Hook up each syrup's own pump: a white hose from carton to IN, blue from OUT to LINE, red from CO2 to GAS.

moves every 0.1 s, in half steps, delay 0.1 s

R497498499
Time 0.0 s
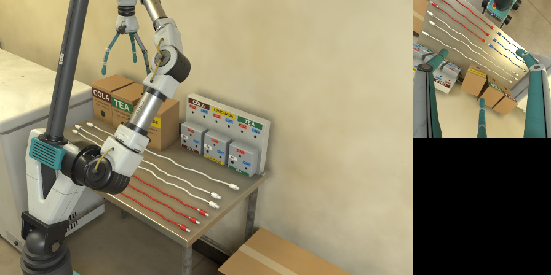C530 R433647630500600500416500555175t500404700i583548700m417548700e476616563

B497498506
B490492521
B481484539
B475478552
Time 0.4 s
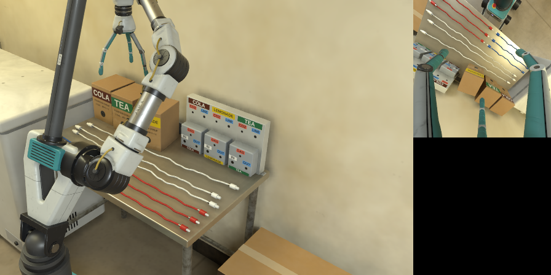C530 R426647628500600500413500550175t500404700i583548700m417548700e473616564

B473476557
B475478553
B480483541
B489491523
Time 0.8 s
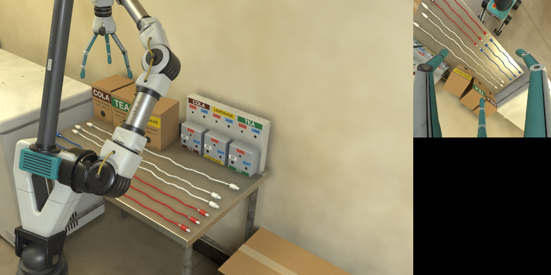C530 R412647621500600500407500536175t500404700i583548700m417548700e468616565

hold
hold
hold
hold
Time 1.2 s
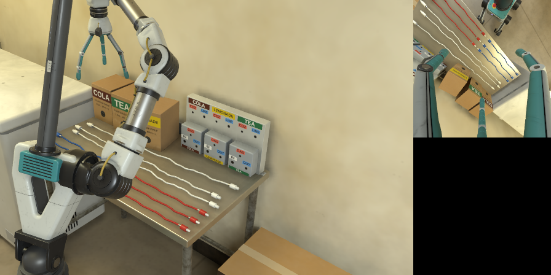C530 R410647621500600500406500535175t500404700i583548700m417548700e466616565

hold
hold
hold
hold
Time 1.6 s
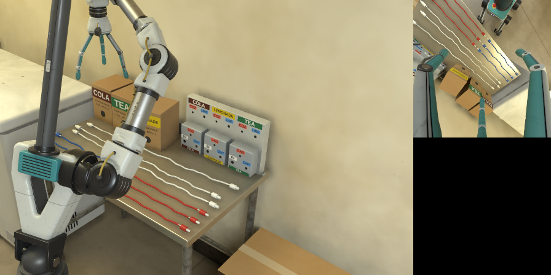C530 R411647621500600500406500535175t500404700i583548700m417548700e467616565

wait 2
R497500499
hold
Re504498503
hold
Re506490499
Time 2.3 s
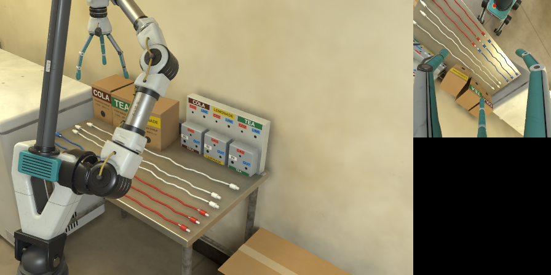C530 R411647621500600500406500535175t500404700i583548700m417548700e467616565

R497500499e508490498
Re507486496
R497500499e509484496
Re508482494
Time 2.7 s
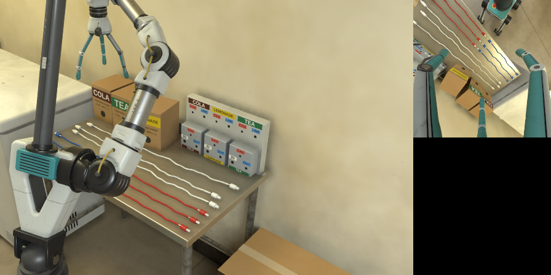C530 R411647621500600500406500535175t500404700i583548700m417548700e468613564

Re508480494
Re508478494
R497500499e509476491
Re509474491
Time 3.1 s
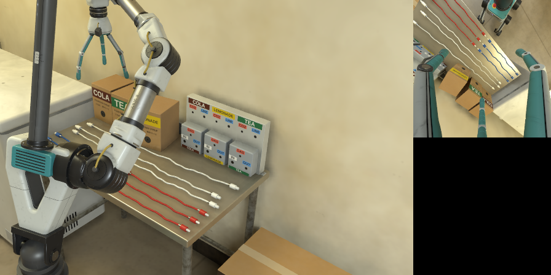C530 R411647621500600500406500535175t500404700i583548700m417548700e469609562

Re509472491
Re509470491
R497500499e509468491
Re506466490
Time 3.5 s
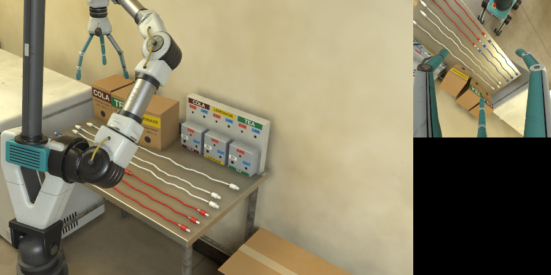C530 R411647621500600500406500535175t500404700i583548700m417548700e470603560

Re507468492
Re507468492
Re505468493
Re505468493
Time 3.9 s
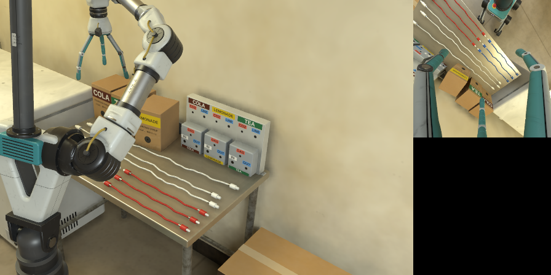C530 R411647621500600500406500535175t500404700i583548700m417548700e470597558

Re505468493
Re506468495
Re506466495
Re506466495
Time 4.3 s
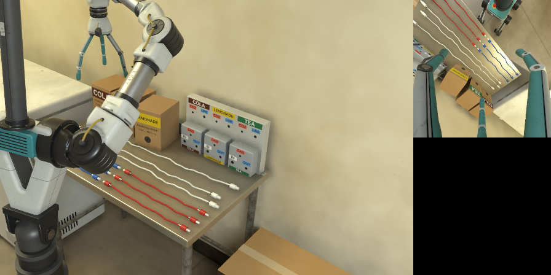C530 R411647621500600500406500535175t500404700i583548700m417548700e471591557

Re504466496
Re505468497
Re505468497
R496498497e505468497
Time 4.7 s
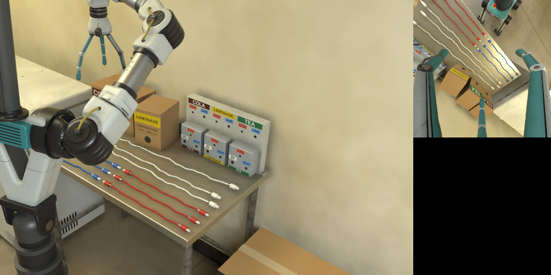C530 R411647621500600500406500535175t500404700i583548700m417548700e471585556

Re504468498
Re504470500
Re504470500
Re505470502
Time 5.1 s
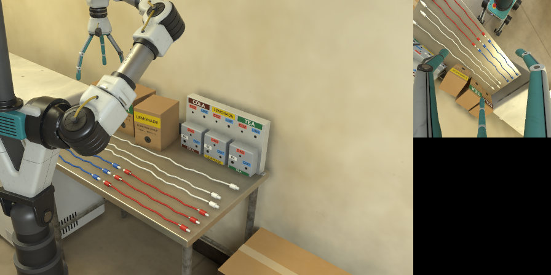C530 R411647621500600500406500535175t500404700i583548700m417548700e472580556

R497496499e505468502
Re505468502
Re504468503
Re504472504
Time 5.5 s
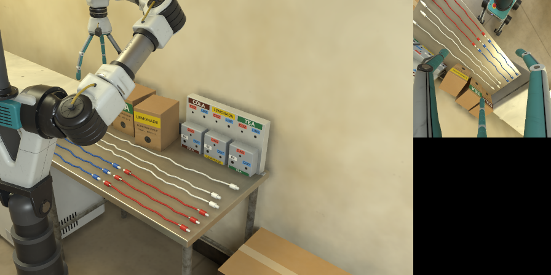C530 R411647621500600500406500535175t500404700i583548700m417548700e472574556

Re504476504
Re504480503
Re504484503
Re504486503
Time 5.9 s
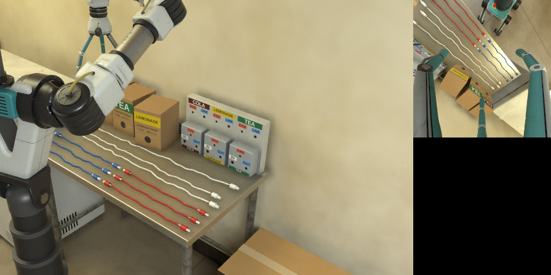C530 R411647621500600500406500535175t500404700i583548700m417548700e472570556

R496496497
Re504490503
hold
hold
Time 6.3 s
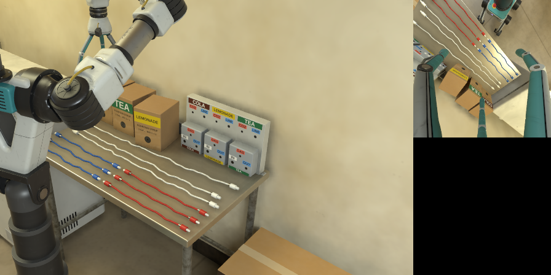C530 R411647621500600500406500535175t500404700i583548700m417548700e473568557

hold
hold
hold
Rt500505500i495497500m505497500
Rt500518504i483490505m517490505
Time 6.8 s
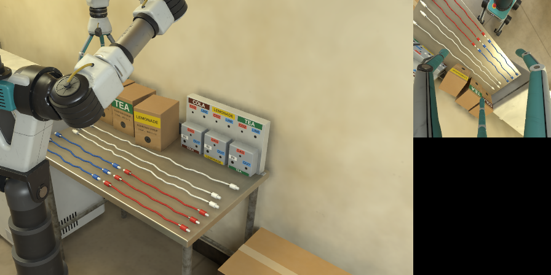C530 R411647621500600500406500535175t500404700i583548700m417548700e473568557

Rt500528507i476486507m524486507
Rt500528505i476486505m525486505
Rt500528503i475486503m525486503
Rt500522500i475486501m525486501
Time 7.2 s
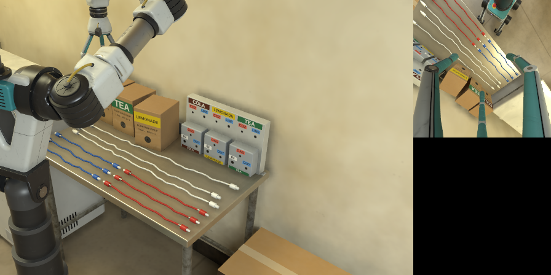C530 R411647621500600500406500535117t500435706i557533706m444532706e473568557

Rt500520499i475486500m524486500
Rt500515498i476486498m523486498
Rt500512497i476486496m517490497
Rt500510496i477487494m512493496
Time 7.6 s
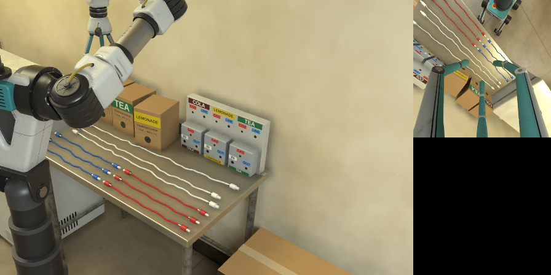C530 R411647621500600500406500535054t500461705i526515705m474515705e473568557

Rt500510496i482490494m509495496
Rt500508497i489493495m507496496
hold
hold
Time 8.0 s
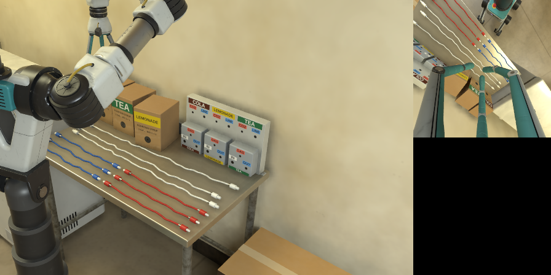C530 R411647621500600500406500535020t500473700i504502699m485508700e473568557

hold
hold
R495496498
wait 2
R495496498
R489498496499500503500
R479502495500498509500e507504501
R465506493499496516500e511506499
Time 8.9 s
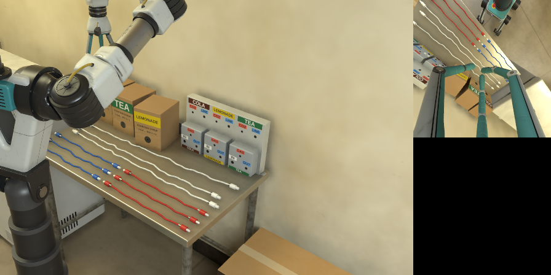C530 R409647620498600500406498535018t500473700i503502698m486508700e473568557

R453506490499494525500e517512498
R438506488498494532500e521520498
R425504488498496541500e526528498
R412498490498496550500e530532497
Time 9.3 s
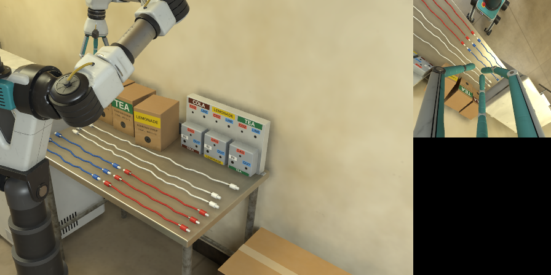C530 R399648619482598499407483532018t500474700i503502698m486508700e475570557

R403490490500500558500e535536494
R396478493501502564500e538540492
R397464500503508568500e544544489
R401454511502514572500e546550488
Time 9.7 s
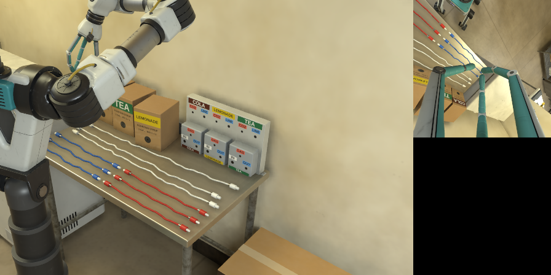C530 R381645618450587499418453532018t500474700i503502698m486508700e480575556

R412442526502524575500e549556487
R430434544502532577500e552560483
R455430562502544575500e553566480
R483438582497554571500e555566475
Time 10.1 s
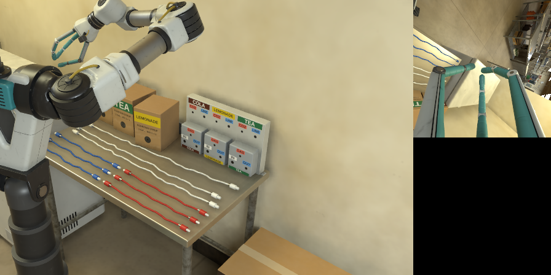C530 R366631626418555513455422544018t500474700i503502698m486508700e487583553

R517454601494564565500e554570473
R552478615488572557500e554570469
R587514617483580546500e554572464
R619558613474586533500e553578463
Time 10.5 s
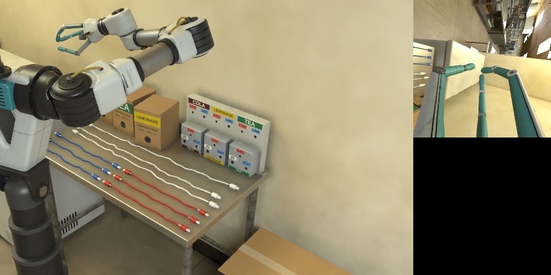C530 R372626644414532540495418557018t500474700i503502698m486508700e495592549

R646606595463590520500e551576459
R665652568453588510500e551574455
R678692530443584497500e546566453
R699698500439580486500e543554447
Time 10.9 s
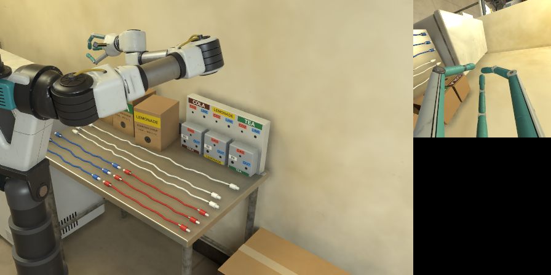C530 R400647660438539568533434567018t500474700i503502698m486508700e503604542

R714682472436576474500e542536441
R723658441437568467500e540520437
R722638412436558460500e538512437
R715614389437548458500e536502433
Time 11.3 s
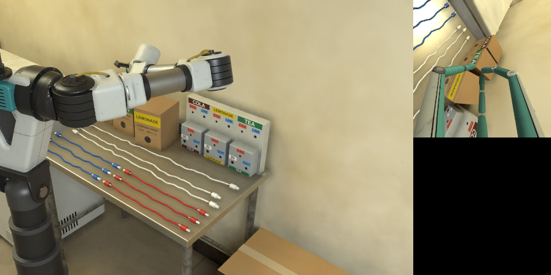C530 R438678653474569567552452570018t500474700i503501698m486508700e510609532

R700592367435538459500e531500437
R680576346432530462500e529498437
R657560330432522467500e524502441
R639542326434516470500e523502442
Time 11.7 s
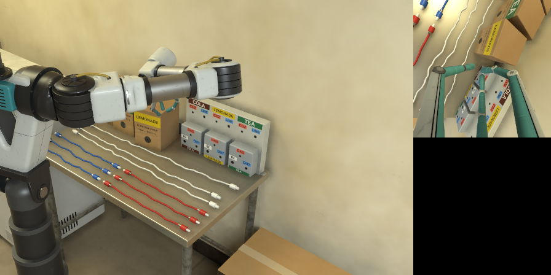C530 R471693628501592540557467575018t500474700i503501698m486508700e515609521

R628524331437512473500e521504443
R618504343442510473500e518506446
R610488356448508477500e515502450
R597478367454506478500e513500454
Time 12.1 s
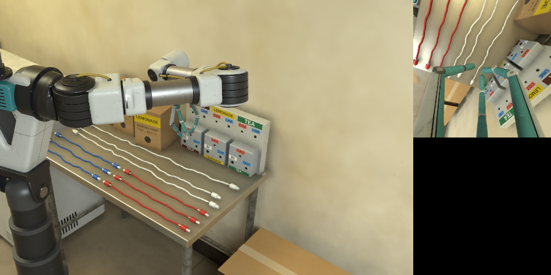C530 R492697599516598508558484580018t500474700i503501698m486508700e518610511

R583474379457504481500e511500454
R568472390462504486500e509502460
R555472404465502488500e507502465
R544476418471502490500
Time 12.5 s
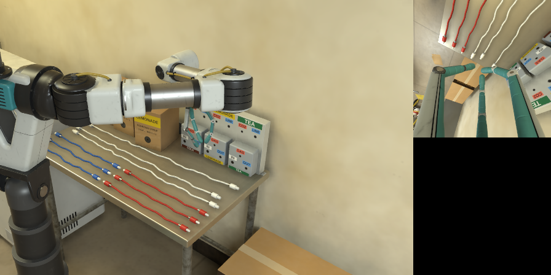C530 R505694578524596486559497581018t500474700i503501698m486508700e520610504

R532478435477502494500
R522482451482502495500
R513486469
R505490484492500497500
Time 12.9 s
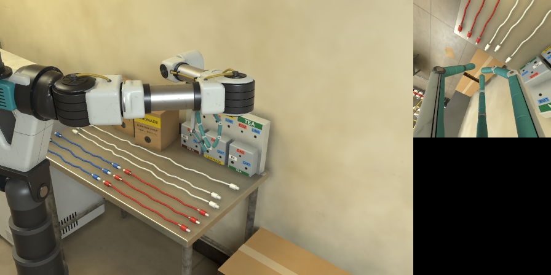C530 R510691568526593475559504580018t500474700i503501698m486508700e521610500

hold
R498496496
hold
hold
hold
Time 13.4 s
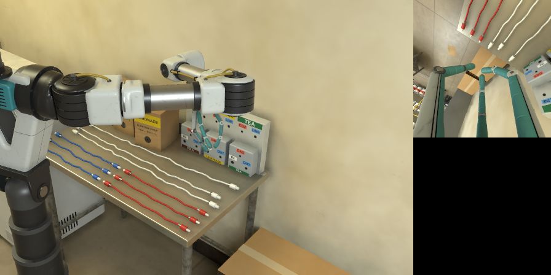C530 R511690567527593473559506580018t500474700i503501698m486508700e521610501

R512524519
R527552540
R545586563
R556604577502500499500
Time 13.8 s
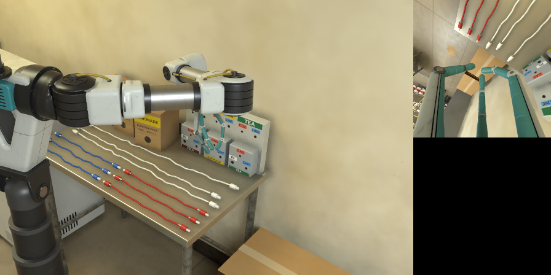C530 R515697573527592473560506580018t500474700i503501698m486508700e520612506

R562614585
R566618588
R566618588e463554592
R565616586e455556594
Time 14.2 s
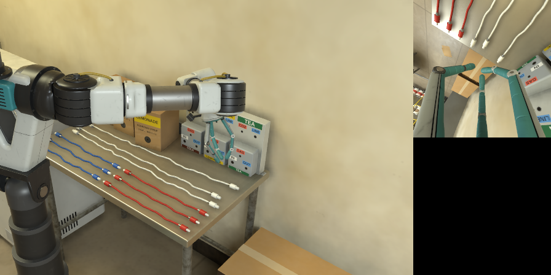C530 R527719589526592472560507580018t500474700i503501698m486508700e515621519

R555600575
R544578561
R527548536
R513524518
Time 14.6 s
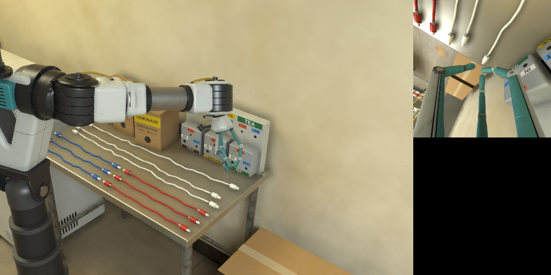C530 R534731598526592473560507580018t500474700i503501698m486508700e508628532

hold
hold
hold
hold
hold
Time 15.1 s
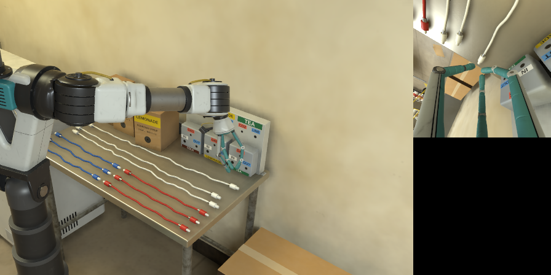C530 R534733599527593474560505580018t500474700i503501698m486508700e508629532

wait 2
R496528497
R498560496
R497584495499500498500
R498584496
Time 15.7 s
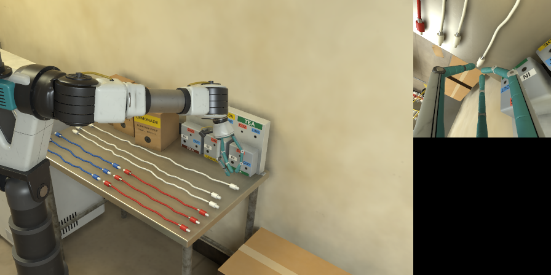C530 R535740598527593473560506580018t500474700i503501698m486508700e506633534

R498568496e475538521
R496548497
R496528497
R497514499
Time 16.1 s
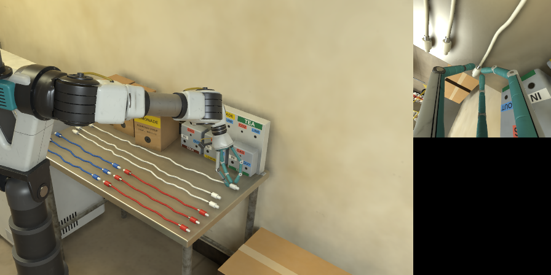C530 R534750598527592473560505580018t500474700i503501698m486508700e503638537

hold
hold
hold
R497496499
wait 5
R497494499
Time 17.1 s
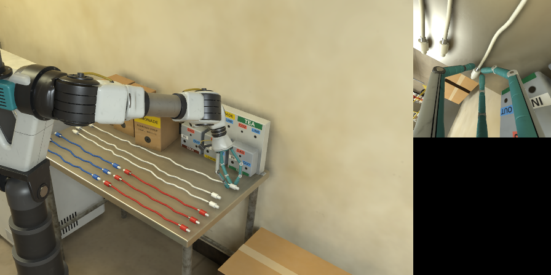C530 R535751598528592473560505580018t500474700i503501698m486508700e502639537

hold
hold
hold
Rt500513500m504498500
Rt500513501
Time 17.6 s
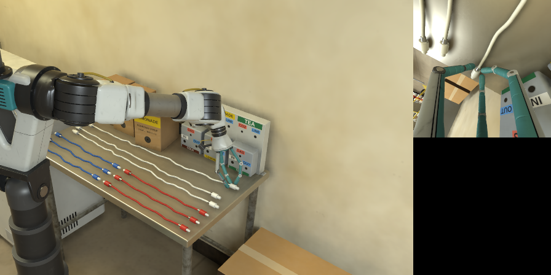C530 R535751598528592473560505580016t500476700i503501698m487507700e502639537

Rt500513500
Rt500515499i499499500m503498499
Rt500516497i499498499m504495498
Rt500518497i499496499m506492498
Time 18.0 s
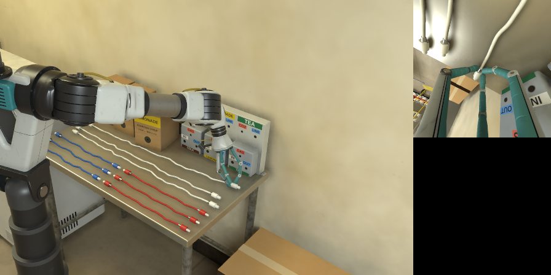C530 R534751598528592473560505580010t500487702i503505699m489510700e502639537

Rt500522494i499492498m507488497
Rt500524491i499488497m509484495
R499500498t500525490i499484496m510480493
hold
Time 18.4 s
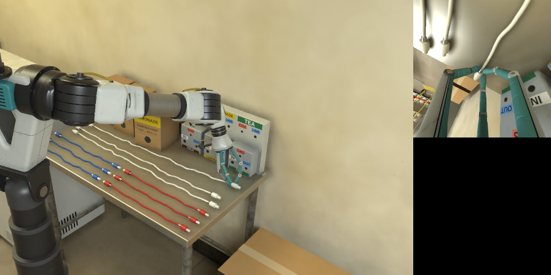C530 R535751598528592473560505580009t500489702i503506698m489510701e502639537

hold
R494476496500484500500
R488454495500464500500
R480434492502438499500
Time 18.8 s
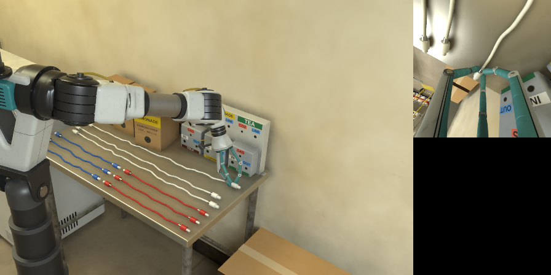C530 R534748598529592476554505584009t500489702i503506698m489510701e505637535

R472430489503418501500
R462436487501406502500e552448421
R454448487501402502500
R446468486501400502500
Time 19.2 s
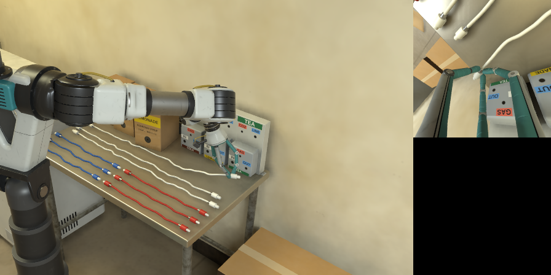C530 R530738598537593493507504600009t500489702i503506698m488509701e513628522

R443488488501400502500
R448506499501400502500
R458516514501400502500e514494453
R483520533499400503500e508492476
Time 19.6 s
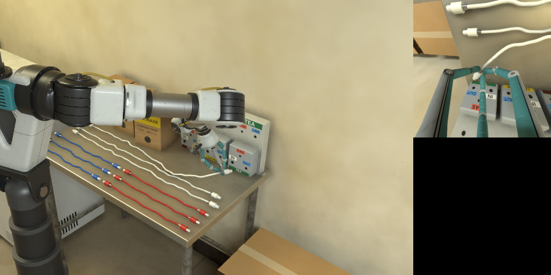C530 R521739600533593517446504584009t500489702i503506698m488509701e517626511

R508518547499404503500e505492487
R529514555501428502500e499494507
R536510554503452501500t500507496i500495499m504495498
R527504540503476501500t500511494i501491499m506492497
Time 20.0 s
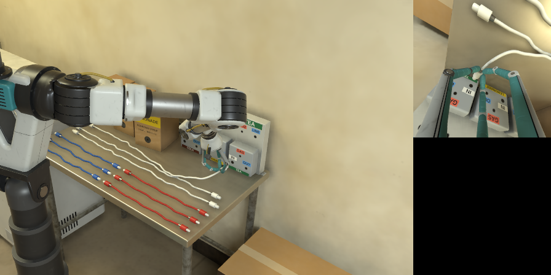C530 R525742609523593528418503557010t500488701i502506698m488509701e517625511

Rt500514493i501487498m508489495
Rt500521491i501484497m510487494
R500496500t500524491i502481497m512484493
Ri501480497m514483493
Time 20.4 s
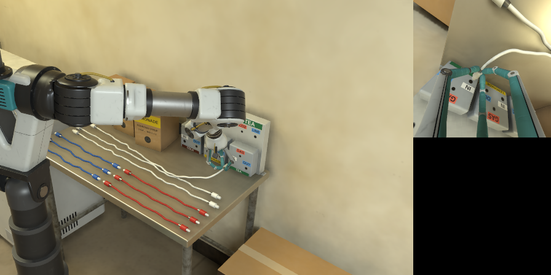C530 R526742611522593529417502555009t500487700i503504698m489508700e517625512

hold
hold
hold
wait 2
R497498499
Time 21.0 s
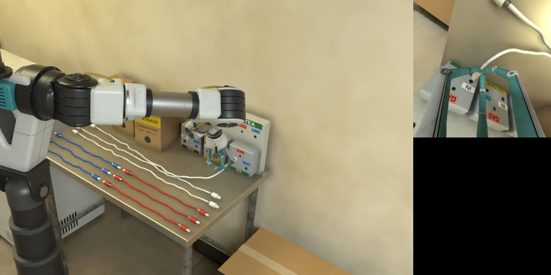C530 R526742611522593529417502555007t500486701i503503699m490507700e517625512

R496500497
hold
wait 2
R503494510496506504500
R507492519493512508500
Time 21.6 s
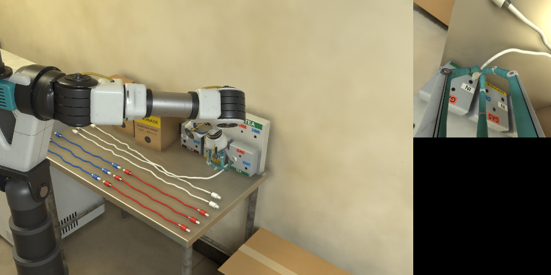C530 R526742611522593529417502556007t500486701i503503699m491507699e517625513

R508492525
R505494520
R506496513
R507496510500502500500
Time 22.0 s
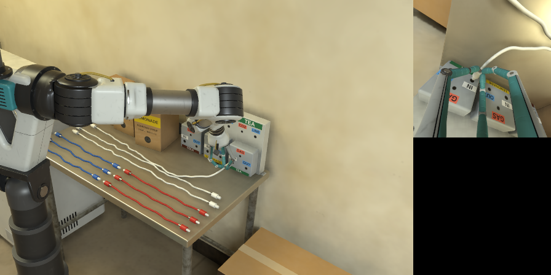C530 R528742614520595525420501560007t500486701i503503699m491507699e515625517

R505496511
R504496509
hold
R501496502
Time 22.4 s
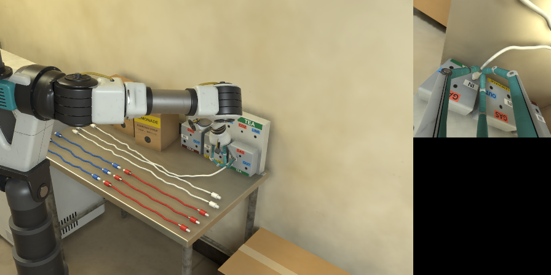C530 R529742616520595524420501560007t500486701i503503699m491507699e515625519

hold
hold
R498496501
hold
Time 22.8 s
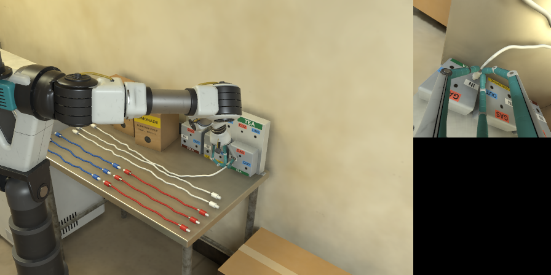C530 R529742616520595524420501560007t500486701i503503699m491507699e515625519

R500496504
R505494511498498501500
R510492515
R512490521
R513490522t500513498i499497498m498497500
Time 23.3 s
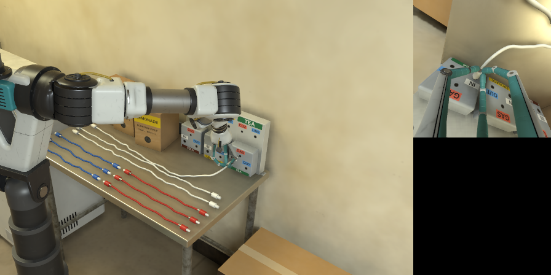C530 R530742617519595523420501560007t500486701i504503699m492507699e514625521

R515490526t500517497i498496496m497495500
R514490529i497494495m495494501
Rt500520494i496490494m496490500
R504492518t500524491i496487495m495486499
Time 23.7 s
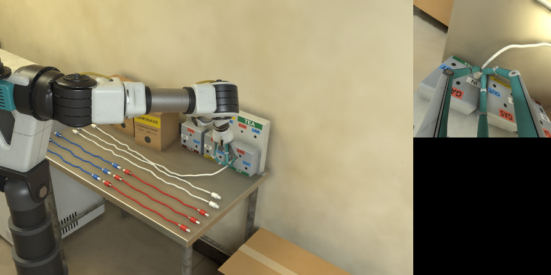C530 R531741618519596522420502560008t500488702i503505697m492509700e513625523

R499494507t500525490i496484496m494482498
R494496501e503494496
R490496494503500501500
R489496492t500508497i500496501m500496499
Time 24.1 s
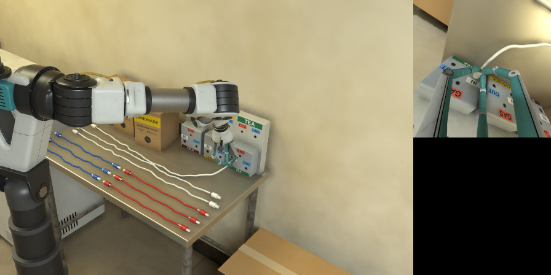C530 R531741618519595523420502560008t500488702i502504697m490508700e514625522

Rt500513495i501494502m502494498
Rt500518492i503492502m504492497
Rt500522491i504489502m505489496
Rt500525490i506487500m506487495
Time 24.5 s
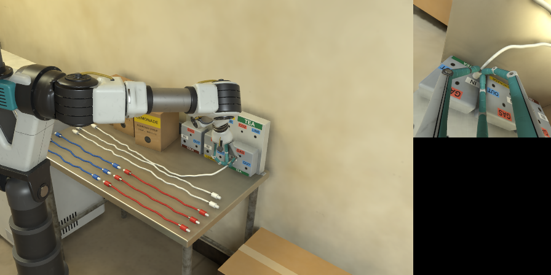C530 R530741618519595524420501560007t500488701i502504699m489508700e514624521

Rt500525490i507485498m507485495
Rt500500496i508484496m507486496
Rt500492497i508484495
Rt500492496i508484495m506488496
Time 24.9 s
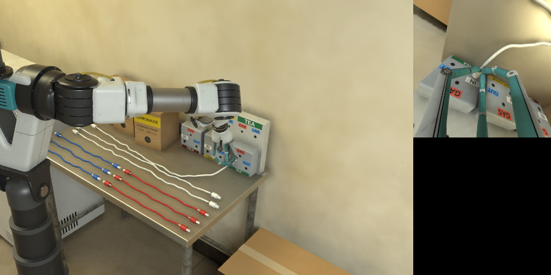C530 R530741618519595524420501560009t500485698i507495697m492502699e514624521

R498500492t500488498i501495496m502495498
Rt500483501i496507501m499504500
Rt500490503i494512503m495510502
Rt500497504i495510504m492516504
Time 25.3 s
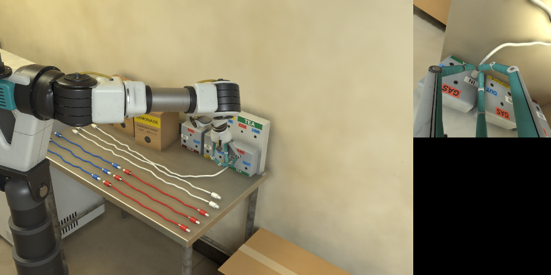C530 R530741618519595524420501560020t500468698i506496696m492505698e514624521

Rt500503502m492514504
Rt500503501i498504501m497502501
Rt500503500m501494499
Rm502492498
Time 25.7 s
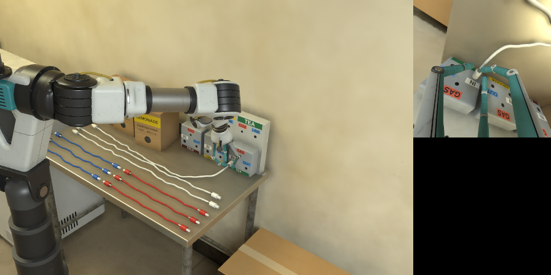C530 R530741617519595524420501560022t500471700i503501698m485513701e514624521

hold
Rm501497499
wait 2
R491490500
R483478497
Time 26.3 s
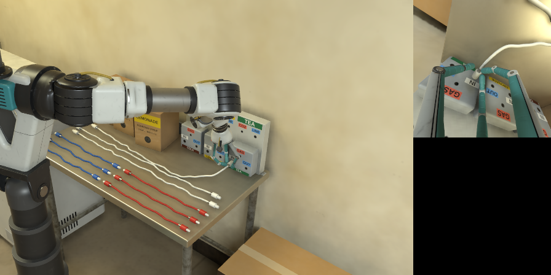C530 R530741617519595524420501560018t500473700i503502698m487508699e514624521

R463450474
R446428446500506500500
R448436427501530497500
R460464424501560497500
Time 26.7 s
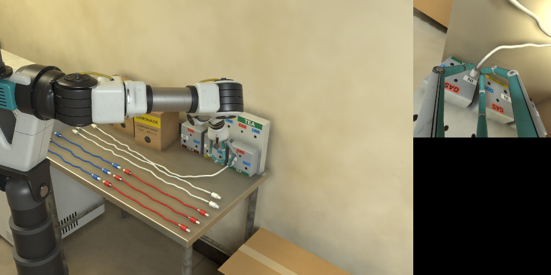C530 R524734613519595523421501561018t500473700i503502698m487508699e517620513

R472488434500584496500t500501499e502506495
R477500444500598496500e494510519
R480500452499604494500
R484498454499608494500
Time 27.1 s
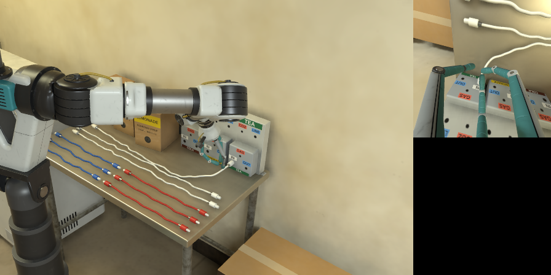C530 R520732601530595512456502590017t500474699i503502698m487507699e517621513

R487500455496608493500
R487502455496608493500e482516545
R488500454495608494500e482512545
R488500453496604496500e487510531
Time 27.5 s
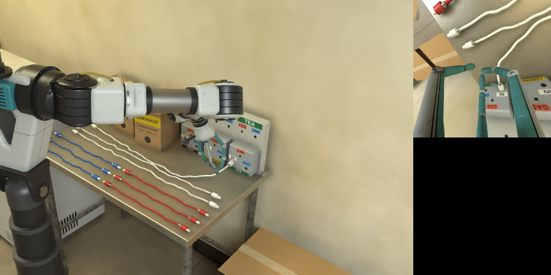C530 R519732593534594491516504599017t500474699i503502698m487507699e515624520

R489500450496586496500
R488500454496566497500
R492498466496540497500
hold
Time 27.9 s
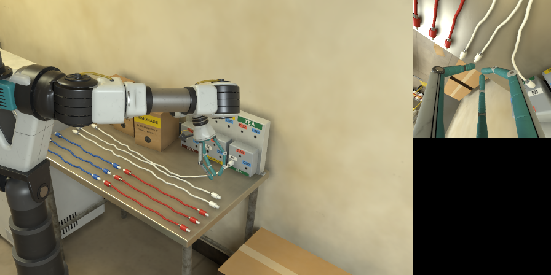C530 R517732583527592473561505579017t500474699i503502698m487507699e514625521

hold
R497498499500502500500
R497498499
hold
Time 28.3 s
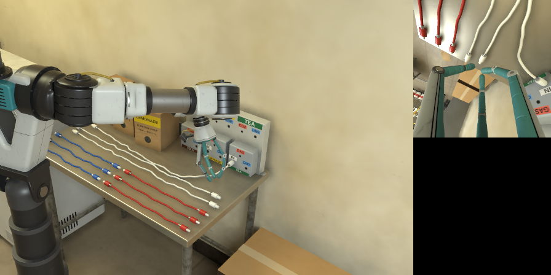C530 R517732582526592472563505577017t500474699i503502698m487507699e514625521

hold
R497530499
R498562501
R497584499
R498584501e481542521
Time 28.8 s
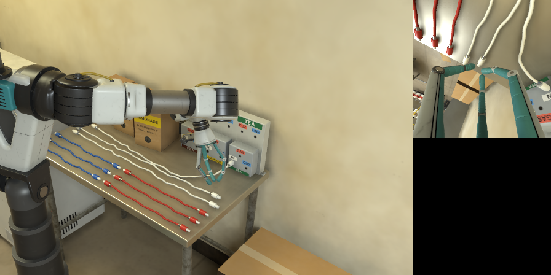C530 R517740583526592471563506577017t500474699i503502698m487507699e512629523

R497568499e484532517
R497550499
R497530499
R497516499
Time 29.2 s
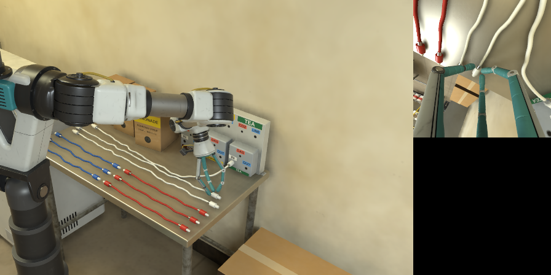C530 R517750583526592472563506577017t500474699i503502698m487507699e510634526

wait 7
R498496501
hold
hold
hold
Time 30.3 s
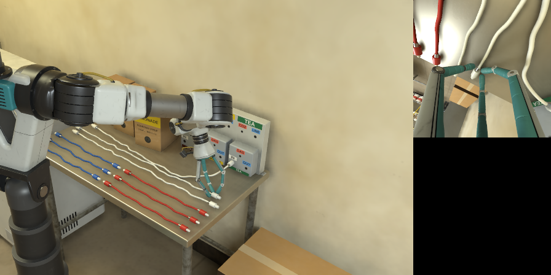C530 R517751583526592472563505577017t500474699i503502698m487507699e510634526

Rt500513500m504498500
Rt500511502
Rt500512501
Rt500513500i500499500m503498500
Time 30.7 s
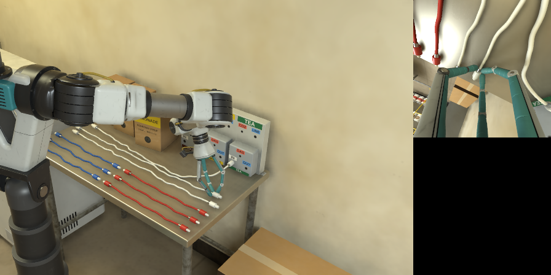C530 R517751583526592472563505577011t500482701i503503698m489507700e510634526

Rt500515499i500498500m504496499
Rt500517497i500496500m505493498
Rt500521494i500493500m506489497
Rt500526490i500490499m507485495
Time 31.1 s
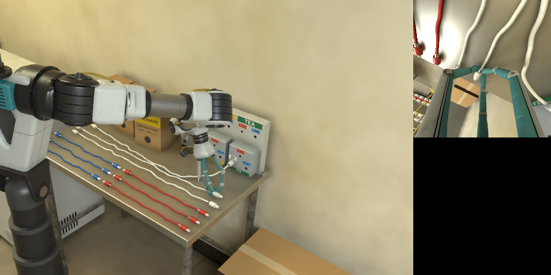C530 R516751583526592472563505577009t500487703i503505699m489509701e510634526

Ri501487498m508482494
hold
hold
R494462501502492499500
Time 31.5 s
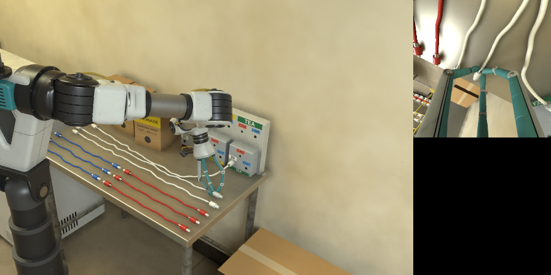C530 R517751583526592472563505577009t500488702i503505699m489509700e510634526

R491422504502480499500
R487376509503456501500e531436460
R482352509501432502500e536424446
R475342512501414502500e534424438
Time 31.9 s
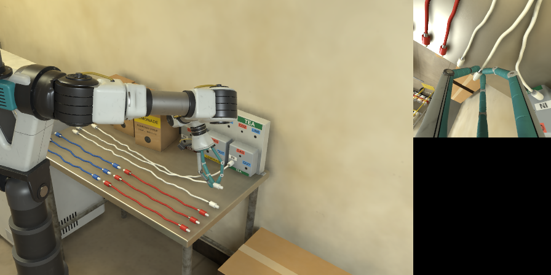C530 R515732585532593481541504591009t500488702i503505699m489509700e514626521

R468348520500404500500e529428441
R450390543500398500500
R435444566500396500500
R424510580500396500500
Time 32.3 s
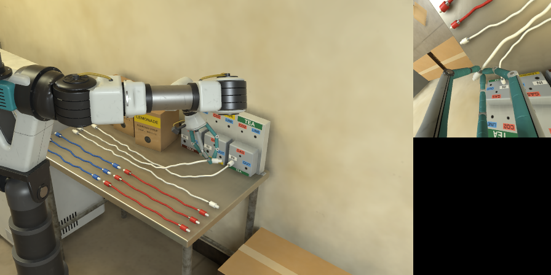C530 R508716594537593502485504599009t500488702i503505699m489509700e517616514

R425558587501396502500
R430590588501398502500e482534540
R442602594501400502500t500508496i500496499m502496499e477540547
R464600607503412501500t500512494i501493498m504493498e470538557
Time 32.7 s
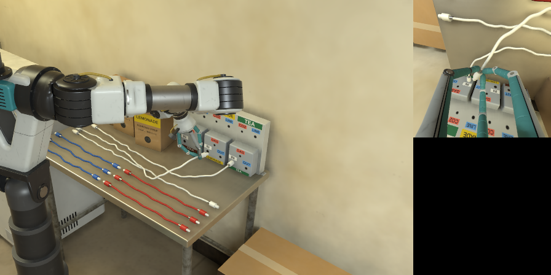C530 R497730611529593521434504575010t500487702i503505699m489509700e514621521

R488592615504428503500t500514493i501490497m505490497e465538564
R515568611504454503500t500520492i501487497m506486496
R531540594t500525490i501485497m507483495
R528518560i501482497m509480494
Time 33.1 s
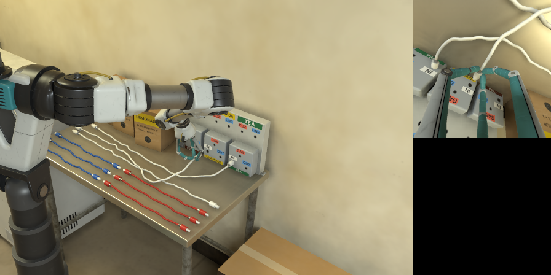C530 R498741627522593528417503556009t500487701i503504697m489508700e509626532

hold
hold
hold
hold
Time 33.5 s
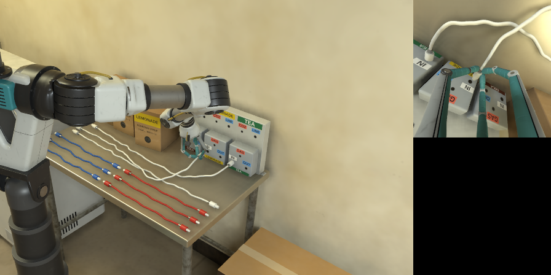C530 R500742631521593529416502555008t500486701i503503698m489507700e507627534

hold
R504498509501510502500
R508500516502520504500
R510498520502518504500
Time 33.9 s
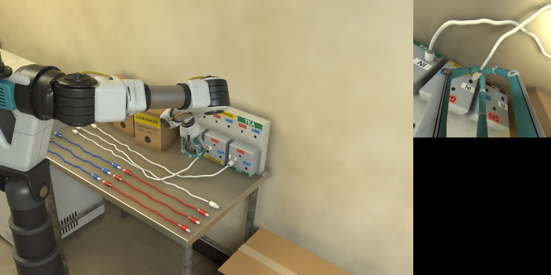C530 R501742632522593528419501559008t500486701i503503698m489507700e507628535

R509498518
R509496513
R508498512
R507496510
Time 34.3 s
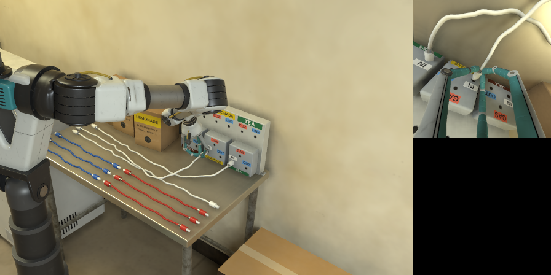C530 R503742635522594528422500562008t500486701i503503698m489507700e505628537

R504496509
hold
Rt500510498i500498500m501497499
R498496501502502499500t500517497i500496500m502496499
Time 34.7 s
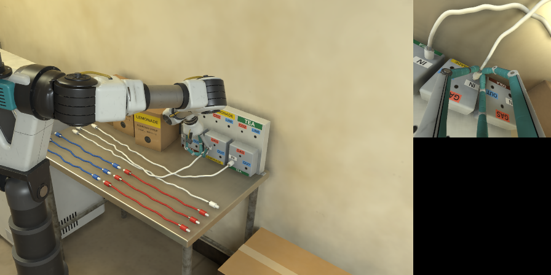C530 R503742636522594528422500562008t500486701i503504698m489508700e505628537

Rt500518496i500495500m503494498
Rt500521494i500491500m505490498
Rt500525490i500486498m507486496
Ri500483497m508482495
R503496505498498501500
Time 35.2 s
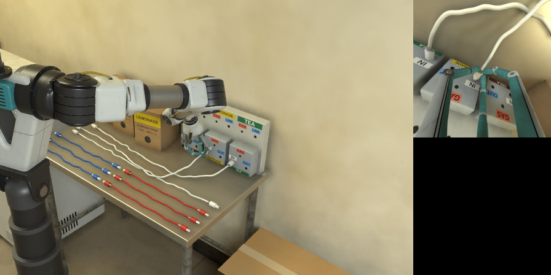C530 R503742636522593528422500563009t500488702i503506699m489509701e505629537

R507494510497496504500
R512492516497496504500
R514490520t500510495i500494498m502494498
R515492522t500515493i500491497m503491497
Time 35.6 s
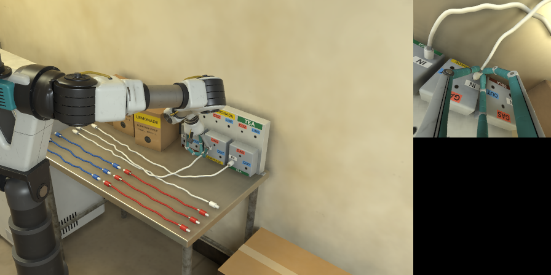C530 R504742637520594526421499562009t500487702i503505699m490509700e504628538

R517490525t500518492i500489495m503489496
R517490525t500525490i498487495m503486496
R514490524t500525491i497485496m502484497
R509492513t500524491i495483496m501481497
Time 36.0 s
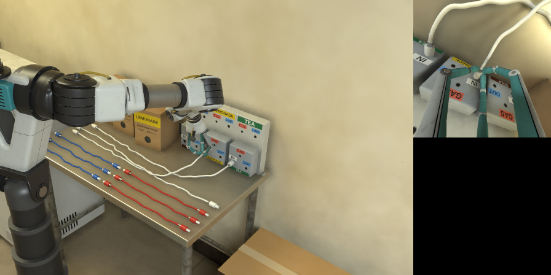C530 R505742638520595526421499562007t500486700i504504697m493508699e503628540

R502492504e501494502
R496494497
R494494492
R490494489
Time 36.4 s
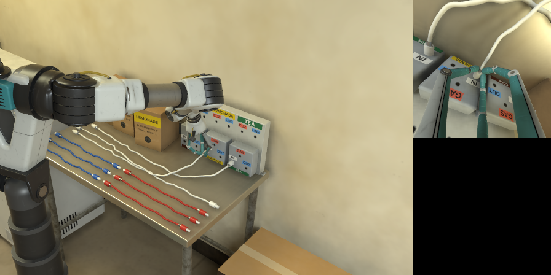C530 R505742638520594527421499562007t500486701i503503698m491507700e504628539

hold
hold
hold
Rt500521493i500498500m502497499
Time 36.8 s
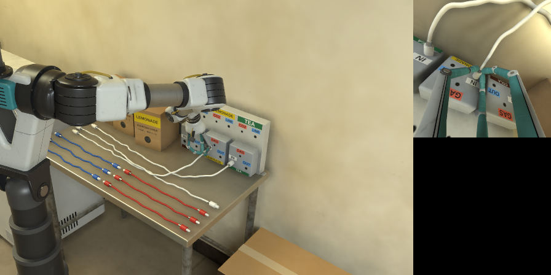C530 R505742638520594527421499561008t500486701i503503698m490507700e504627539

Rt500517495
Rt500509497i501496500
R493496495t500488499i502490500m503493498
Rt500491497i503486499m503490497
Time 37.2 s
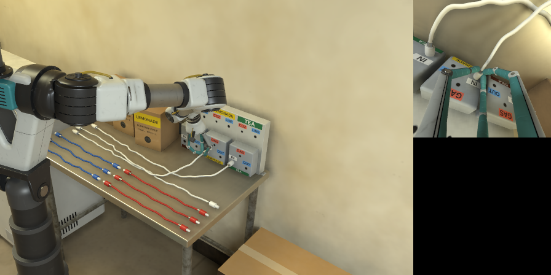C530 R505742637520594527421499561010t500487700i502506698m489510701e504627538

Rt500492496i504484498m504489497
Rt500487499i502488498m502494499
Rt500490502i499494498m501499501
Rt500494503i496500497m499504502
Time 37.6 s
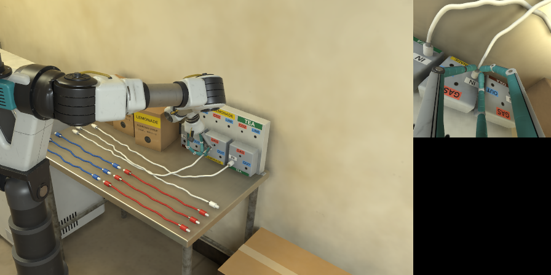C530 R504741638520594527421499561017t500472697i506495698m491502699e504627539

hold
Rt500502501i497508500m497507501
Ri496510501m497507501
Ri495511501m496507500
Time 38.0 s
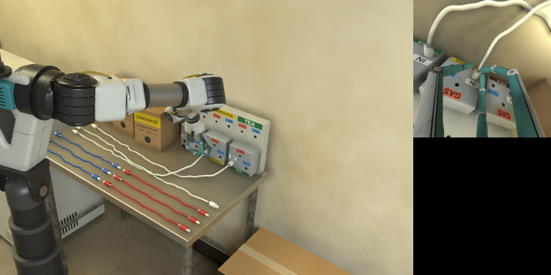C530 R504742637520594527421499562019t500470700i503502697m490508701e505627538

Ri498503501m499500500
Rt500501500i501496500m500496499
Rt500502500i503493500m500495499
Rt500502499i502495499
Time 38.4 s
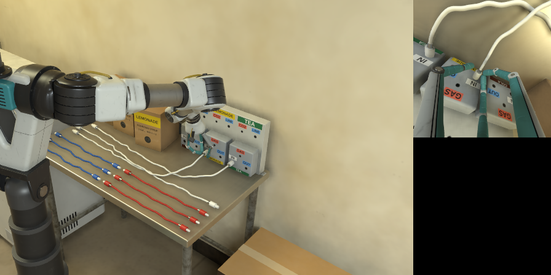C530 R505742637520594527421499562021t500471700i501506698m487509700e504627538

R496494500
R491488500i501497500
R482476495i502496500
R463448469i501498500
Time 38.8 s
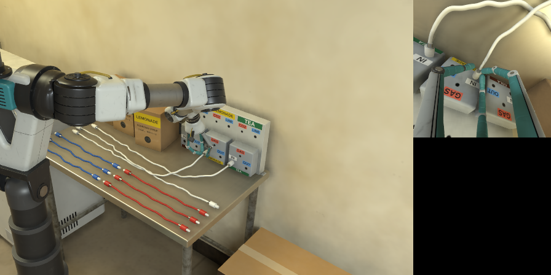C530 R504741637520594527421499562018t500473699i503502698m487508700e505627538

R450430435500504500500i500501500
R464440391499526498500t500501500i499502500e546468430
R484466360499552498500e544482422
R502490347498580496500e533502432
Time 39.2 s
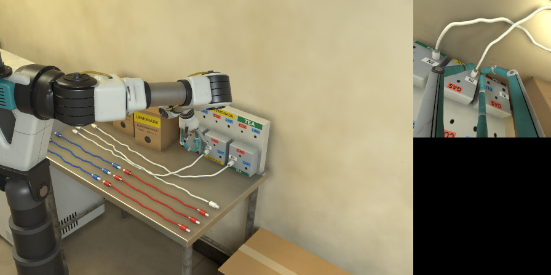C530 R498732626523594526426500567018t500473699i503502698m487508700e511622528

R509496348498600496500e525508443
R512498353496610497500e517510458
R513500360496616496500
R515500363494616496500
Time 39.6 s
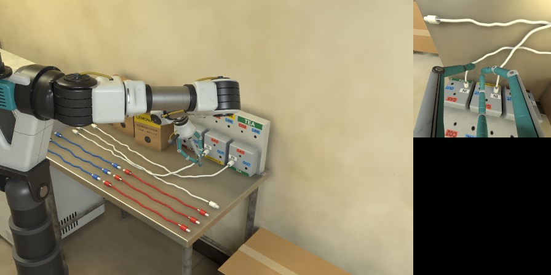C530 R500731600533594509471501596017t500474699i503502698m487508700e515623520

R516500361494616496500
R519500354494616496500e517506445
R520500352495608498500e520498432
R516498367495586498500
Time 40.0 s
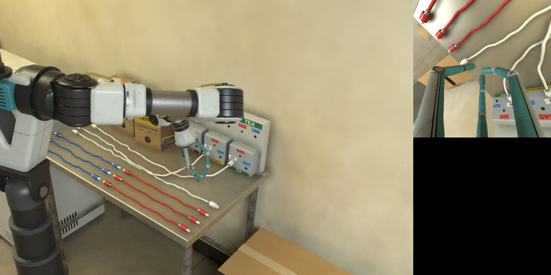C530 R504732575533593484536503593017t500474699i503502698m487508700e517624511

R512500389496558500500
R507498429
R502498463
hold
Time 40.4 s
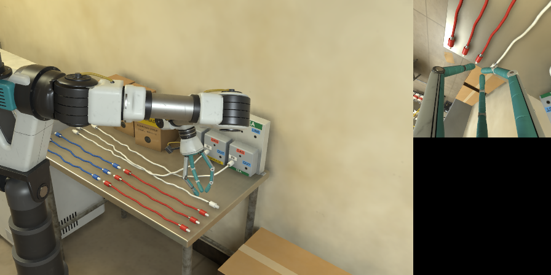C530 R505732557526593473564505577017t500474699i503502698m487508700e520624502

hold
hold
hold
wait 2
R498530501
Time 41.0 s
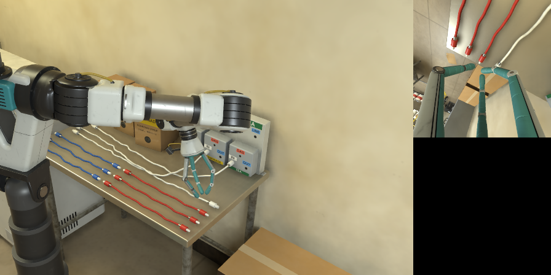C530 R505732557526593472564505577017t500474699i503502698m487508700e520624502

R500562500
R499586498
R499586498
R498570496
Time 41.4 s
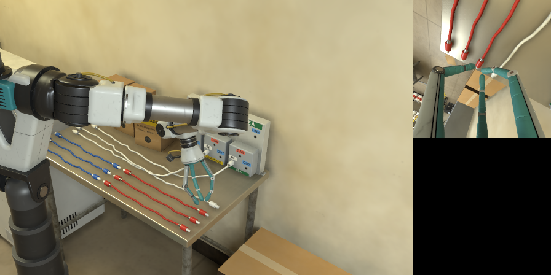C530 R506745557525593472564506577017t500474699i503502698m487508700e518629505

R496550497e493518517
R497528499e495512512
R497514499e497504508
hold
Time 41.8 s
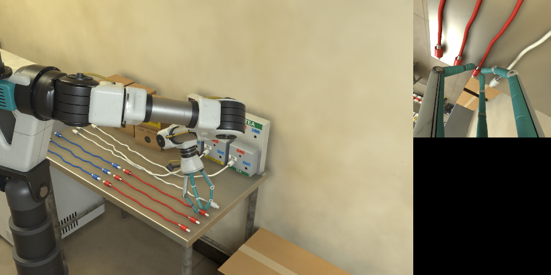C530 R506751557526593472564505577017t500474699i503502698m487508700e517631507

hold
hold
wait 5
Rt500512502m503498500
hold
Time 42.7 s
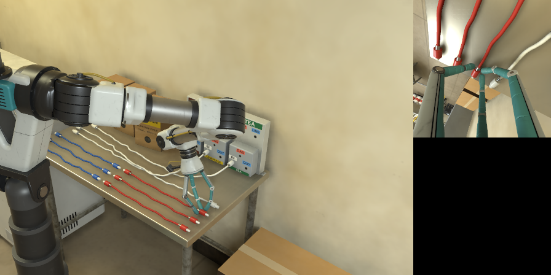C530 R506751557526593472564505577017t500474699i503502698m487508700e517631508

Rt500513500m503498500
Rt500517497m503497499
Rt500519496i500498500m505495498
Rt500520495i501496499m507492497
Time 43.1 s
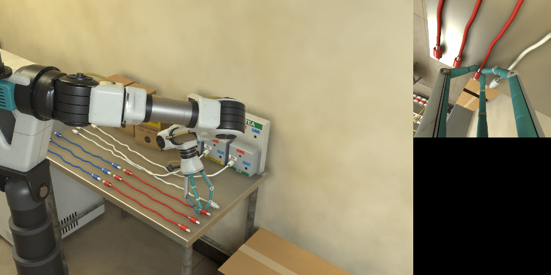C530 R505751557526593472564505577010t500486701i503505698m489509700e517631508

Rt500522493i501491499m508487496
Rt500525490i501487498m510482495
Rt500525490i501483497m511477493
hold
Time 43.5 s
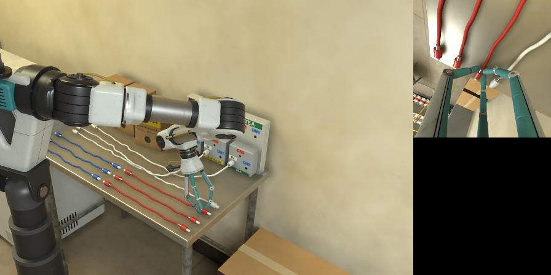C530 R505751557526593472564505577009t500488701i503506698m489510701e517631508

hold
Rt500508497i500495499m502494498
Rt500513495i500492499m503491497
R499500498t500518492i500489498m505488496
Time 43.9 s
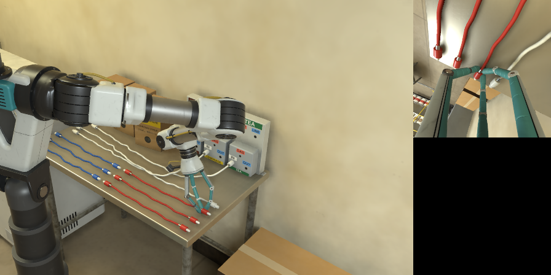C530 R506751557526593472564505577010t500487702i503505698m489510700e517631508

Rt500523491i501486498m506484495
Rt500525490i501483497m508480494
Rt500525490i501481497m509477494
hold
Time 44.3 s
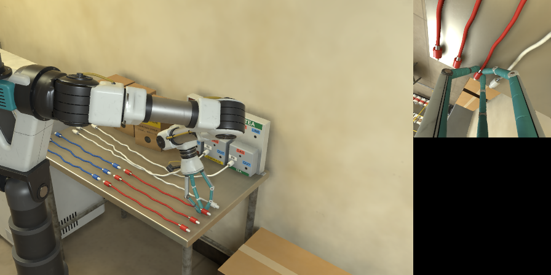C530 R506751557526593473564505577009t500487701i502504698m488508700e517631507

hold
R496464509
R493428521
R489390550
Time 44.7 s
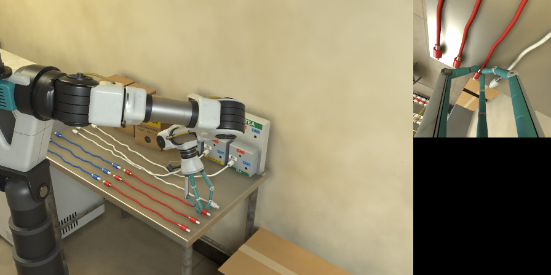C530 R506749558526593472564505577008t500486701i503503698m488507700e518630507

R483376573
R478386605e486462570
R474412627497496499500
R473446634499480498500
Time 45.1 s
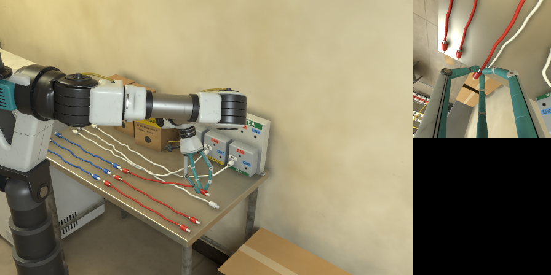C530 R503731570526593473564505577008t500486701i503503698m488507700e516624516

R471474626500458500500
R476492604502432499500
R481500583502414499500e484496535
R487502569503402501500e496490511
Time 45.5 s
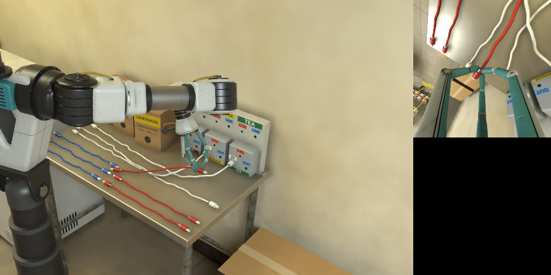C530 R500726591532593480542505590008t500486701i503503698m488507700e511624528

R491504563503398501500e503490496
R495504558503396501500e508494485
R499506556503394501500e513494476
R504506558503394501500e516490470
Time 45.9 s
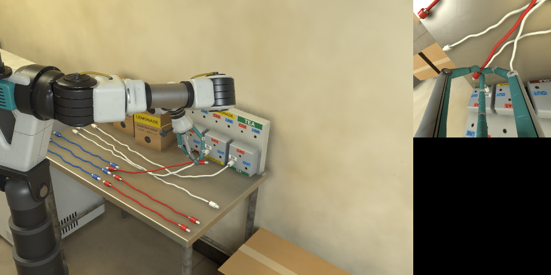C530 R500728603537593501487505599008t500486701i502503698m488507700e512622528

R511506559503396501500
R519504564503396501500
R527506567501402502500
R536508569501428502500
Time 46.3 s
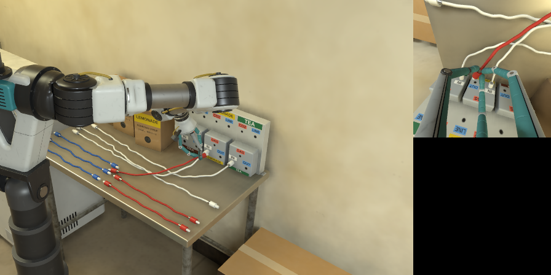C530 R501729615529593521434503575008t500486701i502503698m488506700e514621523

R540508567501458502500
R529504550e489498523
R514500529502492499500
hold
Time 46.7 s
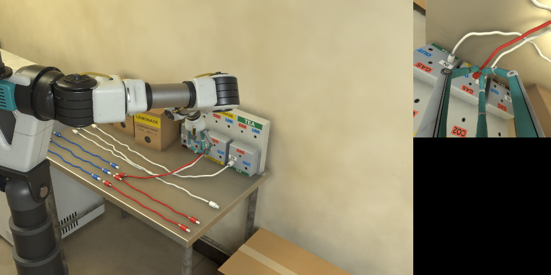C530 R507731625522594528417503556008t500486701i502503698m488506700e512620526

hold
R499496498
hold
R499496503501504502500
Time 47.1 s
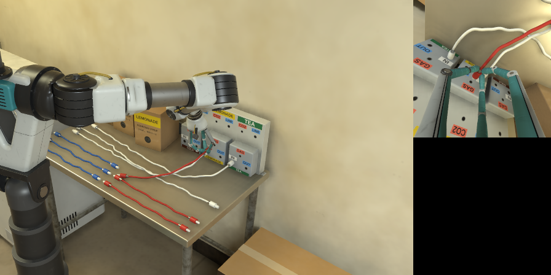C530 R507731626522593528417503555008t500486701i502503698m488506700e512620526

R503494514497510504500
R505494520498512505500
R505494520
R507496514
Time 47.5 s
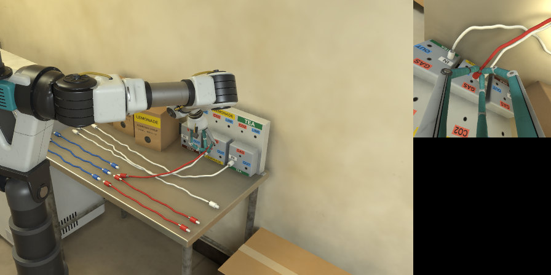C530 R508731628521594527419501559008t500486701i502503698m488506700e511620529

R507496510500502500500
R507498510
R505496511
R504496507
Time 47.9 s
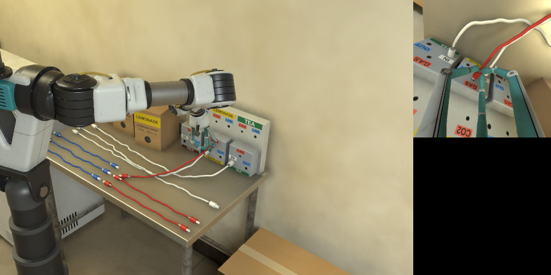C530 R510731630521594526420501560008t500486701i502503698m488506700e510620530

R502496504
hold
hold
R504496507
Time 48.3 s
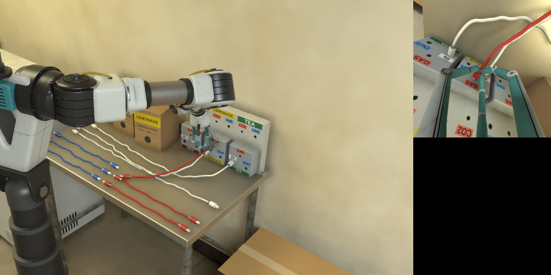C530 R510731631521594526420501560008t500486701i503503698m488507700e510620531

R508496512502500499500
R511494517t500510498i500498499m503498499
R514494520t500518496i501497499m505498498
R515494522t500520495i501496498m506496497
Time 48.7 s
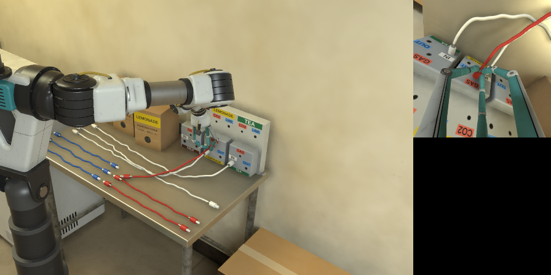C530 R511731632521594526420501560009t500486701i503504698m489508700e509621532

R516490528t500522493i500492497m507492496
Rt500524491i499487497m507487496
Rt500525490i498483496m508482495
R502494513
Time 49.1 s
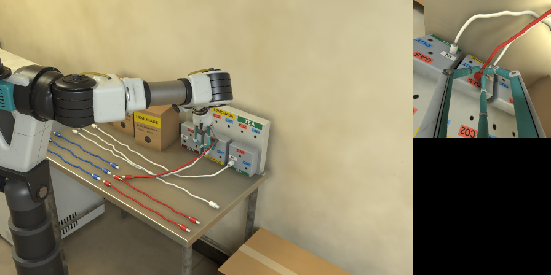C530 R512731633521594525421501561009t500489701i504506698m491510699e509621533

R495494503
R489496496
R487496493
R487496493
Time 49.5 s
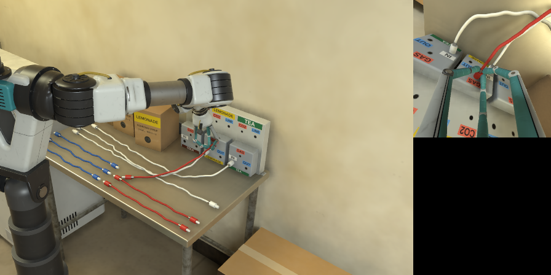C530 R512731633522594526420501561008t500488701i503505698m490509700e510621532

R487496493
hold
hold
hold
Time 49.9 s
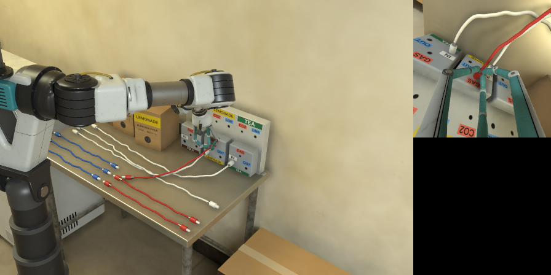C530 R512731632522594527420501560008t500488701i502505698m489509700e510621531

Rt500488499i501494500m501500500
Rt500492497i502490500
Rt500492496i503488500
Rt500489498m500501500
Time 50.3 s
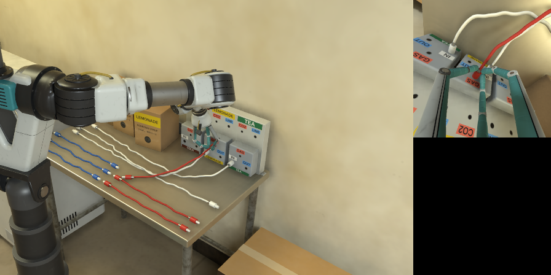C530 R511731632521594527420501560012t500480699i503500698m490508700e510621531

Rt500488501i501495499
Rt500492503i500499499m499500500
Rt500498503i499503499
Rt500501502i498506499
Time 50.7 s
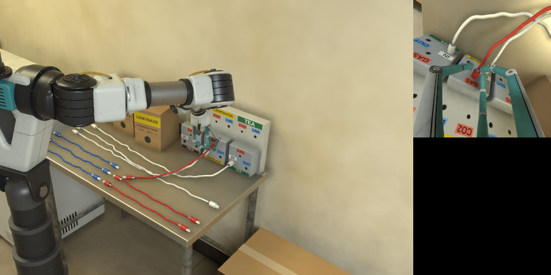C530 R511730632521594527420501560020t500469701i504499698m489509700e510621531

Ri498508499
Rt500501500i498507499
Ri500501500
Ri501496501
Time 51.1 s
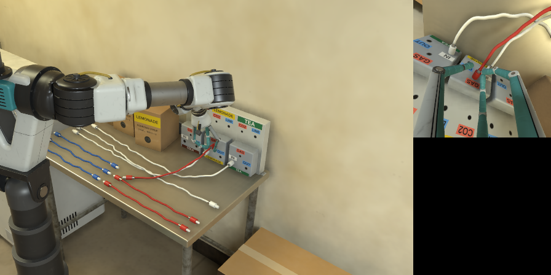C530 R511731632521594527420501560022t500470701i501507697m489509700e510621531

hold
Ri501497501
Rt500501500i500498500m499500500
R496496500
R492490502e497490504
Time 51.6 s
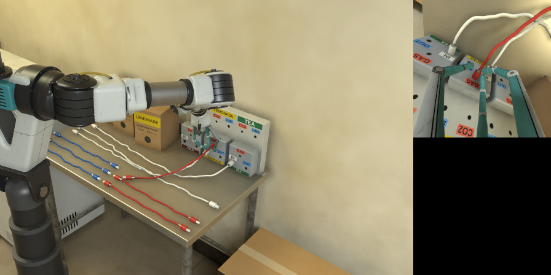C530 R511731632521594527420501560019t500471701i503502698m489509700e510621531

R483478497i500498500
R463450474i500499500
R442430446499496498500t500501499
R415444433501476497500t500502499i500501500m499499500
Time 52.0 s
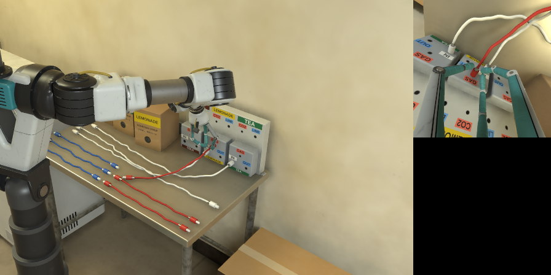C530 R506725629521594527420501560018t500471701i503501698m488509700e512617528

R393476433499450498500t500502499
R386506441499422498500m499499499e519494457
R390516450499404498500
R399516454502396499500
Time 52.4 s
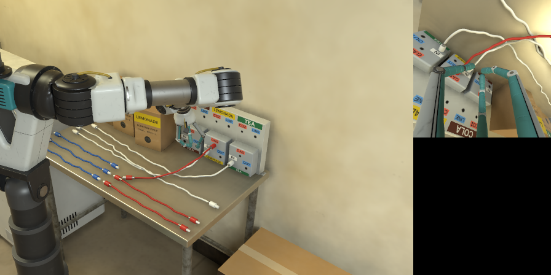C530 R489723619512594533404503527017t500473700i503502698m487507699e515615521

R405514458502392499500e514504462
R411514460502390499500e509506473
R412514463502390499500e505506484
R413514465502390499500e501502497
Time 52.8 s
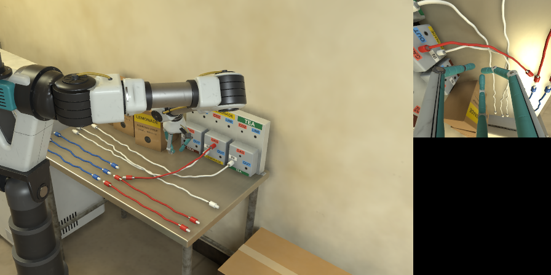C530 R471726612489593534409504460017t500473700i503502698m487507699e517616516

R412514466503390501500e495496513
R410514467503388501500
R408516468503388501500
R400516465503390501500
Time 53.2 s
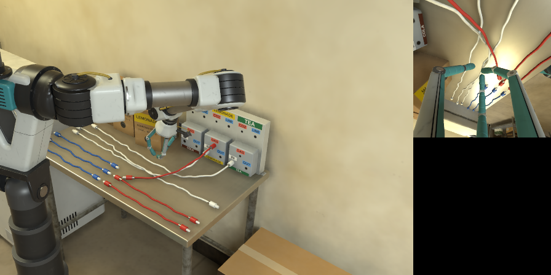C530 R457729607472593524443504418017t500473700i503502698m487507699e515615520

R395518463503394501500
R399516463503416501500e470504562
R410514467503440501500e474504551
R439508477500466500500e484506530
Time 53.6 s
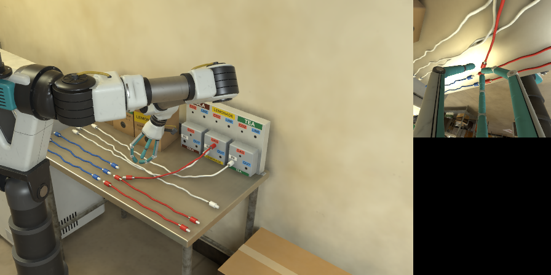C530 R439732600463593508492506400017t500473700i503502698m487507699e511614530

Re492502515
hold
hold
hold
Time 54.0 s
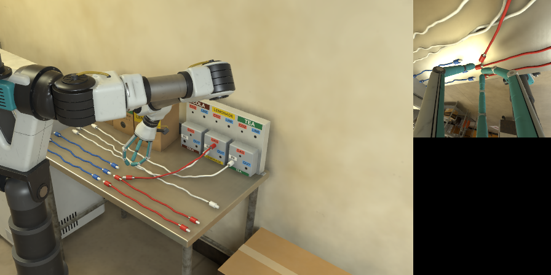C530 R436732599463593506497505400017t500473700i503502698m487507699e509615533

R496498497
R496498496
hold
hold
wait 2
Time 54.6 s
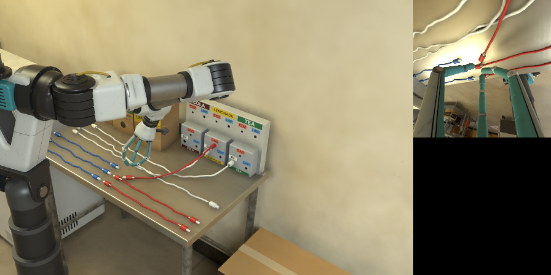C530 R436732598463593506497505400017t500473700i503502698m487507699e509615533

hold
R499532498
R499564498502498499500
R499586498
R500584500e483548520
R500568500502498499500
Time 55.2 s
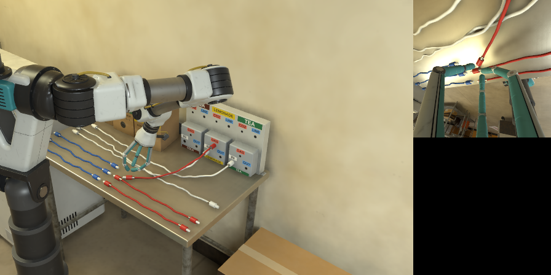C530 R436742599463593506498505400017t500473700i503502698m487507699e507622535

R497550499
R497530499
R497516499e501522493
hold
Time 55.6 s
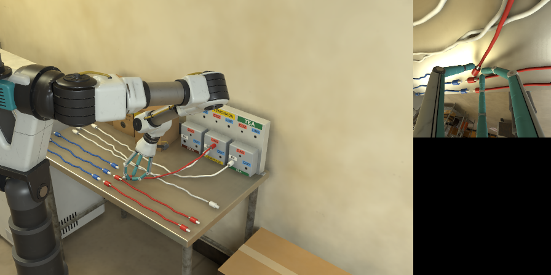C530 R437751599463593506498506400017t500473700i503502698m487507699e506626537

hold
hold
hold
hold
Rt500513501m503498501
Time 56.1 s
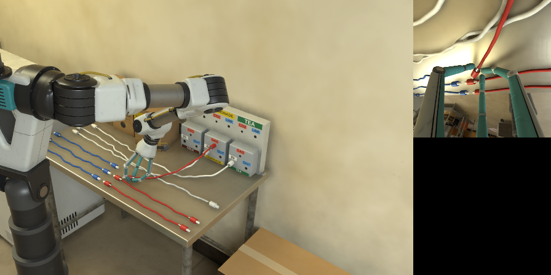C530 R437751599463593506498506400017t500473700i503502698m487507699e506627536

hold
Rt500514500m503498500
Rt500517497i500499500m503498499
Rt500519496i500498500m505495498
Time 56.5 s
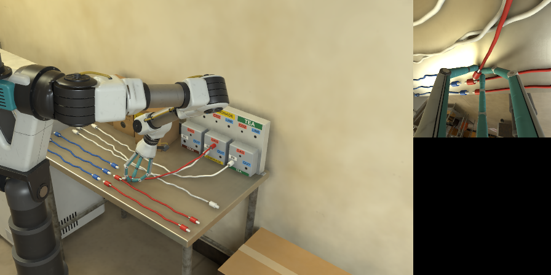C530 R437751599463593506498506400010t500484702i503503698m489508701e506627536

Rt500521494i500495499m506492497
Rt500523492i501491498m508487495
Rt500525490i501486497m509483494
Rt500525490i501482496m510479492
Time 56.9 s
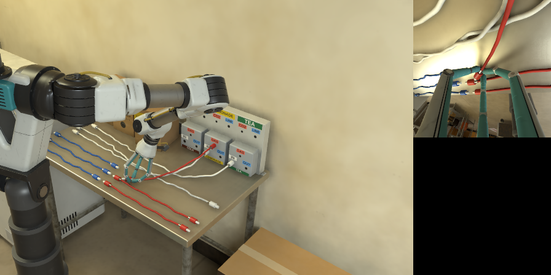C530 R437751599463593506498506400009t500489702i503506698m489510700e506627536

hold
hold
Rt500507497i500495500m501495500
Rt500512495i500493500m502491500
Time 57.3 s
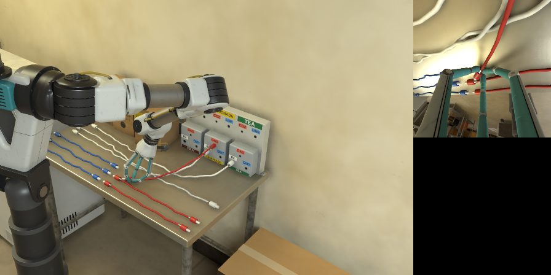C530 R437751599463593506498506400008t500488702i503505698m490509700e506627536

R508484503500508500500t500518493i499490499m503488499
R527458509500520500500t500523491i499487499m504484498
R551434517500542500500t500525490i499484497m506481495
R570418523500564500500i500481496m508479493
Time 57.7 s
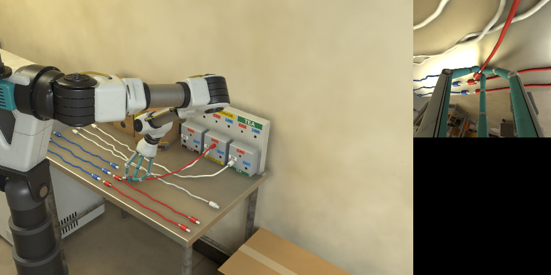C530 R440746600464593510489506401009t500487701i502505699m488508702e509624532

R580418527498582501500
R586424529498590501500
R586432529498594501500
R582440531498596501500e523492439
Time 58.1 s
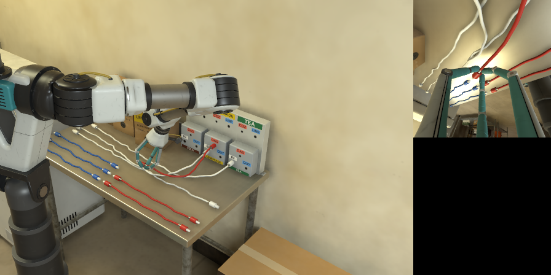C530 R455734606472593524444505417008t500487701i503504699m488507701e515621519

R580444530498596501500
R579446532500596500500
R579448532500596500500
R579448532500596500500
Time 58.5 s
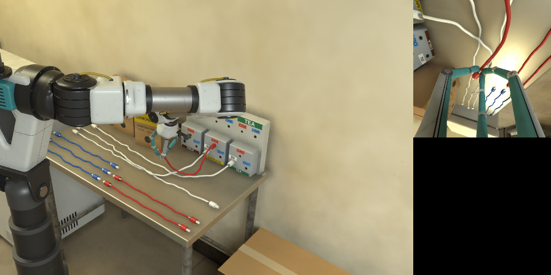C530 R468726611486593534412504452008t500487701i503504699m488507701e517620513

R580446536500596500500
R582446540500596500500e497492513
R585446545501596502500e492488529
R589446554501596502500
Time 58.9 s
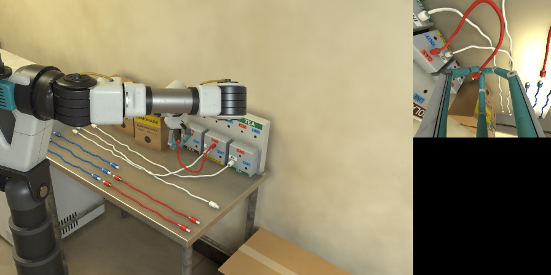C530 R483718617505593536400503504008t500487701i503504699m488507701e517620514

R593450570500586500500
R593460592500570500500
R586472600500548500500
R573484593e466498575
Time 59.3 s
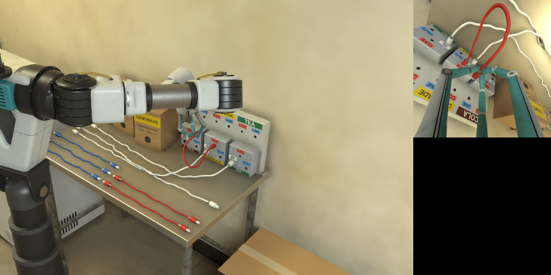C530 R501711631520593530414502551009t500487701i503504699m488507701e513619525

R552490568
R528494538502504499500
hold
hold
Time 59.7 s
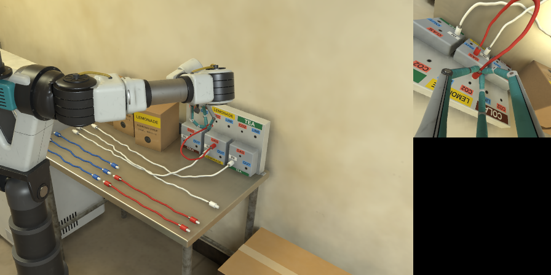C530 R508710640521593529417502555009t500487701i502504699m488506701e510618532

hold
hold
R502498508501500497500
R504498516502500495500
R505498520
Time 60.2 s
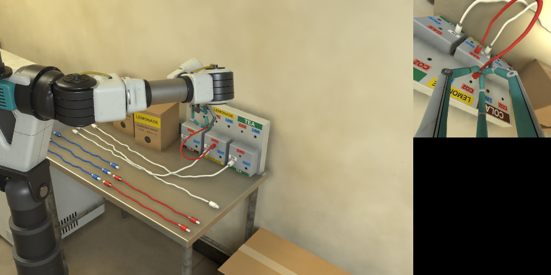C530 R509710641522593530417502555009t500487701i502504699m488506701e509618532

R506498517
R508498512
R507498510
R507498510
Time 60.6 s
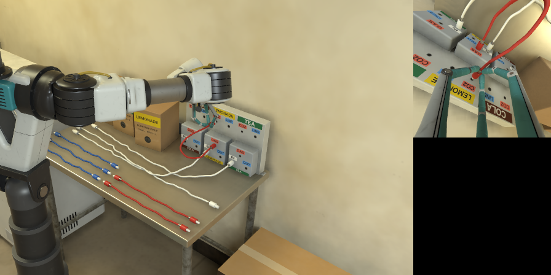C530 R510710644524593530417503555009t500487701i502504699m488506701e508619534

R504498509
hold
R501496502t500509497i501497498m504499498
Rt500516496i501495498m506498497
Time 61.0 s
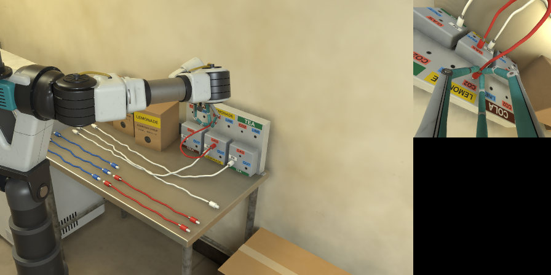C530 R511711645523593530417503555009t500487701i502504699m488507701e508619535

Rt500521494i501493497m509496496
Rt500521494i502488497m511492495
Rt500523492i503482496m513487494
Rt500525490i501480496m515483493
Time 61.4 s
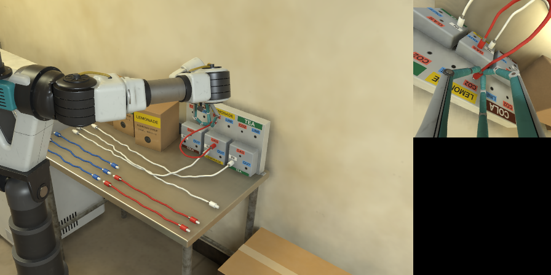C530 R511711645524593530417503556010t500490701i502508698m488510700e508619535

hold
R500496504502498499500
R506496508502494499500t500505498i501493500m502494499
R511496513502492499500t500509496i501488500m504491499
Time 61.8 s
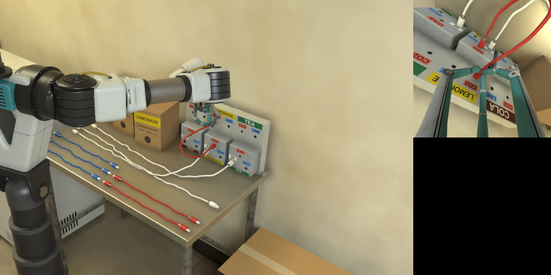C530 R512711645524592530417503555009t500489701i502507698m489510700e508619535

R513494518t500513495i502484500m505487498
R514494520t500519493i502480499m508484497
R517492525t500525490i501480497m509483495
R517492525i500479495m509482494
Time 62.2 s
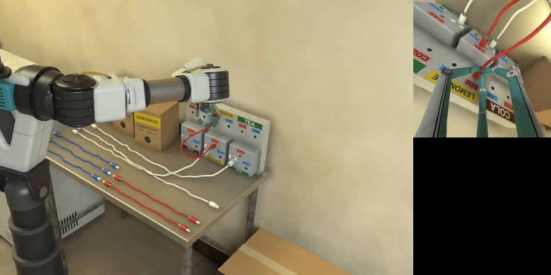C530 R513711646522593530415503553008t500486701i504503700m491507701e507620537

R517492525
R512492519
R504492509
R499492503i497498497m499498499
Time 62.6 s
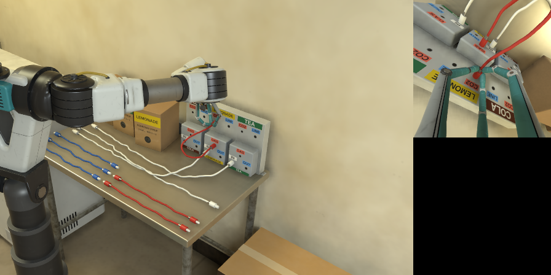C530 R513711646522593529416503554008t500486701i505503699m491507700e506620537

R494494496i495497495m498496498
R493494495m498494498
Ri496487494m501487496
Ri497479494m505481495
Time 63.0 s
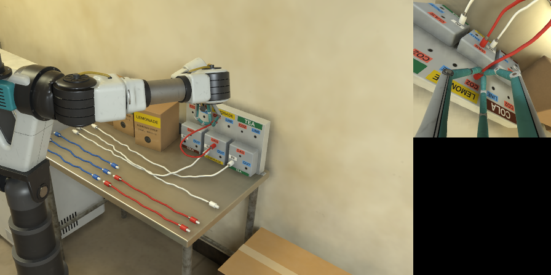C530 R513711646523592531415503553011t500492699i502510697m487512700e508620535

Ri496477495m508476494
hold
hold
Ri503491501m506494500
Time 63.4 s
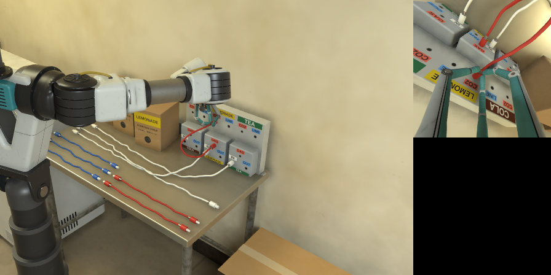C530 R512711646523592531415503553009t500489700i501506697m487508700e508620535

Rt500522492i505488501m509493499
R500496500501498497500t500521492i506483500m512490498
R502498504503496496500i504481499m514485495
R506498508i502480497m515481492e496498506
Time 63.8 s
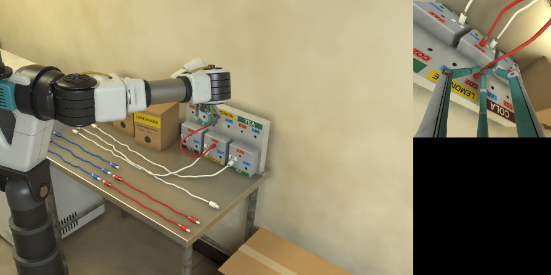C530 R513710646523592532415504552009t500489700i503507700m489510702e508620535

R510496515i500480495m514479491
R513492518
R513490522
R512492523i499495497m499495498
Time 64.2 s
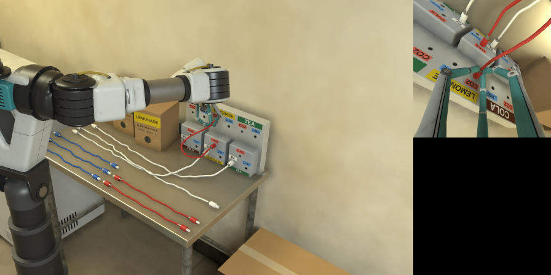C530 R513711646523592531415504552008t500487700i504504699m491508701e507619536

R509494522t500518494i498493496m498493497
R511496521i497490495m497490496
R507496514i497483495m500485495
R509494513i497478495m502480495
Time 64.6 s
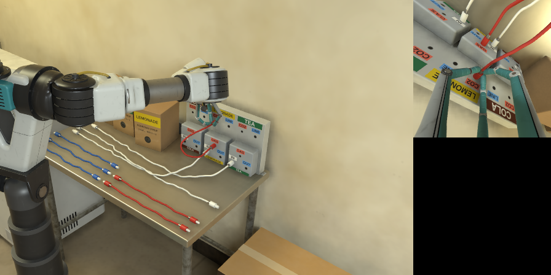C530 R514711647523592531415504552009t500490699i503507697m488510699e507619537

R511492513i495476495m504477496
R512490514
R513492518
Ri500496499m503498500
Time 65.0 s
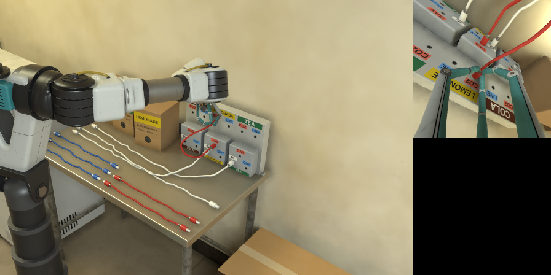C530 R513711647523592531415504552008t500487700i503504699m489507700e507619537

R514492515i500495498m504497500
R509492509i500492497m506495499
R496494502i500485496m507489498
R492494497i499479496m507483497
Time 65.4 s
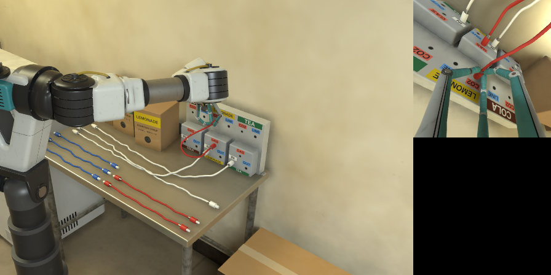C530 R514711647523592531415504552010t500490699i503507698m490511701e507620536

R489494492i497478496m508479495
R491496491
R493496490
hold
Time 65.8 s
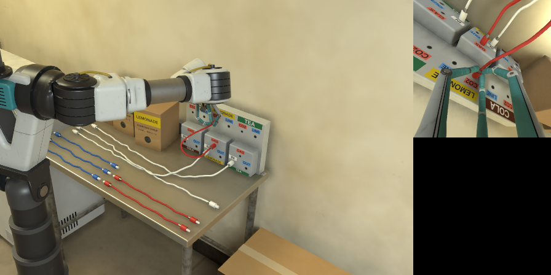C530 R513710647524591533414504551008t500486701i502503699m489506701e508619535

hold
hold
Rt500487499i501497498m501500500
Rt500490498i502496497
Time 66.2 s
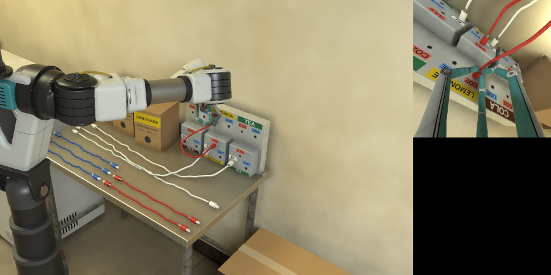C530 R512710647523591533414504551011t500481700i502502698m488506701e508619534

Rt500491497i502495497
Rt500488499i503495497
Rt500492501i502495499
Rt500496502i501494501m500498499
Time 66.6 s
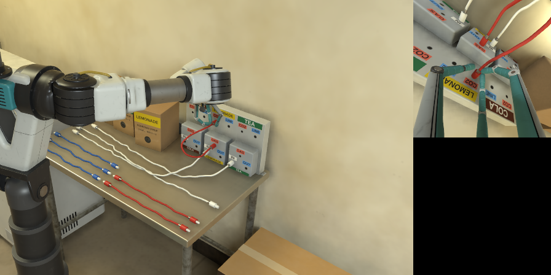C530 R512710646524591533414504551020t500468699i504502696m489507701e508619534

hold
hold
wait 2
R495492498
R487480495
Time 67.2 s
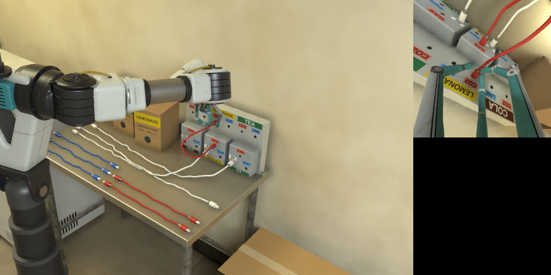C530 R512710646524591533414504551019t500470700i504501698m489506701e508619534

R467452470i499501500m500500501
R443430443t500501501e524464463
R405444440t500502500m499501500
R413472460t500503500m499501499
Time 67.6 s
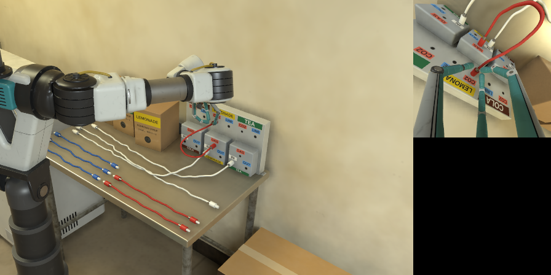C530 R507703641524591533414504551018t500470700i503501698m488506702e511615530

R442494482498500501500m499501498
Rt500502499m499501499
hold
Rm499501500
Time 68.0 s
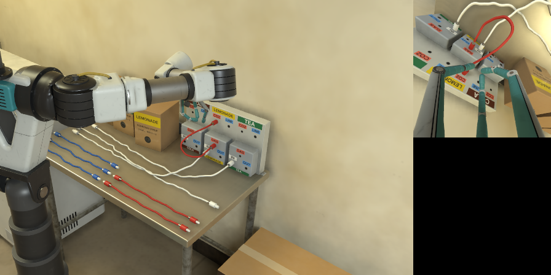C530 R498701638524592532414504552017t500473699i502501698m487507700e511615530

hold
R473502495
R400512487
R329524480498506501500e466518557
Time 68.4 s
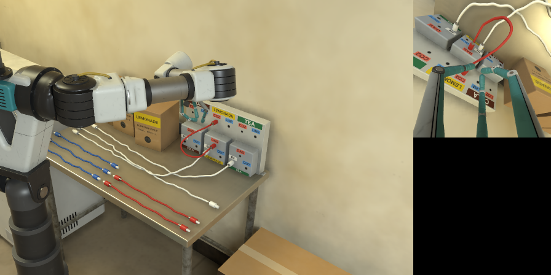C530 R496702638524592532414504552017t500473699i502501698m487508700e510615531

R294528477498530501500e442526589
R297528478498558501500e415528616
R310526481498588501500
R321524482497606499500
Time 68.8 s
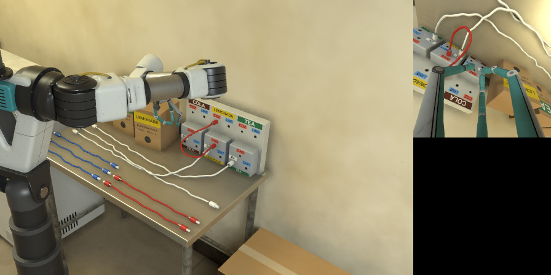C530 R465706634528592527426503567017t500473699i502501698m487508700e498620549

R329524484497618499500
R335524486499622498500e339550611
R339528486500624500500e340550591
R345538485500624500500e343534576
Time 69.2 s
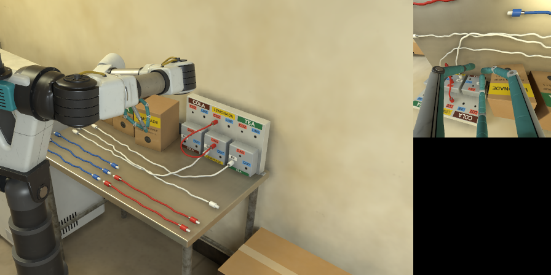C530 R438711631539592503482505598017t500473699i502501698m487508700e472628568

R359564485498622501500e354544552
R383586489500614500500e369556534
R420600493500594500500e400564514
R457592495500570500500
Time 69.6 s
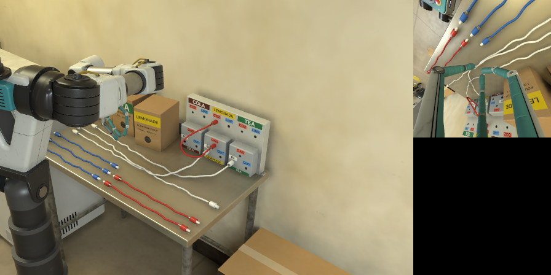C530 R416722627532592477547506588017t500473699i502501698m487508700e450636576

R483560497503542501500
R495530498503520501500
hold
hold
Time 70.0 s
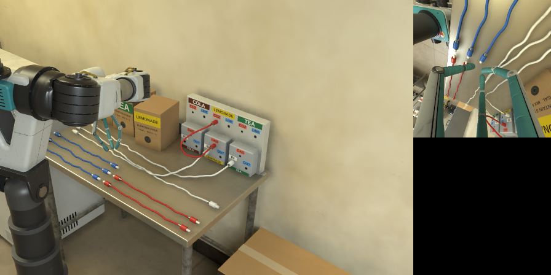C530 R412732627525592471567505574017t500473699i502501698m487508700e446641575

hold
hold
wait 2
R500530500
R500562500500498500500
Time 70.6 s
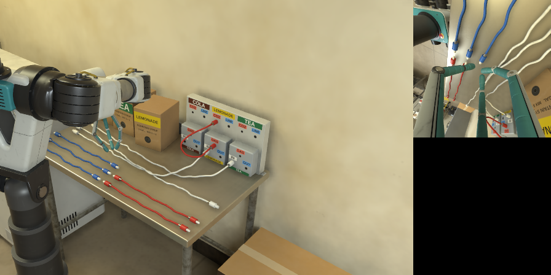C530 R412733627525592471567505574017t500473699i502501698m487508700e446641575

R500586500
R500584500
R500568500
R500550500503498501500
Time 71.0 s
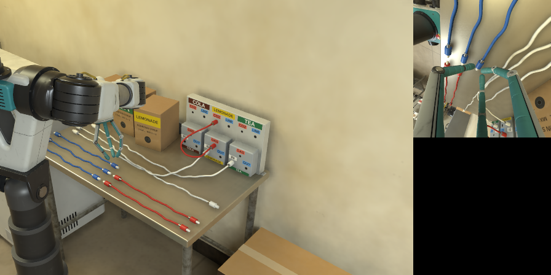C530 R413745627525592470567506574017t500473699i502501698m487508700e440649574

R498530501
R499516498
hold
hold
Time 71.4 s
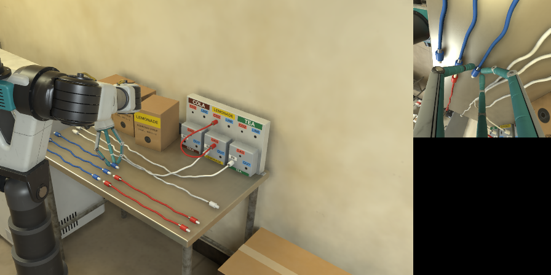C530 R413751627525593471566505575017t500473699i502501698m487508700e438651573

hold
R497498499
hold
hold
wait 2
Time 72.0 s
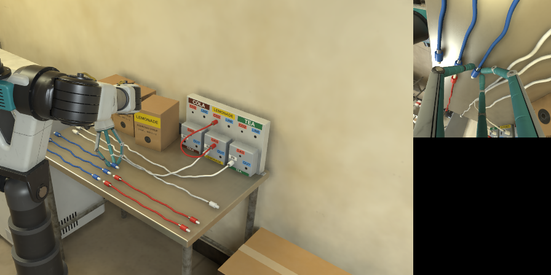C530 R413751627525593472566505575017t500473699i502501698m487508700e438651573

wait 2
Rt500512502m504498500
hold
Rt500513501
Rt500517498m503498499
Rt500519496i501498500m504495498
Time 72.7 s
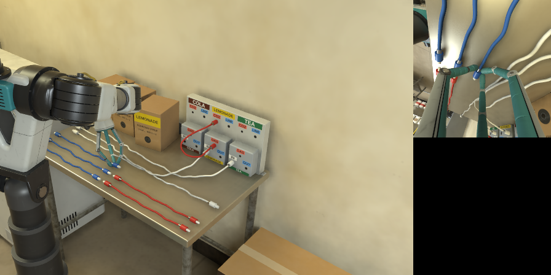C530 R413751627525593472566505575010t500483702i502503698m489508700e438651573

Rt500522493i502496499m505492497
Rt500525490i502492499m506487496
Rt500525490i503488498m507482495
Rt500525490i503483498m508477494
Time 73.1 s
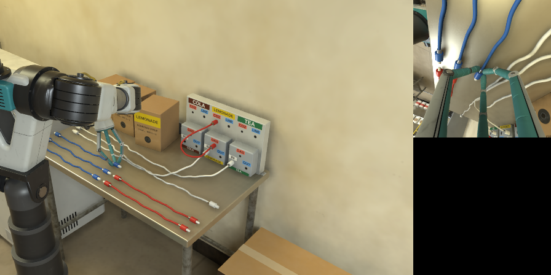C530 R413751627525593472566505575010t500489701i502506698m489511700e438651573

hold
hold
hold
R513464489e534478505
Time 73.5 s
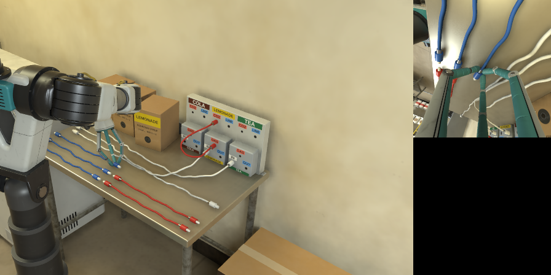C530 R413751627525593472566505575009t500488701i502505698m489509700e438651573

R529428481
R554390469
R571372458
R590370447e639432474
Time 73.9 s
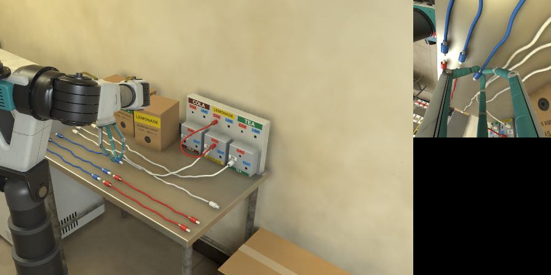C530 R418740624525593472566505575009t500488701i502505698m488509700e455643572

R604378439e639432460
R620396431
R628412425e633432436
R637428421e630426424
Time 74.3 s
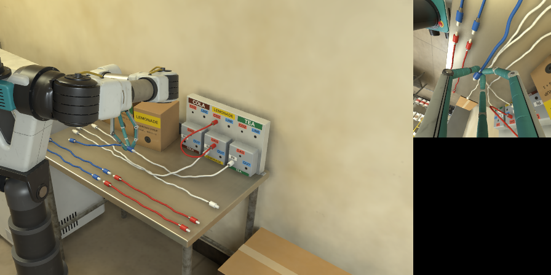C530 R436721615525593473566504575009t500488701i502505698m489509700e478633563

R639436420e621430415
R640442417497496499500e615442403
R640444417499486498500
R636452419504458496500
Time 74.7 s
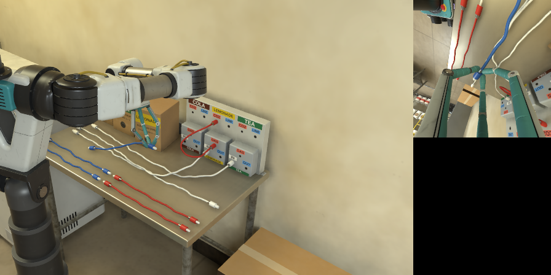C530 R459711602525593473565505576009t500488701i502505698m488509700e498622548

R633464425512430492500
R623490441516410492500
R613518462519400493500
R597548488520398495500
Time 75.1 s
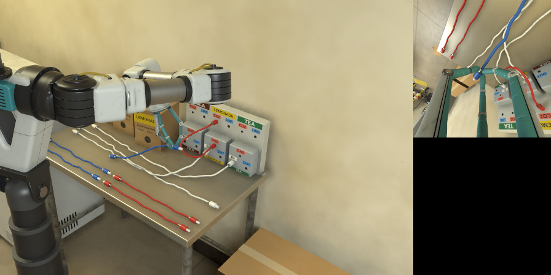C530 R482707592535593491532497595009t500488701i502505698m488509700e513619525

R580570509521396496500
R564586526520396499500
R556592537521394503500
R555598548521394505500
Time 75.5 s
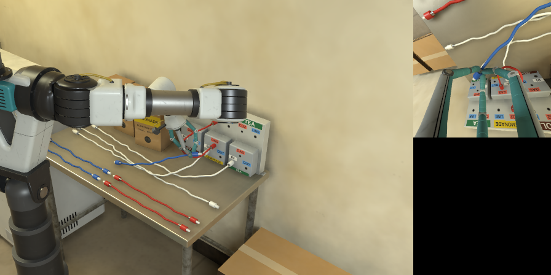C530 R496720596530592525468485594009t500488701i502505698m488508700e519624505

R561598559521396510500e508512440
R571596576517406512500e501506488
R581586591514422511500t500510496i501494499m504495498e493502539
R579560597513448507500t500515494i502491499m506492497e486502572
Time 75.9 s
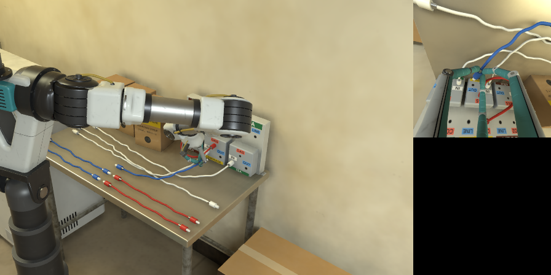C530 R504735606508591541429476566009t500488701i502505698m488508700e520625500

R567534590t500521492i503488499m508490496
R544512561t500525490i504485498m510486495
Rt500525490i504482498m512483494
Rt500525490i504481498m513480493
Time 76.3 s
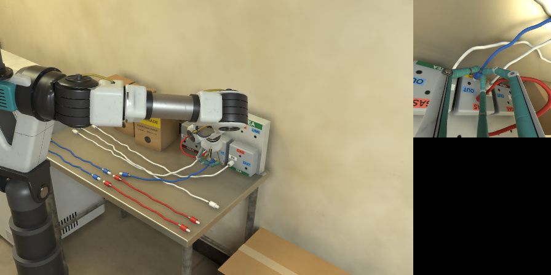C530 R513742620498589546420471552009t500488701i502505698m489509700e518625510

R501496502
hold
hold
hold
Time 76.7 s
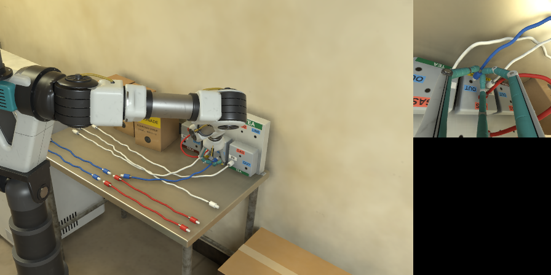C530 R514742621498589546420471552008t500487701i503503698m490508700e518626510

hold
R503496510495510507500
R507496519489518514500
R509494522489516514500
R507494519
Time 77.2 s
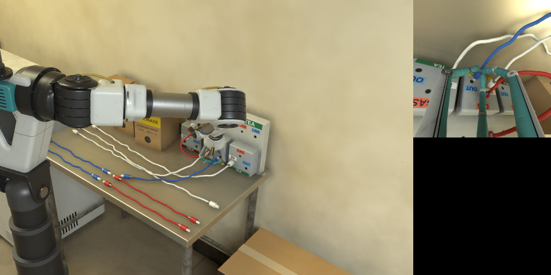C530 R515742623496590543425469559008t500486701i503503698m490508700e517624515

R506496513
R505496511
R505496511
R503496510
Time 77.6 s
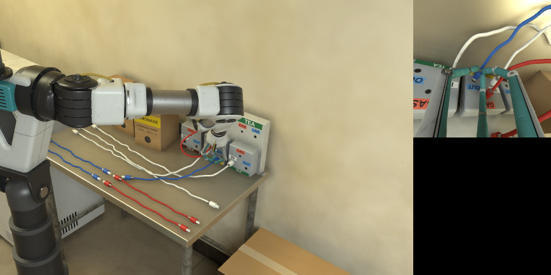C530 R517742625495591542427469560008t500486701i503503699m490508700e516624518

R503496505
hold
hold
Rt500513496i500497498m500496499
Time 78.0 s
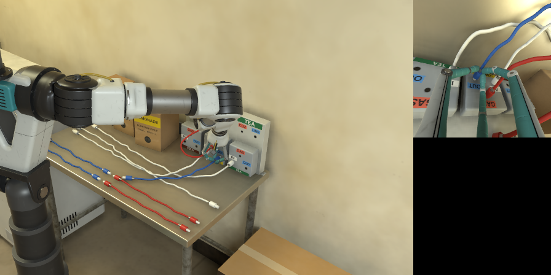C530 R517742625495591541427469560007t500486701i503503699m491507700e515624518

Rt500520495i499496498m499495499
Rt500522493i499495497m500493498
Rt500523492i500490497m501488497
Rt500525490i501485497m504483496
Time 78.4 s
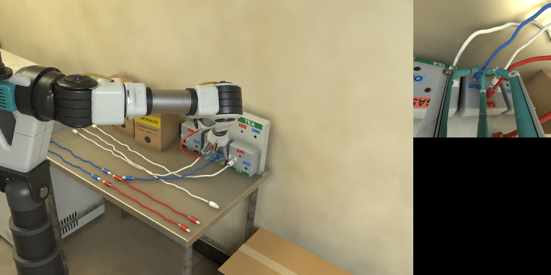C530 R517742625495591541427469561010t500489701i502507698m488510700e515624518

Rt500525490i501480497m506479495
R502494504
R507494510500498500500
R512492514500496500500t500506498i501494500m503495500
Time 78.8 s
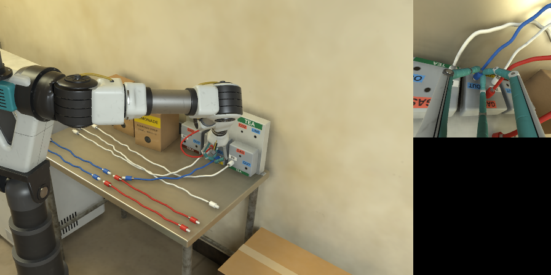C530 R517742626495591541427469560009t500489701i502506698m489509700e515624519

R516492519t500511496i501491499m504492499
R515492522t500516494i502487499m506488498e490498521
R517490525t500523492i501485498m506485497
R516488528t500525490i500484497m504482496
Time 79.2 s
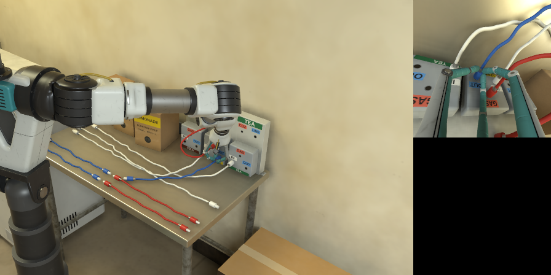C530 R519742627494592540426469560008t500486701i504503699m492508700e514624521

Ri498483495m503480495
R511488521
R504490512i497499499m497497499
R500490504i496499498m495496499
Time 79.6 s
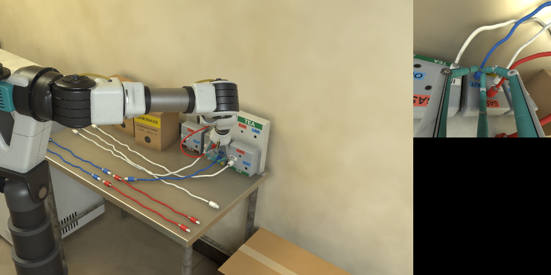C530 R519742627494592539426469560007t500485701i505502698m493507700e514624522

R493490499i494498498m493493499
R490490498i494492497m494487498
Ri495485497m496481498
Ri496479496m501478497
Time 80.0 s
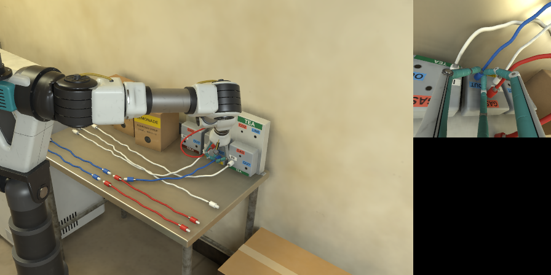C530 R519742626494591540426469559011t500490700i502508698m488512700e515624520

hold
hold
Ri502495499m504495499
Rt500522492i503492498m506493498
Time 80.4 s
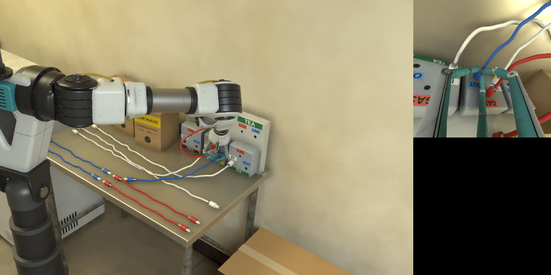C530 R518742627494591541426469559009t500488700i502505699m488509700e515624520

R501494502502500499500i504489496m508489496
R501494506502498499500i504483495m509483495
R505492511i502481495m510479493
R508492516i500479496m511475492
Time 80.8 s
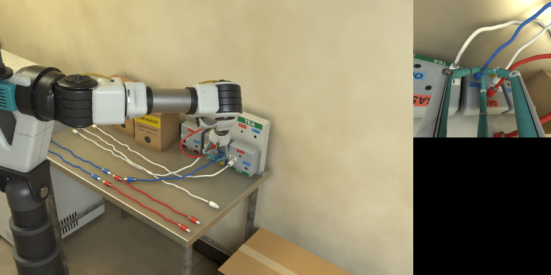C530 R519742626494591541425469559009t500489700i503506697m490510700e515624520

R510488520
R511486521
R511488521
R511490521t500520493i498500500m498498500
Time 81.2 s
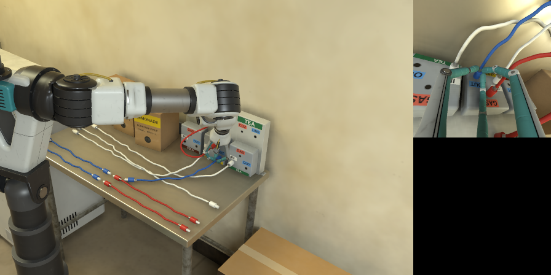C530 R519742627494592540425469559007t500485701i505502697m492507699e514624521

R510494520t500521493i496500501m496497500
R512494519i494499501m494496500
R512490519i493494500m492490500
R511488517i493489497m494491499
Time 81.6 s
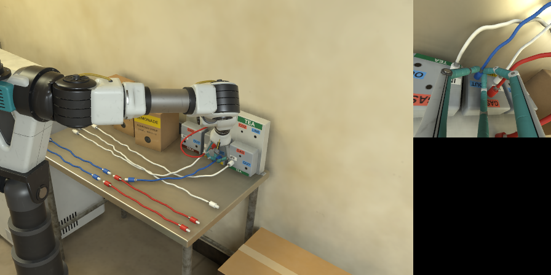C530 R520742627494591542425469558009t500489700i503507700m493511700e514625521

R512488519i493484495
R511488521
hold
hold
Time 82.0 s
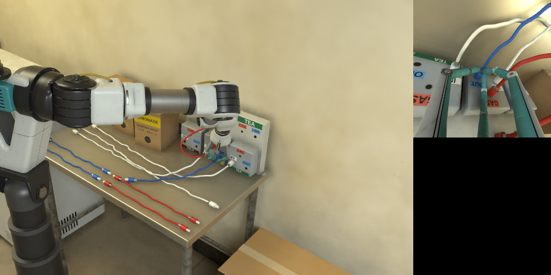C530 R520742627494591542425469558008t500488700i503506700m493511700e514625521

R504488513i500492495m495493499
R498490505t500519493i503491495e499492503
R493490499i505488495
R488490495t500519493i502483494
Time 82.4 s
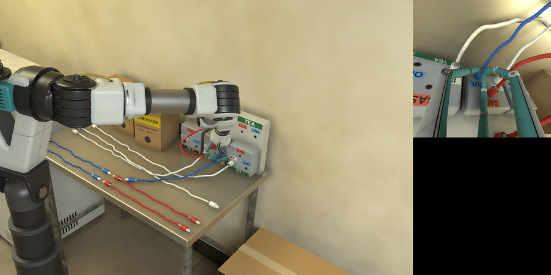C530 R520742627495591542425469558009t500489700i504507698m493511700e514624521

R487490493i500479495
R488492495t500520493i497478496m497493499
hold
hold
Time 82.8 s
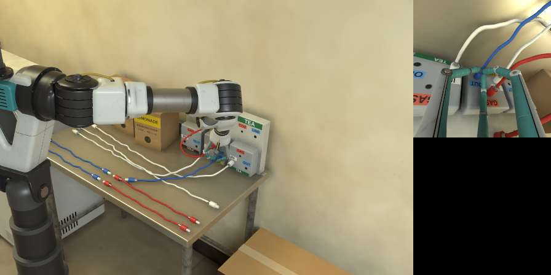C530 R519742627495591542425469558009t500488700i504505697m491510700e515624520

Ri499496500
Ri498494500m497494499
R493496495500500500500t500487499i498491500m496502500
Rt500490498i498485500m496502500
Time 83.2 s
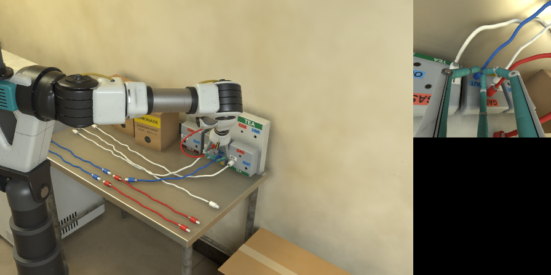C530 R519742627495591542425469558009t500489700i503507699m490511700e515624520

Rt500492497i499482498m495502500
Rt500486499i499486496m496503500
Rt500491501i500490495m498502500
Rt500493503i503496496m499502501
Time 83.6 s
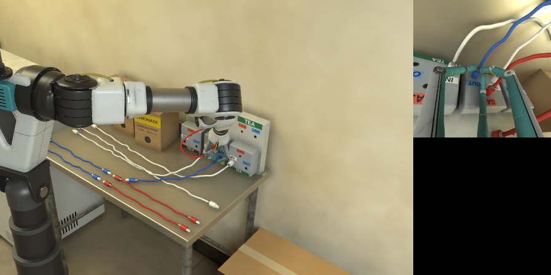C530 R518741627494591542425468558019t500472698i502497698m487510699e515623520

Rt500501502i504502497m500503502
Rt500502501i504506498m501502502
Ri503509500m503500502
Ri500509503m502498500
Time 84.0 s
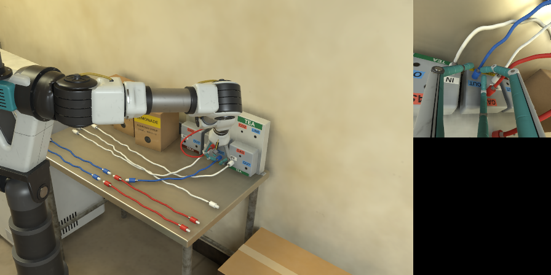C530 R518741627494591542425468558022t500471700i505501695m488513701e515624519

Rt500501500i498502503m500497499
Rt500502500i497497502m498497498
Ri497495500m498497498
Rt500501499
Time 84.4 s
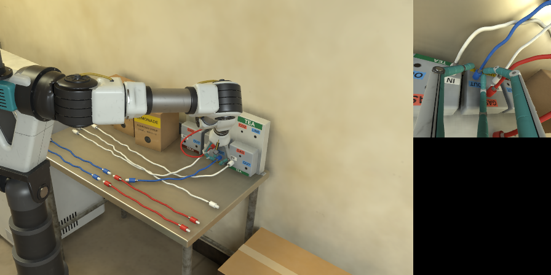C530 R518741626494591542425469558020t500472700i504504698m488510700e515624519

Ri499497500
Ri499495499
R495492498i498494499
R493484499i497494498m499500500
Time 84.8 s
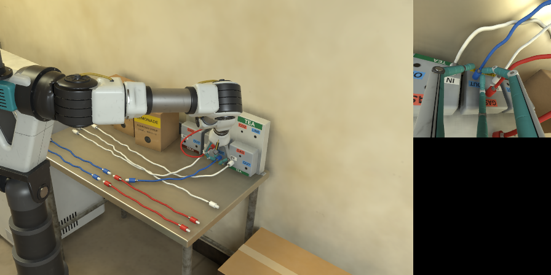C530 R518741627494591542425469558018t500473699i504502698m488508699e515623520

R483462479
R471436445
R465430403499488498500i500502500
R468446368499466494500i502504501
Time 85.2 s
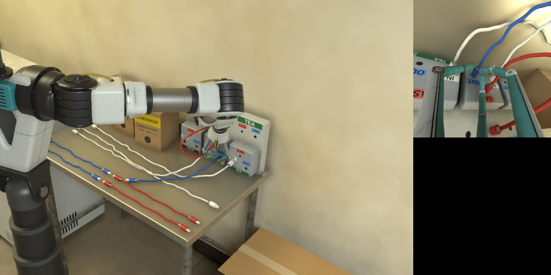C530 R515734620495591541424469558018t500473699i501497696m487508699e518619510

R462470360497440490500i502504501
R440488371497414486500
R412494403498398483500
R389498434500390482500
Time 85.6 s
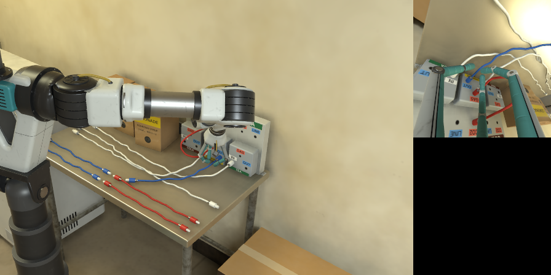C530 R508730601487592538408475529018t500473699i502501697m487508699e522616493

R378498465503388483500
R375500486506386481500
R373500496510386484500
R371502501513386485500e490496570
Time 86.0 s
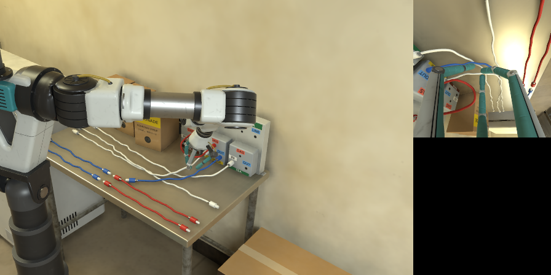C530 R486731594475593526409486461018t500473699i502501697m487508699e521616497

R370502504514386488500
R369502505517386489500
R360502502519388493500
R353502501520388495500e472504592
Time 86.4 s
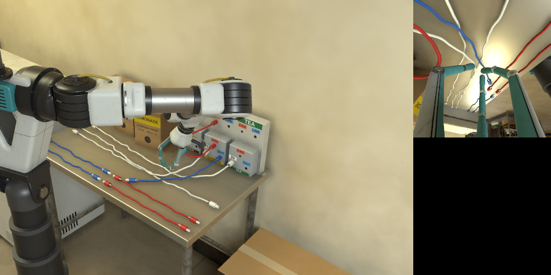C530 R467731594468593517444496417018t500473699i502501697m487508699e519616510

R358502501517404498500
R372500503512430501500
R404500501507460501500
R444498499
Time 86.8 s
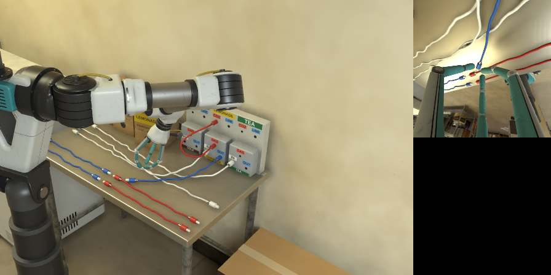C530 R445732594463593507491504400018t500473699i502501697m487508699e514617524

hold
R492498497500498500500
hold
hold
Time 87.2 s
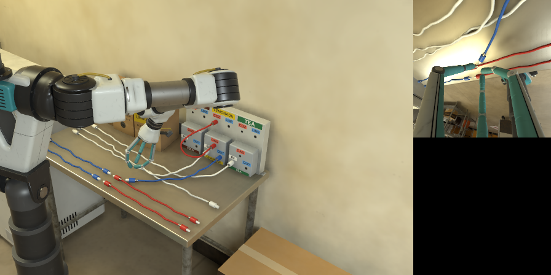C530 R440732594463593506497505400018t500473699i502501697m487508699e513618525

hold
R497532499
R497564499500498500500
R496586497e486544521
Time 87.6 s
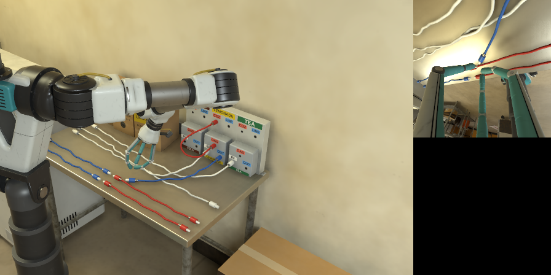C530 R440736594463593506497505400018t500473699i502501697m487508699e512620527

R497586499e484544521
R497570499502498499500e487534515
R497552499
R499530498
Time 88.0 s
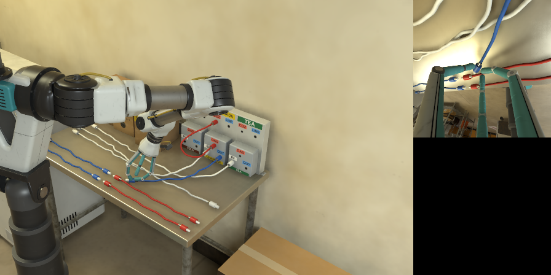C530 R440749594462593505498505400018t500473699i502501697m487508699e510626530

R497514499
hold
hold
hold
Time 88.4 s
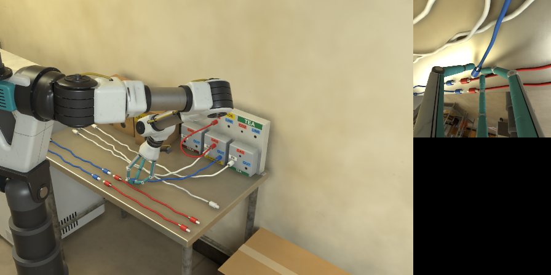C530 R440751594463593505498505400018t500473699i502501697m487508699e509628531

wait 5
R499498498
hold
R500500500
hold
R499498498
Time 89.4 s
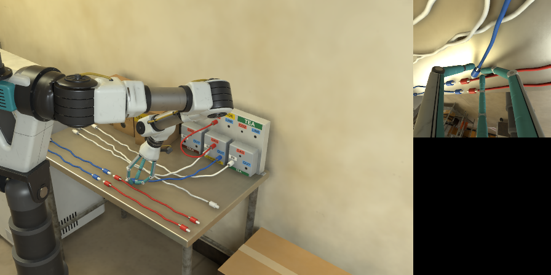C530 R440751594463593505498505400018t500473699i502501697m487508699e509628531

hold
hold
R497498499
Rt500512501m504497500
hold
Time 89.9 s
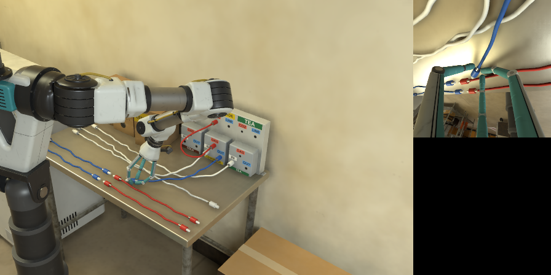C530 R440751594463593505498505400016t500475700i502501697m487508699e509628530

Rt500513501
Rt500514499
Rt500515499i501499501m503497500
Rt500517497m504494499
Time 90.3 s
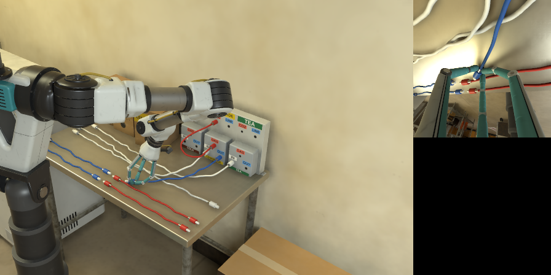C530 R440751594463593506498505400010t500486702i502504698m489509700e509628530

Rt500521494i502494500m505490498
R498500496500500500500t500526490i502491499m506487496
Ri502487498m507483494
hold
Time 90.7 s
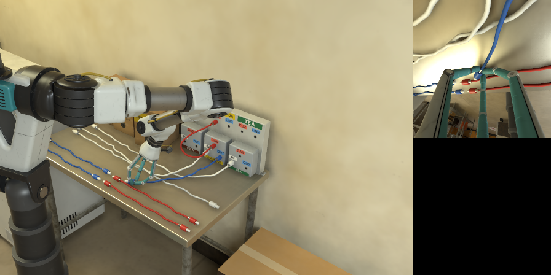C530 R440751594462592506498506400009t500488702i502505699m489509701e509628530

hold
R496500497
hold
Rt500510495i501494499m503493499
R499494498500502500500t500513493i501490498m504490498
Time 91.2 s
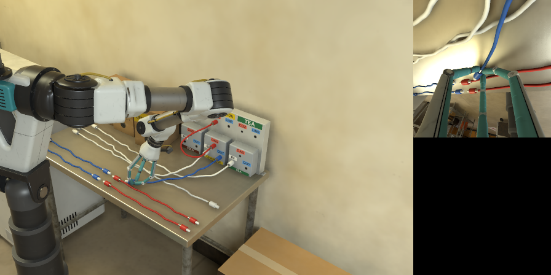C530 R440751594462592506498505400009t500487701i502505698m489509700e509628530

R506462499500512500500t500516493i502487497m505487497
R518424500500526500500t500522491i502484497m506484496
R537386502500550500500t500525491i502483497m507481495
R554368500497572499500i503481497m509479493e548444398
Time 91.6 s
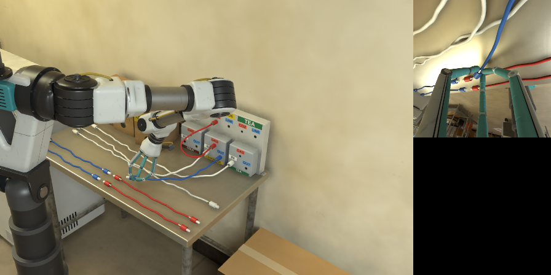C530 R444739595464593512481505402008t500487701i502504698m489508700e513623524

R571368503497588499500e543452389
R581376506498596501500e536460388
R591396508498600501500e527474397
R599410511498600501500e520480410
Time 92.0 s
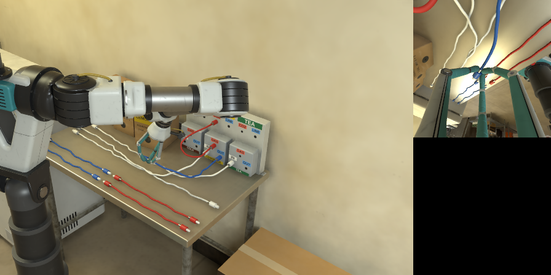C530 R457722597473593526439504421008t500486701i503503698m489507700e520616506

R605424513498600501500
R608432515498600501500
R611438516498600501500
R614442522498600501500
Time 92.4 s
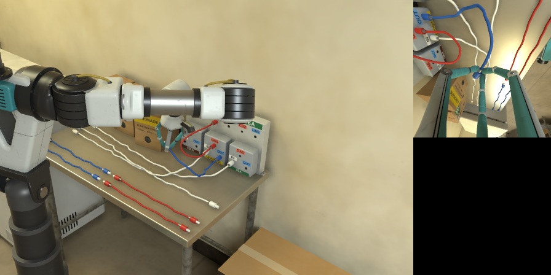C530 R478709600493593536404503473008t500486701i503503698m489507700e521615496

R618446531498600501500
R620454543500600500500e498486519
R620472566500598500500e492488560
R618492589500594500500t500514497i500498500m503498499
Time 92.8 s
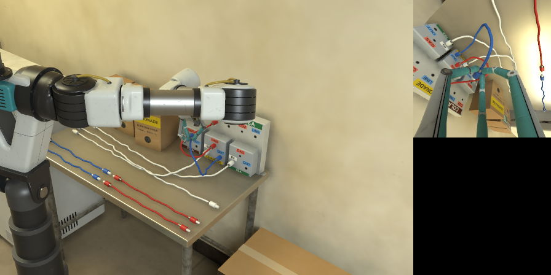C530 R497703606510593535402502522008t500486701i503503698m489507700e521613498

R610516609500574500500t500519496i500496500m504496499
R599532618499550498500t500520495i500495499m505495498
R582538607499528498500t500523492i501490498m506490497
R564532589t500525490i501484497m508485495e470516584
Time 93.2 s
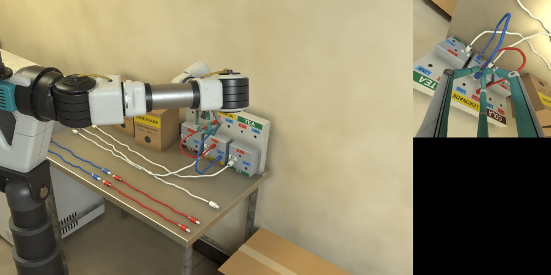C530 R515707624520594528416502554010t500489702i503507699m489511701e517614516

R540522554i501480496m509480494e480510550
hold
hold
Rt500506497i500494499m503495499
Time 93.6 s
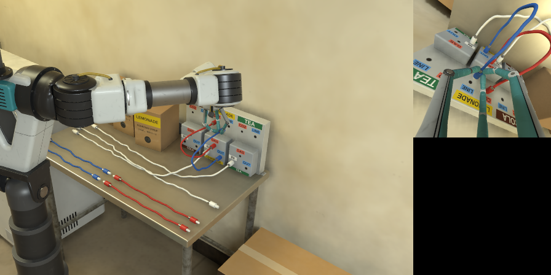C530 R521710631521594528417502555009t500489702i503506698m489509701e514615522

R497498499t500510494i501490498m504491497
Rt500513493i501486497m506488496
Rt500518492i502483497m508485495
Rt500524491i502481498m510484495
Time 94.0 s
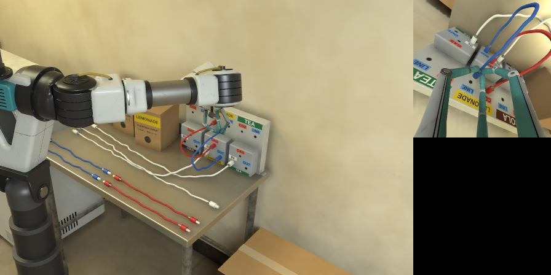C530 R521710631521593528417502555008t500486700i502504697m489507700e514615522

Rt500524491i503481497m511483494
R499496503504502498500
R504496512507508496500
R505496515507510496500
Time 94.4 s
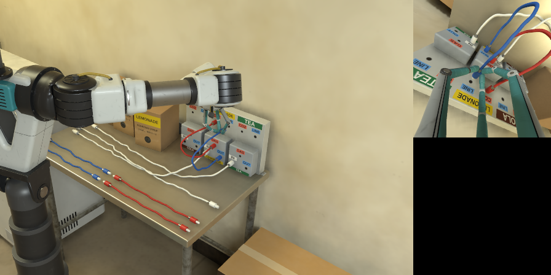C530 R521710632522593529417502556008t500486701i502503698m489506700e514616522

R508496516505508497500
R507496514
R508496512
R507498510
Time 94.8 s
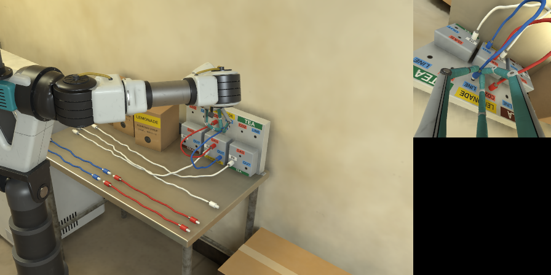C530 R523710634524592531420501559008t500486701i502503698m489506700e514616524

R504498509
R504498507
hold
hold
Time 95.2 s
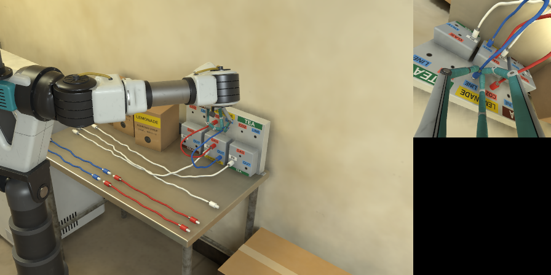C530 R524710636524592531420501559008t500486701i503503698m490506700e513617525

hold
R505496506
R509494513
R513494518
R515492522t500511499i499499500m500499500
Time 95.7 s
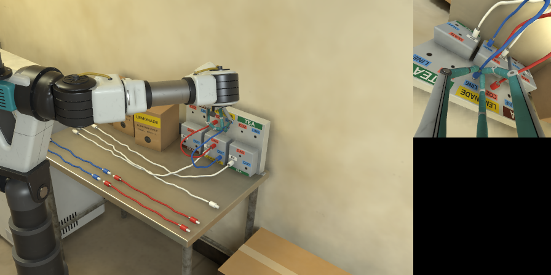C530 R525710636524592530420501559008t500485701i503502698m490506700e513617526

R515492522t500516498m500498500
R517490525i497498499m500496499
R516492528t500520494i496494498m500493499
R511492526t500524491i496490496m500488498
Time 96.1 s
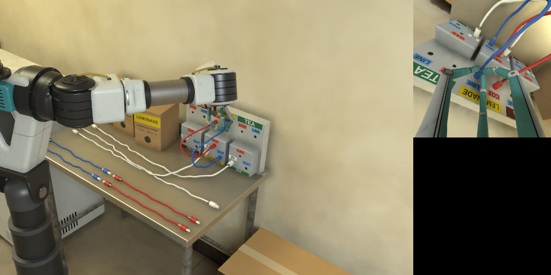C530 R526710637524592530420502560009t500488702i503506699m490510700e512617528

R502494513t500525490i496485496m501484498
R496496504
R492496497
R487496493
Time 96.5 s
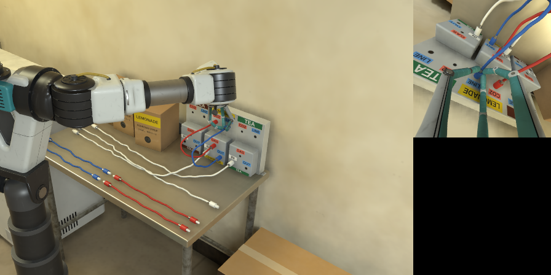C530 R526710637524592530420502560009t500489702i503506698m489509700e512617527

R487496493
hold
hold
Rt500520492i502493499m505494497
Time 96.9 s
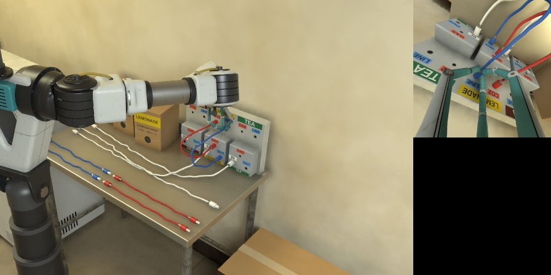C530 R526710637525592531420502559009t500489702i501506698m488509701e513617526

Rt500516494i504489499m508491496
Rt500513495i505485498m510488494
Rt500489499i505482498m504489495
R493496495t500492497i504482498m502489495
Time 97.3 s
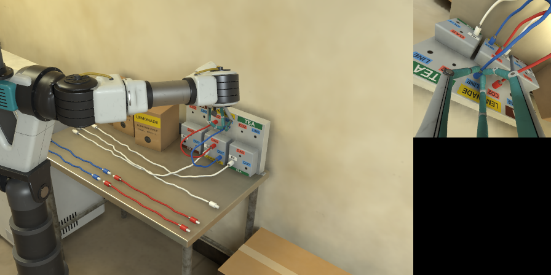C530 R525710637525592531419501559008t500484702i503502698m490506699e513617526

Rt500492496i504483497m498491496
R500498491500502500500t500492496i503490498m494499500
R504498494t500487498i500497499m492506503
Rt500487501i498505500m494513505
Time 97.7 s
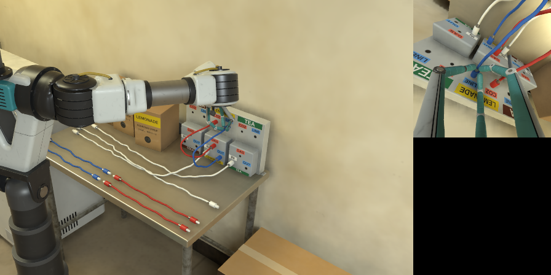C530 R524710637524592531420501559022t500471697i505495697m485502697e513617526

Rt500496503i497511501m498510505
Rt500502503i495514501m502503501
Rt500504502i495513501m504497499
Rt500503501i498504501
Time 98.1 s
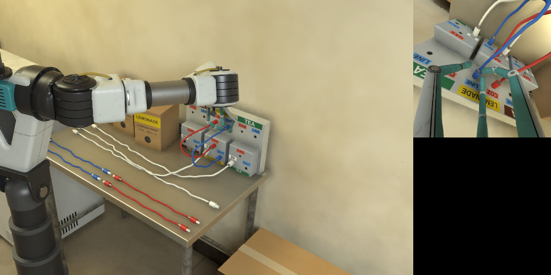C530 R525710637524592531420501560028t500467700i501508698m484511701e513617526

Rt500504500i502494500
Ri503490500
Ri502493499
Ri501495499m501499500
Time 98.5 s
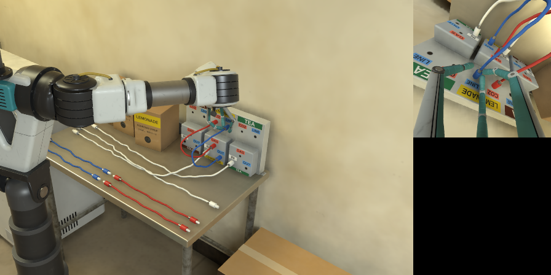C530 R525710637524592531420501560022t500471701i502505699m486509700e513617526

R496496497i502493499e499494503
R491490500i502491498
R483478497i503491498
R464450473i501493498
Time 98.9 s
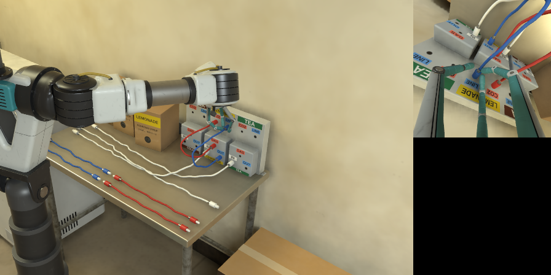C530 R524710637524592531420501560020t500471701i504499697m487508700e513616526

R448432441500502500500i499500500
R442454401500516500500t500501499i498506501
R446498373498534501500t500502499e528500421
R452538359496558502500i499504501e520514441
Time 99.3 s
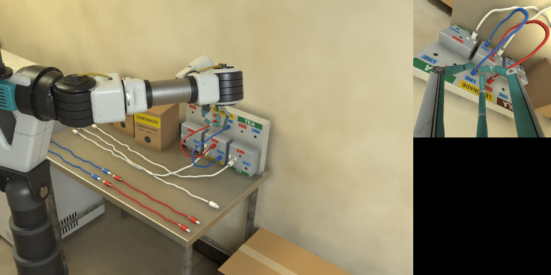C530 R517702627526592530423501563019t500472700i503499697m487508700e517613516

R456554352496578500500i500502501e514520455
R456558352496592500500t500501500
R456558352496602500500
R458558353496608500500
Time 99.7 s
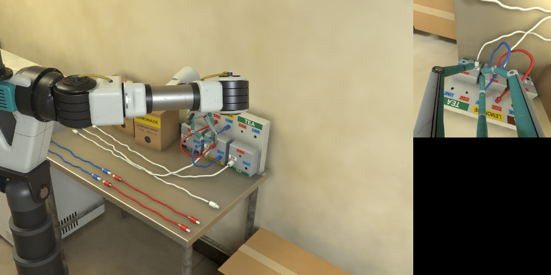C530 R511711602535592515456502590018t500473700i503501698m487508700e519617510

R460558352496610500500e502528486
R462558351496610502500
R464558351496608502500
R466558350496600502500
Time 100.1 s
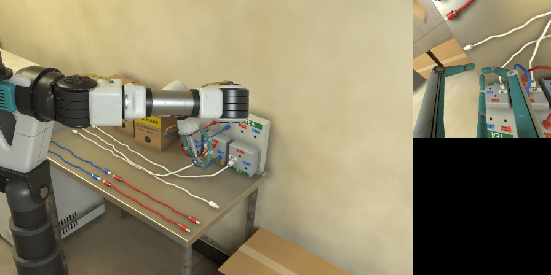C530 R504721576536593491516503599018t500473700i503501698m487508700e519622506

R466556354496590502500
R470548372498566501500e507516438
R475538396498542501500e506508445
R482524433498522501500
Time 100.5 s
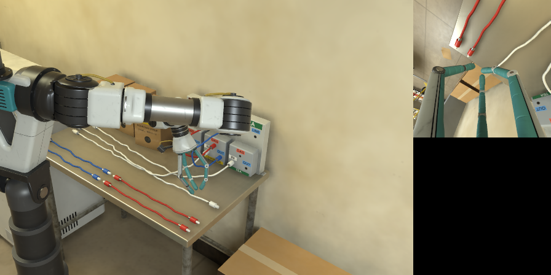C530 R499730553527593475559505581018t500473700i503501698m487508700e520626497

hold
hold
hold
hold
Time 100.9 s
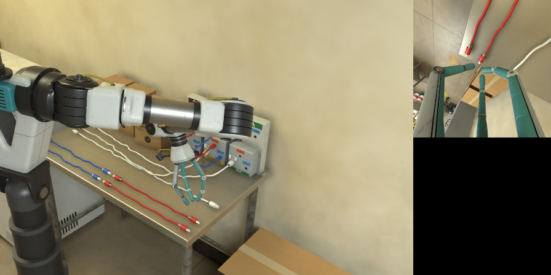C530 R497732546525593472564506577018t500473700i503501698m487508700e521626495

hold
R497530499
R497562499
R496584497501500497500
R497584499
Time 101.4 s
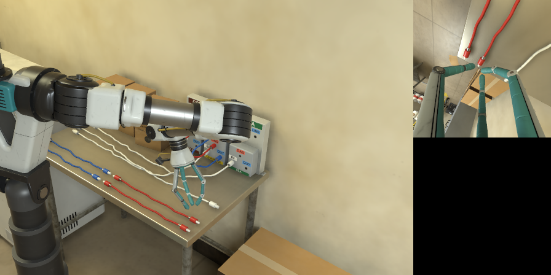C530 R497742546526593472564505577018t500473700i503501698m487508700e520629497

R499568498
R499550498
R499530498
R497516499
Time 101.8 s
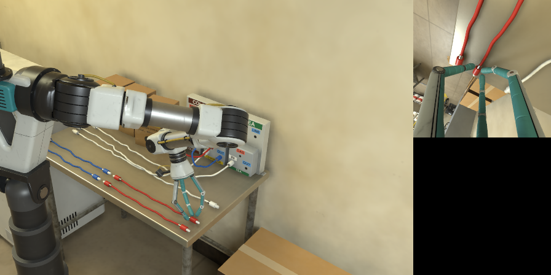C530 R497751546526592472564505577018t500473700i503501698m487508700e518634500

hold
hold
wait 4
R496496502
Re500494504
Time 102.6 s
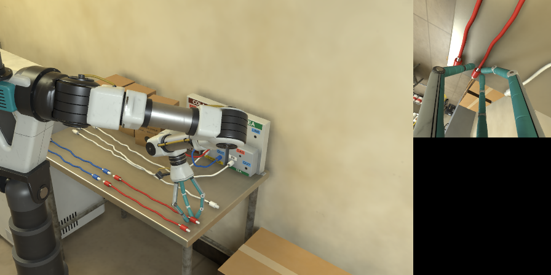C530 R497751546526593473564505577018t500473700i503501698m487508700e518634500

hold
hold
hold
R498498496
hold
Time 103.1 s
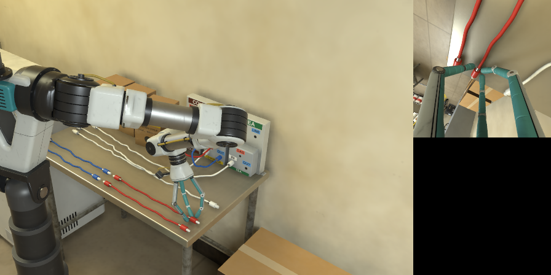C530 R497751547526593473564505577018t500473700i503501698m487508700e518634501

Rt500512501m504498500
hold
Rt500513500m503498500
Rt500516499m502498500
Rt500516498m503496499
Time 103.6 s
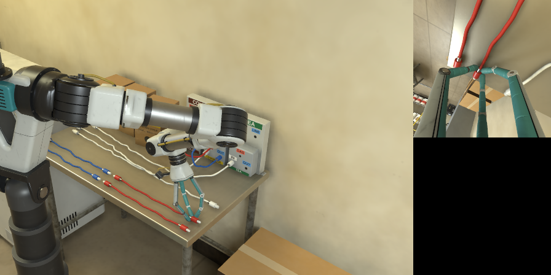C530 R497751546526593473564505577010t500483701i503503698m489508700e518634501

Rt500518496i500496499m505493498
Rt500523492i500492498m506488496
Rt500526490i500488497m507484495
Ri500485496m509481493
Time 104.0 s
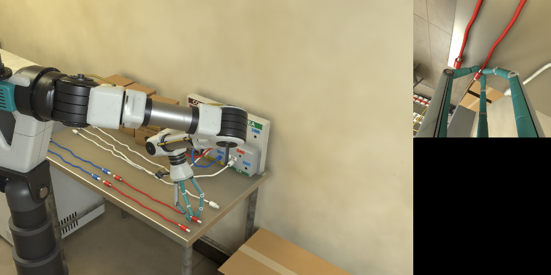C530 R497751546526593473564505577009t500488702i503506698m489510701e518634501

hold
hold
hold
R504462500500492500500
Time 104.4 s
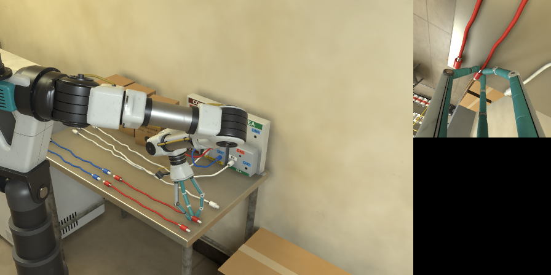C530 R497751546526593473564505577009t500488702i503505698m489509700e518634501

R513424503500480500500
R530382505500456500500
R548366507502432499500
R580384514502414499500
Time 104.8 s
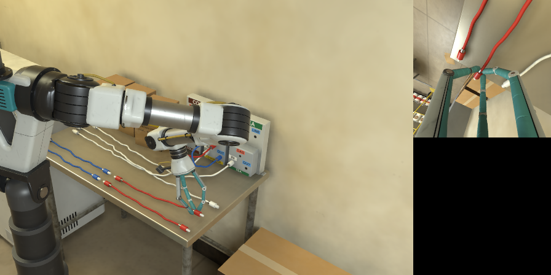C530 R501739547530593477552505585009t500488702i503505698m489509700e521627492

R607418523502404499500
R616460545500398500500
R609490571500396500500e500476446
R576502603502394499500
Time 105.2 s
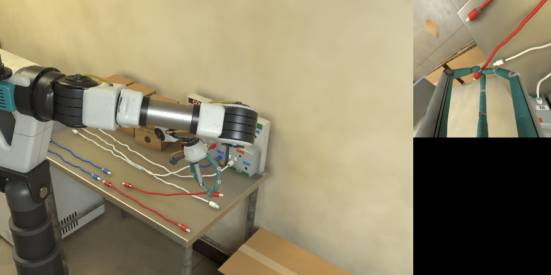C530 R518727554536593496501504600009t500488702i503505698m489509700e521621478

R543504626502394499500
R514504645502394499500
R503504655502398499500
R513506657502412499500
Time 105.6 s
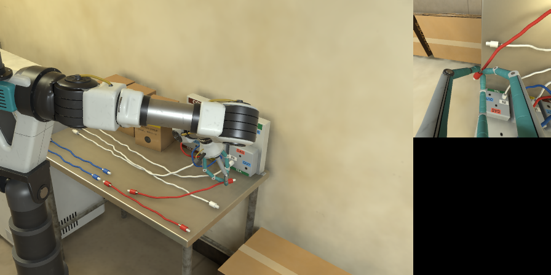C530 R525728575532593517445504583009t500488702i503505698m489509700e521621485

R527506654503428501500e494498597
R541506632503454501500
R544504603
R532504560
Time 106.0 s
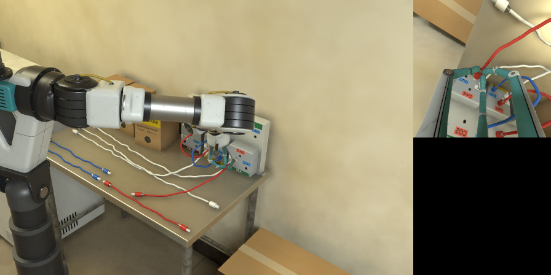C530 R530730600522594528418503557009t500488702i503505698m489509700e520621500

R516500528
hold
R498496501
hold
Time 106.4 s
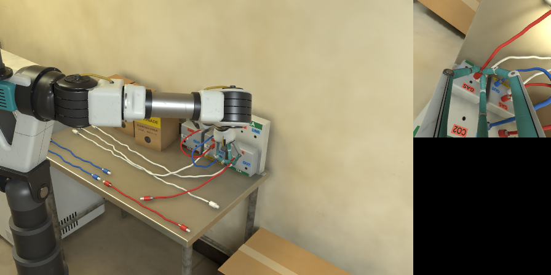C530 R533731606522593529417502555009t500488702i503505698m489509700e520621503

hold
hold
R504496507501508502500
R509496513500514504500
R511496517500514504500
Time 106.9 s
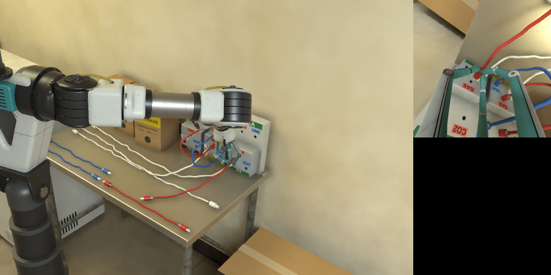C530 R533731607522593529418502557009t500488702i502505698m489509700e520621504

R510496515
R508496512
R506496513
R505496511
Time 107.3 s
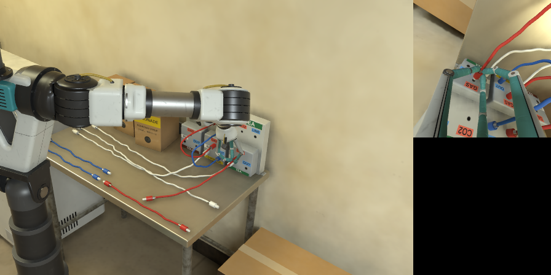C530 R535731609522594527421500561009t500488702i502505698m489509700e519621507

R504496509
hold
R501496502
Rt500509496i501493500m503493499
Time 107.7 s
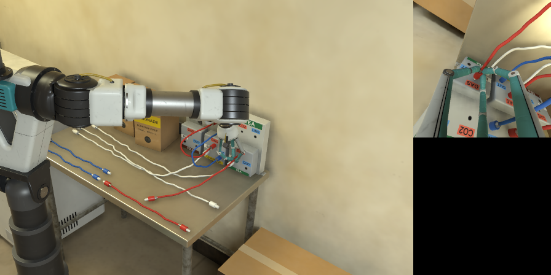C530 R536731610522594527421500561009t500488702i503505698m489509700e519621508

Rt500514493i501490500m504490499
Rt500516493i501487500m505487498
Rt500522491i501484499m507483497
Rt500525490i501481497m507481495
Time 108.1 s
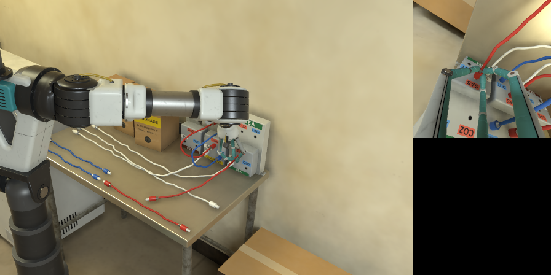C530 R536731611522594527421500561009t500487701i503504699m490509701e519622508

Ri500480495m508478493
hold
R500496504502502499500
R503496510502506499500
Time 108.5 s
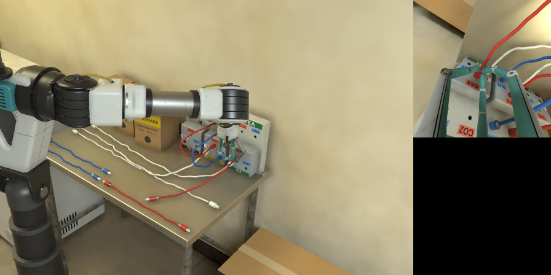C530 R536731611522594527421500561008t500486701i504503699m490507701e519622508

R506494517503508496500
R510494520t500511498i499499498m500498499
R512492523t500518496i497499497m499496498
R514490524t500519496i496498496m499495497
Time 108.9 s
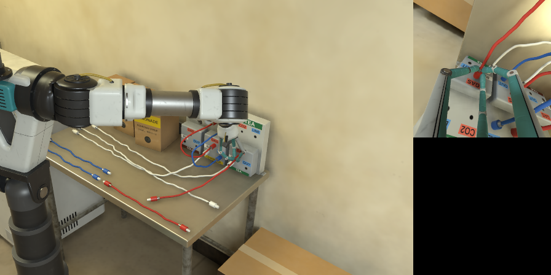C530 R537731612523594527423501564009t500486701i505503699m491508700e518622510

R514490529t500521494i494494496m498490497
Rt500523492i493489496m499485498
R504492516t500525490i493484496m500480498
R497494508
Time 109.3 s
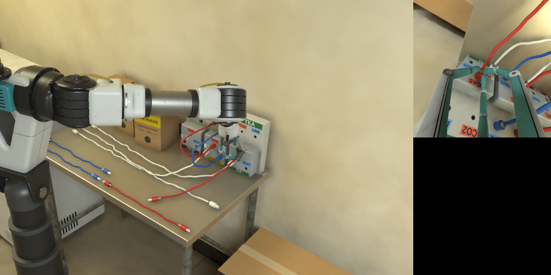C530 R538731613524594526424501564009t500489702i503506698m490510699e518622511

R493494499
R490496494t500510496i499494500m501492500e504494489
R488496490t500515493i500491499m503489499
Rt500519492i500488499m505486498
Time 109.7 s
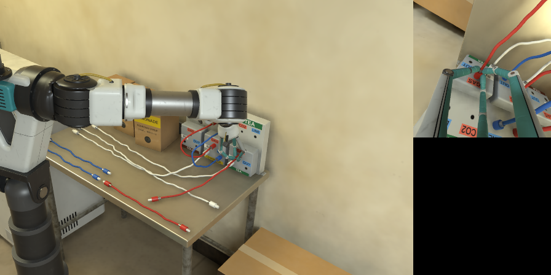C530 R538731613524593528423501564009t500486702i502505699m489509701e518622510

Rt500524491i500486498m506484497
Rt500525490i501484497m508482495
Ri502481495m510480492
hold
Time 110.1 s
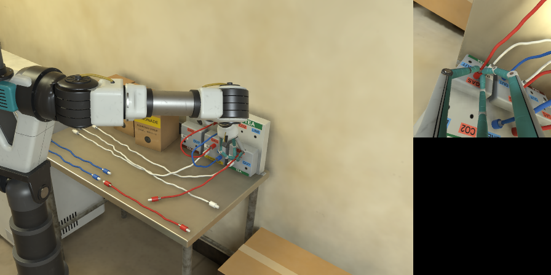C530 R537730613524593528423501564008t500487701i502504699m489508701e518622509

Rt500502499i501498499m500500501
Rt500488499i501496499m500500501
Rt500491497i501494499
Rt500492497i501493499
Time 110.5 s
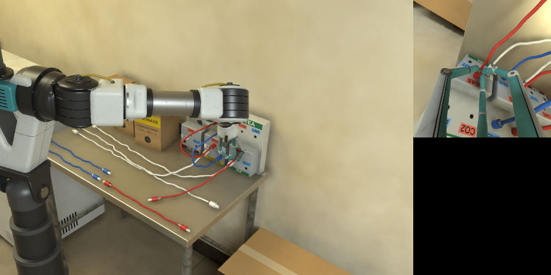C530 R537730612524593528423501564012t500481700i503502698m488508702e518622509

Rt500490500
Rt500493502i500496500
Rt500496502i499498500
Ri498500500
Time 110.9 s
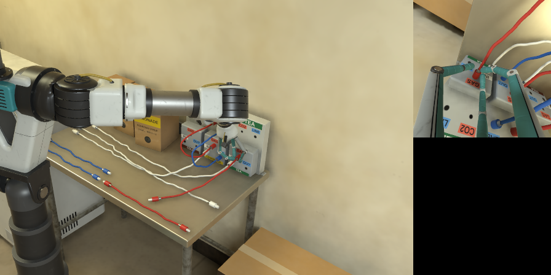C530 R537730612524593528423501564019t500470700i504500698m489508702e518622509

Ri498501500
Ri498502500
Ri498503500m500500499
Rm500499499
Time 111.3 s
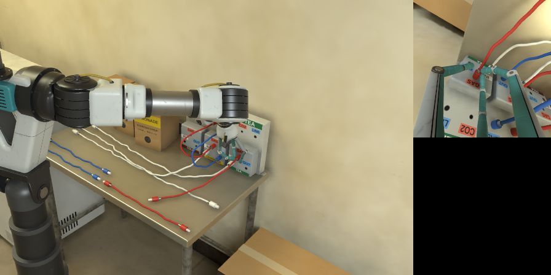C530 R537730612524593527423501564018t500470700i502502698m489508702e518622509

hold
Ri501499500m500498499
Ri501498500m500497499
hold
Ri501499500m500497500
R496492500i501498500m500497501
R489484501i502497499m500498501
R472462485i501499500m501499502
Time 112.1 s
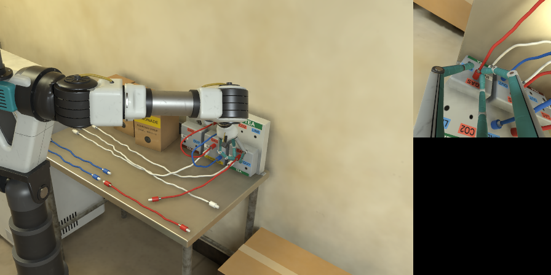C530 R537730612524593527423501564018t500470700i503502698m489507701e519621509

R450434458m501501501
R430432426500482500500t500501500m500502499
R415454401500456500500t500502500i499501500m498501498
R410482395499426498500m498501498
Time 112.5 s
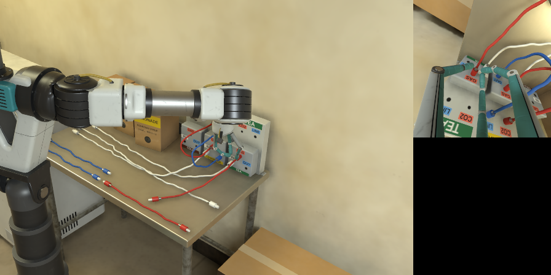C530 R529722605523593529420501560018t500471700i504501698m489507701e521618497

R410502404499404498500t500502499m498501499e506492386
R411508419499390498500e501490403
R413512432499384498500e498490425
R415514442499382498500e498490447
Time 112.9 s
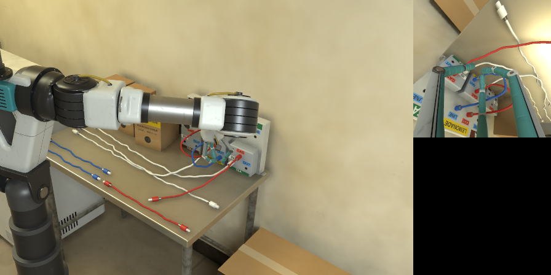C530 R513722590507593536401502512018t500473699i503502698m487508700e522617480

R417516450502380499500
R416516457502380499500
R414518458502380499500
R412520461502380499500
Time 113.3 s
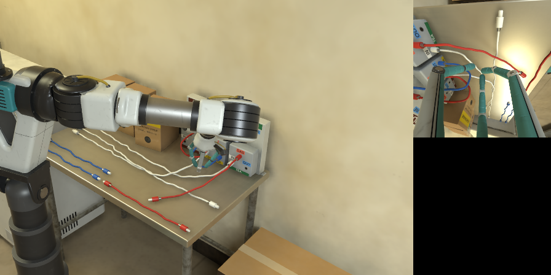C530 R498725582484593533415503447018t500473699i503502698m487508700e521616477

R410520462502378499500
R403520461503378501500e503494559
R395522459503380501500e500496576
R395522456503396501500
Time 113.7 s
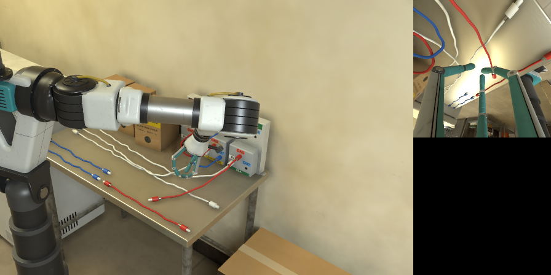C530 R480729574465593514475505403018t500473699i503502698m487508700e522615486

R402520459500422500500
R425516466500452500500
R455508478500476500500
hold
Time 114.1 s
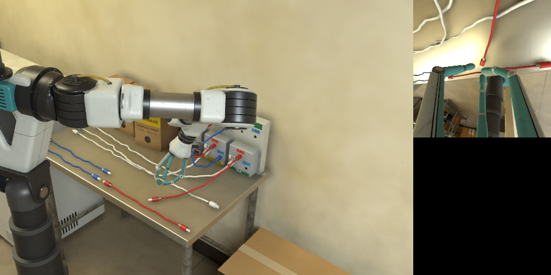C530 R468732568463593502509505401018t500473699i503502698m487508700e521616493

hold
hold
hold
R497530499
R497562499
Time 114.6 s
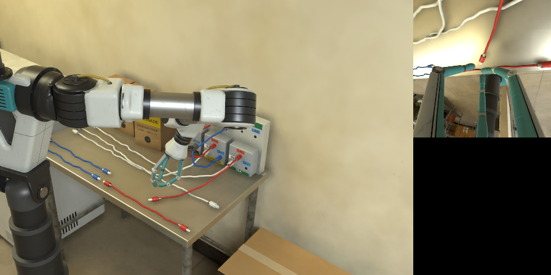C530 R467732567462593501511506401018t500473699i503502698m487508700e521617494

R496586497498500501500e494546528
R497586499e493548526
R498570496e493540521
R496550497e495526516
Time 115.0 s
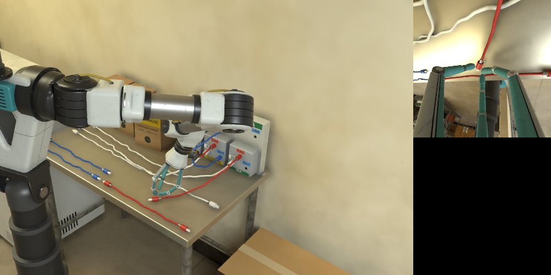C530 R466746567462592500511504401018t500473699i503502698m487508700e520624499

R496530497e497514508
R497516499e498506505
hold
hold
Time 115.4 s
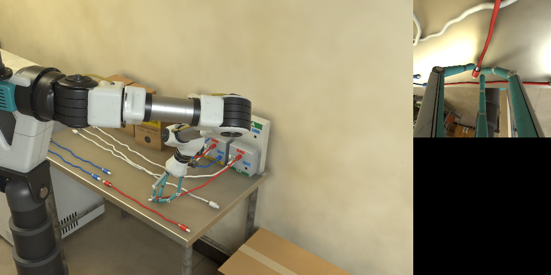C530 R466751567462592500511505401018t500473699i503502698m487508700e520625500

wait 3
R498496501
R497496504
hold
hold
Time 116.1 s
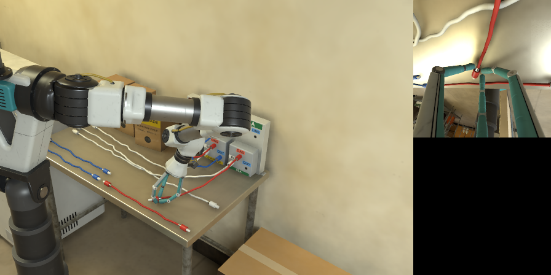C530 R466751567462592500511505401018t500473699i503502698m487508700e520625501

hold
hold
Rt500512502m504497500
hold
Rt500513501
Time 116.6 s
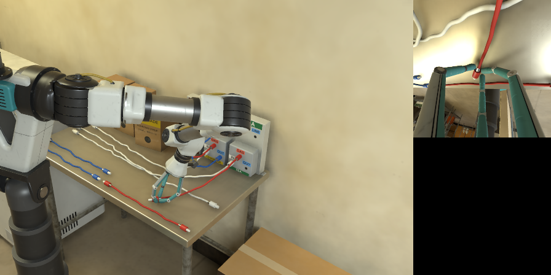C530 R466751567462592500511505401011t500482702i503502698m489507700e520625501

Rt500517497m502498499
Rt500520495i500499500m504495498
Rt500522493i500497499m505492496
Rt500524491i501492499m507487495
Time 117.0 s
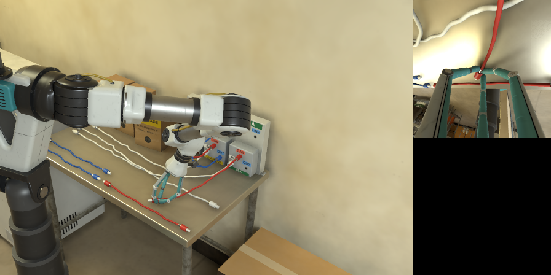C530 R466751567462592500511505401010t500488701i503506698m489511701e520625501

Rt500525490i501487498m508482493
Ri501483497m510477492
hold
hold
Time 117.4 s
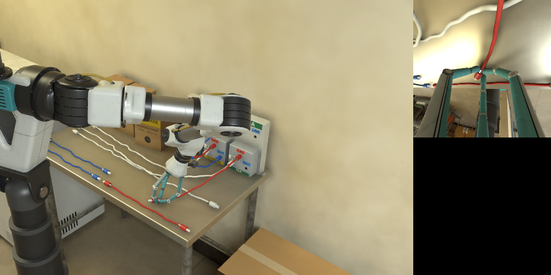C530 R467751567462592500511505401009t500488701i503505698m489510700e520625501

R515468508500516500500
R536438518500534500500
R559414529500558500500
R572410533500578500500
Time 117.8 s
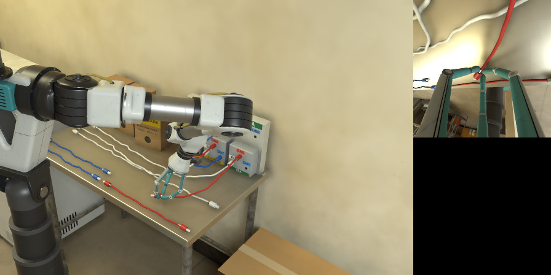C530 R471744570462592506496505400009t500488701i503505698m488509700e521622495

R580414539499592498500t500510497i501494500m505494500
R580422539497598499500t500515495i501490499m507491499
R578428540498600501500t500520493i501487499m509487499
R576436540498600501500t500525490i501484497m511483495
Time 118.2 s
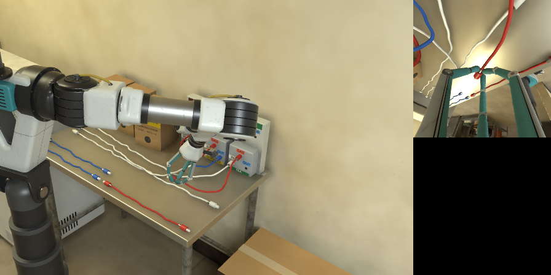C530 R485731578471593523446504416010t500488701i503505699m489510702e522619482

R575438543500600500500i501480496m513480493e499486467
R572440542500600500500i500480495m511478492
R572442547500600500500
R571444549498600501500
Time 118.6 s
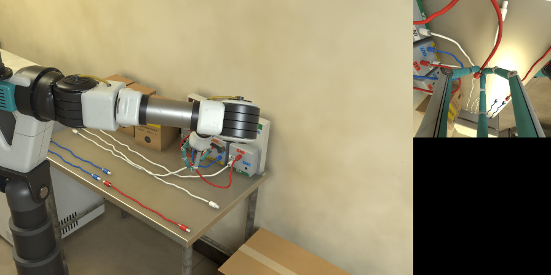C530 R499721586488593535409503458008t500487701i503504698m489508702e521617477

R573446557498602501500
R575450565498602501500
R577456578500602500500
R578462589500598500500e497498597
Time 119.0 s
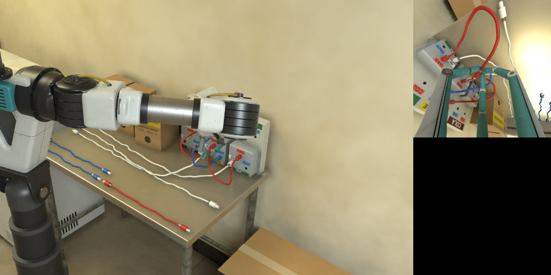C530 R513714596507593535401502514008t500487701i503504698m489508701e522617485

R584472606500584500500e492496618
R587480617500566500500e484494626
R579488610502542499500e481498614
R565492591
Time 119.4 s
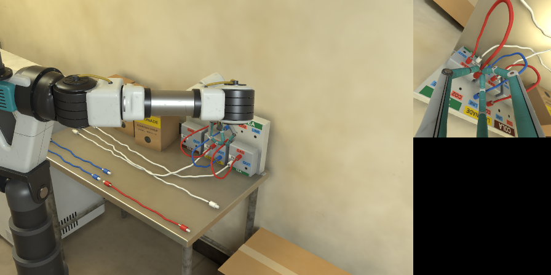C530 R528711613520594529415502552008t500487701i503504698m489508702e520616504

R539494556501508497500
R520496526
hold
R500498500
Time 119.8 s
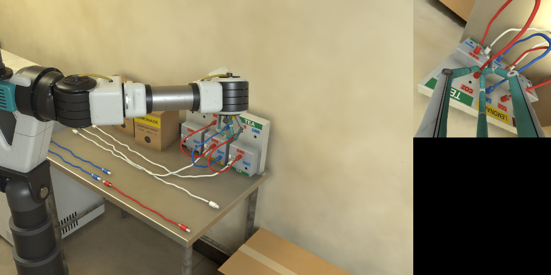C530 R534710621521594528417502555008t500487701i503504698m489507702e518616511

hold
hold
R502496508508510498500
R505494515513518498500
R507494519512518496500
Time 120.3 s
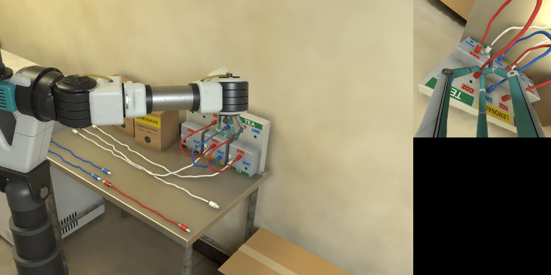C530 R535710622523592530419501559008t500487701i503504698m489507702e518617511

R508494516
R507496514
R506496513
R505498511
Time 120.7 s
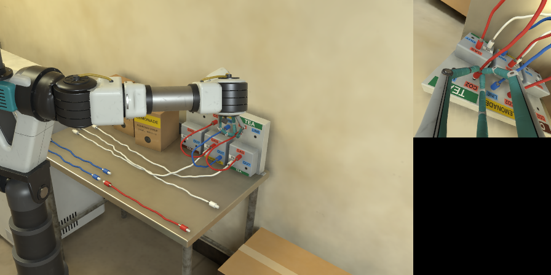C530 R537710625526591532422500563008t500487701i503504698m489507702e518617513

R504498509
hold
hold
hold
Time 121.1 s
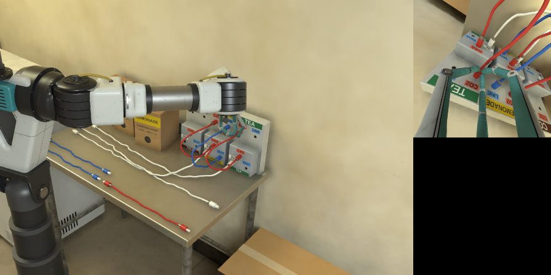C530 R537710626526591532422500563008t500487701i503504698m489507701e517618514

R505496506500498500500
R509496513502496499500t500513496i500497499m503496496
R513494518t500519494i500495498m503495495
R514494520t500524492i500493498
R514490524t500525490i500489497m506490495
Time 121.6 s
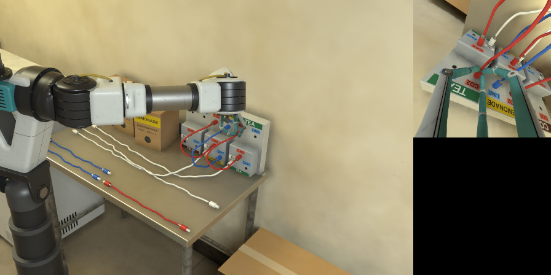C530 R538711627525592532422500562010t500488701i503506698m488510699e517618516

R514490529t500525489i500484497m508485495
R512490528t500525490i500479497m510480496
R506490521t500505499i500493501m502493502
R502492513i500490501m502489502
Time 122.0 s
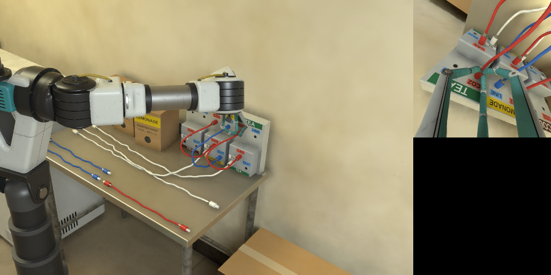C530 R539710628525592531422500562009t500488701i503505698m490509699e516618517

R497494504t500506499i499488500m502487501
R496496496i499486498m503485499
R493498490i499486496m504485496
R495498489t500510497i499487494m504487494
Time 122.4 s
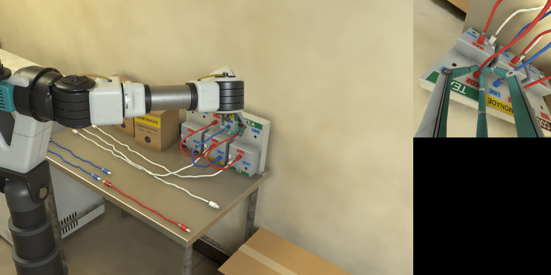C530 R538710628525591532421500562009t500483703i503501699m489505702e517618516

hold
hold
hold
hold
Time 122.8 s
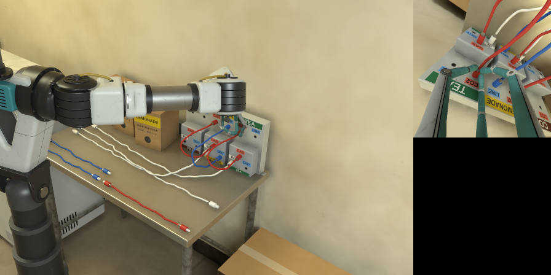C530 R538710628525591533421500561009t500482703i502499696m488504700e517618515

Rt500487499i500500501m497502500
Rt500490497m495503500
Rt500492497m493505501
Rt500489499i502499499m496503500
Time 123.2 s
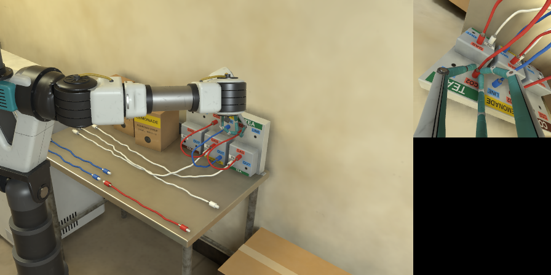C530 R538710627525591533421500561017t500472701i501501697m485506700e517618514

Rt500492502i502496499m501500500
Rt500495502i503494498m504498500
Ri503492498
Ri503491498m502498500
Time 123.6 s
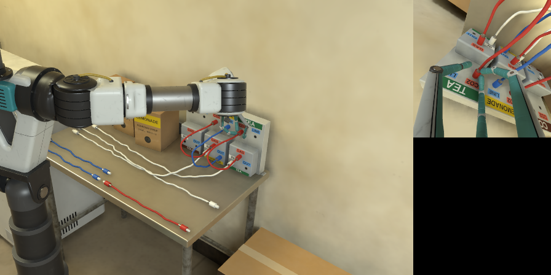C530 R538710627525591533421500561023t500465702i502500696m485507701e517618514

Ri502491499
Ri500493500
Ri498495501
Ri497496502
Ri495498501
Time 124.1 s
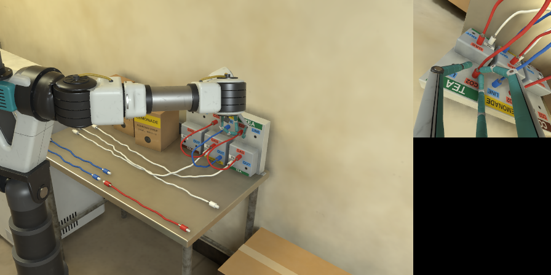C530 R538710627525591533421500561023t500465702i503497697m486505701e517618514

Ri495500500
Ri494501497
Ri495501495
R496492502i498501496
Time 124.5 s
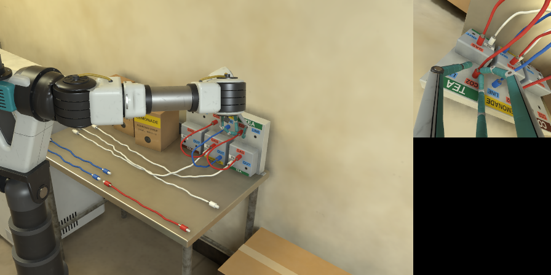C530 R538710627525591533421500561021t500465702i501500698m486506701e517618514

R486478498i501498496
R464450473i505496498e509474473
R438428448500502500500t500502500i505497501m501500500
R396442449498508501500t500505499i503501504m501501500
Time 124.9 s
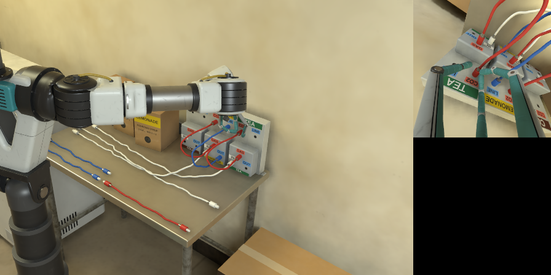C530 R535706625525591533421500562022t500465702i501498693m486505701e518615511

R360474465498518501500t500506498i501503504m501502499
R335504486498532501500t500505498i499503502m500502499
R324516496497544499500t500503499i499502501e473512585
R318516499497556499500e460512609
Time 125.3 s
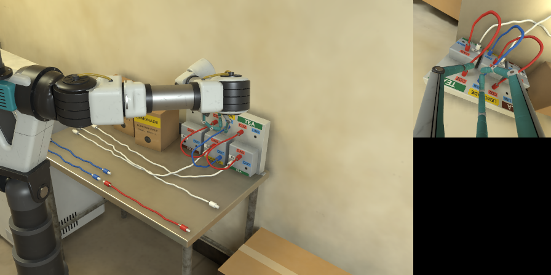C530 R510702620530591528431500573018t500472700i503501697m487507700e517615515

R318516499496562500500e445514628
R320518498496568502500e431522635
R321518500496572502500e416528638
R321518500496574502500e406528634
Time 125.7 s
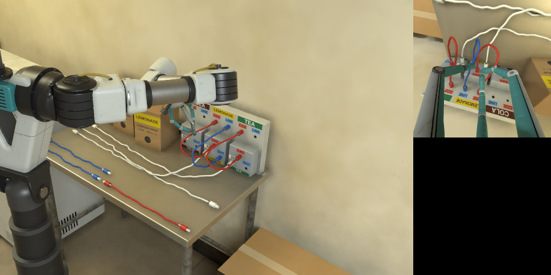C530 R485705619536592516457501590018t500473700i503502698m487508700e507618537

R321518500496574502500
R322518497496574502500
R324518496496574502500
R324518496496574502500e375528598
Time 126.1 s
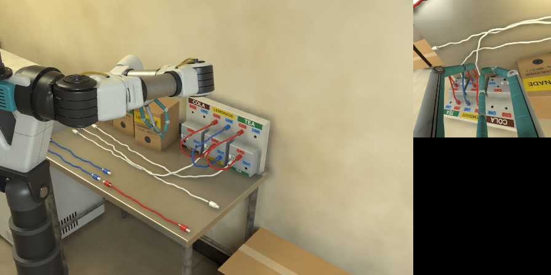C530 R457709618539592498498503600018t500473700i503502698m487508700e489624557

R325520498498572501500e372512588
R326522500498570501500e371510577
R329532498499566503500e375526562
R344558497499562503500
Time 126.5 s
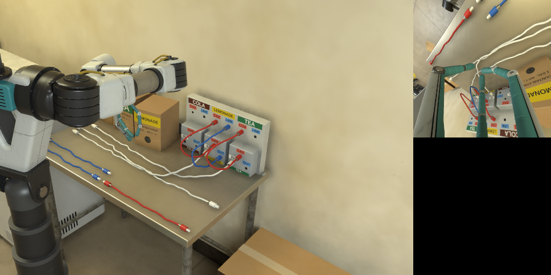C530 R424713617533592480542505591018t500473700i503502698m487508700e467627571

R367582497499554503500
R409596496501538502500
R447594497501522502500
R479566497
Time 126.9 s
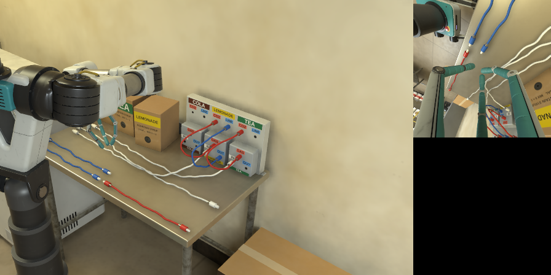C530 R407725616527592472562506578018t500473700i503502698m487508700e452637575

hold
hold
hold
hold
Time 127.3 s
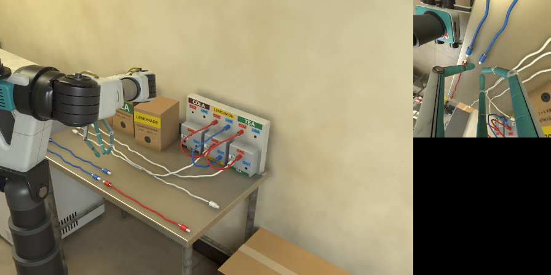C530 R406732616525592472564506577018t500473700i503502698m487508700e451640574

R498500496
R498500496502498499500
hold
hold
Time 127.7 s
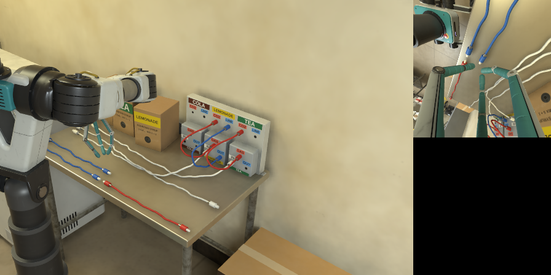C530 R406732616526593473563505577018t500473700i503502698m487508700e451640574

hold
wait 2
R497530499
R498562501e478530495
R498586501e468540494
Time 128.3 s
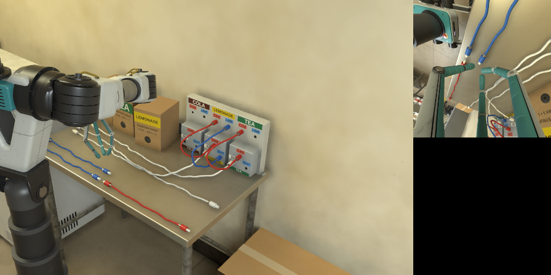C530 R406736616526593473563505577018t500473700i503502698m487508700e450642574

R499586503
R498570501
R499550498
R500528500
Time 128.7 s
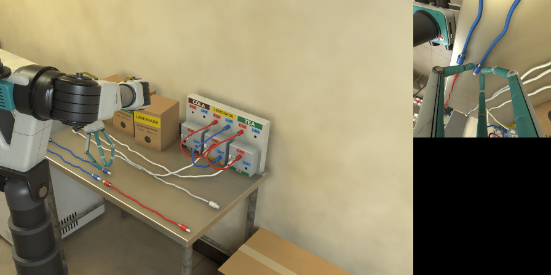C530 R406749616526593472563505577018t500473700i503502698m487508700e445648573

R499516498
R497506499500502500500
hold
R497498499
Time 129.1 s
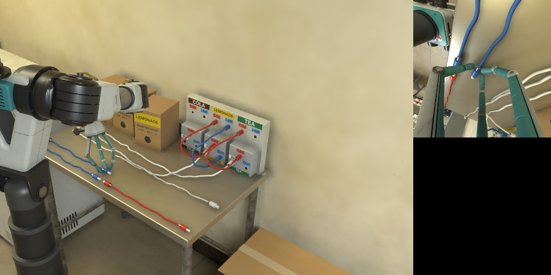C530 R406751616526593472564505577018t500473700i503502698m487508700e444649572

hold
hold
Rt500513501m504498500
hold
Rt500514500
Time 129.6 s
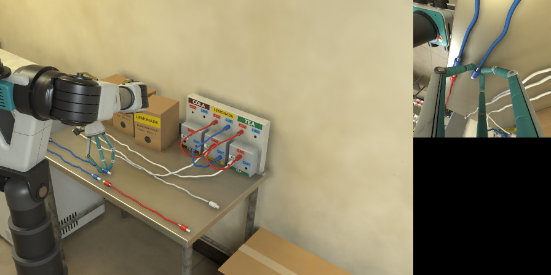C530 R406751616526593472564505577011t500482701i503502698m489507700e444649572

Rt500517498m502498500
Rt500518497i500498500m504496499
Rt500520495i501496500m505492498
Rt500524492i501491499m506488497
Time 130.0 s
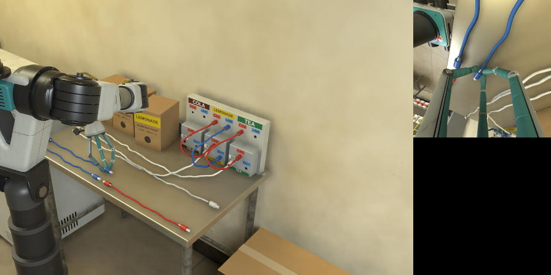C530 R406751616526593472564506577010t500488702i503506699m489510701e444649572

Rt500525490i501487498m508483495
Rt500525490i502483497m509479493
hold
hold
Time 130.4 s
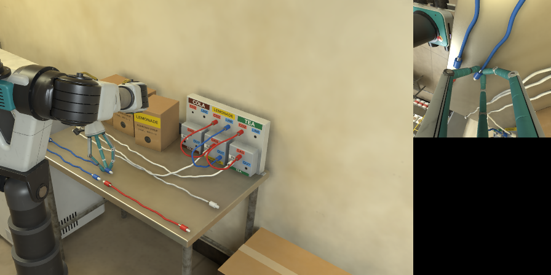C530 R406751616526593472564505577009t500488702i503505698m489509700e444649572

hold
R519470488
R541438475
R571406463e615444485
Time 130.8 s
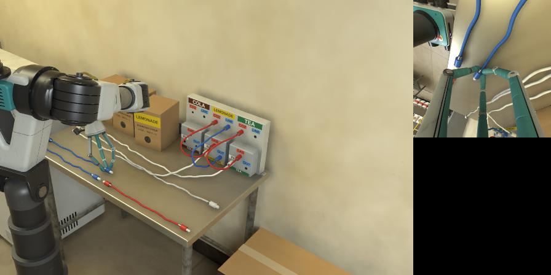C530 R408747615526593472564505577009t500488702i503505698m489509700e449648572

R590390451e630430478
R607390442
R621402433
R633426427
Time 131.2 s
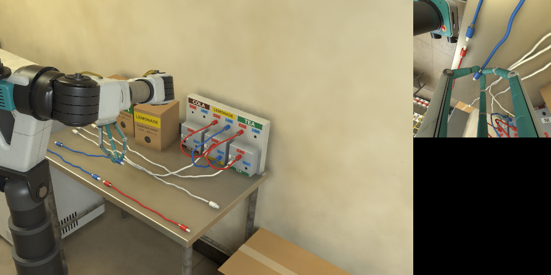C530 R425731607526593473564505577009t500488702i503505698m489509700e472637566

R641450423
R646472421e624468407
R648488420e617472397
R650498419e607476391
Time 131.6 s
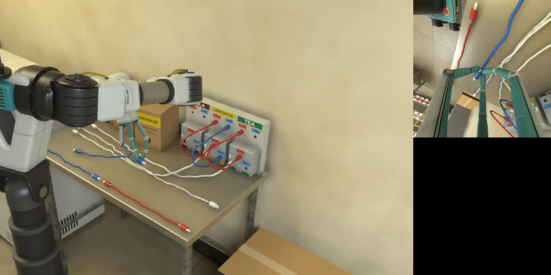C530 R449725594525593473564505577009t500488702i503505698m489509700e493631552

R649502417e597482385
R650502419e588480380
R649502417499496498500e582478372
R648502415503482496500
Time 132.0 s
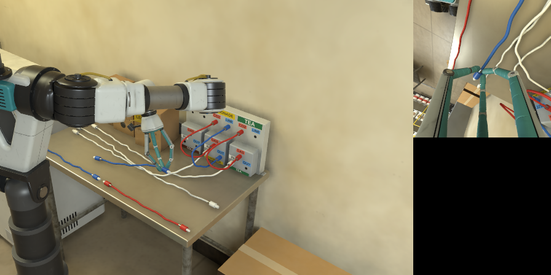C530 R474725581526593473563505577009t500488702i503505698m489509700e509628532

R647502414506464495500
R646504412510440493500
R647504409514420493500
R642502409517406494500
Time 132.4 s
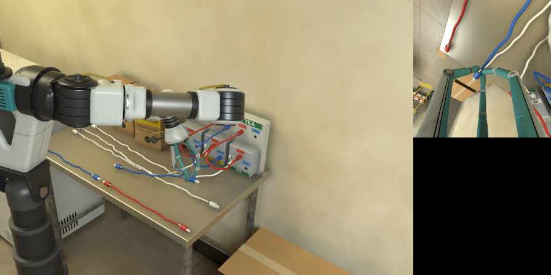C530 R499727568534593486540500592009t500488702i503505698m489509700e519625505

R639502411520400495500
R640506426521398496500
R636514450522396500500
R613526507521394503500
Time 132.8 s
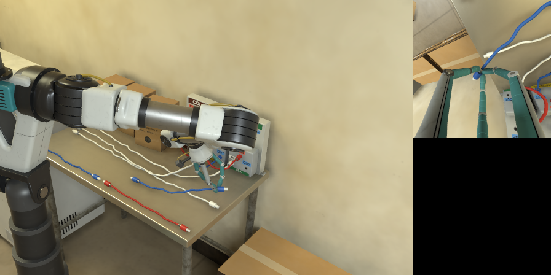C530 R522728557534593516485488598009t500488702i502505698m489509700e520620467

R581536565521394505500
R545542614520400508500
R523544640518406509500e517512588
R522540652515426508500e518512632
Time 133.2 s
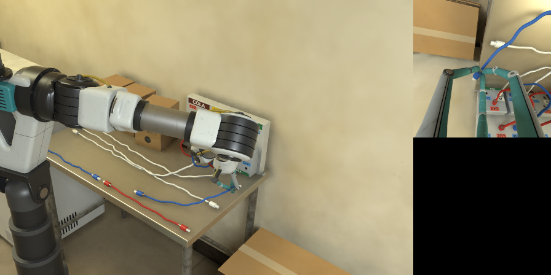C530 R531736572512591539435477573009t500488702i502505698m489508700e520620467

R534532655513446505500
R543522637508468503500
R545516609
R532506569
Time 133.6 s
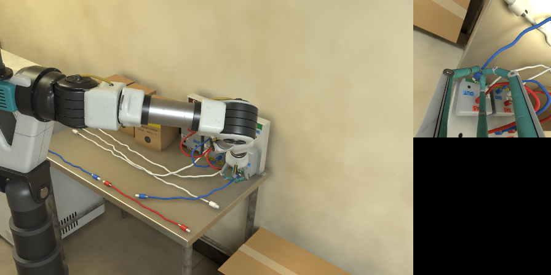C530 R537741595499589545421472554009t500488702i502505698m489508700e521621490

Rt500508497i501495500m503496499
Rt500512494i501492499m504493498
Rt500516493i502489498m506491497
Rt500520492i502486498m508487496
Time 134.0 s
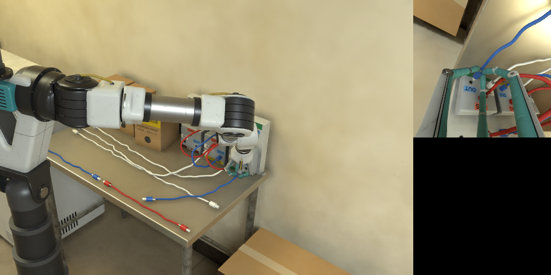C530 R540742600499589546420471553009t500487701i502505698m489509701e521622495

Rt500525490i503483497m509485494
R496498497502500499500i503481496m511482493
hold
R496496497
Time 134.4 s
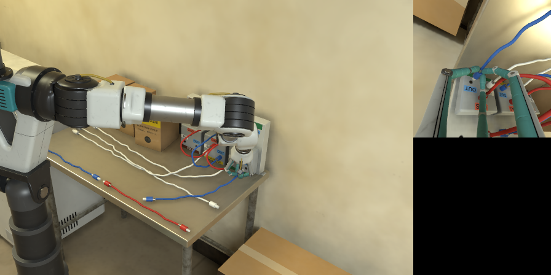C530 R540742600499589546420471553008t500487701i503504698m490508700e521622494

hold
R498496505499504503500
R504496513496510506500
R508496521496514509500
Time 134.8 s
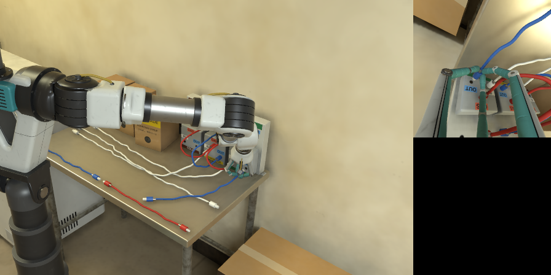C530 R540742601499589546422471555008t500487701i503504698m490508700e521622496

R508496521
R506494517497506504500
R506496513
R504496512
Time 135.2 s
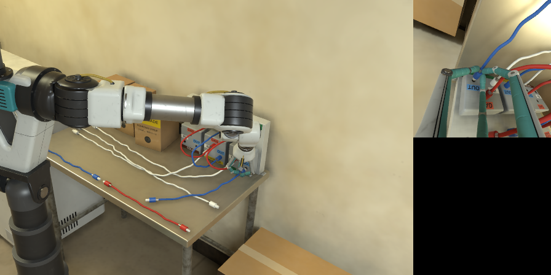C530 R542742604498590544425469559008t500487701i503504698m490508700e520623500

R503496510
R502496508
hold
hold
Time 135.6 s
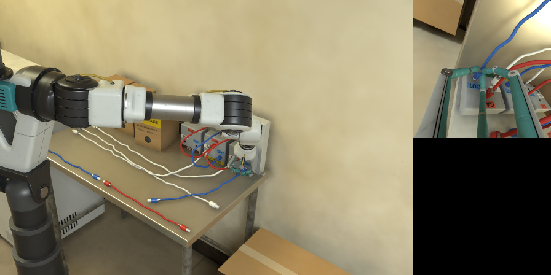C530 R543742605498590544425469559008t500487701i503504698m490508700e520623501

Rt500509498i500497500m501497500
Rt500515497i499496501m501494500
Rt500519495i499493500m501492499
R498494501t500522493i499490499m503488498
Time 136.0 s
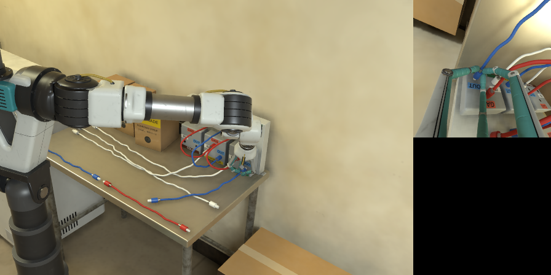C530 R543742605498590544425469559010t500488702i503506699m489510701e520623501

Rt500525490i499486497m504484496
Rt500525490i499482496m506481495
R505492506498500501500
R509490513495498503500e494502532
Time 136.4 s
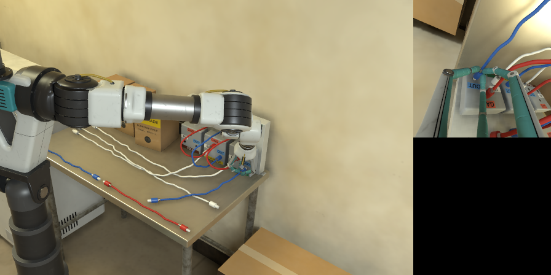C530 R543742605497590544425469559009t500488702i503505699m489509700e520623502

R512488519e493502539
R512488525t500508497i500496498m501495499
R514488524500500500500t500513495i500493497m502493498
R516488528t500518492i499490496m503490497
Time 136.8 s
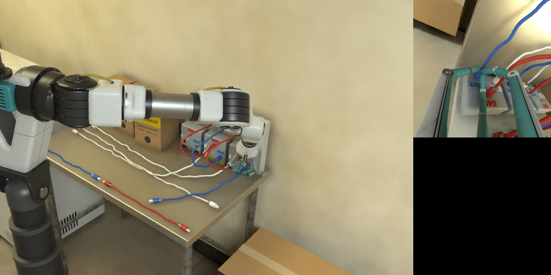C530 R545742607495591541426470560009t500487702i504505698m491509700e519623506

R512488528t500523491i497488496m502486497
R509486527504500498500t500525490i495485496m500482497
R504486518i493483495m499480497
R497488508
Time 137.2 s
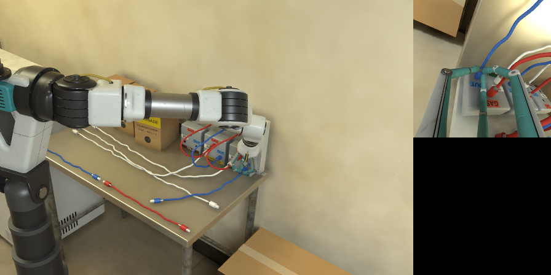C530 R545742607495592540426470560008t500487701i505503698m492509699e519623508

R494490501
R491492496
hold
R494494496
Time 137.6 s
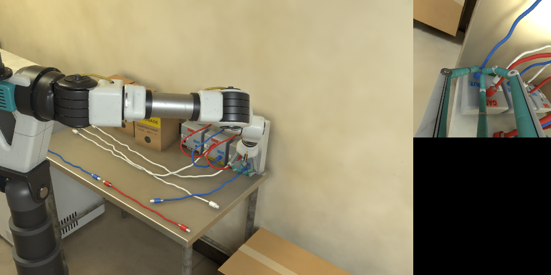C530 R544741607496591541426470559008t500486701i503503698m490507700e519623505

hold
hold
hold
hold
hold
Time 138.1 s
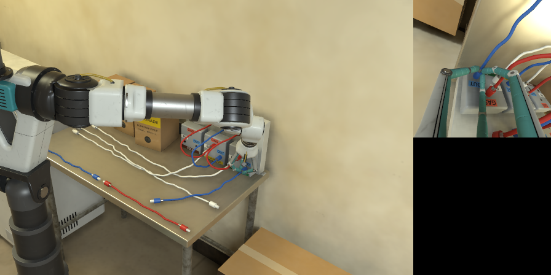C530 R544741607496591541425469559008t500486701i503503698m489507700e519623505

R496494497
R496492497
hold
hold
Ri500498500m502497499
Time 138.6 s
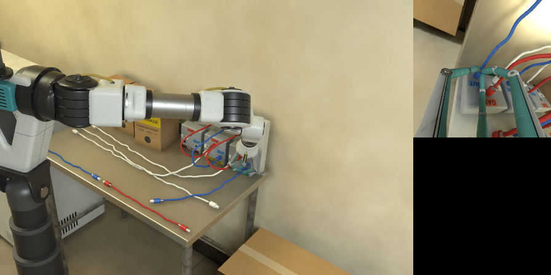C530 R544741607496591541425469559008t500486701i503503698m489507700e519623504

Ri500497500m503496498
Ri500494500m504493498
Ri500487499m506487497
R494494501502500499500i501482498m507482496
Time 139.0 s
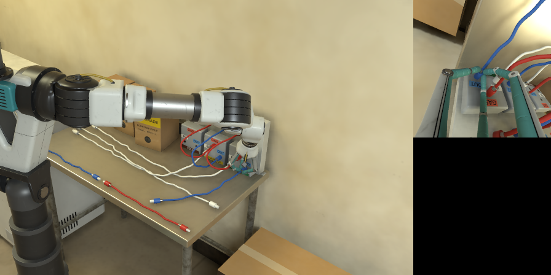C530 R544741606496591541426469559010t500490700i503507699m489511700e519622504

R497496504504500498500t500523490i500479496m509478494
R499496507504500496500
R504494512
R508492516
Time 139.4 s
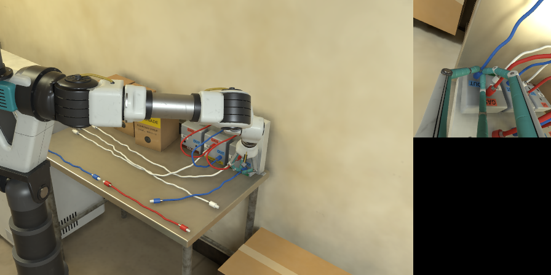C530 R544741607496590543425469559008t500487700i503504699m490508700e519623504

R510490520i499496498m501496499
R511488521i498495497m500494498
R507490523i497492496m499492497
R504492522i496486496m500486496
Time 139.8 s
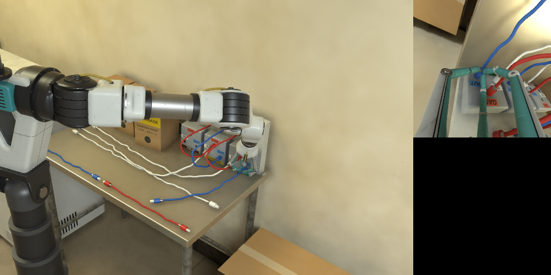C530 R545741607497591541425470560009t500490699i504507698m491511700e519623505

R504492522i495481495m500481496
R507492519i493477495m501478497
R507490514i499494500m499494501
R509490513i498492499
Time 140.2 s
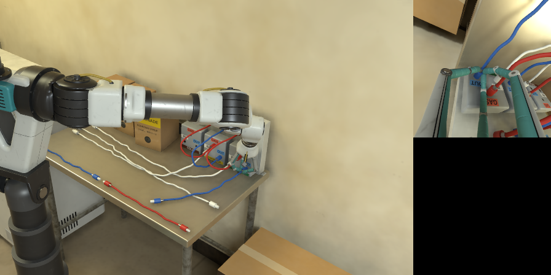C530 R545741608497590543425470559007t500488700i504505699m492509700e519623506

R509490518i497489497
R506490521i495484496m498493500
Ri494479494m498493500
R502490517t500524490i492475492m499493500
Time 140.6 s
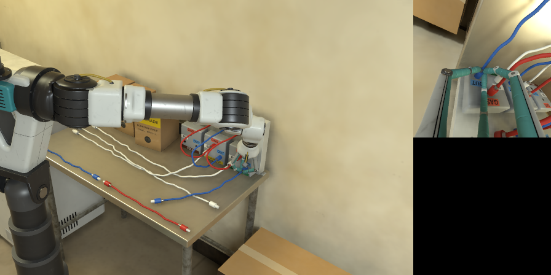C530 R546741607497591542425470559008t500490699i504507699m493511700e519624506

R497490508e500494504
R491492500
R487492493
R485494492502500499500i498495499
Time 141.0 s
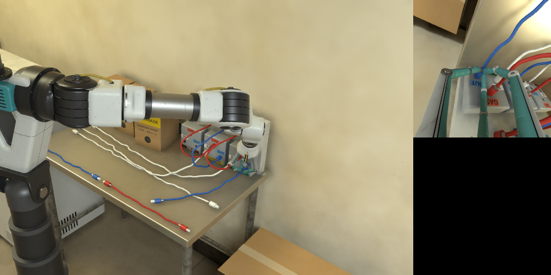C530 R545741607497590543425470559008t500489699i504505699m492510701e519622505

R487494491i498492497m501494500
Ri498488496
Ri498482494m504492499
Ri497478493
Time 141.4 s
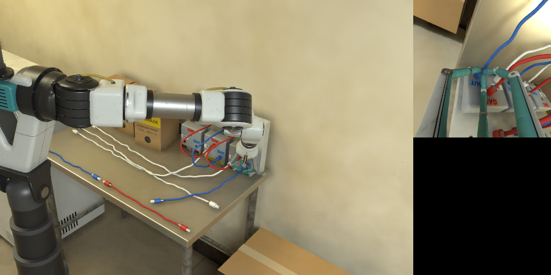C530 R545741607498590544425469559009t500490699i503507699m490511702e520622504

Ri495477492
Rt500500498i494476492m495496497
Rt500489498i493476491m487496497
Rt500492497i492475491m485495497
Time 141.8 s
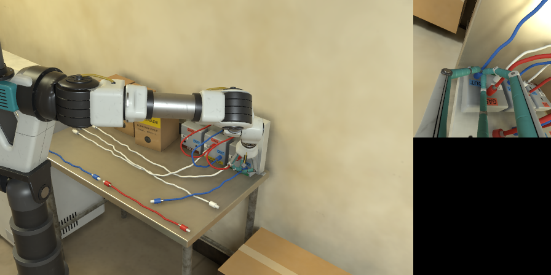C530 R544741607497590544425469559008t500485700i502501697m489508700e520622504

Rt500492496i493481493m486499497
Rt500488498i497487497m488504500
Rt500487500i501494500m491509503
Rt500495503i505502503m499511505
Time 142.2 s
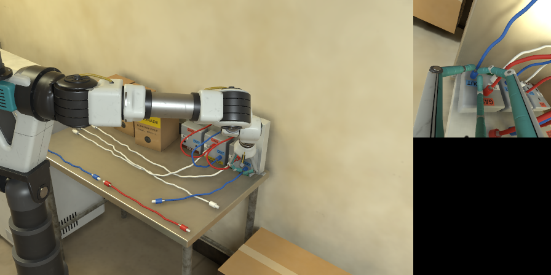C530 R543741607497590544425469558023t500470696i499494695m483504696e520622503

Rt500505503i508509504m508510504
Rt500508502i510514504m512506503
Rt500506501i509515502m510499502
Ri502507500m500494500
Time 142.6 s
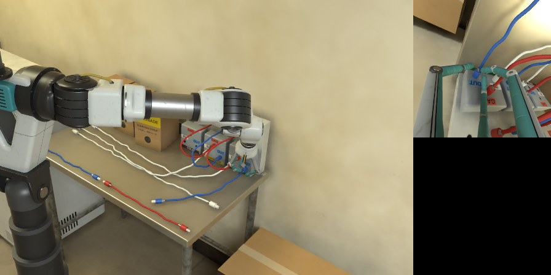C530 R544741607497590544425469559024t500472699i507506700m492515701e520622503

Ri496496498m495494498
Ri494492498m494496498
Ri495493498
Ri497496499
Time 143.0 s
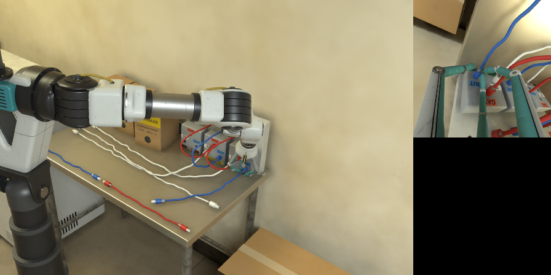C530 R544741606497590543425469559019t500474699i505505699m488508700e520622503

hold
hold
R496498500
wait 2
Ri499499500
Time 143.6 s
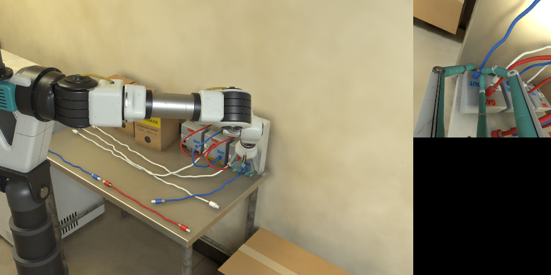C530 R544741607497590543425469559017t500474699i503502698m487508700e520622504

R496496497i499498500
hold
Ri499498499
R495492498
R490484498
R482466482
R469438451i500501500
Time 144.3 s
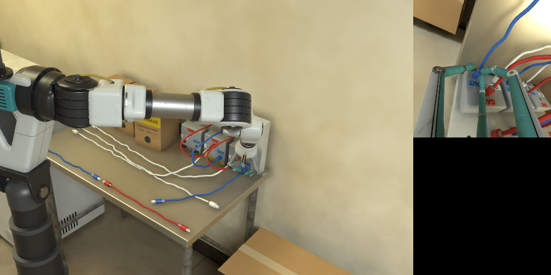C530 R543740607497590543425470559016t500474699i502500697m487508700e520621502

R463428411499490498500
R465444372498466496500
R463470358498438492500
R449488367496412488500
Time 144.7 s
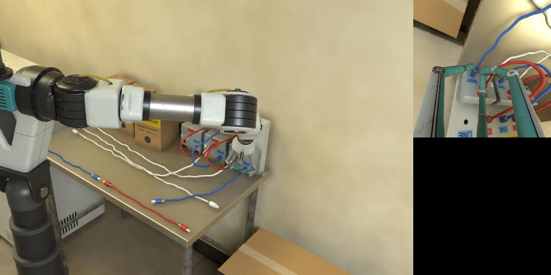C530 R539731592495590542419471552017t500474699i502501697m487508700e522617482

R427494389496396484500
R405496417500388482500
R393498442502386481500e499492480
R386498463505384482500
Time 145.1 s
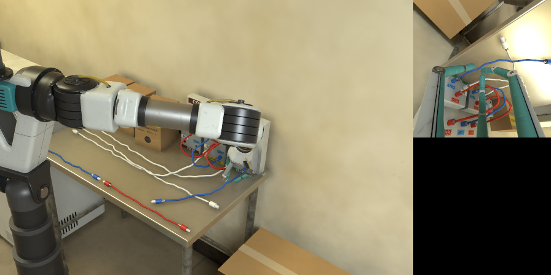C530 R526730574481592535402480500017t500474699i502501697m487508700e521616471

R381500476507384483500
R379502482511384486500
R378502483514384488500
R376502484515384490500
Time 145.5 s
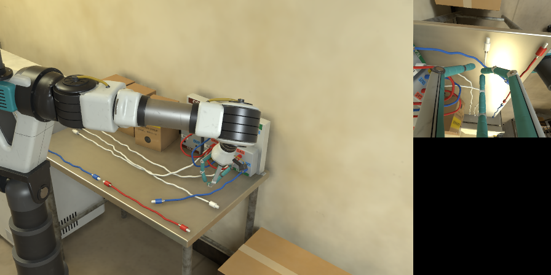C530 R507731569471593523421491439017t500474699i502501697m487508700e521616474

R368502485516384492500e504500549
R361502484518384496500
R361500484517398498500
R373502483512424501500
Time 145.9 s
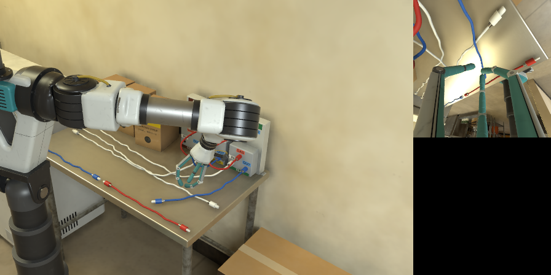C530 R485732566464593510475501403017t500474699i502501697m487508700e522616482

R401500485507452501500
R439500490
R470498495
hold
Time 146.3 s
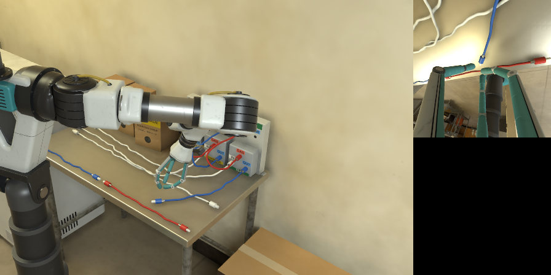C530 R469732563462593503503505400017t500474699i502501697m487508700e522617486

hold
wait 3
R500498500
R500500500
hold
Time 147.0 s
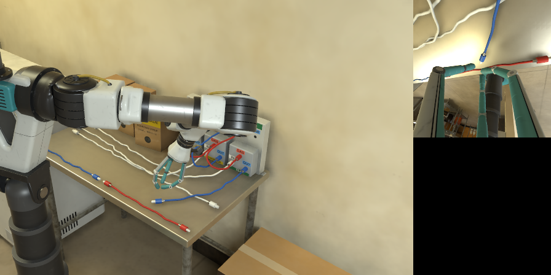C530 R469732564462592504503505400017t500474699i502501697m487508700e522617486

hold
hold
R500530500
R500562500502498499500e498516528
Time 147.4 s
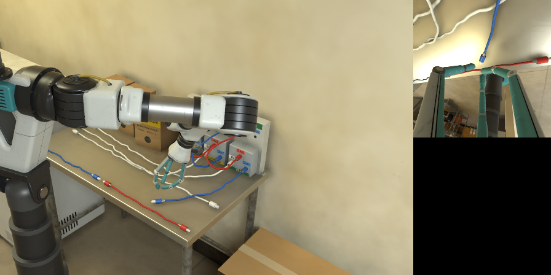C530 R470733564462592504503505400017t500474699i502501697m487508700e522618487

R502584499e496522542
R500586500
R500570500
R499550498e495528518
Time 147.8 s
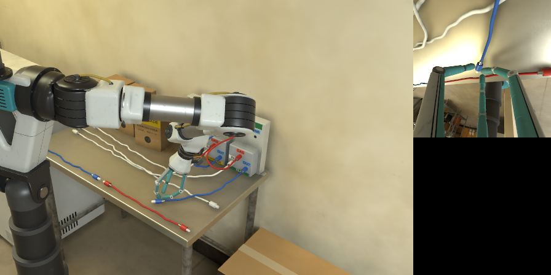C530 R470747564462592503504505400017t500474699i502501697m487508700e521622494

R499530498e497524504
R499514498e498522492
Re499512494
hold
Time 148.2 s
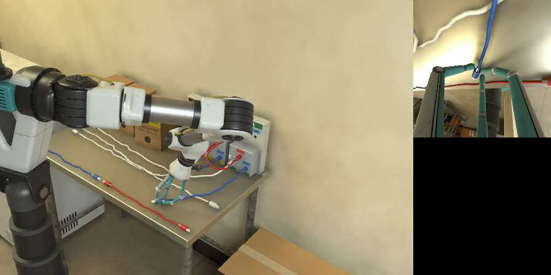C530 R470751564462592504504505400017t500474699i502501697m487508700e521625494

R497498499
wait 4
R495496498
hold
hold
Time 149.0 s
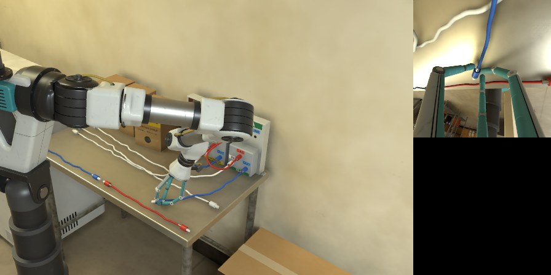C530 R470751564462592504504506400017t500474699i502501697m487508700e521625494

hold
Rt500513500m503497500
R497498499t500512501
Rt500513501m503498500
Rt500514500i501500501m503498500
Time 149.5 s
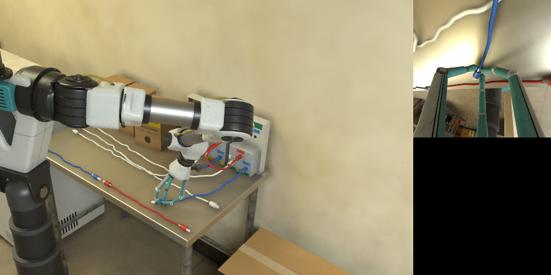C530 R470751564462592504504506400010t500483701i502502697m489507700e521625494

Rt500515499i501499501m505496499
Rt500518496i502497501m506492497
Rt500523492i502493500m508488496
Rt500526490i502490499m509484494
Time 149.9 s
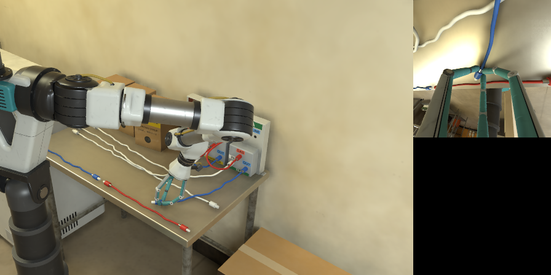C530 R470751564462592504504506400010t500487703i503505699m489510701e521625494

Ri501487497m510480492
hold
hold
hold
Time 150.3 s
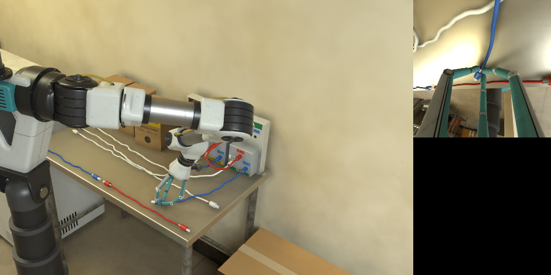C530 R470751564462592504504506400009t500488702i503505698m489510700e521625494

R504462500500512500500
R517424503500528500500
R536382509500554500500t500508496i500496499m501494499
R550366511497576499500t500512494i500493499m502490499
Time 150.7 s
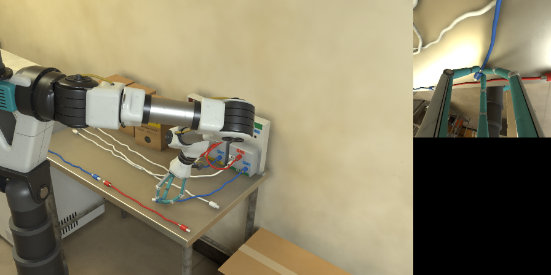C530 R472744565463592507495506400009t500488702i503505698m489510700e521622486

R566366516497590499500t500515493i500490498m503486498
R576378523498598501500t500520492i500486498m505483497
R587396526498600501500t500525490i500484497m508480495
R593412530498600501500i500481496m510478492
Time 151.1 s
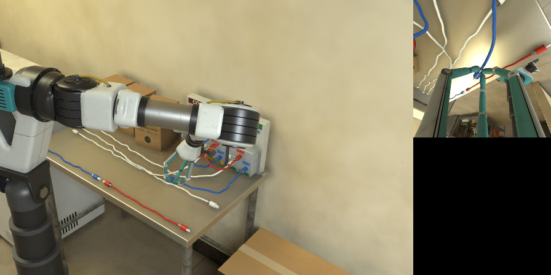C530 R483723569471593523447505415009t500487701i503504698m488508701e520617468

R598424532498600501500
R603432536498602501500
R605436540500602500500
R605442541500602500500
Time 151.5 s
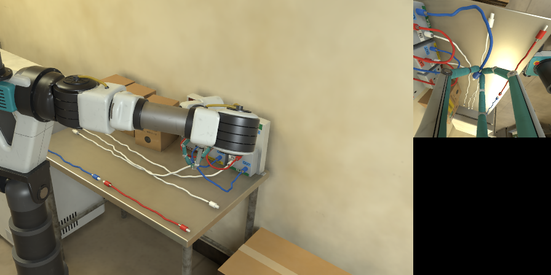C530 R501711575487593534410504457008t500486701i503503698m488507701e519616463

R608446551500602500500
R609454562501602502500e512492556
R612472581501600502500e516486590
R610490600500596500500e513488621
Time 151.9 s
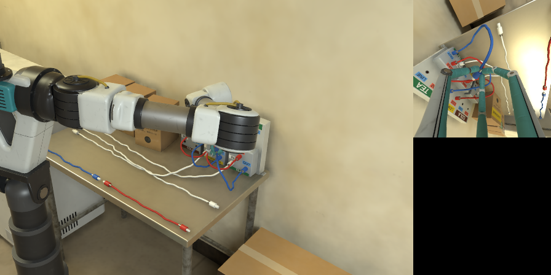C530 R521703584507593536401502513008t500486701i503503698m488507701e521614470

R607514617500578500500
R599530623499554498500
R582536611501530497500
R564534589t500510498i501498500m504499499
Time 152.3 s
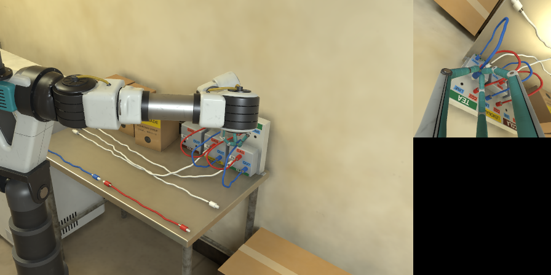C530 R539706602520594529414502552008t500486701i502503698m487506701e521614494

R538522555t500517497i502497500m507499498
R518510527502502499500t500519496i503496500m510498497
Rt500521493i504491499m512494495
Rt500524490i505485498m513488493
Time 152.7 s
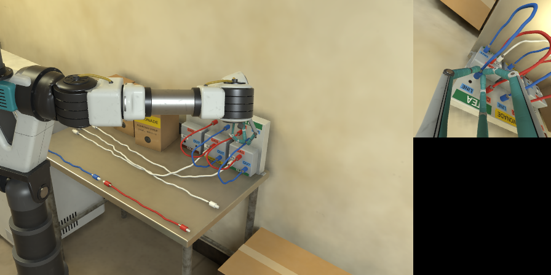C530 R546710611521593529417502555010t500490702i502508698m489512701e520616502

Ri504481497m512482492
hold
hold
Rt500505498i499494500m498492501
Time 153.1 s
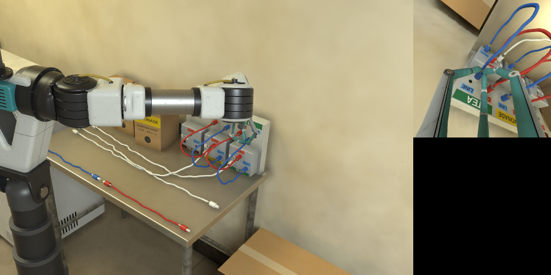C530 R546710611522593529417502555008t500490701i503506698m492511699e520616502

R505494502497504504500t500508496i499490499m497487501
R516492510490514512500t500512494i499486499m496483501
R520490517487518515500t500515493i501483498m499482499
R515492517t500521491i504482497m504483496
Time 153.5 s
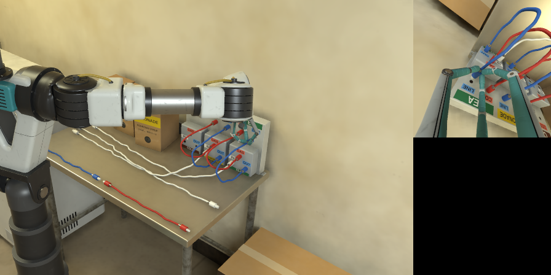C530 R549710612518595524420500560009t500485701i499503698m486503702e519616507

R509494513t500525490i507483497m509487494
R507494510
R505494511
R505498511e494498519
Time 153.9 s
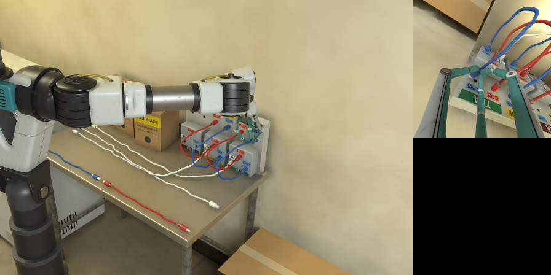C530 R550709614517596522422499562008t500485701i500502697m487503701e518616511

R504496509t500511498i504499501m505503499
Rt500517497i506499501m508504498
Ri508498502m510505497
Rt500519495i510493501m511501495
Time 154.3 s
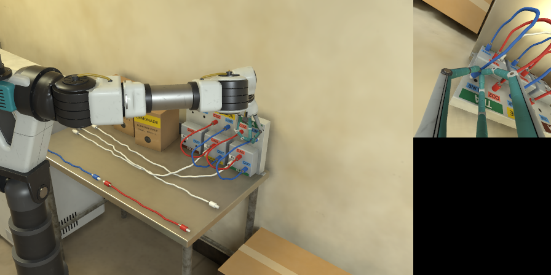C530 R551710614517596521422500563008t500489701i500507698m490509700e518615512

Rt500521493i512486501m507496497
Rt500522491i509484500m500495500
hold
hold
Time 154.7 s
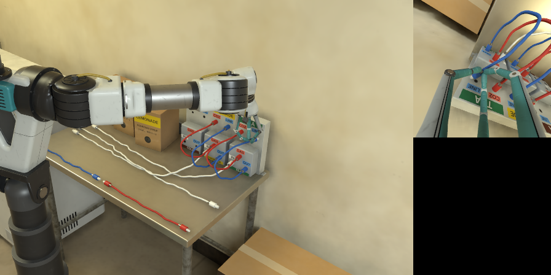C530 R551710614516596521422500563007t500492701i504509698m494510699e518615513

Rt500503497i499487498m494492501
R502494508t500504496i498480497m491488501
R497494504t500506495i496477497m489485502
R496494496t500513494i495477496m487486502
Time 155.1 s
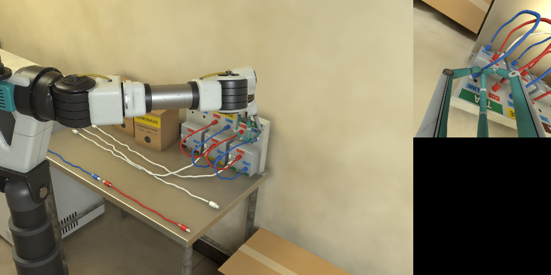C530 R550710615516596521422500562006t500486701i503504698m493505699e518615513

R493494486t500522492i495478495m486488502
R488494479i498481494m487494501
R486496480t500514498i502503499m508509498
Rt500516498i504505498m517512496
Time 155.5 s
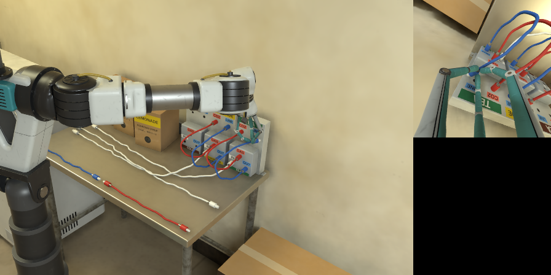C530 R549709613517596522422500562013t500485701i501500698m478497701e519615509

Rt500515498i505503497m521509494
Rt500515497i504498498m519506493
Rt500501499i499496500m502499499
Rt500496500i496495501m495496502
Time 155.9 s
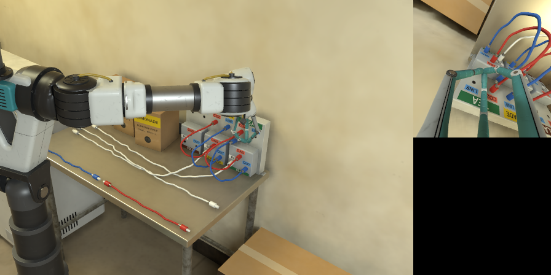C530 R549709612517596522422500562003t500501699i508506697m500513696e519615508

Rt500493501m491493504
Rt500497500
Rt500499500
Rm499499500
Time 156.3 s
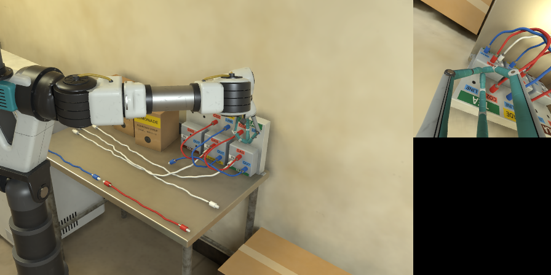C530 R549709612517596522422500562003t500494700i506502698m491506700e519615508

hold
R498498496
hold
hold
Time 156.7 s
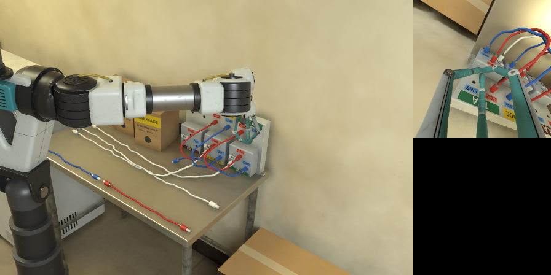C530 R549709612517596522422500562003t500493700i506502698m491505700e519615508

hold
R497496499
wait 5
Rt500488499i502502501
hold
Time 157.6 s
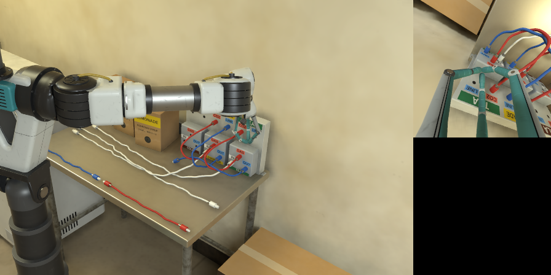C530 R549709612517596522422500562003t500493700i506502698m491505700e519615508

Rt500487500
Rt500484501i501501501
Rt500485501
Rt500490500
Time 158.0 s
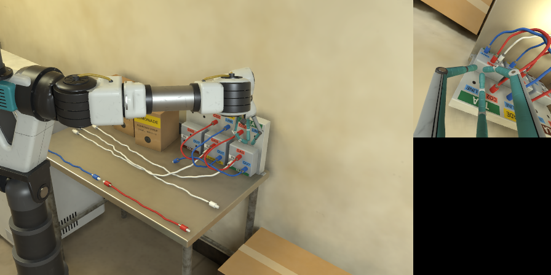C530 R549709612517596522422500562018t500473700i508504699m491505700e519615508

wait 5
R496496497
hold
hold
hold
R493504468505504515500
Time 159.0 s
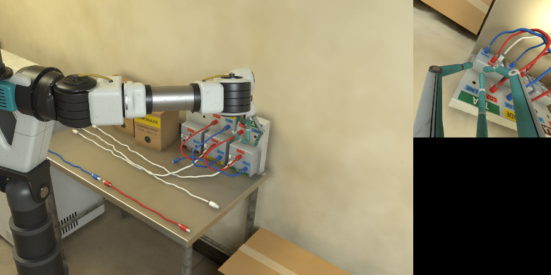C530 R549709612517596522422500562023t500467700i508505700m491505700e519615508

R489516438512506534500
R489538414523510556500
R489558414533510571500
R489580428539508579500
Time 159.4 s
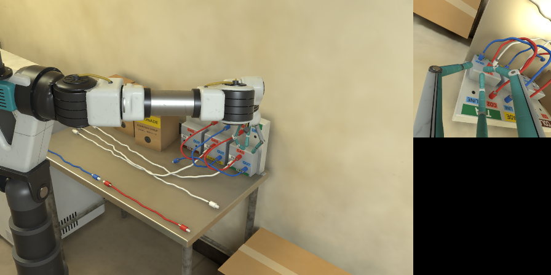C530 R545715601494595531428474564023t500467700i508505700m491505700e521617495

R491592446543508577500
R490590467537506562500
R489580483528504542500
R489552492518502522500e488550539
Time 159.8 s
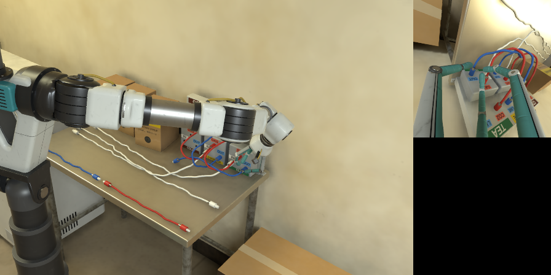C530 R542731595461577551448436556023t500467700i508505700m491505700e520628494

Re492530529
hold
R495498498
hold
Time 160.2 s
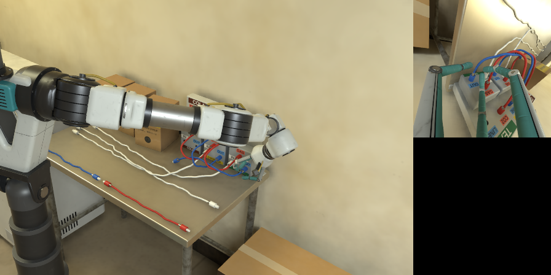C530 R541733595459574553450433555023t500467700i508505700m491505700e520630496

hold
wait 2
R488506508
R482516518
R475528526
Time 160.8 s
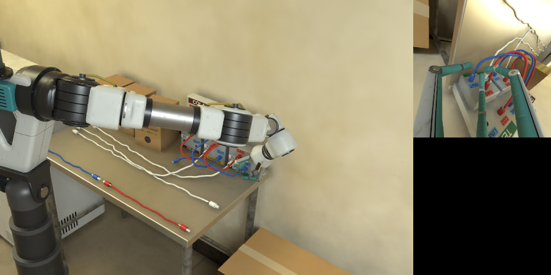C530 R540734596459574553449433555023t500467700i508505700m491505700e519631497

R475532526
R476532523500500500500
R482528518
R485520514
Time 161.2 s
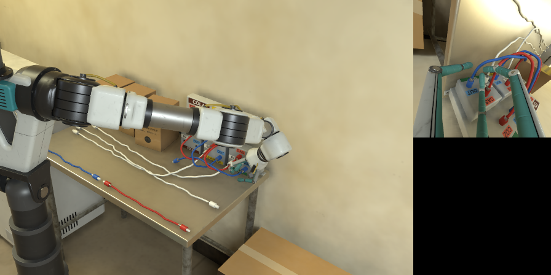C530 R537740601459574553450433555023t500467700i508505700m491505700e518635502

R488516508
hold
R494502501
hold
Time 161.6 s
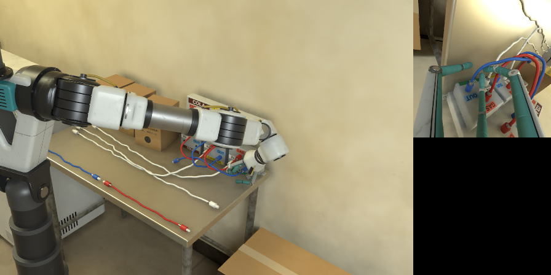C530 R536742602459574553450433555023t500467700i508505700m491505700e517637503

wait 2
Rt500514501
hold
Rt500514500
Rt500511499
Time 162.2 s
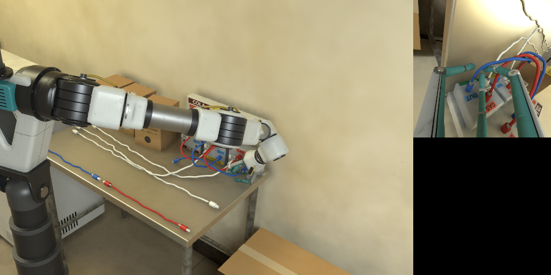C530 R536742602459574553450433555014t500480700i508505700m491505700e517637504

hold
hold
hold
hold
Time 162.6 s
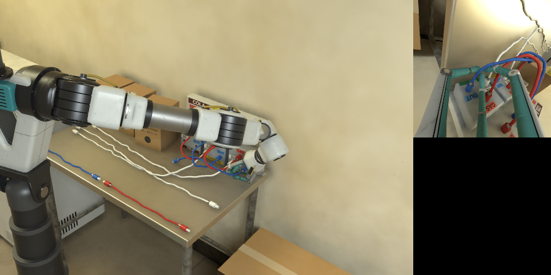C530 R536742602459574553450433555008t500488700i507504700m491505700e517637504

hold
hold
Ri498499500
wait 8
R496496496
R496498491497506499500
R494498487496510497500
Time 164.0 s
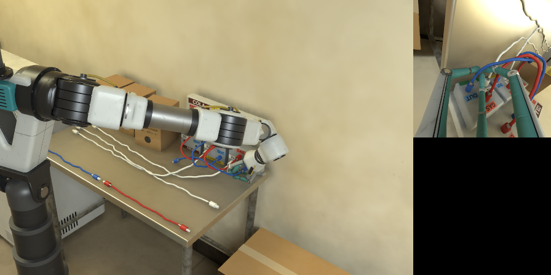C530 R536742602459574553450433555007t500488700i506504700m491505700e517636503

R493498486496512496500
R493498486496512496500
R495498485496512496500
R492498484496512497500
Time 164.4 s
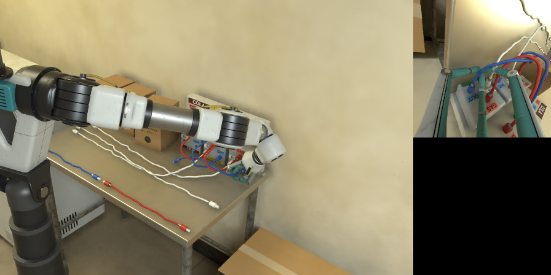C530 R536743600464577553452436560006t500489700i504504699m491505700e519633498

R492498484496512497500
R492498484496510496500
R492498484496510496500
R493498481496510496500
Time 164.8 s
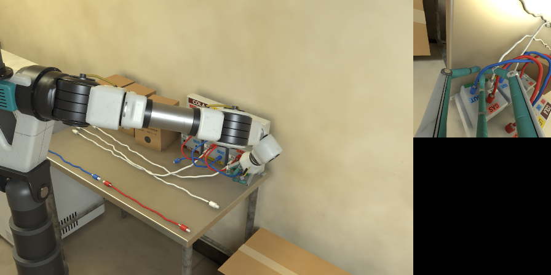C530 R536743598469578554455438564006t500489700i502504699m489506700e520631494

R493498481494512496500
R493500481494512496500
R496496502503496501500
hold
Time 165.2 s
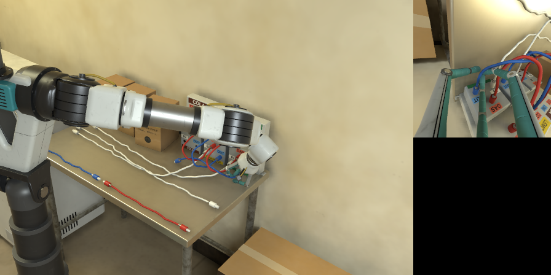C530 R536744596474580554458441569008t500489700i501505699m488508700e520629492

hold
hold
R496494497500500500500
hold
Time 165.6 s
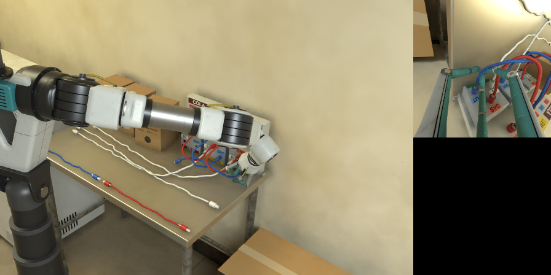C530 R536743597471579554456439565006t500489700i502504699m490506700e520630493

R496496496498502501500
R496498493495504503500
R496500488491506504500
R496500487489506505500
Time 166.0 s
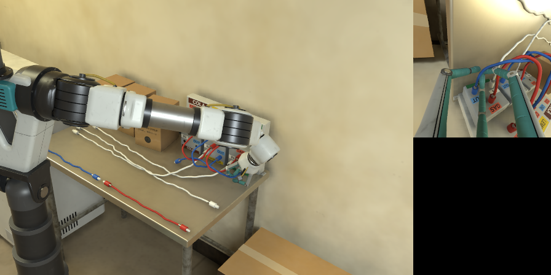C530 R536743597471579553458439567007t500489700i502505699m489507700e520630493

R494502483489506505500
R494502483489508505500
R495502480489508505500
R495502480489508505500
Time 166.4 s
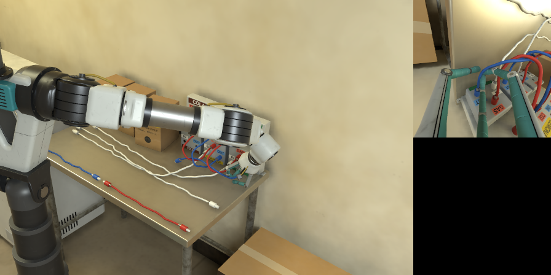C530 R536744595470581550462442572009t500489700i501505699m488509701e520629494

R495502480489508505500i505498501
R494502479489508505500
R496496500502500499500
R496494502
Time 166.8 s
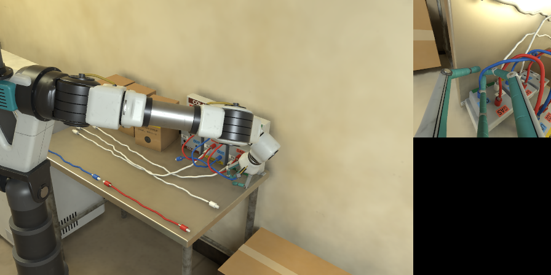C530 R536745594470583547467445576011t500489700i500505699m486512701e520629494

hold
hold
hold
hold
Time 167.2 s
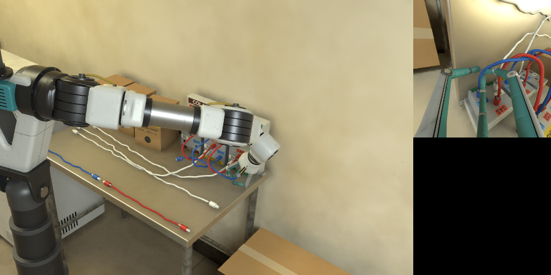C530 R536744595470582549465443574009t500489700i502505699m487510701e520629494

hold
R496496506499488503500
R495494518499480507500
R492492524498476510500
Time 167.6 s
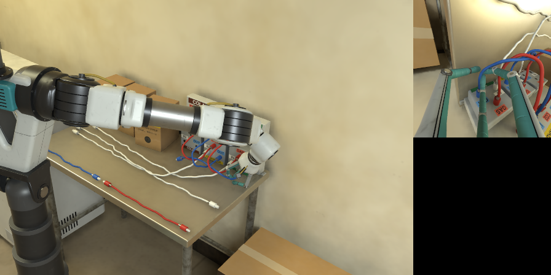C530 R536744595469582548463443573008t500489700i503504699m488509701e519631497

R490488521497478513500
R490488512
R492490506498492505500
hold
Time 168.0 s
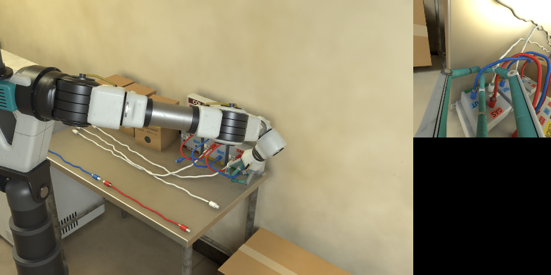C530 R534743598459580543459441570007t500489700i505504700m490505700e517634504

hold
hold
hold
hold
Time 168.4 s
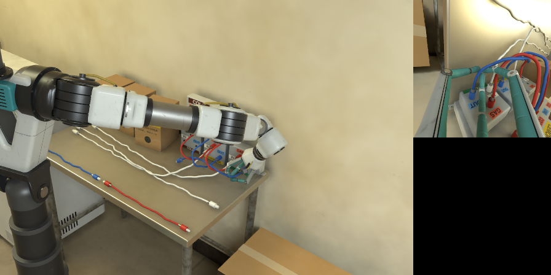C530 R534743598458580542459441570007t500489700i505504700m490505700e517634505

hold
R496494497498500501500
R495490498497498504500
R492488497494498505500
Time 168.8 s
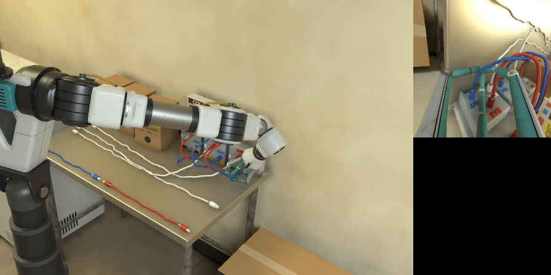C530 R534743598457580542459442570007t500489700i505504700m490505700e517634505

R489486496493498508500
R490486494491500509500
R489486492490500507500
R488486490490500507500
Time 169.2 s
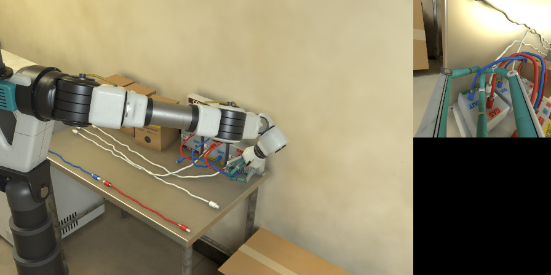C530 R533741598454580538461443572006t500489700i504503699m490505700e517634508

R488484490492502506500
R488484490492502506500
R489484492492504506500
R487486493491504504500
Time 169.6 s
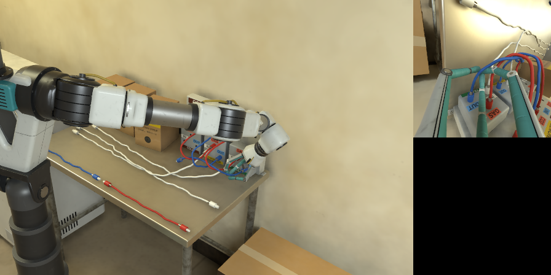C530 R531739596451580535464445575005t500489700i502504699m490505700e517634508

R487484493491504504500
R487484493491506504500
R487484493489506505500
R487484493489508505500e498492514
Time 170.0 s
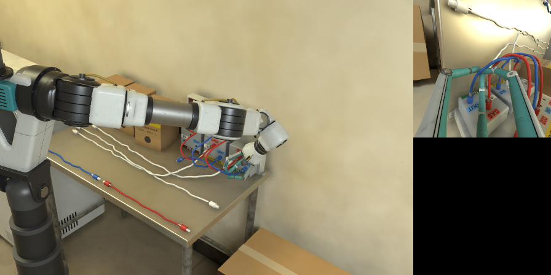C530 R530738596450580532467448579006t500488700i502504699m490505700e517633508

R486484494489508505500
R486484494491508504500
R486484494491510504500
R486484494491510504500
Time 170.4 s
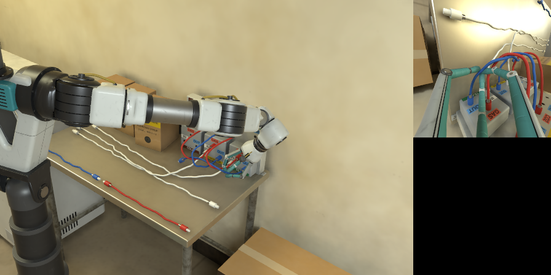C530 R528736595448580530473452583006t500488700i502504699m490505700e517630508

R487484495490512503500
R485486496492512502500
R486486498492512502500
R487486497492512502500
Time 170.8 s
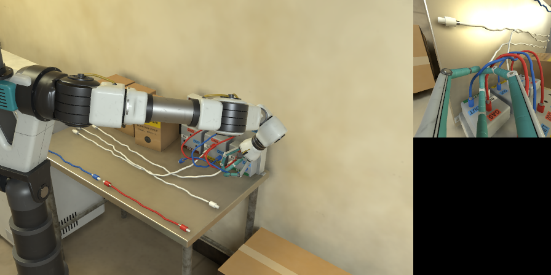C530 R527734594449581529479456587006t500488700i503504699m490505700e518628506

R488486499491514500500
R487488500491514500500
R484488499491516500500
R484486499491516500500
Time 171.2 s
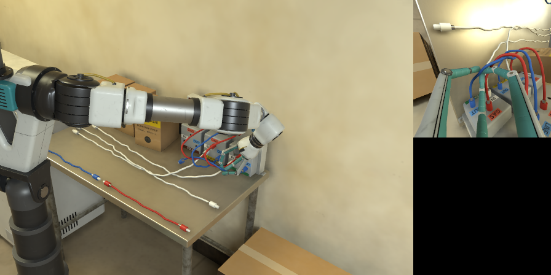C530 R525733594451582529486460591006t500488700i503503699m490505700e519626504

R485486501491518500500
R483486502491518500500
R481488503489518501500
R481488503489518501500
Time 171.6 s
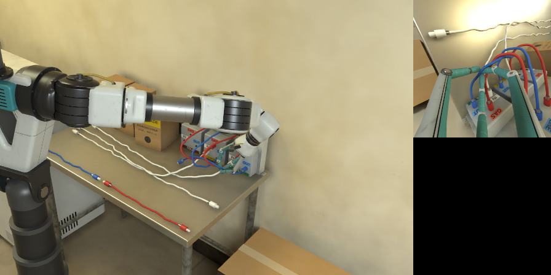C530 R523731595454584529497466594006t500488700i503503699m489506700e520624502

R483490502489518501500
R482490504491518500500
R484490504491516500500
R482490504491516500500
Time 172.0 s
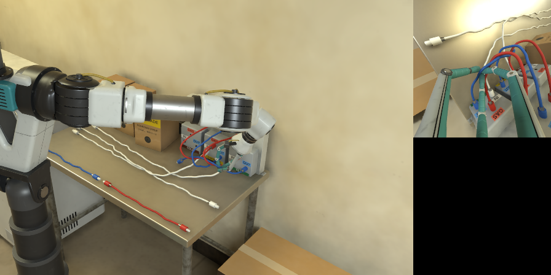C530 R522731595456585529505470595006t500488700i502503699m489506700e520622501

R482492504491514500500
R483492506492514502500
R483492506492514502500e498492510
R483492506492514502500e499494516
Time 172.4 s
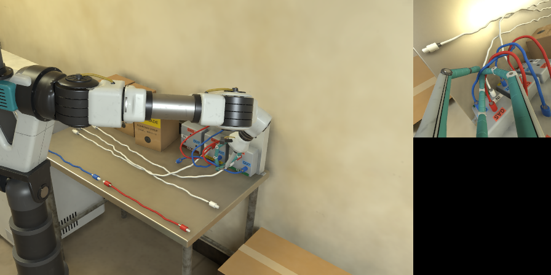C530 R520730596458586528513475596005t500489700i501503698m490506700e520621501

R481492507493514499500
R483494506493512499500
R485494505496508500500
hold
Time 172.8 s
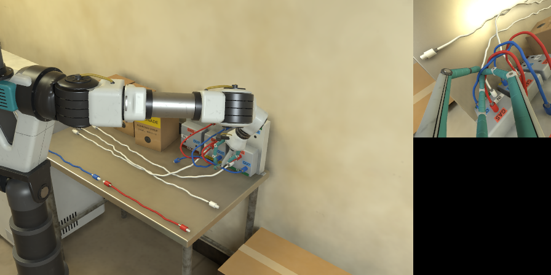C530 R518730598460588527521480596006t500489700i500504698m489506700e520619502

hold
hold
R493494499500500500500
R491496500
R488496504497502499500
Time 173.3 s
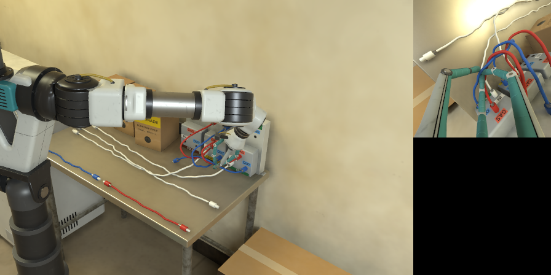C530 R518730598460588527522480595006t500489700i499504698m489506700e520619502

R485496505
R483496506496502500500
R481496507496502500500
R481496507495502498500
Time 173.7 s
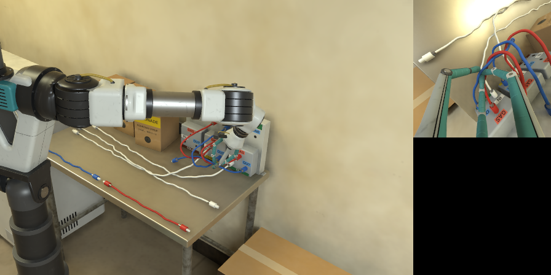C530 R517730599461588526524482595006t500489700i499504698m489506700e520619503

R481496507495502498500
R481496507
R480496505496502500500
R479496508
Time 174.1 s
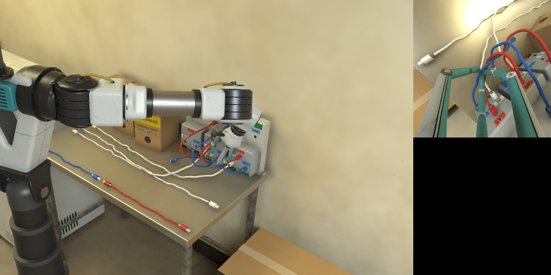C530 R515730600462589524525485596007t500489700i498504698m488506700e520619505

R479496508496502500500
R479496508
R479496508497500499500
R479496508497500499500
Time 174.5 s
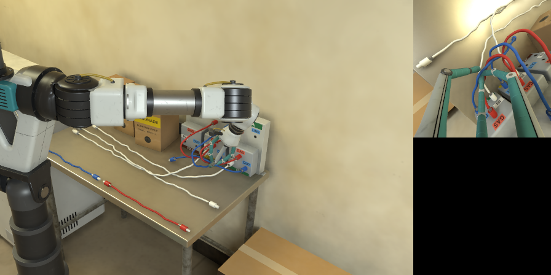C530 R514731601463590523526487596008t500489700i497505697m487506700e519619507

R478496509497500499500
R496494497500500500500
R499494494
hold
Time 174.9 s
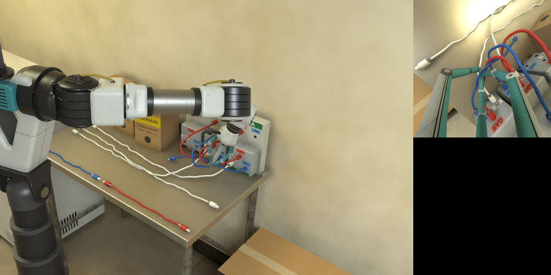C530 R513731602463590522527488596009t500489700i496505697m486505700e519619507

hold
R493494499
hold
hold
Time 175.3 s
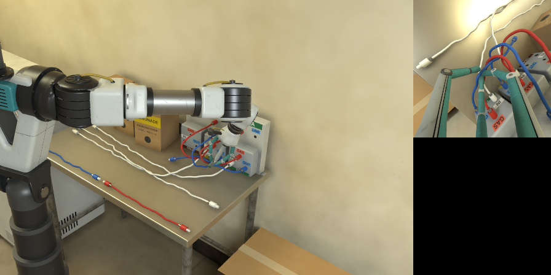C530 R514731601463590522527487596008t500489700i497505697m487505700e519619507

R496500500497504495500
R500508500496508491500
R501514502493510490500
R501518502492510488500
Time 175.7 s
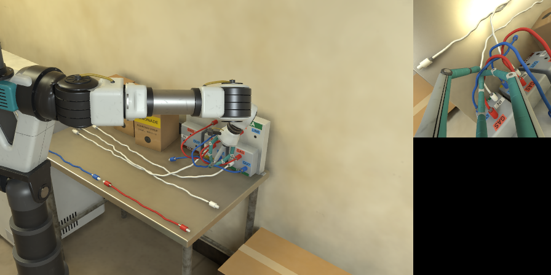C530 R514732601466592522529488595006t500489700i498504698m488505700e519618508

R498520501492512488500
R496520500492512488500
R493522499490514489500
R491520500491514491500
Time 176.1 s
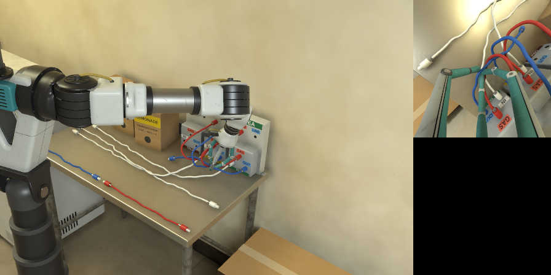C530 R515736601473594519535491593005t500488700i500504698m489505700e518618510

R491516500
hold
hold
R494500496499500498500
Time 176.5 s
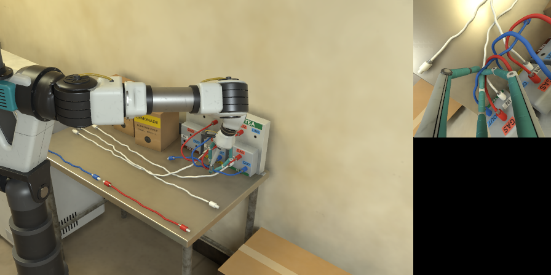C530 R515738602477596517540493592006t500488700i500504698m489505700e518618512

hold
hold
hold
hold
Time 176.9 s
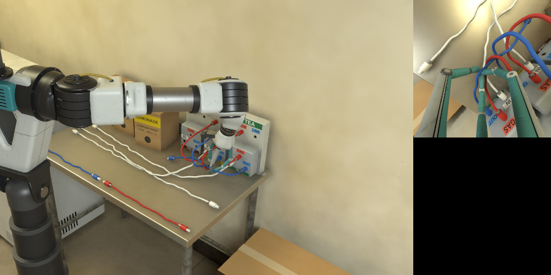C530 R515738601478596517540493591006t500488700i500504698m489505700e518618512

R493498499499502503500
R491496500501504506500
R487494502502504508500
R487494502504504509500
R486494503504504509500
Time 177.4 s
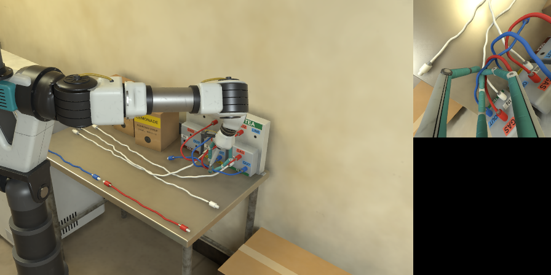C530 R514738602475595518542493591006t500489700i500505698m489505700e518619511

R486494503504506509500
R485494505504506509500
hold
hold
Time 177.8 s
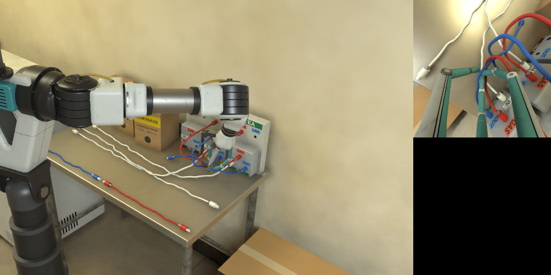C530 R513737603472593522545493589008t500489700i498505698m488506700e518619510

hold
R496496497500500500500
hold
hold
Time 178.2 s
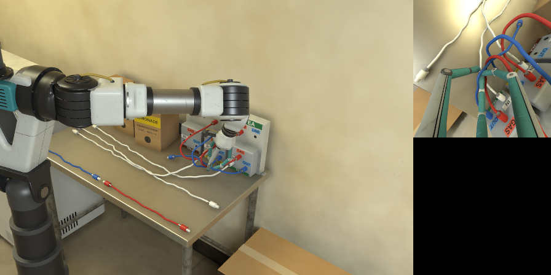C530 R513737603471593522546493589008t500489700i498505698m488506700e518619510

hold
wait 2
R492498497500498500500
R492498493498494501500
R494498487497492499500
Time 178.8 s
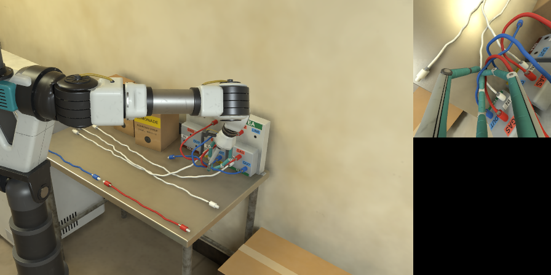C530 R513737603471593522545493589007t500489700i498505698m488506700e518619510

R493498486496490500500
R495498485496490500500
R495498485496488500500
R495498485496490500500
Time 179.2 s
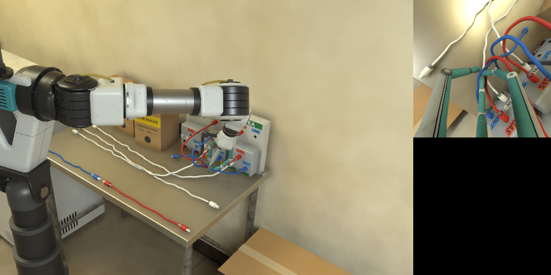C530 R513737601470594518541495591007t500489700i498505698m488506700e518619510

R494498483495490498500
R494498483495490498500
R496498482495490498500
R496500482495490498500
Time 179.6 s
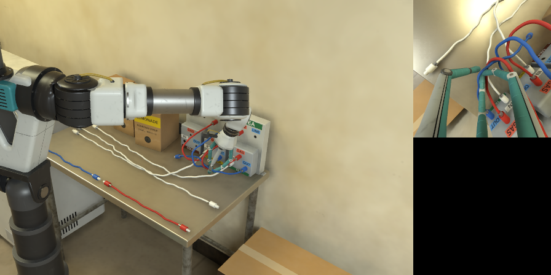C530 R514737598470594514536497593008t500489700i499506698m488507700e518619510

R496500484495490498500
R496500484495490498500
R496498482495490498500
R496498482495490498500
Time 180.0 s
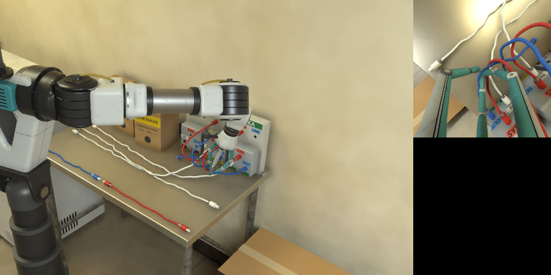C530 R514737596471595511531499595008t500489700i499506698m489507700e518619511

R497498481495492498500
R497500481494492496500
R498500483494492496500
R498500483494492496500
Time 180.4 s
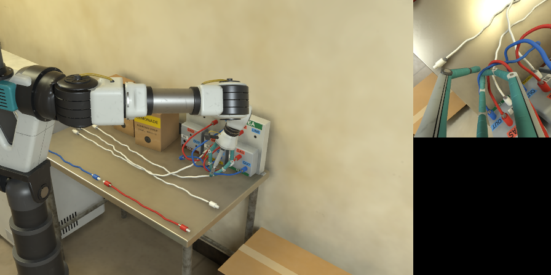C530 R515737594472596507527501596008t500489700i499507698m489507700e518619511

R498500483494492496500
R499500480494492496500
R500500482493492495500
R500500482495492494500
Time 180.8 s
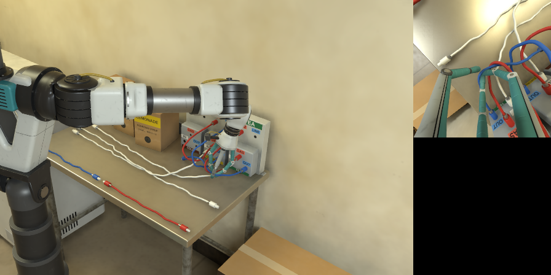C530 R516737591474596503523503597009t500489700i499507698m489508700e518619512

R500500482495490494500
R500500482495492494500
R500500482495492494500
R500500482496492496500
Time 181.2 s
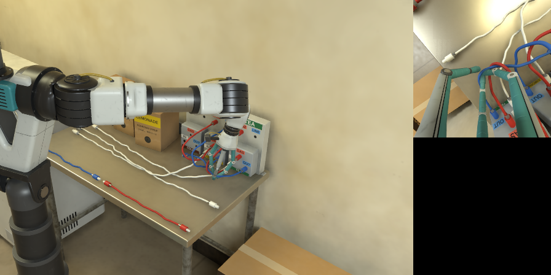C530 R517737589477597499519505598009t500489700i499507698m489508700e518618512

R502500481496492496500
R502500481496492496500
R502500481495492494500e498498505
R502500481495492494500e498496505
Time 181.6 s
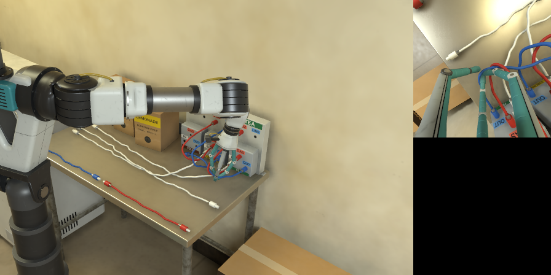C530 R519738588479598497515506599009t500489700i499507698m489508700e518618512

R502498481495492494500e498496505
R504498480496492493500
R504500480496492493500
R504500480497492495500
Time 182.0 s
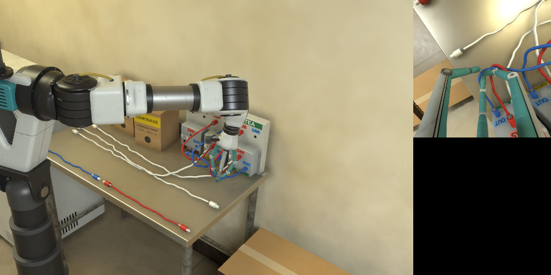C530 R520737586483598494511508599009t500489700i499508698m489509700e518617512

R504500480497492495500
R506500481497492495500
R506500481497492495500
R506500481496492496500
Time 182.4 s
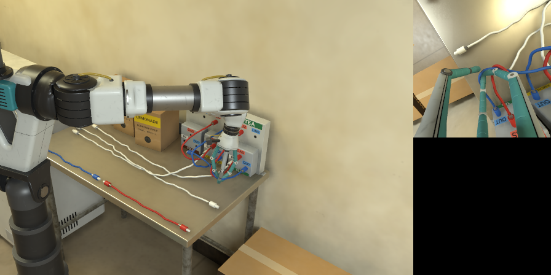C530 R522737584486599493507508599009t500489700i499508698m489509700e518617511

R506500481496492496500
R508498485497492495500
R508498485497492495500
R508498485496492497500
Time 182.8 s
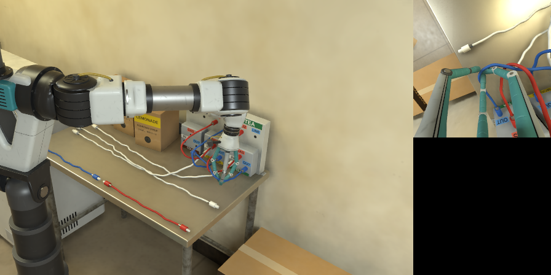C530 R524738581489599490502510599007t500489700i503504699m490508700e518616511

R509498487496490497500
R508498489496490497500
R509496491498490496500
R509496491498488496500
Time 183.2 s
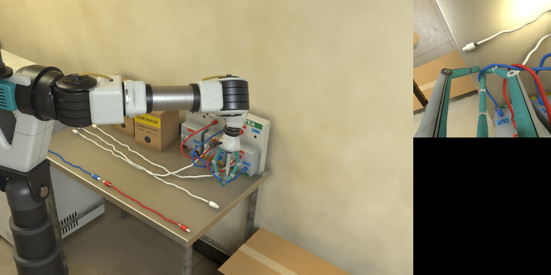C530 R526738580491599488497511599007t500489700i503504699m490508700e518617511

R511496490498488496500
R507496492
R504496494497494499500
hold
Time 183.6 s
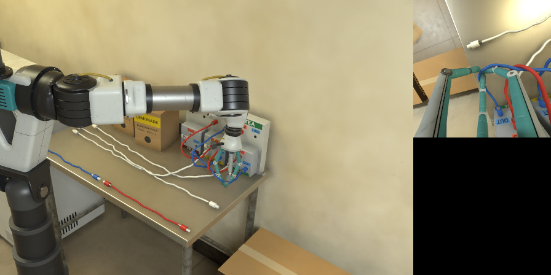C530 R527738579493599487492512599007t500489700i504503699m490508700e518617511

hold
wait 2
R498496496499498498500
R504496494499494498500
R508494494499490498500
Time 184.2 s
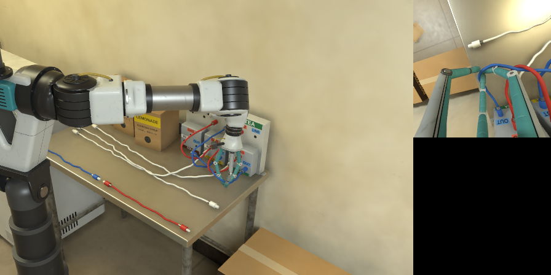C530 R528738579493599486490513599007t500489700i504503699m490508700e518617511

R510494493499488498500
R510494493498486496500
R510494493496486497500
R510494493496486497500
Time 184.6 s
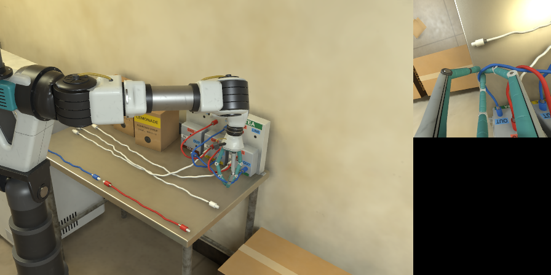C530 R530737578495599485484514598007t500489700i504503699m491508700e518617511

R510494493496486497500e497500513
R510496493496484497500e496496511
R510494493497484499500
R508494494497488499500
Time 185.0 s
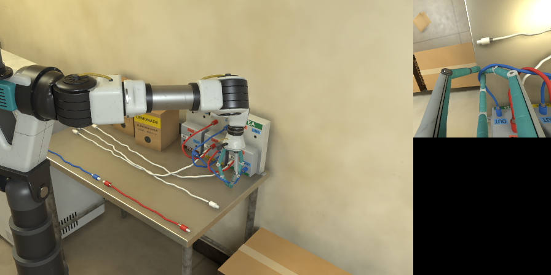C530 R532737577497598482476516596007t500489700i504503699m491508700e518616512

hold
hold
hold
hold
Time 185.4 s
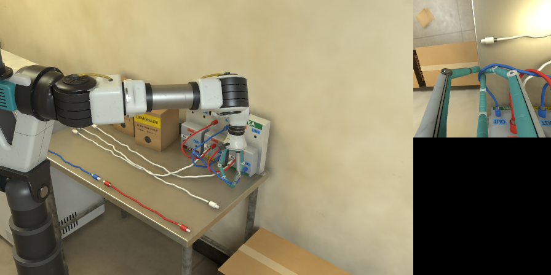C530 R533737576498598481472517594007t500489700i504503699m491508700e518616513

hold
R501498497500496500500
R505498497499490498500
R509498496499486498500
R509498496497484499500
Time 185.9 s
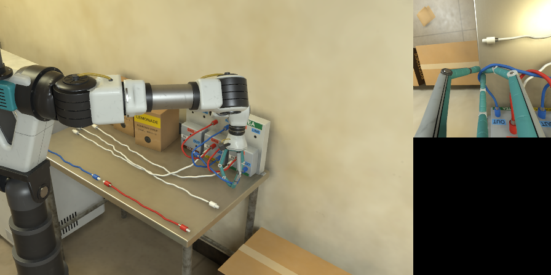C530 R534737576499598481467518593006t500489700i504503699m491508700e518616513

R511498495497484499500
R512498496497484499500
R512498496498484496500
R512498496498484496500m499498500
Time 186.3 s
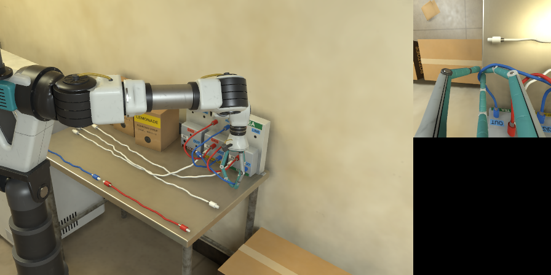C530 R536737576501598479460519589006t500489700i505504699m492507699e517616514

R512498496498484496500
R512498496497484499500
R512498496497484499500e498514501
R510498497497484499500e498516501
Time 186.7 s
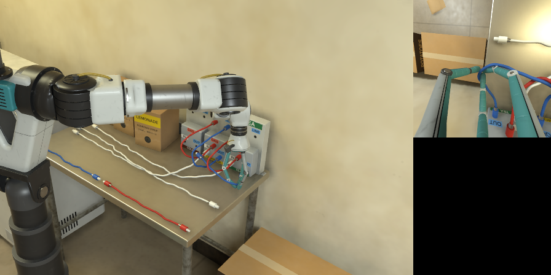C530 R539737575504598478452521585006t500489700i505503700m492507699e517617514

R510498497499484498500e500516500
R510498497499484498500e499510503
R513498498499484498500e499512503
R513498498498484496500e498508505
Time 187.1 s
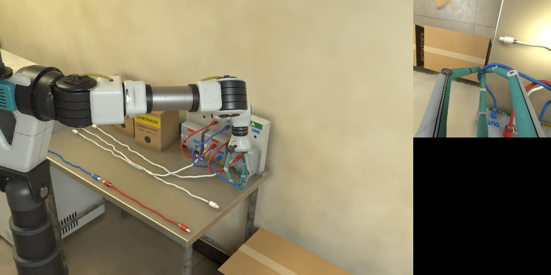C530 R541737575507597478443522579006t500489700i505503700m492507699e517618514

R510500497498484496500
R510500497499484498500
R511498499499484498500
R511498499499484498500
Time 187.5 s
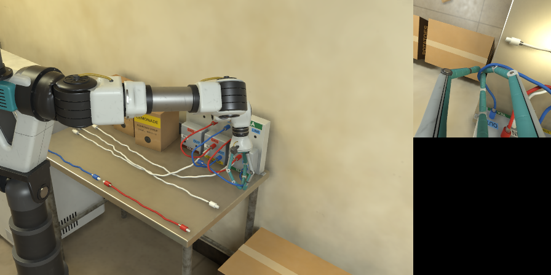C530 R543738575510597478437523574006t500489700i505503699m492507699e517619514

R511498499499486498500
R511498499499486498500
R511498499499484498500
R511498499498484496500
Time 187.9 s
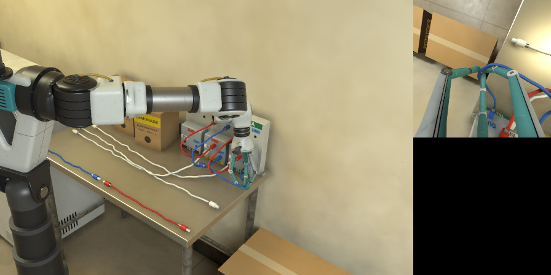C530 R546738575512597478431524568006t500489700i505503699m492507699e517619514

R511498499498484496500
R511498499498484496500
R513498498501484497500
R513498500501484497500
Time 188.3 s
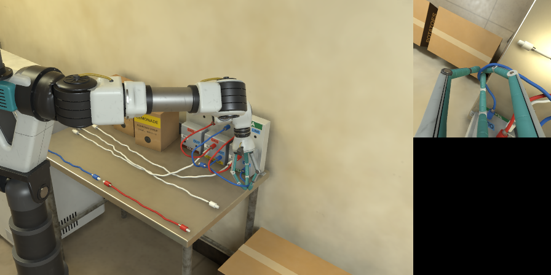C530 R548738575516596478426526562006t500489700i505503699m492507699e517619514

R511500499501486497500
R512500501501486497500
R512498501501486497500
R512498501501484497500
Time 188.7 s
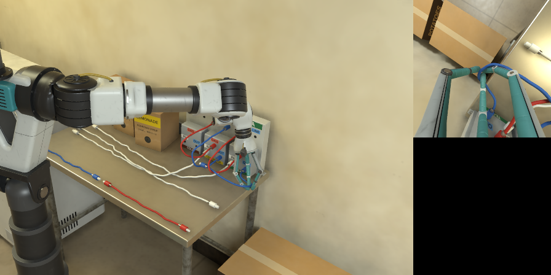C530 R551739576518596480421526555006t500489700i505503699m492507699e517620513

R512498501501484497500
R512498501501484497500
R512498501503486496500
R510498502503486496500
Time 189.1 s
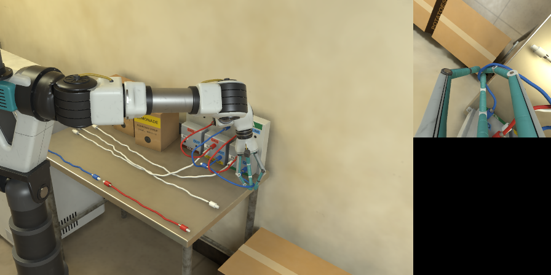C530 R553739576521596483417527548006t500489700i505503699m492508699e518620512

R510498502501486497500
R510498502502486499500
R511498504502486499500
R511496504502486499500
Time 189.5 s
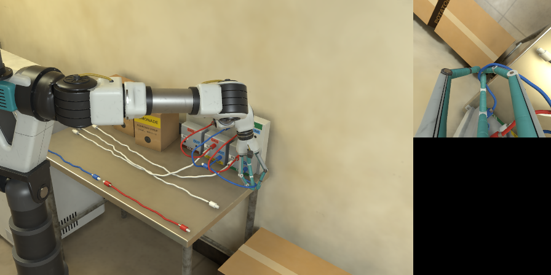C530 R555739577523596485413527541006t500489700i505503699m492508699e518620511

R511496504502484499500
R511496504502484499500e501512493
R511498504502486499500
R511498504502486499500
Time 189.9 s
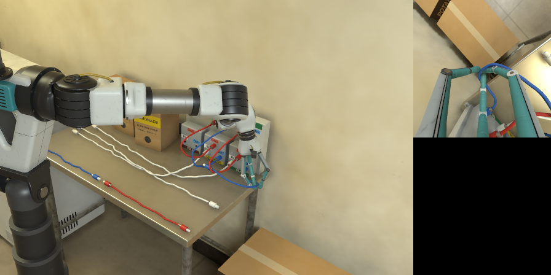C530 R557739578525596488410527534006t500489700i505503699m492508699e518621510

R511498504504486498500
R509498504504486498500
R509498504502486499500
R510498506502486499500
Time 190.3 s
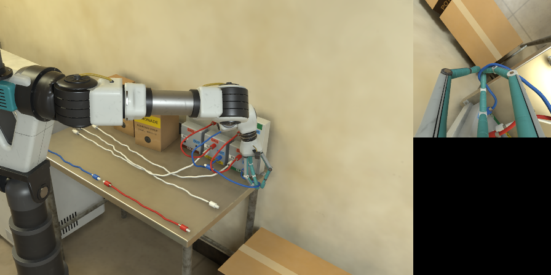C530 R559739579526596491408527527006t500489700i505503699m492508699e519621509

R509496504502488499500
R504496503
hold
hold
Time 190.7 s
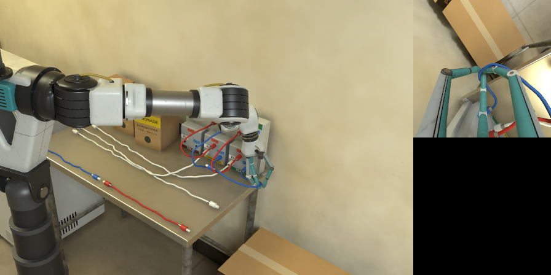C530 R560739580526596493406527522006t500489700i504503699m492508699e519621509

hold
R500496500
R504496503502496499500
R506498504502492499500
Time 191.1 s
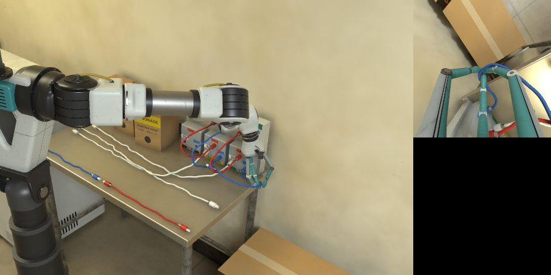C530 R561739580527596494406527521006t500489700i504503699m492508699e519621509

hold
hold
hold
hold
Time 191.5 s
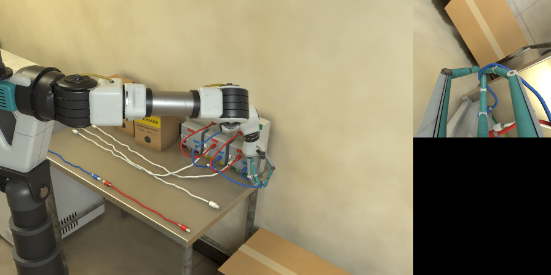C530 R562740581527596495406527518006t500489700i504503699m492509699e519622508

hold
hold
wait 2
R499496498500498500500
R503496501500496500500
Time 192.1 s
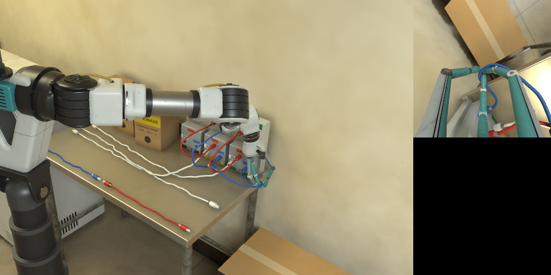C530 R562740581527596495406527518006t500489700i504503699m492509699e519622508

R506494504502492499500
R507494505502490499500
R509494504503488501500
R510496506503488501500
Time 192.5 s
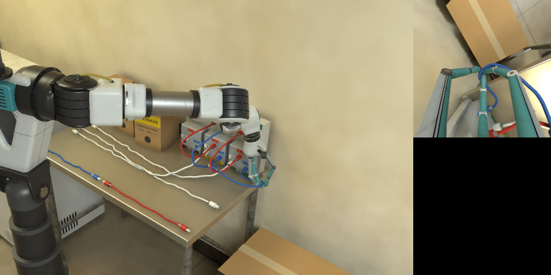C530 R563739582527596497405527514006t500489700i504503699m492509700e519622508

R510496506503488501500
R510496506504486500500
R510494506504486500500
R510494506503488501500
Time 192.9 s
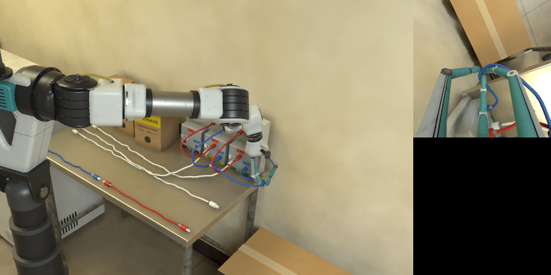C530 R564739583526596500404526507006t500489700i504503699m492509700e519622507

R508494507503488501500
R508494507503488501500
R507494505503488501500
R507494505503488501500
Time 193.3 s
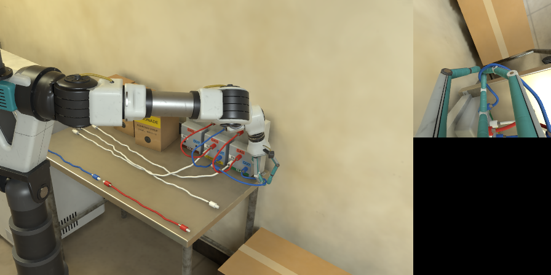C530 R566739585526597503403526501007t500489700i504503699m492509700e519622507

R508494507503488501500
R508494507503488501500
R508494507503486501500
R508494507503486501500
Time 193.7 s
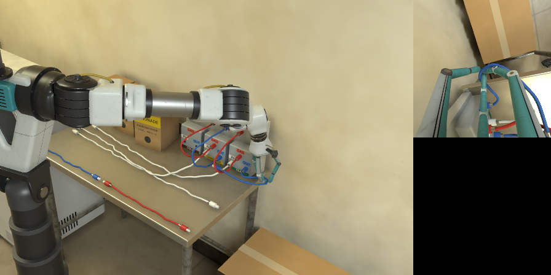C530 R567739587524597506403525494007t500489700i504504699m492510700e519622507

R508494507503488501500
R508494507503488501500
R508492507503490501500
hold
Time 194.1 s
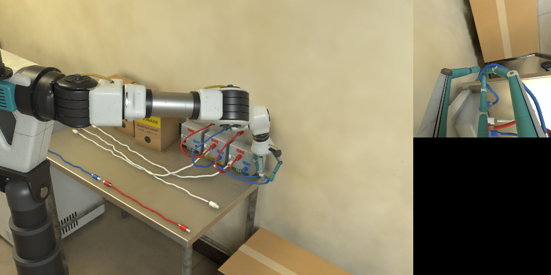C530 R569738588523597509404524487007t500489700i504504699m492510700e519622507

R501494502502496499500
hold
R499496498
hold
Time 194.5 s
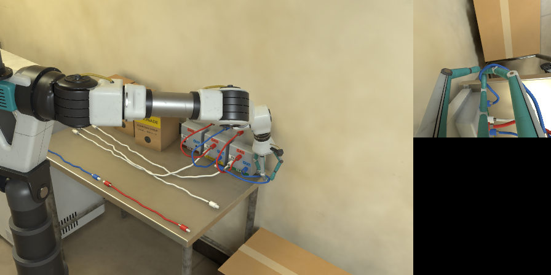C530 R569738589523597510404524484007t500489700i503504699m492510700e519622507

hold
R499500498
R499504498501500502500
R499508498
R501508497501498502500
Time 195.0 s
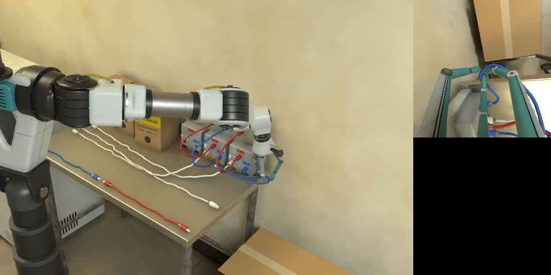C530 R569739589522597511404524484007t500489700i503504699m492510700e519623507

R499510498499498503500
R499510498499498503500
R497510499499498503500
R497510499501498502500
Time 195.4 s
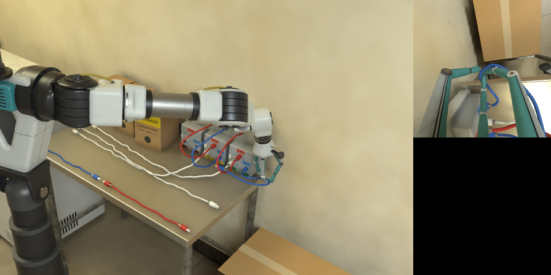C530 R569741589520597510404522483007t500489700i503504699m492510700e518624509

R497510499501498502500
R497510499501498502500
R498510501499498503500
R499510498499498503500
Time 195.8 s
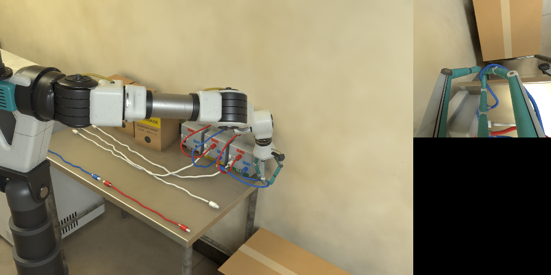C530 R569743589519598511404521481006t500489700i503504699m493510699e518625510

R499510498499498503500e492506520
R499510498501498502500
R497510499501498502500
R496512500499498503500
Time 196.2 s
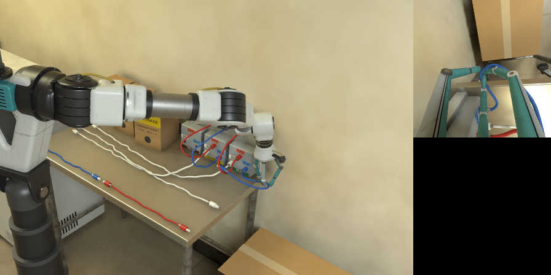C530 R569746589517598511404519480006t500489700i503504699m493510699e517626512

R497512499499498503500
R497510499499498503500
R497510499501498502500
R496510500501498502500
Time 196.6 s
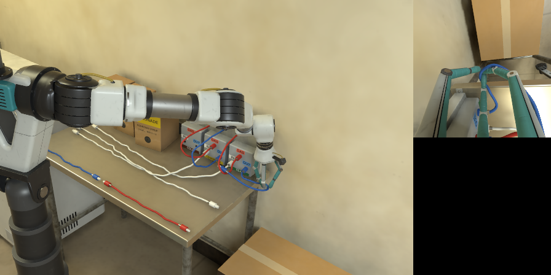C530 R569748589515598511404517478006t500489700i503504699m493509699e516627513

R496510500501498502500
R496512500499498503500
R496510500499498503500
R496510500499498503500
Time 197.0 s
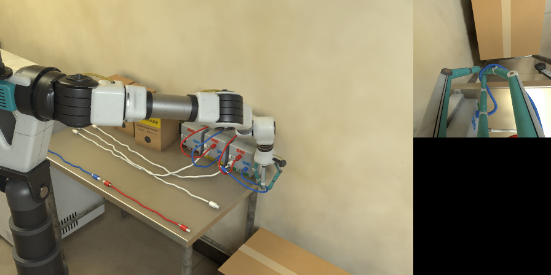C530 R568750589514598511404516477006t500489700i503504699m493509699e516629515

R493510499502498504500
R493512499502498504500
R494512501
R494510501499498503500
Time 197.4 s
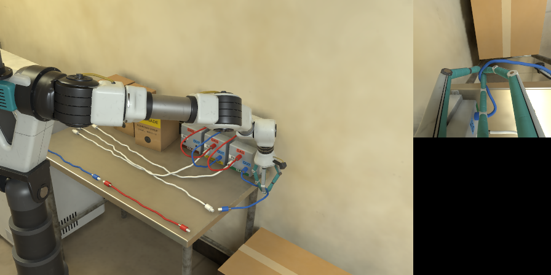C530 R568753590511599512404514476007t500488700i505503700m492509700e515631516

R494510501499498503500
R494510501499498503500
hold
hold
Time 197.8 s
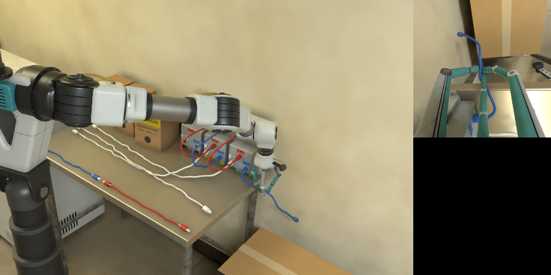C530 R567755590509599512404512475008t500486700i505503700m493509699e514633517

R497498499
hold
hold
hold
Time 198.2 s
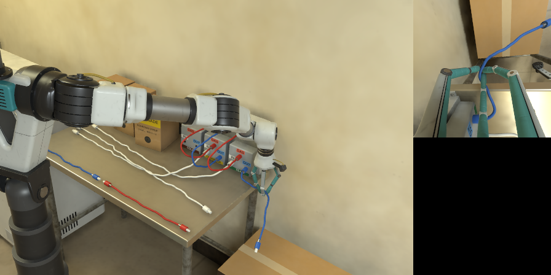C530 R567755590509599512404512475008t500487700i505503700m492509699e514633517

hold
hold
hold
hold
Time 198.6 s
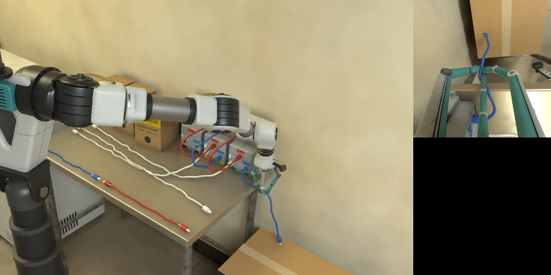C530 R567755590509599512404512474008t500487700i505503700m492509699e514633518

hold
hold
hold
hold
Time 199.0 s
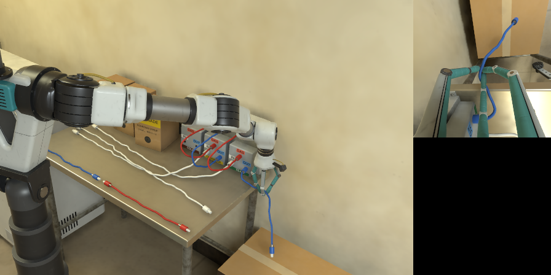C530 R567755590509599512404512475008t500487700i505503700m492509699e514633518

hold
hold
hold
hold
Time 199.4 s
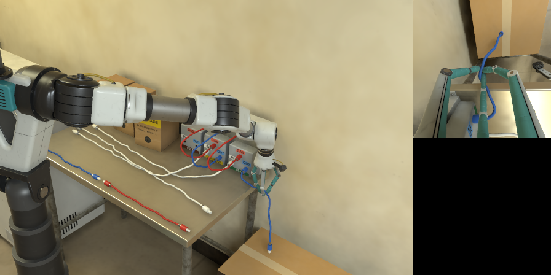C530 R567755590509599512404512475008t500487700i505503700m493509699e514633518

hold
hold
hold
hold
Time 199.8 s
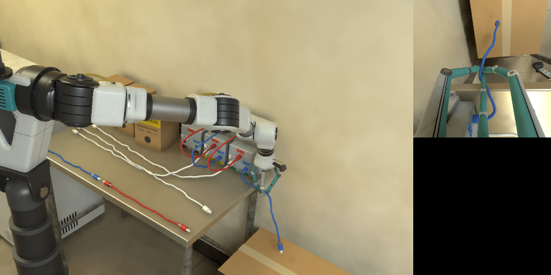C530 R567755590509599512404512474008t500487700i505503700m493509699e514633518

hold
hold
hold
hold
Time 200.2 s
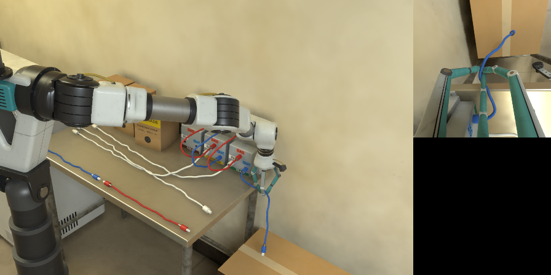C530 R567755590509599512404512475008t500487700i505503700m493509699e514633518

hold
hold
hold
hold
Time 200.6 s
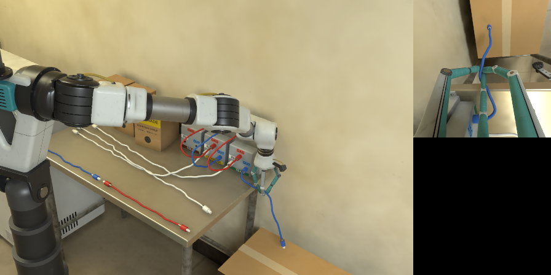C530 R567755590509599512404512475008t500487700i505503700m493509699e514633518

hold
hold
hold
hold
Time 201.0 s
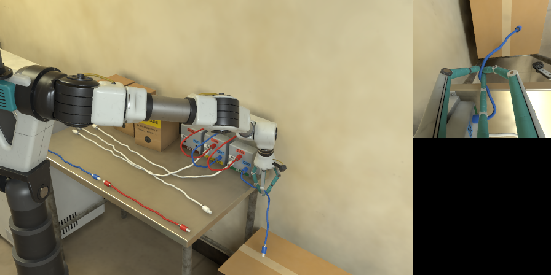C530 R567755590509599512404512475008t500487700i505503700m493509699e514633518

hold
hold
hold
hold
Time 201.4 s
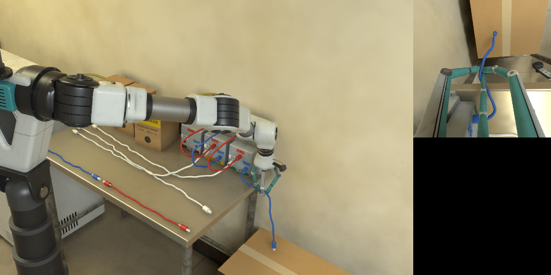C530 R567755590509599512404512475008t500487700i505503700m493509699e514633518

hold
hold
hold
hold
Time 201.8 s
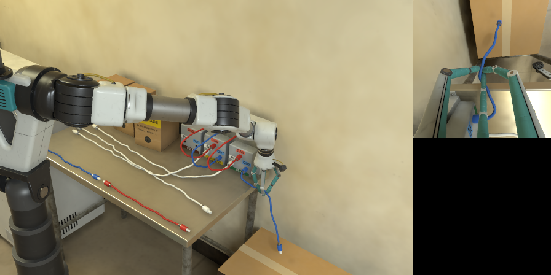C530 R567755590509599512404512474008t500487700i505503700m493509699e514633518

hold
hold
hold
hold
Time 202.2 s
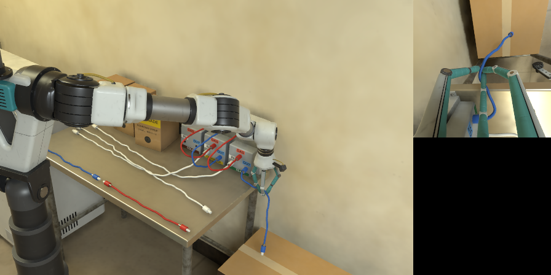C530 R567755590509599512404512475008t500487700i505503700m492509699e514633518

hold
hold
hold
hold
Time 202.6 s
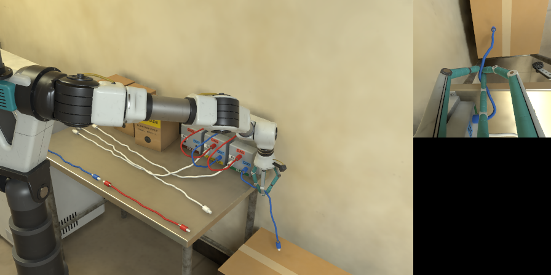C530 R567755590509599512404512474008t500487700i505503700m492509699e514633518

hold
hold
hold
hold
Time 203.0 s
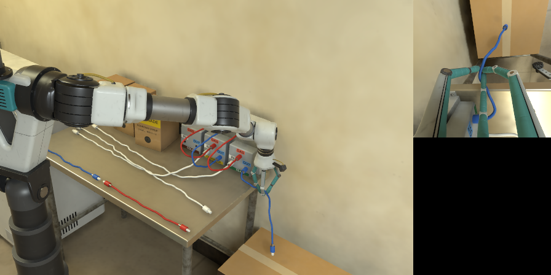C530 R567755590509599512404512474008t500487700i505503700m492509699e514633518

hold
hold
hold
hold
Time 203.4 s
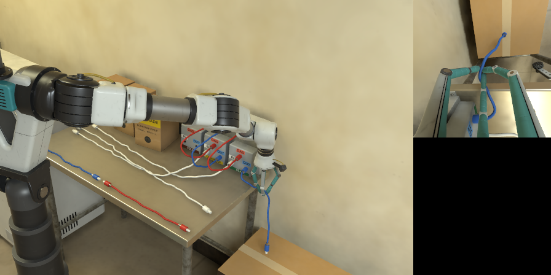C530 R567755590509599512404512475008t500487700i505503700m492509699e514633518

hold
hold
hold
hold
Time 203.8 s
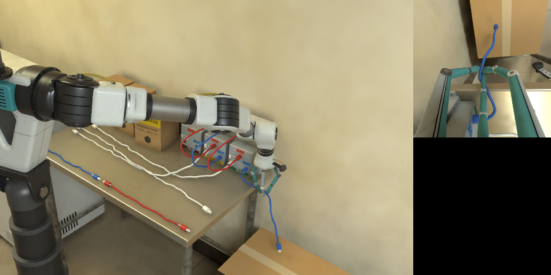C530 R567755590509599512404512474008t500487700i505503700m492509699e514633518

hold
hold
hold
hold
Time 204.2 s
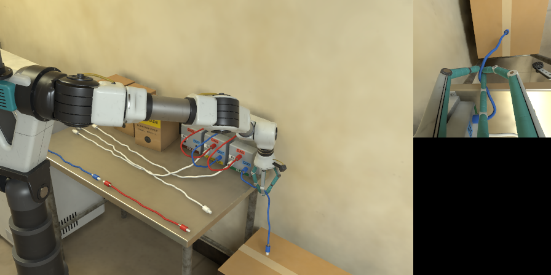C530 R567755590509599512404512474009t500487700i505503700m492509699e514633518

hold
hold
hold
hold
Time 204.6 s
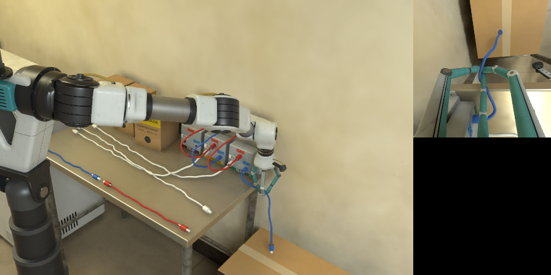C530 R567755590509599512404512474009t500487700i505503700m492509699e514633518

hold
hold
hold
hold
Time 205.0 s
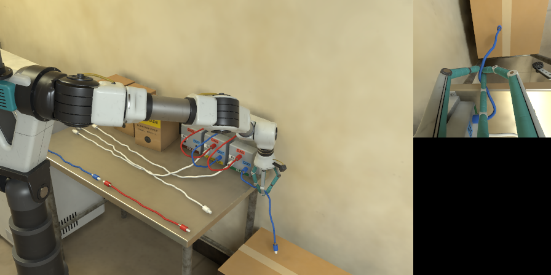C530 R567755590509599512404512474009t500487700i505503700m492509700e514633518

hold
hold
hold
hold
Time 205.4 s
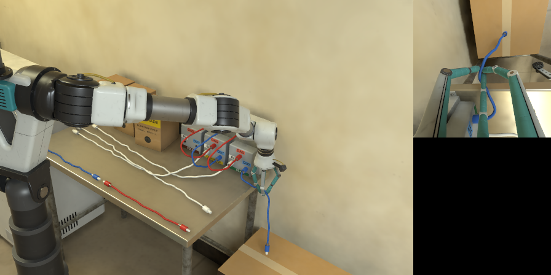C530 R567755590509599512404512474009t500487700i505503700m492509700e514633518

hold
hold
hold
hold
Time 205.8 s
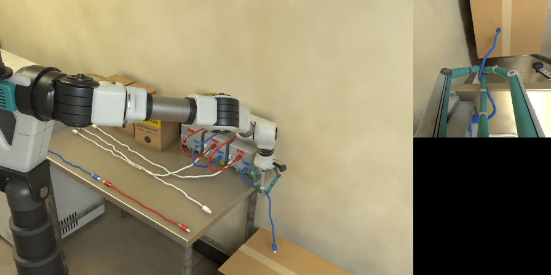C530 R567755590509599512404512474009t500487700i505503700m492510700e514633518

hold
hold
hold
hold
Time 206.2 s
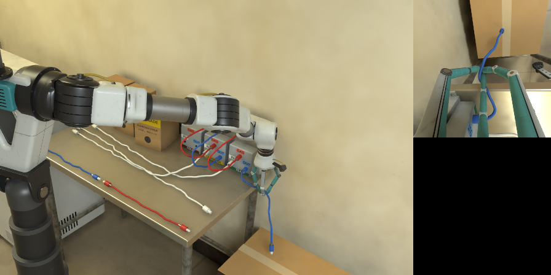C530 R567755590509599512404512474009t500487700i505503700m491510700e514633518

hold
hold
hold
hold
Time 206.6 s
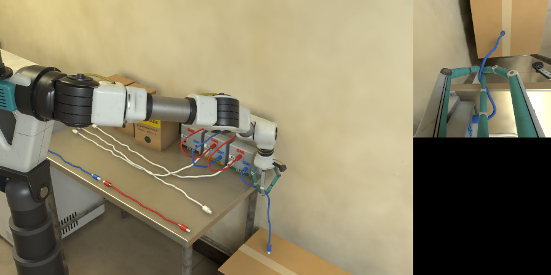C530 R567755590509599512404512474009t500487700i505503700m491510700e514633518

hold
hold
hold
hold
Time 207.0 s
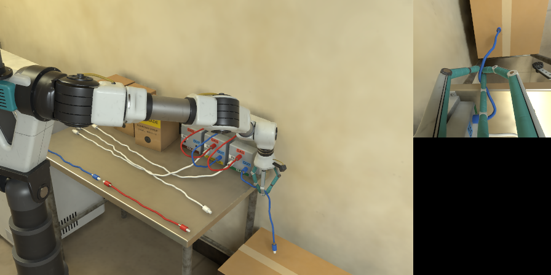C530 R567755590509599512404512474009t500487700i505503700m491510700e514633518

hold
hold
hold
hold
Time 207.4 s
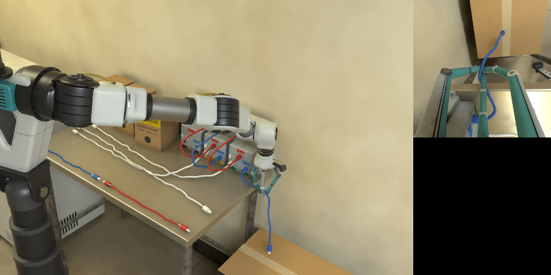C530 R567755590509599512404512474009t500487700i505503700m491510700e514633518

hold
hold
hold
hold
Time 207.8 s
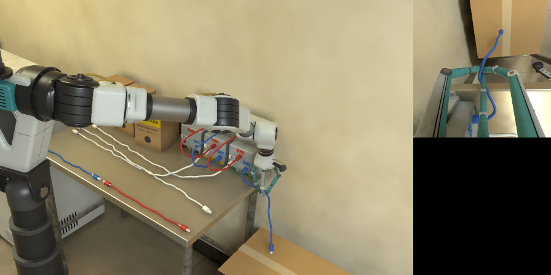C530 R567755590509599512404512474009t500487700i505503700m491510700e514633518

hold
hold
Rt500505500
hold
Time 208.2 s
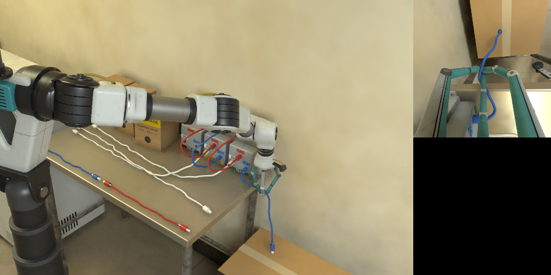C530 R567755590509599512404512474009t500487700i505503700m491510700e514633518

Rt500504499
hold
hold
hold
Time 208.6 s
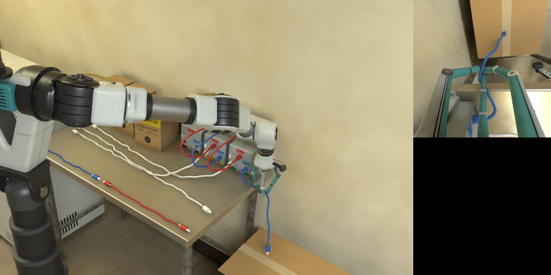C530 R567755590509599512404512474009t500488700i505504700m491510700e514633518

hold
hold
hold
R496482496498500501500
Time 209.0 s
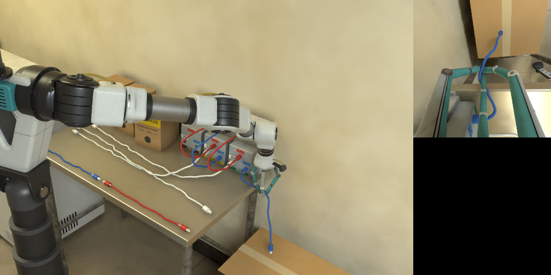C530 R567755590509599512404512474009t500488700i505504700m491510700e514633518

R492468493496500502500
R491454491494502501500
R488452490492502502500
R486452489492502502500
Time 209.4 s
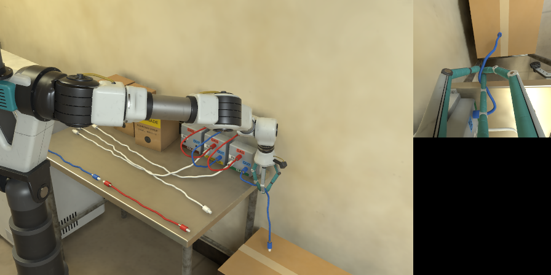C530 R566750589509599509404511474009t500488700i505504700m491510700e515630515

R484454490490500503500
R486454489490500503500e502478504
R485454492490502503500e500478509
R482456491490502503500
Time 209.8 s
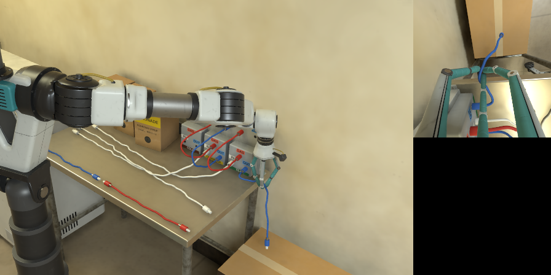C530 R564742587507600503404508474008t500488700i505504700m491509700e517625514

R479458493489502501500
R477458494487502502500
R475458495487504502500
R471458496486504503500
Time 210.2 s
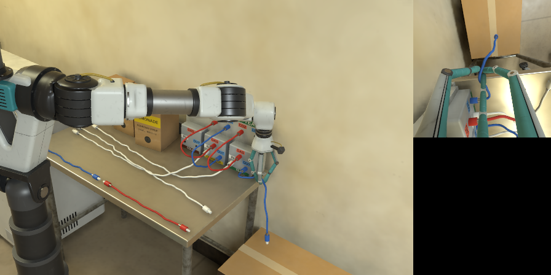C530 R561737586506600498403505475008t500488700i505504700m491509700e517622514

R468460498486506503500
R464460500486508503500
R462462501486508503500
R461464502485508501500
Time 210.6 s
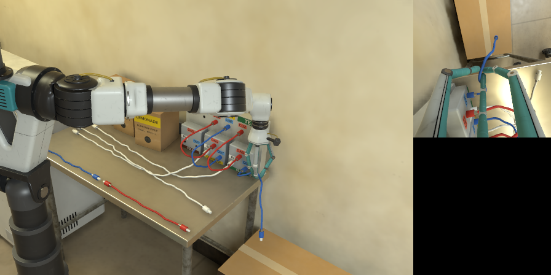C530 R555730585504599488402502479007t500488700i505504700m491508700e517619516

R462466503485510501500
R462470503485510501500
R462472503485512501500e486492534
R460474504484516499500e483492538
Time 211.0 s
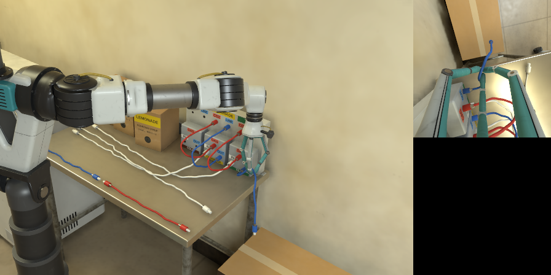C530 R550726585503598480401500485005t500490700i506504700m491506700e515617520

R460474504483522497500e481494543
R457476508483528497500e478498549
R457478508484534499500
R457480508485540501500
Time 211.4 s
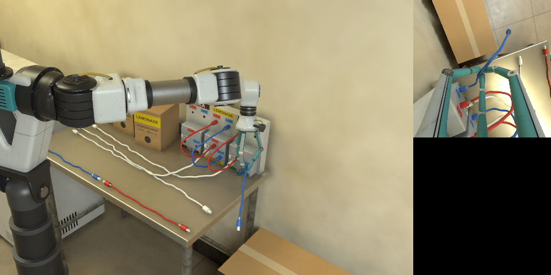C530 R544722586501596472400500498006t500490700i505504700m491505700e513615526

R455482509487544502500
R456488506492548502500
R458492505496552500500
R458498505498560501500
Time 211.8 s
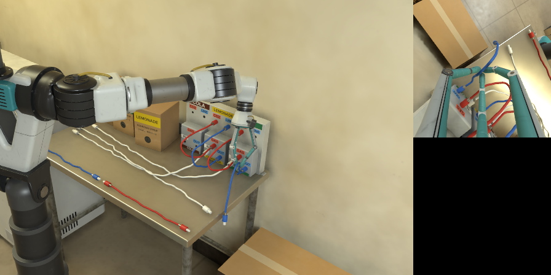C530 R537721587492594468403500524006t500490700i505504700m491505700e511616531

R460504504498568501500e495506507
R460510504498576501500
R462510503500576500500
R471508501501556502500
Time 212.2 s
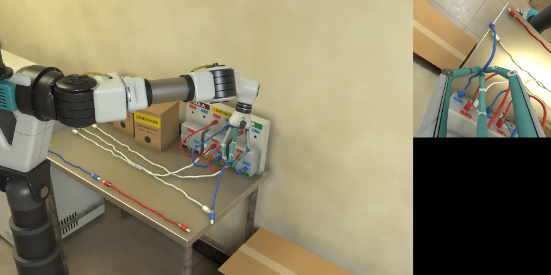C530 R530722589480594473420501560006t500490700i505504700m491505700e511616530

R483502497501532502500
hold
hold
hold
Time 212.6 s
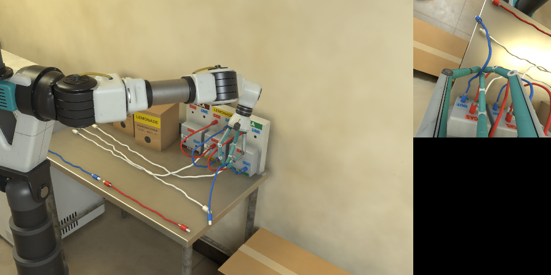C530 R528723589476594476429500571006t500490700i506504700m491505700e512617528

hold
R504486504496500502500
R511476513496500504500
R516468519494502505500
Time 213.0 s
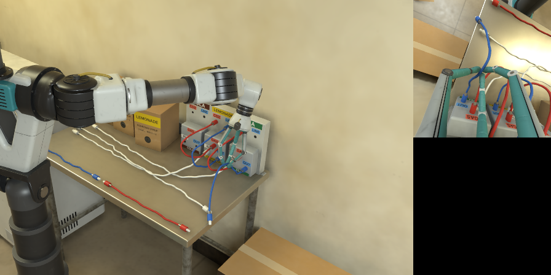C530 R529722590474593475430500571006t500490700i506504700m491505700e511617530

R514468520494502505500
R512472514494504505500
R506476513496506504500
R503482510496510502500
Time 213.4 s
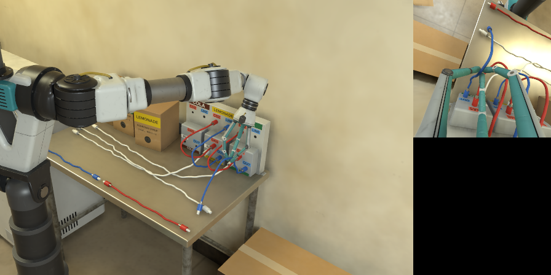C530 R531718593471592472431500573006t500489700i505504700m491505700e506620538

R500486509500516500500
R496488509500524500500
R494490510500532500500
R491492509500538500500
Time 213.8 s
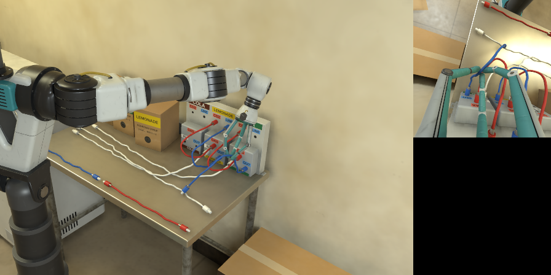C530 R531717595467591476440500580006t500489700i505504700m491505700e505620540

R487494506499540498500e506500490
R486494503501540497500e517492480
R485494501501538497500e518488473
R485496501504536498500e522490467
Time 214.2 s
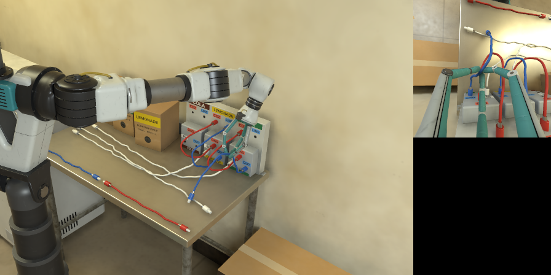C530 R530717597463592483460501591006t500489700i505504700m491505700e507618536

R485498501503536496500e522492467
R484500499503536496500e522494464
R486500498503534496500e520492463
R487500497501524497500
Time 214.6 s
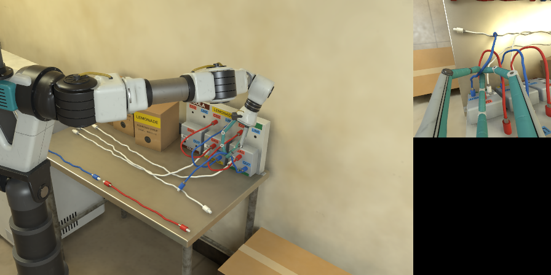C530 R528718598463593493481500598006t500489700i504504700m491505700e512616528

R490498498502514499500
hold
hold
hold
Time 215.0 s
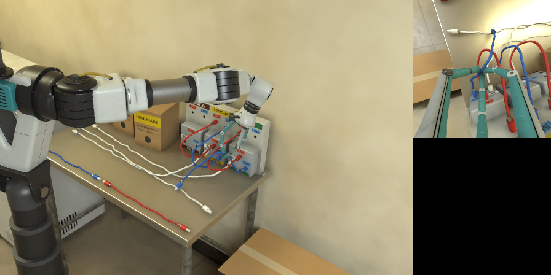C530 R527718598463593495485500599006t500489700i504504700m491505700e513615526

hold
hold
hold
hold
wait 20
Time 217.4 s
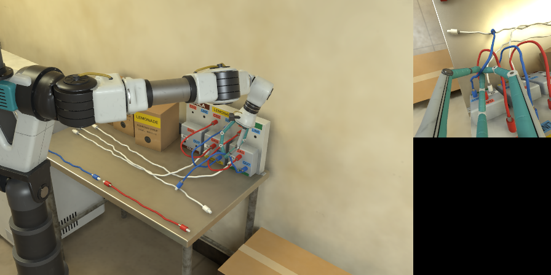C530 R527718598463593495485499599006t500489700i505504700m491505700e513615526

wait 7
R493502486500492491500
R491510473503482483500
R487516464505478478500
R486522462507476474500
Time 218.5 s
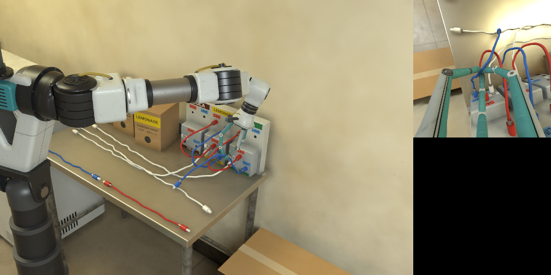C530 R527720595470595493478500597006t500489700i505504700m491505700e515613522

R486526462510478475500
R486528462514480475500
R484528463518482478500
R484530463522482478500
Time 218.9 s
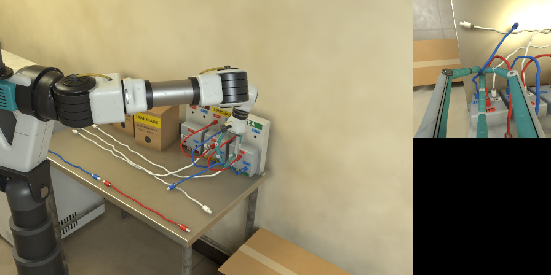C530 R526725589484599497466498594006t500489700i505504700m491505700e518611511

R484532468523486479500e517516418
R483534470524488481500
R482534473522492482500
R481536476521494483500
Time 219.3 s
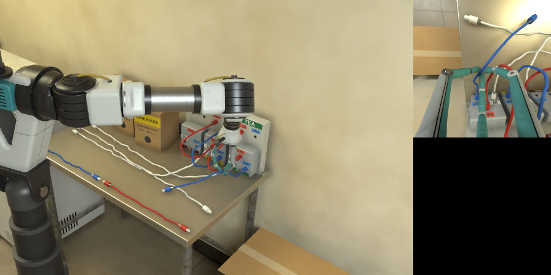C530 R525731585496600509459490590006t500489700i505505700m491506700e521614498

R480538478519496484500
R481538480520498486500e503534452
R482540482518498487500e501534457
R485538483516500488500
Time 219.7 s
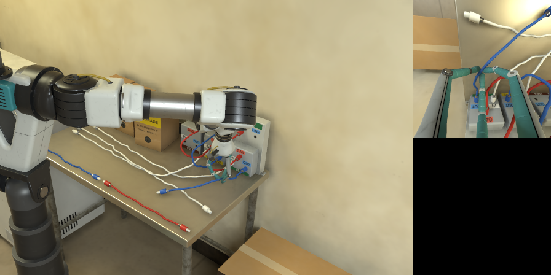C530 R523737583504598519456485589006t500489700i505505700m491505700e522618490

R488526490
hold
R495502498504500498500
hold
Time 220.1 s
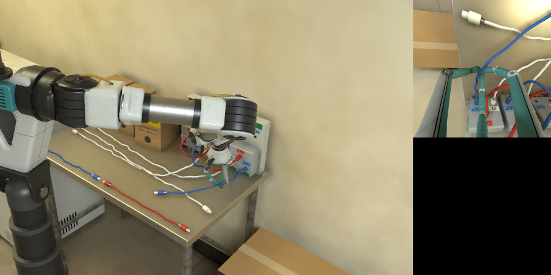C530 R522741582508597523456483588006t500489700i505505700m491505700e521620488

hold
hold
hold
R495500498499502498500
R492502497500504496500
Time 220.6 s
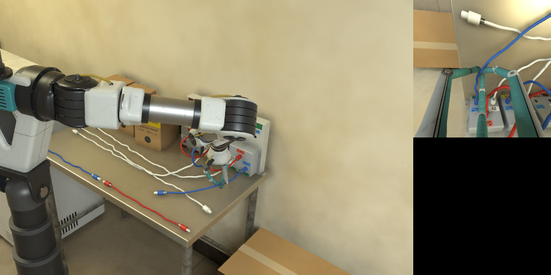C530 R522741582508597524456482588006t500489700i505505700m491505700e521620487

R487504495502506495500
R485506496504508494500
R482506495504508494500
R481506494504508494500
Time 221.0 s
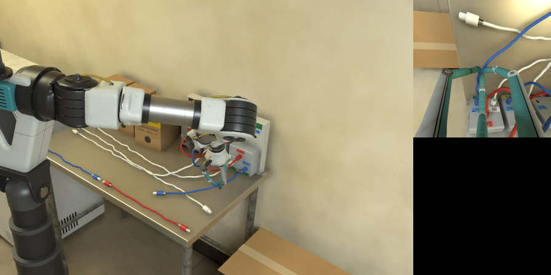C530 R521742582511596524458483589006t500490700i505504700m490506700e521622488

R481506494504508494500
R481506494504508494500
R479506495502508495500
R479506495502508495500
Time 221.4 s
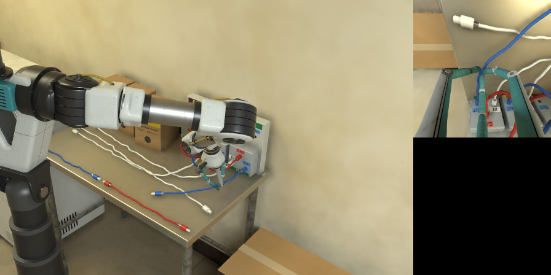C530 R519744581516595525462482591006t500490700i503505699m490506700e521623488

R480504496502508495500
R482504495502510495500
R482504495502510495500
R483504497502510495500
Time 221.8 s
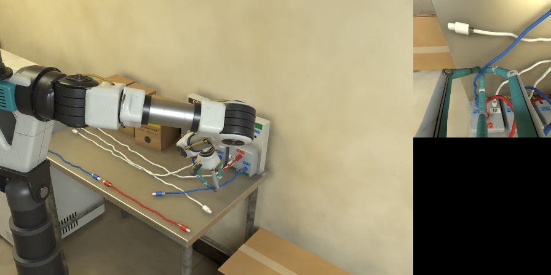C530 R517745581520595525466483592005t500490700i505503699m490506700e521625489

R483504497502508495500
R483504497502508495500
R483502497501508497500
R483502497501508497500
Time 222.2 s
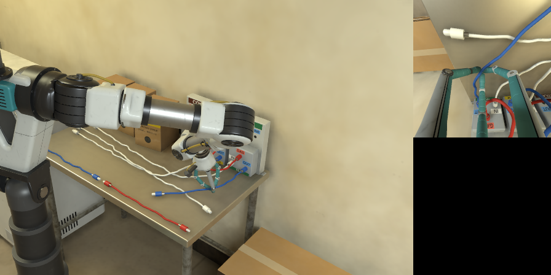C530 R514746581524594525470483594005t500490700i504503699m490506700e521626490

R481502498501508497500
R481502498499508498500
R481500498500508500500
R481500498500510500500
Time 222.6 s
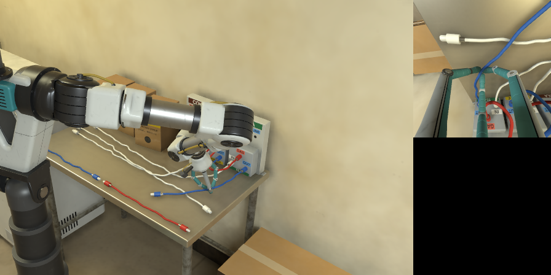C530 R512747580526594524475483595006t500490700i504504699m489506700e520628492

R481500498500510500500
R481500498497510499500
R480498501497510499500
R482498500497508499500
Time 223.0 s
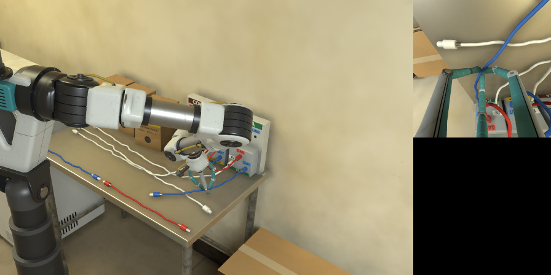C530 R510747580527594521480484597005t500491700i504504699m490506700e520629494

R480498501497508499500
R482500500497508499500
R482500500497510499500
R482500500497510499500
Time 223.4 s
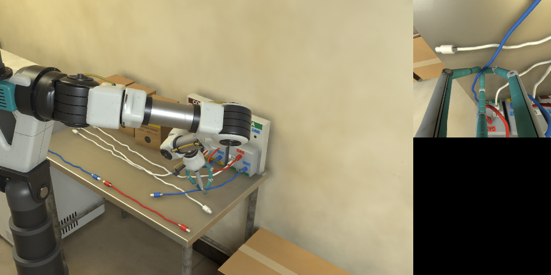C530 R507747580528594519485485598005t500491700i504504699m490506700e519630497

R482498500496510500500
R482498500496508500500
R483498502496510500500
R481498503496510500500
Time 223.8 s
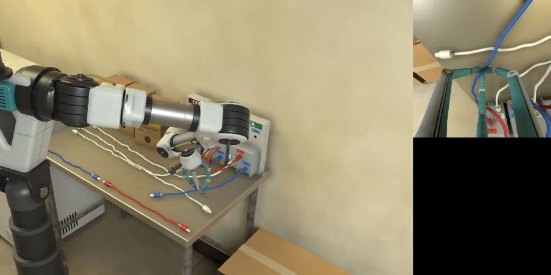C530 R505748580529594516489487599005t500491700i504504699m490506700e519631500

R481498503495510498500e495500527
R481498503495508498500
R483498502496508500500
R483498502497508499500
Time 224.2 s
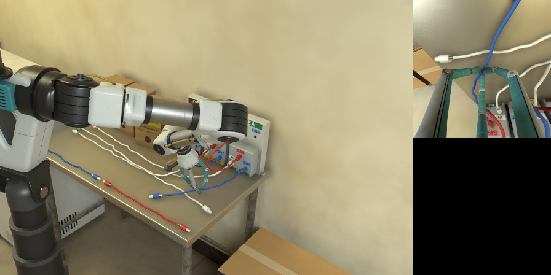C530 R502748581530595511494490599005t500491700i504504699m490506700e518631505

R483498502497510499500
R481498503496510500500
R482498504496510500500
R482498504496508500500
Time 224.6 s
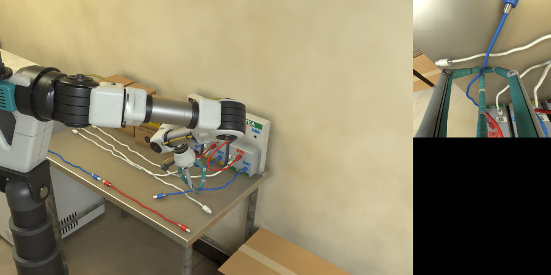C530 R500748581531595508500492600005t500491700i505503700m490506700e517632508

R484496504496508500500
R482496504496508502500
R482498504496508502500
R482498504496508502500
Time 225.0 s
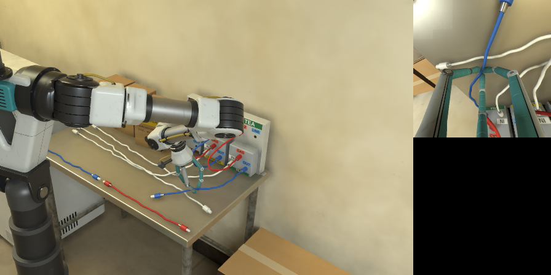C530 R497748582530595504504494600006t500491700i505503700m490507700e516632511

R484498504496508502500
R482498504496508502500
R482498504496508502500
R486498503496506502500
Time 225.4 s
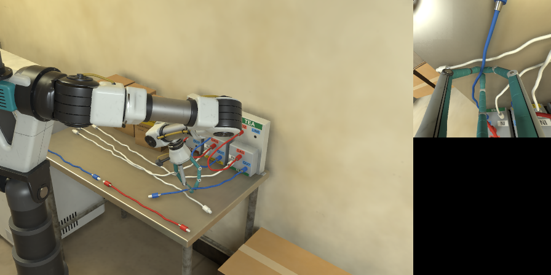C530 R495748582529596501510496599006t500490700i505503700m490508700e515633514

hold
R493496499
hold
hold
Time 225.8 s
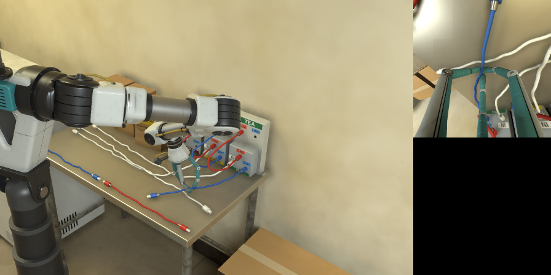C530 R494748582529596499511498599007t500490700i505503700m490508700e515633515

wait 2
R493498499500502500500
R489498501498504501500
R486498503496506502500
R482498504496508502500
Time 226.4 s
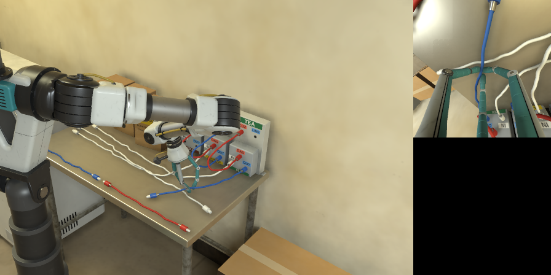C530 R493748583528596497513499599008t500490700i505503700m489509700e514633516

R484498504496508502500
hold
hold
hold
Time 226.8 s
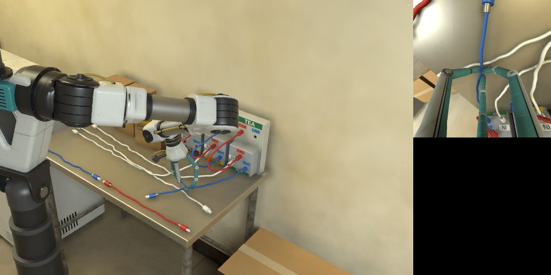C530 R492748583528596495516500599009t500490700i505503700m487510701e513634518

hold
Rt500487500i506503500m498499499
hold
Rt500486500
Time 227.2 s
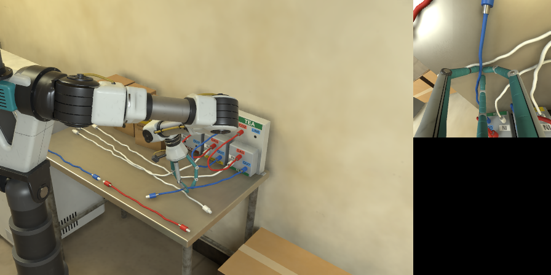C530 R491748583527596495516500599019t500480700i509505700m486509700e513634518

Rt500485500
Rt500485500
hold
hold
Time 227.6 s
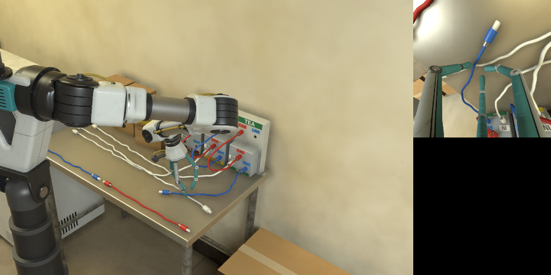C530 R491748583527596495516500599032t500463700i511506700m485509700e513634518

hold
hold
hold
hold
R500498500
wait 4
R497476499e506482495
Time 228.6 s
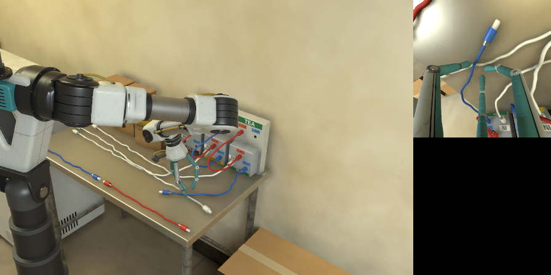C530 R492748583527596495516500599033t500462700i511506700m485509700e513634518

R497454499
R497430499
R496426497
R497442499
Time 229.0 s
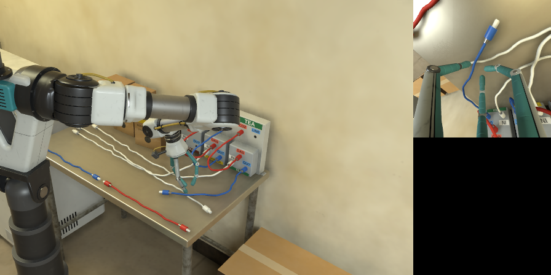C530 R491741583527596496516500599033t500462700i511506700m485509700e515629517

R497466499
hold
hold
hold
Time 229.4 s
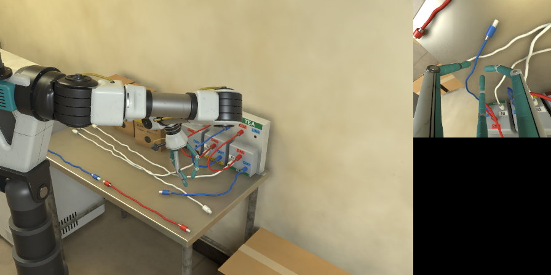C530 R491736583527596495516500599033t500462700i511506700m485509700e516628516

hold
Rt500511499i492495498m502499499
hold
Rt500509500m501499500
hold
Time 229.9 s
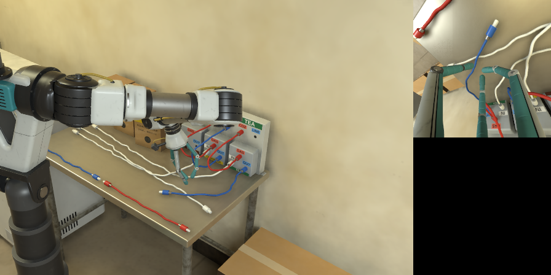C530 R491736583527596495516500599019t500472699i504502698m487508699e516628516

Ri499500500
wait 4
R496478497500480500500
R496460497500460500500
R495446494499432498500e517470458
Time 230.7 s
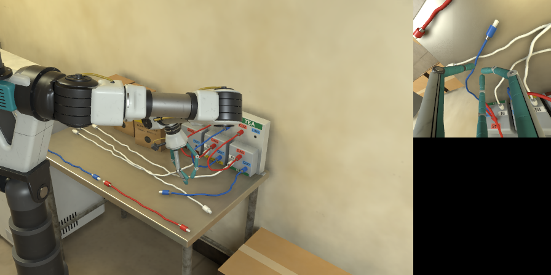C530 R491735583528596497511500599018t500473700i503502698m486508700e516626514

R493444490498412496500e520466445
R489448487500396496500e522464431
R485452487500390496500
R481456485500388496500
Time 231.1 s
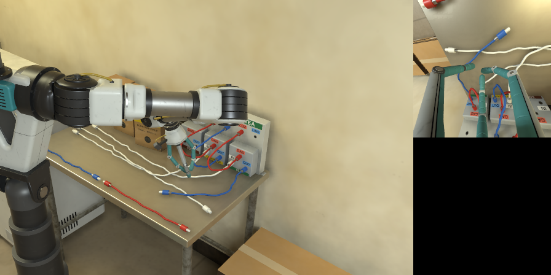C530 R490725583527596512455501589018t500473700i503502698m486508700e520621505

R478460482500388496500
R475466481502388495500
R473470482503388496500
R471476481503388496500
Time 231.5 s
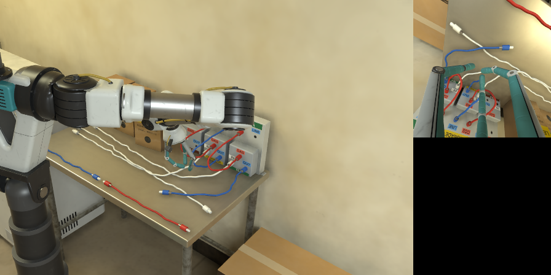C530 R487720581518595525415502553018t500473700i503502698m486508700e522618491

R469482482504388498500
R469488482504388498500
R469494482504388498500
R470506484506388499500
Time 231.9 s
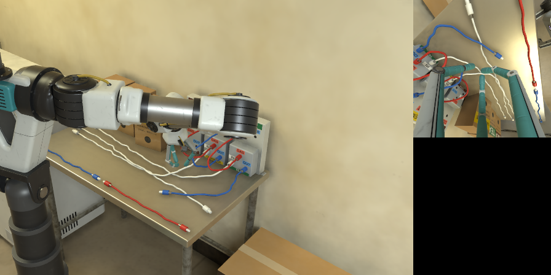C530 R481718579500595533400503492018t500473700i503502698m486508700e522617480

R473516487506388499500
R480528492504388500500
R487536495504388500500
R491542500504388503500
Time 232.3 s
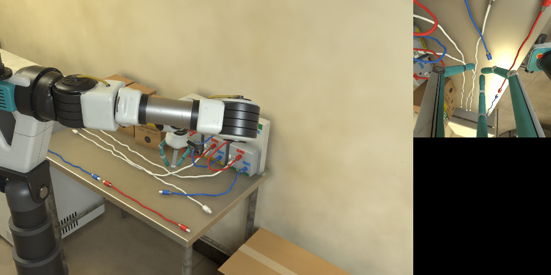C530 R476721577480594528424504435018t500473700i503502698m486508700e522616479

R493546504504392503500e502492571
R496546504504410503500e499496574
R495544503503434501500e497500566
R496532500503460501500e497502544
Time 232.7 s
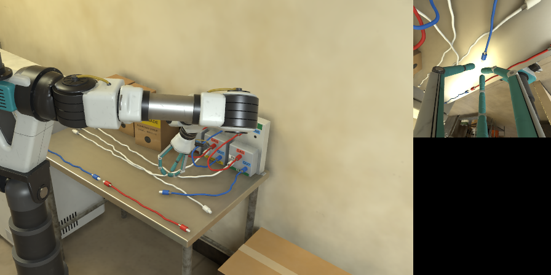C530 R474729576466593515471505404018t500473700i503502698m486508700e522615491

hold
hold
hold
hold
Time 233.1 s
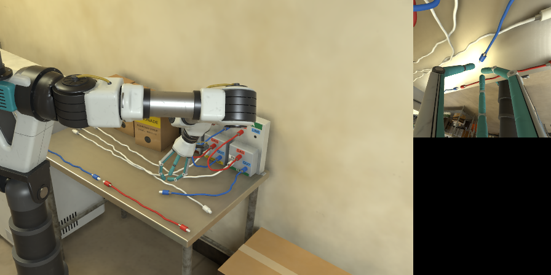C530 R474732576464593511483505402018t500473700i503502698m486508700e521615493

hold
R499530498499500498500e498524505
R501562497e496538515
R503586496
R504586498
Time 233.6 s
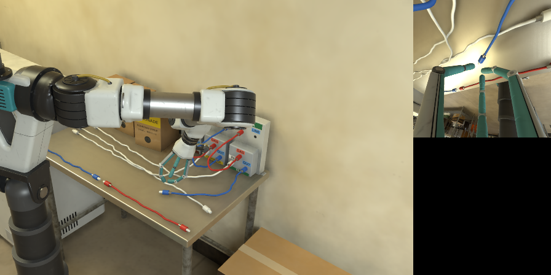C530 R474738576464593510484505401018t500473700i503502698m486508700e521620496

R501570497
R498550496
R499528498
R499514498
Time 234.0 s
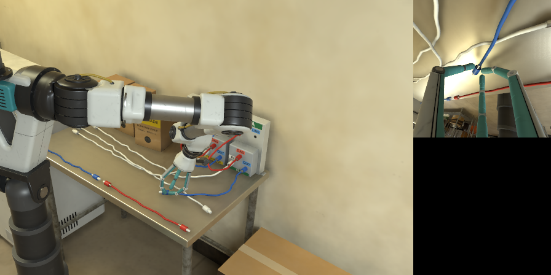C530 R475750576464593510484505401018t500473700i503502698m486508700e520624499

R497504499
hold
hold
hold
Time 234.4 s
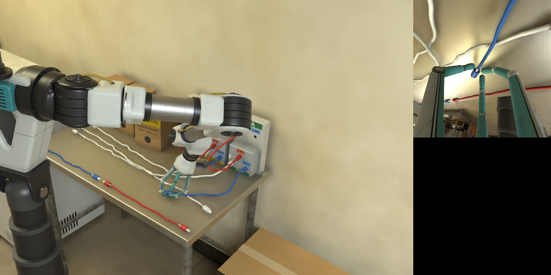C530 R475751576465593511483505402018t500473700i503502698m486508700e520624500

hold
hold
hold
R496498500
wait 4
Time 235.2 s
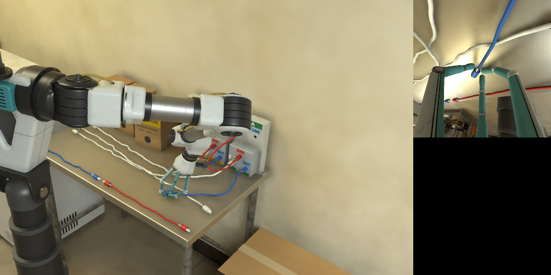C530 R475751576465593511483505402018t500473700i503502698m486508700e520625500

Rt500513501m504497500
hold
Rt500514500m504498500
Rt500516498m504498499
Rt500517497i501498500m505495498
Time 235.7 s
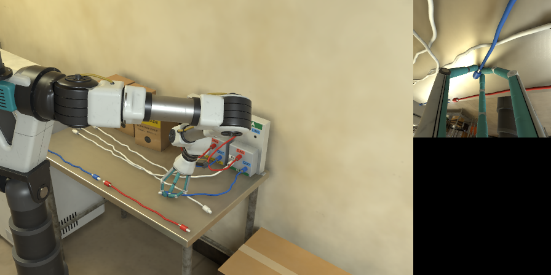C530 R475751576465593511483505402010t500484701i503503698m489508700e520625500

Rt500519496i501495499m507492497
Rt500522493i501491498m508487496
Rt500525490i501487497m509483494
Rt500525490i500484497m510478493
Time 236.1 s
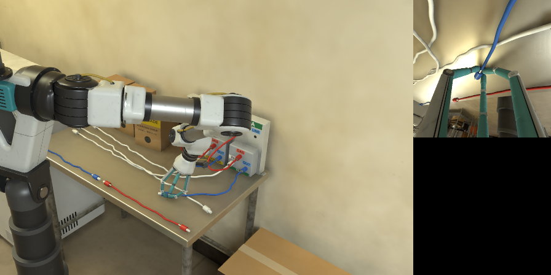C530 R475751576465593511483505402009t500488702i503506698m489510700e520624500

hold
hold
R508460498500514500500
R522422500499530498500
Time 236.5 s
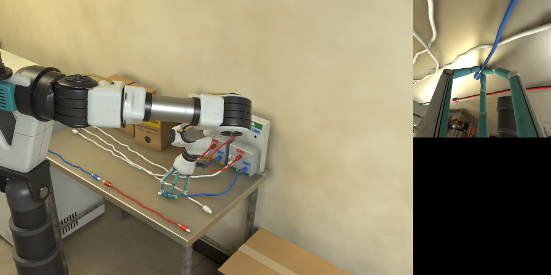C530 R475750576465593511482505402009t500488702i503505698m489509700e520624499

R544386503499558498500t500507497i500495499m502495499
R562374503500578500500t500512495i500492499m503491498
R579380506500594500500t500517492i500489498m504488497
R589394507500598500500t500522491i500487497m506484496
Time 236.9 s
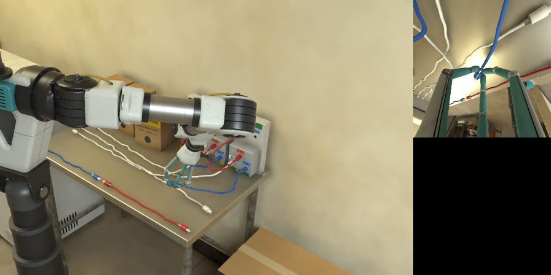C530 R483734577471593521452505412010t500487701i503505698m489509700e522618482

R595410511498600501500t500525490i500484497m507481495
R600424513498602501500i500482496m509479493
R604432515500602500500
R605440517500602500500
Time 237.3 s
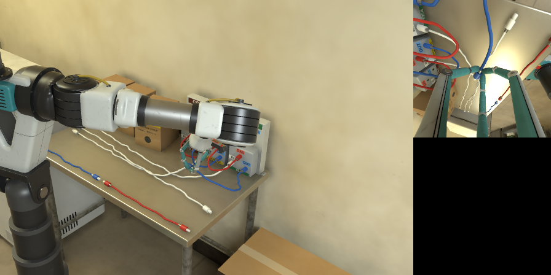C530 R500720580486593533413504452008t500487701i503504698m489508700e521616471

R609444526501602502500e502488499
R611450539501602502500
R614458559500604500500
R612470581500600500500
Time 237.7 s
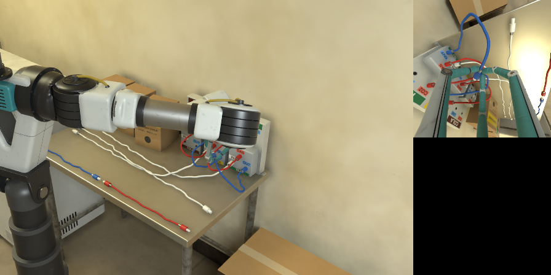C530 R520711584505593535400503507008t500486701i503503698m489508700e521615473

R608482605502586499500
R602496619502564499500e499498641
R586502616502540499500e492496631
R570504595
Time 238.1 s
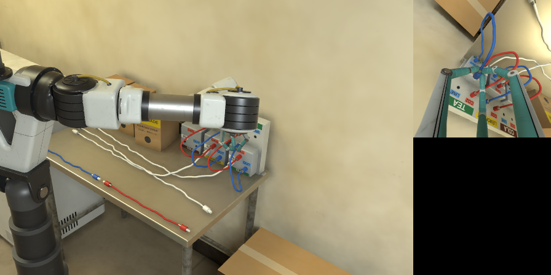C530 R539709601520594529414502550008t500486701i503503698m489507700e521614494

R544500561501508497500
hold
hold
hold
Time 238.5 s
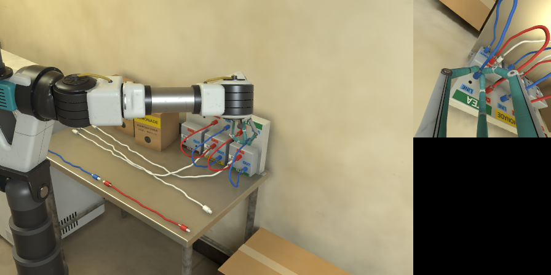C530 R547710611522593528417503555008t500486701i503503698m489507700e520614503

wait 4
R496496497
hold
hold
hold
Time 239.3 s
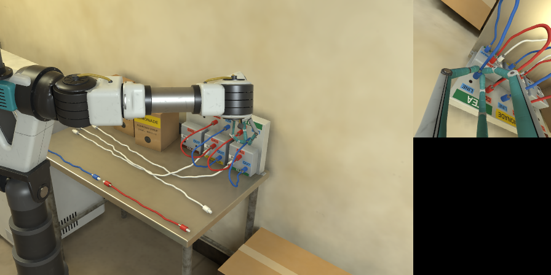C530 R546710611522593528417503555008t500486701i503503698m489507700e520614503

R502498508503512501500
R506498517506522504500
R508500521506520504500
R509498518
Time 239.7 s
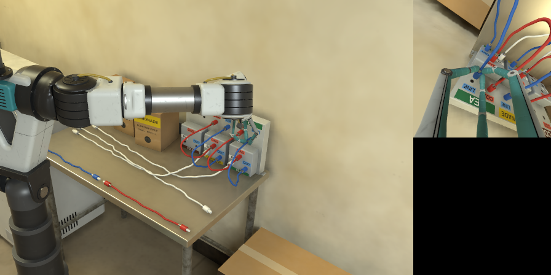C530 R548710613523593529422500562008t500486701i503503698m489507700e520615505

R508496512
R507496510502502499500
R505496511
R504498509
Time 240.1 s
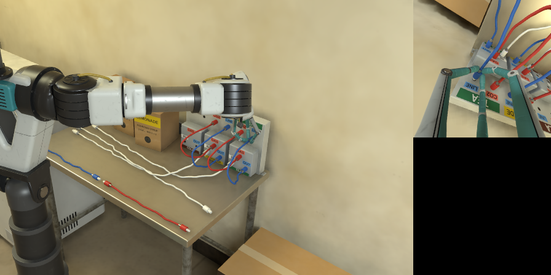C530 R549710615524593529423500564008t500486701i503503698m489507700e519615507

hold
R499496503
hold
R498496501
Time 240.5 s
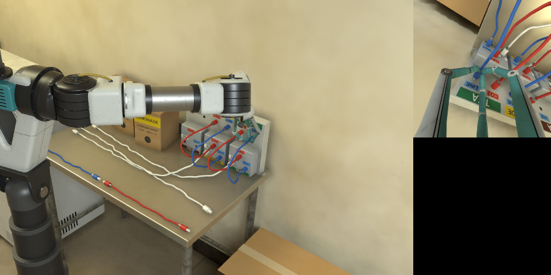C530 R550710616524593529423500564008t500486701i503503698m489507700e519615507

hold
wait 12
R503496505501500497500
R506496513503500496500
R511496517t500510498i500498500m502497500
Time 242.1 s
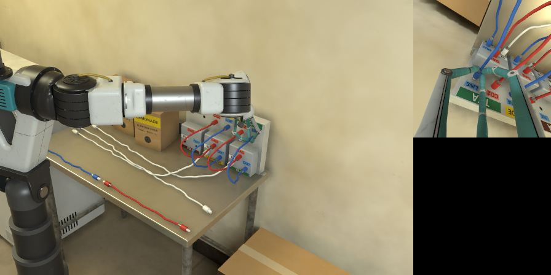C530 R550710616524593529423500564008t500486701i503503698m489507700e519615508

R512494521t500516497i499497500m503496500
R513494522t500519495i499495499m504494499
R513490527t500522493i498492498m504490498
R512490528t500525490i497489497m504486497
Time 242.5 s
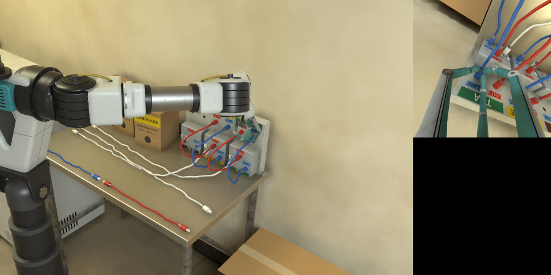C530 R552711617525593529423500564009t500487702i504505699m491510700e519616510

Ri495486496m504482496
R504492516505498497500
R495496503
R491496496i498495499m499493499
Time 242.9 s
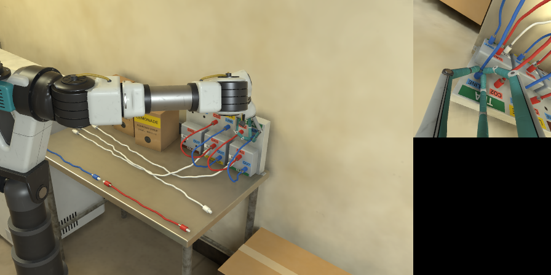C530 R552710618525592529424500565008t500488701i504505699m491509700e518616510

R487496491i497492498m500490498
Ri497489497m501487497
R488496495i497484495m504482495
Rt500524490i498480494m506478493
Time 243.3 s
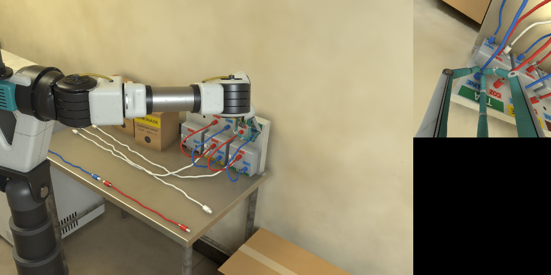C530 R551711618525592531423500564010t500489701i502506699m488510701e519616508

Ri498478493m509475492
hold
hold
Rt500488499i502496501m499501500
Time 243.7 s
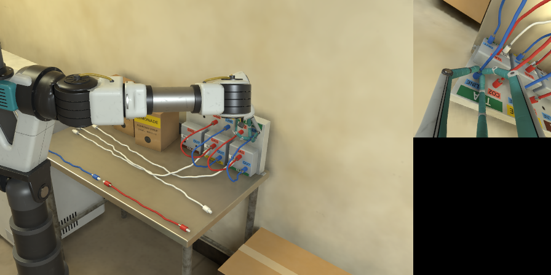C530 R551711618525592531423500564009t500487701i502503697m487507700e519616508

Rt500492497i503495501m498502499
Rt500492497i503495502m497503499
Rt500488498i503497501m498503499
R498498496t500489501i501498500m500500501
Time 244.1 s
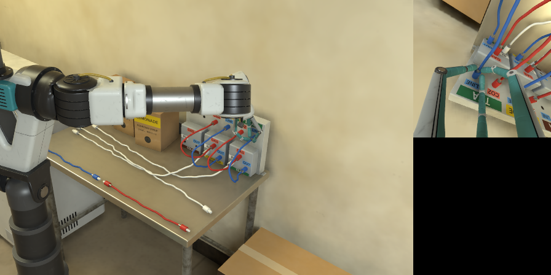C530 R550710617525592531423500564017t500477698i504501699m485509699e519616507

Rt500493502i499499498
Rt500500502i498500497
Ri496500497m501499500
Rt500501501i496500497
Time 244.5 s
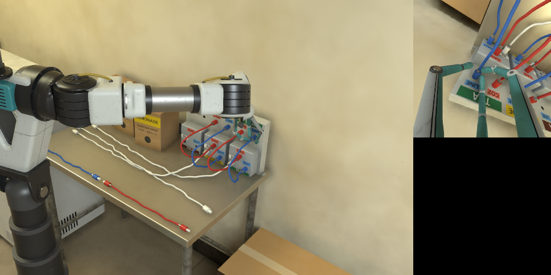C530 R551711617525592531423500564022t500469700i503502697m486508700e519616507

Ri495500498
Ri496499500
Ri499499502
Ri503498504
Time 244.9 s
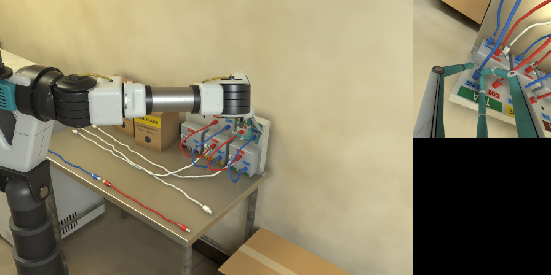C530 R551710617525592531423500564020t500469701i500502697m486508700e519616507

Ri506497504
R496494500i508497503
R489486501i508496501
R473466487i505497498e505486487
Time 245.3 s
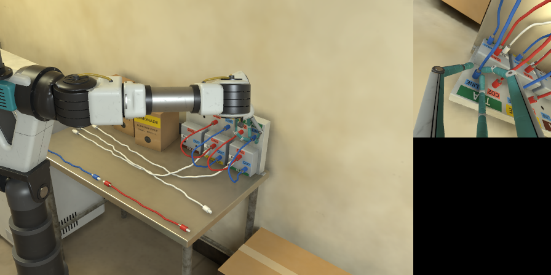C530 R550710617525592531423500564023t500469701i507500701m486508700e519616507

R453436459i499499497e511472450
R464430433504496503500t500502499i495502498
R506448419508492507500t500503499i495503499
R548478416513486513500t500503499
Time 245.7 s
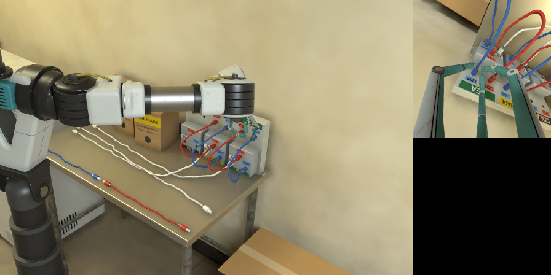C530 R546701609524591533422498563020t500471700i504501698m486508700e521612496

R571500422517484516500
R571508431517482516500t500501500
R559510439517482516500
R542512454517484516500
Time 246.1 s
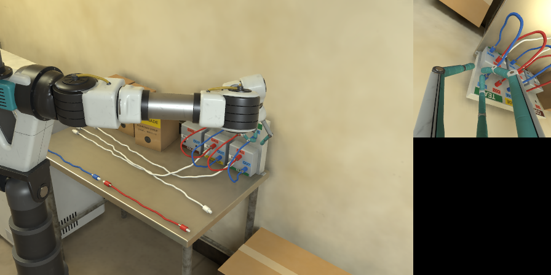C530 R556702598512590543417485554019t500473700i503502698m486508700e522613481

R526518467518484518500
R512532479518482518500
R504548485517482521500
R497566490518480522500
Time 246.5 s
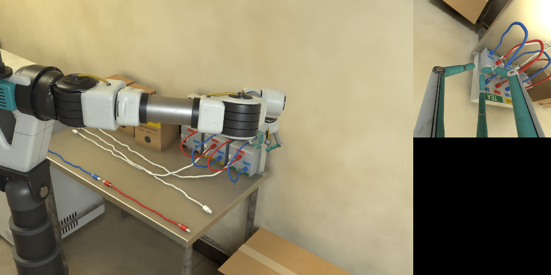C530 R559707594498586552415471544019t500473700i503502698m486508700e521615478

R493580495518480522500
R490590498518482522500
R486592503515484522500e495552576
R483588506513488518500
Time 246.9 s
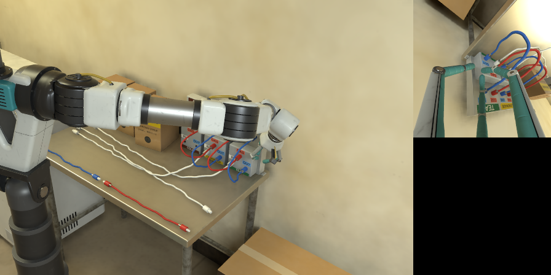C530 R557721594481579558416457531019t500473700i503502698m486508700e521621486

R479578511508490512500
R465566520505494506500
R447556533
R444538537
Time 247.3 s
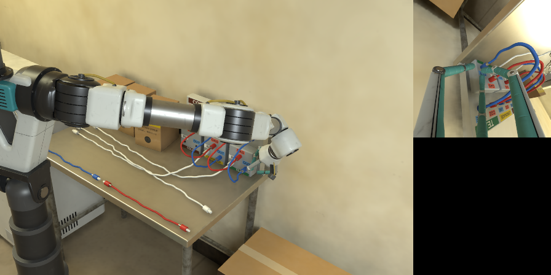C530 R552733598474575561417451526019t500473700i503502698m486508700e520628494

R459522525
hold
R489500501
hold
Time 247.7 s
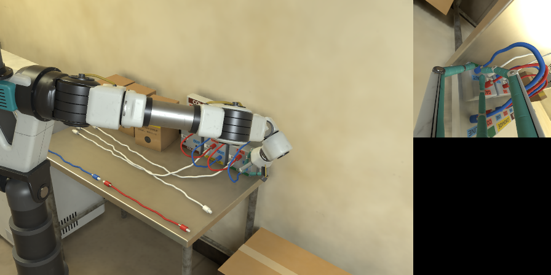C530 R548736601474575561417451526019t500473700i503502698m486508700e520629496

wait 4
R497494499
hold
hold
Rt500515500i502502502m504497500
hold
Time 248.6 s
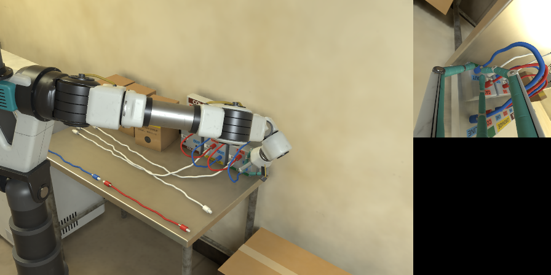C530 R548736601474575561417451526018t500473700i504502698m486508700e520629496

Rt500513499
hold
Rm501500500
hold
hold
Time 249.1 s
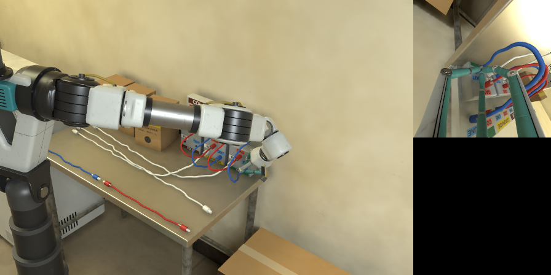C530 R548736601474575561417451526006t500489699i506503700m491505700e520629496

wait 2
R486498507
R474502515
R468504520
R470504520e496504520
R480502514
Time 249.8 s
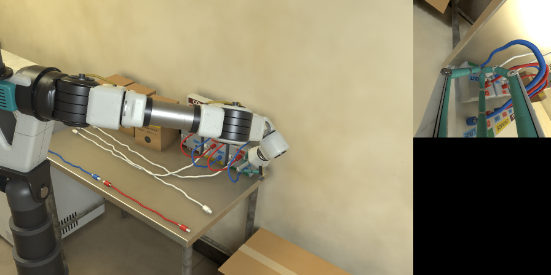C530 R544737604474575561417451526006t500489699i506503700m491505700e520629497

R489500510
R496498504
hold
hold
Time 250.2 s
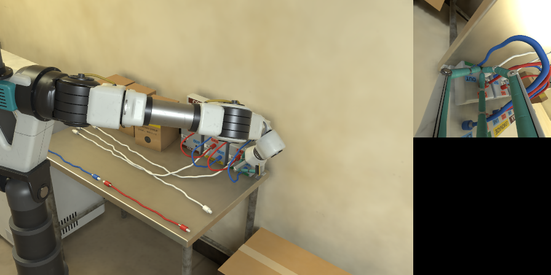C530 R543738605474575561417451526006t500489699i506503700m491505700e519629498

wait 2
R498496501
hold
R499498503
hold
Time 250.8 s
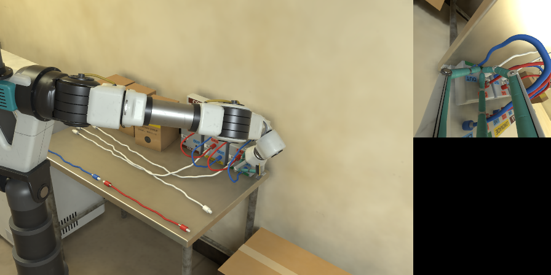C530 R543738606474575561417451526006t500489699i506503700m491505700e519630499

R499496503
R499496503t500500501
R499496503
R499496503t500500502
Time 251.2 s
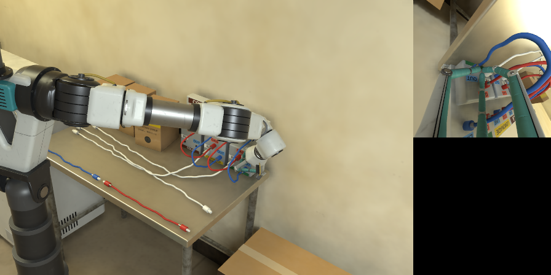C530 R544738606474575561417451526006t500490699i506503700m491505700e519630500

Rt500499502
R499496503t500497502
R500496504t500495500
Rt500494499
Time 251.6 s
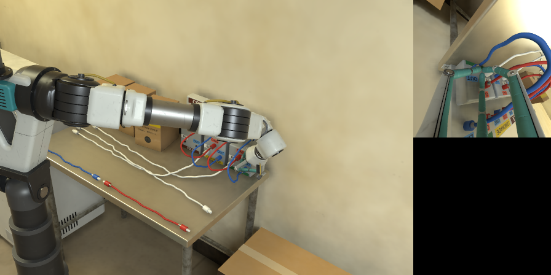C530 R544738606474575560417451526005t500491700i506503700m491505700e519630500

Rt500492499
R500496504t500491500
hold
Rt500492503
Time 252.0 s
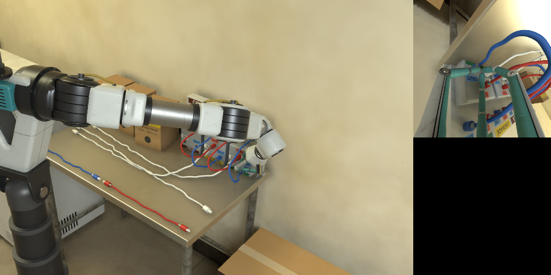C530 R544738607474575560417450526007t500488697i506503700m491505700e519630501

Rt500494505
Rt500499504
Rt500501504
R501498506t500500503
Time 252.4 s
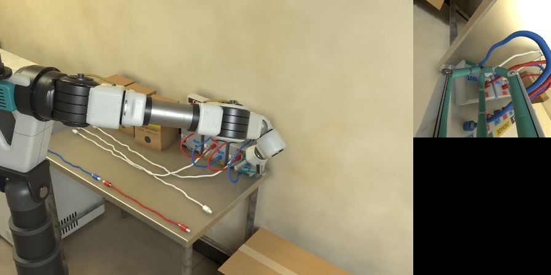C530 R544738606474575560417451526004t500492701i506503700m491505700e519630501

R501498506t500497502
R500496509t500493501
Rt500490499
R501496511t500492497
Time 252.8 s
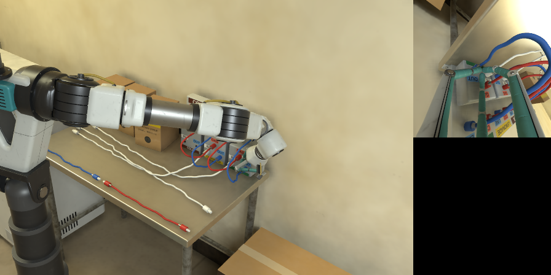C530 R544738607474576560417450526004t500492700i506504700m491505700e519631501

Rt500492497
R504496507t500490500
Rt500489504
Rt500493505
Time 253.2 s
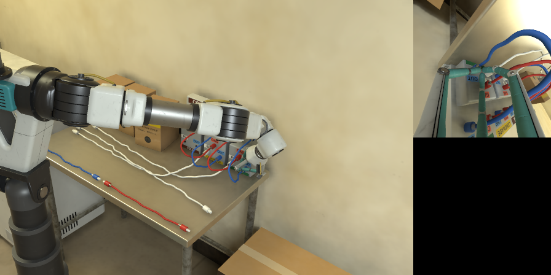C530 R544738607473575560417450526006t500489696i506504700m491505700e519631502

Rt500500505
Rt500504504
Rt500503504
Rt500497504
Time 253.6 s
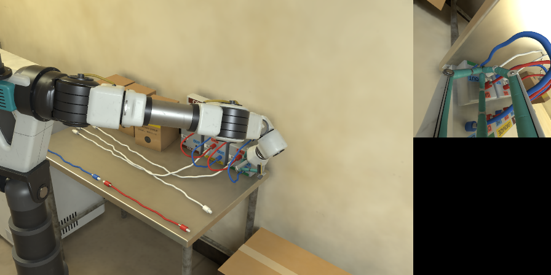C530 R545739607474576560417451526003t500495700i506504700m491505700e519631501

R494494505t500490504
R489492496t500484502
R487492491t500489499
R489492483t500492497
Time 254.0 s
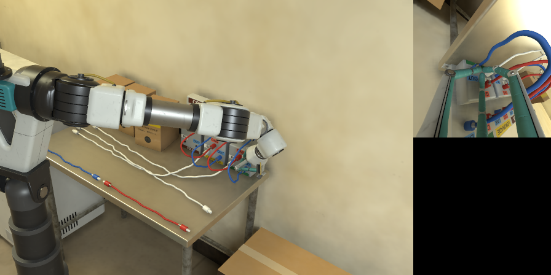C530 R543738607474575561417451526008t500487700i506504700m491505700e519630500

R503492474t500493497
R519486466t500499498
R535478463t500504501
R548470458e503496492
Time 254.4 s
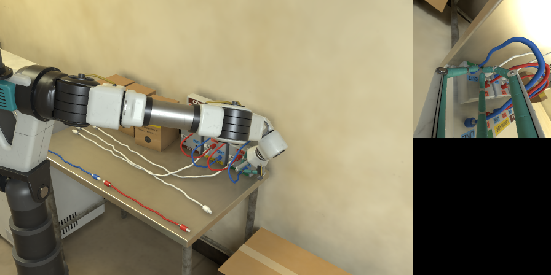C530 R546736602474575561417451526009t500484698i506504700m491505700e520629496

R549464460t500504502
R542458463
R528456466498502496500t500501500
R514454464494504492500
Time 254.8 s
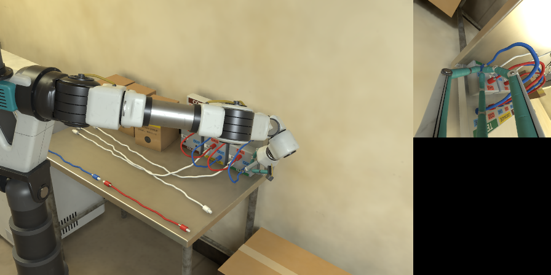C530 R554731596475575561417451526007t500488700i506504700m491505700e521627492

R498454461489506487500
R488452457484510481500
R480458465487510482500
R483470479
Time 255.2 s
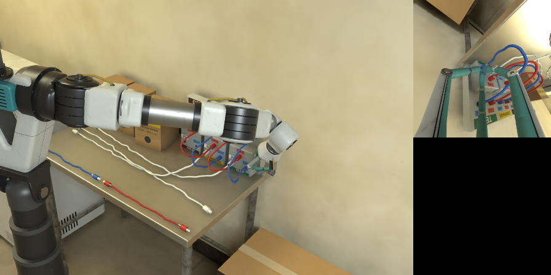C530 R554724589485582555414462534007t500489700i506504700m491505700e522619481

hold
hold
hold
hold
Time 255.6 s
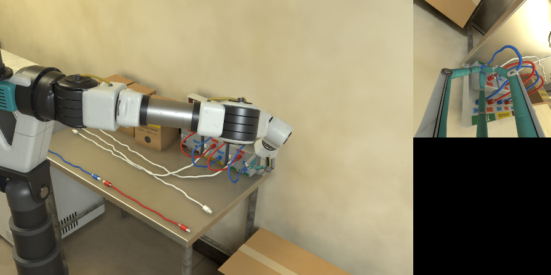C530 R554723588486583555414463535007t500489700i506504700m491505700e521618478

Rt500487500i497498498m496502500
Rt500486500
Rt500487500
hold
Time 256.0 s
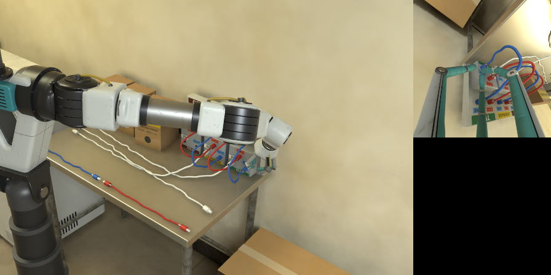C530 R554723588486582555414463535016t500475700i503502698m487507700e521618478

hold
hold
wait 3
R487464493496514497500
R477436489495530494500
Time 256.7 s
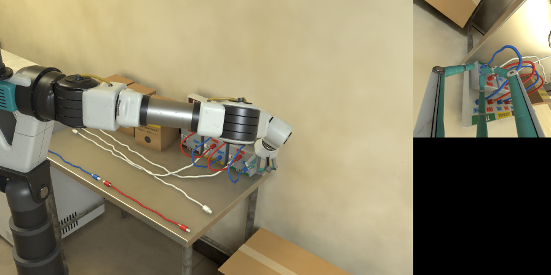C530 R553721588489583554415464538018t500473700i503502698m487507700e521618477

R462428481494544492500
R446442477494552492500
R437460477494554492500
R433468477494558492500
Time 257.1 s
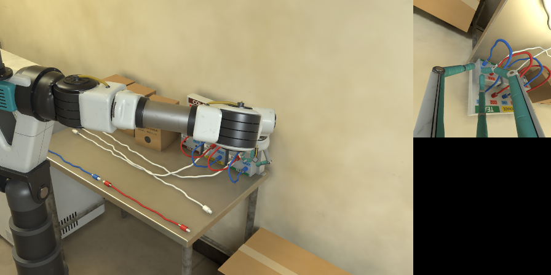C530 R548713584505586551425469559018t500473700i503502698m487507700e520616465

R427478474491566491500
R422486469489576492500
R416492470485588492500
R412498468483598493500e515506584
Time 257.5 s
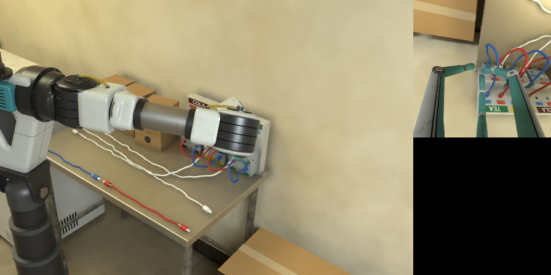C530 R538711579527588538454478586018t500473700i503502698m487507700e520617465

R408502468480604496500e516502613
R409508465479608499500e511500635
R410516462477610503500
R412526461477610507500
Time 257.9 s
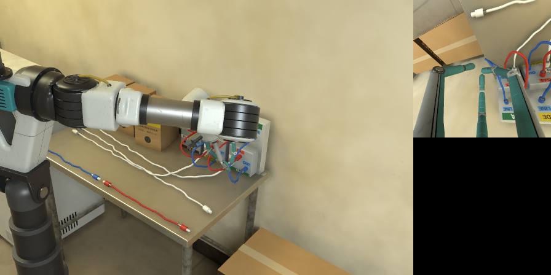C530 R524713571542591507510488599018t500473700i503502698m487507700e522617485

R419544462479610511500
R429566466480610514500
R446580473484594512500
R465586484490570512500e486530561
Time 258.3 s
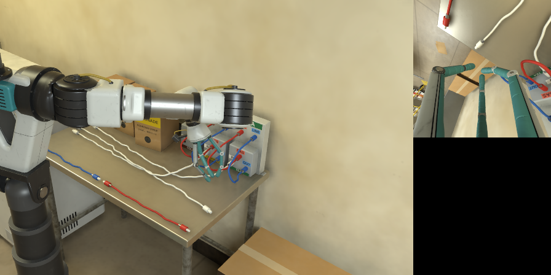C530 R512723564530592474565501576018t500473700i503502698m487507700e520621502

R482568491495542507500e489524537
R491540496
R495516498499508503500
R497502499
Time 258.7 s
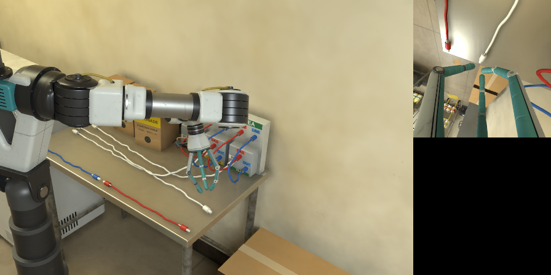C530 R509732562521592467577505563018t500473700i503502698m487507700e519624507

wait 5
R499498498
hold
hold
R497498499
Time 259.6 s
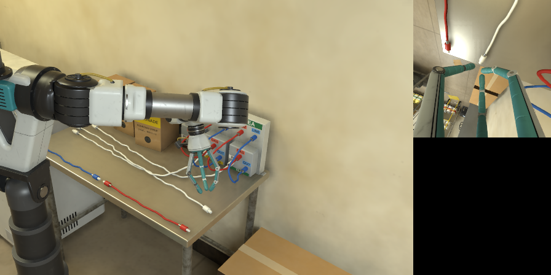C530 R509732562521592467578505563018t500473700i503502698m487507700e519624507

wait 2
R500530500
R500562500
R500586500
R498586501503500501500
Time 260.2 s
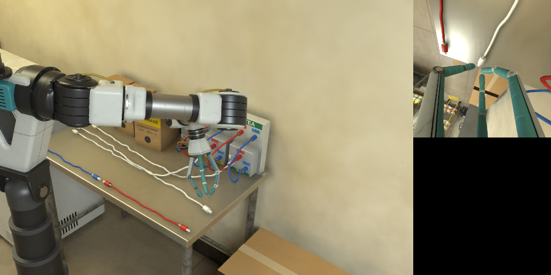C530 R510740562520592466578506563018t500473700i503502698m487507700e517628510

R500570500
R499550498
R499528498
R497514499
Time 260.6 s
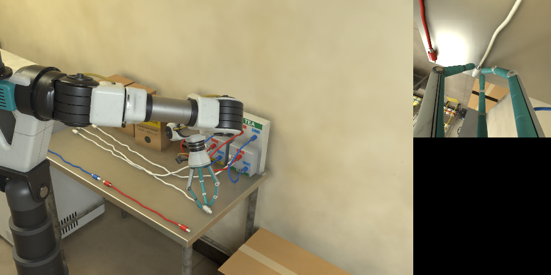C530 R510750563520592467578505563018t500473700i503502698m487507700e516632512

hold
hold
R497498499
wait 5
Rt500512501m504498500
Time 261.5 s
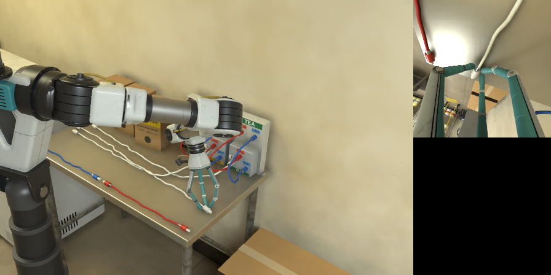C530 R510751563520593468578505563018t500473700i503502698m487507700e516633512

hold
Rt500513500
Rt500516498m503497499
Rt500517497i500498499m505495498
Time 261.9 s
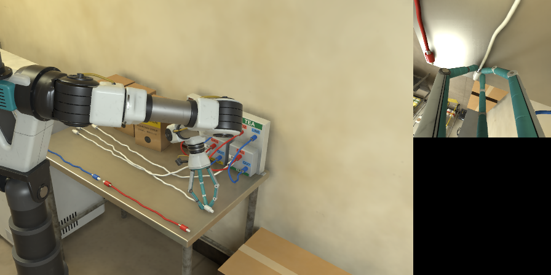C530 R510751563520593468578505563010t500484701i503503698m489509700e516633512

Rt500518497i500496499m506492497
Rt500521494i500492498m507487496
Rt500524492i500489498m508483495
Rt500526490i500486497m509479493
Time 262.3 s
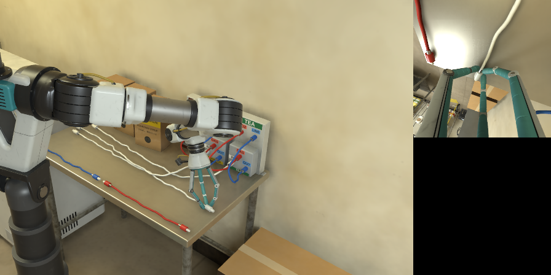C530 R510751563520593468578505563009t500488702i503505698m489510700e516633512

hold
hold
hold
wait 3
R498466496e506480495
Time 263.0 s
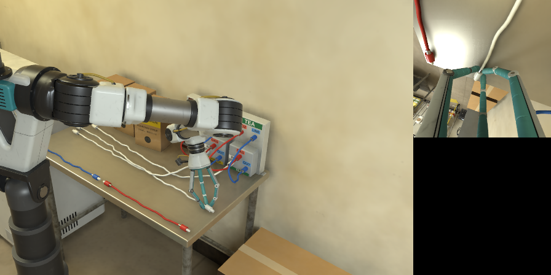C530 R510751563520593468578505563009t500488702i503505698m489510700e516633512

R496432497
R495392498500498500500
R489370496500496500500
R485358496500494500500
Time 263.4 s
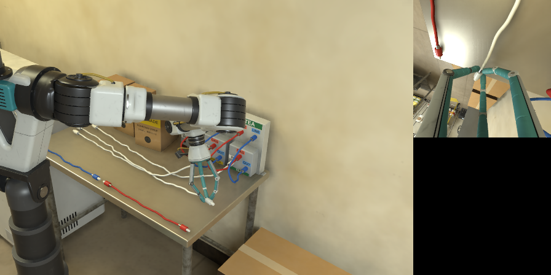C530 R509737562520593468577505563009t500488702i503505698m489510700e518626508

R478356495500490500500e514448464
R466360503500484500500e509450478
R452366511499476498500e505452493
R431370523499462498500e500458513
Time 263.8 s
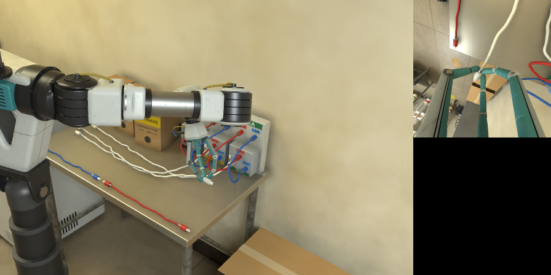C530 R505715563523593471572504570009t500488702i503505698m489509700e520618503

R411374533499448498500e495458534
R394378544500436500500e489456550
R383386552500428500500e481456570
R379398553498422501500e476460577
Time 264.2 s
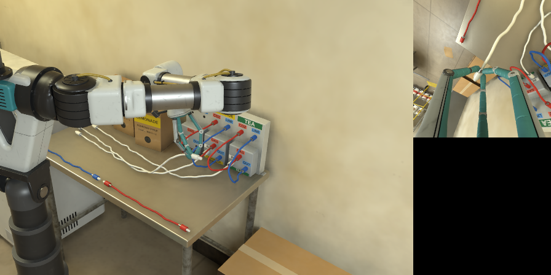C530 R490695570532593481545503589009t500488702i503505698m489509700e518611511

R380414555498420501500e474464578
R390438552498424501500e473472571
R401464553500430500500e473480567
R420492564500436500500
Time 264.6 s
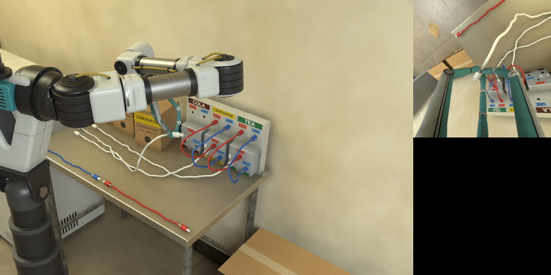C530 R473684581537593495503504600009t500488702i503505698m489509700e513605524

R435512581500440500500
R454534601501442502500
R468550621501442502500
R482564634503442501500t500511495i500494499m502493499e469532551
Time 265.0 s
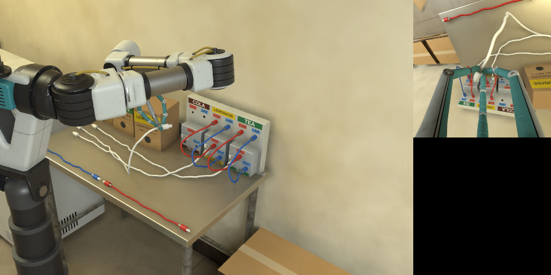C530 R464688597536593507470504595009t500488702i503505698m489509700e508607535

R491576643503442501500t500515493i500492499m503490498e469538549
R501586645503446501500t500517493i500489499m504486497e468540547
R509588634503450501500t500523491i500486498m505482496e468546543
R510564596503466501500t500525490i500483497m507479494e479534526
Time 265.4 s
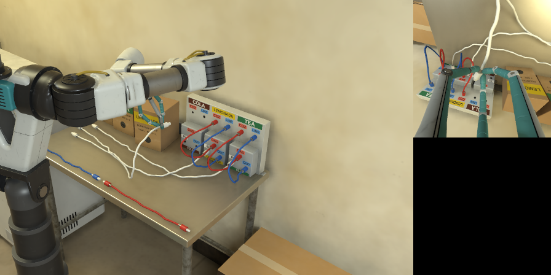C530 R463702621532593517442505582009t500487701i503504698m489509700e502613544

R505534551i501481496m508476493
R502510517504492500500
hold
hold
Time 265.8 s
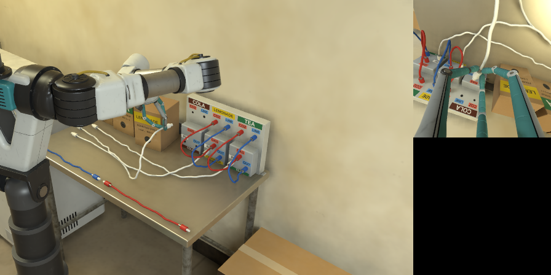C530 R464706628530593521435503576008t500485701i503502698m488507700e501616546

hold
hold
R503532530500488500500
R511566557500476500500
R516604568500468500500
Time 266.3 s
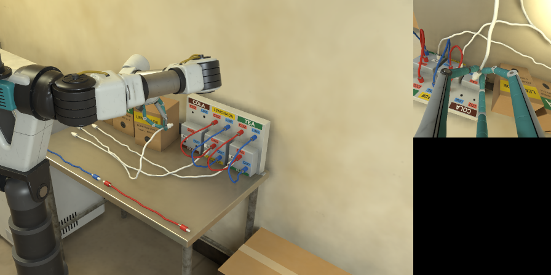C530 R464709630529593522433503574008t500485701i503502698m488507700e500618547

R519624560500466500500e478560515
R517638543501468502500e478568513
R518638536503472501500e475570512
R520610535503480501500
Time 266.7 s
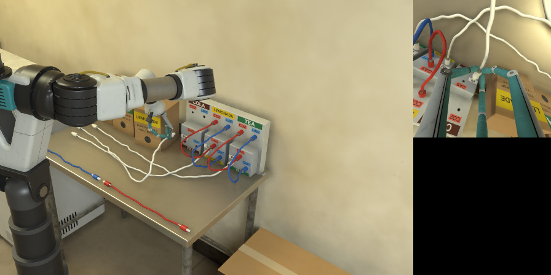C530 R467729640524593526421503561008t500485701i503502698m488507700e496628550

R524572539
R529536544
R532514547
R524504535
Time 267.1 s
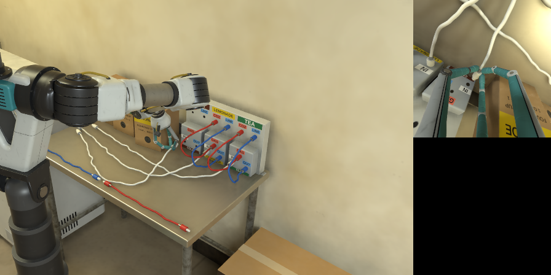C530 R472741647522593528417503556008t500485701i503502698m488506700e492634552

hold
Rt500515496i500499499m504499498
Rt500520495m506498498
Rt500521494i500497498m508497497
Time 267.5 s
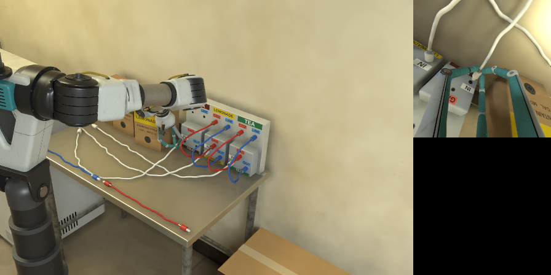C530 R474742650522593529417502556009t500486701i503504698m489509700e491634553

Rt500522493i500492498m509490496
Rt500524491i500485498m509482495
R500496504499504503500t500525489i500480497m509476493
R505496515496514506500
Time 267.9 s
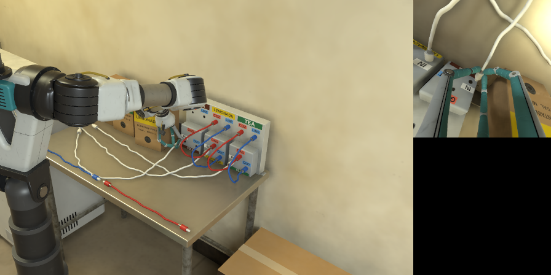C530 R474742650522593529417502556010t500490701i503507698m490512700e491634553

R509494522496518509500
R508496521t500509497i500493499m502492499
R507496514t500513495i500490498m503488498
R507496510t500518493i500486498m505484497
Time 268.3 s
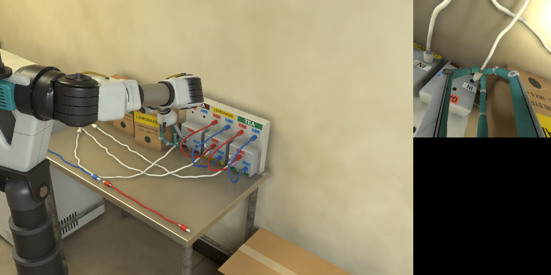C530 R476742653520595525422500562010t500487701i503505698m489510700e488635556

R507496510t500524491i500483497m506481496
R507496510t500525490i500481496m508478494
R504496507i500480495m510477492
hold
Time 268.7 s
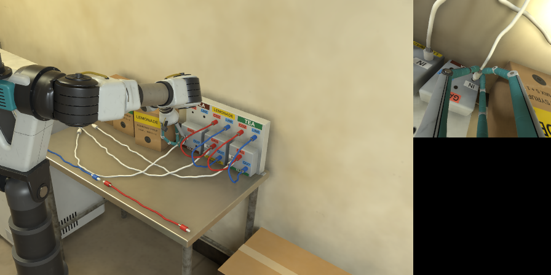C530 R477742655520595525422500562008t500486701i503503698m489507701e487635556

hold
hold
hold
hold
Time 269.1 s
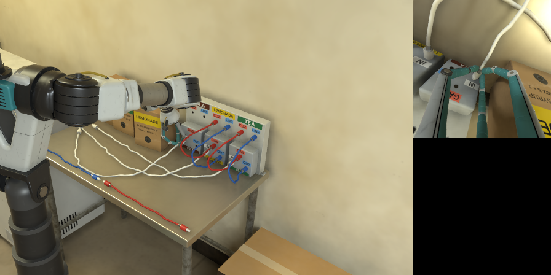C530 R477742656520595525422500562008t500485701i503502698m489506700e486635556

hold
R500496500
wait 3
R503496505502502499500
R505498511504504498500
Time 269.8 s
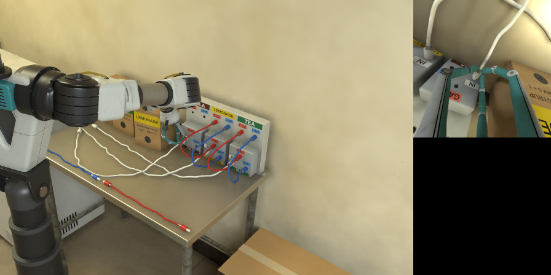C530 R478742656520595525422500562008t500485701i503502698m489506700e486635557

R510498515505504497500
R514496520t500512497i500500499m501499499
R515496522501502497500t500520495i499501500m502499499
R517492525t500522493m502498499
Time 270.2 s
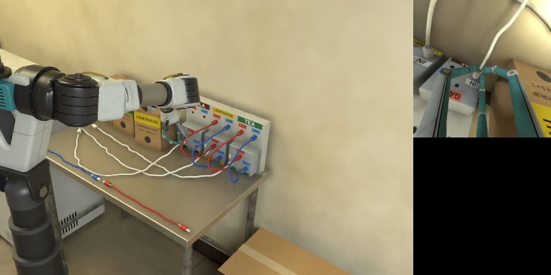C530 R479742657521594526423500564009t500485702i504503698m490507700e485636557

R514492524t500523492i497497499m502494499
Rt500525490i497492498m500488498
R503494510i497487497m498483498e498494501
R496494502e505492497
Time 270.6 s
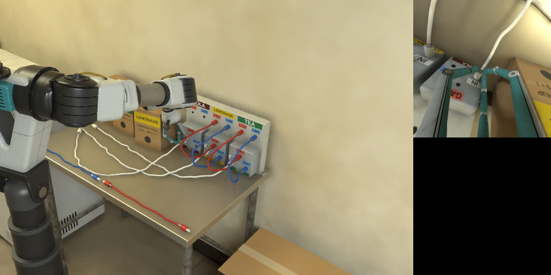C530 R480742658522594525423501564008t500488701i503506698m493510699e484636558

R491494496
R488494490
hold
R489496492t500507498i501495499m500495499
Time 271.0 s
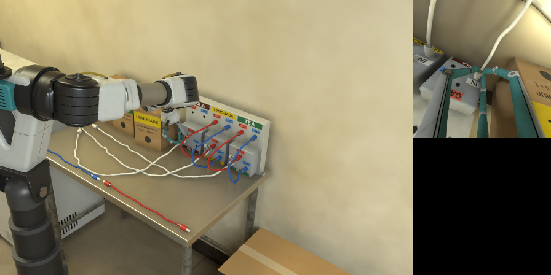C530 R479742657522594526423500564008t500488701i502506698m490510700e486635557

Rt500512496i501491498m500491498
Rt500517495i502487498m501487497
Rt500523492i503484497m502483496
Rt500525490i504481497m503480495
Rt500492496i503481496m502485496
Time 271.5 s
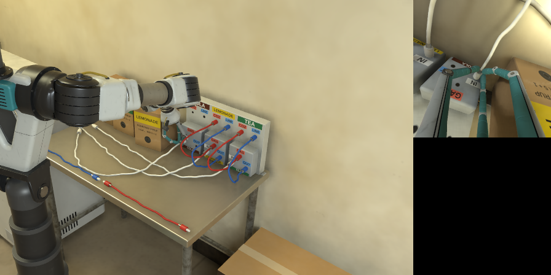C530 R479742657522594526423500564008t500487702i502505698m490509700e486635557

hold
Rt500492496i503482496m502489497
Rt500487499i502490499m502498500
Rt500481501i500499501m503506502
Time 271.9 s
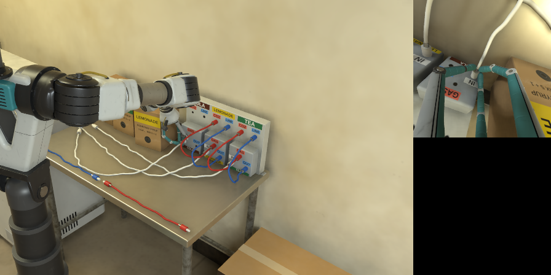C530 R477742658522594526423500564017t500476698i505493696m489501698e486635557

Rt500485503i498508502m503515503
Rt500500503i496515502m501517503
R500498496500500500500t500509502i495518501m498505501
Ri496514499m497496499
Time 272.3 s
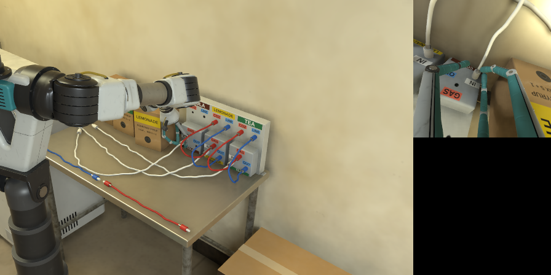C530 R478742657522594526423500564028t500462701i502505699m492516701e486635557

Rt500506499i501498499m497493498
Rt500505498i502491499m498495498
Ri502489500m498497499
hold
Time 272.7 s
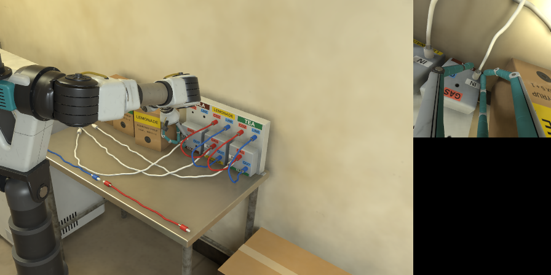C530 R478742657522594526423500564020t500472700i502506698m488509700e486635557

Rt500501500
R496496500i500499500
R492490502
R483478497
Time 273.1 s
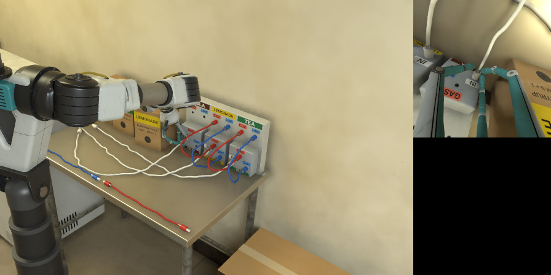C530 R478741657522594526423500564017t500473700i503502698m487508700e486635557

R463452474
R446430442500502500500
R449434398500514500500e560460455
R455456364499530498500e559472448
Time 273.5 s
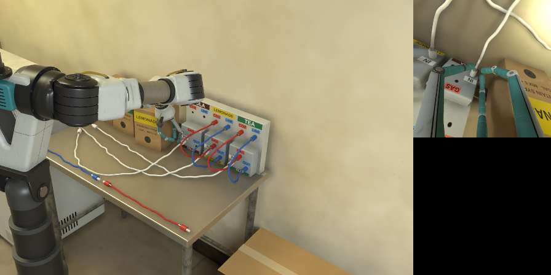C530 R471732647523594526426500567017t500473700i503502698m487508700e492630553

R442478352499552498500e538494463
R415492359498568496500e504514491
R380496385498582496500e461530533
R354500412496592496500e422542563
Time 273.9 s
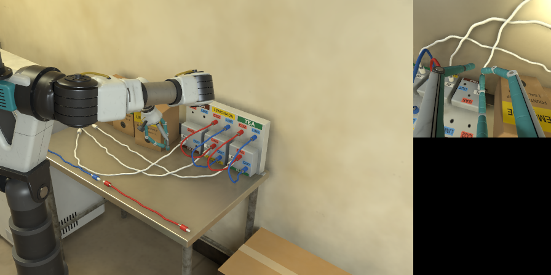C530 R460730627530594517450500587017t500473700i503502698m487508700e495630550

R336502434496596496500e392550580
R329504449496598496500e375554582
R327504454496596496500e369552574
R328504456496594497500
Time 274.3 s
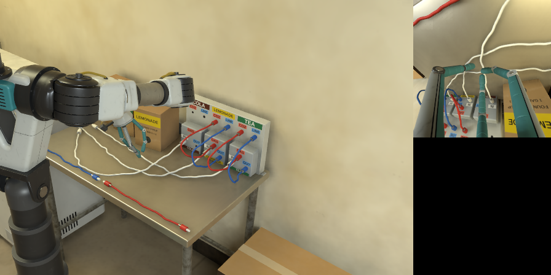C530 R434731616536593497502503600017t500473700i503502698m487508700e476638563

R328502456495588498500
R335502455495580498500e382524545
R355502460497560499500e401504538
R383500467499538498500
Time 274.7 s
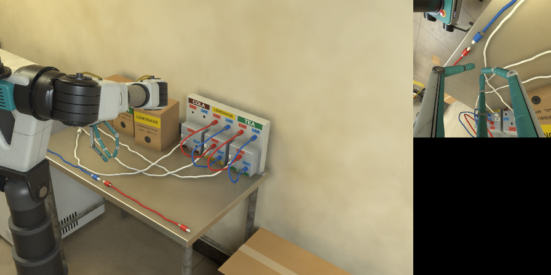C530 R407732608532592479546505589017t500473700i503502698m487508700e456644571

R424500477500520500500
hold
hold
hold
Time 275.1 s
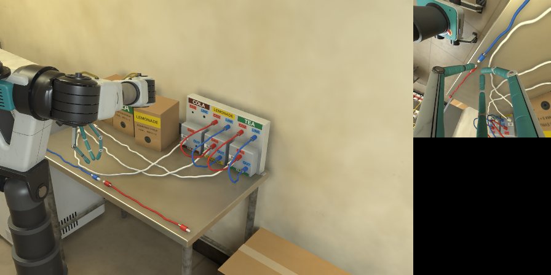C530 R397732605530592476554505584017t500473700i503502698m487508700e450644573

hold
hold
hold
R497500499
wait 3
Rt500489500
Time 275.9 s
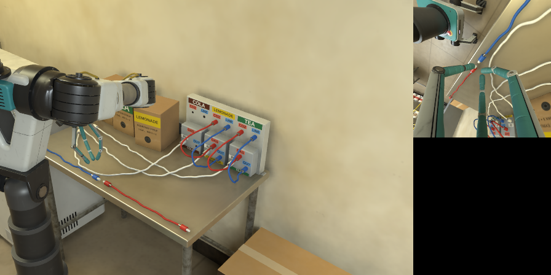C530 R397732605530592476554505584017t500473700i503502698m487508700e450644573

hold
hold
hold
hold
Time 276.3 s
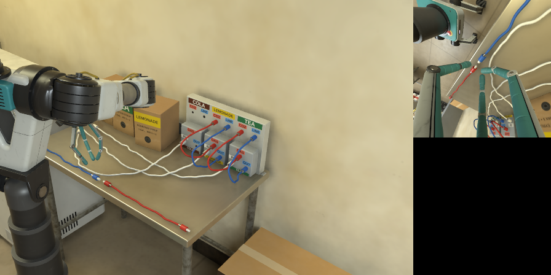C530 R397732605530592476554505584025t500462700i503502698m487508700e450644573

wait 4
R513532498512508512500
R523566497524516522500
R529590495527518522500
R523588497520514517500
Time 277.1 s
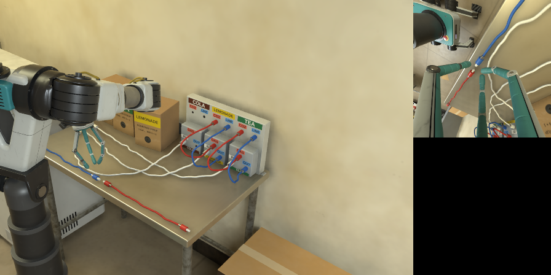C530 R400741606521596483559502581025t500462700i503502698m487508700e459649568

R515562504
R513532513
R516510523503500501500
R520502526
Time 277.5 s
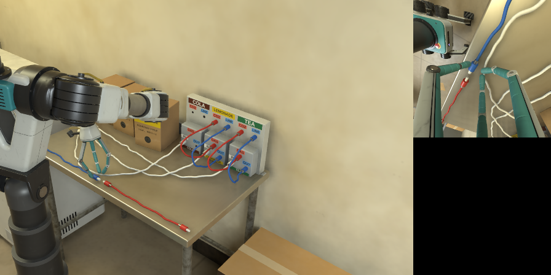C530 R402749607516598487561501579025t500462700i503502698m487508700e462653565

R520500528
R517496525e503488505
R510480515e505482506
R500462504499500498500e506476508
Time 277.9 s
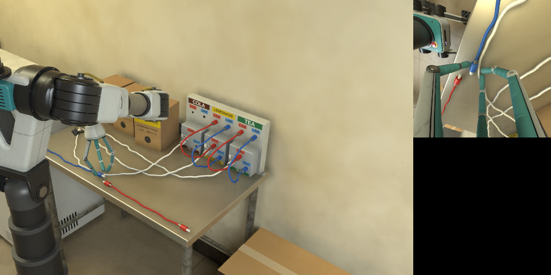C530 R406748612516598487561501579025t500462700i503502698m487508700e462652565

R489438501493500495500
R480426501485500487500
R473424500479500484500
R470434499476500483500
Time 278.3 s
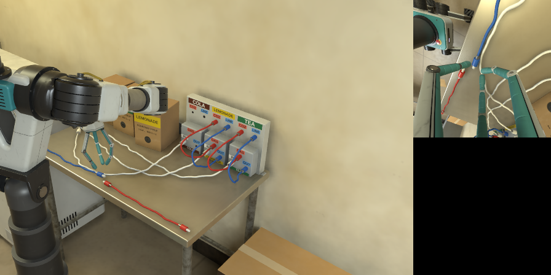C530 R404738611521596481561503579025t500462700i503502698m487508700e458646569

R479454497482500487500
R487474497
hold
hold
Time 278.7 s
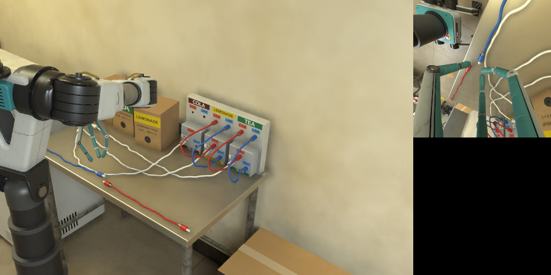C530 R402732611526593473561505579025t500462700i503502698m487508700e452644573

hold
hold
Rt500511500
hold
Rt500509500
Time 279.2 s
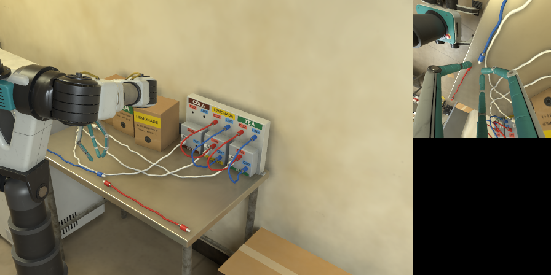C530 R402732611526593473561505579019t500471700i503502698m487508700e452644573

hold
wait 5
R494532496500492500500
R491562496499486498500
R490586494499482498500e466536495
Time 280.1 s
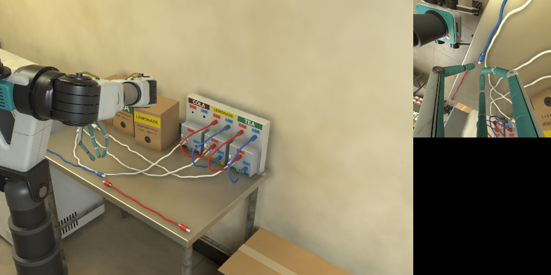C530 R401737610527593474559506581017t500473700i503502698m487508700e450646572

R491584496500484500500
R493570495500488500500
R496550497
R496530497
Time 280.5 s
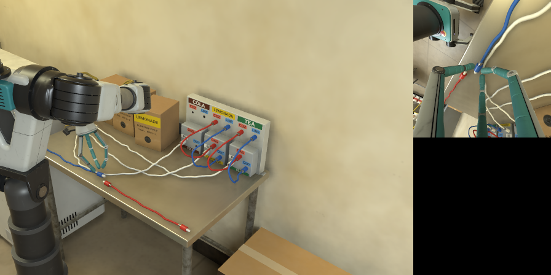C530 R401748610529592475553506585017t500473700i503502698m487508700e445651571

R497516499
hold
hold
hold
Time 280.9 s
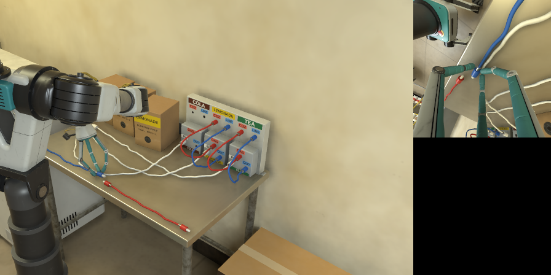C530 R400751610529592476552506585016t500473700i500501697m487508700e444652571

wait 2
Rt500512501i503501501m504498500
hold
Rt500513500m503498500
Rt500516498
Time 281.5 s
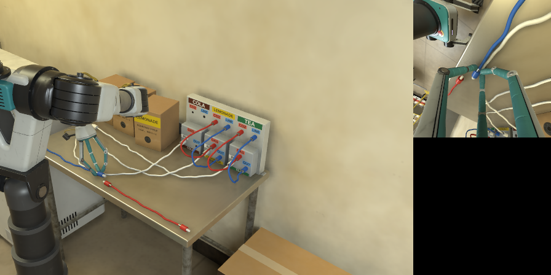C530 R400751610529592476552506585009t500482701i500502697m490506700e445652571

Rt500516498
Rt500515498i504498502m502498499
Ri507495502m503495498
Ri510492503m504492498
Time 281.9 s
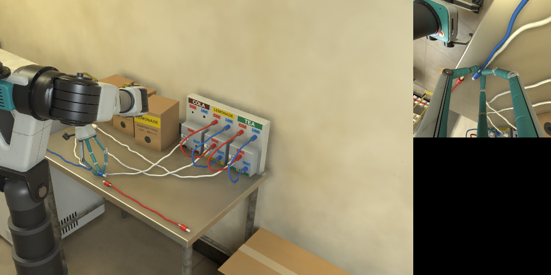C530 R400751610529592476552506585009t500487703i500505697m489508700e445652571

Ri512489503m506489497
R502502499i515487503m507487496
Ri515487503m508486496
hold
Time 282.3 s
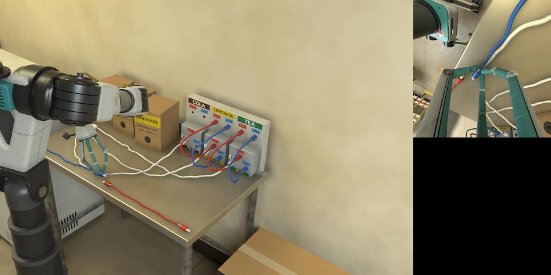C530 R401750610530592476552505585007t500484704i502502698m490505700e445652571

hold
hold
hold
hold
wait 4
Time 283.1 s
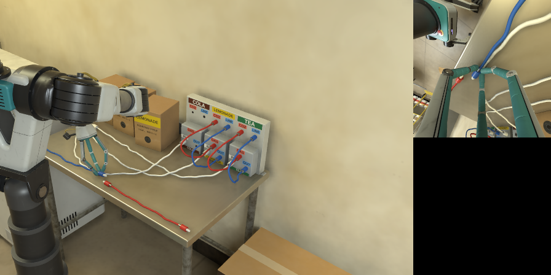C530 R401750610530592476552505585007t500484704i502501698m490505700e445652571

R496498496
R496492496
R496490497
hold
Ri498503498m498502500
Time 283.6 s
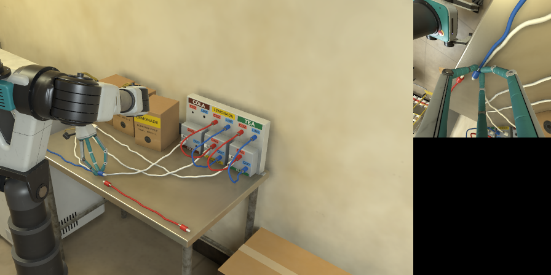C530 R400749610529592476552506585009t500482704i506499700m492504700e445652571

Ri495505496m496502500
R499498498i494507495m494502499
Ri494501495m496496498
Ri497493497m499491498
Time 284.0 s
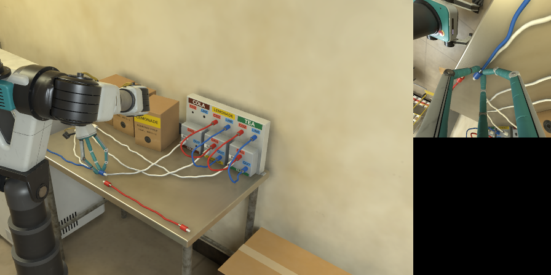C530 R400749610529592476552506585011t500490702i500509696m487511700e445652571

Rt500502499i501491500
Rt500488499i515506501m491501499
Rt500487500i512507500m487508499
Rt500487499i509510499m489512499
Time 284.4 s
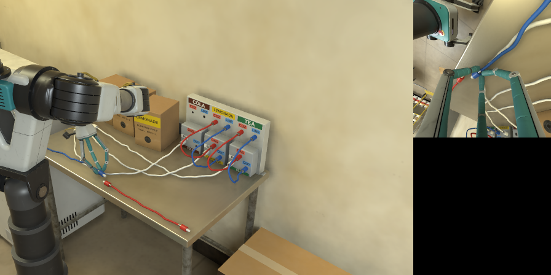C530 R401749610529592476552506585018t500484701i505508695m482508698e445652571

Rt500484500i514508502m497507501
Rt500485499i511502504m503499501
Rt500484499i509498504m505496501
Rt500484499i502496503m504496501
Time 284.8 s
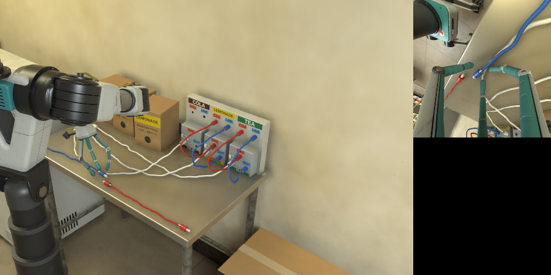C530 R401749610529592476552506585048t500464701i520517698m476516699e445652571

Rt500487498i500497501
Rt500492499i500498501
Ri500498500
hold
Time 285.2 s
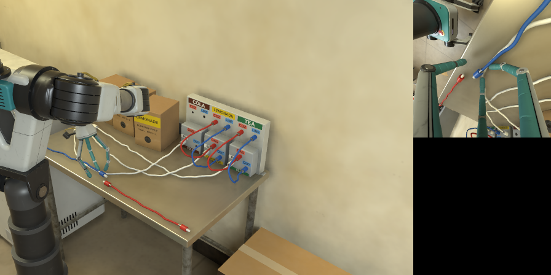C530 R401749610529592476552506585054t500449699i521513699m479513700e445652571

Ri500498500
Ri500499500
hold
Ri500501500
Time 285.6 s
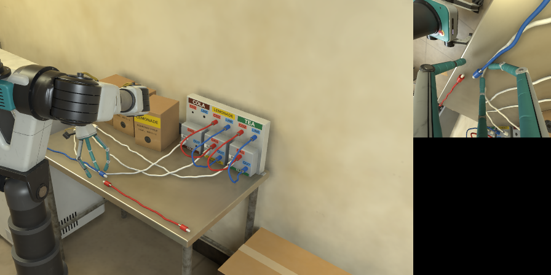C530 R401749610529592476552506585054t500448699i521512699m479513700e445652571

R497488499
R497476499
R497454499
R497436499
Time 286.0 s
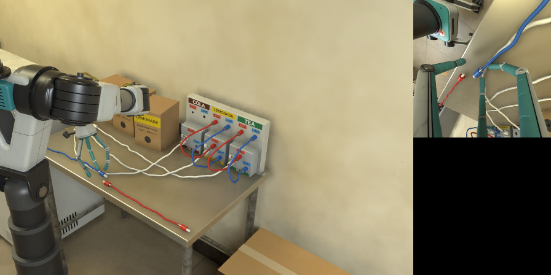C530 R401747610530592476552506585054t500448699i521513699m479513700e446650571

R497422499e521458512
R499418498
R500434500
R497460499
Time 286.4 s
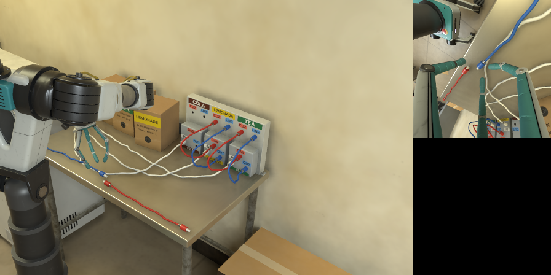C530 R401735610529593476552505585054t500448699i521513699m479513700e450644573

hold
hold
hold
hold
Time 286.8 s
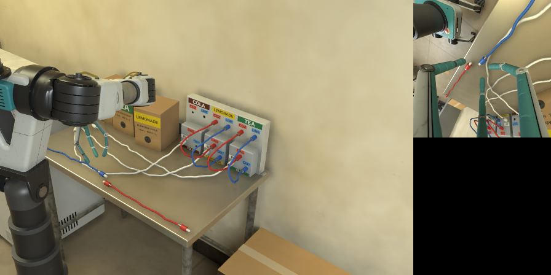C530 R401732610529592476552506585054t500448699i521513699m479513700e450643573

Rt500520500i486491499m508495499
hold
Rt500519500i486491499m506496500
Rt500509500i492495499
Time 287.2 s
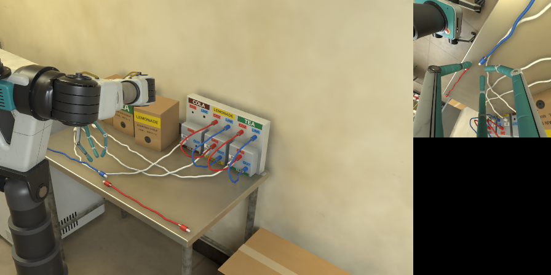C530 R401732610529592476552506585025t500468700i508504699m486508699e450643573

hold
hold
Ri499500500
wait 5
Rt500489500
hold
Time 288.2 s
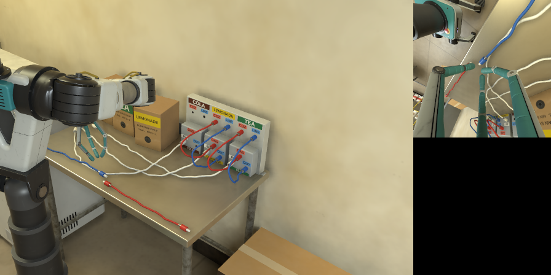C530 R400732610529592476552506585018t500473700i503502698m486508700e450643573

hold
hold
hold
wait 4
R520532495514512511500
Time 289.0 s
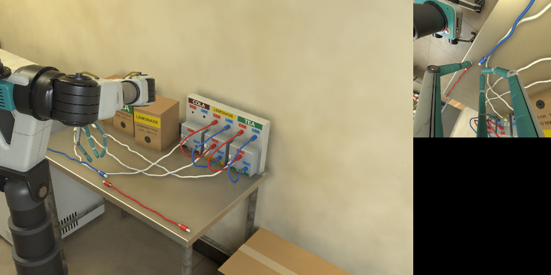C530 R401732610529592476552506585025t500462700i503502698m486508700e450643573

R538566492525522519500
R546590488526524521500
R533590490521518516500
R513564489
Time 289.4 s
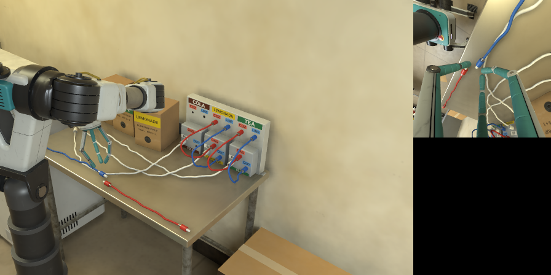C530 R405743610519597484560501580025t500462700i503502698m486508700e463650566

R495534485
R484510481503502501500e503504496
R479502477
R479500477
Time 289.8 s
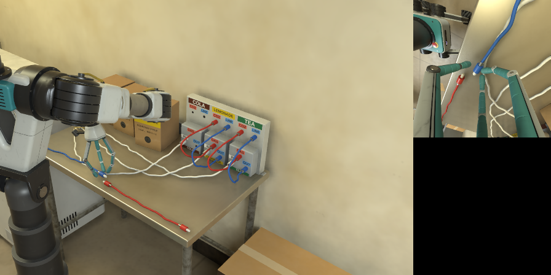C530 R405749608516598487563500578025t500462700i503502698m486508700e464652564

R482496478
R489480487
R494462496497500499500
R491438504490500494500
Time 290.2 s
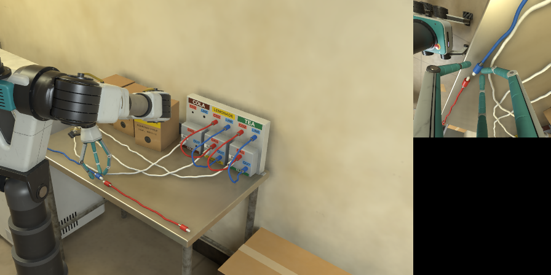C530 R403747605516598487563500578025t500462700i503502698m486508700e464652564

R485424510483500488500
R479422517479500484500
R478432515476498483500
R484454512482498487500
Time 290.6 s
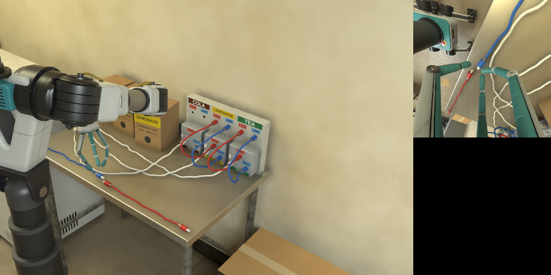C530 R401737606522595479563503578025t500462700i503502698m486508700e457646570

R491474504
R496488502496500497500
hold
hold
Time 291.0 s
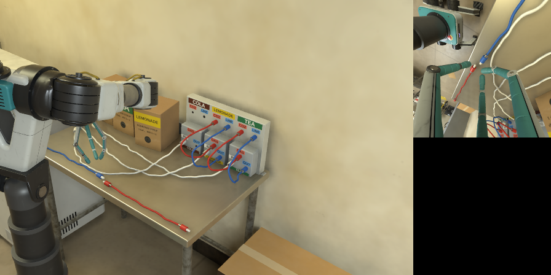C530 R400732607526593473563505578025t500462700i503502698m486508700e453645572

hold
Rt500511500
hold
hold
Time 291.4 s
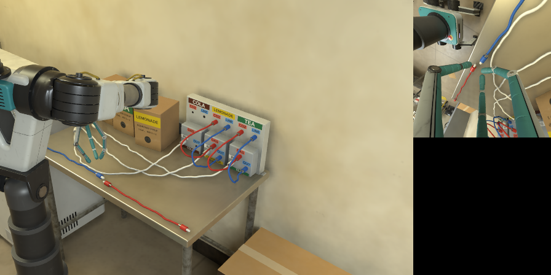C530 R400732607526593473563505578019t500472700i503502698m486508700e453645572

hold
hold
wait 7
R501532502500504500500e491508500
R504564504499508498500
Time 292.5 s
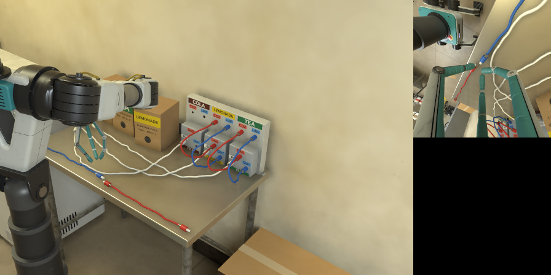C530 R400733607526593473563505577018t500473700i503502698m486508700e453645572

R504586504499510498500
R504586504500508500500
R504570503500506500500
R503552501
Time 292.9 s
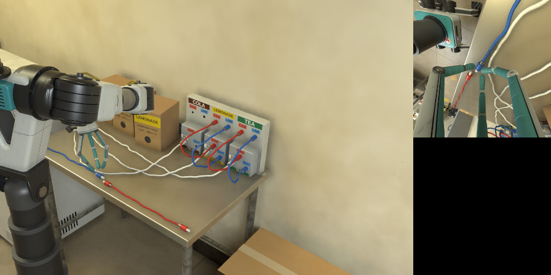C530 R401747608525592471567506574018t500473700i503502698m486508700e449651571

R498530501
R497516499
hold
hold
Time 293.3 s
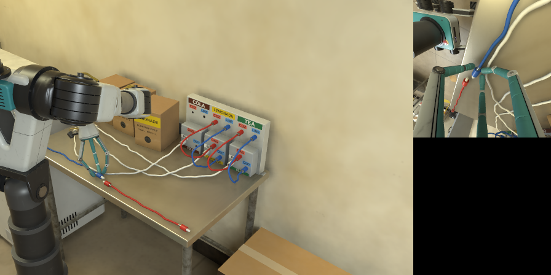C530 R401751608525592471567505574018t500473700i503502698m486508700e447653570

hold
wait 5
Rt500513501m504497500
hold
Rt500514500
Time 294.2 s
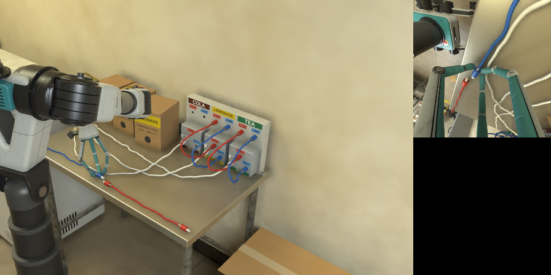C530 R401751608525592471567505574012t500480701i502502698m488507700e447653570

Rt500516498m503498499
Rt500517497i502499500m505496498
Rt500519496i502497500m506493497
Rt500522493i503493499m508488496
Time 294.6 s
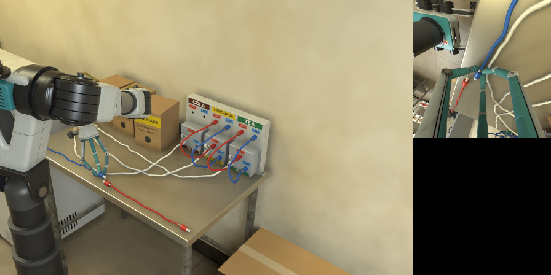C530 R401751608525592471567505574010t500487702i502505698m489510700e447653570

Rt500525490i503489499m508484495
Rt500525490i504485498m509479493
hold
hold
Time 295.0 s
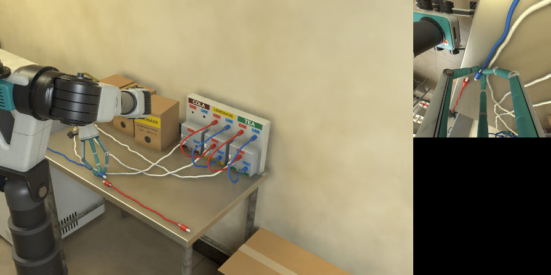C530 R401751608525592471567505574009t500488702i502505698m489510700e447653570

R498466501
R501428502500498500500
R513388509499486503500e539438516
R530366516496470504500
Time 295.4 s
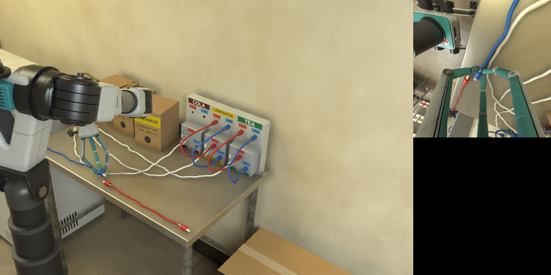C530 R402745608525592471567505574009t500488702i503505698m489510700e451649571

R554354529492448506500e552398519
R572354538487432506500e551380517
R588376543485422505500e551388508
R596408541482418504500t500510496i500494500m502493499e548414498
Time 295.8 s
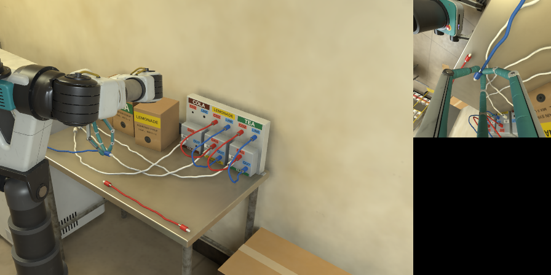C530 R411722614529592476542510590009t500488702i503505698m489510700e460632573

R603456536482422504500t500515493i501491499m503489498e547452490
R609500531481426503500t500518492i501488499m505485497e546480484
R615540525480428501500t500523491i501485498m506482496e545504478
R624564521481430498500t500525490i502482497m508479494e544516476
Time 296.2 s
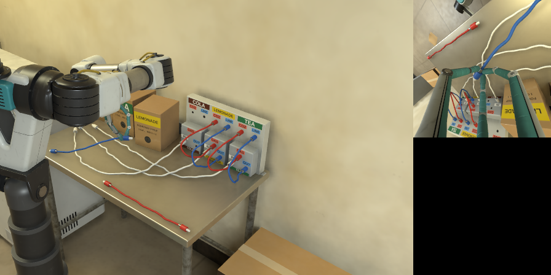C530 R429715620536591481500521598009t500487701i502505698m488509701e467626571

R630582518480430496500i502480496m511478492e542524472
R632590519480428496500e541532471
R631588524481428494500e538538468
R628580533483426493500
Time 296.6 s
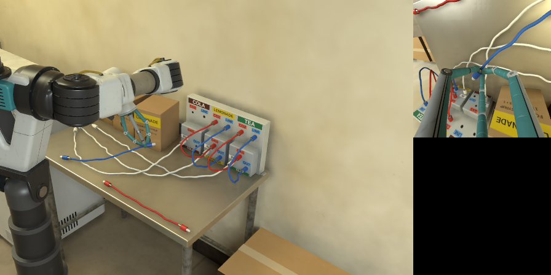C530 R451729624544589487462532587008t500486701i502503698m488507700e474630567

R625566550484420490500
R621552565486418489500
R611536566491434491500
R596522555495458494500
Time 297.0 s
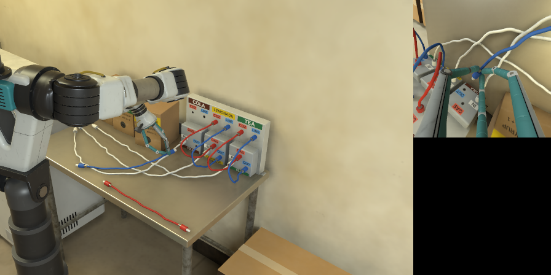C530 R472740633551586499432541560008t500486701i502503698m488506700e477634564

R580510536498478496500
R564504522e510500493
R541500511
hold
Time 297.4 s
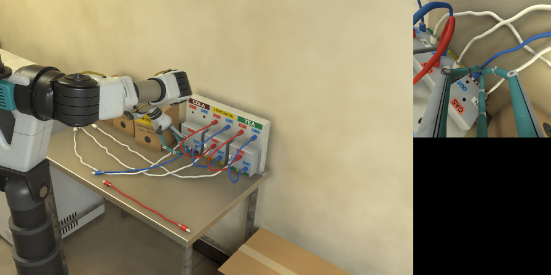C530 R486742640552585504425544549008t500486701i502503698m488506700e479634562

hold
hold
R499496498
hold
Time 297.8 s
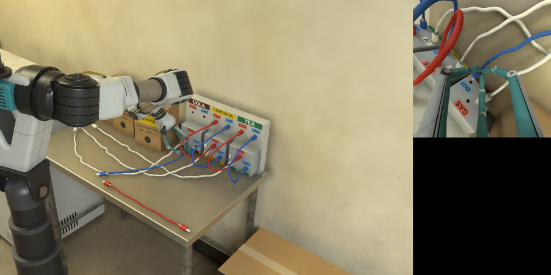C530 R488742640552585505425544549008t500486701i502503698m488506700e479634562

hold
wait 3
R504496512496504504500
R507498523492508506500
R508498525492508506500
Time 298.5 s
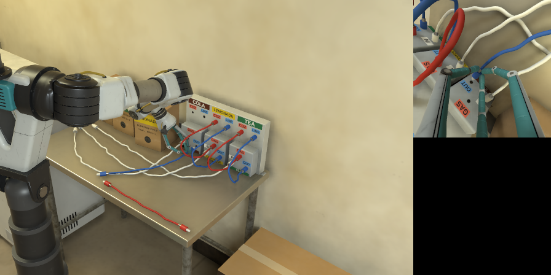C530 R488742641551586502425543550008t500486701i502503698m488506700e478635563

R505498520
R506496513
R508496512
R507496510
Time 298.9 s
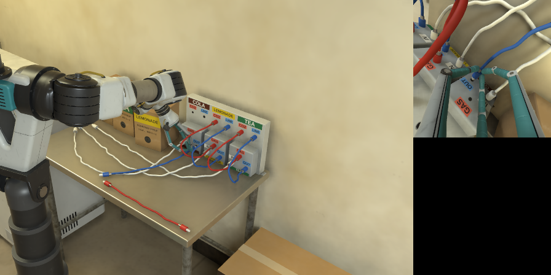C530 R490742644550587499425543551008t500486701i502503698m488506700e474636565

R506496508
R503496505
hold
Rt500513497i502497499m505498498
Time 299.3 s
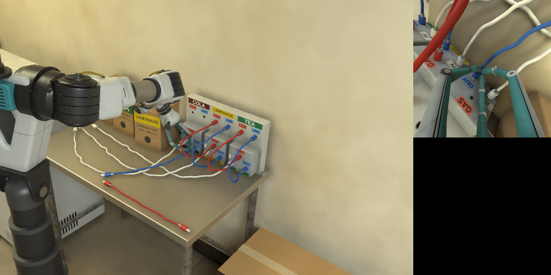C530 R491742645550587499425543551008t500486701i502503698m488506700e473637566

Rt500518496i502496499m507497498
Rt500519495i503494498m509496497
Rt500521494i504489498m511492496
Rt500523492i504484498m512488495
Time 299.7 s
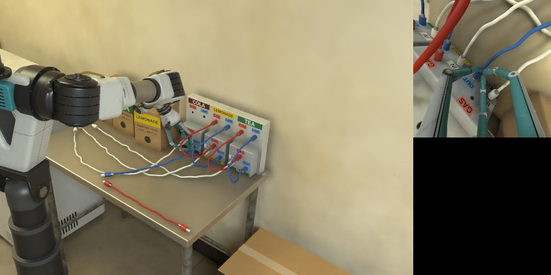C530 R491742645550587499426543551009t500489701i502507698m489510700e473637566

R498496505t500525490i504481497m513484493
R504496512500502500500
R506496517
R511496521t500507497i500494500m501495499
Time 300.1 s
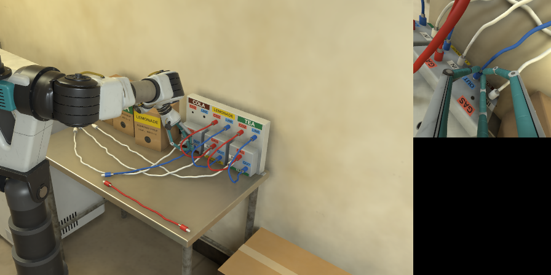C530 R492742646550587498426543552008t500489701i503506698m490509700e471637567

R512496521t500511496i500491500m501492499
R517494525t500516494i500487500m502489499
R519494524t500522491i501485499m503486498
Rt500525490i501482497m504484497
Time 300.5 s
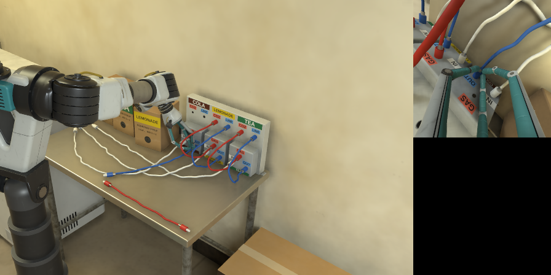C530 R492742648550587498426543552007t500486701i503503699m491507701e469639568

R511496513i501482495
R504496504
R499496498
R494496492
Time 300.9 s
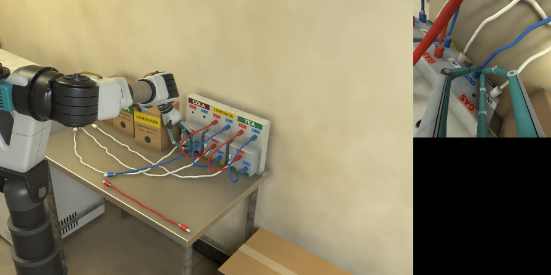C530 R492742648550587498426543552007t500486701i503503699m491507701e469639567

R492496488
hold
hold
Ri500497499
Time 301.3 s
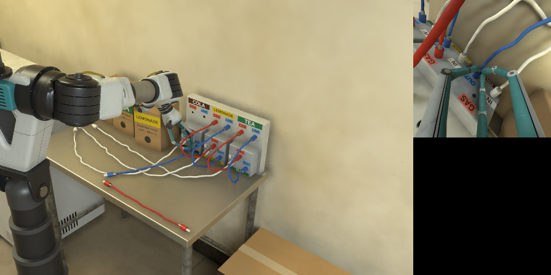C530 R492742648550587499426543552007t500486701i503503698m490507701e471638567

Ri500496498m504485496
Ri500494498m504484496
Rt500518493i502489497m503489497
Rt500489498i503485497m500499500
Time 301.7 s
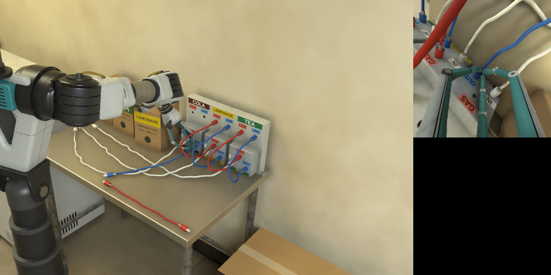C530 R492742647550587499426543552009t500488700i502506698m489508701e471638566

Rt500492497i504482497
Rt500492496i504481498
Rt500488498i502487500
Rt500488502i501495502m500501500
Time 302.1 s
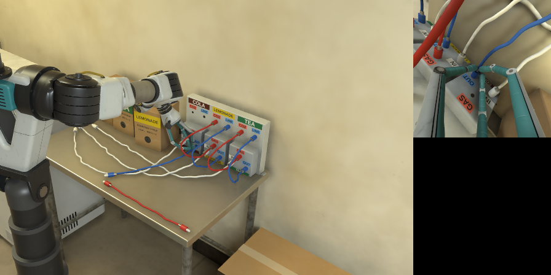C530 R491742647550587499426543552017t500477697i504494697m489507701e471638566

Rt500493503i499503502
Rt500499503i498510502
Ri497515501
Ri497516499
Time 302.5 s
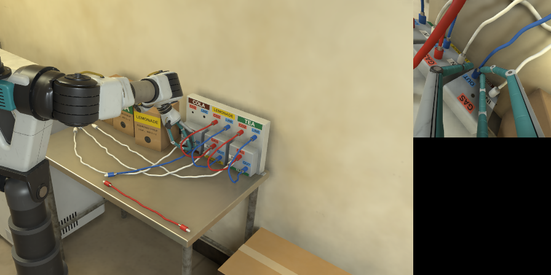C530 R491742647550587499426543552020t500469700i502504699m489508701e472637566

Ri499508498
Ri501496499
Ri502490500m501499500
Ri502491500
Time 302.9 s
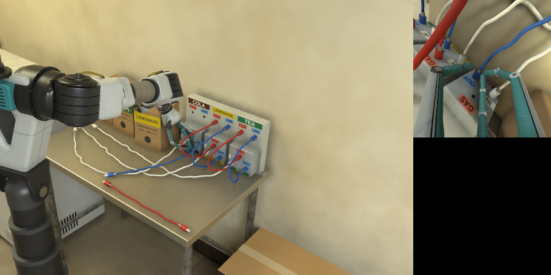C530 R492742647550587499426543552022t500469700i502506698m489509701e472638566

Rm501498500
R496496500e491496504
R490492503i500497500
R476482501
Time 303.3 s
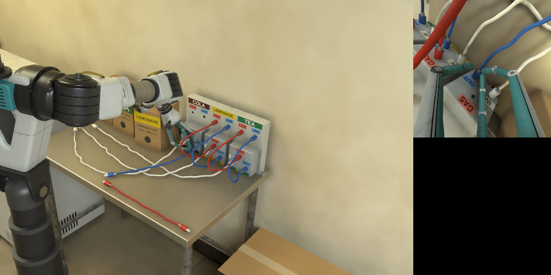C530 R491742647550587499426543552019t500469700i503502698m489507701e471637567

R445456485i500499500m501500500
R417436459t500502500m499501499
R398434421t500503500i500501500m498501499e553444480
R389450390501500502500m497500499e556454477
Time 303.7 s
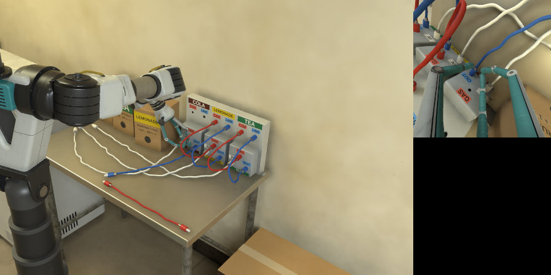C530 R480734642550587499426543552018t500471700i503501698m489508700e476630566

R380468372501494502500t500502499m498500499e553466472
R376480367502480504500e549478469
R373488371507450510500e561484456
R374496373511422517500e574484441
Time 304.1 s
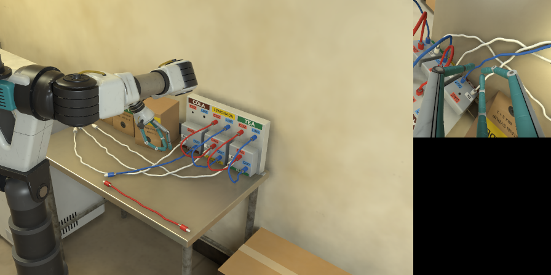C530 R458730620547588510417539540017t500473699i503501698m487508700e485625560

R381500378512402523500
R388500386510392529500e592510403
R393500392504388531500e596532383
R397500400503388532500e588540376
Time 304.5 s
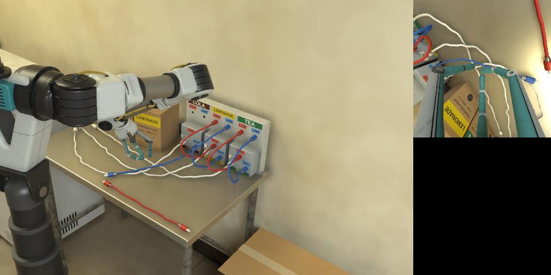C530 R441731606523591533404527494017t500473699i503501698m487508700e499626546

R396500402498388532500e574534383
R396500408495392530500e556520405
R402500419493406526500
R416500434493428521500
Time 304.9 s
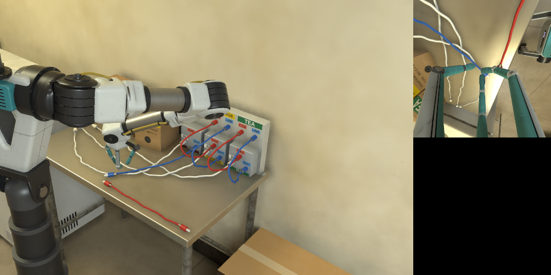C530 R422732590486593534422511439017t500473699i503501698m487508700e508630531

R444500459495456513500
R471500477496478506500
hold
hold
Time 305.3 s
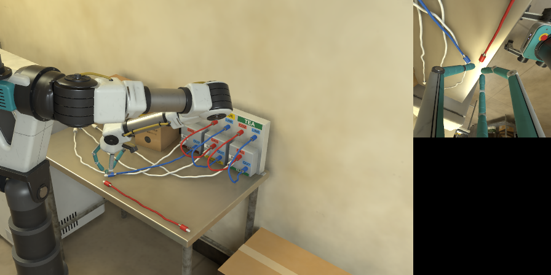C530 R414732585475593528435505424017t500473699i503501698m487508700e509629531

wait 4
R498500501
hold
hold
hold
R500530500500498500500
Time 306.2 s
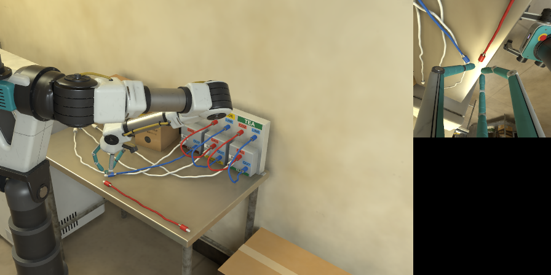C530 R414732585475593528435505424017t500473699i503501698m487508700e509629531

R501562502500496500500e496554482
R503586501500494500500
R502586499
R502570499502496499500
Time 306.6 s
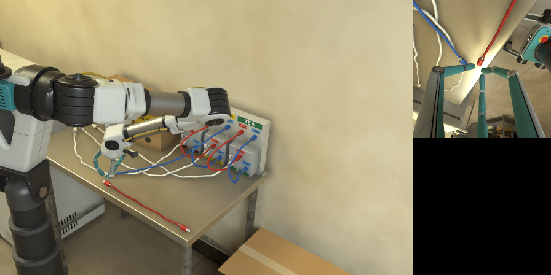C530 R415742585474593527436505423017t500473699i503501698m487508700e507638529

R499550498
R497530499
R497516499
hold
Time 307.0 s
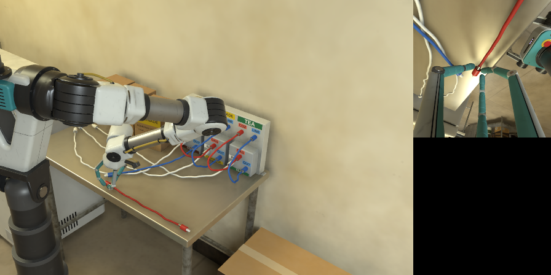C530 R415750585474593527438505422017t500473699i503501698m487508700e506642529

hold
hold
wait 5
Rt500511502m503498500
hold
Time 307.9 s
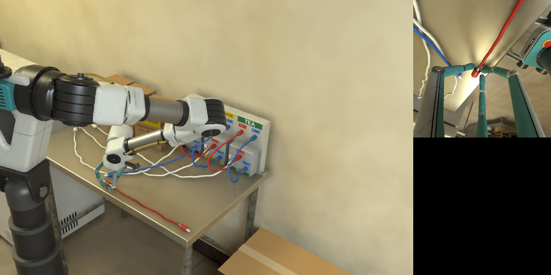C530 R415751585474593527438505422017t500473699i503501698m487508700e506642529

Rt500513501m503498500
Rt500516498
Rt500518497m503497500
Rt500520495i500497499m505494499
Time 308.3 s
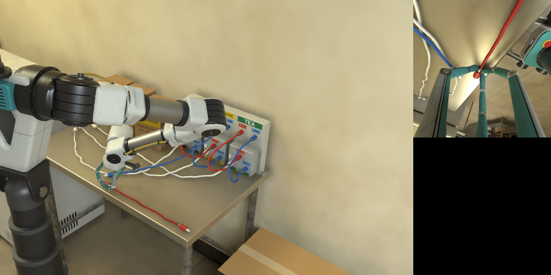C530 R415751585474593527437505422010t500486702i503504698m489509700e506642529

Rt500523492i500493498m506490497
Rt500525490i501488498m508485495
Rt500525490i501484497m509480493
hold
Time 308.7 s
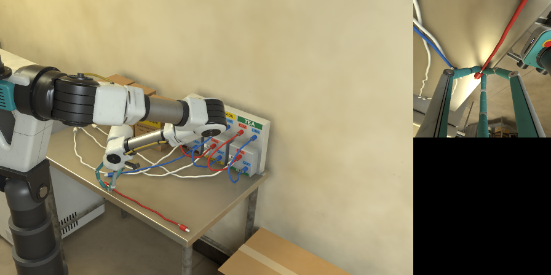C530 R415751585474593527438505422009t500489701i503507698m489511701e506642529

hold
hold
R502462508
R505422520
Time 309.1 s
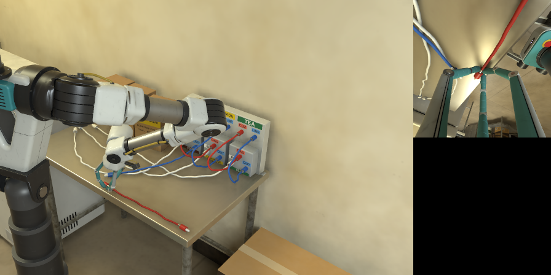C530 R415751585474593527438505422009t500489701i503506698m489510701e506642529

R513378540
R519358556
R528352575
R535358592
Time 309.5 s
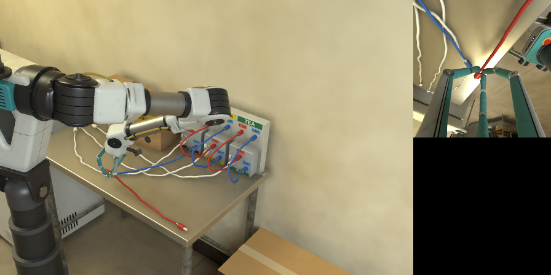C530 R418732592474593528437506422009t500489701i503506698m489510701e509626531

R541372609
R549388621500502500500e488392526
R566412628500512500500
R579438624501526497500
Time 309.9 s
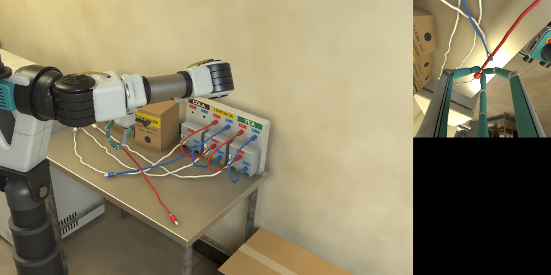C530 R426712610474593528437505423009t500489701i503506698m489510701e508609535

R590474600502552495500
R593506574503574492500
R590532547504590491500
R586548529504598489500
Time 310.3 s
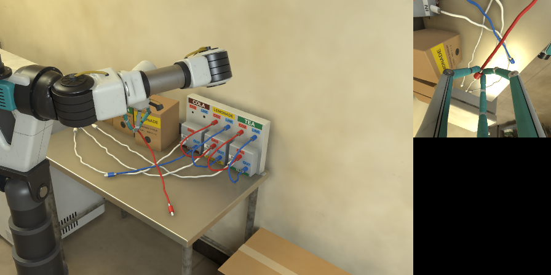C530 R441709627486593534417507444009t500489701i503506698m489510701e507609537

R580554521503600487500e487552520
R576558518503600487500e475548535
R577558524501600488500
R580560532499600489500t500508496i500492499m503492498
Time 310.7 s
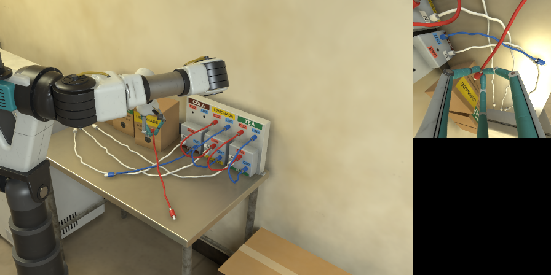C530 R457718631511593535401513497009t500489701i503506698m489510701e503617542

R587558549497596490500t500512494i500488499m504488497
R592554564496588491500t500516492i500484498m505485495
R585542572496560493500t500523491i500482498m506482495
R571528567t500525491i500481496m508481494
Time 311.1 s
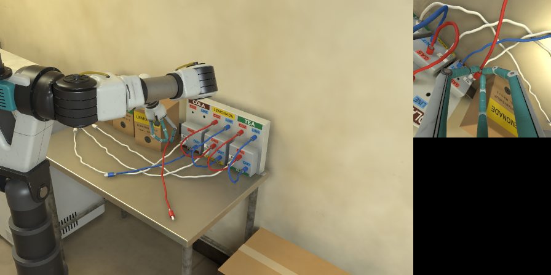C530 R473728638531592522413518546009t500486701i503503699m489507700e494625552

R545514547501512497500t500524491i499481495m509480494
hold
hold
hold
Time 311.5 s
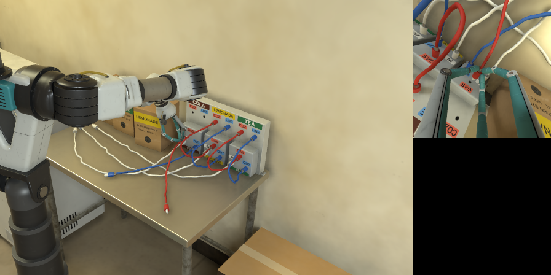C530 R481731645534592518418520554008t500485701i503502699m489506700e491627555

hold
hold
R505496511494510505500e481496516
R509494522488516512500
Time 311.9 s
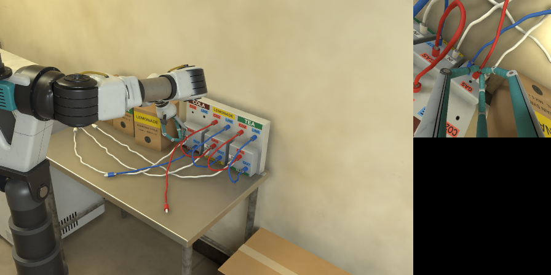C530 R481731646534592518419520555008t500485701i503502699m489506700e490627555

R509492527488516512500
R508496521
R507496514
R507496510
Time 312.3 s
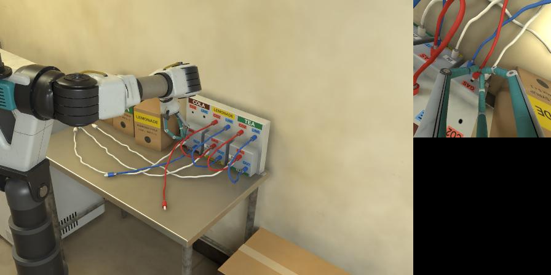C530 R483731649530595511422518559008t500485701i503502699m489506700e485627559

R507496510
R506496508
hold
hold
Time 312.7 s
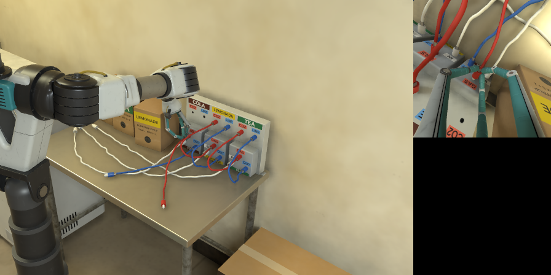C530 R484731651530595510422518559008t500485701i503502699m489506700e484628560

hold
hold
hold
hold
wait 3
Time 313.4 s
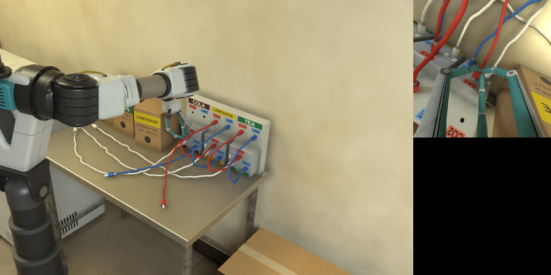C530 R484731651530595510422518559008t500485701i503502699m489506700e484628560

hold
hold
hold
hold
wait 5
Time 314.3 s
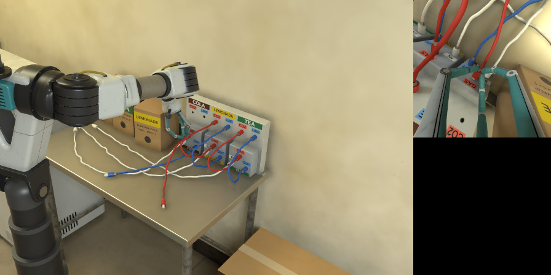C530 R484731651530595510422518559008t500485701i503502699m489506700e484628560

R504496507502502499500
R509496513
R513496518
R515494522t500513498i499500499m501500500
R515494522t500517497i498501498
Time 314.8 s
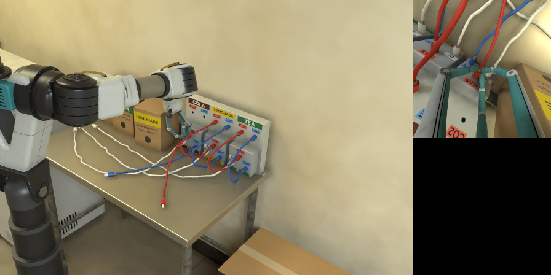C530 R485731652530595510422518560008t500484701i504502699m490506700e483629561

R517492525502500499500i497501497
R517492525t500520495i496498496m501496499
R514492524t500523492i496494496m501492498
R504494513t500525490i497491498m497488498
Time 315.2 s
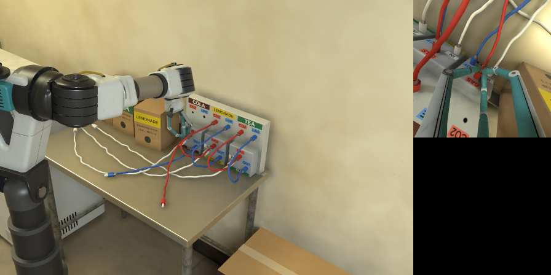C530 R486731653530595509423518561007t500488702i503505696m495510700e482629562

R497496504
R490496498t500509496i500494502m493492500
R488496495t500514494i501490503m490488500
R488496495t500518492i502487502m489485499
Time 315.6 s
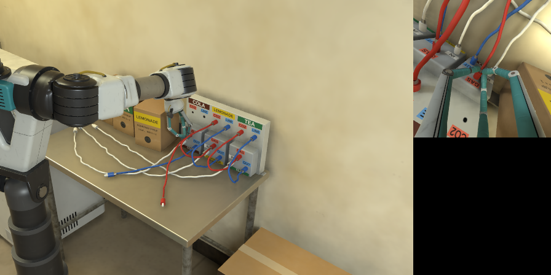C530 R486731652530595511422518560007t500486701i501503698m492508700e483629561

Rt500525490i504486502m489485499
Ri507486500m490484498
Ri509486499m493484498
hold
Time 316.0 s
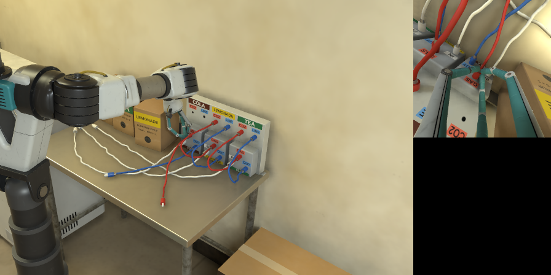C530 R485730652530595511422518560007t500487701i500502700m488507700e484628560

R496498497
Rt500486500i504499498m499500500
Rt500489498i506498497
Rt500491497i509498497
Rt500487499i505500498m501502500
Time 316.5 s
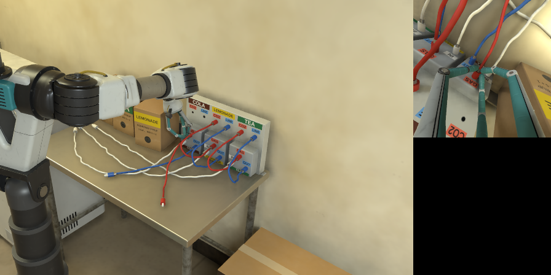C530 R485731652530595511422518560015t500477699i505500697m488506700e484628560

Rt500493501i499501501m501501500
Rt500496502i495501502
Rt500503501i495501502m499500500
hold
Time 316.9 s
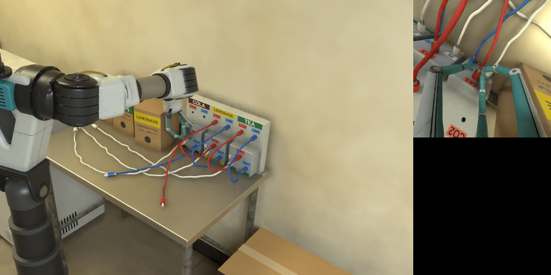C530 R485731652530595511422518560019t500471700i504502698m488508700e484628560

Rt500502500
Ri499500500
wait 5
R499496498
hold
hold
R491490500m499500500
R479478499m498500499e496486506
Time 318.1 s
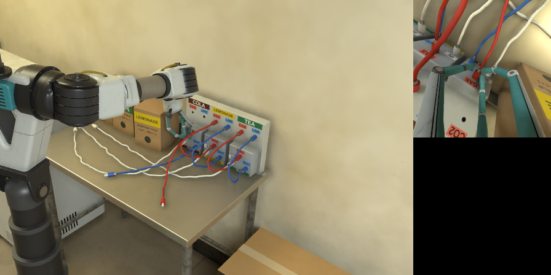C530 R485730652530595511422518560018t500473700i503502698m487508700e484628560

R456452479e513466496
R438428452500504500500m499500500e530450485
R447412419502524499500t500501500
R468410395503548501500m501500501
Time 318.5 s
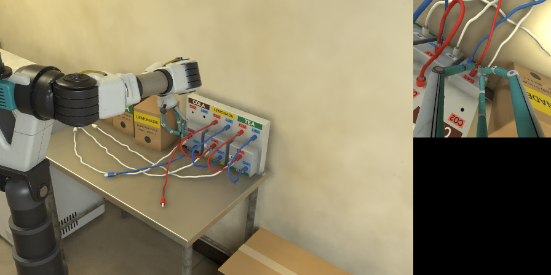C530 R477721646531595510424518563019t500473700i503502698m486508700e488621558

R486424386504574500500m501500500
R495438386504592500500e542474459
R497460390504602500500e531484469
R496474393504608498500e526494471
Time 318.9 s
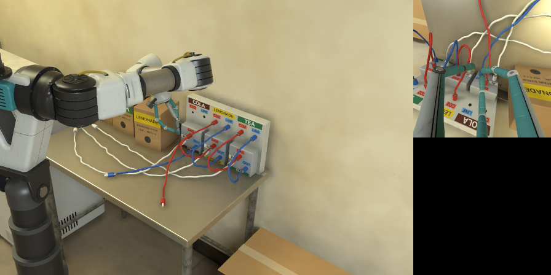C530 R476710628533595500460514590018t500474700i503502698m487508700e496616551

R497494394503610496500e522506476
R497508399504610496500e522514473
R495524404504610494500e521522474
R497534408504610494500e524526468
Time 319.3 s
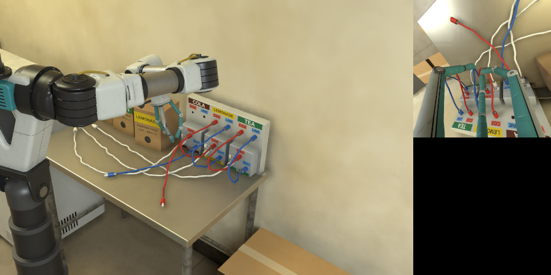C530 R475711610529594483520512597018t500474700i503502698m487508700e500617546

R496540411501610493500
R496546411501610493500
R497548408499610494500
R497554403498608492500
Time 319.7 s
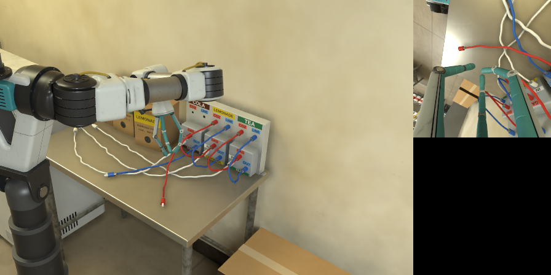C530 R474719594517594469573509568018t500474700i503502698m487508700e504622540

R498556396498608492500e540528429
R496558393496602493500e542524419
R495554400497582495500
R495544413498554496500
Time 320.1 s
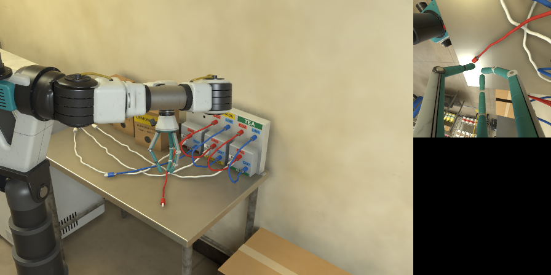C530 R473728577501593463598506517018t500474700i503502698m487508700e511627528

R494528443499528498500
R496514469
hold
hold
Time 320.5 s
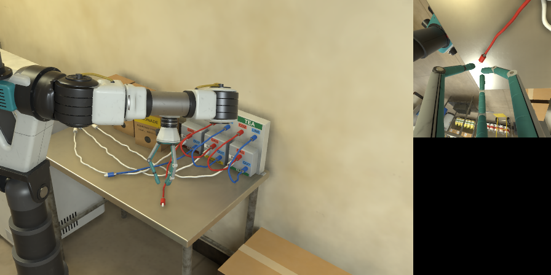C530 R472732570497593463600505505018t500474700i503502698m487508700e513629522

hold
hold
R498530501
R498562501500502500500
R499584498
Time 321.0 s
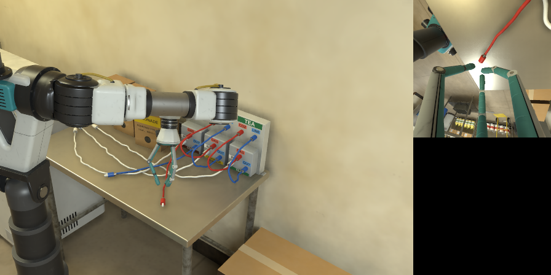C530 R472736570497593462600505505018t500474700i503502698m487508700e512631523

R499584498
R499568498e487530511
R497550499
R497530499
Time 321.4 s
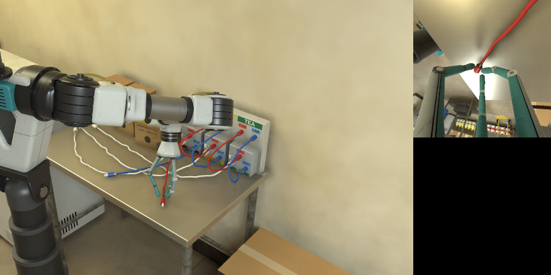C530 R472749570496593462600505504018t500474700i503502698m487508700e510636525

R499516498
hold
hold
hold
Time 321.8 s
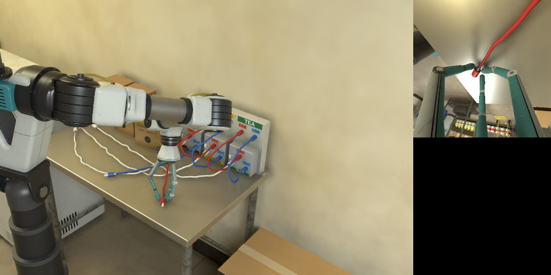C530 R472751570497593463600505504018t500474700i503502698m487508700e510637525

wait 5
Rt500513501m504498500
hold
Rt500514500
Rt500517498i500499500m502498500
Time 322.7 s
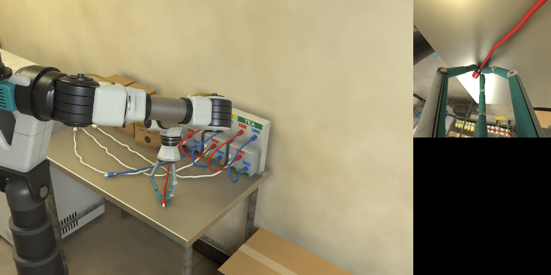C530 R472751570497593463600505504010t500483701i503503698m489507700e510637525

Rt500518496i500497499m503496499
Rt500520495i501493499m504493498
Rt500524491i501488498m505488497
Rt500525490i501484497m506484495
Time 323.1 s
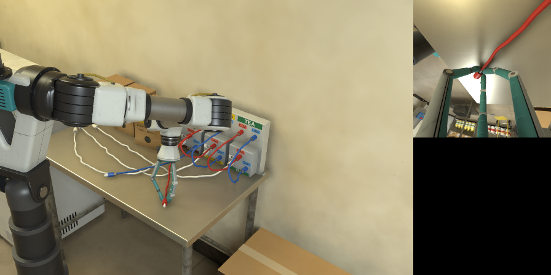C530 R472751570496593463600505504009t500489702i503507698m489510701e510637525

Rt500525490i501480496m507480494
hold
hold
R493470521500486500500
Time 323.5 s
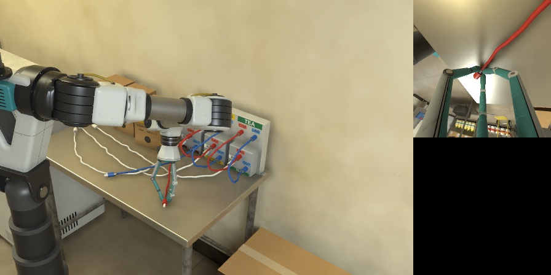C530 R472751570497593463600505504008t500488702i503506698m489509700e510637525

R486444545500470500500
R478422573502444499500
R473416589502422499500e462464581
R470420597502408499500e454462588
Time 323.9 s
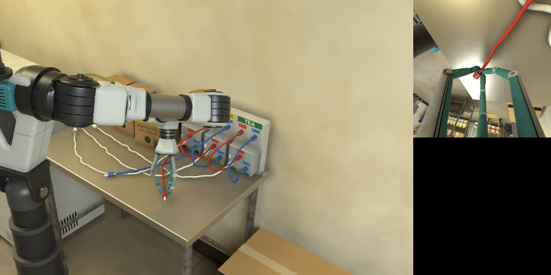C530 R471743578504593463597505523008t500488702i503505698m489509700e506634533

R470428597501402497500e451464582
R473436594501400497500e453466572
R474442591501400497500e457470562
R476446590502400499500e466466548
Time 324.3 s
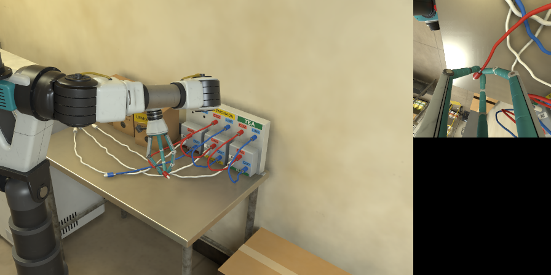C530 R468731594523593471570505571008t500488702i503505698m489509700e499628546

R477448588502398499500e472466538
R478448587502398499500e478462531
R480448586502398499500
R484450589502400499500
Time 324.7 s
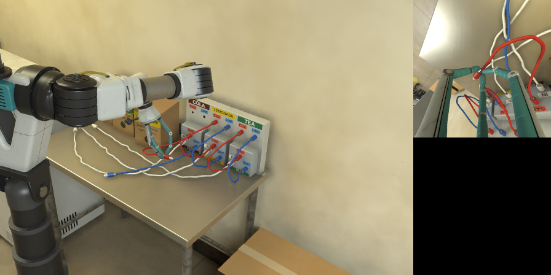C530 R465723610535593489521504598008t500488702i503505698m489508700e494621552

R487452591503400501500
R498452595503398501500e505464497
R509454598503398501500
R527458605503398501500
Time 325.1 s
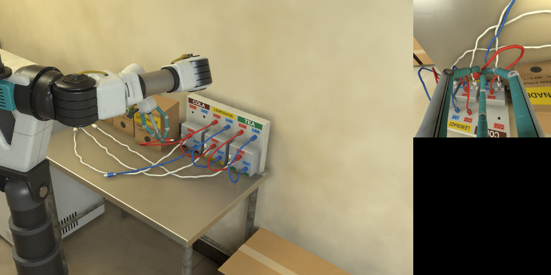C530 R464715629534593513458503591008t500488702i502505698m489508700e494616553

R547466608500402500500
R571474616502420499500
R583480617502442499500e492498511
R579490606503466501500e481506521
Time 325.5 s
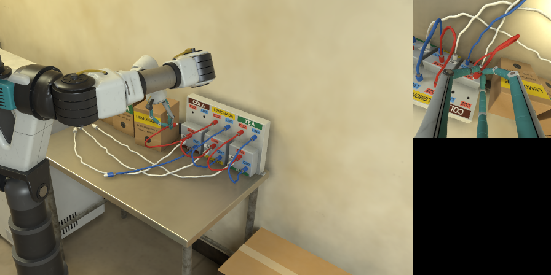C530 R474711648524594526421503561008t500488702i502505698m489508700e496613552

R563494587e472508529
R538496555
R518496527
hold
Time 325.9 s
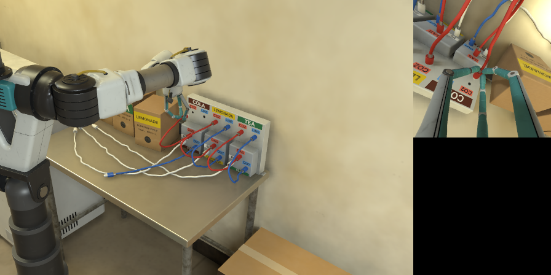C530 R482710660521594528417502555008t500488702i503505698m489508700e492614555

hold
hold
hold
hold
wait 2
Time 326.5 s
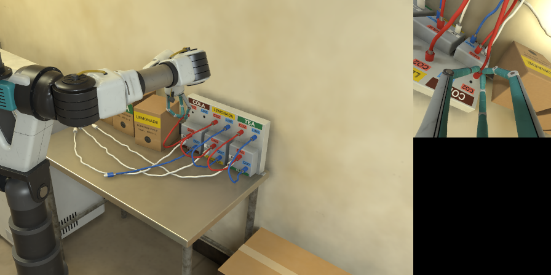C530 R483710660521593529417502555008t500488702i503505698m489508700e492614555

hold
hold
hold
hold
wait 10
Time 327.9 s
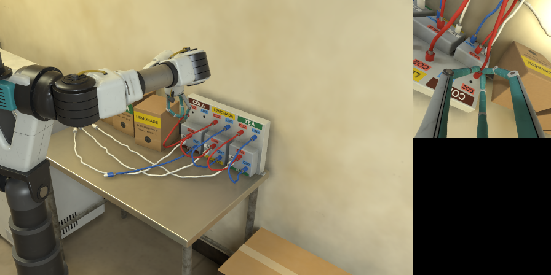C530 R483710660521593529417502555008t500488702i503505698m489508700e492614555

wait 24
R497498499500502500500
R501498506505510497500
R504496512510516497500
R505496515510514497500
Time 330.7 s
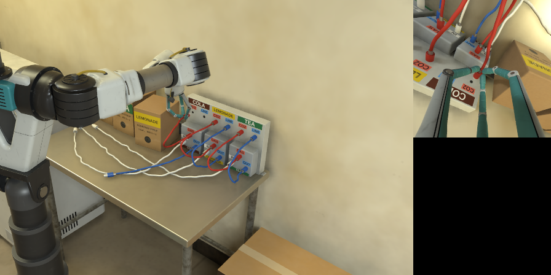C530 R483710661523593530419502559008t500488702i503505698m489508700e492615556

R504496513
R506496513504504498500
R505498511
R505498511
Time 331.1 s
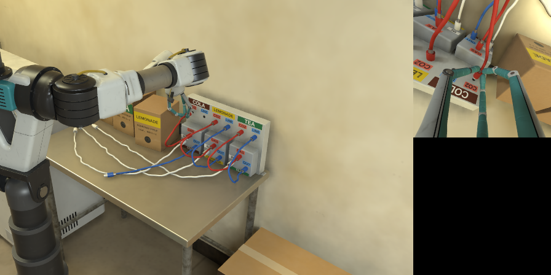C530 R485710664525592531421501562008t500488702i503505698m489508700e491615556

R504498509
R503498505
hold
hold
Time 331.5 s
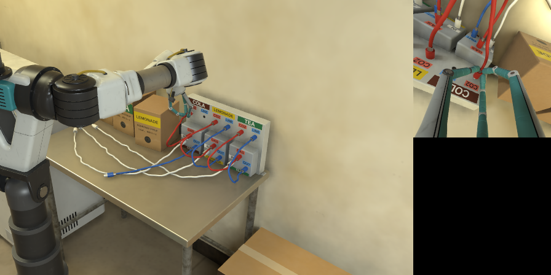C530 R485710665525592531422501562008t500488702i503504698m490508700e490616557

Rt500511495i499495499m502495499
Rt500516493i499493499m502493499
Rt500520492i499491498m503491498
Rt500525490i498488497m503487497
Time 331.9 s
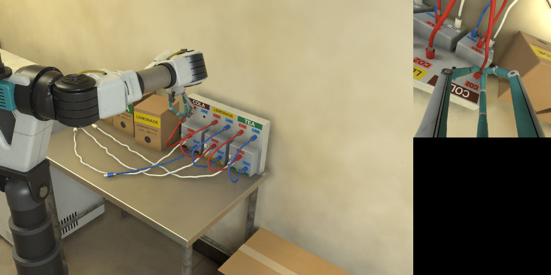C530 R486710665525592531422501562009t500488701i504505699m490509700e490616557

Rt500525490i497484496m504484496
Ri497482495m505481495
R502496504
R507494510498502501500
R512494514
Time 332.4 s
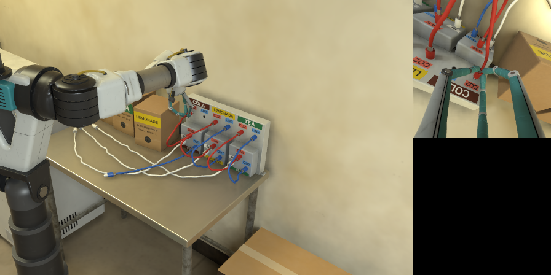C530 R486710665525592531422501562008t500487701i504504698m490508700e489616557

R513494518
R516496519
R518494522t500512497i498496499m499495499
R521494523t500518496i496495499m498493499
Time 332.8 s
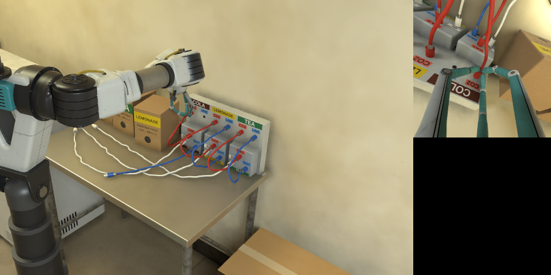C530 R487710666525592529422501563008t500486701i505503698m492508700e488617559

Ri494494498m497491499
R508494512t500520495i492490497m496488499
R502496504t500522493i490487495m496484498
R496496496t500525491i489484494m496481498
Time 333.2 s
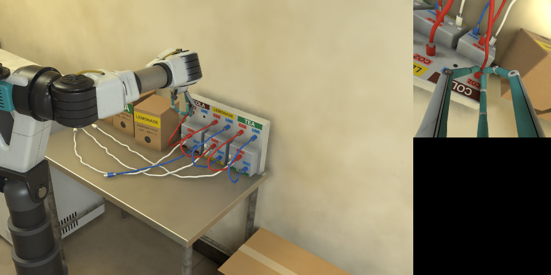C530 R488710667525593529422501563009t500487702i505505699m491509700e487617559

R491498491
R490498489
Rt500509497i500497498m502496499
Rt500514495i500494497m504493498
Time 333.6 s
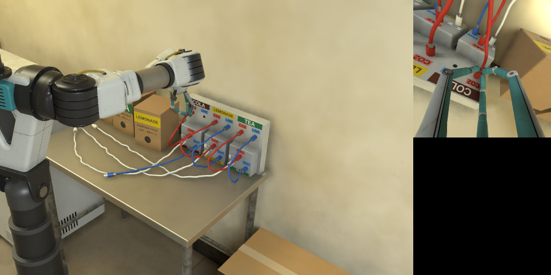C530 R487710667525592530422501563009t500487702i502504699m488509701e489617558

Rt500520492i501491495m506490496
Rt500523491i500487495m507487495
Rt500525490i500484495m508483493
Rt500500496i499480496m502483494
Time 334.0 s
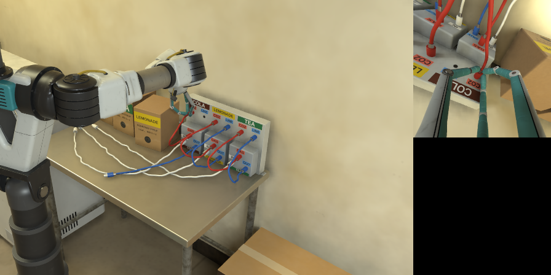C530 R487710667525592530422501563009t500489701i503506697m489510700e489617558

Rt500492496i498478496m498482494
Rt500492496i497477497m496482494
Rt500490497i496484499m493487497
Rt500484500i498492501m493495502
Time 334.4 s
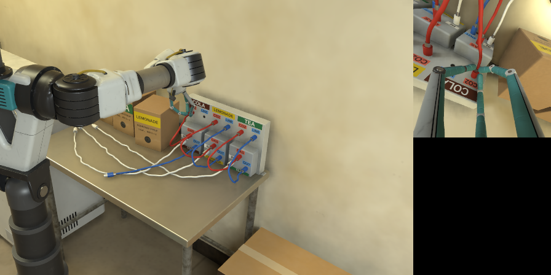C530 R485710667525592531422500562021t500473697i501492698m484497695e489617558

Rt500481502i500501501m496505505
Rt500494503i501511500m505516505
hold
Rt500512501i501506498m504504499
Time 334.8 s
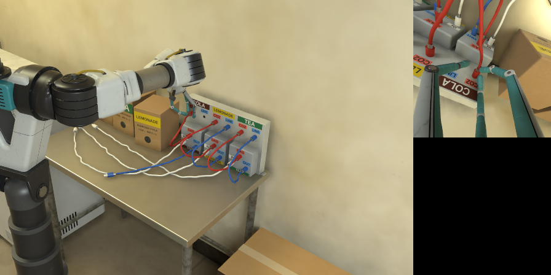C530 R487710666525592530422501563026t500462700i502502698m487510701e489616558

Ri502503498
Ri502501498m499497499
Ri501499500
Ri500498501
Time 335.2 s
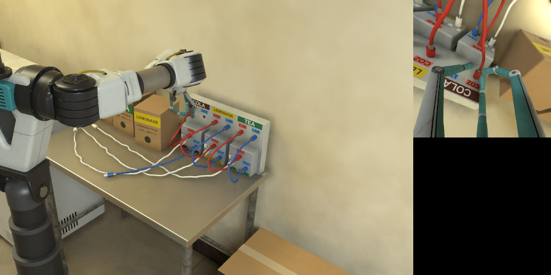C530 R487710666525592530422501563021t500470700i504503697m487508699e489617558

R496496497
hold
R495492498i499499500
R489486501e494490505
R474464488t500501500
R452436461t500502499
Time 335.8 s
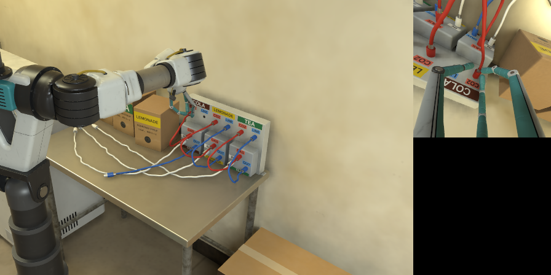C530 R485708666525592530422501563020t500471700i503502697m487508699e489615558

R433414428501490502500
R421406399501470506500t500502499e572438424
R414412382501444511500
R410426373499416516500
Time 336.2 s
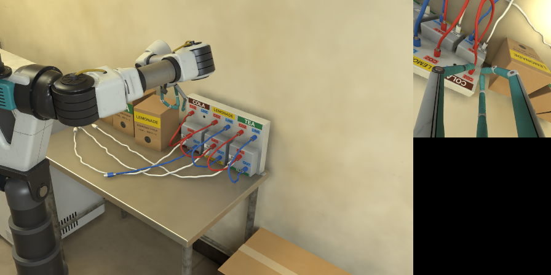C530 R473695653519592534414498552018t500473699i503502697m487508699e499605547

R405450375496398520500
R403476385495386521500e558492406
R401506400492382520500e538504437
R400532416490380521500e517518476
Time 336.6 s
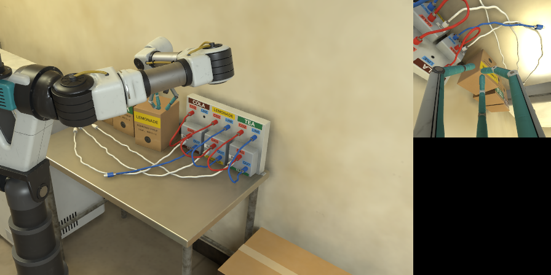C530 R456690634488593534401489495018t500473699i503502697m487508699e510603532

R402552428487380518500e495528513
R403566439484380517500e475544548
R403576443482380513500e455552576
R398578448481380512500e434558597
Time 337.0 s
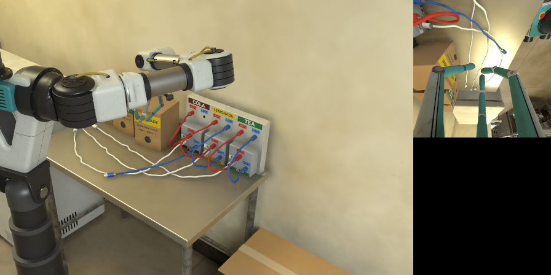C530 R439700621464593509426478436018t500473699i503502697m487508699e507608537

R395586447479380508500e413562612
R393594446479380504500e392568620
R396608449479380499500e372576620
R404624451480382496500e353584613
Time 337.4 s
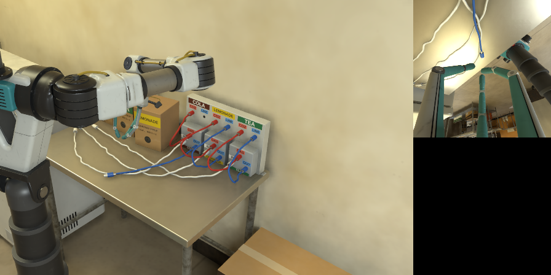C530 R423715611468591473483466407018t500473699i503502697m487508699e491619556

R422630460484400495500e358586591
R449622474490432494500e385580561
R475604486496462496500e426566530
R491584491e456552511
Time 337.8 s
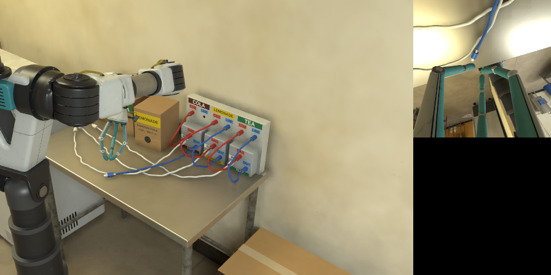C530 R414735605487588455524459412018t500473699i503502697m487508699e471632568

R497564495
R497546499
R497530499
R497516499
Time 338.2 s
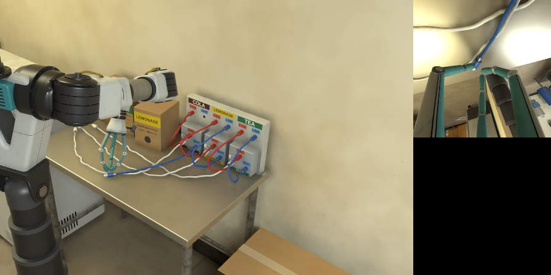C530 R414745604488588455526459413018t500473699i503502697m487508699e467637569

R499506494
R505500487
R507500474
R510498466
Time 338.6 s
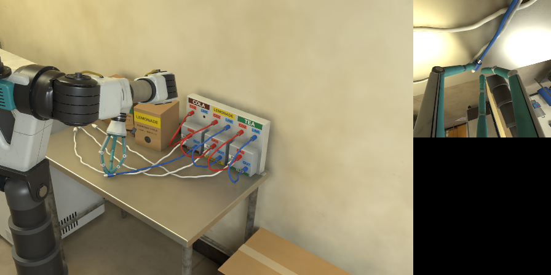C530 R414746602488588455526459413018t500473699i503502697m487508699e469638568

R512498461
R513498458
R510488466t500500501
R505468482e521478494
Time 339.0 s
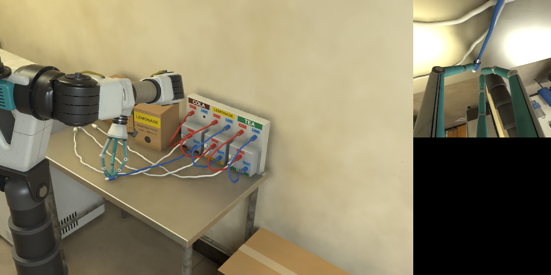C530 R417746596488589455526459412018t500473699i503502697m487508699e475637564

R505448493513498507500e551462477
R513432491533498522500e601450439
R522432487554498536500t500500499e644456390
R527442482563496547500e657474353
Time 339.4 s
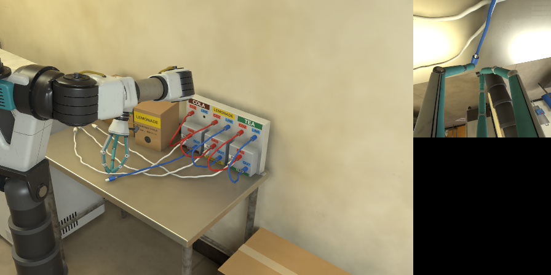C530 R418737596481593468530475408018t500473700i503502697m487508699e488630556

R522458485557496543500e623494365
R511474490537496529500
hold
hold
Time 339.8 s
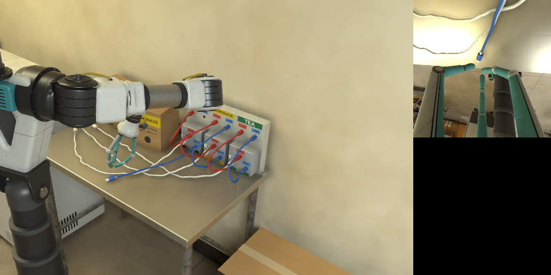C530 R421732596463593492534505406018t500473699i503502697m487508699e504629540

hold
hold
hold
hold
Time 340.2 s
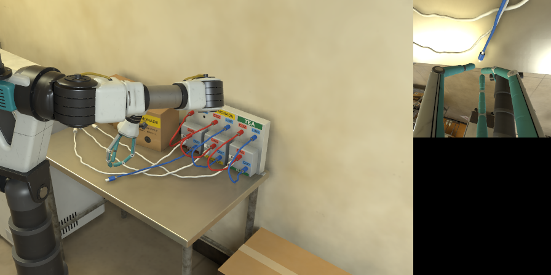C530 R420732596463592492534505406018t500473699i503502697m487508699e504629539

hold
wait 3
R500530504501494497500
R501562511503486496500
R499586512502484495500
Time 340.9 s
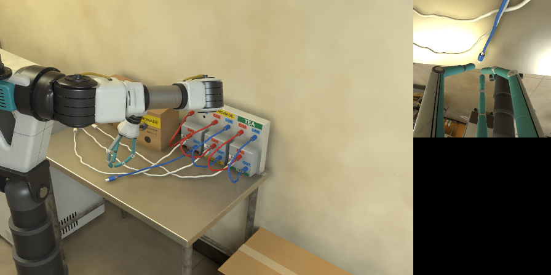C530 R420736596464593491536505407018t500473699i503502697m487508699e502631540

R499586512503484496500
R499568507503490496500
R499550503
R500528500
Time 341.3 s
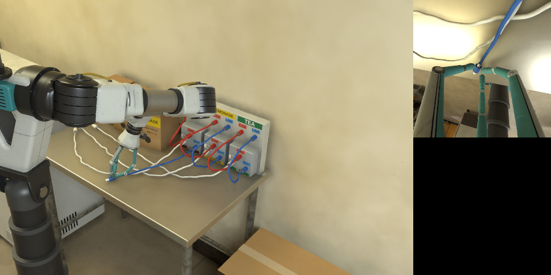C530 R421748598466593489543505410018t500473699i503502697m487508699e498638544

R500516500
Re497498504
hold
R497498499
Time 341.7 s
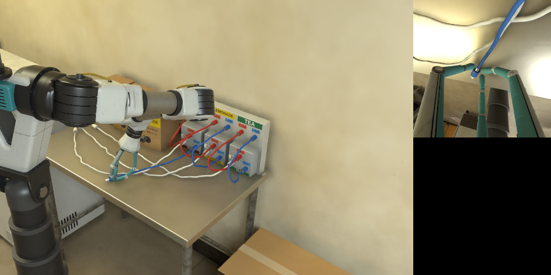C530 R421751598466594489543505410018t500473699i503502697m487508699e497638544

hold
hold
Rt500512501m504498500
hold
Rt500513501
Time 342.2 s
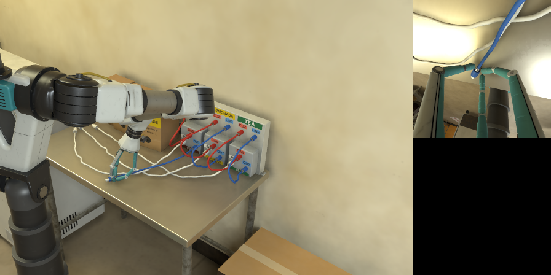C530 R421751598466594490543505410012t500479700i503502697m488507700e497638544

Rt500515499i500499501m502498500
Rt500516498m503496499
Rt500518496i500496500m505493498
Rt500522493i500492499m506489497
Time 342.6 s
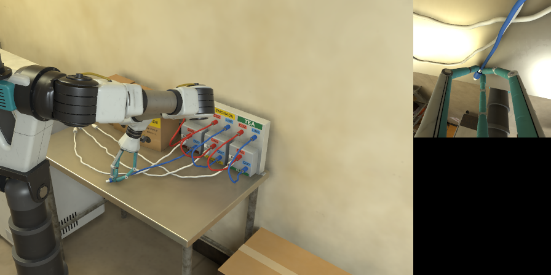C530 R421750598466594490543505410010t500487702i503506699m489510700e497638544

Rt500525490i500488498m507485496
Rt500525490i500484496m508481495
hold
hold
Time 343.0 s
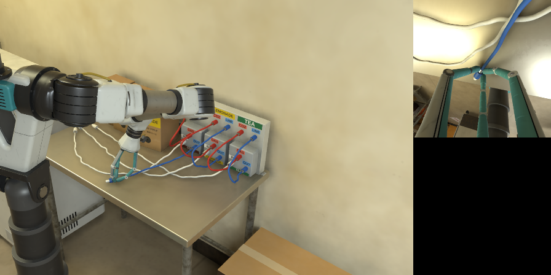C530 R421750598466594490543505410009t500488702i503506699m489510701e497638544

R504464504
R514428511500504500500
R528398515499522498500
R538388514495544498500e545440460
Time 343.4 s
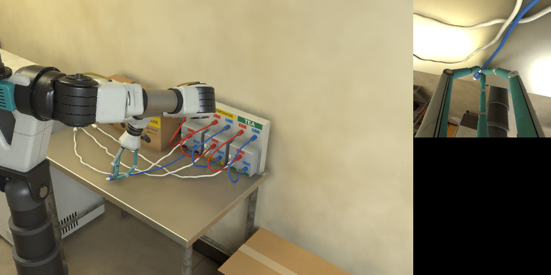C530 R422744599466594490542506409009t500488702i503506698m489509701e500634542

R550388515493570499500t500509496i500493499m503493498e554438442
R557392516491590500500t500513493i500489498m505490496e557440429
R563402518489602501500t500516492i500486497m507487494
R566410521490604503500t500522491i500483496m508484493
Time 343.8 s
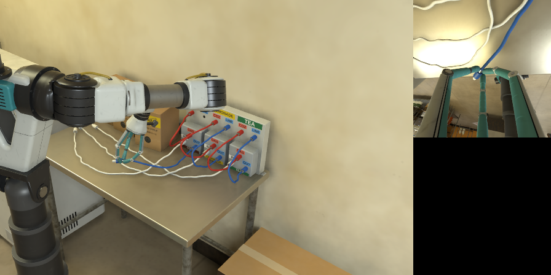C530 R432725603465594503496501400009t500487700i503504698m489508700e509624532

R571422521490598503500t500524491i500481496m509483493
R576430523491594504500t500523492i500479496m511481494
R580436523492590506500
R584442525492588506500e526474440
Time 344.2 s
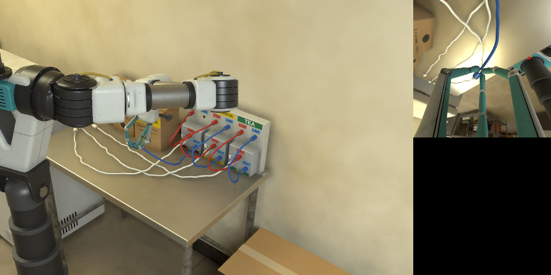C530 R443714607468593515450496414008t500486701i503503698m489507699e515620521

R586448529493588508500
R588454532493588508500
R588458537496590509500
R585464540497590508500
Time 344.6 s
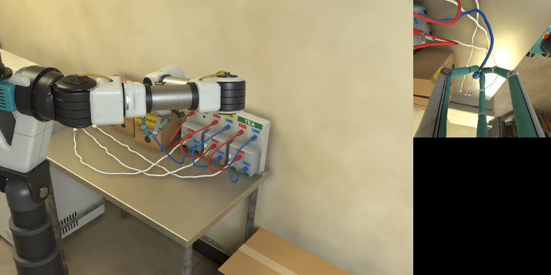C530 R458706613474593526415490448008t500485701i503502698m490506699e518617513

R584468543498592510500
R584470548501592511500e503498487
R586474556503592510500e500498500
R583480564503590510500e495502516
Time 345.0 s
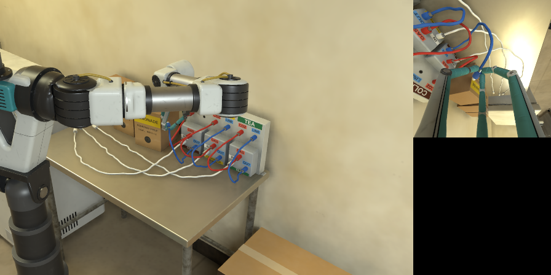C530 R473701621485592536401484497008t500485701i503502698m490506699e518616511

R574494577504586507500e486512540
R562506585504576507500e479518557
R539510565504552503500e482514549
R519506538503528501500
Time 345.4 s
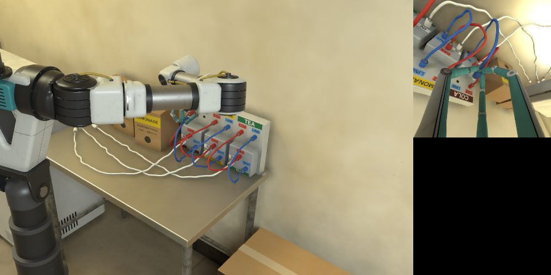C530 R487700634498591541411479542008t500485701i503502698m490506699e516618519

hold
hold
hold
hold
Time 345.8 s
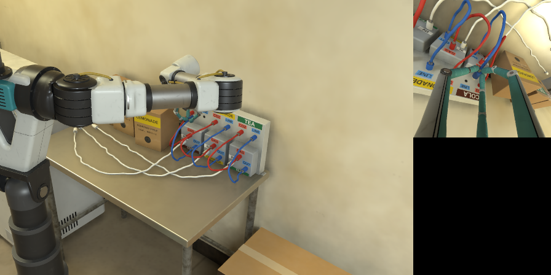C530 R489701637502591542415479548008t500485701i503502698m490506699e515618520

hold
R511520530500508500500
R526542561501514502500
R536552576500514500500
R535544570
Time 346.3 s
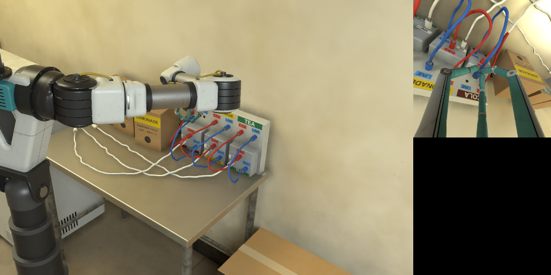C530 R491705643503591542417478552008t500485701i503502698m490506699e512621527

R524526544502504499500
hold
hold
hold
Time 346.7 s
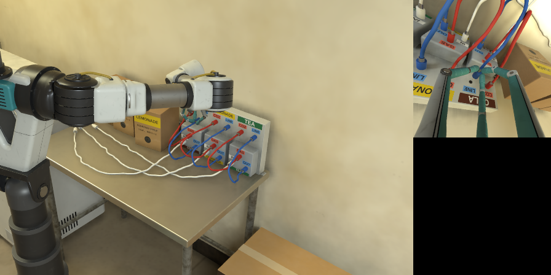C530 R495710650504591542419478554008t500485701i503502698m489506700e510624531

hold
hold
R501494511496506504500
R504492522492512511500
R506492526494512510500
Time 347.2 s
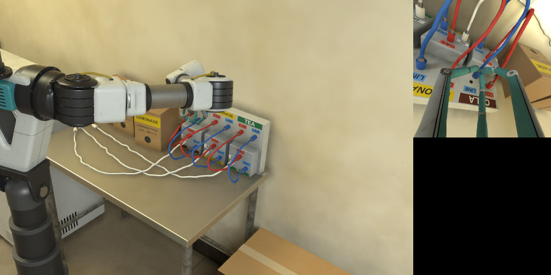C530 R496710652503591541421477557008t500485701i503502698m489506700e509623533

R505496520
R506496513
R507494510
R507496510
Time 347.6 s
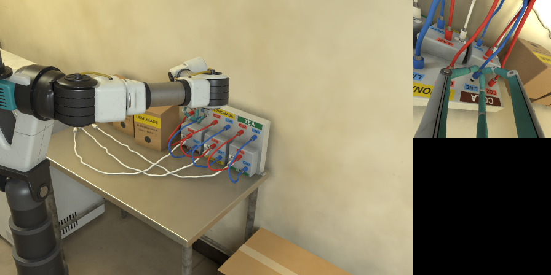C530 R497710654502592539423476560008t500485701i503502698m489506700e507623536

R506498508
R503498505
hold
hold
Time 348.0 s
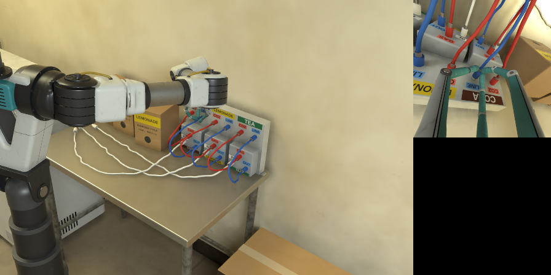C530 R498710656502592539423476560008t500485701i503502698m490506699e506624537

hold
R505496506t500512498i499500499m501499500
R510496511t500519496e493496513
R512494516t500520495i498499498
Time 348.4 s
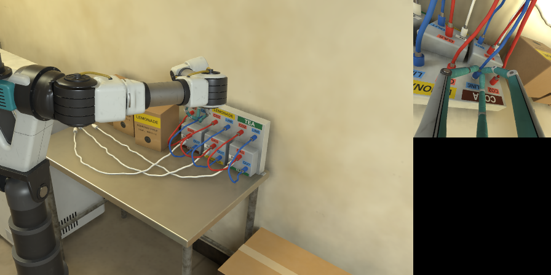C530 R498710656502592539424476560009t500486702i504504699m490507700e506624538

R514494520t500523492i498493497m503494499
R517492525t500525490i498487496m504489498
R521492530502498499500t500525490i497482495m505484497
hold
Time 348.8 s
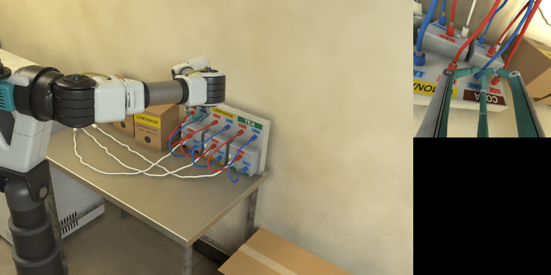C530 R500710656501593538424477560009t500490701i504507698m490510700e504623540

hold
R504492513
R496494502i498493500
R492494497i497490499
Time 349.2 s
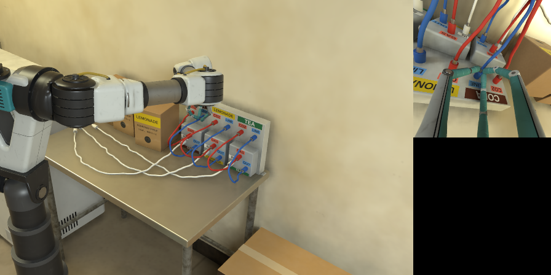C530 R501710657501592538423477560008t500489701i504506698m492509700e504623540

R487494493i496486499m502487497
R486496494t500525491i495482497m503489498
R488496495t500523491i495478495m504490497
Rt500523492i495477493m505492498
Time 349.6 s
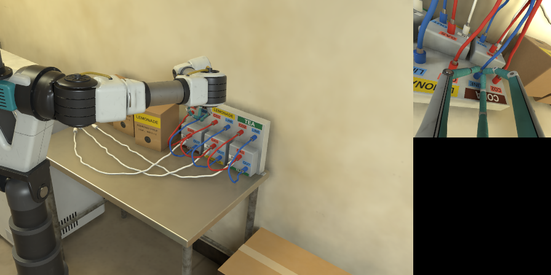C530 R500710657502592539423476559008t500488701i502505700m489509701e505623538

hold
hold
Rt500489499i501494497m500500499
Rt500492497i503492496
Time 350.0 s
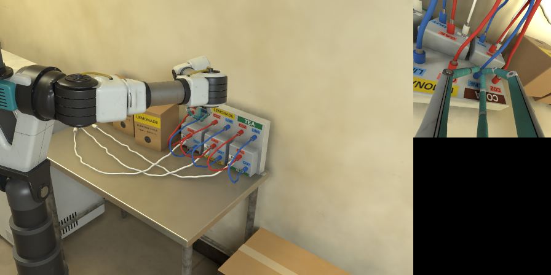C530 R500710657501592539423476559009t500486702i502504699m489509701e505623538

Rt500492497i505492496
Rt500490498i506494497m499501501
Rt500488501i504497500
Rt500493502i500501502
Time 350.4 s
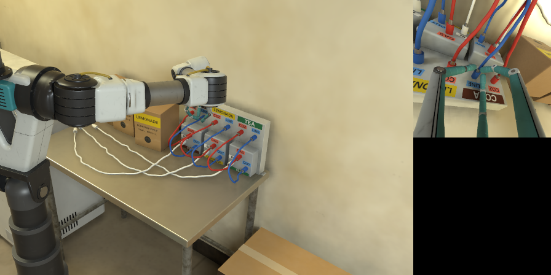C530 R499710657501592539423476559021t500470699i505498695m489509701e505623538

Rt500500501i498503503m499499499
hold
hold
Rt500501500m499500500
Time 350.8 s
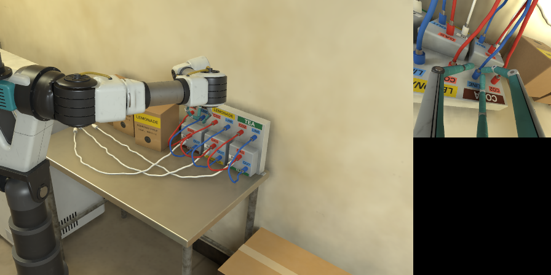C530 R499710656501592539423476559018t500472700i504501697m488508700e506623538

Ri499501500
Ri498501501
Ri497502501
Ri497501501
R496492500i497500500
R491484500i500498499
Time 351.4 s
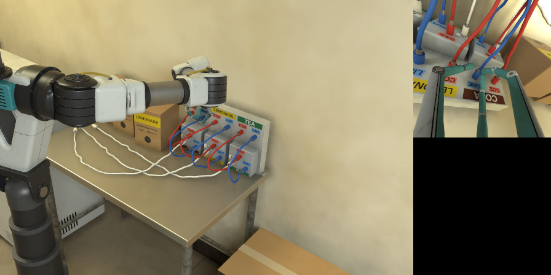C530 R499709657501592539423476559018t500472700i501503699m488508700e505623538

R480462483i501498499
R464436451i502499500e530466456
R445430416499496498500t500501500i502500500
R422450389498486496500
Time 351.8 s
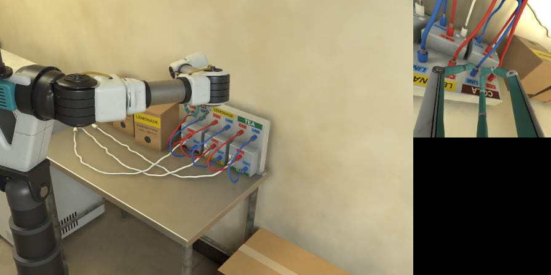C530 R495702651502592539423476559017t500472700i502501698m488508700e509619532

R401480382497472495500m499500500
R383506391496458491500
R367522416496446487500e510502479
R353538452495438485500e489508523
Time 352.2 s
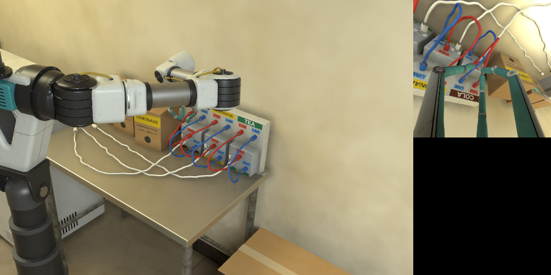C530 R477701633499592538411481543018t500473700i503502698m487508700e514618523

R351550492496434484500e471512559
R352560526498432483500
R357566549501430484500
R359568563503428483500
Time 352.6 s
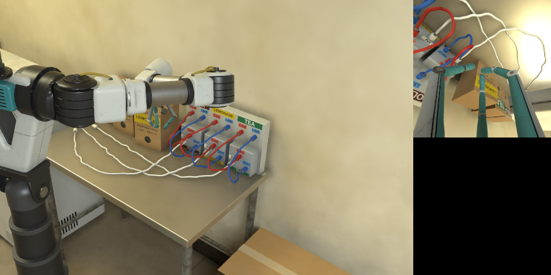C530 R453710635494593535401491507018t500473700i503502698m487508700e507621535

R361568567505430484500
R362568569508432485500e411534600
R363568566509436487500e406532594
R365566565510440488500
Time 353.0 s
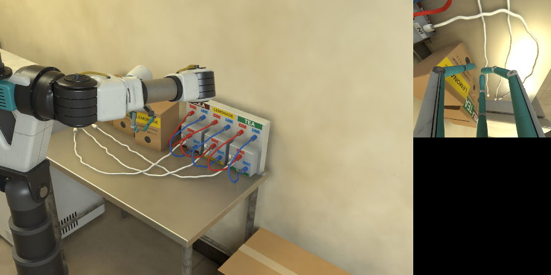C530 R431722646488593534405500468018t500473700i503502698m487508700e493626553

R376560560509452491500
R395550550506468495500
R425534537505482497500
R456518520
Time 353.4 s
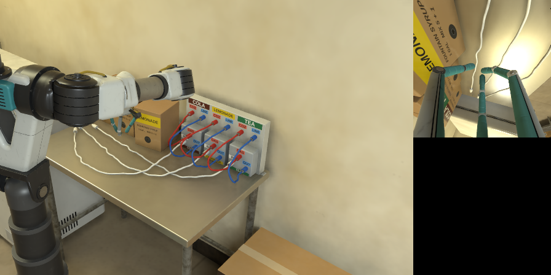C530 R413731655484593534415505448018t500473700i503502698m487508700e479632563

hold
R494500501
hold
hold
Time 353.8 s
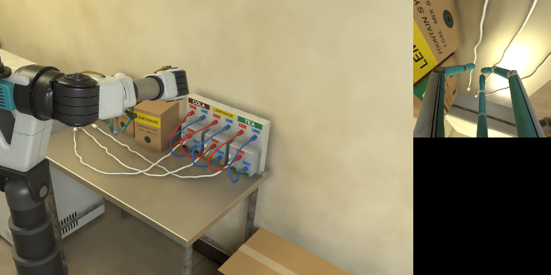C530 R411732656484592535416505447018t500473700i503502698m487508700e477633564

hold
hold
B502506500
B506517500
B510530500
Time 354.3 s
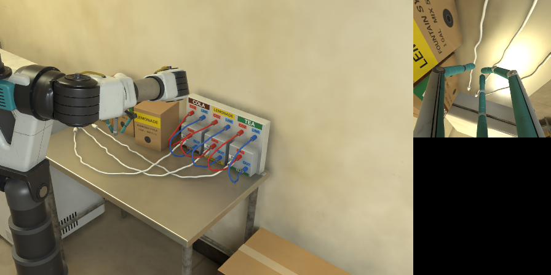C530 R409732658483592535415505447018t500473700i503502698m487508700e474633566

B513542499
B516551499
B518557500
B519559500
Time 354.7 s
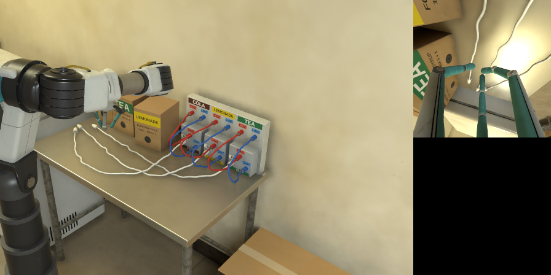C530 R391732672484592535416505447018t500473700i503502698m487508700e456633581

B520559500
B519557500
B518553500
B515546500
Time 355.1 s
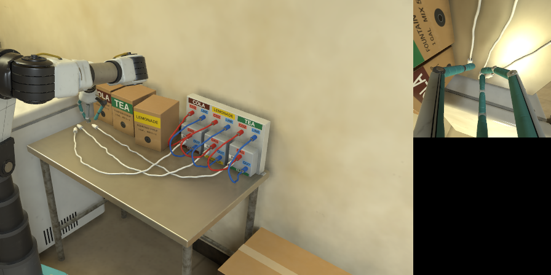C530 R370732689484593535415505447018t500473700i503502698m487508700e437633596

B512537500
B509527500
B505515500
hold
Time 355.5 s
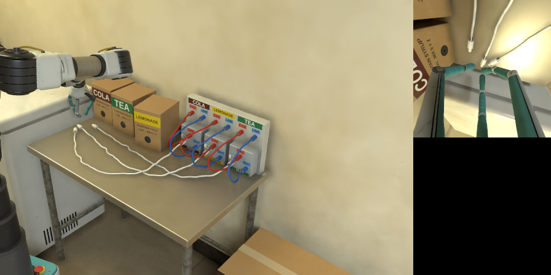C530 R360732697484593534415506447018t500473700i503502698m487508700e427633604

hold
hold
hold
hold
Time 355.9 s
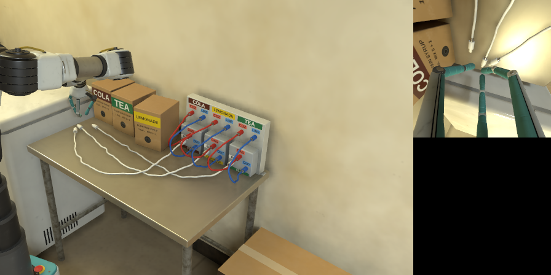C530 R361732696484592535415505447018t500473700i503502698m487508700e427633604

hold
hold
hold
hold
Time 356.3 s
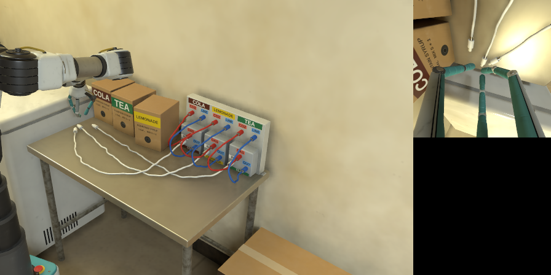C530 R361732696484592535415505447018t500473700i503502698m487508700e427633604

hold
hold
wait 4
R490512489474500520500e487532500
R481526480450498538500e462564503
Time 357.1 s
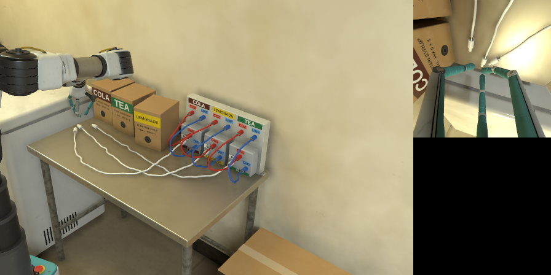C530 R360733696482593532415502447018t500473700i503502698m487508700e426634604

R474540475440496550500
R470546475449494545500
R477550480466496530500
R485552487
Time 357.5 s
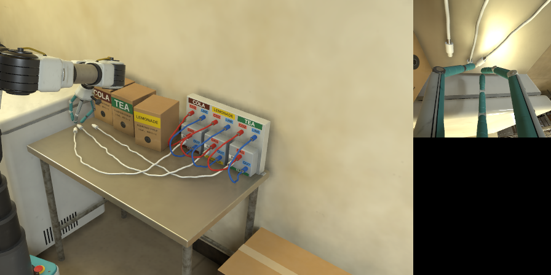C530 R355740691459591504420466450018t500473700i503502698m487508700e417645606

R492544493492500506500
R496530496
R492512497500500500500
R482504495
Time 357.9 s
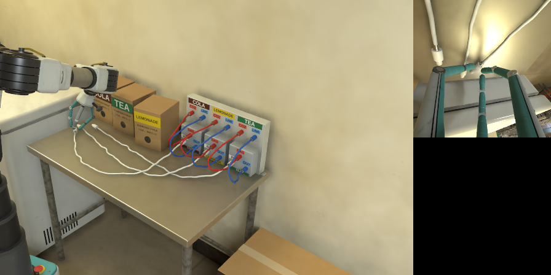C530 R354746690456590501422462451018t500473700i503502698m487508700e412649606

R470500493
R462498490
R470484493
R485464496
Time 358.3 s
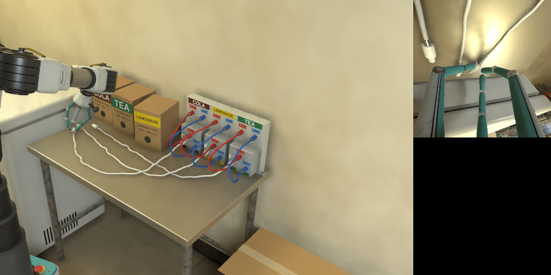C530 R349745689456590501421462451018t500473700i503502698m487508700e412649607

R506442508514496488500e539460498
R522428518534490474500
R534432523552484461500
R539444525562480458500
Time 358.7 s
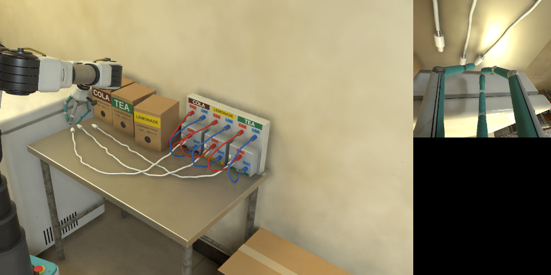C530 R353737692467594513420480443018t500473700i503502698m487508700e420641606

R529464519551482468500
R516480510531488482500
hold
R500496500505498497500
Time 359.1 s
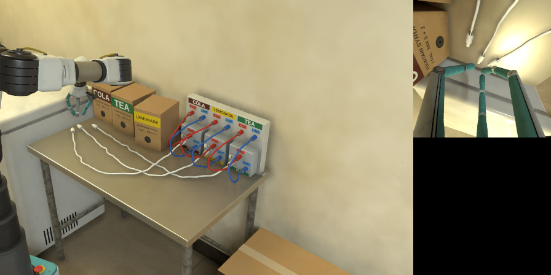C530 R358732696479592531424504435018t500473700i503502698m487508700e427638603

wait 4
R497498499
hold
R496500500
hold
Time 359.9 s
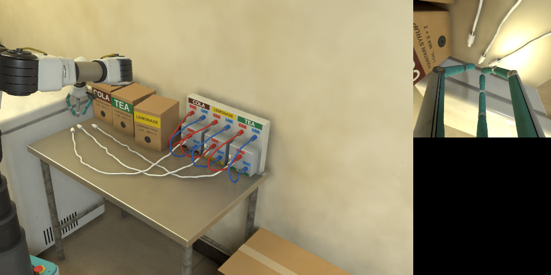C530 R358732696479592532424505435018t500473700i503502698m487508700e427639602

hold
hold
R499530498
R499560498
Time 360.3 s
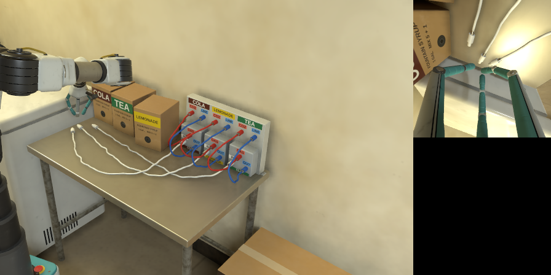C530 R358733696479592532424505435018t500473700i503502698m487508700e426639603

R500584496
R499584498
R498568496e479534497
R499550498
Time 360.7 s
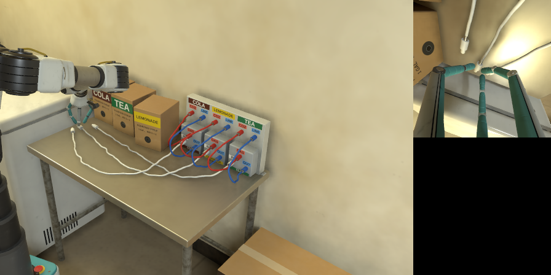C530 R358747696479592532424505435018t500473700i503502698m487508700e422647602

R499528498
R499516498
hold
R497500499
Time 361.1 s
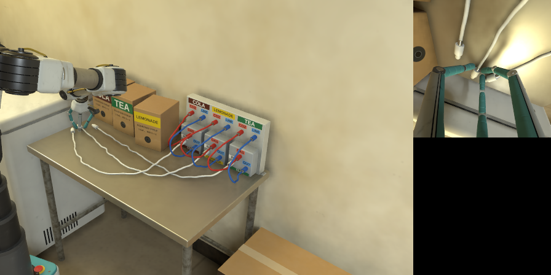C530 R359751696479592532424505435018t500473700i503502698m487508700e421648602

hold
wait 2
Rt500513501m504497500
R497498499
Rt500514500
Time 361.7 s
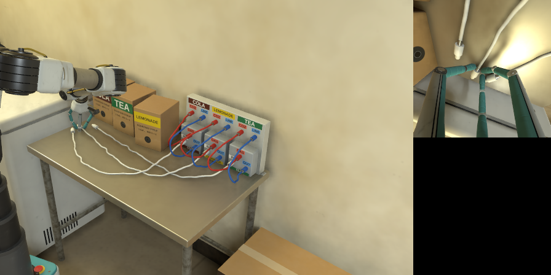C530 R359751696479592532424505435010t500482701i503502698m489507700e421648602

Rt500517497m502498499
Rt500519496i500498500m503497498
Rt500521494i500495499m504494496
Rt500523492i500490498m506490495
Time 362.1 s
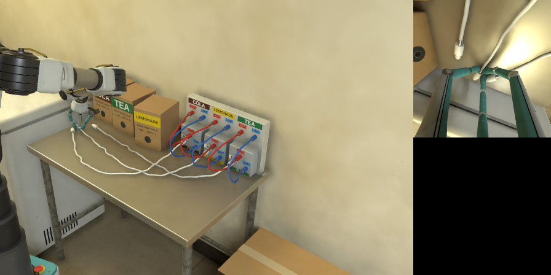C530 R359751696479592532424505435010t500489701i503507698m489510700e421648602

Rt500525490i500486498m507485495
Rt500525490i500481497m508481495
hold
hold
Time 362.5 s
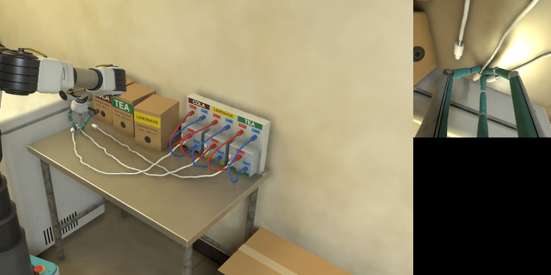C530 R358751696479592532424505435009t500489701i503506698m489509700e421648602

R495464494
R493428486
R503392465
R521382438
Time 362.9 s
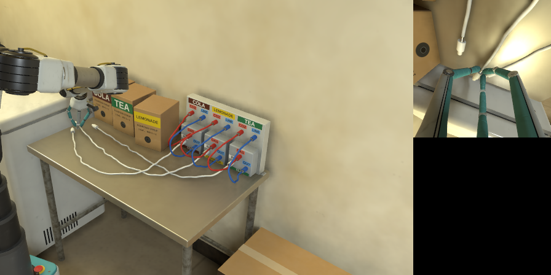C530 R358742694479592532424505435009t500489701i503506698m489509700e425644601

R549398411e604440444
R573424390498502501500e616450418
R592454379498508501500e614468401
R598474373498520501500e607484387
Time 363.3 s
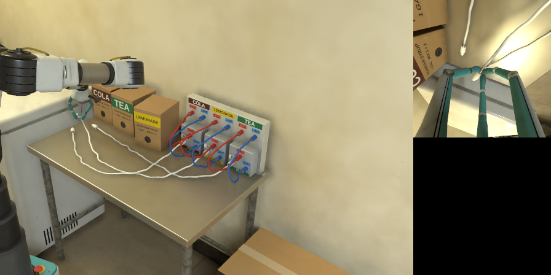C530 R368728678479592533423506436009t500489701i503506698m488509700e443636589

R601486371497538499500
R601492370496556500500t500507497i500494499m503496499
R601494374496572502500t500511495i501491498m505493499
R603498380496580502500t500516493i501487497m507490498
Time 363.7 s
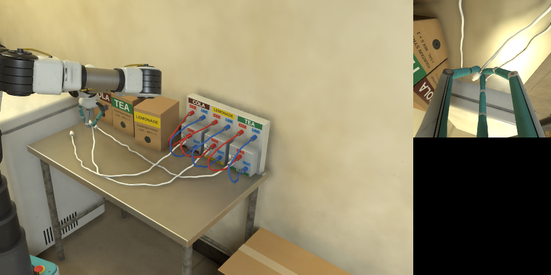C530 R386727658488592536409504459010t500487701i503506698m488509700e457637569

R612508393496586502500t500521491i501484496m509487497
R620520409496586502500t500525490i502481496m510485496
R631538435498584501500i501480496m511483494e524510414
R635552462498580501500
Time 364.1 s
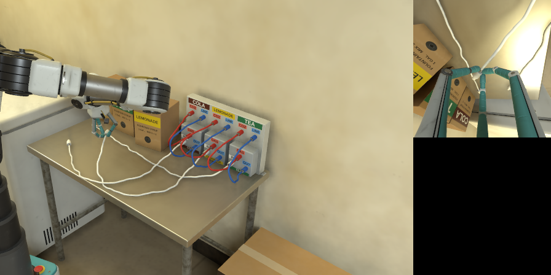C530 R407730642505593536400503506008t500488701i503505698m490508701e464640552

R638560494498566501500
R633562521497552499500
R610548541499532498500
R580532549
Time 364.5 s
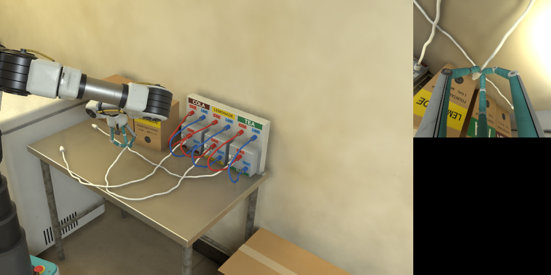C530 R429740643516593532408503538008t500487701i503504698m490508701e464642548

R545514540
hold
R504498509500500500500
hold
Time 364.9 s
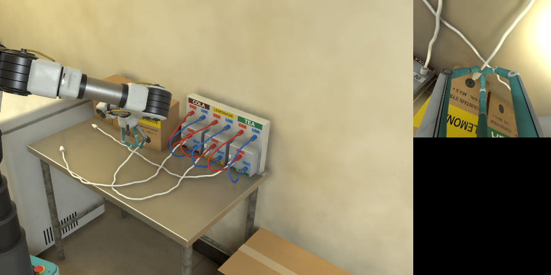C530 R435742648517593532409503540008t500487701i503504698m490508701e464642550

hold
R497498499
hold
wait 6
R503498514502504499500
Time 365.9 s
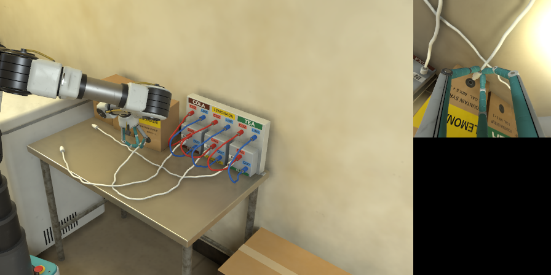C530 R435742648517593532409503540008t500487701i503504698m490508701e464642550

R506500526503508501500
R507500528
R505500520
R501496511
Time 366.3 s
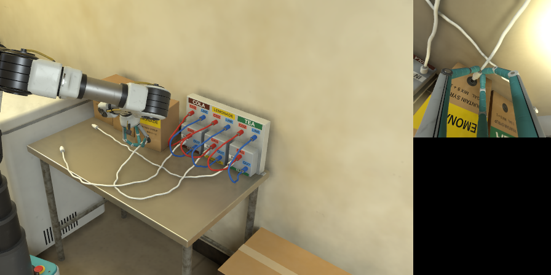C530 R437742652517593532410502543008t500487701i503504698m490508701e463643552

R500496504
hold
hold
hold
hold
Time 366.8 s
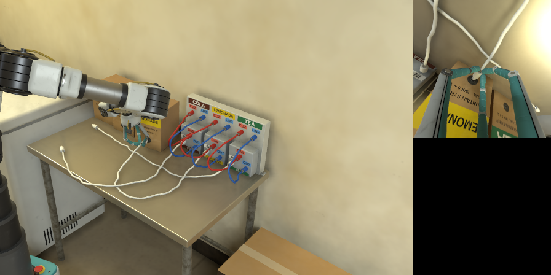C530 R437742653517593532410502543008t500487701i503504698m490508701e462643553

R500498500
R502496504
R504496509
R504496512e499492512
R504496512
R502496508
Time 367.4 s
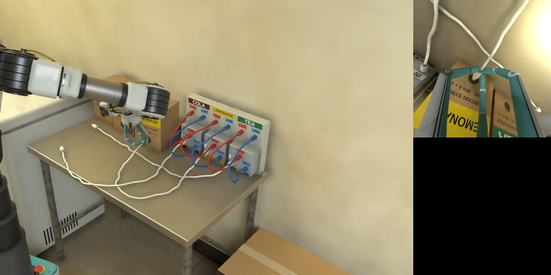C530 R438742654517593532410502543008t500487701i503504698m490508701e462642554

hold
hold
hold
R500494509496504502500
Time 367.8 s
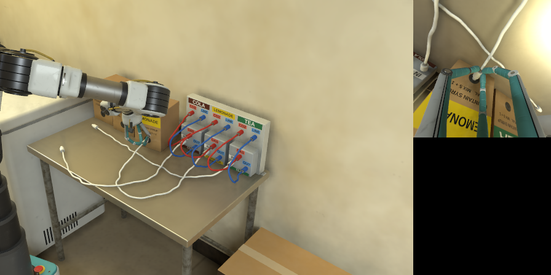C530 R438742655517593532410502544008t500487701i504504698m491508700e462642554

R499492512491508504500
R501490515
R504490518t500512498i498497500m499496499
R508490521t500518496i497495499m498494497
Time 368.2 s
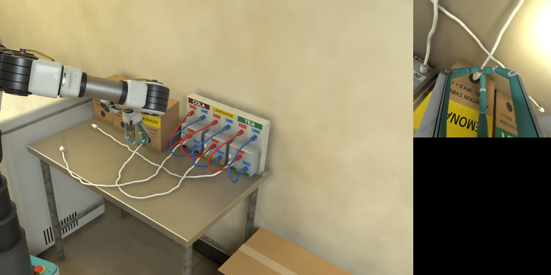C530 R438742656516595527412502547008t500487701i504504698m491508700e461641557

R508492521500500500500i496493499m498492497
R509490527t500522493i495489497m498488496
R511490530t500525490i494485495m499484497
R511488530i493482493m500481497
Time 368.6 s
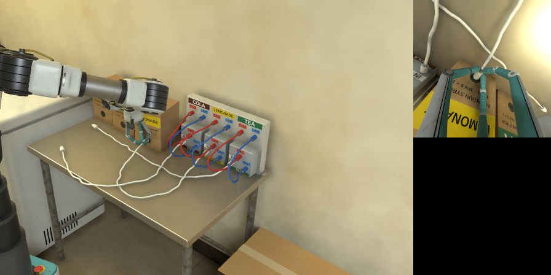C530 R439742656516595525412502547009t500488702i504506699m490509698e461641559

R510488529
R502494513
R494496492t500510496i499494498m503494500
R490496485t500515494i499491498m505491500
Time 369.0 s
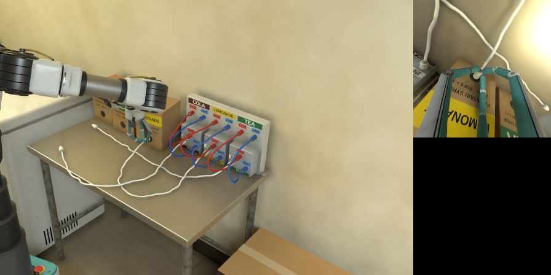C530 R440741659516595526412502547009t500488702i503505698m489509699e461641560

R488498479t500519492i499488498m507488500
Rt500524490i499485497m508485498
Rt500525490i499482496m509482495
R495498494t500525490i499479495m509480493
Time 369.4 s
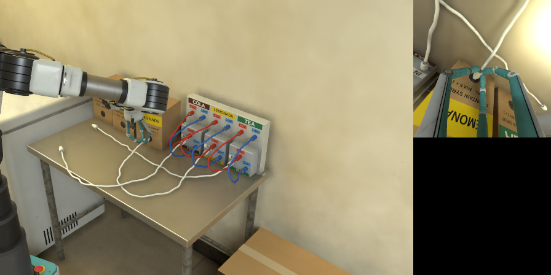C530 R438741657516595527412502547008t500488701i503505699m490509702e461641558

hold
hold
hold
R502498504502496499500
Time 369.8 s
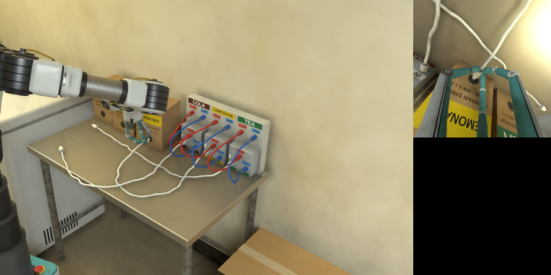C530 R438741656516595527412502547007t500488701i503504699m490508702e461641558

R507498510505492497500
R512498514
R512494519t500508498i499497498m500497497
R512492523t500514497i498495498m500496496
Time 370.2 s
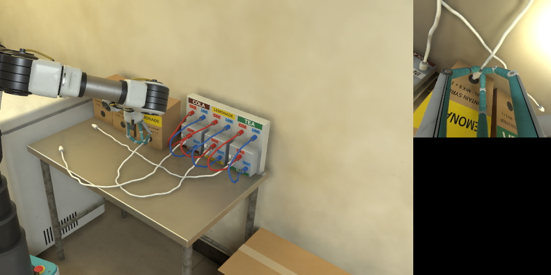C530 R439742657516594529410502544008t500487701i504504699m491508701e461642557

R512488528502498499500t500519495i497493497m498494496
R509490527t500520495i496489496m499490496
R505494524504498498500t500521493i495485495m500486497
R504500516t500523491i494479494m503482497
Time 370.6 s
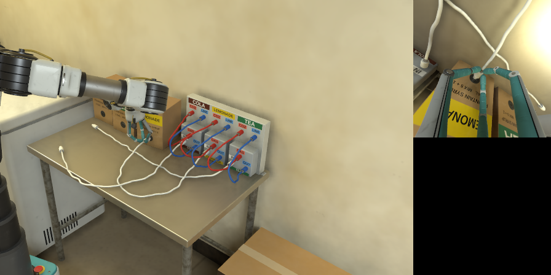C530 R440741659516595529410502543009t500490701i504507698m488509698e461641558

R504502509
R506498508
R509496509t500507497i499492499m504494502
R508494512t500511495i499489498m506491502
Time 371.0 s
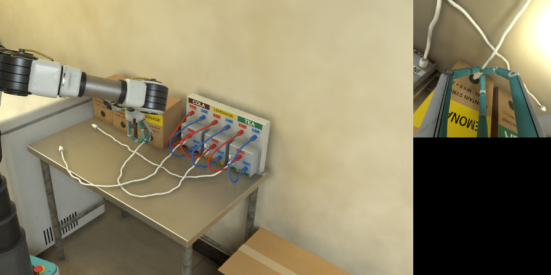C530 R440742659516594529410502543009t500489701i504506699m489509699e461642558

R507494514t500515493i498486497m506488502
R505494515t500520492i496482495m506484499
R503494514t500523492i493481494m504481496
R498496505t500522492i491480492m499481494
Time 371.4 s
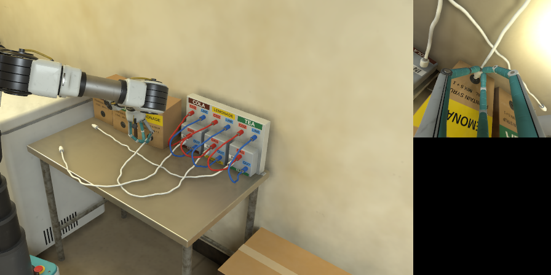C530 R440741659516594529410502543007t500487700i505503699m493508703e461641558

R494496496
R492498488
R490498485t500512498i497499499m499496497
R490498485t500517497i497499498m500496496
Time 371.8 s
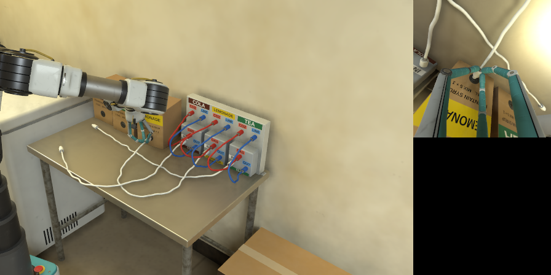C530 R440741658516594530410502543008t500487701i503504698m488507700e461642557

R493498490i497498498
Rt500520494i498492497m505493495
Rt500522492i500485497m509488496
Rt500522490i501480496m512484496
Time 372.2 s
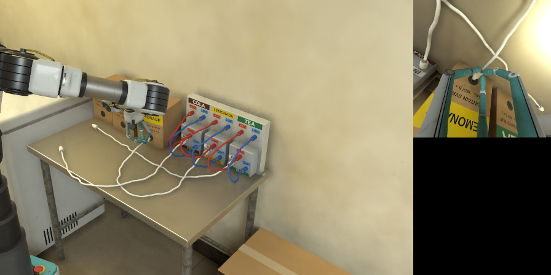C530 R439742657516594530410502543010t500491701i502508698m487510699e462642556

hold
R501498502
R504496509502498499500t500506497i500492499m503492500
R507496514t500510495i499489498m503489499
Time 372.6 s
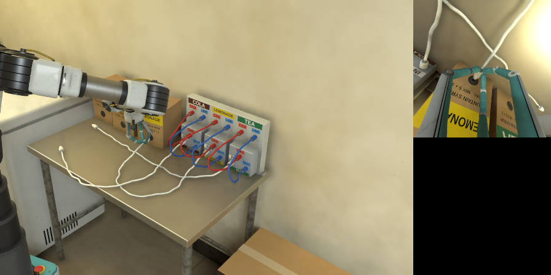C530 R440742658516594530410502543008t500489701i504505698m490509700e461642556

R507494519t500514494i498486497m503485499
R506494517t500520492i497484496m503484497
R507490519t500523492i495483495m502482496
R507490519i493483494m500481494
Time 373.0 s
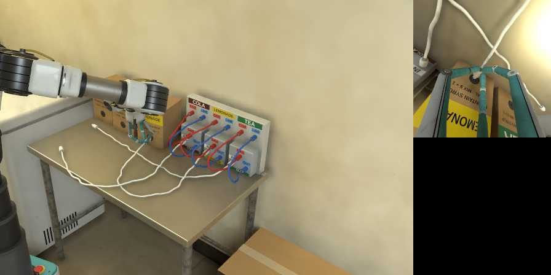C530 R440742659516594530409502543007t500487701i505503699m492507701e461642558

R505492520
R505496520
R506498517t500509498i497499498m499498500
R507498514t500515497i495498498m499497501
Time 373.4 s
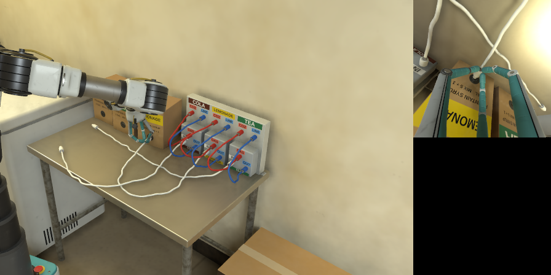C530 R441742660516594530410502543008t500487701i505503699m491507699e461642558

R510494511t500517496i494497496m498496501
R509492513t500518496i493493496m499492501
R506492517t500520494i493487494m499488499
R505492520t500521493i492481494m500483497
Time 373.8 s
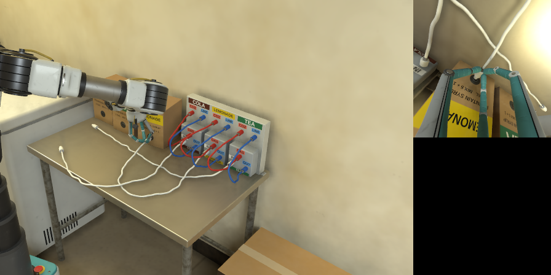C530 R441742659516594529410502543009t500491701i503508698m489511701e461642558

hold
R502494513e500494504
R499494503t500506496i500491499m502492497
R496496496t500509495i501486499m504489496
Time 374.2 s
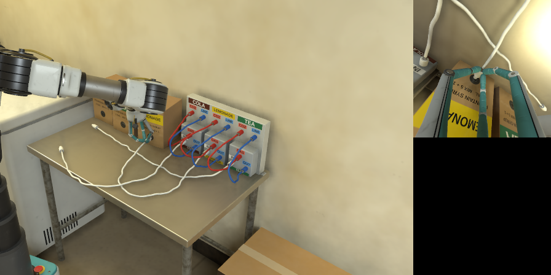C530 R441741660516594530409502542008t500489701i503505698m489508700e461641558

R492498488t500511494i501483498m506487495
R491500487t500518492i500481497m506486495
R491500487t500511496i498491497m503495499
Rt500505500i497499499m500504502
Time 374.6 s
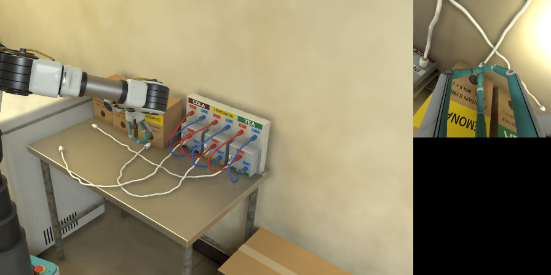C530 R440742658516594531409502542002t500493698i506498699m492498697e461641557

Rt500502501i496502499m499506503
Rt500501501i497502499m499506502
hold
hold
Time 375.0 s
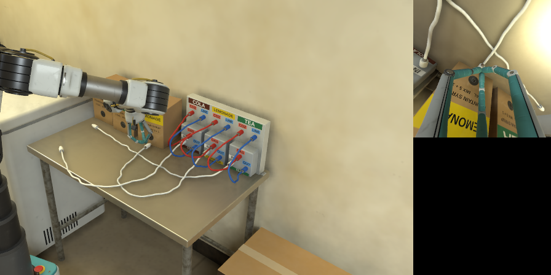C530 R440742658516594531409502542003t500493700i505503699m491505700e462641557

R498496501i498499499
hold
hold
R498498501
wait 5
R499496498
hold
hold
hold
R492498488
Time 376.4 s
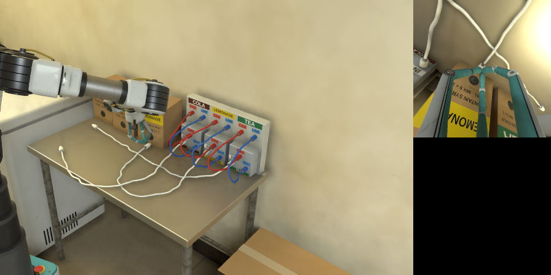C530 R440742658516594531409502542002t500493700i505503699m491505700e462641557

R487500478
R483500470
R483498470
R488498479
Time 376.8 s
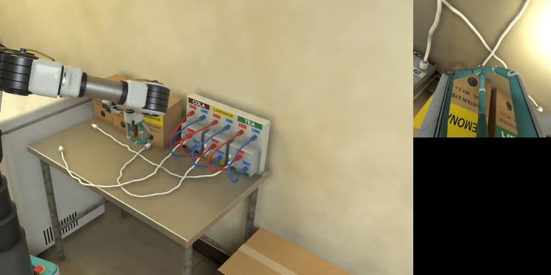C530 R439742655516594531409502542002t500493700i505503699m491505700e462642554

hold
hold
hold
hold
hold
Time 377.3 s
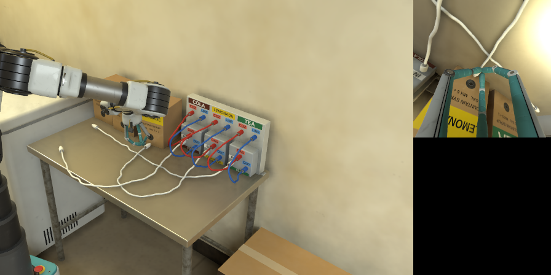C530 R438742653516594531409502542002t500493700i505503699m491505700e463642553

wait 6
R501500502513490487500
R504504507527480473500
R504506507535472463500
R503506510537472462500
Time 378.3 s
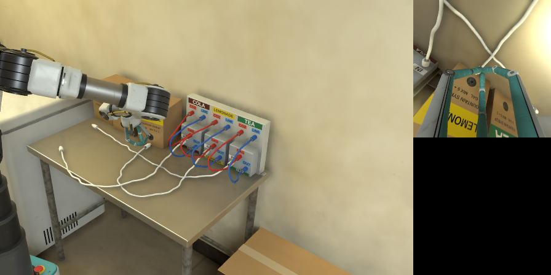C530 R439742655523588542407508535003t500493700i505503699m491505700e462645550

R501502511528478471500
R499502507
R500498504
hold
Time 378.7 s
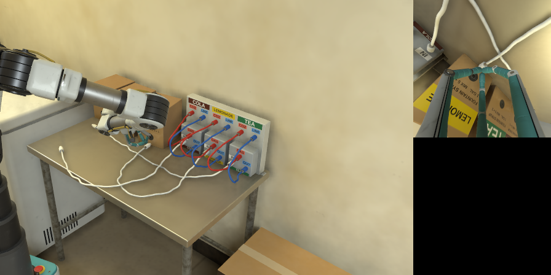C530 R440742657529579554405516528003t500493700i505503699m491505700e462648547

hold
hold
R497504504
R498508505
R500508509
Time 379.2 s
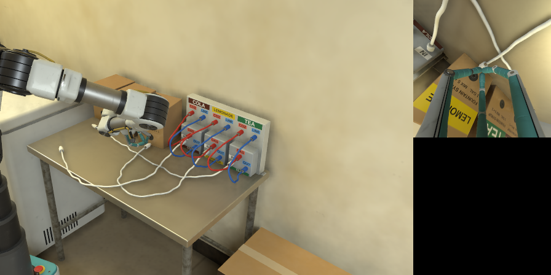C530 R440743658529578555405516528003t500493700i505503699m491505700e461649548

R504504512
R504500512
R504498512
R502496508
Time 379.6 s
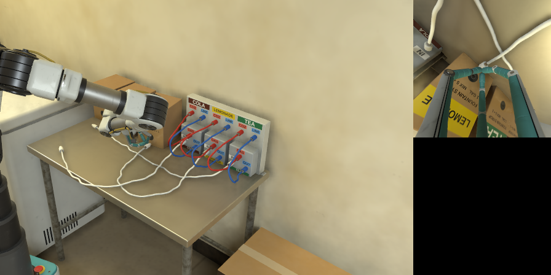C530 R441744660529578555405516528003t500493700i505503699m491505700e461649549

hold
hold
hold
R494498492
R490498485
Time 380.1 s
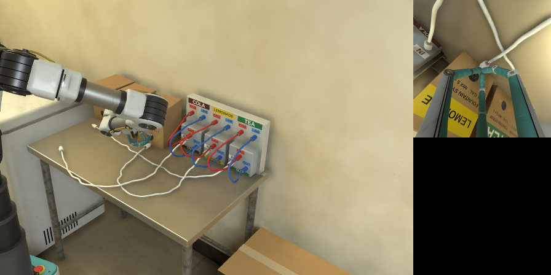C530 R441744661529578555405516528003t500493700i505503699m491505700e461649549

R488498475
R487498473
hold
R492498488
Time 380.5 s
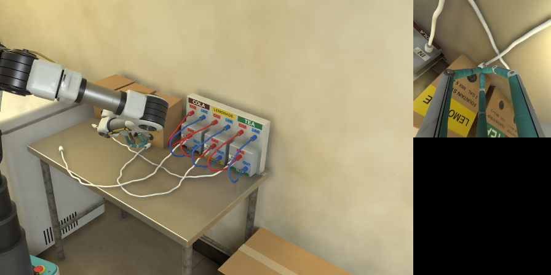C530 R439744657529578555405516528003t500493700i505503699m491505700e461650547

R496498496
hold
hold
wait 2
R502492504482494504500e506470521
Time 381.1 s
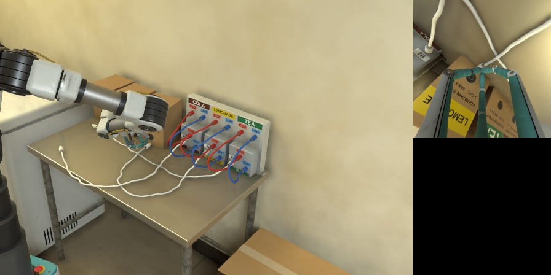C530 R439744656529578555405516528003t500493700i505503699m491505700e461650547

R504486509462488510500
R508480516449482514500
R505482515448480517500
R504484512462486514500
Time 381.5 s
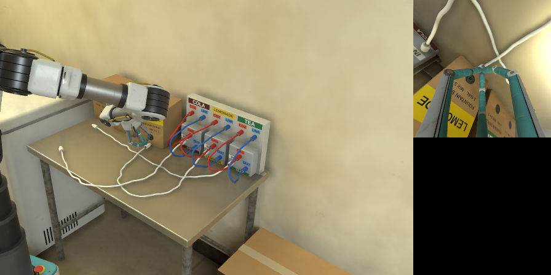C530 R440743657520591537403515516003t500493700i505503699m491505700e462641555

R499488507478492509500
hold
hold
R500496500
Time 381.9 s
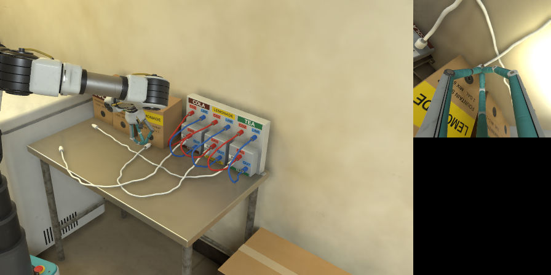C530 R440742658515594529401513511003t500493700i505503699m491505700e462638559

hold
hold
hold
Rt500488499m496502500
hold
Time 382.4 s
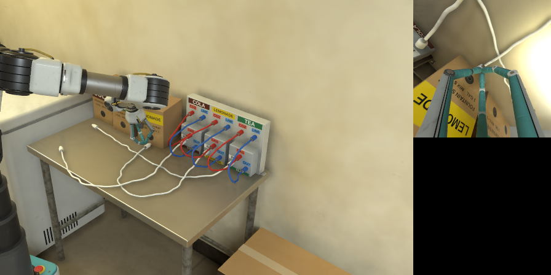C530 R440742658515595529401513511003t500493700i505503699m491505700e462638559

Rt500487500
Rt500490501
hold
hold
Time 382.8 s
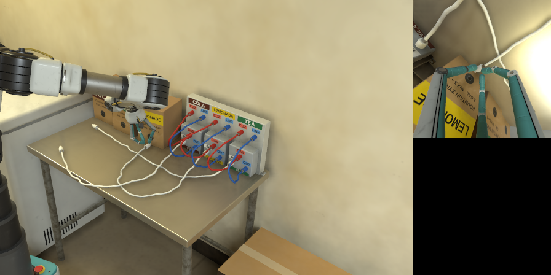C530 R440742658516595529401513511015t500476700i503502698m487507700e462638559

hold
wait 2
R494482501503514501500
R489468501506528504500
R486456503509538504500
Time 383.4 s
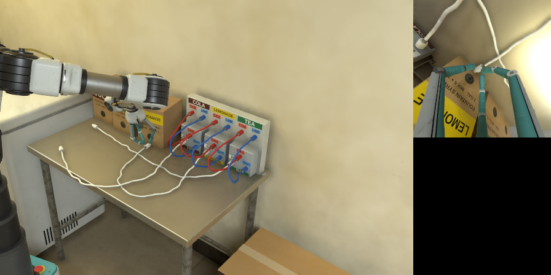C530 R440741658516594529402512515017t500474700i503502698m487507700e462638559

R484454504510542506500
R484452504510544506500
R485454505510542506500
R487466502506530504500
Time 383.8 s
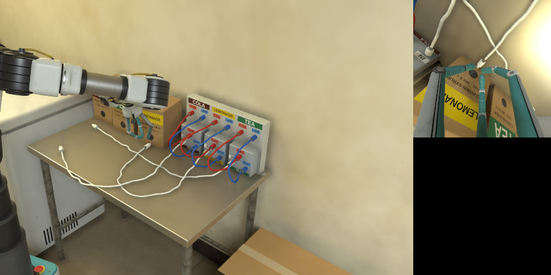C530 R438734659520593530408507538017t500474700i503502698m487507700e462638559

hold
hold
hold
hold
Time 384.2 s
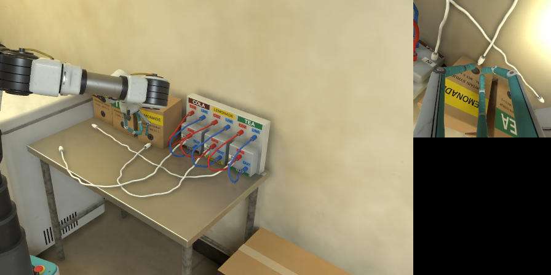C530 R437731659522593530412506547017t500474700i503502698m487507700e462638559

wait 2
R500530504e496510504
R502562508502500499500e487524511
R502586508e482536513
R501588506
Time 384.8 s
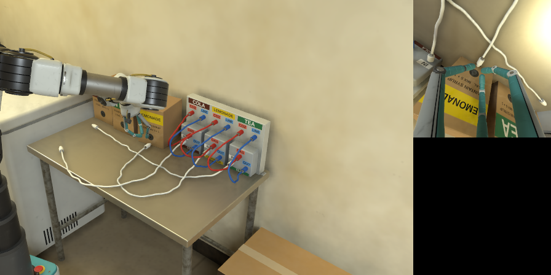C530 R438739660522593530412505547017t500474700i503502698m487507700e460641561

R500570504
R498552501
R498530501
R497516499
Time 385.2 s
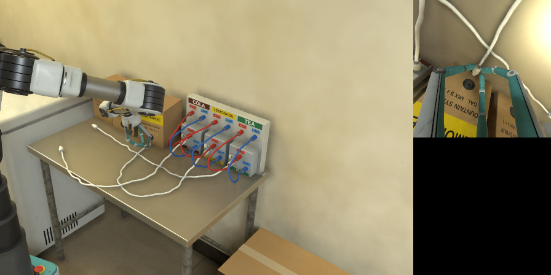C530 R438750661522593530412506547017t500474700i503502698m487507700e457646563

hold
hold
hold
hold
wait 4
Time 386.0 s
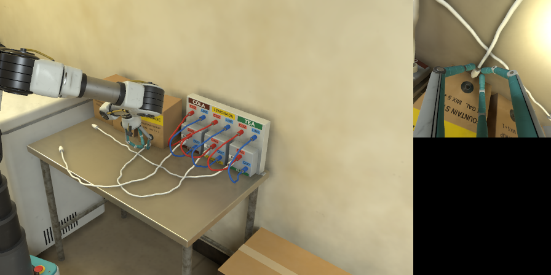C530 R438750661522593530412505547017t500474700i503502698m487507700e457646563

Rt500513501m503498500
hold
Rt500515500
Rt500518497m503498500
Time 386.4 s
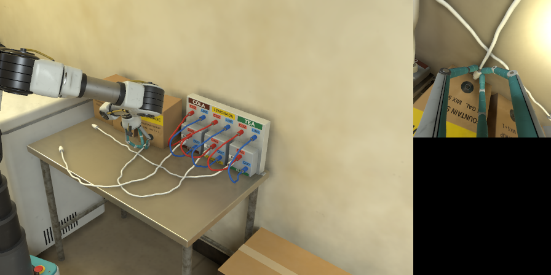C530 R438750661522593530412505547010t500484702i503503698m489508700e457646563

Rt500520494i500498499m505495498
Rt500523492i500495498m507492497
Rt500525490i500489498m508486495
Rt500525490i500484497m510481493
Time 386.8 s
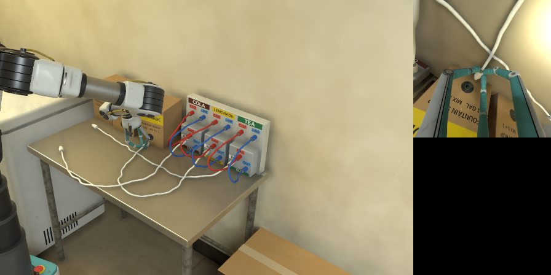C530 R438750661522593530412505547010t500490701i503507698m489511701e457646563

Rt500525490i500479497m510476492
hold
hold
R496484491501496502500
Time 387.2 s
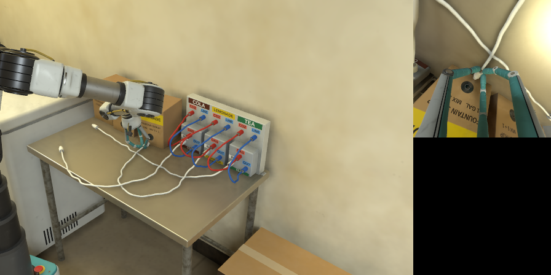C530 R438750661522593530412505547008t500489701i503505699m489509701e457646563

R492472484502494504500t500508497i500493498m503493498
R492462479502492504500t500513496i501490498m504490497
R494462479500492504500t500517494i501487497m506487496
R500464478499492503500t500523492i501484496m507484495
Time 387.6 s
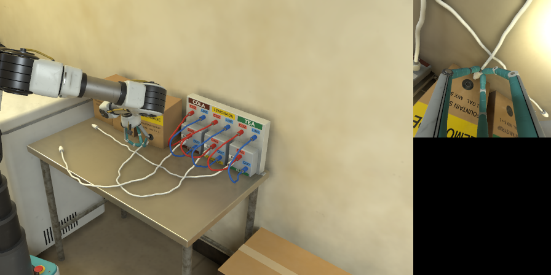C530 R437745658518593532410503543009t500488701i503505698m489509700e460644559

R505468478499492503500t500525490i501481495m508482493
R505476484i501480495m509479493
hold
hold
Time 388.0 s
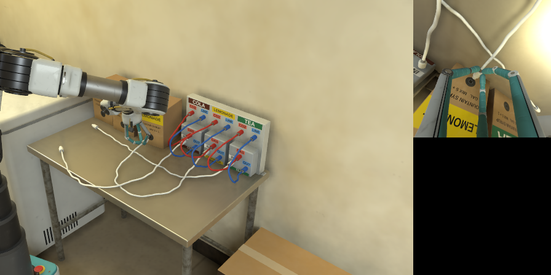C530 R438742656517593532409502541008t500488701i503504698m489508700e462641555

R497496499
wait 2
R495510507499502498500
R492524515501506497500
R490532521501508497500
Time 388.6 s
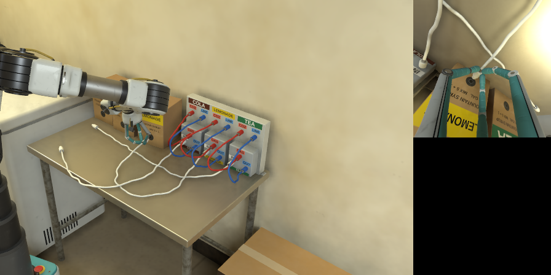C530 R438742656517593532409503541008t500488701i503504698m489507700e461642557

R495534521500508496500
R497530517500508496500
R502526513500508496500
R501516506
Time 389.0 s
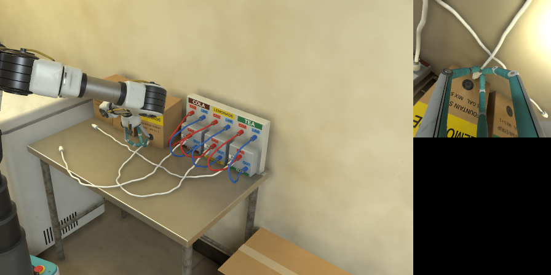C530 R437749660521593531411505546008t500487701i503504698m489507700e458646561

hold
hold
hold
Rt500487499i500497500m500500501
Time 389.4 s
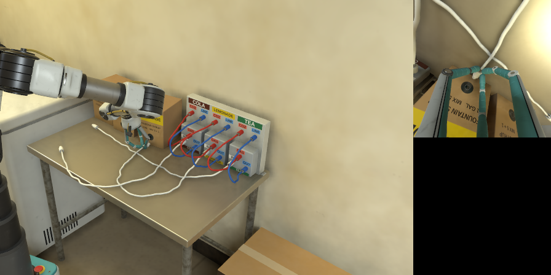C530 R438750660522593530412505547008t500487701i503504697m489507700e457647562

Rt500490498i501495501m501500500
Rt500492496i501495501m499501500
Rt500489498m499502500
Rt500489501i500501500
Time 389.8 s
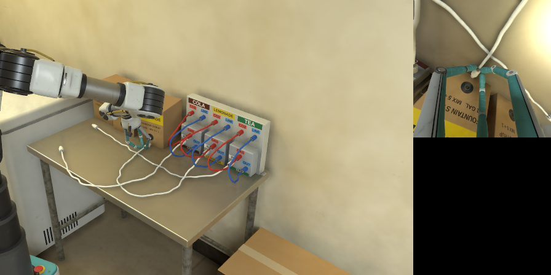C530 R438750660522593531412505547015t500476697i504498698m489507700e457647562

Rt500493503i500503500
hold
Rt500503501i500502500m499500500
Rt500504500
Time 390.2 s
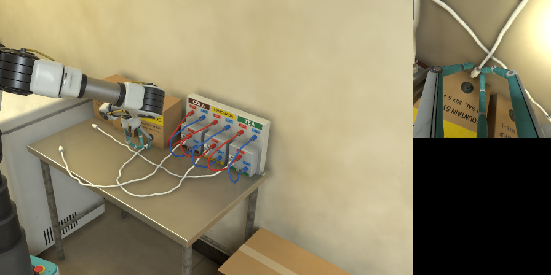C530 R438750660522593531412505547020t500469700i503501698m489508700e457647562

Rt500504499m498500499
hold
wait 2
R496500502
Re499496507
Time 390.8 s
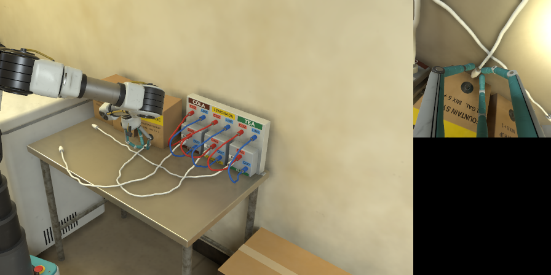C530 R438750660522593531412505547018t500473699i503502698m487508699e457647562

hold
hold
hold
hold
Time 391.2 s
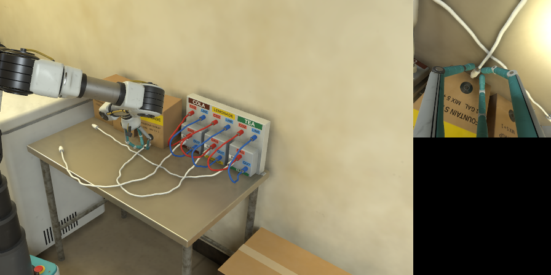C530 R437750660522593530412505547018t500473699i503502698m487508699e457646562

Rt500512501m504498500
hold
Rt500513500
Rt500515499i500499499
Rt500515498i499497498m503497500
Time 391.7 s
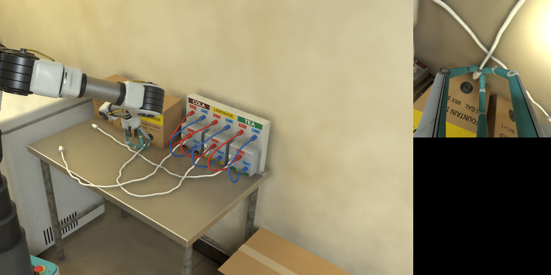C530 R437750660522593530412505547010t500483701i503503698m490507700e457646562

Rt500516498i499495498m503494500
Rt500520495i499491498m504489499
Rt500523492i498487497m505485497
Rt500525490i498483496m507481495
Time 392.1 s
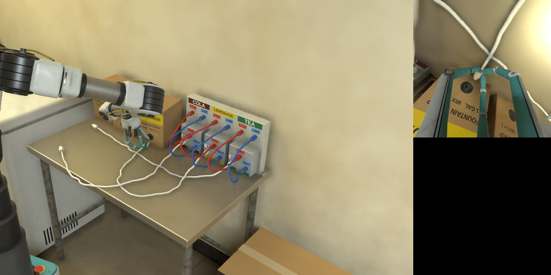C530 R437750660522593531412505547009t500488703i503506698m489510701e457646562

hold
hold
R497488495501498502500t500507496i500495499m502494497
R495478489499496503500t500511494i500492499m503491496
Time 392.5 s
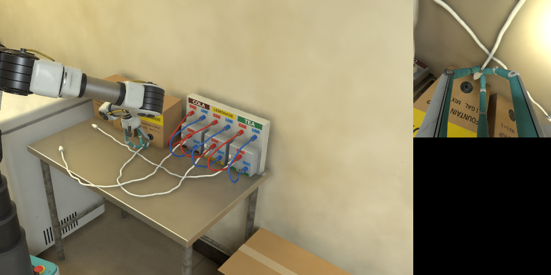C530 R437750660521593531412505547009t500488702i503505698m489509701e458646562

R493470486499494503500t500513493i500489498m504488494
R493466486499492503500t500519492i499485498m506485494
R496468484501492502500t500525491i499483498m508483494
R501472484501494502500t500524491i499481497m509482495
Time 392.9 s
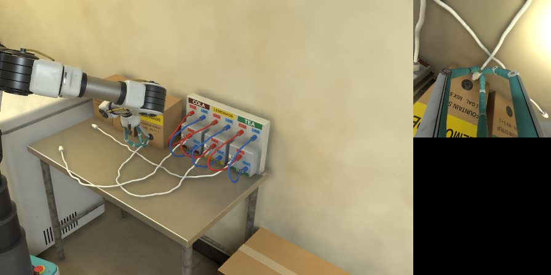C530 R437746659519593531410504544008t500486700i503504698m489507699e460643559

R503474483501494502500
R505476484
R505482488
hold
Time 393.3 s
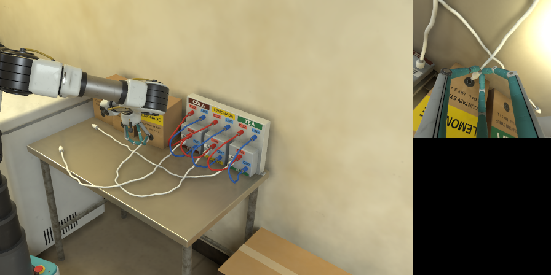C530 R437742656517593532409503541008t500486701i503503699m489506699e462641556

hold
hold
hold
R501496511491498504500
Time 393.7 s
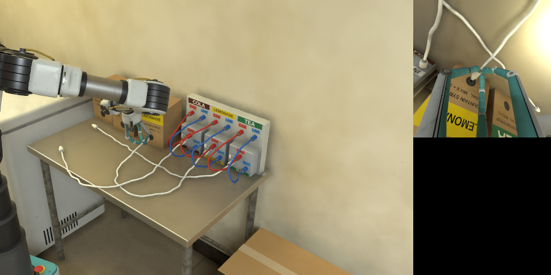C530 R438742656517593532409503541008t500486701i503503699m489506699e462641555

R504494521483498506500
R504494525
R502496517491500504500
R500496509496500502500
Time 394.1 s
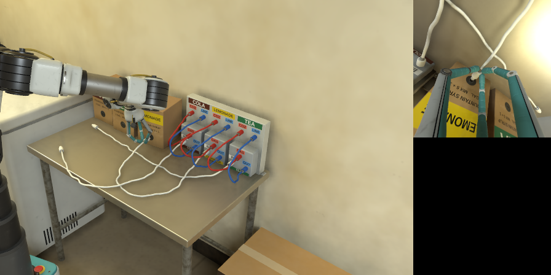C530 R438742659514596525408503540008t500486701i503503699m489506699e461639561

hold
R498496501
hold
hold
R501496502
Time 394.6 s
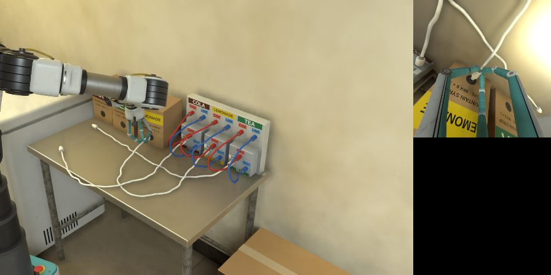C530 R439741659514596525408503540008t500486701i503503699m489506699e460639561

R502496504
R502496508
R502496508
R503496510
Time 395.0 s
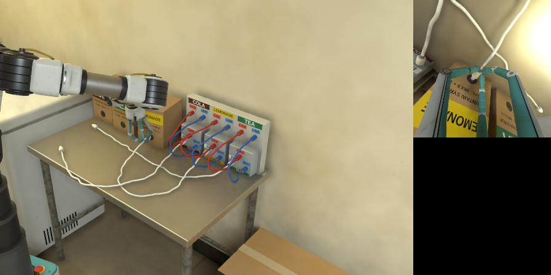C530 R439741660514596525408503540008t500486701i503503699m489506699e460639562

R502496508
R501496506
hold
hold
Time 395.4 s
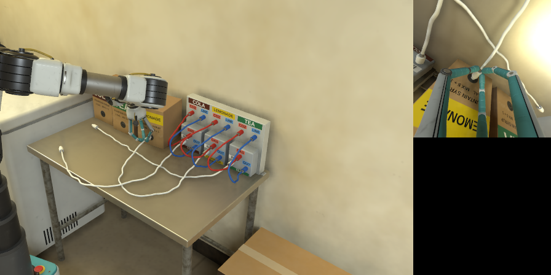C530 R440741661514596525408503540008t500486701i503503699m489506699e460639563

hold
R504496507t500514498i500498498m503499500
R506494513t500516497i500496497m504499500
R507494519t500517497i500494496m505498500
R506492521t500520494i500489495m507494499
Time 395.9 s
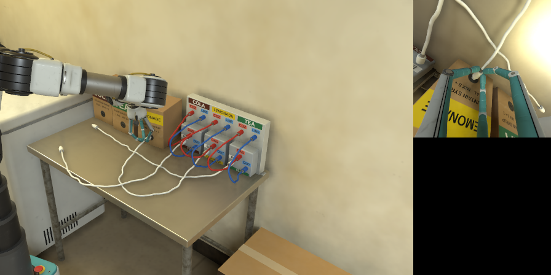C530 R441741661514596524409503540009t500489702i503507698m489510701e460639563

R504494518t500523492i499484496m508489498
Rt500525490i498480496m509486496
hold
hold
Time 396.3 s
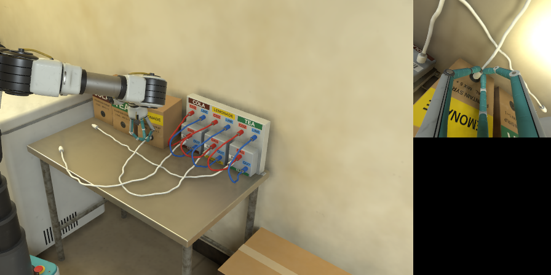C530 R441741662514596524409503541008t500489702i504506698m491509701e459639564

Rt500508496i498493500m500493497
Rt500511494i497489500m499491496
R502492517t500514493i496486499m498489495
R504492518t500520492i495484498m499487495
R507490519t500524490i495483496m501486496
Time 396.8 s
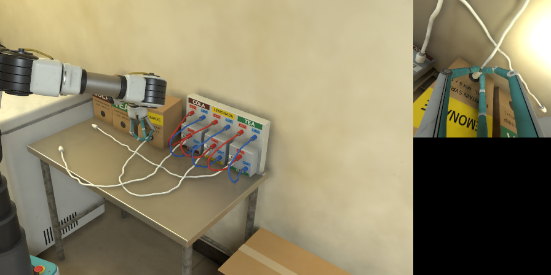C530 R441742662513596523409503540008t500487700i503503699m489506698e459639564

Rt500524491i495482495m503486498
R507490519
hold
Rt500510499i499499498m502499502
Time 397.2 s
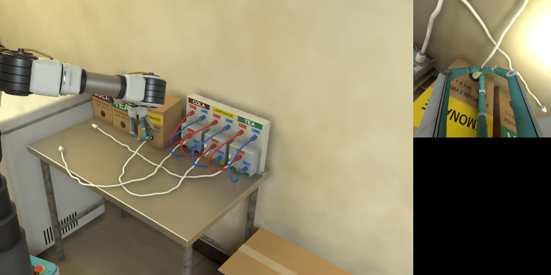C530 R441741663514596524408503540007t500486701i503502699m489506699e459639565

Rt500516497i499498496m502498501
Rt500517497i500498496
R501494511t500521494i499494495m502497500
R496496506t500523492i498489496
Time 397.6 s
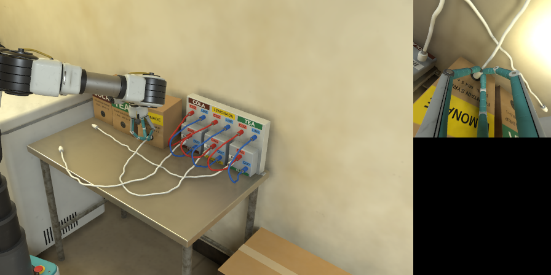C530 R442741663514596524409503540009t500490702i504507697m490510701e459639564

R492496502t500524490i497484497m502496500
R488498495
R487498493
Rt500507496i499491501
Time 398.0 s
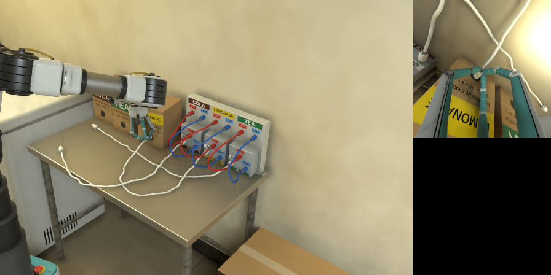C530 R441741663514596525409503540009t500490702i503507697m489510702e460639564

Rt500510494i500486502m503497500
Rt500511494i500482501
Rt500515493i501480499
Rt500516495i501480495
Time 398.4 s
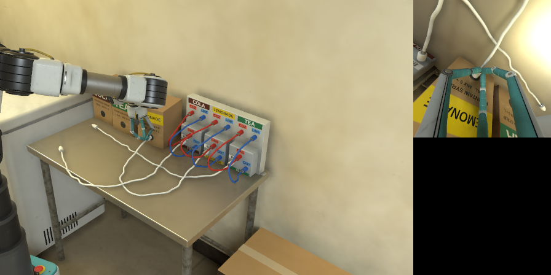C530 R440740663514596525408503540003t500492698i502503701m491507702e460639563

Rt500492498i505482494m495500497
Rt500492497i510485495
Rt500492496i511490496
Rt500487501i500503499m498501500
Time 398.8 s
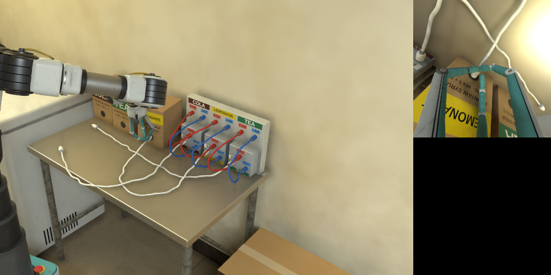C530 R440741663514596525408502540015t500484695i507493696m487507699e459639563

Rt500490504i497507501
Ri495508502
hold
hold
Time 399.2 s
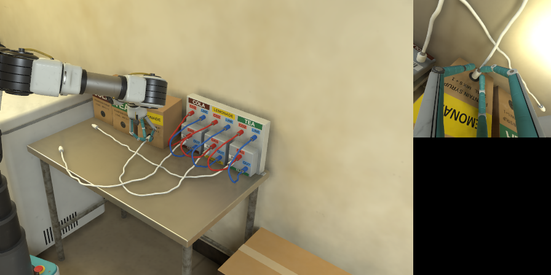C530 R441741662514596525408503540019t500474699i504499697m486508700e460639563

hold
hold
hold
R497496499
R491490500i499501500
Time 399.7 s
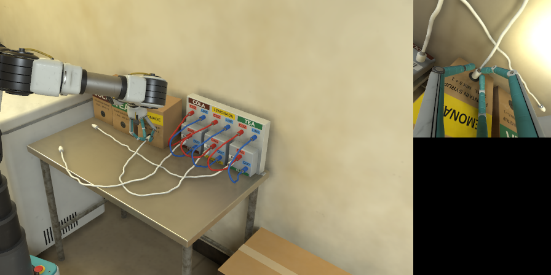C530 R440741662514596525408503540018t500474699i503501698m486508700e460639563

R484478495e504488500
R469452469e517474480
R452430435
R427436402
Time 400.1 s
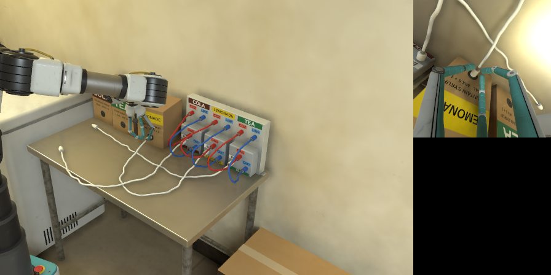C530 R438737660514596525408503540018t500474699i502502698m486508700e462636561

R404458387i501499500
R376482408
R359492450500494500500
R360498518502474499500e466520571
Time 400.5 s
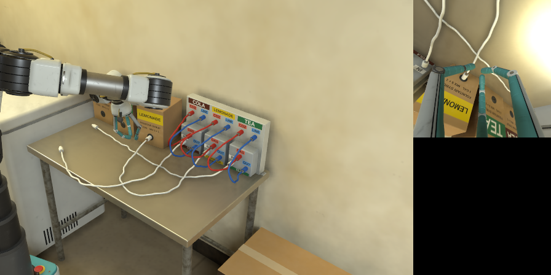C530 R422730644514596526408503540018t500474699i503501698m486508700e463637556

R375500577503448496500
R392502620504424496500
R405502641505410497500
R413502648508402498500
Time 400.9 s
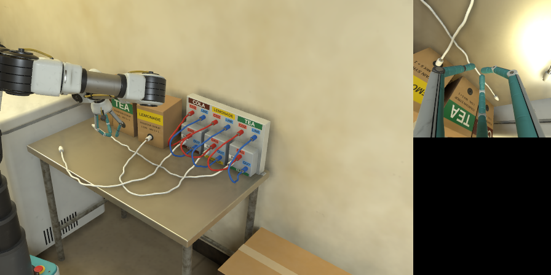C530 R399731660505595530400504505018t500474699i503501698m486508700e455638573

R415500652509400500500
R417500653512400501500
R418500650511406504500
R427498632511422504500
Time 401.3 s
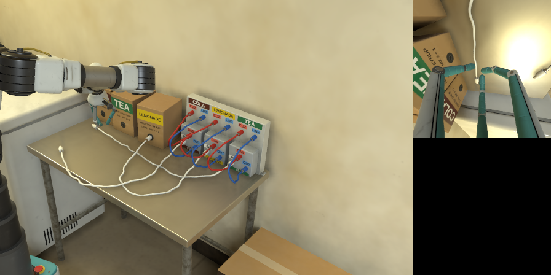C530 R387732682489594532410505457018t500474699i503501698m486508700e444635589

R440496608508440503500e421488575
R460496567507464501500
R478496533504482500500
hold
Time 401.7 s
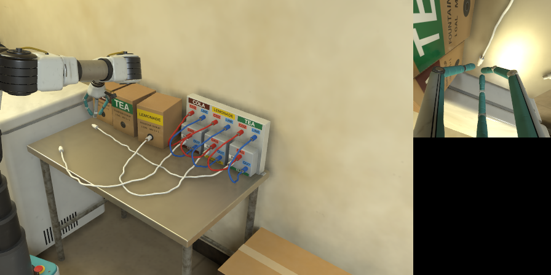C530 R377732698477593530428505431018t500474699i503501698m486508700e433634599

R498496501
hold
hold
R498530496
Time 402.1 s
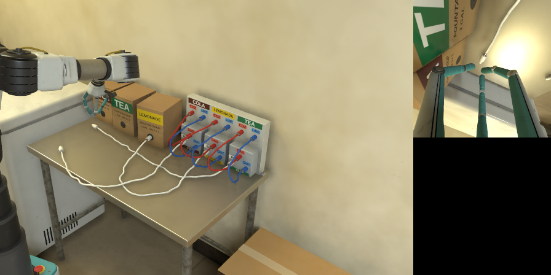C530 R377732699477592531429506430018t500474699i503501698m486508700e433634599

R498564496500498500500
R498588496
R499588498500498500500
R500570496
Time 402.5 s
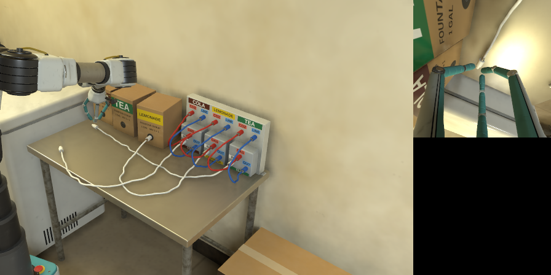C530 R377745699476592530430505429018t500474699i503501698m486508700e430641600

R498550496
R498530496
R497516499
hold
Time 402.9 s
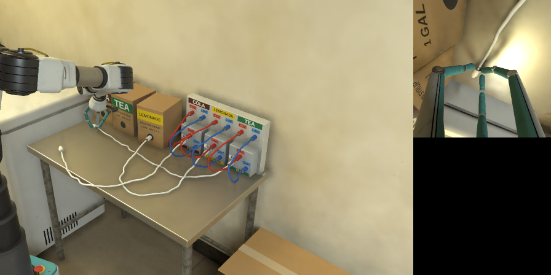C530 R377750699476592530430505429018t500474699i503501698m486508700e427645599

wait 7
R498498496
hold
hold
R499498498
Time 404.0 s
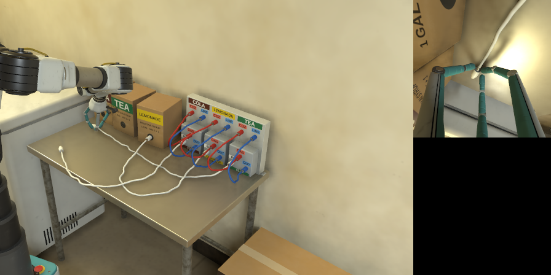C530 R377751699476592530430505429018t500474699i503501698m486508700e427645599

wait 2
Rt500512501m504498500
hold
Rt500513501
Rt500515499i499500500m502498500
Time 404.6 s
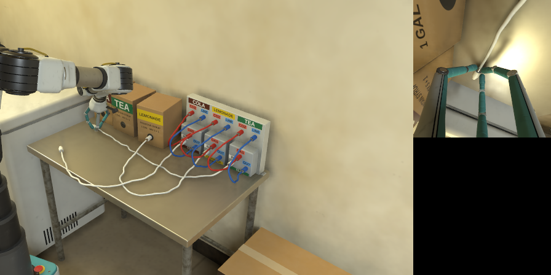C530 R377751699476592530430505429010t500482701i503502698m489507700e427645599

Rt500516498i499499500m503496499
Rt500519496i499496499m505494498
Rt500522493i499492499m506490497
Rt500525490i499488497m508486495
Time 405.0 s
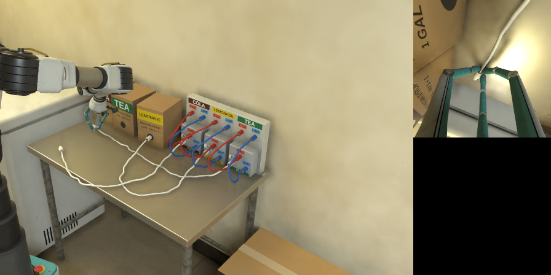C530 R377751699476592530430506429010t500488702i503506699m489510701e427645599

Rt500525490i499484496m509481494
hold
hold
R499466489498514501500e520476495
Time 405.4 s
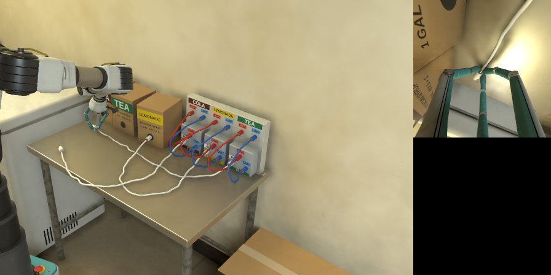C530 R377751699476592530430505429009t500489702i503506698m489510701e427645599

R501430479498530501500
R505396462498554501500t500508496i500492499m503493498
R507388443497572499500t500512494i500489499m505489497
R511398423498584501500t500514493i500485498m506485495
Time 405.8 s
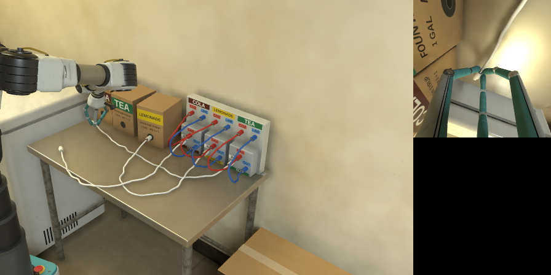C530 R378740695482593533418505443009t500488702i503505698m489509700e436639596

R515418410498590501500t500519492i500483497m507483494
R520446396498594501500t500525490i500481496m508481493
R525472394498594501500t500525491i500481495m510481493
R538504410499594503500
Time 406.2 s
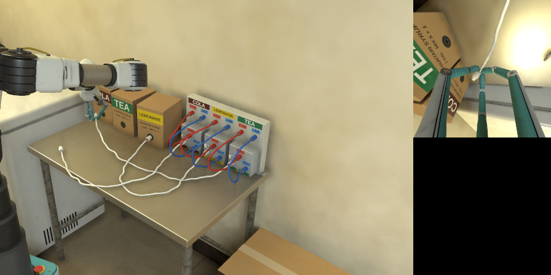C530 R382728680500593537401504490008t500486701i503503698m489506700e443639588

R550538439499592503500e502544477
R560564495499584503500
R564576544498572501500
R560564571498548501500
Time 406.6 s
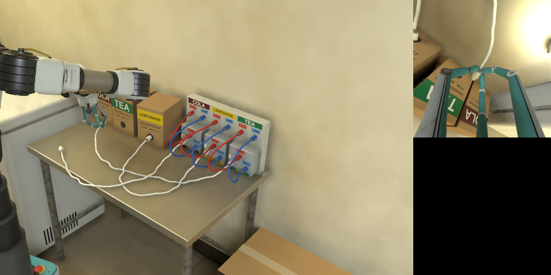C530 R393736673517593531410502543008t500486701i503502698m489506700e441647586

R551542571499526498500
R536518549
R517506525
hold
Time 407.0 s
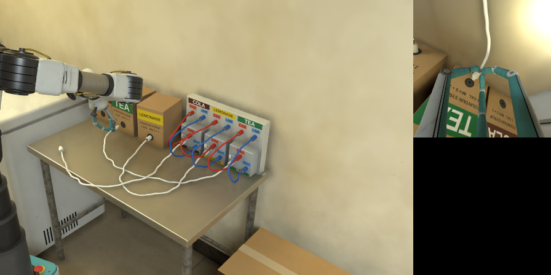C530 R400741682521594528416503553008t500485701i503502698m489506700e436649590

hold
hold
hold
hold
R501496506496506506500
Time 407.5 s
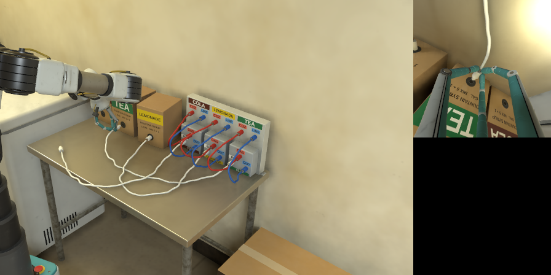C530 R401742683521593529416503553008t500485701i503502698m489506700e436649590

R503494514492510511500
R504492522490512512500
R504494522491510509500
R506494517
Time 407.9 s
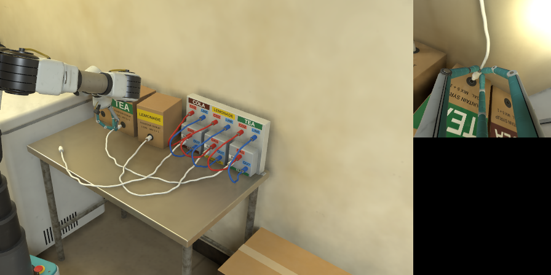C530 R401741686517596523418501558008t500485701i503502698m489506700e434648593

R506496513
R505496511
R504498509
R504496509
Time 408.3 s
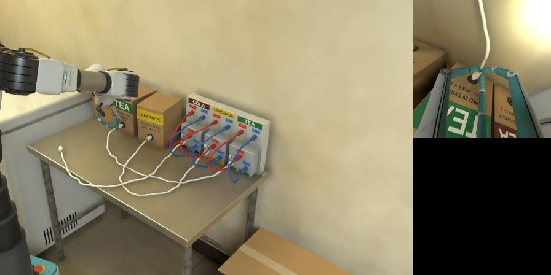C530 R403741688517596522419501559008t500485701i503502698m489506700e433648594

R506496508
hold
Rt500511498i500500499m502499500
Rt500518496
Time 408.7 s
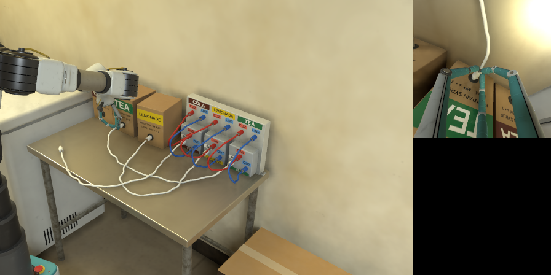C530 R403741688517596522419501559008t500485701i503502698m490506700e433648594

Rt500519496i499499499m503498500
Rt500521494i499494499m504494499
R499498503500500500500t500523491i499488498m506489497
Rt500524490i499482497m508485495
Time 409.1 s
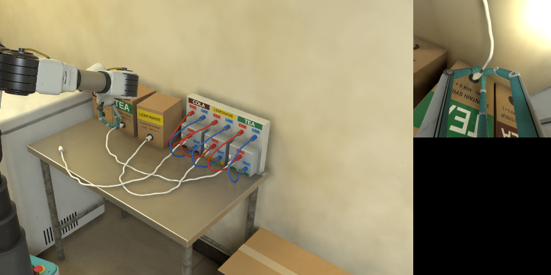C530 R403741688517596521419501559009t500490701i503508698m489510701e433648594

hold
R501498502500494500500
R506496499500484500500t500505498i500493499m502494498
R507496496500482500500t500508496i500489498m504491497
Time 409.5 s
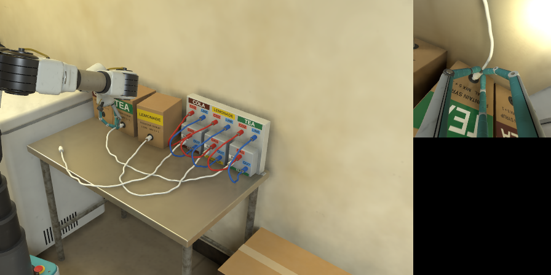C530 R404741688516596522417501556009t500488701i503506699m489509700e433647594

R505496497502486499500t500512494i500485497m506488496
Rt500518492i500482496m507486495
Rt500524490i499481495m508484494
Ri499481495m509484495
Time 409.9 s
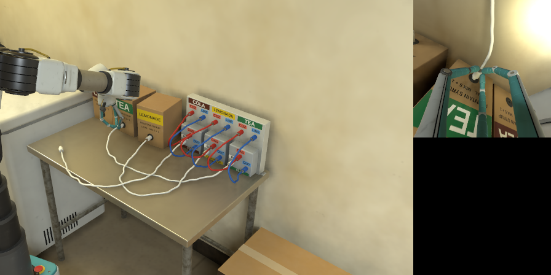C530 R404741688515596523415501552008t500486700i503503698m490507700e434647593

hold
hold
R500496504500504500500e496494506
R501496506500508500500
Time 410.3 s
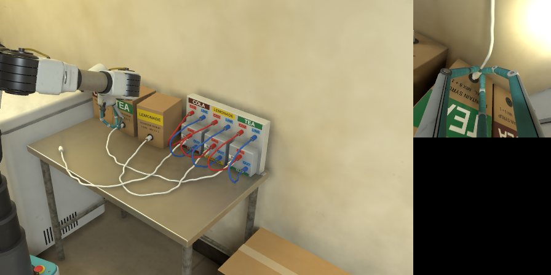C530 R404741688515596523415501552007t500486700i503503698m490507700e434647593

R503496510
R506496513
R510496515502502499500
R510496515
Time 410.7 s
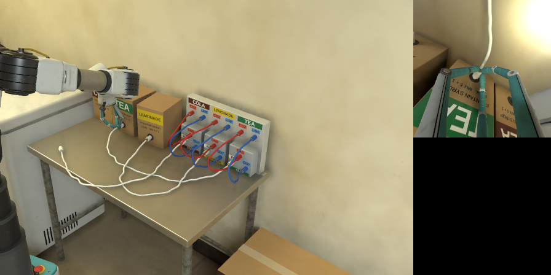C530 R404741689515596522416501555007t500486700i504502698m491507700e433647594

R511494513t500511499i499500500m500499500
R509494513t500516498i497500500m499498500
Ri495500499m498496499
Rt500520495i494496498m498493498
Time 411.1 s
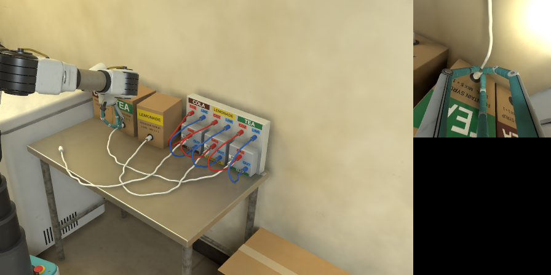C530 R405741689515596521417501555009t500489702i504506699m490509700e433647594

Rt500523492i494491496m500489497
Rt500524490i494486494m501485496
R507492514
R510492515
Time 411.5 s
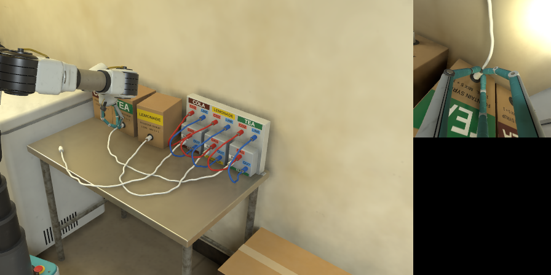C530 R405741689515596521417501555009t500490701i503506698m489510700e433647594

R510492515t500506497i500491499m503492500
Rt500509495i500487499m505488499
Rt500513494i500483498m507484499
Rt500520492i499482497m506482497
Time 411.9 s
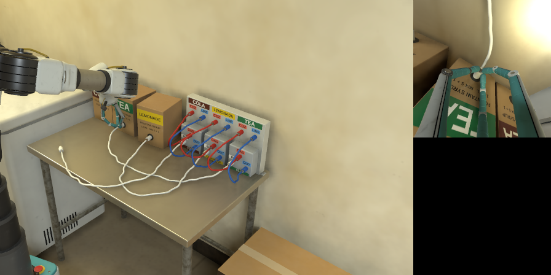C530 R405741690515596522416501555007t500486701i504503699m491507701e433646595

R508496507t500524491i498482496m505482496
Ri497483495m504482493
hold
R504496503
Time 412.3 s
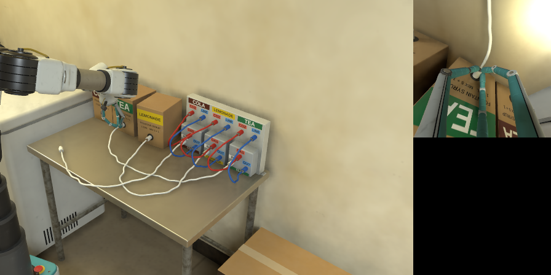C530 R405741691515596523416500555007t500486701i504502699m491506701e433647594

R499496498t500514497i498500498m498498497
R496496493t500517497m498497497
R493496490i497499497m497496496
R491496491t500519495i498494497m498491496
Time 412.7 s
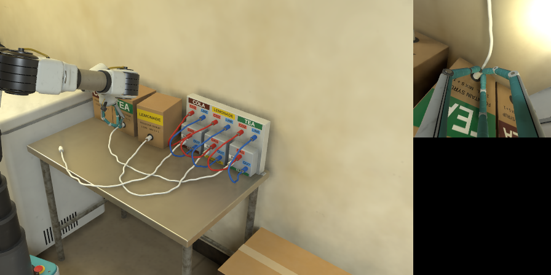C530 R406741690516596523416501555009t500490701i502507698m489510699e434647594

Rt500522492i498489497m500487497
Rt500523490i499484497m502482498
hold
hold
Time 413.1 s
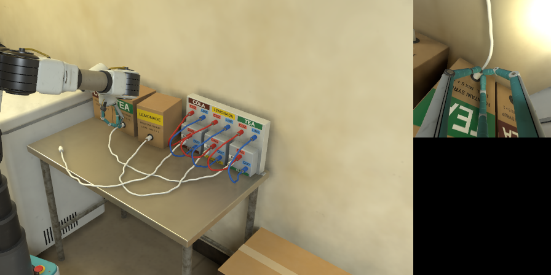C530 R405740690516596523416500555002t500496699i503503697m488505699e434647594

Rt500501498i502493500m504495501
Rt500487500i500496500m499505502
Ri499497500m496517504
Rt500485501m492524503
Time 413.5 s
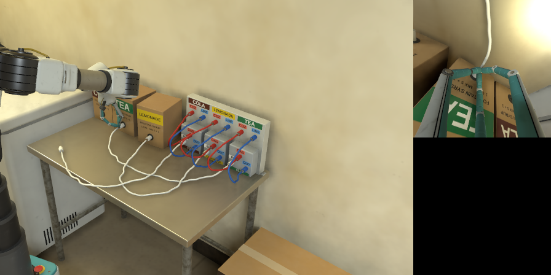C530 R405740689516596523416501555006t500487698i503501698m489501698e434646594

Rt500487501m491526502
Rt500490501m496505500
Ri500501501m502490499
Rm505478498
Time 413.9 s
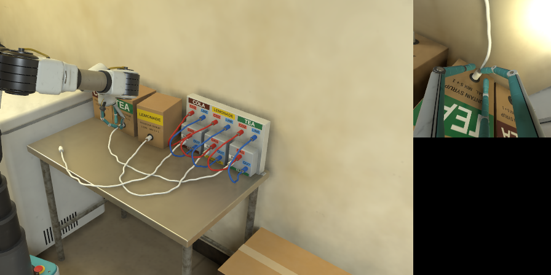C530 R405741689516596523416501555024t500474700i503501698m482518700e434647594

Rm508474495
Rm503491498
Rm503497499
Rm504501499
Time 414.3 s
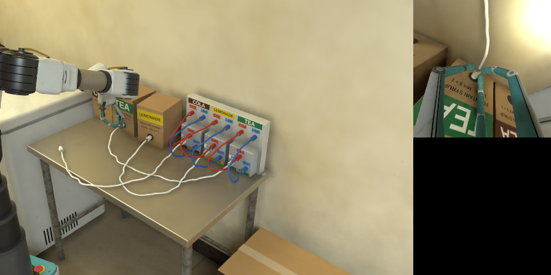C530 R404741689515596523416500555017t500474700i503502698m485504699e434647594

Rm504502499
Rm503502499
hold
Rm499500500
R494492501i500499499m497499501
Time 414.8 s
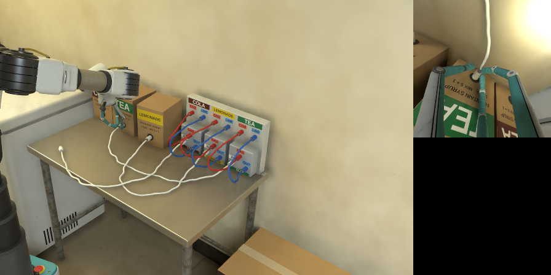C530 R405741689516596523417501555016t500474700i503502698m489507698e434647594

R487484502
R472462485
R453434454m500501500
R430432426501490497500e537474480
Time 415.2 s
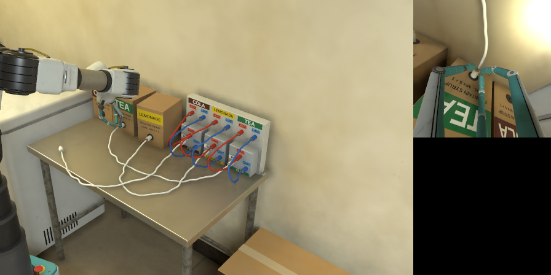C530 R401736687515596523416500555017t500474700i503501697m486506699e435645593

R404454405501474497500
R386482396502452495500m500501501
R376496394504434494500
R372500391506420495500
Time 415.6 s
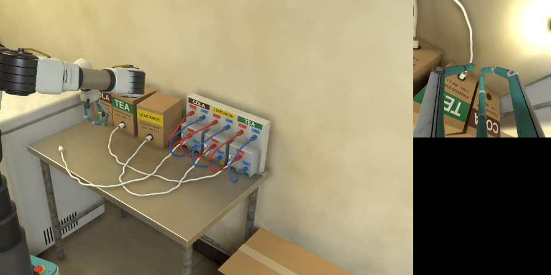C530 R384731672513595528407502536017t500474700i503501697m486508700e440644589

R372502391508412494500e517504480
R372502391509412496500e511502486
R371502394508414498500
R383502404506430499500
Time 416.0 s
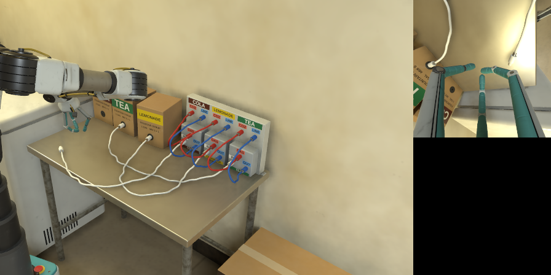C530 R360731653498593536402505482017t500474700i503501697m486508700e441645587

R402502419504450500500
R430500445503470501500
R460500469
hold
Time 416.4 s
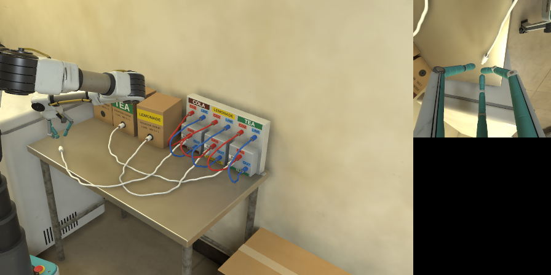C530 R349732645492593537406505465017t500474700i503501697m486508700e439647588

hold
R497498499
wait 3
R499504498
R499530498
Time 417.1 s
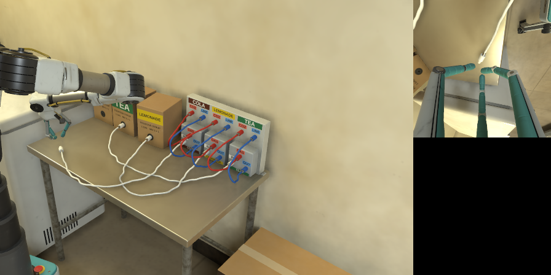C530 R349732644491593536406505465017t500474700i503501697m486508700e439648588

R501562497
R501584497501500497500
R500586500
R499572498e488532490
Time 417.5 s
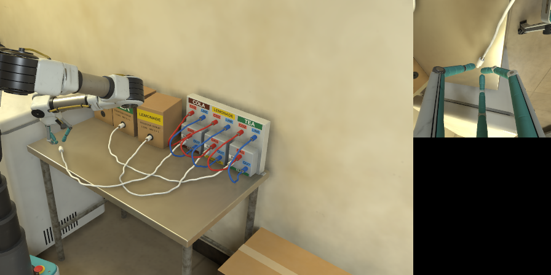C530 R349742644492593536406505465017t500474700i503501697m486508700e437654586

R497552499
R499530498
R499516498
hold
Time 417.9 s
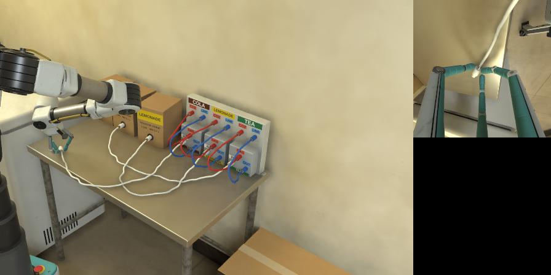C530 R349750644492593537407506465017t500474700i503501697m486508700e436657585

hold
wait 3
R497500499
hold
hold
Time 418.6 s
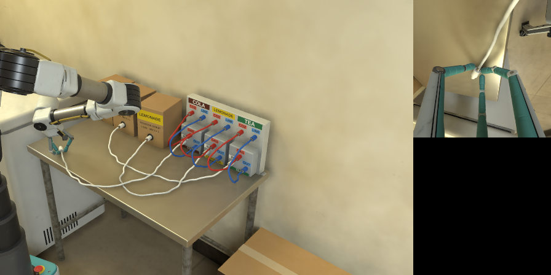C530 R349751644492593537407506465017t500474700i503501697m486508700e436657585

hold
Rt500513500m504498500
R499498498t500513501
Rt500513501
Rt500514499m503498499
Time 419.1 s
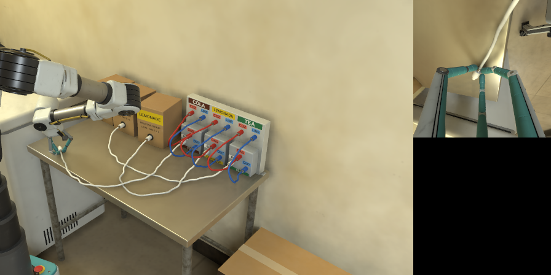C530 R349751644492593537407506465010t500483701i503503698m489508700e436657585

Rt500516498i500498501m504496499
Rt500519496i500496501m505493498
Rt500522493i500493500m506489496
Rt500526490i501489499m508485495
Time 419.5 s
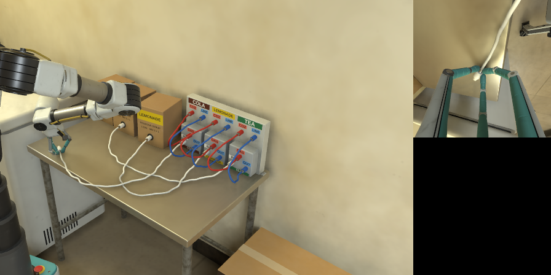C530 R350751644492593537407506465009t500488703i503506699m489510701e436657585

Rt500525490i501485497m509482493
hold
hold
hold
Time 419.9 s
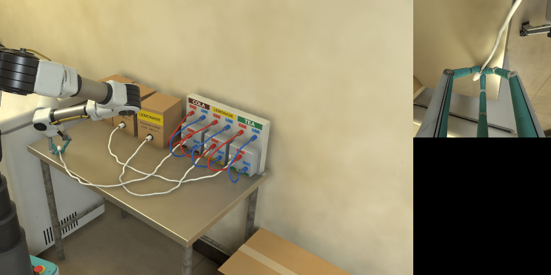C530 R350751644492593537407506465009t500488702i503505699m489509700e436657585

R488476526
R479452557
R475434602
R477436630500502500500
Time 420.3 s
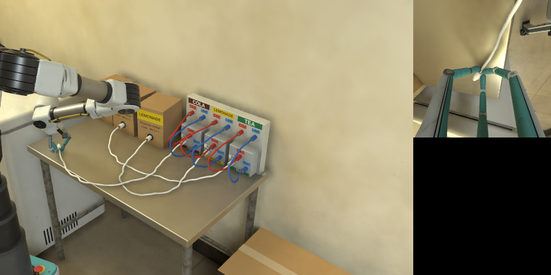C530 R348747649492593537406506465009t500488702i503505699m489509700e433654590

R483446651500518500500
R491460661498538501500e425474569
R498474657499562503500e407492564
R507484648499580503500e393502560
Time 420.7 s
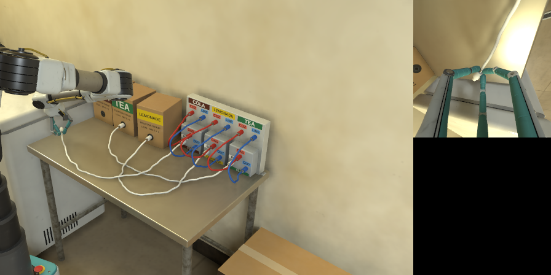C530 R346739674496593537403505476009t500488702i503505699m489509700e422649601

R525490635501590502500
R547498622501594502500
R581510600501592502500
R606518579501586502500
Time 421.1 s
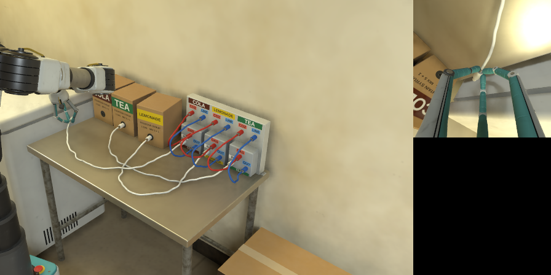C530 R352738696513593534403504526009t500488702i503505699m489509700e405651609

R607518567503560501500
R589512558
R554506542502512499500
hold
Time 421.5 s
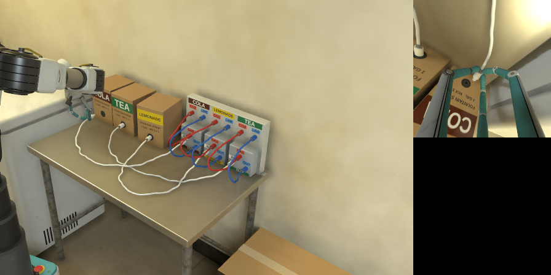C530 R369741707522593528417503555009t500488702i503505699m489509700e399651610

hold
R500498500502500499500
hold
R499498498
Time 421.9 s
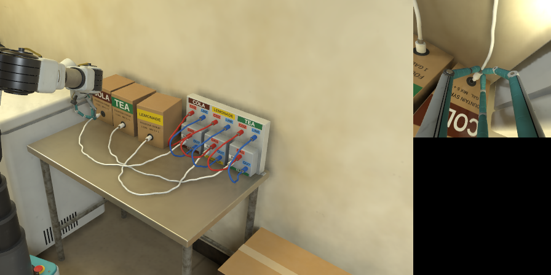C530 R371741709522593528417503556009t500488702i503505699m489509700e399651610

hold
hold
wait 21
R501496506496506504500
R504496513492512511500
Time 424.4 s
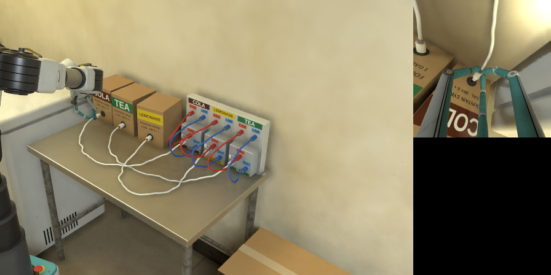C530 R372741709522593528417503556009t500488702i503505699m489509700e398651610

R506496517490514512500
R508498516491512509500
R504496513
R505496511
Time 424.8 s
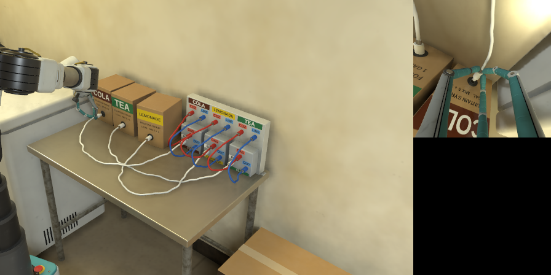C530 R373742712518596522421501561009t500488702i503505699m489509700e392650613

R504496509
R508496507
R506496508
R505496506
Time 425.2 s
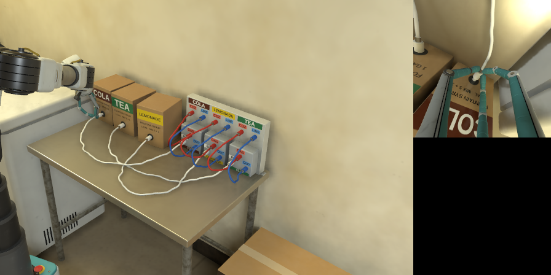C530 R374741713518596521422501562009t500488702i503505699m489509700e390649613

R504496504t500507497i500495499m502495500
Rt500512494i500492498m503492499
Rt500514494i500488497m504489499
Rt500518492i499485495m505485497
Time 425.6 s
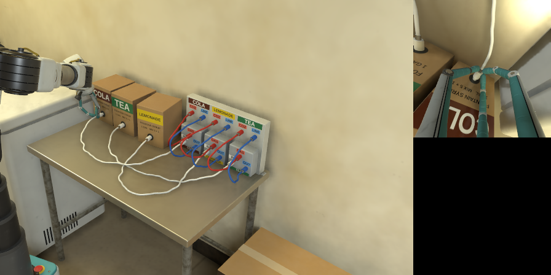C530 R374741714518596521421501562009t500487701i504505698m490509700e389649613

Rt500524491i498483495m506483496
Rt500525490i497482494m506481494
hold
R503498501
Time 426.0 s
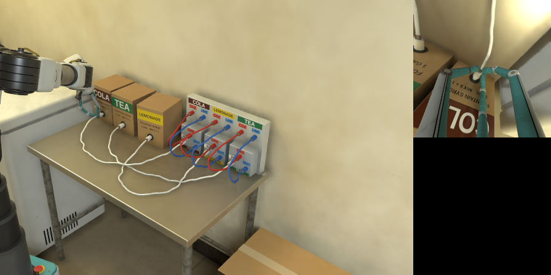C530 R374741714518596521421501562008t500486701i504503697m490507700e389649613

R504500503502502499500
R504500504504504498500
R508498507
R512496510
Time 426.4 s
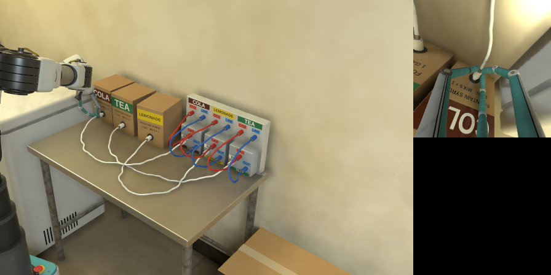C530 R375742715519596522422501563008t500486701i504503697m490507700e388649613

R515496513t500514497i498498500m500497499
R514496511t500518496i497497501m500495499
Rt500519496i496496501m499494499
Rt500522493i494493499m500490498
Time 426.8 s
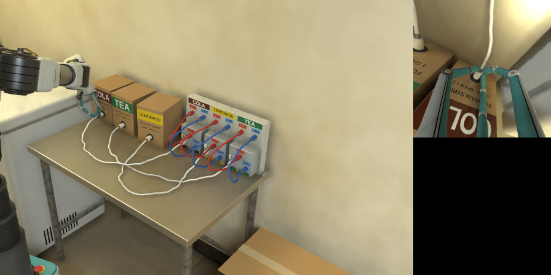C530 R375742715518596522423501563009t500487702i504505700m490509700e386649614

Rt500525491i493489497m500487498
Rt500525490i493486494m501483497
hold
hold
R514494511t500508497i499496498m501495499
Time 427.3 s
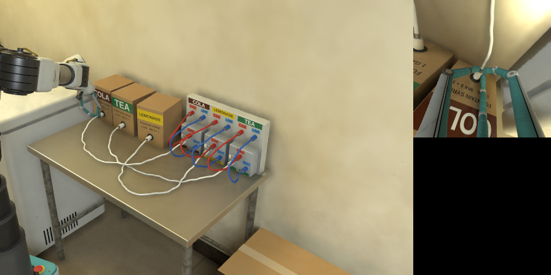C530 R375742716518596521423501563008t500488702i503505699m490509700e386649614

R515494513t500513495i499493497m501493499
Rt500518492i498490495m501490498
Rt500525491i497487495m501487498
Rt500525490i496485494m500484497
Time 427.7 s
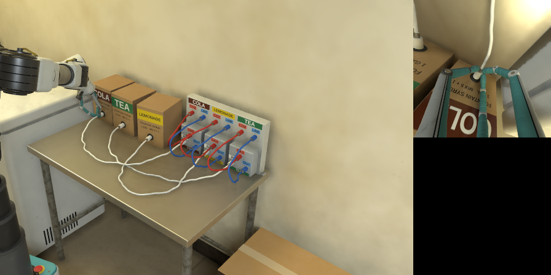C530 R376742716519596522423501563008t500487701i504504697m492508700e385649614

Ri495483495m499483497
hold
hold
R510494502
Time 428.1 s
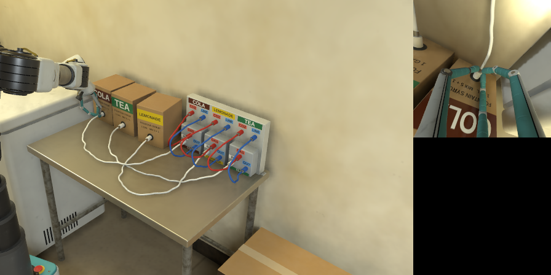C530 R376742716519595523422500563007t500486701i504503697m492507700e386649614

R506494499
R502494495
R497496490
hold
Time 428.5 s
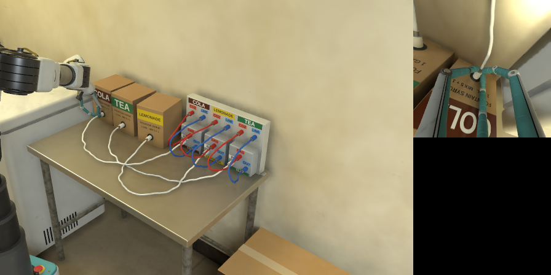C530 R376742716519595523422501563007t500486701i503503697m491508700e387649613

R496496491
Rt500509499i499498501
Rt500516497i499497501m500484497
R496496493t500518496i499495501m500485497
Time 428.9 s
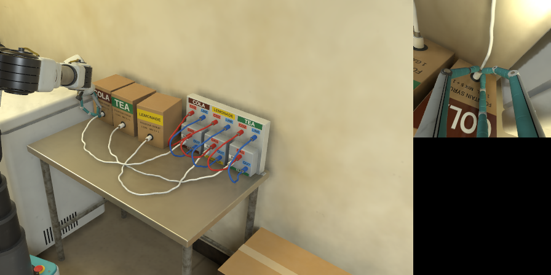C530 R376742716519595523422501563008t500486702i503504698m490507701e388649613

Rt500522493i500493499
Rt500492498i500490498m500499500
Rt500492497i501487496
Rt500492497i501486495m501499500
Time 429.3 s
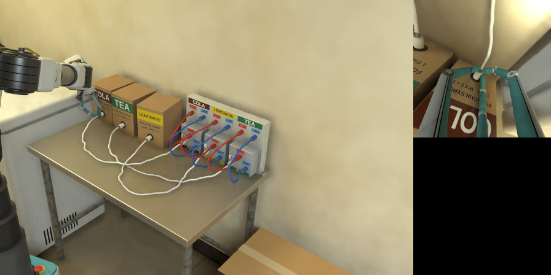C530 R375742716519595523422500563010t500483701i502502699m489508701e388649613

Rt500489498i502489495
Rt500487501i502493497
Rt500491502i501500500m500501500
Rt500497503i499506503
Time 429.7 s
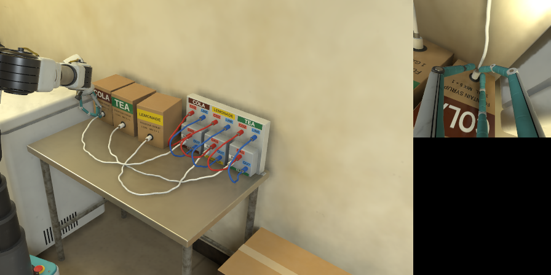C530 R375741716519596523422500563021t500469700i504495695m490507701e388649613

Ri497511505
Ri494513504
Ri494512503
Ri499500500m499499500
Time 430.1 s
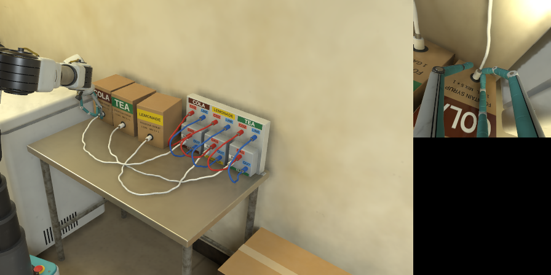C530 R375742715519596522423501563023t500468702i501508700m490509701e388649613

Rt500502499i502493498m499498499
Rt500503499i503491498m498498499
Rt500503499i502495498m497498498
Ri501498499m497497498
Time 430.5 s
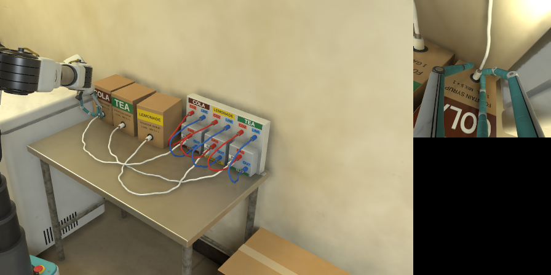C530 R375742715519596522423501563019t500471701i502503699m488508700e388649613

R495492498i501497499m497497499
R489484501i501496499
R473464487i502496499m498498502
R453438459i500499500m500501503
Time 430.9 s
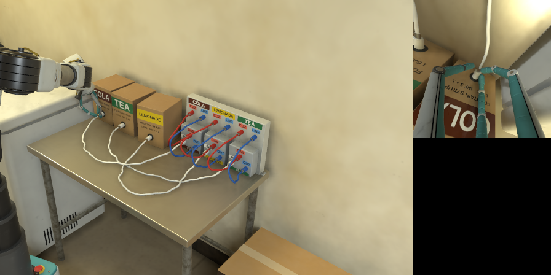C530 R374740715519596522423501563019t500471701i504499697m485505699e389649614

R434410430i500502501m501502502
R424388410t500501499i499503501m502502500
R418374402t500502499m501501498e566468494
R415366397
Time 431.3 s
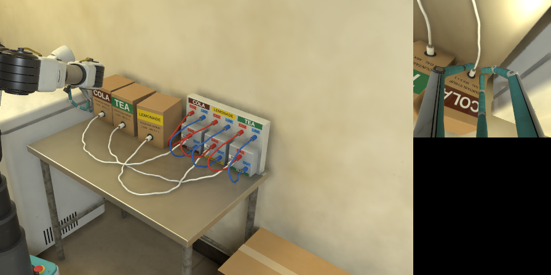C530 R363724703519595523422500563018t500472700i503502698m487507700e402646611

R419376404
R431394416
R450424440
R470456466
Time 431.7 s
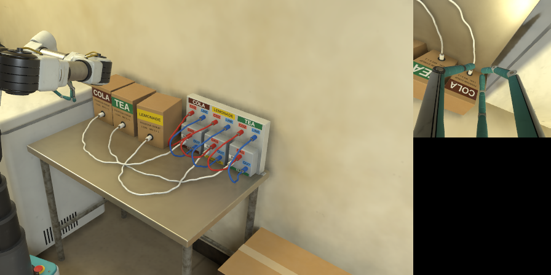C530 R352706689519595524422500563018t500473700i503502698m487508699e407641612

R486480485
hold
hold
hold
hold
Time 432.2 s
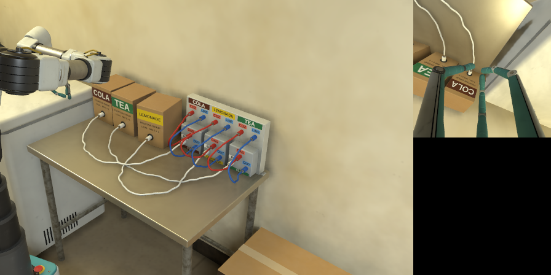C530 R350704687519596523423501563018t500473700i503502698m487508699e406641612

hold
Rt500503499i518510501m492504500
Rt500497499i523513501m487507500
Rt500491500i524514501m484509500
Rt500485500i519511500m484510500
Rt500483500i516510500m484509500
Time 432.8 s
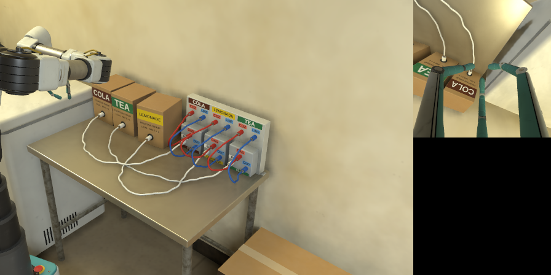C530 R350704687519596523423501563050t500468699i527515699m473515699e406641612

Rt500483500i516509500m484509500
Rt500483500i516509500m484509500
Rt500483500i516509500m485509500
Rt500483500i516509500m485509500
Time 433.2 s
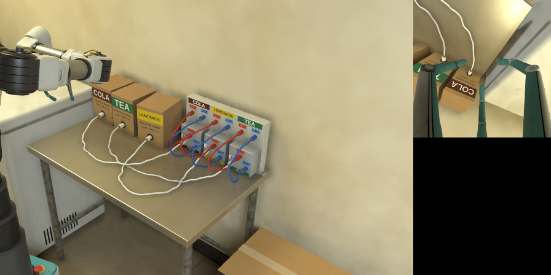C530 R350704687519596523423501563102t500443699i549528699m451528700e406641612

Rt500483500i515509500m485509500
Rt500483500i515509500m484509500
Rt500484500i515509500m485509500
Rt500488501i515509500m485509500
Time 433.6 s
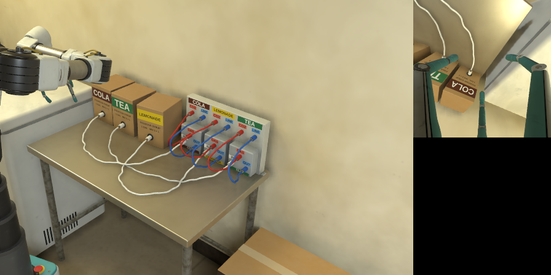C530 R350704687519596523423501563141t500423699i566538700m433538700e406641612

Rt500484500i512507500m488507500
Rt500488500i509505500m491505500
hold
hold
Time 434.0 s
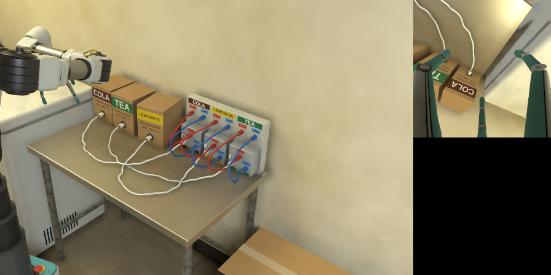C530 R350704687519596523423501563175t500404700i582548699m418548700e406641612

hold
hold
hold
hold
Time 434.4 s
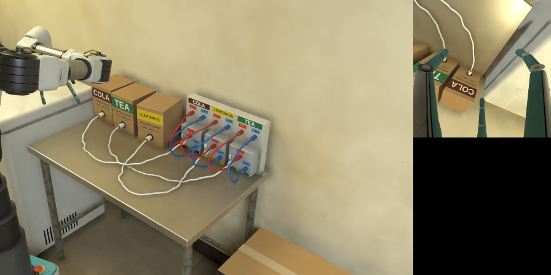C530 R350704687519596523423501563175t500404700i583548700m417548700e406641612

hold
hold
hold
hold
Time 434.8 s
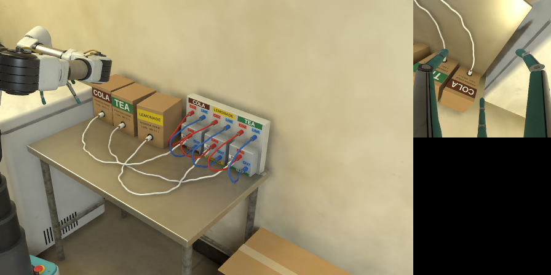C530 R350704687519596523423501563175t500404700i583548700m417548700e406641612

done
